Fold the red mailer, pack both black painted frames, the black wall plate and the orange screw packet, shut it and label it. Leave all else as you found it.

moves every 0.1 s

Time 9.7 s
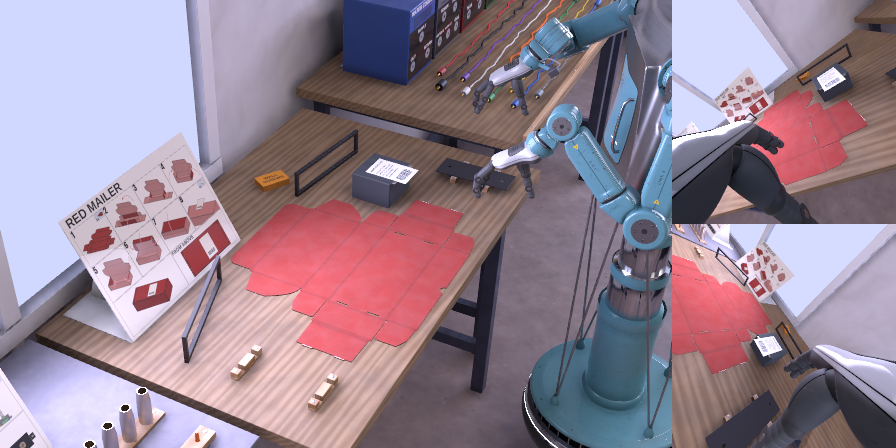C536 R610792781500600500401500511096t515488623i521606624m504606625e660772841 L603803704500600500599500489096t515512623i521394624m504394625e674800669

hold
B500502499
B500509496
B499518492
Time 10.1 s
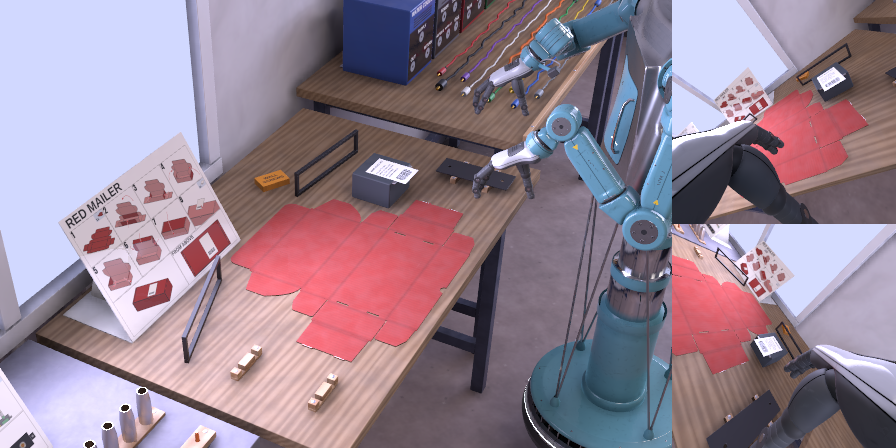C536 R610792780500600500401500512096t515488623i521606624m504606625e661772840 L602803703500600500599500488096t515512623i521394624m504394625e673800668

B499527487
B499536483
B499543480
B499550477
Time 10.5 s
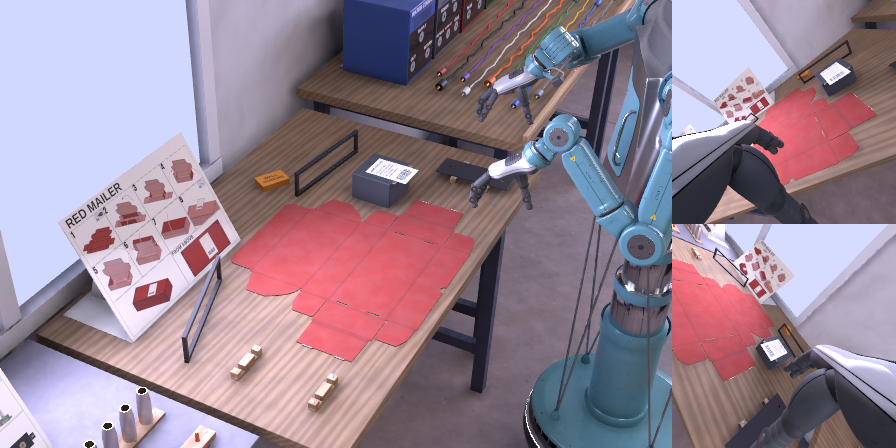C536 R611792768500600500401500517096t515488623i521606624m504606625e664772827 L599803692500600500598500483096t515512623i521394624m504394625e669800655

B499556474
B499561472
B499564470
B499567469
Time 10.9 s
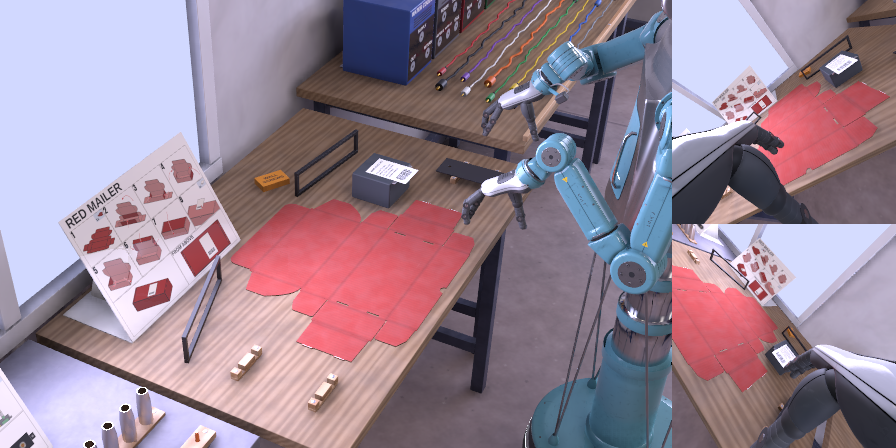C536 R611792748500600500403500526096t515488623i521606624m504606625e669772804 L593803674500600500597500474096t515512623i521394624m504394625e659800632

B499569468
B499570468
B499569468
B499567469
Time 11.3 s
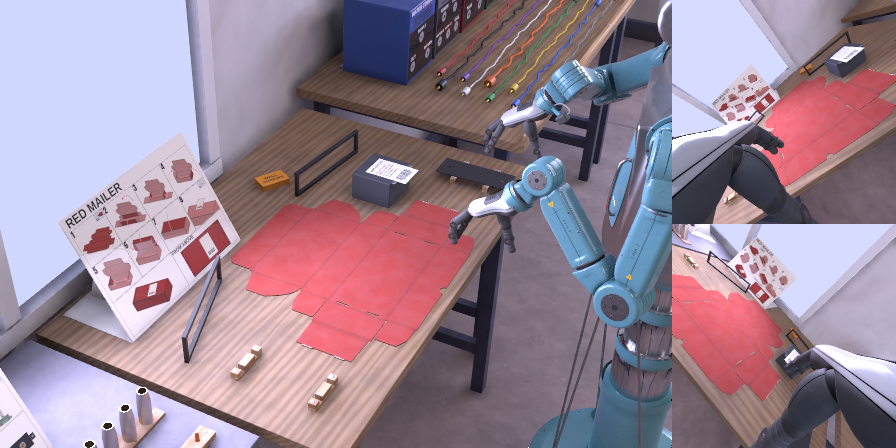C536 R610792727500600500406500535096t515488623i521606624m504606625e673772776 L584803654500600500594500465096t515512623i521394624m504394625e646800606

B499564470
B499559472
B499554475
B499548478
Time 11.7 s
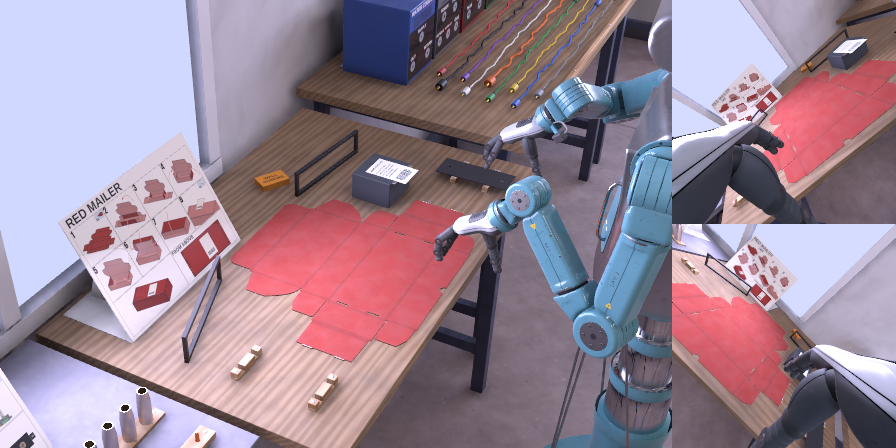C536 R607792709500600500410500543096t515488623i521606624m504606625e674772753 L575803639500600500590500457096t515512623i521394624m504394625e632800585

B499541481
B499533484
B500525488
B500516492
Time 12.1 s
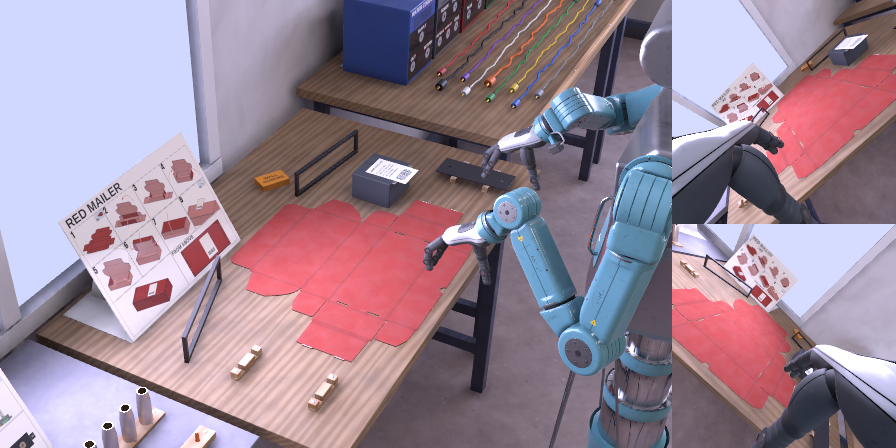C536 R604792700500600500412500547096t515488623i521606624m504606625e673772739 L569803631500600500588500453096t515512623i521394624m504394625e623800574

B500507497
hold
hold
hold
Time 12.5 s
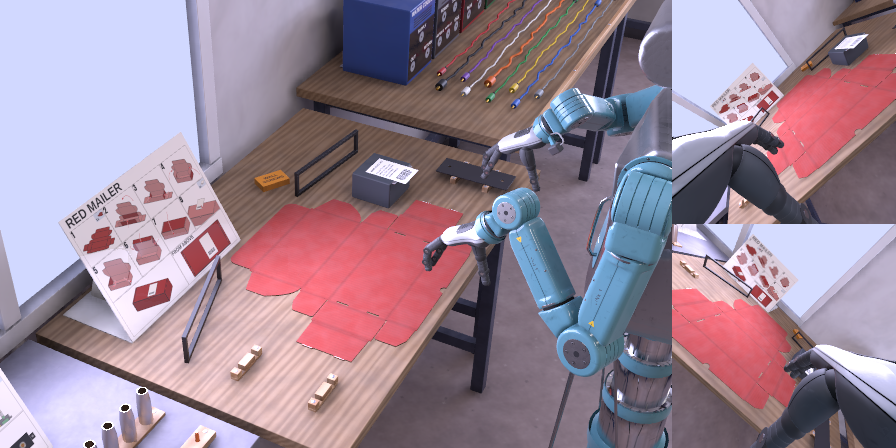C536 R604792700500600500412500547096t515488623i521606624m504606625e673772737 L569803631500600500588500453096t515512623i521394624m504394625e622800573

hold
R484502512 L480498500499500498500e472494496
R469504526499500499500 L460496501498500497500e447487493
R460505533499500498500 L447495501498500496500e445483499
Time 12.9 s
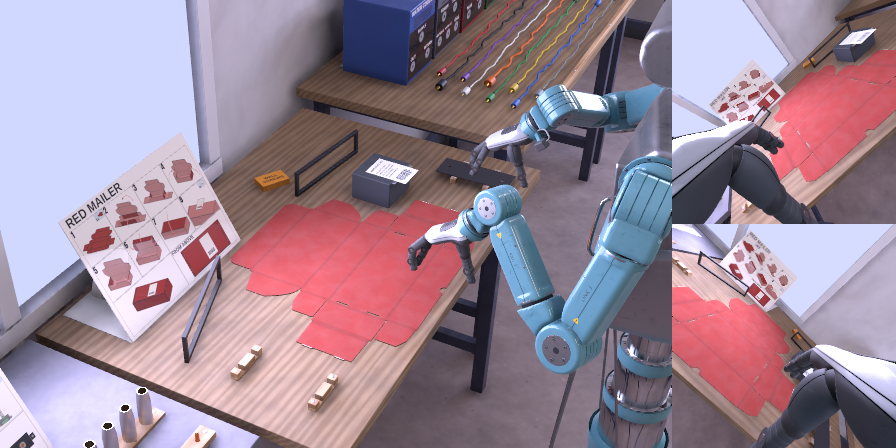C536 R596793706502600499412502547096t515488623i521606624m504606625e672770738 L559802631503600498588497453096t515512623i521394624m504394625e612797571

R459505532 L448495501498500495500
R461505531500500500500 L450493501498500496500
R462505531499500499500 L451494501498500496500
R461505532 L449495501498500496500
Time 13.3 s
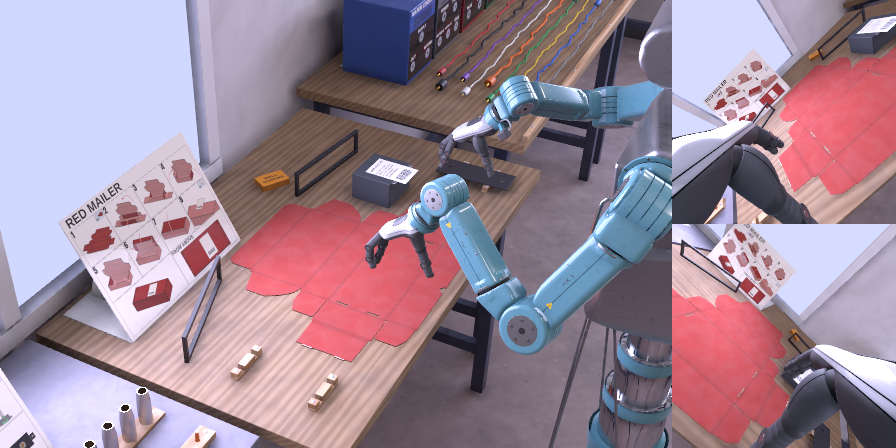C536 R580795719504600498412505547096t515488623i521606624m504606625e665767738 L538800632510599495588489453096t515512623i521394624m504394625e595790576

R460505532 L449495501498500496500
R460505532500500500500 L450494501498500497500
R461505532500500499500 L450494501498500497500
R461505531500500499500 L450495501498500497500
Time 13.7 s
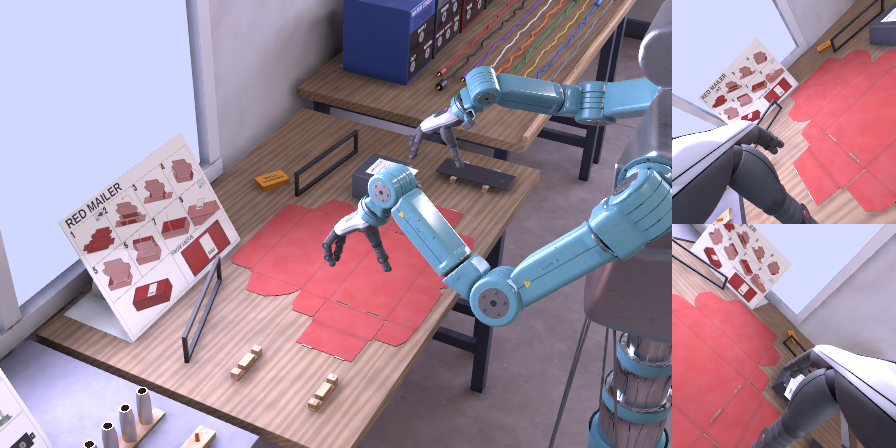C536 R564798732506600497412507547096t515488623i521606624m504606625e655763735 L517798632516598491587482454096t515512623i521394624m504394625e581779582

R463505529 L453496501498500497500
R476503519500500500500 L470497500
hold
L500500500
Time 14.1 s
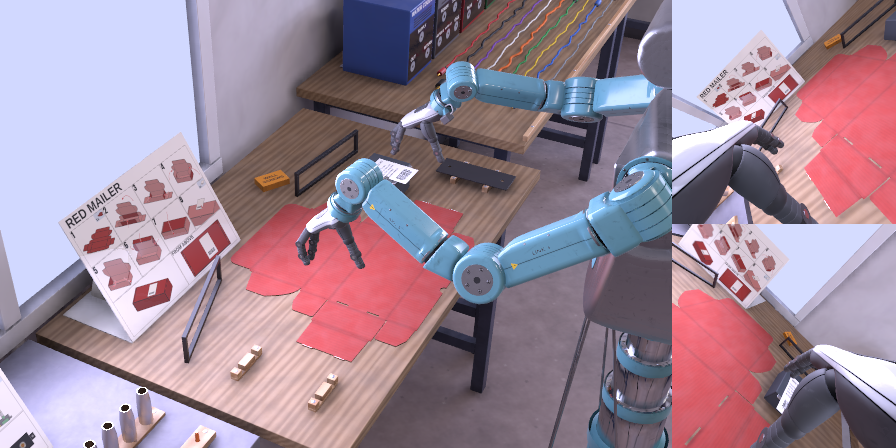C536 R556799738507600497412508547096t515488623i521606624m504606625e646759731 L507797632519598490586479454096t515512623i521394624m504394625e574769586

hold
hold
hold
hold
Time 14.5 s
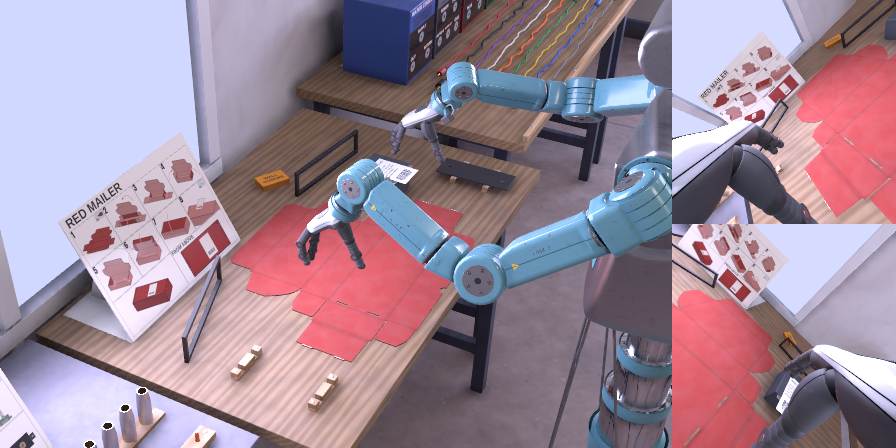C536 R556799738506600497412507547096t515488623i521606624m504606625e646759731 L507797632518598490586479454096t515512623i521394624m504394625e574769586

L500500501
hold
hold
hold
L500501500
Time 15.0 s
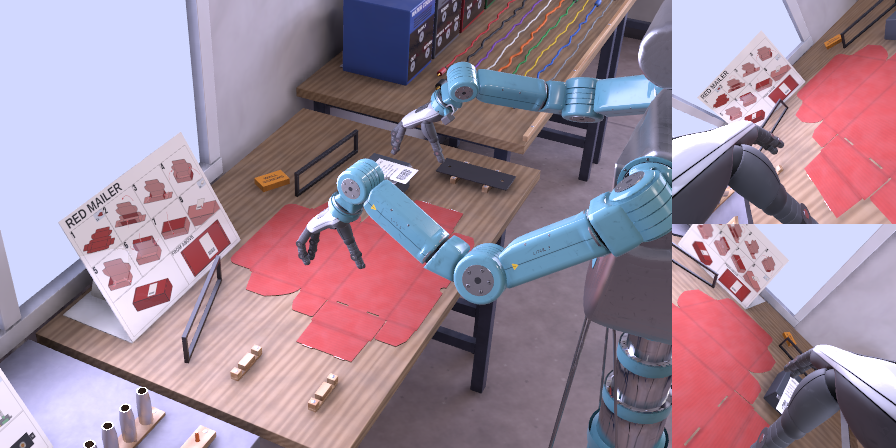C536 R556799738506600497412507547096t515488623i521606624m504606625e646759731 L507797632518598490586479454096t515512623i521394624m504394625e574769586

R499504500e500505500 L500505500e500504500
R499511500e499515498 L500511500e499512500
R499520500e498527497 L500519500e498520500
R500525501e498532496 L499525500e498525500
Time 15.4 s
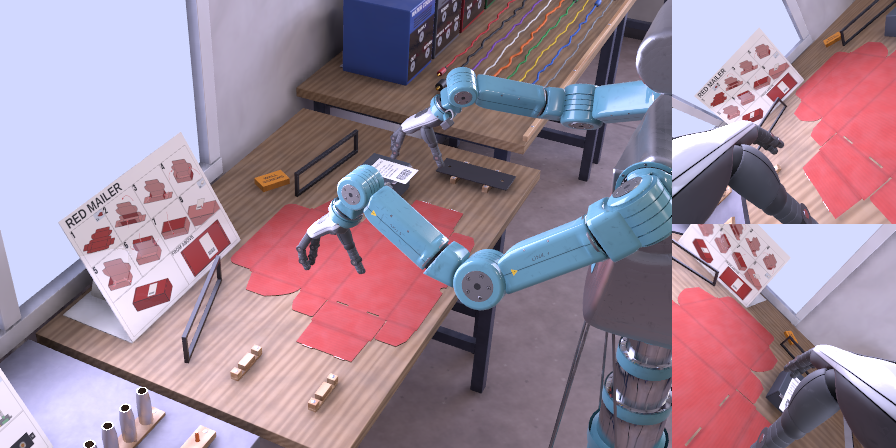C536 R555803738506600497412507547096t515488623i521606624m504606625e646765731 L507801632518598490586479454096t515512623i521394624m504394625e574774586

R500528500e499533496 L500528500500500499500e499527500
R500526500e499531497 L500526500e499526500
R500524500e498529498 L500523501e498525500
R500522500e498528499 L500521500e498525500
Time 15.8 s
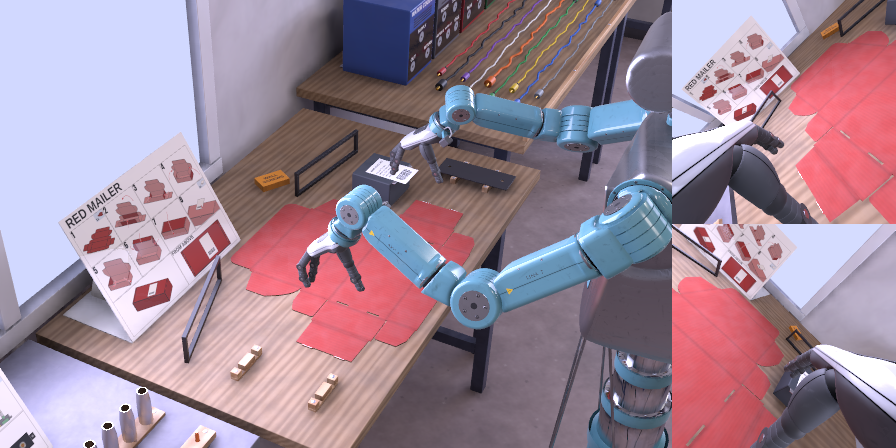C536 R555814738507600497412507547096t515488623i521606624m504606625e645778729 L507812632519598490586479454096t515512623i521394624m504394625e573785586

R500521500e498527500 L500521500e498525500
R500520500e498527500 L500521500e498525500
R500519500e498526500 L500520500e497525499
R500521500e498527500 L500521500e497525499
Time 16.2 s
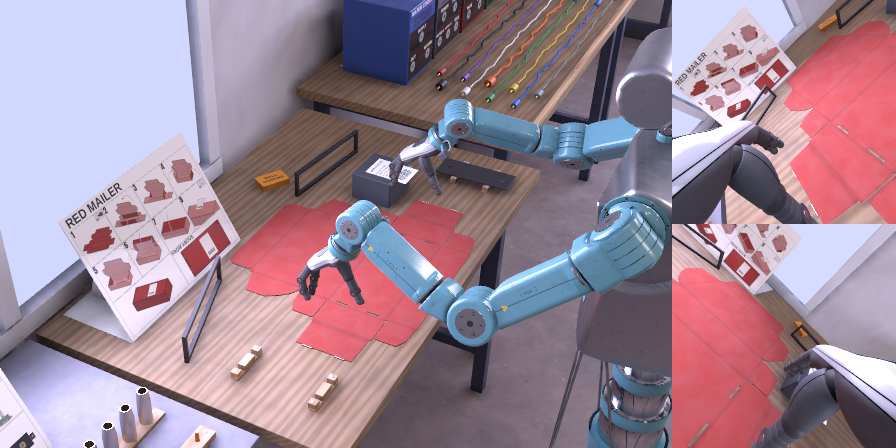C536 R555823738506600497412507547096t515488623i521606624m504606625e645789729 L507821632519598490586479454096t515512623i521394624m504394625e572795586

R500521500e498528499 L500520500e497525499
R500519500e497528499 L500519500e497525500
R500514500e496527499 L500514499e496524500
R500507500e496520499 L500508499500500501500e496517500
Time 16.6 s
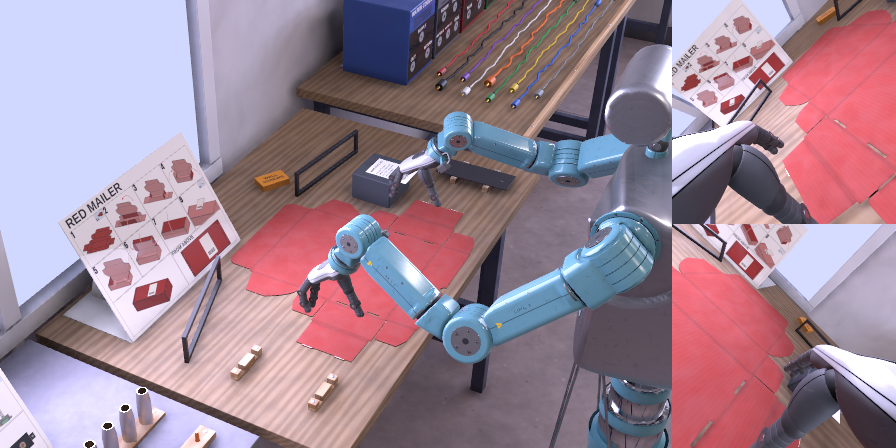C536 R555830739506600497412507547096t515488623i521606624m504606625e644801729 L507829632519598490586479454096t515512623i521394624m504394625e571805586

Re498510498 L500501500
hold
hold
hold
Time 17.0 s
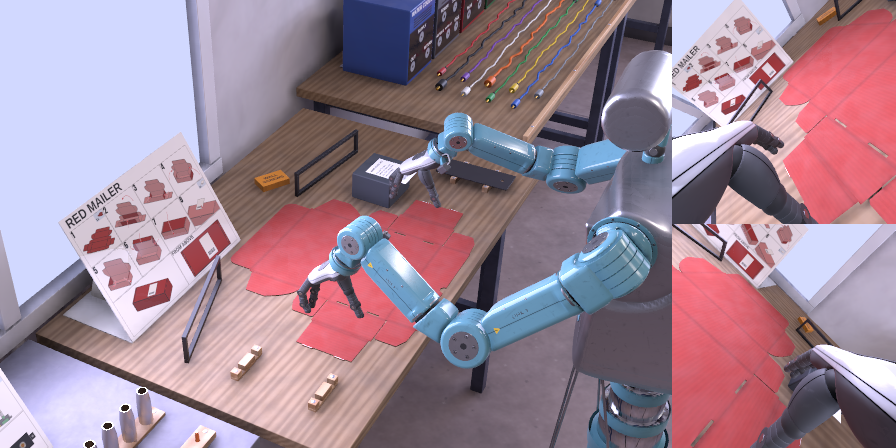C536 R556831738506600497412507547096t515488623i521606624m504606625e643803729 L507829632518598490586480454096t515512623i521394624m504394625e570807586

hold
R486510507 L491513505
R471520515 L482524509
R463525519 L481529509500499499500
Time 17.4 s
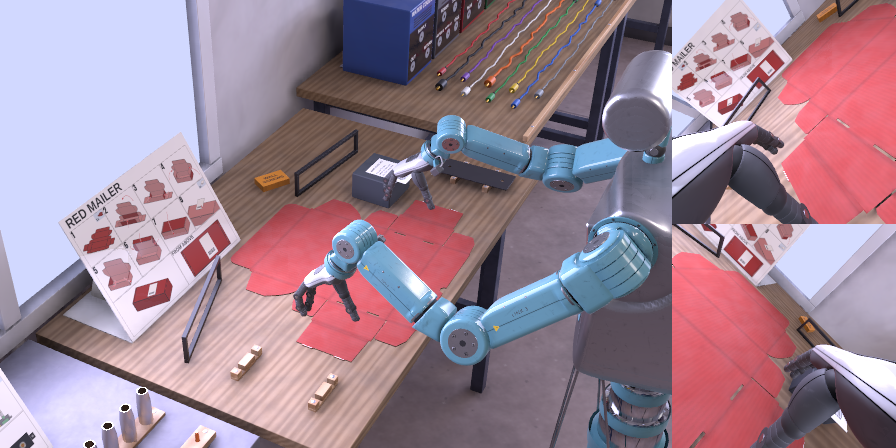C536 R550835741507600497412508547096t515488623i521606624m504606625e639801727 L504833634518598490586479454096t515512623i521394624m504394625e570806588

R466524518 L486526506
R477523512 L491522505
R487523506 L494521503
R494522503 L497519502
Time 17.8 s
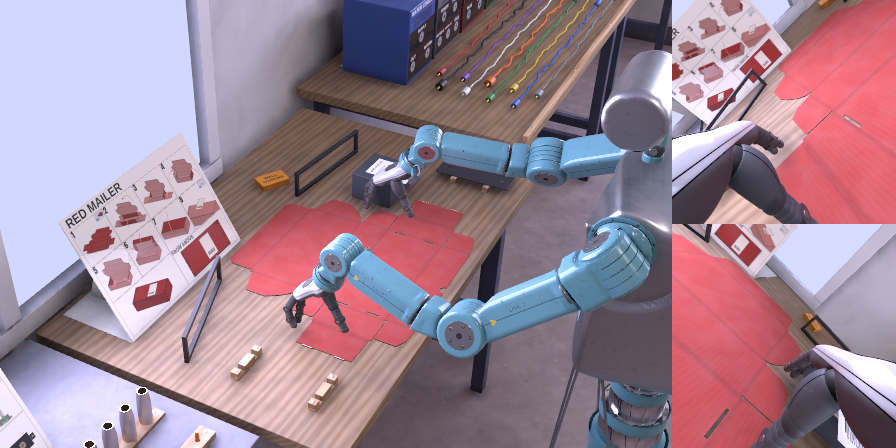C536 R540844747507600496412508547096t515488623i521606624m504606625e629794722 L499843636519598490586479454096t515512623i521394624m504394625e569805590

R498519501 L499516500
R500512500 L500510500
R502507499 L503507498
R509506495 L510507495
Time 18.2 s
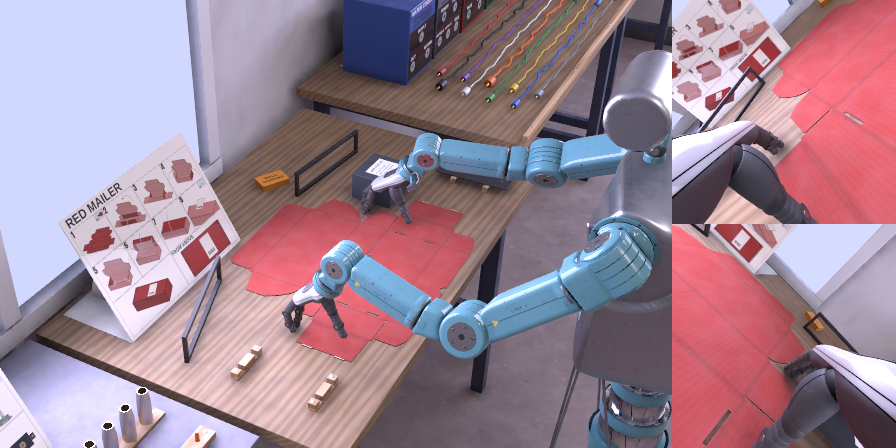C536 R539848747505600498412506547096t515488623i521606624m504606625e628794720 L499846636517598491587481454096t515512623i521394624m504394625e570806590

R517506491 L519506490
R523505488 L525506486
R525505487m501495502 L526506485
R525504486m500494502 L525506486m500506502
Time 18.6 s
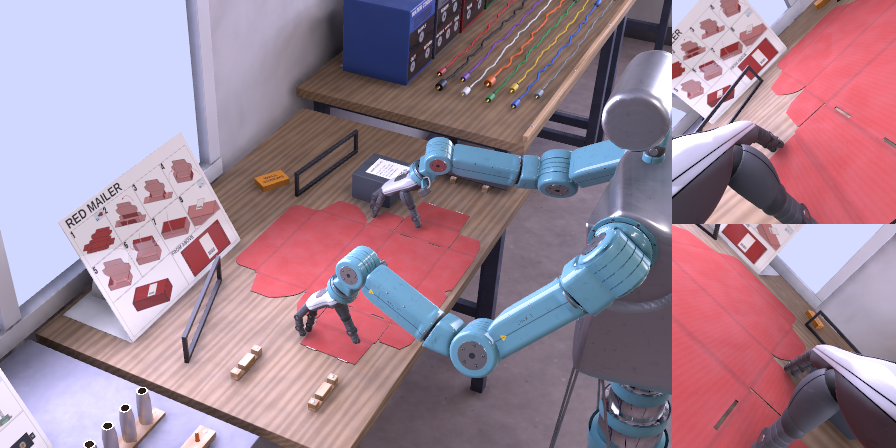C536 R546848743504600498412505547096t515488623i521607624m504611624e638803723 L507846632516598492587482454096t515512623i521393624m504389624e576813584

R525504487m500492502 L525505486m500507502
R525505487 L526505486m500508503
R524505487m500491502 L526505486m500509503
R524505487i500498501 L526506486i500501501m500509503
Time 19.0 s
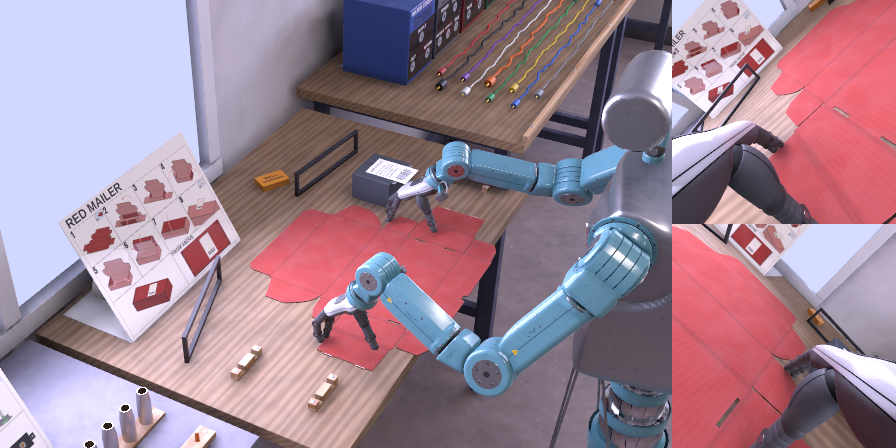C536 R556848738504600498412504547096t515488623i521607624m504609625e647810725 L516846627516598492587482454096t515512623i521394624m504390625e582819578

R525505487m500492502 L525506486m500510502
R525505487e521508504 L526506486m500510502
R525505487 L526506486m500510502
R525506487m500493501 L526506486
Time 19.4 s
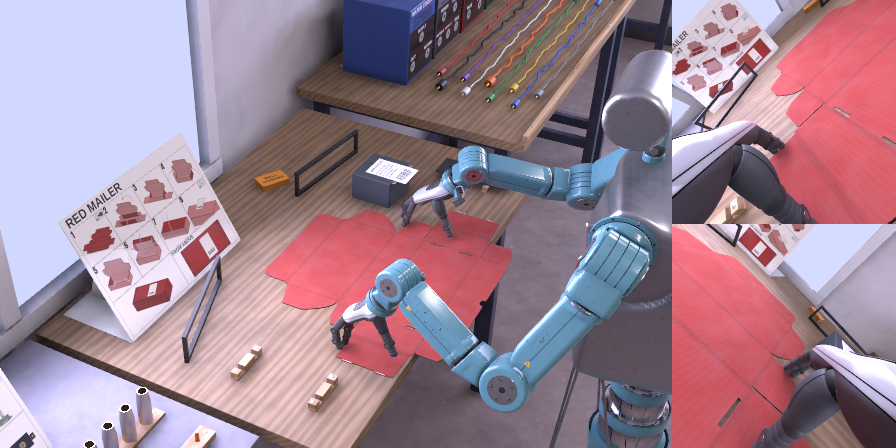C536 R565848733504600498412504547096t515488623i521606624m504607625e656814726 L526846622515598492587483454096t515512623i521396625m504393625e589822571

R523506487 L524506486i500498499m500509501
R516506491 L516506490i500497499
L508506495
Li500495498
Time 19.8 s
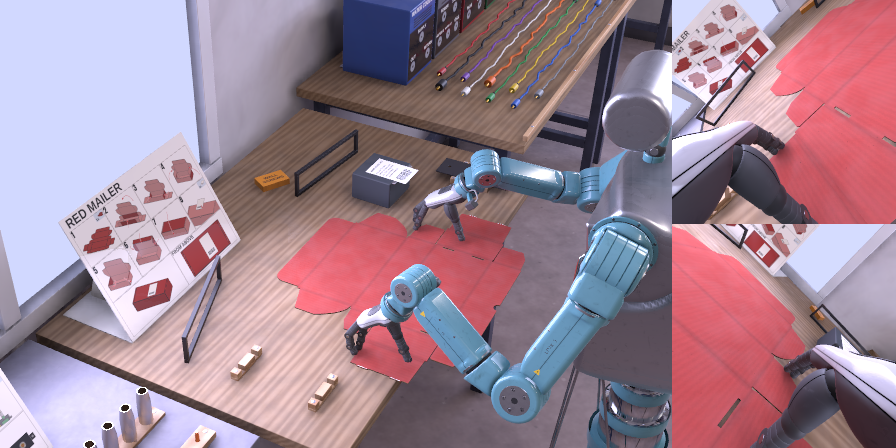C536 R571848729504600498412504547096t515488623i521606624m504606625e661816726 L532846619516598492587482454096t515512623i521396625m504395625e593824568

hold
Lm501506502
R502503499 L502503499
R503487496498498498500m501494501 L499487500500499495500
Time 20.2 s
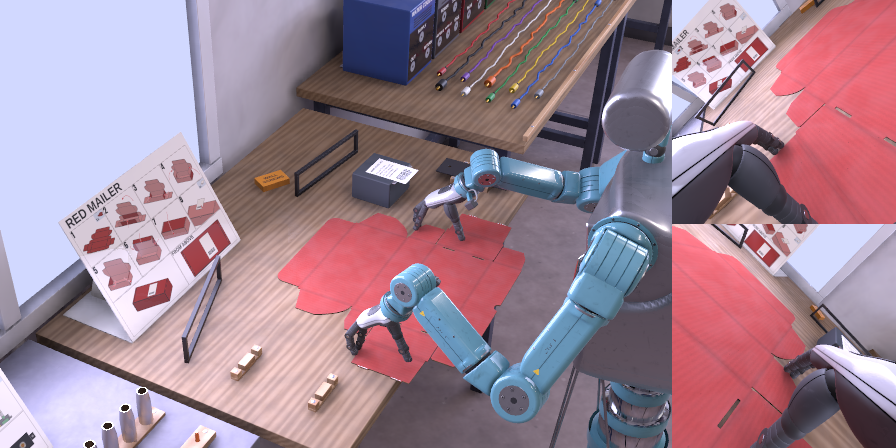C536 R571848729505600498412505547096t515488623i521605624m504605626e661816726 L532846619517598491587481454096t515512623i521395625m505396626e593824568

R505469492498496499500 L496468502502496494500m500505501
R512468483499491502500i500501500m500499500 L491463505506492493500i500498499m500499500
R522484472500485503500m500504499 L489474506509489490500m499495499
R528498464500482504500m499505499 L488485506510488489500m500494499
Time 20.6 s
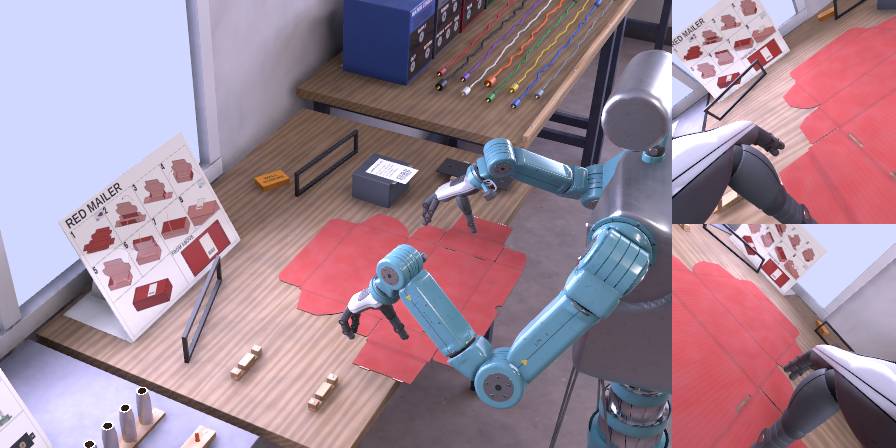C536 R577838721502600498405502532096t515488623i521605625m504603626e664815728 L528834621529596504589475463096t515512623i521397625m504397626e586821574

R528503462500482505500 L488490507511487489500i500497499
R528505462500482505500m500502500 L489493506511487490500m500498499
R528505463500481505500m500501500 L489494506511487490500
R529505463499481505500 L489495506510487490500
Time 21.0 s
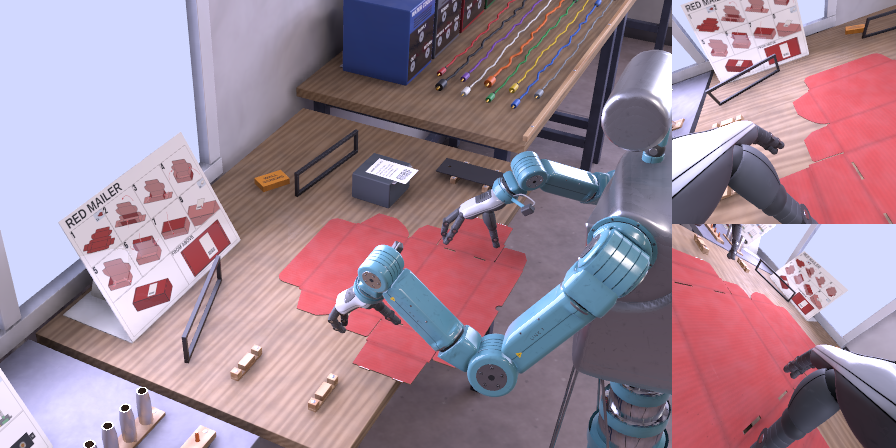C536 R589840705494600498400494506096t515488623i521604625m504606625e678818729 L524830624540588525591466475096t515512623i521396625m504394625e582818580

R529505463499482505500 L489495507511486490500e493495508
R528505464500482505500 L489495506511486490500e493495501
R528505464500481505500 L489494505511487490500e494495502
R528505463499481505500 L490494506510487490500e495495504
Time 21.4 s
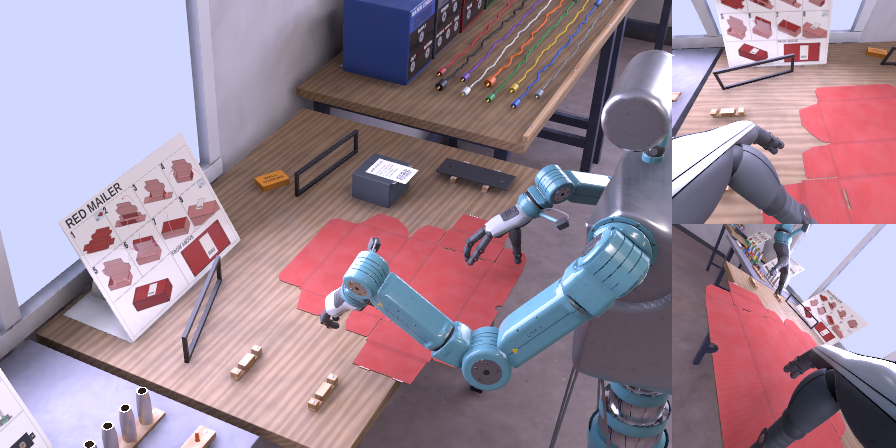C536 R600842690487599495403487480096t515488623i521604625m504606625e690818729 L520827628546576546588456486096t515512623i521396625m504394625e579816582

R528505463499482505500 L490495507511487490500e495496500
R528505464500482505500 L490496506511487490500e496497500
R526505465500482505500 L490496505510487490500
R517503477499488503500 L494497504507491493500
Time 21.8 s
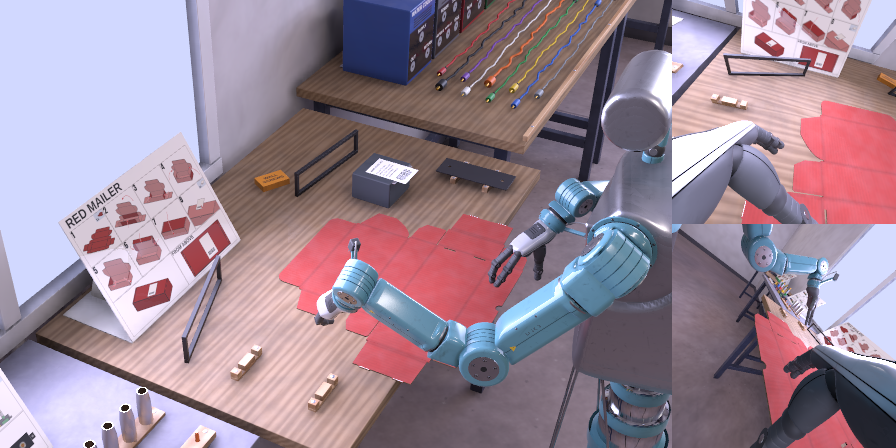C536 R611843675482598491412480456096t515488623i521604625m504606625e699816729 L516825631546561565583445494096t515512623i521396625m504394625e578815583

R507501491
hold
R500500500500500500500 L500501500
hold
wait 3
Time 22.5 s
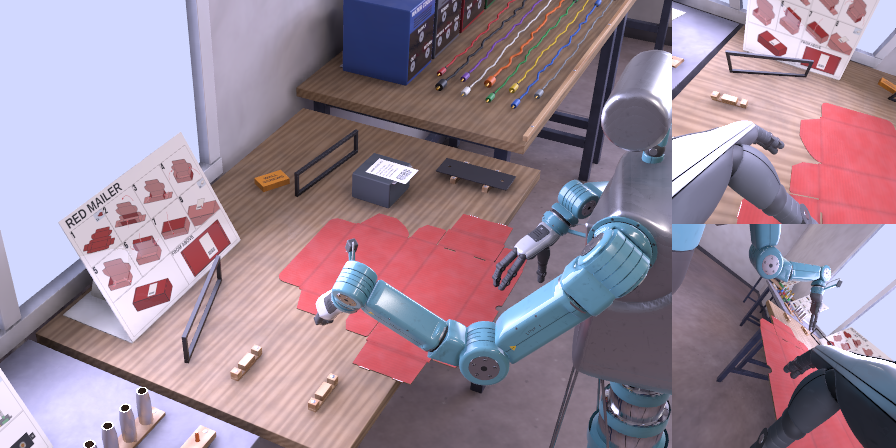C536 R612843674482598490413479455096t515488623i521604625m504606625e700815729 L516825631545560566583444495096t515512623i521396625m504394625e578815584

Rt514509502i501507497m500503500
Rt545536498i502520490m500514498
Rt559566481i504530482m500523494
Rt542586461i505534474m500535485
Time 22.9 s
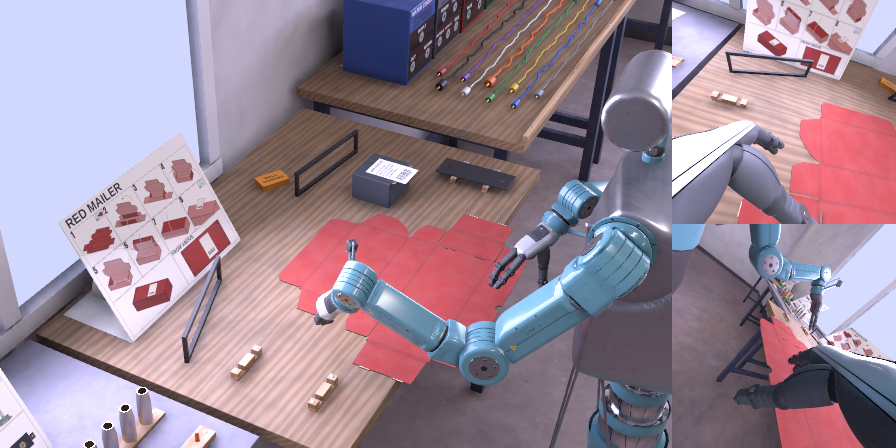C536 R612843674482598490413479455078t569532616i524627613m504624622e700815729 L516825631545560566583444495096t515512623i521396625m504394625e578815584

Rt503583453i503520483m500529483
Rt482555466i502509491
Rt480527483i501504496m500510491
Rt487509497i501504496m501506494
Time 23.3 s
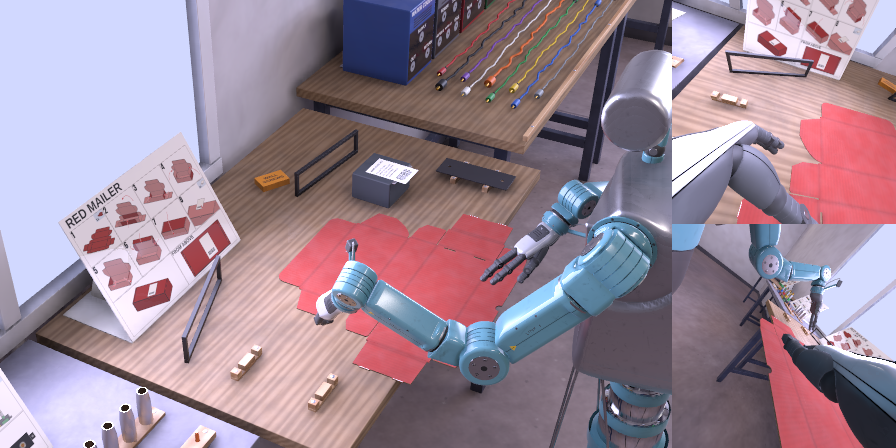C536 R612843674482598490413479455029t561601574i527641601m504651605e700815729 L516825631545560566583444495096t515512623i521396625m504394625e578815584

R500502500t493504499i500503496m501505496
R500513500i500503496 L497500503504495496500e499500495
R500525500t498501500i500504495 L493499505508490492500
R500532500i500503497m500500499 L491499506511488490500e500500499
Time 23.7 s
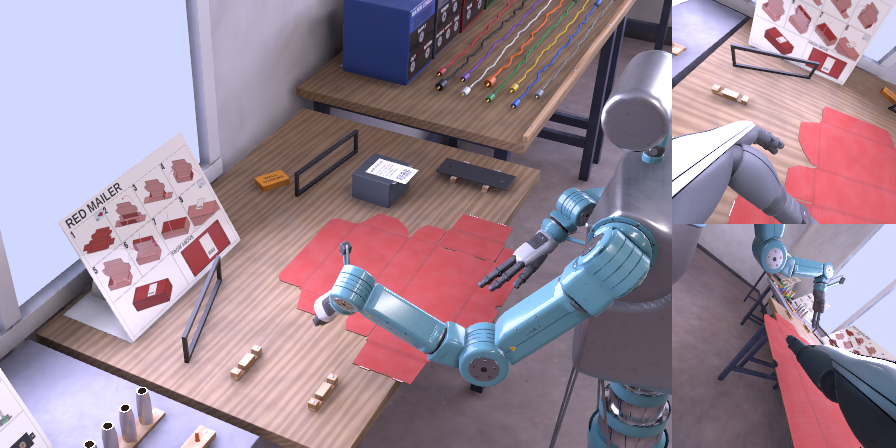C536 R612850674482598490413479455029t556604574i526643598m505654602e702816728 L514824633543552574579438498096t515512623i521396625m504394625e578815583

R500532500m500501498 L490499507511487490500e500500497
R500525500t501500500i500502497m500500499 L490501507511486490500e502502498
R501517500i500501498 L491502507511486490500e503503499
R501513500t499500500i500499500m500499501 L491503508511487490500e503503499
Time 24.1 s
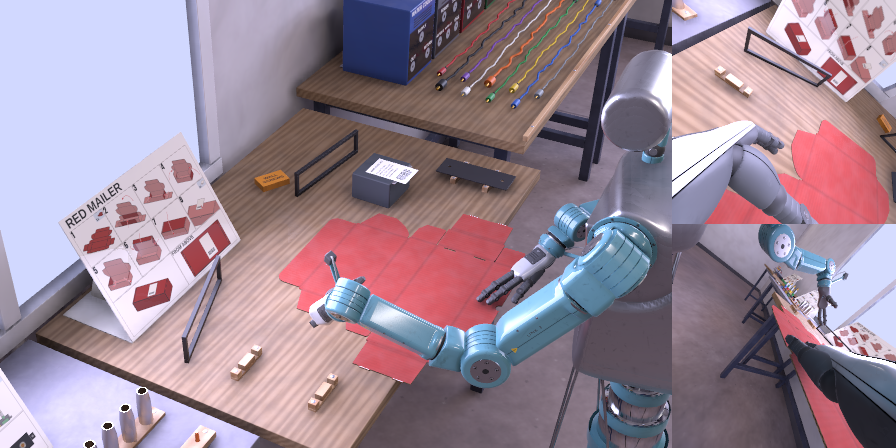C536 R612860674482598490413479455030t557604574i527645595m505654601e704817726 L509824636534533588569427501096t515512623i521396625m504394625e578815582

R500512500 L491503508511487490500e504503501
R500512500 L491503508511487490500e504503500
R500512500 L491503508511487489500e505504500
R500509500 L491503508511487489500e504504497
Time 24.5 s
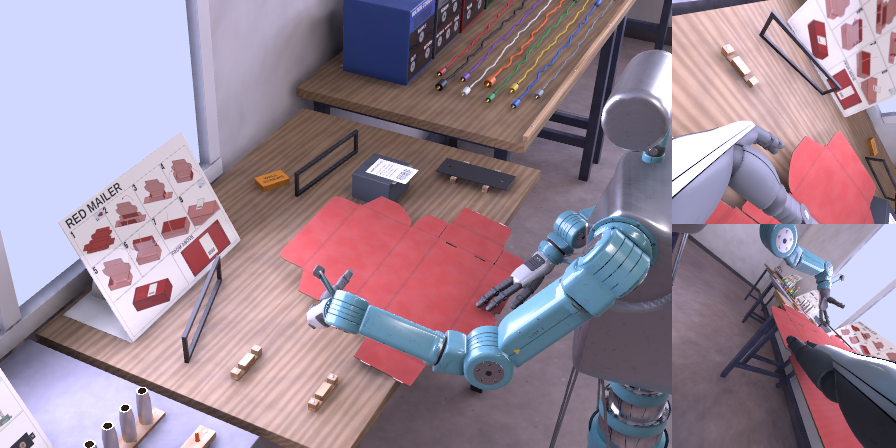C536 R612864674481598490413479455030t555604574i526643597m504655600e705817725 L505824640520514597557418500096t515512623i521396625m504394625e580816582

Rm500498503 L491502508511486490500e506505498
R500501500m500498503 L491502508510486490500e506504497
Rm500497504 L492502509511487490500e506505500
L492503509511487490500e506505499
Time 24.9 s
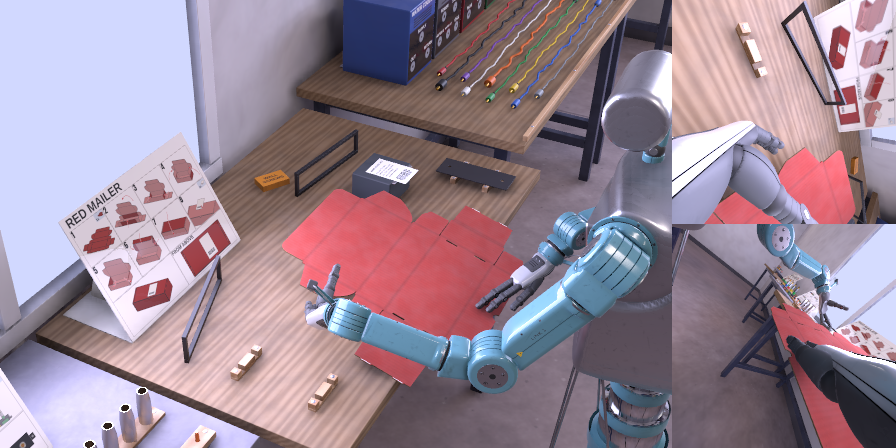C536 R612865674481598490413479455030t555604574i526643597m504655600e705817725 L501825644502497600545411496096t515512623i521396625m504394625e582818581

L492505509511487489500e506505497
L492511508510487490500e506504496
Rm500497503 L494518507509489492500e507504498
Rm500497504 L496515505505493495500e505503500
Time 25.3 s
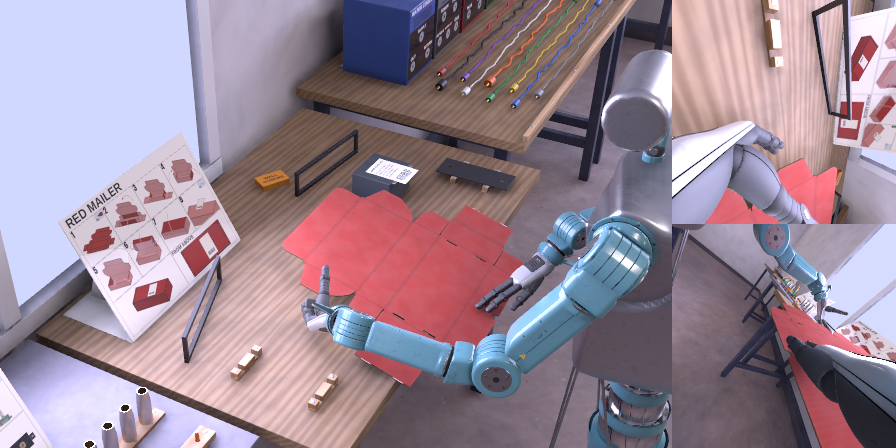C536 R612864674481598490413479455030t555604574i526643597m504654601e705817725 L497829647485484598534406490096t515512623i521396625m504394625e584820581

hold
Rm500496504
Rm500495505 L500500499500500500500
hold
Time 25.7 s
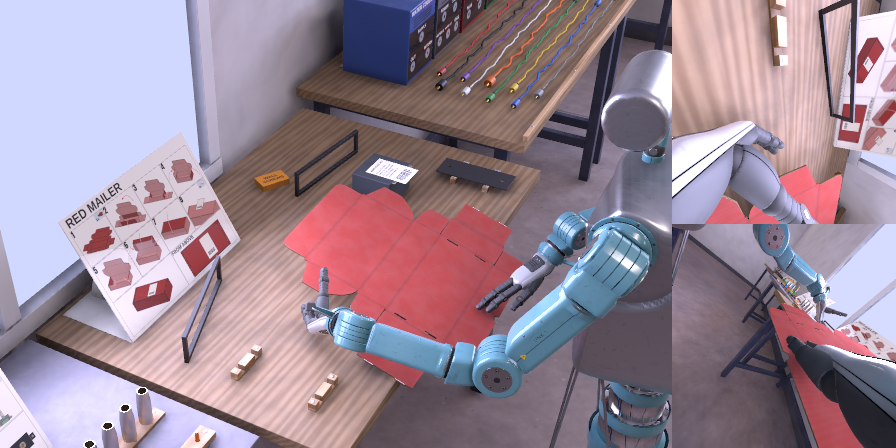C536 R612864674481598490413479455029t555604574i526643597m504652603e705817725 L497830647483484597533406490096t515512623i521396625m504394625e585820581

Rm500498502
Rm500499501
hold
Rm500499501 L500499500
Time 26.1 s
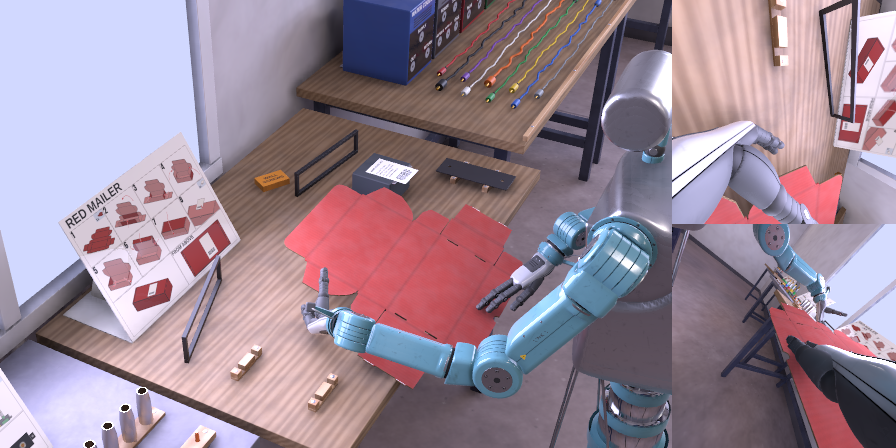C536 R612865674481598490413479455029t555604574i526643597m505653603e704817725 L497830647483484597533406490096t515512623i521396625m504394625e585820581

hold
hold
Rm499499501
hold
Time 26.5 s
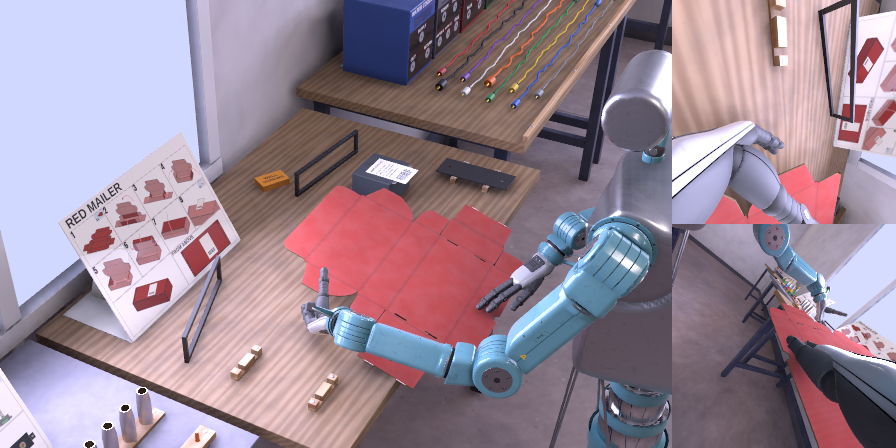C536 R612865674481598490413479455029t555604574i526643597m505653602e705817725 L497830647483484597533406490096t515512623i521396625m504394625e585820581

hold
Rm499499501 L503500513
L506500527e499499504
L507499535e497498501
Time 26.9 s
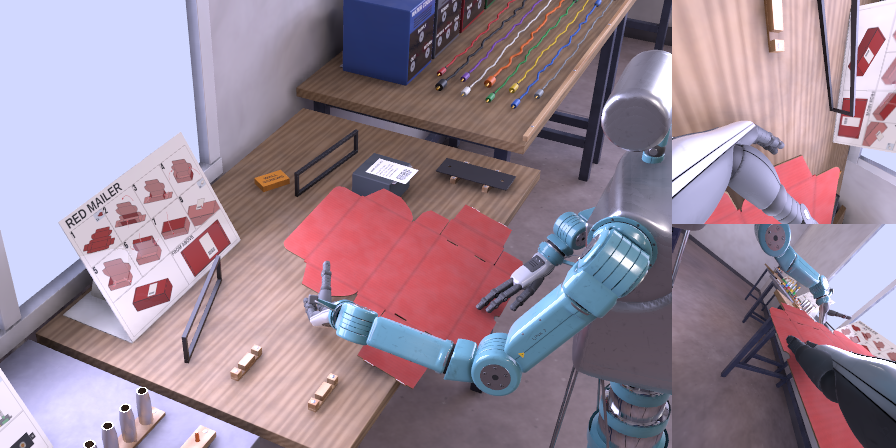C536 R612865674481598490413479455029t555604574i526643597m505653602e705817725 L498830654483484597533406490096t515512623i521396625m504394625e585820582

L507500533500499500500e496497502
Rm499499501 L507500533e496497505
L507500531e497497509
L505500520e499498507
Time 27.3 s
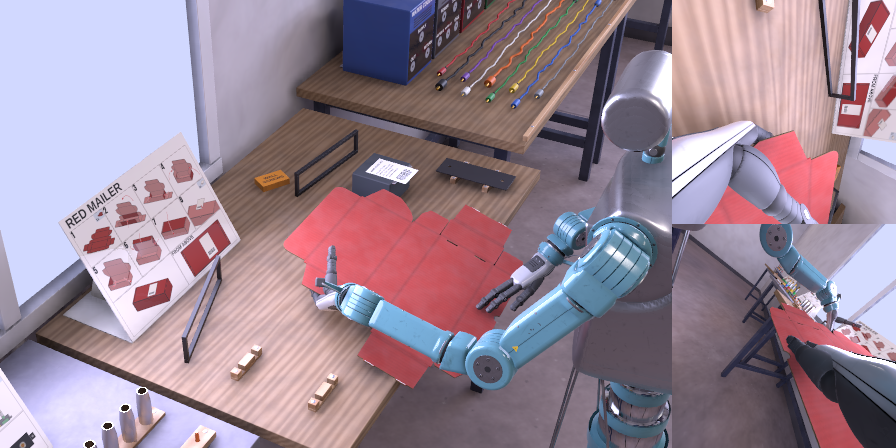C536 R612865674481598490413479455029t555604574i526643597m505653602e704817725 L501830667483484597533406490096t515512623i521396625m504394625e583819584

Rm499499502 L502500508
hold
hold
Rm499499501
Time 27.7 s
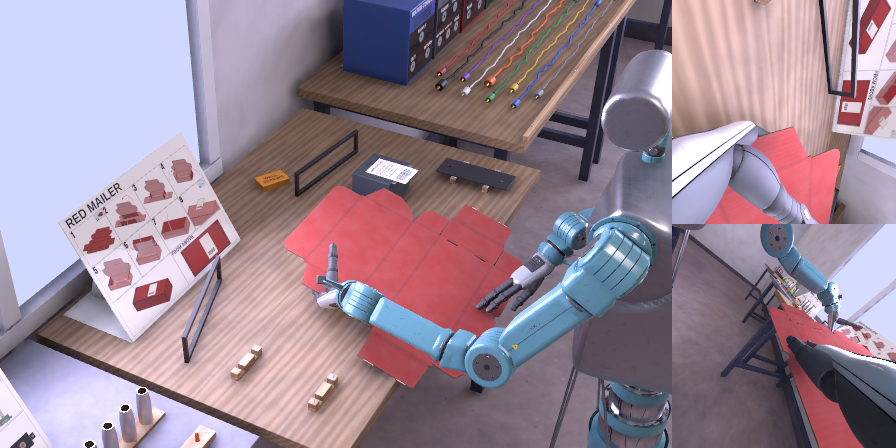C536 R612865674481598490413479455029t555604574i526643597m504653602e705817725 L501830668483484597533406490096t515512623i521396625m504394625e583818585

Rm499500500
R498495499500501499500
R495479495500504499500
R489468490500508500500m499500500
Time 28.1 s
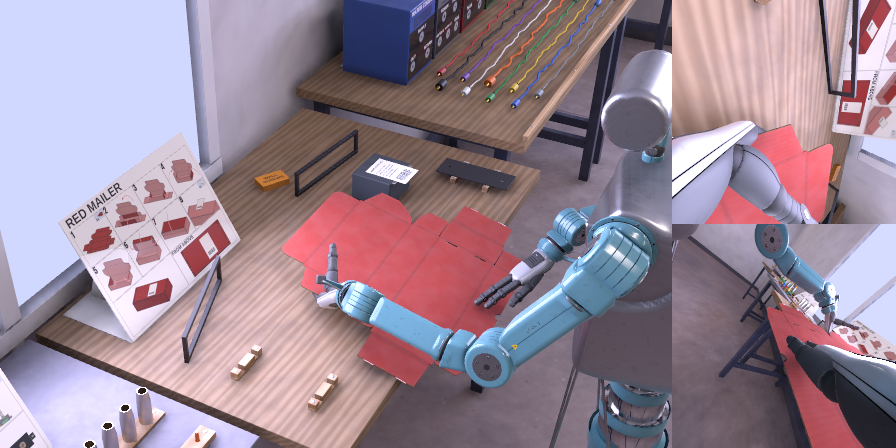C536 R611859673481598491412479458029t555604574i526643597m504654602e704818724 L501830668483484597533406490096t515512623i521395625m504394625e583818585

R480474485500513500500m501500500
R472486482500517500500m501500500 Li501498499
R468492481500519500500e474527448
R468493481501520500500e472522446
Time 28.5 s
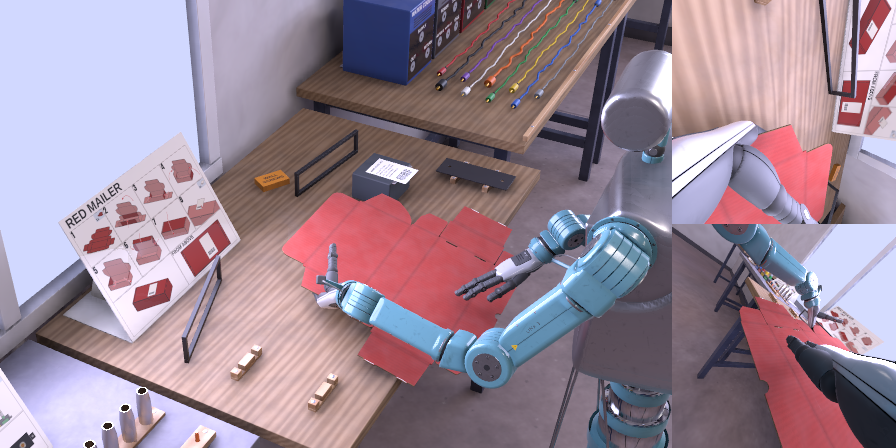C536 R599853666480598495404479481029t555604574i526643597m504654602e696828707 L501830668482484597533406490096t515512623i521397625m504394625e583818585

R468492481501519500500e468515451 Li500496499
R469495481500518500500e466509463 Li500495498
R472503483500516500500e469504476 Li500495498
R479513487500513500500e478501485 Li500497499
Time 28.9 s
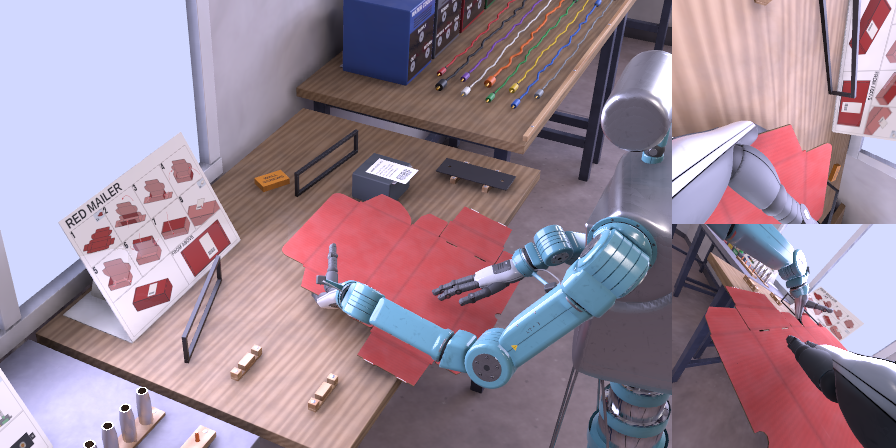C536 R587853659480598501402480505029t555604574i526643597m504654602e683833691 L501830668482484597533406490096t515512623i521393623m504394625e583819585

R489520493e492500494
R497525498500502501500e503500500
R500527500 Li500501500
R501526500 L501498499500501502500i500502501
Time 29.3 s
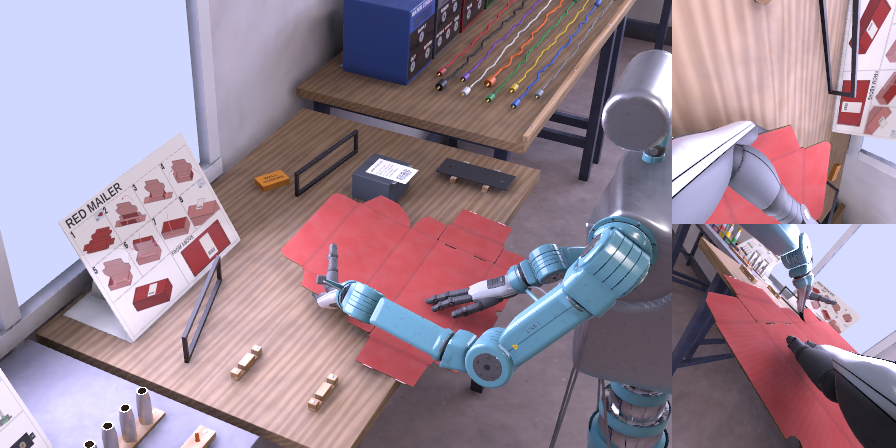C536 R585861658477597502403477509033t555604574i526645595m504658596e682833689 L502830668483484597533406490096t515512623i521392623m504394625e583818585

R501519500i500501500m500495505 L506495496501506506500i500502501
R502513501i500497505m500493508 L510492493502512510500i500502501
Ri501495506m500493509 L512491491502514512500
Ri501494508 L513491491502514513500i499503501
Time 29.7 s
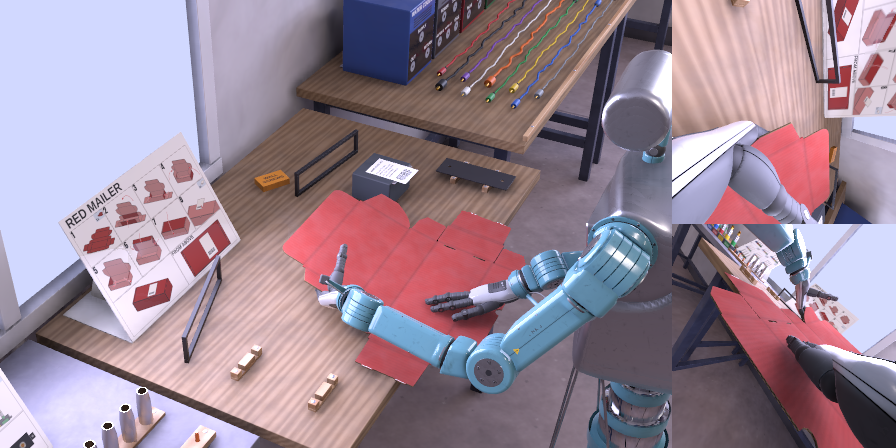C536 R585863657474597502404474509035t555604574i526648592m504660592e684833690 L506826665500480598544412482096t515512623i522393624m504394625e583819581

Ri501494508m501491511 L513491491501515513500
Ri501493508m501490513 L513491492501515512500
Ri501492509m501489514 L512492492501516511500
Rm500488515 L512494492500516510500
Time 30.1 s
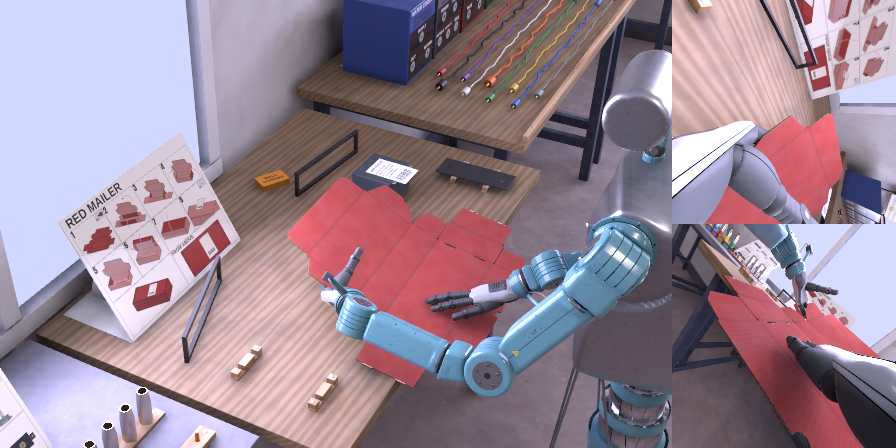C536 R584863657473596502404473509034t555604574i527646593m504660593e685833690 L513823661525481595553421470096t515512623i521393624m504394625e581817578

Rm500487515 L512495491499516510500
Ri500493508m500486516 L513495491498517510500i499504501
Ri500492509m500485517 L513495492498517510500
Rm500484518 L513495492498516510500
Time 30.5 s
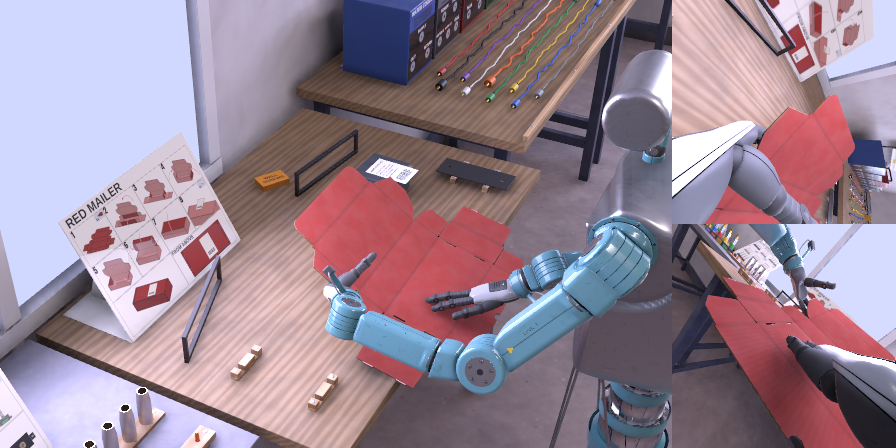C536 R584862657472596502404472509033t555604574i527645595m504659594e685833690 L519821657549489587556428459096t515512623i521392623m504394625e577814576

Ri500492509 L514496492498516510500
Ri500491509m500483519 L516498491498516511500i500505502
Rm500482520 L517500491499514512500i500506502
Ri501492509m500481520 L520501490499513513500
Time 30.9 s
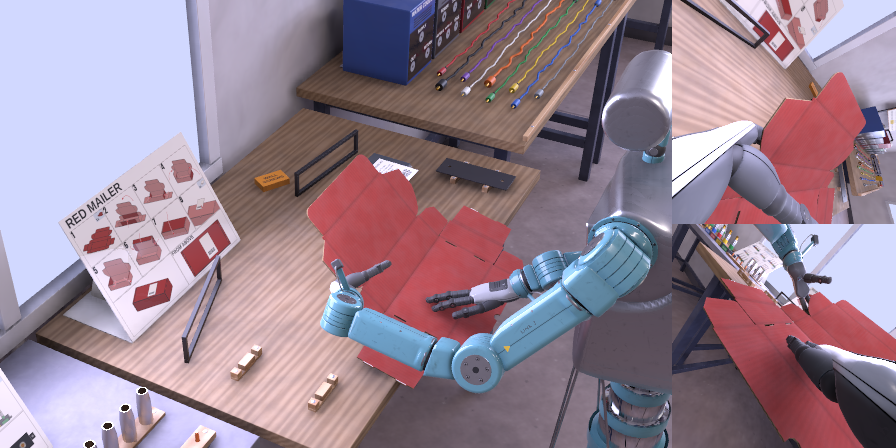C536 R584862657471596502405471509032t555604574i527643597m505658596e685833690 L526820653566500575558437449096t515512623i522393623m504393625e574812574

R503514501500500490500i501492508m500480520 L522502490500512515500i499507502
Rm500479521 L522503490500510516500i499507502
Ri500493507m500479520 L522505490501508517500i499507502m500501501
Rm500479520 L523506490502506518500i499508502
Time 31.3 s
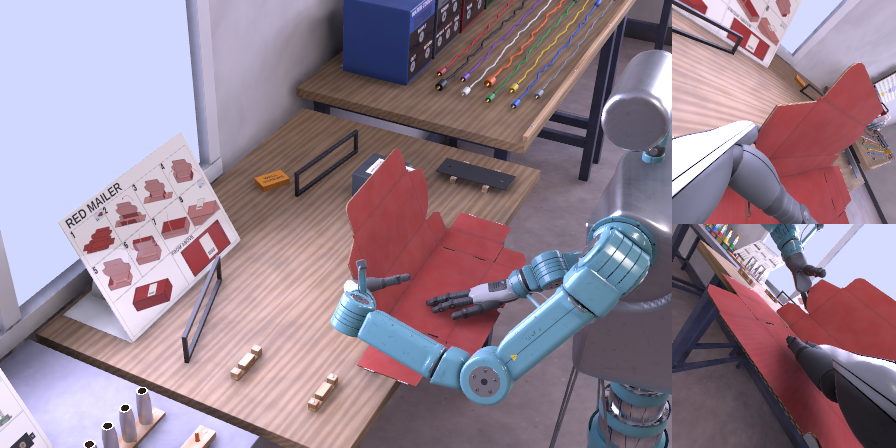C536 R584862657472596502404472509029t555604574i527642598m505654602e684833689 L535822648573517566565452441096t515512623i521395624m504392625e578814568

Rm500479518 L522506491503504518500i499509502
R504513501 L522507491504502518500i499510503m499502501
Rm500481517 L521508491504501518500m499502500
Ri500495505m500480517 L521509490504501518500i498509502
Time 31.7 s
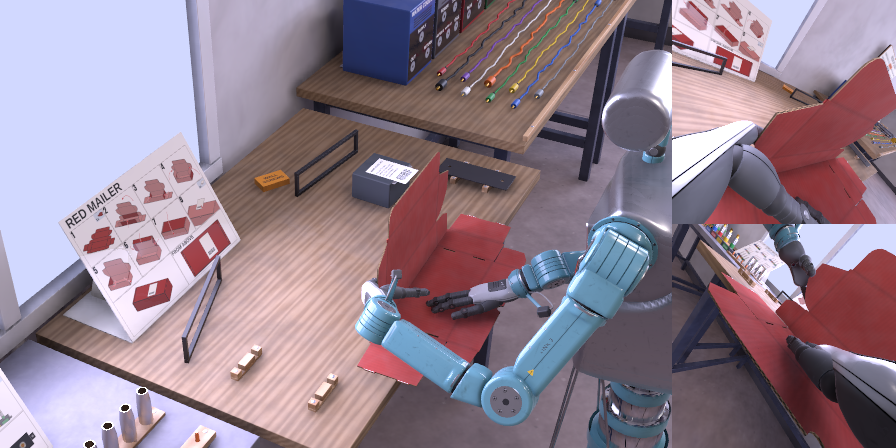C536 R584862657472596502404472509029t555604574i527642599m505653602e684833689 L543825644568533566573475437096t515512623i521400626m504394626e587819561

L520509490504501517500m500500499
Ri500496505 L520511491504501517500
L521514490505500518500i498506501
Ri500496504 L522517489505500517500i498504501
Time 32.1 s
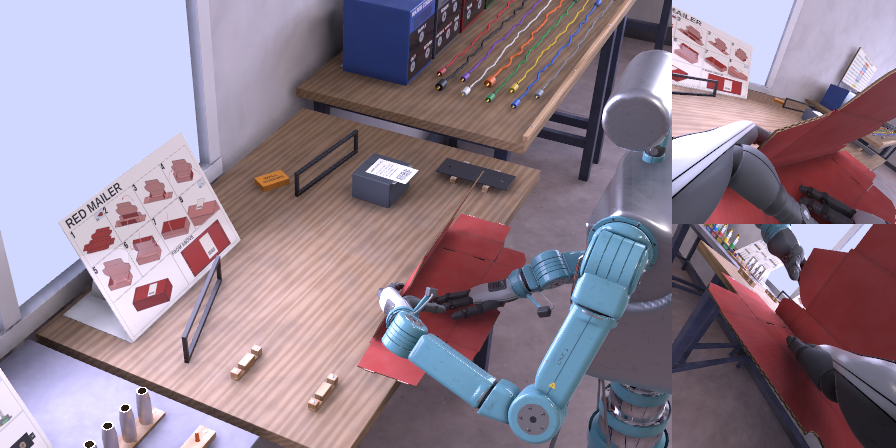C536 R584862657472596502404472508029t555604574i527642599m505653602e684833690 L552829640558545568576499435096t515512623i521404626m504394625e599823554

Rm499480517 L523521488504500515500
L523525488501501512500
Ri499497503 L520528488496504506500i499503500
L515527490493505500500i499502500
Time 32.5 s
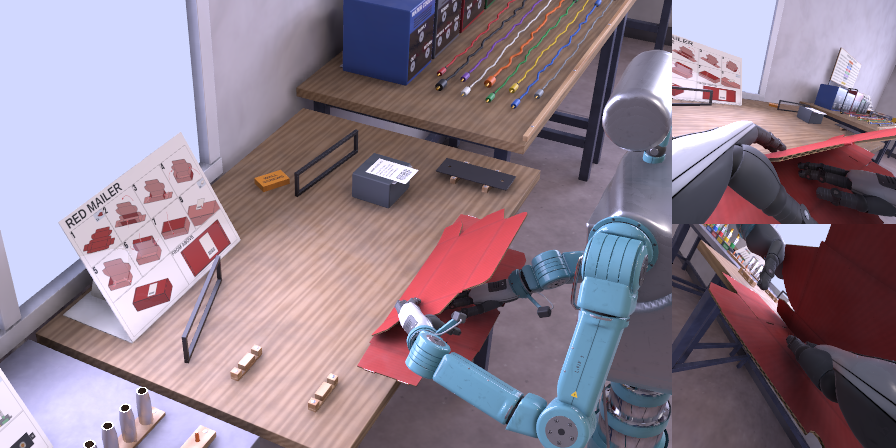C536 R584862657472596502404472508029t555604574i526642598m504653602e684833690 L560838636553553566573511433096t515512623i522401626m505390624e611825549

Ri500497503m500480517 L508520494493504497500i498502500
L505515497495502497500m497506502
Ri500497503m500480517 Li495507501m497509503
Lm496511504
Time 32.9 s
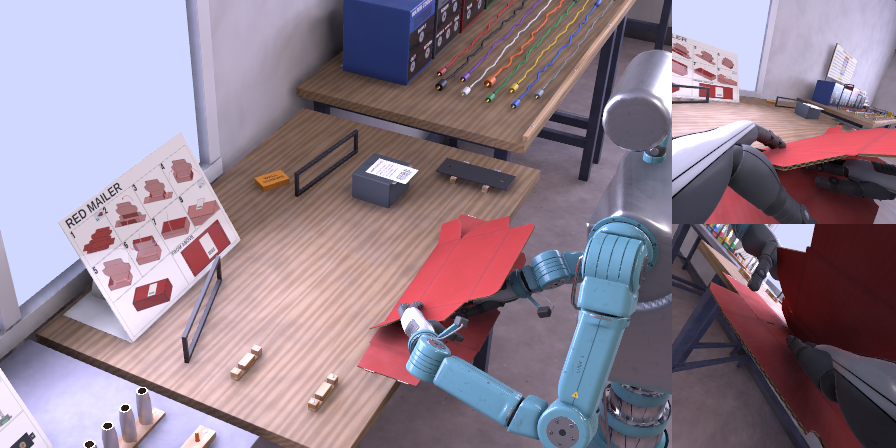C536 R584862657472596502404472508029t555604574i526643597m504654601e684833690 L561840635554554565572511431096t515513623i523400625m508387623e611825548

Li495508501m496512504
Li494508501m495513504
Li494509502m495514504
Rm501479518 Li494509502m495515504
Li494510501m494516503
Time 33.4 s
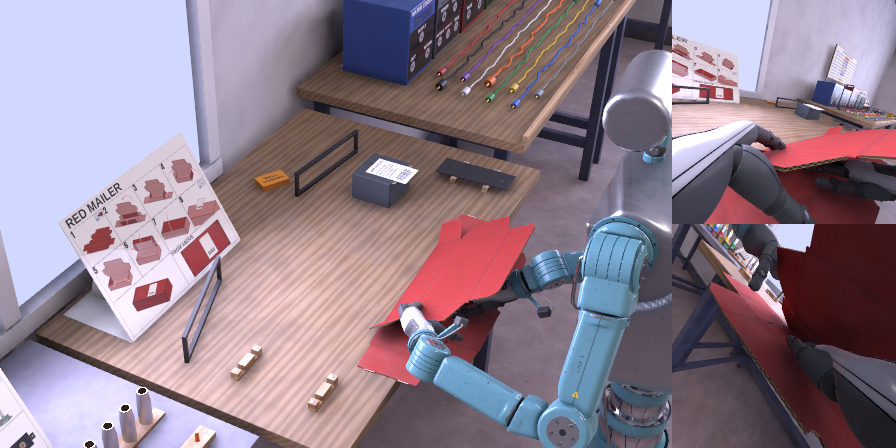C536 R584862657472596502404472508029t555604574i526643597m504654601e684833690 L561840635553554565572511431096t515513623i522401626m507388624e611825548

Li494510501m494517503
Ri500497504 Lt501499500m494517502
Li495511502m494518503
Ri500498503m500479518 Lm494519503
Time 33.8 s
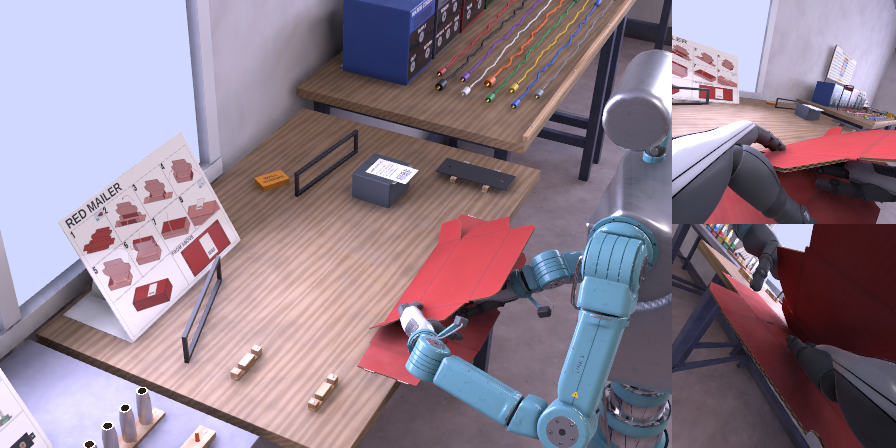C536 R584862657472596502404472508030t555604574i527643597m504654601e684833690 L560839635553554565572512431096t516512623i520402626m506390624e611825548

Li496510502
Ri500498502 Li496507500m494519502
Ri500498502 Li496506500m494520502
Rm500478518
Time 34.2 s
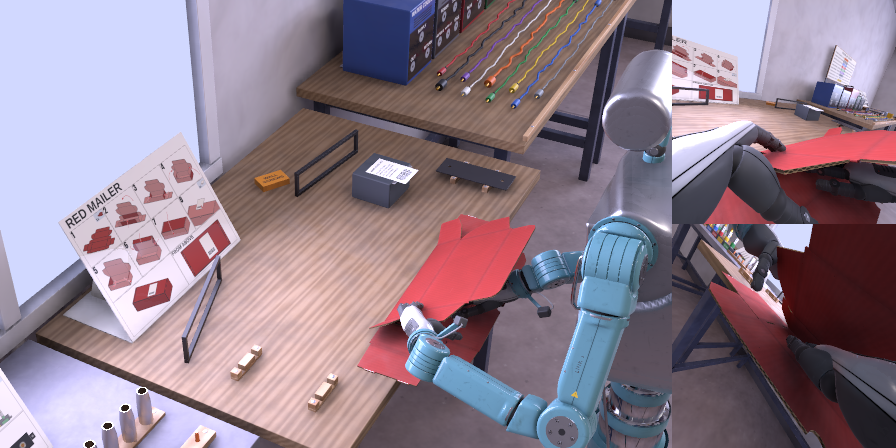C536 R584862657472596502404472508030t555604574i527643597m504654601e684833690 L560839635553554565572512431096t516512623i520403626m505390625e611825549

Li497508502m494521502
Lt499500500m494522502
Rm500478519
Lt500500499i498505500m494523502
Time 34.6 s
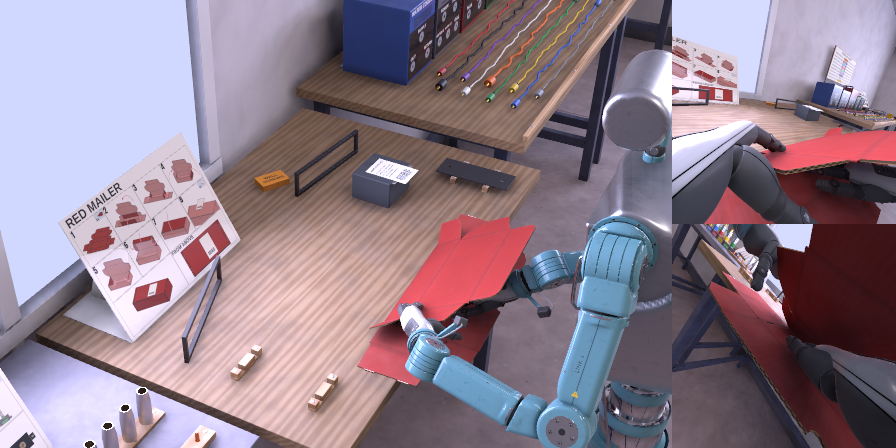C536 R584862657472596502404472508030t555604574i527643597m504654601e684833690 L560839635553554565572512431096t515512623i520403627m505391625e611825549

Lt500499499i498504500
Li498503500m494524502
Lt500498501i498502500
Lt501497501m494525501
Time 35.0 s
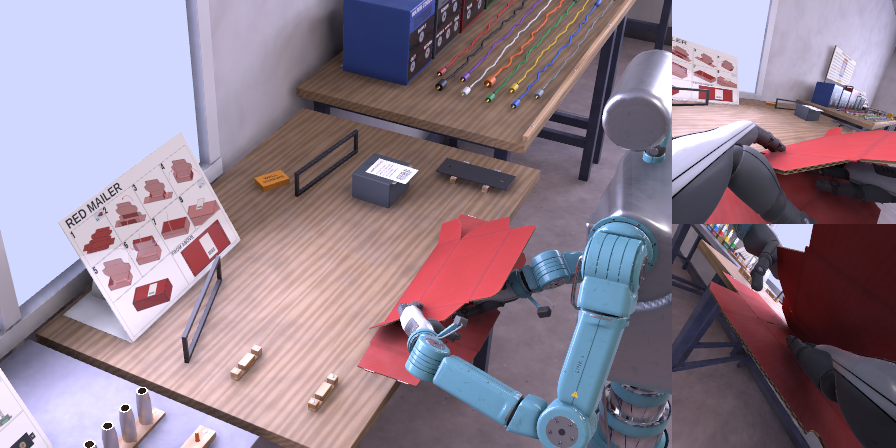C536 R584862657473596502404472508030t555604574i527643597m504654601e684833689 L560839635553554565572512431096t515511622i520403626m505391625e611825549

Rm500477520 Lt501496501
Li499503501m494526502
Lt501498501
Lm494527502
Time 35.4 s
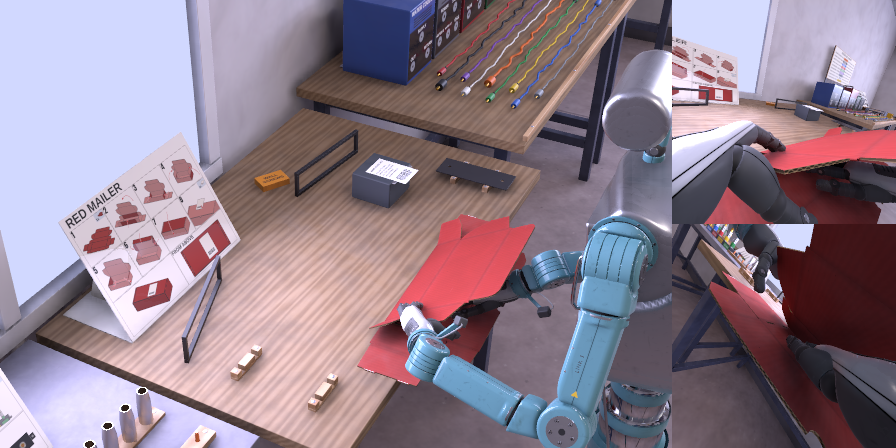C536 R584862657472596502404472508030t555604574i527643597m504654601e684833689 L560839635553554565572512431095t516507623i520403626m505391625e611825549

Lm494527501
Rm500476520 Li499503500m494528501
Lt501500500i499502500
Lm494529501
Li499504501
Lt500501499m494530501
hold
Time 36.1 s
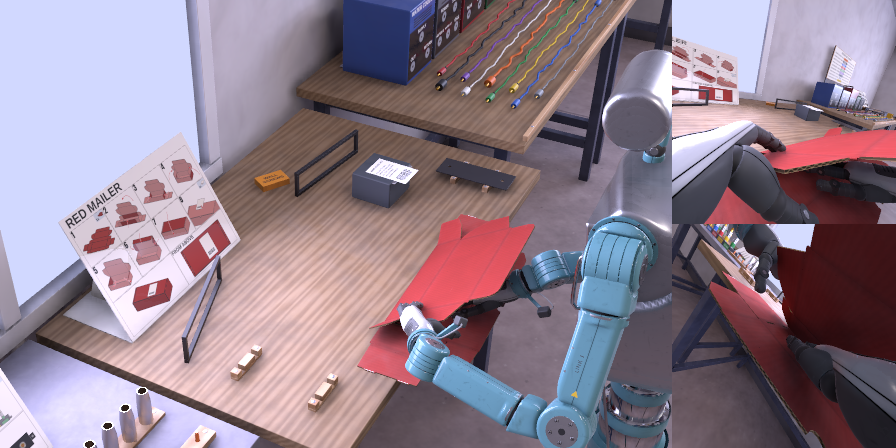C536 R584862657472596502404472508030t555604574i527643597m504654601e684833689 L560839635553554565572512431095t516507624i520403626m505391625e611825549

Lt500499500i500502500m494531501
Lt500499500i500501500
Ri500498502m500475520 Lm494531500
Lm494532500
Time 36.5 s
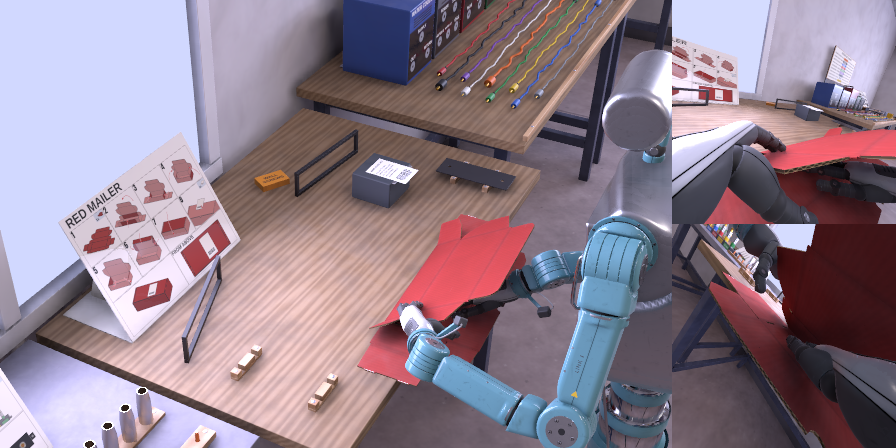C536 R584862657472596502404472508029t555604574i527643597m505653602e684833689 L560839635553554565572512431094t516506623i521403626m505392625e611825549

hold
Lm494532500
Ri500498501m499476520 Lm494533500
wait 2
Ri500500501
Ri499500500 Lm494534500
Ri499500501
Ri499498502
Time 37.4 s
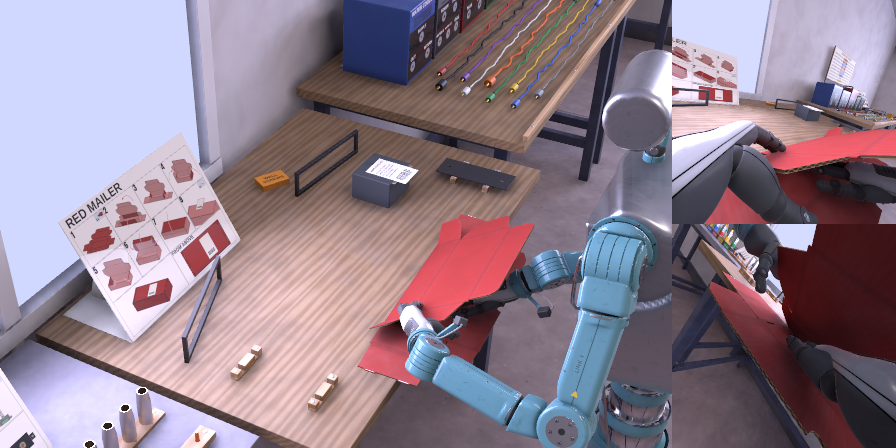C536 R584862657472596503404472508030t555604574i526643596m504654602e684833689 L560839635553554565572513431094t516506623i521403626m505392625e611825549

Lm494535499
Ri500498502
Ri500498503
Rm500475520
Ri500498502 Lm494535499
Ri500499501
Lm495536499
hold
Lt499500500
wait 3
Rm500476519 Li500500499
Li500499500
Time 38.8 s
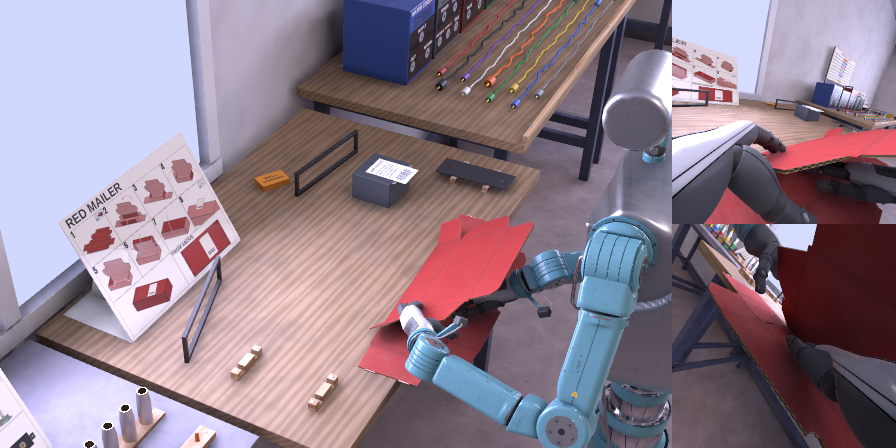C536 R584862657472596503404472508029t555604574i527643597m505653602e684833689 L560839635553554565571513431093t515506623i521404626m504393625e611825549

Lt501500500i500499500
Li500498500
Ri501500500 Li500494499
Rm499477519 Li501492498
hold
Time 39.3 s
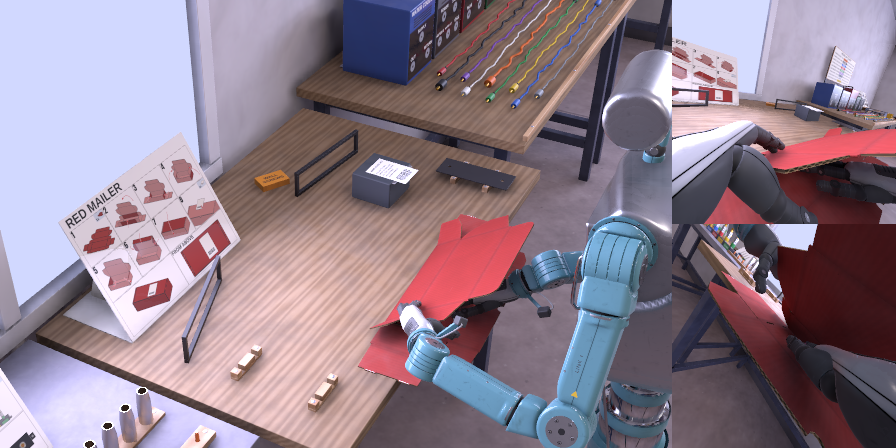C536 R584862657472596503404472508029t555604574i527643597m505653602e684833689 L560839635553554565571513431096t516506623i521396625m504393625e611825549

Li500498499
hold
Ri500500501
hold
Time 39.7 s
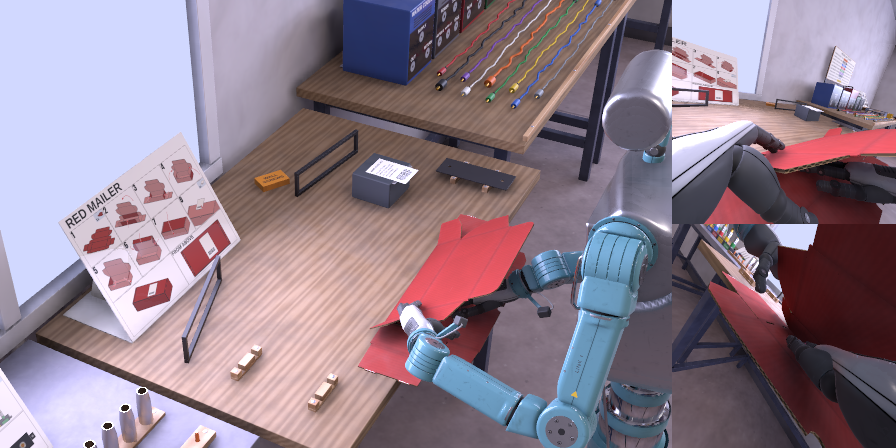C536 R584862657472596503404472508030t555604574i527644597m505653602e684833689 L560839635553554565571513431096t516507623i521398625m504393625e611825549

hold
Ri499498502
Ri499497503
hold
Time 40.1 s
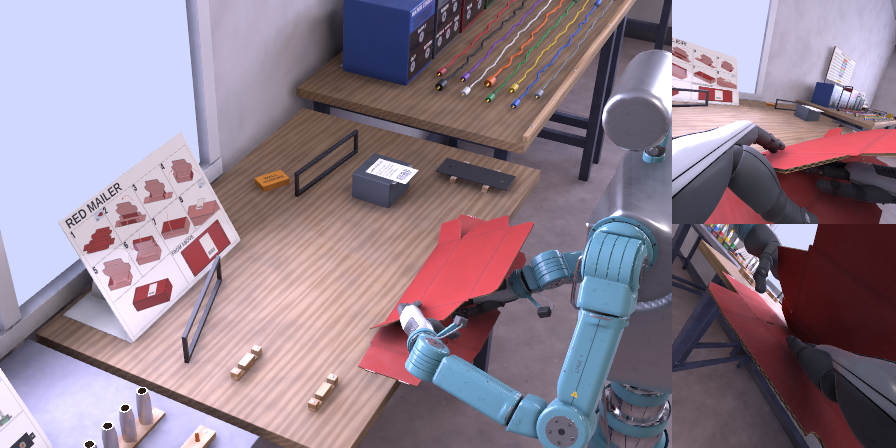C536 R584862657472596503404472508029t555604574i527643597m504653602e684833689 L560839635553554565571513431096t516507623i521398626m504393625e611825549

Ri500500499
hold
hold
Ri500499501
Ri500500501 Lt499500500
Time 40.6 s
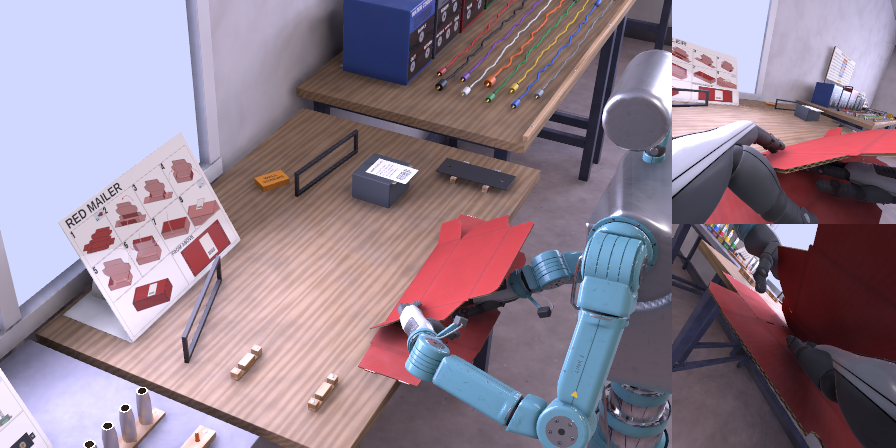C536 R584862657472596503404472508029t555604574i527643596m504653602e684833689 L560839635553554565571513431096t516507623i521398626m504393625e611825549

Lm494536499
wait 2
Rm499477520
hold
Lt501500500
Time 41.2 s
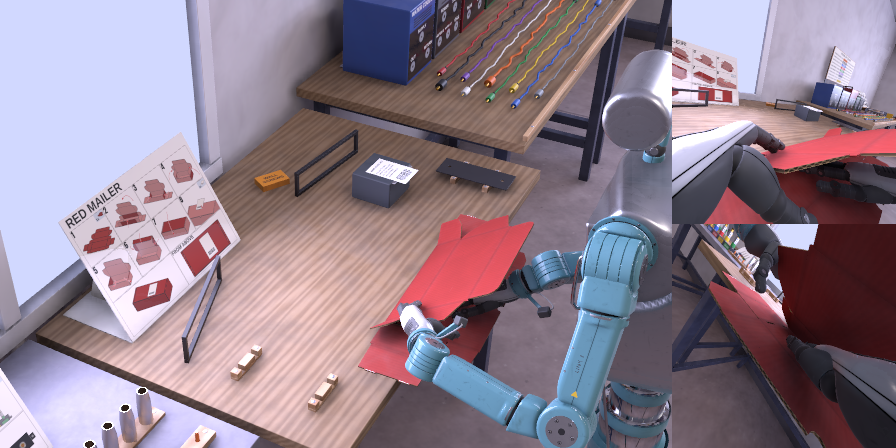C536 R584862657472596503404472508030t555604574i527644596m504654601e684833689 L560839635553554565571513431096t515507623i521398626m504393625e611825549

Ri500499500m499477520
hold
Rm499476520
Ri500499501 Lm495536499
hold
Rm499477519
Ri500499502
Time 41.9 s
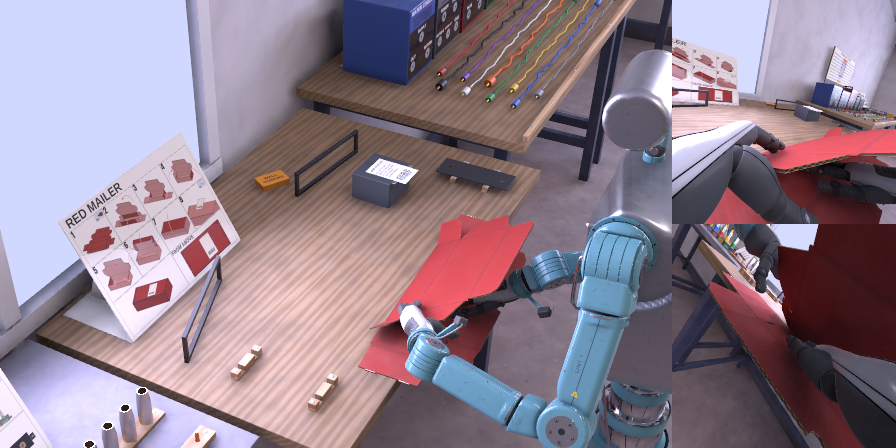C536 R584862657472596503404472508030t555604574i527643596m504654602e684833689 L560839635553554565571513431096t516507623i521398626m504393625e611825549

hold
Rm499477519
Ri500499501
Rm499476519
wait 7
Rm499477520
Ri499500501
hold
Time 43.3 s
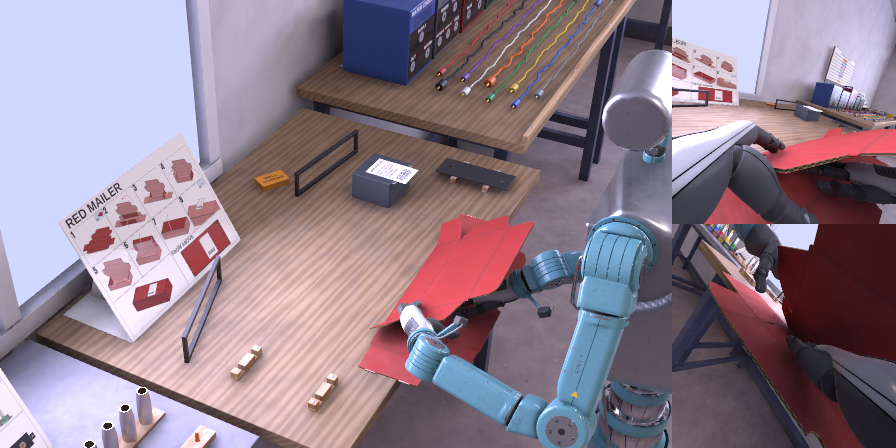C536 R584862657472596503404472508030t555604574i527644597m504654601e684833689 L560839635553554565571513431096t516507623i521398625m504393625e611825549

hold
Ri500497503 Lt501500500
Ri500496504 Lm496536499
Ri500497502
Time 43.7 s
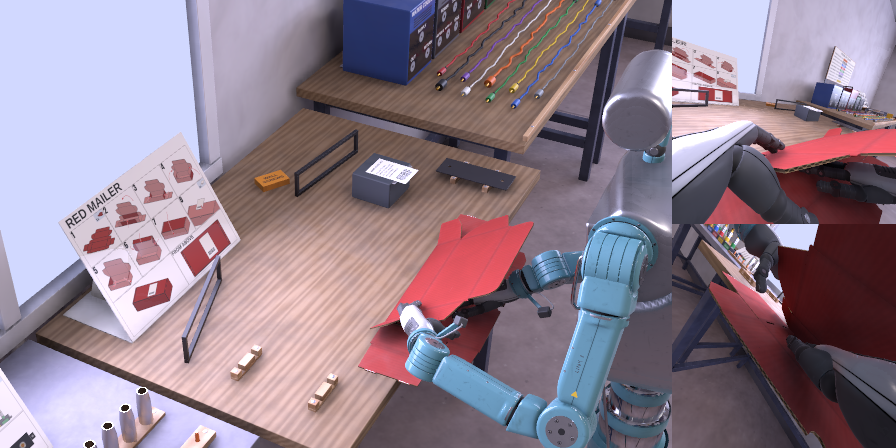C536 R584862657472596503404472508030t555604574i526643597m504654602e684833689 L560839635553554565571513431096t517507623i521398625m504393625e611825549

Ri500500499m500477519
hold
Ri500499501
Ri500500501m499476519
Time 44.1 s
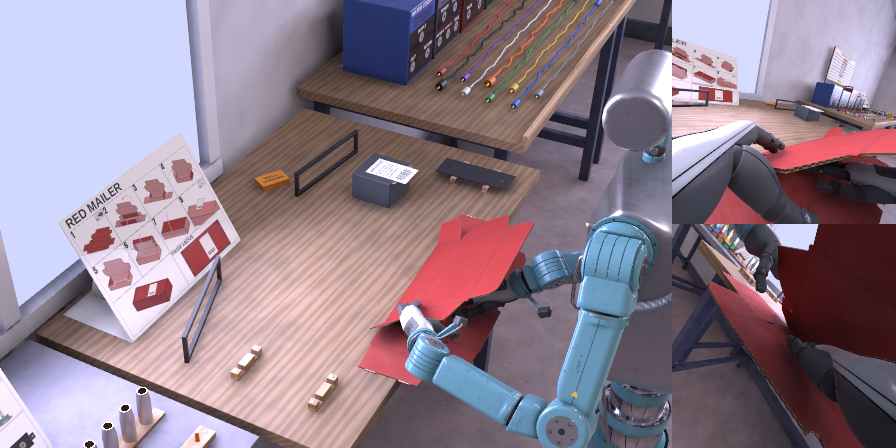C536 R584862657472596503404472508030t555604574i526643596m505654602e684833689 L560839635553554565572513431096t517507623i521398625m504393625e611825549

hold
Ri500499501
Ri500499501
hold
hold
hold
Ri501499501
hold
Lm495536499
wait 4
Lt500499500
hold
Rm499477520
hold
hold
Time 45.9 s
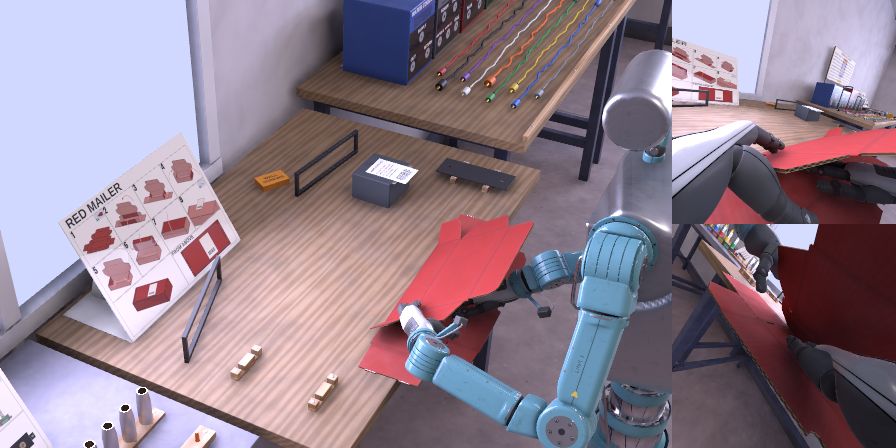C536 R584862657472596503404472508030t555604574i527644597m504654602e684833689 L560839635553554565572513431096t517507623i521397625m504393625e611825549

Ri500499501 Lt499500500
Rm499477519
hold
hold
Rm499477519
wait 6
Lt501500500
hold
Ri499500501
hold
Lm495536498
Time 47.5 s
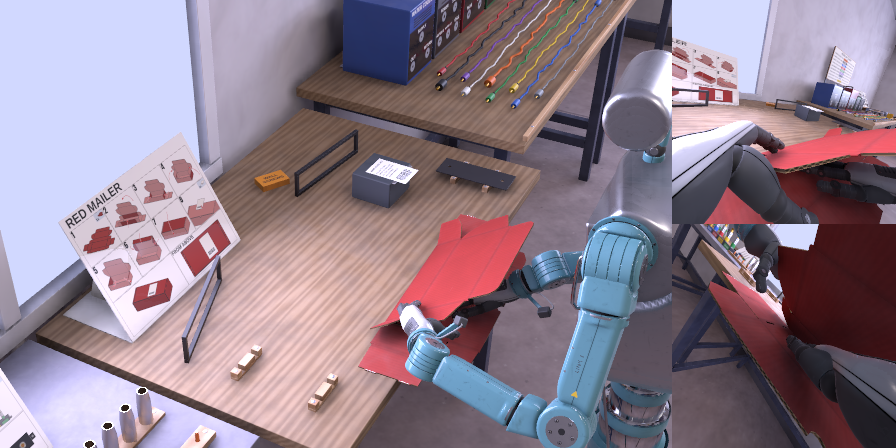C536 R584862657472596503404472508030t555604574i526644597m504654602e684833689 L560839635553554565572513431096t517507623i521397625m504393625e611825549

Ri500499501
hold
Rm499476519
Ri501500500
hold
Ri500500499
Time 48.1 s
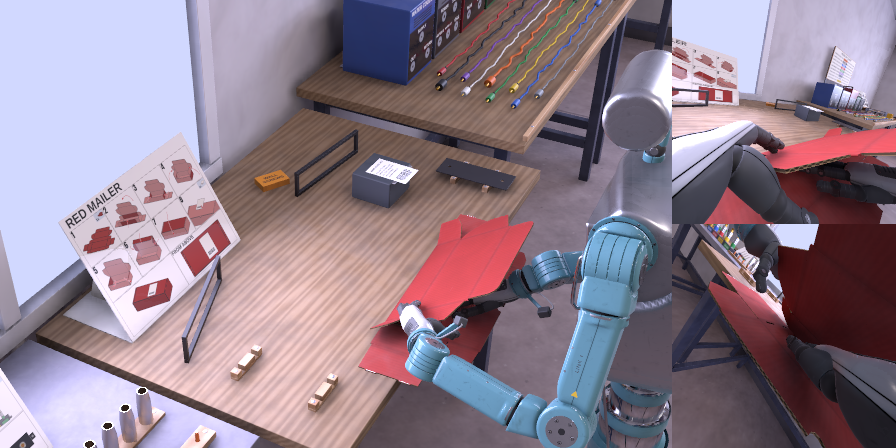C536 R584862657472596503404472508030t555604574i527644596m504653602e684833689 L560839635553554565571513431096t517507623i521397625m504394625e611825549

Ri500500499 L502509499494500493500
Ri500499500 L492497504496498491500
Ri500499501 L483487510497496488500
L477481513497496485500m497527498
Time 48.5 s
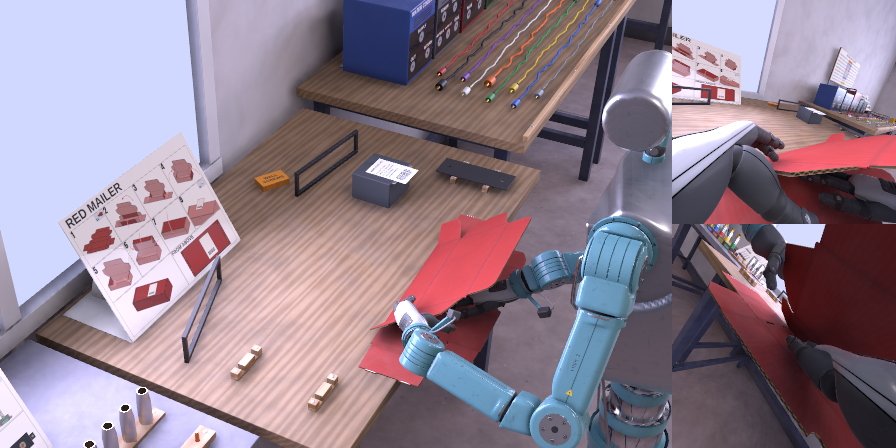C536 R584862657472596503404472508029t555604574i527643596m504653602e684833689 L557835637555550567574508433087t517507623i521396625m499413626e607825551

Ri500500501m499477519 L474481514496496483500t499500500m499516498
Ri500499502 L474485513495497482500m500509499
Ri500500501 L475490513495498482500m500499500
L476494512495499482500m500495500
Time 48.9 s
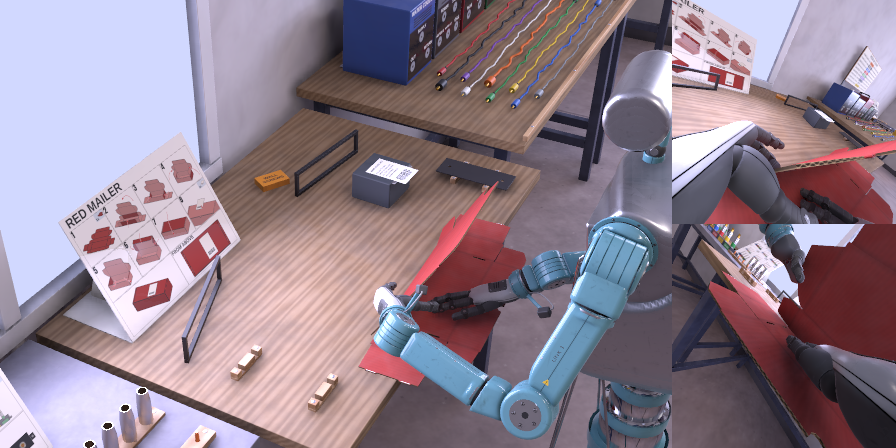C536 R584862657472596503404472508030t555604574i527644597m504653602e684833689 L547828642564539566575487435081t516507623i521396625m498426625e594822557

Ri500501499 L476495511495499482500t501500500m500488502
L474497509494499482500t500502501m502481502
Ri500499500 L472498502495499484500t499504501m503479501
Ri500501499m499477520 L471497489496500488500m504481499
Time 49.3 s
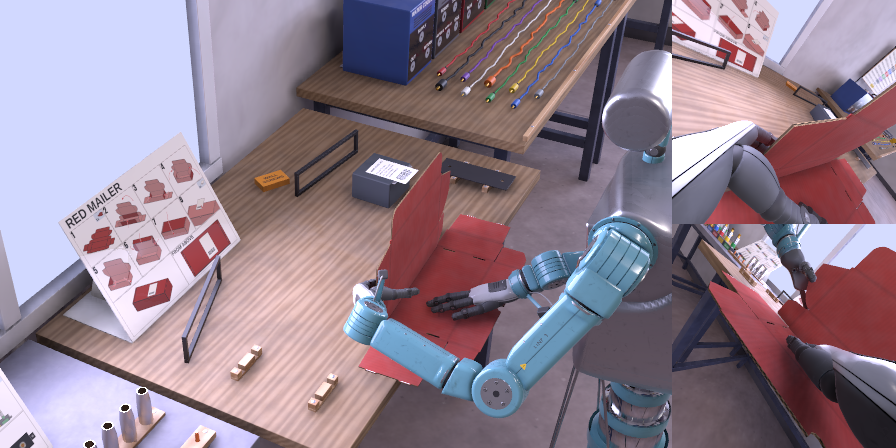C536 R584862657472596503404472508030t555604574i527644596m504653602e684833689 L537826646572527564569464437093t516509623i521396625m500406627e581816564

Ri500499500 L472496476497500493500t499503499m504488498
Ri500499501 L474494468t500501500
L477493464500499499500t500501500
Rm500477520 L478492463
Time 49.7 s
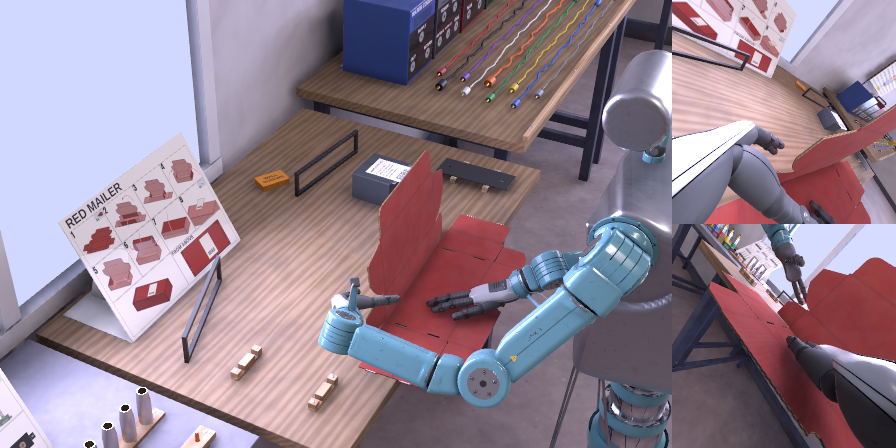C536 R584862657472596503404472508030t555604574i527644596m504654602e684833689 L527823633573523564567458438096t515512623i521396625m504394625e575810562

Rm500477519 L482494469
L489496483
Rm500478519
Rm500477519
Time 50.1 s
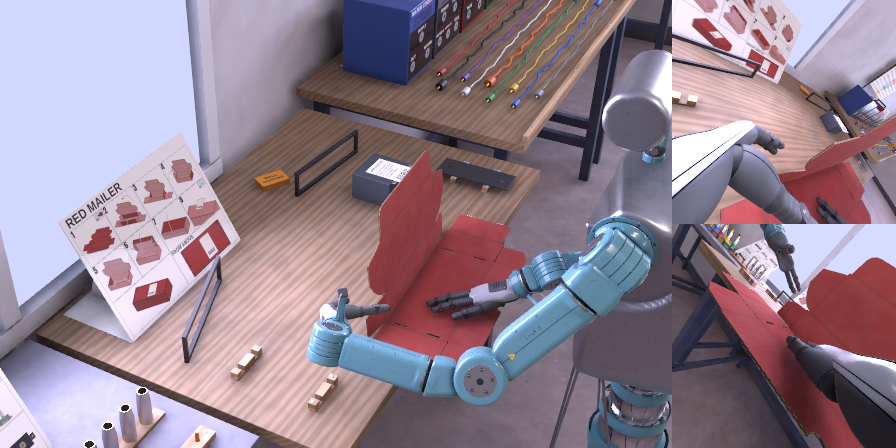C536 R584862657472596503404472508030t555604574i527644596m504654602e684833689 L522821625573523564567458439096t515512623i521396625m504394625e572806560

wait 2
Ri500499501
L499502501
L499503501
hold
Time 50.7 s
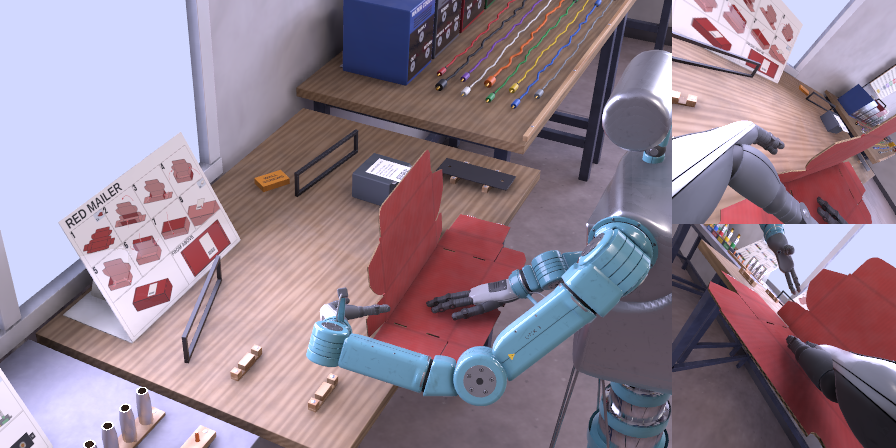C536 R584862657472596503404472508029t555604574i527643597m504653602e684833689 L522822625573523564567458439096t515512623i521396625m504394625e572806560

hold
hold
R505502501 L518493491
R507491500 L537485482499501501500
R508483499m499478517 L546481480496503505500
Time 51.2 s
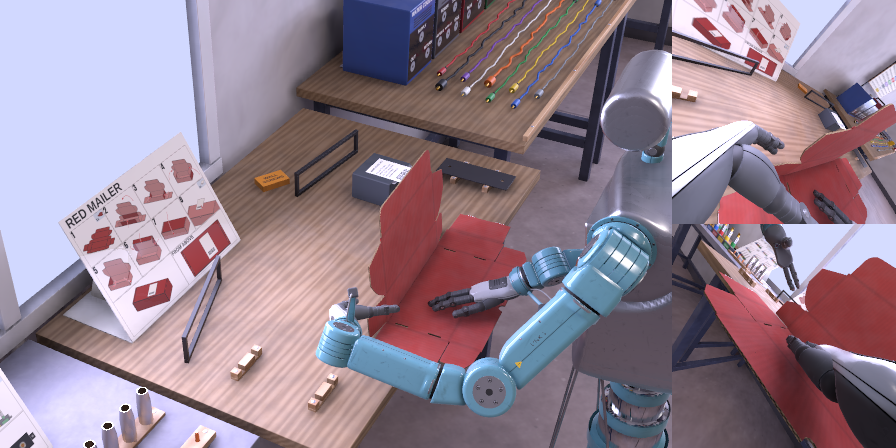C536 R585859657474597503404474508026t555604574i527643597m505647608e684833689 L529819622573524564567458439096t515512623i521396625m504394625e578809553

R509481499499499495500m499480514 L542482486493506508500
R513485503499496498500i500501500 L531487494491509511500
R518491507499494501500m499495503 L520492499490510512500
R521494509499493503500m500513491 L513495503490510513500
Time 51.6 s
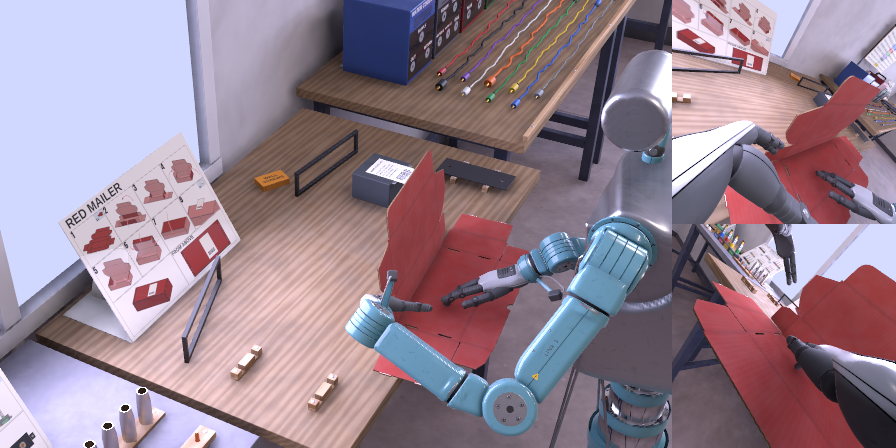C536 R590853658476597501403476504017t555604574i527644597m504629622e687832692 L543814618574542552567461437096t515512623i521396625m504394625e583808544

R521496509499493504500m501519486 L512496504490510514500
R521499509498492504500i500501499m501517487 L511496505490510514500
R521503510498492504500m500510491e525488532 L510497505489510514500
R522505511499492504500i500501498m500507493e526486532 L510497505489510514500
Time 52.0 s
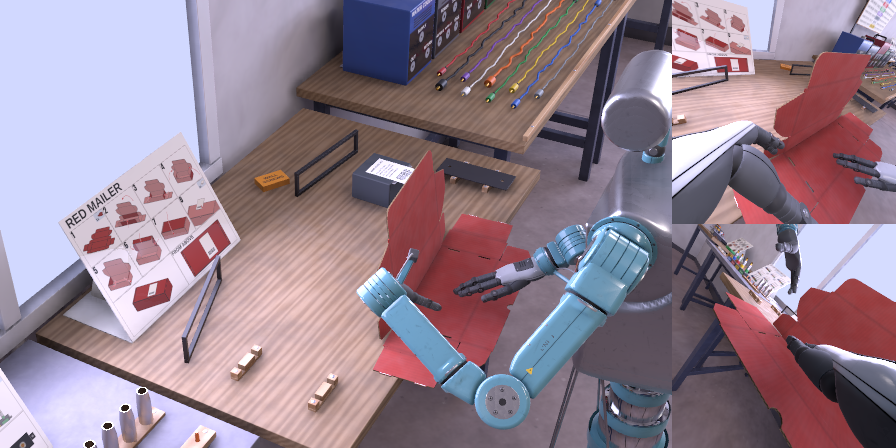C536 R599852662470595496405470494028t555604574i527644596m504648607e697829704 L547813619570563534565464433096t515512623i521396625m504394625e579804543

R522505510499492505500m500505495e526484530 L511497505489510514500
R522504510499492505500 L512497505489510514500
R521504510498492505500i500501498 L511497505489509514500
R521505511498492505500i500501498 L511497505490509513500
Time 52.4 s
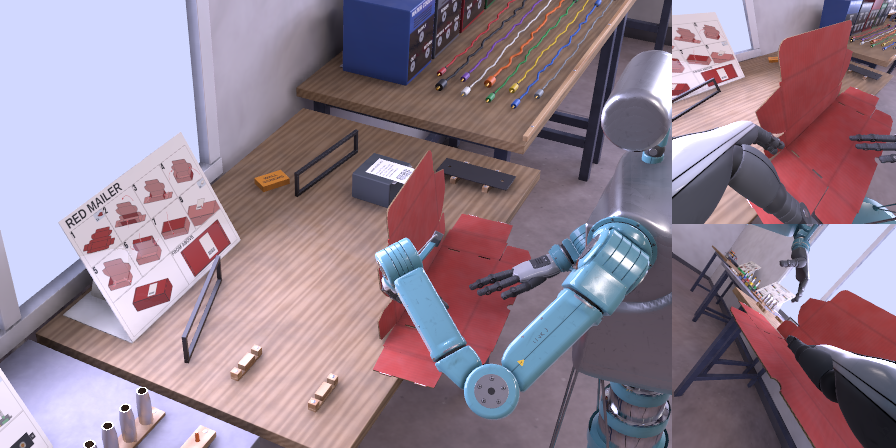C536 R608854666464593490409463484029t555604574i527642599m504653602e708822716 L551812621558580513563466430096t515512623i521396625m504394625e574800545

R521505511499492505500 L511498505490510513500e488488505
R521505510499492505500 L512498506490510514500e487484504
R522505510499492505500 L512498505489510514500e485481504
R522505510499492505500 L512498505489510514500e485482506
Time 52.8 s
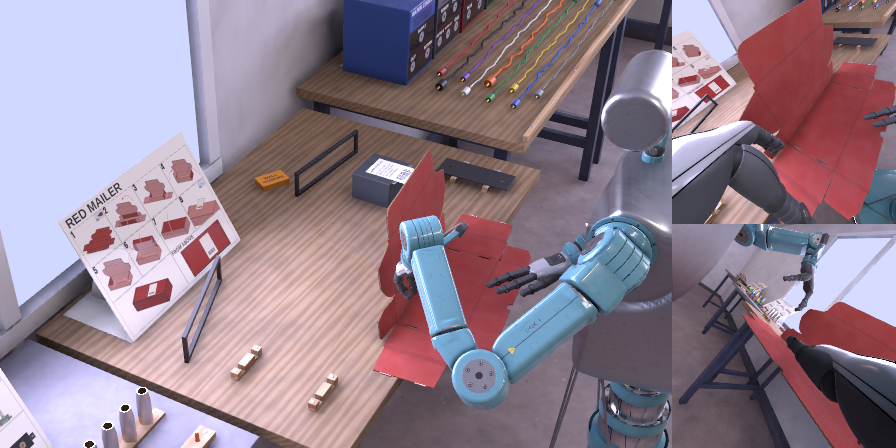C536 R616856670459590484414456474028t555604574i526641600m504653602e717812724 L555812622542591493559467426096t515512623i521396625m504394625e569794546

R521505511499492505500 L512498506489509513500e485483509
R521505511498492505500 L513499507489509513500e485482513
R521505510499492505500 L515500511489509513500e483482519
R522506510499492504500 L518504520488508510500e480484535
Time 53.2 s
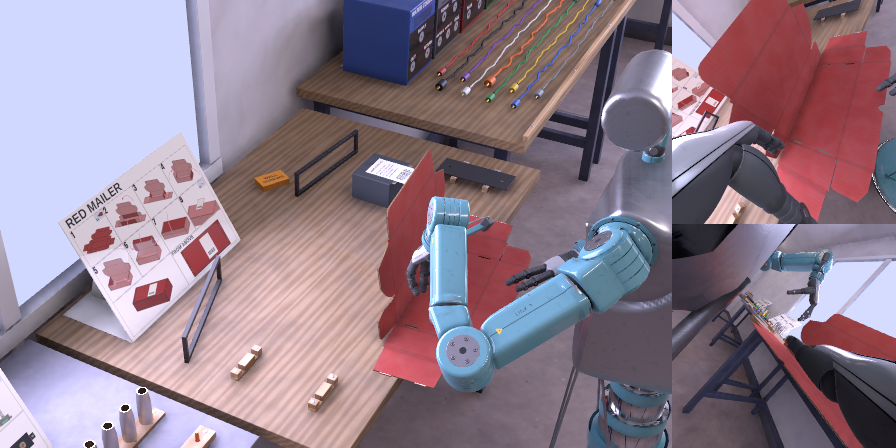C536 R625857674454586477421449466028t555604574i526641600m504653602e724803728 L560812624522594473556466424096t515512623i521396625m504394625e562787552

R520506510499492504500 L521508532487506506500e479486551
R517511510499493504500 L522512543487502500500e482485561
R514516509499495504500 L522515549489498495500e488483563
R512520508499496503500 L522517551490495492500e493481562
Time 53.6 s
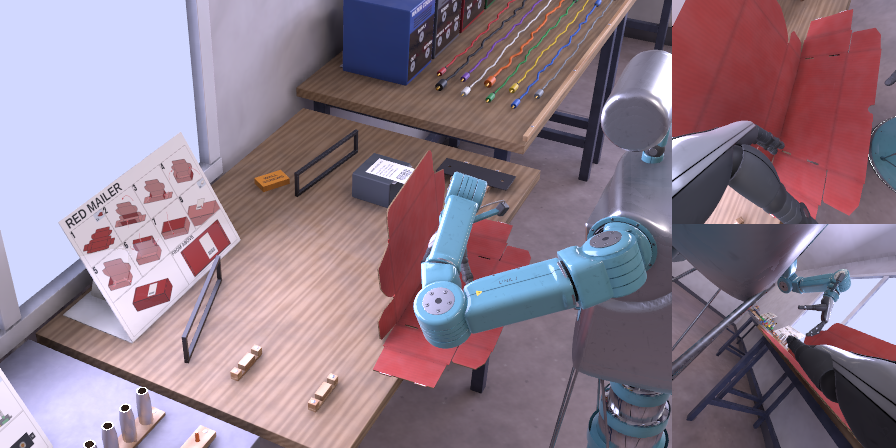C536 R632861678452583471428444459028t555604574i526641600m504653602e728799728 L569816640519588456553453430096t515512623i521396625m504394625e555781575

R510521507499496502500 L521518551491494491500e499480560
R503522505500497501500 L519520549492494492500e505486556
R495524503 L517522544494495493500e511499549
R491525501 L513526532496497495500e513510534
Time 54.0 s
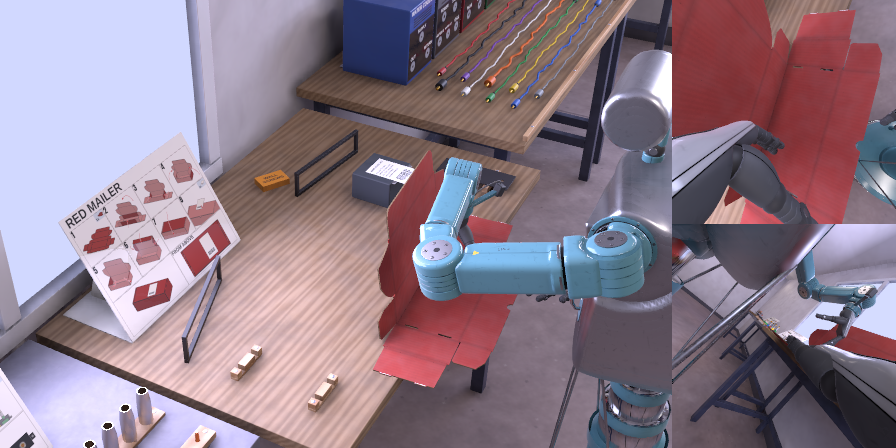C536 R634871680451581469431442456028t555604574i526641600m504653602e727803726 L577824659532579447553439441096t515512623i521396625m504394625e557775599

R490523502500500500500 L508530519498498496500
R484515502 L504531509
R477506502 L502530503
R473500502 L500528501
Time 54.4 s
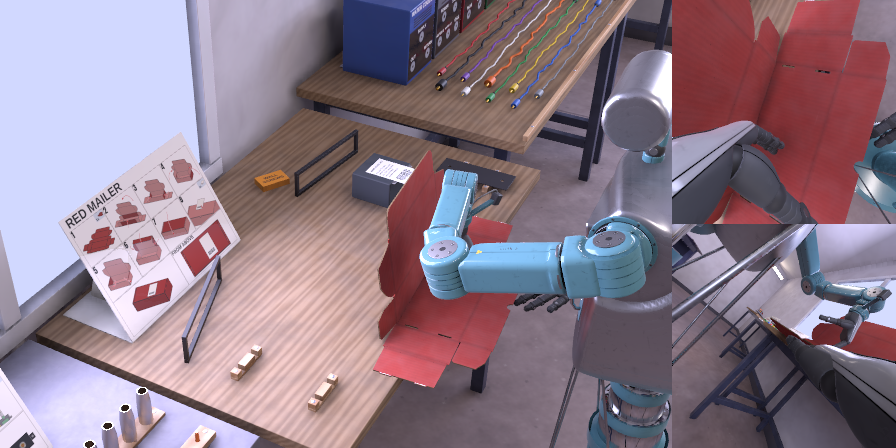C536 R627877681451581469432442456028t555604574i526641600m504653602e720810724 L580836665536576446551435443096t515512623i521396625m504394625e560781605

R475499502 L500527500
R484500502 L500517500500500500500
L502514497i501494498m501496500
Li502490497m501494500
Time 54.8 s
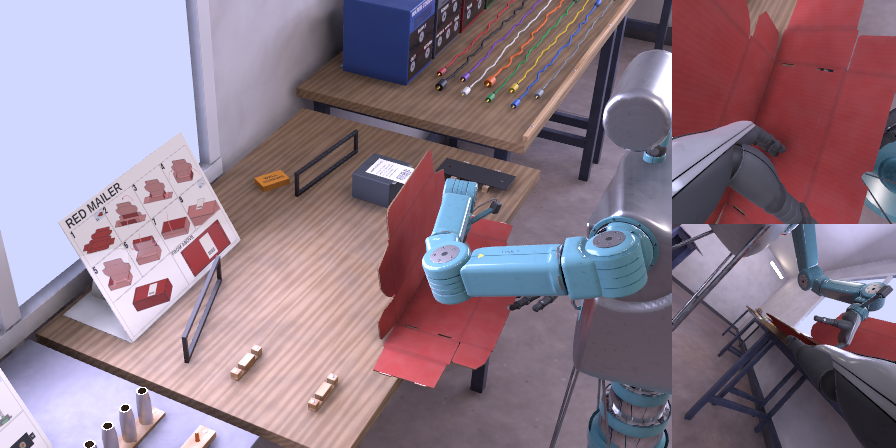C536 R620877681451581469431442456028t555604574i526641600m504653602e715812726 L579840666534579448553438441096t515512623i519403627m503399625e561784605

Li503487496m501492500
Li504485495m501491499
Li504484495m501490499
L502512495i504483494m501489499
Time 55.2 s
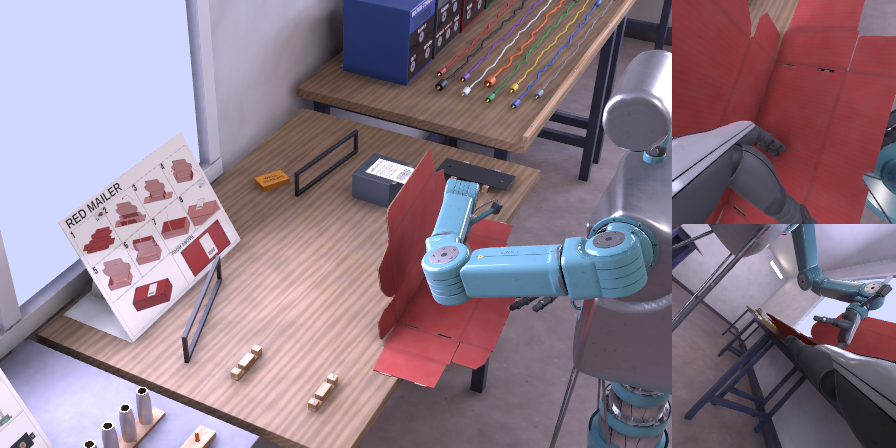C536 R621877681451581469431442456028t555604574i526641600m504653602e715812726 L579840666534579449553439441096t515512623i519402626m504399626e561784604

R499500501 Li505481493m501488499
Li505480492m501487498
Li505479492m501486498
Li505478491m501486498
Li506478490m501486498
Li506477490m501485498
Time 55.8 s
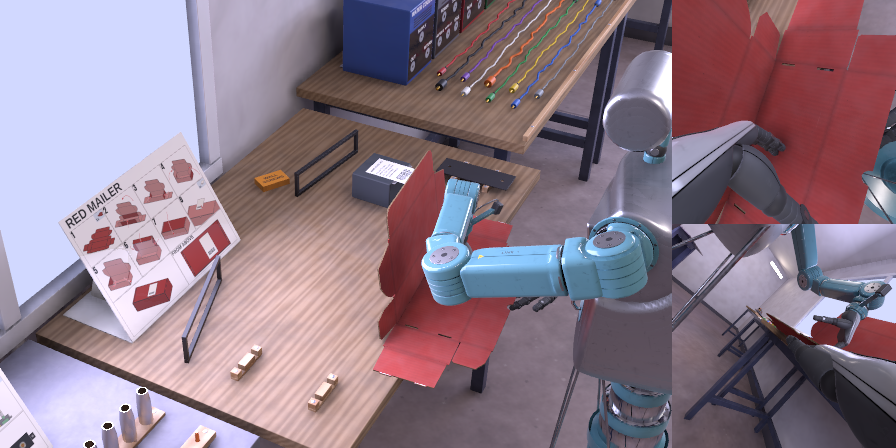C536 R621877681451581469431442456028t555604574i526641600m504653602e715812726 L579840666533579449554439441096t515512623i520400626m505397625e561784604

Li506476489m500484497
R499497501500500499500 Li506475488
R502487501501500497500 Li506474488m500484497
R504476500503501495500 Li506474487m500484497
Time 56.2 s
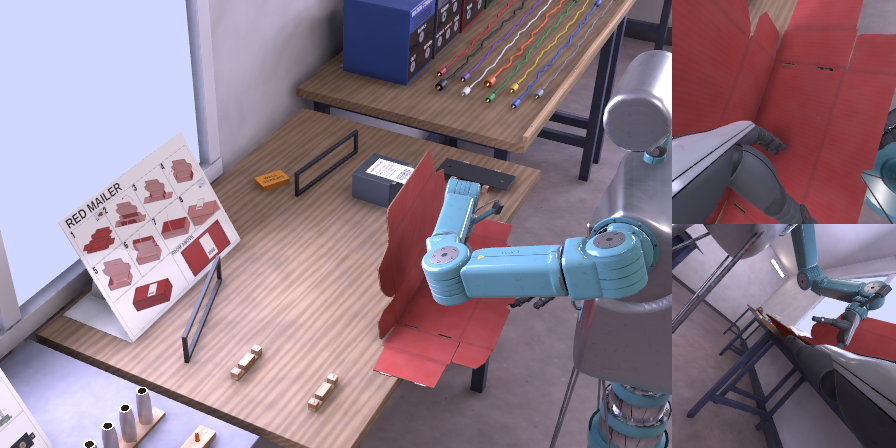C536 R622874681453583471430444456028t555604574i526641600m504653603e715810728 L579840665533579449554439441096t515512623i521399626m505396625e561784604

R503471500504503494500 Li506474487m499483497
R499469501503504494500 Li506473486
R493468503503505494500
R488469505503505494500 Li507472485m499482497
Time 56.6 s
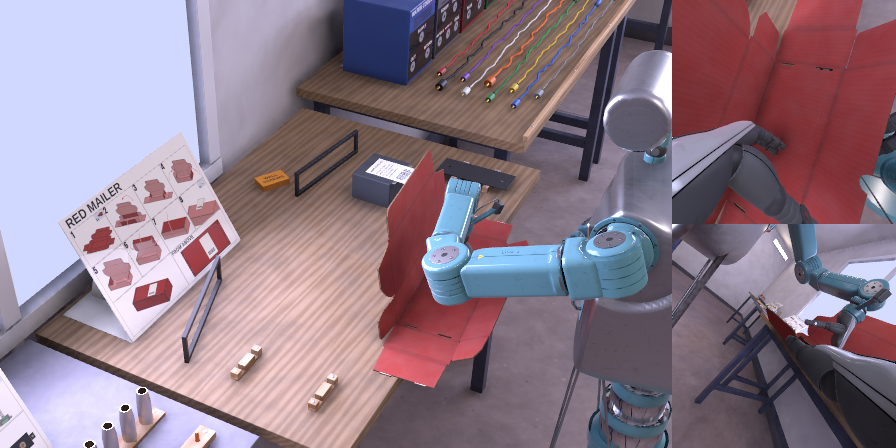C536 R622862682460589478422455458026t555604574i526641600m505648608e714800738 L579840665533579449554439441096t515512623i521397625m504395625e561784604

R484471506504506493500m500503496 Li507473485
R479473508504506492500m499507493 Li507474485
R475477510503507492500m497510490
R471483511503508491500m496512488 Li506480487
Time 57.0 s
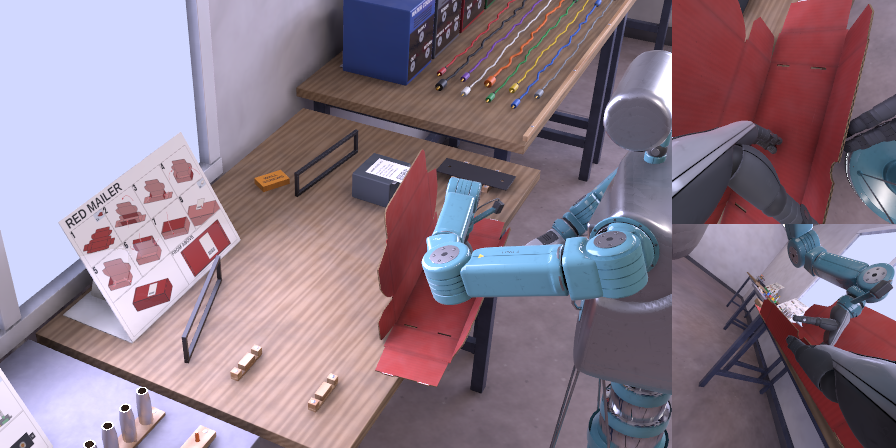C536 R616853685470594487413467463022t555604574i526641600m510641614e703794747 L579839666532580450555441441096t515512623i522386621m503391625e561783604

R468491512504508490500m495515485 Li505484489
R469498511504508490500m493516484 Li505488492m502488498
R478501508m491515484 Li504490494m502489498
R490502505501503497500m490509487 Li504492495m503490498
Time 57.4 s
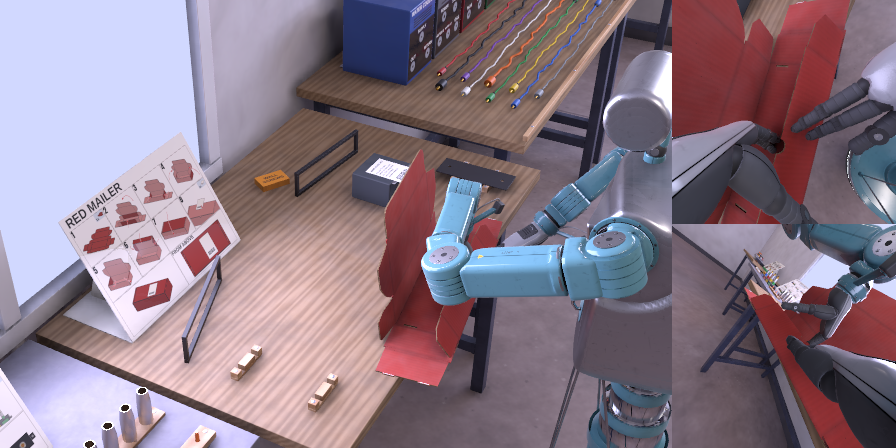C536 R607851688479597493408477468030t555604574i526641600m508657597e692796748 L579839666532581450555442440096t515512623i523384620m503390625e561783604

Rm491507490 Li503494496
Rm491504493 Li503496497m503491498
Rm493499501 Li502497498
Rm493497504 Lt500498500i501502501m503490498
Rm494496505 Lt502492501
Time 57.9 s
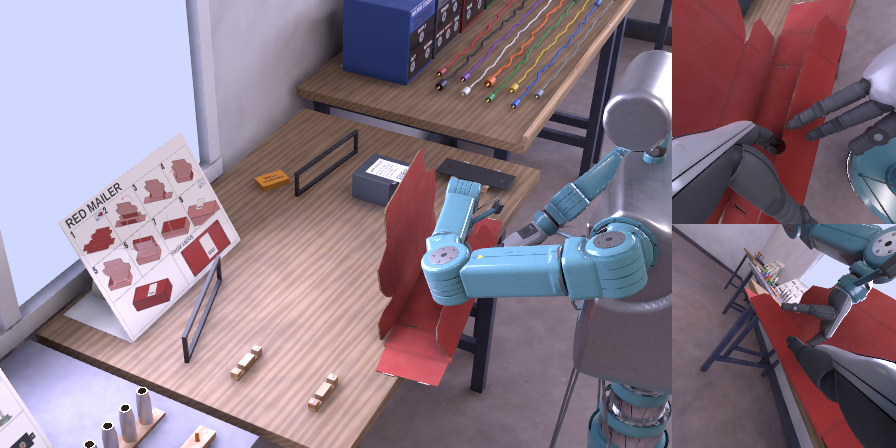C536 R607851688479597493408478468032t555604574i526641600m503661592e692796748 L579840666532581451555442440096t515511623i523386621m503392625e561783604

Rm495496506 Lt503482503
Rm495495506 Lt503481503
Rm496495507 Lt503482501
Rm496494508 Lt502487500
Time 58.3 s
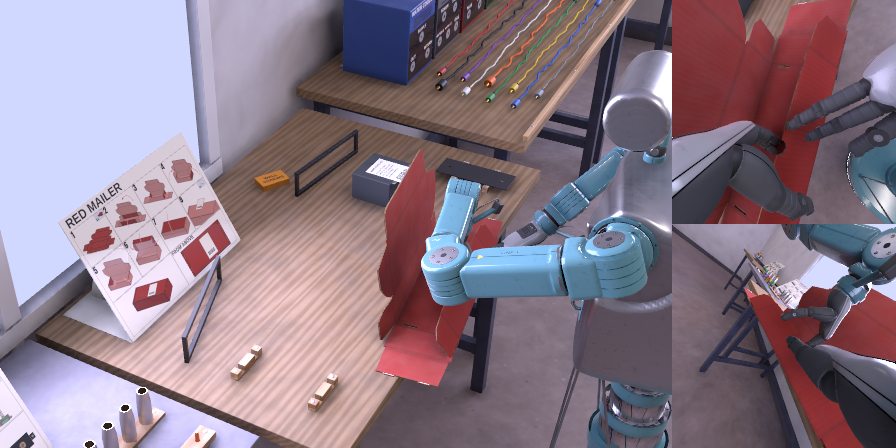C536 R607851688478597493408477468032t555604574i526642600m503659594e692796748 L578840666532581451555442440085t519489626i523387621m503392625e561783604

Rm496494508 Lt501490499
Rm496493509 Lt501491499
Rm497493509
Rm497492510
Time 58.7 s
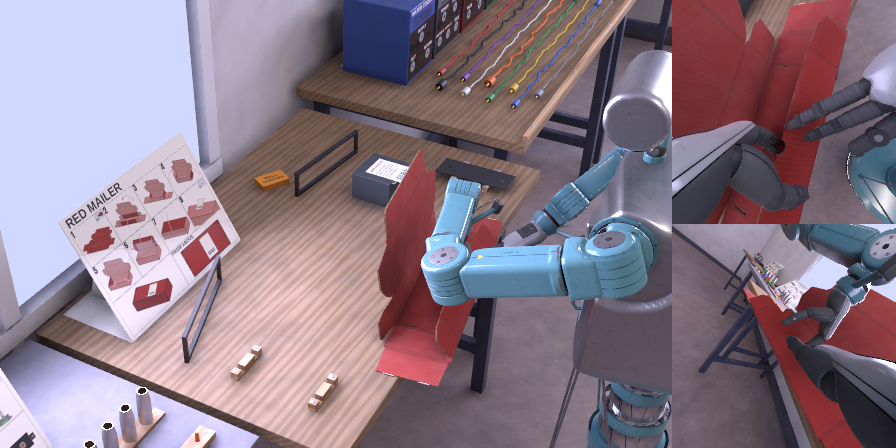C536 R607850688478597493408477468031t555604574i526642600m503658595e692796748 L578840666532581451555442440075t520479625i523387621m503392625e561783604

Rm497492510
Rm497493509
Rm498492509
Rm498493508
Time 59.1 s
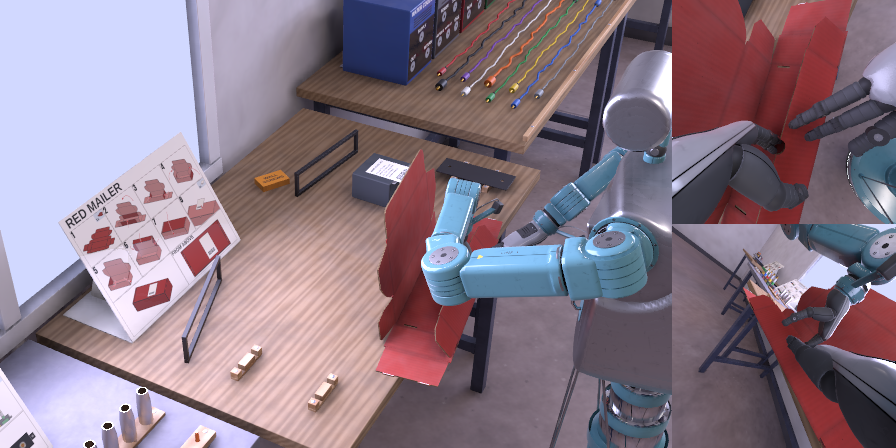C536 R607850688478597493408477468029t555604574i527642599m503655600e692796748 L578840667532581451555442440074t520478625i523387621m503392625e561783604

hold
Rm498493507
Rm499493507
Rm499493507
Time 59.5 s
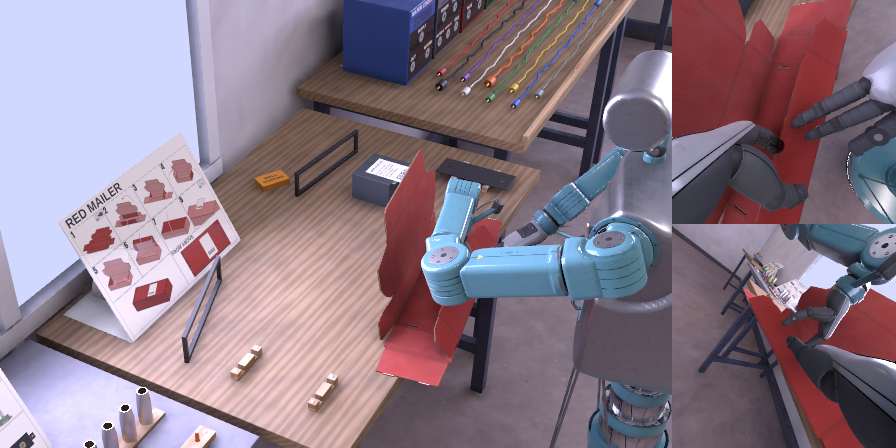C536 R607850688478597493408477468028t555604574i527642599m503652603e692796748 L578840667532581451555442440074t520478625i523387621m503392625e561783604

hold
hold
R504505501499499500500m499495505
R515504497497496505500 Lm503490498
R525501498497495507500
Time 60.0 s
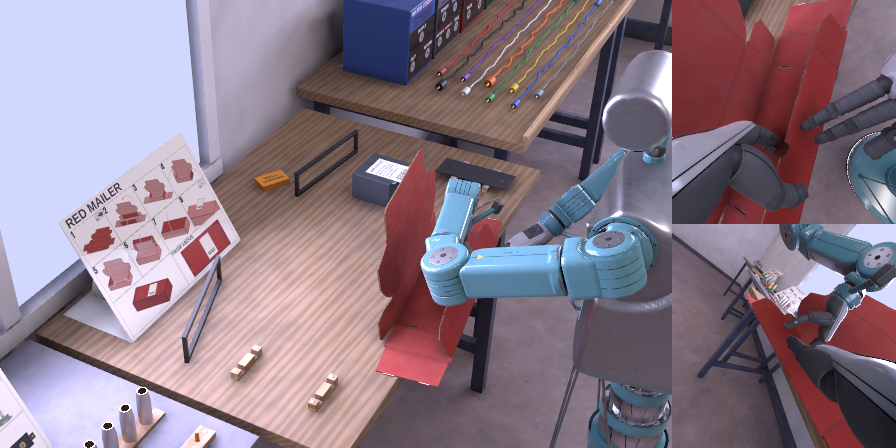C536 R611850687473596490411471465027t555604574i527642599m504650606e696795748 L578840667532581451555442440074t520478625i523387621m503392625e561783604

R531500503497495505500m500498503
R531498510498497504500m500501500
R531497513498498503500m501504496
R524497511499498502500m501504495 Lt499498499
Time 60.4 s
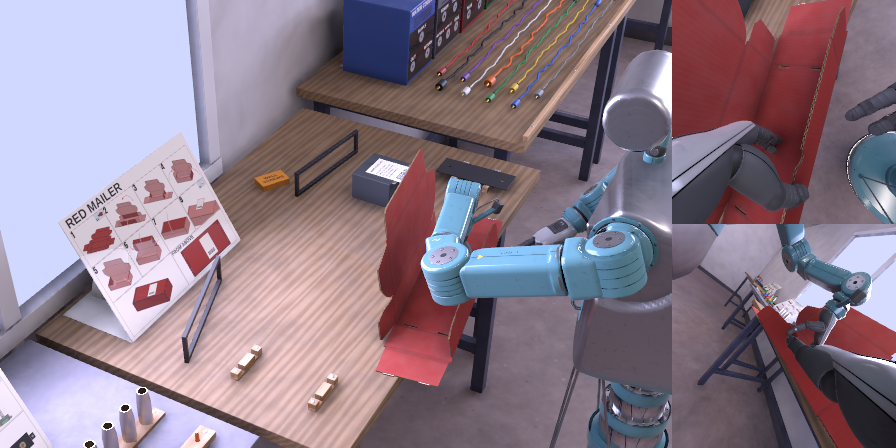C536 R624849691468594486414465463027t555604574i527642599m504651605e710785749 L578840667532581451555442440075t520479625i523387621m503392625e561783604

R512499506
R502501502 Lt499496498
Rm500501499
Lt498495499
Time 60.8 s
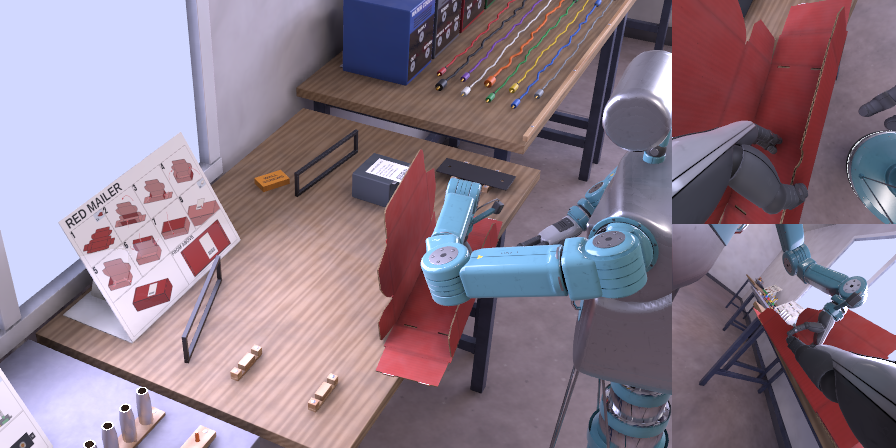C536 R625849691467593486415464462029t555604574i527642599m504653602e712782749 L579840667532581451555442440073t520478624i523387621m503392625e561783604

R499501501
hold
hold
Rt509494503i499498502m500498502
Rt523470518i498487512m500488510
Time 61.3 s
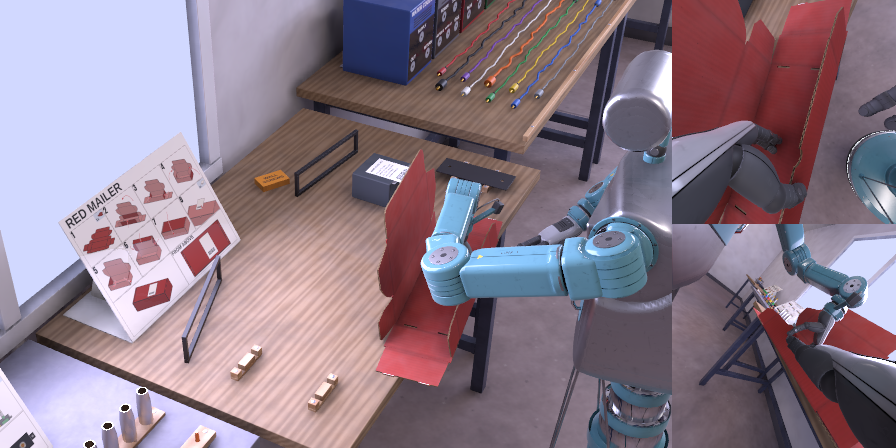C536 R626849691467593486415464462029t557603575i526641600m504653602e712782749 L579840667532581451555442440072t519477624i523387621m503392625e561783604

Rt517441537i496479518m500472519
Rt485416545i496471518m500469517
Rt446412533i497477512m500470512
Rm500481506
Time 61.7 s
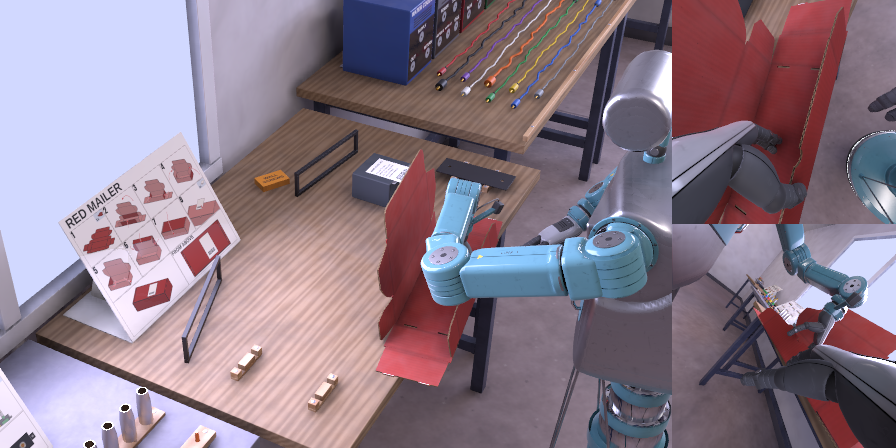C536 R626849691467593486415464462079t555522623i522611622m504619622e712782749 L579840667532581451555442440072t519477624i523387621m503392625e561783604

Rt463471502m500487503
Rt483486497
Rt493493498
Rt496496498
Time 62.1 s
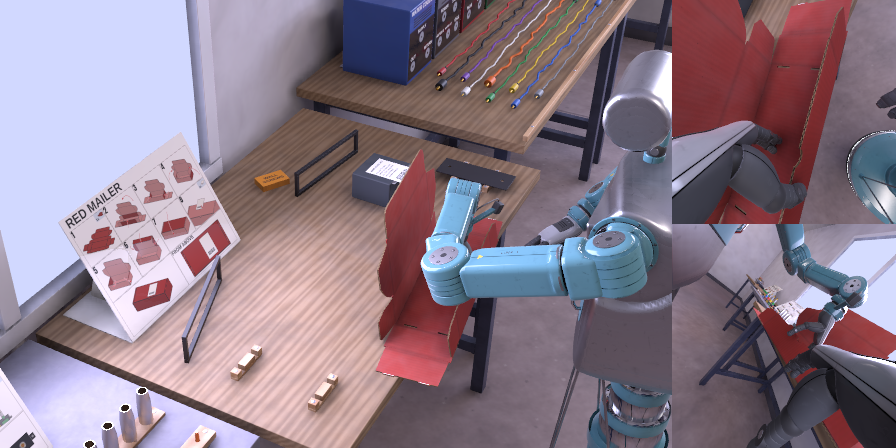C536 R626849691467593486415464462096t517489624i521605624m504607625e712782749 L579840667532581451555442440072t519477624i523387621m503392625e561783604

L504515494493501495500
L505517492497501499500
L507519490501501503500
Rt500499500 L507518490500500502500
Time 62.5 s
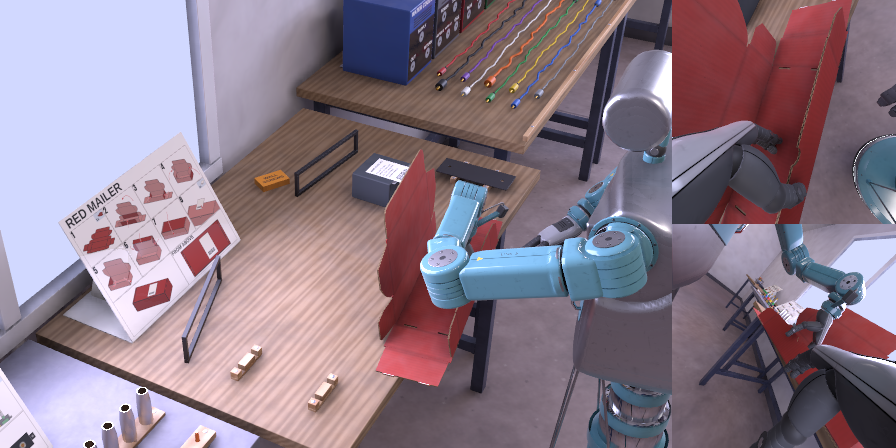C536 R625849691467593486415464462096t515488623i521605624m504607625e712782749 L579841666527585456558449437072t519476624i523387621m503393625e560784601

L505516492497500498500t499502501
Lt498504502
L503514494t498505503
hold
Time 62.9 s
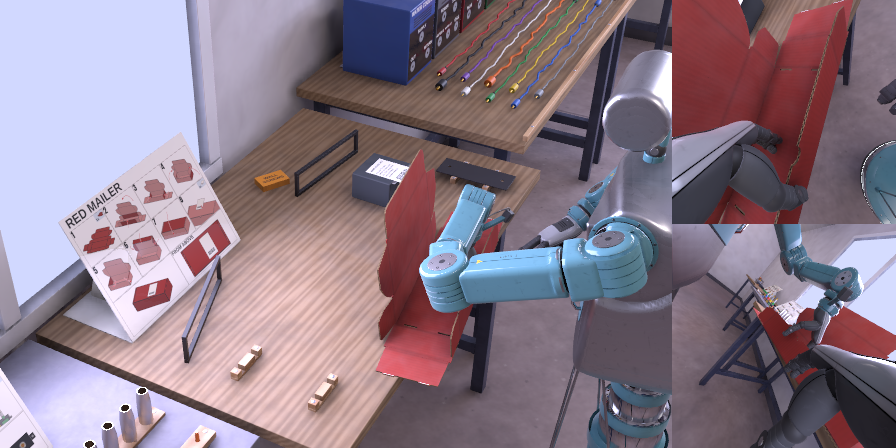C536 R626849691467593486415464462096t515487623i521605624m504607625e712782749 L580841666524587458560453436077t518481626i523387621m504392624e560785600

Lt499502501i500499500m501494500
Lt498516498m500500501
Lt498518497
Lm501500500
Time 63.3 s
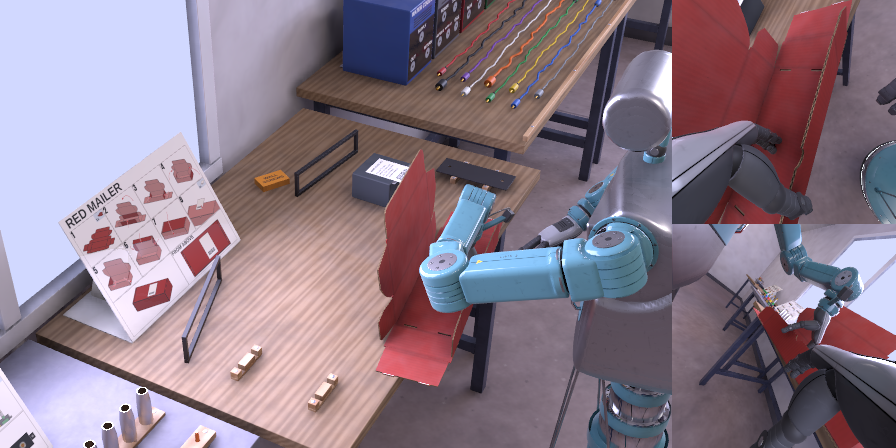C536 R626849691467593486415464462096t515487623i521605624m504607625e712782749 L580841666524588458560453435090t517494625i522386621m503392624e560785600

Li501500500
hold
hold
hold
hold
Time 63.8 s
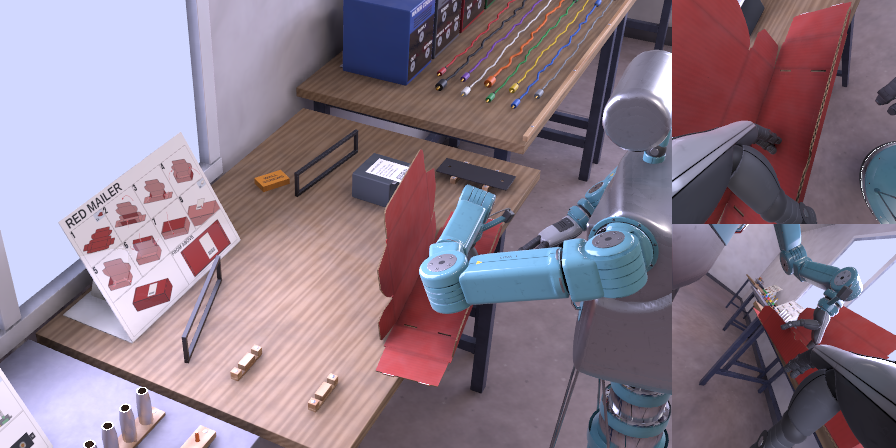C536 R625849691467593486415464462096t515487623i521605624m504607625e712782749 L580841666525588459560453435096t516502624i522386621m502392624e560785600

hold
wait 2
R489497520502503501500t500508502i500494502m500497500
R480492539504506502500t500513502i500487502m500492500
R475490549504507503500t500516501i500484501m500488500
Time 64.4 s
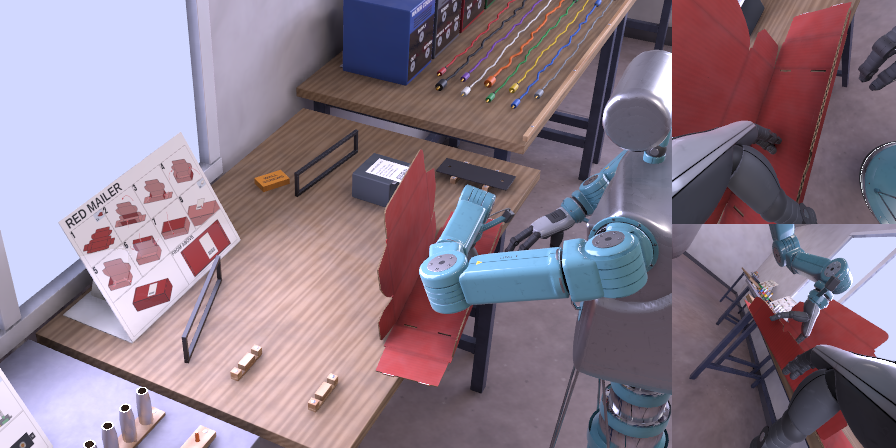C536 R620846702465593491414464465087t515497625i521596626m504601625e712779750 L580841666525588459560453435096t516502624i522386621m503392624e560785600

R474490549505508503500t500512500m500488500
R474490549505508503500t500510500i500491500m500488500
R476491548503509503500t500512500i500489500m499488500
R485495543498510502500t500514500i500489500m499488500
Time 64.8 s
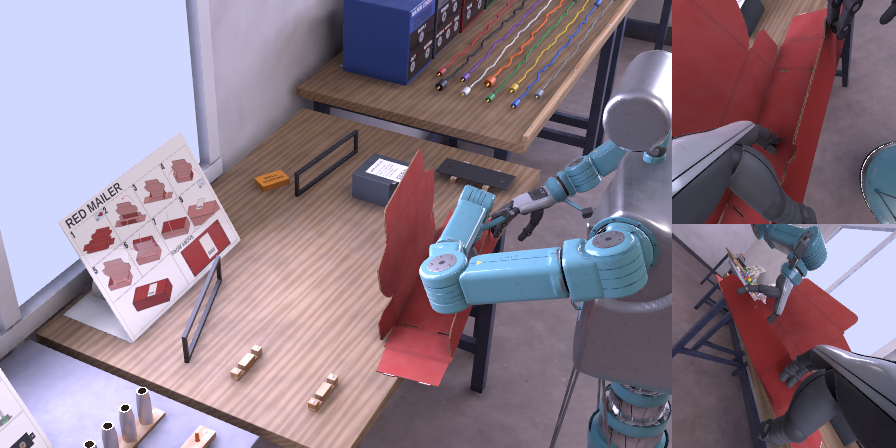C536 R611842721460592499412461473055t515511625i521582626m505582625e711775752 L580841666525588459560453435096t516502624i521385620m503392624e560785599

R494499537492511501500t500511500i500489500m499489500
R503502525486511500500t500510500i500495500m499490500
R510501513483510500500t500502500i500494500m500496500e514498494
R513498506483509499500t500503500i500496500m500496500
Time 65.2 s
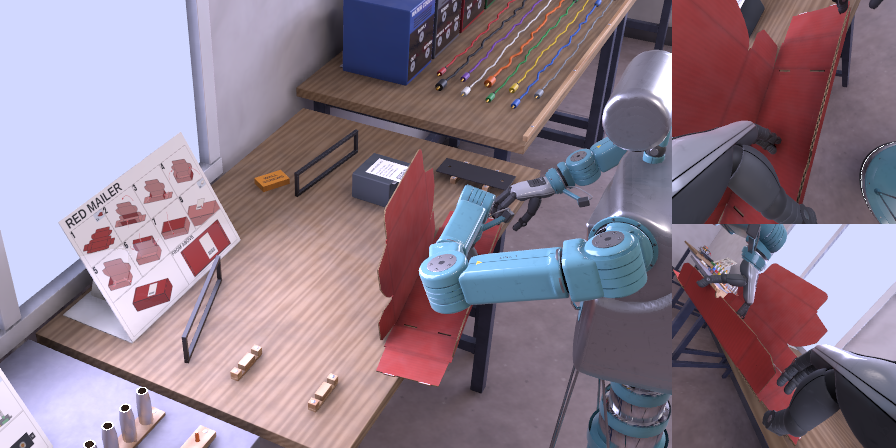C536 R613842730459590488410458494036t515521625i521573626m504572625e715774751 L580841666525588459560453435096t516502624i521385620m503392624e560785599

R513495504483508499500i500497499m500499500
R511492502482507499500t500501500i500498500
R511492500482506499500t500504499i500497499m500499500
R510491498482505498500t500510498i500493499m500497499
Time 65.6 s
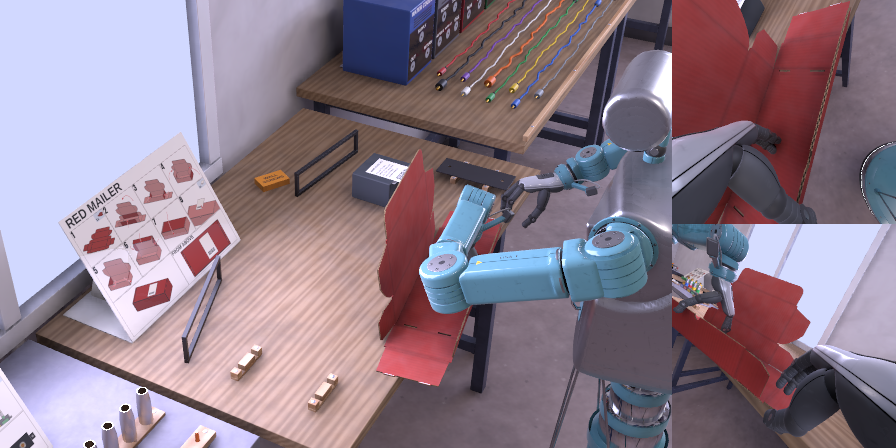C536 R618838729458585469409461514031t515524624i521569625m504570625e722774747 L580841666525588459560453435096t516502624i521385620m503392624e560785599

R509492496481504498500t500501500i500501500m500499500
R505492497481503498500i500502501
R502494499481503497500i500504501
R495498503482502495500e491499506
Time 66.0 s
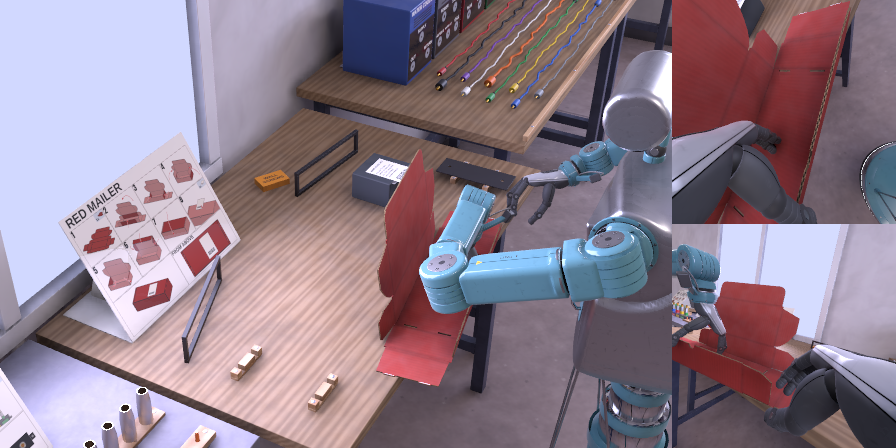C536 R621835727460576449409470527030t515524624i521570626m504570625e724772746 L580841666525588459560453435096t516502624i521385620m503392624e560785600

R489503508483501494500e482500511
R486505510486500494500e478499513
R486506509489500495500e480503510
R487507508491500495500e483507507
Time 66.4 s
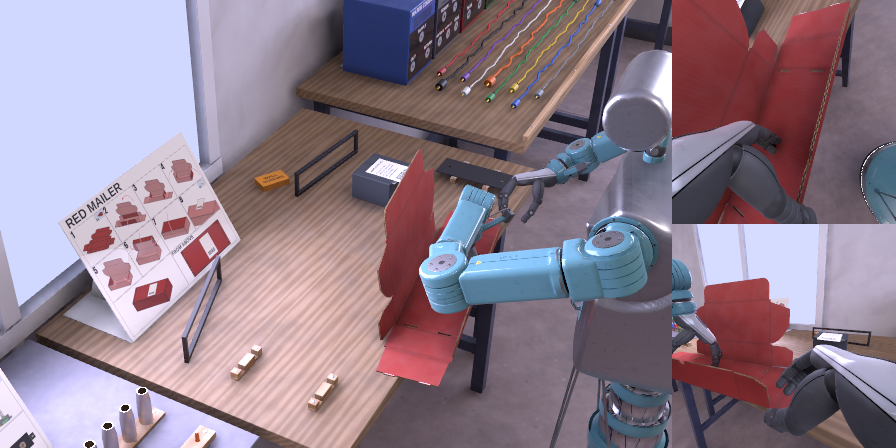C536 R616836730465568435407483532031t515524624i521570626m504570625e717773750 L580841666524588459560453435096t516502624i521385620m503392624e560785600

R486507507492500495500
R483509508491500494500
R478512509488501492500
R481511508489501492500
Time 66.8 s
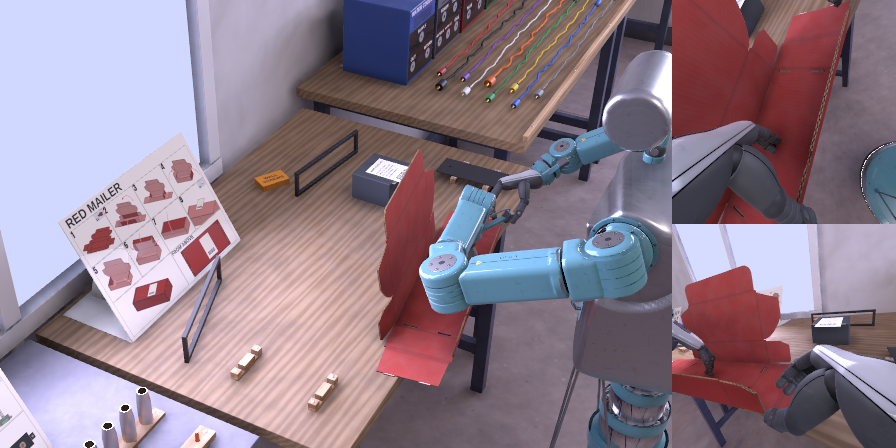C536 R609840733471560426406497534031t515524624i521570626m504570625e709780752 L580841666524588459560453435096t516502624i521385620m503392624e560785600

R489506504
hold
R499501501500500500500
hold
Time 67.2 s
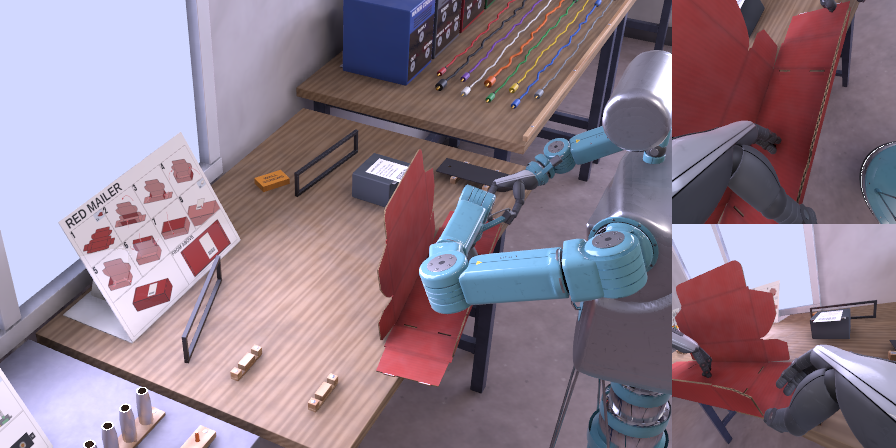C536 R608840733473559424406500534031t515524624i521570626m504570625e707782752 L580841666525588459560453435096t516502624i521385620m503392624e560785600

hold
Lt501494501
Lt502493501
hold
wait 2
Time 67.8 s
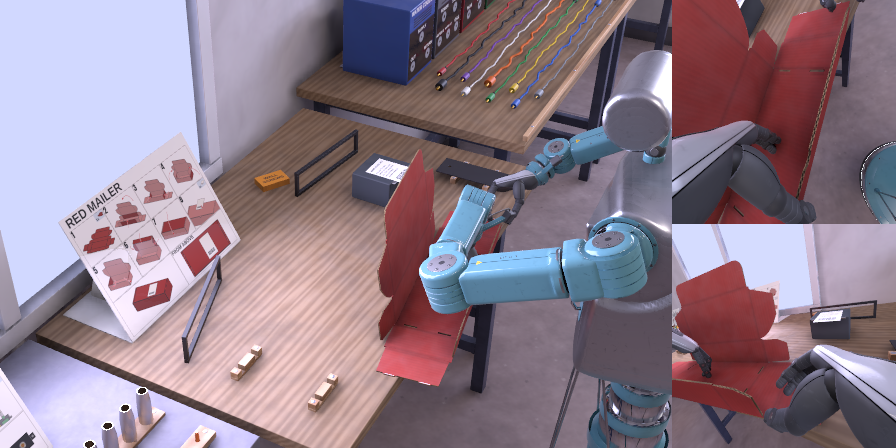C536 R608840733472559424406500534031t515524624i521570626m504570625e707782752 L580841666525588459560453435094t518498624i521385620m503392624e560785600

hold
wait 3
L502513495491500494500
L501512495490500493500
L501512495490501492500
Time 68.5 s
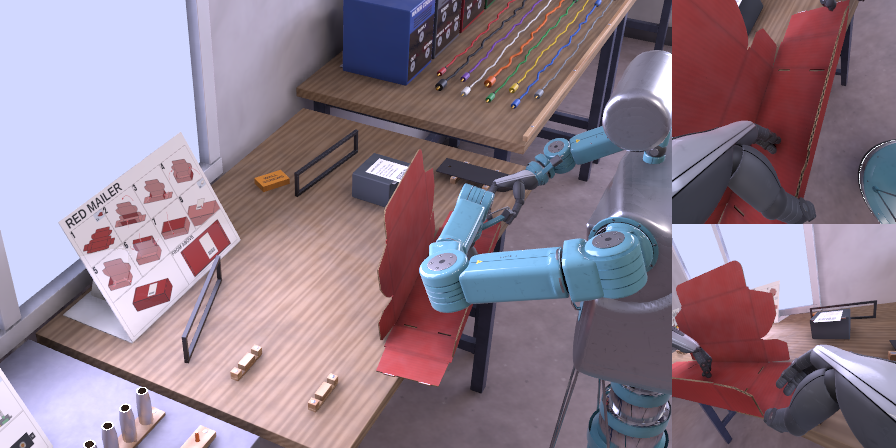C536 R608840733472559424406500534031t515524624i521570626m504570625e707782752 L580841666526587457559451436093t518496625i521385620m503392624e560785600

L501512495490500492500
L501513495491500493500
hold
hold
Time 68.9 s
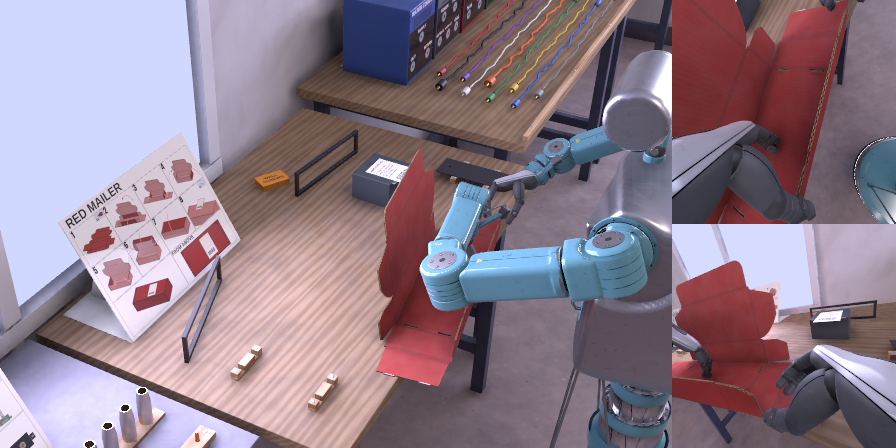C536 R608840733472559424406500534031t515524624i521570626m504570625e707782752 L580841666528585456557448436093t518496625i520385620m504392624e560784601

hold
hold
R494509490
R488516479500499500500
R486517472
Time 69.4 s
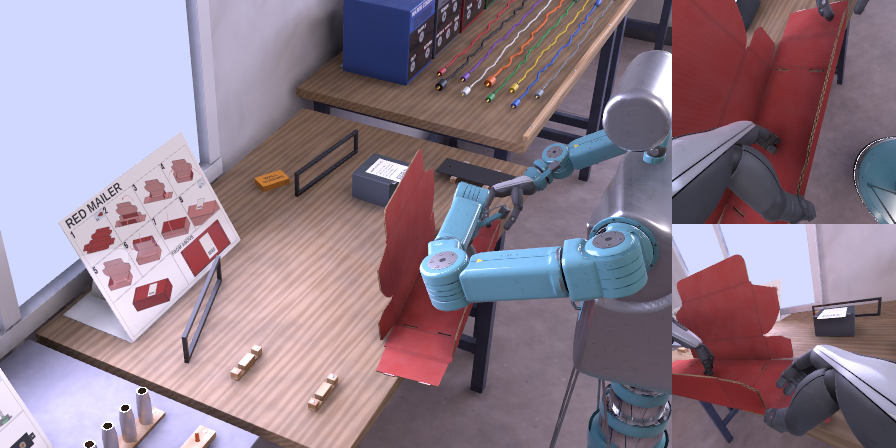C536 R606843729473559424406500533031t515524624i521570626m504570625e705785751 L580841666528585456557448436093t518497624i520385620m504392624e560784601

R485512474
R478507487
R469503501
R464502503498500500500e468508503
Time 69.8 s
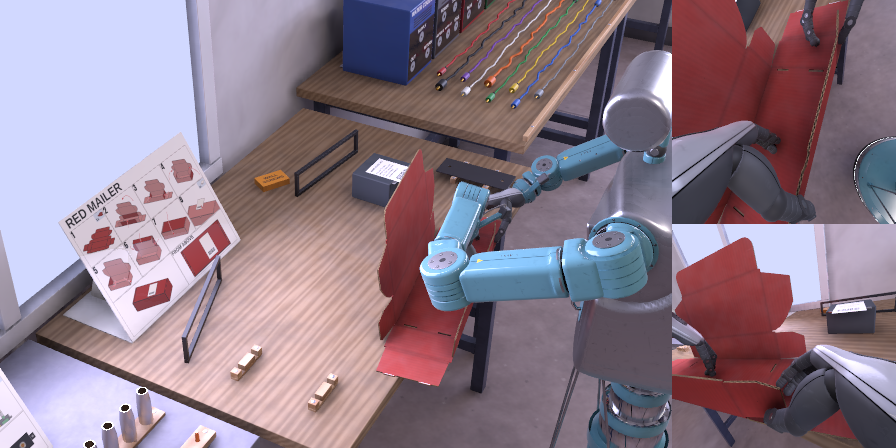C536 R597847723473559424406500533032t515523625i521570626m504570625e698790751 L580841666528585456557448436093t518497624i520385620m504392624e560784601

R464502496497499500500e466507502
R468502488494495501500t499502500e468513496
R474503483492491502500e470519491
R482503481491488503500
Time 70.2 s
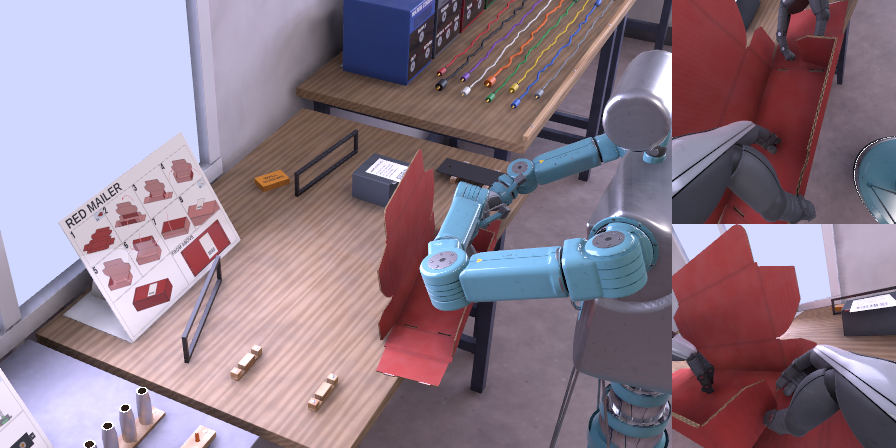C536 R585847718478552417403501526032t514522625i521570626m504569625e684795749 L580841666528585456557448437093t518496624i520385620m504392624e560784601

R487503481491486502500t501503500
R491502481492484501500t501503499
R493502481493484501500m499501501
R496502481494484500500
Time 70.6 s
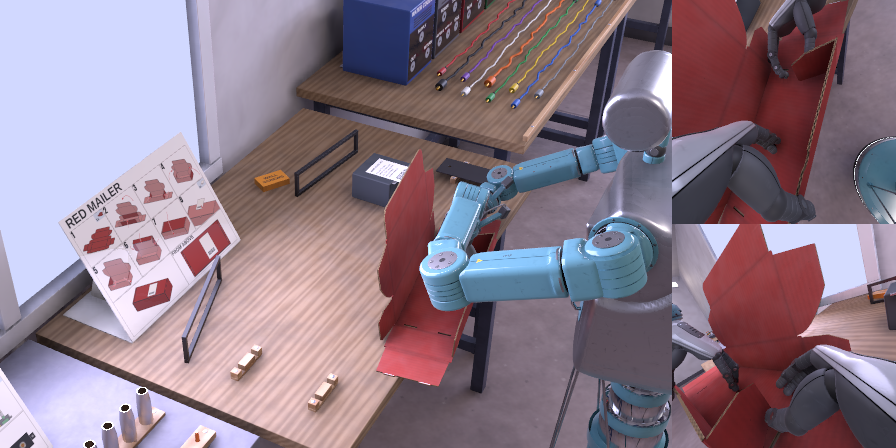C536 R582847710496541409400500504030t514525624i521570626m504570625e672801745 L580841666528585456557448436093t518496624i520385620m504393624e560784601

R499502479496484500500t501500500
R506502476498485499500t501499500
R512502474499488499500m501500500
R510502483t501498501
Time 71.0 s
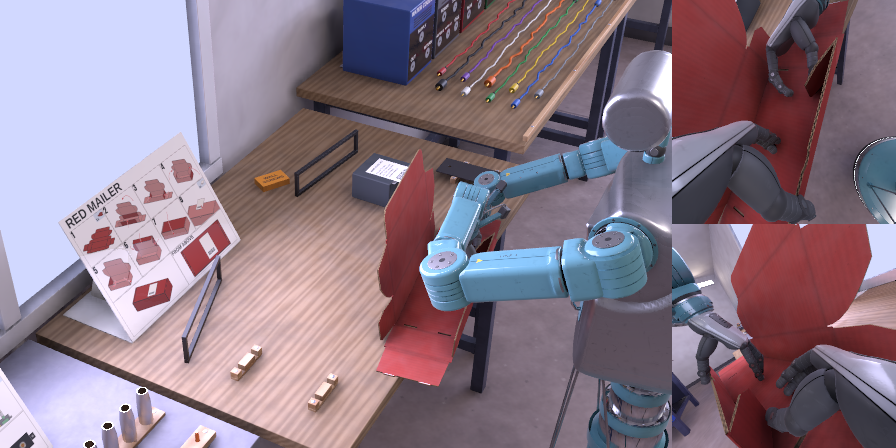C536 R585847700515538409401500484029t515526624i521570626m504570626e666803742 L580841666528585456557448436093t518496624i520385620m504393624e560784601

R503502493500498500500
R499501500
R498501503500501500500t501498500m500500499
R494501515501507500500
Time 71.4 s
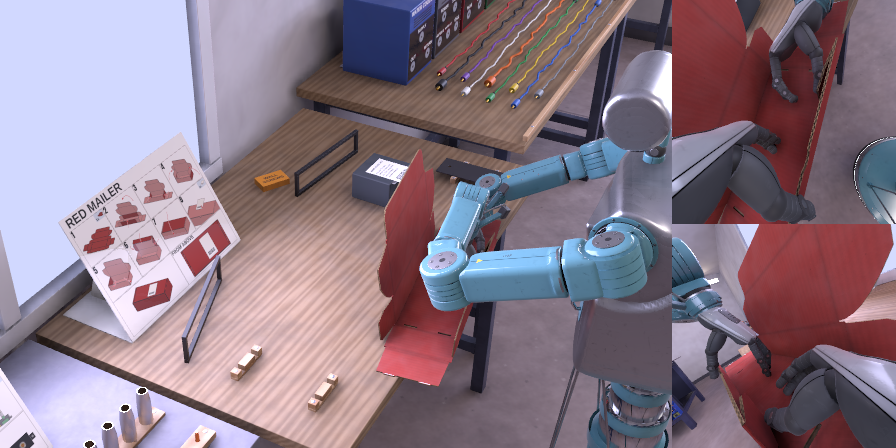C536 R586847699516538409402500482030t516524625i521570626m505570625e666803742 L580841666528585456557448436093t518496624i520385620m504392624e560784601

R490501527501514500500
R491500531503518499500
R495499529505518499500t500499500m499500501
R500499527506517499500t499499500
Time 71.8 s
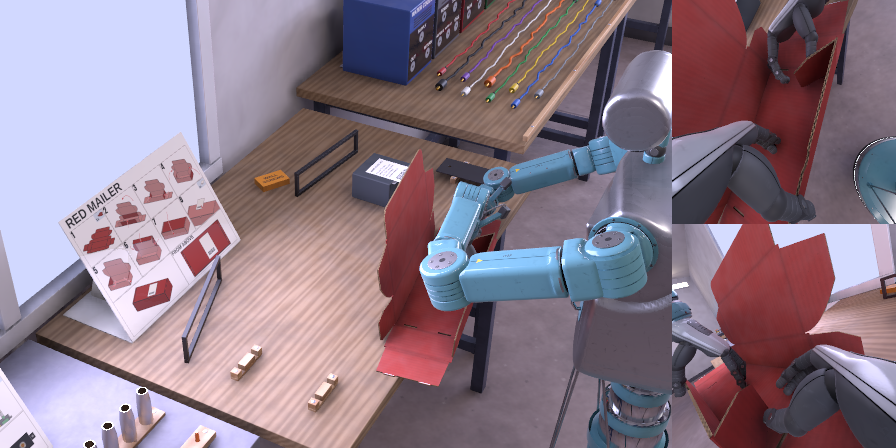C536 R582847710496542409400501504032t516523624i521570626m504570625e673801745 L580841666528585456557448436093t518496624i520385620m504392624e560784601

R505498527506516500500t499500500
R509493535505512500500t499501500
R511488544503507500500
R509485549502504499500
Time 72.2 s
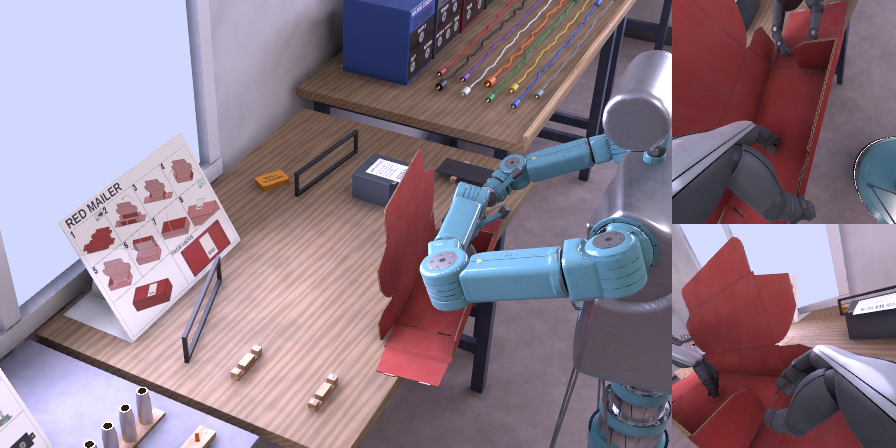C536 R585844724481548414402500522031t515523624i521570626m504570626e683795750 L580841666528585456557448436093t518496624i520385620m504392624e560784601

R503485547502503499500
R483487538504503499500
R463491526506505498500
R452494516507506497500
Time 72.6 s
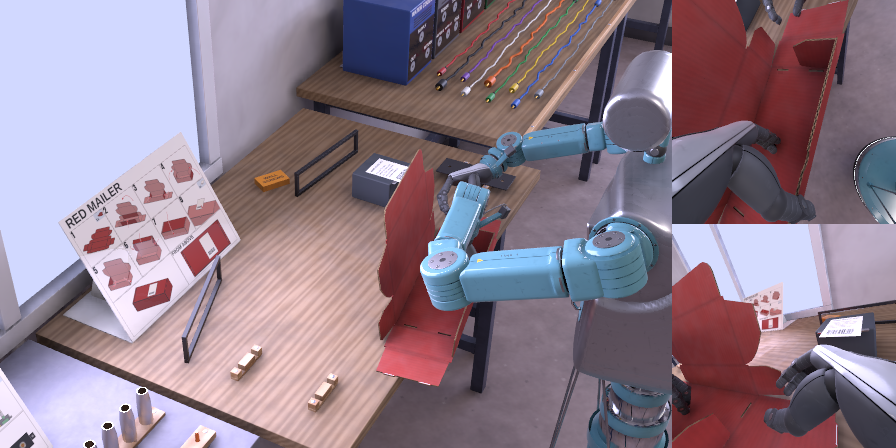C536 R579838740477553418404500527031t515524624i521570626m504570626e677791751 L580841666528585456557448437093t518496624i520385620m504392624e560784601

R452499507506507498500
R465511488505505499500
R482520470
R507516471
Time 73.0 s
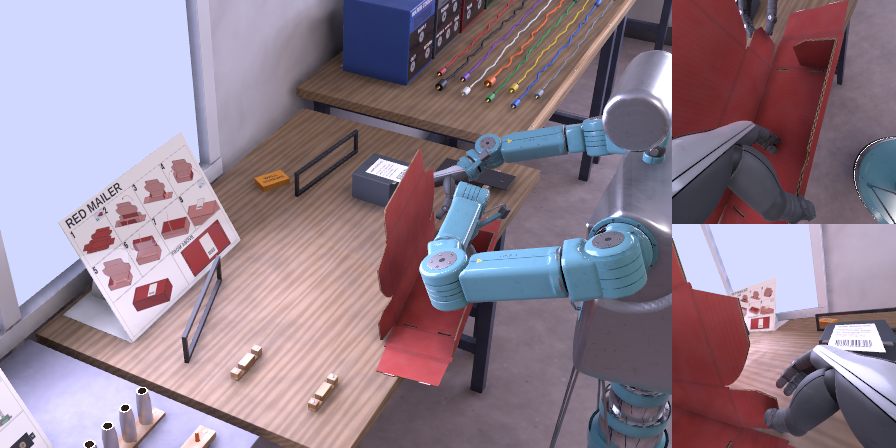C536 R565842736473559424406500533031t515524624i521570626m504570626e667792749 L580841666528585456557448436093t518496624i520385620m504393624e560784601

R526506483
R535499489
R534498485499500500500e534486510
R528499477497500500500e526486507
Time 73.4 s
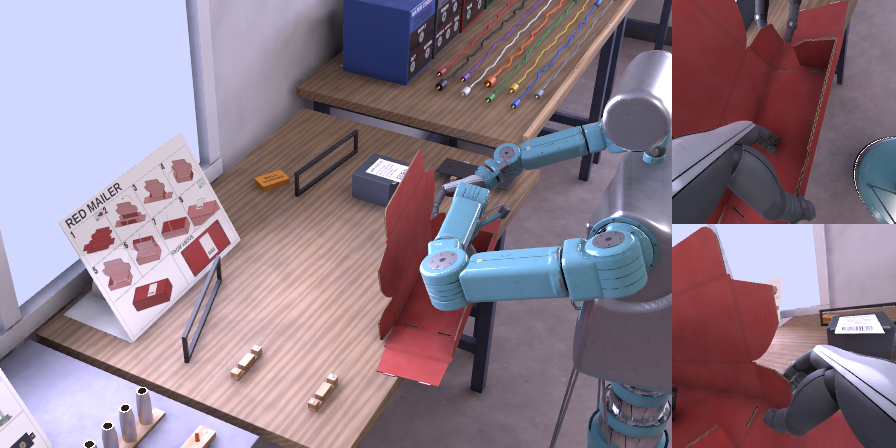C536 R578842729473559424406500534032t515524624i521572626m504570626e680789753 L580841666528585456557448437093t518496624i520385620m504393624e560784601

R520500471494501502500i500498499e519492503
R510501467491504504500i500497499e514505498
R501503467488508504500i500496499
R492503470488511505500
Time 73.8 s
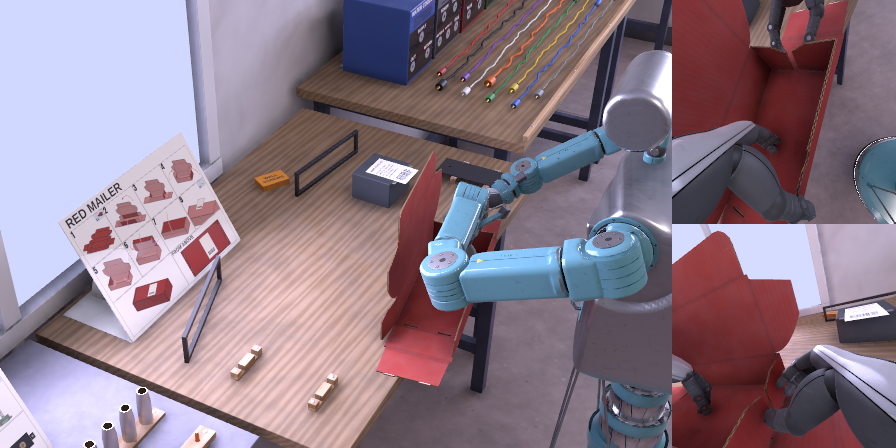C536 R583842716465549420408500540031t515524624i521570625m504570626e686790752 L580841666528585456557448436093t518496624i520385620m504393624e560785601

R485503473490513505500i500498500
R477503477493513504500
R471503482496511502500
R478503490i500501501
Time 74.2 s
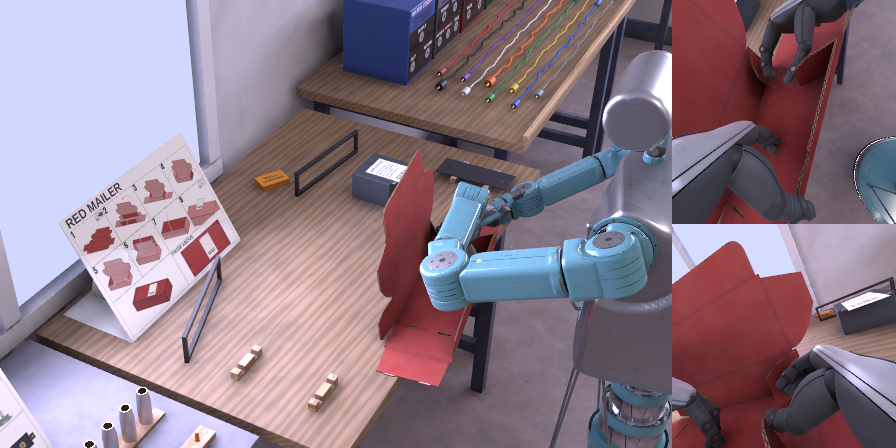C536 R574842706449538423416500555030t515524624i521568625m504569626e685802745 L580841666528585456557448436093t518496624i520385620m504392624e560785601

R490502496499502500500i500502501
Rm501501500
Ri500501500
R499501501
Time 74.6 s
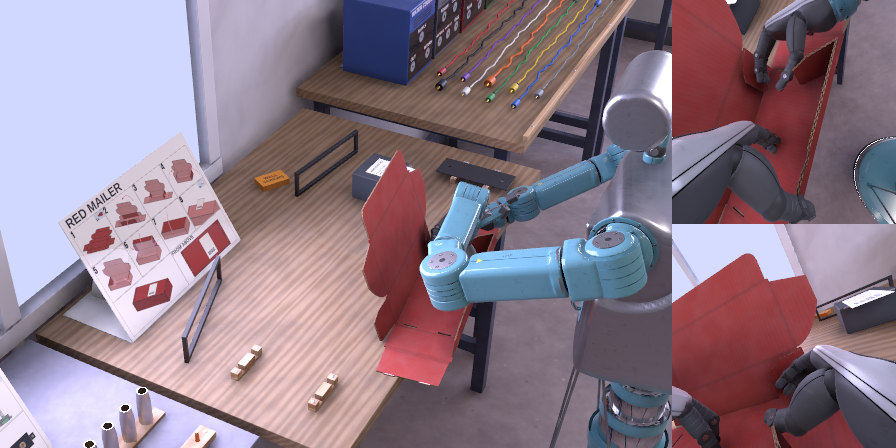C536 R572842705448537423418500557030t515524624i521570626m504569625e683803745 L580841666528585456557448436093t518496624i520385620m504392624e560785601

hold
hold
Rm500502500
hold
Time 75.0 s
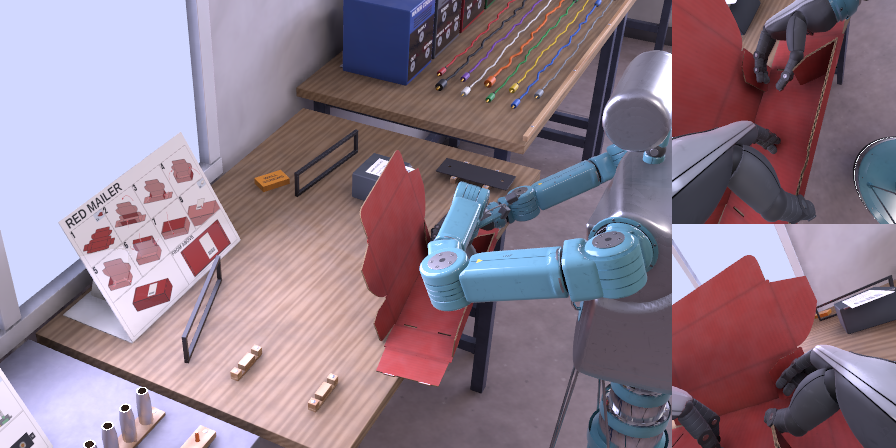C536 R572842705448537423417500556031t515524624i521570626m505569625e683803745 L580841666528585456557448436093t518496624i520385620m504392624e560785601

Rt500499500m499502500
hold
hold
hold
hold
Rt501500500
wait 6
Rm500501500
hold
Rm501501501
Rt499500500
hold
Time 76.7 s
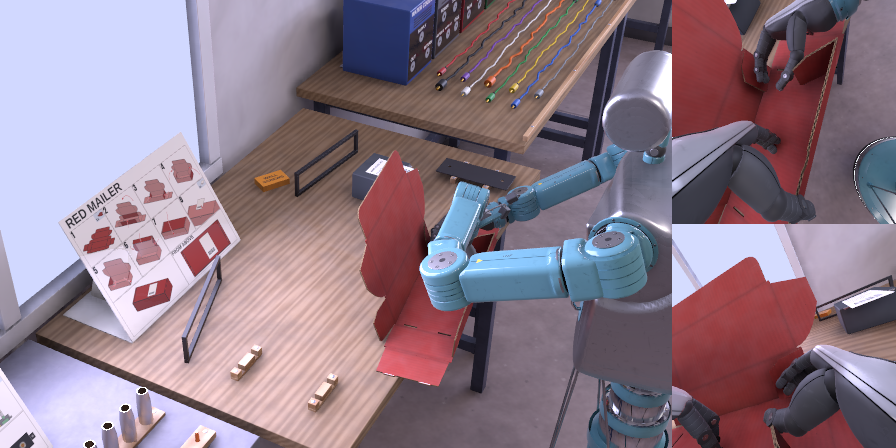C536 R572842705448537423418500557031t515524624i521570626m505570626e683803745 L580841666528585456557448436093t518496624i520385620m504392624e560785601

hold
hold
hold
R498502501m499500500
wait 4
Rm500501499
hold
hold
hold
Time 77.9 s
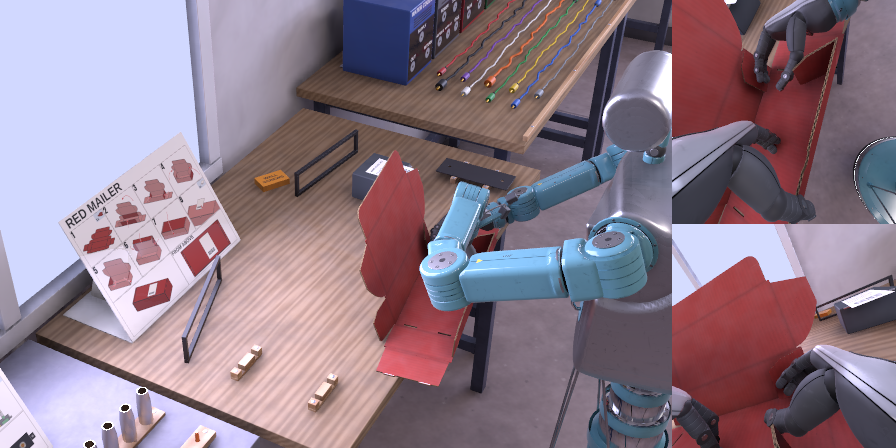C536 R572842705448537423417500556031t515524624i521570626m504570624e683803744 L580841666528585456557448436093t518496624i520385620m504392624e560785601

R501501502501499500500
R514500512502494499500t501500500m500501501
R528498524504488497500
R529496534507486496500m500501501
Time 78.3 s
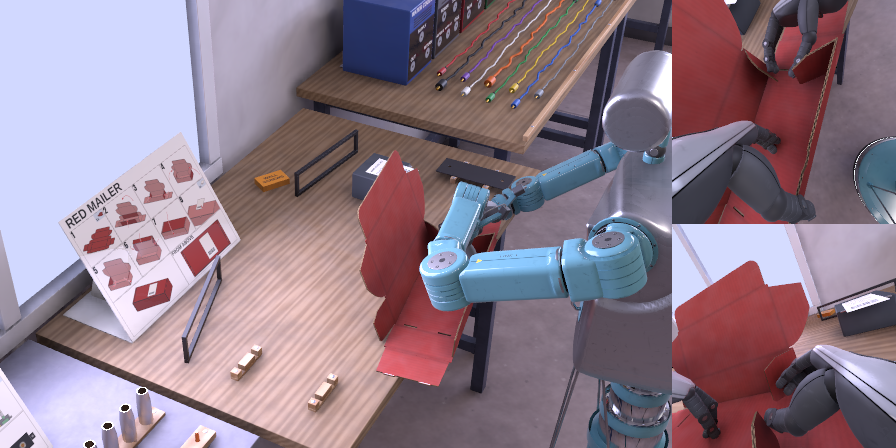C536 R580842712457542420412500547031t515524624i521570626m504571625e686798748 L580841666528585456557448436093t518496624i520385620m504392624e560785601

R523494539508487496500m500499500
R520492544505492497500
R520490545502497498500
R513493530t499500500
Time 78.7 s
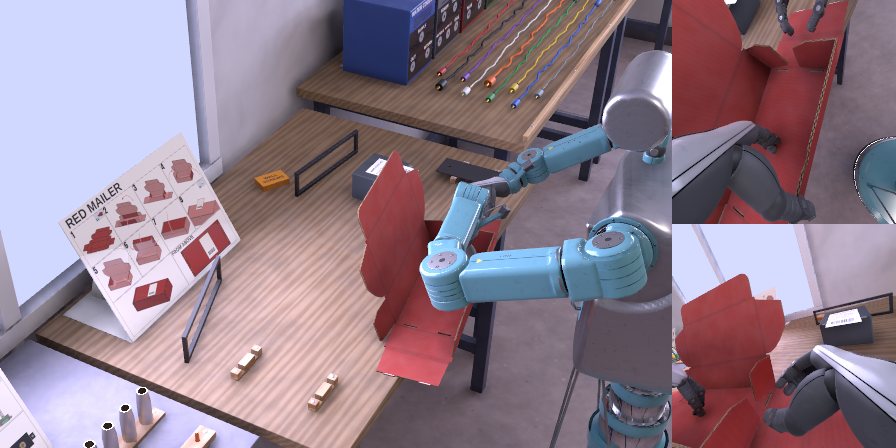C536 R589838729466549420408500539031t516524624i521570626m504570625e691786754 L580841666528585456557448436093t518496624i520385620m504392624e560785601

R504497512
hold
hold
hold
R489503503502493500500t500494500i500505500m500506500
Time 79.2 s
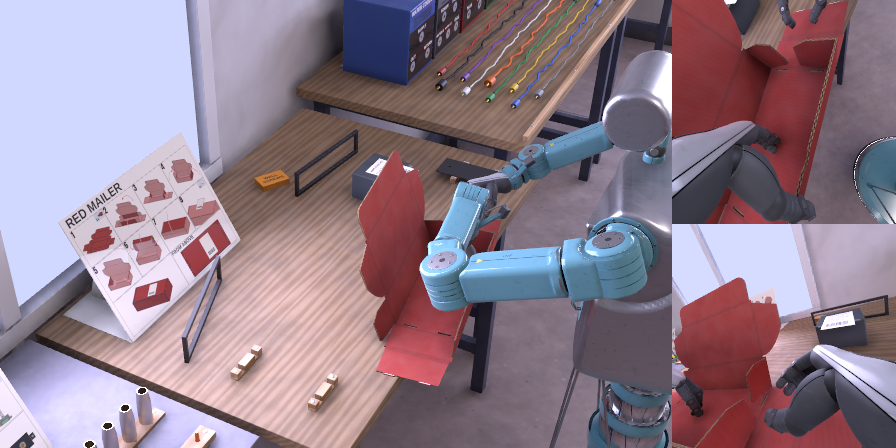C536 R589838730466549419408500539031t515524624i521570626m504570625e692785754 L580841666528585456557448436093t518496624i520385620m504392624e560785601

R478505506505486501500t500489500i500511500m500511500
R472505507506482501500t500486500i500514500m500514500
R474505507507482501500
R475504507507482501500
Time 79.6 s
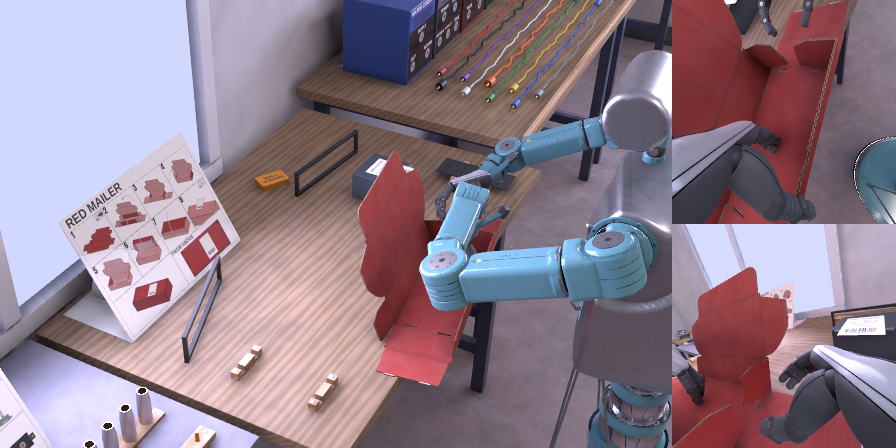C536 R581840732484554418402496517057t515511624i521583626m504583625e676788753 L580841666528585456557448436093t518496624i520385620m504392624e560785601

R474504507507483501500
R474505506506484501500
R476505505506485501500
R479503496505488501500
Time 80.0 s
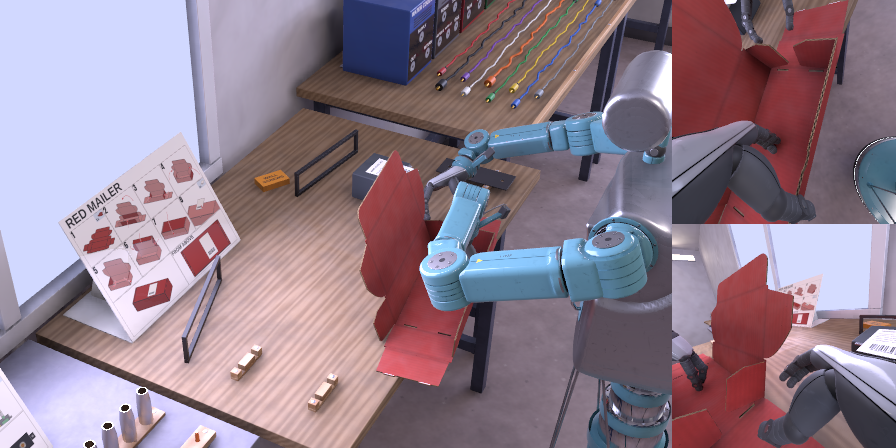C536 R572841734502561421400493493060t515509624i521585626m504585625e652789745 L580841666528585456557448436093t518496624i520385620m504392624e560785601

R481502485503491500500
R484503477
R487502473
R497502477501500500500
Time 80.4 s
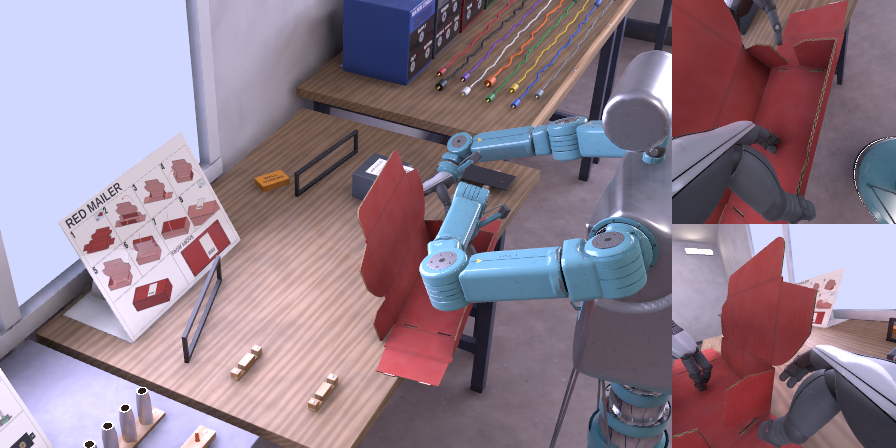C536 R566842725508563423401493484060t515509624i521585626m504585625e645789741 L580841666528585456557448436093t518496624i520385620m504393624e560785601

R508501484
R517502490
R520501492
R516501495499501500500 L501514493492501495500
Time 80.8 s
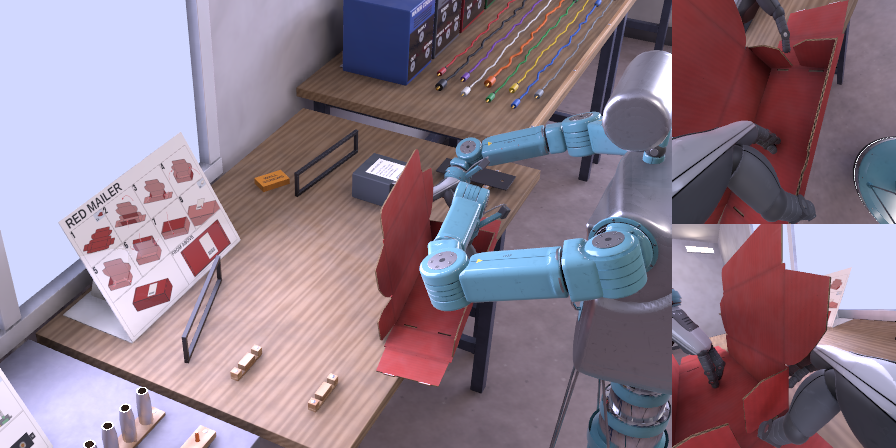C536 R571842720508564424401493484061t515509624i521586626m504585625e655789747 L580841666528585456557448436093t518496624i520385620m504393624e560785601

R511501497499502499500i500498500 L501514493492503495500
R508501499500503499500 L500514493492504495500
R507502498500503500500i501493500 L500514492492504495500
R508502498499503500500i501491500m500498500 L500514492492503495500e502500504
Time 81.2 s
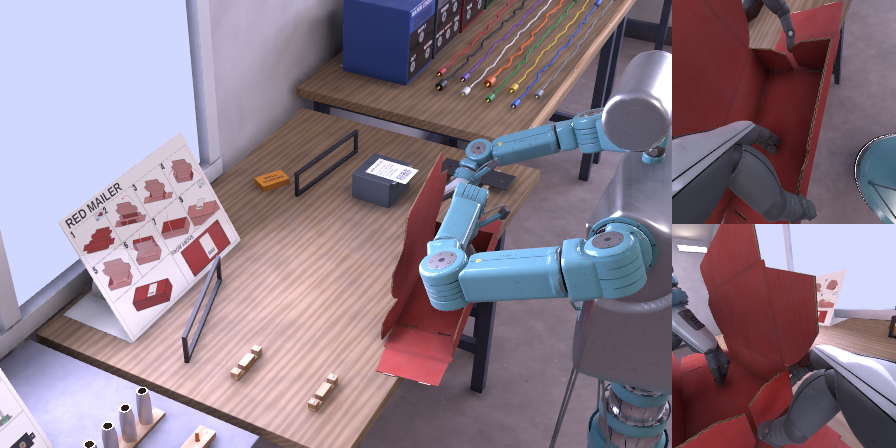C536 R575841719504564423401493489065t515509624i520591625m504587625e662789750 L579841666526585454554448434092t519496624i520386621m504393624e560784601

R508502499499503500500i501489500e514503502 L500514492491504496500e503500505
R508502499500503500500i501488500m500497500 L499514492491504496500
R508502499500503500500i501488500 L499514492492503496500
R506502499i500487500m501497500 L499514492492502496500
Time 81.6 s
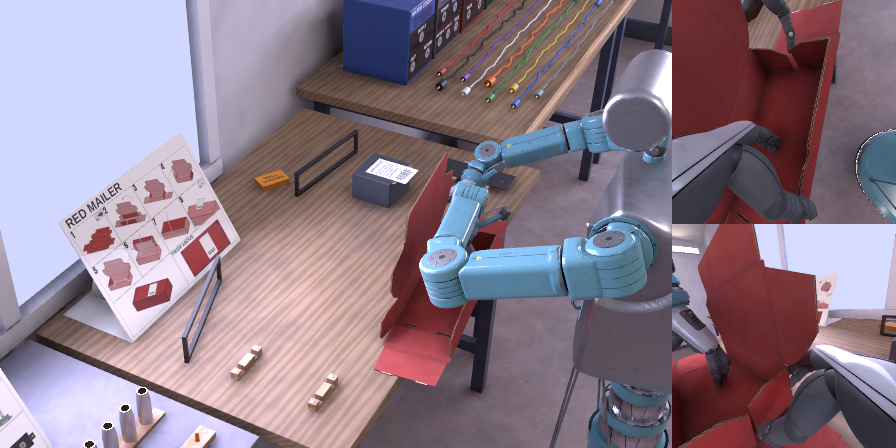C536 R577842719500564423400493494064t515509624i521590625m504586626e667789751 L579841666524585453551448432091t520497624i522389622m504392624e560783601

Ri500486500m501497499 L499514492492501496500
Ri500485499m500496499
Ri500484499
Ri500484499
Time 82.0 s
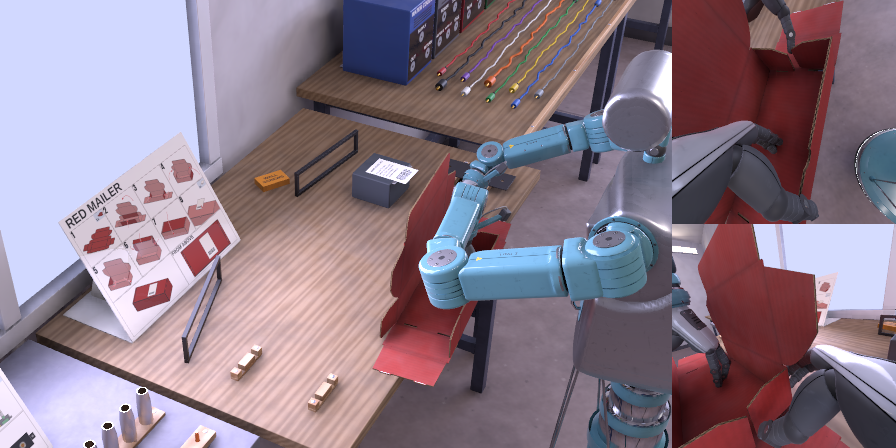C536 R578842718499564423400493495062t515509624i521587625m504584625e668789751 L579841665523585453550448431092t521498624i522390622m504393624e560783601

Ri500485500
Ri500484500
Rm500499500
Ri500484499
Ri500484499m500500501
Rm500501501
R502502501i500483499
R498502508m500501500
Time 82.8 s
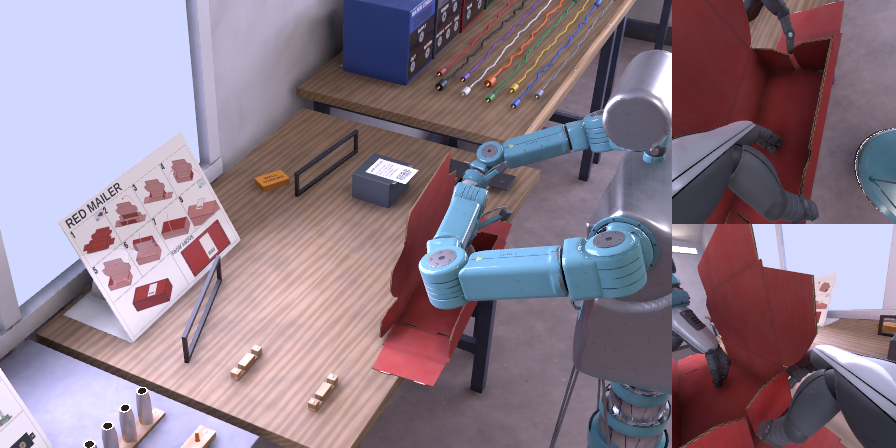C536 R578842718499564423400493495061t515509624i521586626m504584626e668789751 L579841665524585453550448431092t521498624i523390622m504393624e560783601

R493502518
R500502532i500485498
R513502541i500492498
R515500534i500505500
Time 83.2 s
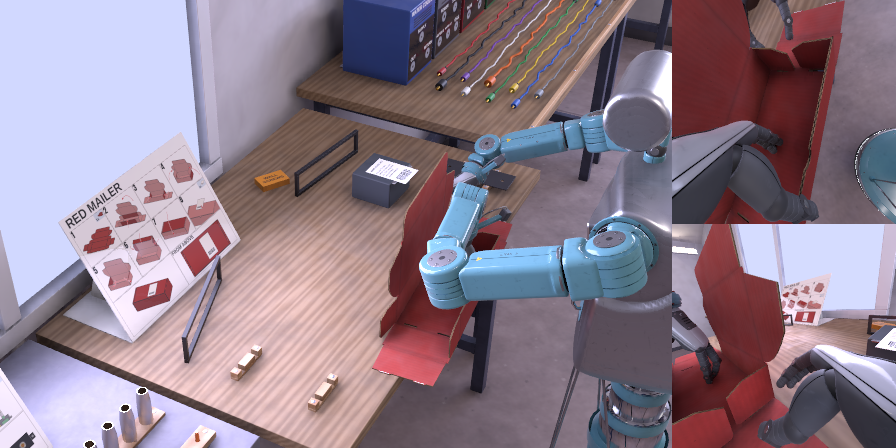C536 R579842730500564423400493494053t515509624i521569624m504584626e666789750 L579841665524585453550448431092t521498624i523390622m504393624e560783601

R507501516i500513501
Ri500513501
hold
hold
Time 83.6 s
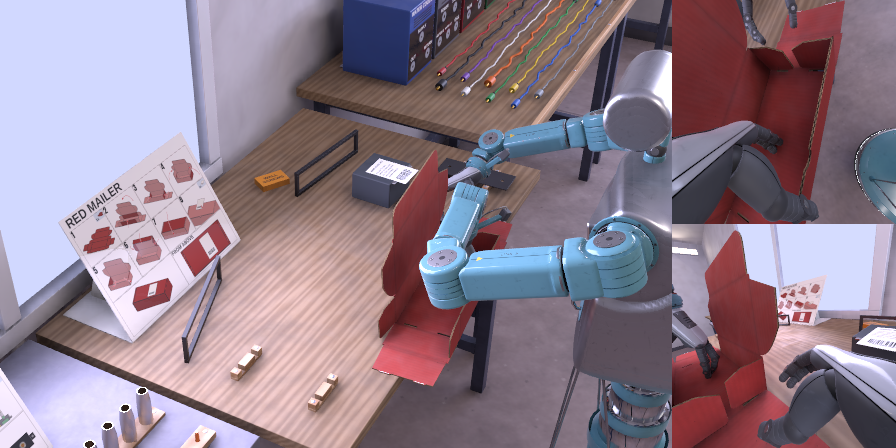C536 R581842733500564423400493494059t515509624i521583625m504584626e667789751 L579841665524585453550448431092t521498624i523390622m504393624e560783601

R505500501507498503500i500502500
R511499501513496507500
R515498501516494510500
R515498500516494510500
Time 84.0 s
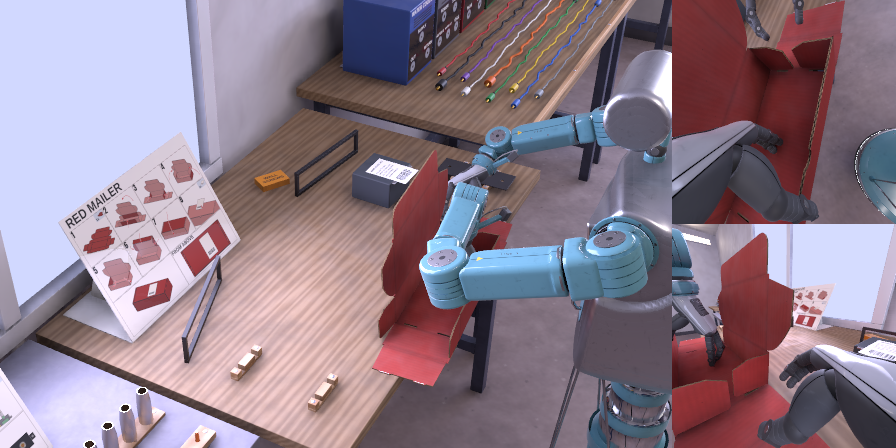C536 R586841734497574433402486488060t515509624i521584625m504584626e673786753 L579841665524585453550448431092t521498624i523390622m504393624e560783601

R516499500516494510500
R516499501516494510500
R516499501517494510500
R515499500517494510500
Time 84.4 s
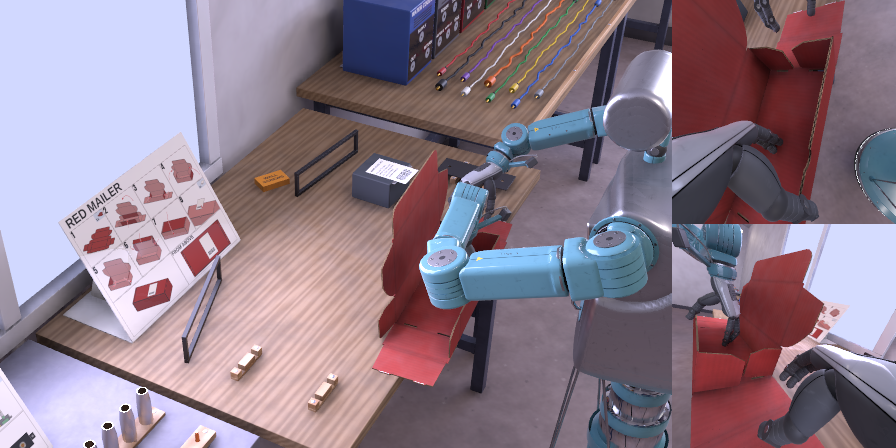C536 R592841735490587452406476475060t515509624i521585625m504584626e684782756 L579841665524585453550448431092t521498624i523390622m504393624e560783601

R515499500516494510500
R516499500516494510500
R516500500516494510500
R516500500516494509500
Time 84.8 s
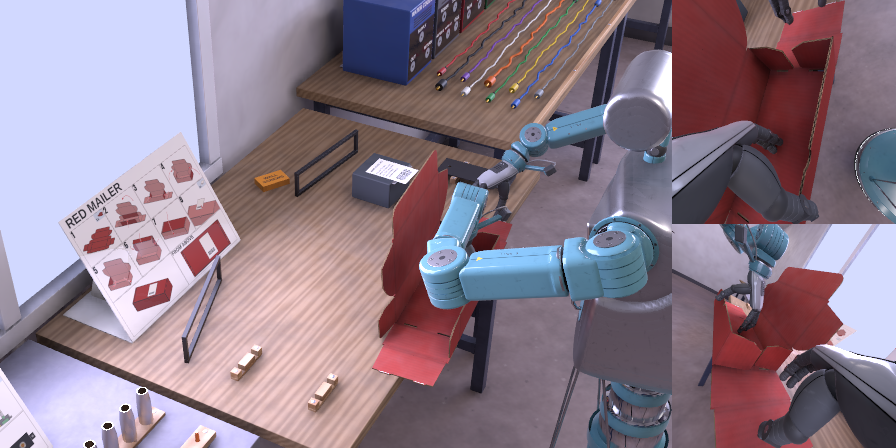C536 R599840735479594473413470461060t515509624i521585625m504584626e694777756 L579841665524585453550448431092t521498624i523390622m504393624e560783601

R516500500516494509500
R516500500516494510500
R516500500516494510500
R516501500516494510500
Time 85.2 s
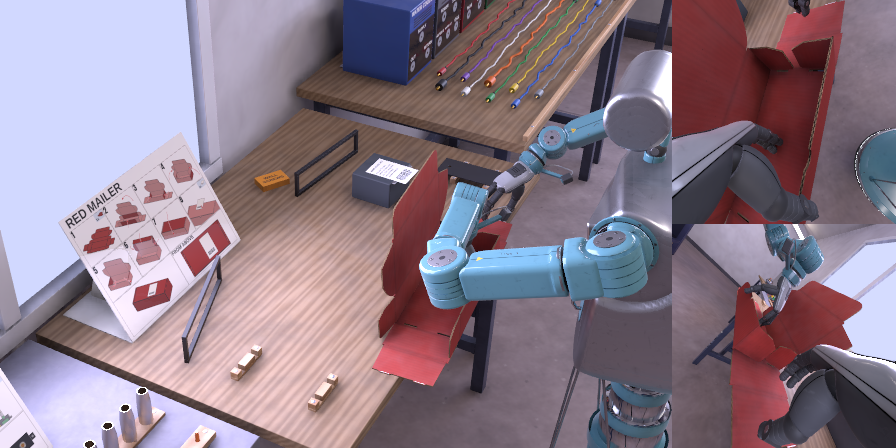C536 R606840736467594493422469446060t515509624i521585625m504584626e703772756 L579841665524585453550448431092t521498624i523390622m504393624e560783601

R516501500516494510500
R516501501516494509500
R515501501515494509500
R513501500514495509500
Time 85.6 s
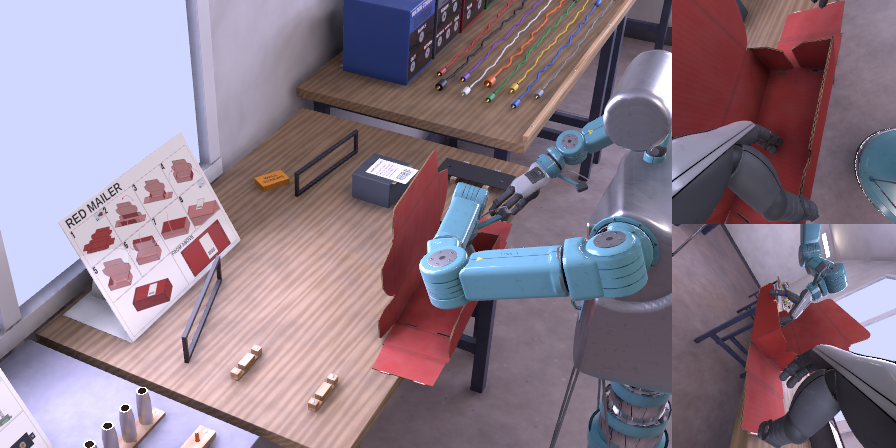C536 R613839736454588510431472433060t515509624i521585625m504584626e710767754 L579841665524585453550448431092t521498624i523390622m504393624e560783601

R511501500512496508500
R509501501510496506500
R507501501509496505500
R506502501508497504500
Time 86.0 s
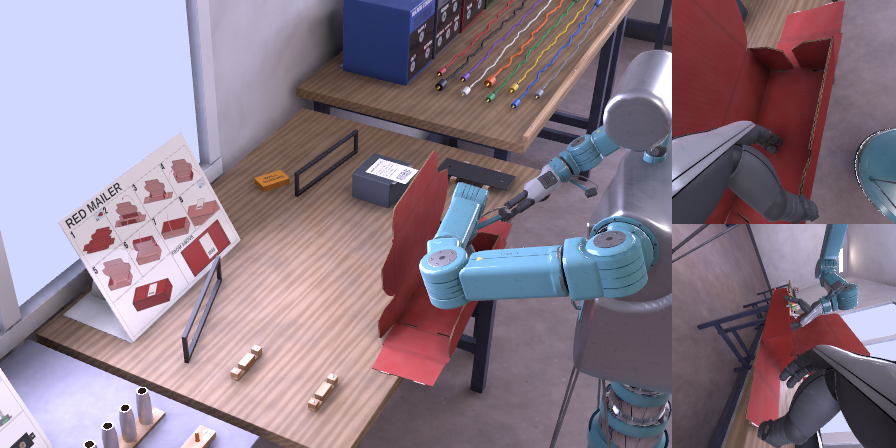C536 R617839737445581520438476426060t515509624i521585625m504584626e714763753 L579841665524585453550448431092t521498624i523390622m504393624e560783601

R507502501508497505500
R508501501509496506500
R509501501511496506500
R510501501512496507500e501489499
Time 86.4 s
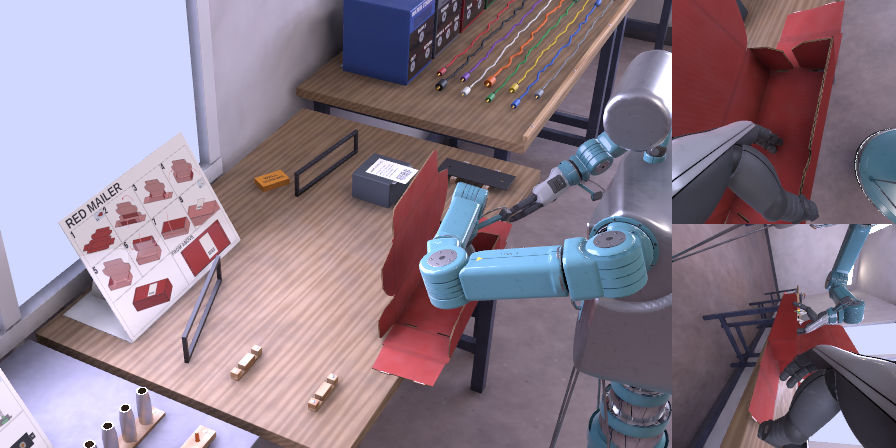C536 R621839737438573527443481420060t515509624i521585625m504584626e715759753 L579841665524585453550448431092t521498624i523390622m504393624e560783601

R513502502514496508500e500489499
R515502503516495509500
R516501503517494510500
R515506502516494510500
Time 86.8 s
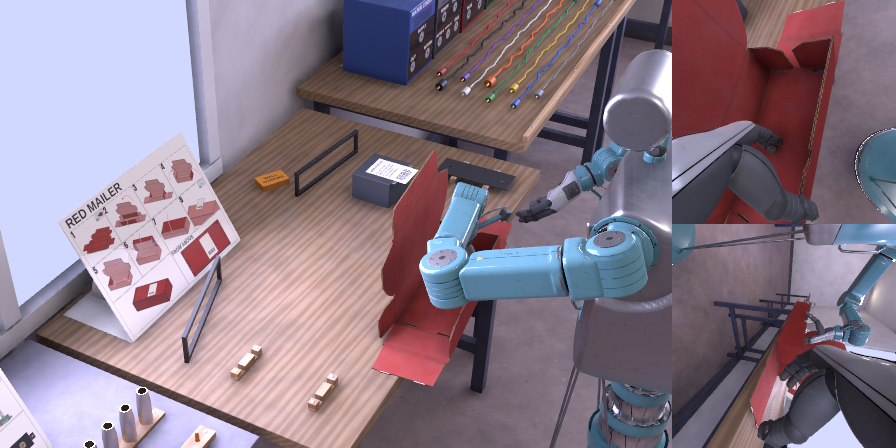C536 R627839738427557536451492413060t515509624i521585625m504584626e716755753 L579841665524585453550448431092t521498624i523390622m504392624e560783601

R512514502515495509500
R508526503513496508500
R501542503
R491549505502499501500
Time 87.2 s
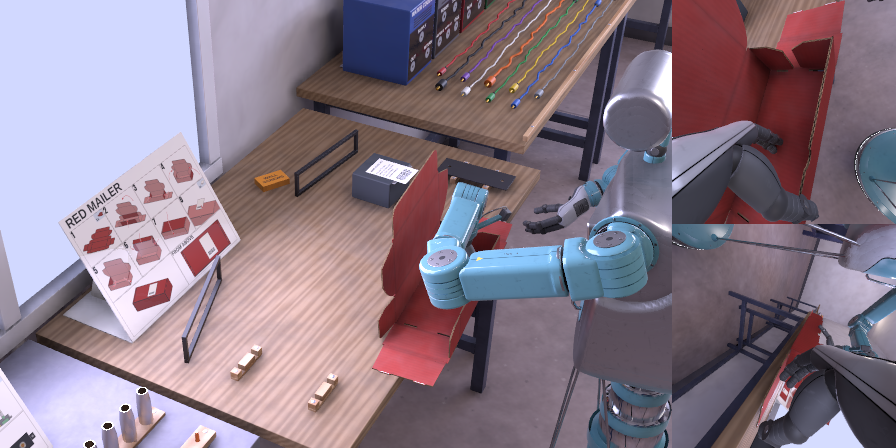C536 R630848739419542540456502410060t515509624i521585625m504584626e716765752 L579841665524585453550448431092t521498624i523390622m504392624e560783601

R473538511
R464517516500499499500
R473490512498498498500
R486470506496495497500
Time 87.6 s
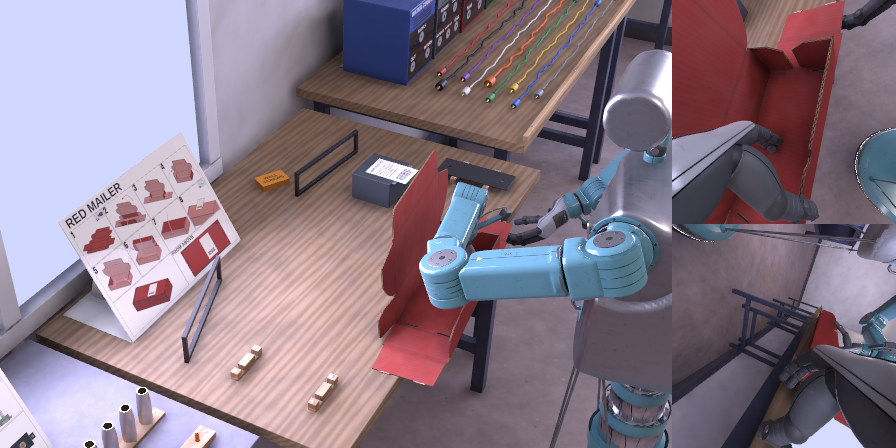C536 R620856743418543538458501409060t515509624i521585625m504584626e713777751 L579841665524585453550448431092t521498624i523390622m504393624e560783601

R488462502493491496500
R483463500491488496500
R480468498489487495500
R480472495487487494500
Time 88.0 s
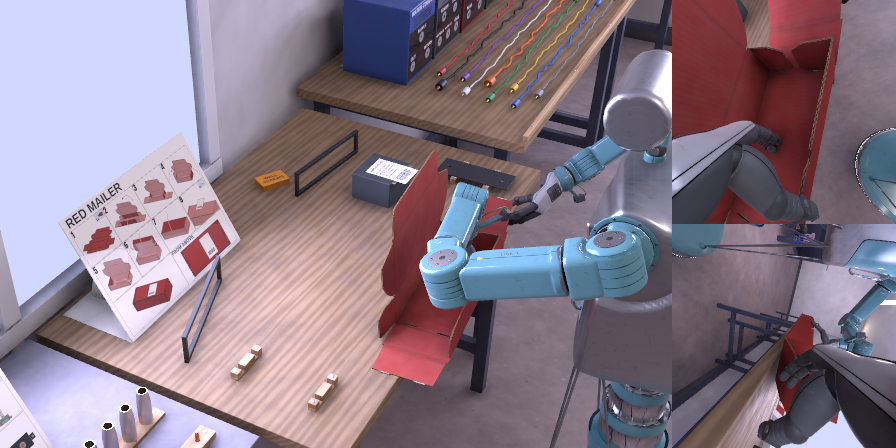C536 R614841742416550521472493404060t515509624i521585625m505584626e712769753 L579841665523585453550448431092t521498624i523390622m504392624e560783601

R480476493486487492500
R481479490486487491500m499501499
R480482488486489491500
R479483485487491490500
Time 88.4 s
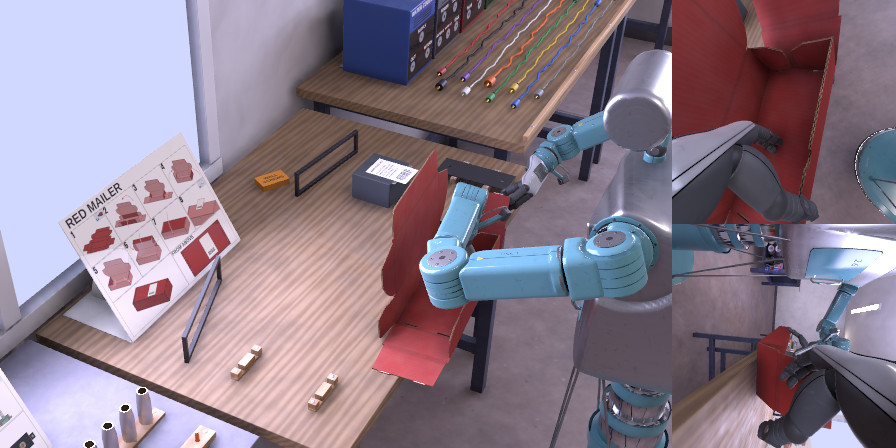C536 R607832737421561495488477404060t515509624i521585625m504584625e706771755 L579841665524585452550447431092t521498624i523390622m504392624e560783601

R478483479488494487500
R476483474490497485500
R474486471491499484500
R474490471491499486500
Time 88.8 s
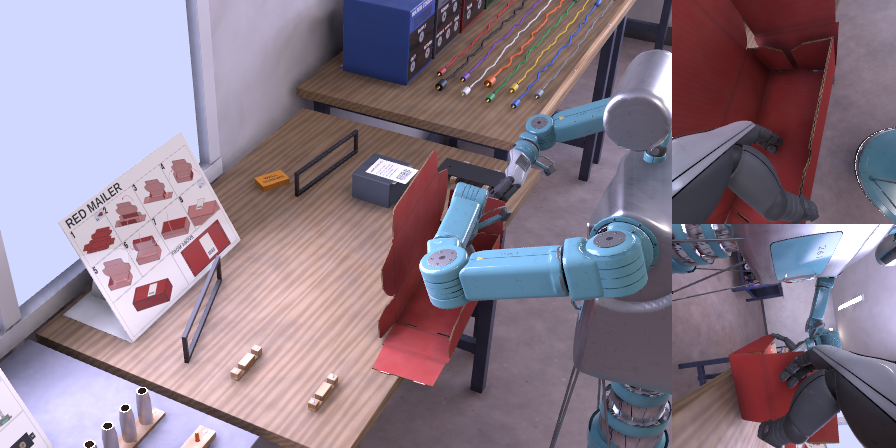C536 R598826727435574481488465407060t515509624i521585625m504584625e696774757 L579841665524585452550447431092t521498624i523390622m504392624e560783601

R474496476490497493500m500501501
R474502480489495500500
R476509482488493503500
R479515482490493504500
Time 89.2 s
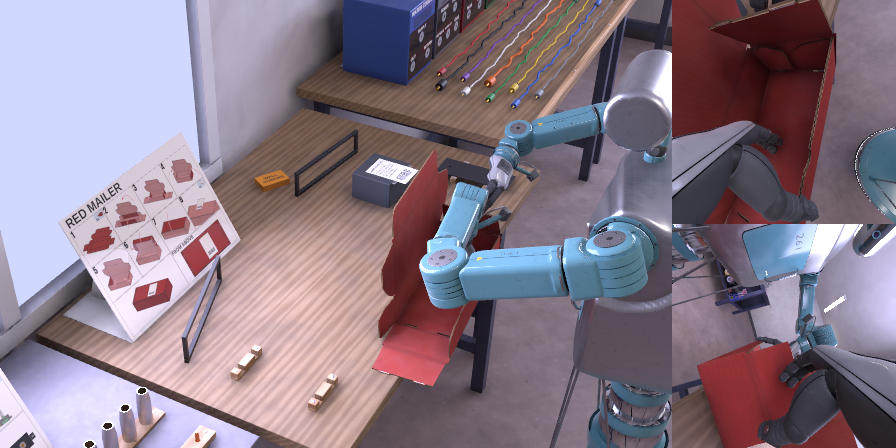C536 R589826717440572466492452412060t515509624i521582625m504585625e684781756 L579841665524585452550447431092t521498624i523390622m504392624e560783601

R481521482494496503500i500503501m500499500
R483524485499500501500
R485525489505504498500i500502501
R487523494511507497500
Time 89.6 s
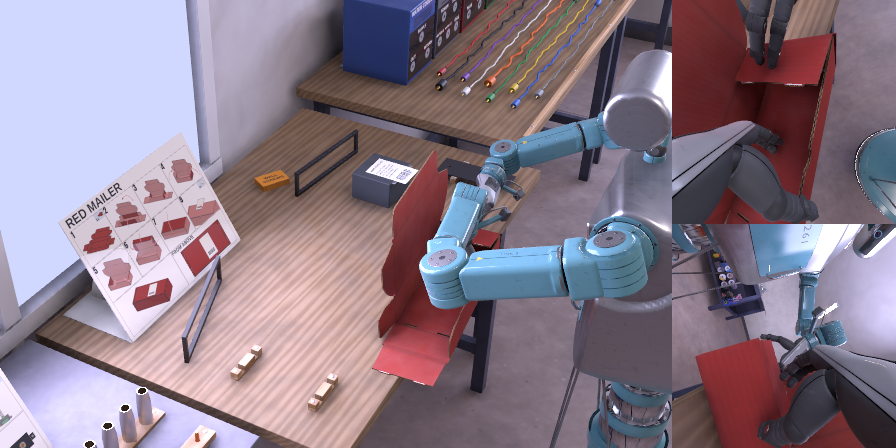C536 R583834710440570462495450414061t515509624i521586626m504585626e676788753 L579841665524585453550448431092t521498624i523390622m504392624e560783601

R491518498515509497500
R495516500517510497500i500502500
R496512502517511498500t501505500i500499500m500498500
R498510503515509499500t501508500i500497500
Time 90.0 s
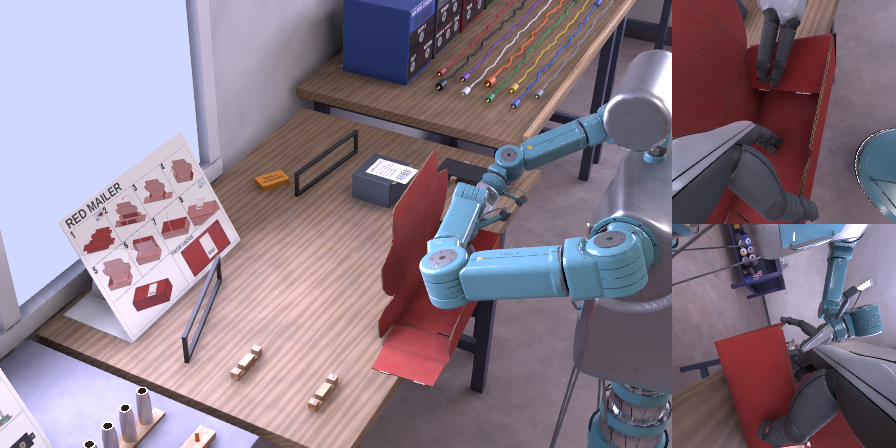C536 R580840711439578487481470406062t515510624i521590626m504584626e676784754 L579841665524585453550448431092t521498624i523389622m504392624e560783601

R498506503508505500500
R498503503503502500500t500497500i501495500m500501500
Ri500494500
Ri500494500
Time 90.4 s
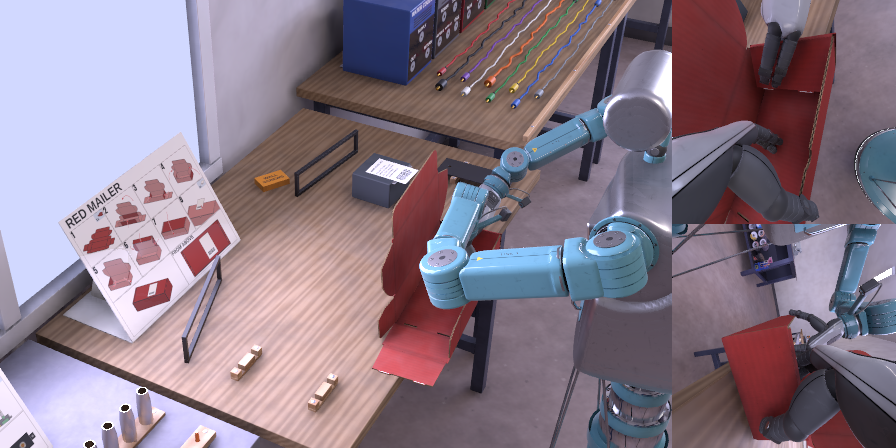C536 R580841711438579496477477405059t515512624i521588625m504584626e676781755 L579841665524585453550448431093t521498624i523389622m504392624e560783601

Rt500501500i500498500m500499500
R498502501502502500500t500505500i500501500m500495500
R498503501504504500500
R497504501506506501500t500504500m500495500e493483505
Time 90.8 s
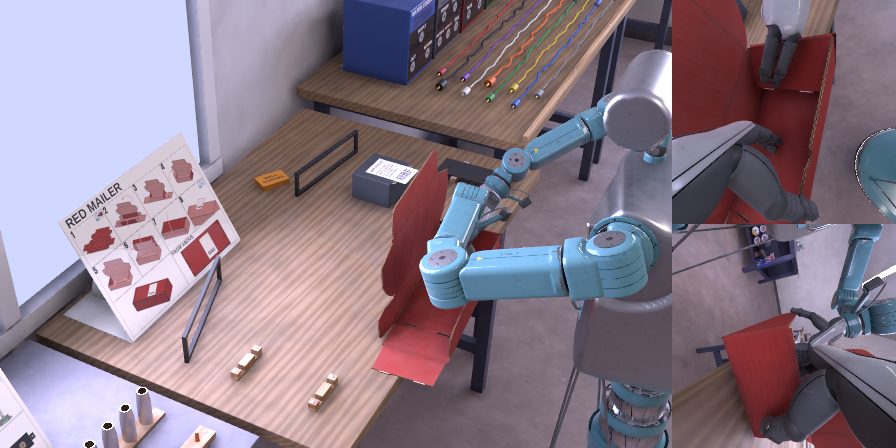C536 R580841712438578500474480405056t515514624i521589625m504580626e676780756 L579841665523585453550448431093t521498624i523389622m504392624e560783601

R497504501506506501500t500504500m500494500
R496504497505506501500m500499500
R497504498505506501500t500503500
R498503501506505502500t500503500
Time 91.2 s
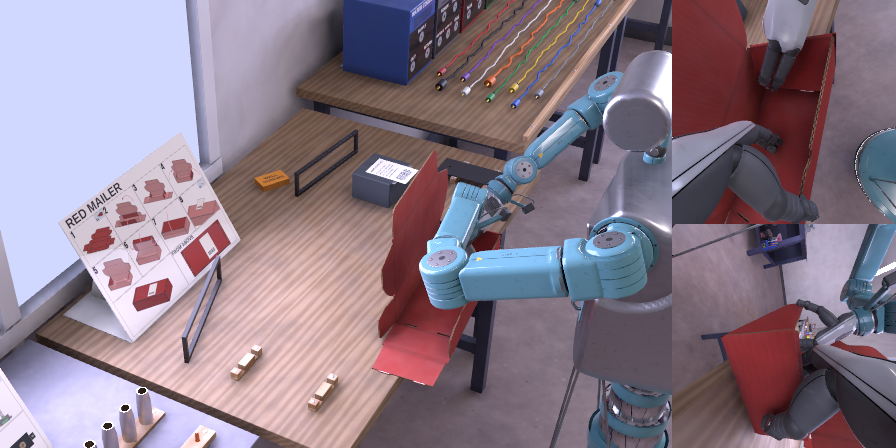C536 R579842711436576512467486407052t515517624i521589625m504579626e668768757 L579841665523585452550448431092t521498624i523389622m504392624e559783601

R499503504506505501500t500505499i500496500m501496499e470462495
R499505506506505500500t501515497i500488500m501492498e478477494
R499505505505504499500t502525494i499480499m501488497e485486495
R499504503504502498500t502524493i499482498m500489497e491492497
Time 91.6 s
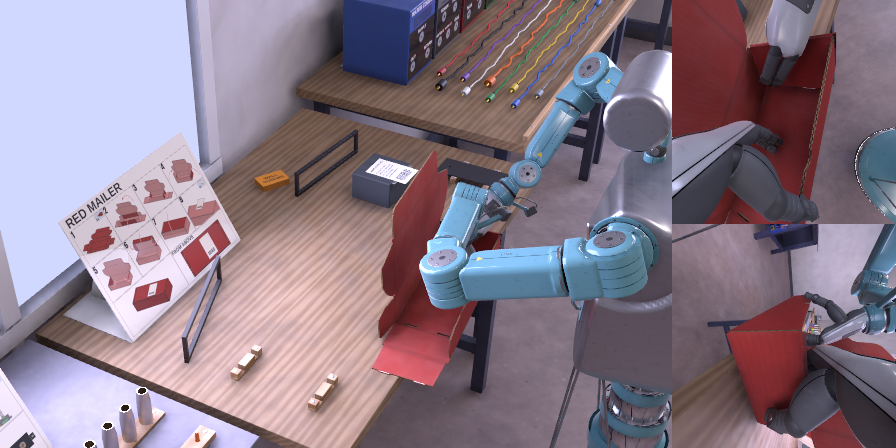C536 R579843713436574522461493408035t516527623i521580625m505573624e658757755 L579841665524585452550447431093t521498624i523389622m504392624e560783601

R499503500503500498500t502524493i500484497m500488498
R499502498503499498500t502523493i500489498m500490499
Rt503522493i500491498m500491499
R498502496502499498500t503523492i500493499m500492499e493497497
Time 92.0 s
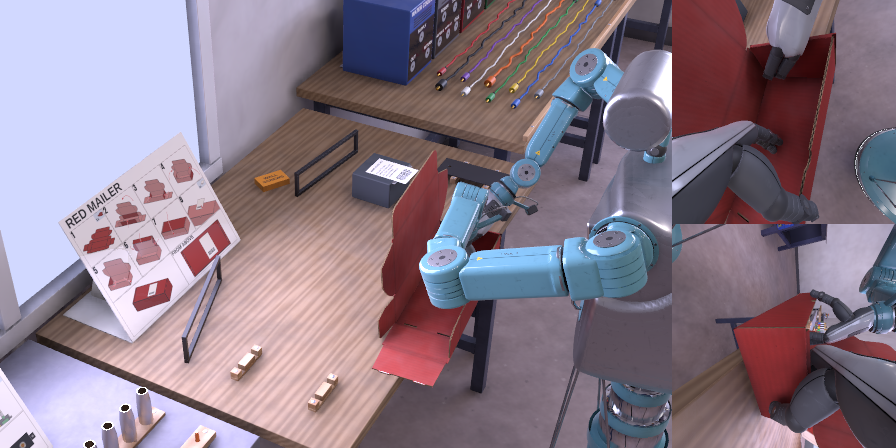C536 R580844715438574526460498408014t515534622i521565623m504563623e656754755 L579841665523585452550448431092t521498624i522390622m504392624e559783601

R497502495502499498500t503524491i500494499m500492499e493498497
R497502495502499499500t504524490m500492498e493497497
R497503495502499499500t504525490i500496499m500492498e494497498
R498503495502499498500i500493498e491497496
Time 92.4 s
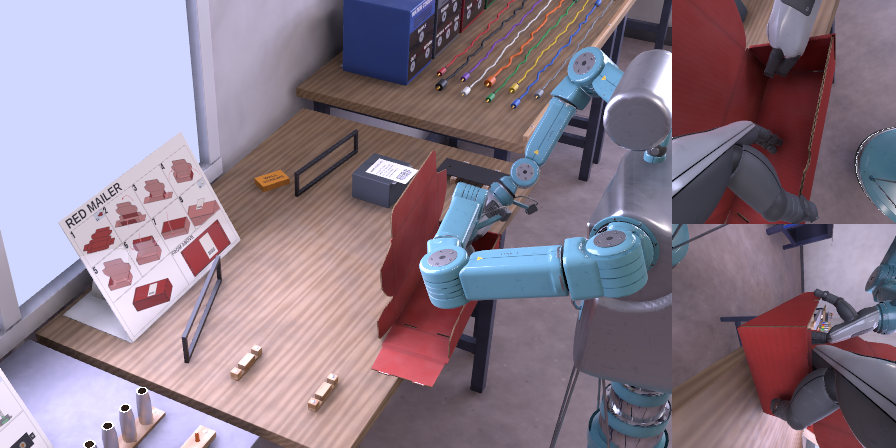C536 R580844715439574529460502408005t515538622i521559622m504558623e655753754 L579841665523585452550448431092t520498624i521390622m504392624e559783601

R498503494502499498500e493498497
hold
R498503495500499499500
R498503495498499500500
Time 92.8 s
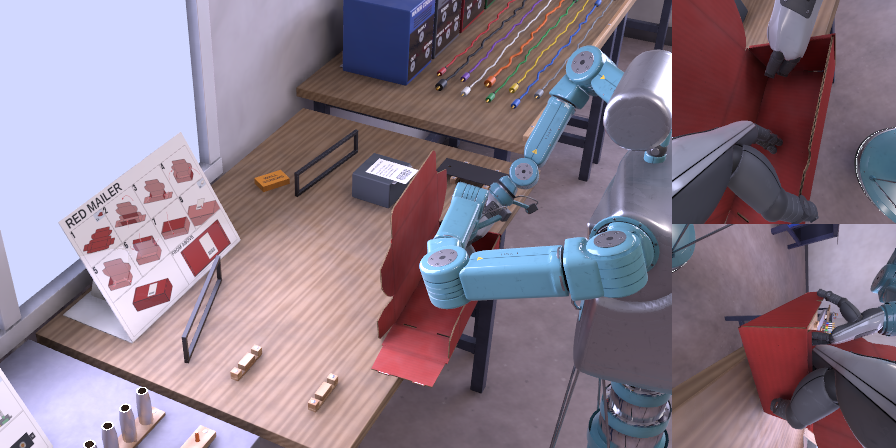C536 R580844715440574531460505409004t515538622i521558622m504557624e653752753 L579841665523585452550448431092t520498624i521390622m504392624e559783601

R498503495494499501500e518521508
R498502496490499503500
R499502497489499504500t505524489
R499502498489499504500
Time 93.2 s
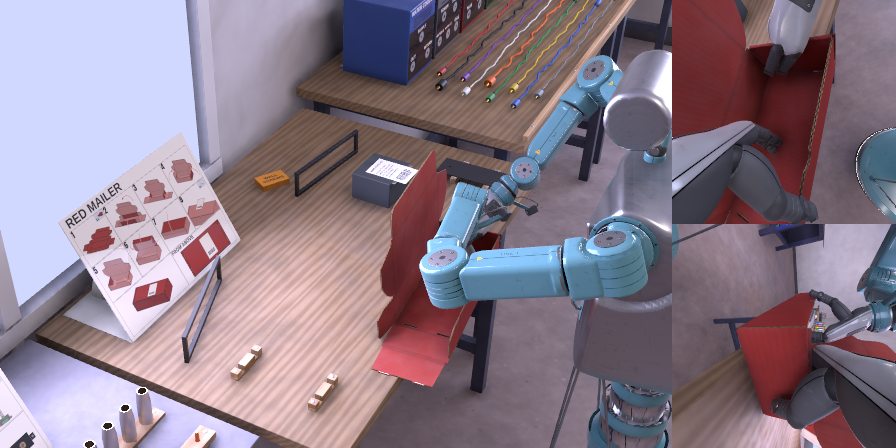C536 R580844715437574523460494409004t514538622i521557622m504558624e663762757 L579841665523585452550448431092t520498624i521390622m504392624e559783601

R499502498490499504500
R499502498490499504500
R499502498490499504500t506523490m500493497
R499501500492499503500
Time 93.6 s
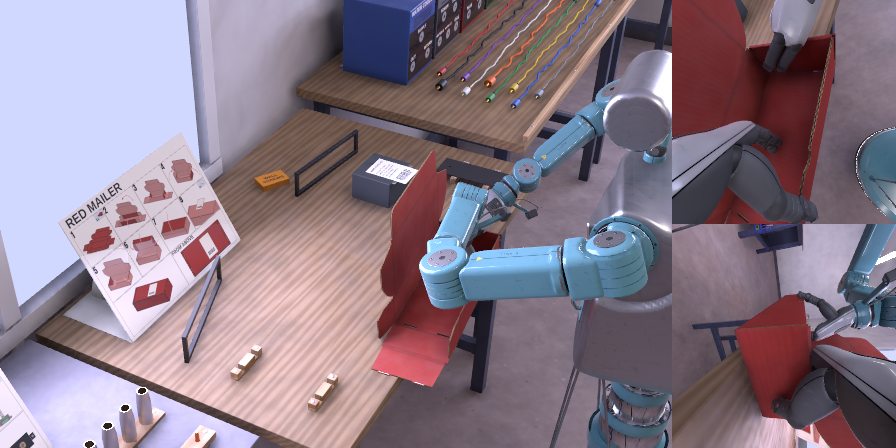C536 R580844715433573513461480410004t513539622i521557622m504559625e677777757 L579841665523585452550448431092t520498624i521390622m504392624e559783600

R499501500
R498502498501499501500t507521491m501490496
R498503497506500501500
R498503496510500501500i499494497
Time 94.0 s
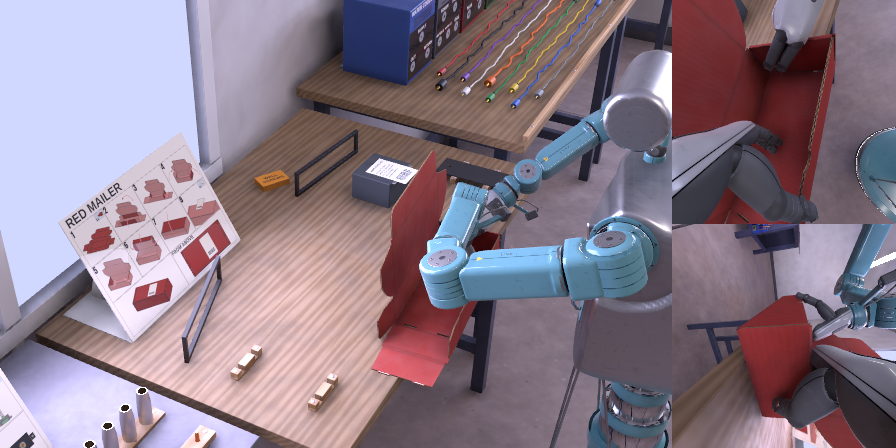C536 R580844715431571514462480410004t514540622i521558623m504560625e678779756 L579841665523585452550448431092t520498624i521390622m504392624e559783601

R499504496512500501500
R499505497513500501500
R499506498513501501500
R500507498510501500500
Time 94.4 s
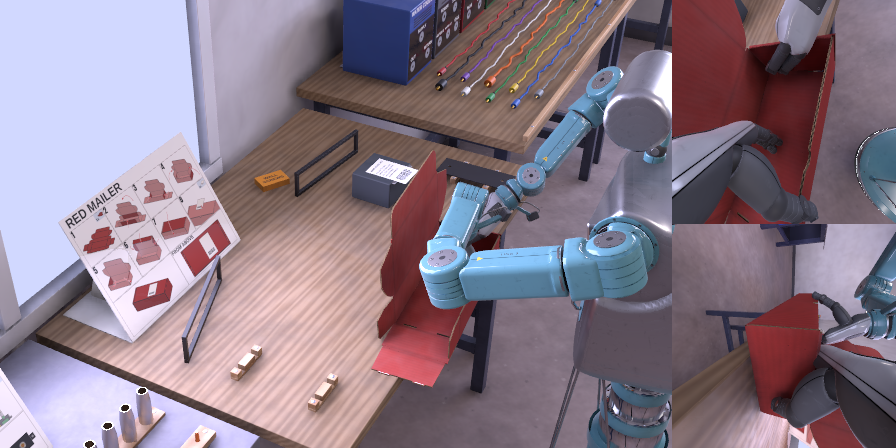C536 R580844715430566527461495408004t515540622i520559622m505559625e667766757 L579841665523585452550448431092t520498624i521390622m504392624e559783601

R500507499506500500500
Rt506523490i500491497m500489495
hold
hold
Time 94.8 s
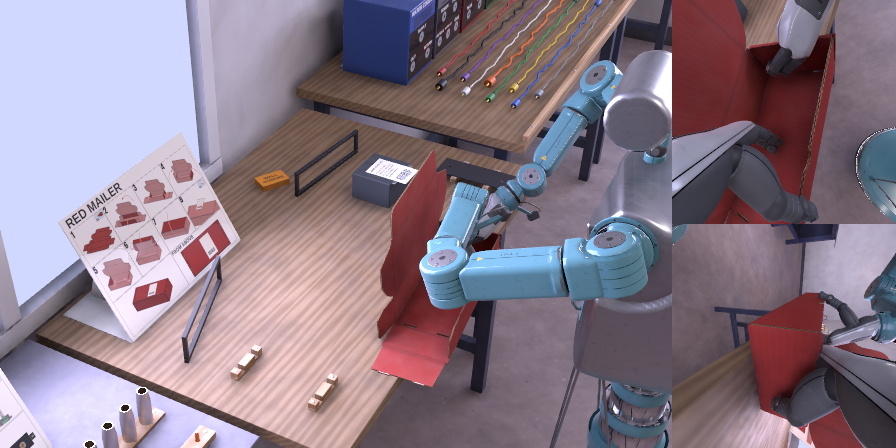C536 R580844715430565530460500408004t515540622i520559622m504559625e664763757 L579841665523585452550448431092t520498624i522390622m504392624e559783601

R499509499t505518493i500494498m500490496e504512500
R499511499t505514495i500496499m500492497e506515500
R500513500t502513495i500499500m500493497e507516500
R500515500t502511496i501501501m501494498
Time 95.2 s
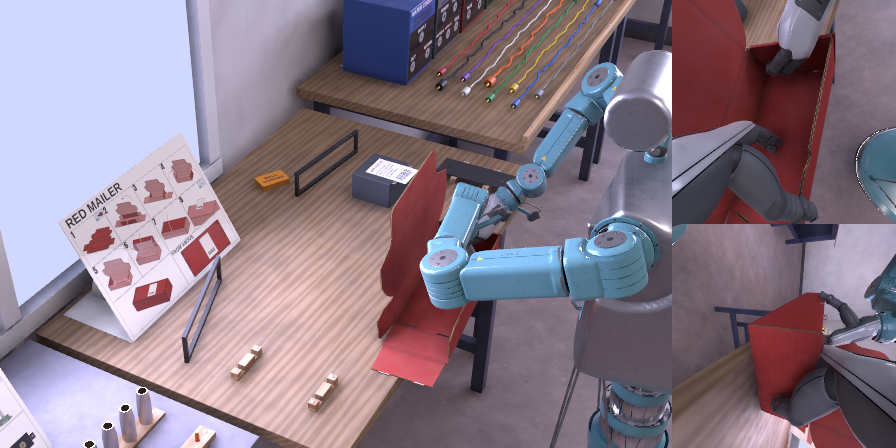C536 R580844715430565530460500408004t515539623i520559622m504558625e665765757 L579841665523585452550448431093t520498624i522389622m504392624e560783601

R500516500t502510497
R500518500t502509497i500501500m501495498
Rt503508497i500501500
Ri500502500
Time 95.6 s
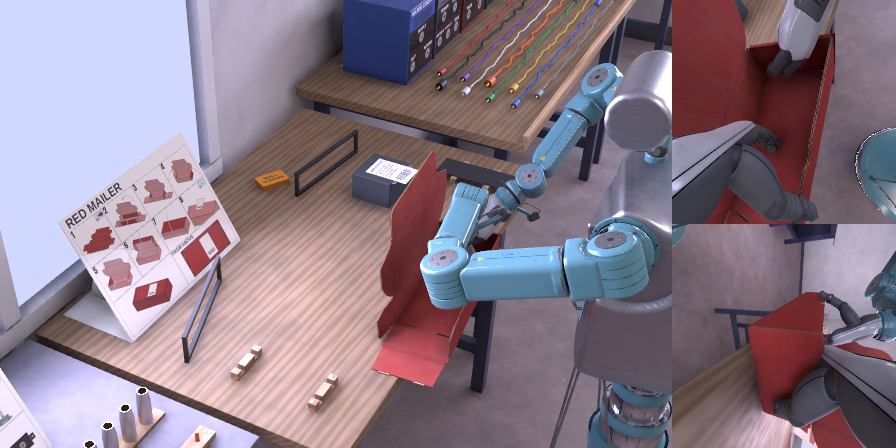C536 R580845715432567530460500408006t513538623i521560623m504558625e665765757 L579841665523585452550448431092t520498624i522389622m504392624e560783601

Rt503508498i500502501
hold
hold
R499513500502499503500t504515495i500495499m500493498 L506506499490494494500t495488500i499515503m500508501
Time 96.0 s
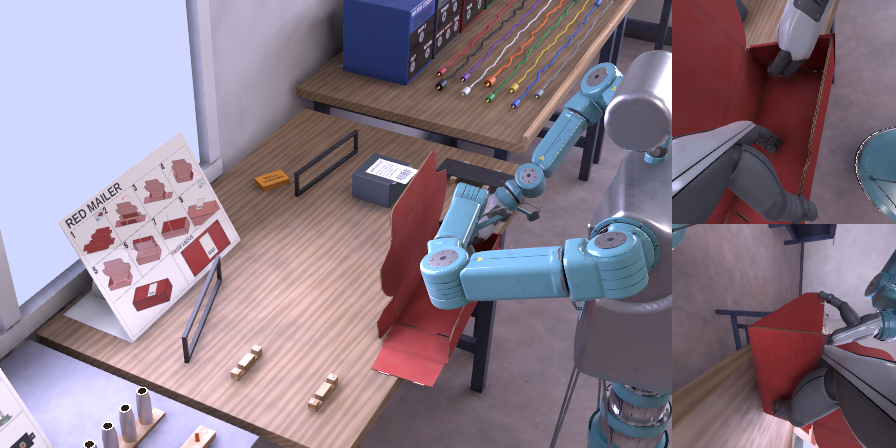C536 R580845715432568529460500408007t513538623i521562624m504558625e665765757 L579840665524585452550447432092t520498624i522389622m504392624e560783601

R498509500501499502500t505524489i500489496m500490496 L513496502488489492500i499521503m500514501
R498505499501499502500t506525489i500489496 L518483502489489492500i500523504m500514501
R498502499t506526488i500491496m501489495 L516466501494493495500i500515501m500513500e500485512
R498502499501499503500 L510457499497496497500i500513500m500512500e494470507
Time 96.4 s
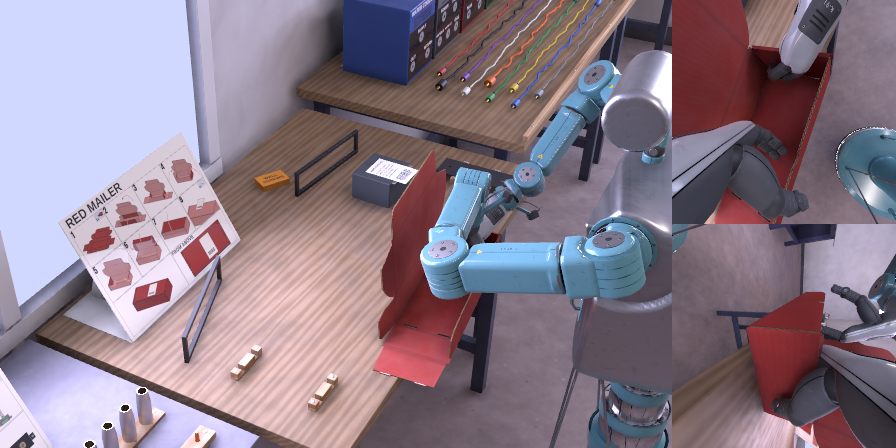C536 R580845715433568529460501408004t513539623i521558623m504558625e664763757 L586831665537577448554437444060t515486624i521413625m504410625e561781606

R498502499 L504454499i500512500m500512500e491459505
R498502500500501502500m500488495 L501453500i500512500m500512500e492456504
R497502501500503501500 L500456500i500511500m500512500e495457503
R497502502500504501500 L499472500t500501500i500505500m500511500e498471501
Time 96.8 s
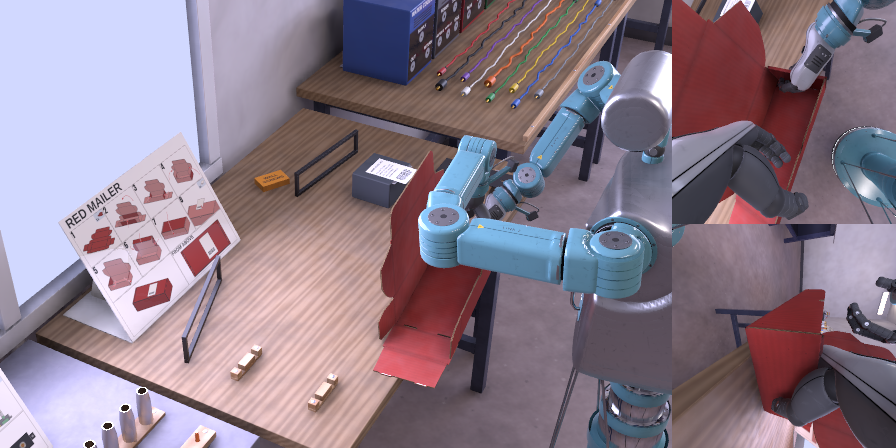C536 R579845715433568531458500409004t513540623i522558623m504558626e663764757 L587812665538577448554436445045t515486624i521428625m504425625e557764607

R497502502501504501500 Li500504500m500505500
R497502502500504501500e500508499 Lt500499500i500501500m501500500
R497502502500503501500e503509500 Lt501487499i500508499m500502499
R498502502500502501500 Lt500497500i500501500m500502500
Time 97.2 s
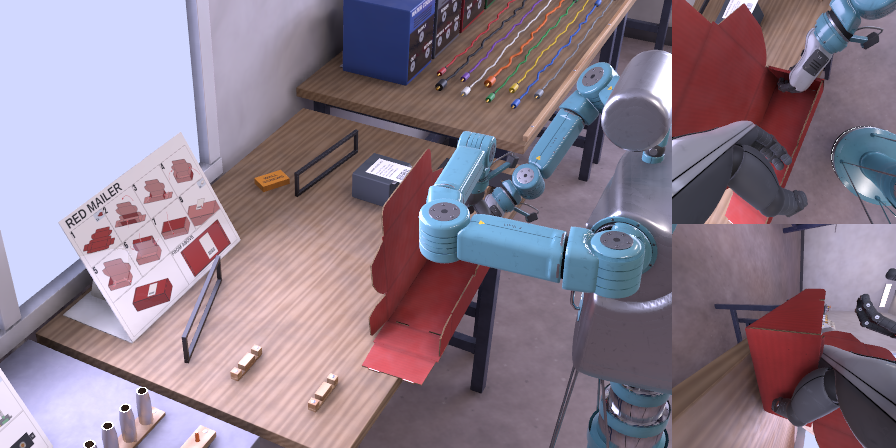C536 R578845716435568534454500411004t513540623i522558623m504558626e663764757 L587811665538576448554436445035t516481624i521433625m504429625e557761607

L500500500t500495500
Lt500497500i501500500
Lt501486497i500507498m500503499
Lt500497500i500499500m500501500
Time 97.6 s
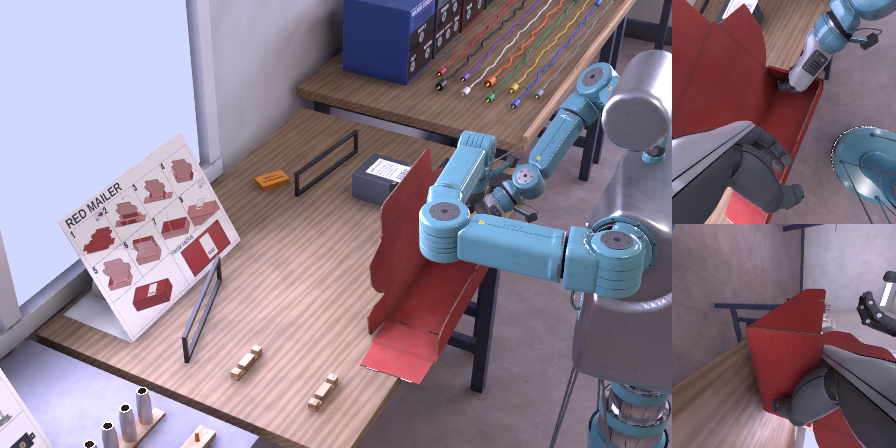C536 R578845716435568535453500412004t513540623i522558623m504558626e663764757 L587811665538576448554436445025t516473623i521435624m504431625e557761607

Re505510500 Lt500495500i500501500m500502500
Re512516501 Lt499504501i500495501m500499500
Re515520501
Re516521500
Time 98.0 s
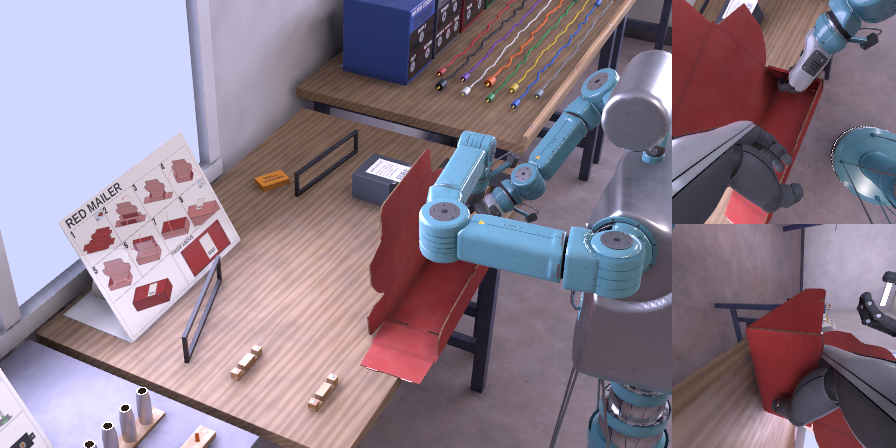C536 R578845716435568535453500412004t513540623i522558623m504558626e666768757 L587811665538576448554436445029t515475624i521431625m504431625e557761607

Re516521499
Re515521498
Re515521498
Re514521497
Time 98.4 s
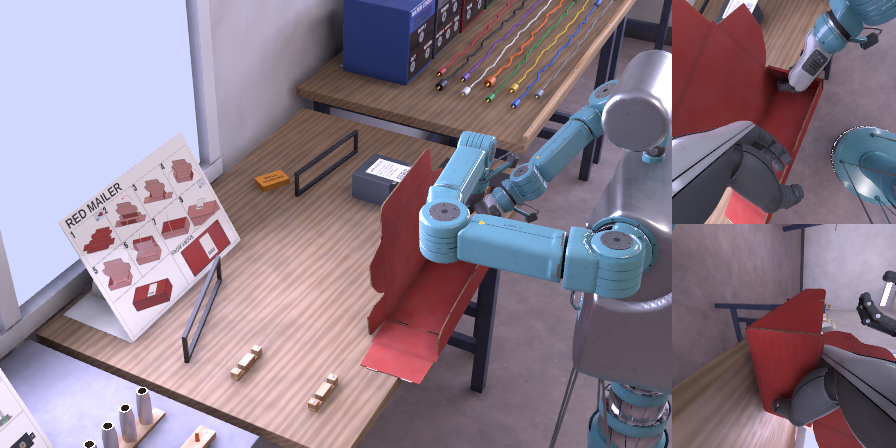C536 R578845716435568534453500412004t513540623i522558623m504558626e672775757 L587812665538576448554436445030t515476624i521431625m504430625e557761607

Re514520496
Re513520495
Re513521494
Re513521494
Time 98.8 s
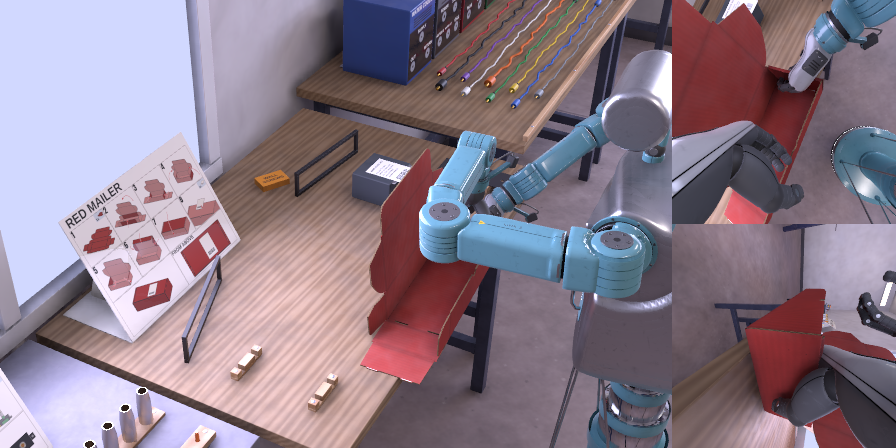C536 R578845716435568534453500412004t513540623i521558623m504558626e676782755 L587811665538576448554436445030t515476624i521431625m504430625e557761607

Re513522493
Re513522491
Re513523490
Re512523489
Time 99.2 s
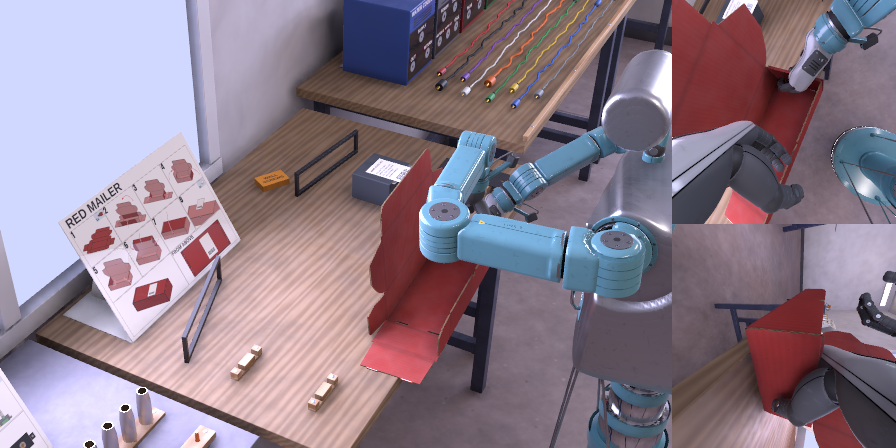C536 R578845716435568534454500411004t513540623i521558623m504558626e681790752 L587811665538576448554436445030t515476624i521431625m504430625e557761607

Re512524487
Re512525485
Rt503517493i499495498m501492496e511523486 L498501497501501498500
R499502500500499501500t501504499i500499500m500498500 L492503488504503493500
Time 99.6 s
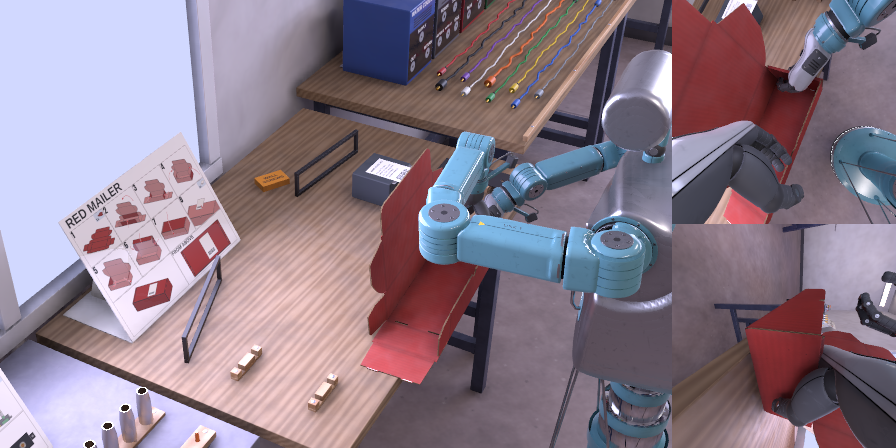C536 R578845716435568534454500411004t513539623i521558623m504559626e685799747 L586812664539576448552435444030t515476624i521431625m504430625e557761606

R499501500500498501500t500499500i500501500m500501500 L486504479507504487500
R499501500501497501500t500499500i500501500m500502500 L483504474510504484500
R499497500500497499500t500499500i500502500m500502500 L482505474511503484500
R503485499496498493500t500499499i500503500m500503500 L483505474512501485500
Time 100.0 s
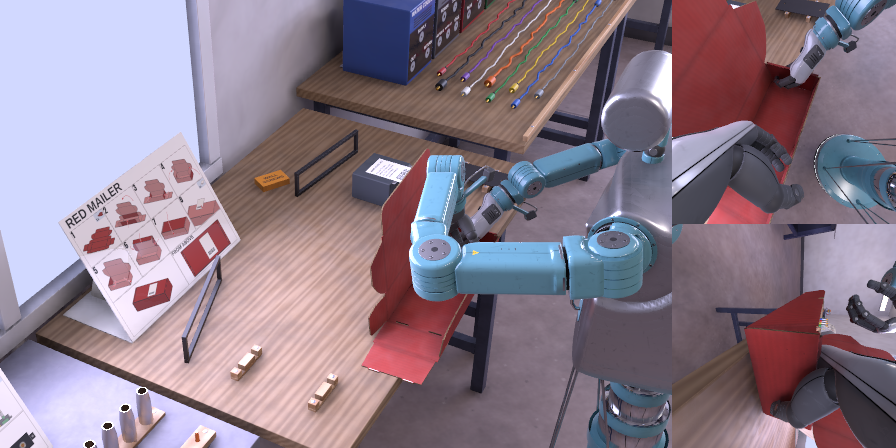C536 R578844716435570531457501410011t513535624i521561623m504561626e684798748 L580813654553573457535435432030t515476624i521431625m504430625e553768589

R507471497493499487500t501492500i500509501m500509500 L483505473513499486500
R512459494492500484500t502484500i500518502m500514499 L483504472514497488500
R513456492492500483500t503476500i500526501m500517499 L483504473515496489500
R508461487492500483500t503472498i499530498m500516499 L484504473515494490500e510508448
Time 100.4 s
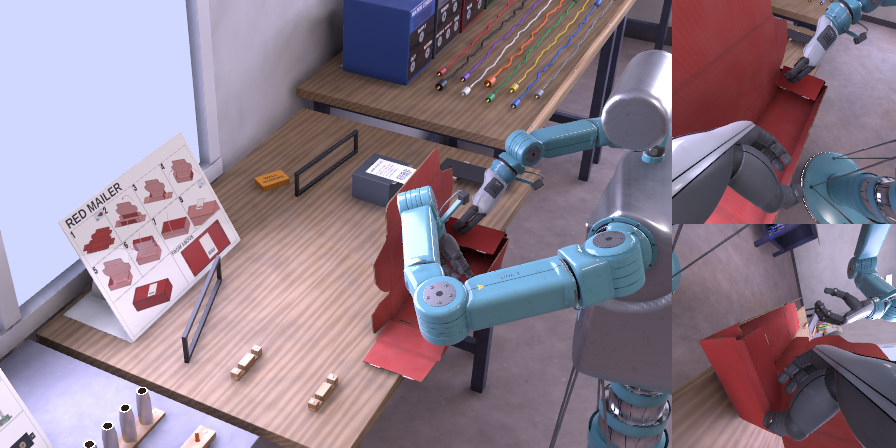C536 R583829713453585522457500409049t515516624i521584625m504577625e680788753 L574815644566570475528445421030t515476624i521431625m504430625e554775567

R501470482491500483500t502475498i500521499m500516500 L484505473515493492500
R493482476491500482500t500484500i500514500m500517500 L484505474515491494500
R487492473491500482500t499494501i500504501 L485505474515490495500
R483499471492500482500i500499501 L486504475515489496500
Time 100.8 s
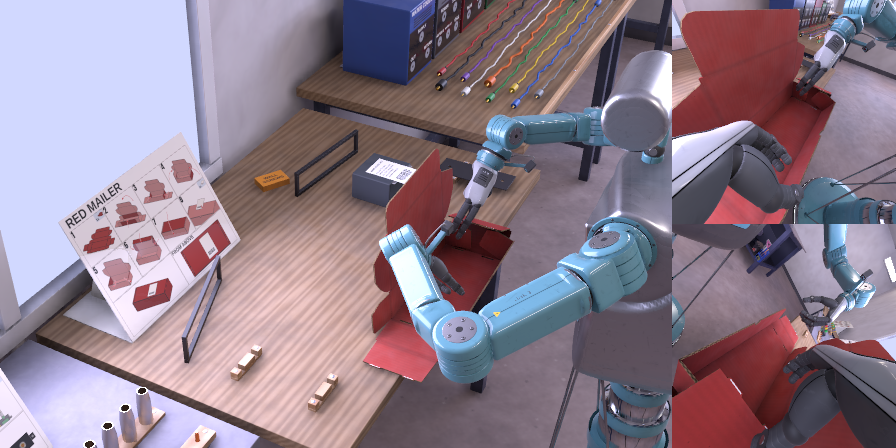C536 R581823702476596511458500409087t516496624i521602625m504595625e666787752 L567816634574568499535461415030t515476624i521431625m504430625e561777546

R482501471492500482500i500496501 L487504475515488497500
R483502471492500483500i500495500 L487504475514487499500
R483507472492500484500t500501500i500496500 L488504476513487500500
R485522476493500486500 L488504477512486501500
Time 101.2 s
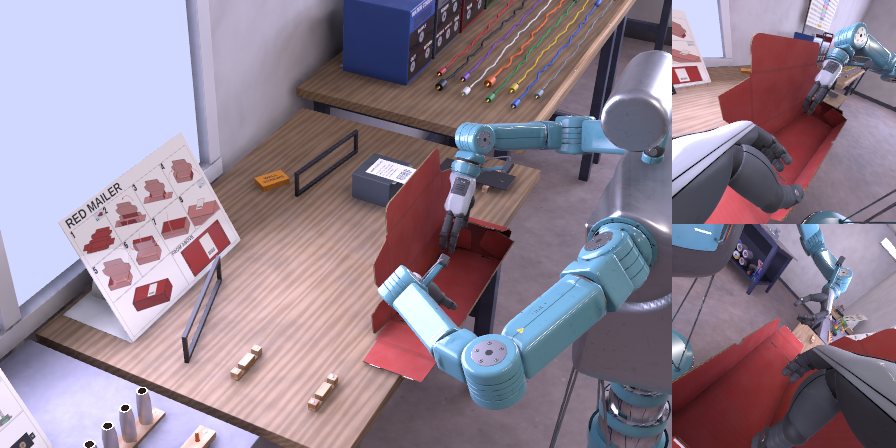C536 R575825690500600500458500409084t515498624i521596625m504596625e648788743 L562818625572564526550478416030t515476624i521431625m504430625e571775530

R487536483495500490500i500499500 L489506477512485501500
R492545492 L490507478511484502500
R497545498 L491509480510484502500
R499538501 L493513483509484502500
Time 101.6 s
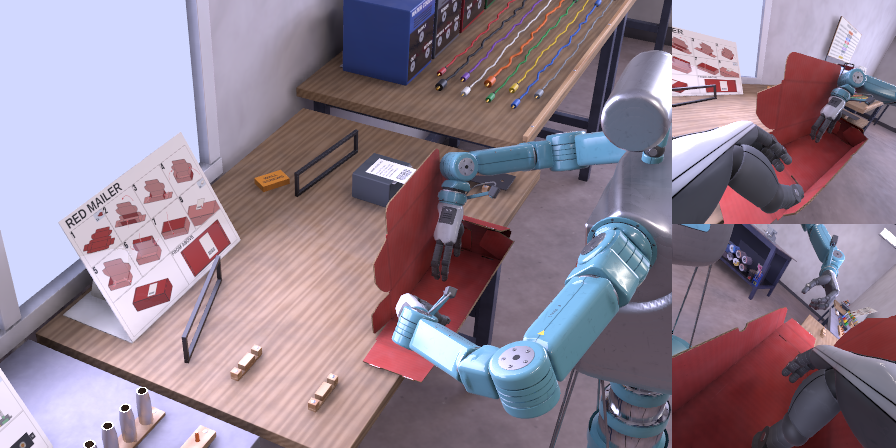C536 R573843687507600497458500409083t515498624i521596625m504596625e643795736 L558821617561560551568492428030t515476624i521431625m504430625e581768519

R499528501 L494517486508485502500
R499516500 L497516491505489501500
R500508500 L499512495502493500500
R501506500 L500509498501495500500
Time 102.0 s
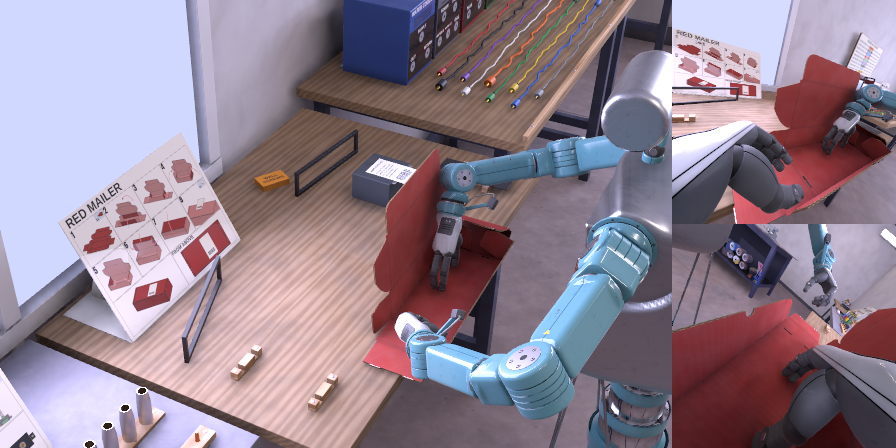C536 R572848687506600496458499409083t515498624i521596625m504596625e644798734 L556826614552558563578497438030t515476624i521431625m504430625e584766516

R501507501 L500509499501495500500
R501508501m500501501 L500510499501495500500
R501510501 L500510499501496500500
R501512501 L500509499501496500500e505508498
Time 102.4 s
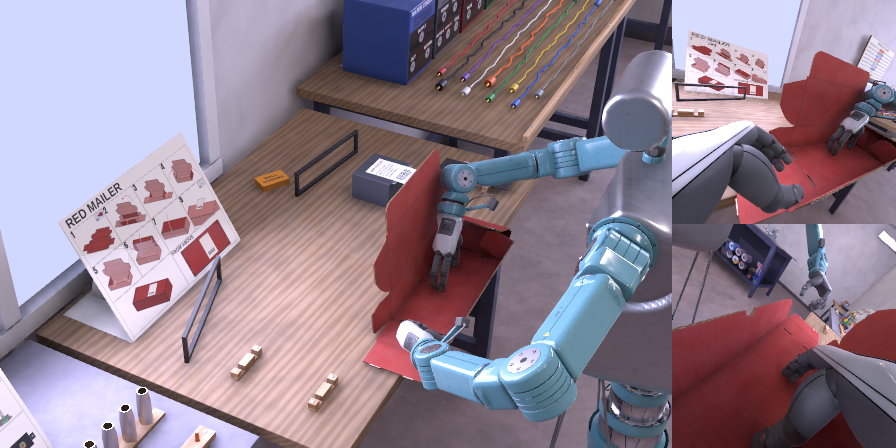C536 R572848686505600496458498409083t516497624i521596625m504594624e644798734 L556830613548557567582498443030t515476624i521431625m504430625e585766515

R501513501t499500501m500502502 L499513498501494501500e510514496
Rm500503502 L499523496500490502500e515522495
L498531494499486502500e519527495
R502513503t498502500m500505502 L498523495498489501500e516520496
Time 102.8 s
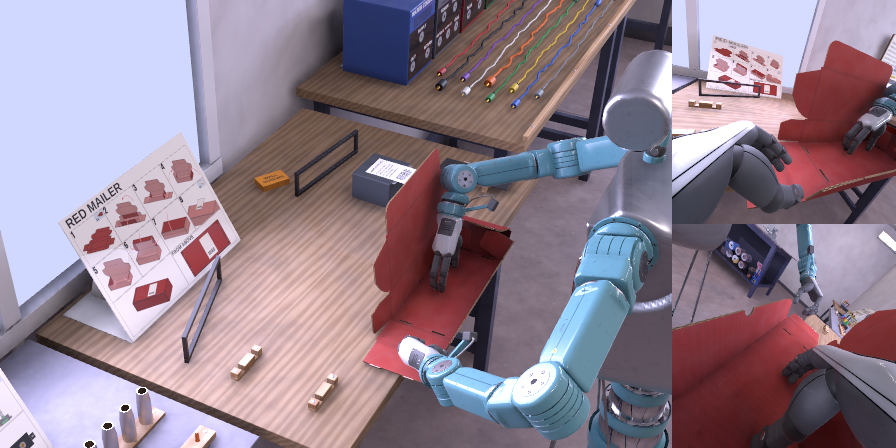C536 R572848686504600496458498409083t516496625i521596625m505593625e644798734 L556839612536558573590500456030t515476624i521431625m504430625e590774514

Rm499506502 L498510498e508509498
R502513503501500498500t498502500m499506502 Le501502500
Rt498502500m499507502 L499501501500500500500
Rt498502500
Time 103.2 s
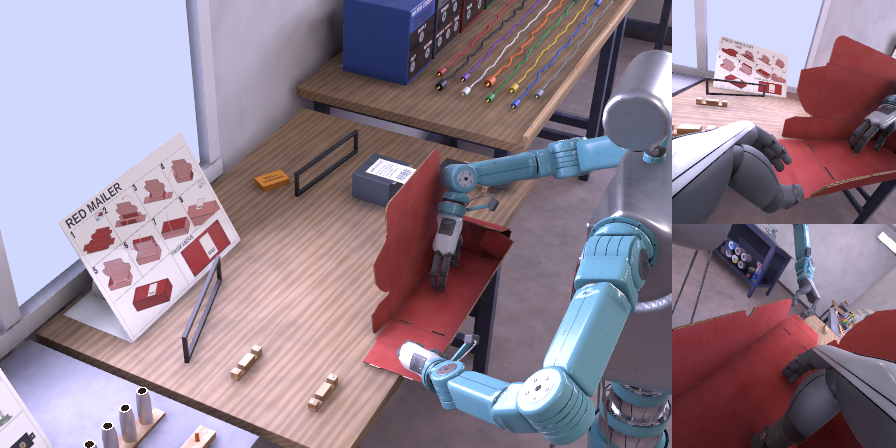C536 R572848686504600496458498409083t516497624i521596625m505594625e644798734 L555841611534559573591500458030t515476624i521431625m504430625e593777513

Rt497502500
Rt497502500m498507501
R502510502m498508501
R501508502
R497508503
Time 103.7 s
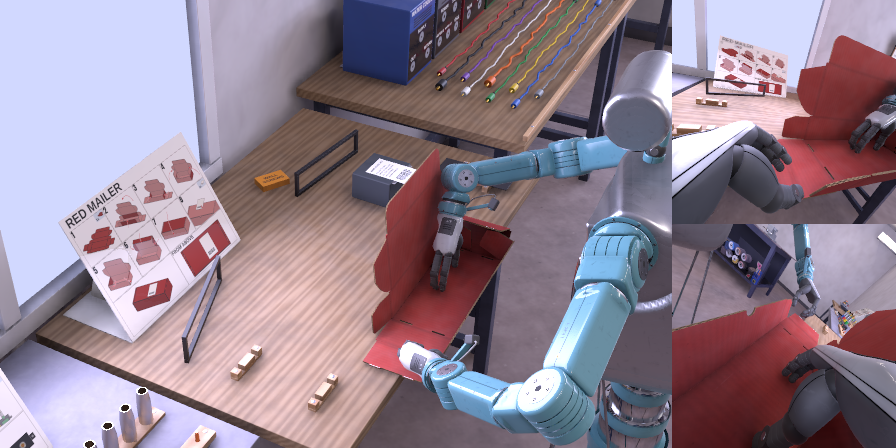C536 R572848687504600496458498409082t515499624i521596625m504596625e644798734 L555841611534558573591500458030t515476624i521431625m504430625e593777513

R494508504
R492508505502501498500m498507501
R492508506
R492508506
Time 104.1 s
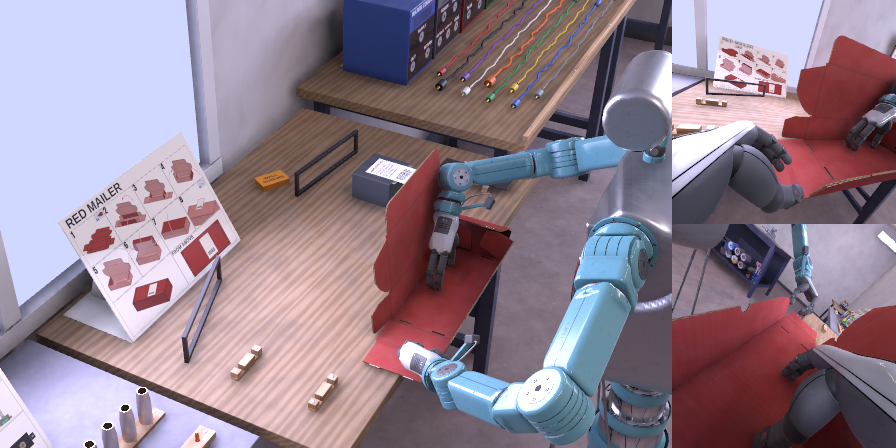C536 R570848688505600496457498410085t515498624i521596625m505601625e642798733 L555840611534558573591500458030t515476624i521431625m504430625e593777513

R493508506m497501501
Rm497499501
Rm497497501
R499508503m496495501
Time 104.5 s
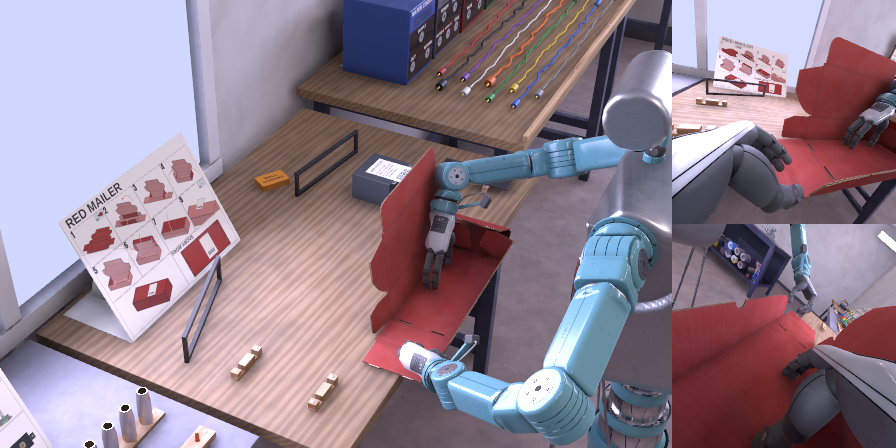C536 R568848688505600496458498409086t515498624i521596625m505602625e641797732 L555840611534558573591500458030t515476624i521431625m504430625e593777513

R499508503m496494501
R499508503502501499500m496493501
R498503500504501503500t498501501m497492502
R497497496506500508500m497492502
R494496492507498512500m498492501
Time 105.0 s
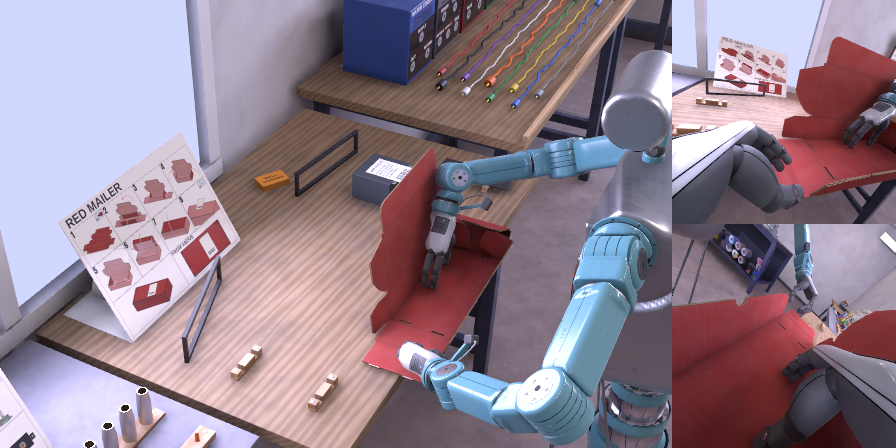C536 R567848688499600499458499409083t513498625i521596625m502596626e642798733 L555841611535558573591500458030t515476624i521431625m504430625e593777513

R492497489508497515500t501501500i500498500m501501499
R491500488508497516500t502505500i500496501m502503499
R490501488507497516500t502499499i500501500m502503499 L500500500
R488501493505497513500i500502500
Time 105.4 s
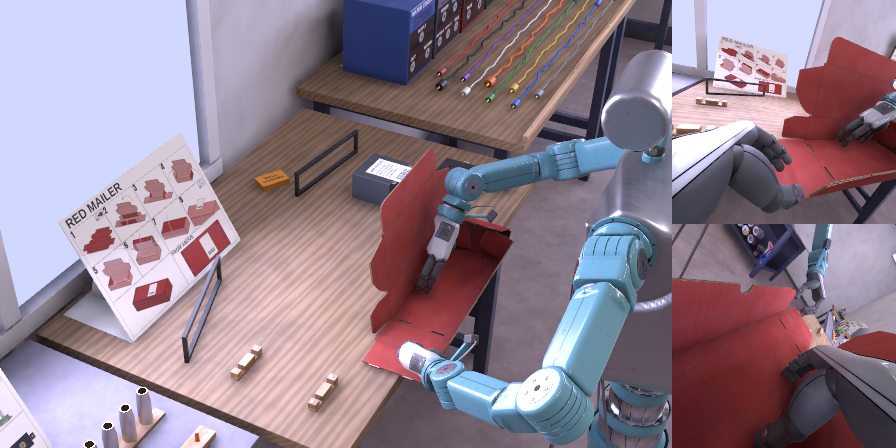C536 R562847683477597509462500408079t515501625i521594626m503596626e644800733 L555841612535558573591500458030t515476624i521431625m504430625e593777513

R487501498504498509500
R487501503502500505500
R488500505
R488500506
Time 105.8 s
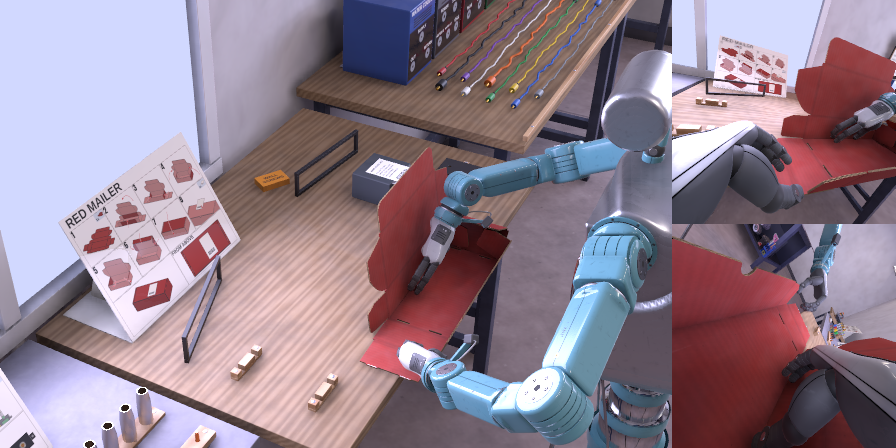C536 R557847684469594512463500407083t516498624i521596625m504596625e643800731 L555840612535558573591500458030t515476624i521431625m504430625e593777513

R489500507
R492500505
R497499501
R509489494501503499500e503495507
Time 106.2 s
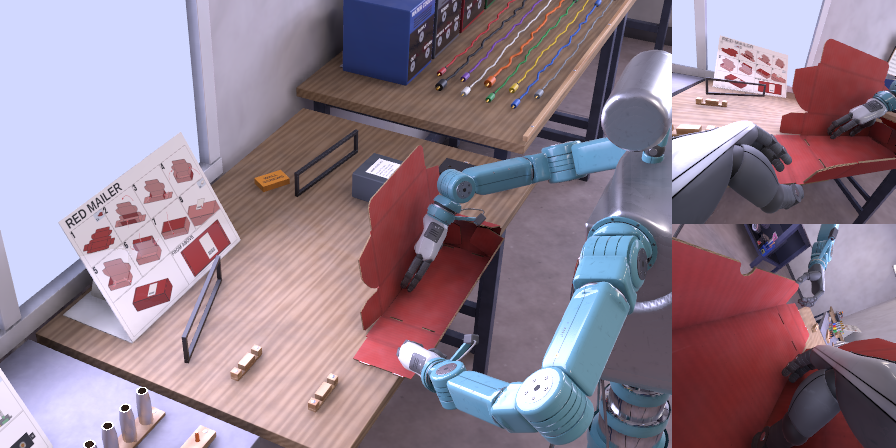C536 R554847686469594512463500407083t516498624i521596625m504596625e641799730 L555841612535559573591500458030t515476624i521431625m504430625e593777513

R522475488502507497500
R524471487503512495500
R518476489503516493500
R513482491503518492500
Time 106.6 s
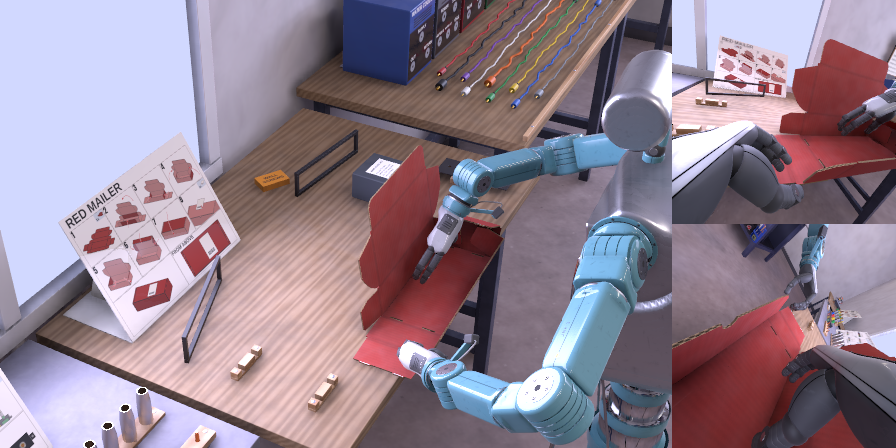C536 R562837681477595520449506414084t516498624i521596625m504596625e642796734 L555840612535558573591500458030t515476624i521431625m504430625e593777513

R512484492503519491500
R511484492503519491500
R511484493504518491500
R511485493504518491500
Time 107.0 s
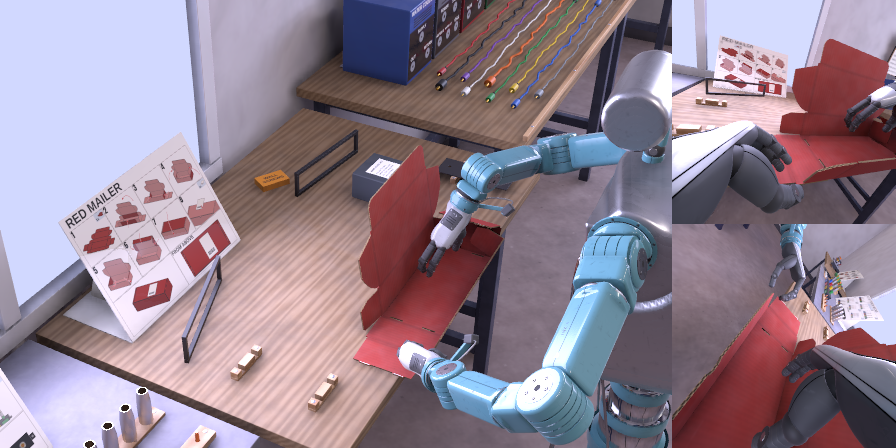C536 R568831679495596528430517431084t516498624i521596625m504596625e636794731 L555841612535558573591500458030t515476624i521431625m504430625e593777513

R510486493503518491500
R509489494503518491500
R509492496502518490500
R509497498501517490500e489494490
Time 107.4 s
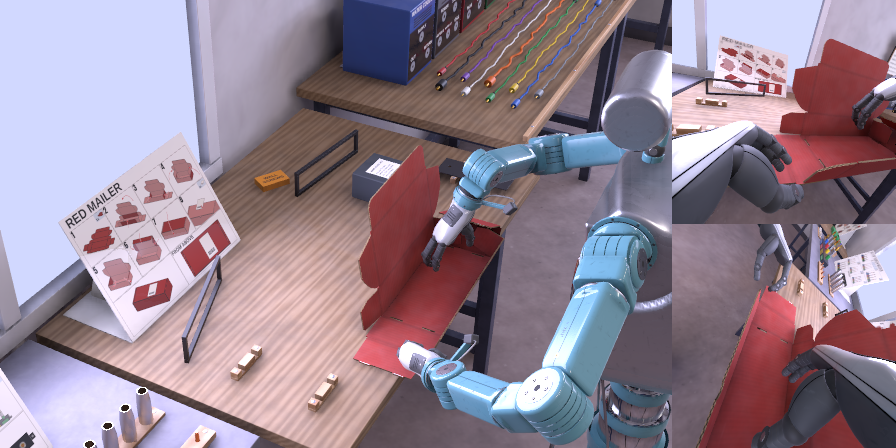C536 R573826676516594531418530452084t516498624i521596625m504596625e630791726 L555841612535558573591500458030t515476624i521431625m504430625e593777513

R508500499501517489500e489488495
R507503500501517489500e489482499
R506504500500517489500e489480500
R506503500500517489500e491482500
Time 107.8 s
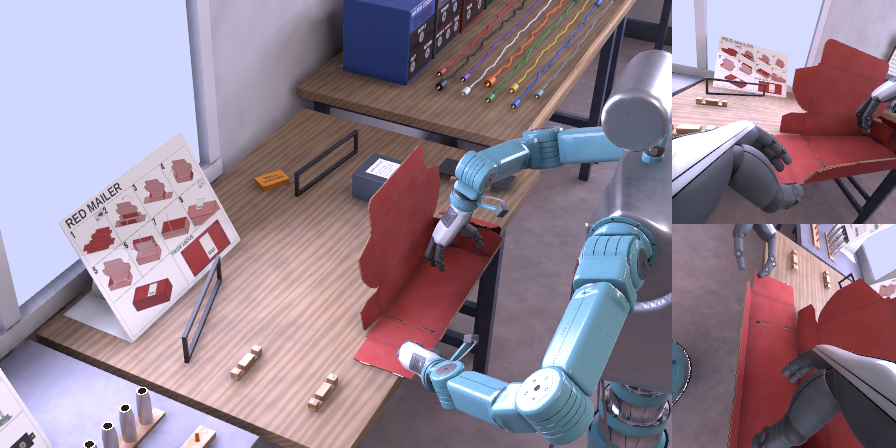C536 R576826676537589525414543473084t516498624i521596625m504596625e626785725 L555841612535558573591500458030t515476624i521431625m504430625e593777513

R507503500500517489500e493486499
R508504501500517490500e494488499
R508504501500517490500e495489499
R507504501500517489500e495489498
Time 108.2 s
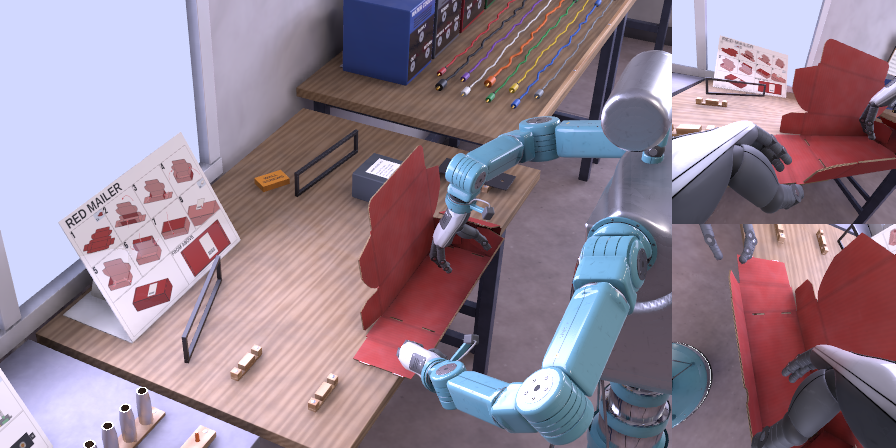C536 R580828676555582514417556494084t516498624i521596625m504596625e623780724 L555841612535558573591500458030t515476624i521431625m504430625e593777513

R507504501500517489500e496490498
R505503501500512493500e497493499
hold
hold
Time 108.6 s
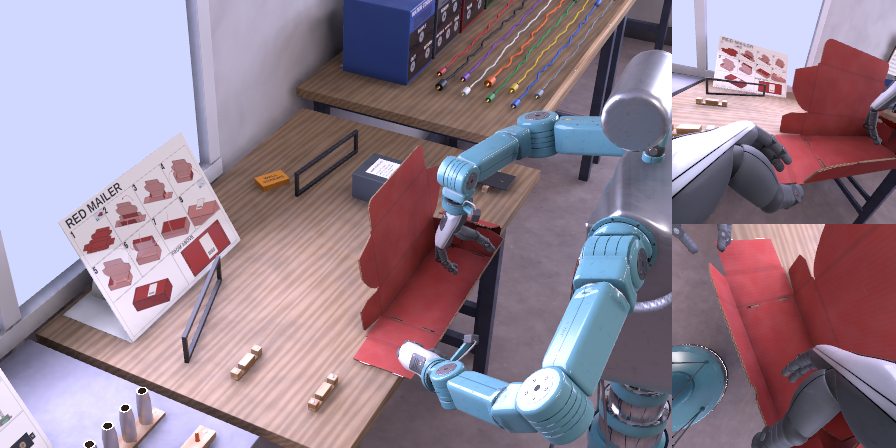C536 R583828676565576504424564508084t516498624i521596625m504596625e622777724 L555841612535558573591500458030t515476624i521431625m504430625e593777513

hold
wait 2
R501499499
hold
hold
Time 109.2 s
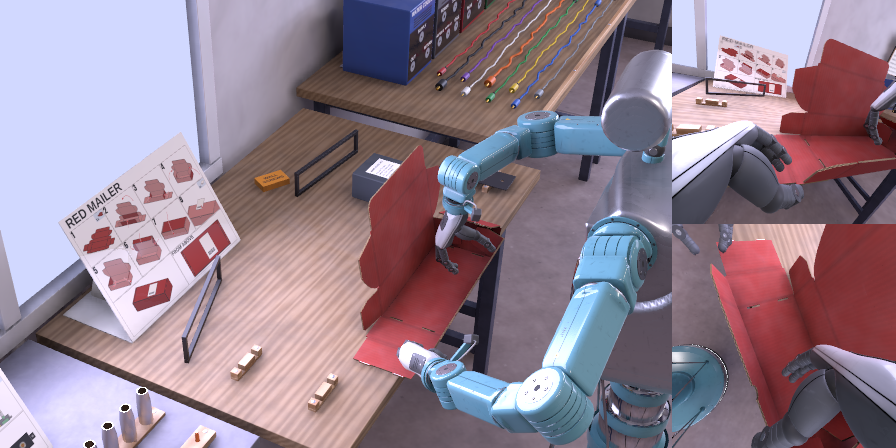C536 R583828675565576504424564508084t516498624i521596625m504596625e622777724 L555841612535558573591500458030t515476624i521431625m504430625e593777513

hold
R500506502t500496500i500504500m500504500 L506502513501502499500
R499512502t500491499i500506500m500509500 L512504526502503499500
R498516503t500491499i500506500m500509500 L513503531503502499500
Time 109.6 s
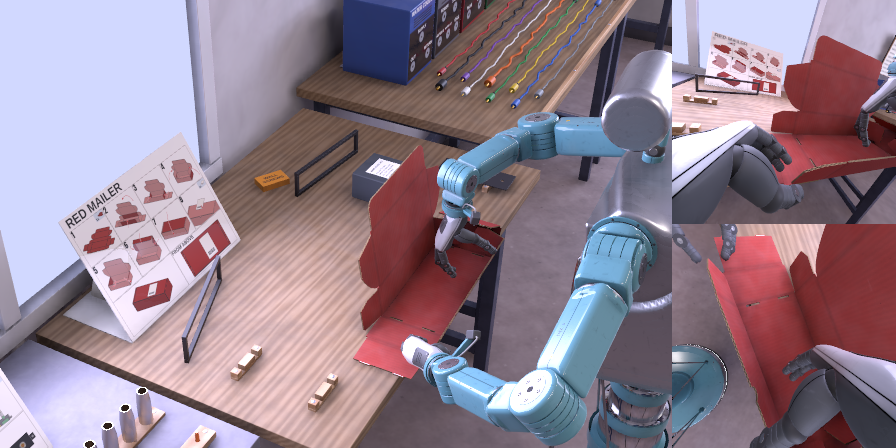C536 R583831676565576504424564508095t515491624i521601625m504602626e622778724 L558842618537557574589500455030t515476624i521431625m504430625e591780515

R498515503500499500500i500506499 L512502528
R499515501 L512500525501501500500
R500515500 L512499524
R500515500 L512500523
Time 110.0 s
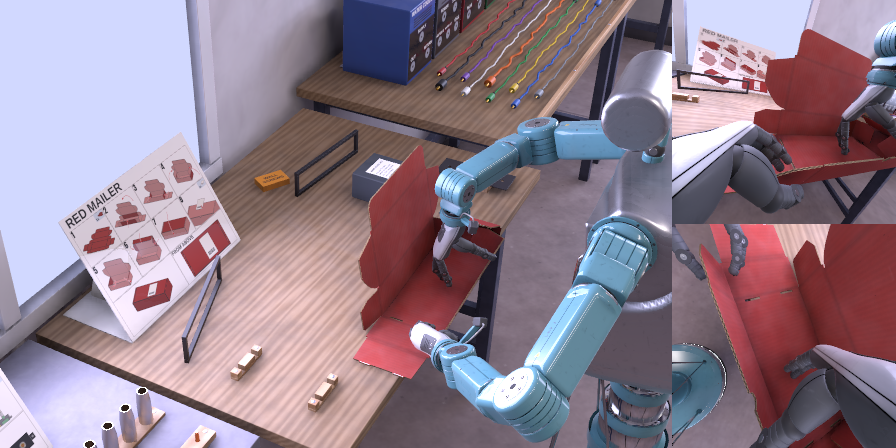C536 R582837677565576505424564507096t515488623i521606624m504606625e623781723 L563842629538555574589500454030t515476624i521431625m504430625e585783520

R500514500 L511500522e482500514
R500514500 L511500521e482500515
R501515500 L510499520
R503515501i501504499m501503500 L503498515
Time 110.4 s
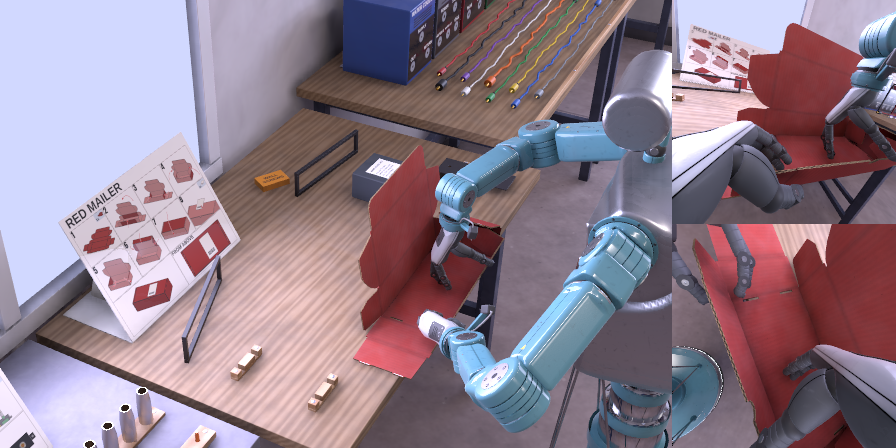C536 R581840676562578504422562507096t515488623i519599626m503602626e623782723 L568841637538555574589500454030t515476624i521431625m504430625e579784526

Ri502508497m501505499 L495496509
Ri502510497m501507499 L490496505
Ri503513496m501508499 L489496505
Ri503514495m501510499 L489496506e490493506
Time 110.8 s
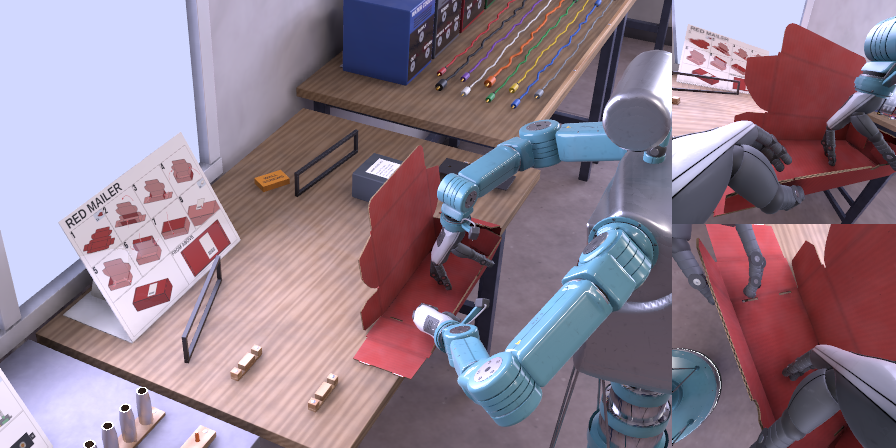C536 R581840676561579504421560507096t515488623i520598627m504601626e624783723 L564839640538556574589500454032t515478624i521431625m504430625e576783528

Ri503515495m501510499 L489496506t500499500
Ri504517494m501511499 L492498504t501498500
Ri504518493m501512498 Lt501497500
Ri504519493m501513498 L498500500t502496500
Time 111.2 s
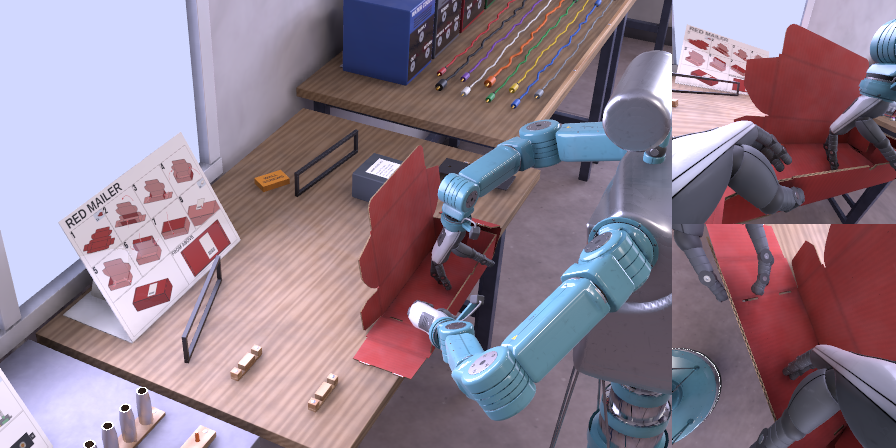C536 R581840676561579505421560507096t515488623i520600626m504603626e624783723 L562839641538556574589500454034t514479625i521431625m504430625e573782530

Ri504519492 Lt502495500
Ri504520492m501513498 Lt502495500
Rt502510502i504518493
Rt503517503 Lt502495499
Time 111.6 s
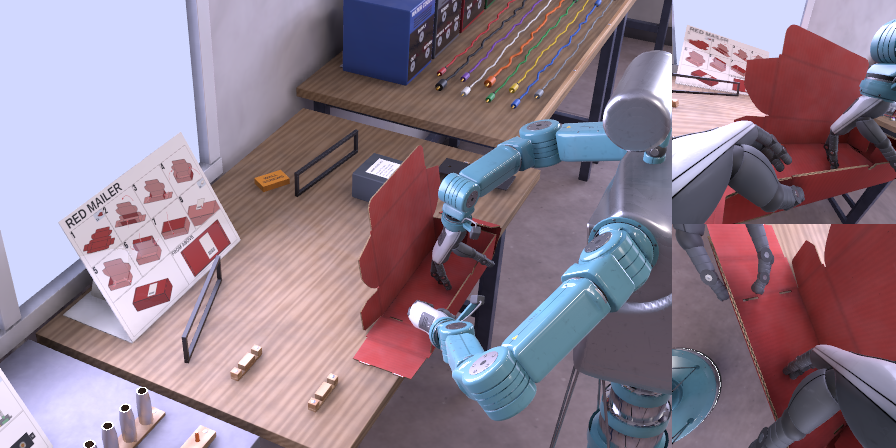C536 R582840676561579505421560507094t516493624i521601626m505603625e624783723 L562839641538556574589500454032t514478625i521431625m504430625e573782530

Rt503517502 Lt502495499
Rt502517500 Lt503494499
Rt502515499
Rt501511499
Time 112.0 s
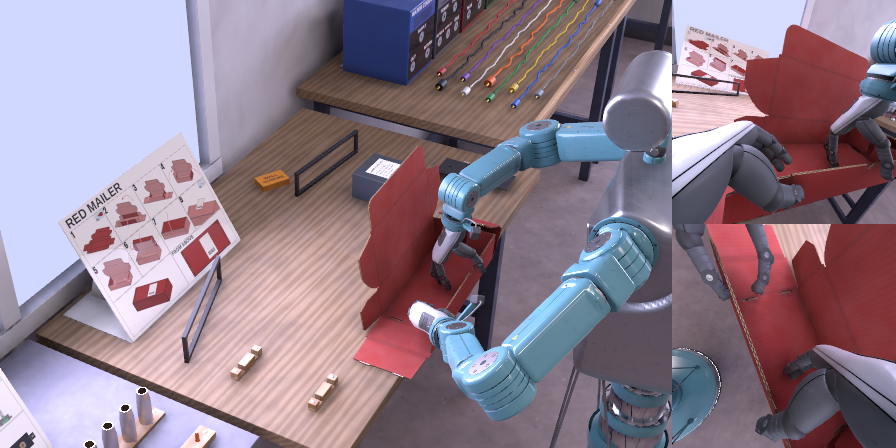C536 R582840676561579505421560507073t519514625i521601625m505603625e624783723 L562839641538556574589500454031t515476625i521431625m504430625e573782530

hold
hold
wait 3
L497504490
L496507479499500500500
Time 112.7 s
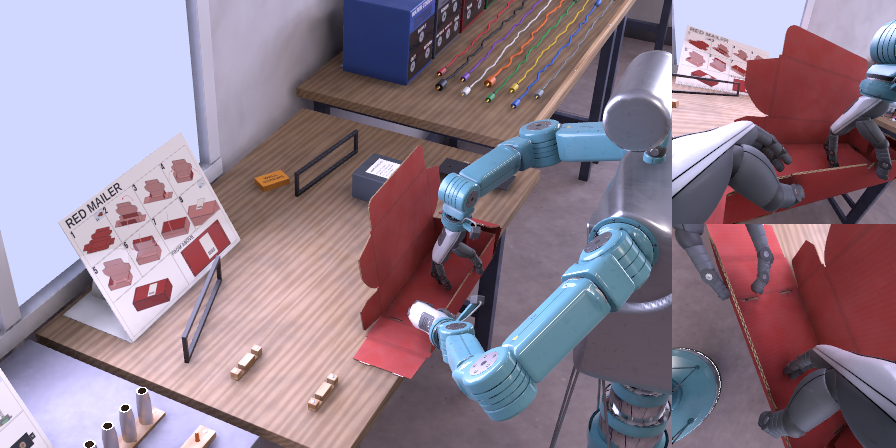C536 R581840677561579505421560507070t520518625i521601625m505603625e624783723 L562839640538555574589501454030t516476625i521431625m504430625e574782529

L494511474498500500500
L491513477498500500500t499500499
L489516479498500500500t498503500
L487517483
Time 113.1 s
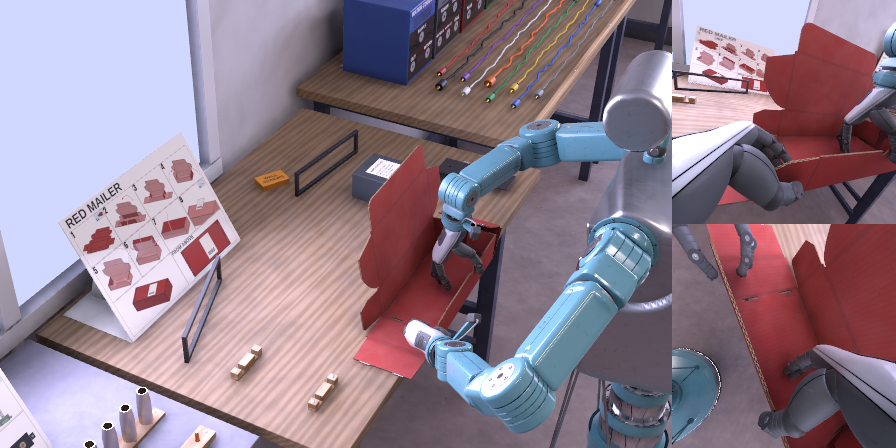C536 R582840677561579505421560507070t520517625i521601625m505604625e624783724 L559844629537558573589500454028t516473624i521431625m504430625e581782523

L479512496499500500500t499503501
L472506511
L472502523501500500500
L478502529503501499500m500499501
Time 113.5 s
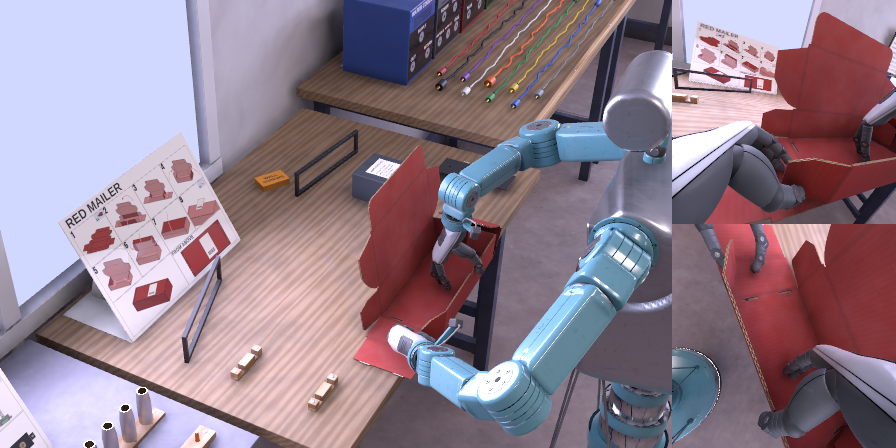C536 R582840677561579505421560507070t520517625i521601625m505604625e624783723 L550846632538558573589500454032t515478625i521431625m504431625e578787527

L487502532505505497500e496527524
L495503531507509495500e504536525
L502504526507513494500t500497499e505534525
L505503522507515495500e501527526
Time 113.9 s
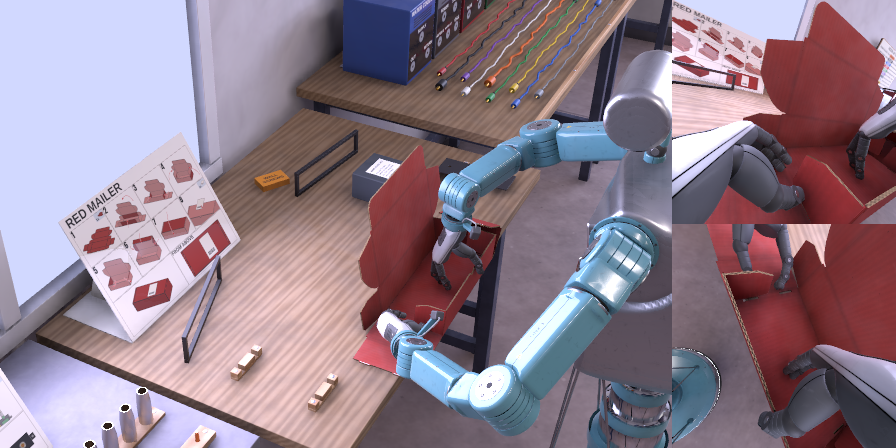C536 R582840677561579505421560507070t520517625i521601625m505604625e624783723 L548847643549549572583500444031t515477625i521431625m504431625e578799538

L508502521507516495500e498520527
L510502519506516495500
L512502516504516496500t501499500
L515502515503516497500
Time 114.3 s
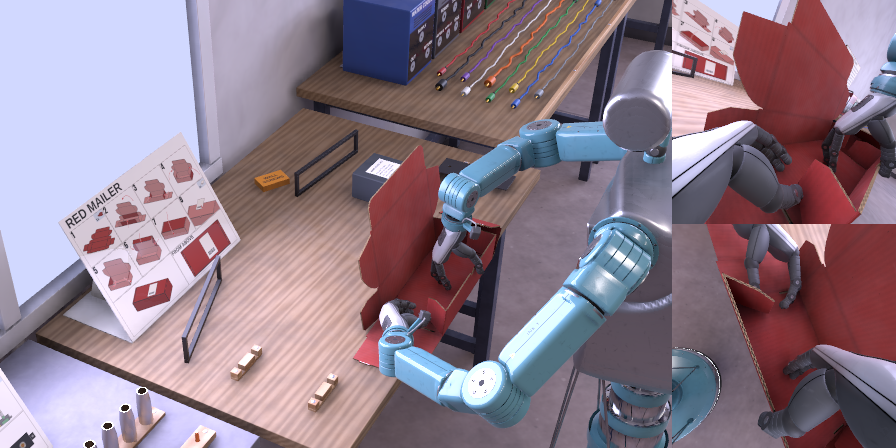C536 R582840677561579505421560507070t520517625i521601625m505604625e624783723 L553847651568539562567500426030t514475624i521431625m504430626e576806549

L521502512501514498500
L526501509500512499500t501500500
L518501505t501501501
hold
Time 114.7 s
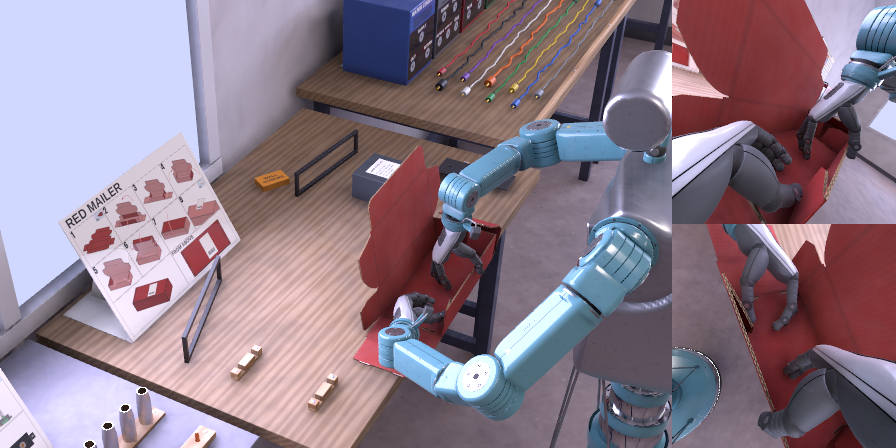C536 R582840677561579505421560507070t520517625i521601625m505604625e624783723 L563847654578537551554500416029t515475624i521431625m504430626e575807554

Lt501502501
L497502499
L486501495500493500500t501503500
L473501490499486501500
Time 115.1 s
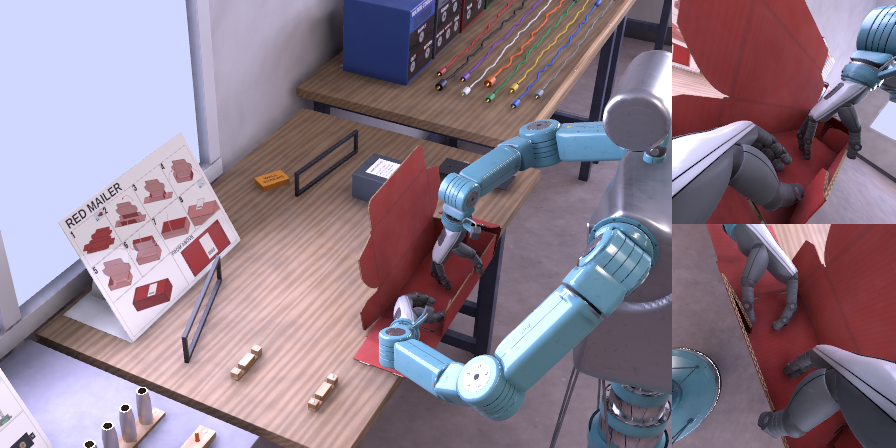C536 R582840677561579505421560507070t520517625i521601625m505604625e624783723 L561847653576537553557500418030t516475625i521431625m504430626e576807553

L470501486498482502500
L475501484496482503500t500502500
L481500481495482504500
L483498478495483504500t499500500
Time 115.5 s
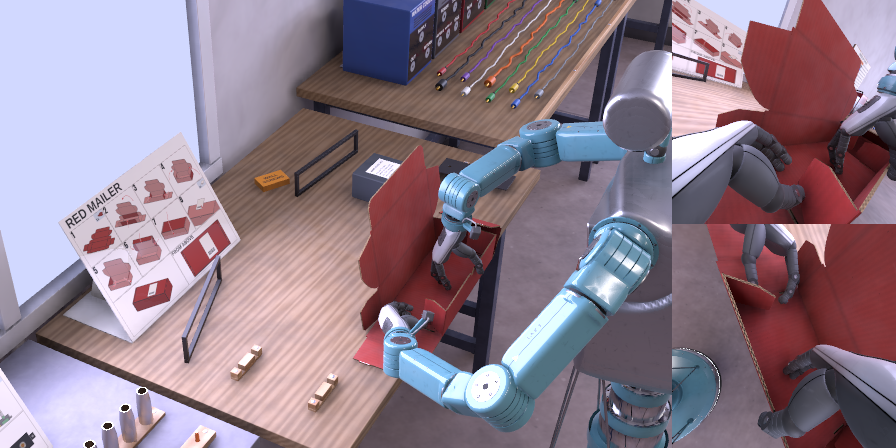C536 R582840677561579505421560507070t520517625i521601625m505604625e624783723 L550847647559543568576500435032t516477624i521431625m504430626e578804543

L480493470496488503500t499499500e503479472
L475488462498493502500e502478475
L469486460499497501500
L466486467498498501500
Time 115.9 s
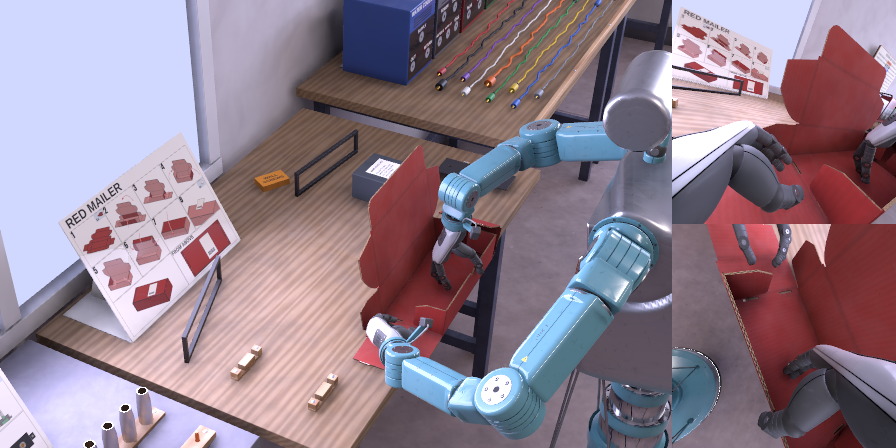C536 R582840676561579505421560507070t520517625i521601625m505604625e624783723 L541842633548548573583500445031t515477624i521431625m504430626e580795532

L459488488496497502500
L455491510495495503500
L455496525494493503500
L462500530494493503500
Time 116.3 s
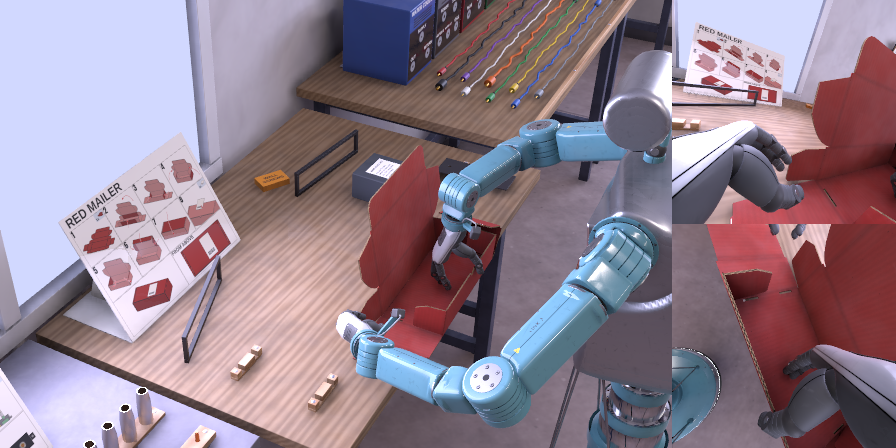C536 R582840677561579505421560507070t520517625i521601625m505604625e624783723 L524838633542554573587500450031t515477624i521431625m504430626e573793538

L485511534495495502500
L510520533
L525516515e501500498
L529505493e507490479
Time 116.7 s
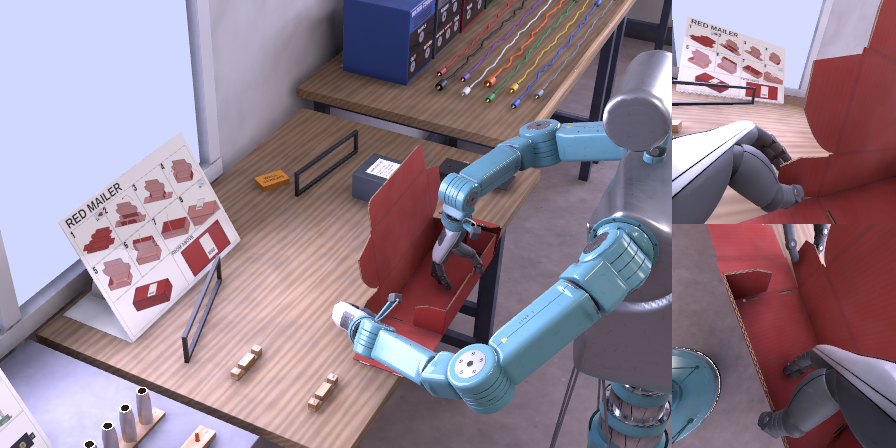C536 R582840677561579505421560507070t520517625i521601625m505604625e624783723 L524843644538558572589499454031t515476624i521431625m504430626e570794545

L531498482e509484471
L534497485e509484473
L535498495502500499500e507487481
L535498505505499497500e503492490
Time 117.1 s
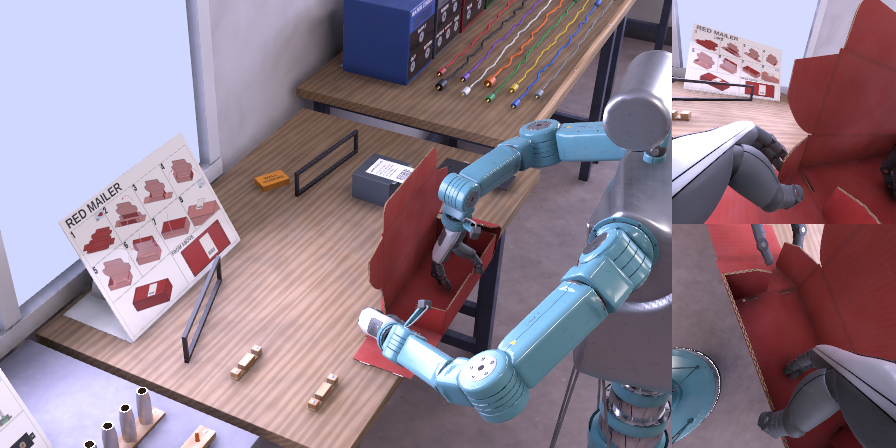C536 R582840677561579505421560507070t520517625i521601625m505604625e624783723 L538842639537558573589500455033t515476624i521428625m504430626e573787534

L530499516509496495500e501500499
L525501523512492494500i500503500e500510507
L517502528512489495500i501503500e498515514
L510504531510487496500
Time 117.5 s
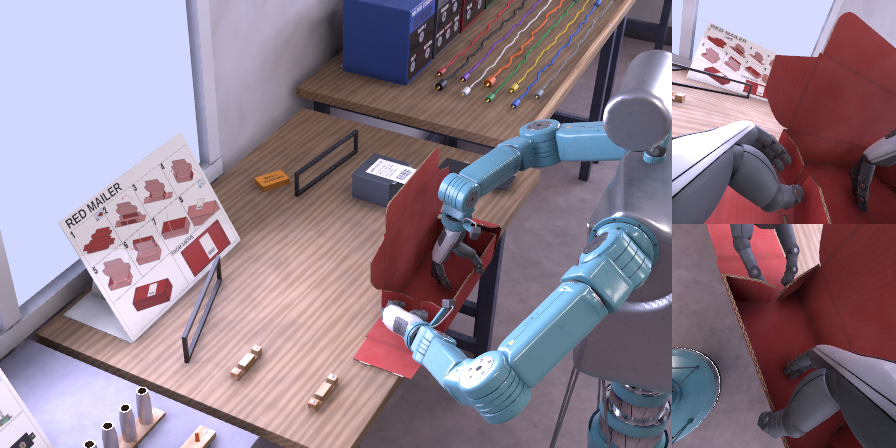C536 R582840676561579505421560507070t520517625i521601625m505604625e624783723 L549841647532544584594500465031t515476624i521431625m504430626e573790536

L501505534507487497500
L494505533504489498500
L493504522
L496502509500498500500i500499500
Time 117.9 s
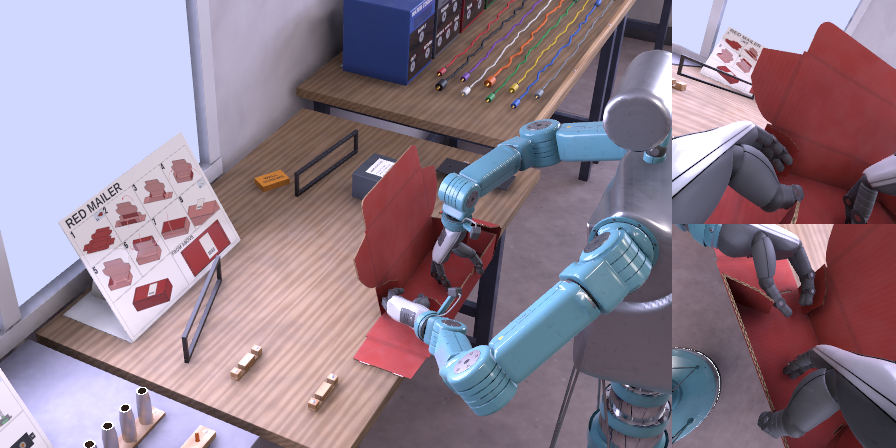C536 R582840677561579505421560507070t520517625i521601625m505604625e624783723 L548842659520537591598500478030t515476624i522432625m504430626e570795546

L498502502
Li499499500
hold
hold
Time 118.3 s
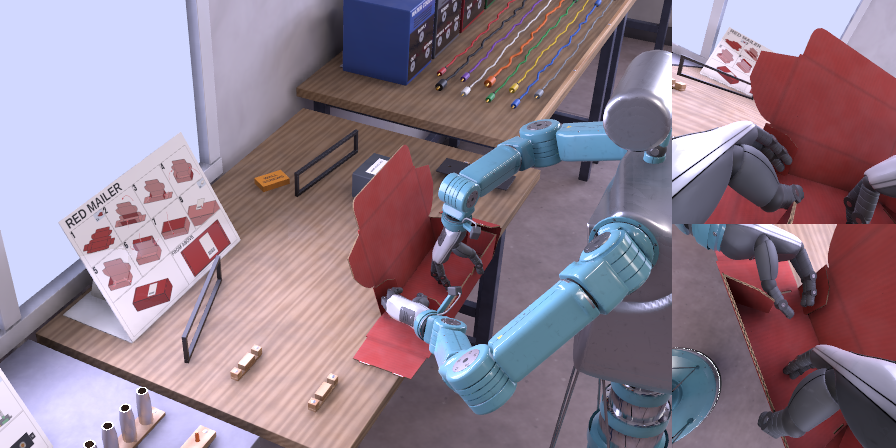C536 R582840677561579505421560507070t520517625i521601625m505604625e624783723 L548842659520537591598500479031t515476624i521431625m504430626e569795547

Li500499500m500500499
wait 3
Lm500499501
hold
hold
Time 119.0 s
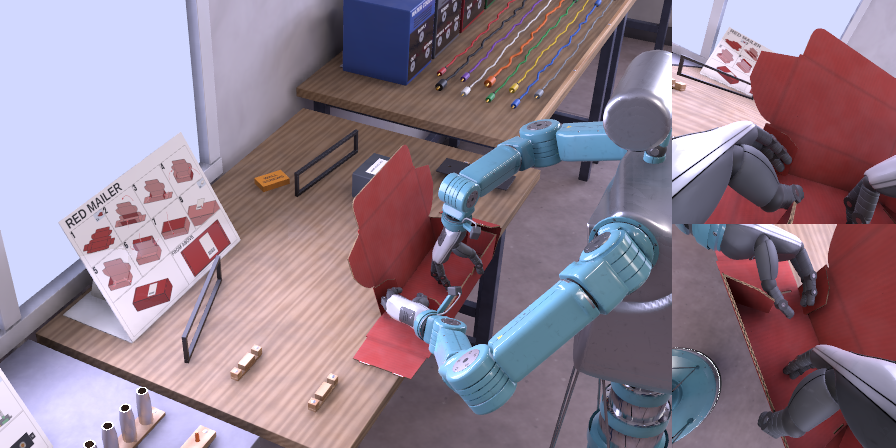C536 R582840677561579505421560507070t520517625i521601625m505604625e624783723 L548842659520537591598500479031t515476624i521430625m504430625e569795547

Lm500499501
hold
Lm499498500
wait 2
Lm500499500
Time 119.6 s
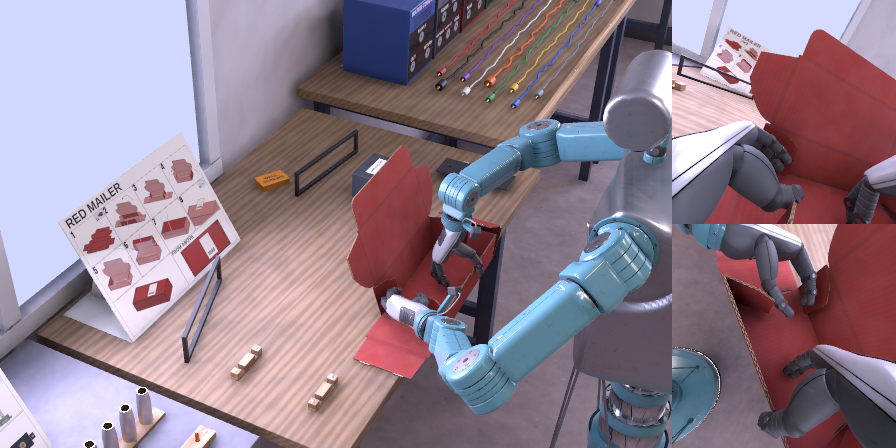C536 R582840677561579505421560507070t520517625i521601625m505604625e624783723 L548842659520537591598500479031t515476624i521430625m503430625e569795547

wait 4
L497501501
Lm501499501
hold
hold
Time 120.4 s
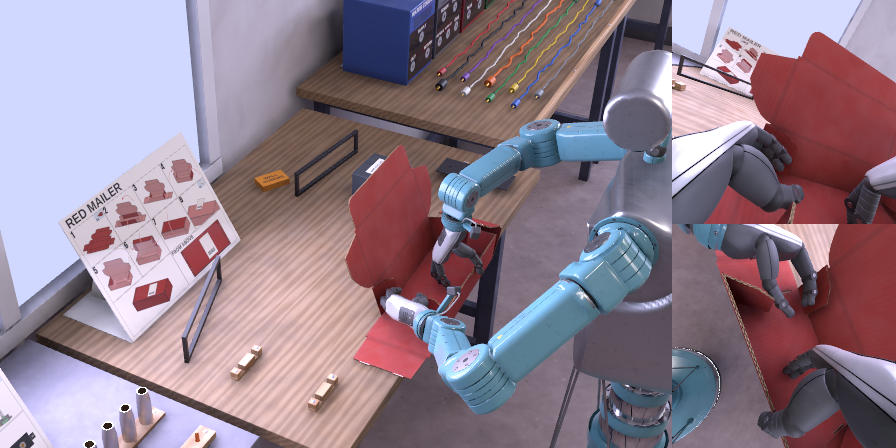C536 R582840677561579505421560507070t520517625i521601625m505604625e624783723 L548842659520537591598500479031t515476624i521430625m504430626e569795547

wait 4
Lm499500499
hold
hold
hold
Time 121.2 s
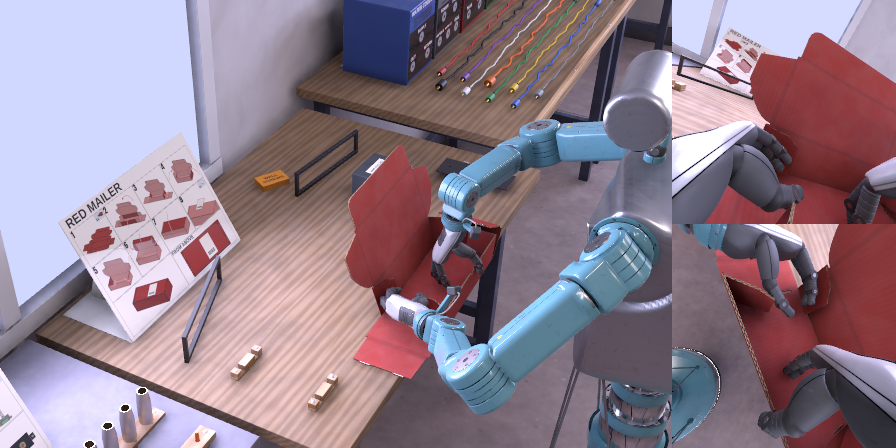C536 R582840677561579505421560507070t520517625i521601625m505604625e624783723 L548842660520537591598500479031t515476624i521430625m504430625e569795547

L499502497499501500500
L501500481498507501500
L501497464496512501500m500499501
L497497461494512501500
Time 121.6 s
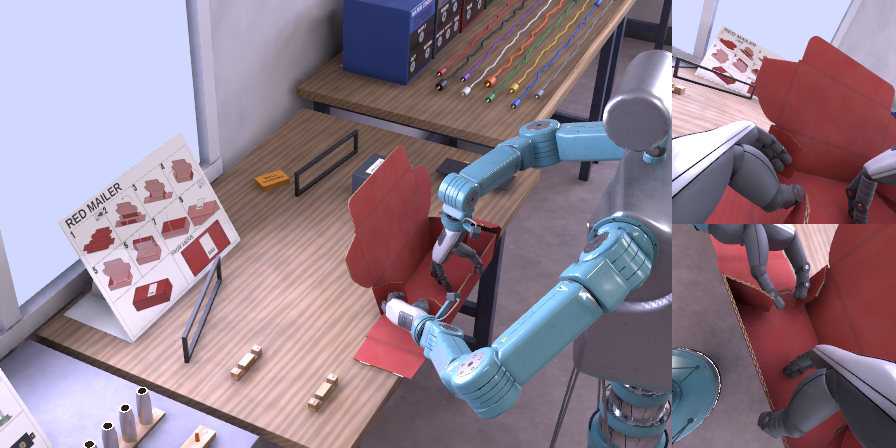C536 R582840677561579505421560507070t520517625i521601625m505604625e624783723 L549841652527540588596500471031t515476624i521430625m504430625e572792540

L492497469493510502500
L489497475494508502500
L487496472496505501500m500501500
L485495467498502500500e528510480
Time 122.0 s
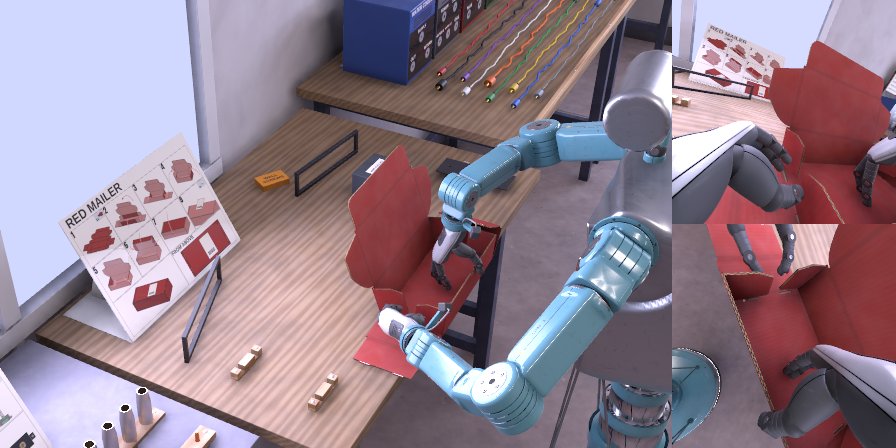C536 R582840677561579505421560507070t520517625i521601625m505604625e624783723 L546840639535548580592500460031t515476624i521430625m504430626e580793530

L484492468e520501483
L488493480e511499490
hold
hold
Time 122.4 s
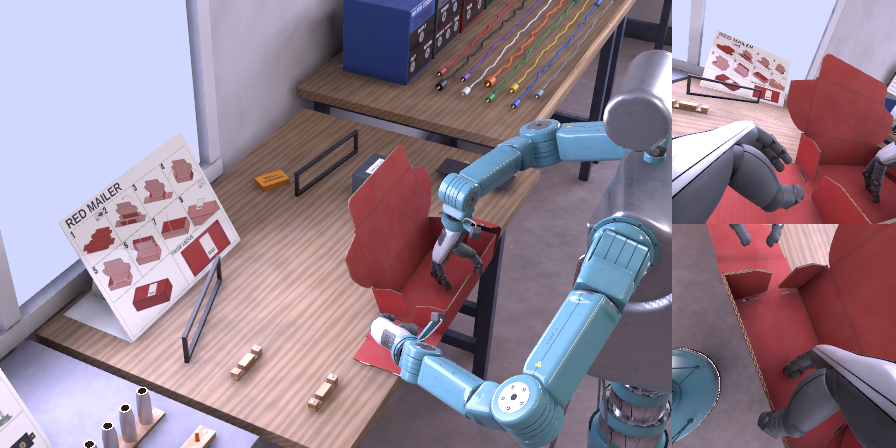C536 R582840676561579505421560507070t520517625i521601625m505604625e624782723 L542837630536548580591500459031t515476624i521430625m504430626e585793525

L498501501
hold
L494503503499503501500t500505500i500495500m500495500
L486504508498510503500t500511500i500490500m500489500
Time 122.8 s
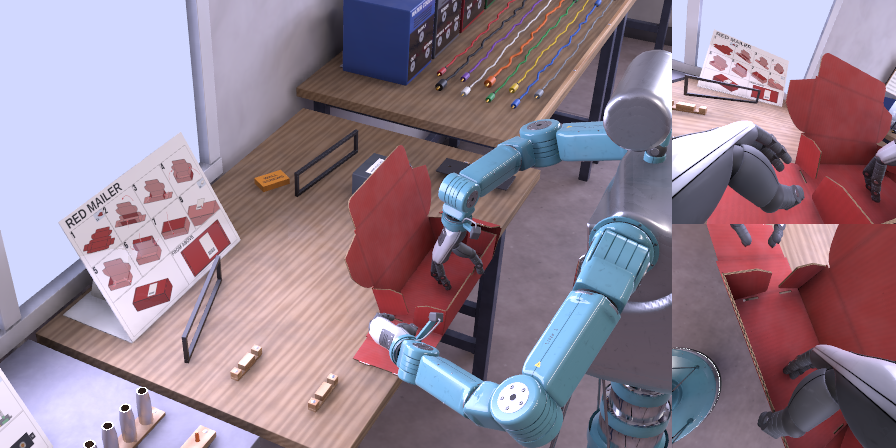C536 R582840676561579505421560507071t520517625i521601625m505604625e624782723 L541838630538549579590501456036t515478624i521427625m504428626e585793526

L478505513497516505500t500514500i500487500m500486500
L476505515497518506500
L476506515496518506500
L477506515496518506500i500498500
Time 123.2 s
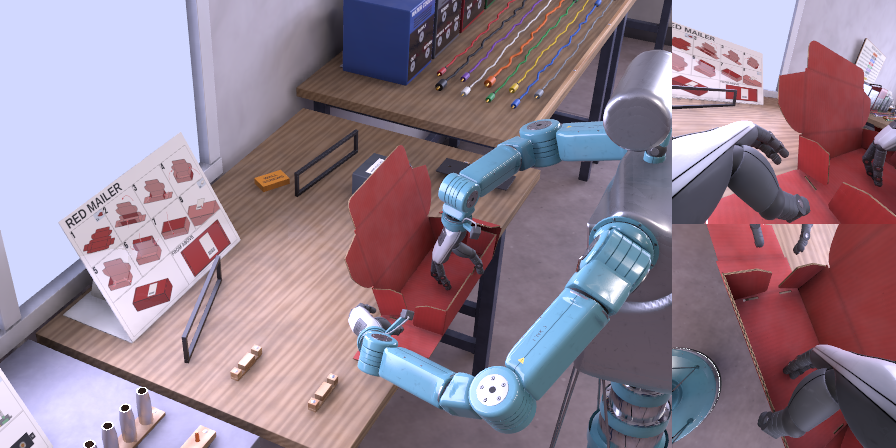C536 R582840676561579505421560507070t520517625i521601625m505604625e624782723 L532840636552556565576505435059t515490624i521416625m504416626e578801540

L477506515496518505500
L477506515496518505500
L484504519497515505500
L496503525498510503500
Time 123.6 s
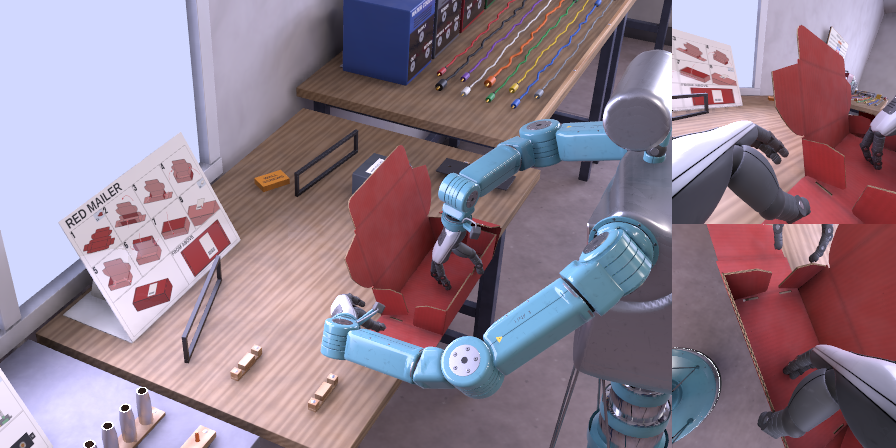C536 R582840677561579505421560507070t520517625i521601625m505604625e624782723 L526841642561562549558507419060t515491624i521416625m504416626e568801559

L508503529
L514502528499501501500
L517501519
L518501505
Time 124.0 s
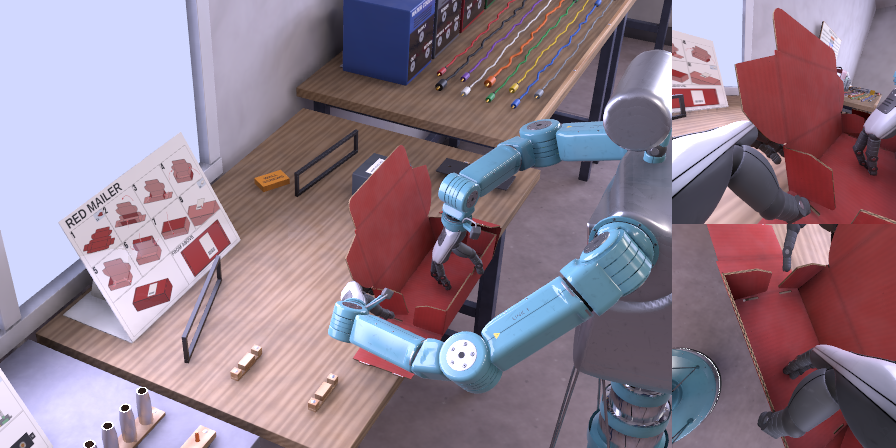C536 R582840677561579505421560507070t520517625i521601625m505604625e624782723 L532841651561564547556507417060t515491624i521416625m504416626e568802564

L518502495e507501478
L519502491
L516502492
L508502495
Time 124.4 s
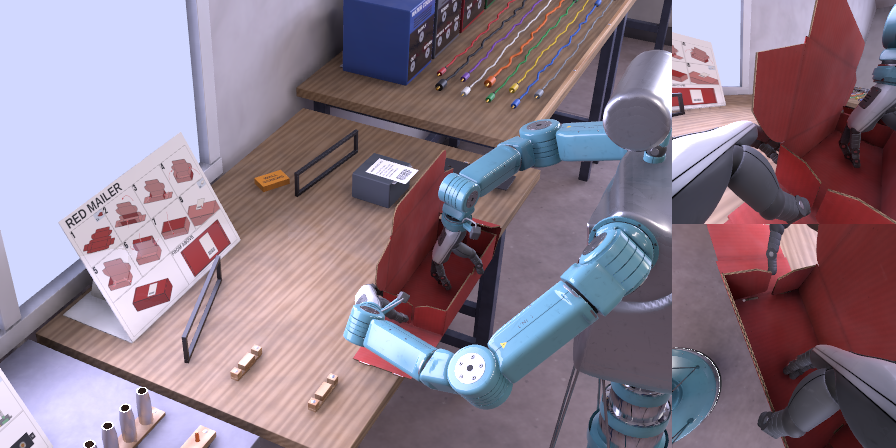C536 R582840676561579505421560507070t520517625i521601625m505604625e624782723 L539841648560564548557507418064t515491624i520409625m504414626e571802555

Li501506501
L502502500i501509501
Li501510500m501502499
Li501511500m501503499
Li501512500
Li502513500
Li502514500m501503500
Li502515500
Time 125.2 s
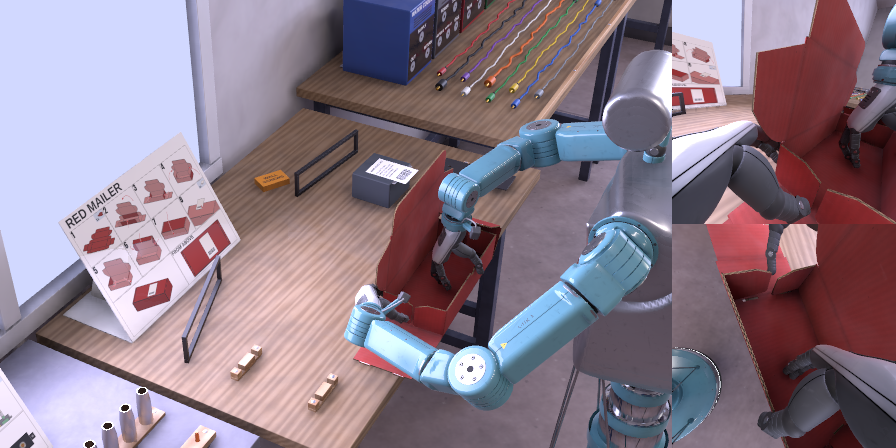C536 R582840676561579505421560507070t520517625i521601625m505603626e624782723 L539841648560564548557507418063t515491624i521411625m504415625e571802554

Li501516500m500503500
L503502500i501516500
Li501516500
Li501516500
Li501516499
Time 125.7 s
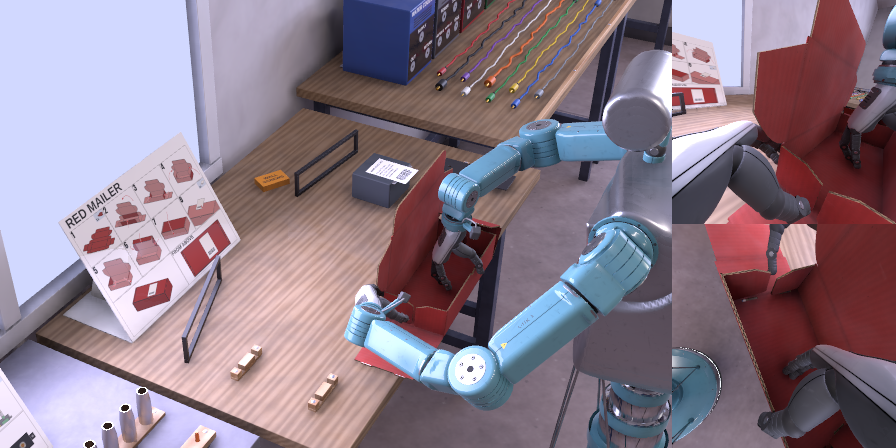C536 R582840676561579505421561507070t520517625i521600626m505603626e624783723 L539841648560564548558507419061t515491624i521413625m504417625e571802554

Li501517499
L498503499m500499500
L486503498
L477502488i500516499
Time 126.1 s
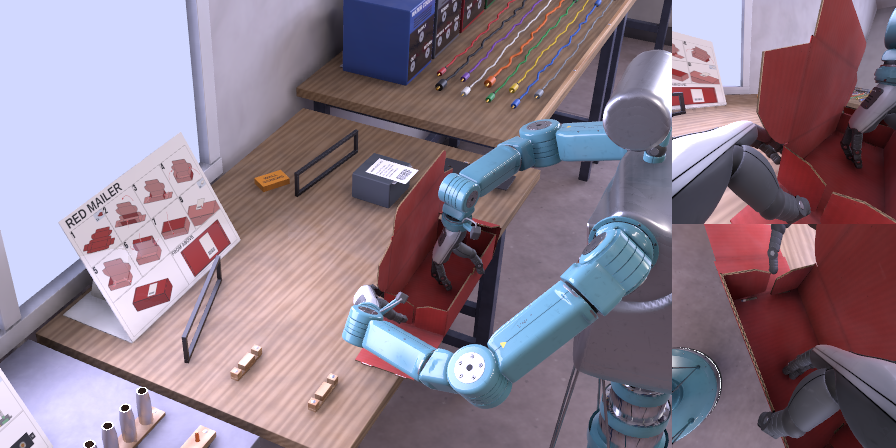C536 R582840676561579505421561507070t520517625i521600626m505603626e624783723 L537841648561563548557507418058t515491624i522419626m504416625e570802556

L474501470m500499500
L479502464i499504499
L488502478i499490501
Li500487501
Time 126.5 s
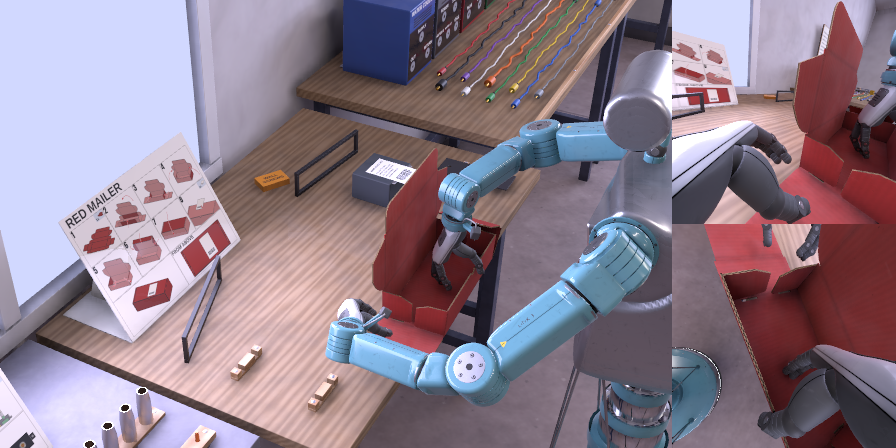C536 R582840676561579505421561507070t520517625i521600626m505603626e624783723 L529841637561563547556507418054t515491624i521428625m504416625e569801555

L498501501i500488501
hold
L499501500
L502500496499502506500
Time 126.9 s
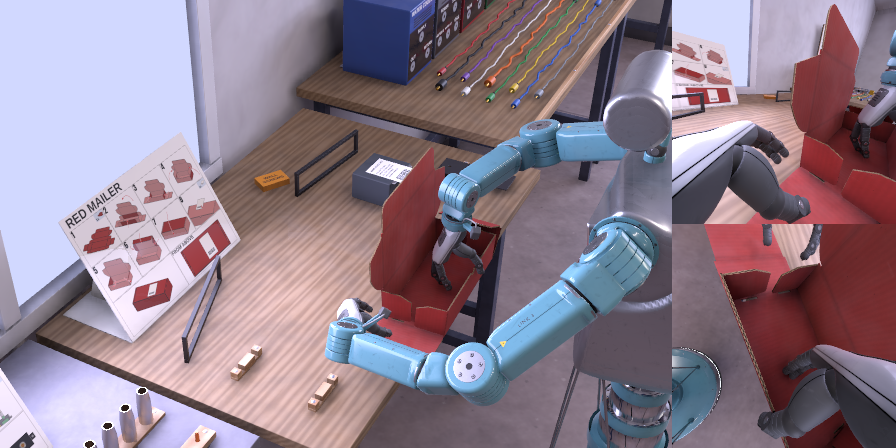C536 R582840676561579505421561507070t520517625i521600626m505603626e624783723 L529841637561563547556507418060t515491624i521416626m504416625e569801555

L506500491498504514500
L509499487498505519500
L509499487498506519500
L509498487498506519500e508490474
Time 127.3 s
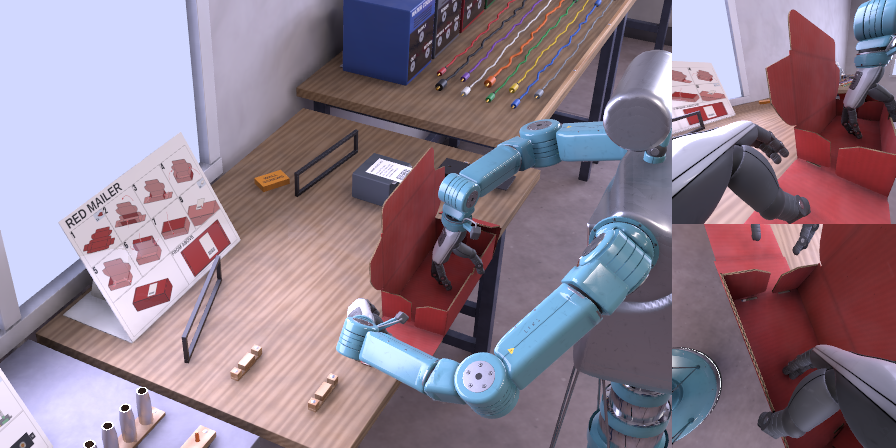C536 R582840676561579505421561507070t520517625i521600626m505603626e624783723 L533841632547578541548517414060t515491624i521416626m504416625e573799545

L509499488498506519500e508488474
L510499487498506519500
L510499487498506518500
L510499487498505518500
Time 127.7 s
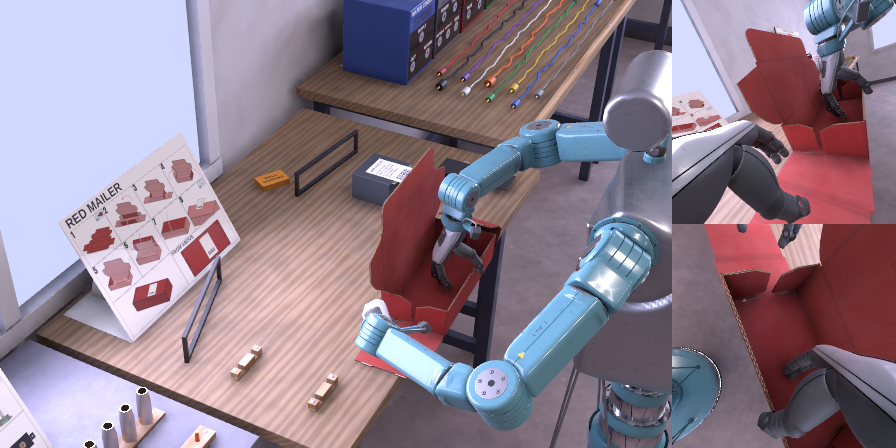C536 R582840676561579505421561507070t520517625i521600626m505603626e624783723 L536840626527589536534526410060t515491624i521416626m504416625e576794535

L510500487498505519500
L510500487498506519500
L510500487498506518500
L510500487498506518500
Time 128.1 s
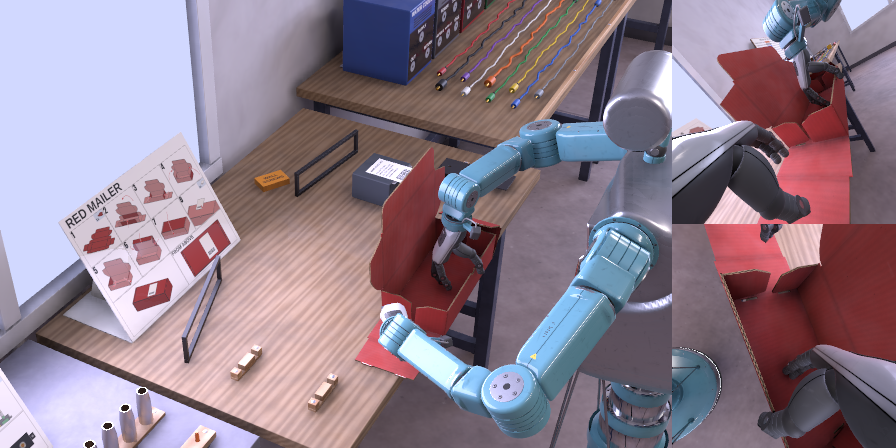C536 R582840676561579505421561507070t520517625i521600626m505603626e624783723 L540840620504595532519530407060t515491624i521416626m504416625e581788526

L510501487498505519500
L510501487497505519500
L510501487497506519500
L509501487498506519500
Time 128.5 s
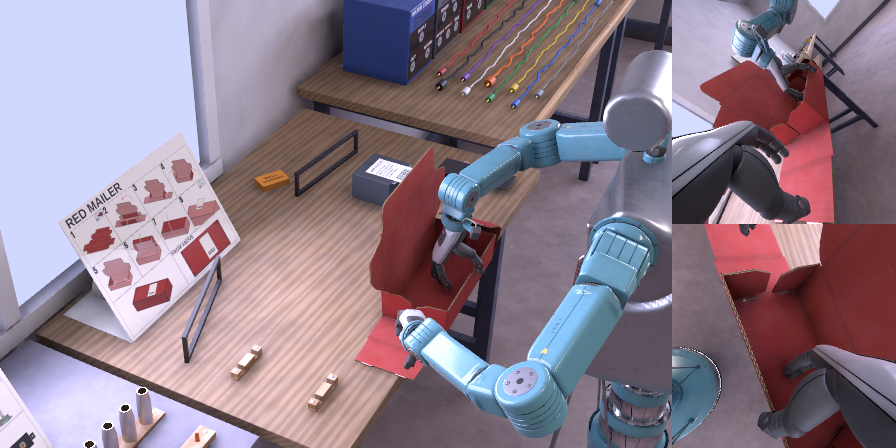C536 R582840676561579505421561507070t520517625i521600626m505603626e624783723 L544840614480594529503530405060t515491624i521416626m504416625e585778519

L509501487498505518500
L508501489498504515500
L507501492498504512500
L505502493499504510500
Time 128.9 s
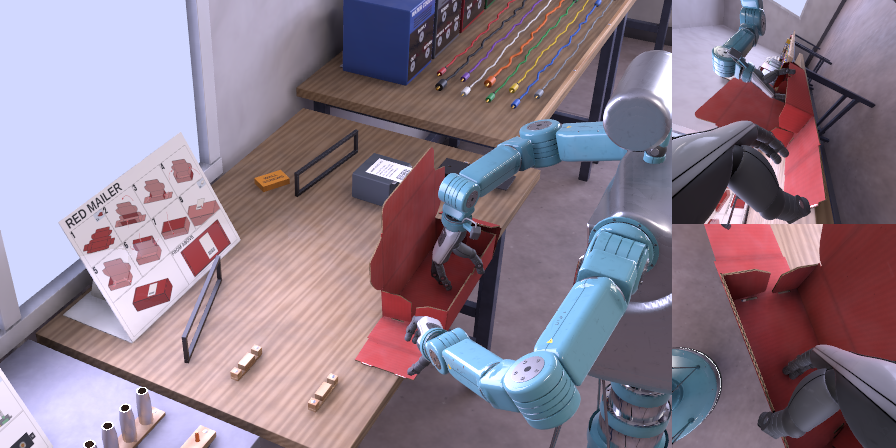C536 R582840676561579505421561507070t520517625i521600626m505603626e624783723 L548839610461588528491527404060t515491624i521416626m504416625e587770515

L505502493499503510500
L505501494499503510500
L505502494498503510500
L504502493498503510500
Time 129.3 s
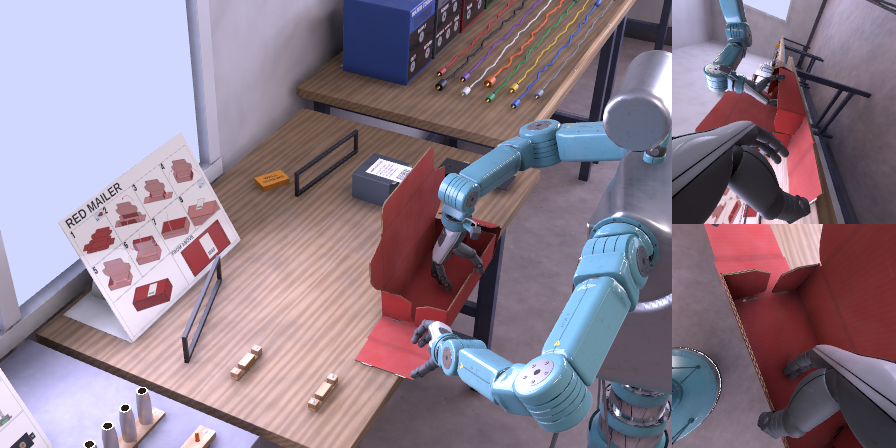C536 R582840676561579505421561507070t520517625i521600626m505603626e624783723 L550839607450582529482524404060t515491624i521416626m504416625e591770512

L505502491498503512500
L507502489498504515500
L508502486498505518500
L509502486498505519500
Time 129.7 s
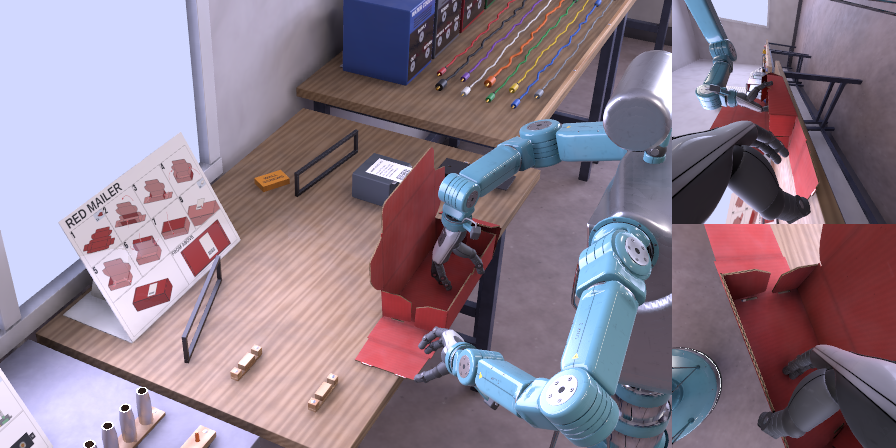C536 R582840676561579505421561507070t520517625i521600626m505603626e624783723 L553839602436570531473516405060t515491624i521416626m504416625e602773508

L509502486498505519500
L509502486498505519500
L507507487497505518500
L506517488498505517500
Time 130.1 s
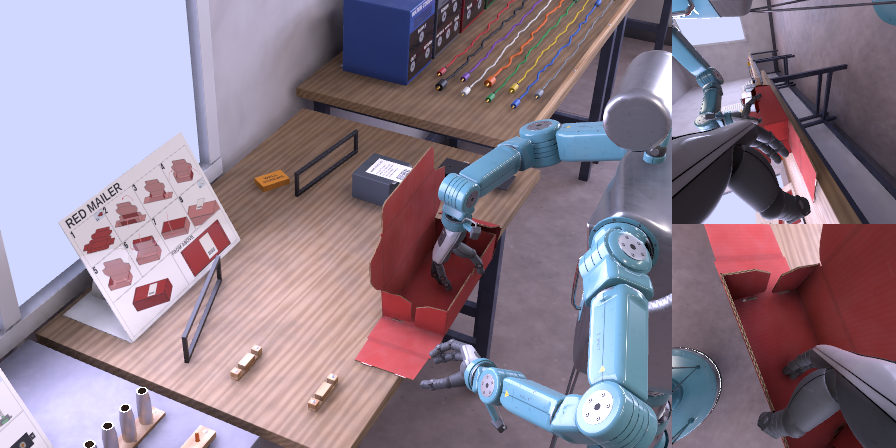C536 R582840676561579505421561507070t520517625i521601626m505603626e624783723 L556839596421551534463504407060t515491624i521416626m504416625e615777506

L502530492499504513500
L497545498499502506500
L487547507
L471535516
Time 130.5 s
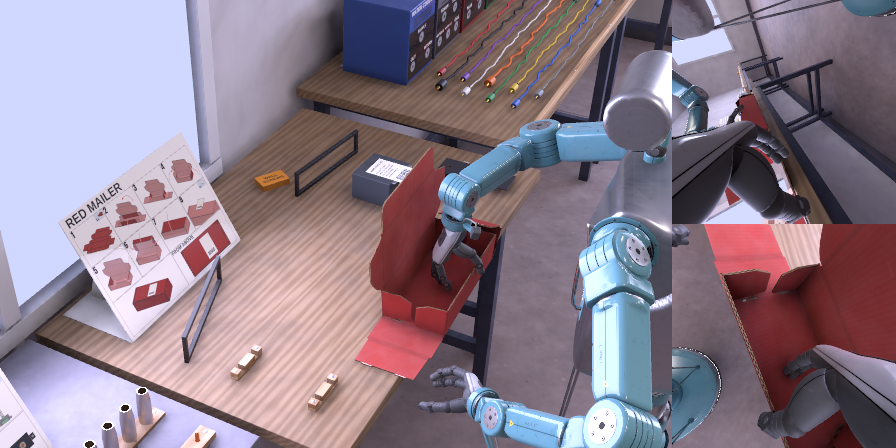C536 R582840676561579505421560507070t520517625i521600626m505603626e624783723 L555854595417542536459498409060t515491624i521416626m504416625e618789510

L466512517500501498500
L476485510500503497500
L488467506500506494500
L491462510502510492500
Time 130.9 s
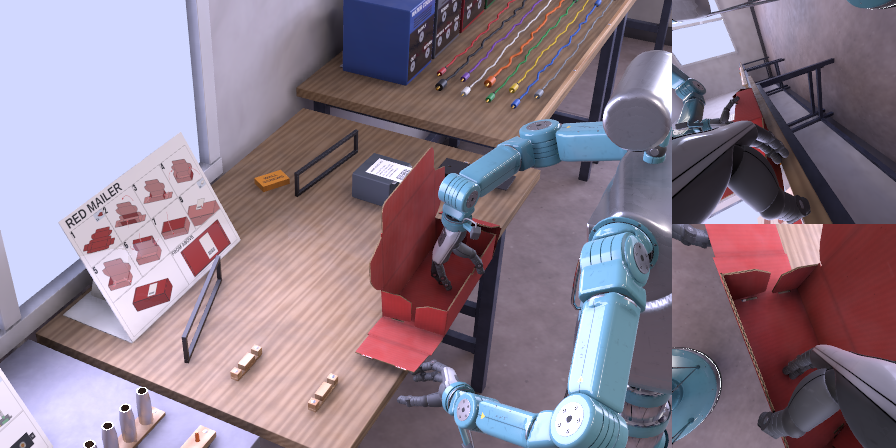C536 R582840676561579505421560507070t520517625i521601625m505603626e624783723 L546851600420545540456500410060t515491624i521416626m505415625e605786511

L489465515503513490500
L489469517504513488500m499500500e461463508
L491472518503513486500e474479509
L493475519503513485500
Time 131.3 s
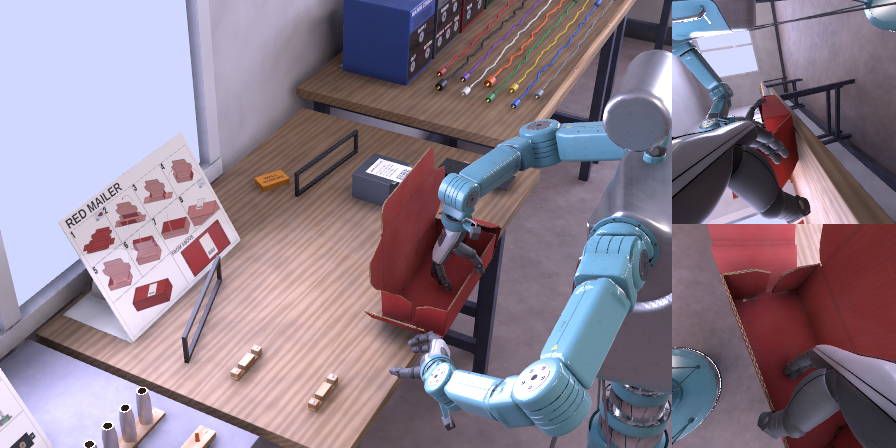C536 R582840676561579505421561507070t520517625i521601626m505603626e624783723 L544838607436554556441512420060t515491624i521416626m504416625e589772514

L494479520502512484500
L496482522502511483500
L498483526500508483500
L502483532497505482500
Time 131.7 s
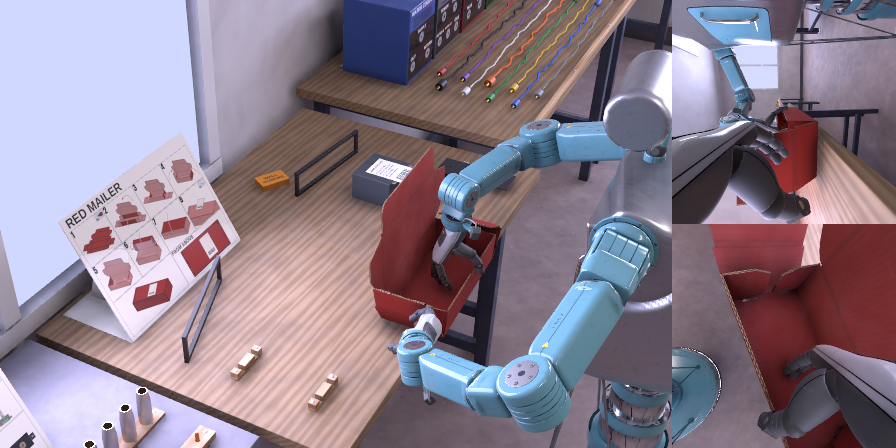C536 R582840676561579505421561507070t520517625i521600626m505603626e624783723 L543830616459564565433528431060t515491624i521416626m504416625e584775518

L504483537494502482500
L506486539493501483500
L505491538496502485500
L501497535503504489500
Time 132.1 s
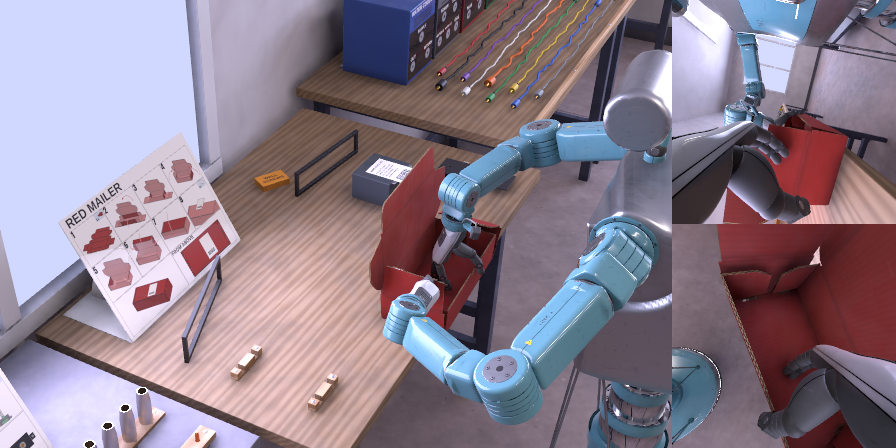C536 R582840676561579505421561507070t520517625i521601626m505603626e624782723 L547825631478576561439538431060t515491624i521416626m504416625e575781528

L498503532508506492500m500499501
L499509529510507493500
L500516527509505495500
L501522525506503497500i500496500m500500499
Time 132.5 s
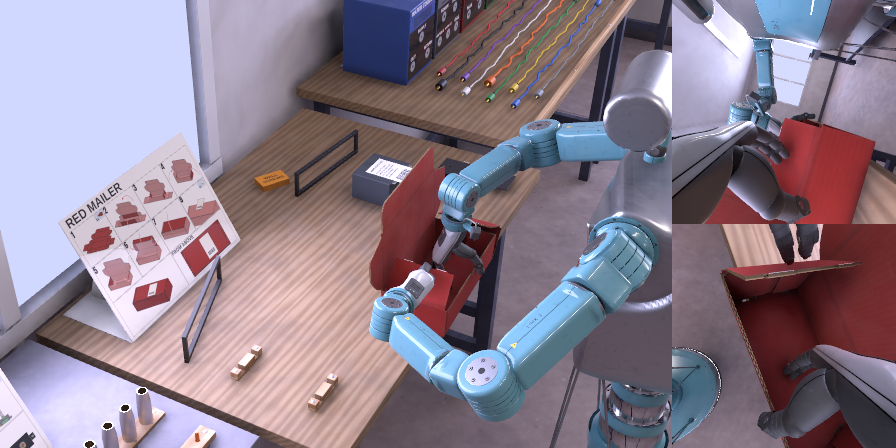C536 R582840676561579505421561507070t520517625i521600626m505603626e624783723 L548827643491570571437552442059t515491624i521418626m504415626e572792539

L500525522500499500500
L498525518494496504500i500497500
L496522512490492508500
L496517507488490510500
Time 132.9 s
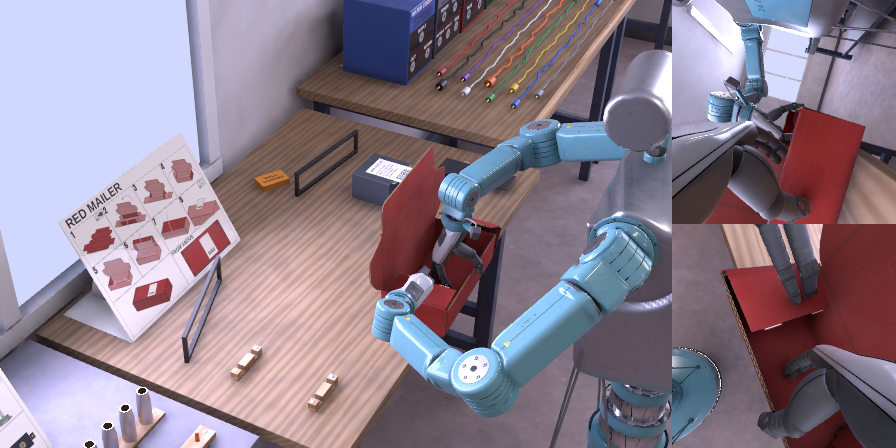C536 R582840676561579505421561507070t520517625i521601626m505603626e624783723 L548836651485573567438545436062t515491624i521413625m504415625e571796545

L496514502488490511500i500501500
L496511501488490512500i500502500
L496509500490491510500i500503500
Li500504500
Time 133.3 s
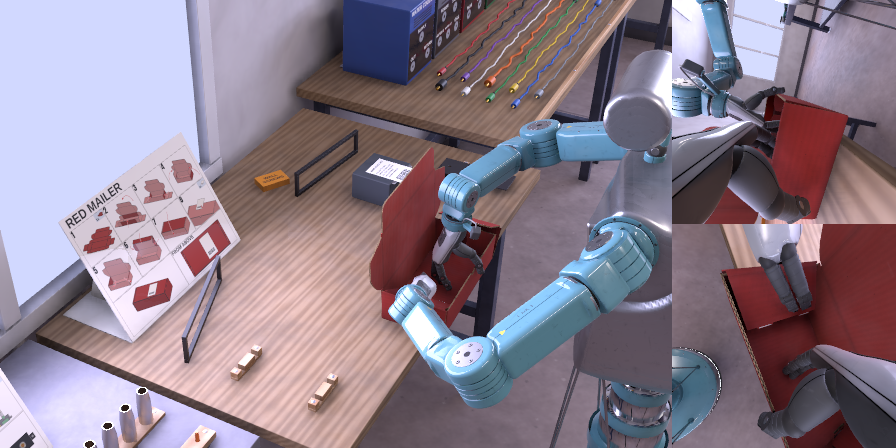C536 R582840676561579505421561507070t520517625i521601626m505603626e624783723 L546840651465578551442525422062t515491624i521413625m504415625e567788544

Li500504500
Li500504500
Li500504500
Lt500498500i500502500m500502500
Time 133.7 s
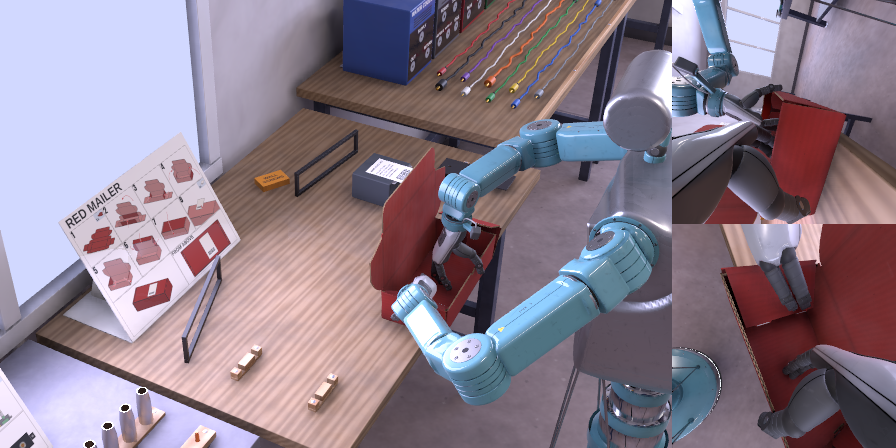C536 R582840676561579505421560507070t520517625i521601626m505603626e624783723 L546841650463579550443523421061t515491624i521414625m504415625e566787543

L497504500498497502500t500495500i500501500m500505500
L497504501497495504500
L497504501497494506500t500496500m500505500
L497504502497494506500t500496500i500501500m500505500
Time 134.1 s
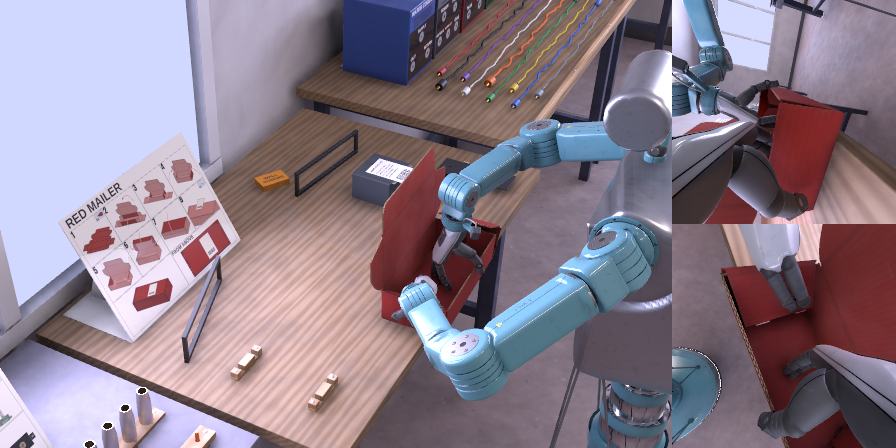C536 R582840676561579505421561507070t520517625i521601626m505603626e624783723 L545841650457578545446518418055t515487624i521414625m504420625e565784544

L498504502497495506500t500496500m500505500e502506500
L498504502497494505500t500496500m500505500e505512500
L497505502497494506500t500496500m500499500e508516500
L496504501497493506500e509518501
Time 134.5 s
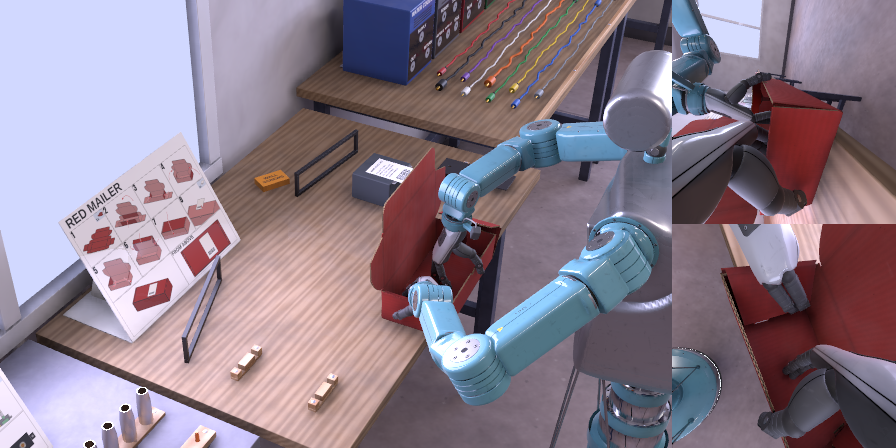C536 R582840676561579505421560507070t520517625i521601626m505603626e624783723 L545842651447576538452510413048t515482624i521414625m504424625e567788544

L496503501497495504500t500497500e507514501
L496503500498498503500t500497500e504509501
L497503500498500502500t500496500e502505501
L498503500497500501500e502505502
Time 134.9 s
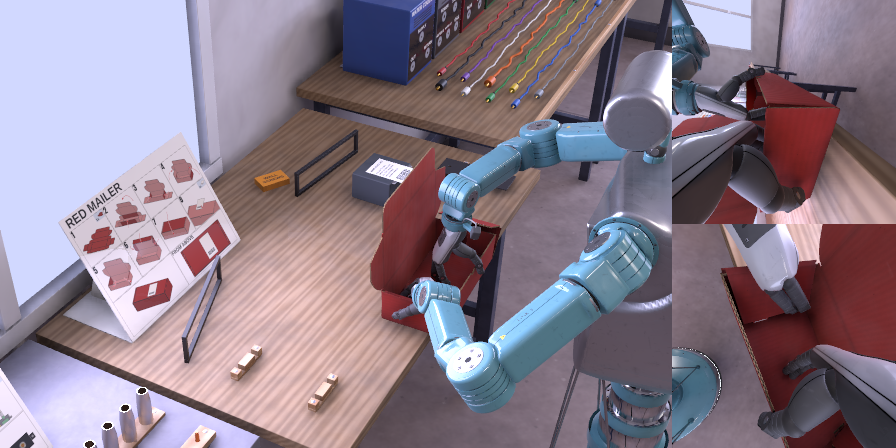C536 R582840676561579505421560507070t520517625i521601626m505603626e624783723 L544843650442574534455505411046t515479625i521413625m504422625e569792544

L498503501497500501500t500497500
L498503501497500501500t500497500
L498503500497500501500t500497500
L498503500497500501500t500497500
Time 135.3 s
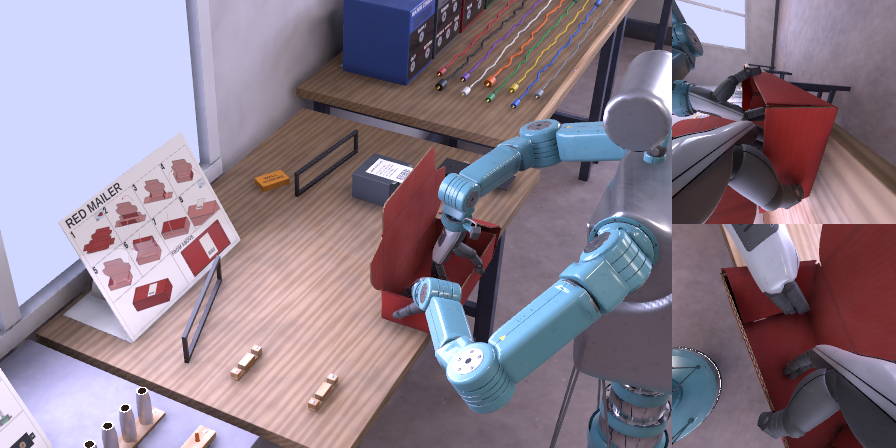C536 R582840676561579505421561507070t520517625i521601626m505603626e624783723 L544843650441574531455501411043t515475625i521414625m504422625e569793545

L498503500497500501500t500497500
L498503501497500501500t500497500
L498503501497500501500t500497500
L498503501497500501500t500497499i500504500m500501500
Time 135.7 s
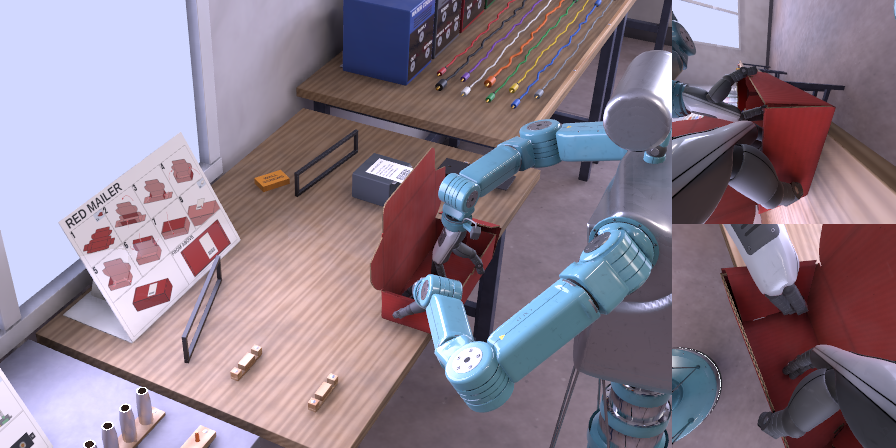C536 R582840676561579505421560507070t520517625i521601626m505603626e624783723 L544844650439574528455497411040t515473625i521414625m504422625e568794546

Lt501486496i500512500m500505499
L498502500500500500500t502476491i500519498m500509498
L498502500503500499500t503473490i500519498m500509498
L499501501507500497500t503473489i500516497m500508498
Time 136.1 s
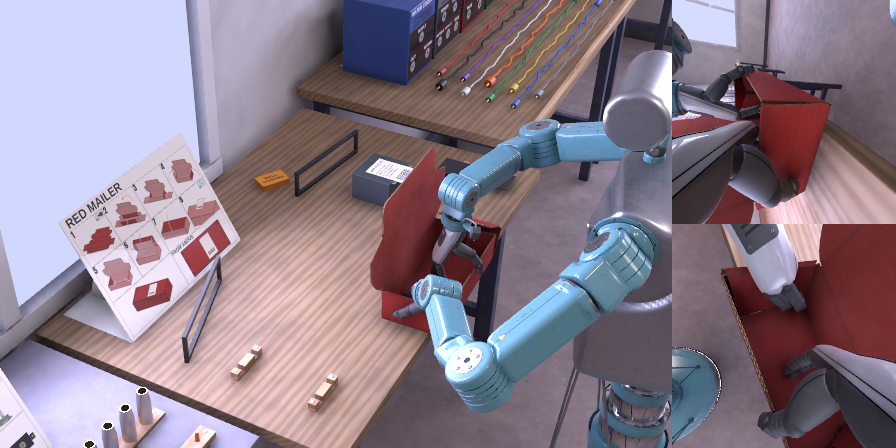C536 R582840676561579505421561507070t520517625i521600626m505603626e624783723 L543844649439574527456496410022t515465622i521427624m504430623e569794546

L500499502509500495500t503475490m500506499
L500499502510500494500i500511498
L500499502510501495500m501505499
L500499502511501495500t504477490m501506499
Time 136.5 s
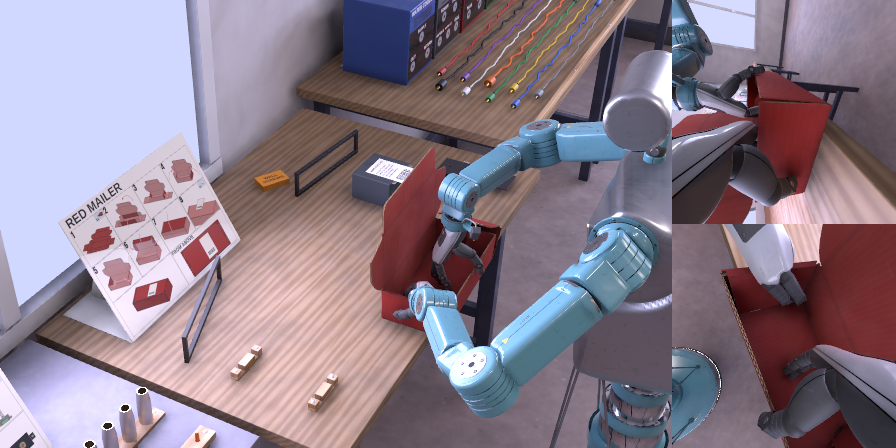C536 R582840676561579505421561507070t520517625i521601626m505603626e624783723 L543844649444574536456510411018t514463622i521429624m504431624e570793542

L500499502511501495500t505477490
L500499502510500495500i499509498m500506498
L500499502507500496500
hold
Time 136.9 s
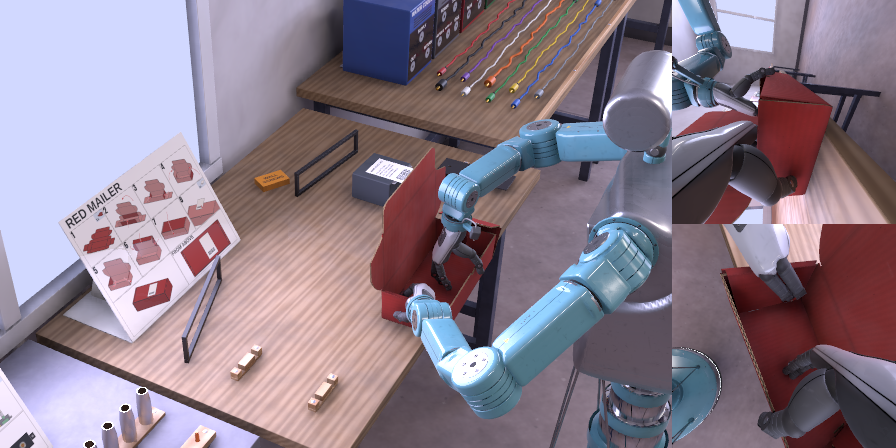C536 R582840676561579505421561507070t520517625i521600626m505603626e624783723 L543844648448572545457523413017t514463622i521430624m505431625e570791540

L501500503499501503500t506478491m500507497
L501501504495500508500
L501502504494500510500
L501503503494499510500t506478491
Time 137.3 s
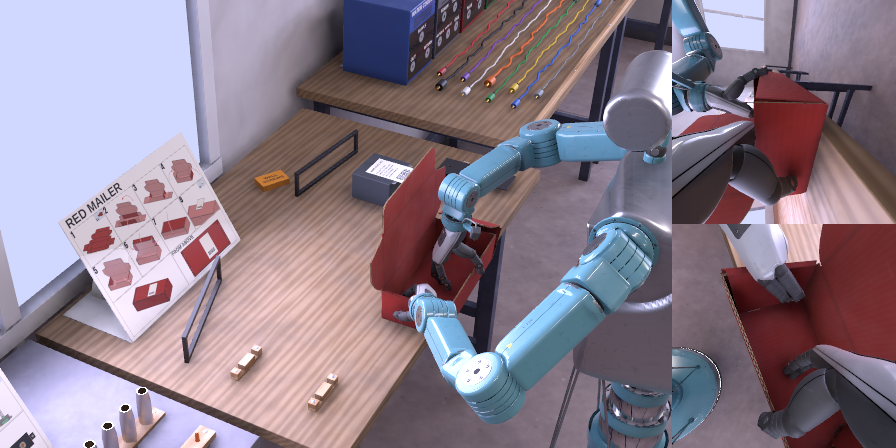C536 R582840676561579505421561507070t520517625i521601625m505603626e624783723 L543844648442570541455515412017t515462622i521430624m505431624e573795540

L501504503493499511500e513521504
L501505503493499510500e515523505
L501505502495499507500
hold
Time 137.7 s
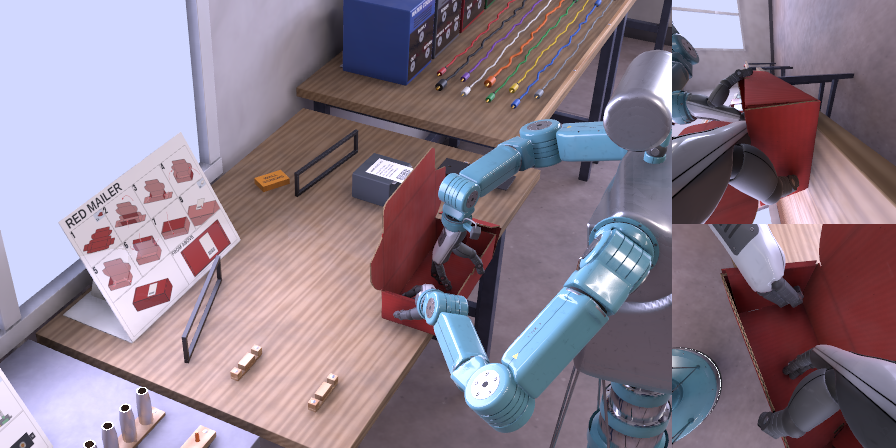C536 R582840676561579505421561507070t520517625i521601625m505603626e624783723 L543844648432564535455501411017t516463623i520429624m504432624e578802542

hold
hold
L499507501t503481492i500507498m500504498
L499509501t503486495i501504500m500503499
L500511501t502489496i501502500m500502499
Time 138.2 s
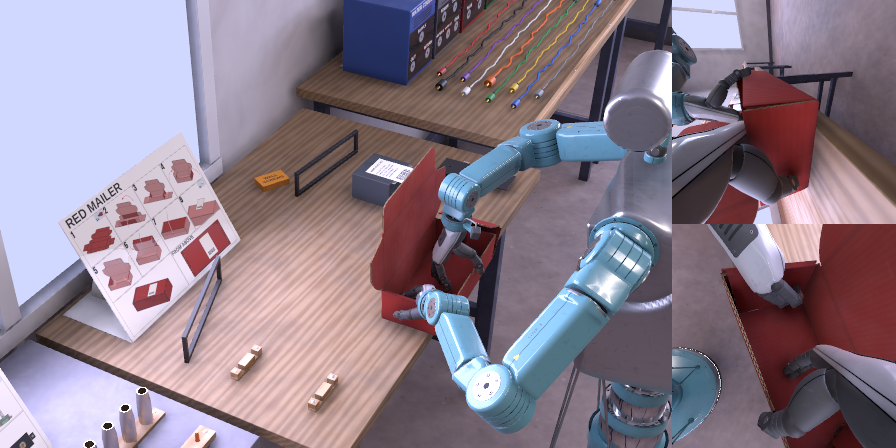C536 R582840676561579505421560507070t520517625i521601625m505603626e624783723 L543844648431564535455501411018t516463623i520429624m504432623e578802542

L500513501t502491497i501501500m500501499
L500514501t501491497m500500501e506509503
L499515501t501492497m500499501e508510503
L499515501t502492498i500501500e507509502
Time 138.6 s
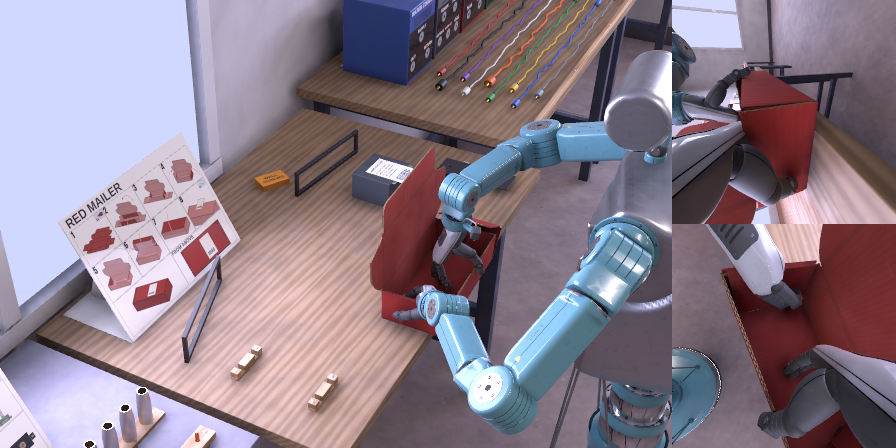C536 R582840676561579505421560507070t520517625i521601625m505603626e624783723 L543845649432565535456501410020t513464623i521428624m504431624e579803542

Lt503493498e506507501
hold
Lt503493498i500501500
hold
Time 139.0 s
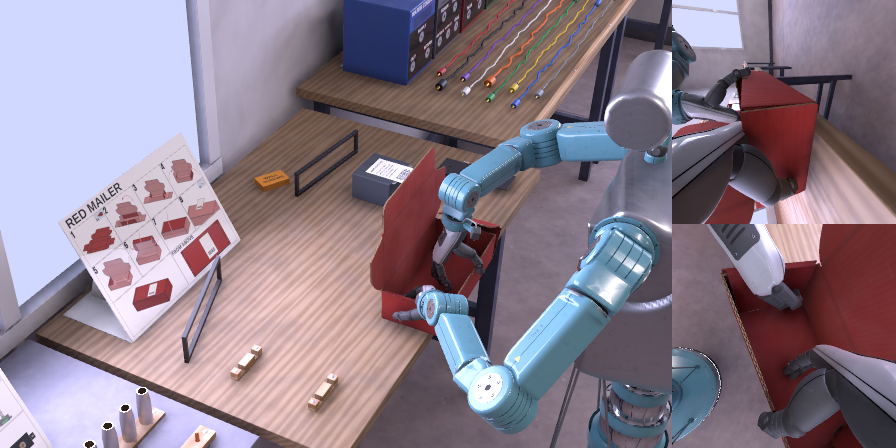C536 R582840676561579505421560507070t520517625i521601625m505603625e624783723 L543845649433566534455501411021t513465623i520427625m504431624e579803543

L498513500
Lt503493498i501500500
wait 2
L498510501499500501500t504486495i500506499m500502499
L498507502498500498500t505477491i499512498m500506499
L498504503498500497500t505476490i499513497m500506498
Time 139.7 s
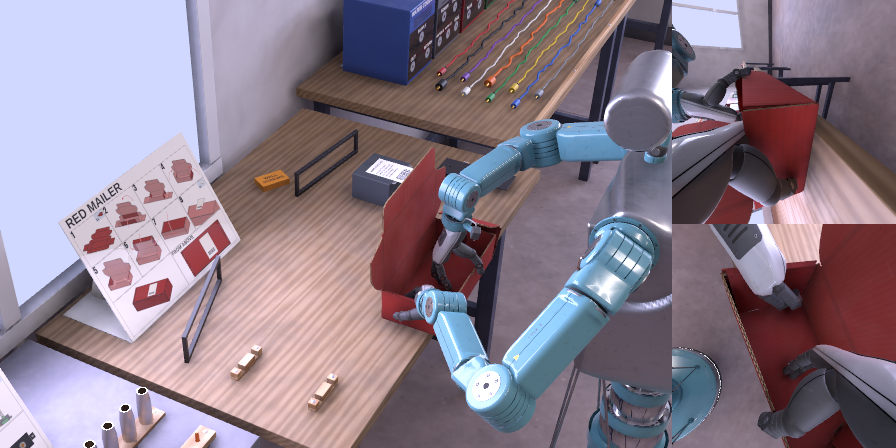C536 R582840676561579505421560507070t520517625i521601625m505603626e624783723 L543845649435569533455501410020t513464623i521428624m504431624e578803543

L499501504498500496500t506474489i500514497m501507498
L499498504498500495500m501507498
L499496504498501495500
L500497504502501495500
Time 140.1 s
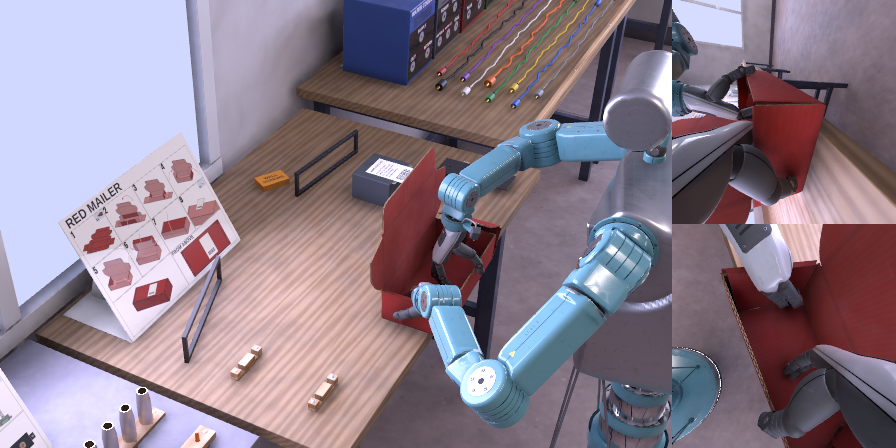C536 R582840676561579505421561507070t520517625i521601625m505603626e624783723 L543845649440574530456500410017t514464623i521430624m505433624e575801544

L500497503506501495500t504475489
L500498503509500495500t503474489i499509498
L500498503509500496500t503475489
L500497502509500496500
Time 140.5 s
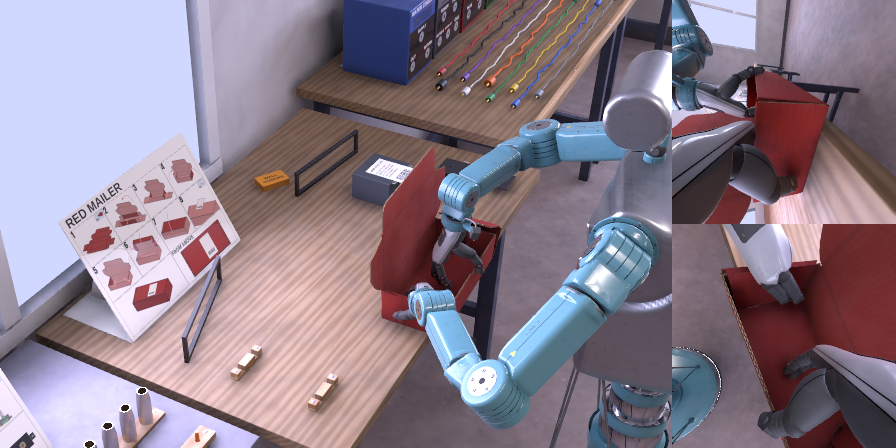C536 R582840676561579505421561507070t520517625i521601625m505603626e624783723 L543845648444574537456511411014t514462623i521433624m505434624e576800542

L500497503510501495500
L500497503510501495500t504474489i500510497m500508498
L500497503509500496500
L500497503506500498500
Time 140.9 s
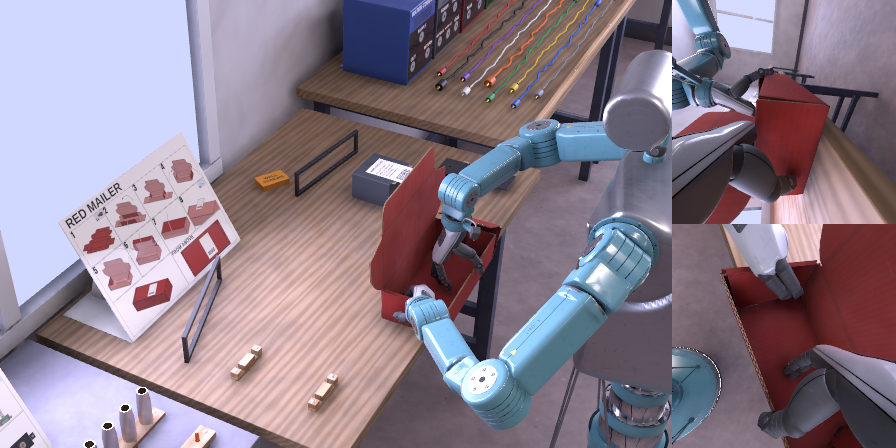C536 R582840676561579505421561507070t520517625i521601625m505603626e624782723 L543845648448573545457523413012t513461623i521435624m505434624e575797540

Lt504474488
L501498505499500504500m500508497
L502499505496500508500
L502500505494500510500e508514504
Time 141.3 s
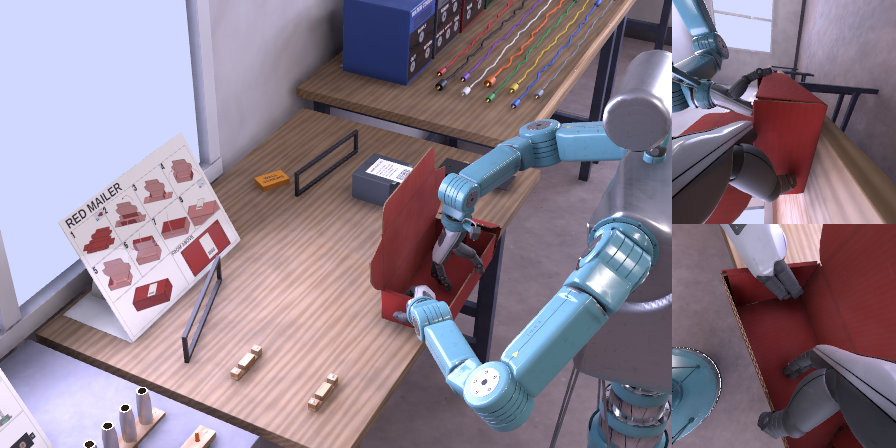C536 R582840676561579505421561507070t520517625i521601625m505603626e624782723 L543845648445571544456519412010t514460623i521436624m505435624e577799540

L502501505493499511500e508515506
L502503505492499513500i499507498
L502503504493499512500
L501504503496500509500
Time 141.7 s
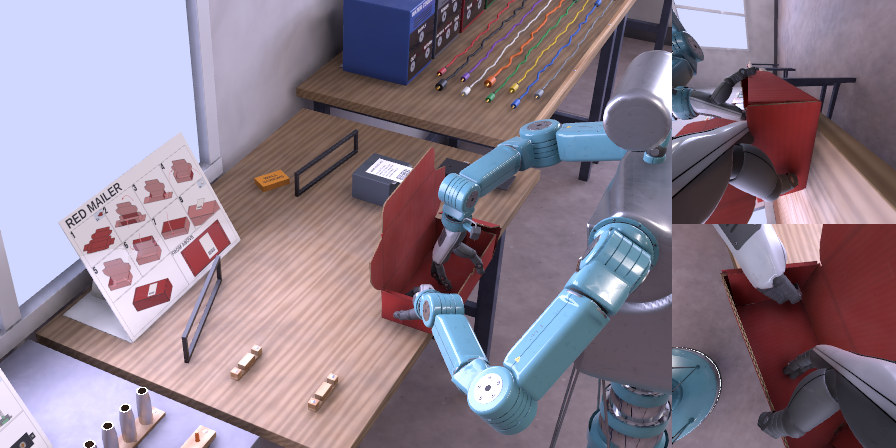C536 R582840676561579505421561507070t520517625i521601625m505603626e624783723 L543844648435567535455503411010t516461623i521435624m505436624e579803542

Lt501475488i500507498
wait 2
L501506503t499480491i500503499m499504498
L501508503t498483493i500501500m499502499
L501510502t497486494i500499500m500501499
L500512502t501488495i500501500m500501500
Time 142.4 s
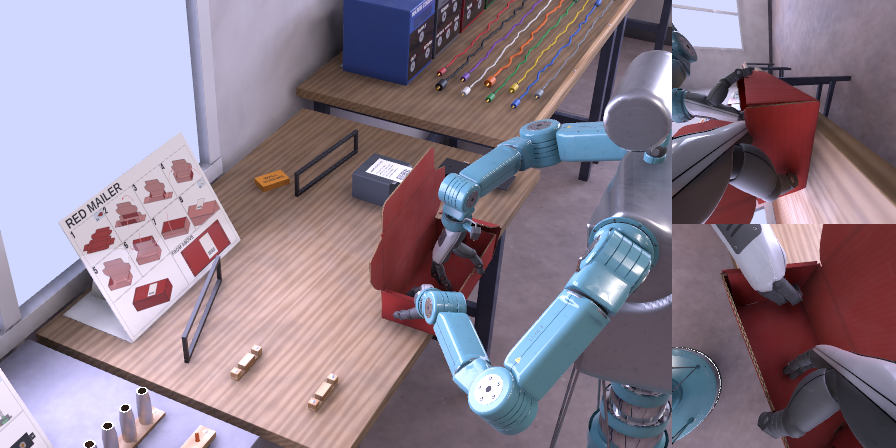C536 R582840676561579505421561507070t520517625i521601625m505603626e624783723 L543844648434567534455501411011t515461623i521435624m504436624e579804542

L500514502t501489496i499500500m500501500
L500515502t501490496i500499500m500500501
L500516502t501490497
L500515502501500504500t501490497m500499500
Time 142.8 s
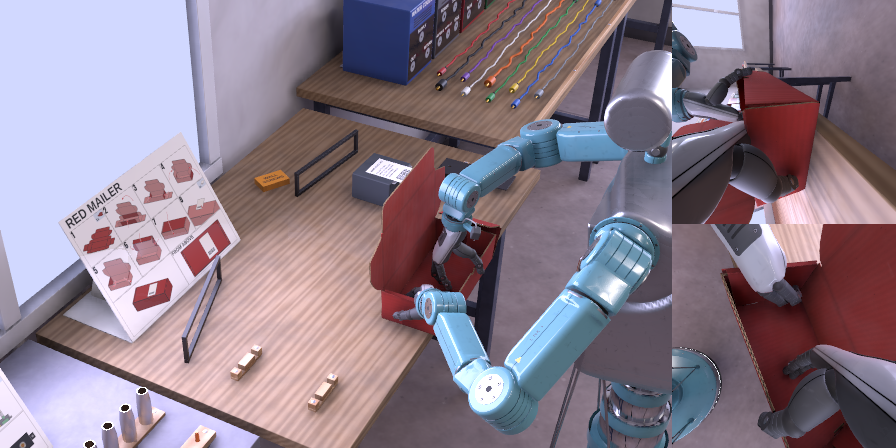C536 R582840676561579505421560507070t520517625i521601625m505603625e624783723 L543845648434568534455501411013t514463624i521433624m504436625e579804543

hold
Lt502490497i500499501
hold
Lt502490497
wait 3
L499512502500500502500t502487496i500502499m500501500
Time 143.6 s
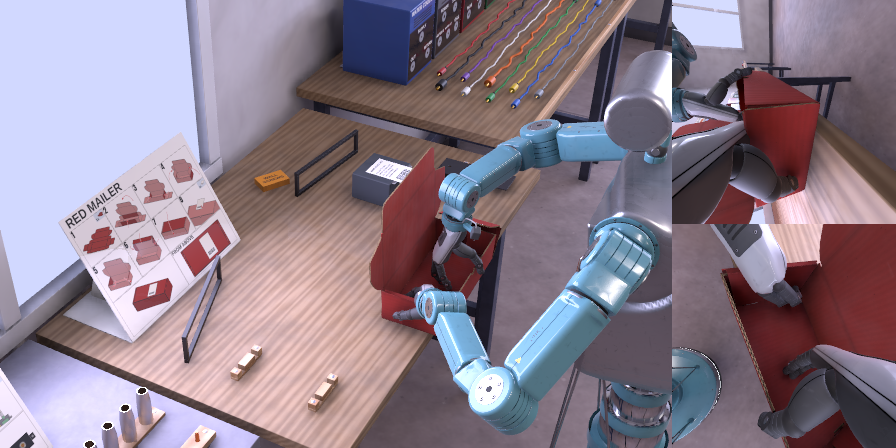C536 R582840676561579505421560507070t520517625i521601625m505603625e624783723 L543845648435568533455501410015t514463624i521432625m504435624e579804543

L499509503499500500500t503479492i500508498m500504499
L499505504499500499500t505473488i500512497m500506498
L499502505499501498500i500510497
L499499506499501497500t506471487i499511496m500507497
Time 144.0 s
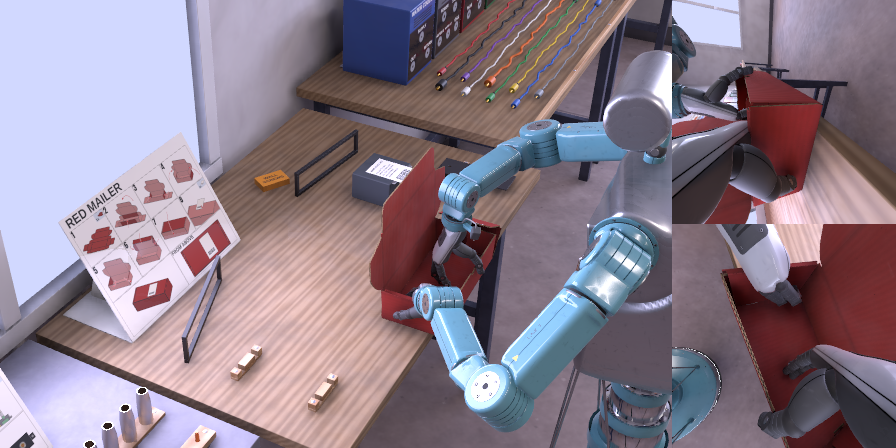C536 R582840676561579505421561507070t520517625i521601625m505603626e624783723 L543845648438572530456499410010t513461623i521436624m504437624e578804544

L500497506500501495500
L501496506505501494500i499509497m501506498e496494499
L501496506510501494500i500505498e499493494
L501496505513501494500i500504499e501494491
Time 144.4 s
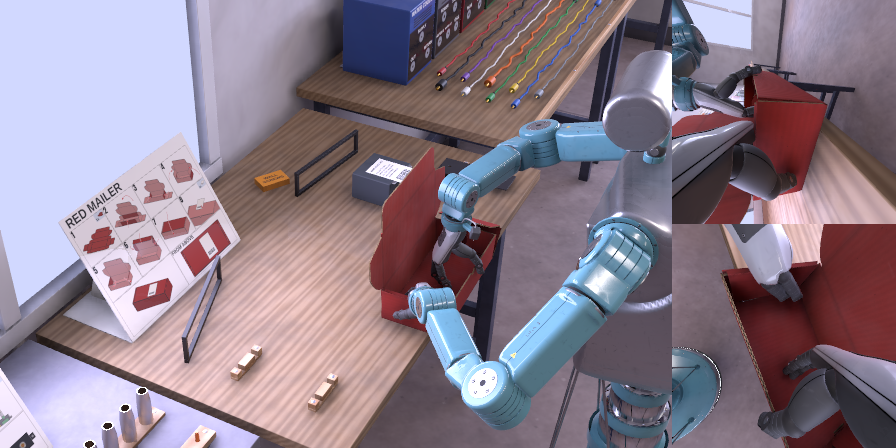C536 R582840676561579505421561507070t520517625i521601625m505603626e624783723 L543845648443575535456508411005t514460623i520441622m505439623e576801543

L501496504514501494500e501494491
L502496504514501493500t504473487e498491492
L502496504514500493500e496489494
L501495504513500494500e496491496
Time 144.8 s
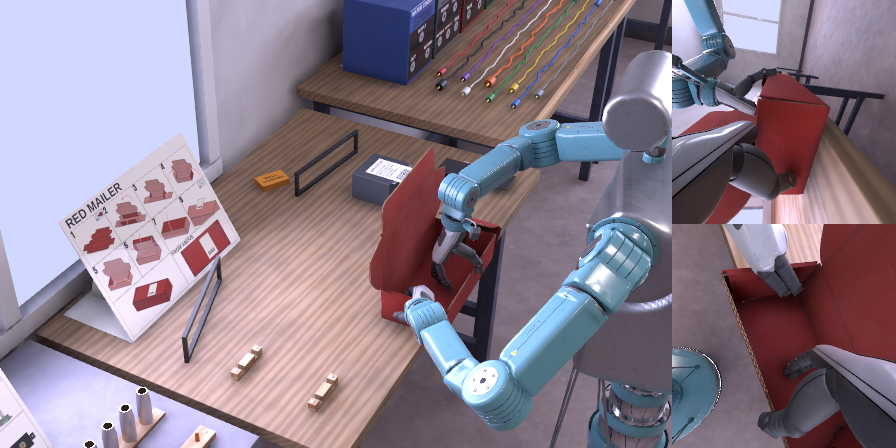C536 R582840676561579505421561507070t520517625i521601625m505603626e624783723 L543845648450572548457528414005t513460623i520441623m505438624e576797539

L500495504512500495500e503501497
L500495504509500496500e506506498
Lm499507497e504504500
L500496505500500502500
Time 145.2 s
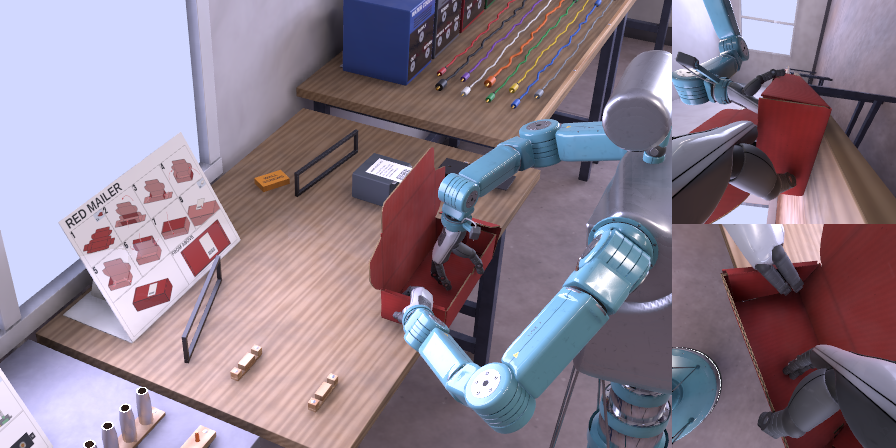C536 R582840676561579505421561507070t520517625i521601625m505603626e624783723 L543845648453570553459536416005t513460623i520441623m504437624e577798538

L501496506497500505500
L504496507496501507500t505474487
L503497506495501508500
L503499506492499510500
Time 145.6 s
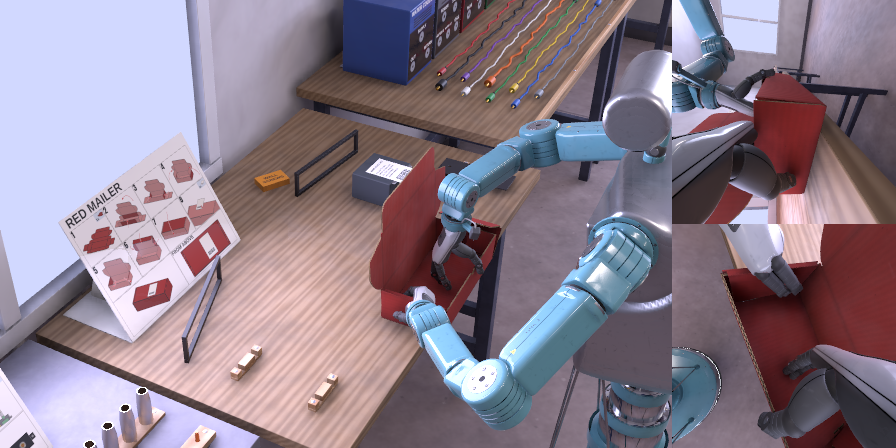C536 R582840676561579505421561508070t520517625i521601625m505603626e624782723 L543845648446570547455524414005t513459623i520440623m504438624e575796539

L503500506490499513500
L503502505489498515500e514523509
L502504505489498514500t503472487i500506498m501509496e511520510
L502504505493499510500i500507498
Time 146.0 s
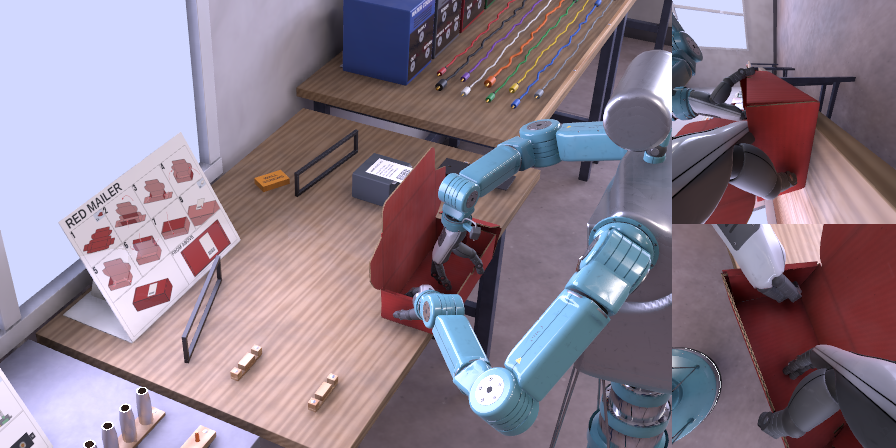C536 R582840676561579505421560507070t520517625i521601625m505603626e624782723 L543844648434567534455502411004t515459623i521440623m504439624e579804542

hold
Lm500507497
Lt501472486
hold
L501505503t500477490i500503499m500506498
L501507503t499481492i500501500m500504498
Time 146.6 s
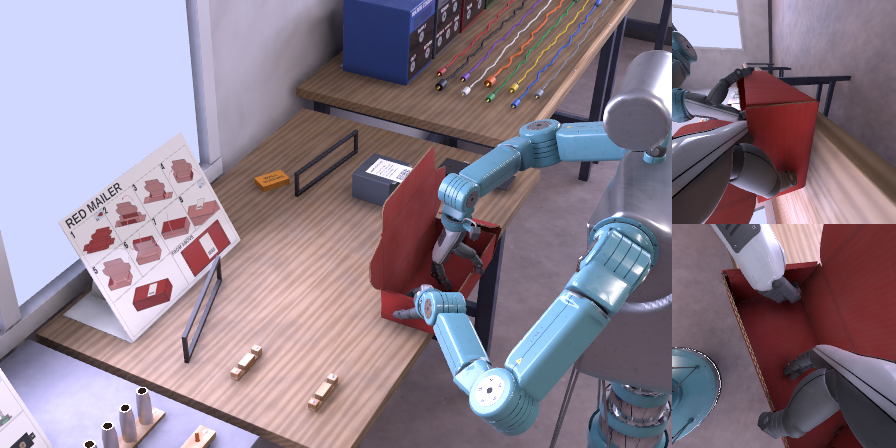C536 R582840676561579505421561507070t520517625i521601625m505603626e624783723 L543844648434567534455501411004t515459624i521440623m504439624e580804542

L501509503t499483493i500499500
L501511503t498485494i500498501m500503499
L501513503t502486495i500499500m500501499
L501514503t502487495
Rt499501500 L501515503t502488496m500501500
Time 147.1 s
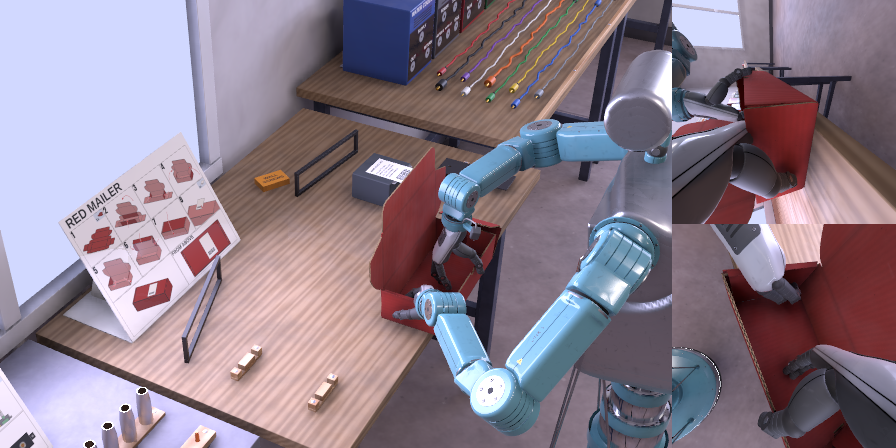C536 R582840676561579505421560508070t519517625i521601625m505603626e624783723 L543845648434567534455501411007t514460624i521438623m504439624e580805543

Li500499500
Lt502488496
Lt503488496
hold
Lt503488496
hold
Li500499500
hold
Lt503490497i500499501m500499500
L499510503501500503500t502503500i500491502m500490501
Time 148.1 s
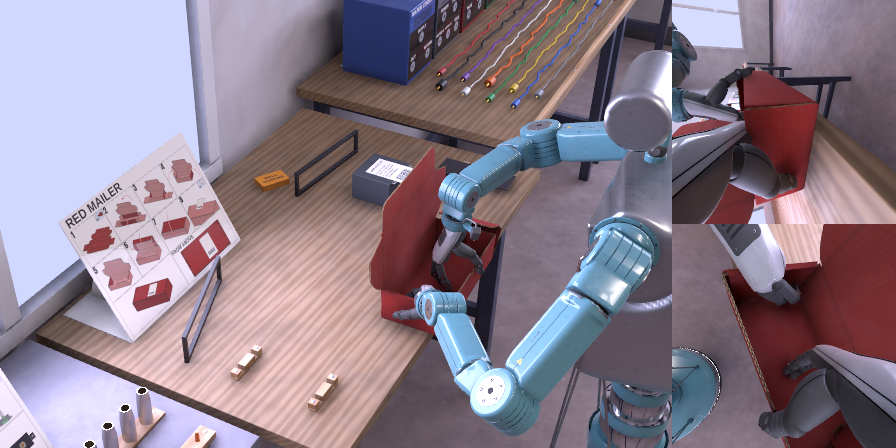C536 R582840676561579505421560508070t519517625i521601625m505604625e624783723 L543845648434568534455501411009t513461624i521436624m504439624e580805543

L499506503500501502500t502526502i500477503m500475502
L498502503t501536501i500471501m500470501
L497496502500500501500t501536499i500477499m500479500
L500486500497500495500t500521498m500486499
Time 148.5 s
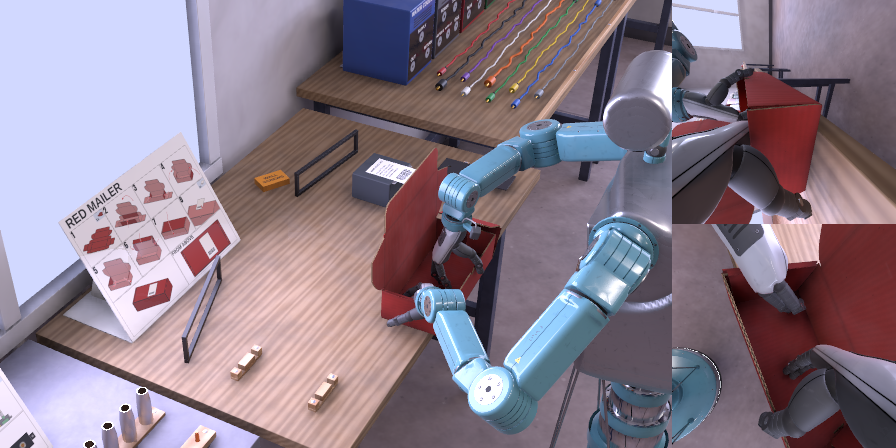C536 R582840676561579505421560507070t519517625i521601625m505603625e624783723 L543844649436570533455501411074t515497626i521406626m504409626e579805543

L503476498495500490500e484483502
L507468496493500487500i500499500e481479501
L510464494492500485500e482479503
L512459494493500485500e483479504
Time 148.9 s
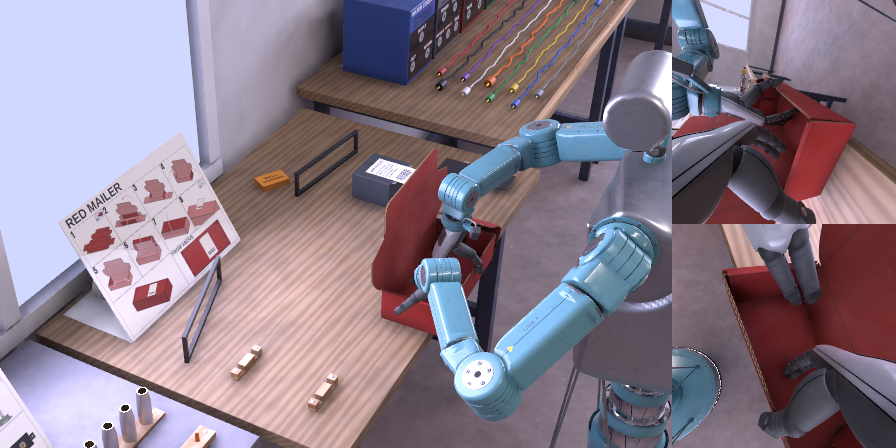C536 R582840676561579505421561507070t519517625i521601625m505603626e624783723 L548830646450583525455500411083t515502625i521404625m504404625e572797544

L511460494494500487500
L506476496496500492500
L501492499
hold
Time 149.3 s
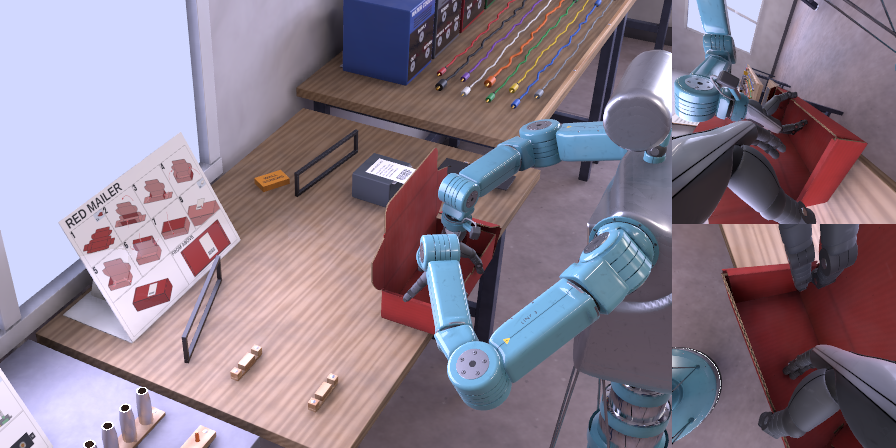C536 R582840676561579505421561507070t519517625i521601625m505603626e624782723 L551822645458588522455501411083t515502625i521404625m504404625e568792545

hold
R508497500t496496500i500497500m499497500
R512480499i500491500m499492500
R510460498i499483501m499487500e496479506
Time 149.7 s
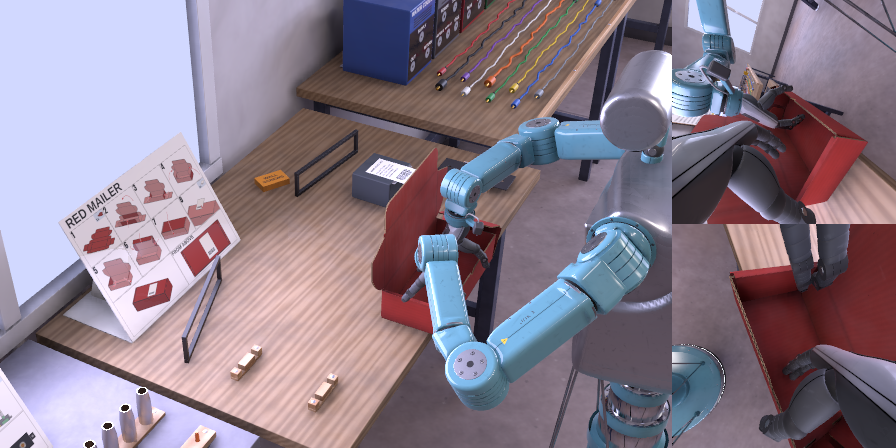C536 R584835676563577505423563507068t516514625i521596625m504599625e624782725 L550822645458588522455501411083t515502625i521404625m504404625e568792545

R506447498t499496500i500487501m500488500e493464507
R504445500499498500500i500495500m500488500e495460508
R502450504499496502500t500497500i500495500m500495500e500473508
R502467510498492506500t500497500m500495500e508489513
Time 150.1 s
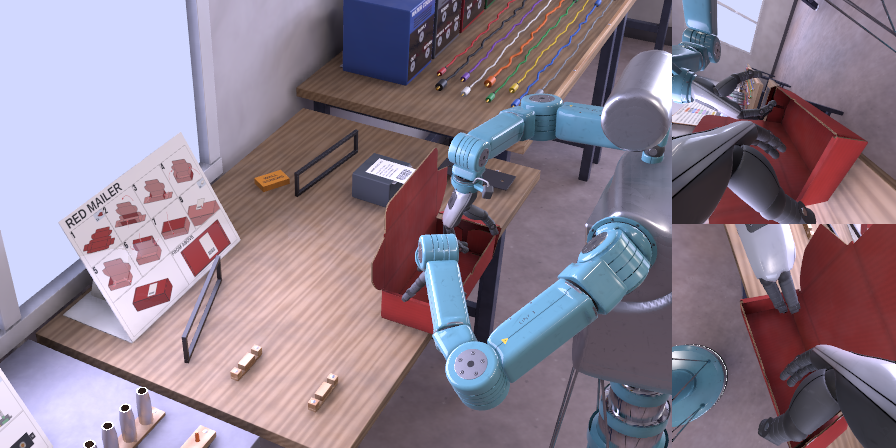C536 R586813677561579506421561503061t515511625i521586625m504588625e623768728 L550822645458588522455501411083t515502625i521404625m504404625e568792545

R503485515498488510500t500504500m500499500
R504498518498486513500t501514499i500493500m500495500
R504502518497486513500t500500499i500498500m500499500 L501501503499500499500
R504504518497486513500t500494500i500501500m500499500 L506501515496500493500
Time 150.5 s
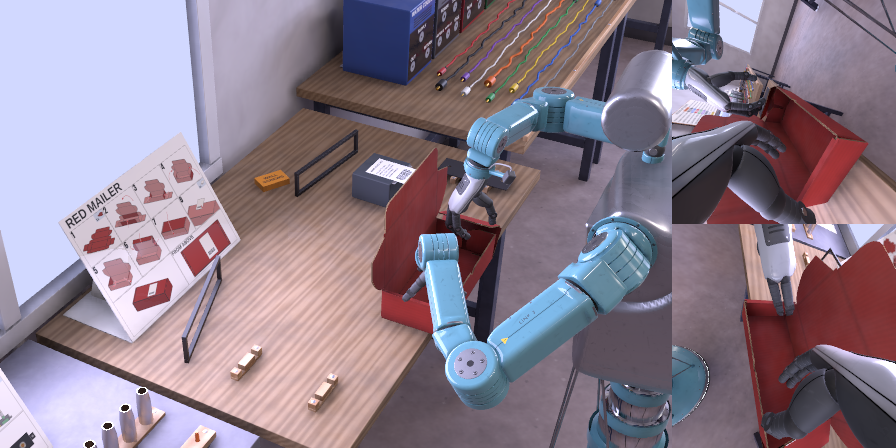C536 R587812684544589514412546485051t516516624i521581625m504585625e631768737 L551822646460589521455500411083t515502625i521404625m504404625e568792546

R504504519497486513500 L511501529493500487500
R504505519497487513500 L514501537492500484500
R504504519497487513500 L515501538491501483500
R505504518497486513500 L516503537491501483500
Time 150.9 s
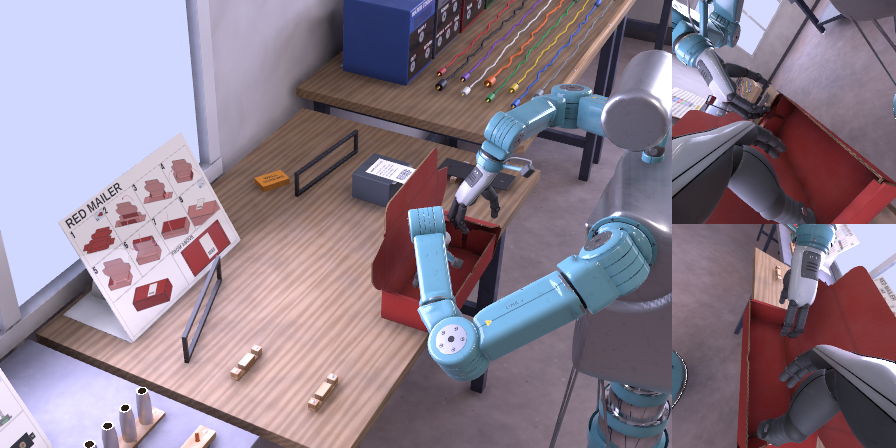C536 R588814692523596516410527466060t515509625i521584625m504585625e643771747 L557823660482598510454500411083t515502625i521404625m504404625e563795565

R504504519497486513500 L515509536492500484500
R504505519497486513500 L512524530493500487500
R504505519497487513500 L508539522495500491500
R505505518497487513500 L505545511498500495500
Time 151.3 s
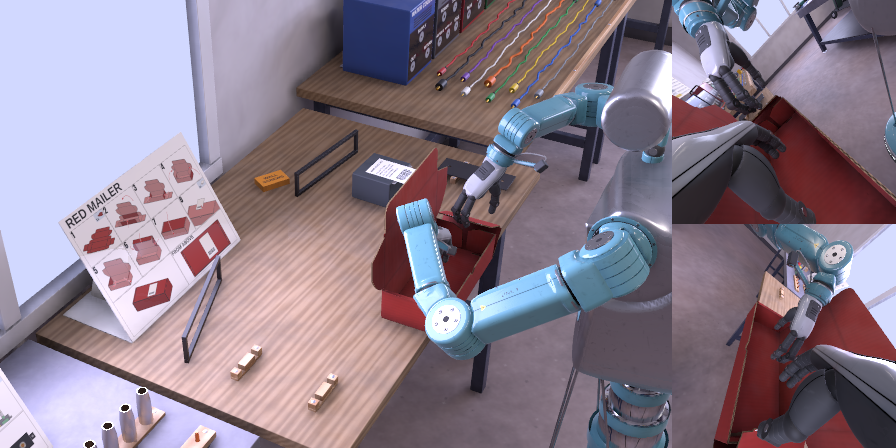C536 R588816700501599515415509448060t515509625i521584625m504585625e659774754 L563834671499600501454500411083t515502625i521404625m504404625e563798582

R505505519497486514500 L502542503
R504504519497486514500 L500535499
R504505520497486513500 L500528500
R504505520497486513500 L500522500
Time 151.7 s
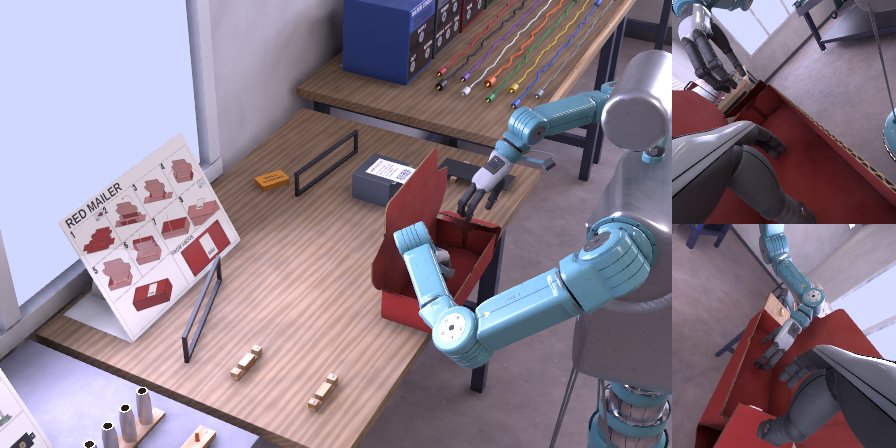C536 R589818708480598508428491432060t515509625i521584625m504585625e675774757 L563848671499600501454501411083t515502625i521404625m504404625e567804582

R504506520497486513500 L500517500
R504505519497486513500 L500512499
R503506520497487513500
R502506521498487513500
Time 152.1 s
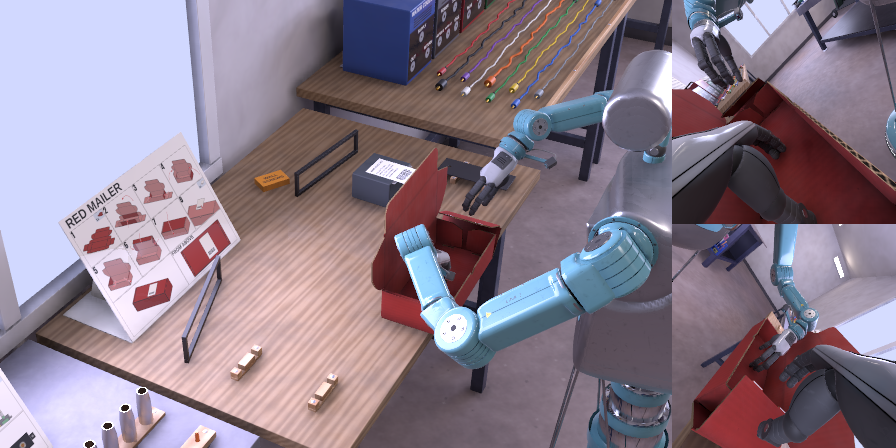C536 R591819715461592498445475420060t515509625i521584625m504585625e687774758 L563848672499600502454501411084t515504624i521404625m504406625e568804582

R502507521498486514500 Lm500497501
R502506521498486514500 Lt500497500
R502506521497486514500
R502506520497486513500 Lt500496500m499496501
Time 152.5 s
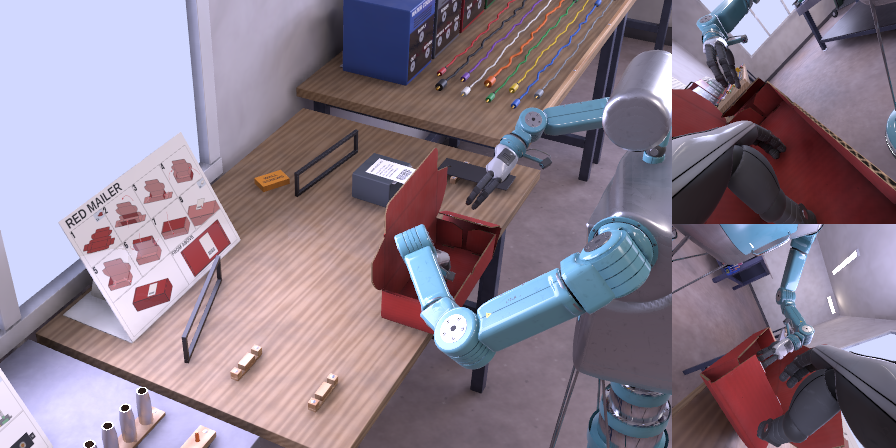C536 R591821723445583486468463413060t515509625i521584625m504585625e692777756 L563848672499600502454501411084t515504624i521404625m505406625e568804582

R502505518498486513500 Lt500496501
R501503512499491509500
Lt500496501m499496502
Lt500495501m499495502
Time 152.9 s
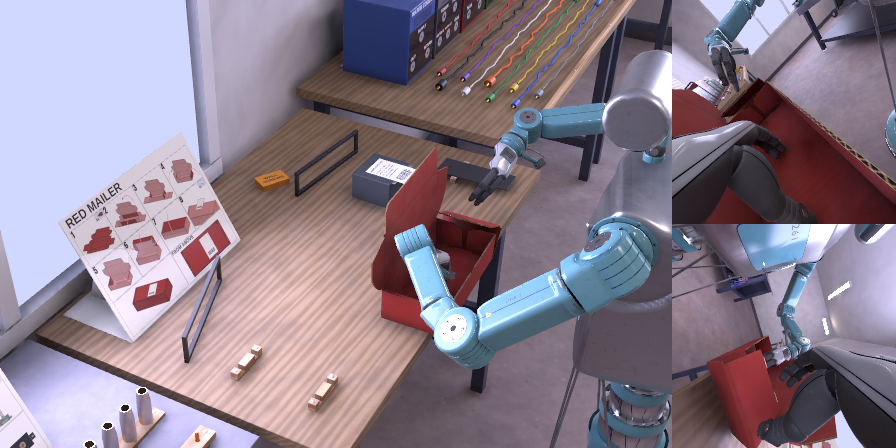C536 R592822727439576478481459411060t515509625i521584625m504585625e692782755 L563848672499600502454501411084t515504624i521404625m504405625e568804582

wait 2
Lt500495501
Lm498495501
R498501501 Lm498494501
hold
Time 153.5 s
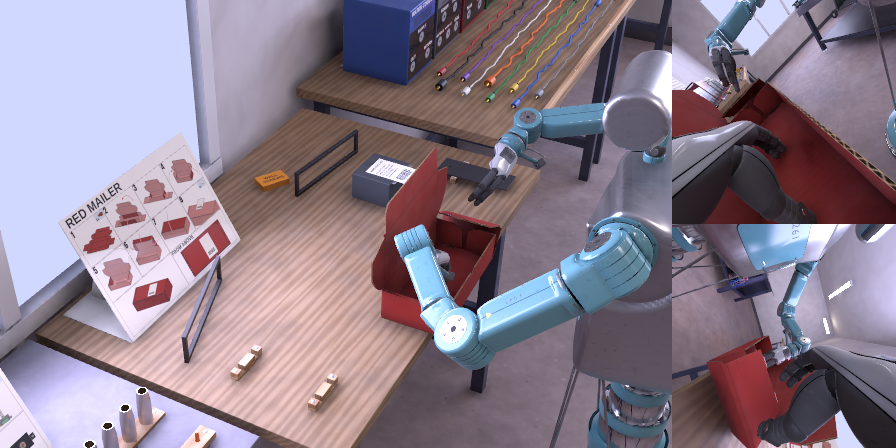C536 R592822727439576479481460411060t515509625i521584625m504585625e692782755 L563848672499600502454502411083t515503624i521404625m504405625e568804582

Lt500495501
hold
R499501501
Lm499493500
R497508499 Lt500494500
R494521494499499500500e493508498
R492527490
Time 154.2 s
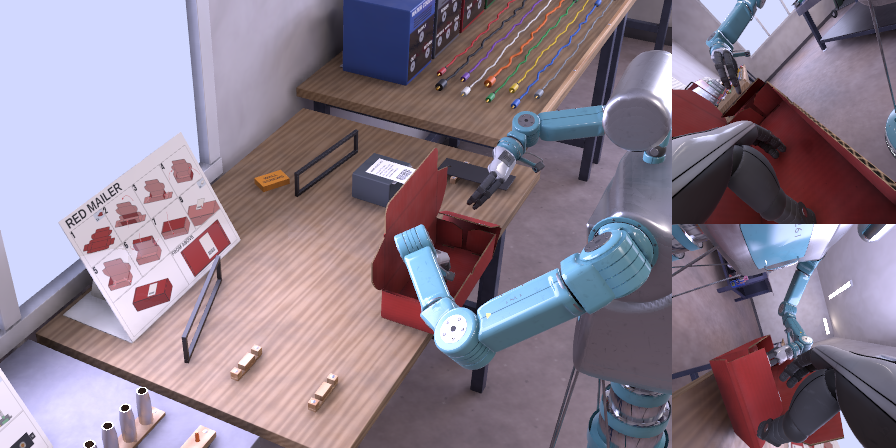C536 R591825726439576478481459411060t515509625i521584625m504585625e690783755 L563848671499600502454501411084t515503624i521404625m504404625e568804582

R491522489499499500500
R491516489499499501500
R490513487498499501500 Lt500494501m498495501
R489512486497498501500
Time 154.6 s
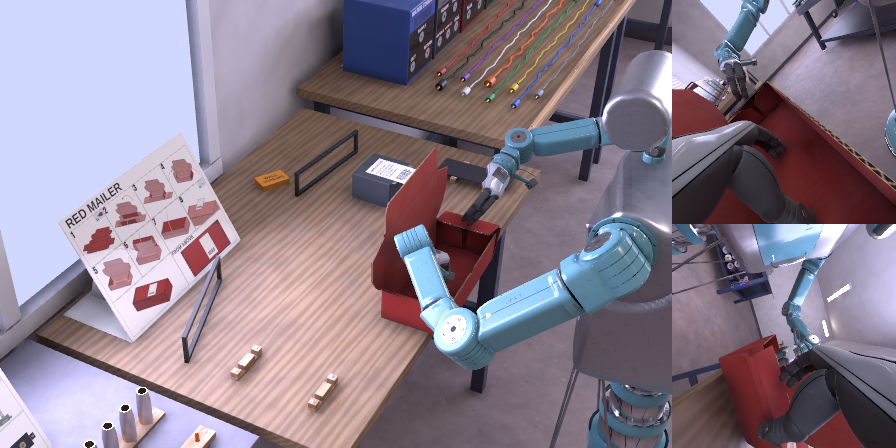C536 R587833720439575475483457411060t515509625i521584625m504585625e686789753 L563848671499600502454501411084t515503624i521404625m504403625e568804582

R489513487497498501500
R490515488497498502500 L500512499
R489519488497498501500 Lt501494502m499495501
R489520489500499500500
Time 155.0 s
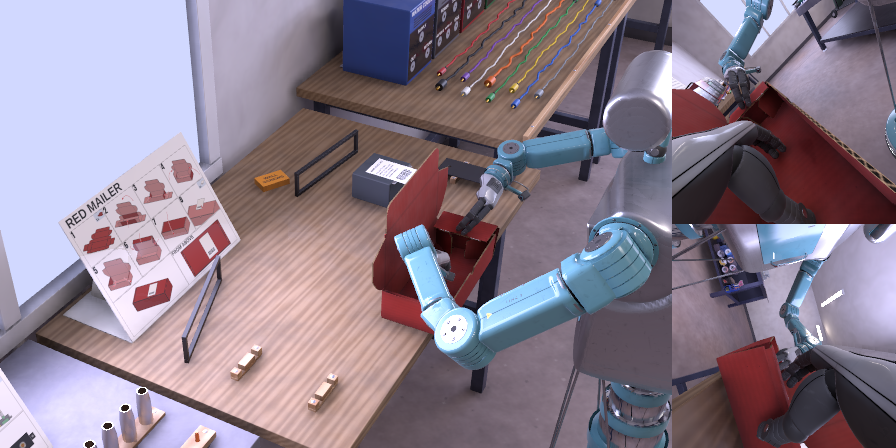C536 R583836715438572469487451413062t515509625i519587625m504585625e681794750 L563848671499600502454501411084t515503624i521404625m504404625e568804582

R488518492505502499500i502496501 Lm499495501
R488517495510506498500
R489514499515509497500i503490502 Lt501498501m500497501
R490513501518510495500t499502499i503486501m500497500e497482510 Lt501496500i500504500m501501500
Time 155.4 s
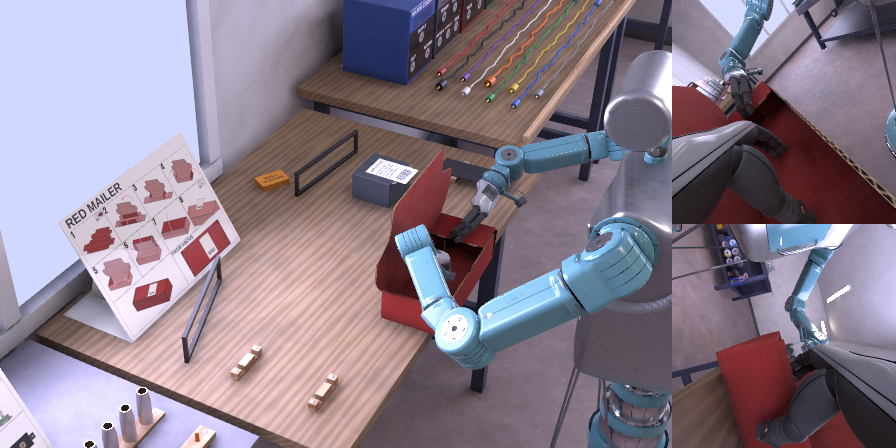C536 R580839712436574479482459410070t516507625i520596625m503588625e680794750 L563848671498600502454501411083t515502625i521404625m503404625e568804582

R491510503518510495500i503482501m501495500e494476512 Lt501492501i500506501m501503500
R493508505514509497500t498505499i501484500 Lt501489501i500508501m500504500
Ri501487500 Lt500489501i500504501
R498501503503501500500t497506500i500491500m500500501 Lt500492501i500503501m500502501
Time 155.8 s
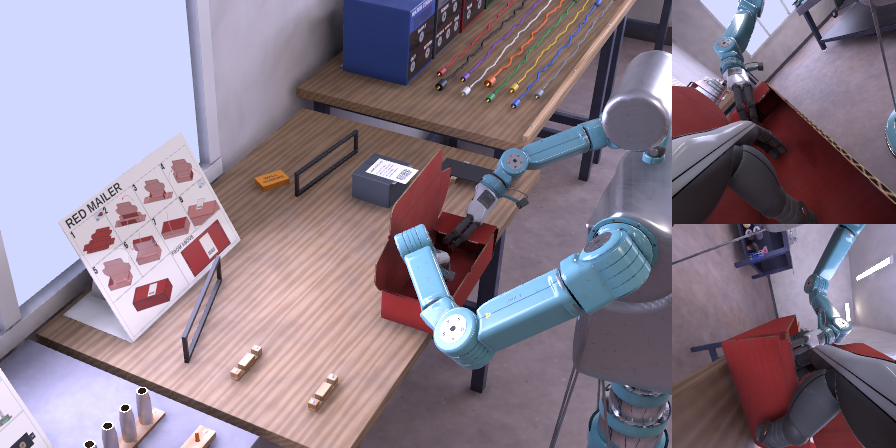C536 R578841713438579499471476407061t517506624i523582625m504583625e678787753 L563848672499600502454501411082t515503625i521407626m504405625e568804582

Ri499493500 Lt500493501i500502501
Rt497507500m500501500 Lt500494501i500501500
Rt496505501i499497501m500502500
R499500503t496499501i499504501m500508500 Lt500493501i500502500m500502500
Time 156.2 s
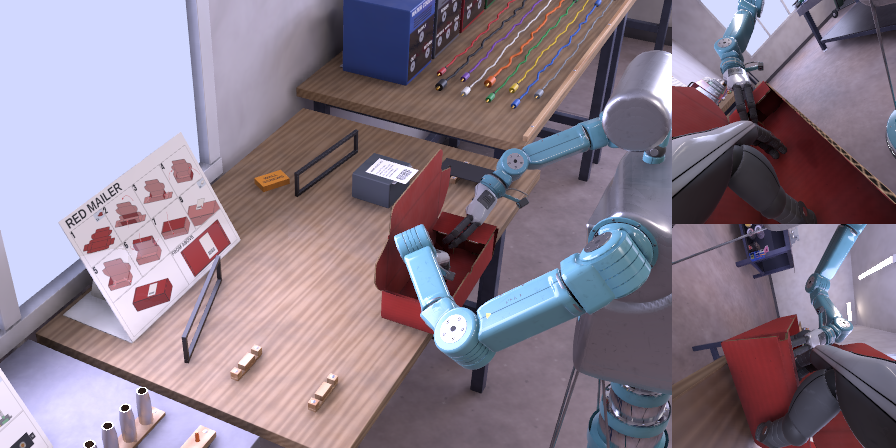C536 R578841713439579500471477407062t517507624i522582625m504585625e678787753 L563848672499600502454501411082t515503625i521407626m504405625e568804582

R499499502t495492501i499511501m500513500
R499499501499499500500t496488500i499514501m500513500 Lt500494501i500501500
R500499500t498488499i500514500 Lm500501500
Rt500491499i500510499m500504500 Lt500495501
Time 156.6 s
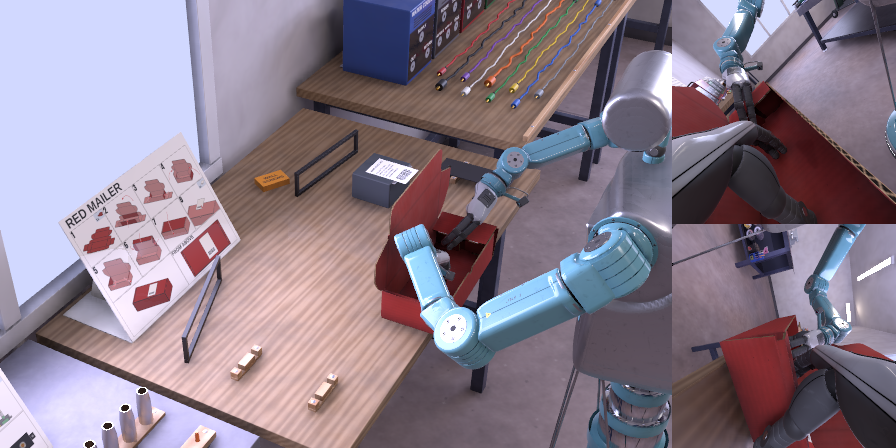C536 R578841714438579499471476407091t512494624i521600626m504599626e678787753 L563848672499600502454501411082t515504625i521408626m504405625e568804582

R501499499499499499500t501496499 Li500499500
R503495500494497499500t503503501m500499500 Lt500496500
R504490501489494499500t503509502i500497501m500497500
R505489503486492501500i500496502
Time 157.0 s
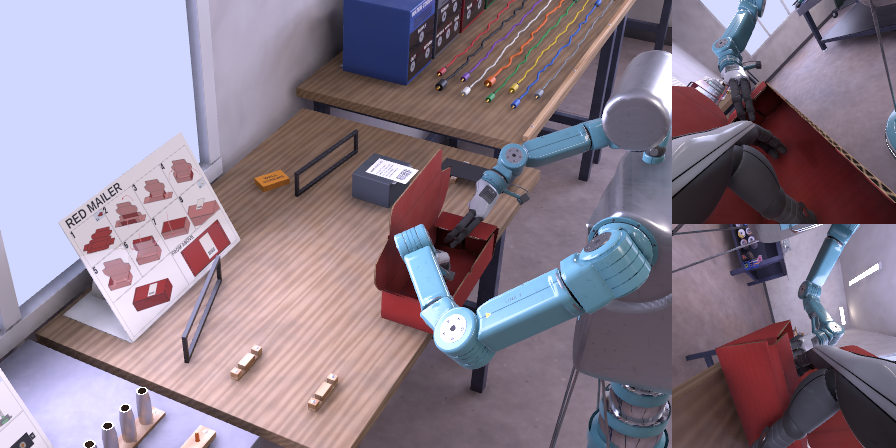C536 R579838713440579490475469408092t514493624i521603625m504599626e679788753 L563848672499600502454501411083t515504624i521407626m504405625e568804582

R505489503486491503500t501509502i500494502m500497500 Li500499500m500500501
R505490503486491505500t500505501i500496501 Lt500497501i500498500
R505491503487492506500t500502500i500499500
R502494500490494505500t500494499i500503499m500504500
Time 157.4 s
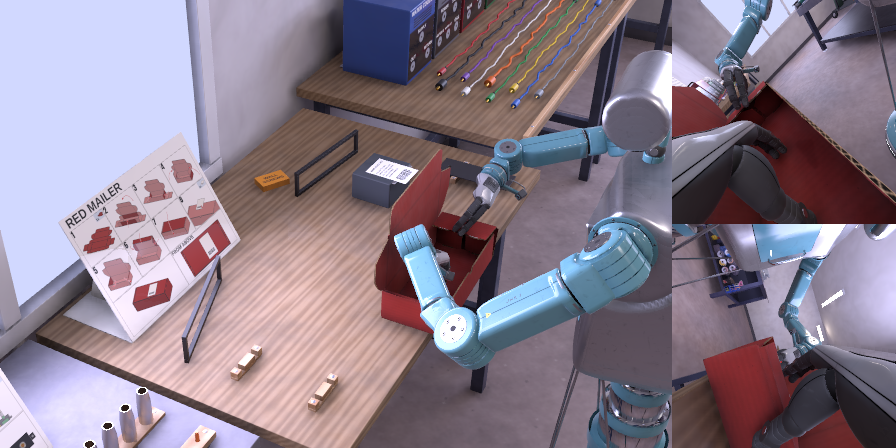C536 R582833713438571467489451414081t515500626i521595627m504596626e680794750 L563848672499600502454501411083t515504624i521407626m504405625e568804582

R499496495494496503500t500492498i500506498 Lm500499500
R497497493t500493498i500505498
R496498493500500500500 Lt500496500
R495498492501501499500 Lm500500501
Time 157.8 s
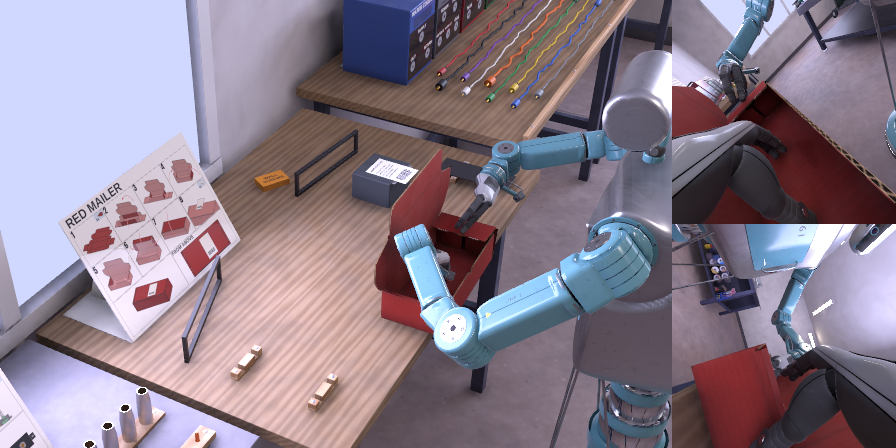C536 R581832711437568462493446416093t515490623i521596627m504600626e679795749 L563848672499600502454501411083t515504624i521406626m504405625e568804582

R496499493 Li500501500
R497500496t499503501 Li499500500
Rt499504501 Lt500497501
R499500500t499505502 Li500499500
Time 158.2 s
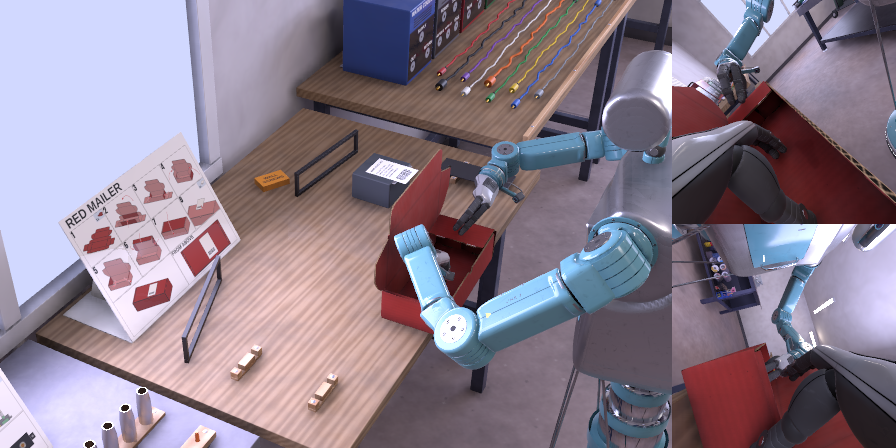C536 R580831709437568463492447416094t515489623i521596627m504600626e678795749 L563848672499600502454502411084t515504624i521406626m504405625e568804582

Rt500506502
hold
R499502501t500502501i500504499m500496500
R498504502i500504498 Lt500498500m500499500
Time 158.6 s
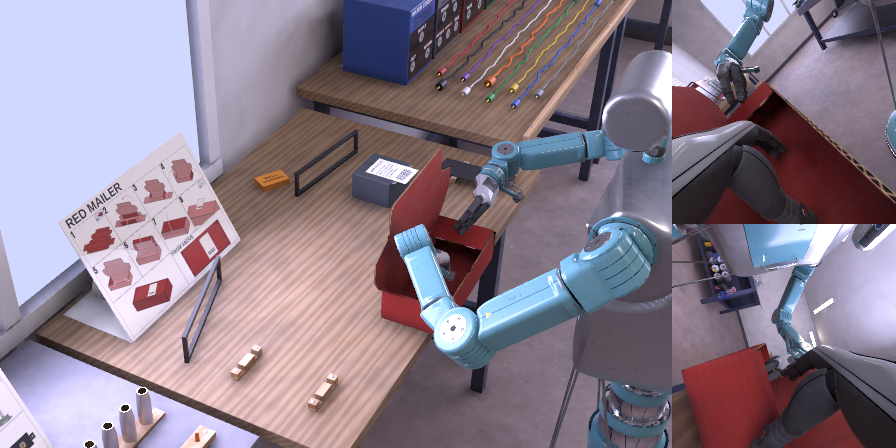C536 R581831709437568463492447416091t515492624i521596627m504599626e678795749 L563848672499600502454501411084t515504624i521406626m504405625e568804582

R497505503t500499500i500503498m500496500e497498500
R498505503m500495500
R499505503501501499500
R499507503t500501500i501505498m500495499
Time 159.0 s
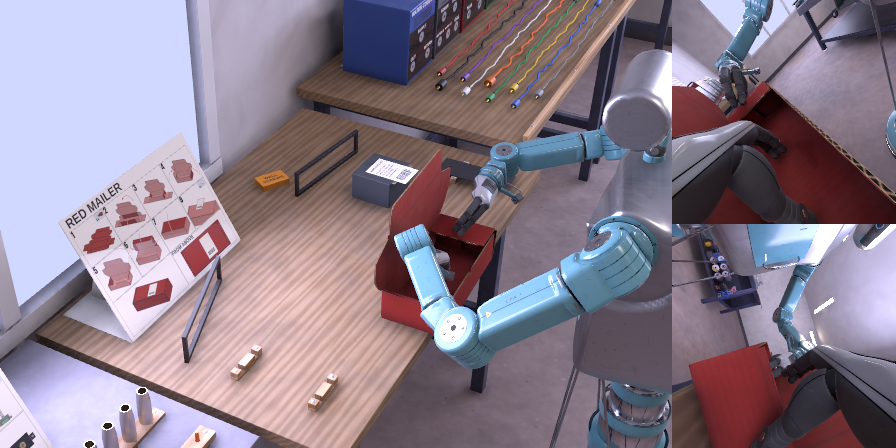C536 R580833710437569463491447416089t515490624i521595627m504593626e678795749 L563848672499600502454501411084t515504624i521405626m504405625e568804582

R498507503502501499500i501509498m500495500
R498507502502501499500m500495500
R498506502503502498500i500507498m500495500
R497507502505503497500m500495500
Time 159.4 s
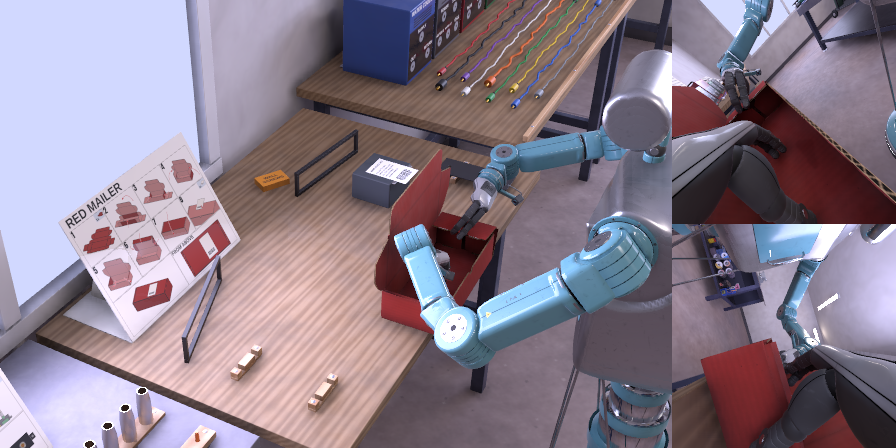C536 R580836711438571467489450414089t515490624i521602626m504587625e678795749 L563848672499600502454501411084t515504624i521405626m504405625e568804582

R496507501508505497500m500495500
R496508500511506498500m500495500 Li500499500
R496507500512507498500m500495500
R496507501513508498500m500495500
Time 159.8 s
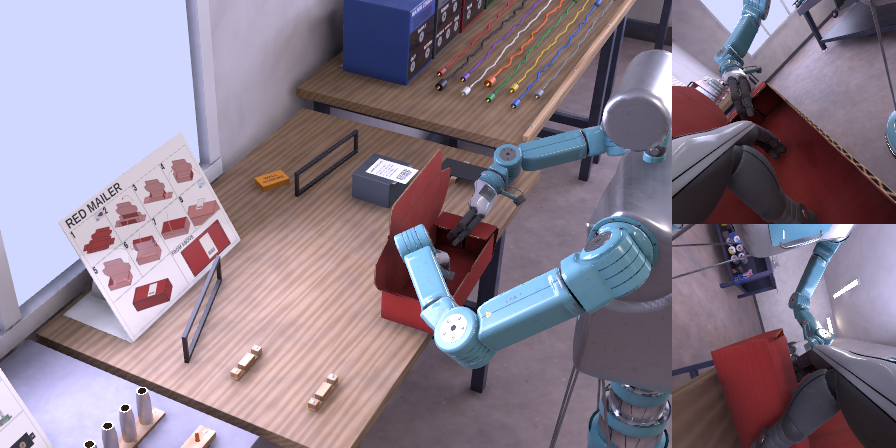C536 R579839712438577482480463409086t515491624i521603625m504581625e678792751 L563848672499600502454501411084t515504624i521405626m504405625e568804582

R497506501512508499500m500495500
R497506501511507499500m500495500
R497506502511507499500m500495500
R497506502511507499500m500495500
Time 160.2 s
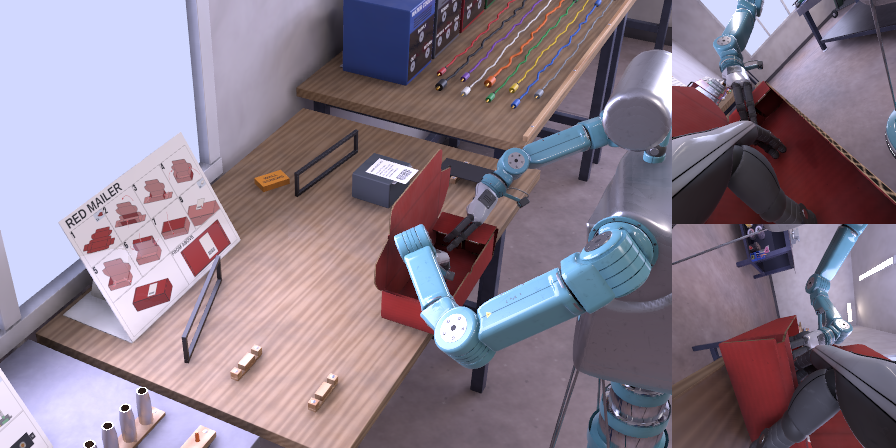C536 R578841713439579502470479407083t515491624i521603625m504575625e678786754 L563848672499600502454501411084t515504624i521405626m504405625e568804582

R497506502510507500500m500495500e491482506
R498508502509506500500t500508502i500497501m500499500
R498509503509506500500t501521503i500488503m500496498
R498510504508506500500t502533503i500480504m500493497
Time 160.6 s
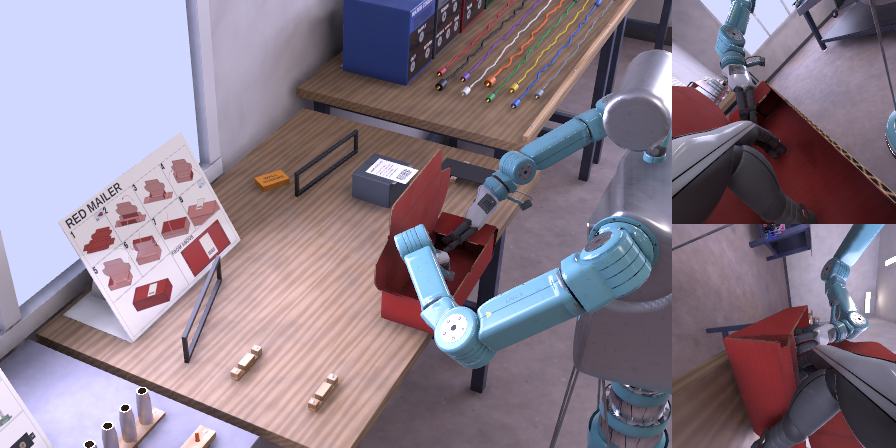C536 R577841714439577518462491408079t513494624i520603625m504574625e675781755 L563848672499600502454501411084t515504624i521405626m504405625e568804583

R498511505507506501500t503533502i500478504m500490497
R498512506505507501500t503527501i500483503
R499513507501507502500
R499512508497505503500t504520500
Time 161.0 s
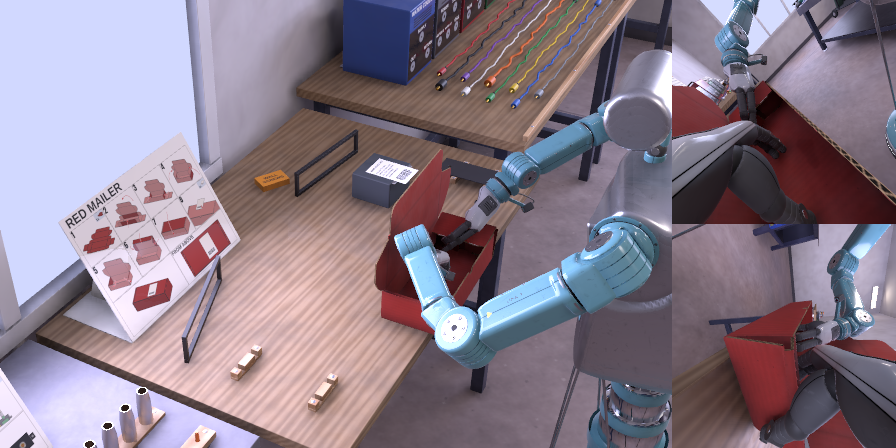C536 R577841715438575522459493409063t510509625i520599626m506575625e677783755 L563848672499600502454501411084t515504624i521405626m504405625e568804582

R499512508494504504500
R499511509492505506500
R499511509491504507500
R499511509490504508500
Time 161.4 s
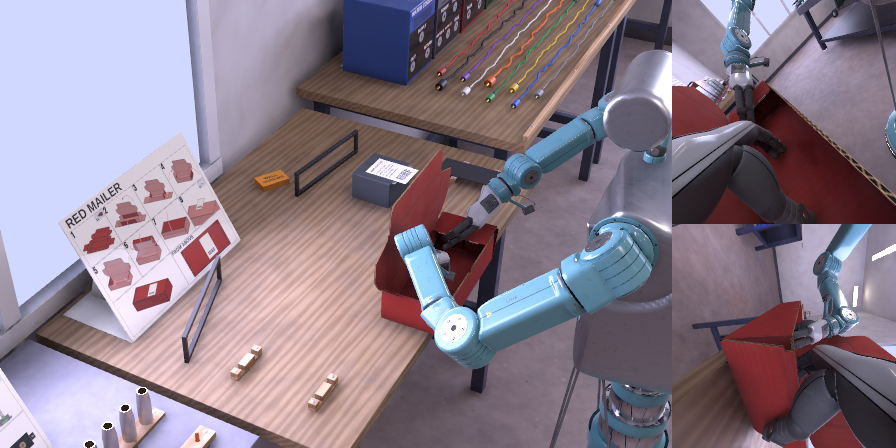C536 R578841715435575515458481411061t509511625i521598627m506576625e676777757 L563848672499600502454501411084t515504624i521405626m504405625e568804582

R498511510490504508500
R498511510489504508500
R498511509491504507500
hold
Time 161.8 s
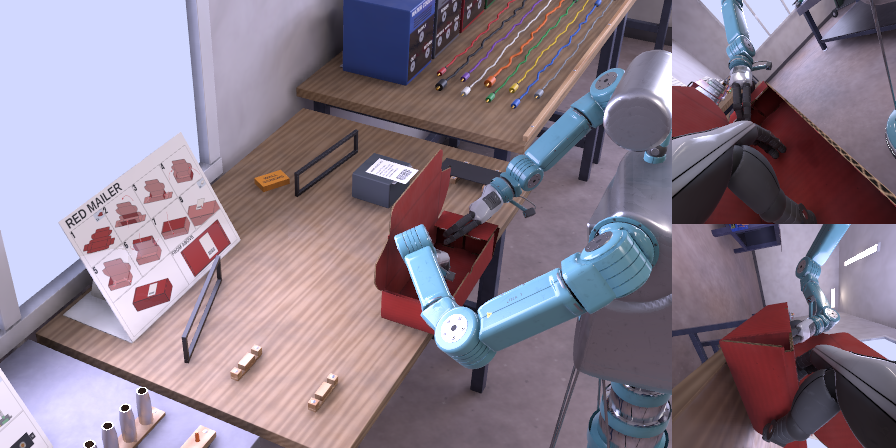C536 R578841716431572505460467415061t509511625i521597627m506576625e671768758 L563848672499600502454501411084t515504624i521405626m504405625e568804583

R497512505499504504500
hold
R496512504502504503500
R496513503507505502500
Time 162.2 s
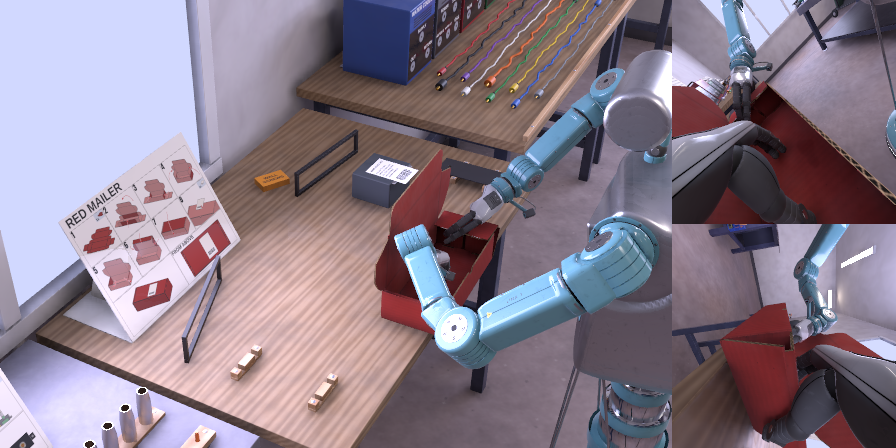C536 R578840716430571505460467415061t509511625i520597627m506576625e671769758 L563848672499600502454501411084t515504624i521405626m504405625e568804582

R495514501510505502500e524543493
R496515501510504501500e530555488
R498516503509504501500e532560484
R500517508508504502500e531558480
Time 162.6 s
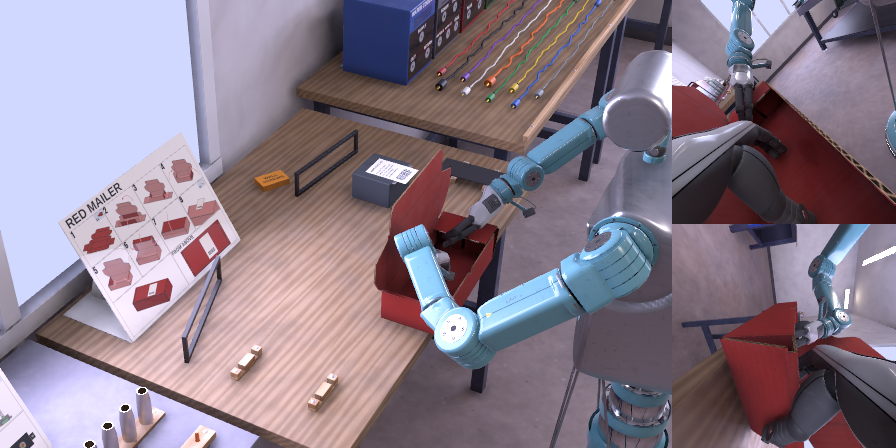C536 R578840715432572514459479411062t509509625i519596627m505576625e678780756 L563848672499600502454501411084t515504624i521406626m504405625e568804582

R499517509510505504500e526553478
R499519509514505504500e520546478
R499520508516506502500
R500522507515506501500
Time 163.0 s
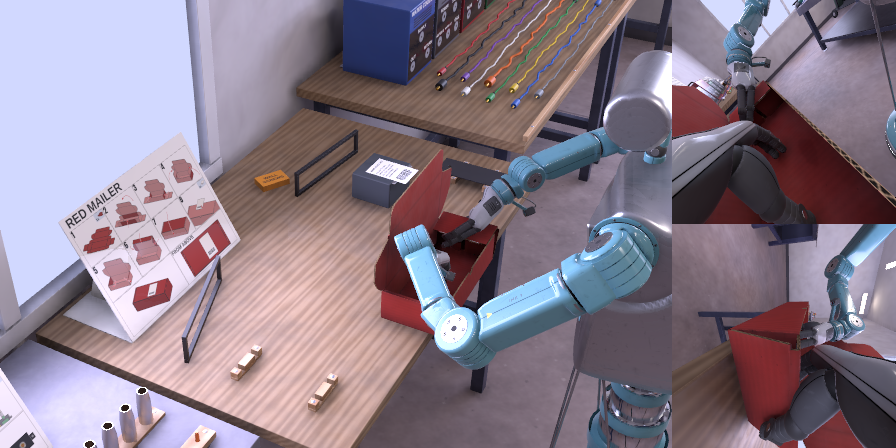C536 R577840715430567524460491409062t513511625i517599626m505576625e684792751 L563848672499600502454501411084t514504624i521405626m504405625e568804582

R500522507511506500500
hold
hold
R500515504503503499500t502514501i502486503m499490498
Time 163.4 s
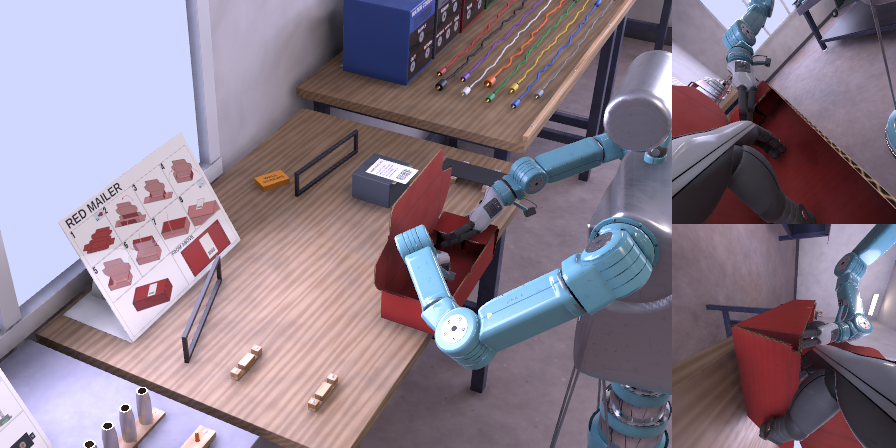C536 R577840716430565529459496409062t513511625i516599626m505576625e684794750 L563848672499600502454501411084t514504624i521405626m504405625e568804582

R500508502502501500500t501505500i501495501m500496499
R499505501502501500500t501500500i500501500m500500501
R499503501503501501500t500499500i500502500m500501500
R499502501i500502500m500501500
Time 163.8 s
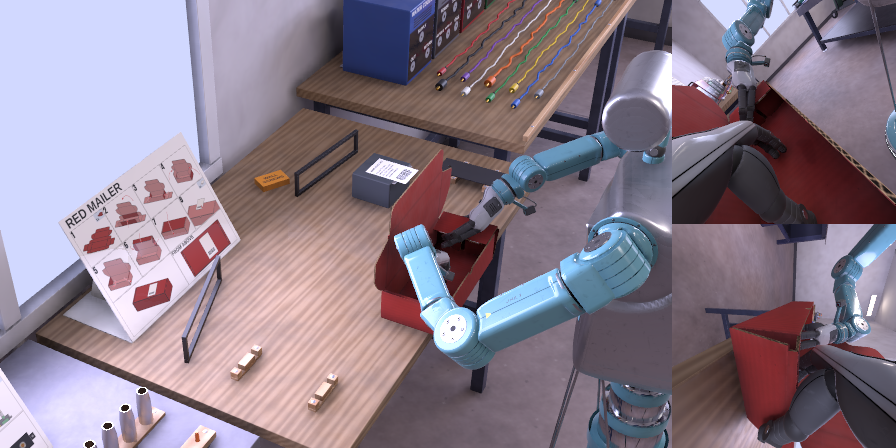C536 R577839715430566527460495408069t513507625i516604625m505578626e684793751 L563848672499600502454501411084t515504624i521405626m505405625e568804582

R499501501t499500500i500499500m500502499
R499501502t500498500i501500500m500506499
R499500501500500500500t501490500i503501500m500515500
R500498499495497497500t502486499i504502500m499524499
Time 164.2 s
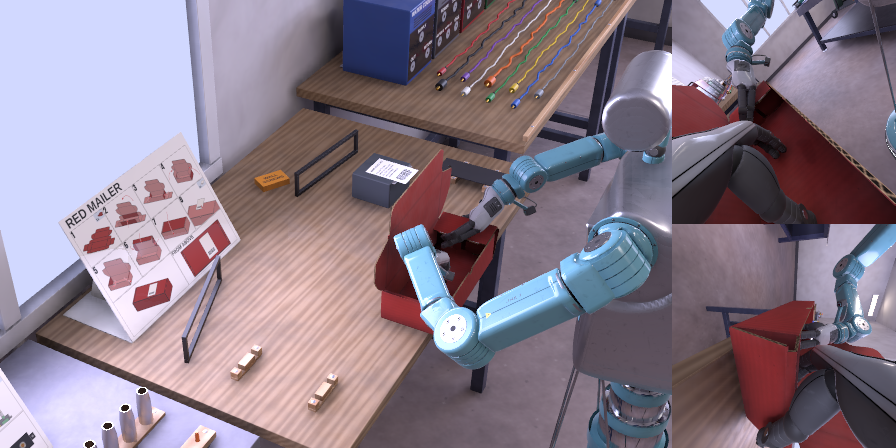C536 R577839715430566528460495409078t513502625i517605624m505584625e684794750 L563848672499600502454501411084t515504624i521405626m505405625e568804582

R501498499490494494500t503487498i504501500m499523498
R502498500487492493500t503492498i504500500m500509499e493481509
R501497500486492493500t501497499i503498501m500499500
R502496500485491494500t500503501i501497501m500497501
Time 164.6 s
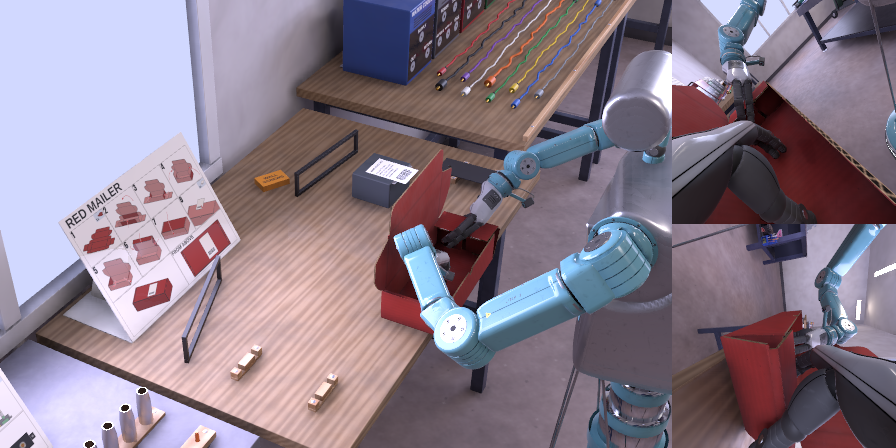C536 R579838714435575509468484407096t516489623i522603625m504603625e682787753 L563848672499600502454501411084t515504624i521405626m505405625e568804582

R503495500484490497500t499510503i499497501m500497501
R504494500484490499500t499515503i499494502m500496501
R504494501484490500500t500514503i499494502
R504494502484490502500i500494501m500497500
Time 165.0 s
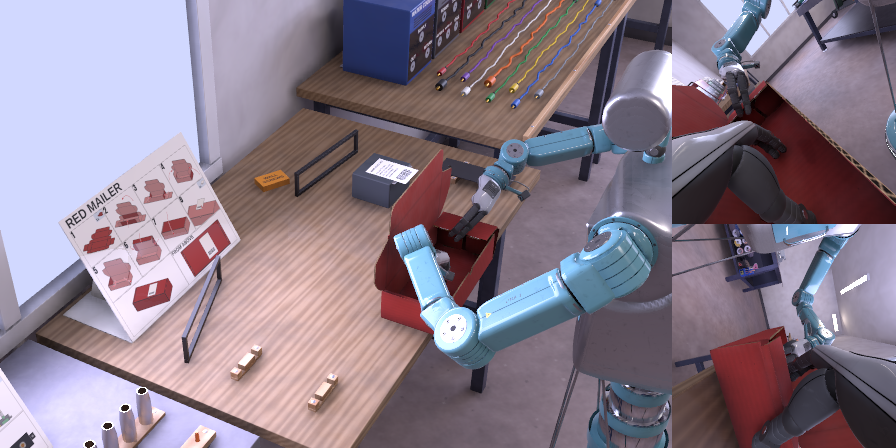C536 R581835713437576483480464409083t515501626i521599626m504598626e681792751 L563848672499600502454501411084t515504624i521405626m505405625e568804582

R504494502484491504500i500497501
R503493500487492504500t500505500
R501494498490494503500t500504500i500503499
R498496494
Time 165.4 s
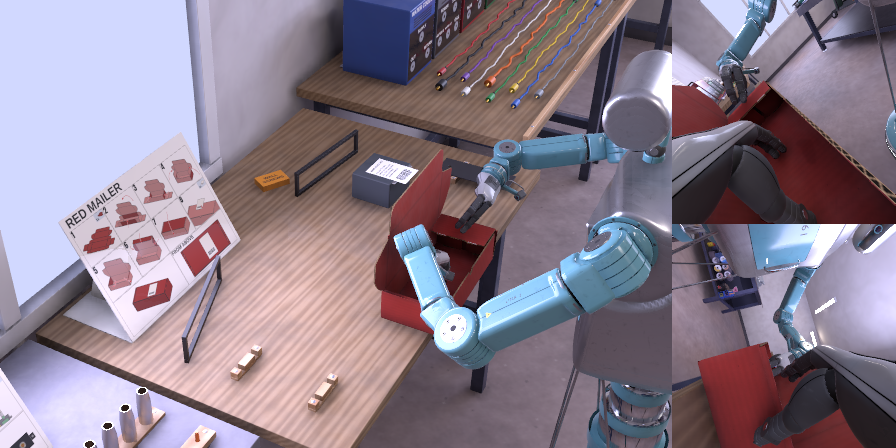C536 R582832713437567462493446416076t516504627i521594628m504597625e680797748 L563848672499600502454501411084t515504624i521405626m505405625e568804582

R496498491t500487497i500507498m500503500
R495497490t500486497i500507498
R495498491t500486497
R496500495
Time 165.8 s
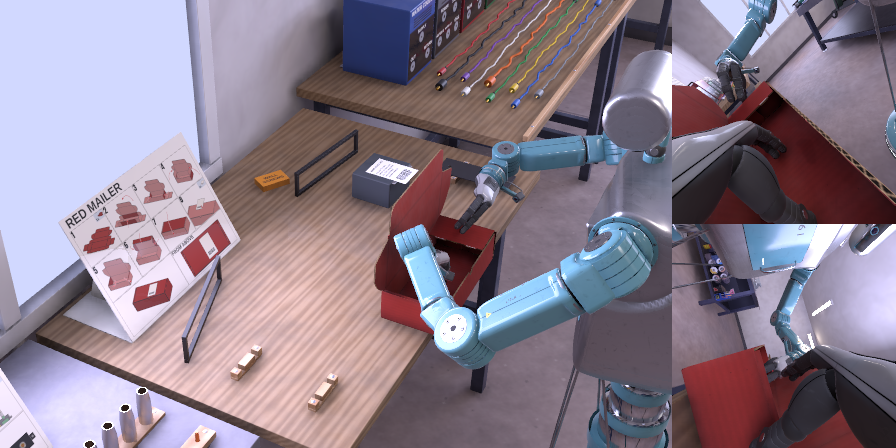C536 R581831709437567461493445417093t515490624i521596627m504600625e679798748 L563848672499600502454501411084t515504624i521405626m505405625e568804582

hold
R499501500t500501500
Rt499503501
R499501500t499505501
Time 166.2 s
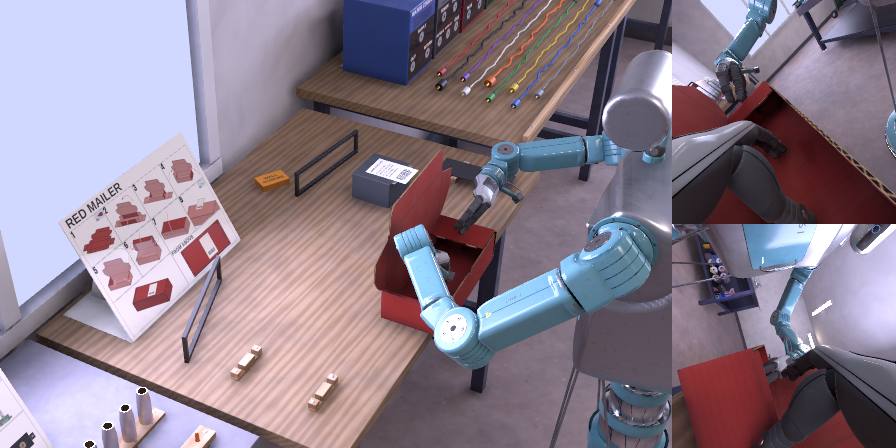C536 R580830708437567461493445417096t515487623i521595627m504600625e679798748 L563848672499600502454501411084t515504624i521405626m505405625e568804582

Rt499506501
Rt500507501
Rt500507501
R499501499
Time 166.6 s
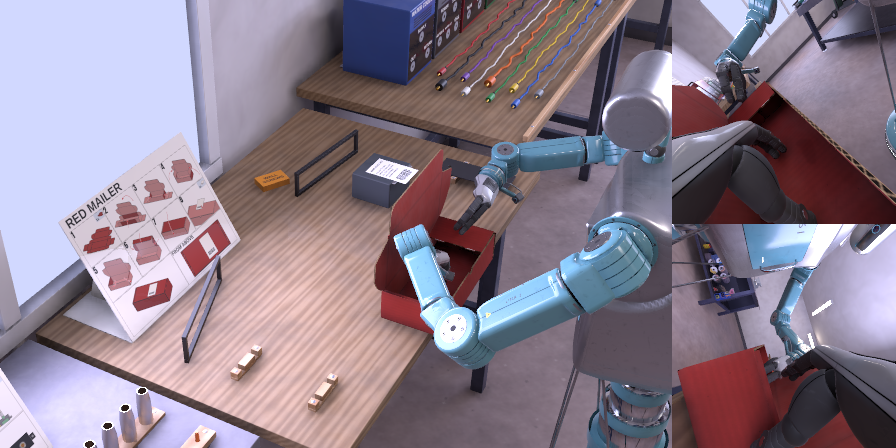C536 R580831708437567461493445417091t515492623i521595627m504600625e679798748 L563848672499600502454501411084t515504624i521405626m505405625e568804582

Rt500506502
hold
hold
Rt501506502
Rt501503501i500503498m500495500
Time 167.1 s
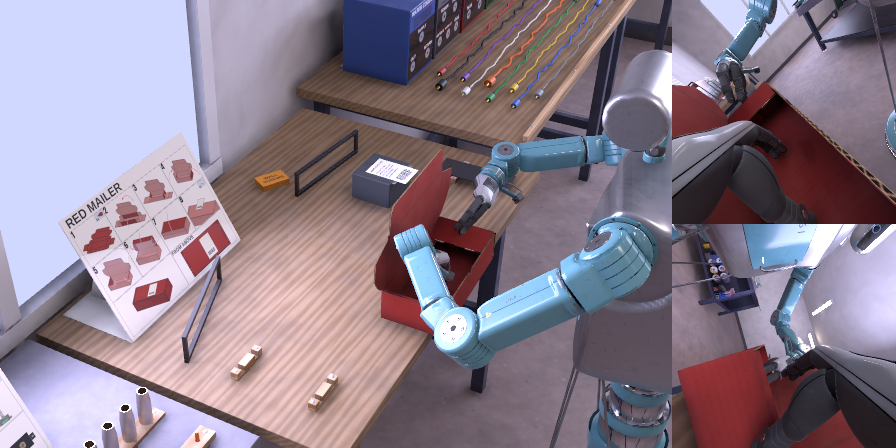C536 R581831708437567461493445416091t515492624i521595627m504600625e679798748 L563848672499600502454501411084t515504624i521405626m505405625e568804582

R499502500500501500500t501502500i500498498m500489500
R499504501t501501500i500497498m500488500
R499504502m500490500
R499504503i500494499m500495500
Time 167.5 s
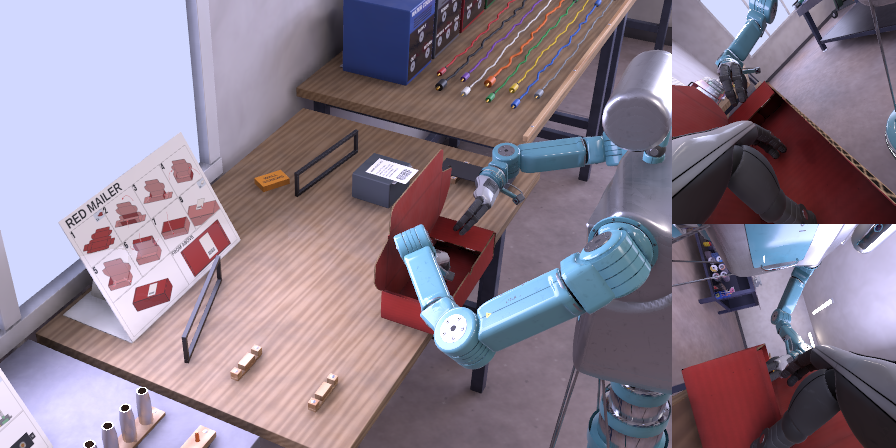C536 R581831709436567462493446416082t515492624i521592625m504587625e679798748 L563848672499600502454501411084t515504624i521405626m505405625e568804582

R498504504t500506501i501500500m500500499
R498504504t500510502i500499501m500501500
R498503503t500511502i500499501m500499500
R499503503t500509501i500497500
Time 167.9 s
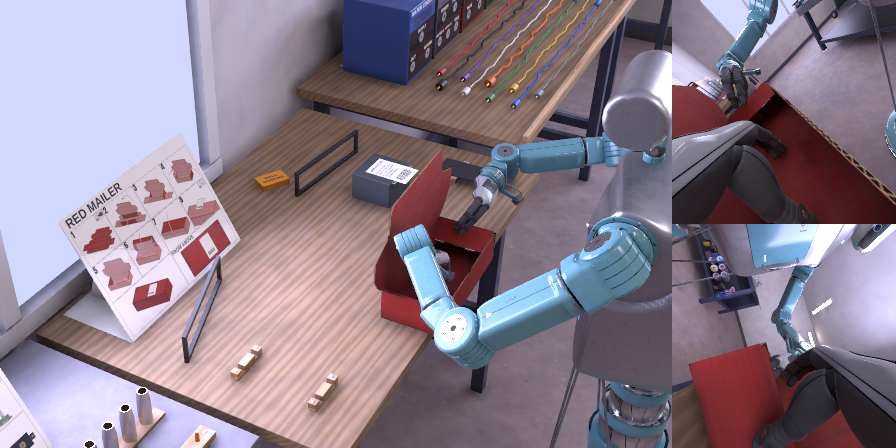C536 R580833710436567462492446416074t515499625i521589626m504586625e679799747 L563848672499600502454501411084t515504624i521405626m505405625e568804582

R499503503m500498500
R498503503
R498503503t500504500i500499500m500498500
Rt500504500
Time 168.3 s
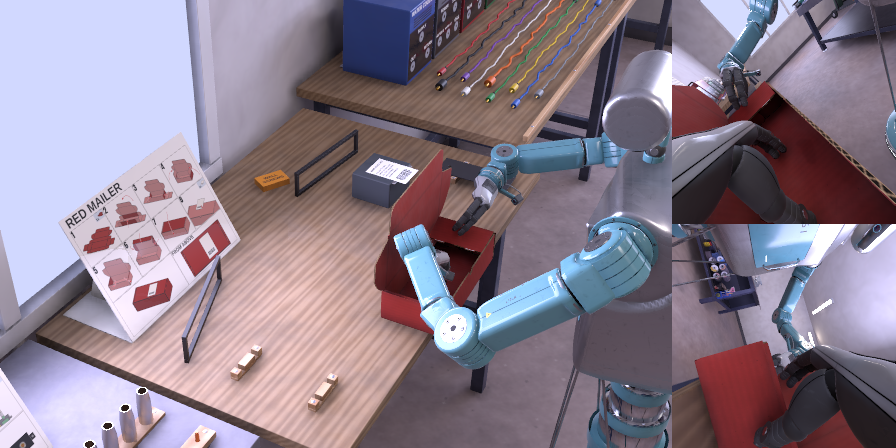C536 R580833711436567462493446416067t515503625i521587626m504584625e678799747 L563848672499600502454501411084t515504624i521405626m505405625e568804582

Ri500498500m500498500
Rt500503500i500498500m500498500
Rt500503500i500498500m500498500
Rt500504500i500498500m500498500
Rt500504500i500498500m500498500
Rt500504500i500498500m500498500
Rt500505500i500498500m500498500
R498502500500500499500i500498500m500498500
R497505499502501498500t500506500i500498500m500498500
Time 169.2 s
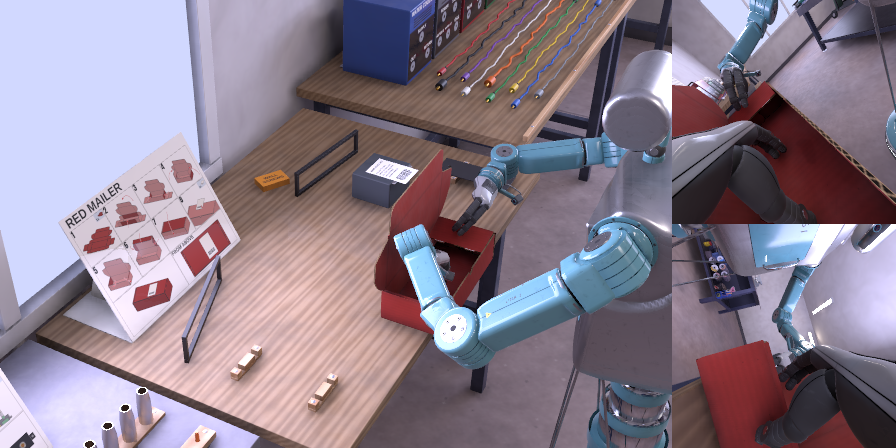C536 R580834711437567462492446416061t515505625i521583626m504579625e678799747 L563848672499600502454501411084t515504624i521405626m505405625e568804582

R496509498505503497500i500498500m500498500
R496511497508505497500t500503500i500502500m500506500
R495513497509505497500
R495514498508505498500t501503500i500503500
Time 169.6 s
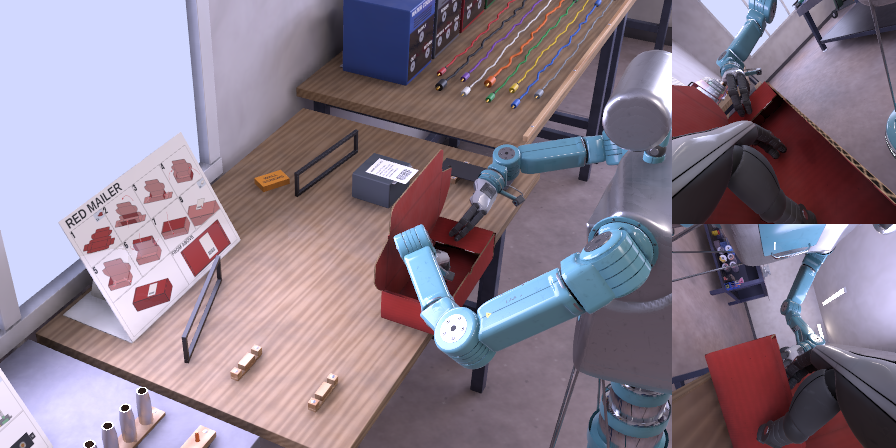C536 R579837711437573473485455412061t514507625i521583626m504583625e679797748 L563848672499600502454501411084t515504624i521405626m505405625e568804582

R495514499508505499500t501504499i500502499e500496503
R496512500511506499500t501502500i500499500m500498500e501491505
R496509502513508499500t501505500i500495500m500496500e501487507
R497505502510506500500
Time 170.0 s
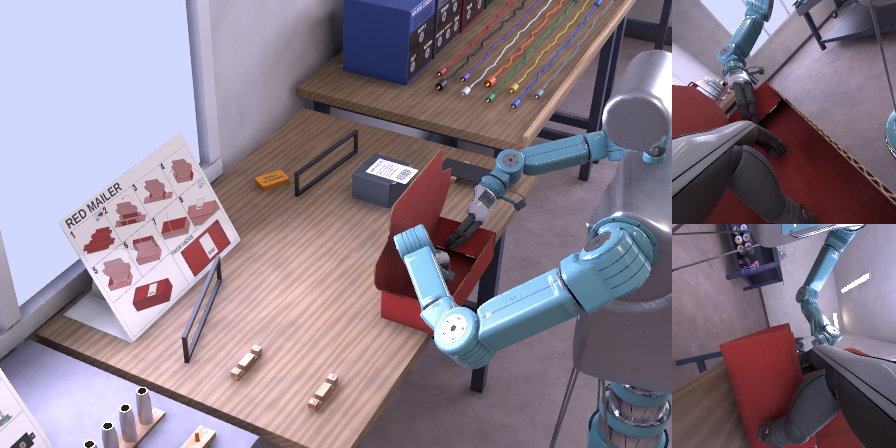C536 R578842712437577490476469408060t515508624i521583626m504583625e679794750 L563848672499600502454501411084t515504624i521405626m505405625e568804582

Rt500506500i500495500m500496500
Ri500496500m500497500
hold
Rt499503500i500499500
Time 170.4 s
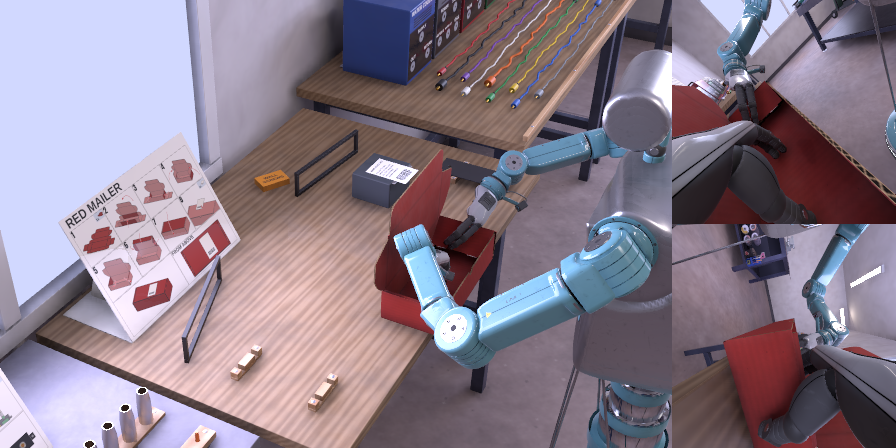C536 R578842712436577494474472407054t515510624i521579626m504579625e679793751 L563848672499600502454501411084t515504624i521405626m505405625e568804582

Rt499502500
R499501500501501500500t499505500i500498500m500499500
R498502501504503499500t500514499i500493499m500496499
R498502502508506499500t500515499i500492499
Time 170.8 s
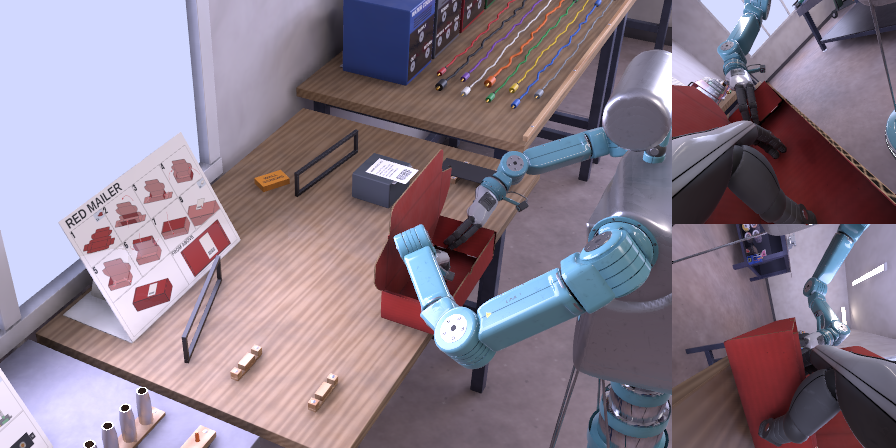C536 R578842712437577498473475407050t515512624i521578626m504577625e679792751 L563848672499600502454501411084t515504624i521405626m505405625e568804582

R497502502510507499500t501517498i500490498m500494499
R498502501510507499500t500516497i500490498m500493499
R498501500510507499500t500516497i500490498m500492499
R498501500510507500500t499516497i500491499m500493499
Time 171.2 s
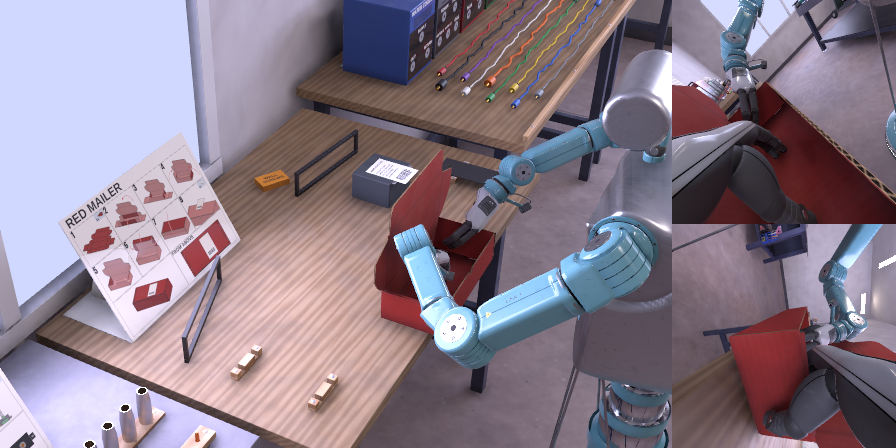C536 R577843714438577515463489408031t516522624i521567624m505569624e678787753 L563848672499600502454501411084t515504624i521405626m505405625e568804582

R497500500510507500500t500517496i500492499m500494499
R497500500510507500500t500518496i500493499m500495500
R497500500507505500500t500518495i500493498m500495499
Rt499519495i500493499m500495500
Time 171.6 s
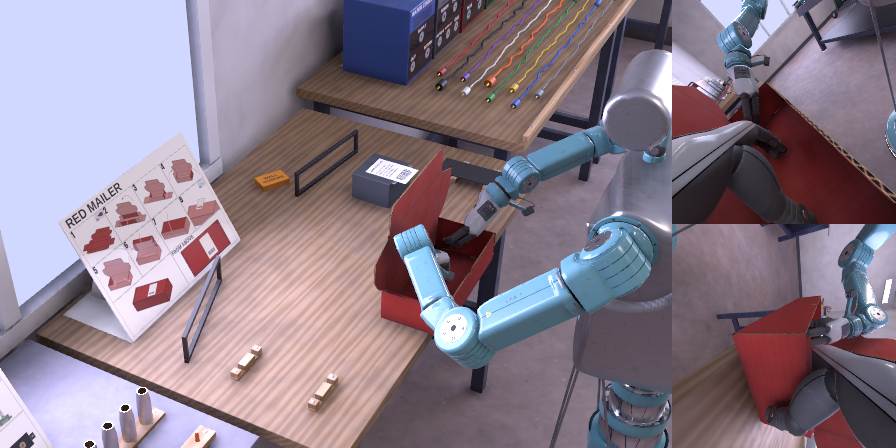C536 R577844715441574531455500411018t516528623i521560623m505562623e678791752 L563848672499600502454501411084t515505624i521406626m505405625e568804582

R498499499501500500500t499519494i499493498m500495499
R498499499501500499500t499520494i499493499m500495500
R498500498t500521493i499493498m500495499
R497500497501499500500t500521492i500493498m500495499
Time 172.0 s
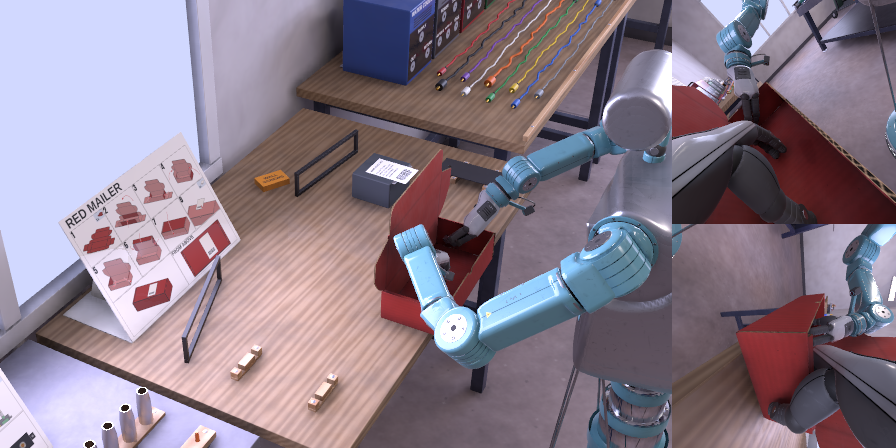C536 R577844716442575533454503411007t515533623i520554622m505556623e678791752 L563848672499600502454502411084t515505624i521406626m504405625e568804582

R498500497501499500500t501523492i500492498m500495499
R498500497t501523491
R498501497501500499500t501525491i500491497m500495499
R498501498t501526490i500490496m500495498
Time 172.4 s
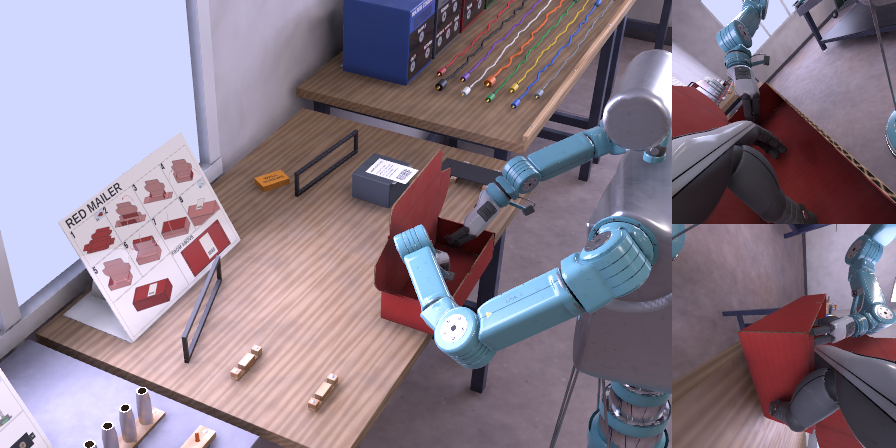C536 R578844717442574534454505411004t515534623i521553623m504554623e678791752 L563848672499600502454502411084t515505624i521406626m504405625e568804582

R498501499496499502500m500494498
R499501500491499504500t501526489i499490496
R499500500489500505500m500494497
R499500500489500505500
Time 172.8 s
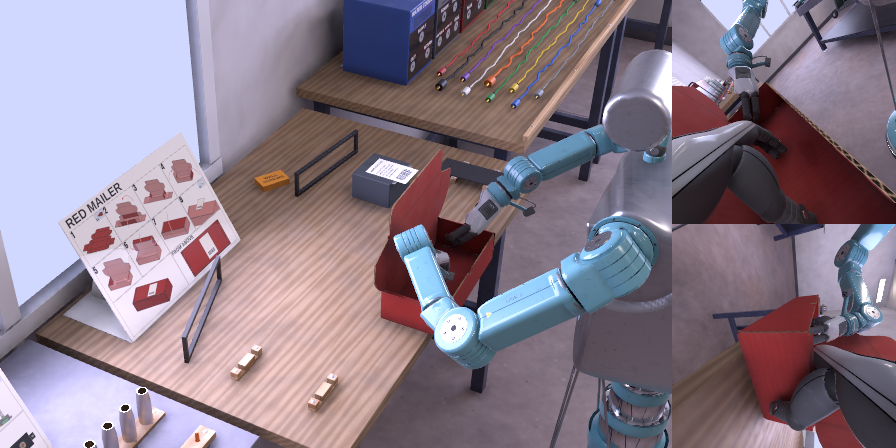C536 R578844717439574527454495411004t514535623i521553623m504554624e680790752 L563848672499600502454502411084t515505624i521406626m504405625e568804582

R499500501489500506500t502525489m501493496
R499499500489499506500
R499499499490499505500e490476509
R497499500492501504500i499491496m500491495e482468511
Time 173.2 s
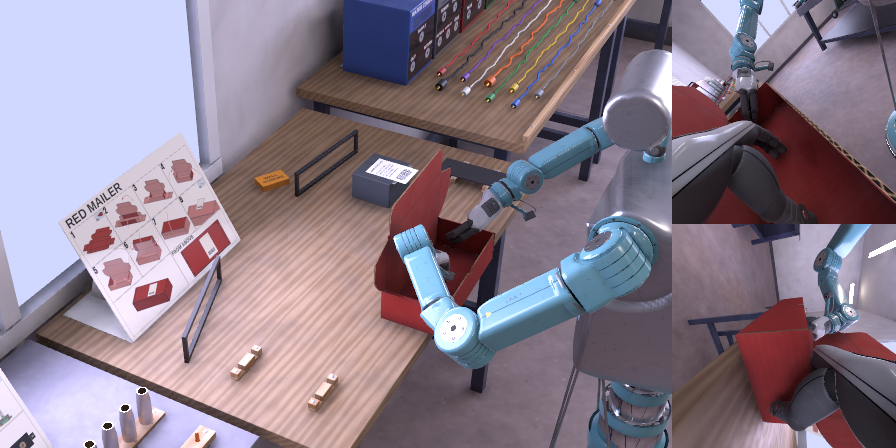C536 R578844717433573516456478413004t513535623i521553623m505555624e680783755 L563848672499600502454502411084t515505624i521406626m504405625e568804582

R498499502492501504500
R499498503491500505500
R499498502491499505500t504523490m500488493
R499498501
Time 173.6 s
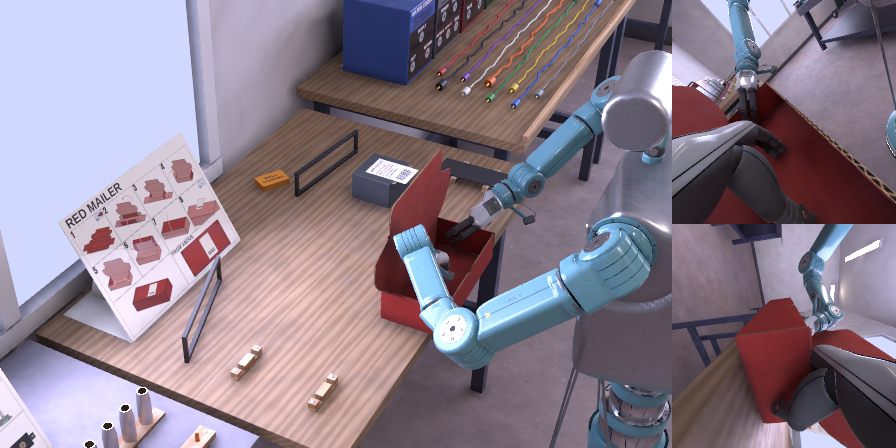C536 R578844717429570508457466416004t513536622i521553624m504557625e672773757 L563848672499600502454501411084t515505624i521406626m504405625e568804582

R498498501500500501500
R498499501506501500500
R498500501511502499500e513513498
R500499499511501499500t505522491m502486492
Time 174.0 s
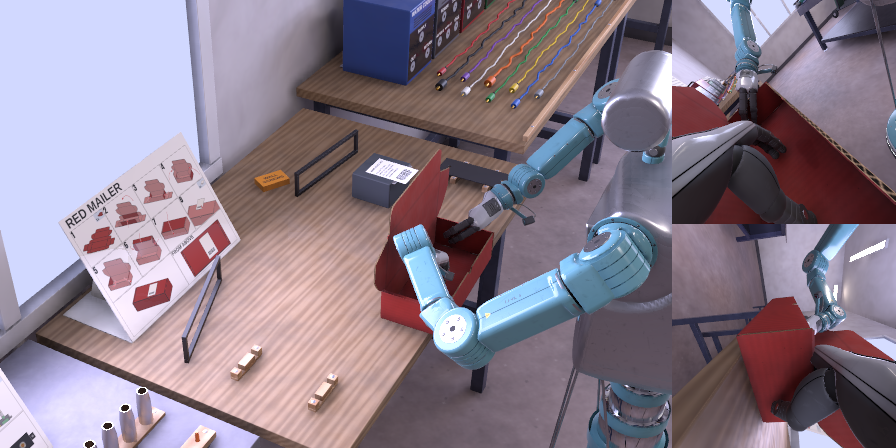C536 R578844717429569513456472415004t513536622i521554624m503557625e674776757 L563848672499600502455501411084t515505624i521405626m504405625e568804582

R500500499509500500500e503502500
R500501498509500500500e495495501
R500502498509500499500
R500503498509500499500
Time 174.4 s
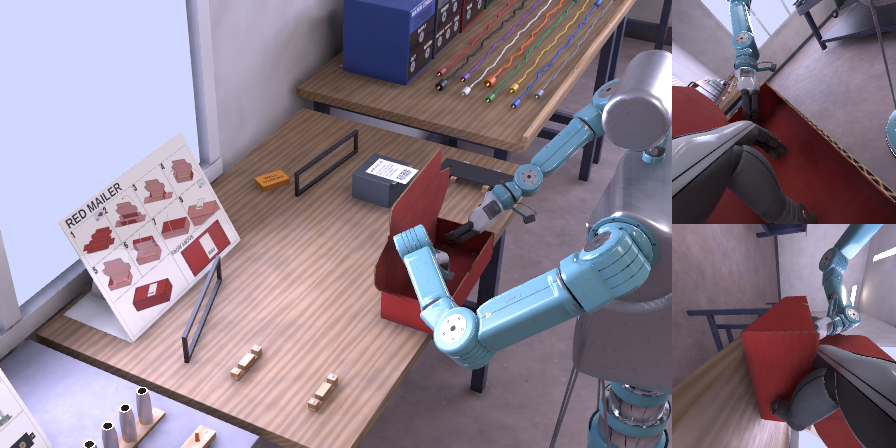C536 R578844717430568522456483412004t515536623i521554624m506556624e673774757 L563848672499600502454501411084t515505624i521406626m504405625e568804582

R500504498512501499500
R501506499515501499500
R501506500512501499500
hold
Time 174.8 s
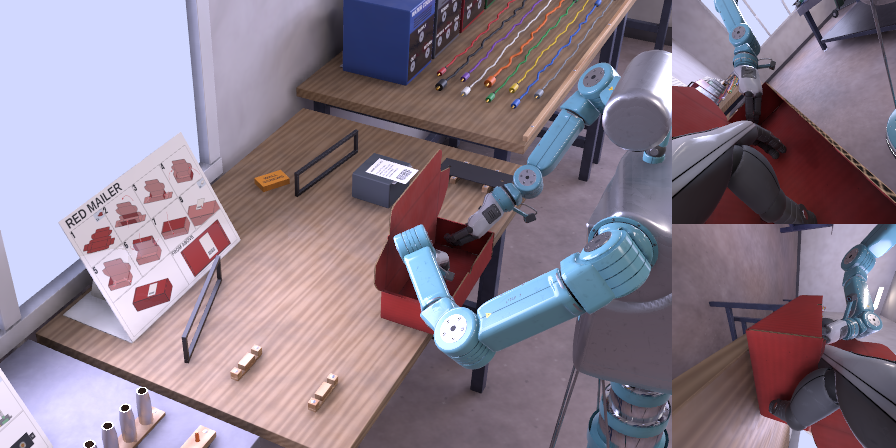C536 R577844717432565533455498411004t515536623i521554624m506555624e663764756 L563848672499600502454501411084t515505624i521405626m504405625e568804582

Rt501523491i499491496m499488492
hold
hold
R501507501t501518493i499494498m502489493
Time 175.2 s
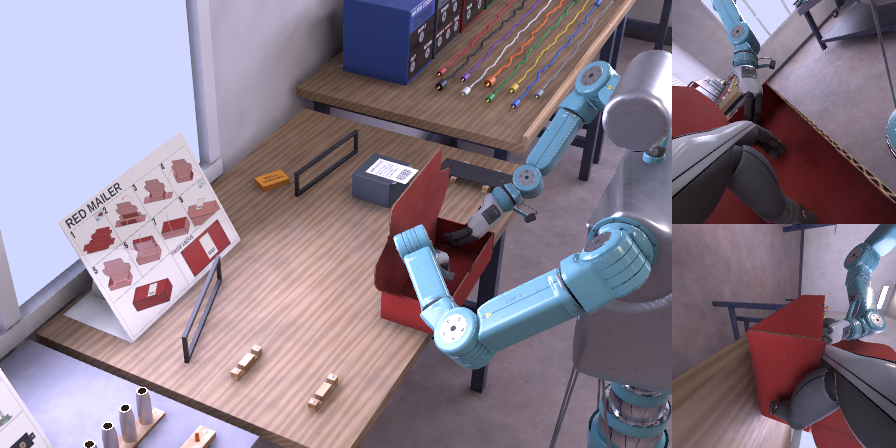C536 R578844717433566534454499411004t515536623i521554624m502554623e662763756 L563848672499600502454501411084t515505624i521405626m504405625e568804582

R501509501t501514495i500497499m503491495
R501511502t500511496i500499500m502493496
R501513502t500509497m501494497
R502515502t502510497i500496498m500499500
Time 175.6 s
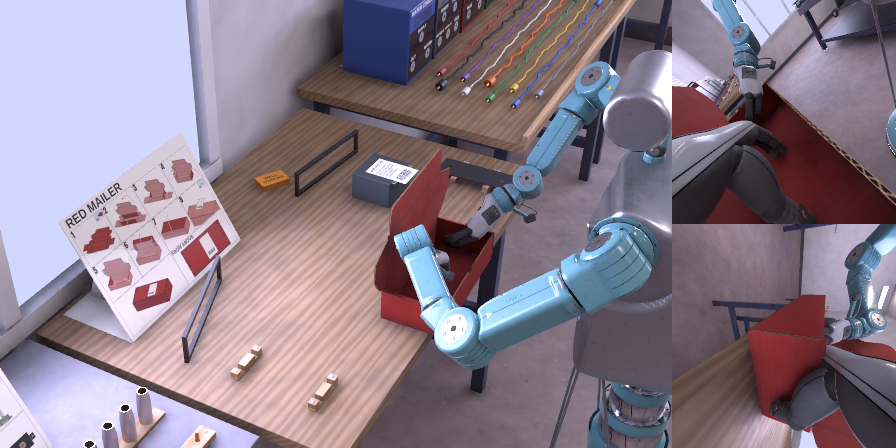C536 R577845717433566534454499411005t514535623i521555624m504555623e661764756 L563848672499600502455501411084t515505624i520405626m504405625e568804582

R502516502t503509497
Rt503508498i500497499m500499500
R502515502502499502500
Rt503507498
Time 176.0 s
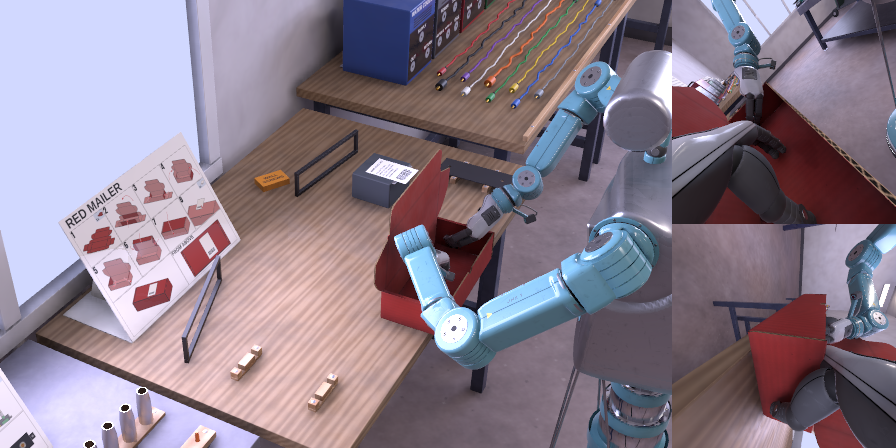C536 R578845717434566535454500411006t513535623i521555624m504556624e661763756 L563848672499600502455501411084t515504624i520405626m504405625e568804582

hold
hold
hold
Ri500498499
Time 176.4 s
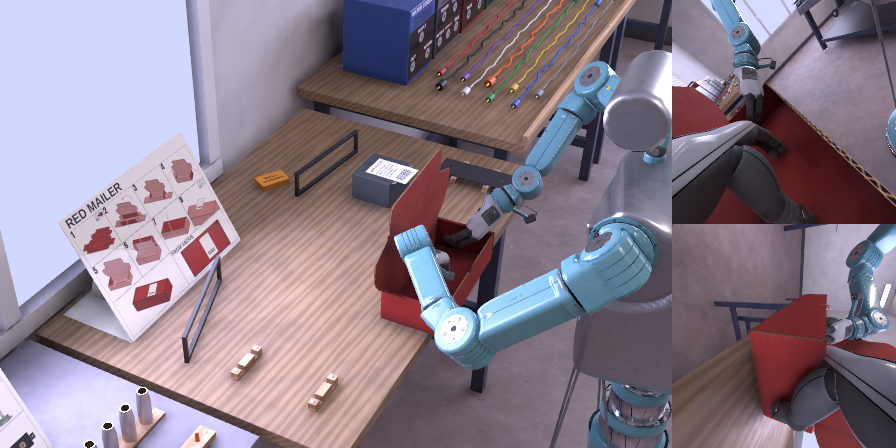C536 R578845717434566535454500411006t513535623i521555624m504556624e661763756 L563848672499600502455501411084t515504624i520405626m504405625e568804582

hold
R501513502501499502500t502504499i500499499m500499500
R501509502t500501500i500499500m500499500
R501505502500499501500t500499500i500501500m500501500
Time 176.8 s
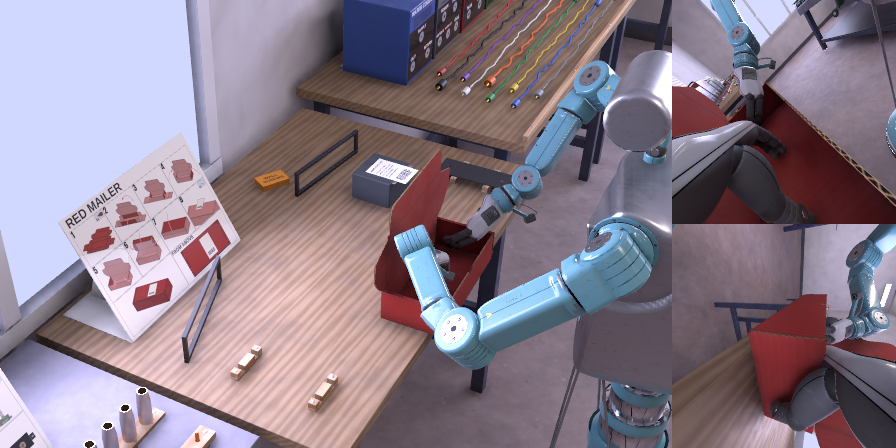C536 R578845717434567534454500411007t513534623i521556624m504556624e660763756 L563848672499600502455501411084t515504624i520405626m504405625e568804582

R501502502500499501500t500498500i500501500m500502500
R501500502500499501500t500498500i500502500m500503500
Rt500497500i500503500m500503500
Rt501493500i500510500m500509500
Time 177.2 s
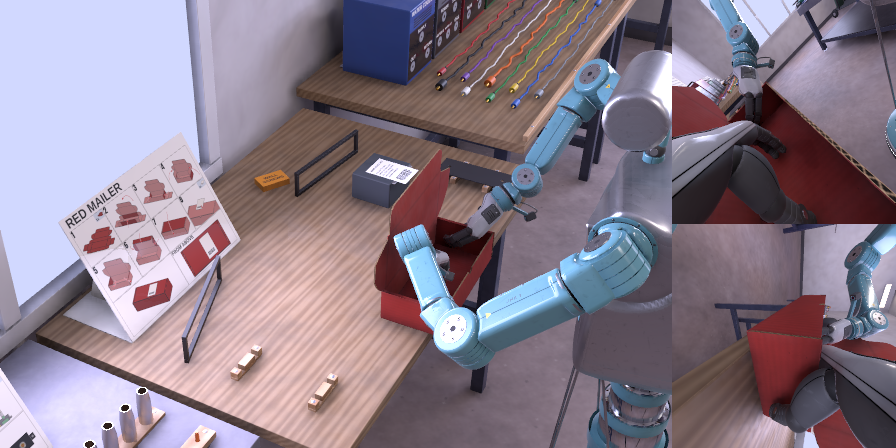C536 R578845717434567534454500411012t513532623i521559624m504559624e661762756 L563848672499600502454501411084t515505624i520405626m504405625e568804582

Rt502494501i500511501
Ri500508501m500507501
hold
hold
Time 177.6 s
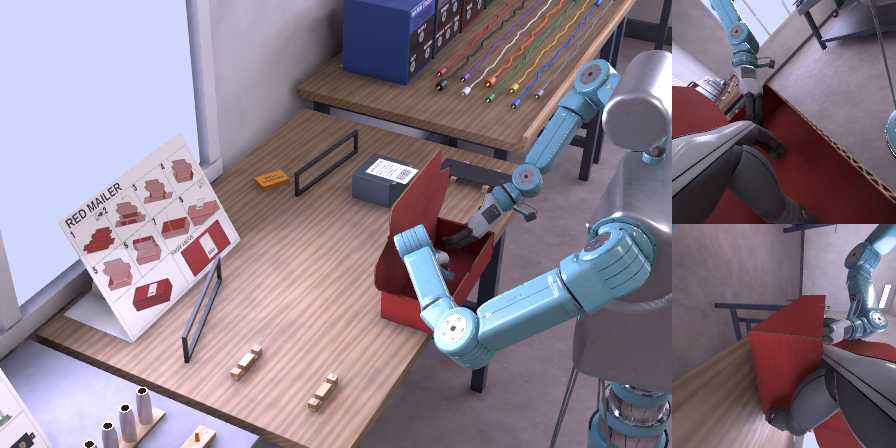C536 R578845717434567534454500411027t515526624i521568625m504568625e661762756 L563848672499600502454501411084t515505624i520405626m504405625e568804582

Rt501506500i500496500m500495500 L501489497498500498500
Rt501505500 L500467496497500496500
R500501500t500505500i500495500m500495500 L497447497497500495500
Rt500504500i500495500m500495500 L495446494497500495500
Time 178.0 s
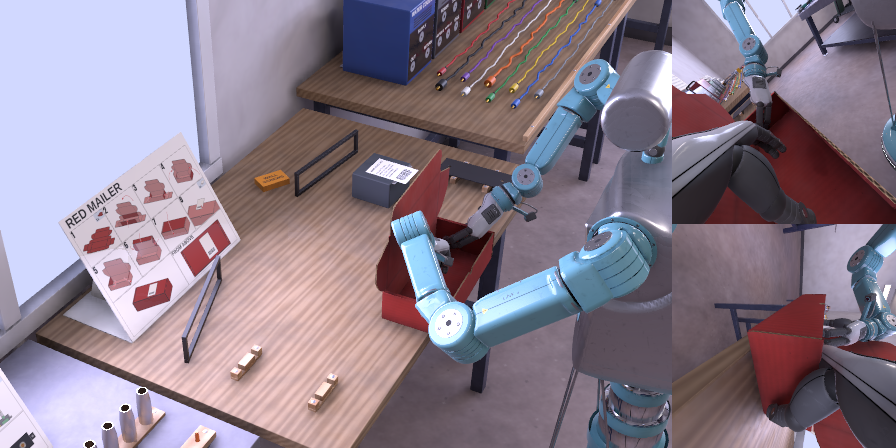C536 R578845717434567534454500411018t515531624i521565625m504563625e661762756 L563837670503600499455501411083t515503624i521405626m504404625e564800583

Ri500495500m500495500 L487456483
R498502501t500503500i500495500m500495500 L478467471500500499500
R492501504t500504500i500495500m500495500 L471478461501500501500
R485501508i500495500m500499500 L468486458501500503500
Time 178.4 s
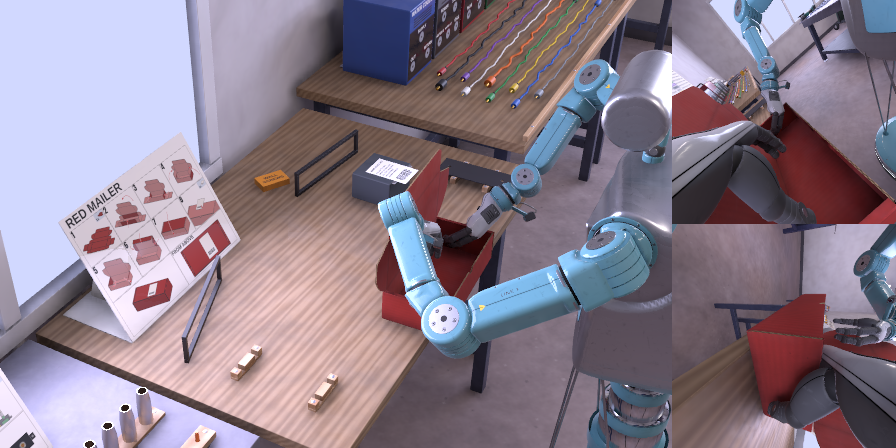C536 R577845718434567534455500411009t515534624i521559625m504558626e661762756 L555822660505600499455501411083t515503624i521405626m504404625e560793576

R480501510t500499500i500495500 L466491457501500503500
R480501511500501500500t500501500i500497500m500498500 L469492460501500503500
R481501511t501512496i499494497m500494498 L480495474
R481501511500501500500t503523491i499488494m501491496 L492498491
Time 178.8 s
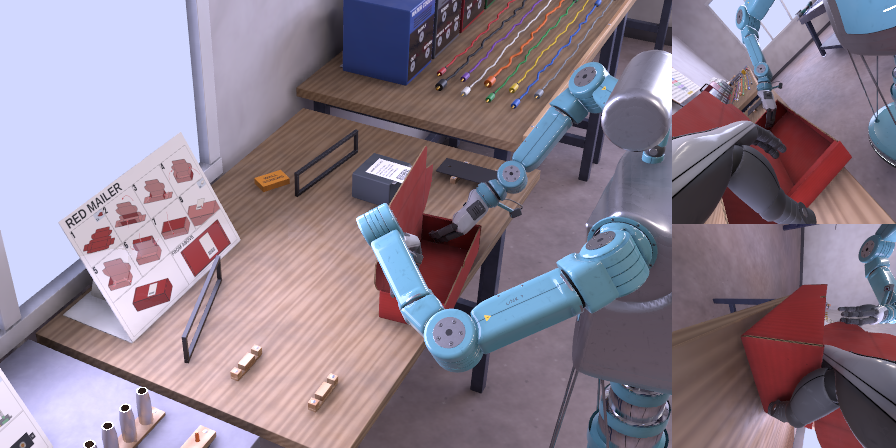C536 R569845722434567534454500411007t515535624i521555626m504557626e657764755 L543818644501600500455501411083t515503624i521405626m504404625e560789564

R480501511t504530486i498483491m501489494 L499500500
R481501510t504528487
R488500506t504527488
hold
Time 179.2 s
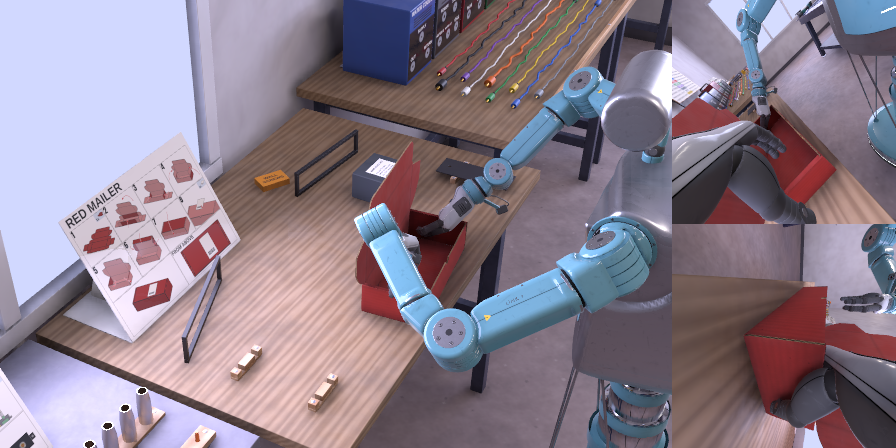C536 R562845726435567534454500411004t514536624i516555624m504556625e654766753 L543818644501600500455500411083t515503624i521405626m504404625e560789564

Ri503483493
hold
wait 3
R501500500 L501500499
hold
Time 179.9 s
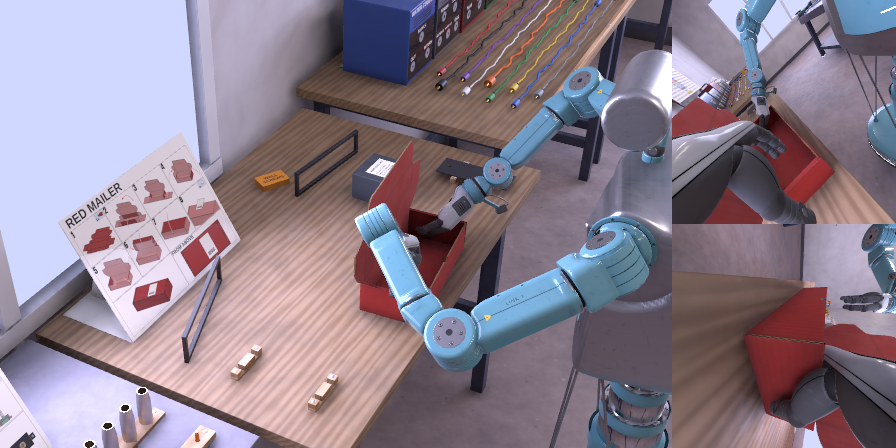C536 R562845726434567534454500411004t514536624i517555625m504556625e654766753 L543818644501600500455500411083t515503624i521405626m504404625e560789564

hold
hold
R500500500t503521492i503485494m500492497
Rt501507498i501495499m500497499
R500499500t500499500i499500500m500501500
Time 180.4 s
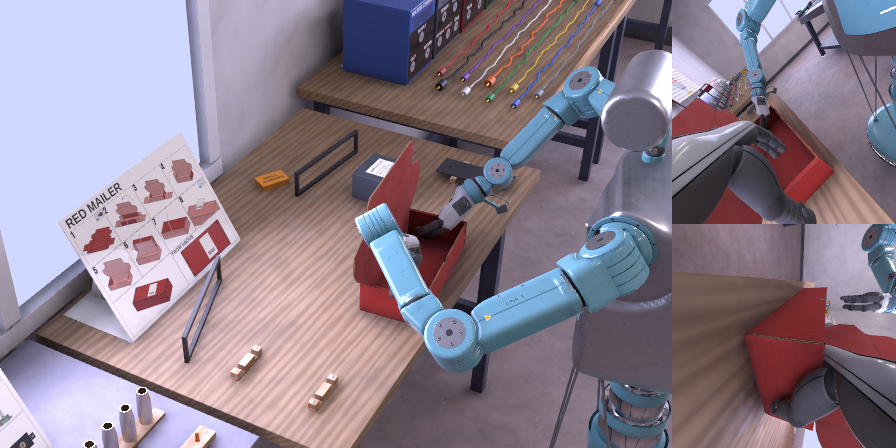C536 R562845726434567534454500411005t514535624i518555625m504556626e654765753 L543818644501600500455500411083t515503624i521405626m504404625e560789563

Rt500499500i498501500
Rt500499499i499502499m500502499
Rt500499499i499502499m500502499
Rt500495500i499506500m500506500
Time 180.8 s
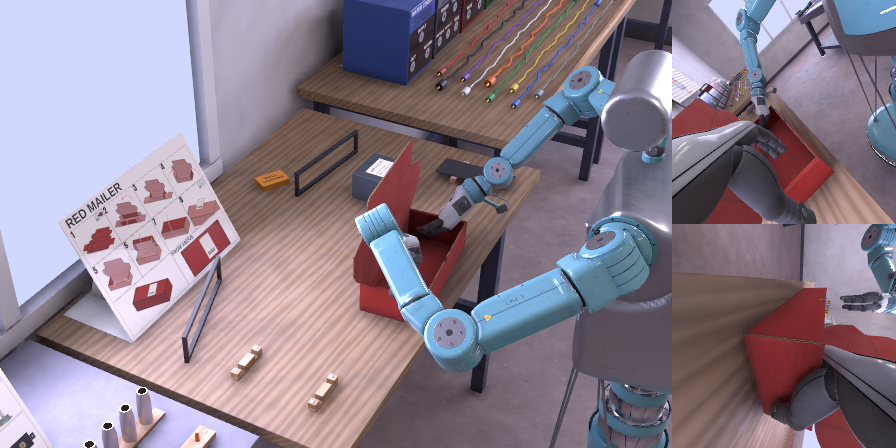C536 R562845726434567534454500411010t514533624i516558624m504559625e654765753 L543818644501600500455500411083t515503624i521405626m504404625e560789563

Rt501489500i501513500m500509500
Rt501485501i501515501m500514501
Rt501489500i503513500m500512500
hold
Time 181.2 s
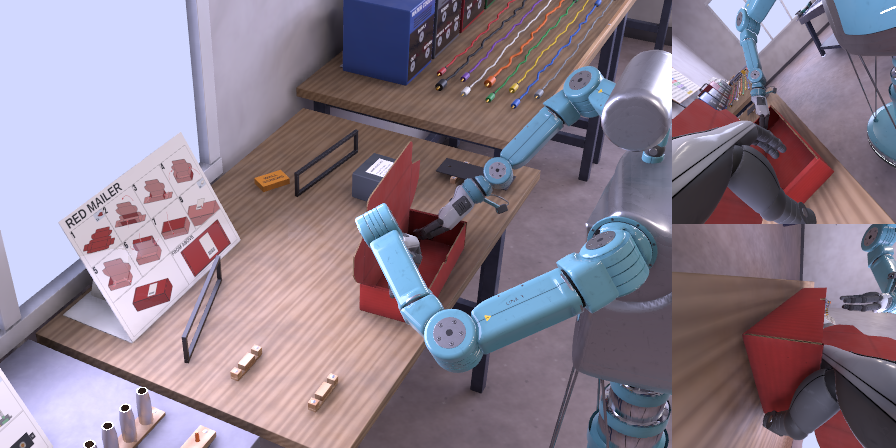C536 R562845726434567534454500411039t515519624i518573625m504573625e654765753 L543818644501600500455500411083t515503624i521405626m504404625e560789563

Ri503503500
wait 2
Ri501500500
hold
R501498499
R503489497497500494500
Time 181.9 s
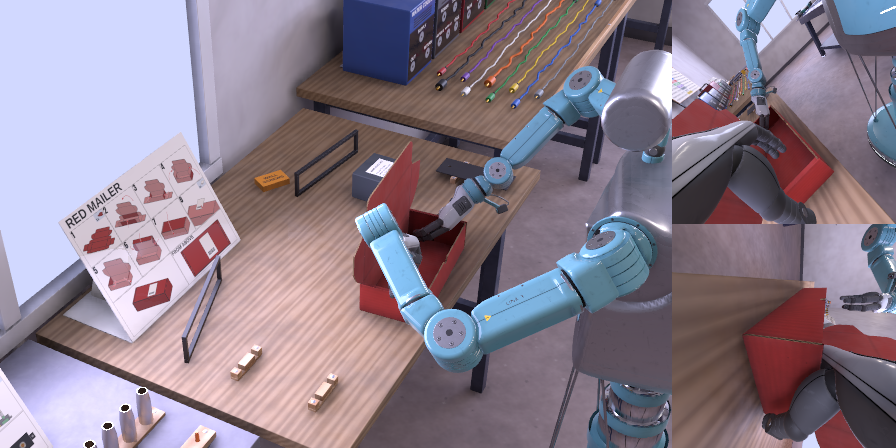C536 R562845726434567534454500411042t515518624i521575625m504575625e654765754 L543818644501600500455500411083t515503624i521405626m504404625e560789563

R505477496494500489500
R508467495492500486500
R512463495492500485500
R514458493492500485500
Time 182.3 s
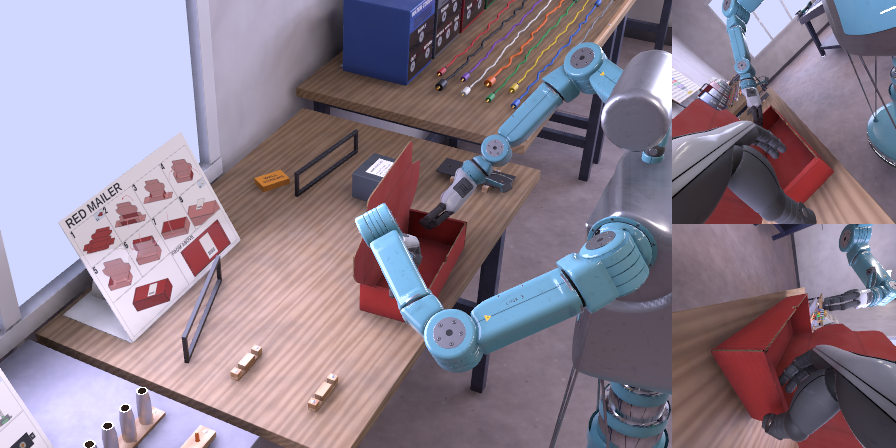C536 R566833724447580527454500411042t515518624i521575625m504575625e652747752 L543818644501600500455500411083t515503624i521405626m504404625e560789563

R513458493493500486500e504457492
R509473495496500491500e505474495
R504490499e502491498
Re500500500
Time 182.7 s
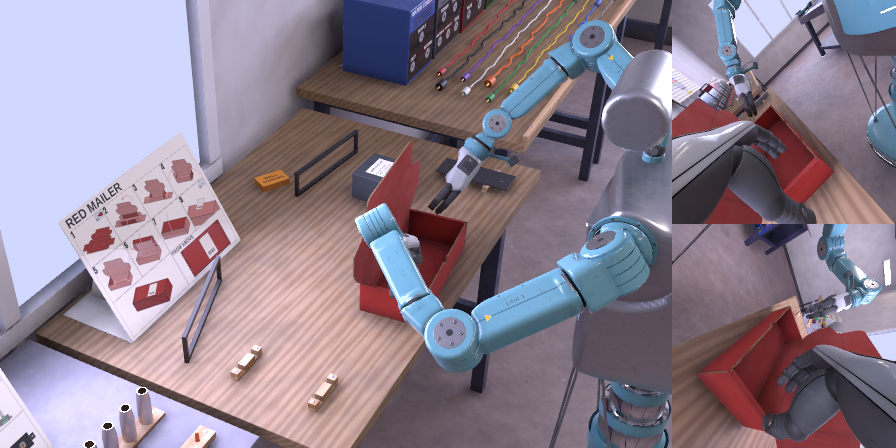C536 R570822722458588522453500411042t515518624i521575625m504575625e654735750 L543818644501600500455500411083t515503624i521405626m504404625e560789563

hold
hold
L501500500
R501500509498504499500t500504500i500496500m500495500
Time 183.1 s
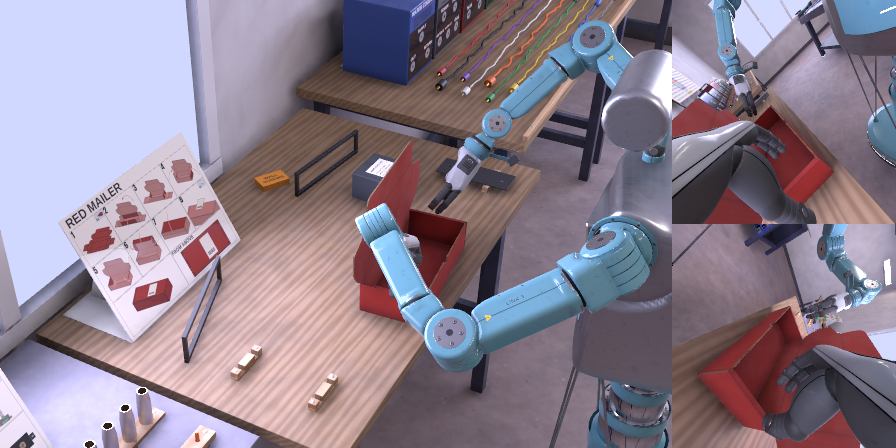C536 R570822722458588522454500411042t515518624i521575625m504575625e654735750 L543818644501600500455500411083t515503624i521405626m504404625e560789563

R505499524495511498500
R508498537493516497500t500504500i500496500e523507511
R509498541493517497500t500500501i500501500m501500500e524509511
R508498541494518497500t501506500i500497500m501499500e522508509
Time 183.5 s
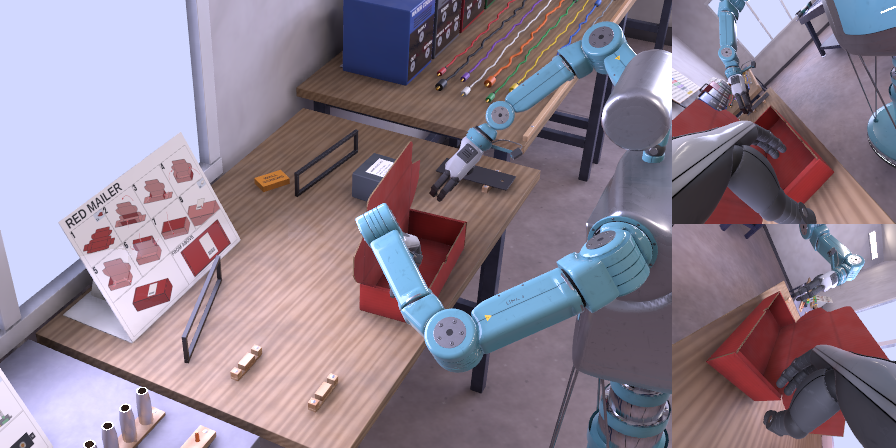C536 R573821735466591522438495422034t515522624i521571625m504571625e661738754 L543818644501600500455500411083t515503624i521405626m504404625e560789563

R508498540494518497500t500501500i500499500e520506507
R508497540495518498500t500504499i500498500e516504505
R508498538495518498500t500499500e515503504
R508499537495519498500e511503503
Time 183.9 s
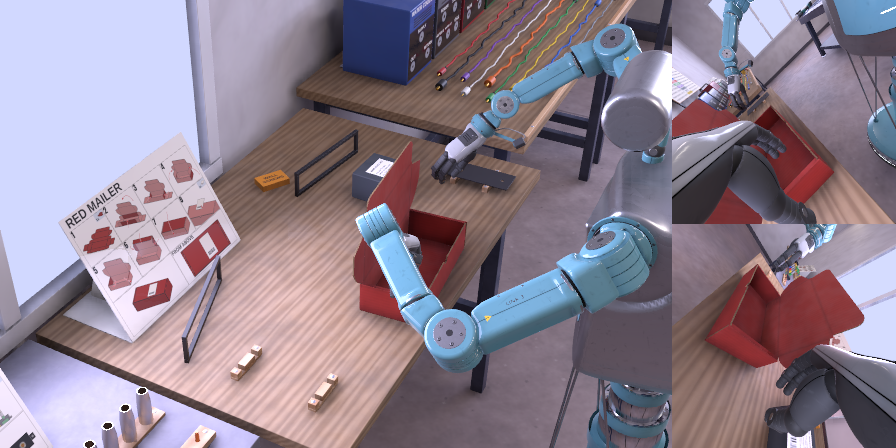C536 R577821751475594522419492441030t515525624i521570625m505570625e668740756 L543818644501600500455500411083t515503624i521405626m504404625e560789563

R507498537496519499500e511503503
R507498537496519499500e510502502
R507498536496519499500e508503502
R508499535496519499500e506501501
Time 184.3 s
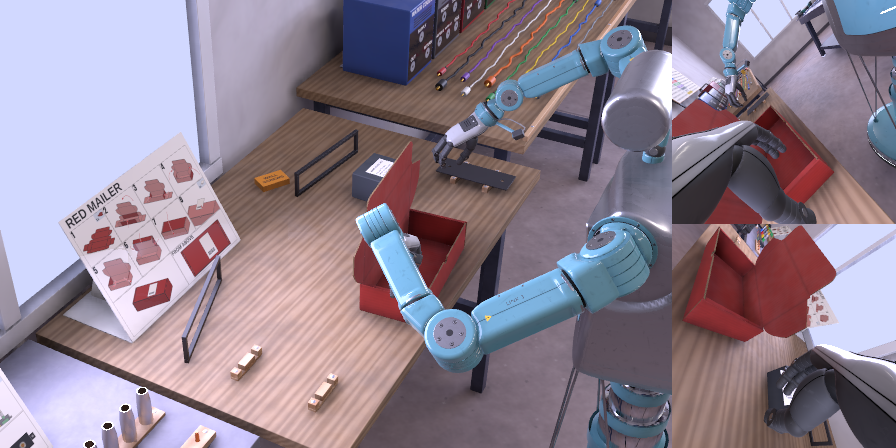C536 R580820766482596522406491466031t515524624i521569625m505570625e673742757 L543818644501600500455500411083t515503624i521405626m504404625e560789563

R507498534497519500500e504500501
R507498533497518501500e503501501
R506498532497519501500e503502501
R507499532497519501500e504503501
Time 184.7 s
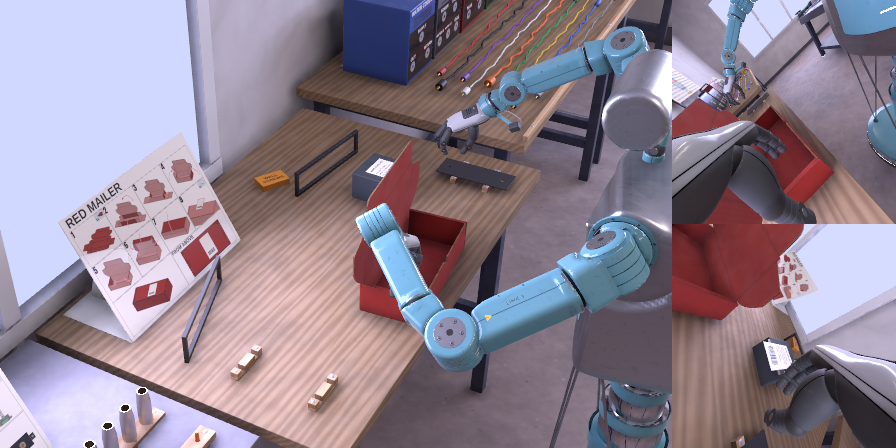C536 R583819780488597521401489492031t515524624i521569625m505570625e675743758 L543818644501600500455500411083t515503624i521405626m504404625e560789563

R506499531497519502500e503503501
R507498531497519502500e501504502
R507498530497519502500e500503501
R506498530497519503500e500504501
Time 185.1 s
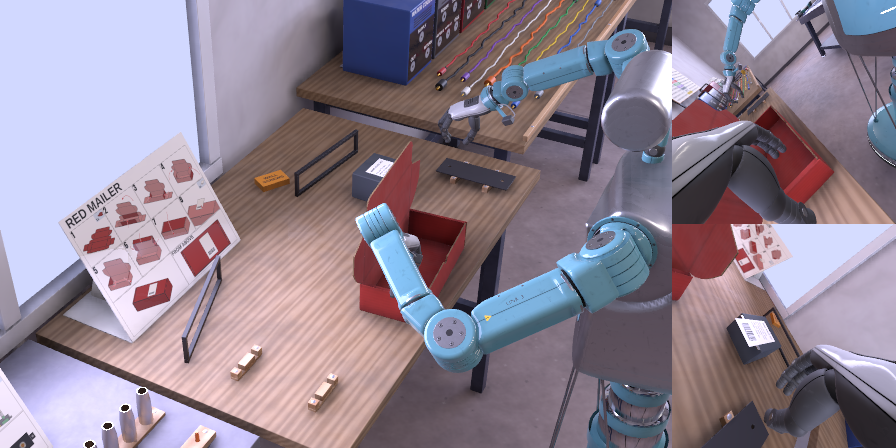C536 R586819793491598519403487520031t515524624i521569625m505570625e676744758 L543818644501600500455500411083t515503624i521405626m504404625e560789563

R506499529497518503500e499506501 Le500498499
R506499529497519503500e499508501
R507498528498519504500e500508501
R507500527498519504500e500510501
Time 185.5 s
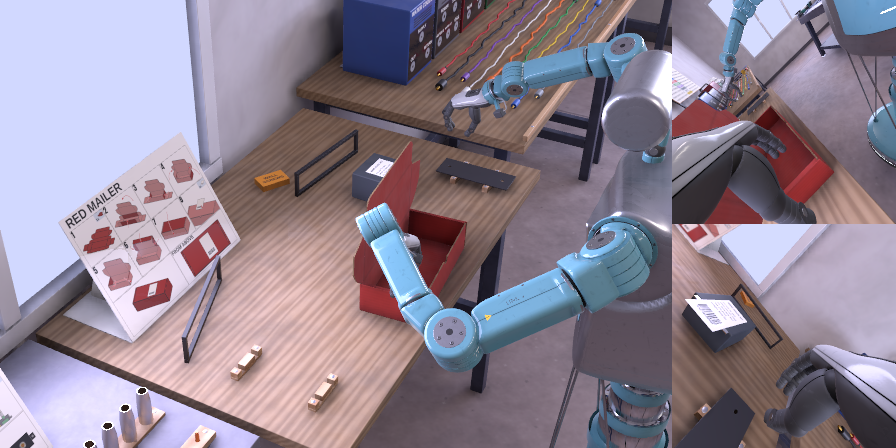C536 R589818804491598517412484545031t515524624i521569625m505570625e675747759 L543818644501600500455500411083t515503624i521405626m504404625e560789563

R505499526498518504500e498510501
R506499526498518504500e496510501
R506498525498519504500e496510500
R505499525498519504500e494512500
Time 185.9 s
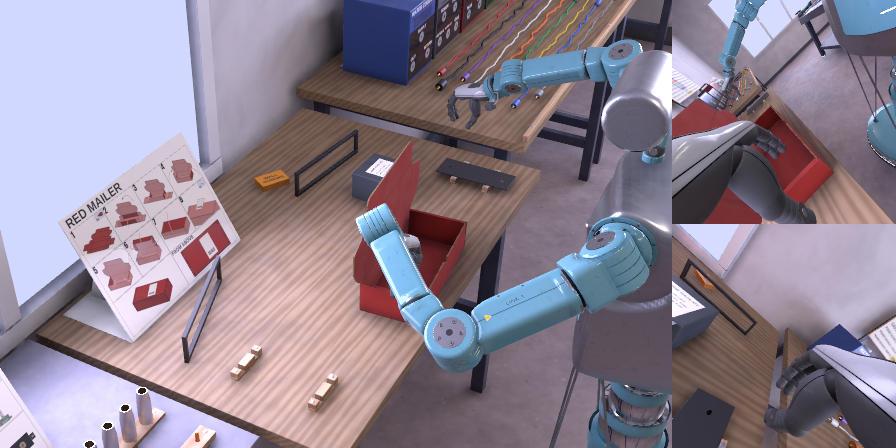C536 R591818815490598516429481568031t515524624i521569625m505570625e674752759 L543818644501600500455500411083t515503624i521405626m504404625e560789563

R505498525499518505500
R505500519499514504500
R503499510500508502500
hold
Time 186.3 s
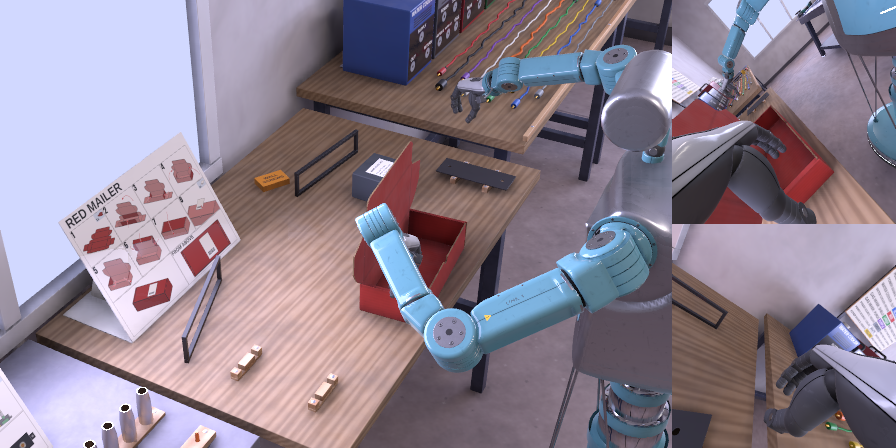C536 R593818823488598517444479581031t515524624i521569625m505570625e672754759 L543818644501600500455500411083t515503624i521405626m504404625e560789563

hold
hold
B501499501
B506498509
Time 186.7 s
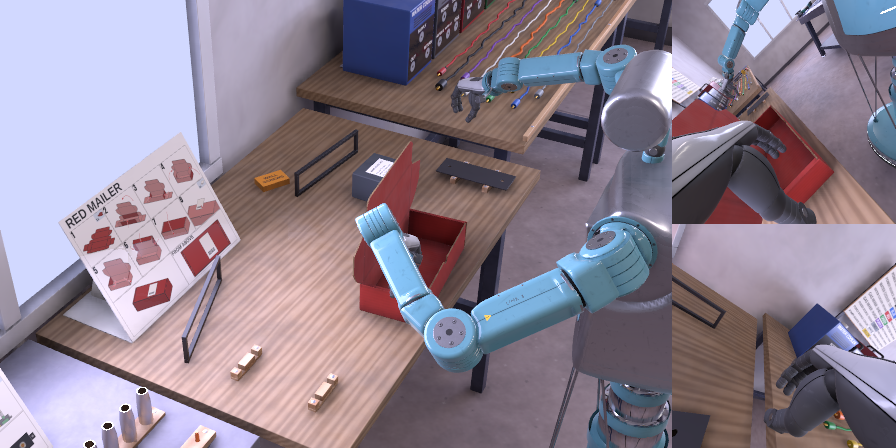C536 R593817823488598517445479581031t515524624i521569625m505570625e672754759 L543818644501600500455500411083t515503624i521405626m504404625e560789563

B514496525
B524494542
B533492555
B538491563
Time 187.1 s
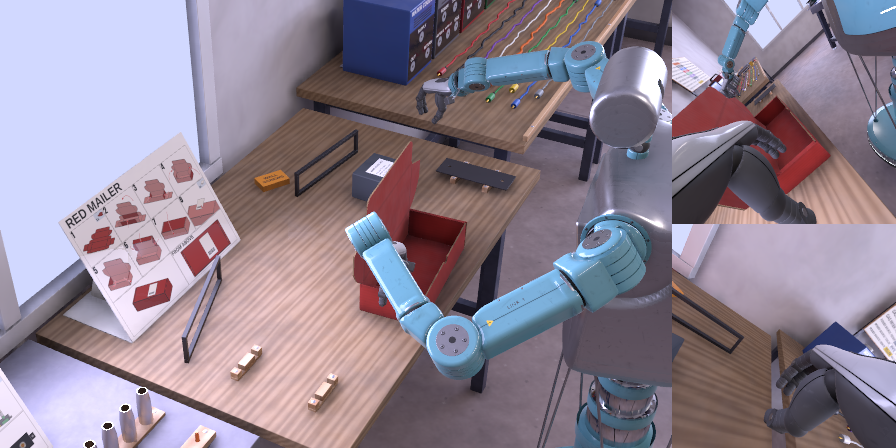C536 R563817819486598516436479574031t515524624i521569625m505570625e649754765 L535818636500600500465500406083t515503624i521405626m504404625e560789557

B540491566
R500500500 B538491564
B533492556
B526494544
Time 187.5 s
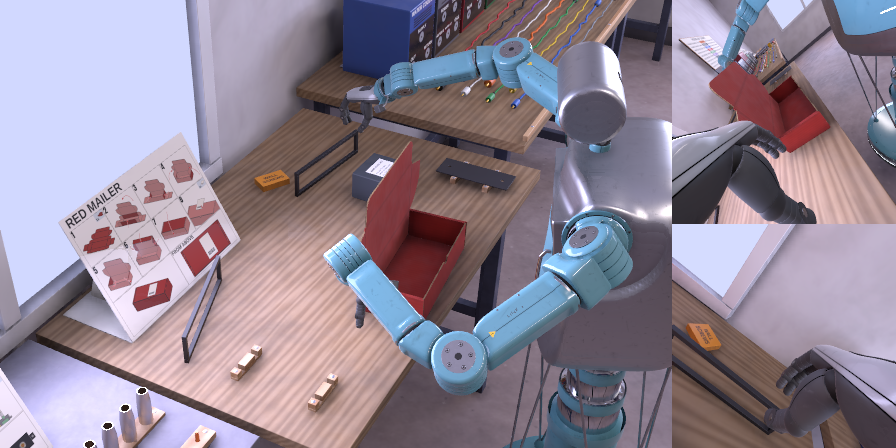C536 R514818806484598513423479560031t515524624i521569625m505570625e609754768 L521818620501600500483500401083t515503624i521405626m504404625e561789548

B516496528
hold
hold
hold
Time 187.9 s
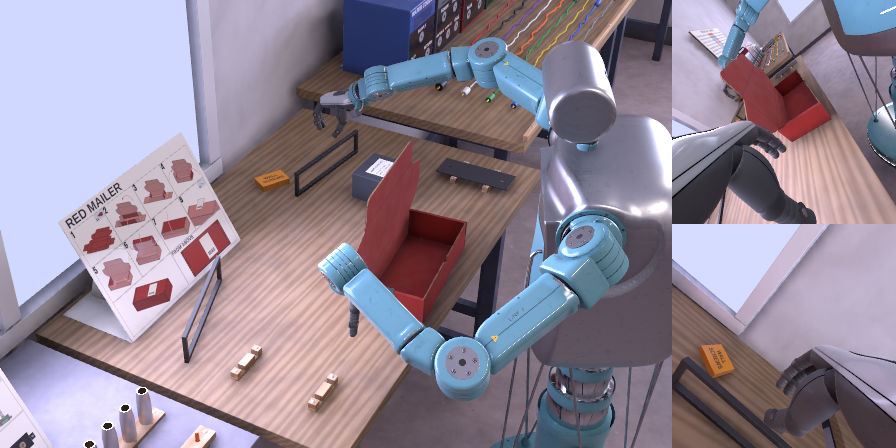C536 R503817801483598512420479557031t515524624i521569625m505570625e599754768 L518818616501600500488500401083t515503624i521405626m504404625e562789546

hold
hold
hold
hold
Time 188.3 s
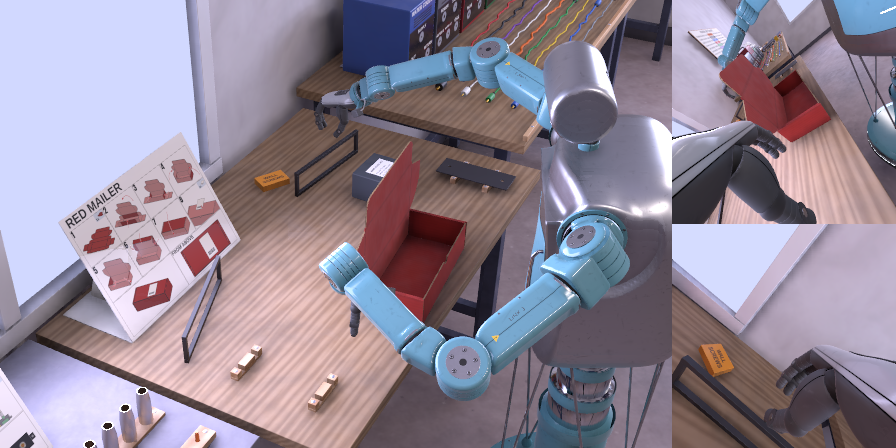C536 R503818801483598512420479557031t515524624i521569625m505570625e599754768 L519818616501600500488500401083t515503624i521405626m504404625e562789546

hold
hold
R498499500
R497498500
hold
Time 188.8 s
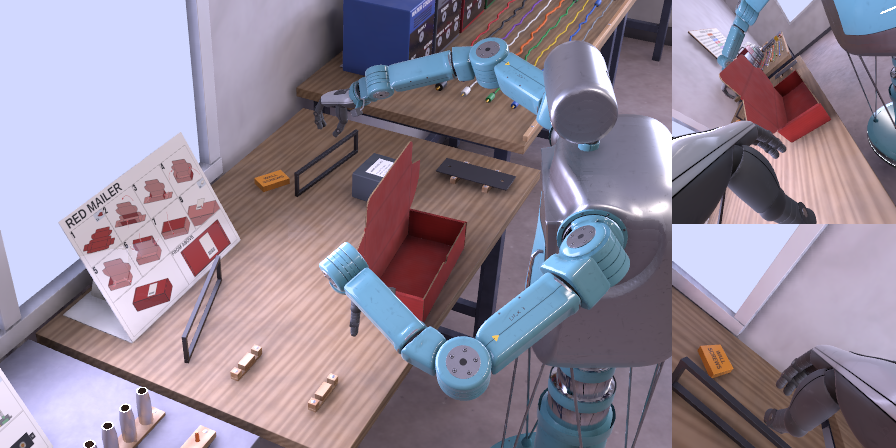C536 R502817801483598512420479557031t515524624i521569625m505570625e599754768 L519818616501600500488500401083t515503624i521405626m504404625e562789546

R499500500
hold
hold
R499517500t500504500i500496500m499496500
R498533500t500506499i500497500m500499500
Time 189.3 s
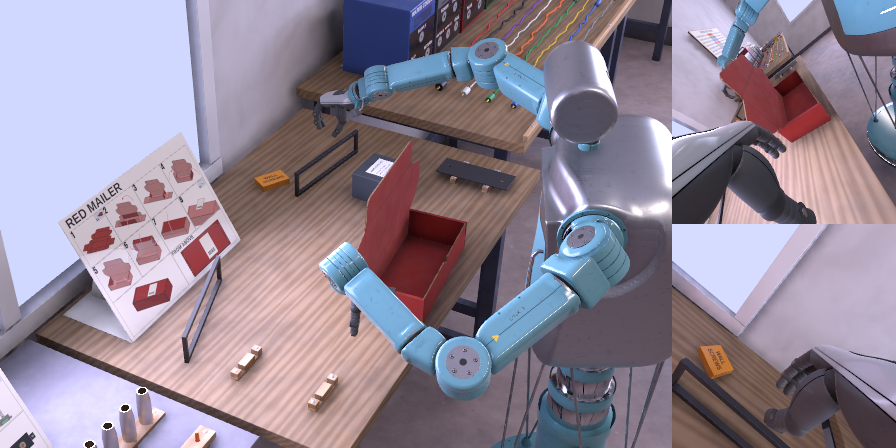C536 R502819801483598512420479556030t515524624i521569625m504569625e598755767 L519818616501600500488500401083t515503624i521405626m504404625e562789546

R498537500t500501500i500499500m500499500
R498530500500499500500t500502500i500499500m500499500
R499525500t501509498i500494499m500496499
R500521500500500500500t500501500i500499500m500499500
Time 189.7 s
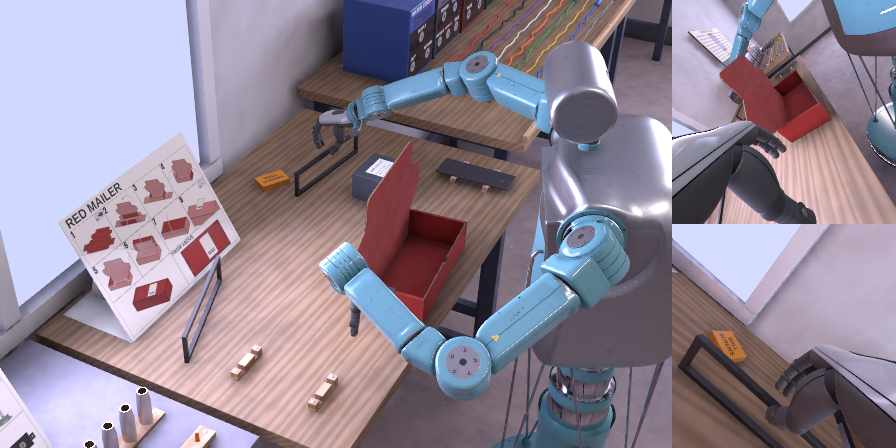C536 R501833801483598512420479556022t515529624i521565625m504566625e594762764 L519818616501600500488500401083t515503624i521405626m504404625e562789546

R500513500t500507498i500495499m500497499
R500505500t499496502i500502501m500500501
hold
Ri500503501m500501501
Rt500498500
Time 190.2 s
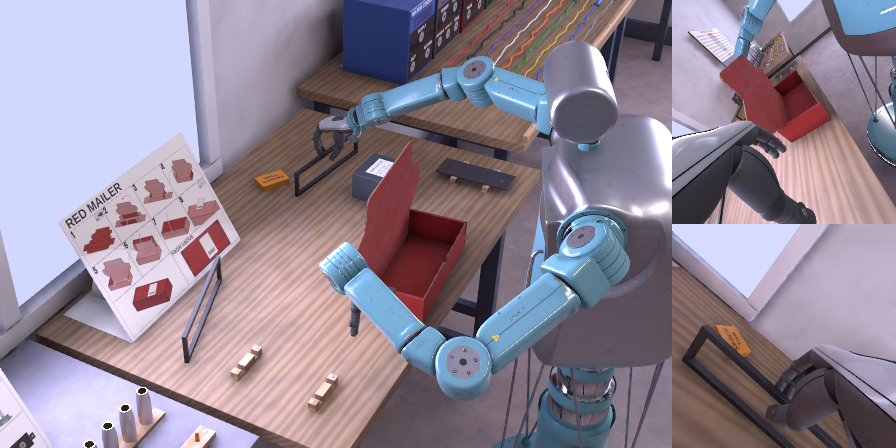C536 R501836801483598512420479556022t515528625i521565625m504566625e593764764 L518818616501600500488500401083t515503624i521405626m504404625e562789546

Rt500507500i500495500m500495500
hold
Ri500494500m500495500
Rt500506500i500494500m500494500
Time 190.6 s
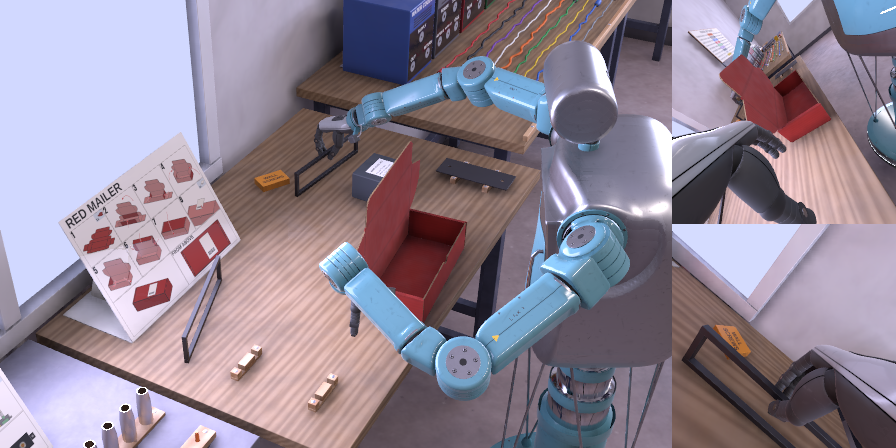C536 R501836801483598512420479556010t515535625i521560626m504560626e593764764 L519818616501600500488500401083t515503624i521405626m504404625e562789546

Rt500506500i500494500m500495500
Rt500506500i500494500m500494500
Rt500503499i500498499m500499499
Rt501512496i499493497m500497498
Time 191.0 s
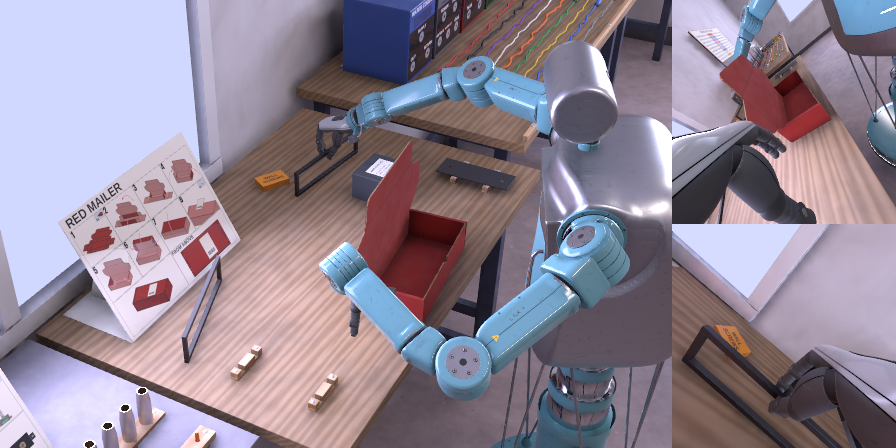C536 R501836801483598512420479556005t515537626i521556626m504557626e593764764 L519818616501600500488500401083t515503624i521405626m504404625e562789546

Rt502522491i499487494m500494496
Rt503528487i499483492m500491495
Rt503526488
Ri498483493m501491496
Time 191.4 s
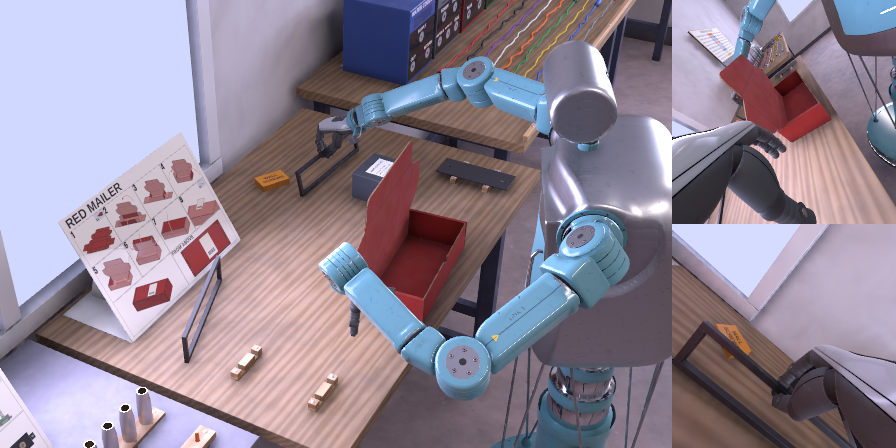C536 R501836801483598512420479556000t515546622i522553624m504553623e593764764 L518818616501600500488500401083t515503624i521405626m504404625e562789546

Rt503520491
hold
Rt505519491
hold
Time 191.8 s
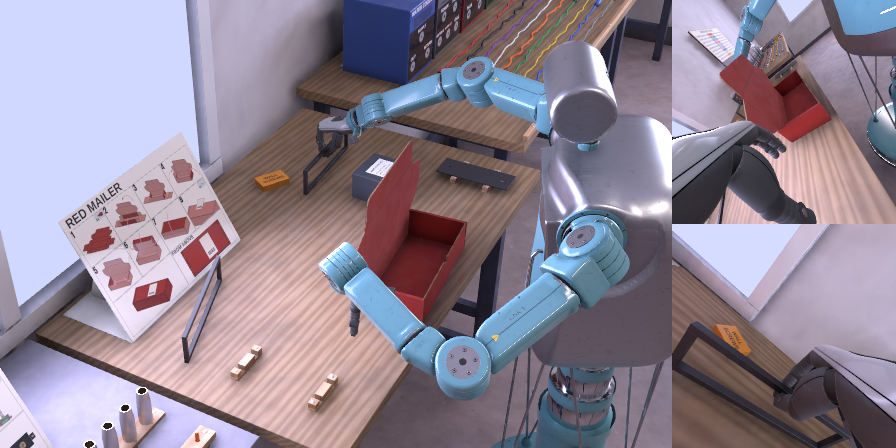C536 R501836801483598512420479556000t513545622i518553625m505552623e593764764 L518818616501600500488500401083t515503624i521405626m504404625e562789546

hold
R500497500
R500496499
hold
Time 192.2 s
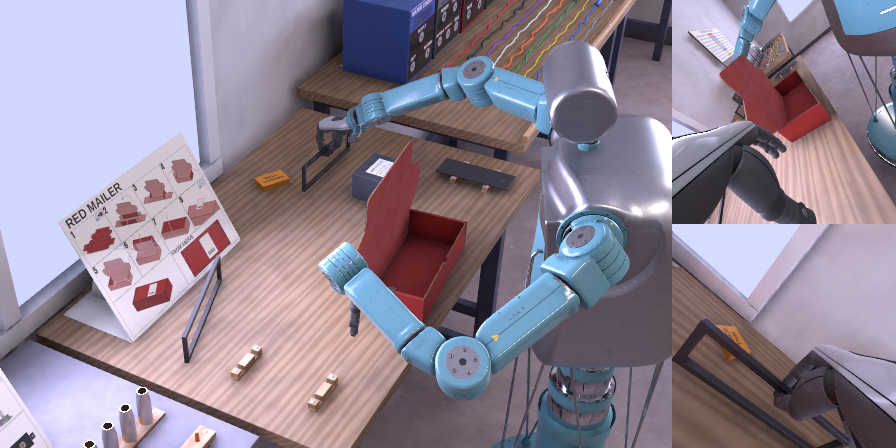C536 R501836801483598512420479556000t513545622i518553625m505552623e593764764 L518818616501600500488500401083t515503624i521405626m504404625e562789546

hold
hold
R501485500
R503469499e510480508
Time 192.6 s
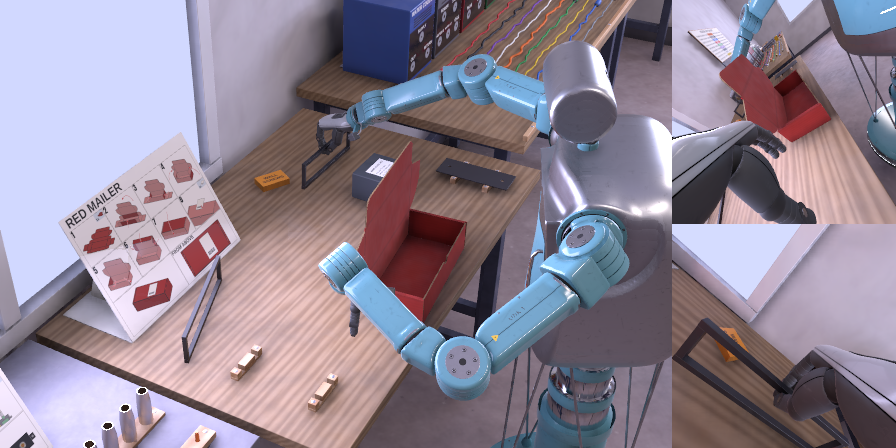C536 R501832801483598512420479556000t513545622i518553625m505552623e594763764 L518818616501600500488500401083t515503624i521405626m504404625e562789546

R508455497e518474513
R513451494e524475515
R516449493e528476514
R516453493
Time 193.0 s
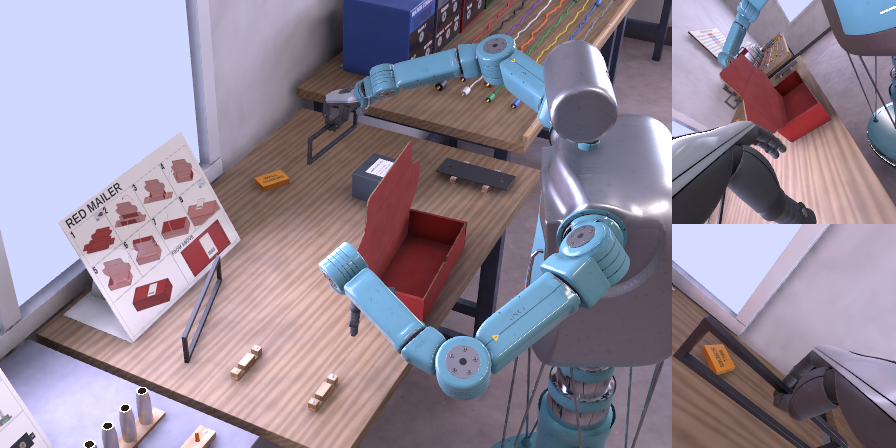C536 R506813799483598512420479556000t513545622i518553625m505552623e603753770 L518818616501600500488500401083t515503624i521405626m504404625e562789546

R510469495
R504488498
hold
R500498500
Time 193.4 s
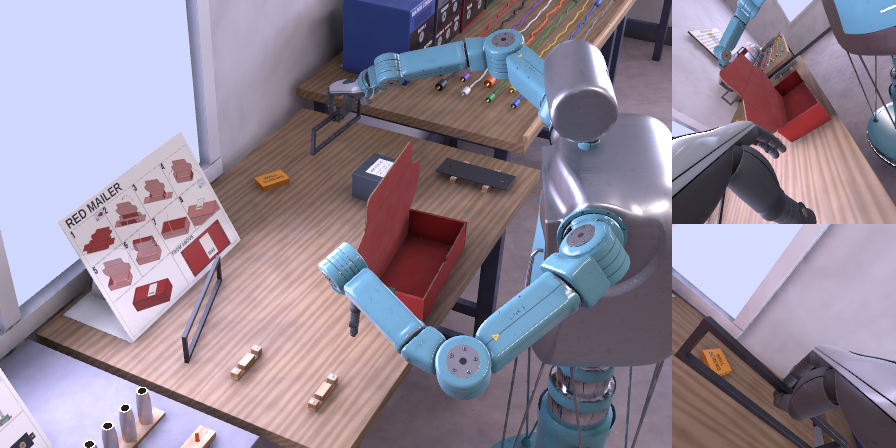C536 R508808798483598512420479556000t513545622i518553625m505552623e607750771 L518818616501600500488500401083t515503624i521405626m504404625e562788546

hold
L499499497504498500500
L497499492511496501500
L497500487517494502500
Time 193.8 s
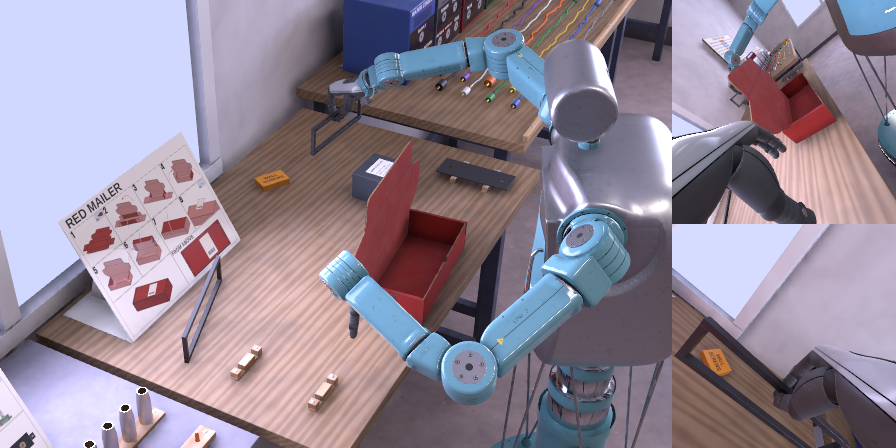C536 R508808798483598512420480556000t513545622i518553625m505552623e607750771 L518818614500599510492510401083t515502624i521405626m504404625e564789543

L497500485519493502500
L496500486518492502500
L495500487518492502500
L496501487518491502500
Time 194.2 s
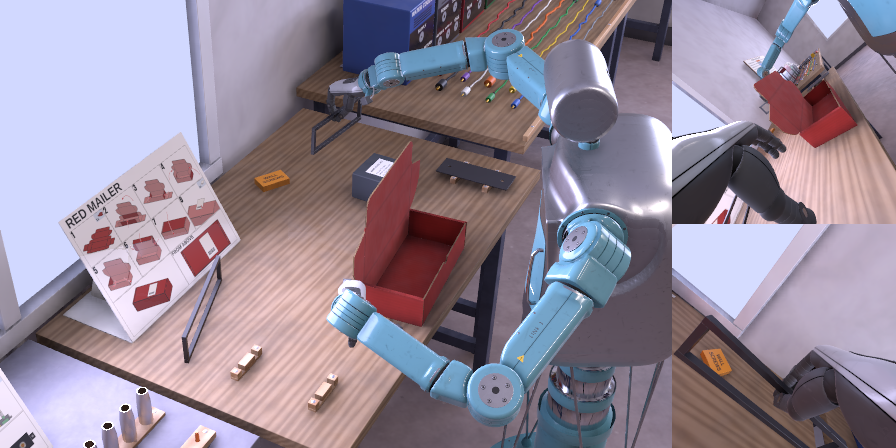C536 R508808798483598512420480556000t513545622i518553625m505552623e607750771 L516817610494593536502536407083t515502624i521405626m504404625e574794535

L497501486517490502500
L497501487516489502500
L497501488516489502500
L497501488516488502500
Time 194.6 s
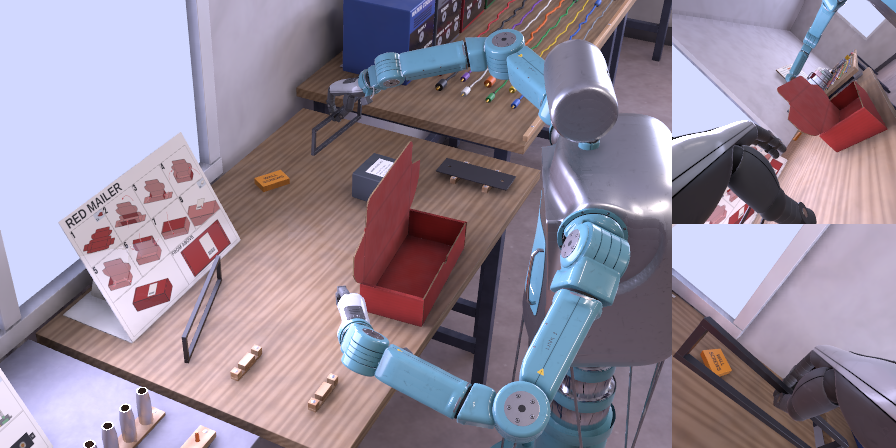C536 R508808798483598512420480556000t513545622i518553625m505552623e607750772 L514817605484582555515557419083t515502624i521405626m504404625e585799531

L497501488516487502500
L497501488515487502500e526519500
L497501488514486502500e526520503
L496501489513485502500
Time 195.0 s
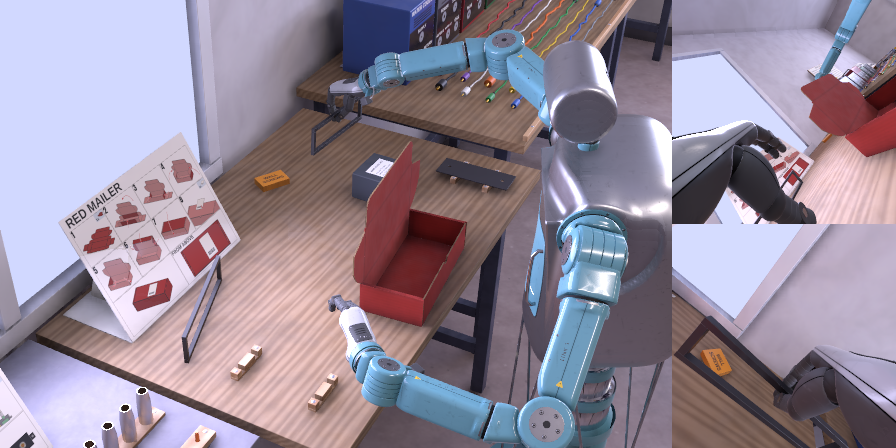C536 R508808798483598512420479556000t513545622i518553625m505552623e607751772 L512817601470569566527573437083t515502624i521405626m504404625e596806530

L497500489512484502500
L497501488512484501500
L496501487511484500500
L496500487510483499500
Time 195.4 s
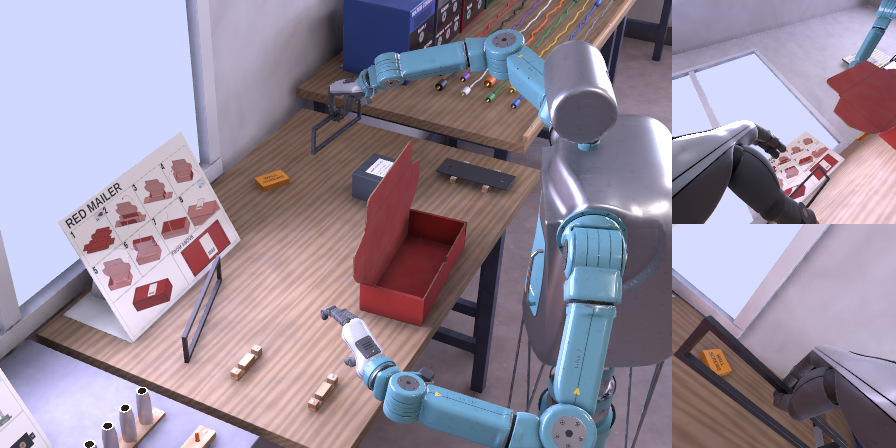C536 R508808798483598512420479556000t513545622i518553625m505552623e607751772 L510817596454557568539582457083t515502624i521405626m504404625e606813533

L496499487509482499500
L495499486507482498500
L494499485506481497500
L494499485504481495500
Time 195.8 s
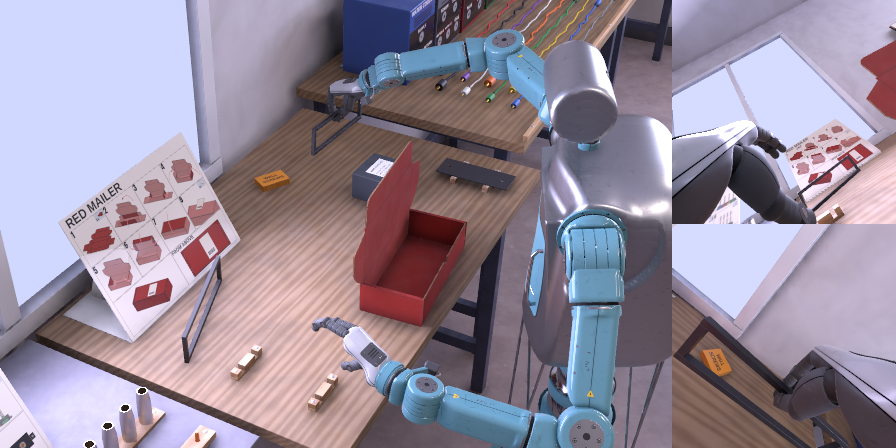C536 R508808798483598512420479556000t513545622i518553625m505552623e607751772 L507816589439553559551583478083t515502624i521405626m504404625e614815535

L493498484502482493500
L492496483499483491500
L490496482496484490500
L490496480493487488500e467428462
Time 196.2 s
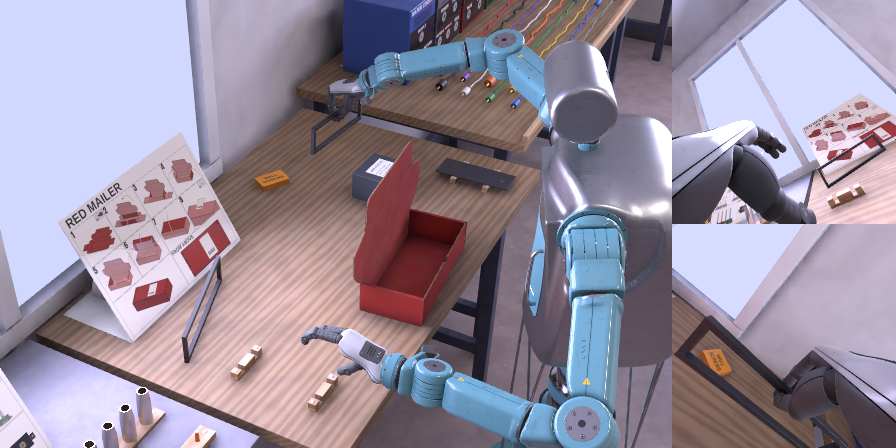C536 R508808798483598512420479556000t513545622i518553625m505552623e607751772 L503815582435563543565575489083t515502624i521405626m504404625e609796519

L489497479490489486500
L489497479488492485500
L489497479487494485500
L490498480488497484500
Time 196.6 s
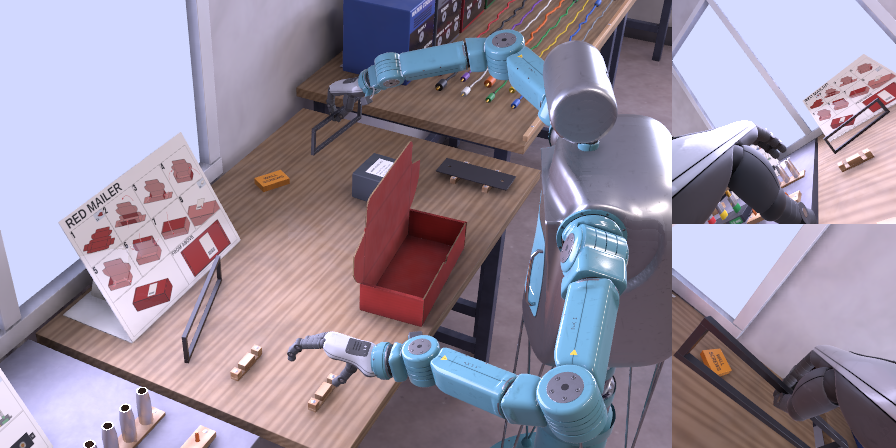C536 R508808798483598512420479556000t513545622i518553625m505552623e607751772 L499815573446581524580558486083t515502624i521404626m504404625e599775512

L491497482488500484500
L491496484489502483500
L491497486490503483500
L491497488491505483500
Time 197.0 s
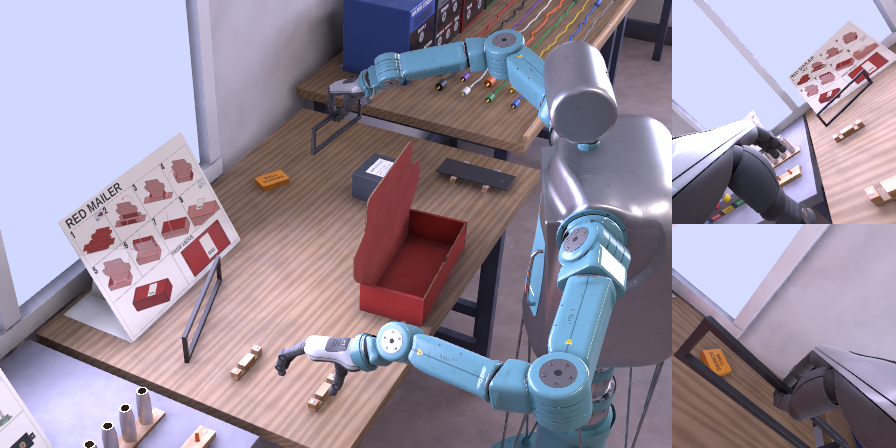C536 R508808798483598512420479556000t513545622i518553625m505552623e607751772 L496814566468594512591534477083t515502624i521404626m504404625e594769513

L491498488491505482500
L494497491493504486500
L498499496496503493500
L500499499499501498500
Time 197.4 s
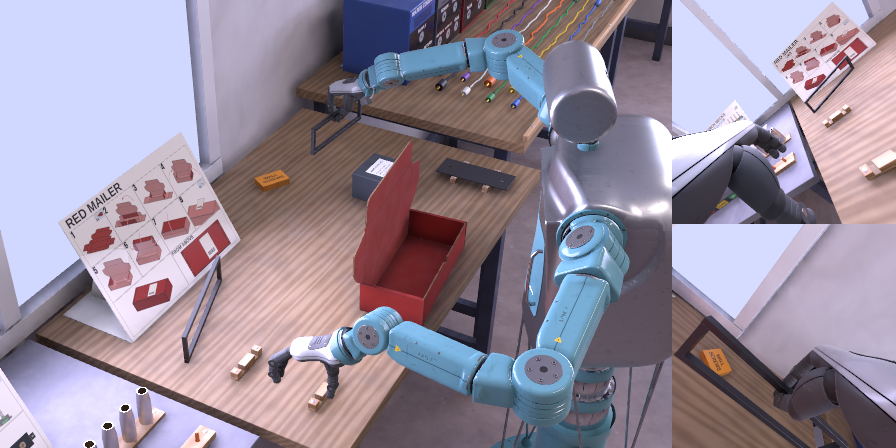C536 R508808798483598512420479556000t513545622i518553625m505552623e607751772 L494814563484599505594517470083t515502624i521404626m504404625e587769515

hold
hold
hold
hold
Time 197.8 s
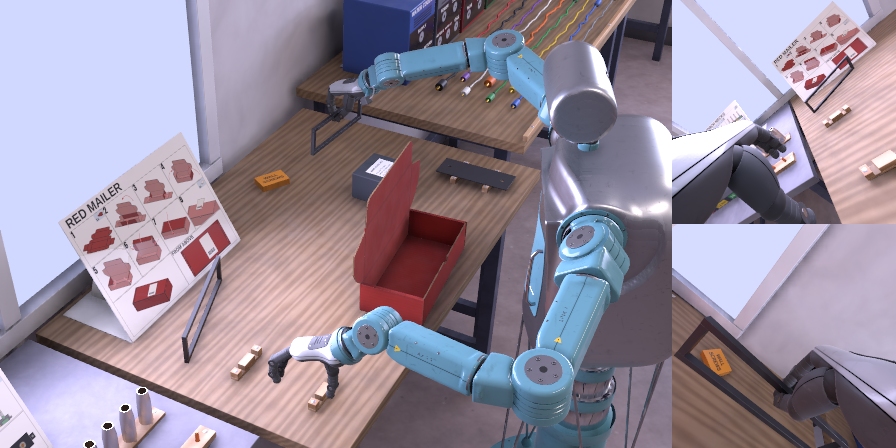C536 R508808798483598512420479556000t513545622i518553625m505552623e607751772 L494814563484599505594517470083t515502624i521404626m504404625e587769515

hold
L501500499
hold
hold
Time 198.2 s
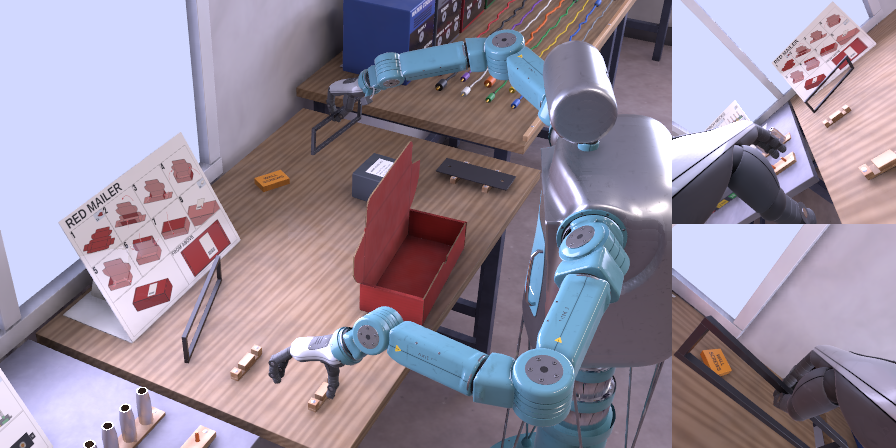C536 R508808798483598512420479556000t513545622i518553625m505552623e607751772 L494814563484599505594517470083t515502624i521404626m504404625e587769515

L500500499
hold
B500500499
B499503493
B498507483
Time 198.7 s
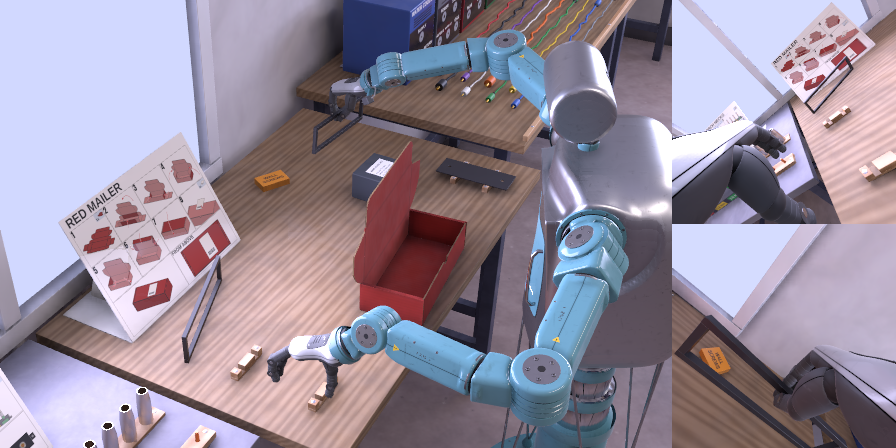C536 R510808799483598512421480557000t513545622i518553625m505552623e608751771 L493814564484599505593517469083t515502624i521404626m504404625e587769515

B497512470
B495517458
B494521448
B494524439
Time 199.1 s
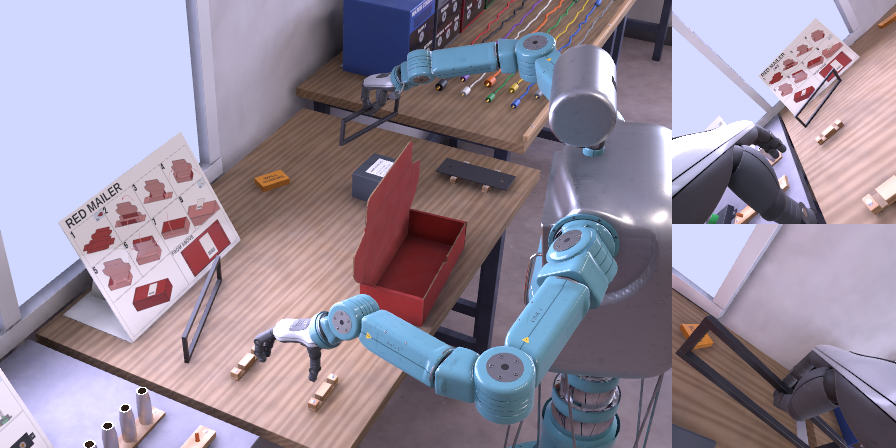C536 R534808808485598514429479567000t513545622i518553625m505552623e625751768 L485814577485599508588517456083t515502624i521404626m504404625e573769516

B494527432
B494529427
B493531424
B493531423
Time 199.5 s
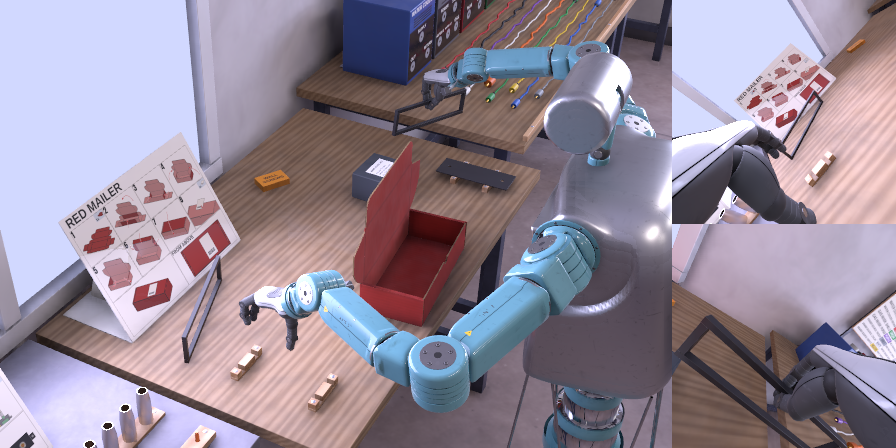C536 R575808815489598517446479582000t513545622i518553625m505552623e654751757 L476814601487599511576517438083t515502624i521404626m504404625e548769522

B493530425
B494528429
B494526434
B494523441
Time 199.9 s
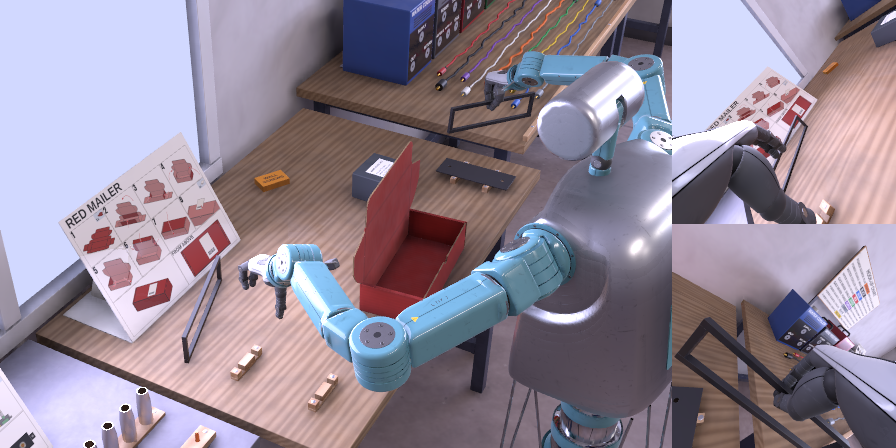C536 R614808814492598519464479591000t513545622i518553625m505552623e680751739 L472814625489599513562517423083t515502624i521404626m504404625e526769533

B495520451
B496515462
R499499500 B497510473
B499505486
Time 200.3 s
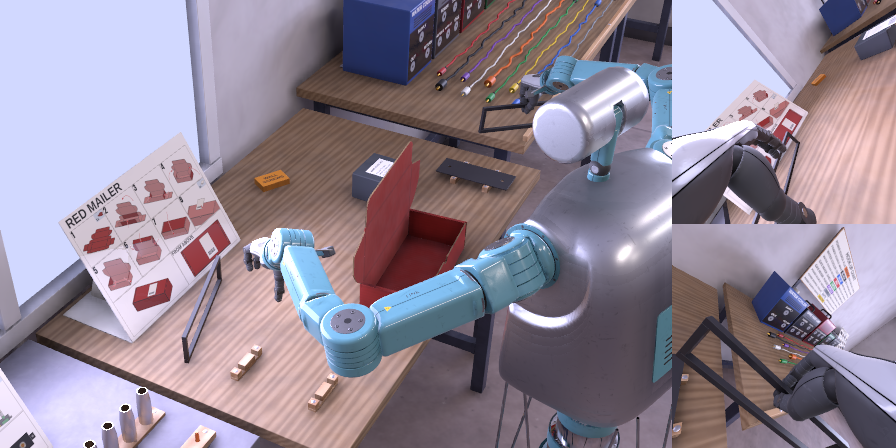C536 R633808810494598520474479594000t513545622i518553625m505552623e692751727 L472814638491599514553517417083t515502624i521404626m504404625e515769542

hold
hold
hold
hold
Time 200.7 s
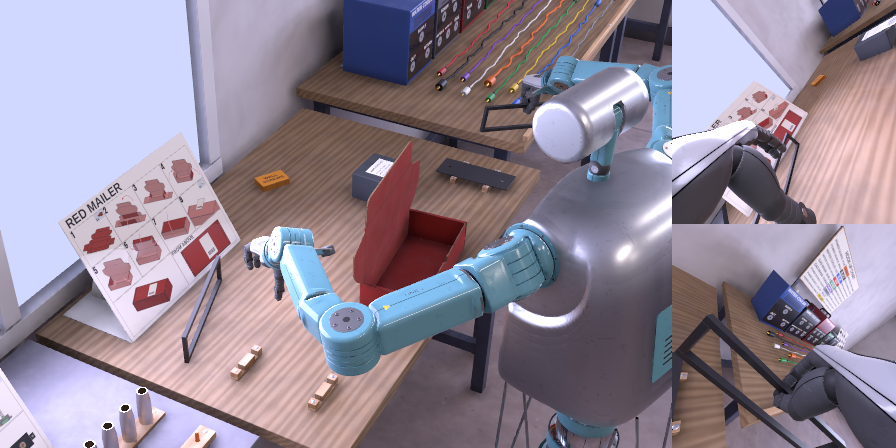C536 R633808810495598520474479594000t513545622i518553625m505552623e693751727 L472814638491599514553517417083t515502624i521404626m504404625e514769542

R488499481501497500500
R475500463501494500500
R468500453501492499500
R469501454501492499500
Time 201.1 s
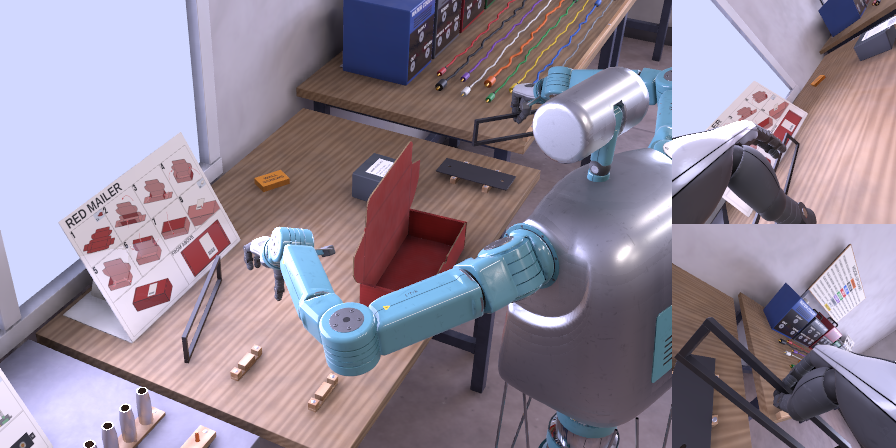C536 R623808796494598521466478592000t514545622i518553625m505552623e696751726 L472814638491599515553517417083t515502624i521404626m504404625e514769542

R468501454501492500500e500498500
R469502454501492500500e497498501
R469501454501492499500e494498502
R469501454501492499500e491498503
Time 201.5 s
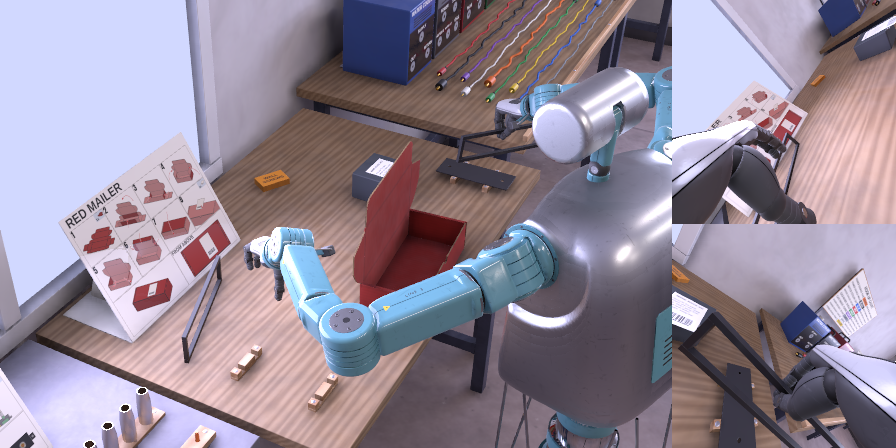C536 R611810777492597522456477587000t514545622i518553625m505552623e695751726 L472814638491599514553517417083t515502624i521404626m504404625e514770542

R469501455501492500500e486497504
R469501455501492500500e482498505
R469501454501492499500e481496505
R469501454501492499500e476497505
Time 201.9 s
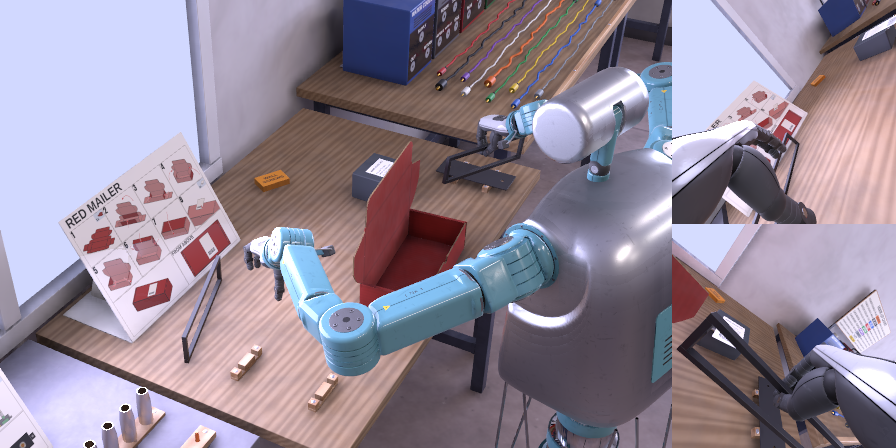C536 R598811758490597523446475581000t513545622i518553625m505552623e688750728 L472814638491599514553517417083t515502624i521404626m504404625e514769542

R469501454501492500500e472497505
R469503454501492500500e470499505
R469501455501492499500e468499504
R469500455501492499500e464498502
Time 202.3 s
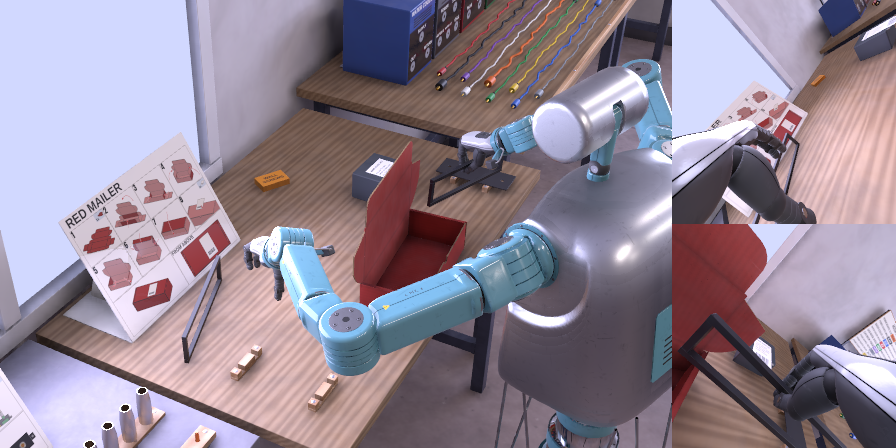C536 R585812740488597523437474574000t514545622i518553625m505552623e676749730 L472814638491599514553517417083t515502624i521404626m504404625e514769542

R470501454501492500500e461499500
R469501455501492500500e459499498
R469502455501492500500e458500496
R469501455501491500500e458501493
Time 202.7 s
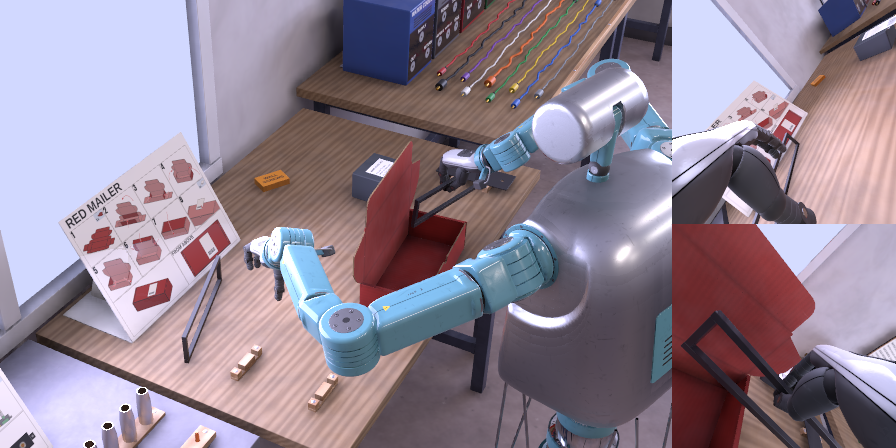C536 R572813721485596523429473566000t514545622i518553625m505552623e659749729 L472814638491599514553517417083t515502624i521404626m504404625e514770542

R469501454501491499500e458502491
R469501454501492499500e457502488
R469501455501492500500e456502484
R469501455501492500500e457502481
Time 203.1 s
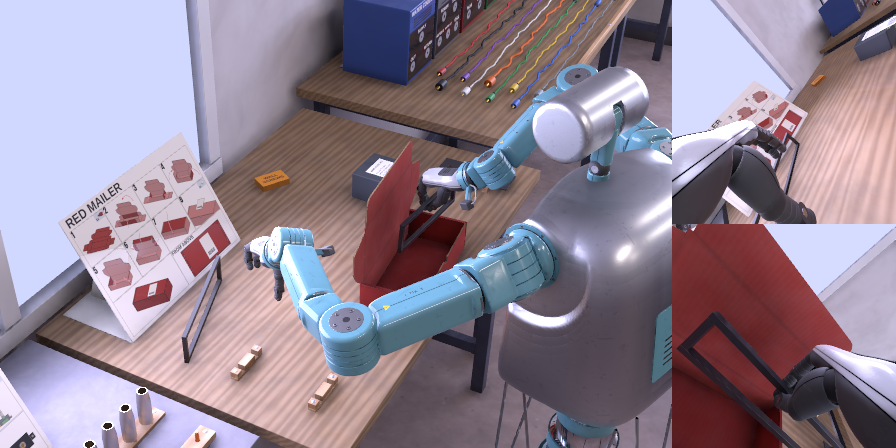C536 R559814702483596523422473556000t514545622i518553625m505552623e641750724 L472814638491599514553517417083t515502624i521404626m504404625e514769542

R470501454501492500500e459504479
R472500457501493500500e463504478
R482500473501495500500e477502485
hold
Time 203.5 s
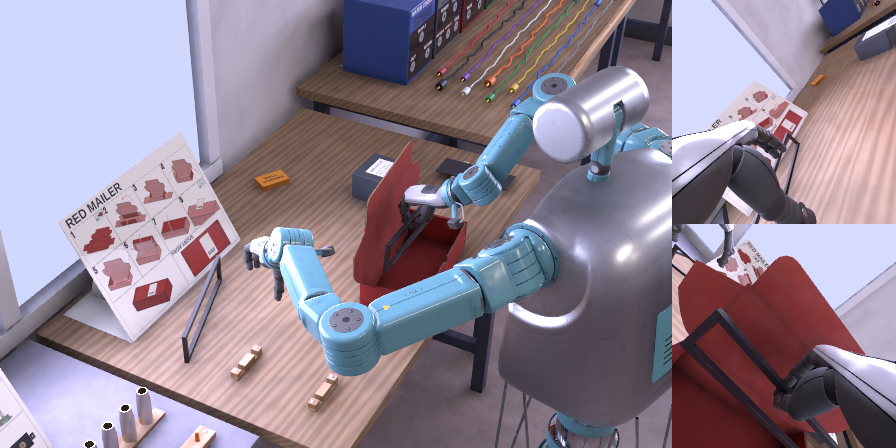C536 R549815688482596523417473549000t514545622i518553625m505552623e626751716 L472814638491599514553517417083t515502624i521404626m504404625e514769542

R500499500
hold
hold
hold
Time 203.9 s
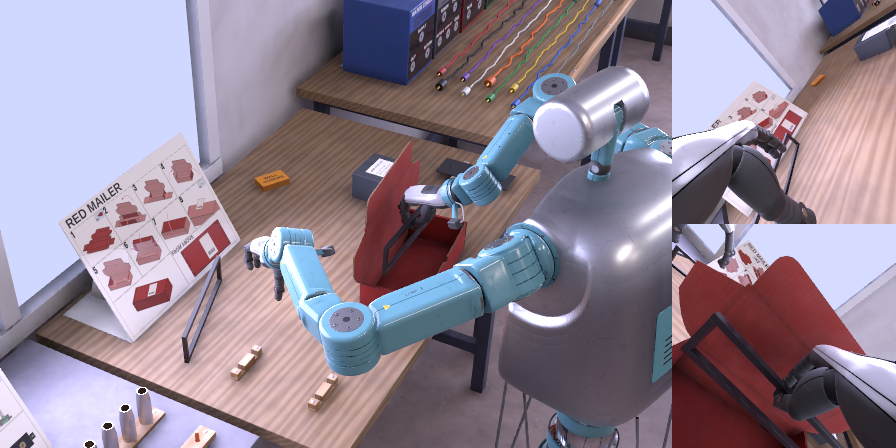C536 R549815688482596523417473549000t514545622i518553625m505552623e626752716 L472814638491599515553517417083t515502624i521404626m504404625e514769542

hold
R500500500
R500500500
hold
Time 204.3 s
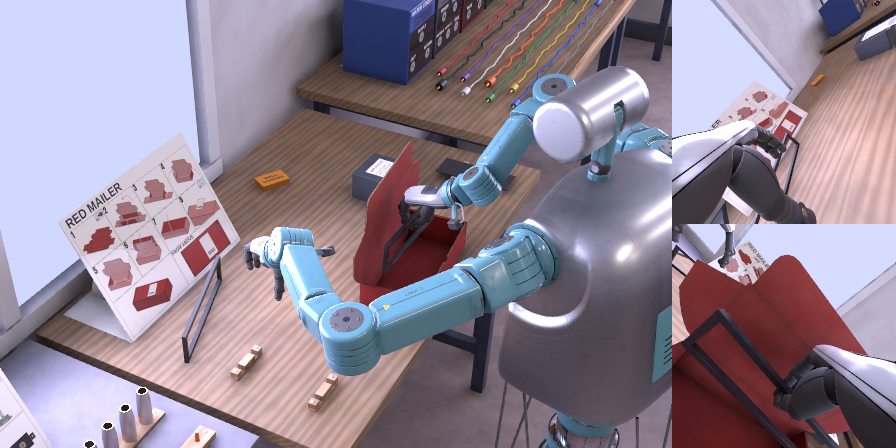C536 R549815688482596523417473549000t514545622i518553625m505552623e626752716 L472814638491599514553517417083t515502624i521404626m504404625e514769542

hold
R496508501507498503500
R491518503513496506500
R491528502512496506500
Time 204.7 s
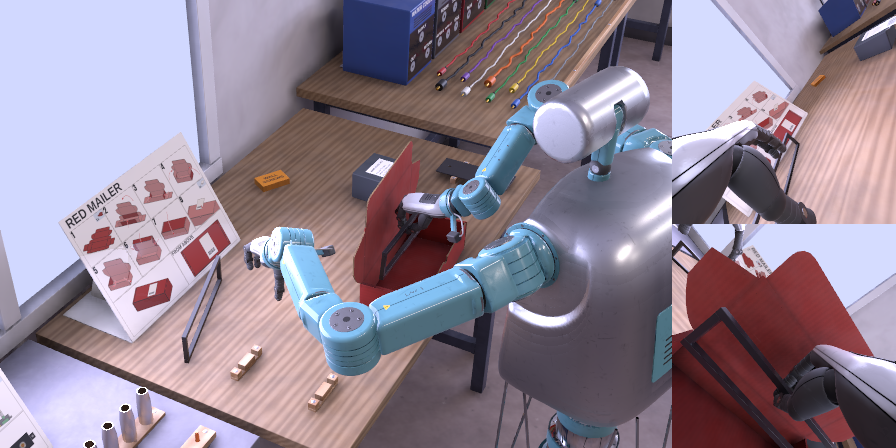C536 R547820689476592532417463543000t514545622i518553625m505552623e624755715 L472814638491599514553517417083t515502624i521404626m504404625e514769542

R494531501508497504500e495533496
R498535500e500539497
R500535501e505540498
R501529500
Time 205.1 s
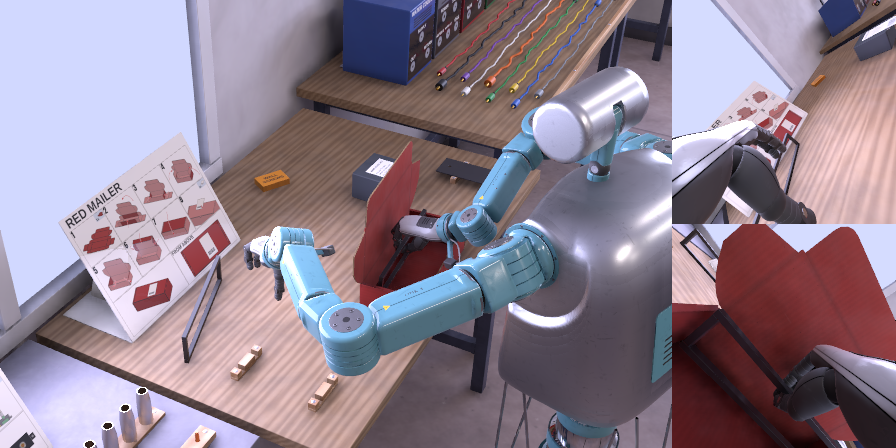C536 R546835690474589536417460539000t514545622i518553625m505552623e624770713 L472814638491599515553517417083t515502624i521404626m504404625e514769542

R503523498499500499500
R509513495497500494500
R517507493495500488500
R520505492493500484500
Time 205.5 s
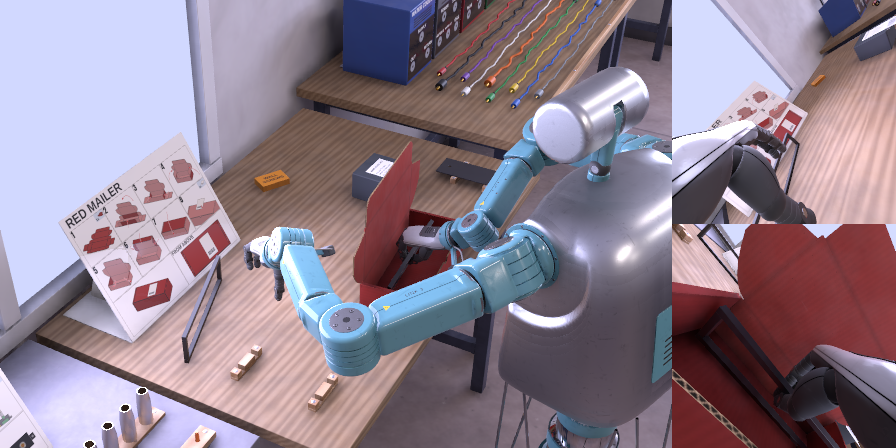C536 R551840687484593532414471541000t513546622i518553625m505552623e625774713 L472814638491599515553517417083t515502624i521404626m504404625e514769542

R519508492492500482500i502485493e500490502
R516510493492500482500e497491500
R514512494492500481500
R511514495492500481500
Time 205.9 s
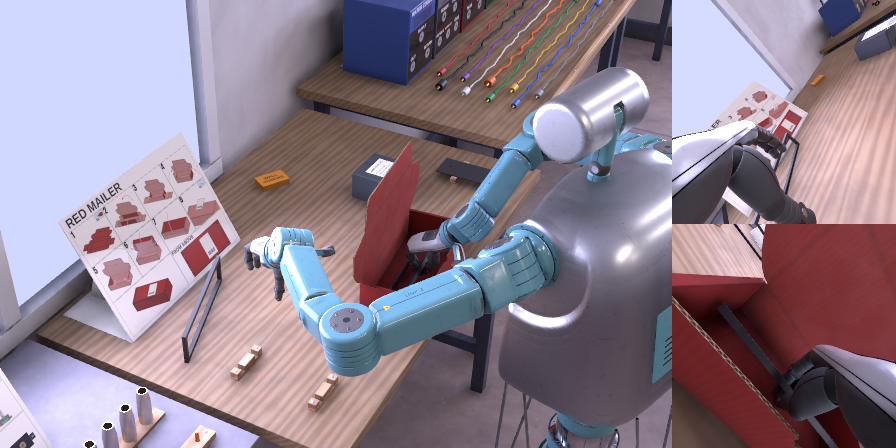C536 R559845684509597521410499543000t514546622i522552624m505552623e624771713 L472814638491599514553517417083t515502624i521404626m504404625e514769542

R507515496492500482500
R504511498495500489500t503516493i498488495m500497499
R501504499498500496500t503515494
Rt504519491i498486494m500496498
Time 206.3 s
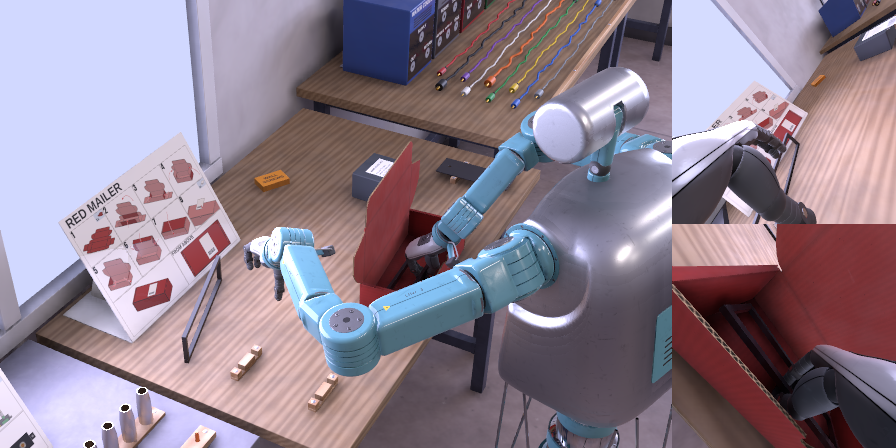C536 R560848683522596515410513542000t514546622i521552625m504552624e623771712 L472814638491598515553517417083t515502624i521404626m504404625e514769542

Rm500495498
Ri499485493
Rt502510496i500492497m500498499
R502504502t501500500i501499500m501500500
Rt501500500i502501500m500501500
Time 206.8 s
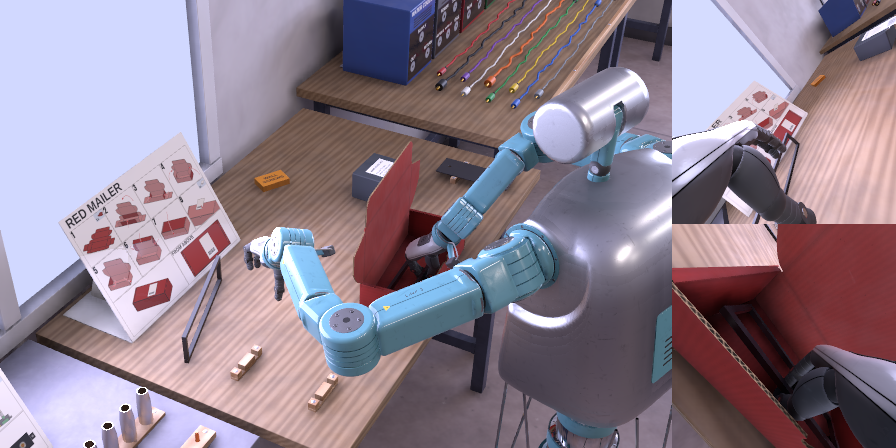C536 R560848683522596515410513542000t513544623i519552625m504552624e623771712 L472814638491599515553517417083t515502624i521404626m504404625e514769542

Rt501499500i501502500m500502500
Rt500499499i501503500m500503500
Rt500499500i500504501m500503500
R501504500t501491500i501512501m500509500
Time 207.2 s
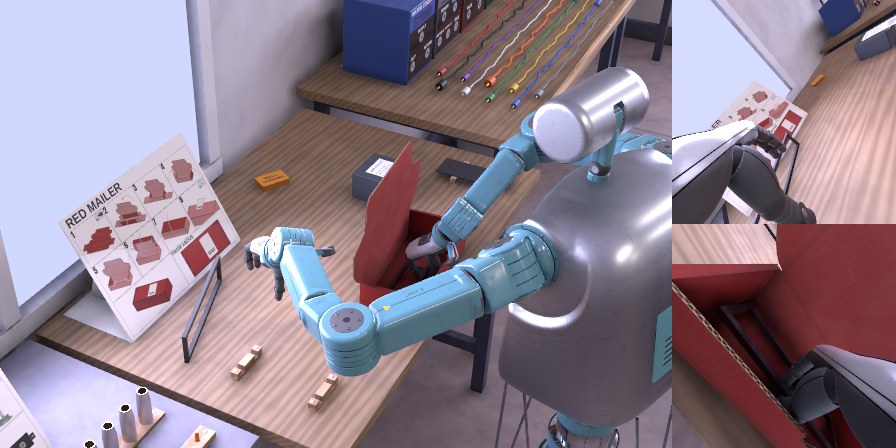C536 R560848683522596515410513542000t513541623i520553624m504555624e623771712 L472814638491599515553517417083t515502624i521404626m504404625e514769542

Rt502486501i501517502m500512501
R501495500t502486501i501519502m500509501
R500479500t502489501i502520503m500504501
R498464501t501492501i501511502e500477504
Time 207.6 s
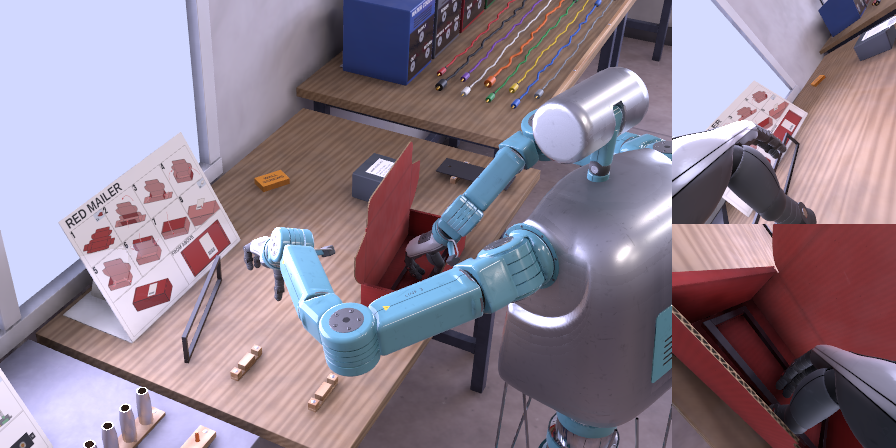C536 R560845683522596515410514542025t515528624i521570625m504566625e623769713 L472814638491599514553517417083t515502624i521404626m504404625e514769542

R495456502t500498500i500498500e500471504
R492454504t500501500i499493500e499471502
R489453504t500503500
R491462504i500496500
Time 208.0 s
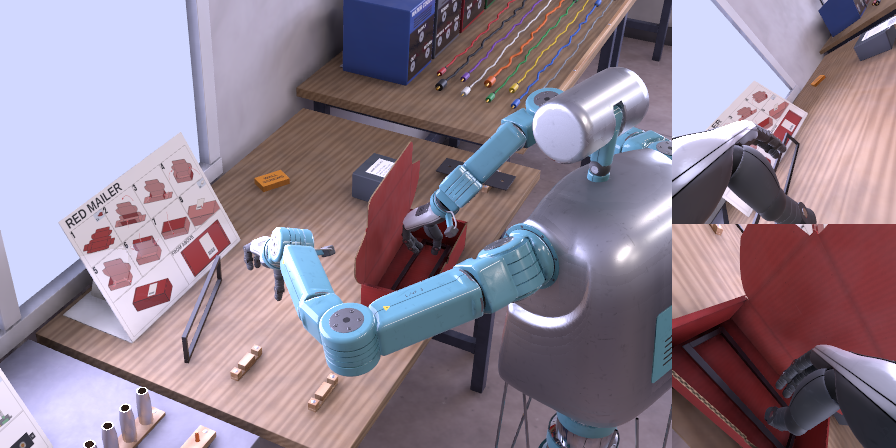C536 R557826685522596515410513542025t516526624i521567626m504566625e623758714 L472814638491599515553517417083t515502624i521404626m504404625e514769542

R495480502
hold
hold
hold
hold
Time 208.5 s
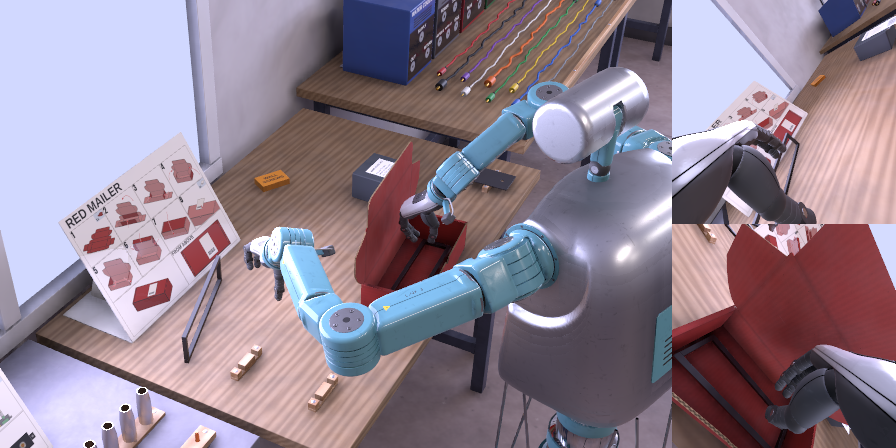C536 R556821685522596515410514542023t516528624i521566626m504566625e623755714 L472814638491599515553517417083t515502624i521404626m504404625e514769542

R514499519499500503500 L489501504500492500500t500496500i500501499m500503500
R528497539499499506500 L477502508500484501500t500491500i500507499m500509500
R535496550498499507500e559496533 L473502512501481501500t500487500i500511500m500513500
R535496549498499507500e562496527 L472502512501480501500t500487500i500513500m500512500
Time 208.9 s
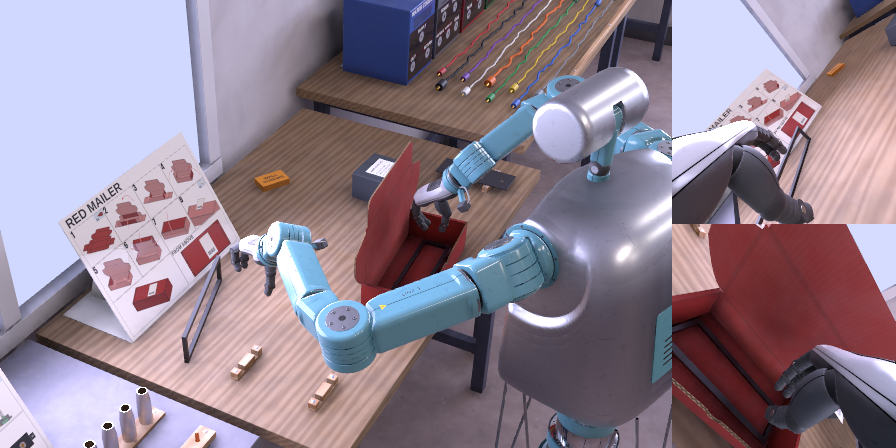C536 R565820698515598514409508541023t516528624i521566626m504566625e638755723 L465814640488598513567518428068t515495624i521411625m504412625e512773548

R534496548498499507500e564499521 L471502510501480501500t500488500i500513500m500512500
R534496548499499507500e566502516 L472502510500480501500t500489500i500512500m500512500
R534496549499499507500e564502509 L472502511500480502500t500490500i500511500m500511500
R532496550498499507500e561502503 L472503511501480502500t500493500i500504500m500504500
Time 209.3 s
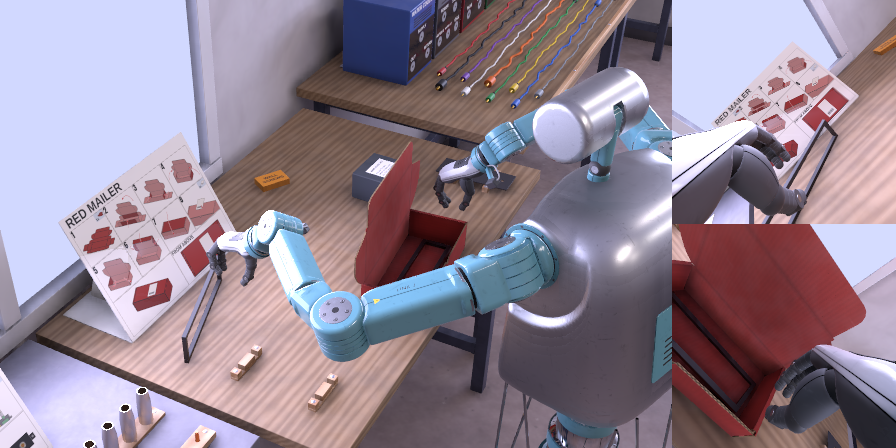C536 R578818718505599512408499540023t516528624i521566626m504566625e665755730 L453815644484598509584518449039t515481624i521426625m504427625e510777560

R523495552498499508500e551502499 L471502510501480502500t500498500i500504500m500503500
R512496555498499508500e536502498 L472503510500480501500t500501500i500499500m500499500
R496495556498499508500e513501499 L471503511500480501500t500497500i500504500m500502500
R484494554498499508500e496499500 L473503511500481501500t500499500i500501500m500501500
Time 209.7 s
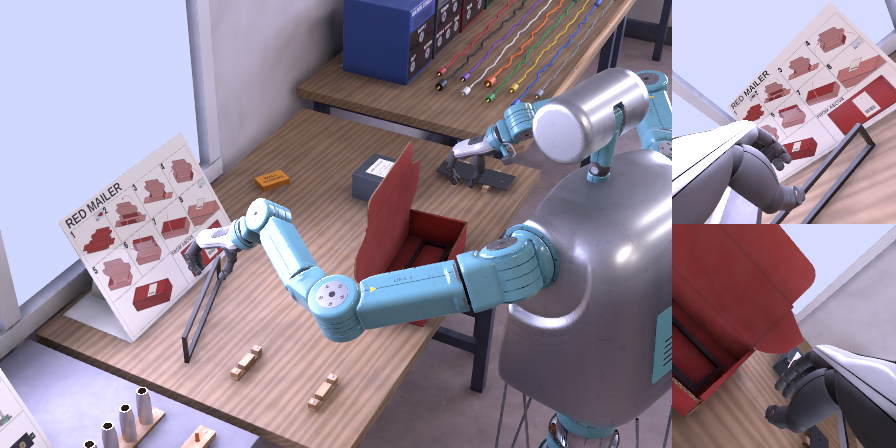C536 R583817740493599509408491538023t516528624i521566626m504566625e680756730 L441817648481598505595520475034t515478624i521429625m504429625e509779575

R475493552499499508500e483500501 L483501507500488502500t500495499i500503500
R475494547499500507500 L494500502t500499500i500499500
R483497530
R492498511500500502500 Li500499500
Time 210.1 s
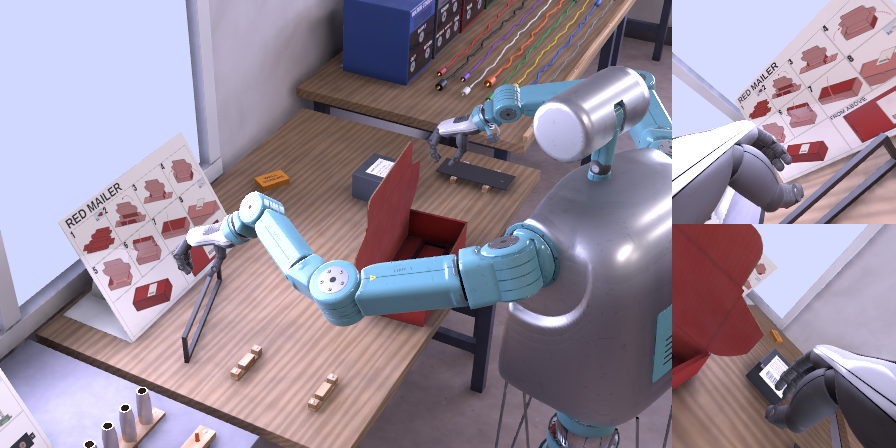C536 R574814758485599507409483538023t516528624i521566626m504566625e673756730 L436817650479598503597521486030t515475624i521430625m504430625e510778582

L500500500t500501500
hold
R500501500
hold
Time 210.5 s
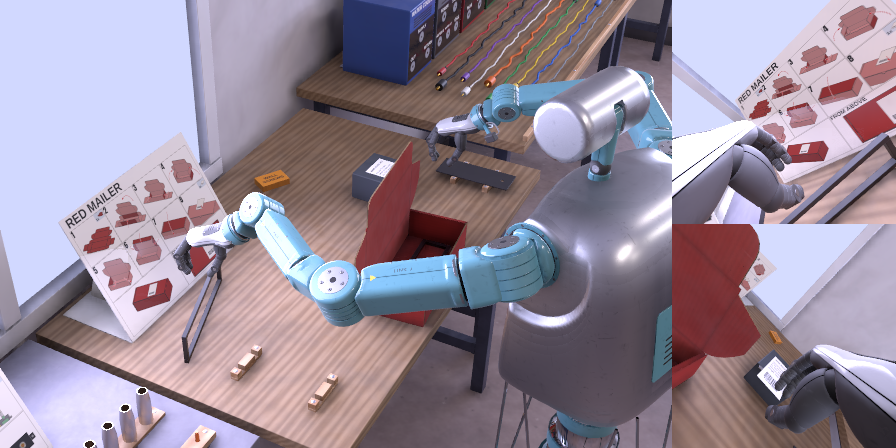C536 R573814758484598507409482538023t516528624i521566626m504566625e672756730 L436817650479598503597521485031t515476624i521430625m504430625e510778582

L500503500t500498500i500502500m500502500
L500516500i500501500m499500500
L500531501t501490498i500506499m500503499
L500535500t500497500i500503500m500503500
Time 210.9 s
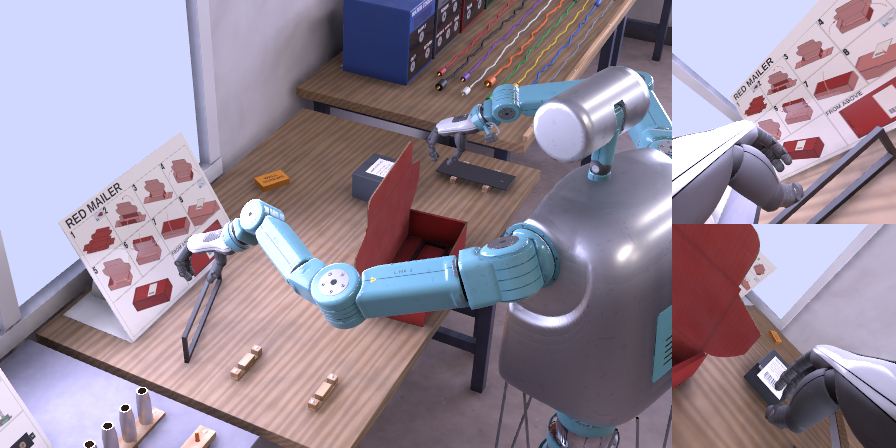C536 R573814758484598507409482538023t516528624i521566626m504566625e672756730 L437823650479598503597521485027t516473624i521432625m504431625e511781583

L500530500t500493499i500505499m500503500
L500525500t499502501i500500501m500500501
L500522500t500498500i500502500m500501500
L500514500t499503501i500499501
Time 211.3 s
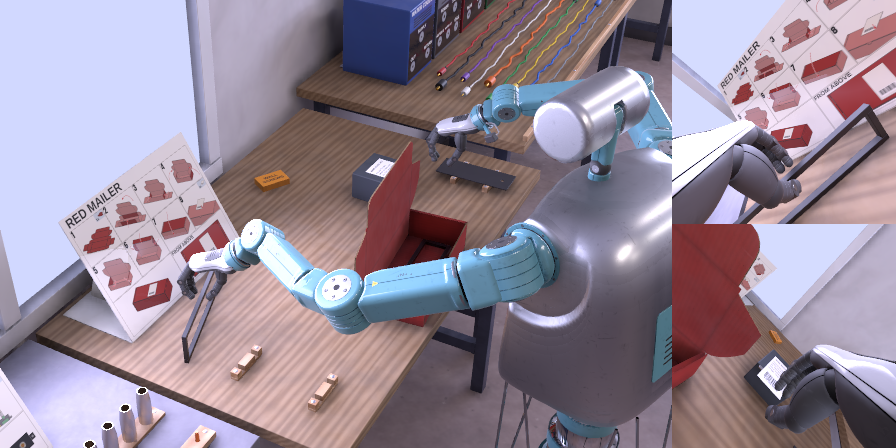C536 R573814758484598507409482538023t516528624i521566626m504566625e672756730 L436834650479598503597521485021t515470624i521435625m504433625e513785585

Lm500501500
hold
Lt500501500
hold
Lt500495500i500506500m500505500
hold
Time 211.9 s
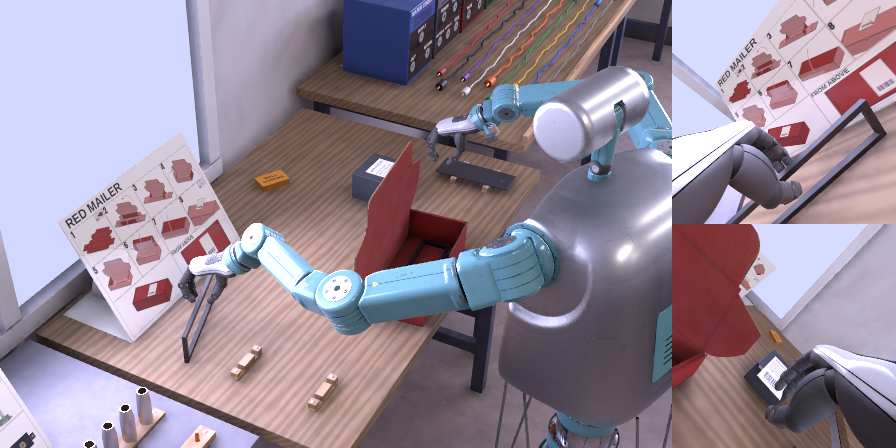C536 R573814758484598507409482538023t516528624i521566626m504566625e672756730 L436836650479598503597521485021t515471624i521436626m504435625e513786585

Lt500495500i500507500m500505500
Lt500495500i500507499m500505500
Lt500495500i500507500m500505500
Lt500495500i500502500m500505500
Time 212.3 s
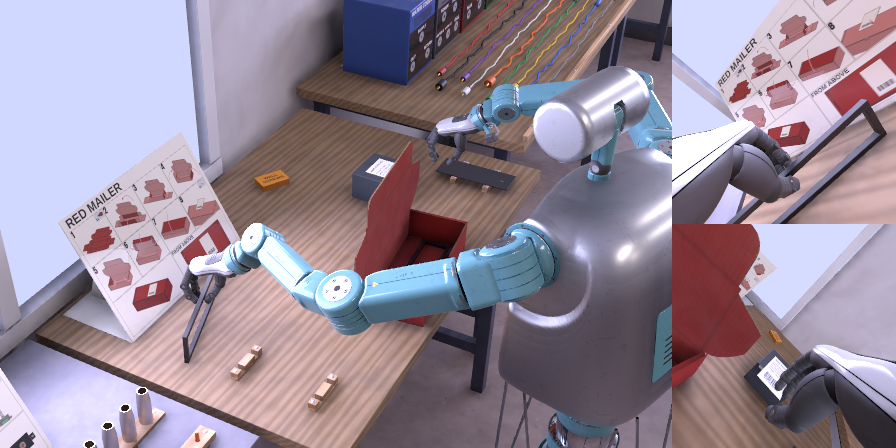C536 R573814758484598507409482538023t516528624i521566626m504566625e672756730 L436836650479598503597521485007t515465625i521444626m504442625e513786585

Lt500501500m500505500
Lt500495498i500506498m500501499
Lt501485495i499513496m500504498
Lt503475490i499517493m500506496
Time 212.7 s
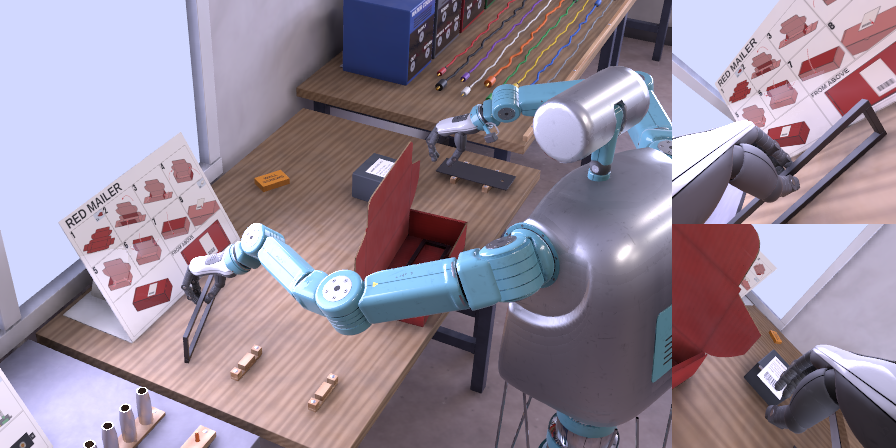C536 R573814758484598507409482538023t516528624i521566626m504566625e672756730 L436836650479598503597521485004t515464624i521446626m504444625e513786585

Lt503473489i498518492m500507496
Li498518492m501508496
Lm501507497
hold
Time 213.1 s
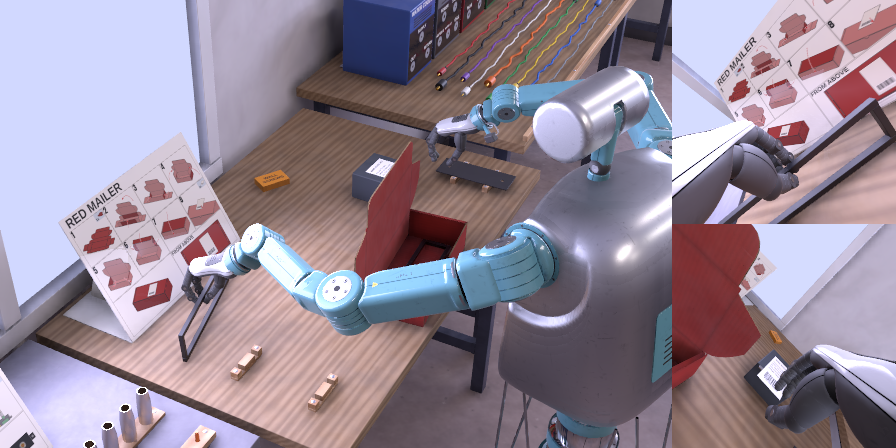C536 R573814758484598507409482538023t516528624i521566626m504566625e672756730 L436836650479598503597521485000t515460623i527450625m505447624e513786585

Lm500506497
hold
Lt507483492m500508496
L500497500
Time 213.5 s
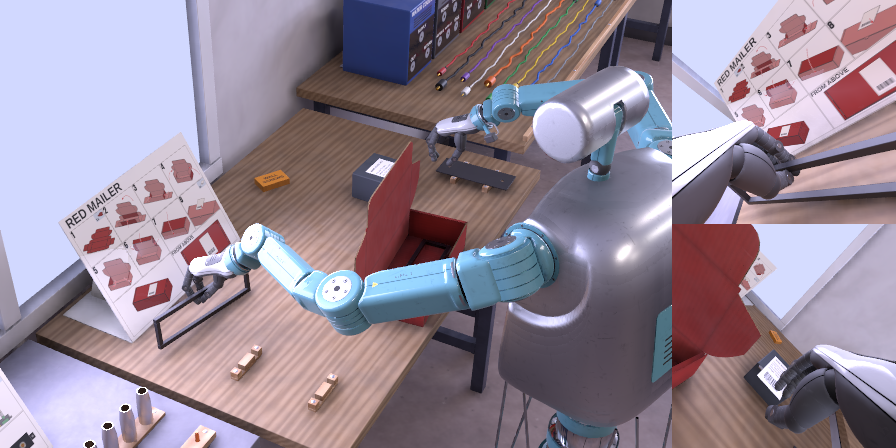C536 R573814758484598507409482538023t516528624i521566626m504566625e672756730 L436836650479598503597521485000t513455622i525454623m504447624e513786585

Lt507482492i494511494m500505498
L500497500
hold
Lt509483492i497514493
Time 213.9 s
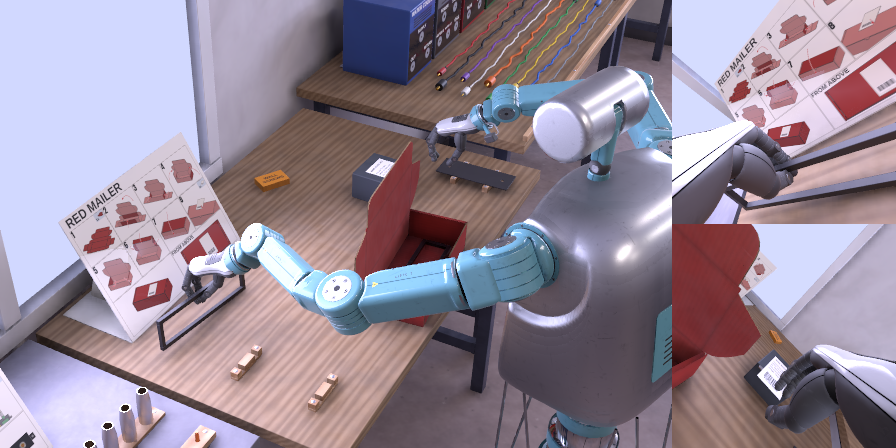C536 R573814758484598507409482538023t516528624i521566626m504566625e672756730 L436836650479598503597521485000t512455622i521452624m504448624e513786585

hold
L500496500
L501484500
L503470499
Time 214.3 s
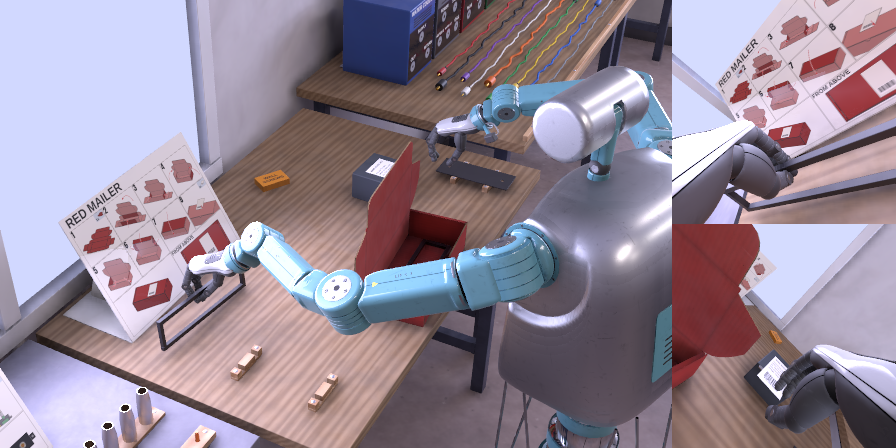C536 R573814758484598507409482538023t516528624i521566626m504566625e672756730 L436834650479598503597521485000t512455622i522452624m504448624e513785585

L508456497t510482492
L512451495e491483483
L516449494e491481483
L516453494500500499500
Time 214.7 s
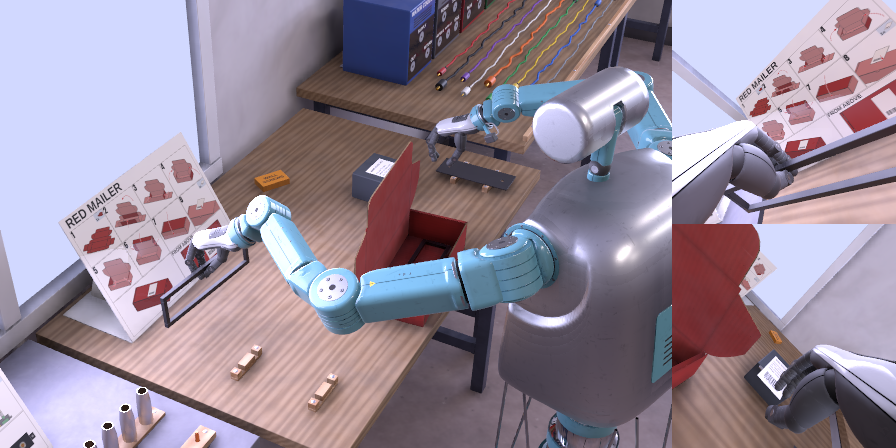C536 R573814758484598507409482538023t516528624i521566626m504566625e672757730 L440815648479598503597522485000t512455622i522452624m504448624e509779578

L511469496t511482492m501505497
hold
L501498500
Lt511482492i498515493
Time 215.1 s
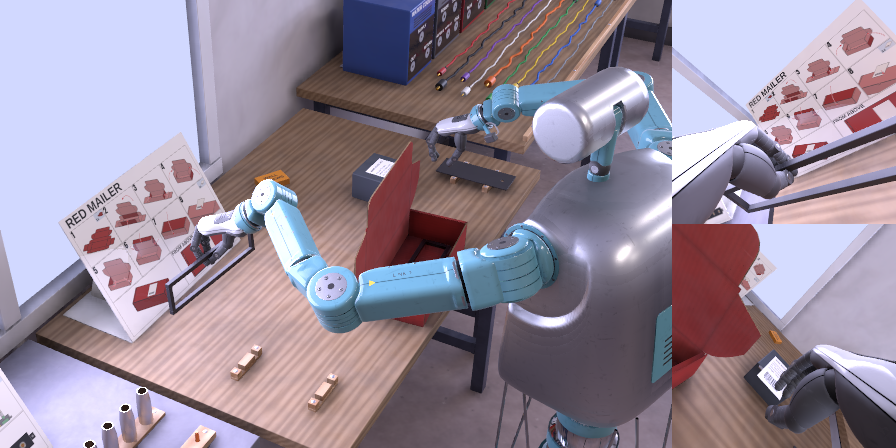C536 R573814758484598507409482538023t516528624i521566626m504566625e672756730 L443808647479598503597521485000t513455622i522452624m504448624e509776576

hold
Lt512482492
hold
L500500500i500515493
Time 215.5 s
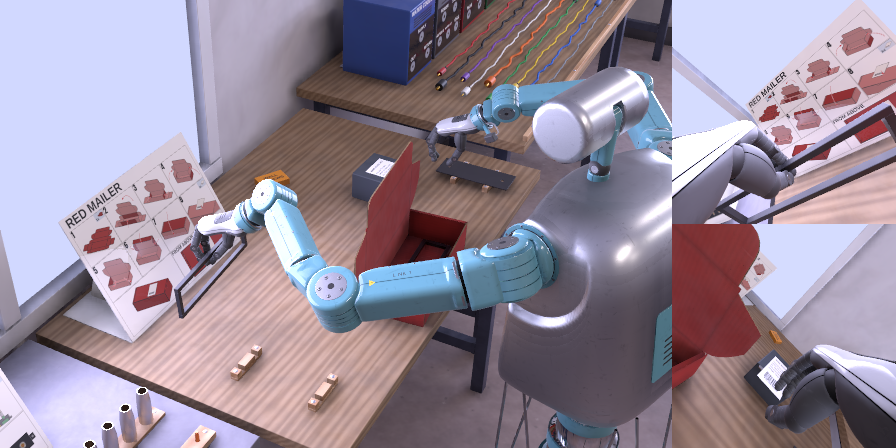C536 R573814758484598507409482538023t516528624i521566626m504566625e672756730 L443808647479598503597521485000t512456622i519451625m504448623e509776576

hold
Li500516492
Li498517492
hold
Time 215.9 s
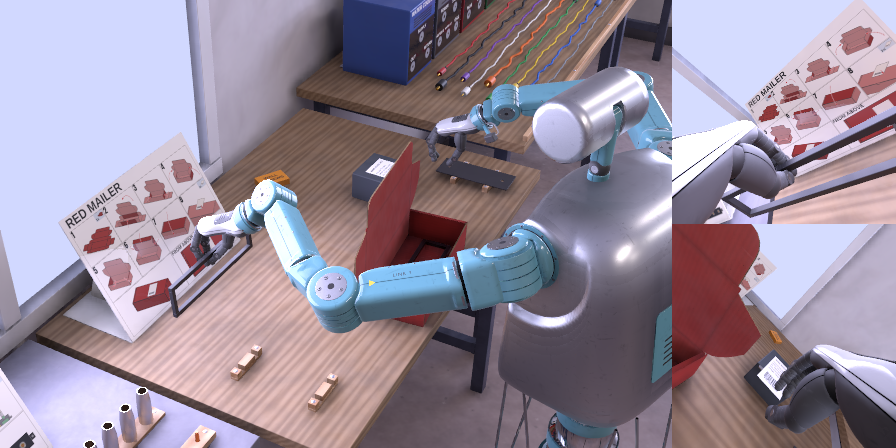C536 R573814758484598507409482538023t516528624i521566626m504566625e672756730 L443808647480598503597521485000t513456622i521451625m504448623e509777576

Lt512481491
R512500503500502500500 Li498518491m500505498
R532500508500505500500 Li497518491
R547500512500508500500 Lt512481491
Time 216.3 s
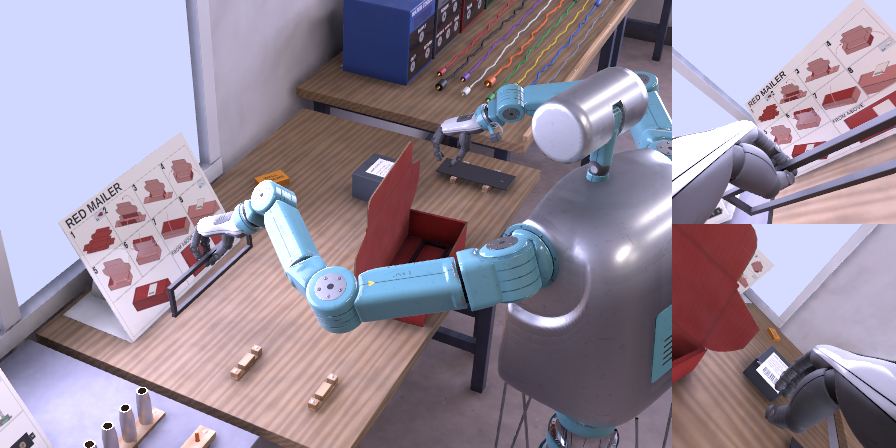C536 R579814760484598507410482541023t516528624i521566626m504566625e678757730 L443808647480598503597521485000t513456622i521451625m504449624e509777576

R552499513500509500500e544498492 Li498517492
R552500513500509500500e542498490 Lt512480491i498518491
R552500513500509500500e540499488 Lt512480491
R552501513500509500500
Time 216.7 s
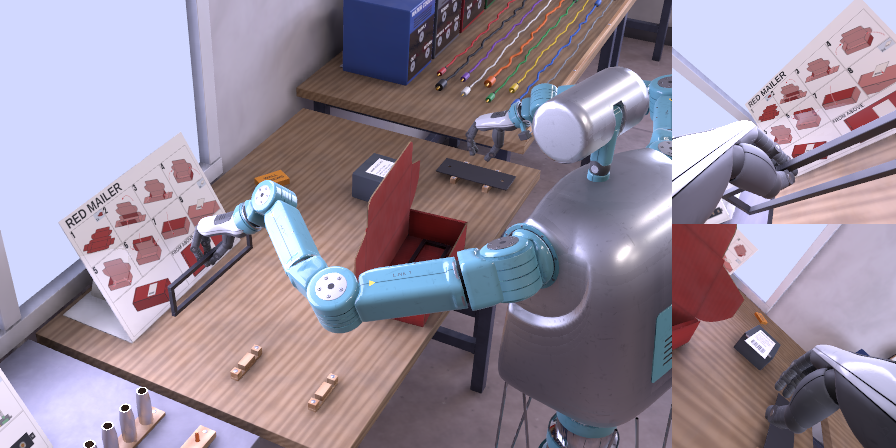C536 R600814766485598510417482552023t516528624i521566626m504566625e695756726 L443808647480598503597521485000t513456622i521451625m504449624e509777576

R552500513499509500500 Lt513480491
R541500510499507499500
R521500505
hold
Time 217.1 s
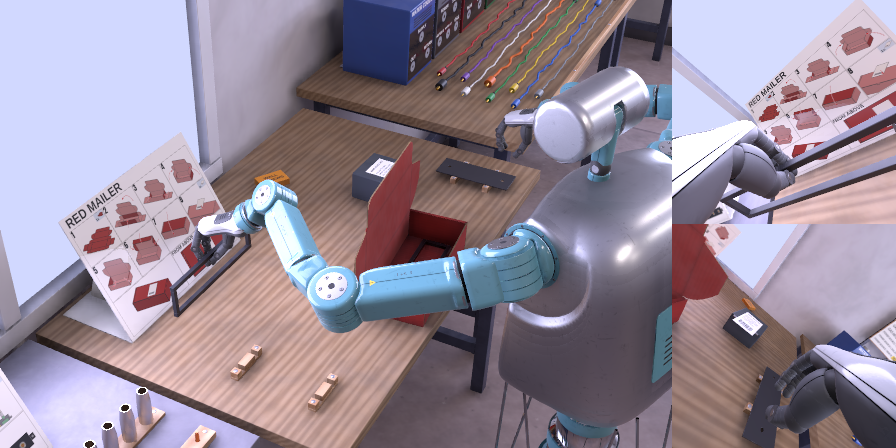C536 R616814770486598510422483560023t516528624i521566626m504566625e707757721 L443808647479598503597521485000t513456623i521451625m504449623e509777576

R500500500500500500500
hold
B500499501
R500500500 B497495510
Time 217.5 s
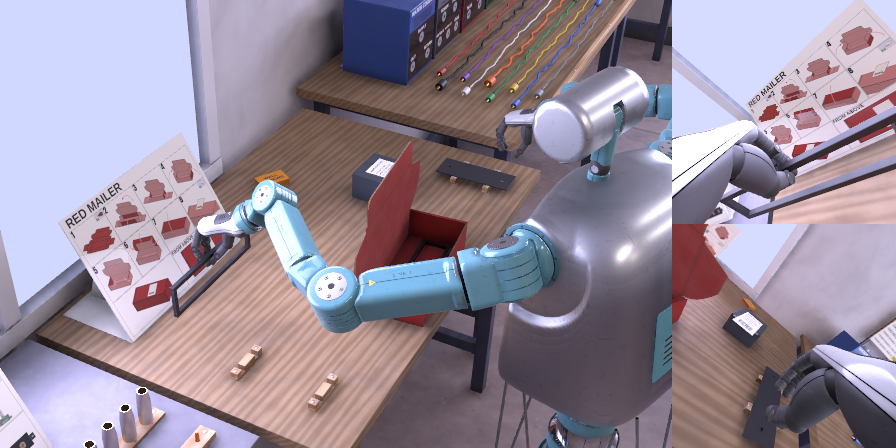C536 R616814770486598510422483560023t516528624i521566626m504566625e707757721 L443808647479598503597521485000t513456623i521451625m504449623e509777576

B491486525
B485476542
B481468555
B479463563
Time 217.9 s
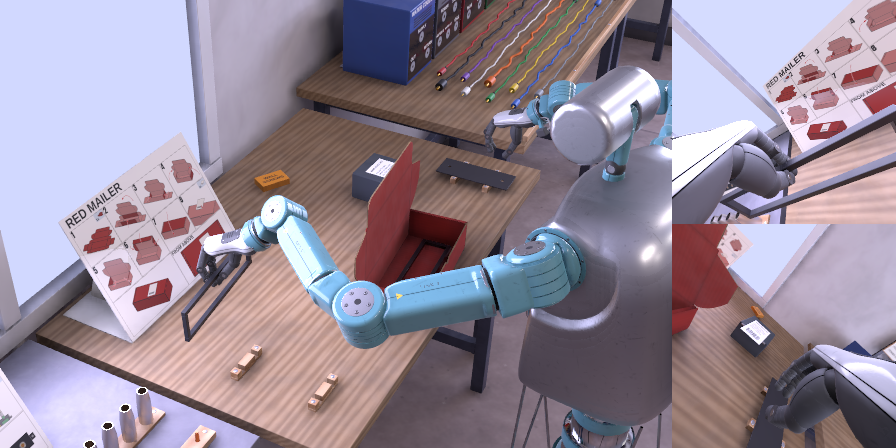C536 R608814768485598509415483551023t516528624i521566626m504566625e703757730 L450808627479598501598521497000t513456623i521451625m504449623e523776564

Lt514479491 B479462565
Lt514479490 B480464562
B482469553
Li498519491m501505498 B486476540
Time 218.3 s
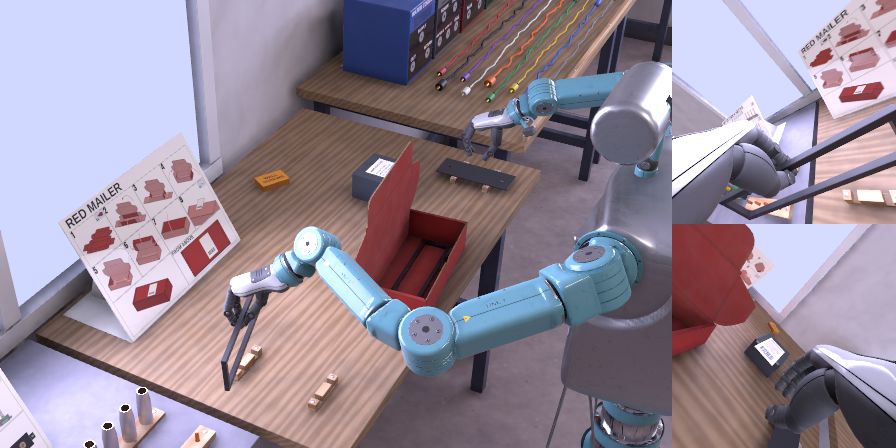C536 R595814765484598506408483534023t516528624i521566626m504566625e696757745 L466808596479598497597521515000t514456623i521451625m504449623e549777548

B492486524
Li498519490
Li498520490
hold
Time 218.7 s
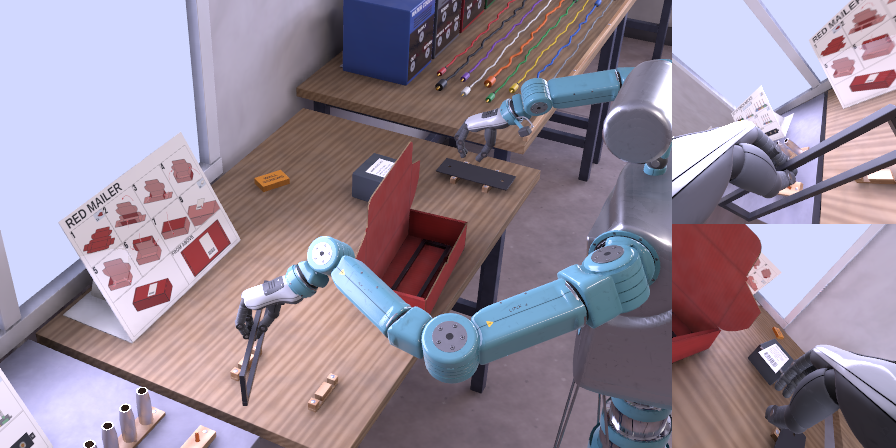C536 R591814764484598505406483530023t516528624i521566626m504566625e693757748 L470808590480598496596521519000t514457623i521451625m505450624e555777545

hold
hold
hold
hold
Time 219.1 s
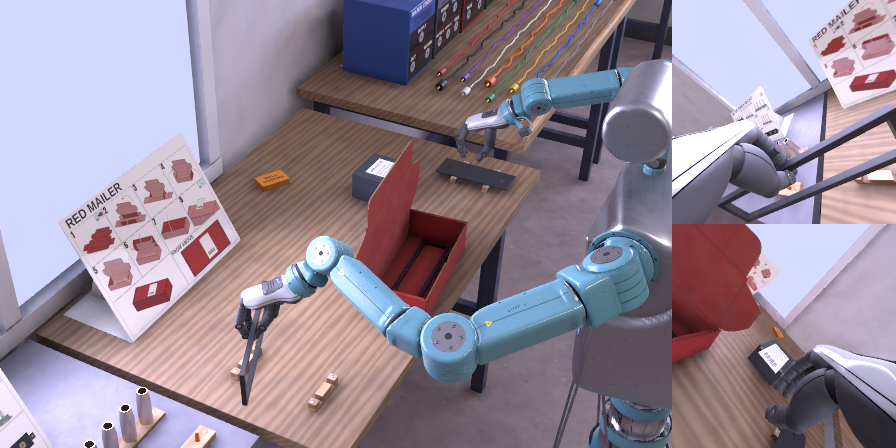C536 R591814763483598505406483530023t516528624i521566626m504566625e693757748 L469808590480598496596521519000t514457623i521450625m505450624e555776545

L520492510500505500500
L540485520500511500500
L550481525501514501500
L550482525501514500500
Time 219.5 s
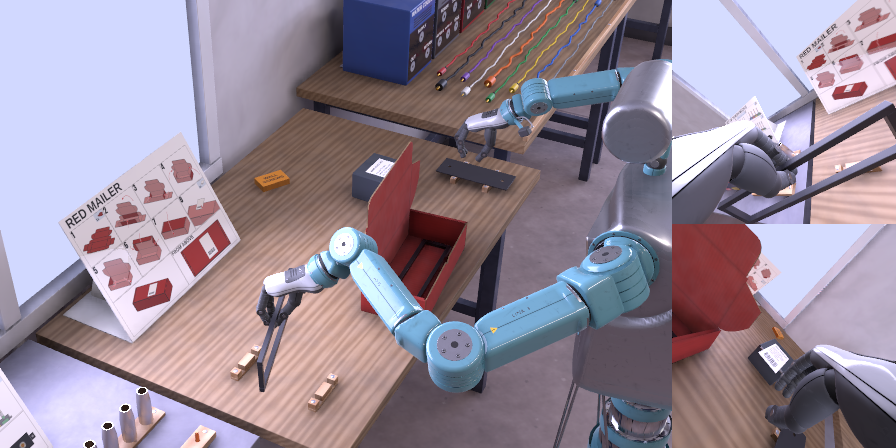C536 R592814763483598505406483530023t516528624i521566626m504566625e693757748 L482804597478598499597522507000t514457623i521450625m505450624e557777539

L550483525500514500500
L550482525500513500500e503494490
L550481525501513500500
L550481525501514499500
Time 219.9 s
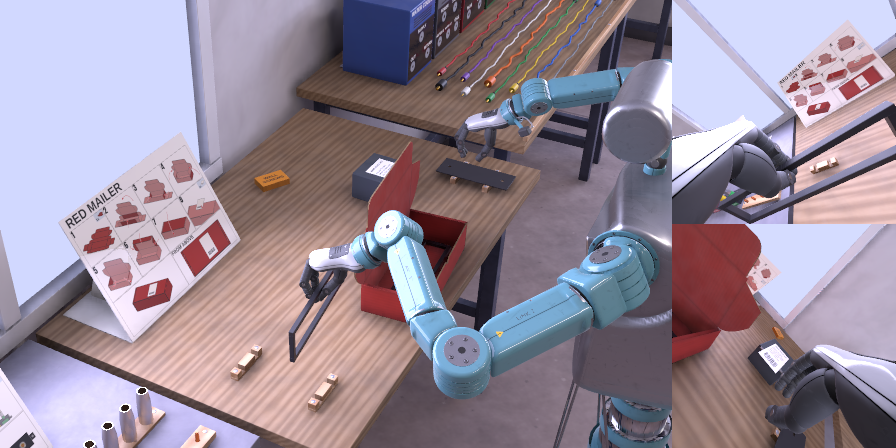C536 R592814764483598505406483530023t516528624i521566626m504566625e693757748 L502797607477597504597523488000t514457623i521450625m505450624e559775535

L549483525500514499500
L549483525500514500500
L550482525500514500500
L550481525500514500500
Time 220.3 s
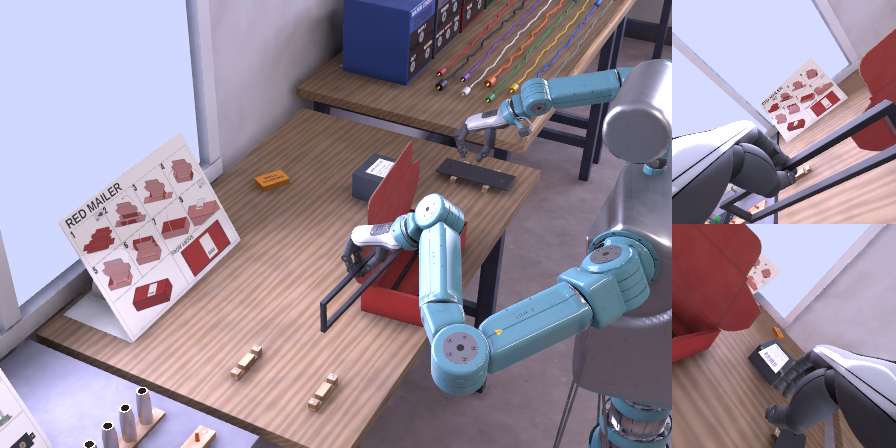C536 R592814764483598505406483530023t516528624i521566626m504566625e693757748 L523790618478597509592523469000t514457623i521450625m505450624e558775537

L549482526501513499500t513479490e491495519
L548485528501512499500e489495526
L542492535500508500500e487499541
L534502542e488505553
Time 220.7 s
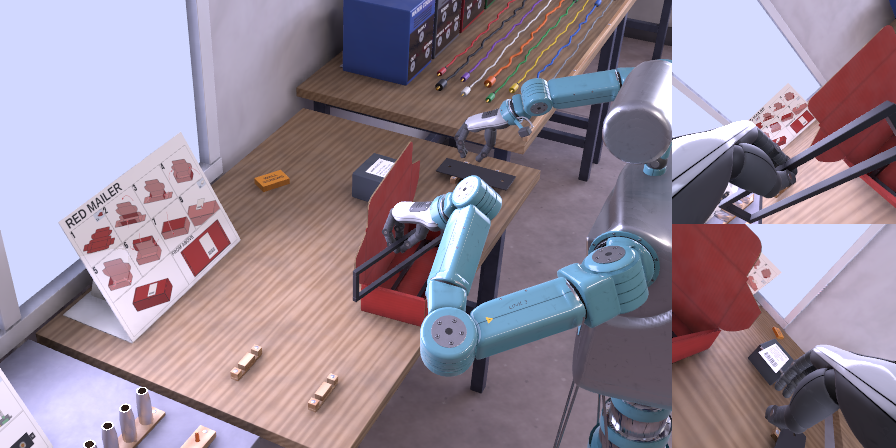C536 R592814763483598505406483530023t516528624i521566626m504566625e693757748 L542785630480597513586524455000t514457623i521450625m505450624e554773548

L522512548501497500500e493509560
L512521550501492500500e499512560
L506525551501489501500e504512560
L504527551501487501500e509511558
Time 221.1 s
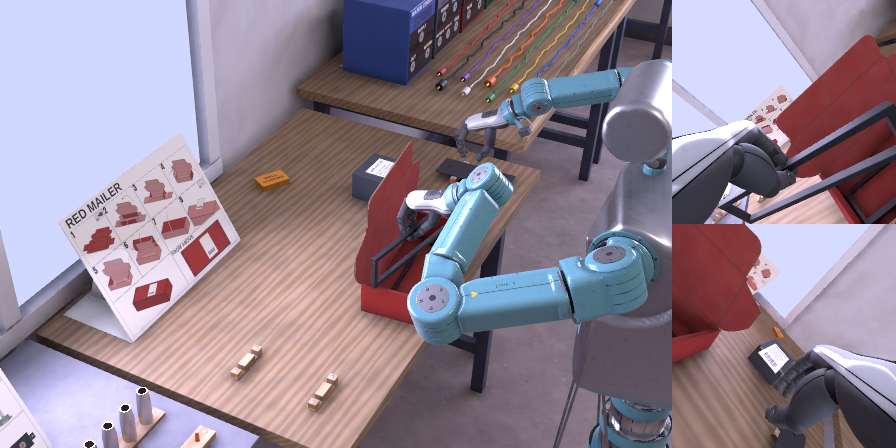C536 R591814763483598505406483530023t516528624i521566626m504566625e693757748 L548793650479597512590524463000t514457623i521450625m505450624e552778573

L504527550501487501500e514510556
L504527550501487501500e516503553
L503527550501488501500e518498551
L502526551501488501500e523499551
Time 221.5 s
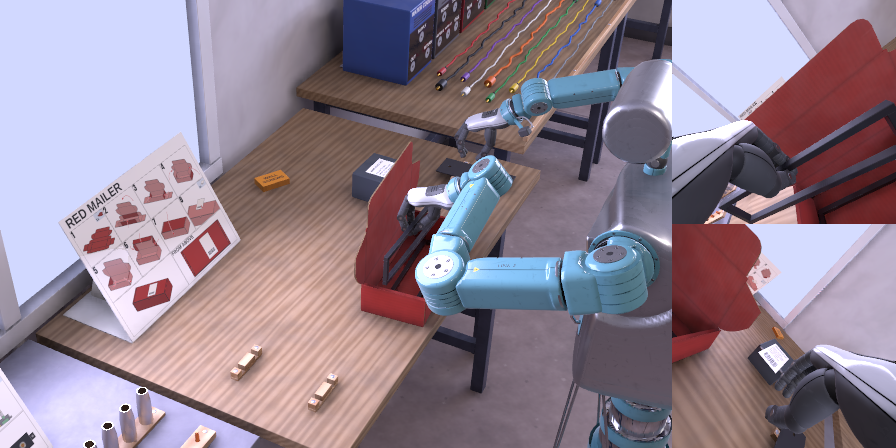C536 R592814764483598505406483530023t516528624i521566626m504566625e693757748 L549804671476597508595525481000t514457623i521450625m505450624e559780595

L503527551501488500500e529501551
L504525547501488500500e530495548
L502515529501492501500e520493530
L500504511e507495511
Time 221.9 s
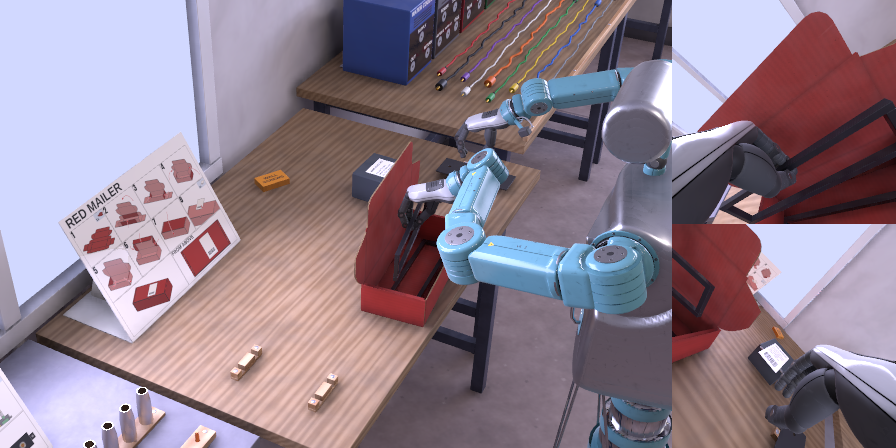C536 R592814764483598505406483530023t516528624i521566626m504566625e693757748 L550814689474597504597526496000t515457623i521450625m505450624e570778614

Le500498500
hold
hold
L493506502501504507500e496499496
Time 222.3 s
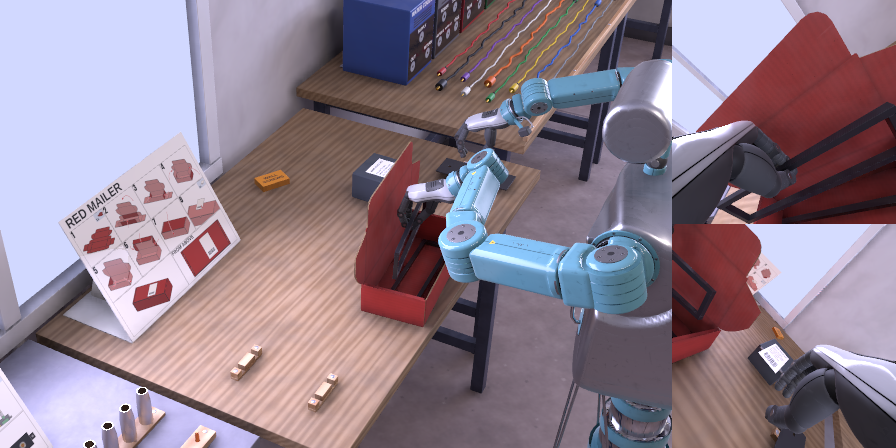C536 R592814764483598505406483530023t516528624i521566626m504566625e693757748 L550814689474596505596526496000t515457623i521450625m505450624e570778614

L486514503502507512500e495502493
L487523503502507511500e498509494
L493530502501504506500e503514497
L498534501e506516500
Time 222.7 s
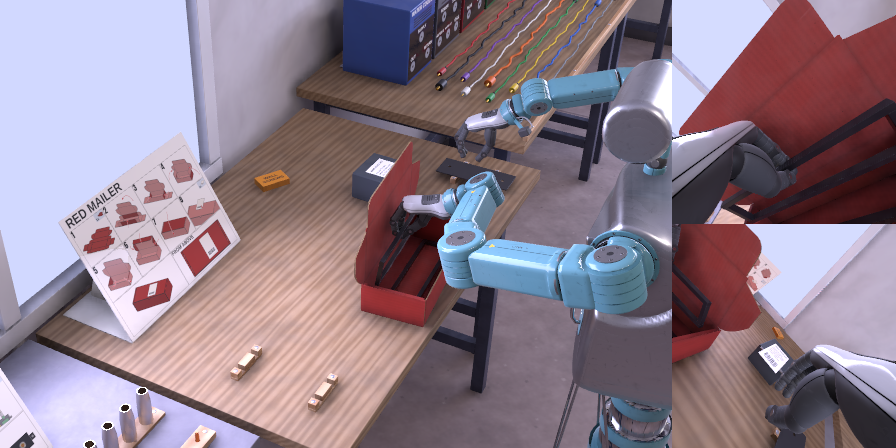C536 R591814763483598505406483530023t516528624i521566626m504566625e693757748 L545824690462592509591539489000t515457623i521450625m505450624e569781612

L499534500e509519500
L501528499500500499500i498521489e509518500
L504520498499500498500e506512499
L511511496497500493500e501505499
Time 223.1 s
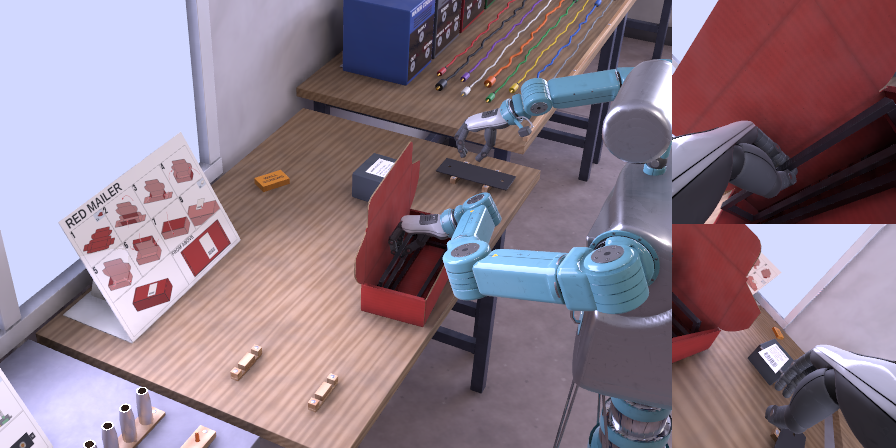C536 R592814764483598505406483530023t516528624i521566626m504566625e693757748 L545836690462592508592538489000t515457623i521451625m505450624e573788612

L517506493495500488500t504478490i498518491e498502498
L519504492494500484500t506478490i498519491e498500497
L519505492493500482500e499500499
L517508493492500481500e501500501
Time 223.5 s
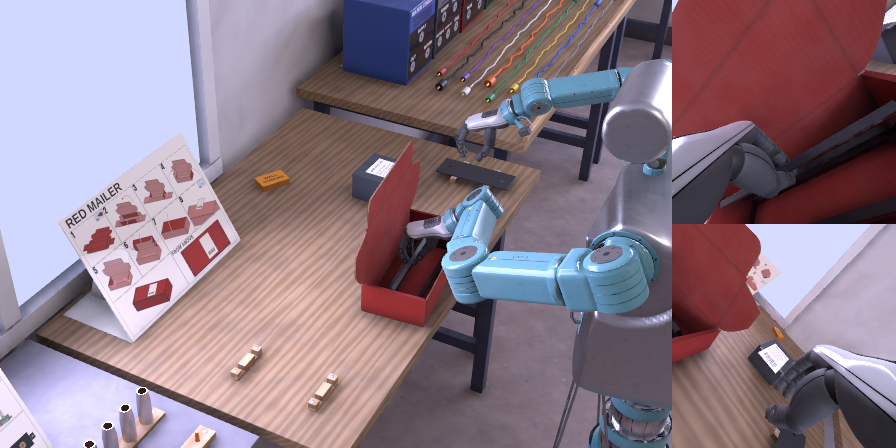C536 R591814764483598505406483530023t516528624i521566626m504566625e693757748 L553839687482598501597518487000t514457623i521451625m505450624e572789611

L515511494492500481500e500496503
L511514496492500481500e500493505
L508516497493500483500i498519490e502495506
L504511498496500489500t508478490
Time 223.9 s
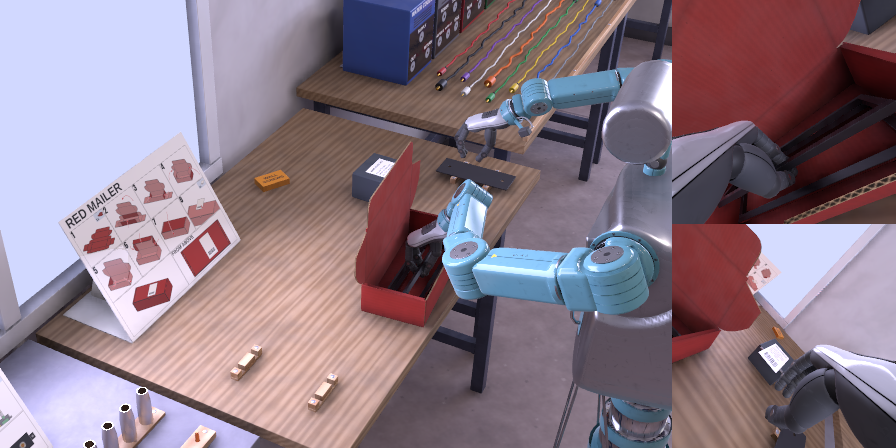C536 R592814763483598505406483530023t516528624i521566626m504566625e693757748 L559845685508599490599491486000t513456623i521452625m505450624e573787613

hold
hold
hold
L500501500t504489496i499509496m500503499
L500502500t500501500i500501500m500501500
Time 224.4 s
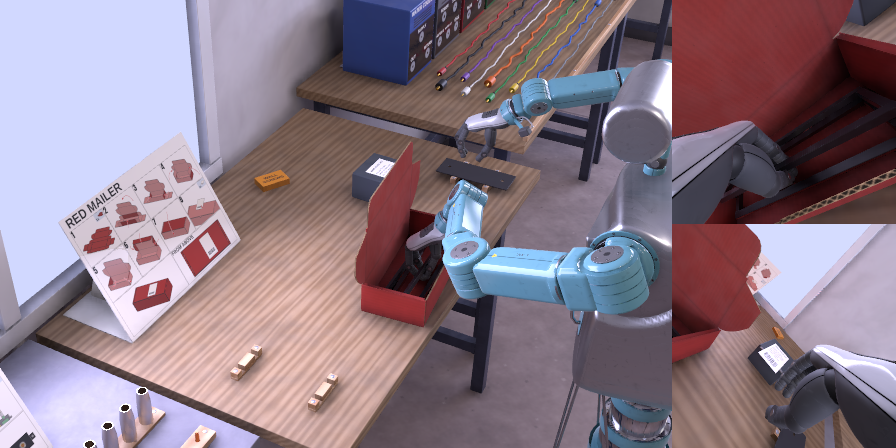C536 R592814764483598505406483530023t516528624i521566626m504566625e693757748 L559846684512599489598487486000t513456623i521452625m505449624e573787613

Li500499500m500499500
Lt500502500i499499500m500498500
Li499499499m500497499
Lt500502500i500494501m500497500
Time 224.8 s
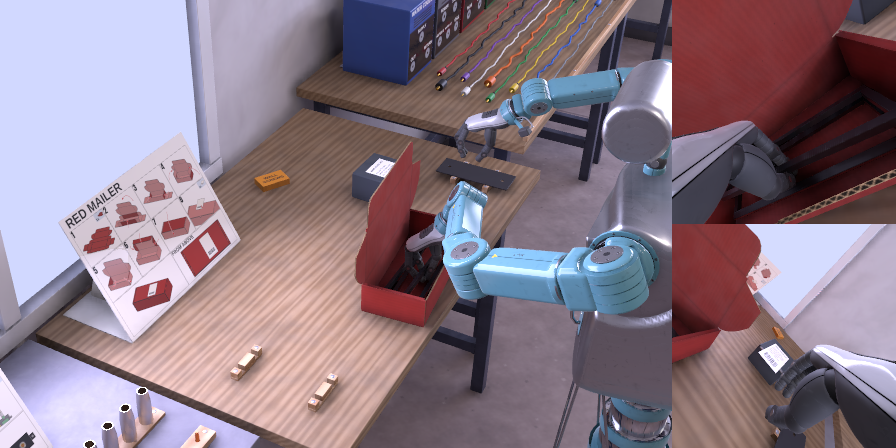C536 R592814764483598505406483530023t516528624i521566626m504566625e693757748 L559847684512599489598487486000t512459623i521450625m505447624e573787613

Lt502510501i500488500m500492501
L500497500t503516501i500481498m500489501
L500485500t503519501i500490497e494487501
L501471500t502518501i500492499m499494500e490478501
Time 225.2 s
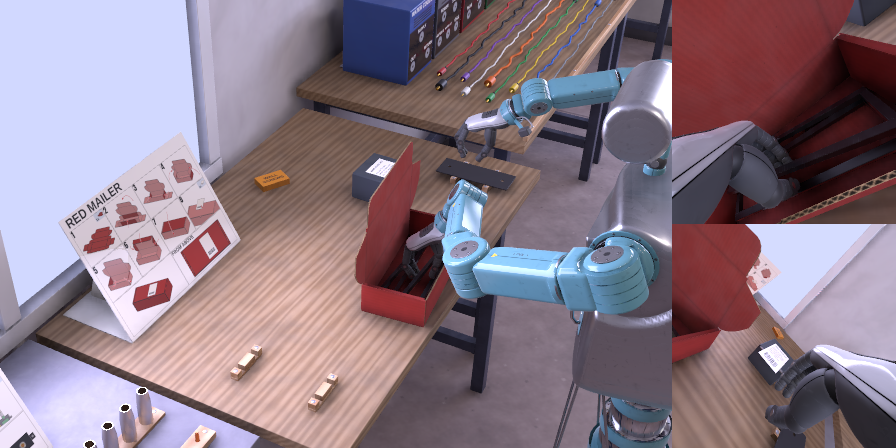C536 R592814764483598505406483530023t516528624i521566626m504566625e693757748 L559845685512599489598487486021t515471624i521436624m505435626e572786613

L498460500499500500500t500503500i500498501m499498499e489473502
L496458501t500496501e490470503
L494455502i500501501e491464503
L494456503t500496500i500502500m500503498e493464503
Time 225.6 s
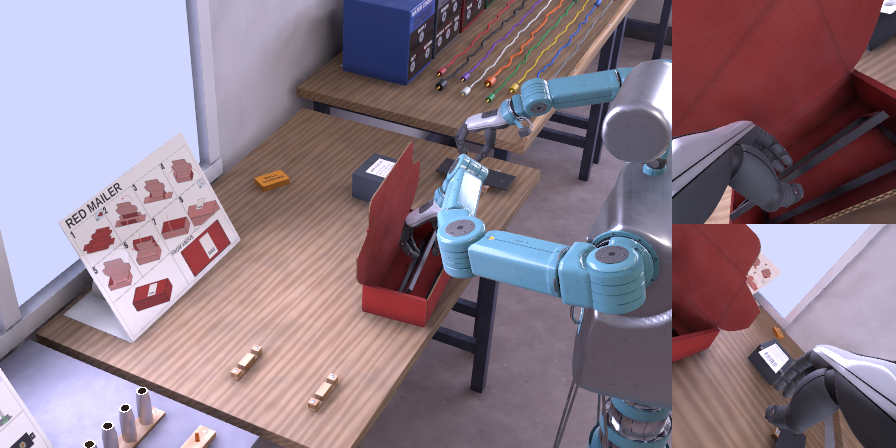C536 R591814764483598505406483530023t516528624i521566626m504566625e693757748 L558828685512599488598487486026t516474625i521433625m504432625e568773614

L496472501m500502500
L498490501
hold
hold
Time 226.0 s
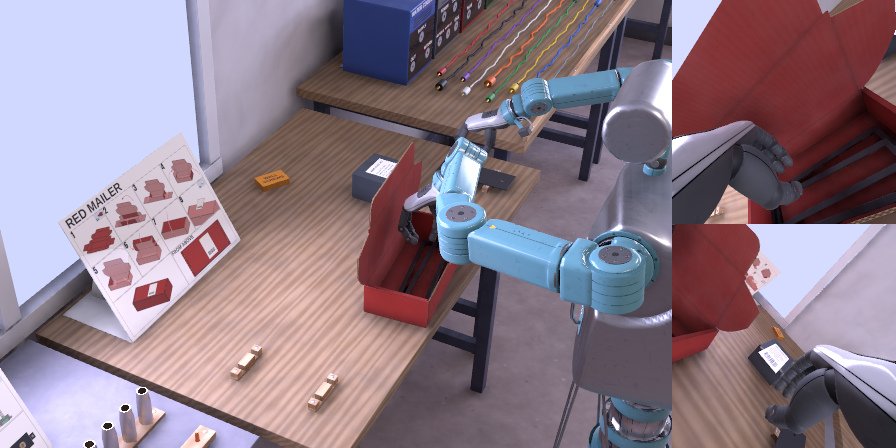C536 R592814763483598505406483530023t516528624i521566626m504566625e693757748 L557820686512599488598486486023t516472624i521434625m504434625e567768615

hold
L504514497503507500500t500496500i500504500m500505500
L509527494506513499500
L510534492507516498500i500505500m500505500
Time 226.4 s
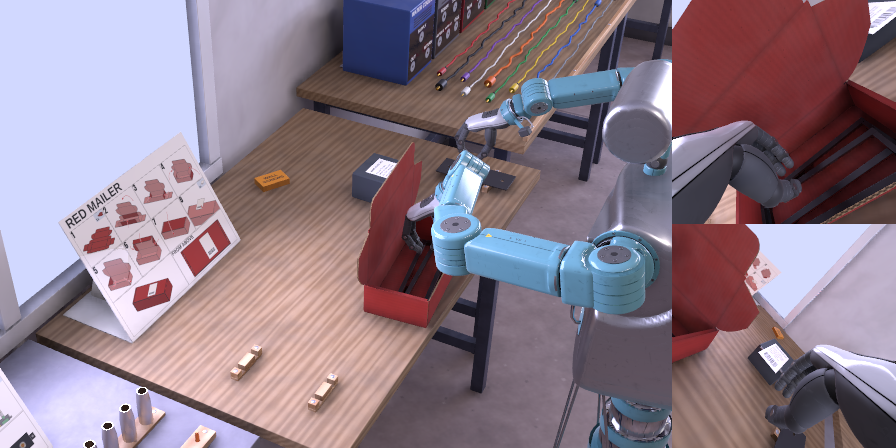C536 R592814764483598505406483530023t516528624i521566626m504566625e693757748 L559827684511599492596487474016t516469624i521438625m504438625e565771610

L509533493506514499500t499497500i500505500m500505500
L506531496504509499500t499497500i500505500m500505500e496515486
L503529498502504499500t500497500i500505500m500505500
L501527499t500496500i500505500m500505500
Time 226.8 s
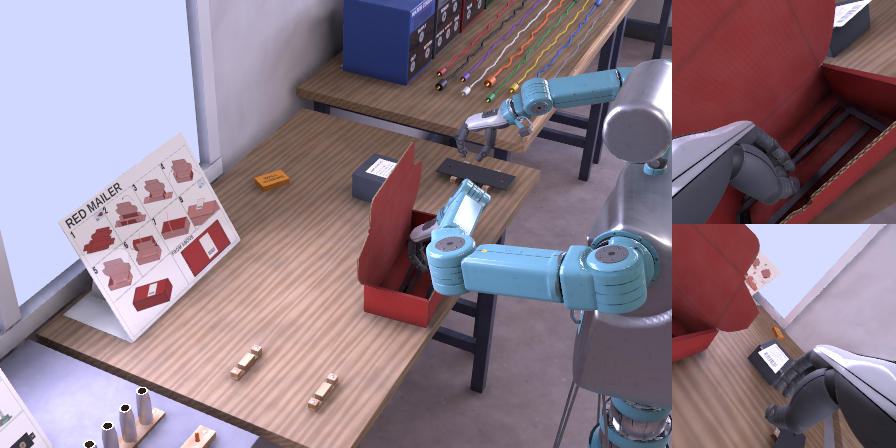C536 R592814764483598505406483530023t516528624i521566626m504566625e693757748 L561840683512599495592487463007t515465624i521443625m504444625e563778604

L499525500500500501500t500496500i500505500m500505500
L497515502501500503500t500496500i500505500m500505500
L493505503503500506500t500496500i500504500
L492501503503500508500t500496500
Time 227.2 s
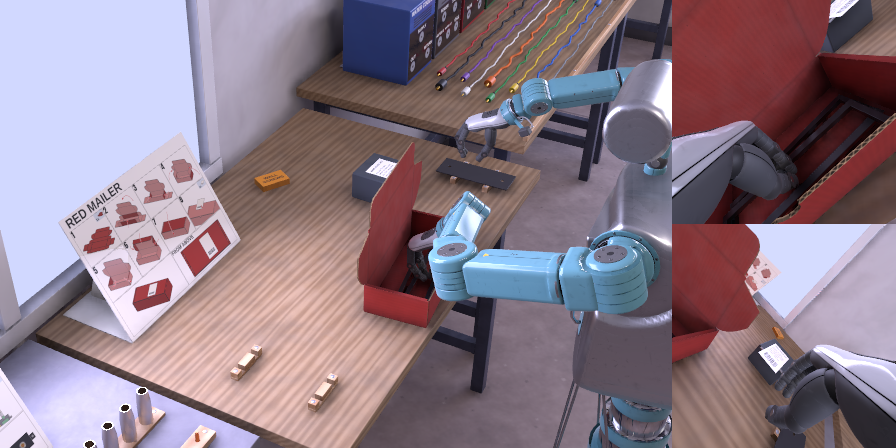C536 R592814763483598505406483530023t516528624i521566626m504566625e693757748 L559845684506600498592493462000t515461624i521448626m504451624e564782604

L491500503503500508500t500496500
L491501503503500508500t500498499i500503499m500498501
L491501504504500508500t500496498i500504498m500499500
L492501504504500508500t500496499
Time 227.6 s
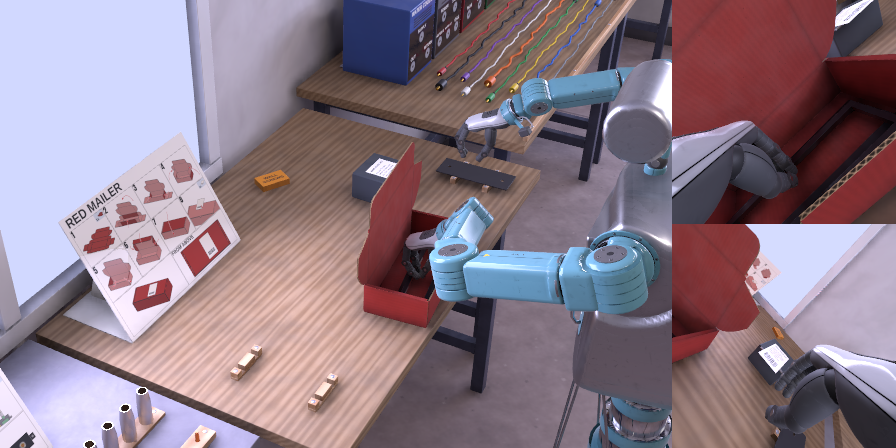C536 R592814763483598505406483530023t516528624i521566626m504566625e693757748 L555845685494600502592506462000t515460624i521450625m504453624e564782605

L492501503503500507500
L494500502502500505500
L497498501500500501500
L503487499498500496500e495489500
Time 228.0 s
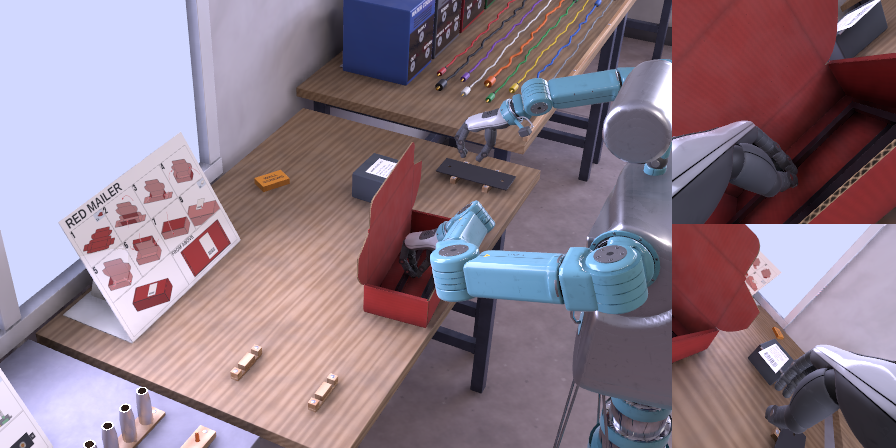C536 R592814763483598505406483530023t516528624i521566626m504566625e693757748 L554845686490599504592511462000t515460625i521450625m504451624e565783605

L508474497497500492500m500499501e492482499
L509464498497500493500e492479499
L508458499498500496500e494479500
L506456500499500497500e495478501
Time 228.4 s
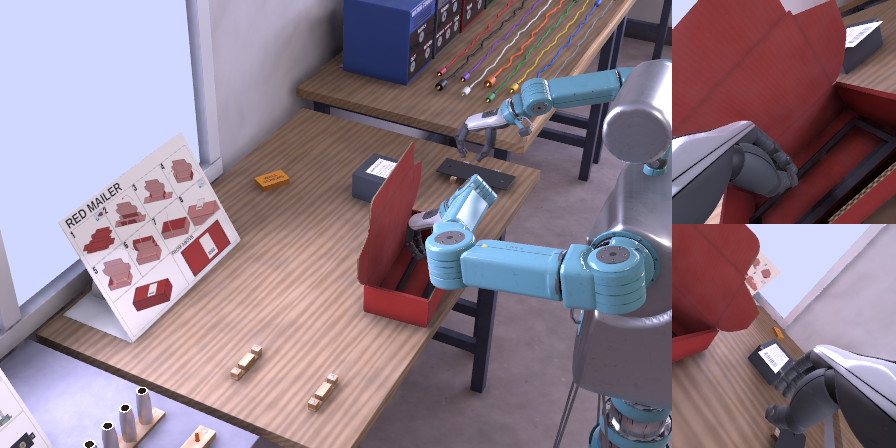C536 R592814764483598505406483530023t516528624i521566626m504566625e693757748 L558829685498600501593502462000t515459624i521449625m504451625e562775604

L505459501499500497500e496479502
L503474501
hold
L500499500
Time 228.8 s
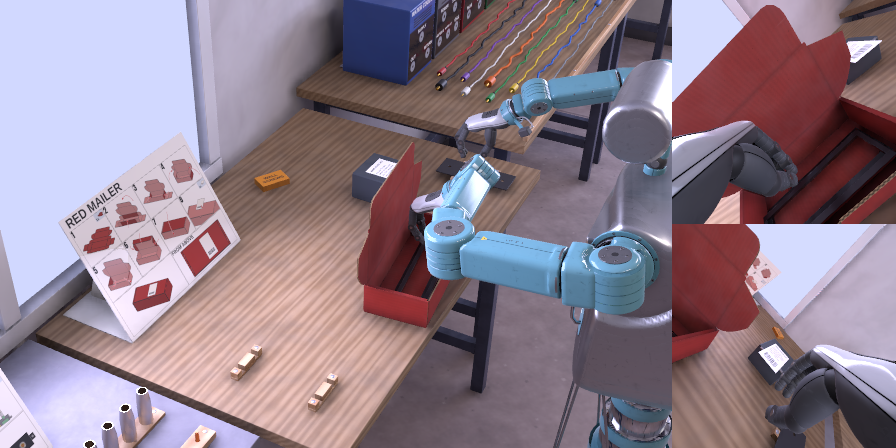C536 R592814763483598505406483530023t516528624i521566626m504566625e693757748 L559821685500600500593500462000t515459624i521449625m504451625e561769605

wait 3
Li500502500
hold
L499501500
Li499503499
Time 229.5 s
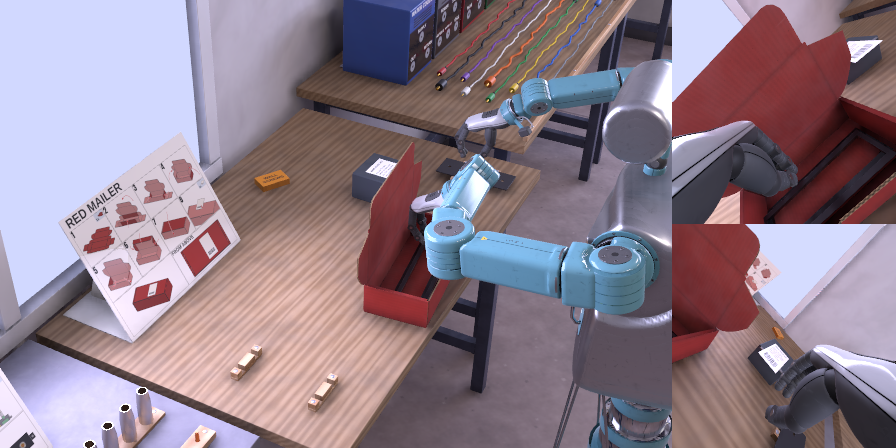C536 R592814764483598505406483530023t516528624i521566626m504566625e693757748 L559821685500600500593500462000t515459624i522449626m504451625e561769605

Lt500498499
hold
Lt501497499
Lt501496499i500503499
R500500501500502500500t499497500i500504500m500504500 L498499495
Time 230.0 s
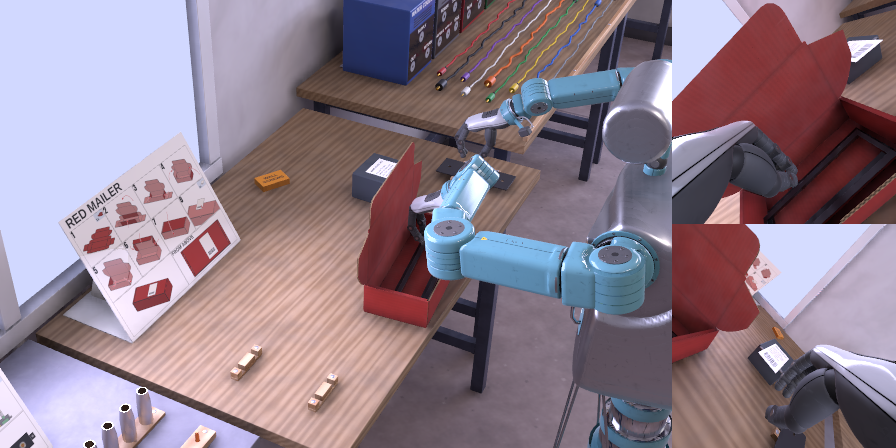C536 R592814764483598505406483530023t516528624i521566626m504566625e693757748 L558821685500600500593500462000t515459624i521449626m504451625e561769605

R501502505499509500500t499491500i500509500m500509500 L490498478500502501500
R502504509498516499500t500486500i500514500m500514500 L482497460501503502500
R503505511498519499500t500483500i500517500m500516500 L478497450502504502500e478496446
R503505512498520499500t500482500i500518500m500518500 L478497449501504502500
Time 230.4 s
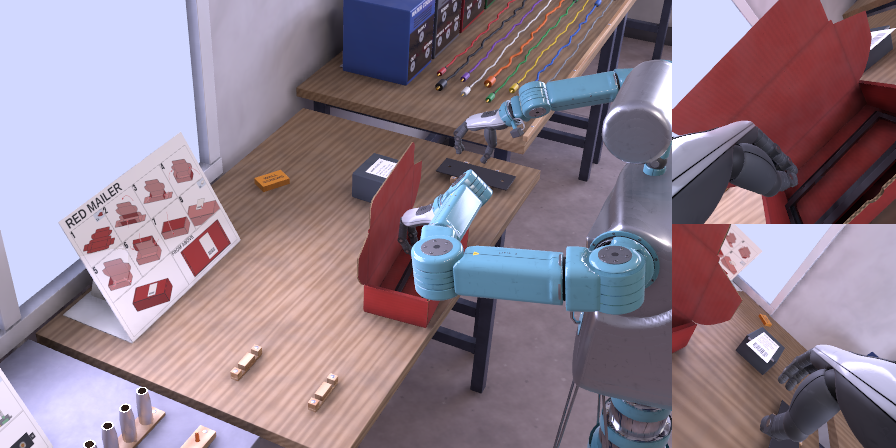C536 R593816767486599506415485551055t515512625i521582626m504582625e692758748 L551820669497600502591503458000t515459624i521449626m504451625e554769590

R504505512498520499500t500481500i500518500m500518500 L478496449501504502500
R503505512498521499500t500485500i500514500m500518500 L477496450501504502500
R503505512499521499500t500485499i500514499m500516500 L477496450501504502500e496495441
R503505512499520499500t500490498i500509498 L477497449501504502500t500497499i500502499e501492440
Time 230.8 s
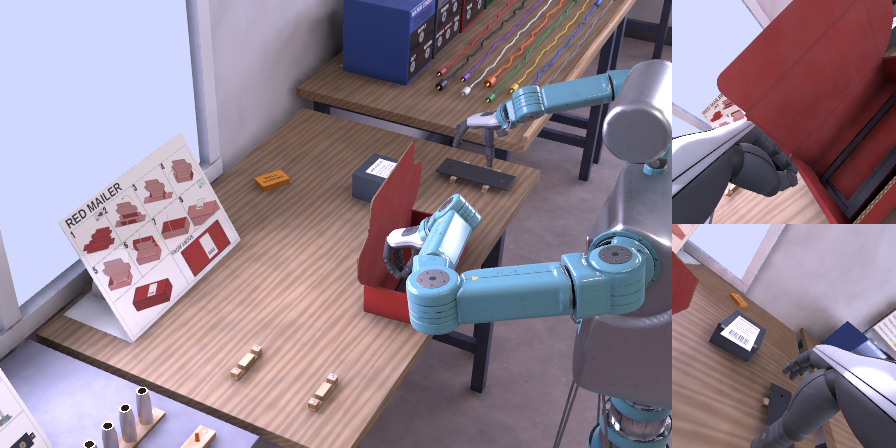C536 R594818772489599507433487574096t515492624i521602625m504604626e689758749 L542818648494600504588507453000t515459624i521449626m504451625e550768565

R503505512498520499500 L478497449501504502500e506492439
R503505512498520499500 L478496450501504502500e511493440
R503505512498520499500 L477496450501504502500e516493442
R503505512498520499500 L477497449501504502500t501497499i499503499e522493442
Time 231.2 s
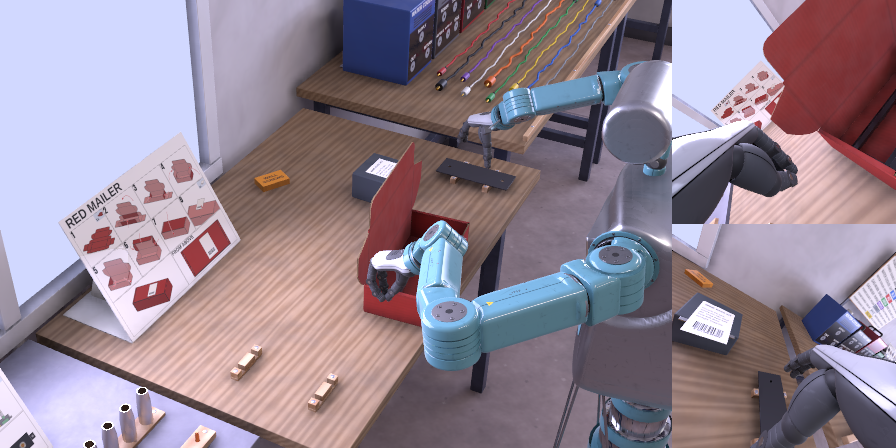C536 R596820778492599507457491590096t515488623i521605624m504607626e683759749 L532816627491599506585511448000t515459624i522449626m504451625e554764540

R504505512498520499500 L478497449501504502500e526493446
R503505512498520499500 L478497449501504502500e528491452
R503506512498520499500 L477497450501504502500e530492456
R503506512498520499500 L477496450501504502500
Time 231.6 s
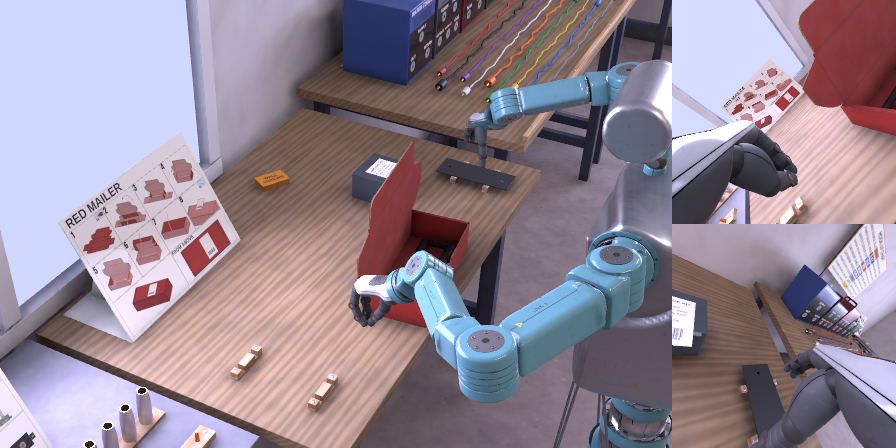C536 R597822783495600505485494599096t515488623i521606624m504607625e676760749 L523815606488599509581515443000t515459624i521449626m504451625e566761520

R504505512498520499500 L478496449501504502500
R503505512498520499500 L480496454501504502500
R503505512498520499500 L487498472
R503505513498520499500e479500496 L494499490t500497499
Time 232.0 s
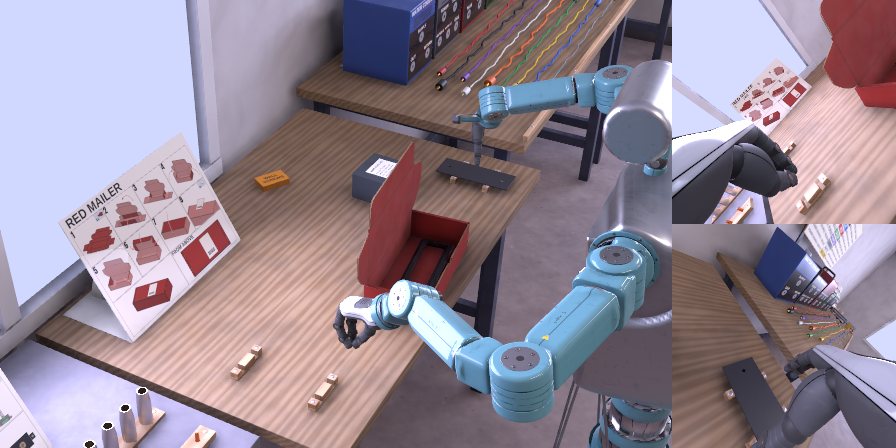C536 R599824787497600503514497599096t515488623i521606624m504607625e668761748 L516814591487599510578517440000t515459624i521449626m504451625e577759508

R503505513498520499500 L499500499500500500500
R503505512499520499500
R504506511498520498500
R503505511498518499500
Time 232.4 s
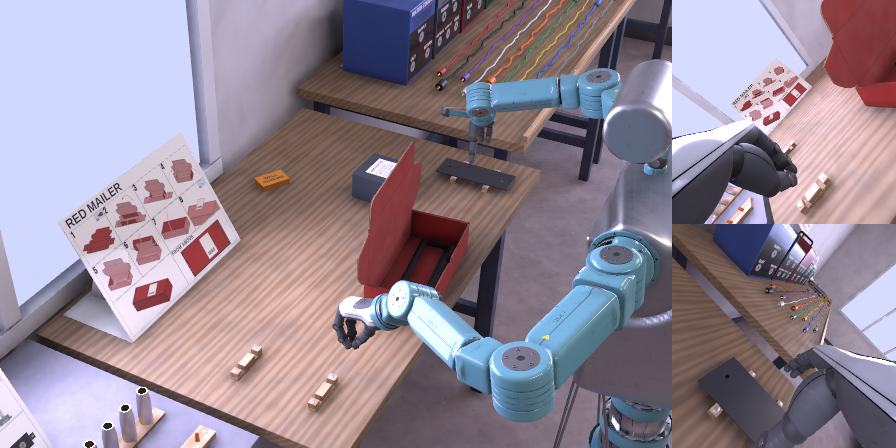C536 R600826792500600500541500591096t515488623i521606624m504607625e659762745 L516814591486599510578517440000t515459624i521449626m504451625e577759508

R501503507499511499500
hold
hold
hold
hold
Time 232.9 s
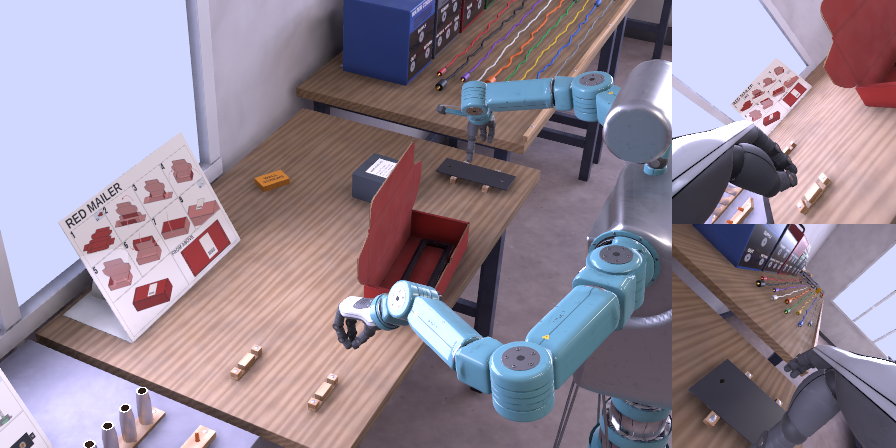C536 R600827794500600500547500588096t515488623i521606624m504607625e655763744 L516814591486599510578517440000t515459624i521449626m504451625e577759508

hold
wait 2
R501518503t500502501i500498501m500497500
R502534505
R501539504
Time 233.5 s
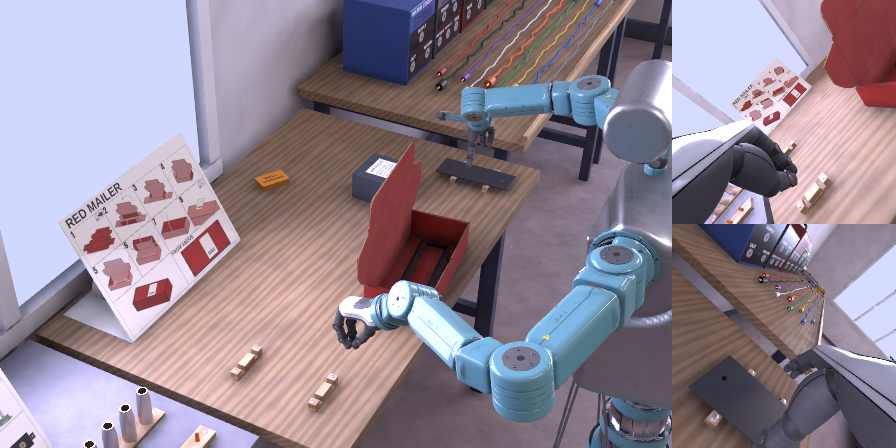C536 R601834794501600500547500588096t515489623i521604625m504604625e653767743 L516814591486599510578517440000t515459624i521449626m504451625e577759508

R500532503
R500527501
R501523500
R500514500
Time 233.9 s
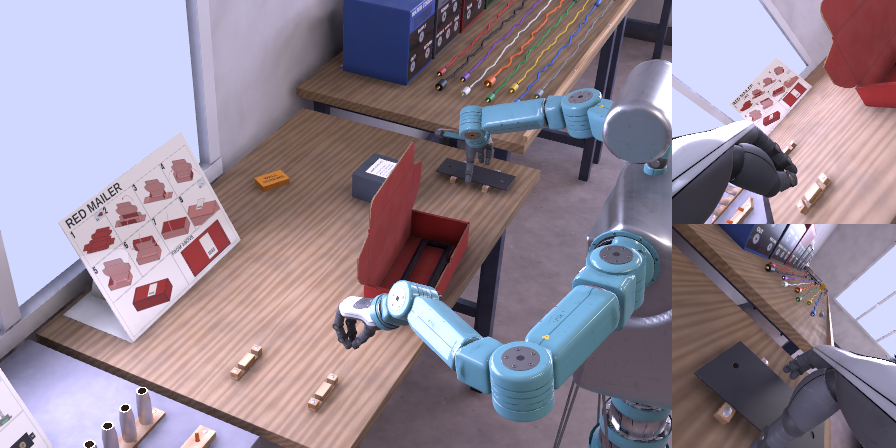C536 R601846795500600500547500588096t515490624i521604625m504604625e650773740 L516814591486599510578517440000t515459624i521449626m504451625e577759508

hold
hold
hold
Rt500505501i500493501m500495500
hold
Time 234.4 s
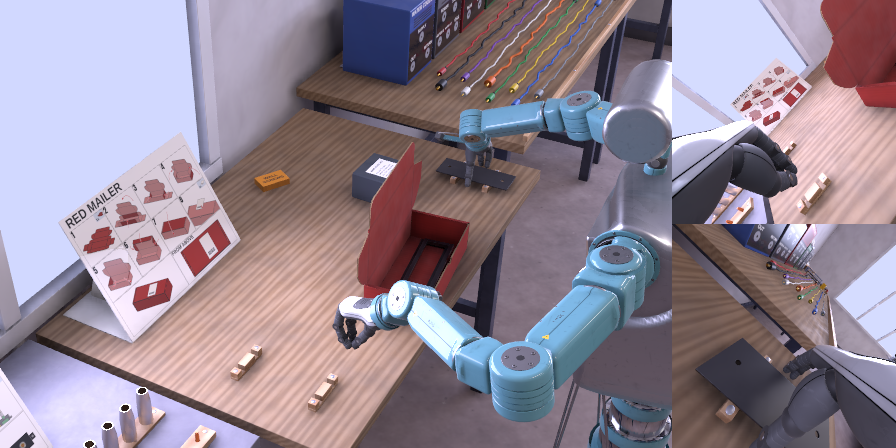C536 R601847795500600500547500588096t515491624i521602625m504603625e650774740 L516814591486599510578517440000t515459624i521449626m504451625e577759508

Rt500506500m500495500
Rt500504500i500497500m500495500
Rt500504500i500497500m500495500
Rt500504500m500495500
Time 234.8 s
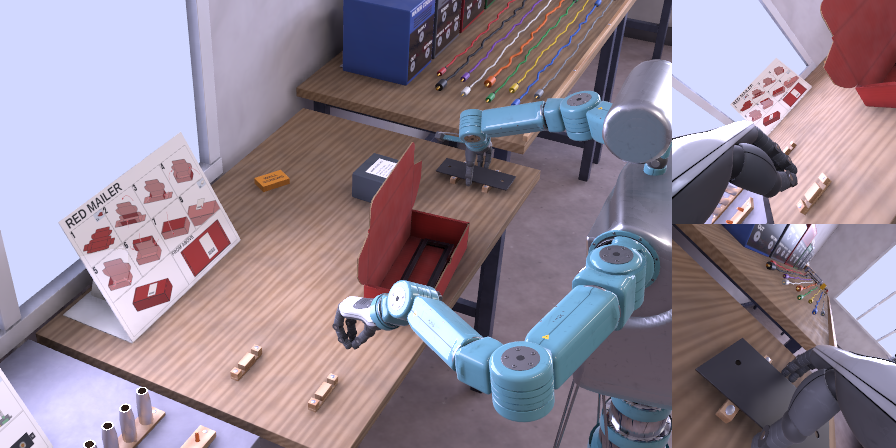C536 R601847795500600500547500588083t515498625i521595626m504596625e650774740 L516814591486599510578517440000t515459624i521449626m504451625e577759508

Rt500504500i500497500m500495500
Rt500504500m500495500
Rt500504500i500497500m500495500
Rt500499500m500495500
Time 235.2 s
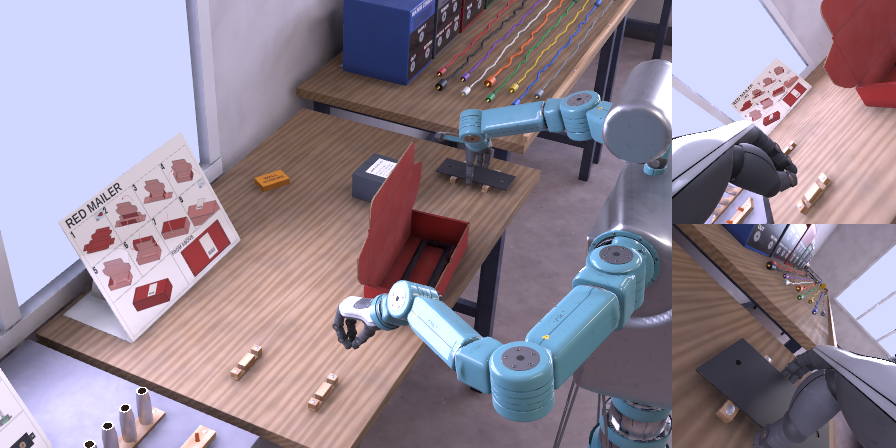C536 R601847795500600500547500588074t515501624i521591626m504590626e650774740 L516814591486599510578517440000t515459624i521449626m504451625e577759508

Ri500497500m499500500
Rm500501500
Ri500498500
Rt500501500i500502500m500499500
Rt500510501i500496500m500496500
Rt501520500i500489500m500493499
Rt501525500i500485500m500491499
hold
Rt501524499i499485499m500490499
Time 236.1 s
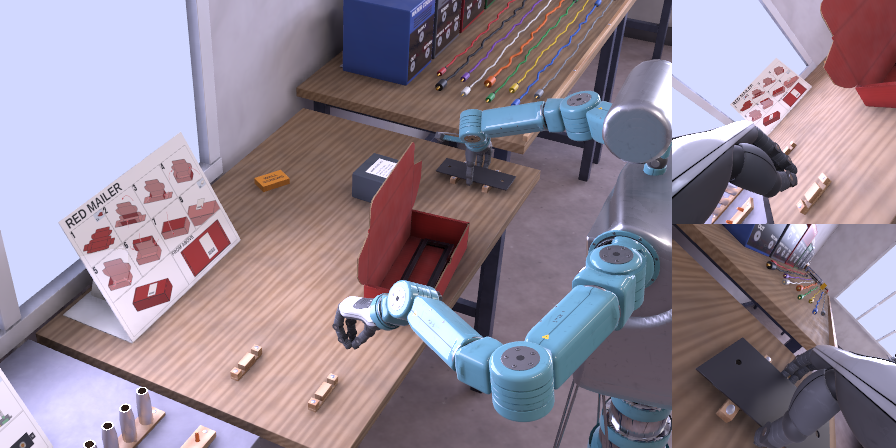C536 R601847795500600500547500588071t515503625i521588626m504589625e650774740 L516814591486599510578517440000t515459624i521449626m504451625e577759508

hold
hold
R500484500e504488505
R500468500e509479508
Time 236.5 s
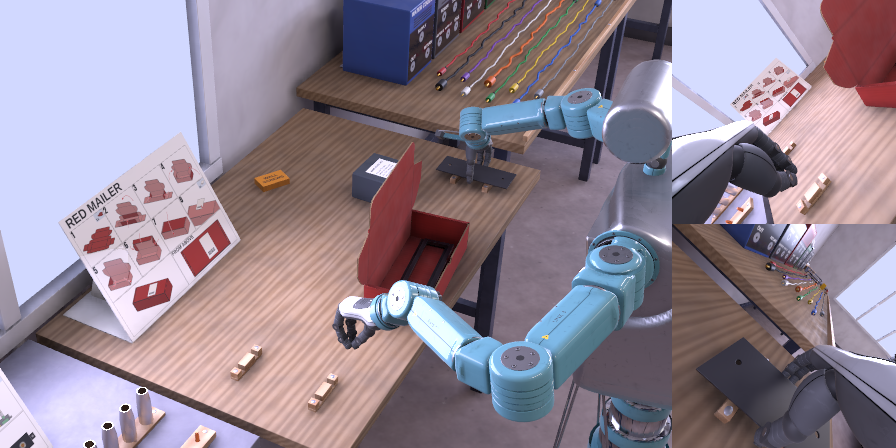C536 R601843795500600500547500588070t516503625i521588625m504588625e650772741 L516814591487599510578517440000t515459624i521449626m504451625e577759508

R500453500
R501448499500499500500
R501448496500495500500
R502453491500490500500t501522497i500483499m500495499
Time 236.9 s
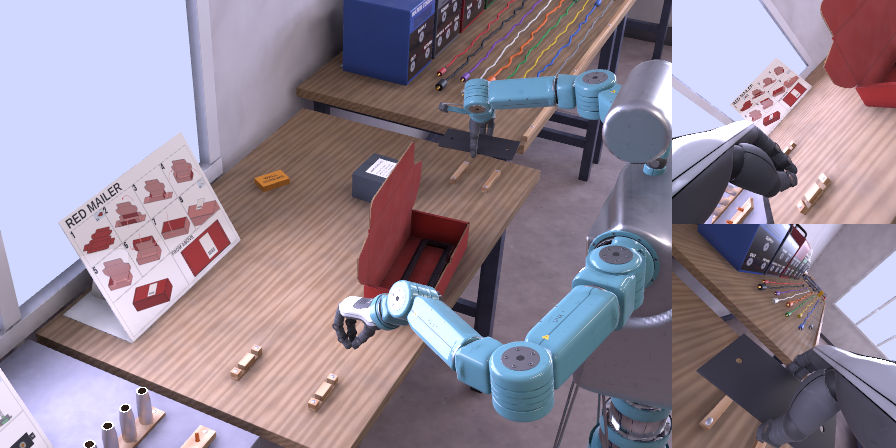C536 R601823794500600500543500590061t515507625i521586625m504581625e657762745 L516814591486599510578517440000t515459624i521449626m504451625e577759508

R504466488500485500500
R505480486500482500500
R505491484499481500500e527493506
R504496484499480500500e527494504
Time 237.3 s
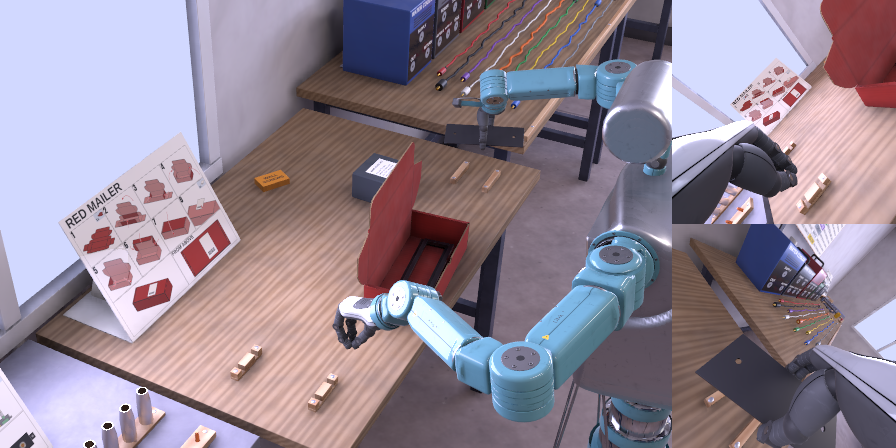C536 R603816788500600500518500598061t514507625i521585625m504580624e668758748 L516814591487599510578517440000t515459624i521449626m504451625e577759508

R505498484500480500500e526497503
R505499485500481500500t503523497m500498500e525499502
R505500484500481500500e524500501
R503500484500480500500e521500501
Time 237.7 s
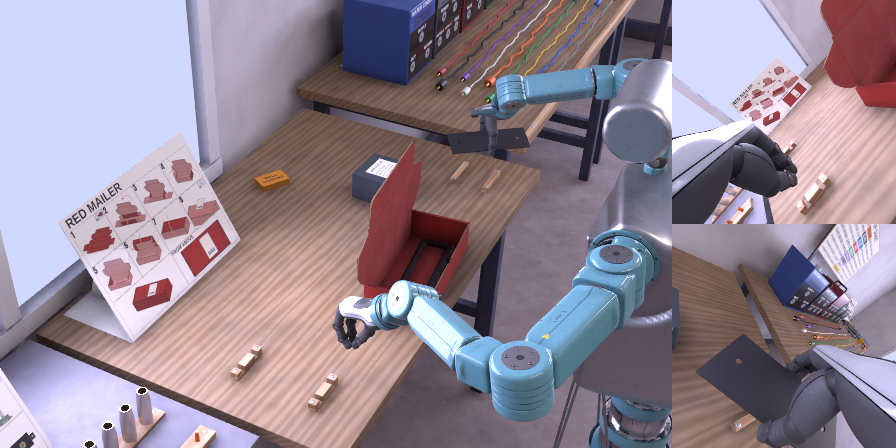C536 R605816782500600501490499599061t515507624i521585625m504580624e679757749 L516814591486599510578517440000t515459624i521449626m504451625e577759508

R502500481499480500500e520499500
R501500479499481500500
R496499474500481500500
R492501468500481500500
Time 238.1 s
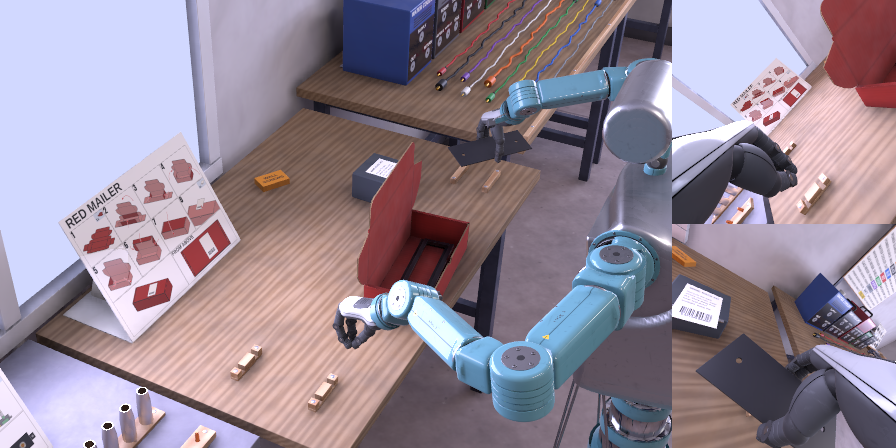C536 R604817772500600501463499593061t515507624i521585625m504580624e686757749 L516814591486599510578517440000t515459624i521449626m504451625e577759508

R483501461500482500500
R476501455499485500500
R471501451499486500500
R471501451500487500500e472498500
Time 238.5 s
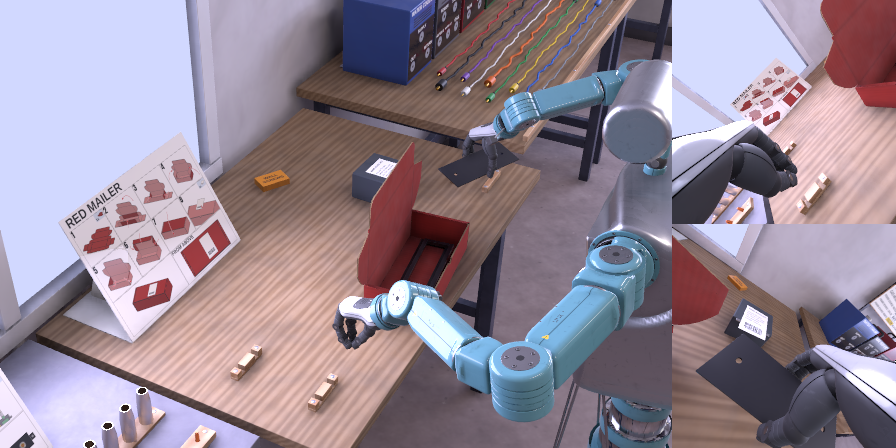C536 R594818753500600500443500582061t515507624i521585625m504580624e681758749 L516814591486599510578517440000t515459624i521449626m504451625e577759508

R471501451500488500500e469497499 L500500500
R471500452500488500500e466498497
R471501451499488500500e465501495
R471501451499488500500e464501493
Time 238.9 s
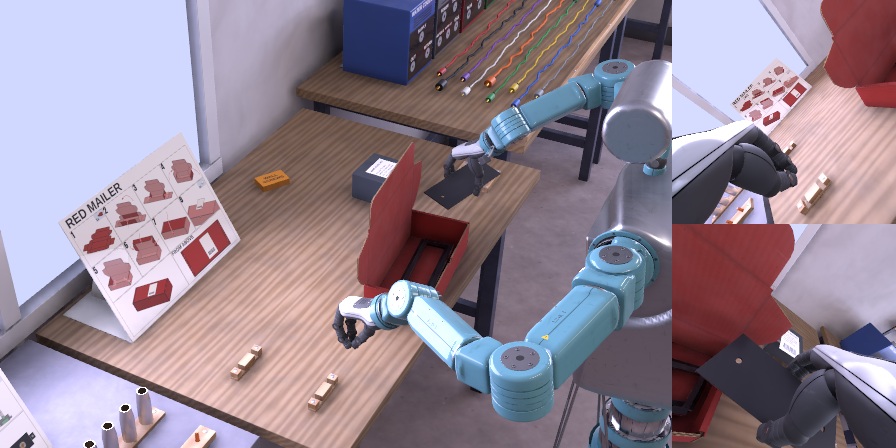C536 R582819733500600500430500571061t515507624i521585625m504580624e667757748 L516814591486599510578517440000t515459624i521449626m504451625e577759508

R471501451500488500500e461501490
R471501452500487500500e461501488
R471501452500487500500e462501486
R471501452499488501500e462501483
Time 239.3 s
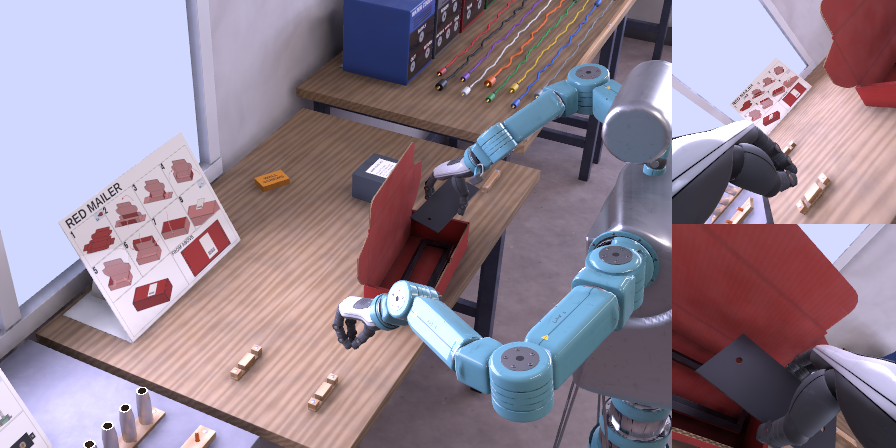C536 R570819713501600501418500557061t515507624i521585625m504580624e651758743 L516814591486599510578517440000t515459624i521449626m504451625e577759508

R471500451499488501500e462502480
R471501451500488500500e463503478
R470501451500487500500e463503475
R472500454500488501500e467502475
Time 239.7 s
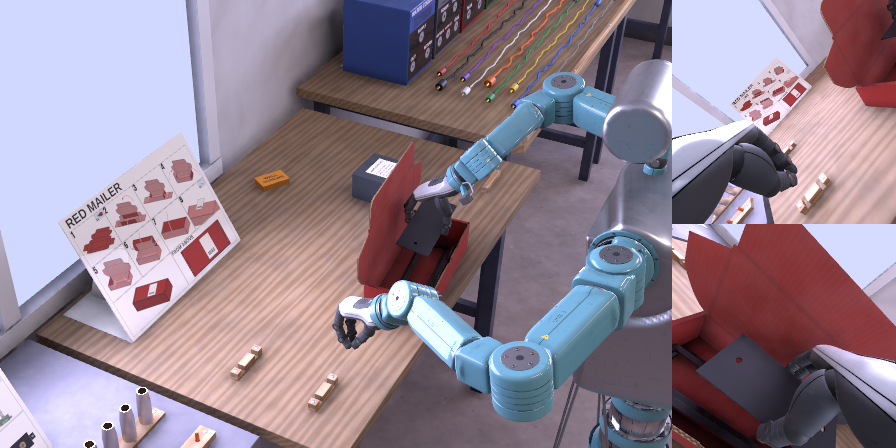C536 R558820693501600500409501542061t515507624i521585625m504580624e635759734 L516814591486599510578517440000t515459624i521449626m504451625e577759508

R483499471500492501500e480501484
R494499489e493500494
hold
hold
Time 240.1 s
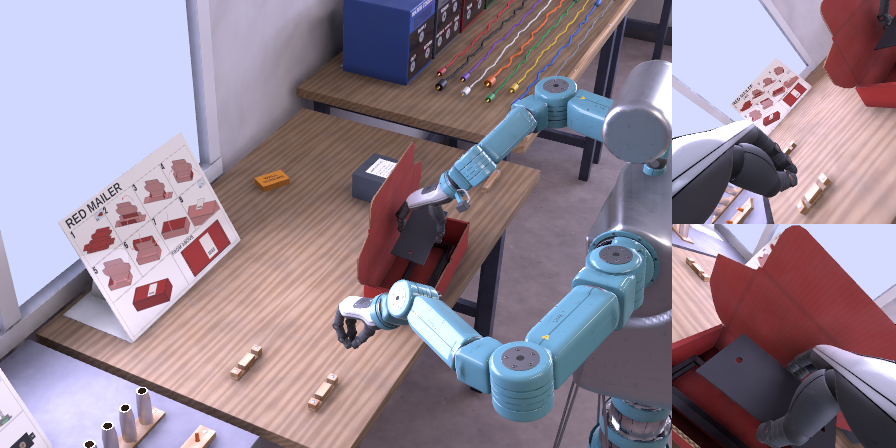C536 R555821688500600500407500538061t515507624i522585625m504580624e630759729 L516814591486599510578517440000t515459624i521449626m504451625e577759508

hold
R505515498498502501500
R509530496497504501500
R508537496497503501500
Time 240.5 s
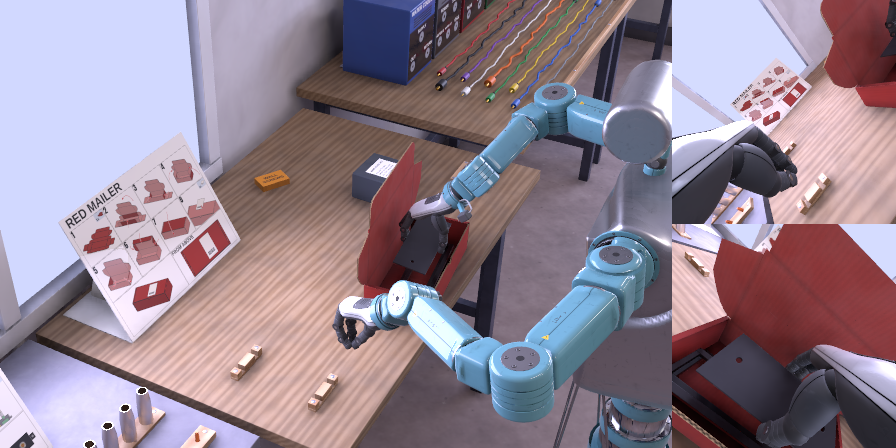C536 R558829687499600498409500541061t515507624i522585625m504580624e631764730 L516814591486599510578517440000t515459624i521449626m504451625e577759508

R503533498e500518497
R501529499e499514496
R501523500
R501518500
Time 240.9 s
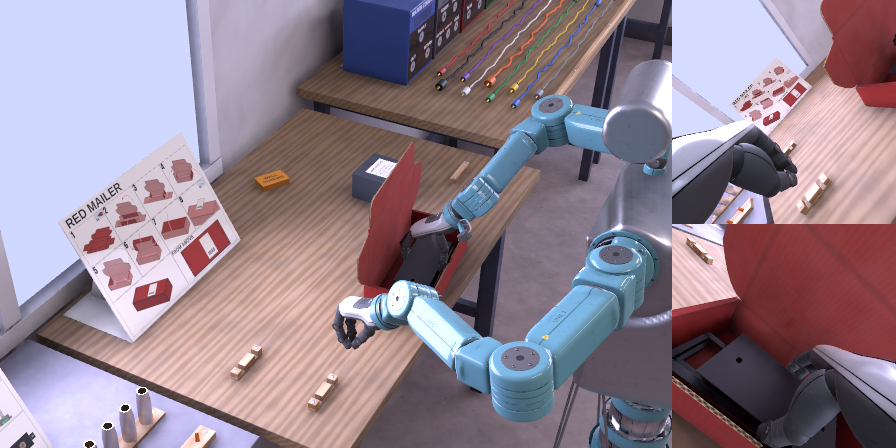C536 R558840686499600497409500541061t515507624i521585625m504580624e631771728 L516814591486599510578517440000t515459624i521449626m504451625e577759508

R500513500
R500507500t503523498
hold
hold
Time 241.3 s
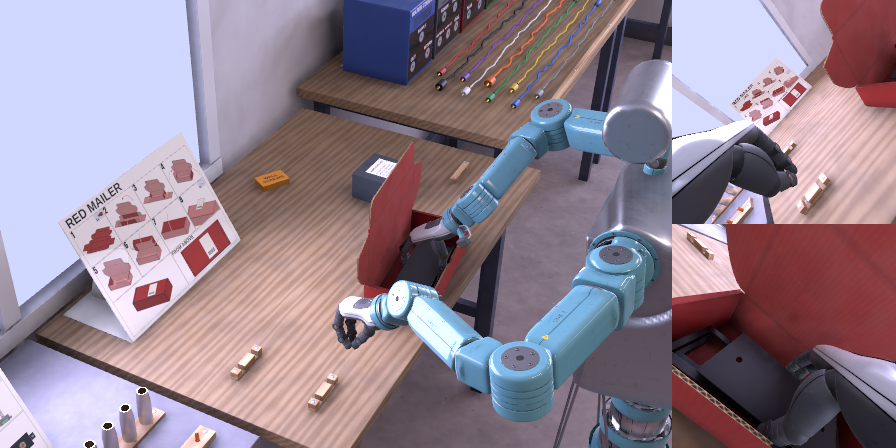C536 R558843686499600497409500541061t516507624i521585625m504580624e631773728 L516814591486599510578517440000t515459624i521449626m504451625e577759508

hold
Rt502518499i499488500
R500497500t500506500i500496500m500499500
Rt500499500i500501500m500501500
Rt500499500i500501500m500502500
Rt500499500i500501500m500503500
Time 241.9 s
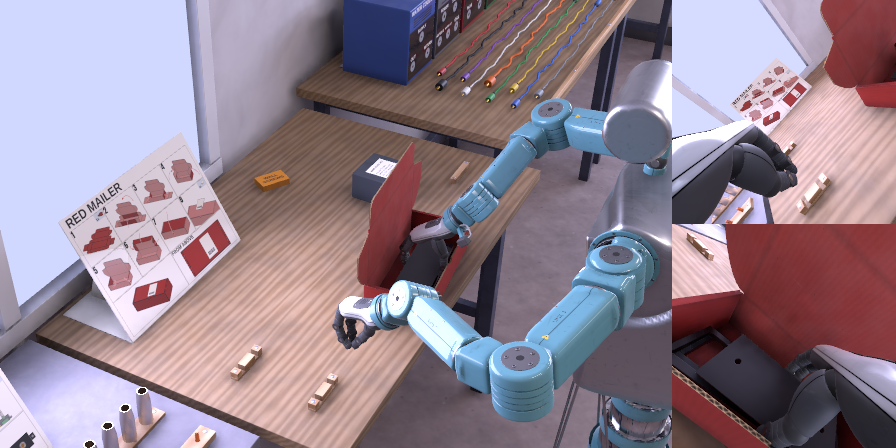C536 R558843686498600497409500541064t516505624i521587625m504581624e631773728 L516814591486599510578517440000t515459624i521449626m504451625e577759508

Rt500498500i500502500m500503500
Rt500495500i500505500m500507500
Rt500491500i500510500m500516500
Rt499492500i500510500m500518500
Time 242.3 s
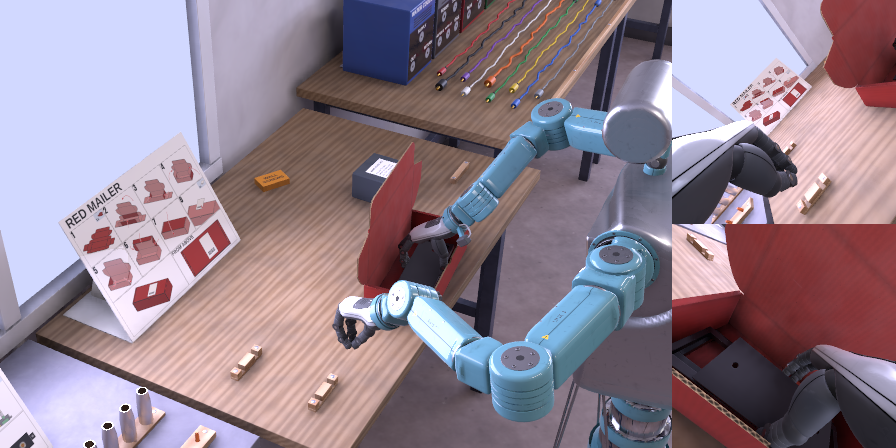C536 R558843686499600497409500541076t516500624i521592625m504591625e631773728 L516814591486599510578517440000t515459624i521449626m504451625e577759508

R500498500i500506500m500515499
R501488499t499496500m500504500
R501476499m500497500
R501469499t500497499m500495501e500481504
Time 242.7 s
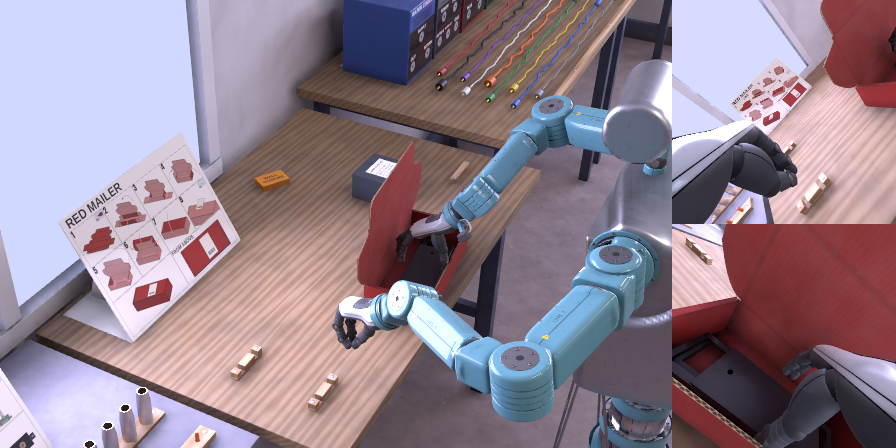C536 R558838686498600497409500541088t515497625i522598625m504602625e631770729 L516814591486599510578517440000t515459624i521449626m504451625e577759508

R502467498t500497499e500479504
R505462496e501478504
R506462496t500499500e502479504
R505474497t500501500
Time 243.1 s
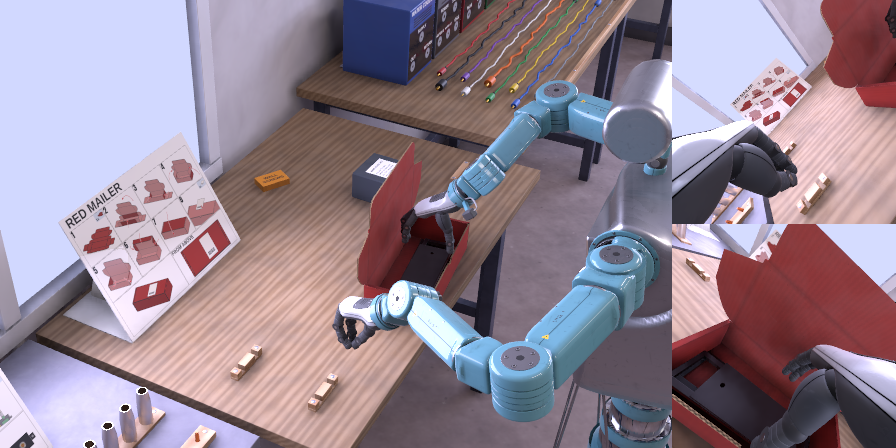C536 R560823685498600497409500541090t515494624i522598625m504599625e632762730 L516814591486599510578517440000t515459624i521449626m504451625e577759508

R502490499
hold
hold
hold
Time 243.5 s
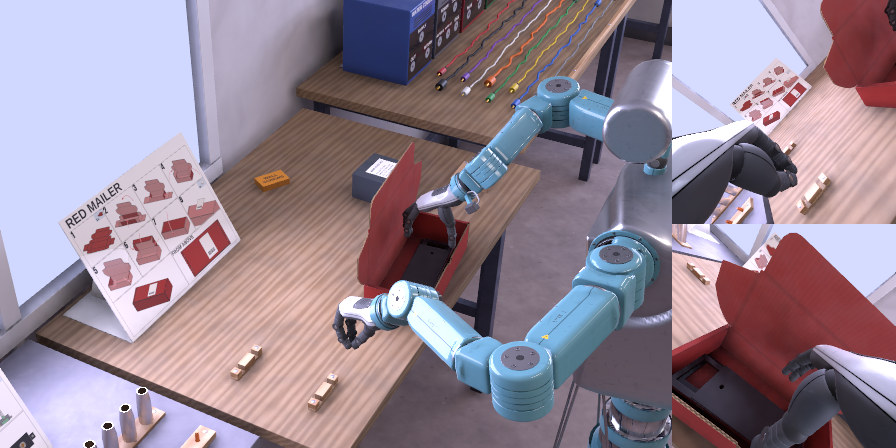C536 R560820685498600497409500541088t515495624i522598625m504599625e632760731 L516814591486599510578517440000t515459624i521449626m504451625e577759508

R501501506502500502500t500503500i500496500m500497500
R502502512504500504500t500509500i500490500m500492500
R503503516504500505500t500512500i500487500m500488500
R503502516504500505500t500512500i500487500m500488500
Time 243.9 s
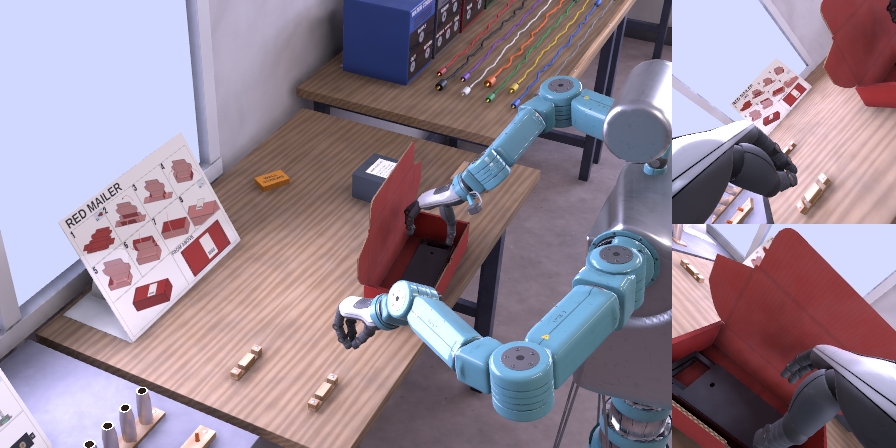C536 R561821689494600501409494541072t515503624i521589625m504591625e634761733 L516814591486599510578517440000t515459624i521449626m504451625e577759508

R503502516505500505500t500512500i500487500m500488500
R503503516505500505500t500511500i500487500m500488500
R504503516504500505500t500510500i500488500m500488500
R503503516504500505500t500510500i500494500m500488500
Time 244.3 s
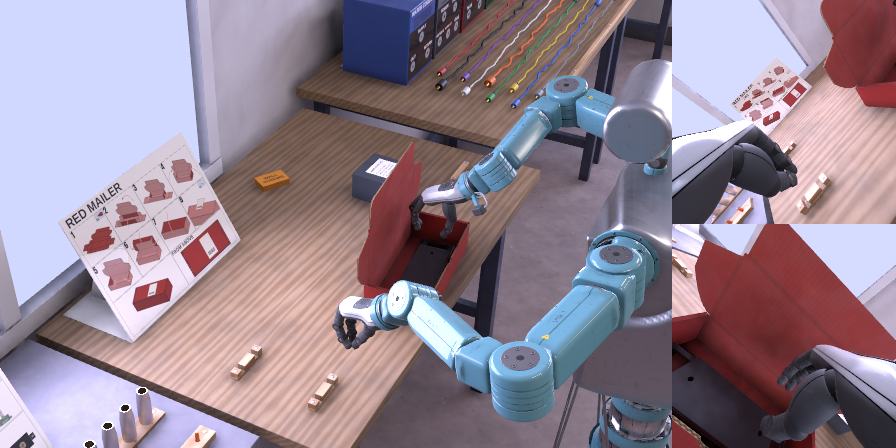C536 R562822696487599507410485540043t515516624i521573625m504576625e639762736 L516814591486599510578517440000t515459624i521449626m504451625e577759508

R503503516505500505500t500509500i500496500m500495500e509500506
R503503516505500504500t500503500i500497500m500495500
R503502516505500505500t500503500
R503502515504499505500
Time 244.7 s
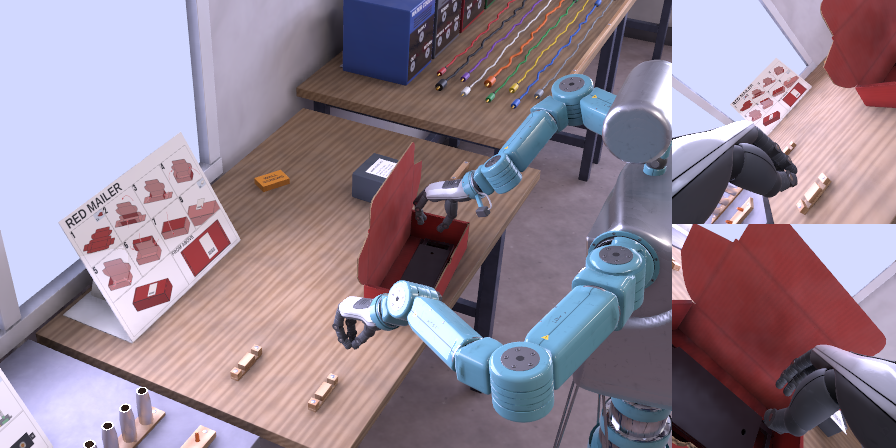C536 R562823703480597514411476538030t515523625i521568625m504569625e643763739 L516814591486599510578517440000t515459624i521449626m504451625e577759508

R503503516504499505500t501507498i499496499m500497499
R503503516505500505500t500501500i499500500m500499500
R502506515505500504500m500501500
R501510514504500504500i500502501
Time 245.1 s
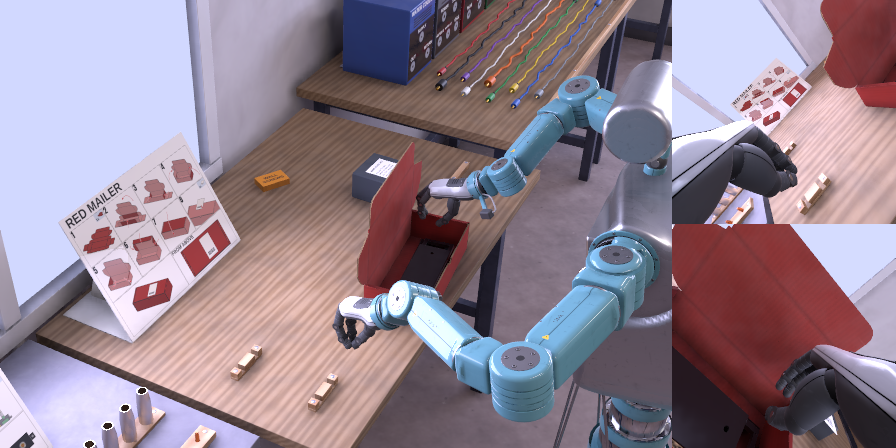C536 R563824709473594520412468536026t515526624i521567625m504567625e648765741 L516814591486599510578517440000t515459624i521449626m504451625e577759508

R499514511m500501500
R497517508
R496518505t500501500e498507498
R496520504e496507497
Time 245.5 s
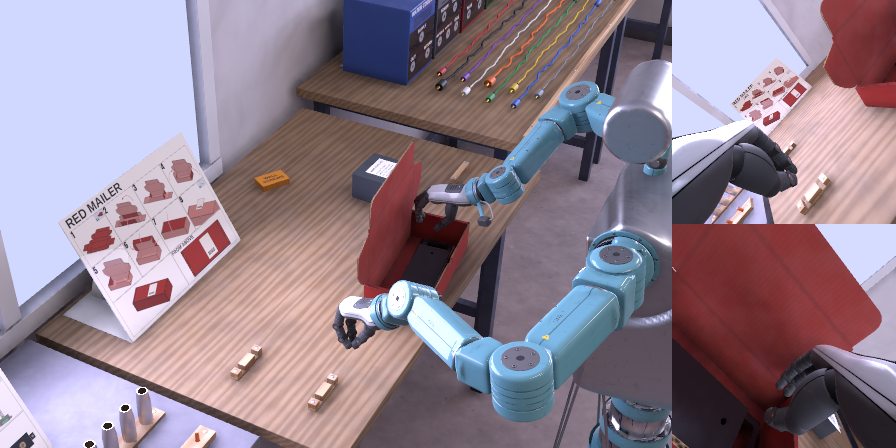C536 R562831713471593521413465535028t515525625i521568626m504568625e649769741 L516814591486599510578517440000t515459624i521449626m504451625e577759508

R496519503
R497518503
R498517503
R499517502
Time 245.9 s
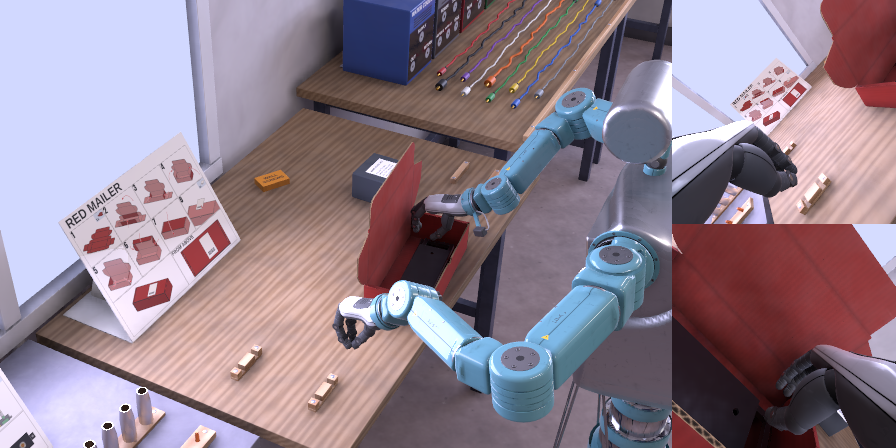C536 R561839714471593522413465535027t515526624i521568626m504568625e648773739 L516814591486599510578517440000t515459624i521449626m504451625e577759508

R500517500
R500515500
R500509500
hold
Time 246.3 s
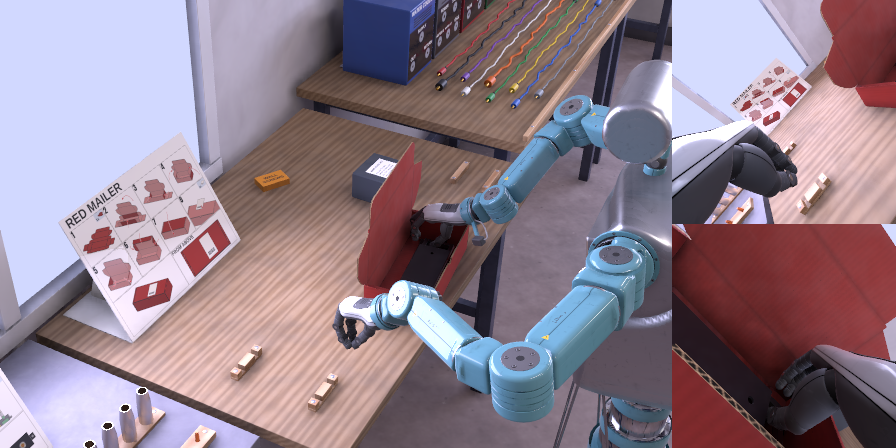C536 R561844715471593522413465535027t515526624i521568626m504568625e647776738 L516814591486599510578517440000t515459624i521449626m504451625e577759508

R501500502
R502500504
R502500505e502497502
R502500505e502496502
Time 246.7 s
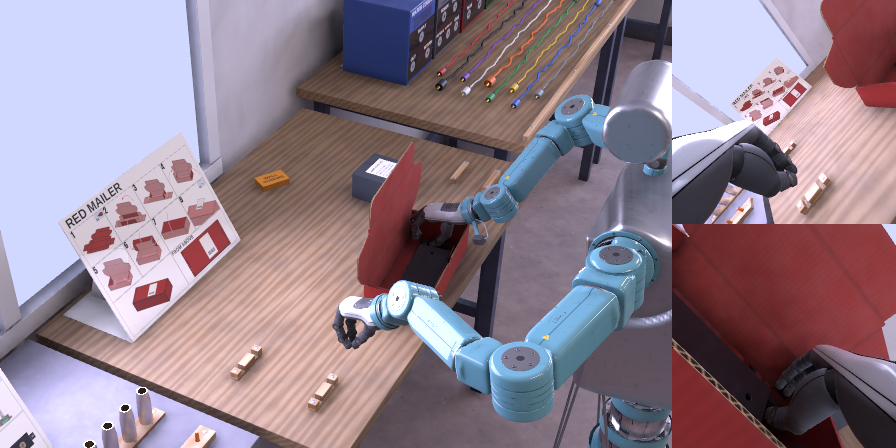C536 R561844716471593521413465535027t515526624i521568626m504568625e648776739 L516814591486599510578517440000t515459624i521449626m504451625e577759508

R502500505e503497502
R502500506
R502500505t498499500
Rt497499500
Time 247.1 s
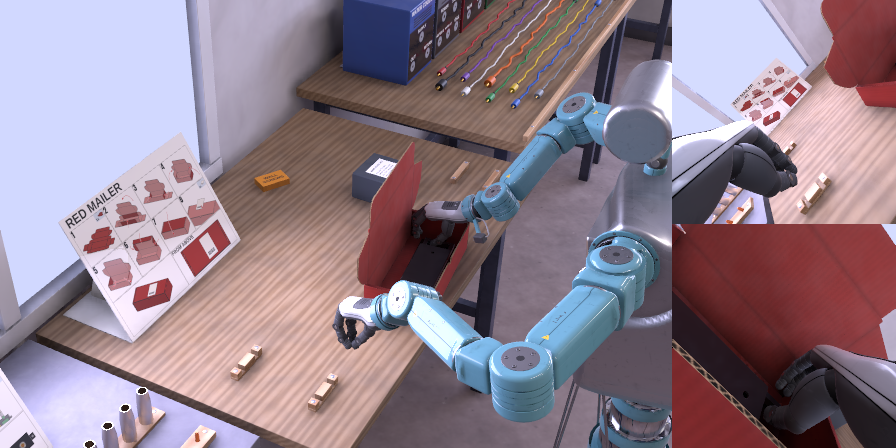C536 R562844717471593521413465535027t517526625i521568626m504568625e649775739 L516814591486599510578517440000t515459624i521449626m504451625e577759508

hold
Rt496499500
hold
Rt495499500
hold
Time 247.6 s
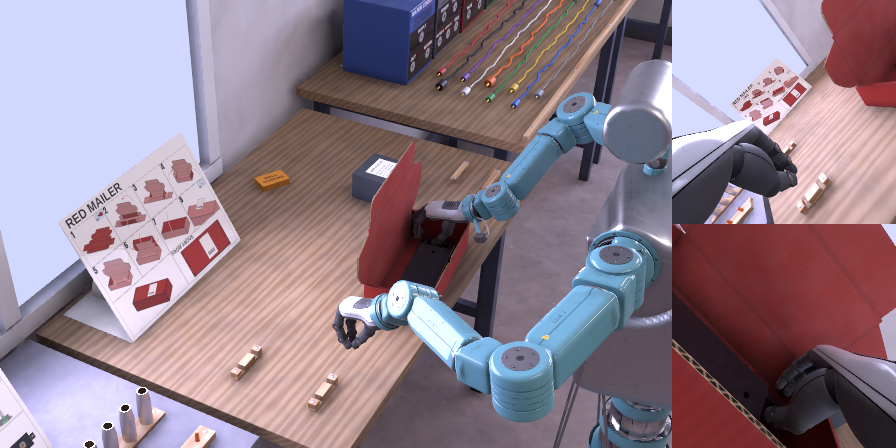C536 R562844717471593521413465535027t516526625i521568626m504568625e649775740 L516814591486599510578517440000t515459624i521449626m504451625e577759508

R500500502t496499499
R501500503
R501500504
Rt497500500
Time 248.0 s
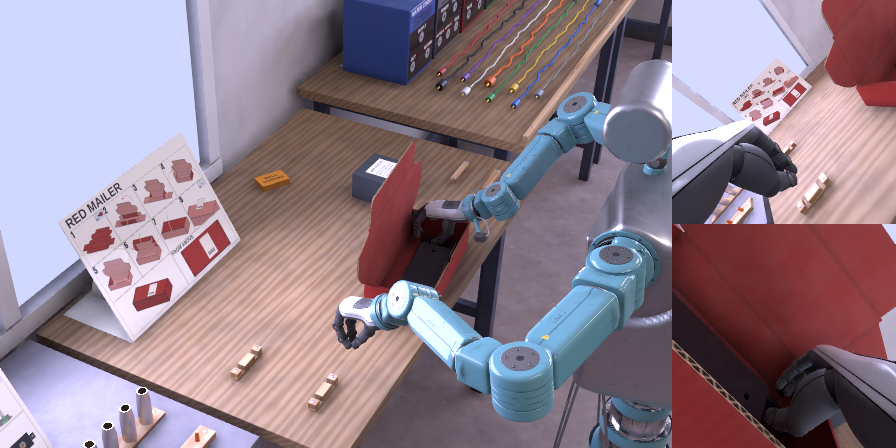C536 R562844718471593521413465535028t515525624i521568626m504568625e650775740 L516814591486599510578517440000t515459624i521449626m504451625e577759508

R499489497
R496469490t497501500
R496457480498499498500t498501500e492476501
R500459468494499494500t502501500e487471499
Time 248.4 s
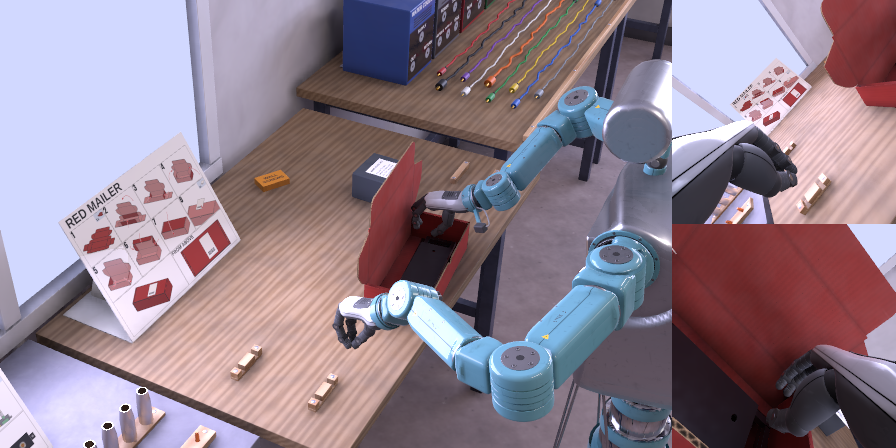C536 R561834714472594520413466536028t512526624i521568626m504568625e648770740 L516814591486599510578517440000t515459624i521449626m504451625e577759508

R504464460491499490500e484473496
R506468456489498487500
R506476464490498489500t501500500
R503488481
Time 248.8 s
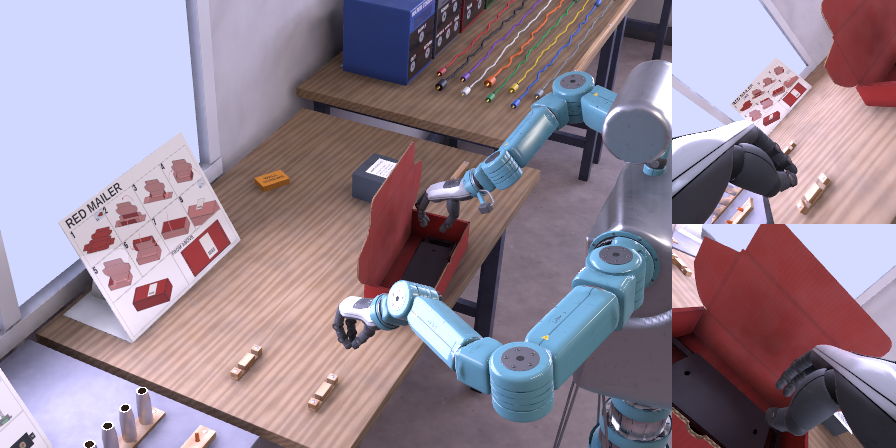C536 R564821698486599507408484537027t514526624i521568626m504568625e642760738 L516814591486599510578517440000t515459624i521449626m504451625e577759508

R501497495
hold
hold
R513498519499506501500t501497500i500502500m500503500
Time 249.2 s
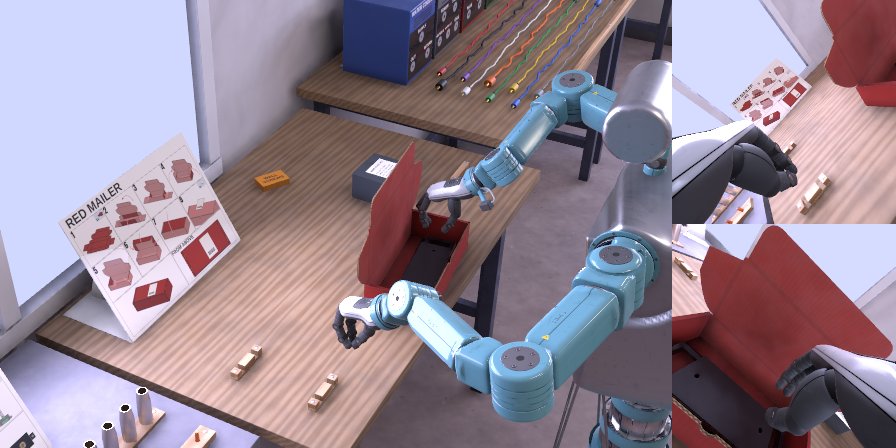C536 R564820696487599506408486537027t515526624i521568626m504568625e642760738 L516814591486599510578517440000t515459624i521449626m504451625e577759508

R527496538498512502500t501491500i500508500m500508500e535497518
R534495547498514503500t500486500i500513500m500514500
R534495547498514503500t500483500i500517500m500517500
R533496546498514502500t500482500i500518500m500518500
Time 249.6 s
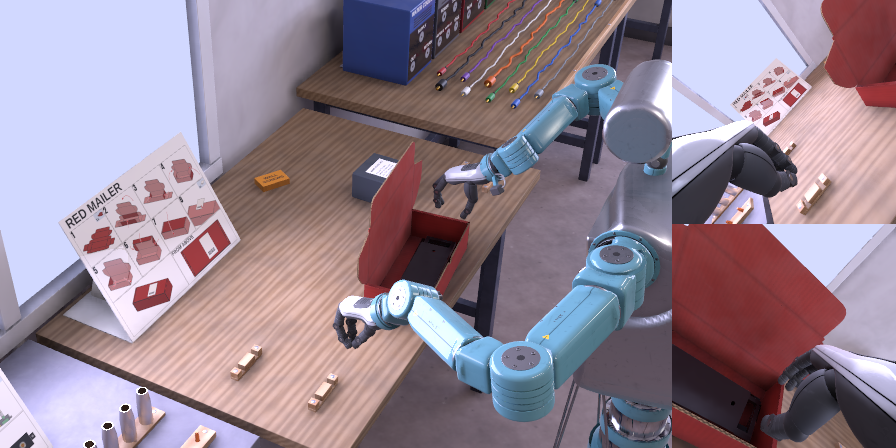C536 R576819713484599505417484553053t515513624i521581626m504581625e659760746 L516814591486599511578517440000t515459624i521449626m504451625e577759508

R533496546498514502500t500486500i500513500m500513500e548496511
R534495546498514503500
R534495546498514503500
R534496545498514503500
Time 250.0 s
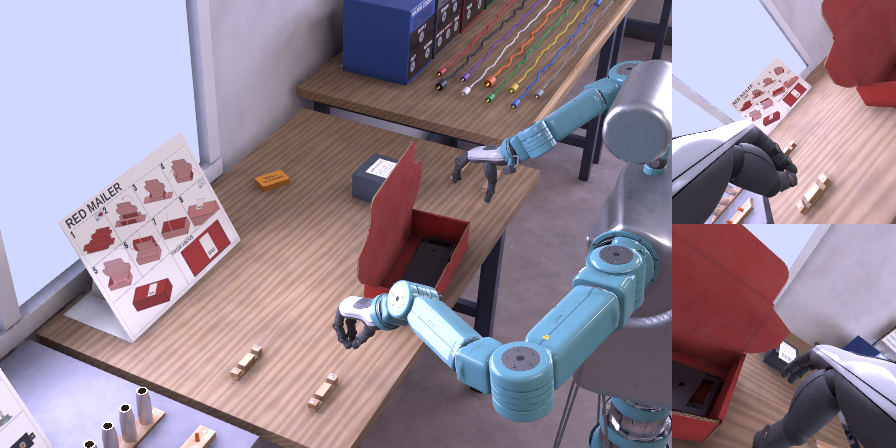C536 R590817733481598506430483569080t515499624i521594626m504594625e679759749 L516814591486599511578517440000t515459624i521449626m504451625e577759508

R534497546498514502500
R534497546498514502500
R534497546498514503500
R534497546498514503500
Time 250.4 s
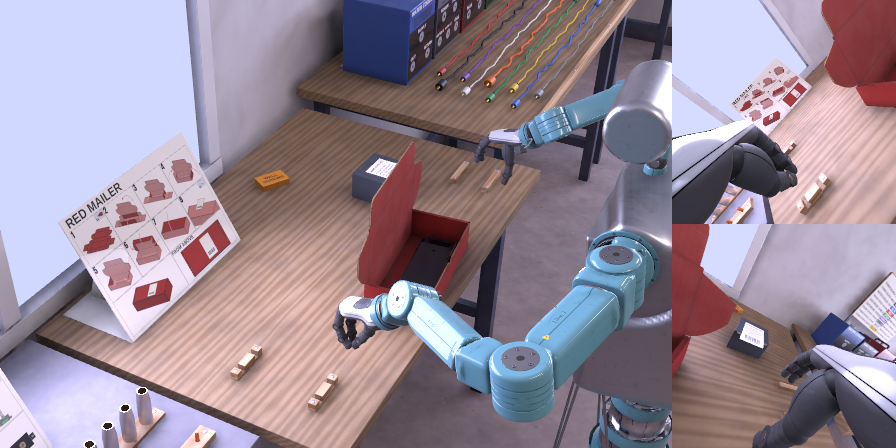C536 R604815752479597506446483582080t515499624i521594626m504594625e698759747 L516814591486599511578517440000t515459624i521449626m504451625e577759508

R534496546498514503500
R534496545498514502500
R531497542499513502500
R520498527499509502500
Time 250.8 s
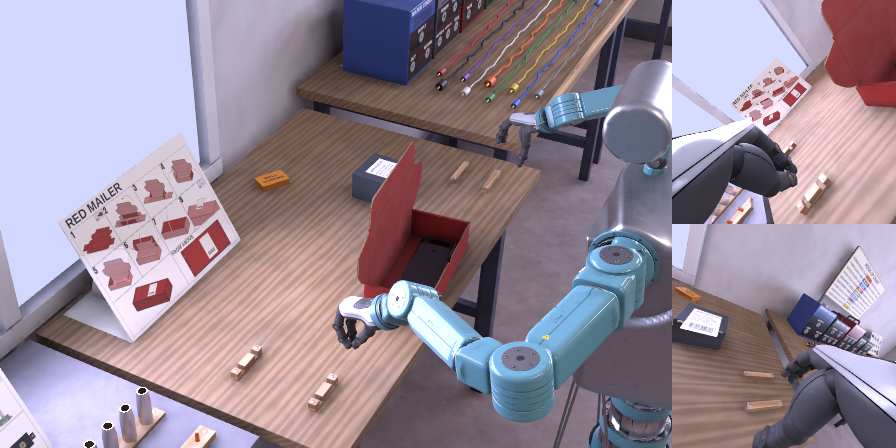C536 R618814770476597508464484592080t515499624i521594626m504594625e711759743 L516814591486599511578517440000t515459624i521449626m504451625e577759508

hold
R501500501
hold
R500500500
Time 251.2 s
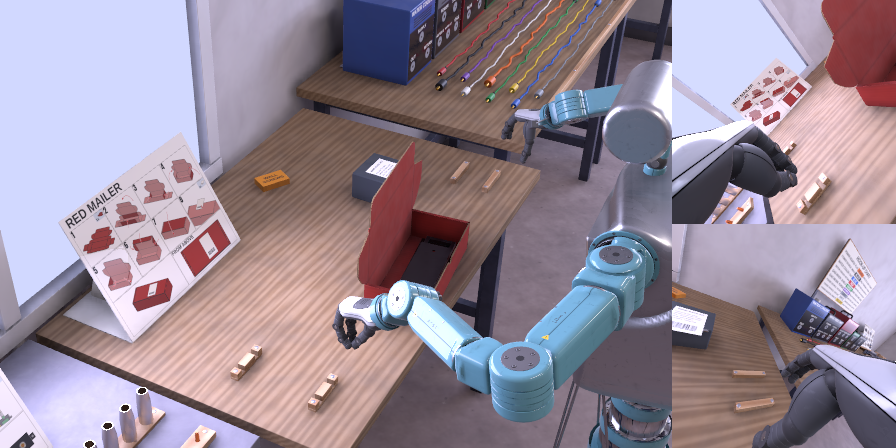C536 R620814773476597508467484593080t515499624i521594626m504594625e712758742 L516814591486599510578517440000t515459624i521449626m504451625e577759508

B500499502
B500495508
B500488517
B499481527
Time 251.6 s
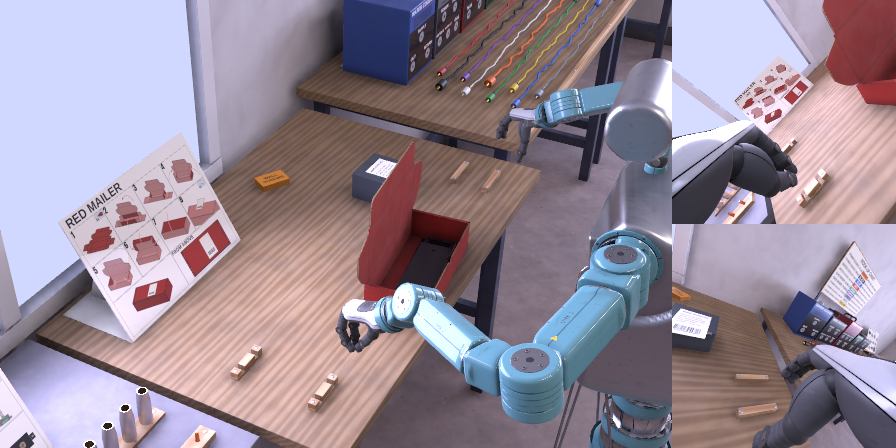C536 R615813774476597508464484592080t515499624i521594626m504594625e710758746 L519814588486599510580517443000t515459624i521449626m504451625e581759508

B499474537
B500468545
B500463552
B500459559
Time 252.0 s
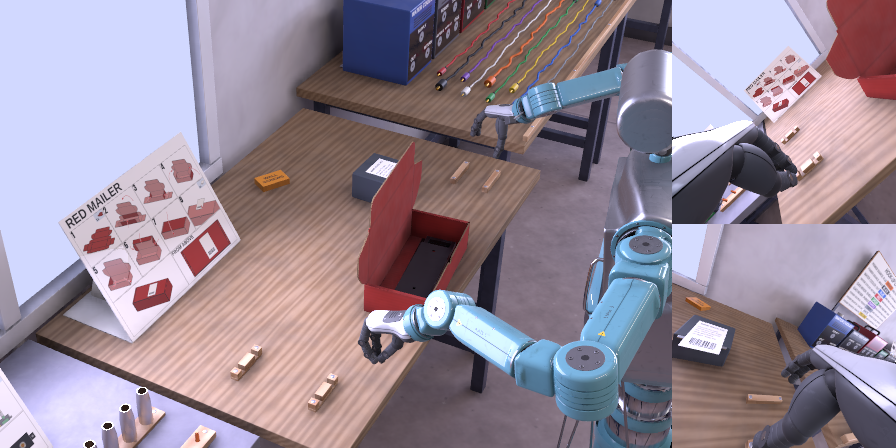C536 R599814778475597504451484586080t515499624i521594626m504594625e698758762 L530814580485599508587517455000t515459624i521449626m504451625e601759509

B500455566
B501451571
B501448575
B501446578
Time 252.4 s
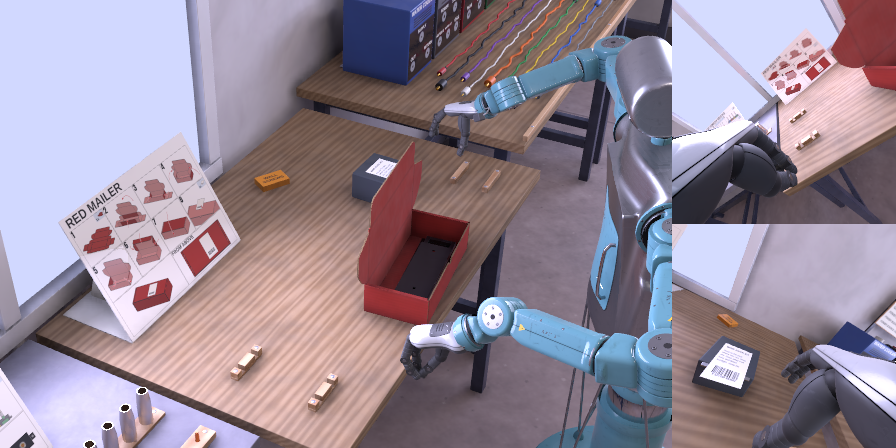C536 R574814778475597498433484573080t515499624i521594626m504594625e675758783 L549814570483598504595517475000t515459624i521449626m504451625e633759516

B501445580
B501444581
B501444581
B501445580
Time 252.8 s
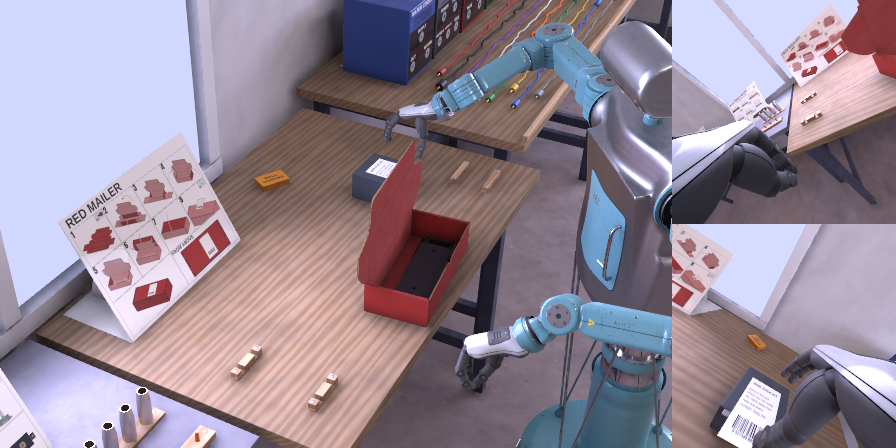C536 R546814772476597492418484554080t515499624i521594626m504594625e643758802 L573814565483598500598517499000t515459624i521449626m504451625e668759533

B501447577
B501449573
B501452569
B501456564
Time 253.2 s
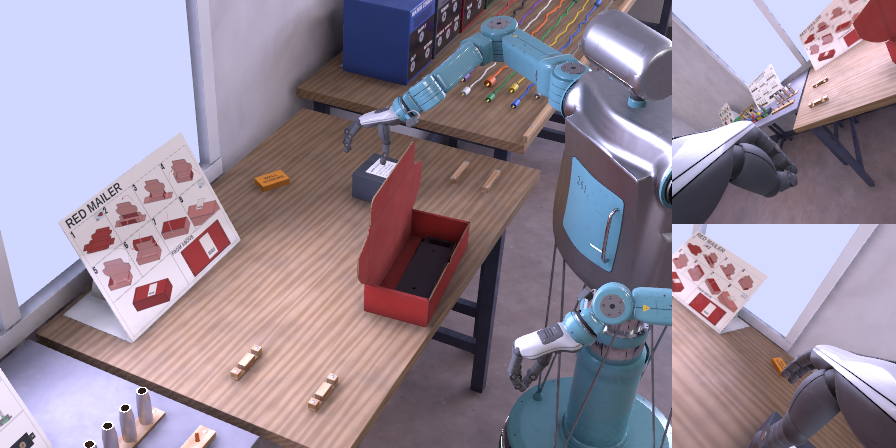C536 R523814762478597487408484535080t515499624i521594626m504594625e610758811 L595814565483598496596517520000t515459624i521449626m504451625e695759555

B500461557
B499466550
B499471542
B500477534
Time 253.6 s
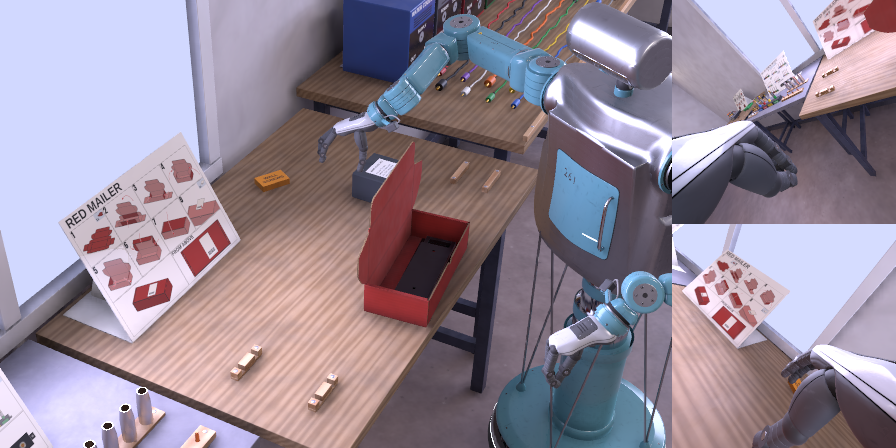C536 R510814752480597484404484521080t515499624i521594626m504594625e587758814 L609814567484598494592517534000t515459624i521449626m504451625e710759573

B500483525
B500490515
B499496506
hold
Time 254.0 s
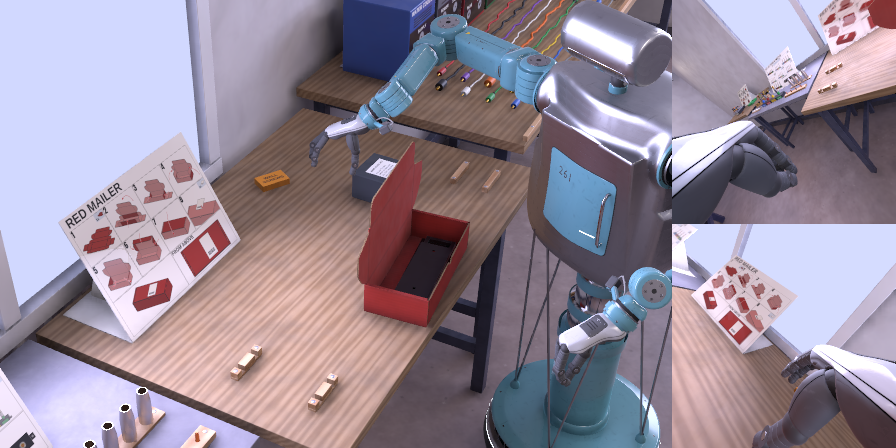C536 R506814749481597483403484518080t515499624i521594626m504594625e579758813 L612814568484599493591517538000t515459624i521449626m504451625e714759580

hold
hold
hold
hold
hold
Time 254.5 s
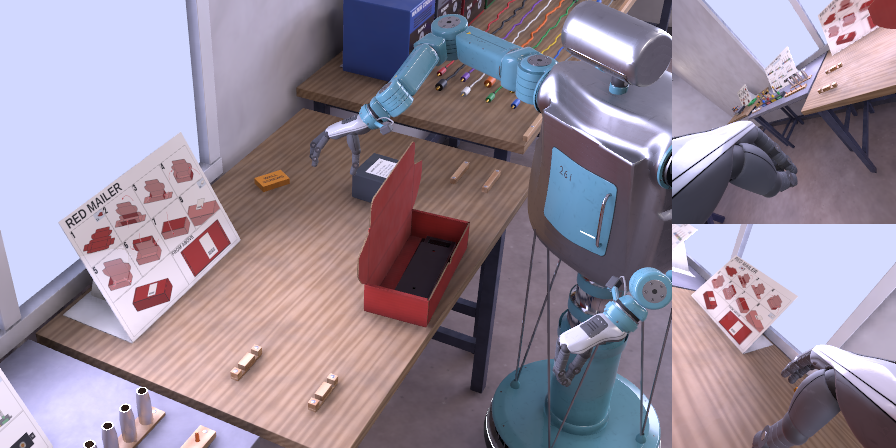C536 R506814749481597483403484518080t515499624i521594626m504594625e579758814 L612814568484599493591517537000t515459624i521449626m504451625e715759580

R487505513498507500500
R474509525496515500500
R468512531495519499500
R468511531496519499500
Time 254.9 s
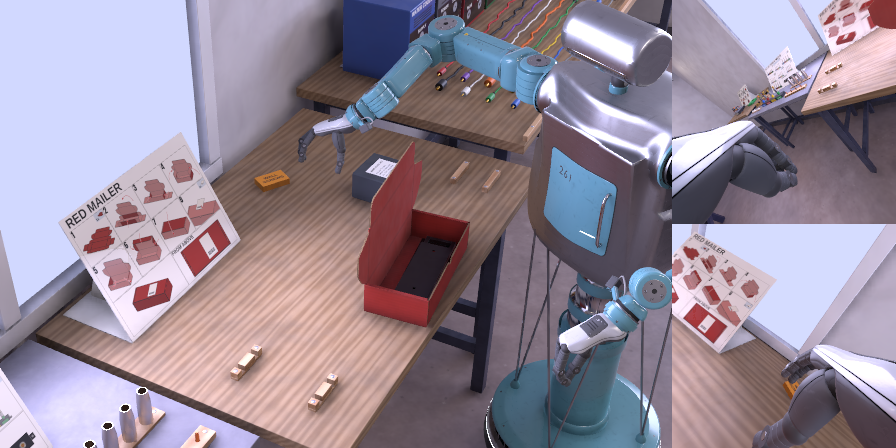C536 R496817758478596482408486538080t515499624i521594626m504594625e577759812 L612814568484599493591517537000t515459624i521449626m504451625e715759580

R468511532496519500500
R468511532496519500500
R468512531495519500500
R467511531495519500500
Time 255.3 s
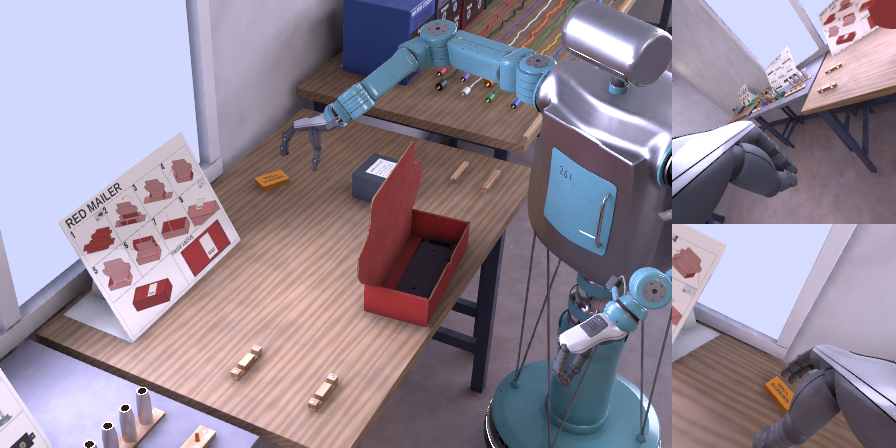C536 R482822771474595482422490562080t515499624i521594626m504594625e572760808 L612814568484599493591517537000t515459624i521449626m504451625e715759580

R468511531496519500500
R468512531496519500500
R468512531496519500500e478504475
R470511529496518500500
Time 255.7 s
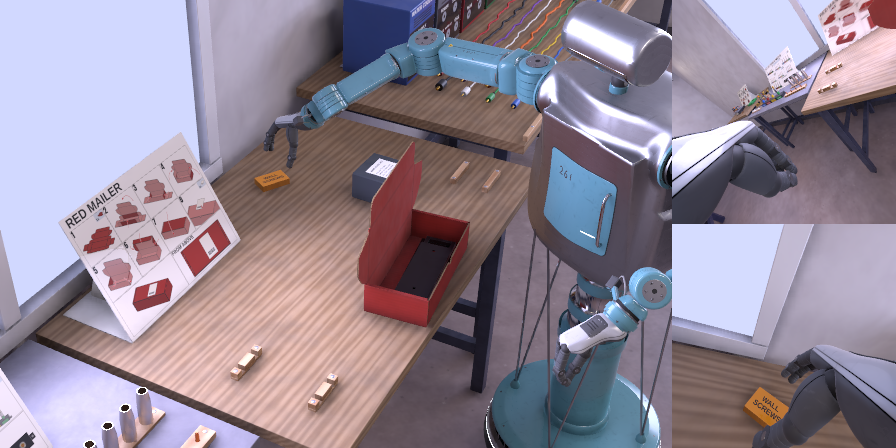C536 R469827784471594484441496581080t515499624i521594626m504594625e564762800 L612814568484599493591517537000t515459624i521449626m504451625e715759580

R481505518498511500500
R493502507500504500500
hold
hold
hold
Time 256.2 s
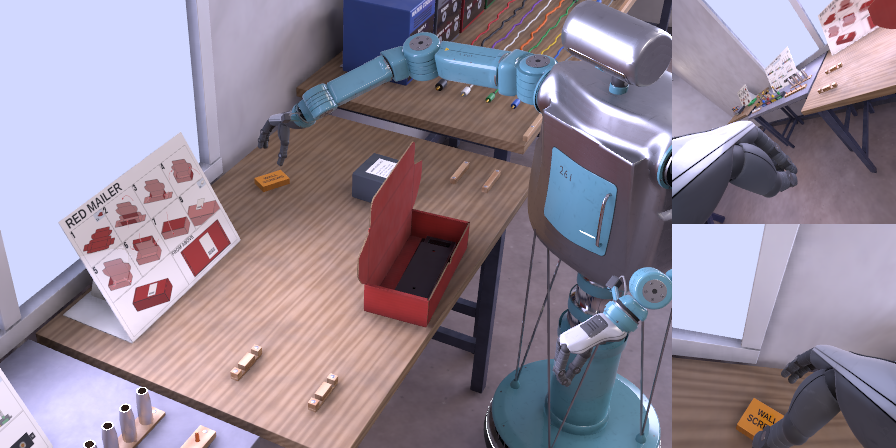C536 R465828787469594484447497585080t515499624i521594626m504594625e561763795 L612814568484599493591517537000t515459624i521449626m504451625e715759580

hold
R499518501500501500500t500503500m500497500
R498535502500502500500t500504500i500497499m500496500
R498540501
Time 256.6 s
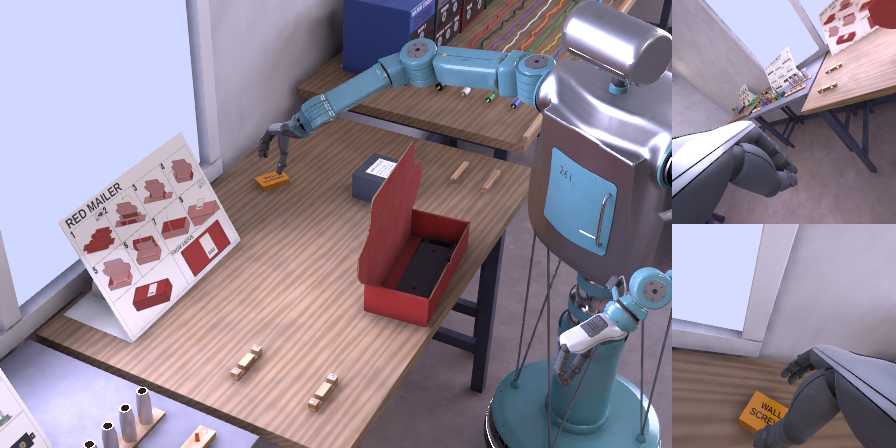C536 R465837788469594485448497585075t515502624i521592625m504591625e560766792 L612814568484599493591517537000t515459624i521449626m504451625e715759580

R499533501500501500500t500501500i500501500m500500499
R500526501t500501500i500499500m500499500
R500522500
R499514500
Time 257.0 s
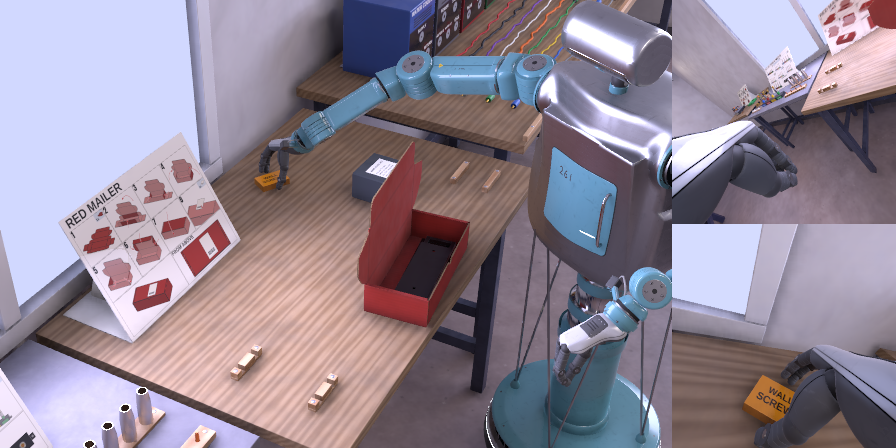C536 R465847788469594485448497586072t515503624i521590625m504590625e558772787 L612814568484599493591517537000t515459624i521449626m504451625e715759580

hold
hold
hold
Rt500506500i500495500m500495500
hold
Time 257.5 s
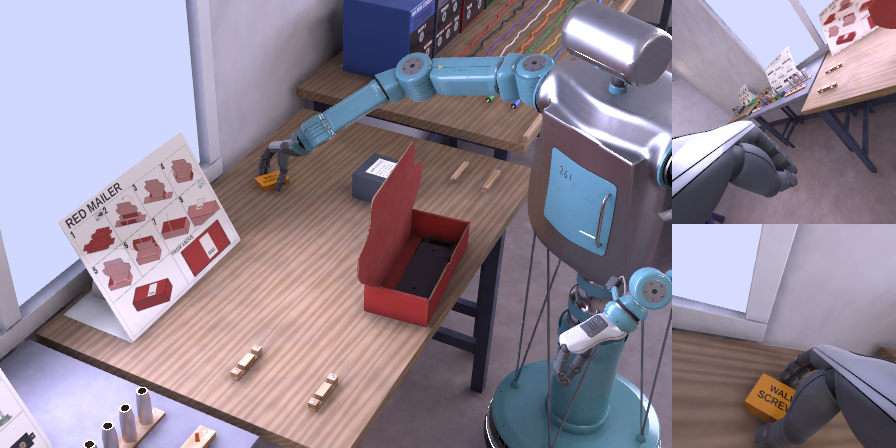C536 R465848788469594485449497586067t515506624i521587625m504588625e557773786 L612814568484599493591517537000t515459624i521449626m504451625e715759580

Ri500495500m500495500
Rt500505500i500495500m500495500
Rt500505500i500495500m500495500
Rt500505500i500495500m500495500
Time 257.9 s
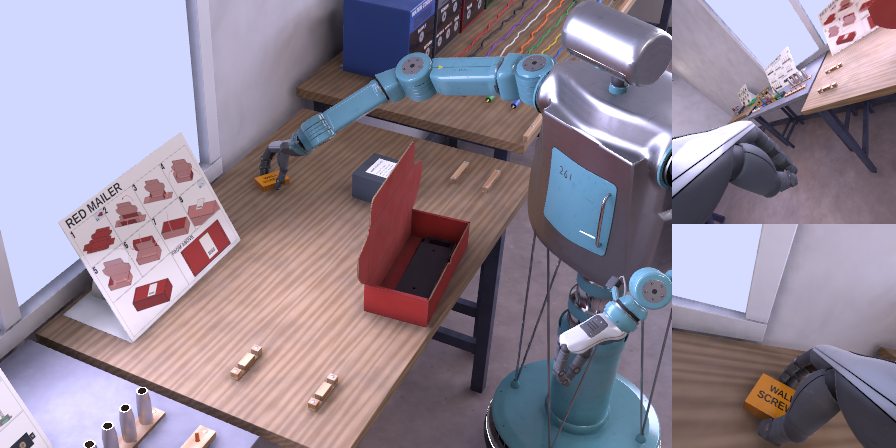C536 R465848788469594485449497586055t515512624i521581625m504581625e557773786 L612814568484599493591517537000t515459624i521449626m504451625e715759580

Rt500504500i500495500m500495500
Rt500504500i500495500m500495500
Rt500504500i501495500m500495500
Rt500499500i501495500m500498500
Rt500503500i500499500
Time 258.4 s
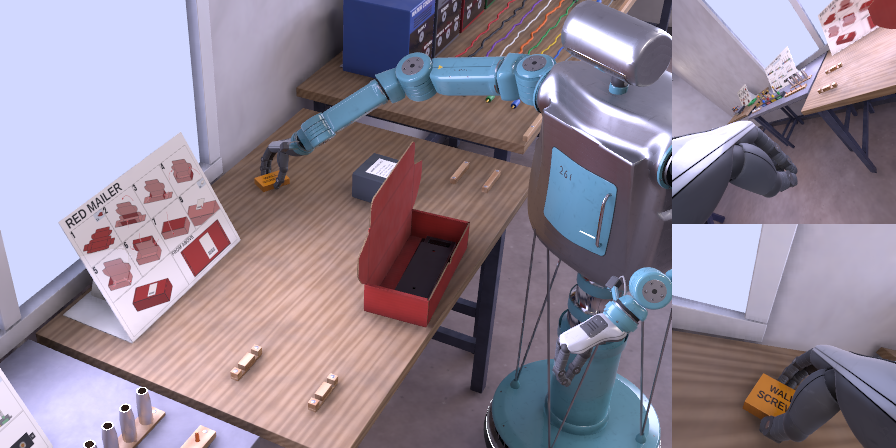C536 R465848788469594485449497586048t515514624i521576625m504577626e557773786 L612814568484599493591517537000t515459624i521449626m504451625e715759580

Rt500509499i500497499m500498499
Rt501515498i499494499m500497499
Rm500496499
Rt501514498i500491499m500494499
hold
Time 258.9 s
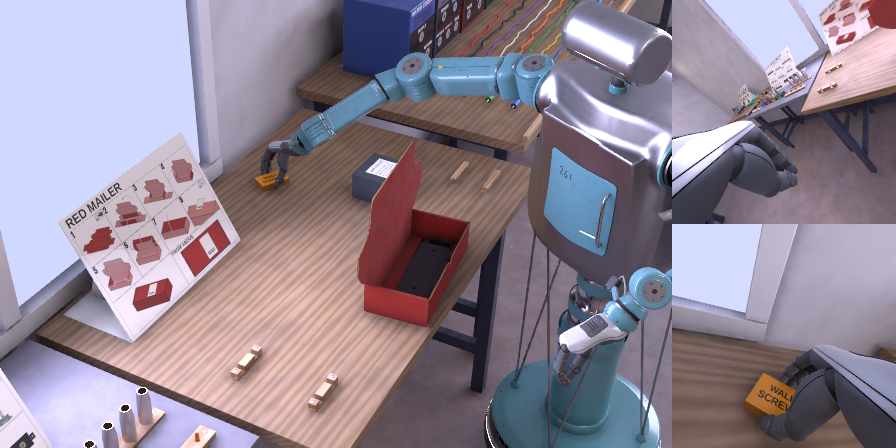C536 R465848788469594485449497586045t515516624i521576625m504576625e557773786 L612814568484599493591517537000t515459624i521449626m504451625e715759580

hold
R500484500
R500468500
R500454500
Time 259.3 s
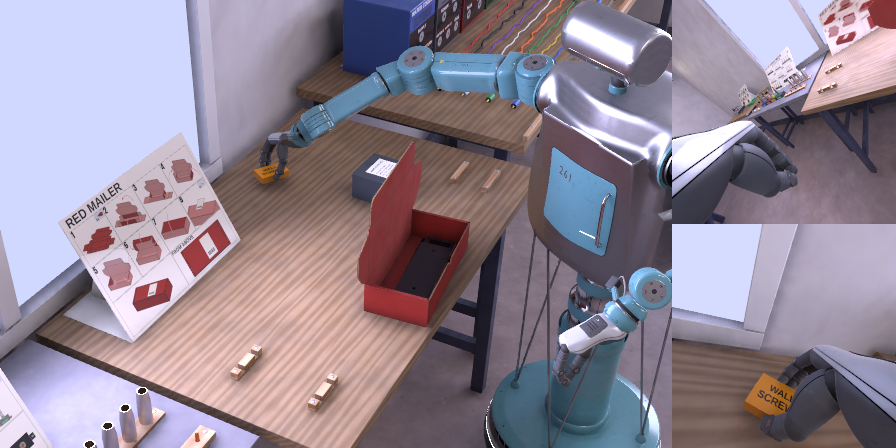C536 R465839788469594485449496586045t515516624i521576625m504576625e558770789 L612814568484599493591517537000t515459624i521449626m504451625e714759580

R501448500e507476517
R500444500
R500447500
R500466500
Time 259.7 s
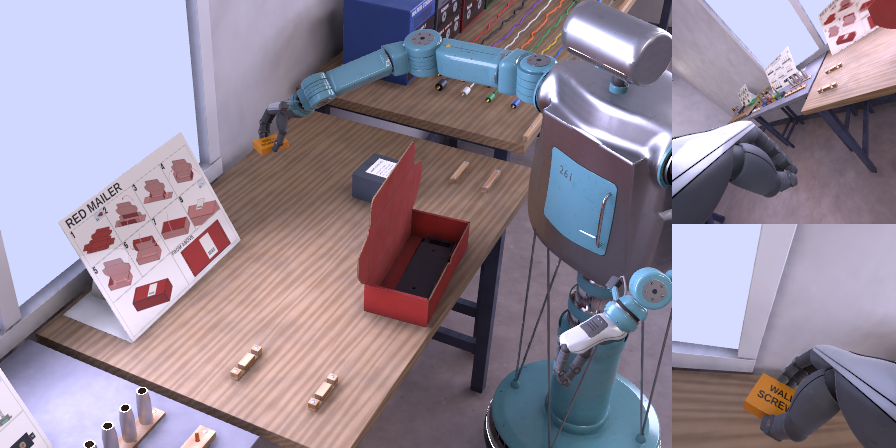C536 R465818788469594485449497586045t515516624i521576625m504576625e561761795 L612814568484599493591517537000t515459624i521449626m504451625e715759580

R500487500
R500499500
hold
hold
B500502497
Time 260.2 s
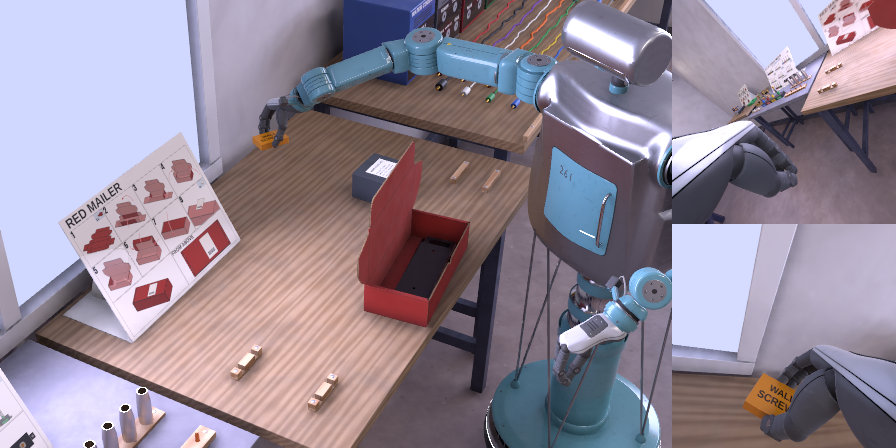C536 R465816788469594485449497586045t515516624i521576625m504576625e562760796 L612814568484599493591517537000t515459624i521449626m504451625e714759580

B499506490
B499511480
B499517469
B498523459
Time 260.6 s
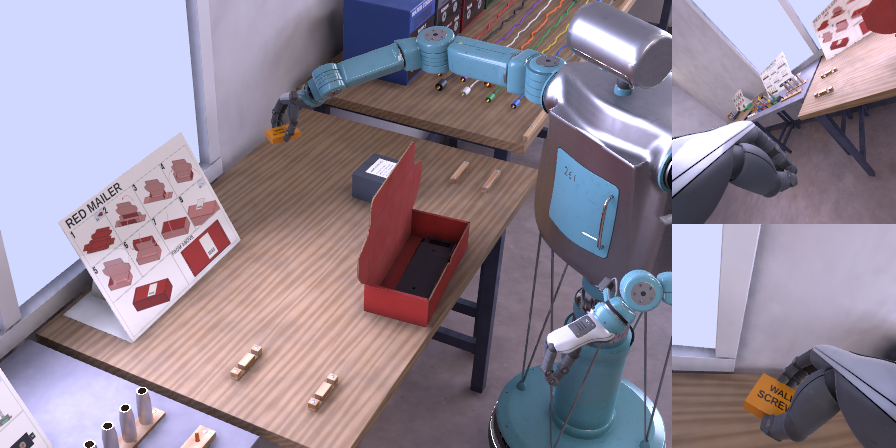C536 R474817798468594487455497589045t515516624i521576625m504576625e569760798 L606814568484599495594517531000t515459624i521449626m504451625e710759574

B498528450
B498532442
B498536435
B498540430
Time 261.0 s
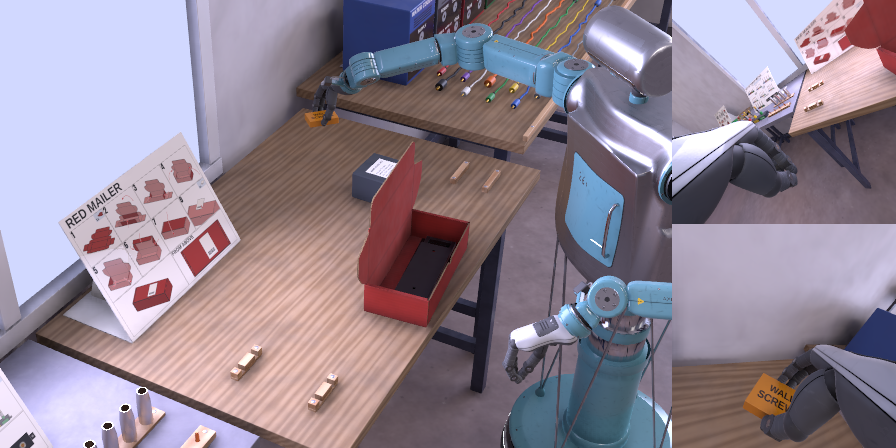C536 R501817820466594493472497596045t515516624i521576625m504576625e593760803 L589814570483599498598517513000t515459624i521449626m504451625e693759558

B498542425
B498543422
B498544421
B498544421
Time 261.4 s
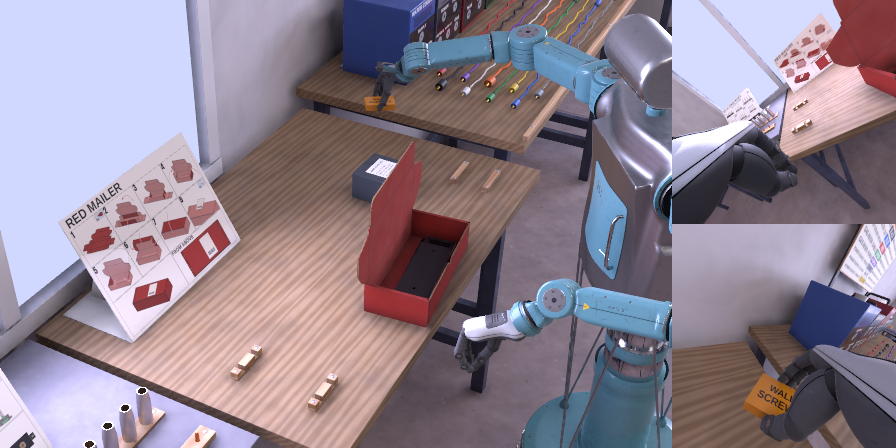C536 R542817841466594501495497600045t515516624i521576625m504576625e627760803 L568814577483599502598517490000t515459624i521449626m504451625e667759541

B498543423
B498542426
B498539430
B498535435
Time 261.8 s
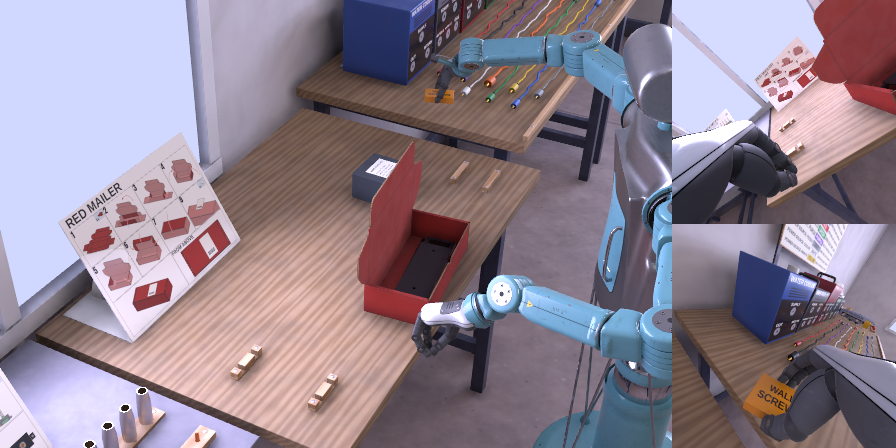C536 R583816851467594509517497598045t515516624i521576625m504576625e658760795 L551814588484599505593517469000t515459624i521449626m504451625e639759531

B498531443
B498527451
B498523460
B499517470
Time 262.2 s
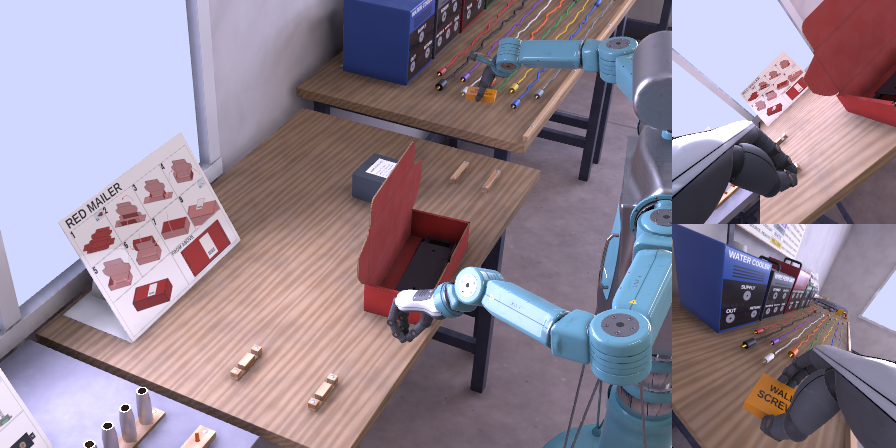C536 R610816852468594514531497595045t515516624i521576625m504576625e678760786 L541814597485599508588517456000t515459624i521449626m504451625e618759528

B499511481
B500505491
hold
hold
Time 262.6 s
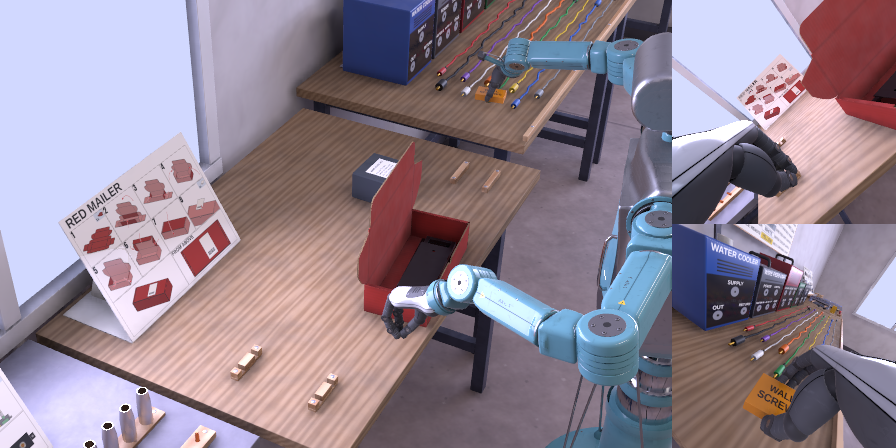C536 R615817852469594514533497594045t515516624i521576625m504576625e683760783 L539814599485599508587517454000t515459624i521449626m504451625e613759527

hold
hold
R496500478500492500500
R491500456500484500500
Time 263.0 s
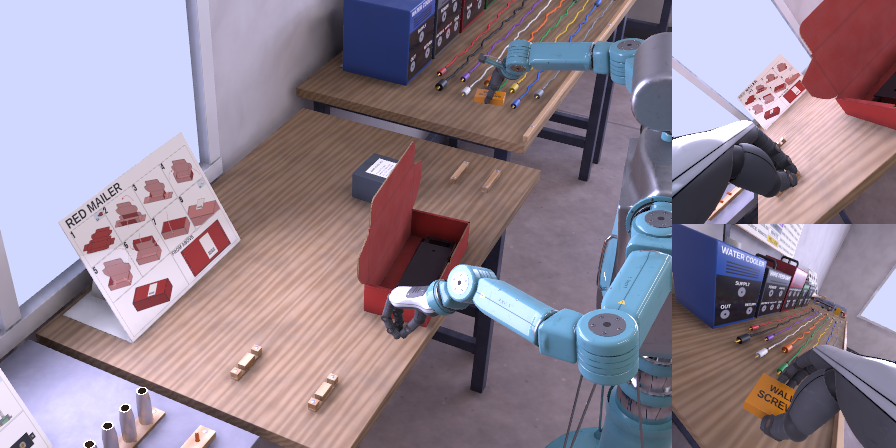C536 R613817847468594512526497596045t515516624i521576625m504576625e685760783 L539814599485599508587517454000t515459624i521449626m504451625e614759527

R489499445500480500500
R489499445500479500500
R488500445500479500500
R488500444499479500500
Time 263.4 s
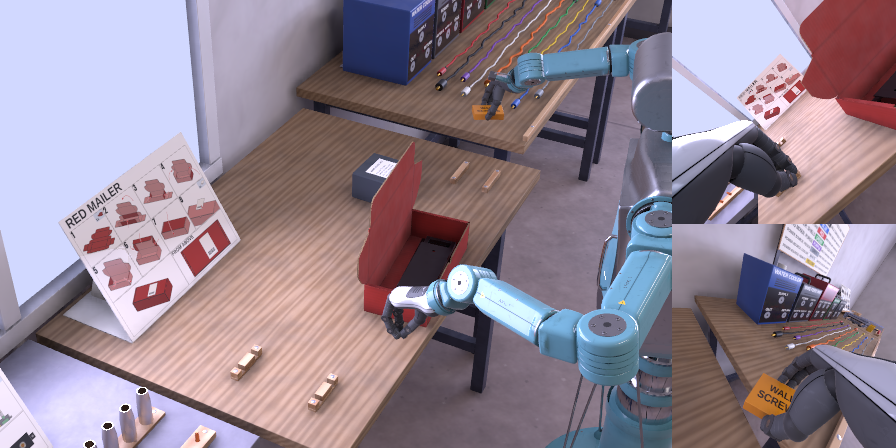C536 R609817824466594503498496600045t515516624i521576625m504576625e696759783 L539814599485599508587517454000t515459624i521449626m504451625e614759527

R488500444499479500500
R488500445499479500500
R488500445499479500500
R488500445499479500500
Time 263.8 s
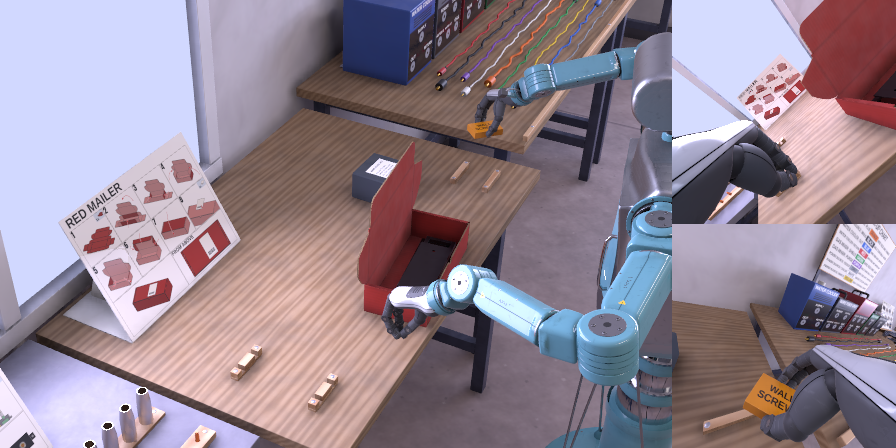C536 R604817801467594493468496595045t515516624i521576625m504576625e700759782 L540814599485599508587517454000t515459624i521449626m504451625e613759527

R488500445499480500500
R487500445500480500500
R487500444500479500500
R488500445499479500500
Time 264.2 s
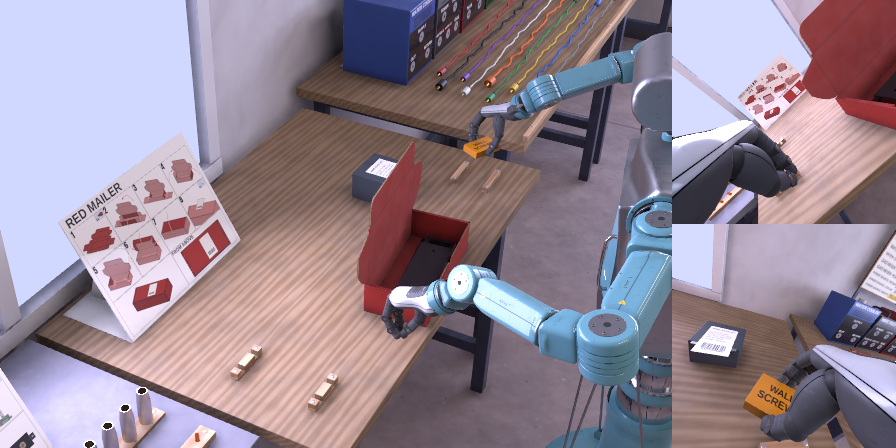C536 R599817777470594484442496582045t515516624i521576625m504576625e699760782 L539814599485599508587517454000t515459624i521449626m504451625e613759527

R488499446499480500500e486499502
R487500445499480500500e481498502
R487499445500479500500t502514498i499491498
R488500445500479500500
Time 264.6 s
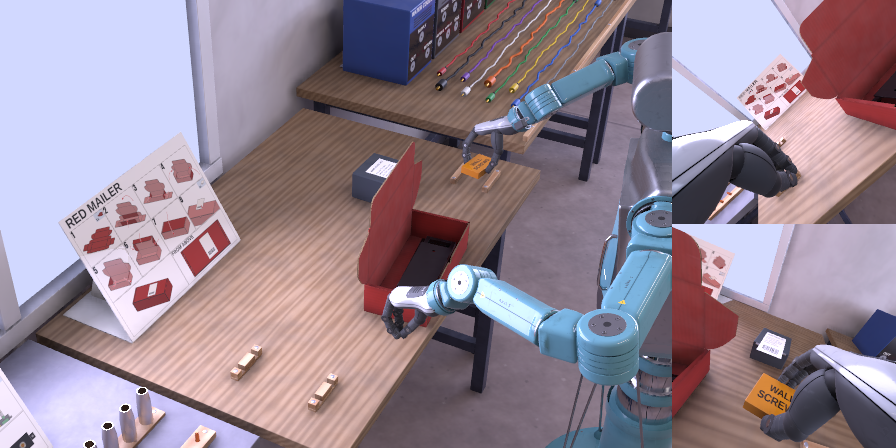C536 R595817754477594476421496562045t516516624i521576625m504576625e692760783 L539814599485599508587517454000t515459624i521449626m504451625e613759527

R487500445500480500500
R484501445499482500500
R480501446499486500500e457502496
R475502448499490500500e450502492
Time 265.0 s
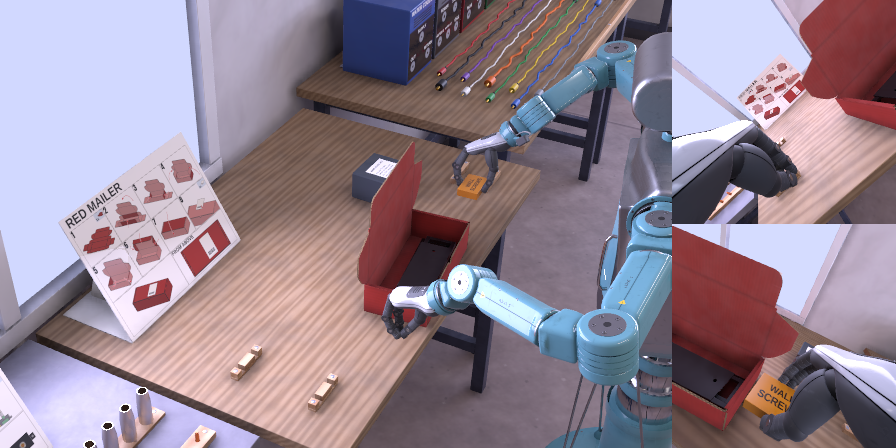C536 R588817731483594470409497542045t516516624i521576625m504576625e677761782 L540814599485599508587517454000t515459624i521449626m504451625e613759527

R470502451500494500500e444504486
R466503452e443507481
R464503453t500514498i499491499m501495499e443507475
R464503454e446507471
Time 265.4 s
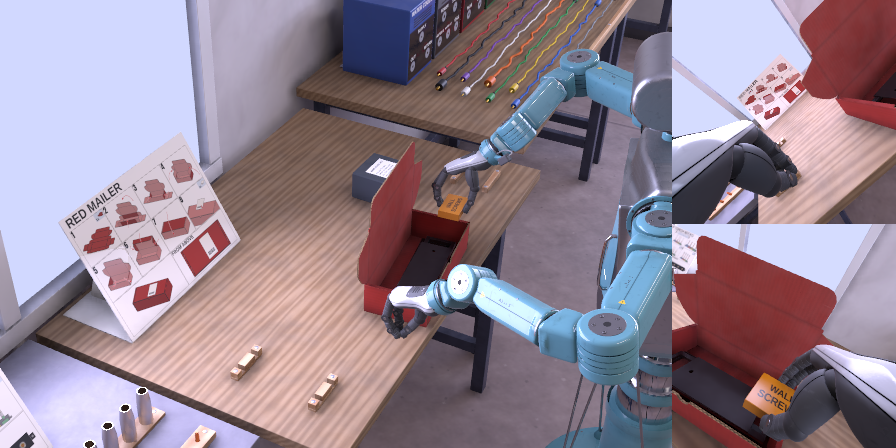C536 R574818711484594470408497538045t516516624i520576625m504576625e654763774 L539814599485599508587517454000t515459624i521449626m504451625e613759527

R464504454e450507467
R464504454e454507464
R464503454e457506460
R467503457e463505460
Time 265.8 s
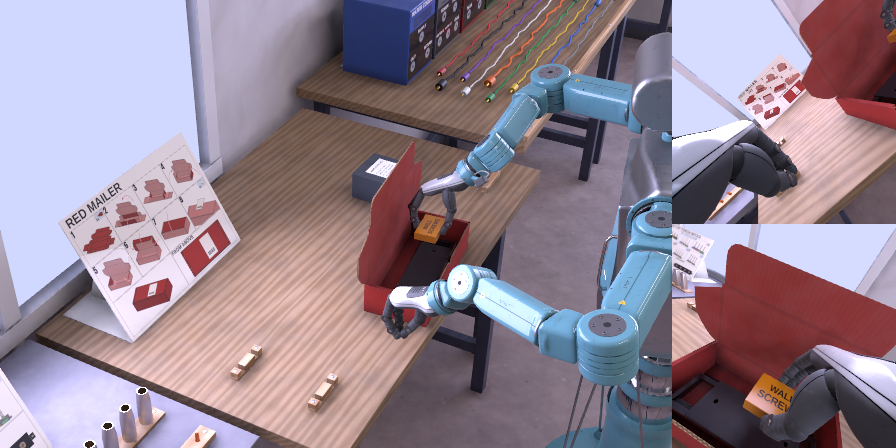C536 R559820692485594470408497538045t516516624i520576625m505576626e634766759 L540814599485599508587517454000t515459624i521449626m504451625e613759527

R479501472
R492500490
hold
hold
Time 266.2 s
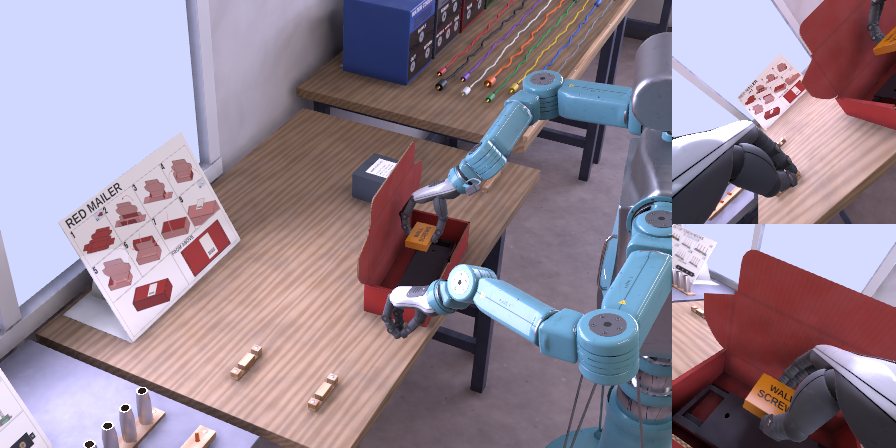C536 R555820687484594470408497538045t516516624i520576625m505576626e628767752 L540814599485599508587517454000t515459624i521449626m504451625e613759527

R500500500t499514499i500491499
R502511499
R506530498
R507542498
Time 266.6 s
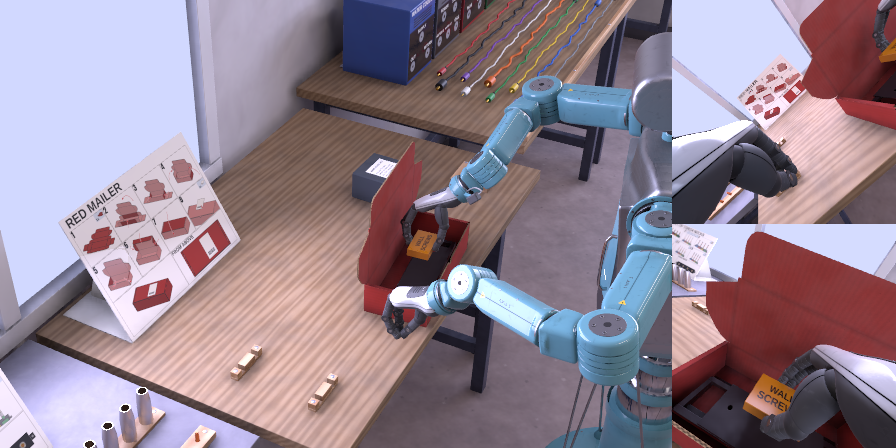C536 R557828687484594470408497538045t515515625i520575625m505576626e628770752 L540814599485599508587517454000t515459624i521449626m504451625e613759527

R504541498e502522495
R501533499e501516495
R500525500e501513496
R500516501e502509498
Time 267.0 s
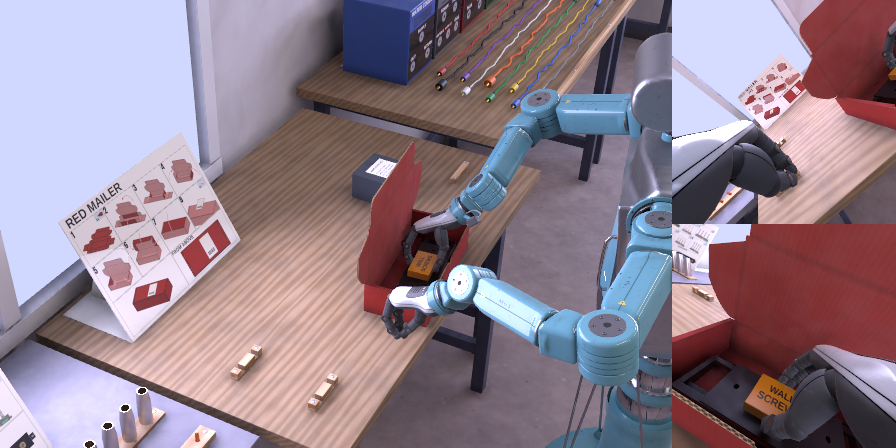C536 R557841687484594470408497538045t515515625i520575625m505576626e629778750 L540814599485599508587517454000t515459624i521449626m504451625e613759527

R500508500
hold
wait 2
R500500500t501511498i500494499m500496499
Rt500504500i500498500m500499500
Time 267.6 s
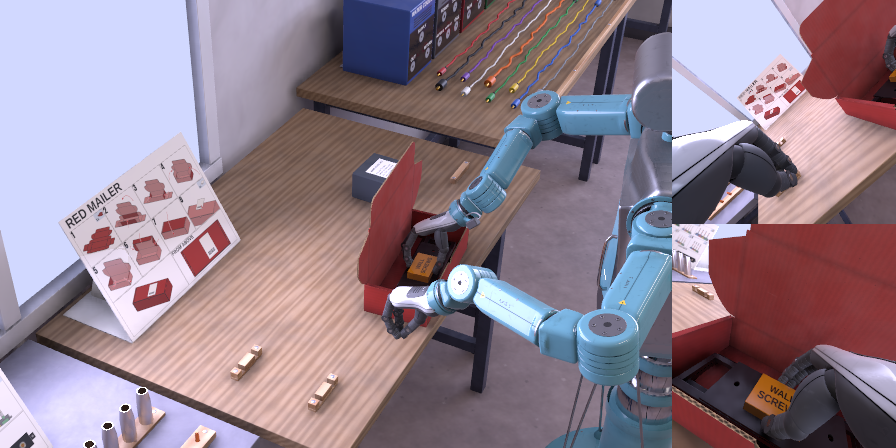C536 R557842687484594470408497538046t515515625i520576625m505576626e629779750 L540814599485599508587517454000t515459624i521449626m504451625e613759527

R500500500t500499500i500501500m500501500
Rt500499500i500501500m500501500
Rt500498500i500502500m500502500
Rt500498500i500502500m500503500
Rt500495500i500506500m500506500
Rt500491500i500511500m500510500
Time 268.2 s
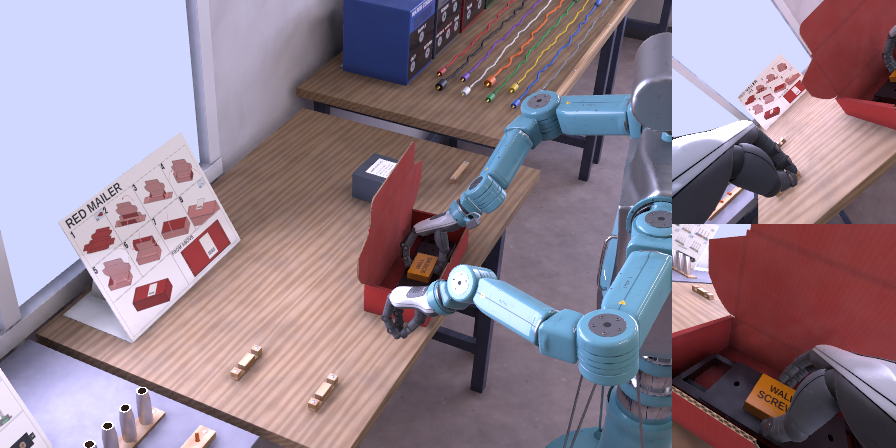C536 R557842687484594470408497538056t515510625i521581626m505582626e629779750 L540814599485599508587517454000t515459624i521449626m504451625e613759527

Rt500491500i500511500m500510500
R500497500
R500485500
R500472500
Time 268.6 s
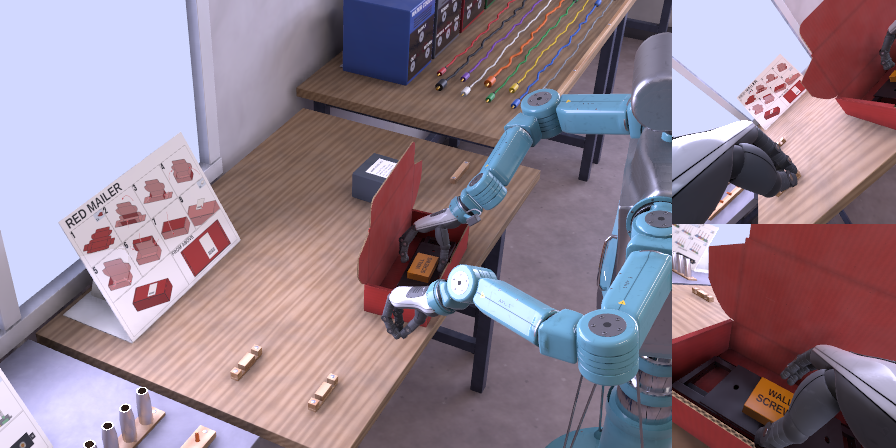C536 R557838686484594470408497538072t515503625i521590626m505590626e629778750 L539814599485599508587517454000t515459624i521449626m504451625e613759527

R502463499504500499500e494475502
R505461497508500497500t501501500e489469496
R506464494512500494500
R507472493514500493500
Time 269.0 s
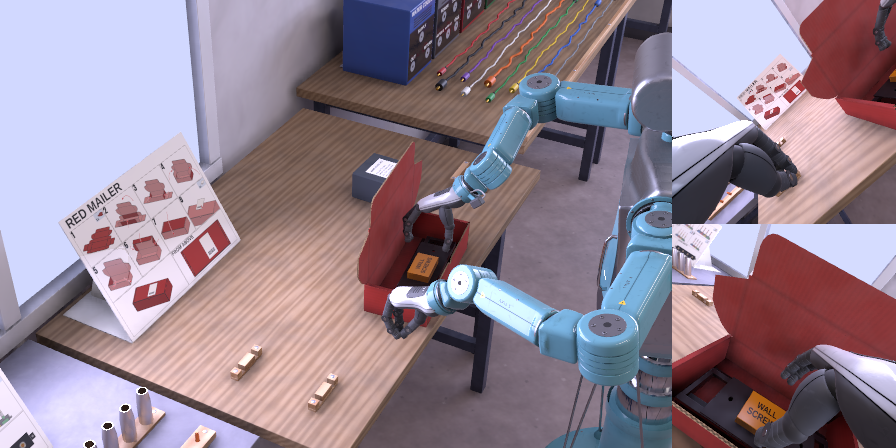C536 R559823686489598482408497538072t515503625i521590626m505590626e626767749 L540814599485599508587517454000t515459624i521449626m504451625e613759527

R505484495511500495500
hold
hold
R500500501
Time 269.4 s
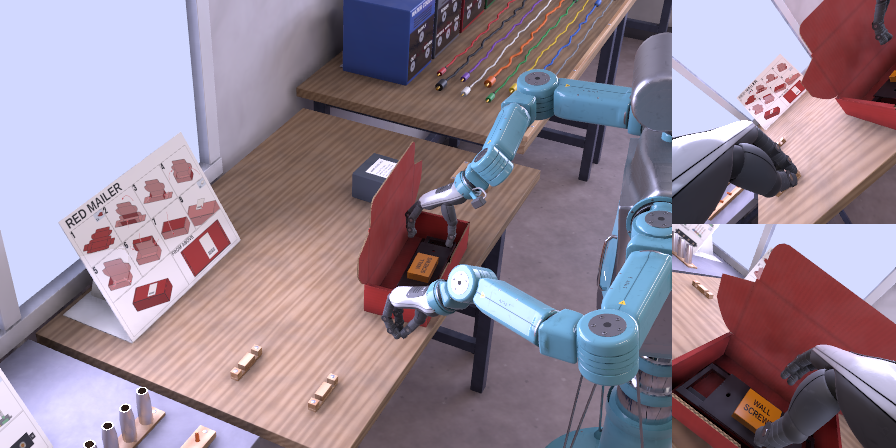C536 R561820685492599489408497538072t515503625i521590626m505590626e623763745 L540814599485599508587517454000t515459624i521449626m504451625e613759527

hold
R501498503501496501500t500503500i501496500m499495500 L500499503500504501500t501499499i500500499m500497500
R501495508504489503500t500509500i501490500m499489500 L499496510499511504500t500510501i500488502m500492501
R502492512506484504500t500510500i500490500 L499494515498516506500t501519501i501479501m500472503
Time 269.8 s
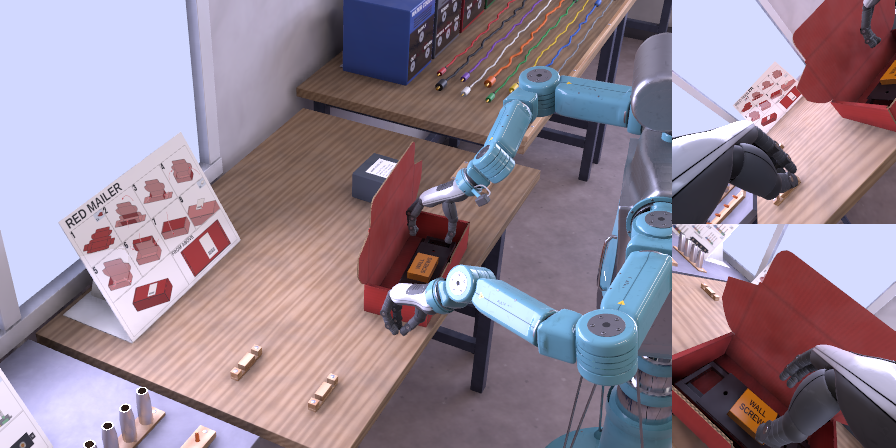C536 R561819687490599491404493528060t515509625i521584626m504583626e624762747 L539813601482598509581520445004t515464624i521443626m504445625e613759527

R502491514506482505500i500496500m500495500 L499493517498517506500t500525501i500472501m500472501
R503491514506481505500t500502500i500497500m500498500e515489521 L499493517498517506500i500482499m500480499
R503491514507481505500t500498500i500499500e515488519 L498493516498518506500t500510499
R503491513507481504500t500502499i500497499m500498499e515489518 L499494516498518506500
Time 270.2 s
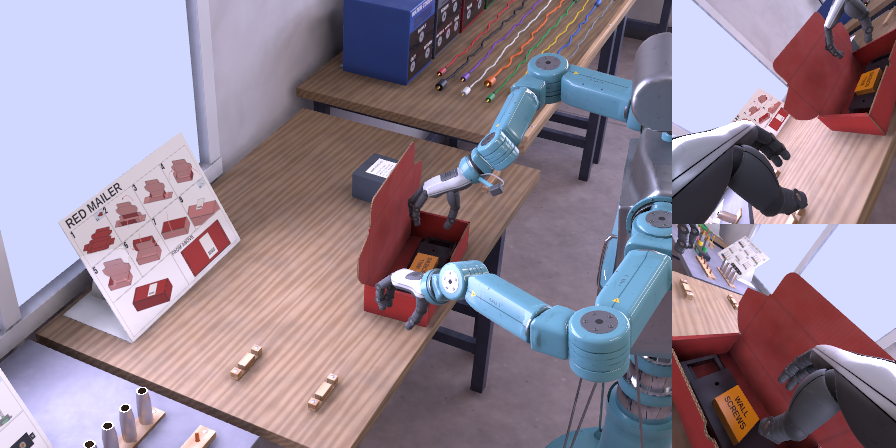C536 R562815693484599497401484501053t515512625i521580626m504580626e630758756 L538810608476597511563524426048t515484625i521421626m504421625e610759529

R503492514506482504500t500501500i500499500m500500499e517491519 L499494516498518507500
R503492514506482505500t500503500i500498500m500499500e517491517 L499494516498518507500t500501500
R502491514506482505500t500501500i500501500m500501500 L499493516498518506500
R503491513507481504500 L499493516498518506500
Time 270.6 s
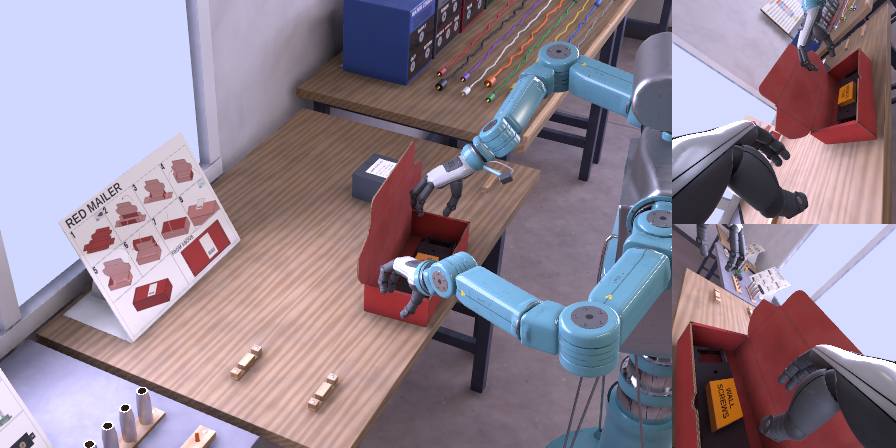C536 R563811699478598501406479474049t516515625i521578625m504579625e637754763 L538807615471594515540526412050t515486624i521421626m504421625e607759531

R502492514507481504500 L498494516497517506500
R502492514506482505500 L498495516497517506500
R503491515506482505500 L499494515498518506500
R503491514506481504500 L499494515498518507500
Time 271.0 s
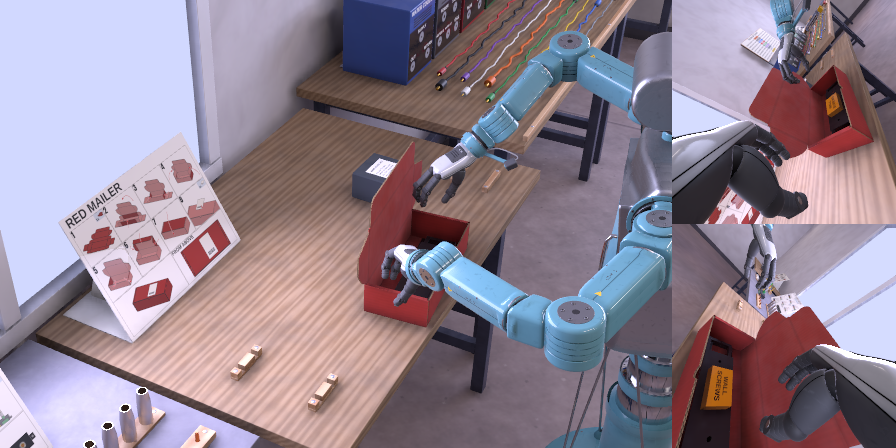C536 R563808705471595504418477447050t516515624i521579625m504580625e644750768 L537804622467592520514525404050t515486624i521421626m504421625e602759535

R503492514507481504500e513479506 L498494516498518507500
R503492514507481504500e510475502 L498494516497518506500
R503492514506482504500e509472499 L498493516498518506500e491502509
R502491514506482504500e509477499 L499493515498517506500e487499514
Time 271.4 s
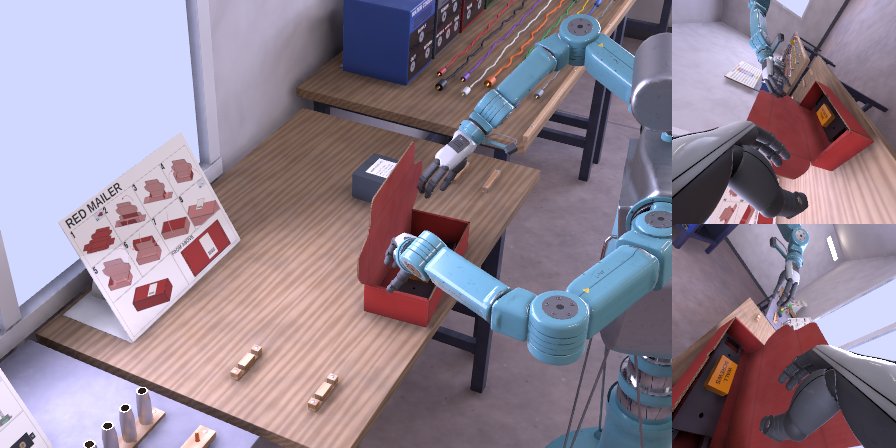C536 R564804711464593503437478426050t516515624i521579625m504580625e648740770 L536802628464590526487523403050t515486624i521421626m504421625e597761540

R502492514506483505500e509496504 L499494514498516506500
R502493514506484505500e511516510 L498495515498516506500
R503494514507483504500 L498494515498517506500
R503492514507481504500 L498493515498517506500
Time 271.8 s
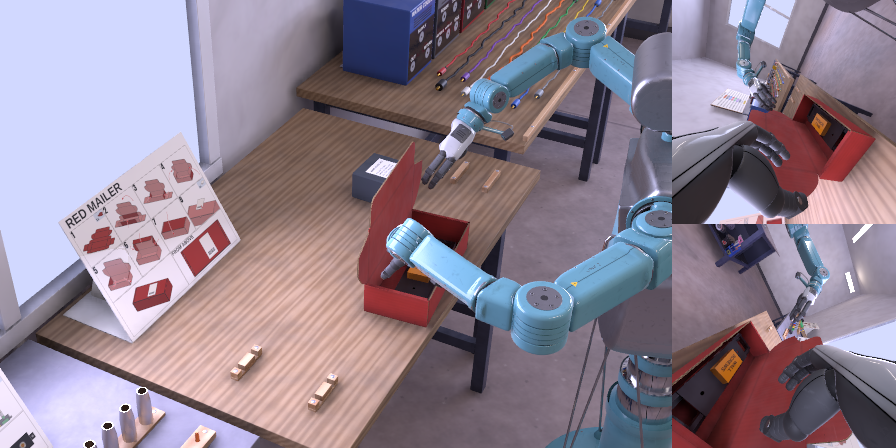C536 R565801716457590502457482411050t516515624i521579625m504580625e653743773 L535799635463587532463518409050t515486624i521421626m504421625e591761547

R503491514507480505500 L498494515498517506500
R503491514506480505500 L498494516498517506500
R503492515506481505500 L498494516497517506500
R502492514507481505500 L497493516497518507500
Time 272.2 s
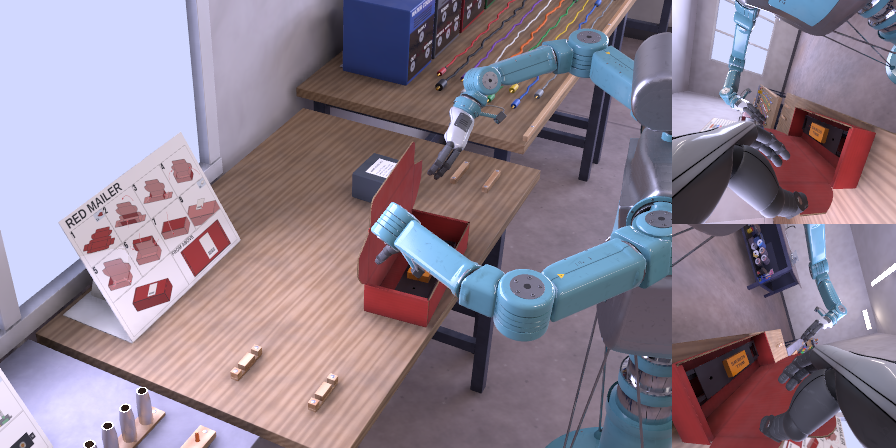C536 R566797722451587497485488402050t516515624i521579625m504580625e656751775 L535796641464585538440510420050t515486624i521421626m504421625e585762555

R502492515507482505500 L498493516498518507500
R502492514507482505500 L498494516498517506500e488494525
R503492515507481504500 L498494515498517506500
R502492513506483504500e494497497 L498494514498515505500
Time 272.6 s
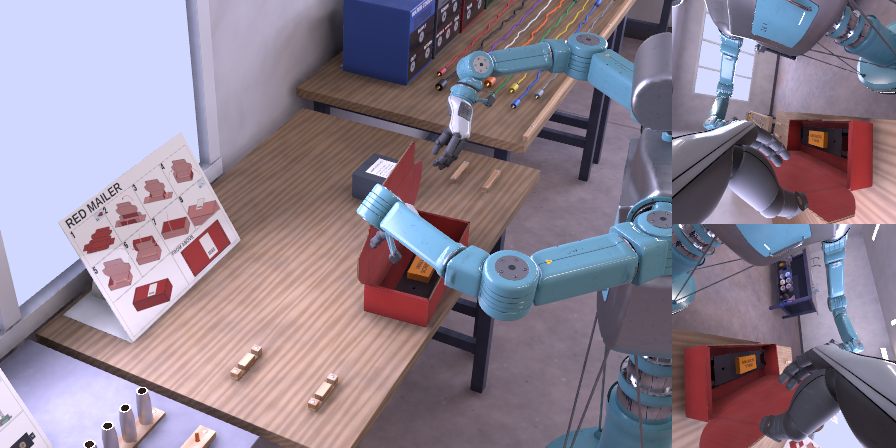C536 R567794728446584492512498401050t516515624i521579625m504580625e655753775 L534794648467583544421502438050t515486624i521421626m504421625e580760566

R501496508 L499497508498509503500
R500499502502497501500
hold
L500500500
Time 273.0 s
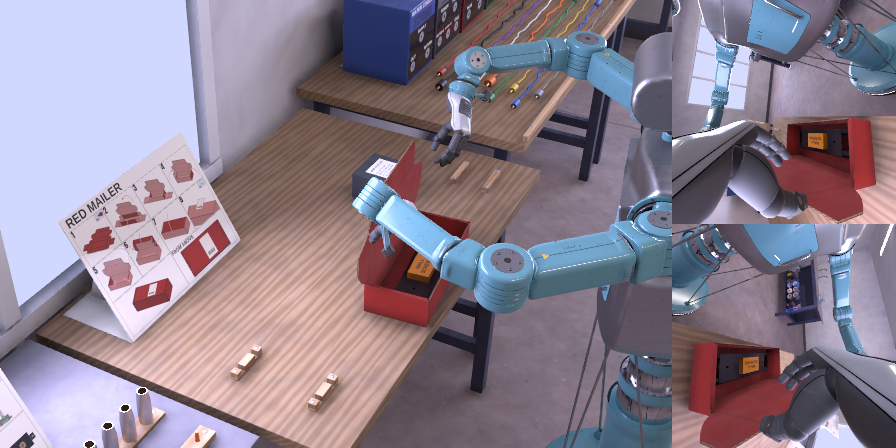C536 R567793729445583491517500402050t516515624i521579625m504580625e654752775 L534793649468583545418500442050t515486624i521421626m504421625e579759570

L499500501
R490506505 L489506506
R476515511499500500500 L476515512501500500500
R470524513 L471524516
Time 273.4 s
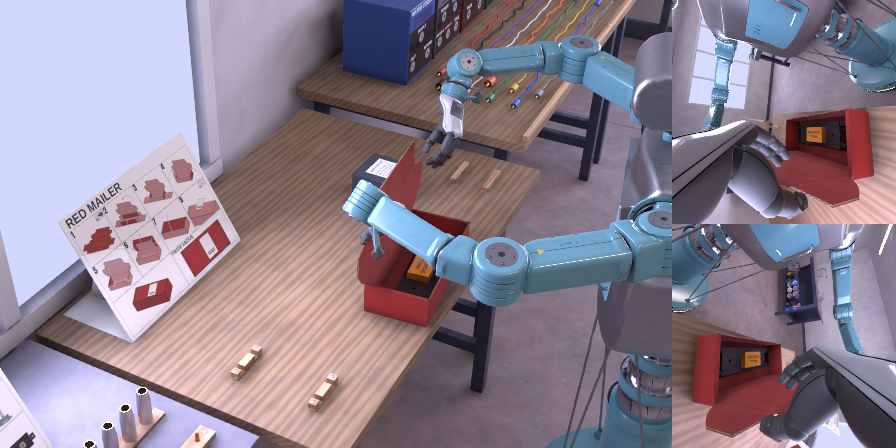C536 R561797732446583490517499402050t516515624i521579625m504580625e650754773 L528797653468583546418501442050t515486624i521421626m504421625e577760575

R473528510499501500500 L475527515
R484526504500504501500 L486526510500497500500
R495523499501508502500e503506502 L497524505501493501500
R502516496501513503500 L503517502501488502500e506508473
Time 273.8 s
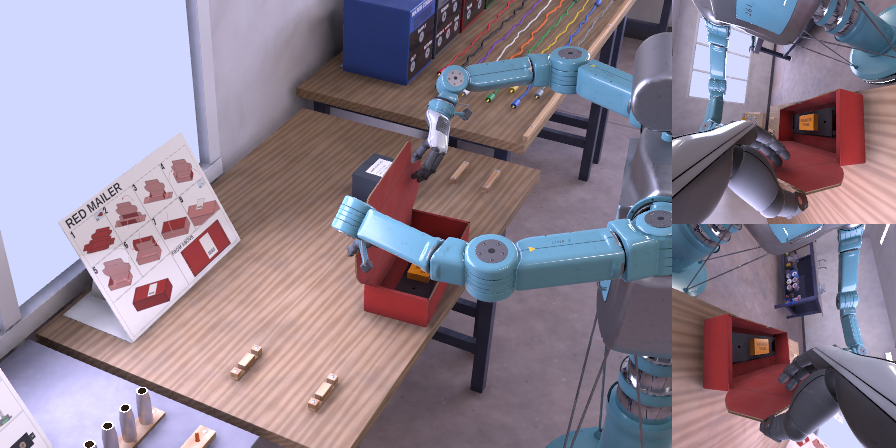C536 R555807733444583494510500400050t515514624i521579625m504580625e645759770 L523807656465583544422501437050t515486624i521421626m504420625e576765584

R504506495501516503500 L506507500502484503500
R506502494500518503500 L507501500502481503500m500501500
R505502494500519503500 L507501501502481503500
R504502493500519503500 L507501502502481502500m499502500
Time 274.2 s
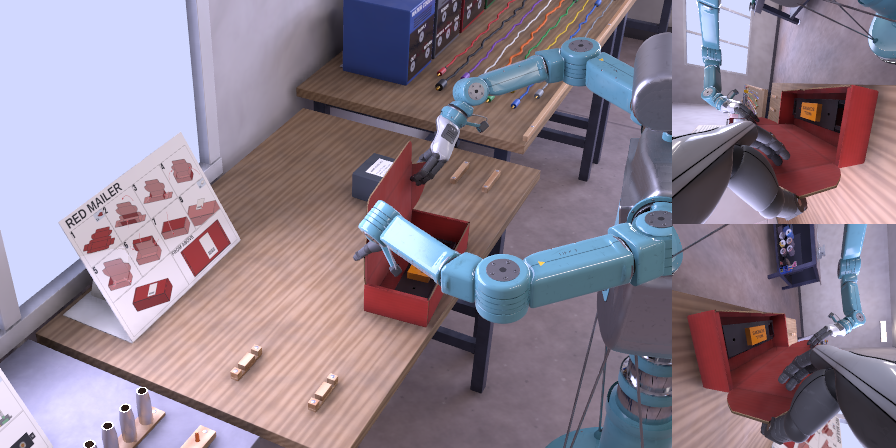C536 R557808732441580510484501401051t513514624i521579625m504580625e652756774 L525808656451580535441499420051t513486624i521421626m505420625e579765571

R504501492500519502500e503473500 L507501503502481501500t502499500
R503501491500518501500t503501500e498470496 L507501504501481501500t503499500
R503502491500517500500t504502500e496476494 L507501505501482501500e503483490
R504502487499515500500e495487495 L510501507501484500500t504498500
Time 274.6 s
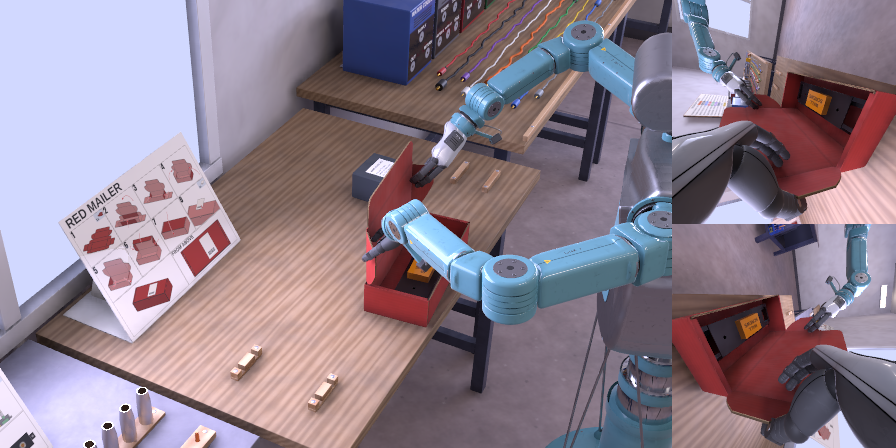C536 R558808729444579525460501408051t513513624i521579625m504579625e652745773 L528808657443579522463499407050t513487624i521421626m505423625e581761565

R505502479499512500500t505503500 L516500511501487500500
R504501474 L521500516501494500500t504497500m498497501
R501500474500495501500 L521501518500505500500
R499500476500485501500t502504500 L517501518500514500500m500499500
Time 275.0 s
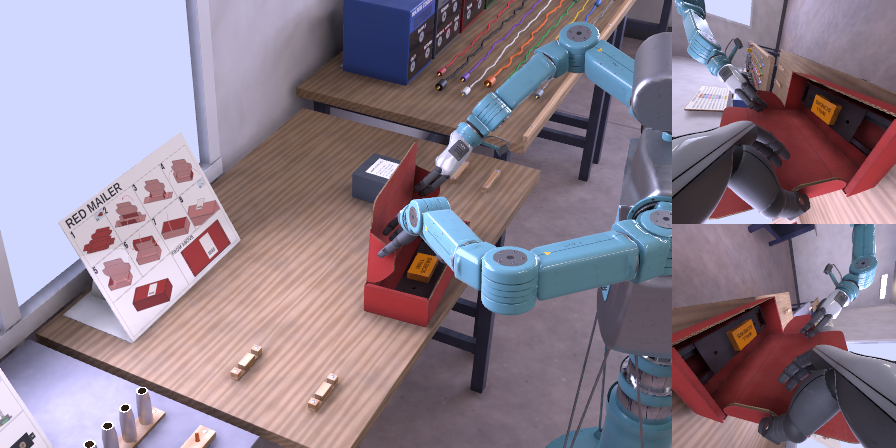C536 R560808719444579525459500409052t517512624i521579625m504579625e649745771 L536808663442579521465499406052t517488624i521421626m503421625e580757565

R496499479500481500500e489490491 L512500518500519499500t501496500
R491499485499482500500t501505500e489501493 L506499517501519498500t500495500m501500500
R485497490498483500500 L499498518501518497500
R481497494497484500500t500506500 L493498518502517497500t499494500
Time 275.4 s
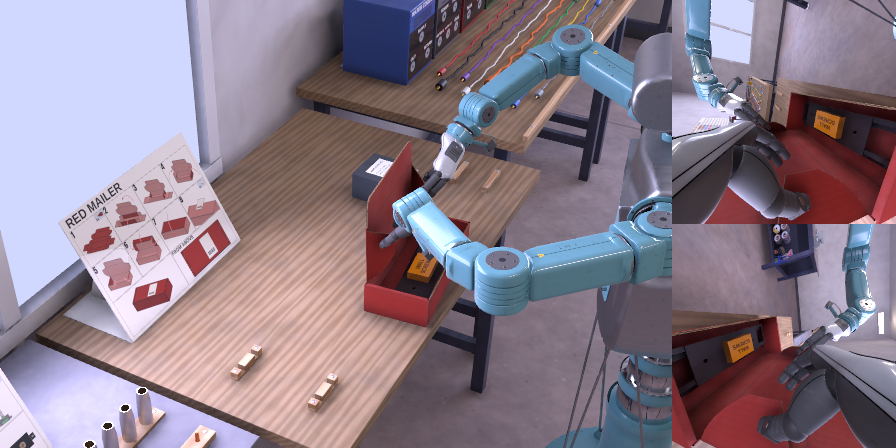C536 R556807713440580510483499402051t518513624i521579625m504579625e645746769 L538808670451580536442501418052t518488625i521421626m504421625e578761571

R478498497495483499500t499506500 L486498519503518496500t498494500
R478500500493483499500t498505500 L484499517504517495500t498494500
R485500501495489500500t497504500 L489500512503511496500t497495500
hold
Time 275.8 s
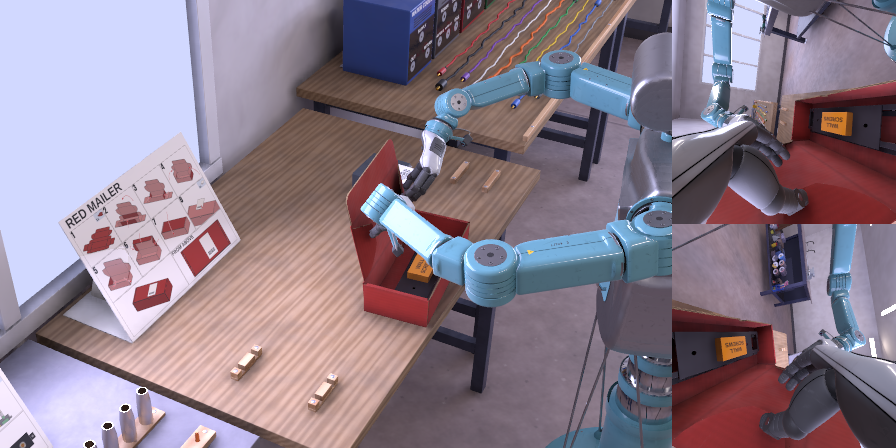C536 R549807712441580493501492400047t517517625i521579625m504579625e640760765 L533807676463580547429508430046t517483625i521421626m504421625e576767584

Rt497501500
R500500499t497500500 Lt497500499
Rt497499500 Lt497501499
Lt497502499
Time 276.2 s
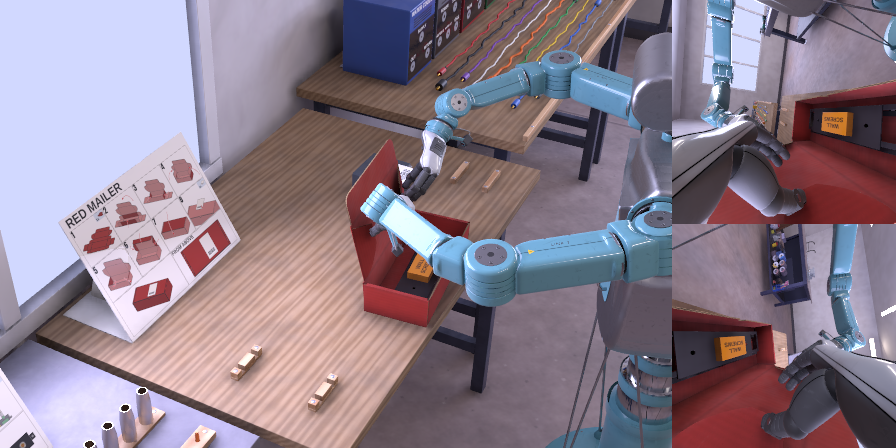C536 R549807712441580493501492400047t515518625i521579625m504579625e640760765 L534807676463580547429508430046t515482624i521421626m504421625e576767584

Rt498498500 Lt498503500
Rt498497500 Lt498503500
Lt498503500
Rt498497500 Lt499504501
hold
R501501501500501500500t498497499 L501501498500498501500e500496495
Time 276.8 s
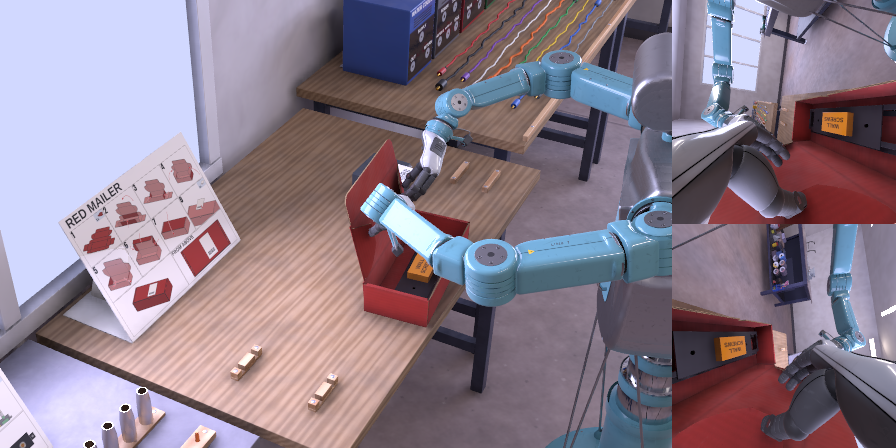C536 R549807712441580493501492400049t515516625i521579625m504579625e639760765 L534807676463580547429508430049t514485624i521421626m504421625e576767584

R509501501503507500500 L506501492498492502500t499503500e502491480
R518501501505514501500t499497500 L512501486497487504500t500502500e504486468
R522501502505517501500 L513501483497484504500e506483466
R519501504504517501500t500499500 L510501483498483504500e506481472
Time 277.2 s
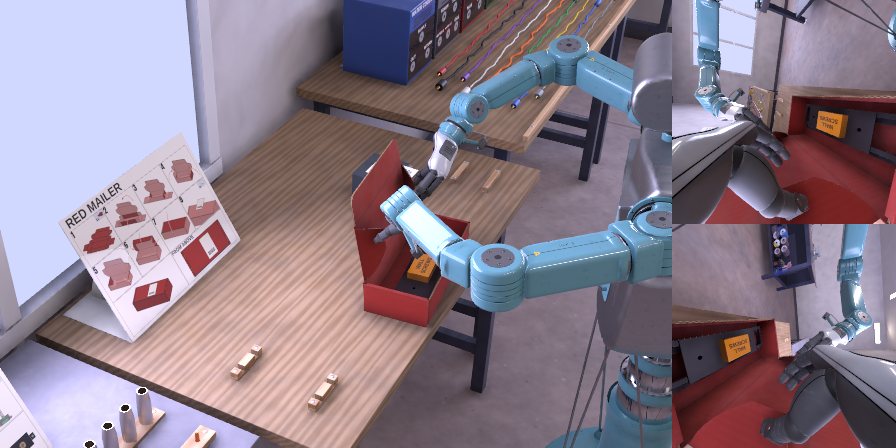C536 R555807713440579507485498401052t514513624i521579625m504579625e644750769 L537808671452580537441502420051t514487625i521421626m504421625e578762574

R515502508502517500500t501500500e506460496 L504501485499483502500e506481479
R512502510501516499500t501501500e507481500 L500501485500484501500e505482484
R508502514500516499500e509505507 L495501485500484500500t500499499
R505501518500517500500t501502500e511517511 L492501484500483500500t501499500
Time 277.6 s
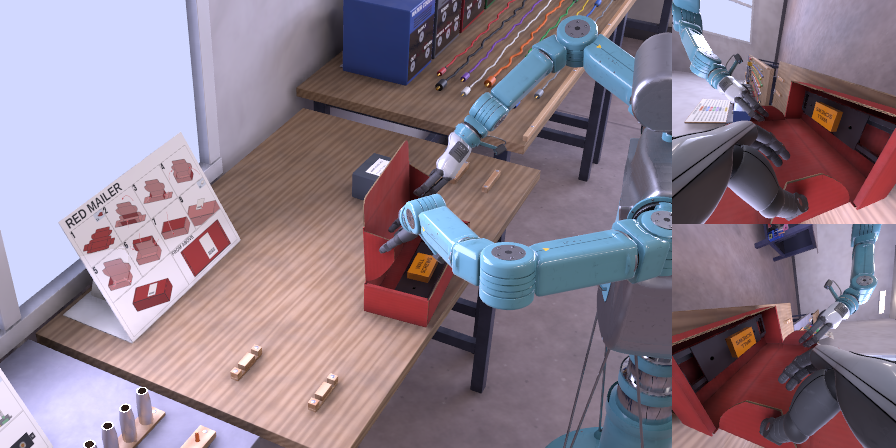C536 R560808718443579523463500407052t514513624i521579625m504579625e647741769 L537808664443579524461500408051t514487625i521421626m504421625e580755567

R513497513502514504500e518520515 L501497482501486504500t501499500
R526494504504510509500e524523517 L516495478504491508500
R536490496505505513500e529521517 L528491477506496511500t500499500
R539489492505501514500e530521515 L533490478506499513500
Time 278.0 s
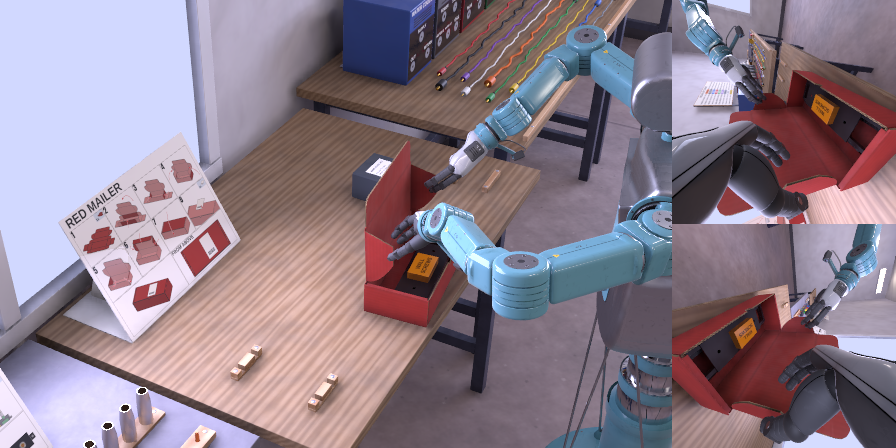C536 R569806721440572535449499414050t515514624i521579625m504579625e657750776 L542806655433572519474502403050t515486624i521421626m504421625e585754556

R527492493504500510500e519514509 L524492486504500510500
hold
R500500499500500501500
L498500500500500500500
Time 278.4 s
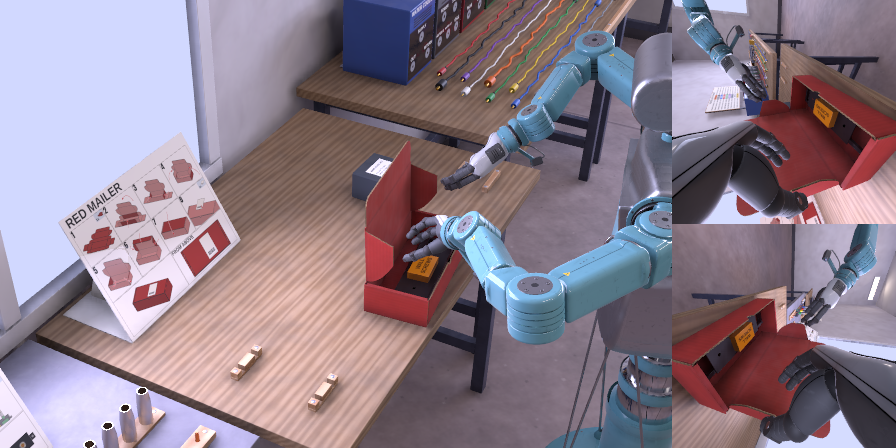C536 R576803719433565537449497414050t515514624i521579625m504579625e662754778 L547804652427565521474503403050t515486624i521421626m504421625e589758549

hold
R502492499t500495500i500505500m500505500 L501500501500500501500
R505472496498502499500 L503501505500501504500
R504459493496506499500 L505501508500502506500
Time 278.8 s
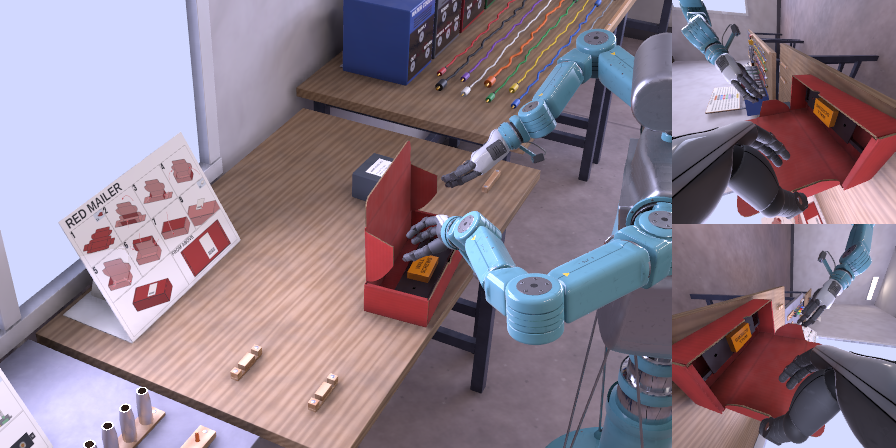C536 R576799718434565536449496414057t515511624i521583625m504583625e662751778 L548804653426563522474503404050t515486624i521421626m504421625e589759550

R498465491492511498500 L507501509500503507500
R490478491490515498500 L507502510500503507500
R485486492489516497500 L506502511501503507500
R485490493488516497500e477492487 L506501510501502507500
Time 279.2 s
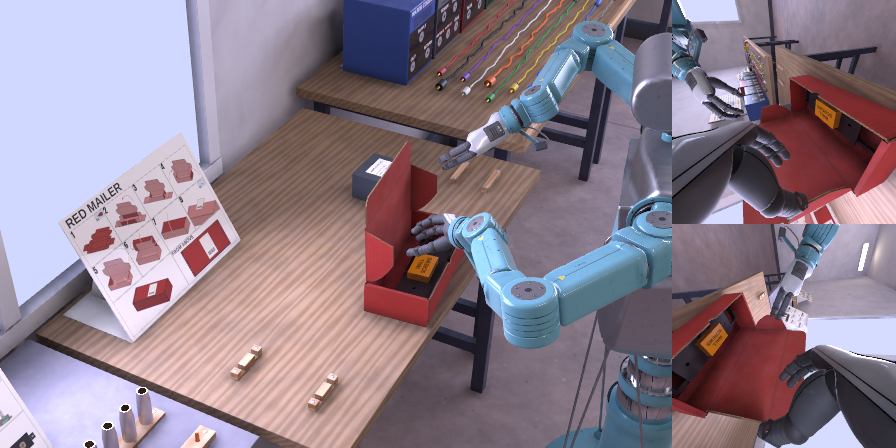C536 R574788715443572539433487427060t515509624i521584625m504584625e656746775 L550804657421555525470500405050t515486624i521421626m504421625e588763552

R485490493488516498500 L506501509500502507500
R485490493488516498500 L507501510500503507500
R485491493488516498500 L506502510500503507500
R484491493489516498500 L506501509500502507500
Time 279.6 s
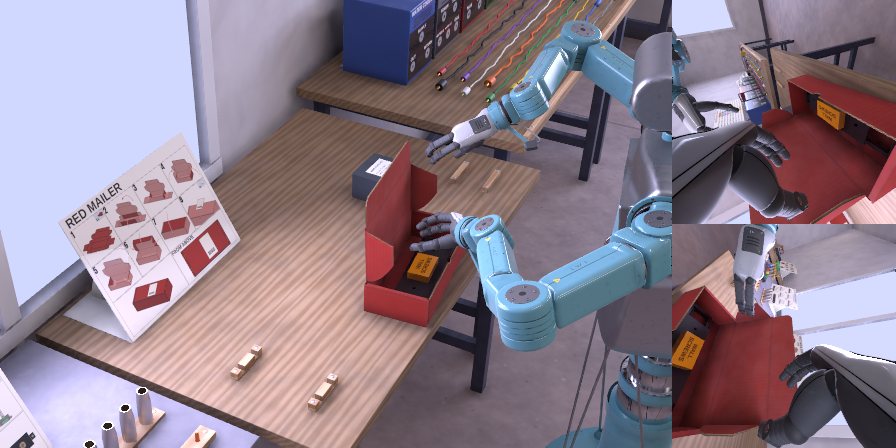C536 R568784712455581538418479447060t515509624i521584625m504584625e647744770 L553804661416547528467497406050t515486624i521421626m504421625e587767554

R485491493489516498500 L506501509500502507500
R485491493489516498500 L506501509500503507500
R485491493488516498500 L506501510501503507500
R485490493488516498500 L506501510501503507500
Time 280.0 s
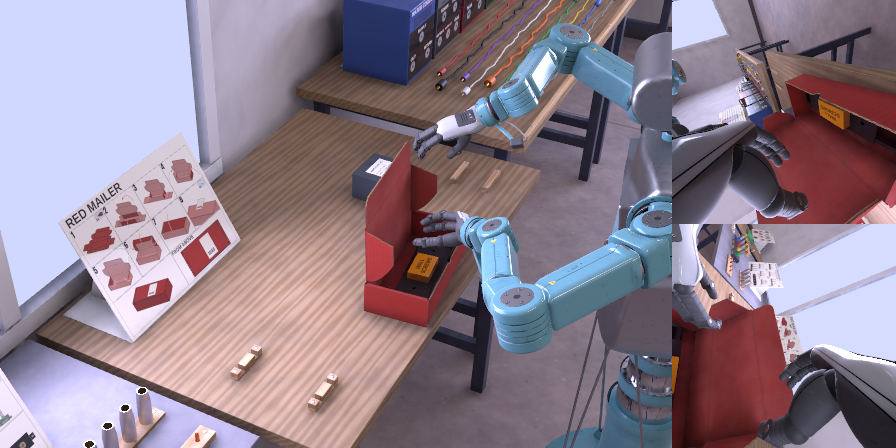C536 R562781709466588533407475472060t515509624i521584625m504584625e639743763 L555804665413539531464494407050t515486624i521421626m504421625e586771557

R485490494489516498500e484493483 L506502510500502507500
R485491494489516498500 L506502510500502508500
R485491494489516498500 L506501511500503507500
R485491494488516498500 L505501511500503507500
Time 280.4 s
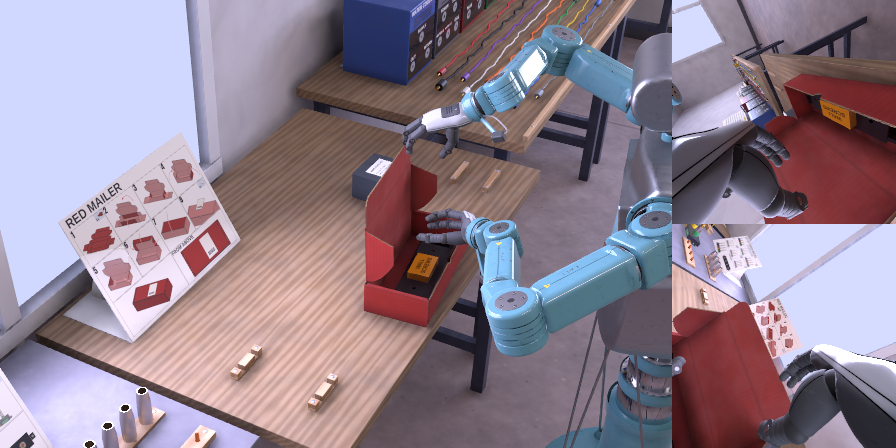C536 R556777706476594524403476498060t515509624i521584625m504584625e633741756 L557804670411529534461490408050t515486624i521421626m504421625e585775560

R485491494488516498500 L503502512500502507500
R484492494488516498500 L502503514500502507500
R482492493489516498500 L502502515501503507500
R476492493490514498500 L501503515501502506500
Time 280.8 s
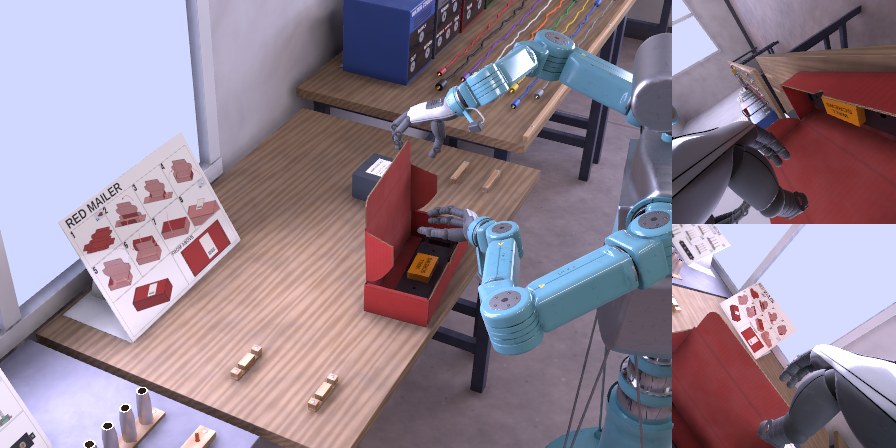C536 R550774703484598513405482524060t515509624i521584625m504584625e627740748 L558805675410520538459486410050t515486624i521421626m504421625e584779565

R463493492492512498500 L499503516500502506500
R454498492494508499500e480498460 L495503517500502505500
R452506493 L492504517
R461514495 L490503517
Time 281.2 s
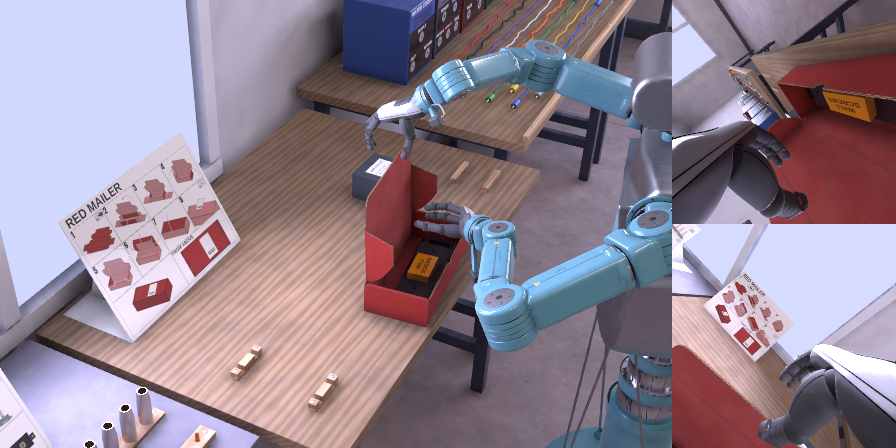C536 R533773699488599505408487538060t515509624i521584625m504584625e619740733 L557806682409514540458484410050t515486624i521421626m504421625e583782571

R479526497 L489503518
R496528498500500501500 L490503515
R512518495 L494502508
R520508492500500500500
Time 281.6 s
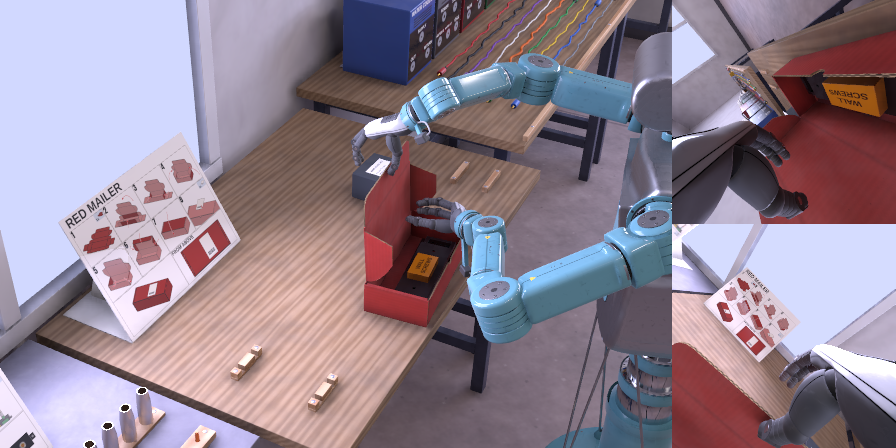C536 R530782698488599505408487538060t515509624i521584625m504584625e617746730 L553807688409514540458484411050t515486624i521421626m504421625e581782577

R524503490500500499500 L501499500500500501500
R524504490499500498500 L501500500
R524505490499500498500e504498510
R523507491499500498500e503499508
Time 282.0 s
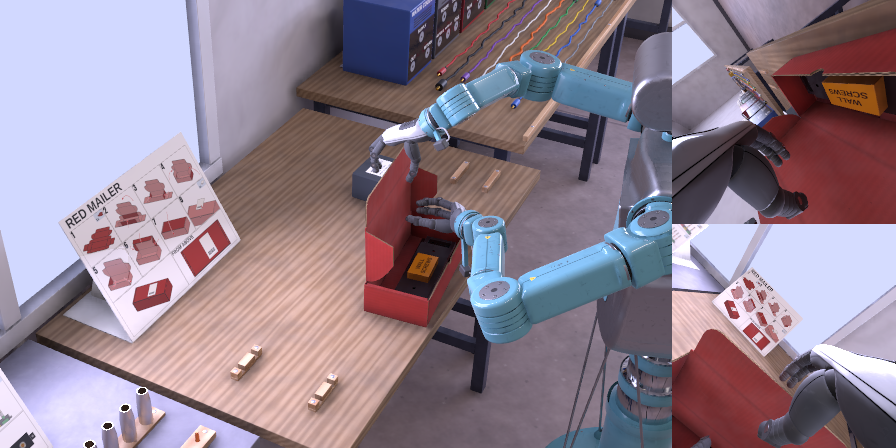C536 R540784694489599504408488538060t515509624i521584625m504584625e619746735 L553807688409513540458484411050t515486624i521421626m504421625e581783577

R522508490499500497500e503501507
R522510491499500496500e502502505
R520513492498500494500
R517516493497500492500
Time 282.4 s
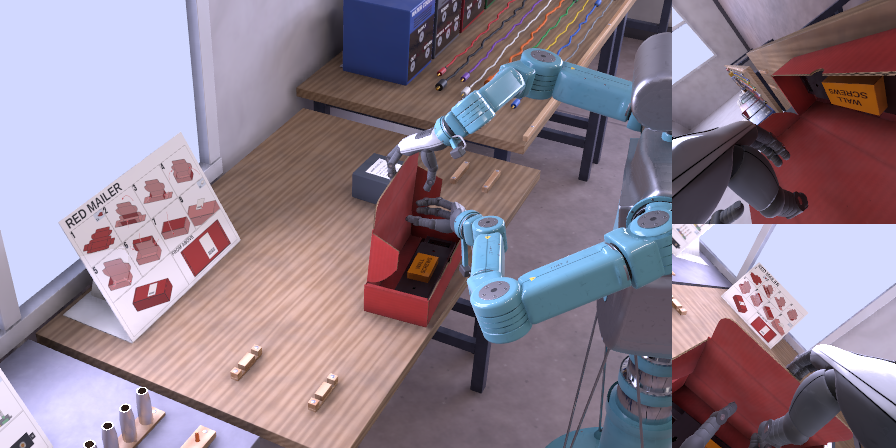C536 R549788690494600503408494538060t515509624i521585625m504585625e620746738 L553807688409513540458484411050t515486624i521421626m504421625e581783577

R513520494496500490500
R510523496496500490500
R507525497495500489500
R504522498496500490500
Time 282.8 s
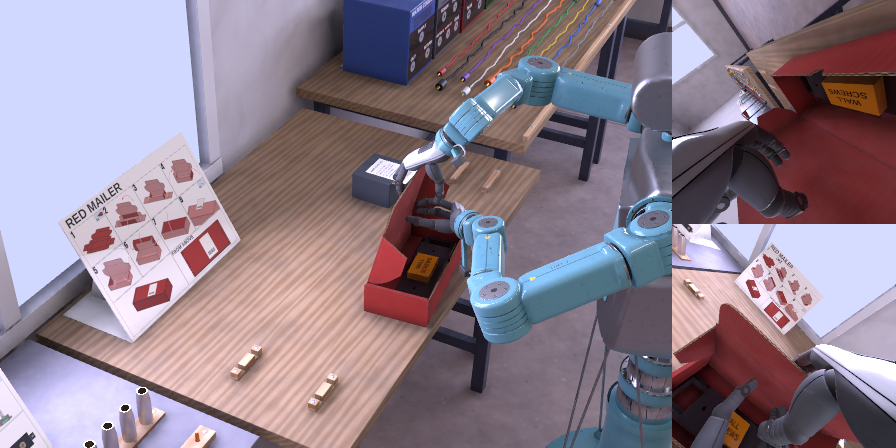C536 R554797688508600497408509538061t515509624i521585625m504585625e619751738 L553807688409513540459484410050t515486624i521421626m504421625e581783577

R502514499
R501505499 L502503497
Ri500498501m501498501 L508510490
L515515479e508507481
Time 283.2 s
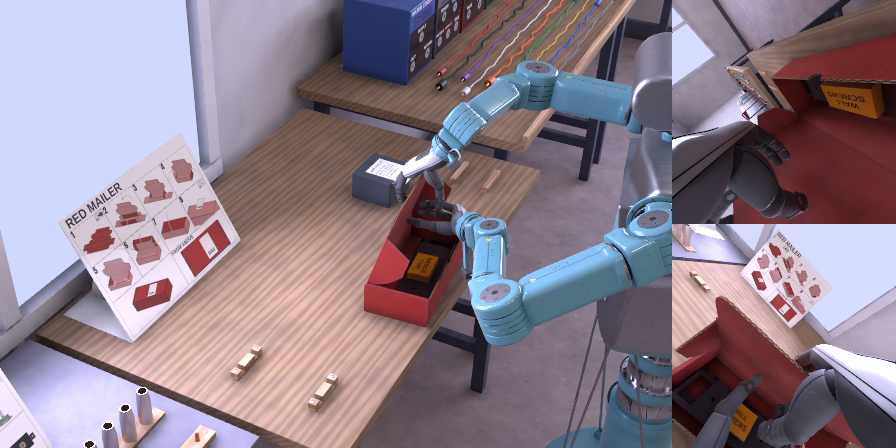C536 R554800688513599495408514538061t515509624i521586625m504586625e619753737 L554809686409513540458484411050t515486624i521421626m504421625e582784575

L523513467e512506469
L526507458
Ri500498500m500498500 L523503453
L515499450
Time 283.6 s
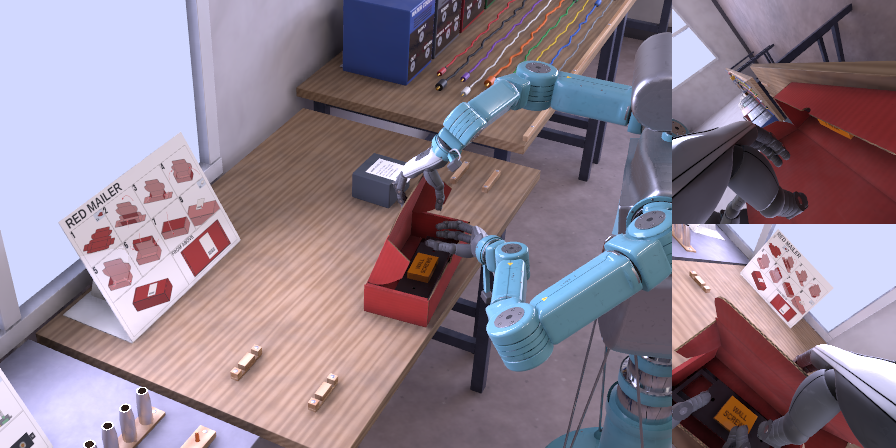C536 R554800688513599495408514538061t515509624i521585626m505585626e619753737 L564812671409514540458484411050t515486624i521421626m504421625e589785560

L504495447
L496492445
Ri500498499m500498499 L492491445500500500500
L492492446
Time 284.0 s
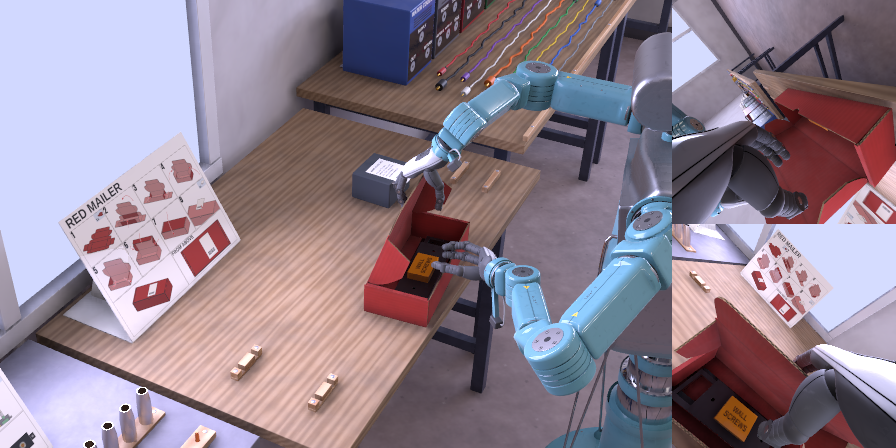C536 R554800688513599495409514538061t515509624i521585626m504585626e619753737 L564810648409514540458484411050t515486624i521421626m504421625e602777539

Rm500498499 L492491446
L493493454
L497497474
Ri499498500 L499499492
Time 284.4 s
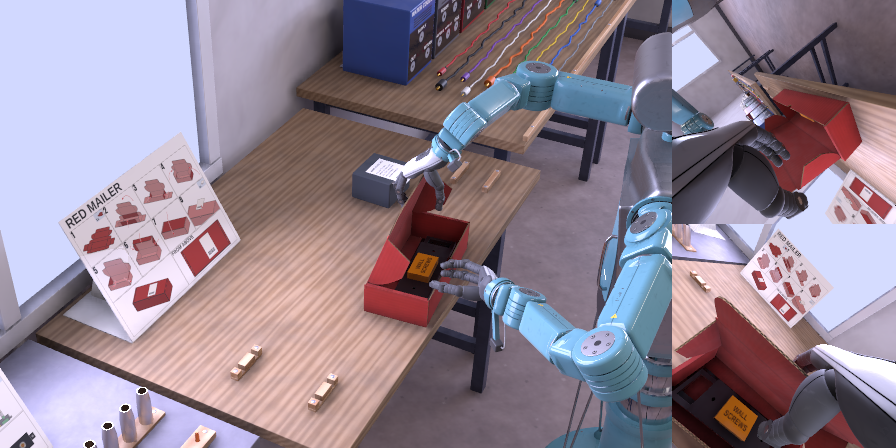C536 R555800687513599495409514538061t515509624i521585625m504585625e619753737 L562807630409514540458483411050t515486624i521421626m504421625e616767527

hold
Rm500498500
L500500500
hold
R500495500i500498501m500498501 L500501509
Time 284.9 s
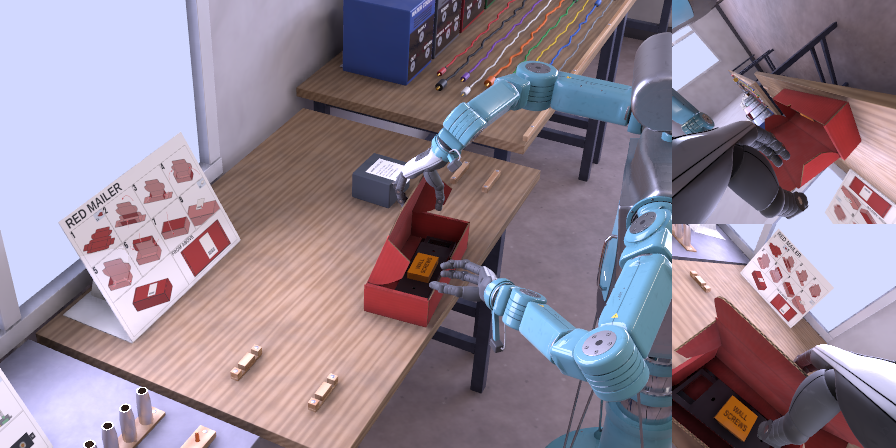C536 R554800687513599495408514538061t515509624i520585625m504585625e619753737 L561807630409514540458484411050t515486624i521421626m504421625e616767527

R499484501 L501502530
R497472501e501483498 L502504550e460526533
R496466502500500501500i501497500e501479497 L503505558e453525543
R493464503502500504500 L504504559
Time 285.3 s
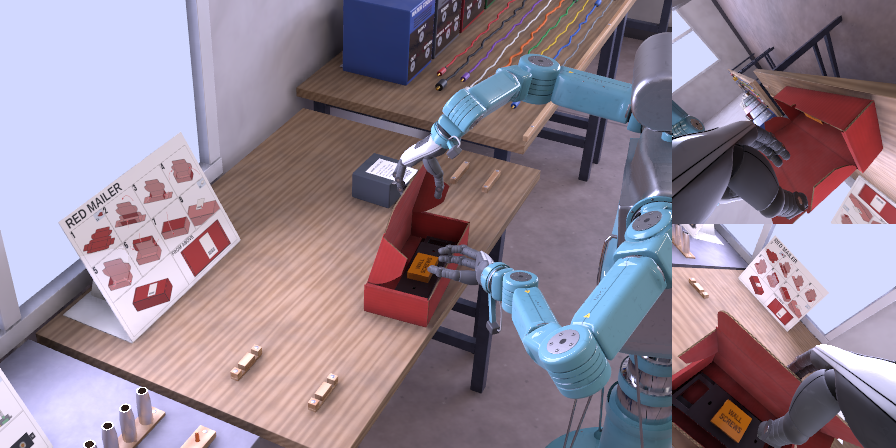C536 R553791688513599495408513538060t515509624i521584626m504584626e619747736 L562808648409513540458484411050t515486624i521421626m504421625e602776538

R486463506504500509500 L504504558
R480463508505500513500i500499500m500500499 L501503558
R477465509506500515500i500501499m500501499 L494501557
R473471511506500514500i500502500 L486497555e475503554
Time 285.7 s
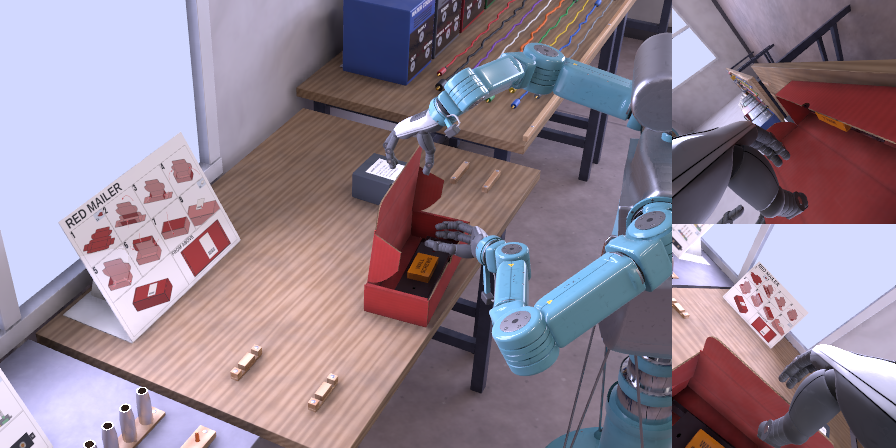C536 R546776691497600502408496538059t515509624i521582626m504583625e619741734 L562809672409514540459484410050t515486624i521421626m504421625e588784561

R466482514504500510500m500501500 L476493550
R466493515502500505500 L474492540
R479499509 L483495522
L494498506
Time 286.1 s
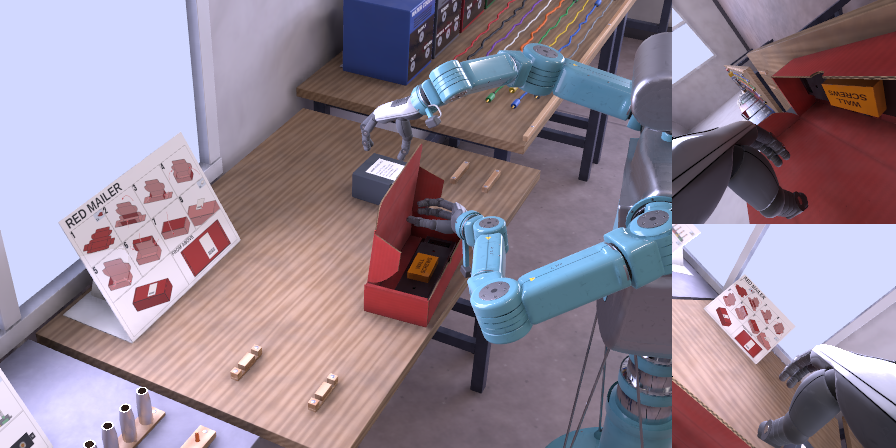C536 R533771696488599505408487538060t515509624i521584626m504584625e618740730 L553807688409514540458483411050t515486624i521421626m504421625e581783577

L499499499
R501500500500500501500
hold
hold
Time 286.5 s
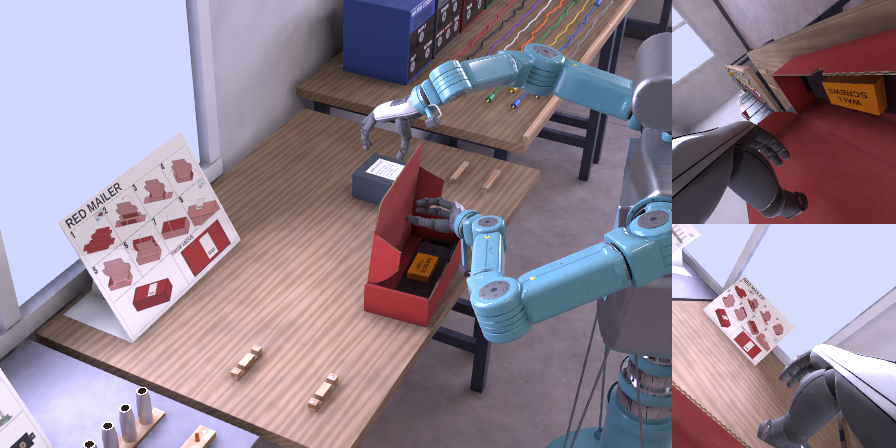C536 R533771696487599505408486538060t515509624i521584626m504584625e618740731 L553807688409514540458484411050t515486624i521421626m504421625e581782577

hold
hold
R493513502
R488525505
R490530503e497513499
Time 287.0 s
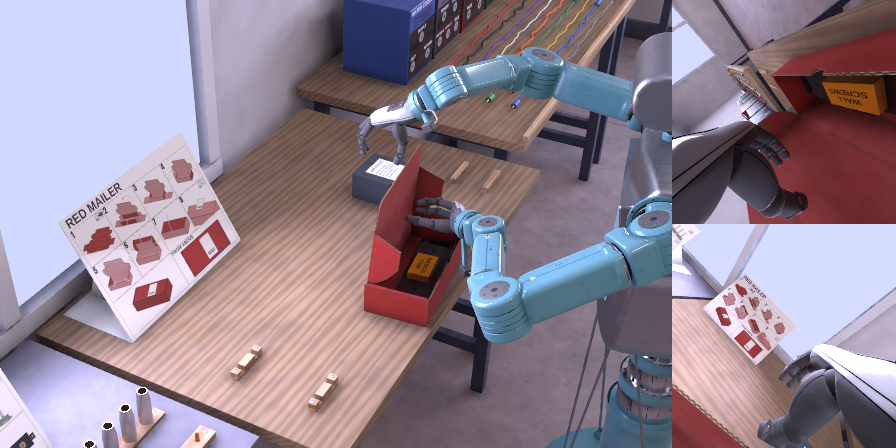C536 R531776697487599505408486538060t515509624i521584626m504584625e617743730 L553807688409514540458484411050t515486624i521421626m504421625e581782577

R498525501
R509515496500500499500
R518506493
R522502491499500498500
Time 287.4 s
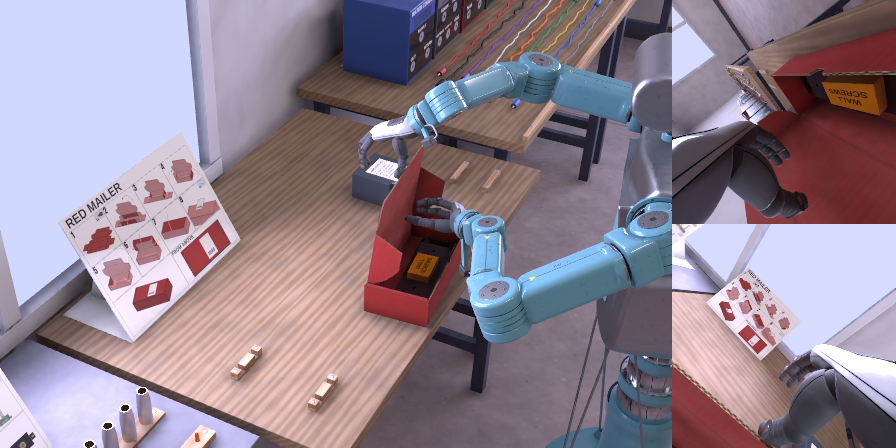C536 R533783696488599505408487538060t515509624i521584626m504584625e618745732 L553807688409514540458484411050t515486624i521421626m504421625e581783577

R523503491
R522505491499500498500
R522507491499500498500
R521508491499500497500e503499506
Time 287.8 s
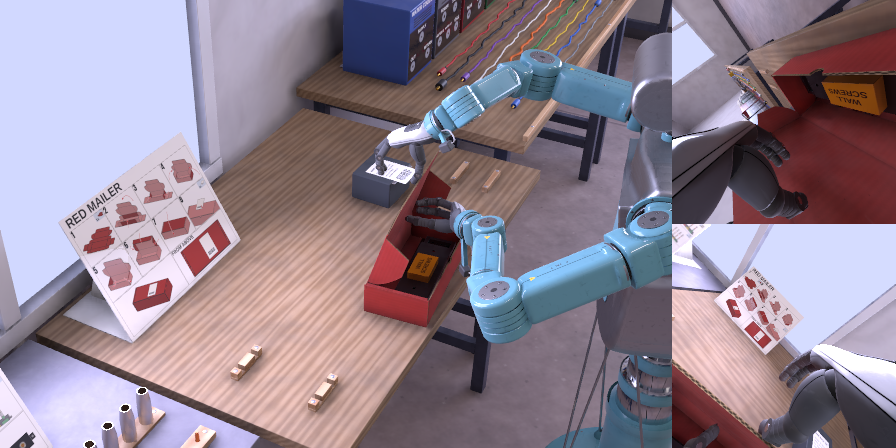C536 R543785692490599504408489538058t515511624i521584626m504584625e619746736 L553807688409514540458484411050t515486624i521421626m504421625e581783577

R521510491499500496500t500498500
R519513491498500494500t500496500
R517517492497500492500t500493501
R514521493496500491500t500490501
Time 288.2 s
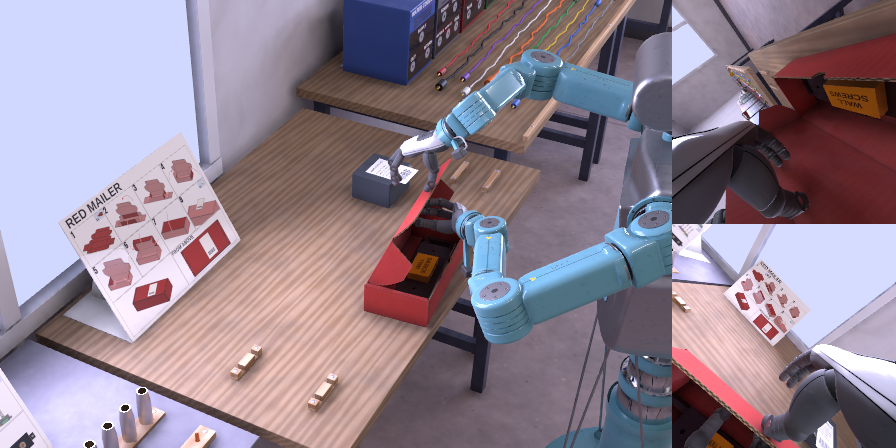C536 R550789689497600501408497538052t515517624i521584626m504584625e620747738 L554807688409514540458484410050t516486624i521421626m504421625e582783577

R511525495496499490500t500487501
R507528496496499489500t500485500
R504527498496500490500t500484500 Lt498499500
R503519498498500493500t500485499
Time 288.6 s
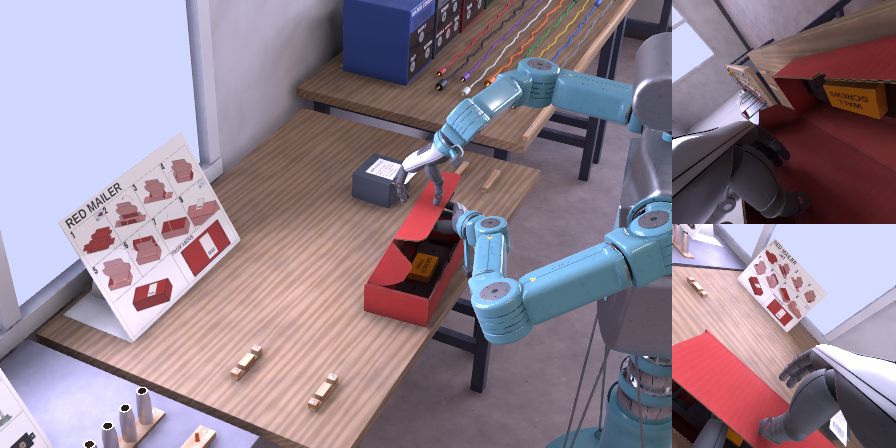C536 R554798688511599495408512538060t515509625i521584626m504584625e619752737 L554807688409514539459484410050t516486624i521421626m504421625e582783577

Rt500490499 L497500500t498499500
R500504500t500495499 L503507493
Rt500499500 L510514484
R499502500500500501500t500503500 L520514471
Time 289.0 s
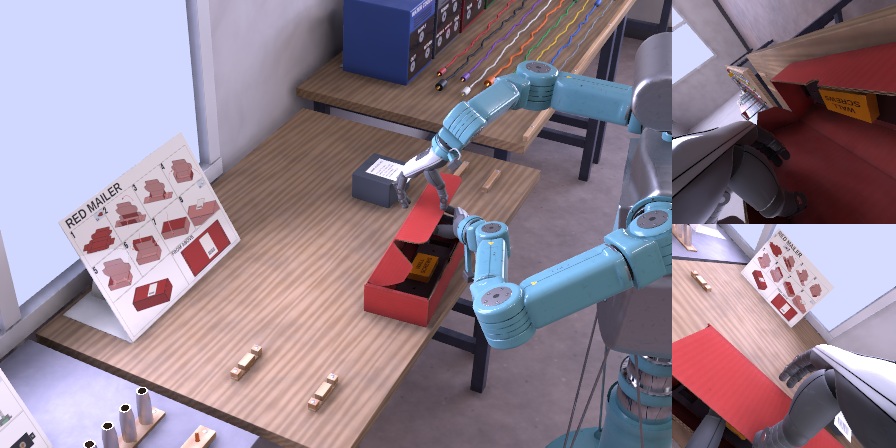C536 R555800687514599495409515538070t515499624i521584626m504584625e619753737 L555810685409514539459484410049t514485624i521421626m504421625e583785574

Rt500505501 L526509461t500501500
R499502501t500507501 L524504454t501501500
Rt501508501 L518500450e521491452
Rt501510500 L507496448e524482449
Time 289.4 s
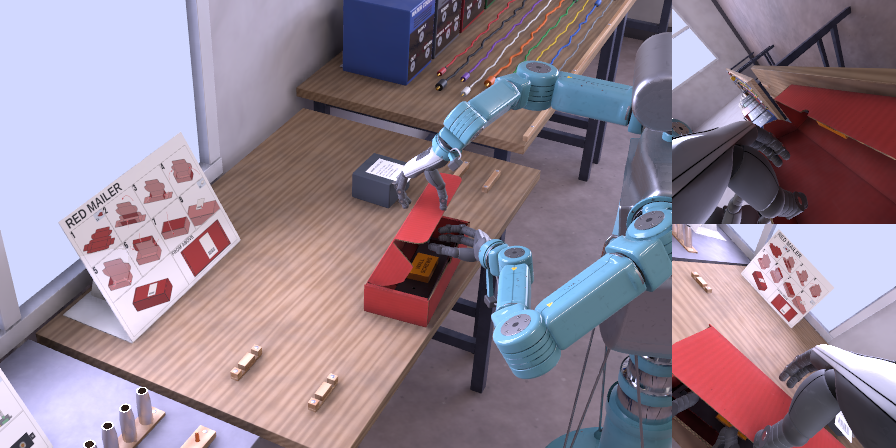C536 R555800687513599494409515538069t515501624i521584626m504584625e619753737 L565812667409514540458484411050t515486624i521421626m504421625e591785556

Rt501511500 L498493447
Rt501512500 L492492446
Rt501511500 L491492445
Rt501510500 L491491446
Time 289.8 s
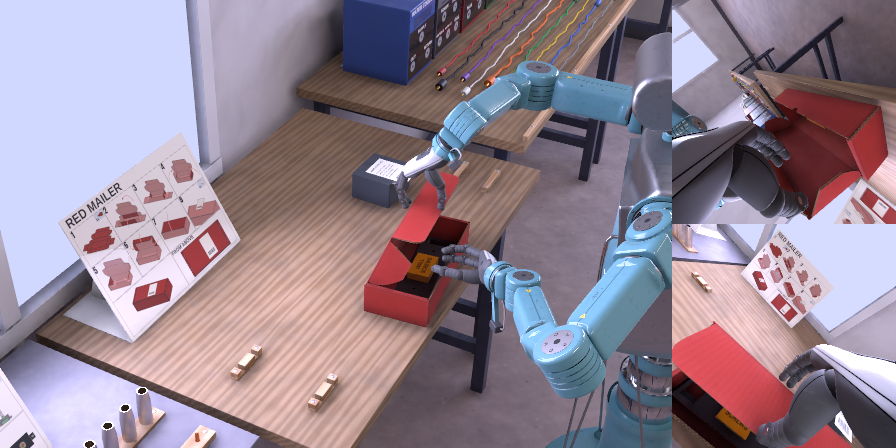C536 R555800687513599494408515538062t515507624i521584626m504584625e619753737 L563809644409514540458484411050t515486624i521421626m504421625e605775536

Rt501509500 L492492450
Rt501508500 L495496468
L497499487
hold
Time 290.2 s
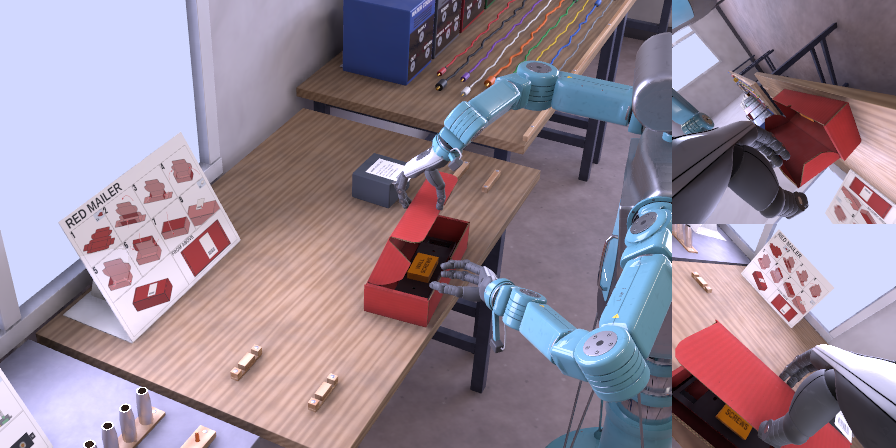C536 R555800687513599494408515538060t515509624i521584626m504584625e619753737 L562807630409514540458484411050t515486624i521421626m504421625e616767527

hold
hold
R497512502499500497500
R496521503497500493500
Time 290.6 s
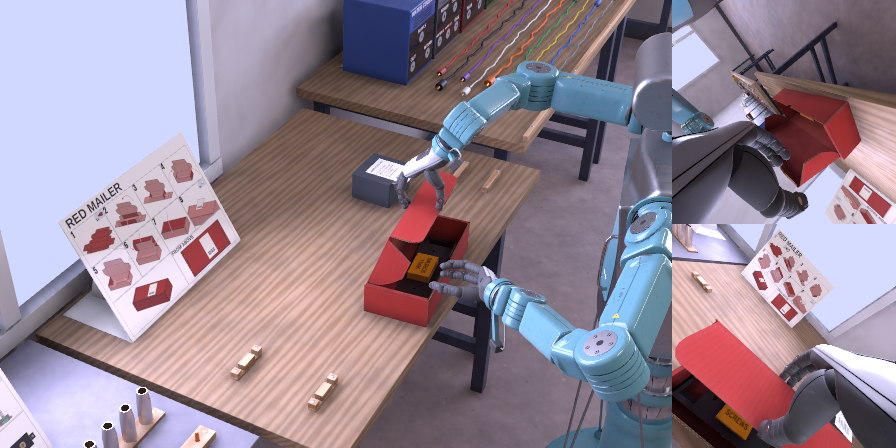C536 R555801687515599494409516537060t515509624i521585626m504585625e618754737 L561807630409514540458484411050t515486624i521421626m504421625e616767527

R494526504496500491500t502507500i499500499
R493526504497500492500e497510493
R497524501500500498500t500507501m500499501
R503521499503500505500t500508500i500497500m500498500
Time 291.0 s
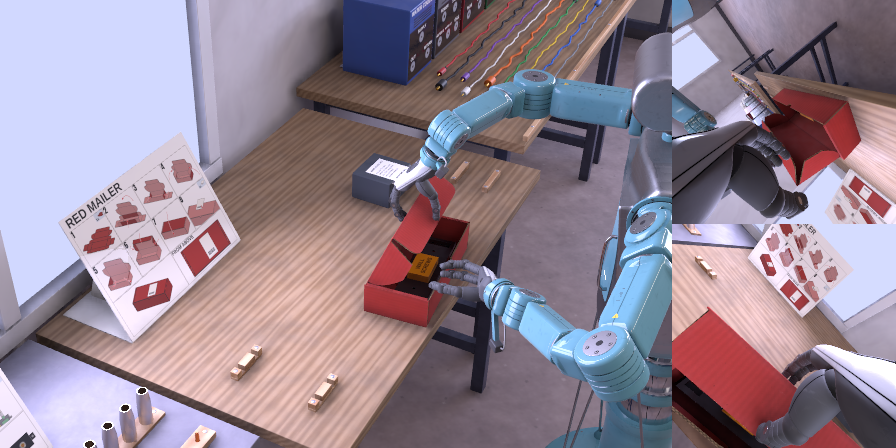C536 R553809688523597490411525537065t516507624i521586625m504586625e617757734 L561807630409514540458484411050t515486624i521421626m504421625e616767527

R509519497505500512500t500510500i501496501m500497500
R513518495507500515500t500509500
R514518495507500517500t500508500
R514519495507500517500i500497500 L500501500
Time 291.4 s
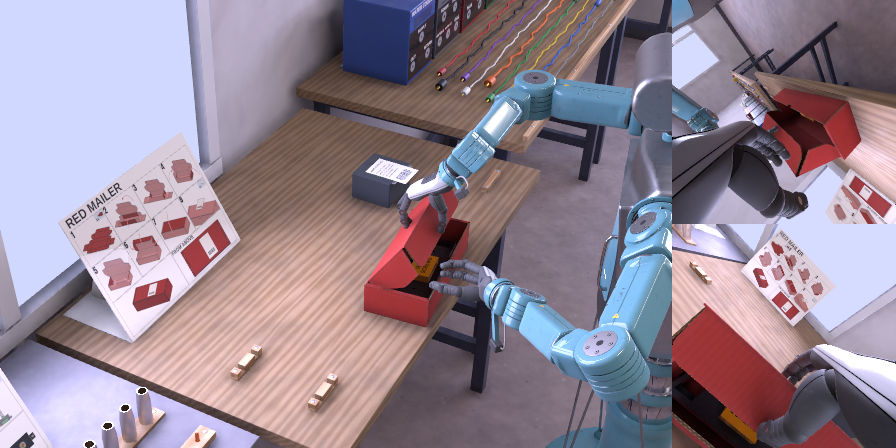C536 R557815686503600499408503538062t515508624i521585625m504585625e619760739 L561807630409514540458484411050t515486624i521421626m504421625e616767527

R513520496507500517500
R511521496508500517500e500511497
R510521497507500516500e499511494
R508520497507500515500
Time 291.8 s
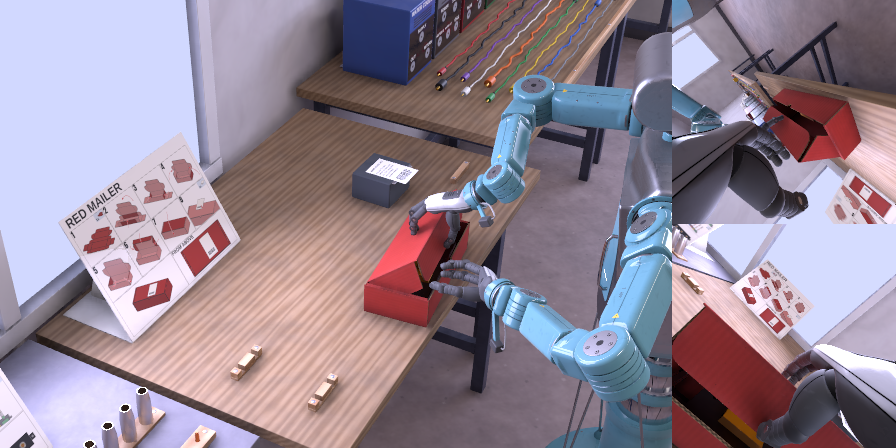C536 R561821685477597509410475537062t515508624i521585625m504585625e620764738 L561807630409514540458484411050t515486624i521421626m504421625e616767527

R506519498506500513500
R504516498504500510500t500507500
R503513498501500502500
R502510498497500493500t500506500
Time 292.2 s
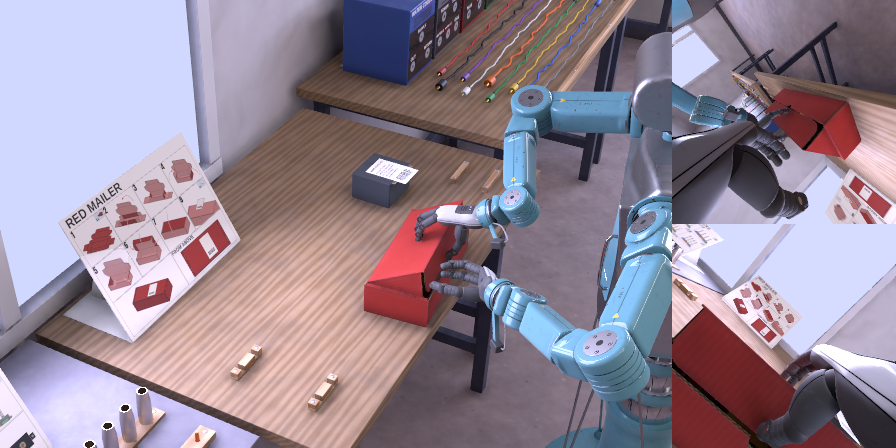C536 R563826684464592515415461535062t515508625i521585625m504585625e619769736 L561807630409514540458484411050t515486624i521421626m504421625e616767527

R501507499494500485500
R500506499493500482500t500507500
R500506499493500481500t500505500m500498500e500494504
R500506499492500481500m500497500
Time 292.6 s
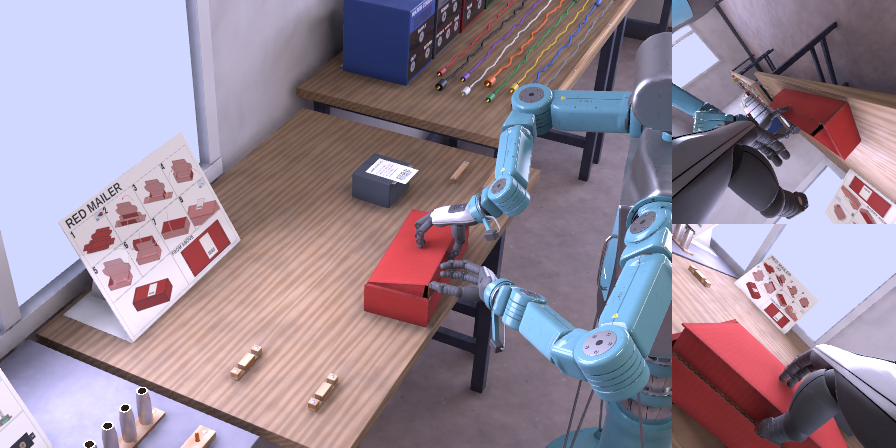C536 R565828683485599507409483538057t515512625i521583625m504586625e620768738 L561807630409514540458484411050t515486624i521421626m504421625e616767527

R499507500492499481500
R498507500492499482500t500501500
R499506500495500489500t500498500i500500501m500499500
R500501500t500495499i500502500m500501500
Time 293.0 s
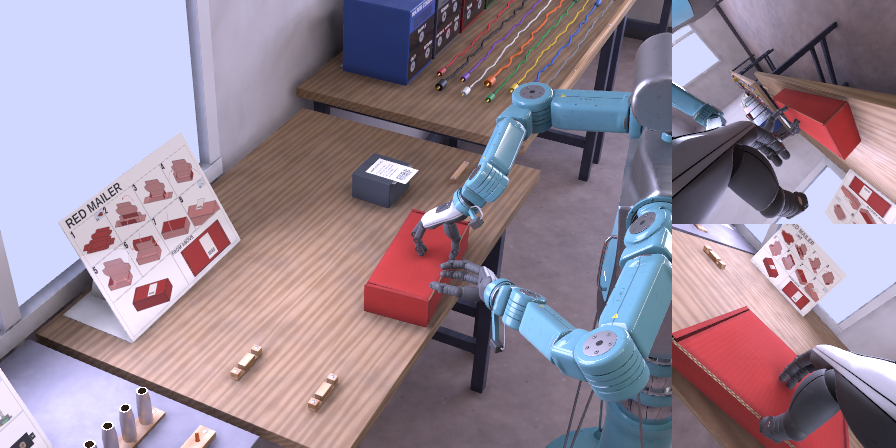C536 R565830683507600497408507538055t515514625i521583625m504583625e620768738 L561807630409514540458484411050t515486624i521421626m504421625e616767527

R501489500499500499500t500496500
R500476500t500497500
R499467500e499480502
R500468500
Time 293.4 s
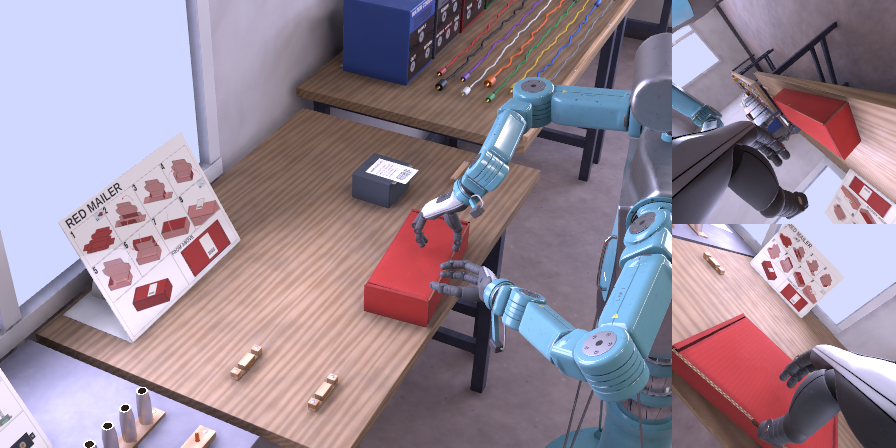C536 R565822682508600496408509538060t515509624i521585625m504584625e620764739 L561807630409514540458484411050t515486624i521421626m504421625e616767527

R499479500i500499500
hold
hold
hold
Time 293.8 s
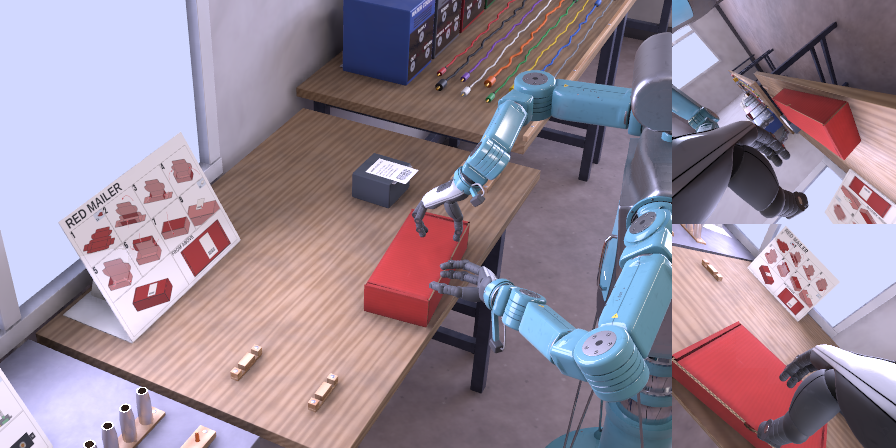C536 R565816683508600496408509538060t515509624i521584625m504584625e620761739 L561807630409514540458484411050t515486624i521421626m504421625e616767527

hold
R502499518504501507500t500506500i500494500m500495500 L478497495501494500500
R504499536508501514500t500511500i500489500m500489500 L455495490502489500500
R506499546509502518500t500512500i500488500m500488500 L444493488502486500500
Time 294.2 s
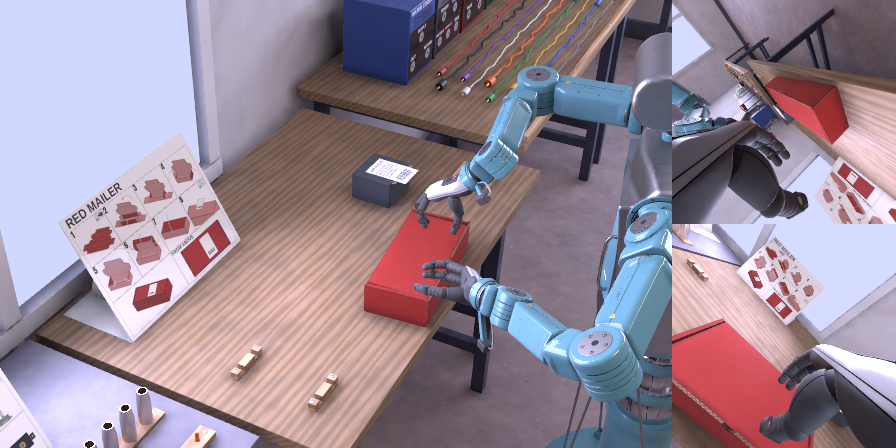C536 R566816692495600503408494539046t515516625i521577625m504577625e622760745 L549806627406513531467485407050t515486624i521421626m504421625e614768528

R506499546509502518500t500511500i500488500m500488500e521498532 L446492486503484498500
R505499545509502518500t500509500i500495500m500496500e521500528 L454491484505483496500
R505499544509502518500t500503500i500496500m500496500e522501527 L463490483507484493500
R505500544509502518500i500499500m500501500e523505525 L474489482509485491500
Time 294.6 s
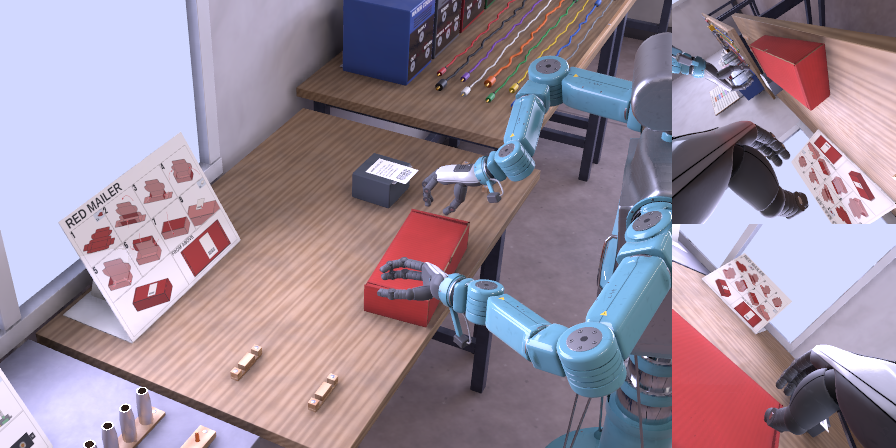C536 R567815711469594516415466539029t515525625i521568625m504569625e631760757 L531802620402519510489495401050t515486624i521421626m504421625e609769531

R505499545509502518500t500504499i500496499m500497500e525506524 L481487483510485490500
R505500545509502518500t500502500i500499500m500498500e526508523 L486487482510486489500
R505500545509502518500t500505499i500498500m500499500e526508521 L488487482510487489500
R504501545509502518500t500499500i500501500m500499500e525509518 L490487481510487489500
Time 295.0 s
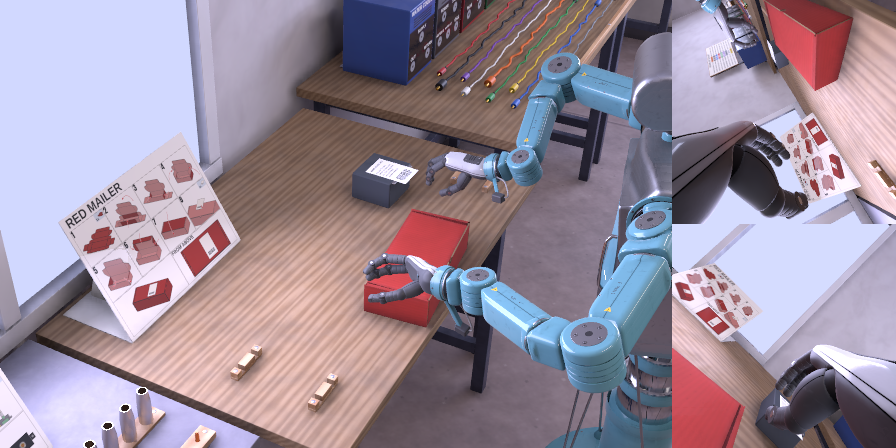C536 R568815730447580528428440535024t515528624i521566625m504568625e642763767 L526797612406533495508509401050t515486624i521421626m504421625e610766530

R504501545509502519500t500499500i500501500e525510516 L492486480510488488500
R504501545510502519500e524510514 L494485479511489487500
R504500545510502518500e521509511 L497485479511489486500
R504500545509502518500e523514510 L501485479511490486500
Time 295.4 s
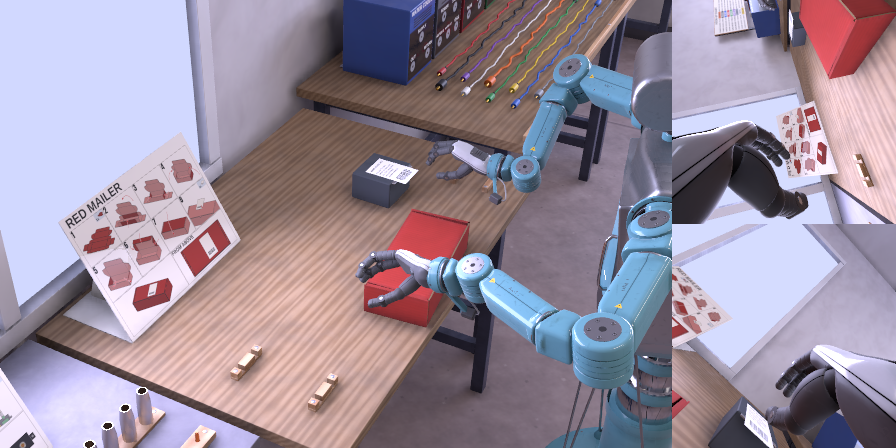C536 R568814750430559539447420527026t515526624i521567625m504567625e652767773 L524792603416552487527521406050t515486624i521421626m504421625e612762528

R504501542508502517500e522518508 L504485479511492485500
R503501527506501512500e514513504 L508484479511493485500
R501500510 L511484480511495485500
L511485481512496484500
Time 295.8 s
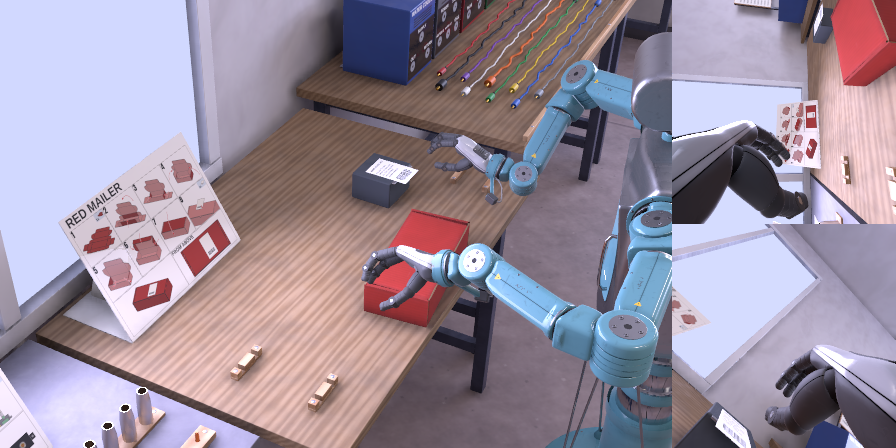C536 R569814759423546543459411522026t515526624i521567625m504567625e658772775 L528786594430570490541528413050t515486624i521421626m504421625e618758525

L509487483513496484500
L508495490512495484500
L506505496511493485500
L506514502510490485500
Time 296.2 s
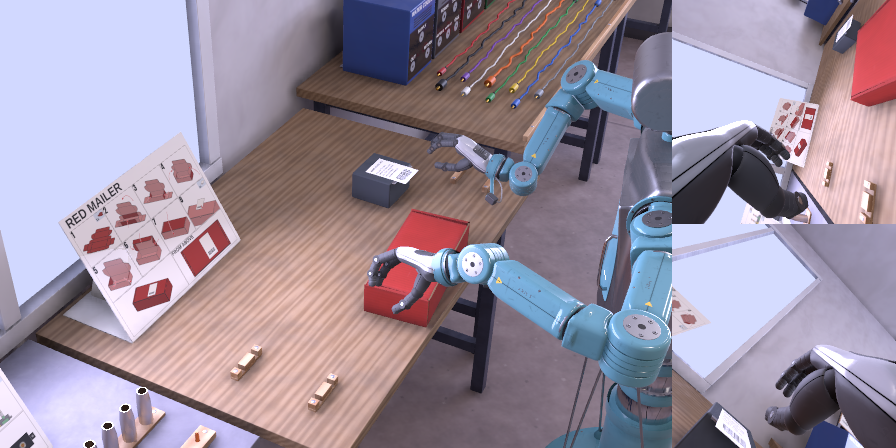C536 R569814759423547543459411522026t515526624i521567625m504567625e658772775 L532786591447585498554532422050t515486624i521421626m504421625e622756523

L506520506509489485500
L506523509508488486500
L506524510508488486500
L507525510508488486500
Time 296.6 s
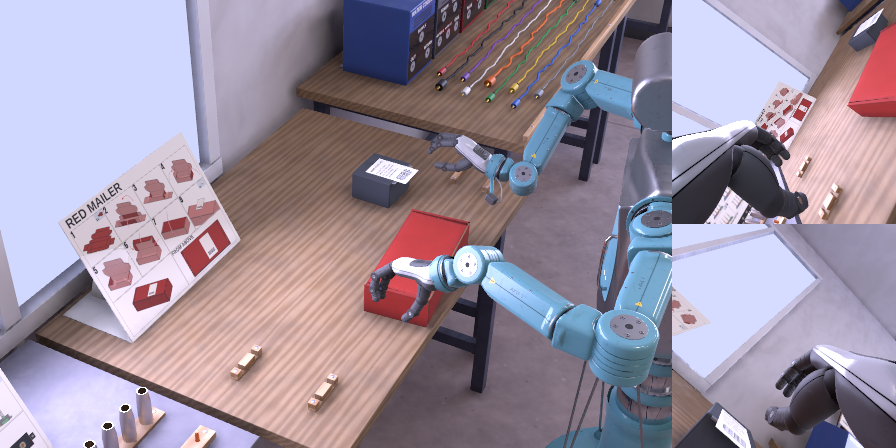C536 R569814759423547543459412522026t515526624i521567625m504567625e658772775 L535795595466594502573527437050t515486624i521421626m504421625e618757525

L507526510508488486500
L507526510508487486500
L506524509507488487500
L504515505504493492500
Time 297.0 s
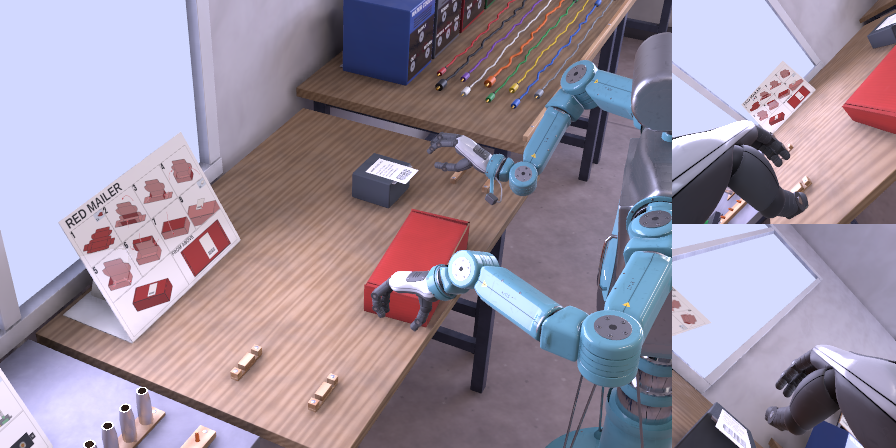C536 R569814759423547543459412522026t515526624i521567625m504567625e658772775 L539806599484598508586518453050t515486624i521421626m504421625e614760527

L502506502
R500500500
L500500500500500500500
hold
R497511502t500504500i500496500m500496500
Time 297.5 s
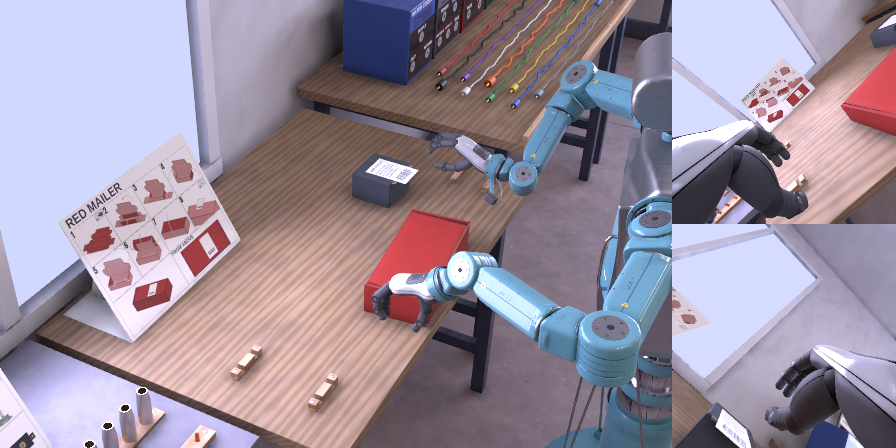C536 R569814759423547543459411522026t515526624i521567625m504567625e658772775 L539806599485598508587517454050t515486624i521421626m504421625e614760527

R493529504
R489541507t500501500i500501500m500501500
R486540509t500504499i500498499m500499499e484521485
R483530511t500501500i500499500m500499500e484514486
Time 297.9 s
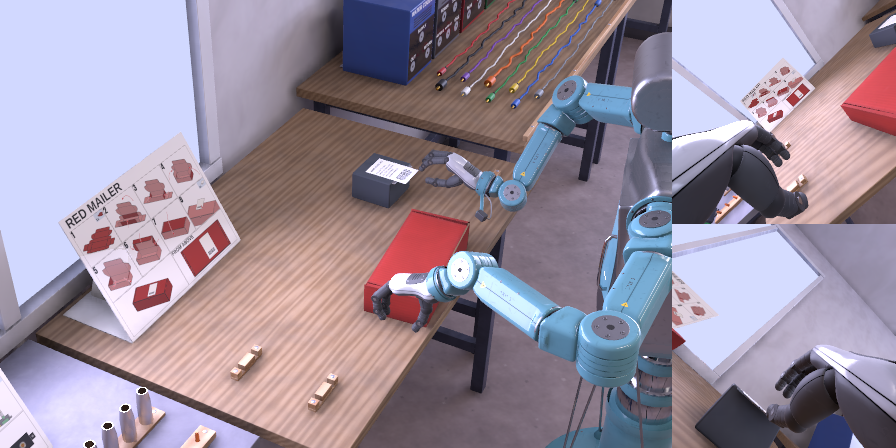C536 R564829762423546543459411522019t515530624i521565625m504565625e653780771 L539806599485598508587517454050t515486624i521421626m504421625e614760527

R479517512t500502500m500499500
R479508512t500506499i500496500m500498500
R480503511t501511497i500493498m500496499
R486501508t500499500i500501500m500500501
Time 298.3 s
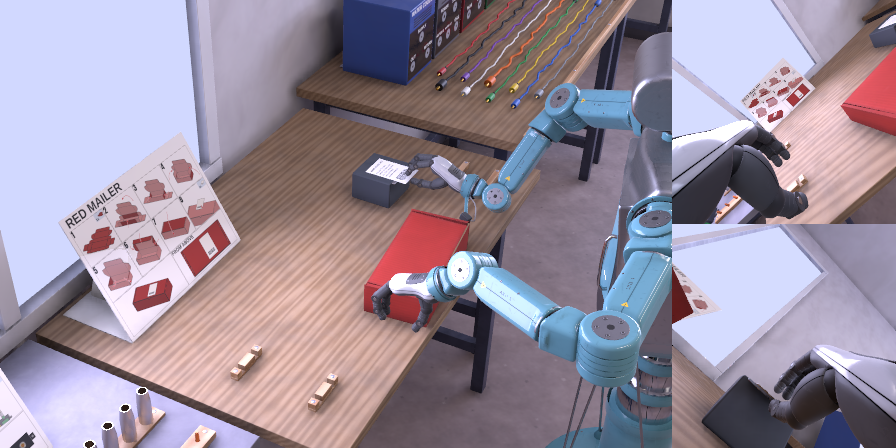C536 R555832767423546543459411522008t516538622i521559624m504561624e648782766 L539806599484598508587517454050t515486624i521421626m504421625e614760527

R493500504t500495502i500503501m500501501
Rt499493502
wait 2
Rt500503500i500497500m500497500
Rt500505500i500495500m500495500
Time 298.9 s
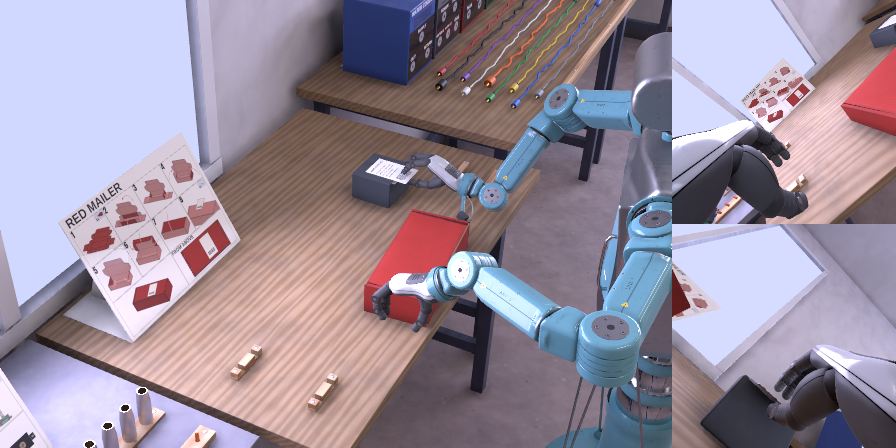C536 R554833767423547543459412522016t515531624i521563625m504563625e648783766 L539806599485598508587517454050t515486624i521421626m504421625e614760527

Rt500505500i500495500m500495500
Rt500505500i500494500m500494500
Rt500504500i500494500m500494500
Rt500504500i500494500m500494500
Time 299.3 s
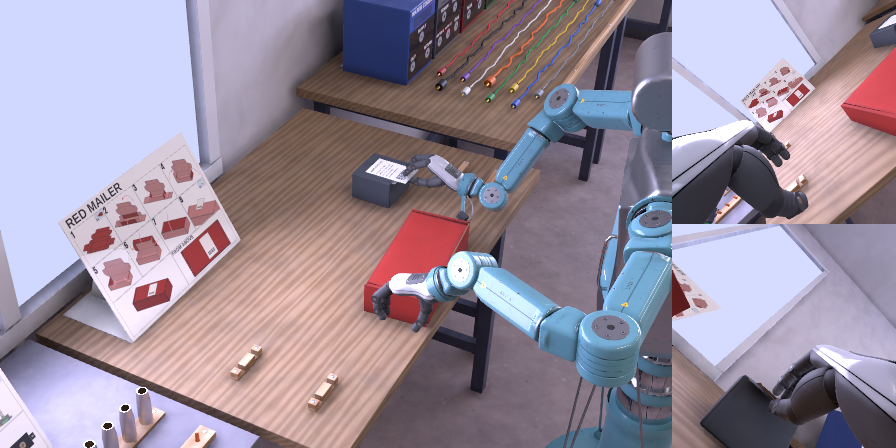C536 R554833767423547543459412522003t515537624i521556626m504555626e648783766 L539806599484598508587517454050t515486624i521421626m504421625e614760527

Rt500504500i500494500m500495500
Rt500502499i500498499m500499499
Rt501507497i500496498m500498498
Rt501512495i499493496m501496497
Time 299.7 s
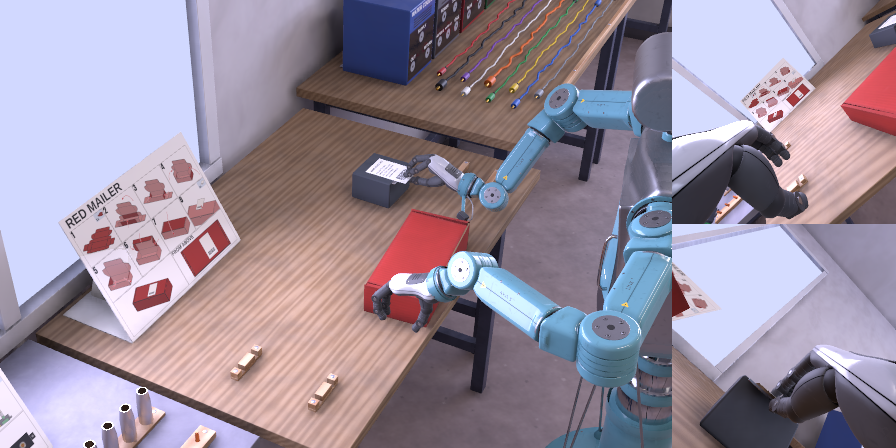C536 R555832767423546543459411522000t515538625i521552626m504553625e648783766 L539806599484598508587517454050t515486624i521421626m504421625e614760527

Rt501514495
Ri499493496
R500501500t501511496
hold
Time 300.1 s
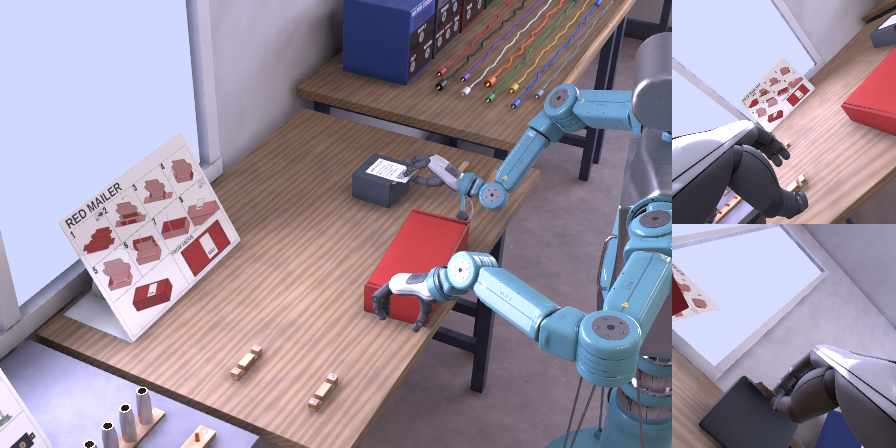C536 R554832767423546544459411522000t515541623i521553625m505553625e648783766 L539806599484598508587517454050t515486624i521421626m504421625e614760527

hold
R508495495
R517489490
R526481485e514486514
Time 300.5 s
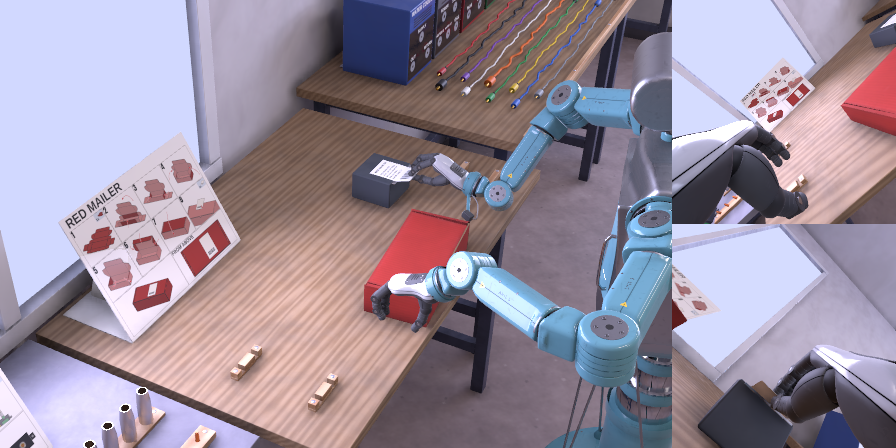C536 R559830765423547543459412522000t516542623i521552625m505553625e650781768 L539807599485598508587517454050t515486624i521421626m504421625e614760527

R527472486e515482515
R526467485e517482515
R527463484e520481515
R528460484e521481514
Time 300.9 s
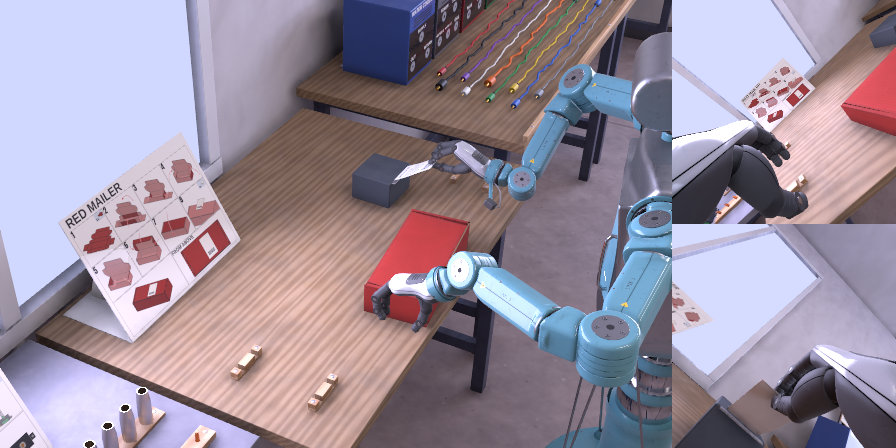C536 R570816758423547543459412523000t516542623i521552625m505553625e657774774 L539806599484598508587517454050t515486624i521421626m504421625e614760527

R527462485e520484512
R517476491e512491507
R506491497
hold
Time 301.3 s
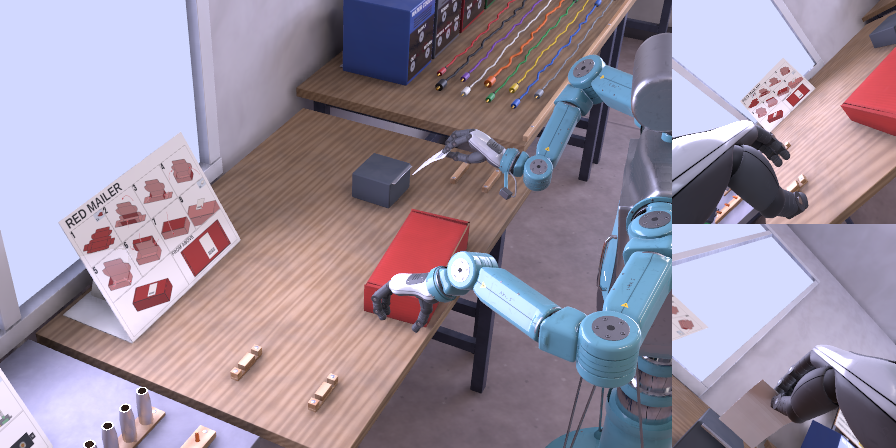C536 R576808755423547543459412523000t516542623i521552625m505553625e662769778 L539806599485598508587517454050t515486624i521421626m504421625e614760527

R500500500
hold
B498497504
Rt500508497m500496498 B492489517
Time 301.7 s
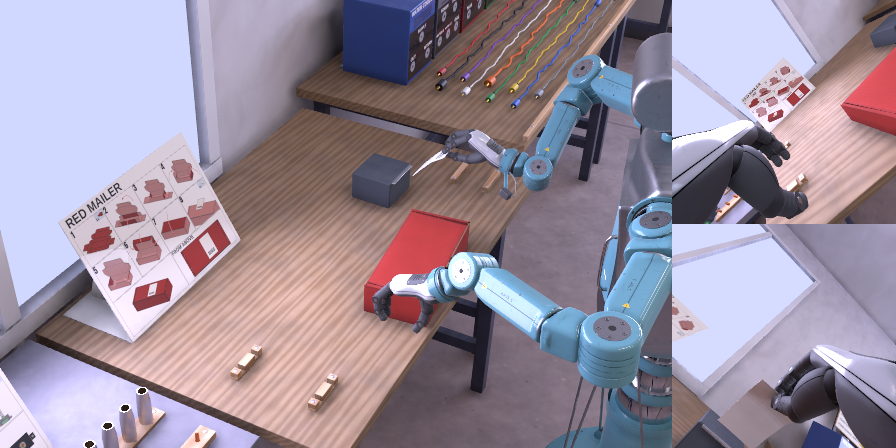C536 R576808755423547543459412522000t516542623i521552625m505553625e662769778 L540807598485598508587517454050t515486624i521421626m504421625e614760527

B483478534
L502498501 B476468549
B471460560
B469457565
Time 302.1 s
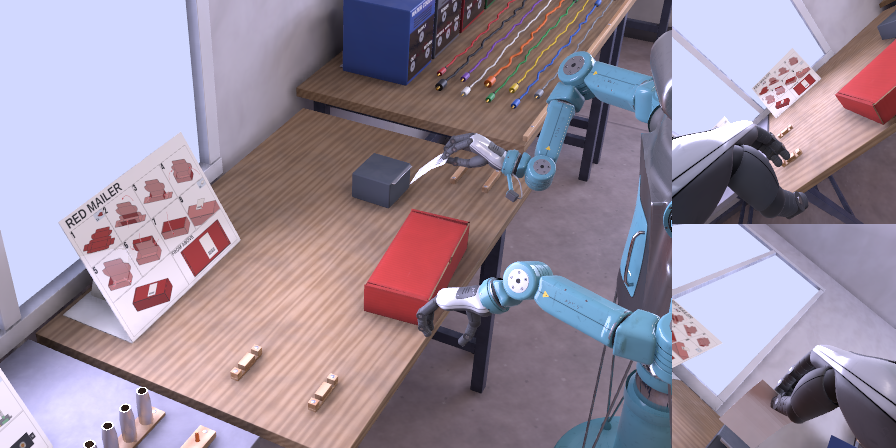C536 R575807747417547530456412515000t515541623i521552625m505553625e657769783 L563806587483598505593517469050t515486624i521421626m504421625e644760528

B469457565
B471461560
B476468550
B483478535
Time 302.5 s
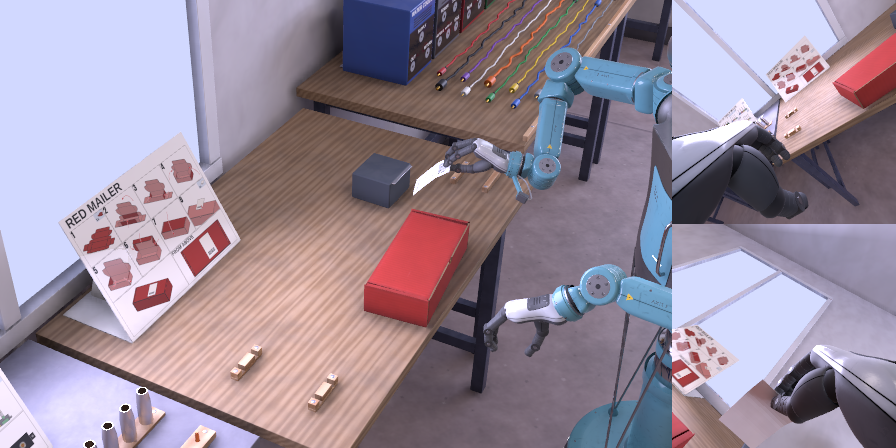C536 R575807739413546516454411508000t515541623i521552625m505553625e650769788 L591806579482598502597518485050t515486624i521421626m504421625e682760535

B492489517
hold
hold
hold
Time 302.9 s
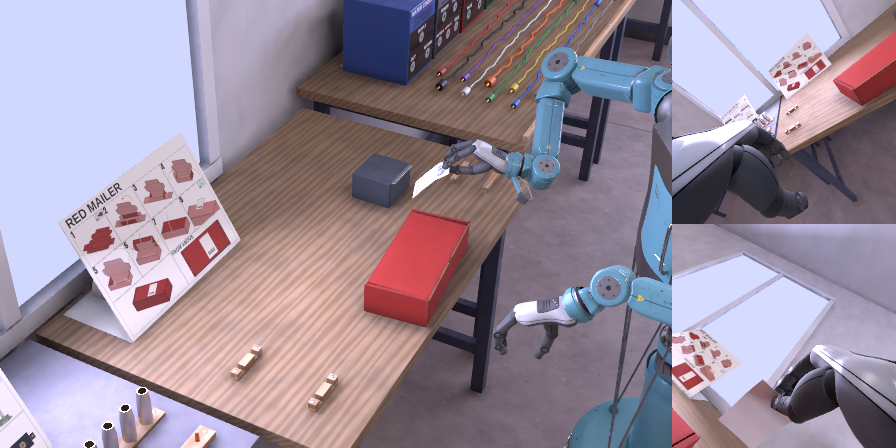C536 R575808738413547514454412507000t515541623i521552625m505553625e648769789 L593807579483598502598517486050t515486624i521421626m504421625e688760537

hold
hold
hold
R494498481500503501500
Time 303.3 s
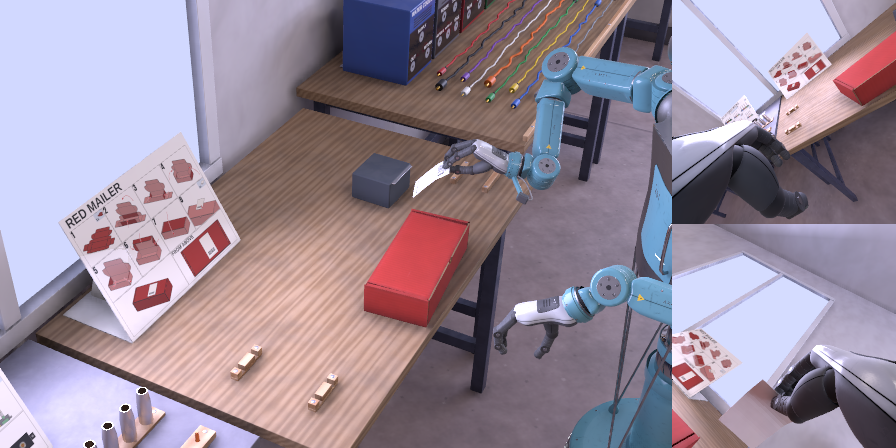C536 R575807738413546515454411507000t515541623i521552625m505553625e648769789 L593806579483598502597517486050t515486624i521421626m504421625e688760537

R488496463500505501500
R484495452500506501500e463512456
R484495453501507502500e465509452
R485494453501507502500
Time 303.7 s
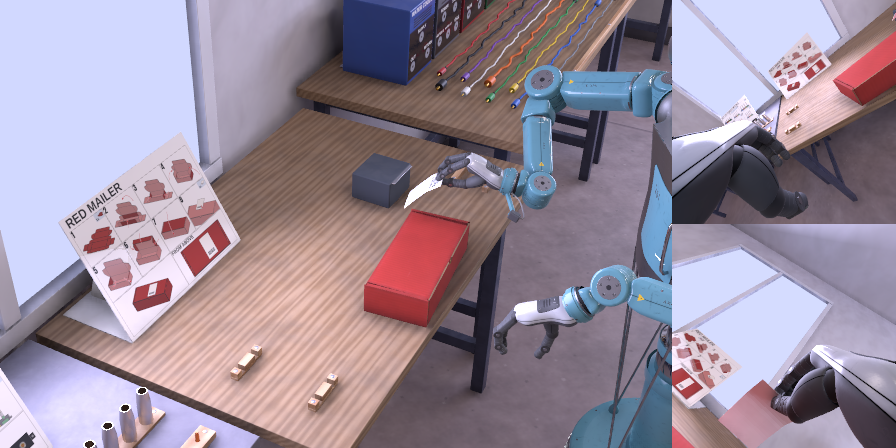C536 R568805719413544523457410511000t515541623i521552625m505553625e635774773 L593806579483598502598517486050t515486624i521421626m504421625e688760537

R486494454500506502500
R486495454500506502500
R485495454501506502500e483508447
R485495453501506501500e486505445
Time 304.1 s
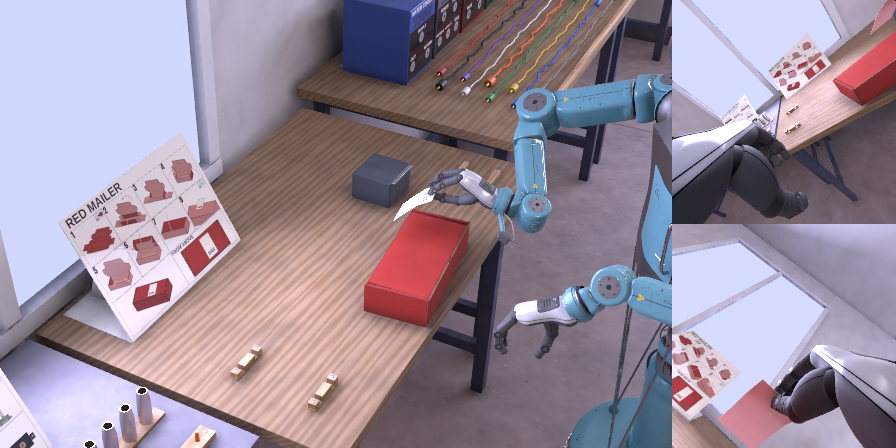C536 R562803700414541531461409514000t515541623i521552625m505553625e627779752 L593806579483598502598517486050t515486624i521421626m504421625e688760537

R486495456500506501500e493508449
R492497472500504501500e499509468
hold
hold
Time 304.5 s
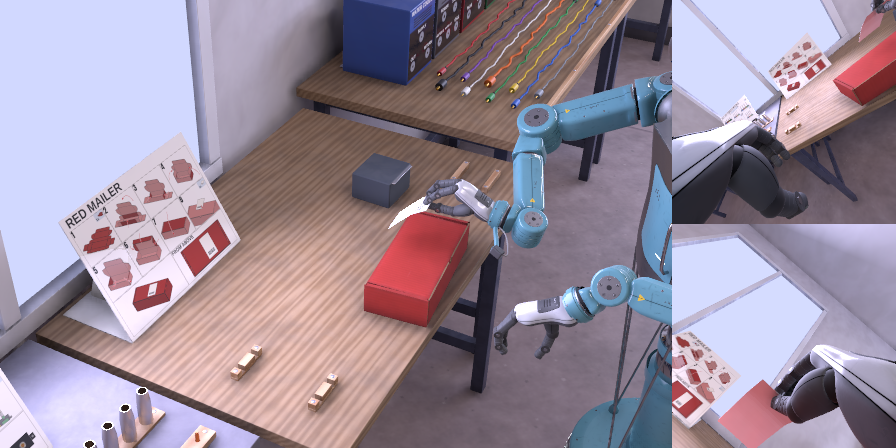C536 R560802691416541536463409516000t515541623i521552625m505553625e625781737 L593806579483598502598517486050t515486624i521421626m504421625e688760537

hold
hold
R509517496501499499500e507519500
R517533493502498499500e515536498
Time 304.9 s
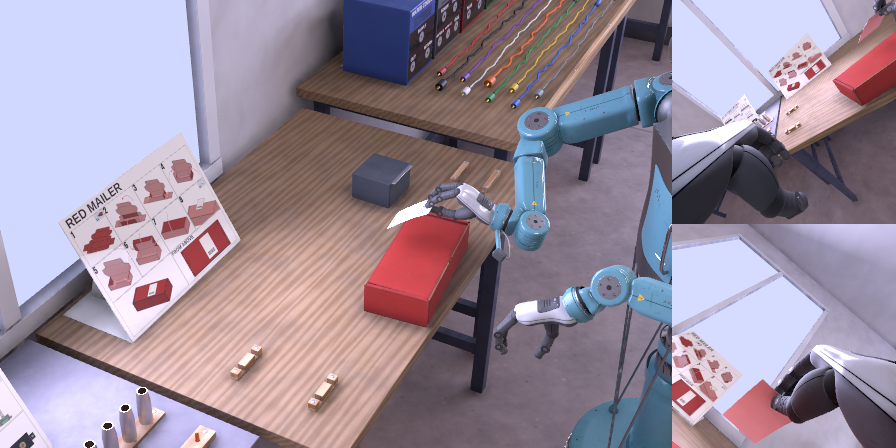C536 R562806690416541535461409515000t515541623i521552625m505553625e626784738 L593806579483598502598517486050t515486624i521421626m504421625e688760537

R516536494e517538497
R509527496e514529497
R507522497e513524497
R508521497e514522496
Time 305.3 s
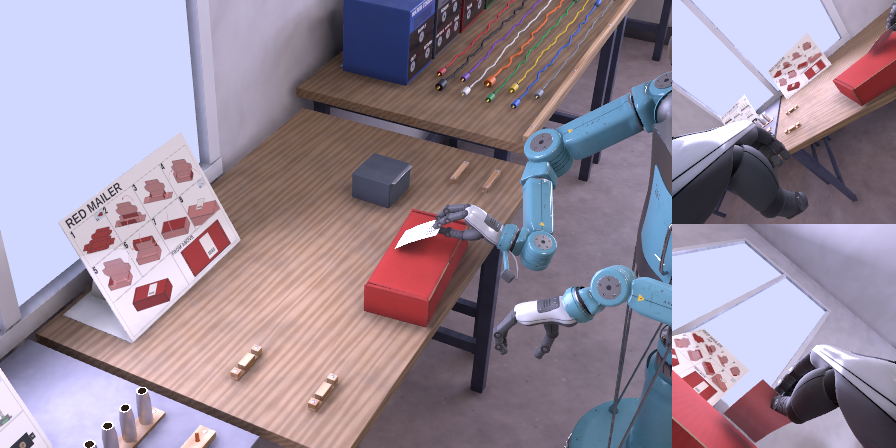C536 R566817688415541535461409513000t515541623i521552625m505552625e632797736 L593806579483598502598517486050t515486624i521421626m504421625e688760537

R508520497e514520496
R507520497e514520495
R506521497e515520495
R505520498e515518495
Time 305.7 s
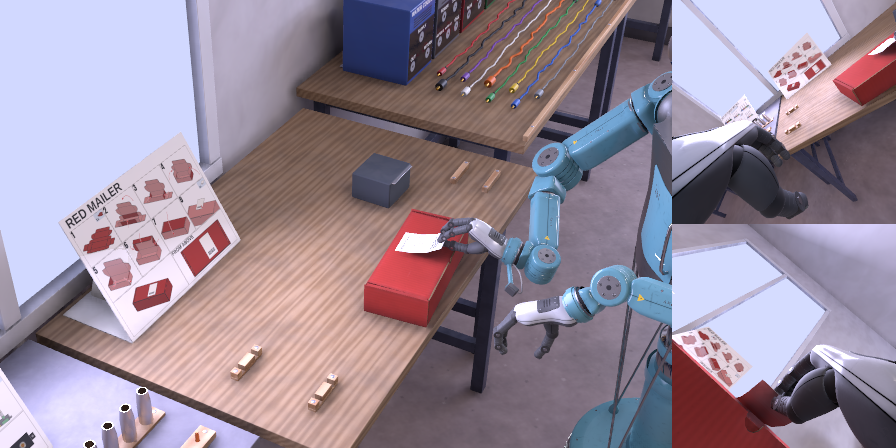C536 R569826687416541535461409513000t515541623i520552625m505552625e638805734 L593806579483598502598517486050t515486624i521421626m504421625e688760537

R503513499
hold
hold
hold
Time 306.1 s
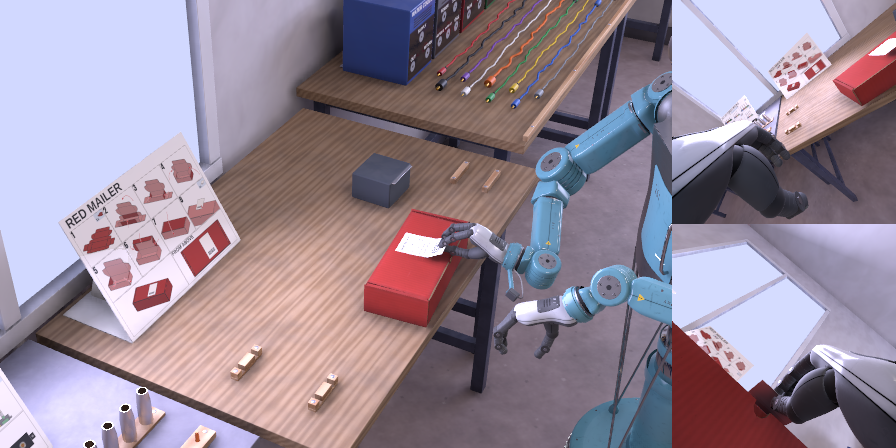C536 R570828687415541534462409513000t515541623i520552625m505552625e640808733 L593806579483598502598517486050t515486624i521421626m504421625e688760537

R499499500t500504499i500496499m500498499
R498498501t499500500i500499500m500499500e503503502
R497497502t500499500i500501500m500501500e504504502
R497498502t500498500i500502500m500502500e504504502
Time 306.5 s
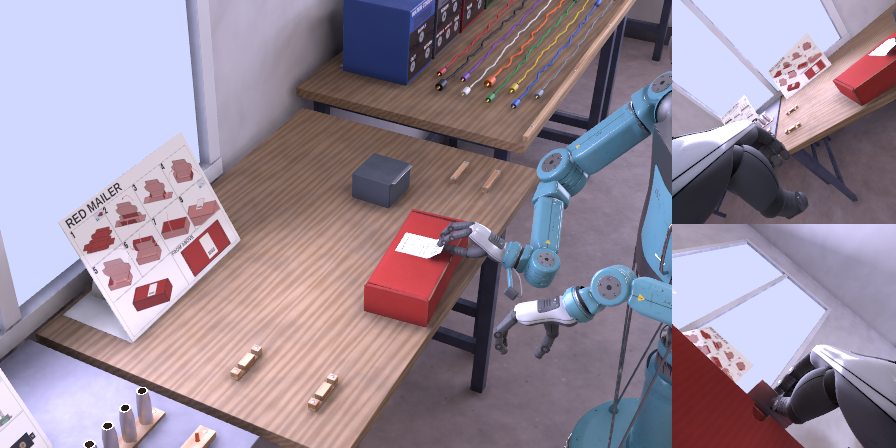C536 R569827687415541534461409513000t515540624i521553625m505553625e641809734 L593806579483598502598517486050t515486624i521421626m504421625e688760537

R497497502t500498500i500503500m500503500
R497498501t500497500i500503500m500503500
R498498501t500492500i500507500m500507500
Rt499491500i500507500m500507500
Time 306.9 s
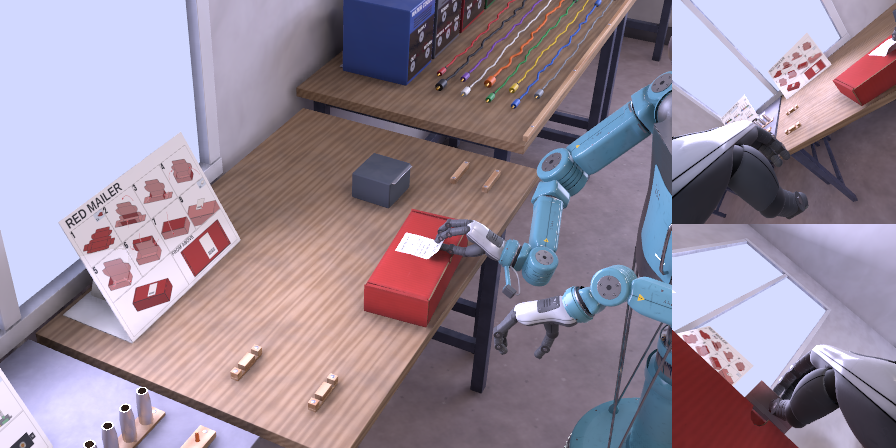C536 R568827688415541534461409513008t516535623i521558625m505558625e642809734 L593806579483598502598517486050t515486624i521421626m504421625e688760537

Rt499491500
R501500500t499492501
R507500497499500498500
R513499495499500496500t499495501
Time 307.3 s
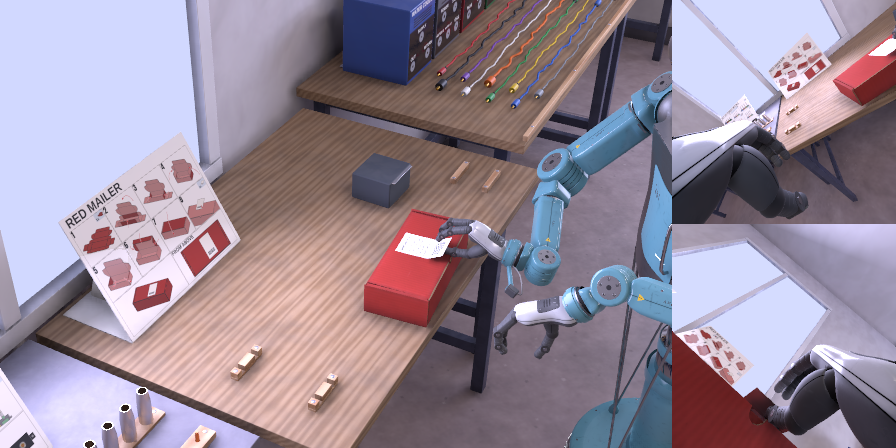C536 R570826687416542534460409514021t515526624i521562625m505562625e642809734 L593806579483598502598517486050t515486624i521421626m504421625e688760537

R517497493498500495500t499498501e499499501
R518495492497500493500t499500500e498498501
R513490494495500488500t499502500e496496504
R503487498493500484500t500506500
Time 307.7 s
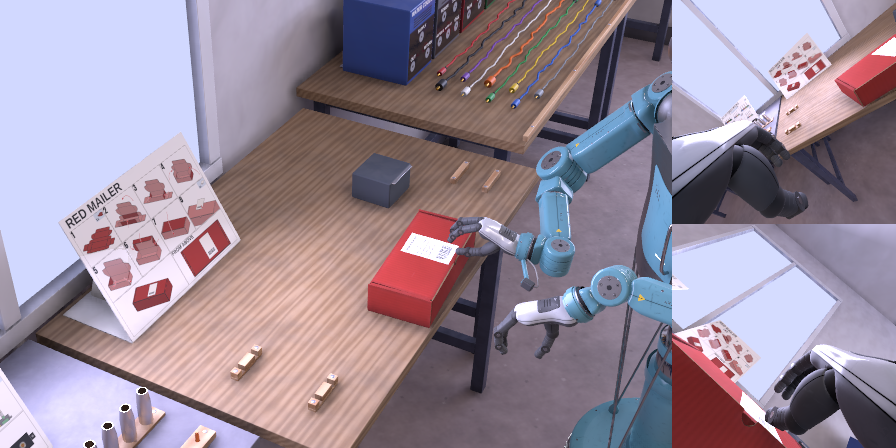C536 R576824685423555531448417519021t514526625i521562625m505562625e641809736 L593806579483598502598517486050t515486624i521421626m504421625e688760537

R491489504492501482500
R482493507492501481500
R478496508492500481500
R477497509492500482500
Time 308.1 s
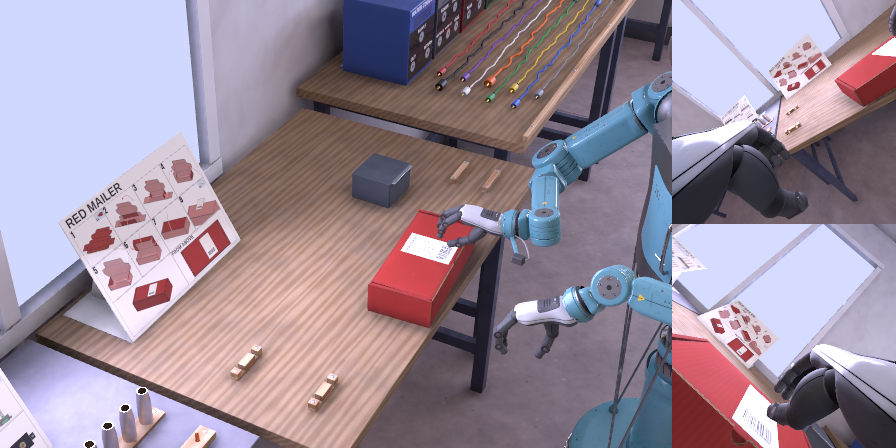C536 R569822687441577525428436528016t515531625i521562625m505562625e639806738 L593806579483598502597517486050t515486624i521421626m504421625e688760537

R477497510492500482500
R477497510492501481500e490485502
R477497510492501481500e489484500
R477497510492500482500e489484498
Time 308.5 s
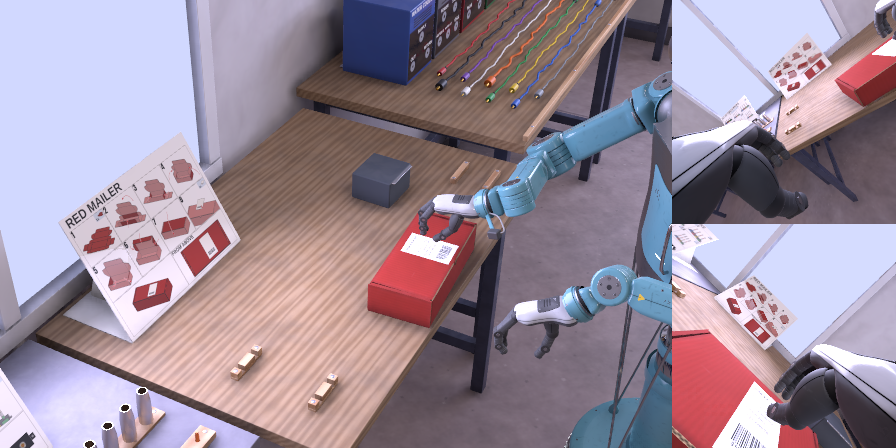C536 R560822691464592516415461534016t515531625i521562625m505562625e635800739 L593806579483598502598517486050t515486624i521421626m504421625e688760537

R477498510492500482500e489484496
R476498510491500482500e487481493
R476500509491501482500
R478503509492501483500
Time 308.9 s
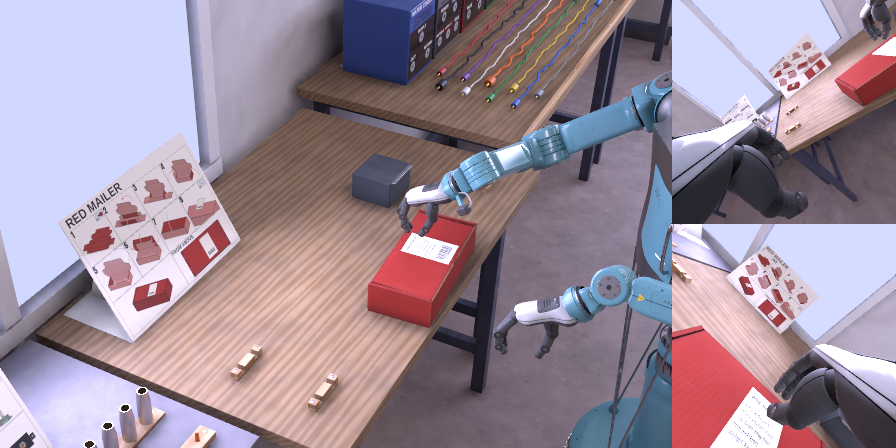C536 R551822694490599504408489538016t515531625i521562625m505562625e630793736 L593806579483598502598517486050t515486624i521421626m504421625e688760537

R487513505495500489500
R495521502
R500522500
R500517501
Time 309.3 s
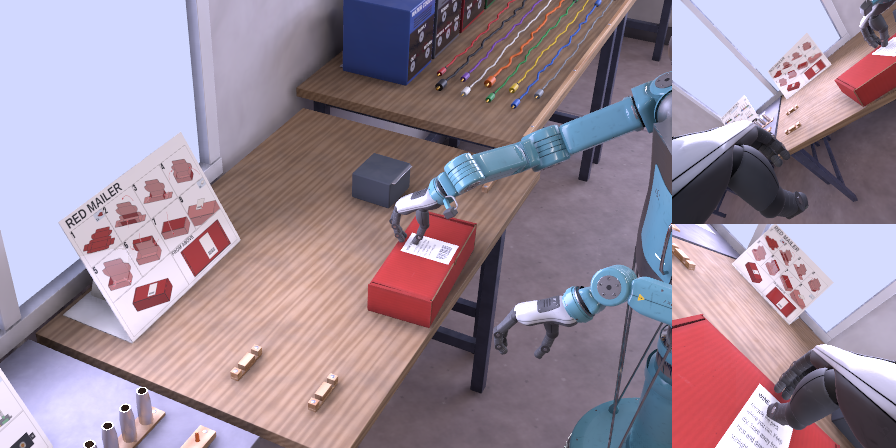C536 R549830695497600501408497538016t515531625i521562625m505562625e629792733 L593806579483598502598517486050t515486624i521421626m504421625e688760537

R500509500500500500500
hold
R502498500t501500500
R505492499
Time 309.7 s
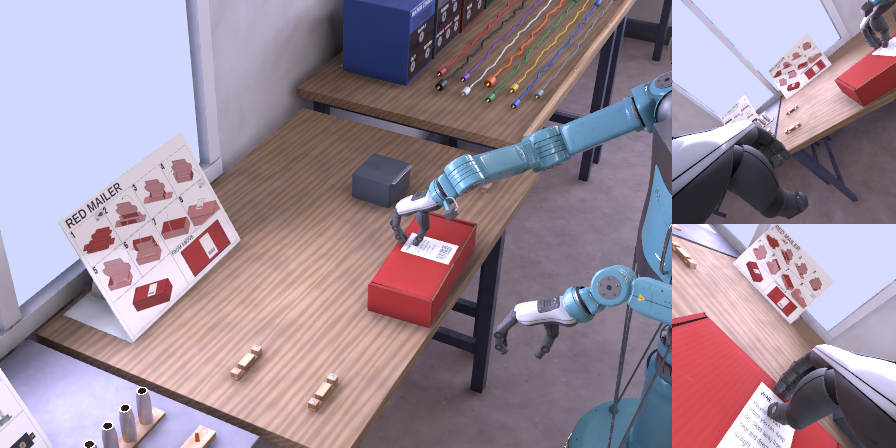C536 R550829695497600501408497538015t515532625i521562625m505562625e629792733 L593807579483598502598517486050t515486624i521421626m504421625e688760537

R516493494
R525499490
R520508492
R507511497
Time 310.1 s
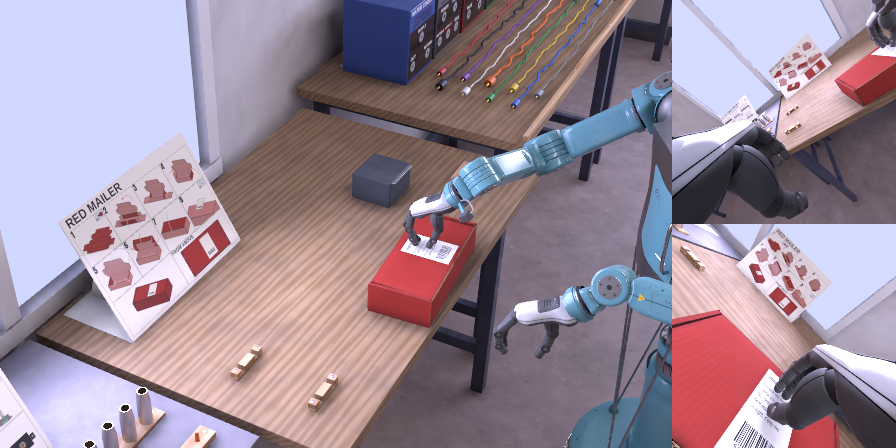C536 R557830692497600501408496538016t515531625i521562625m505562625e631796735 L593806579483598502597517486050t515486624i521421626m504421625e688760537

R500509500
R500504500
R502497500
R505491498
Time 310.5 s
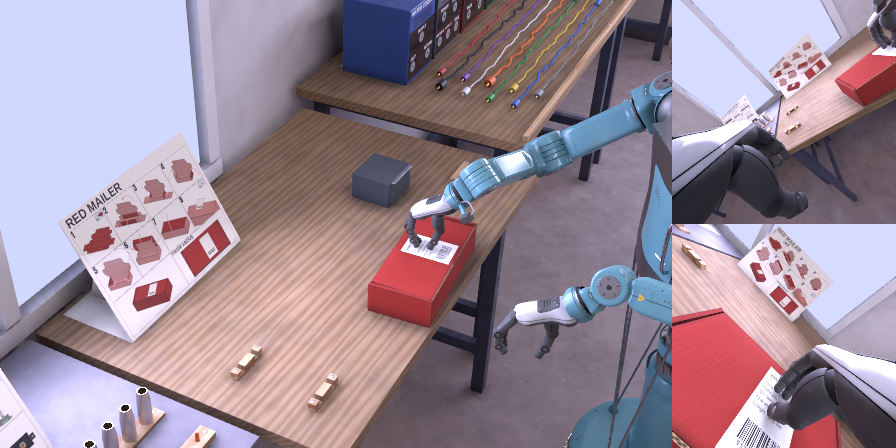C536 R558829692497600501408497538015t515532624i521562625m505562625e632796735 L593806579483598502598517486050t515486624i521421626m504421625e688760537

R515492493e501501504
R524499490
R519508492
R508512497
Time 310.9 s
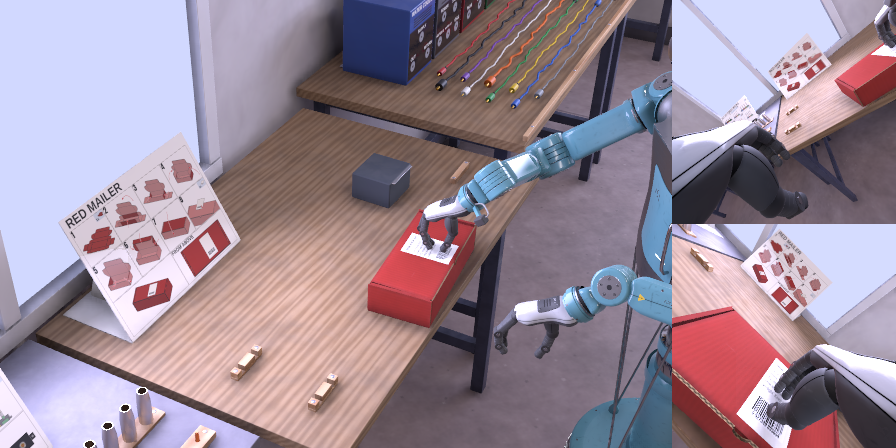C536 R565830689497600501408496538016t515531625i521562625m505562625e633798736 L593806579483598502598517486050t515486624i521421626m504421625e688760537

R501508499
R501503500
R502497499
R503487499
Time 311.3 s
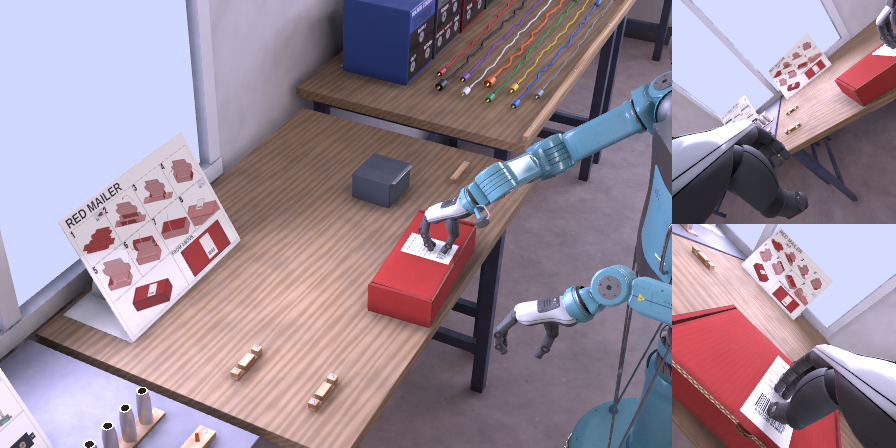C536 R566830689497600501408497538015t515532624i521562625m505562625e634799736 L593806579483598502598517486050t515486624i521421626m504421625e688760537

R504471498
R504463498
R502473499
R501489500
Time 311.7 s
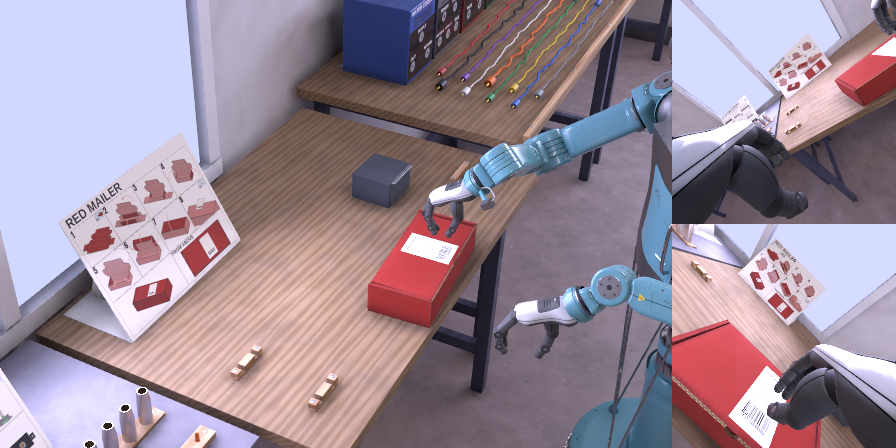C536 R567818688497600501408497538015t515532625i521562625m505562625e631795735 L593806579483598502597517486050t515486624i521421626m504421625e688760537

hold
hold
hold
R506490512500496502500t500494500i500506500m500506500e498493522
R513481525500492503500t500489500i500511500m500511500e500491541
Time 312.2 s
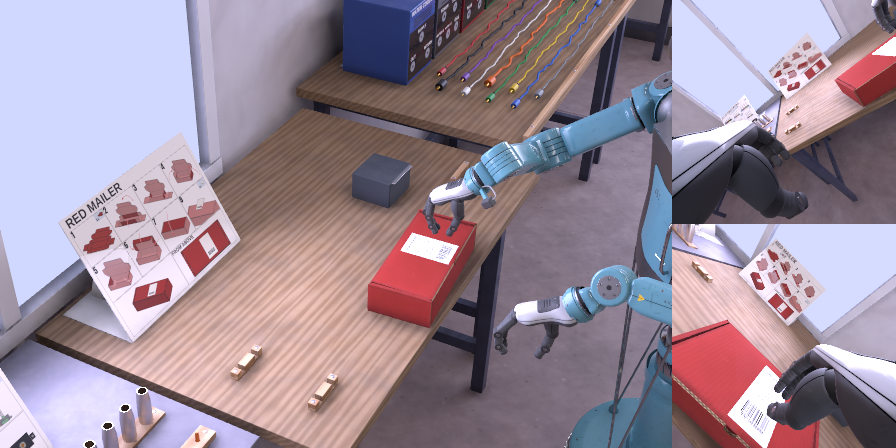C536 R568817689496600501407496536018t515531625i521563625m505563625e631794738 L593806578483598502598517486050t515486624i521421626m504421625e688760537

R519483538500489504500t500484500i500516500m500515500e509498552
R522492543500487504500t500482500i500517500m500516500e520505556
R524497546501486504500t500482500i500518500m500518500e528505559
R524497547501486504500t500482500i500518500m500518500e533501559
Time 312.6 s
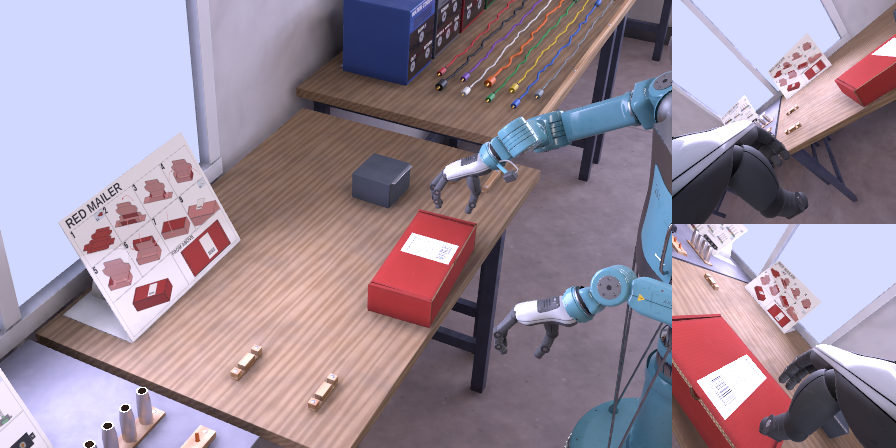C536 R576812706489599500403489520057t515511625i521583625m504583625e638795761 L593806579483598502597517486050t515486624i521421626m504421625e688760537

R524498547500487504500t500487500m500513500e538497559
R523498546500487504500
R523498546500486504500
R524497546500486504500
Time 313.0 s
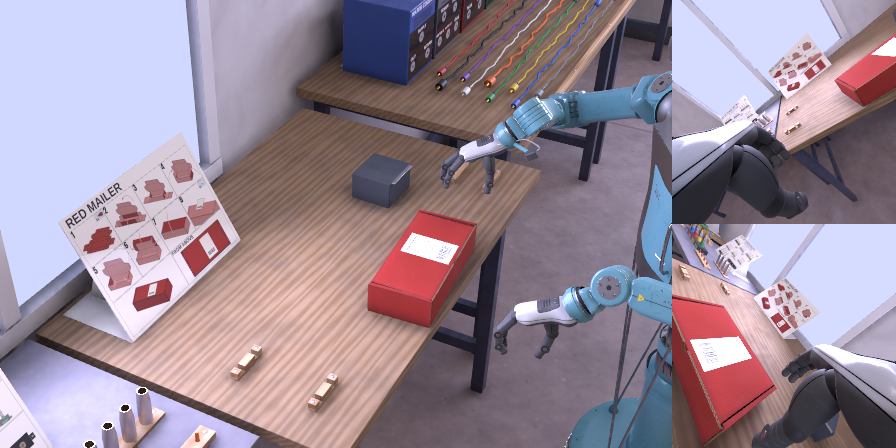C536 R585811725483599498401483500083t515498625i521595625m504595625e655792785 L593806579483598502597517486050t515486624i521421626m504421625e688760537

R524497546500487505500
R523497546501487505500
R523498546501486504500
R522497542500487504500
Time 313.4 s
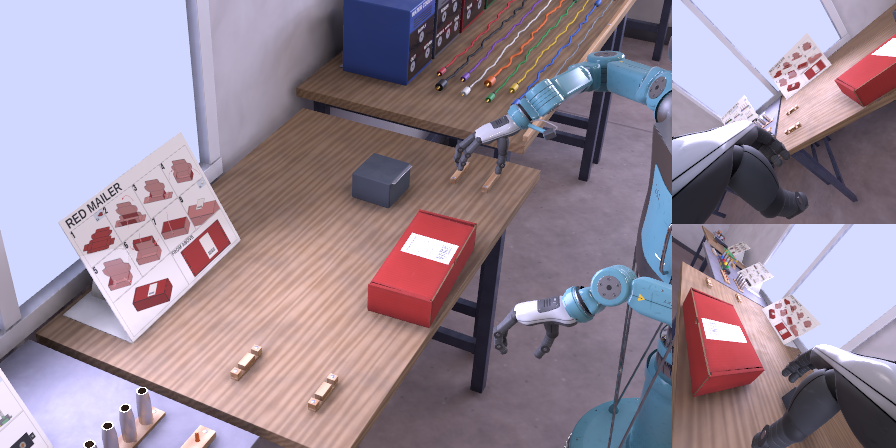C536 R595810744477597495405476481083t515498625i521596625m504596625e680772804 L593806579483598502597517486050t515486624i521421626m504421625e688760537

R514497527500492503500
hold
hold
hold
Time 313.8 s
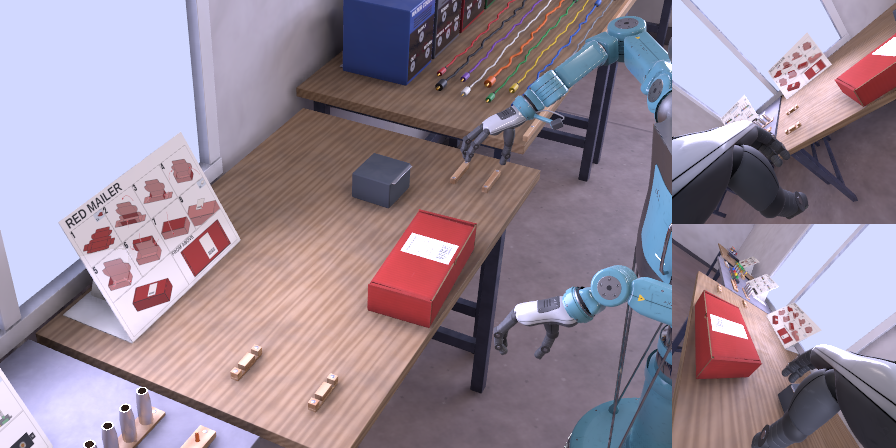C536 R598809751475597493407474474083t515498625i521596625m504596625e688756807 L593806579483598502598517486050t515486624i521421626m504421625e688760537

hold
hold
R500500500
hold
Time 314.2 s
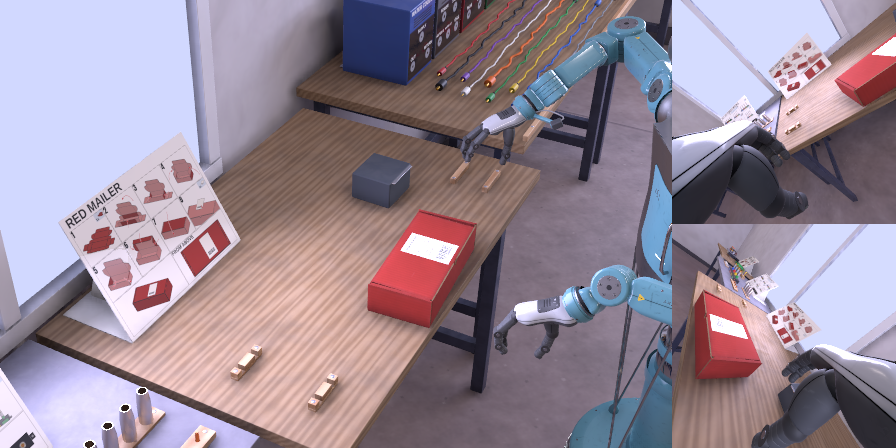C536 R598809751475597493407474474083t515498625i521596625m504596625e688756807 L593806579483598502598517486050t515486624i521421626m504421625e688760537

hold
hold
hold
hold
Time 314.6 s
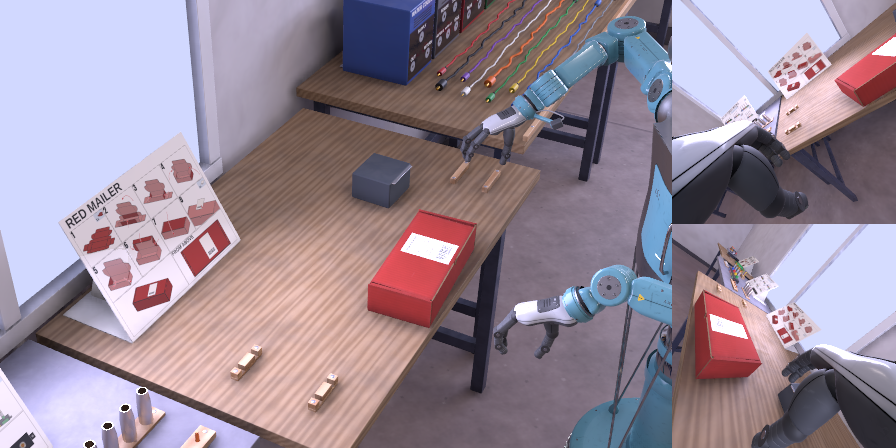C536 R598809751475597493407474474083t515498625i521596625m504596625e688756807 L593806579483598502598517486050t515486624i521421626m504421625e688760537

done
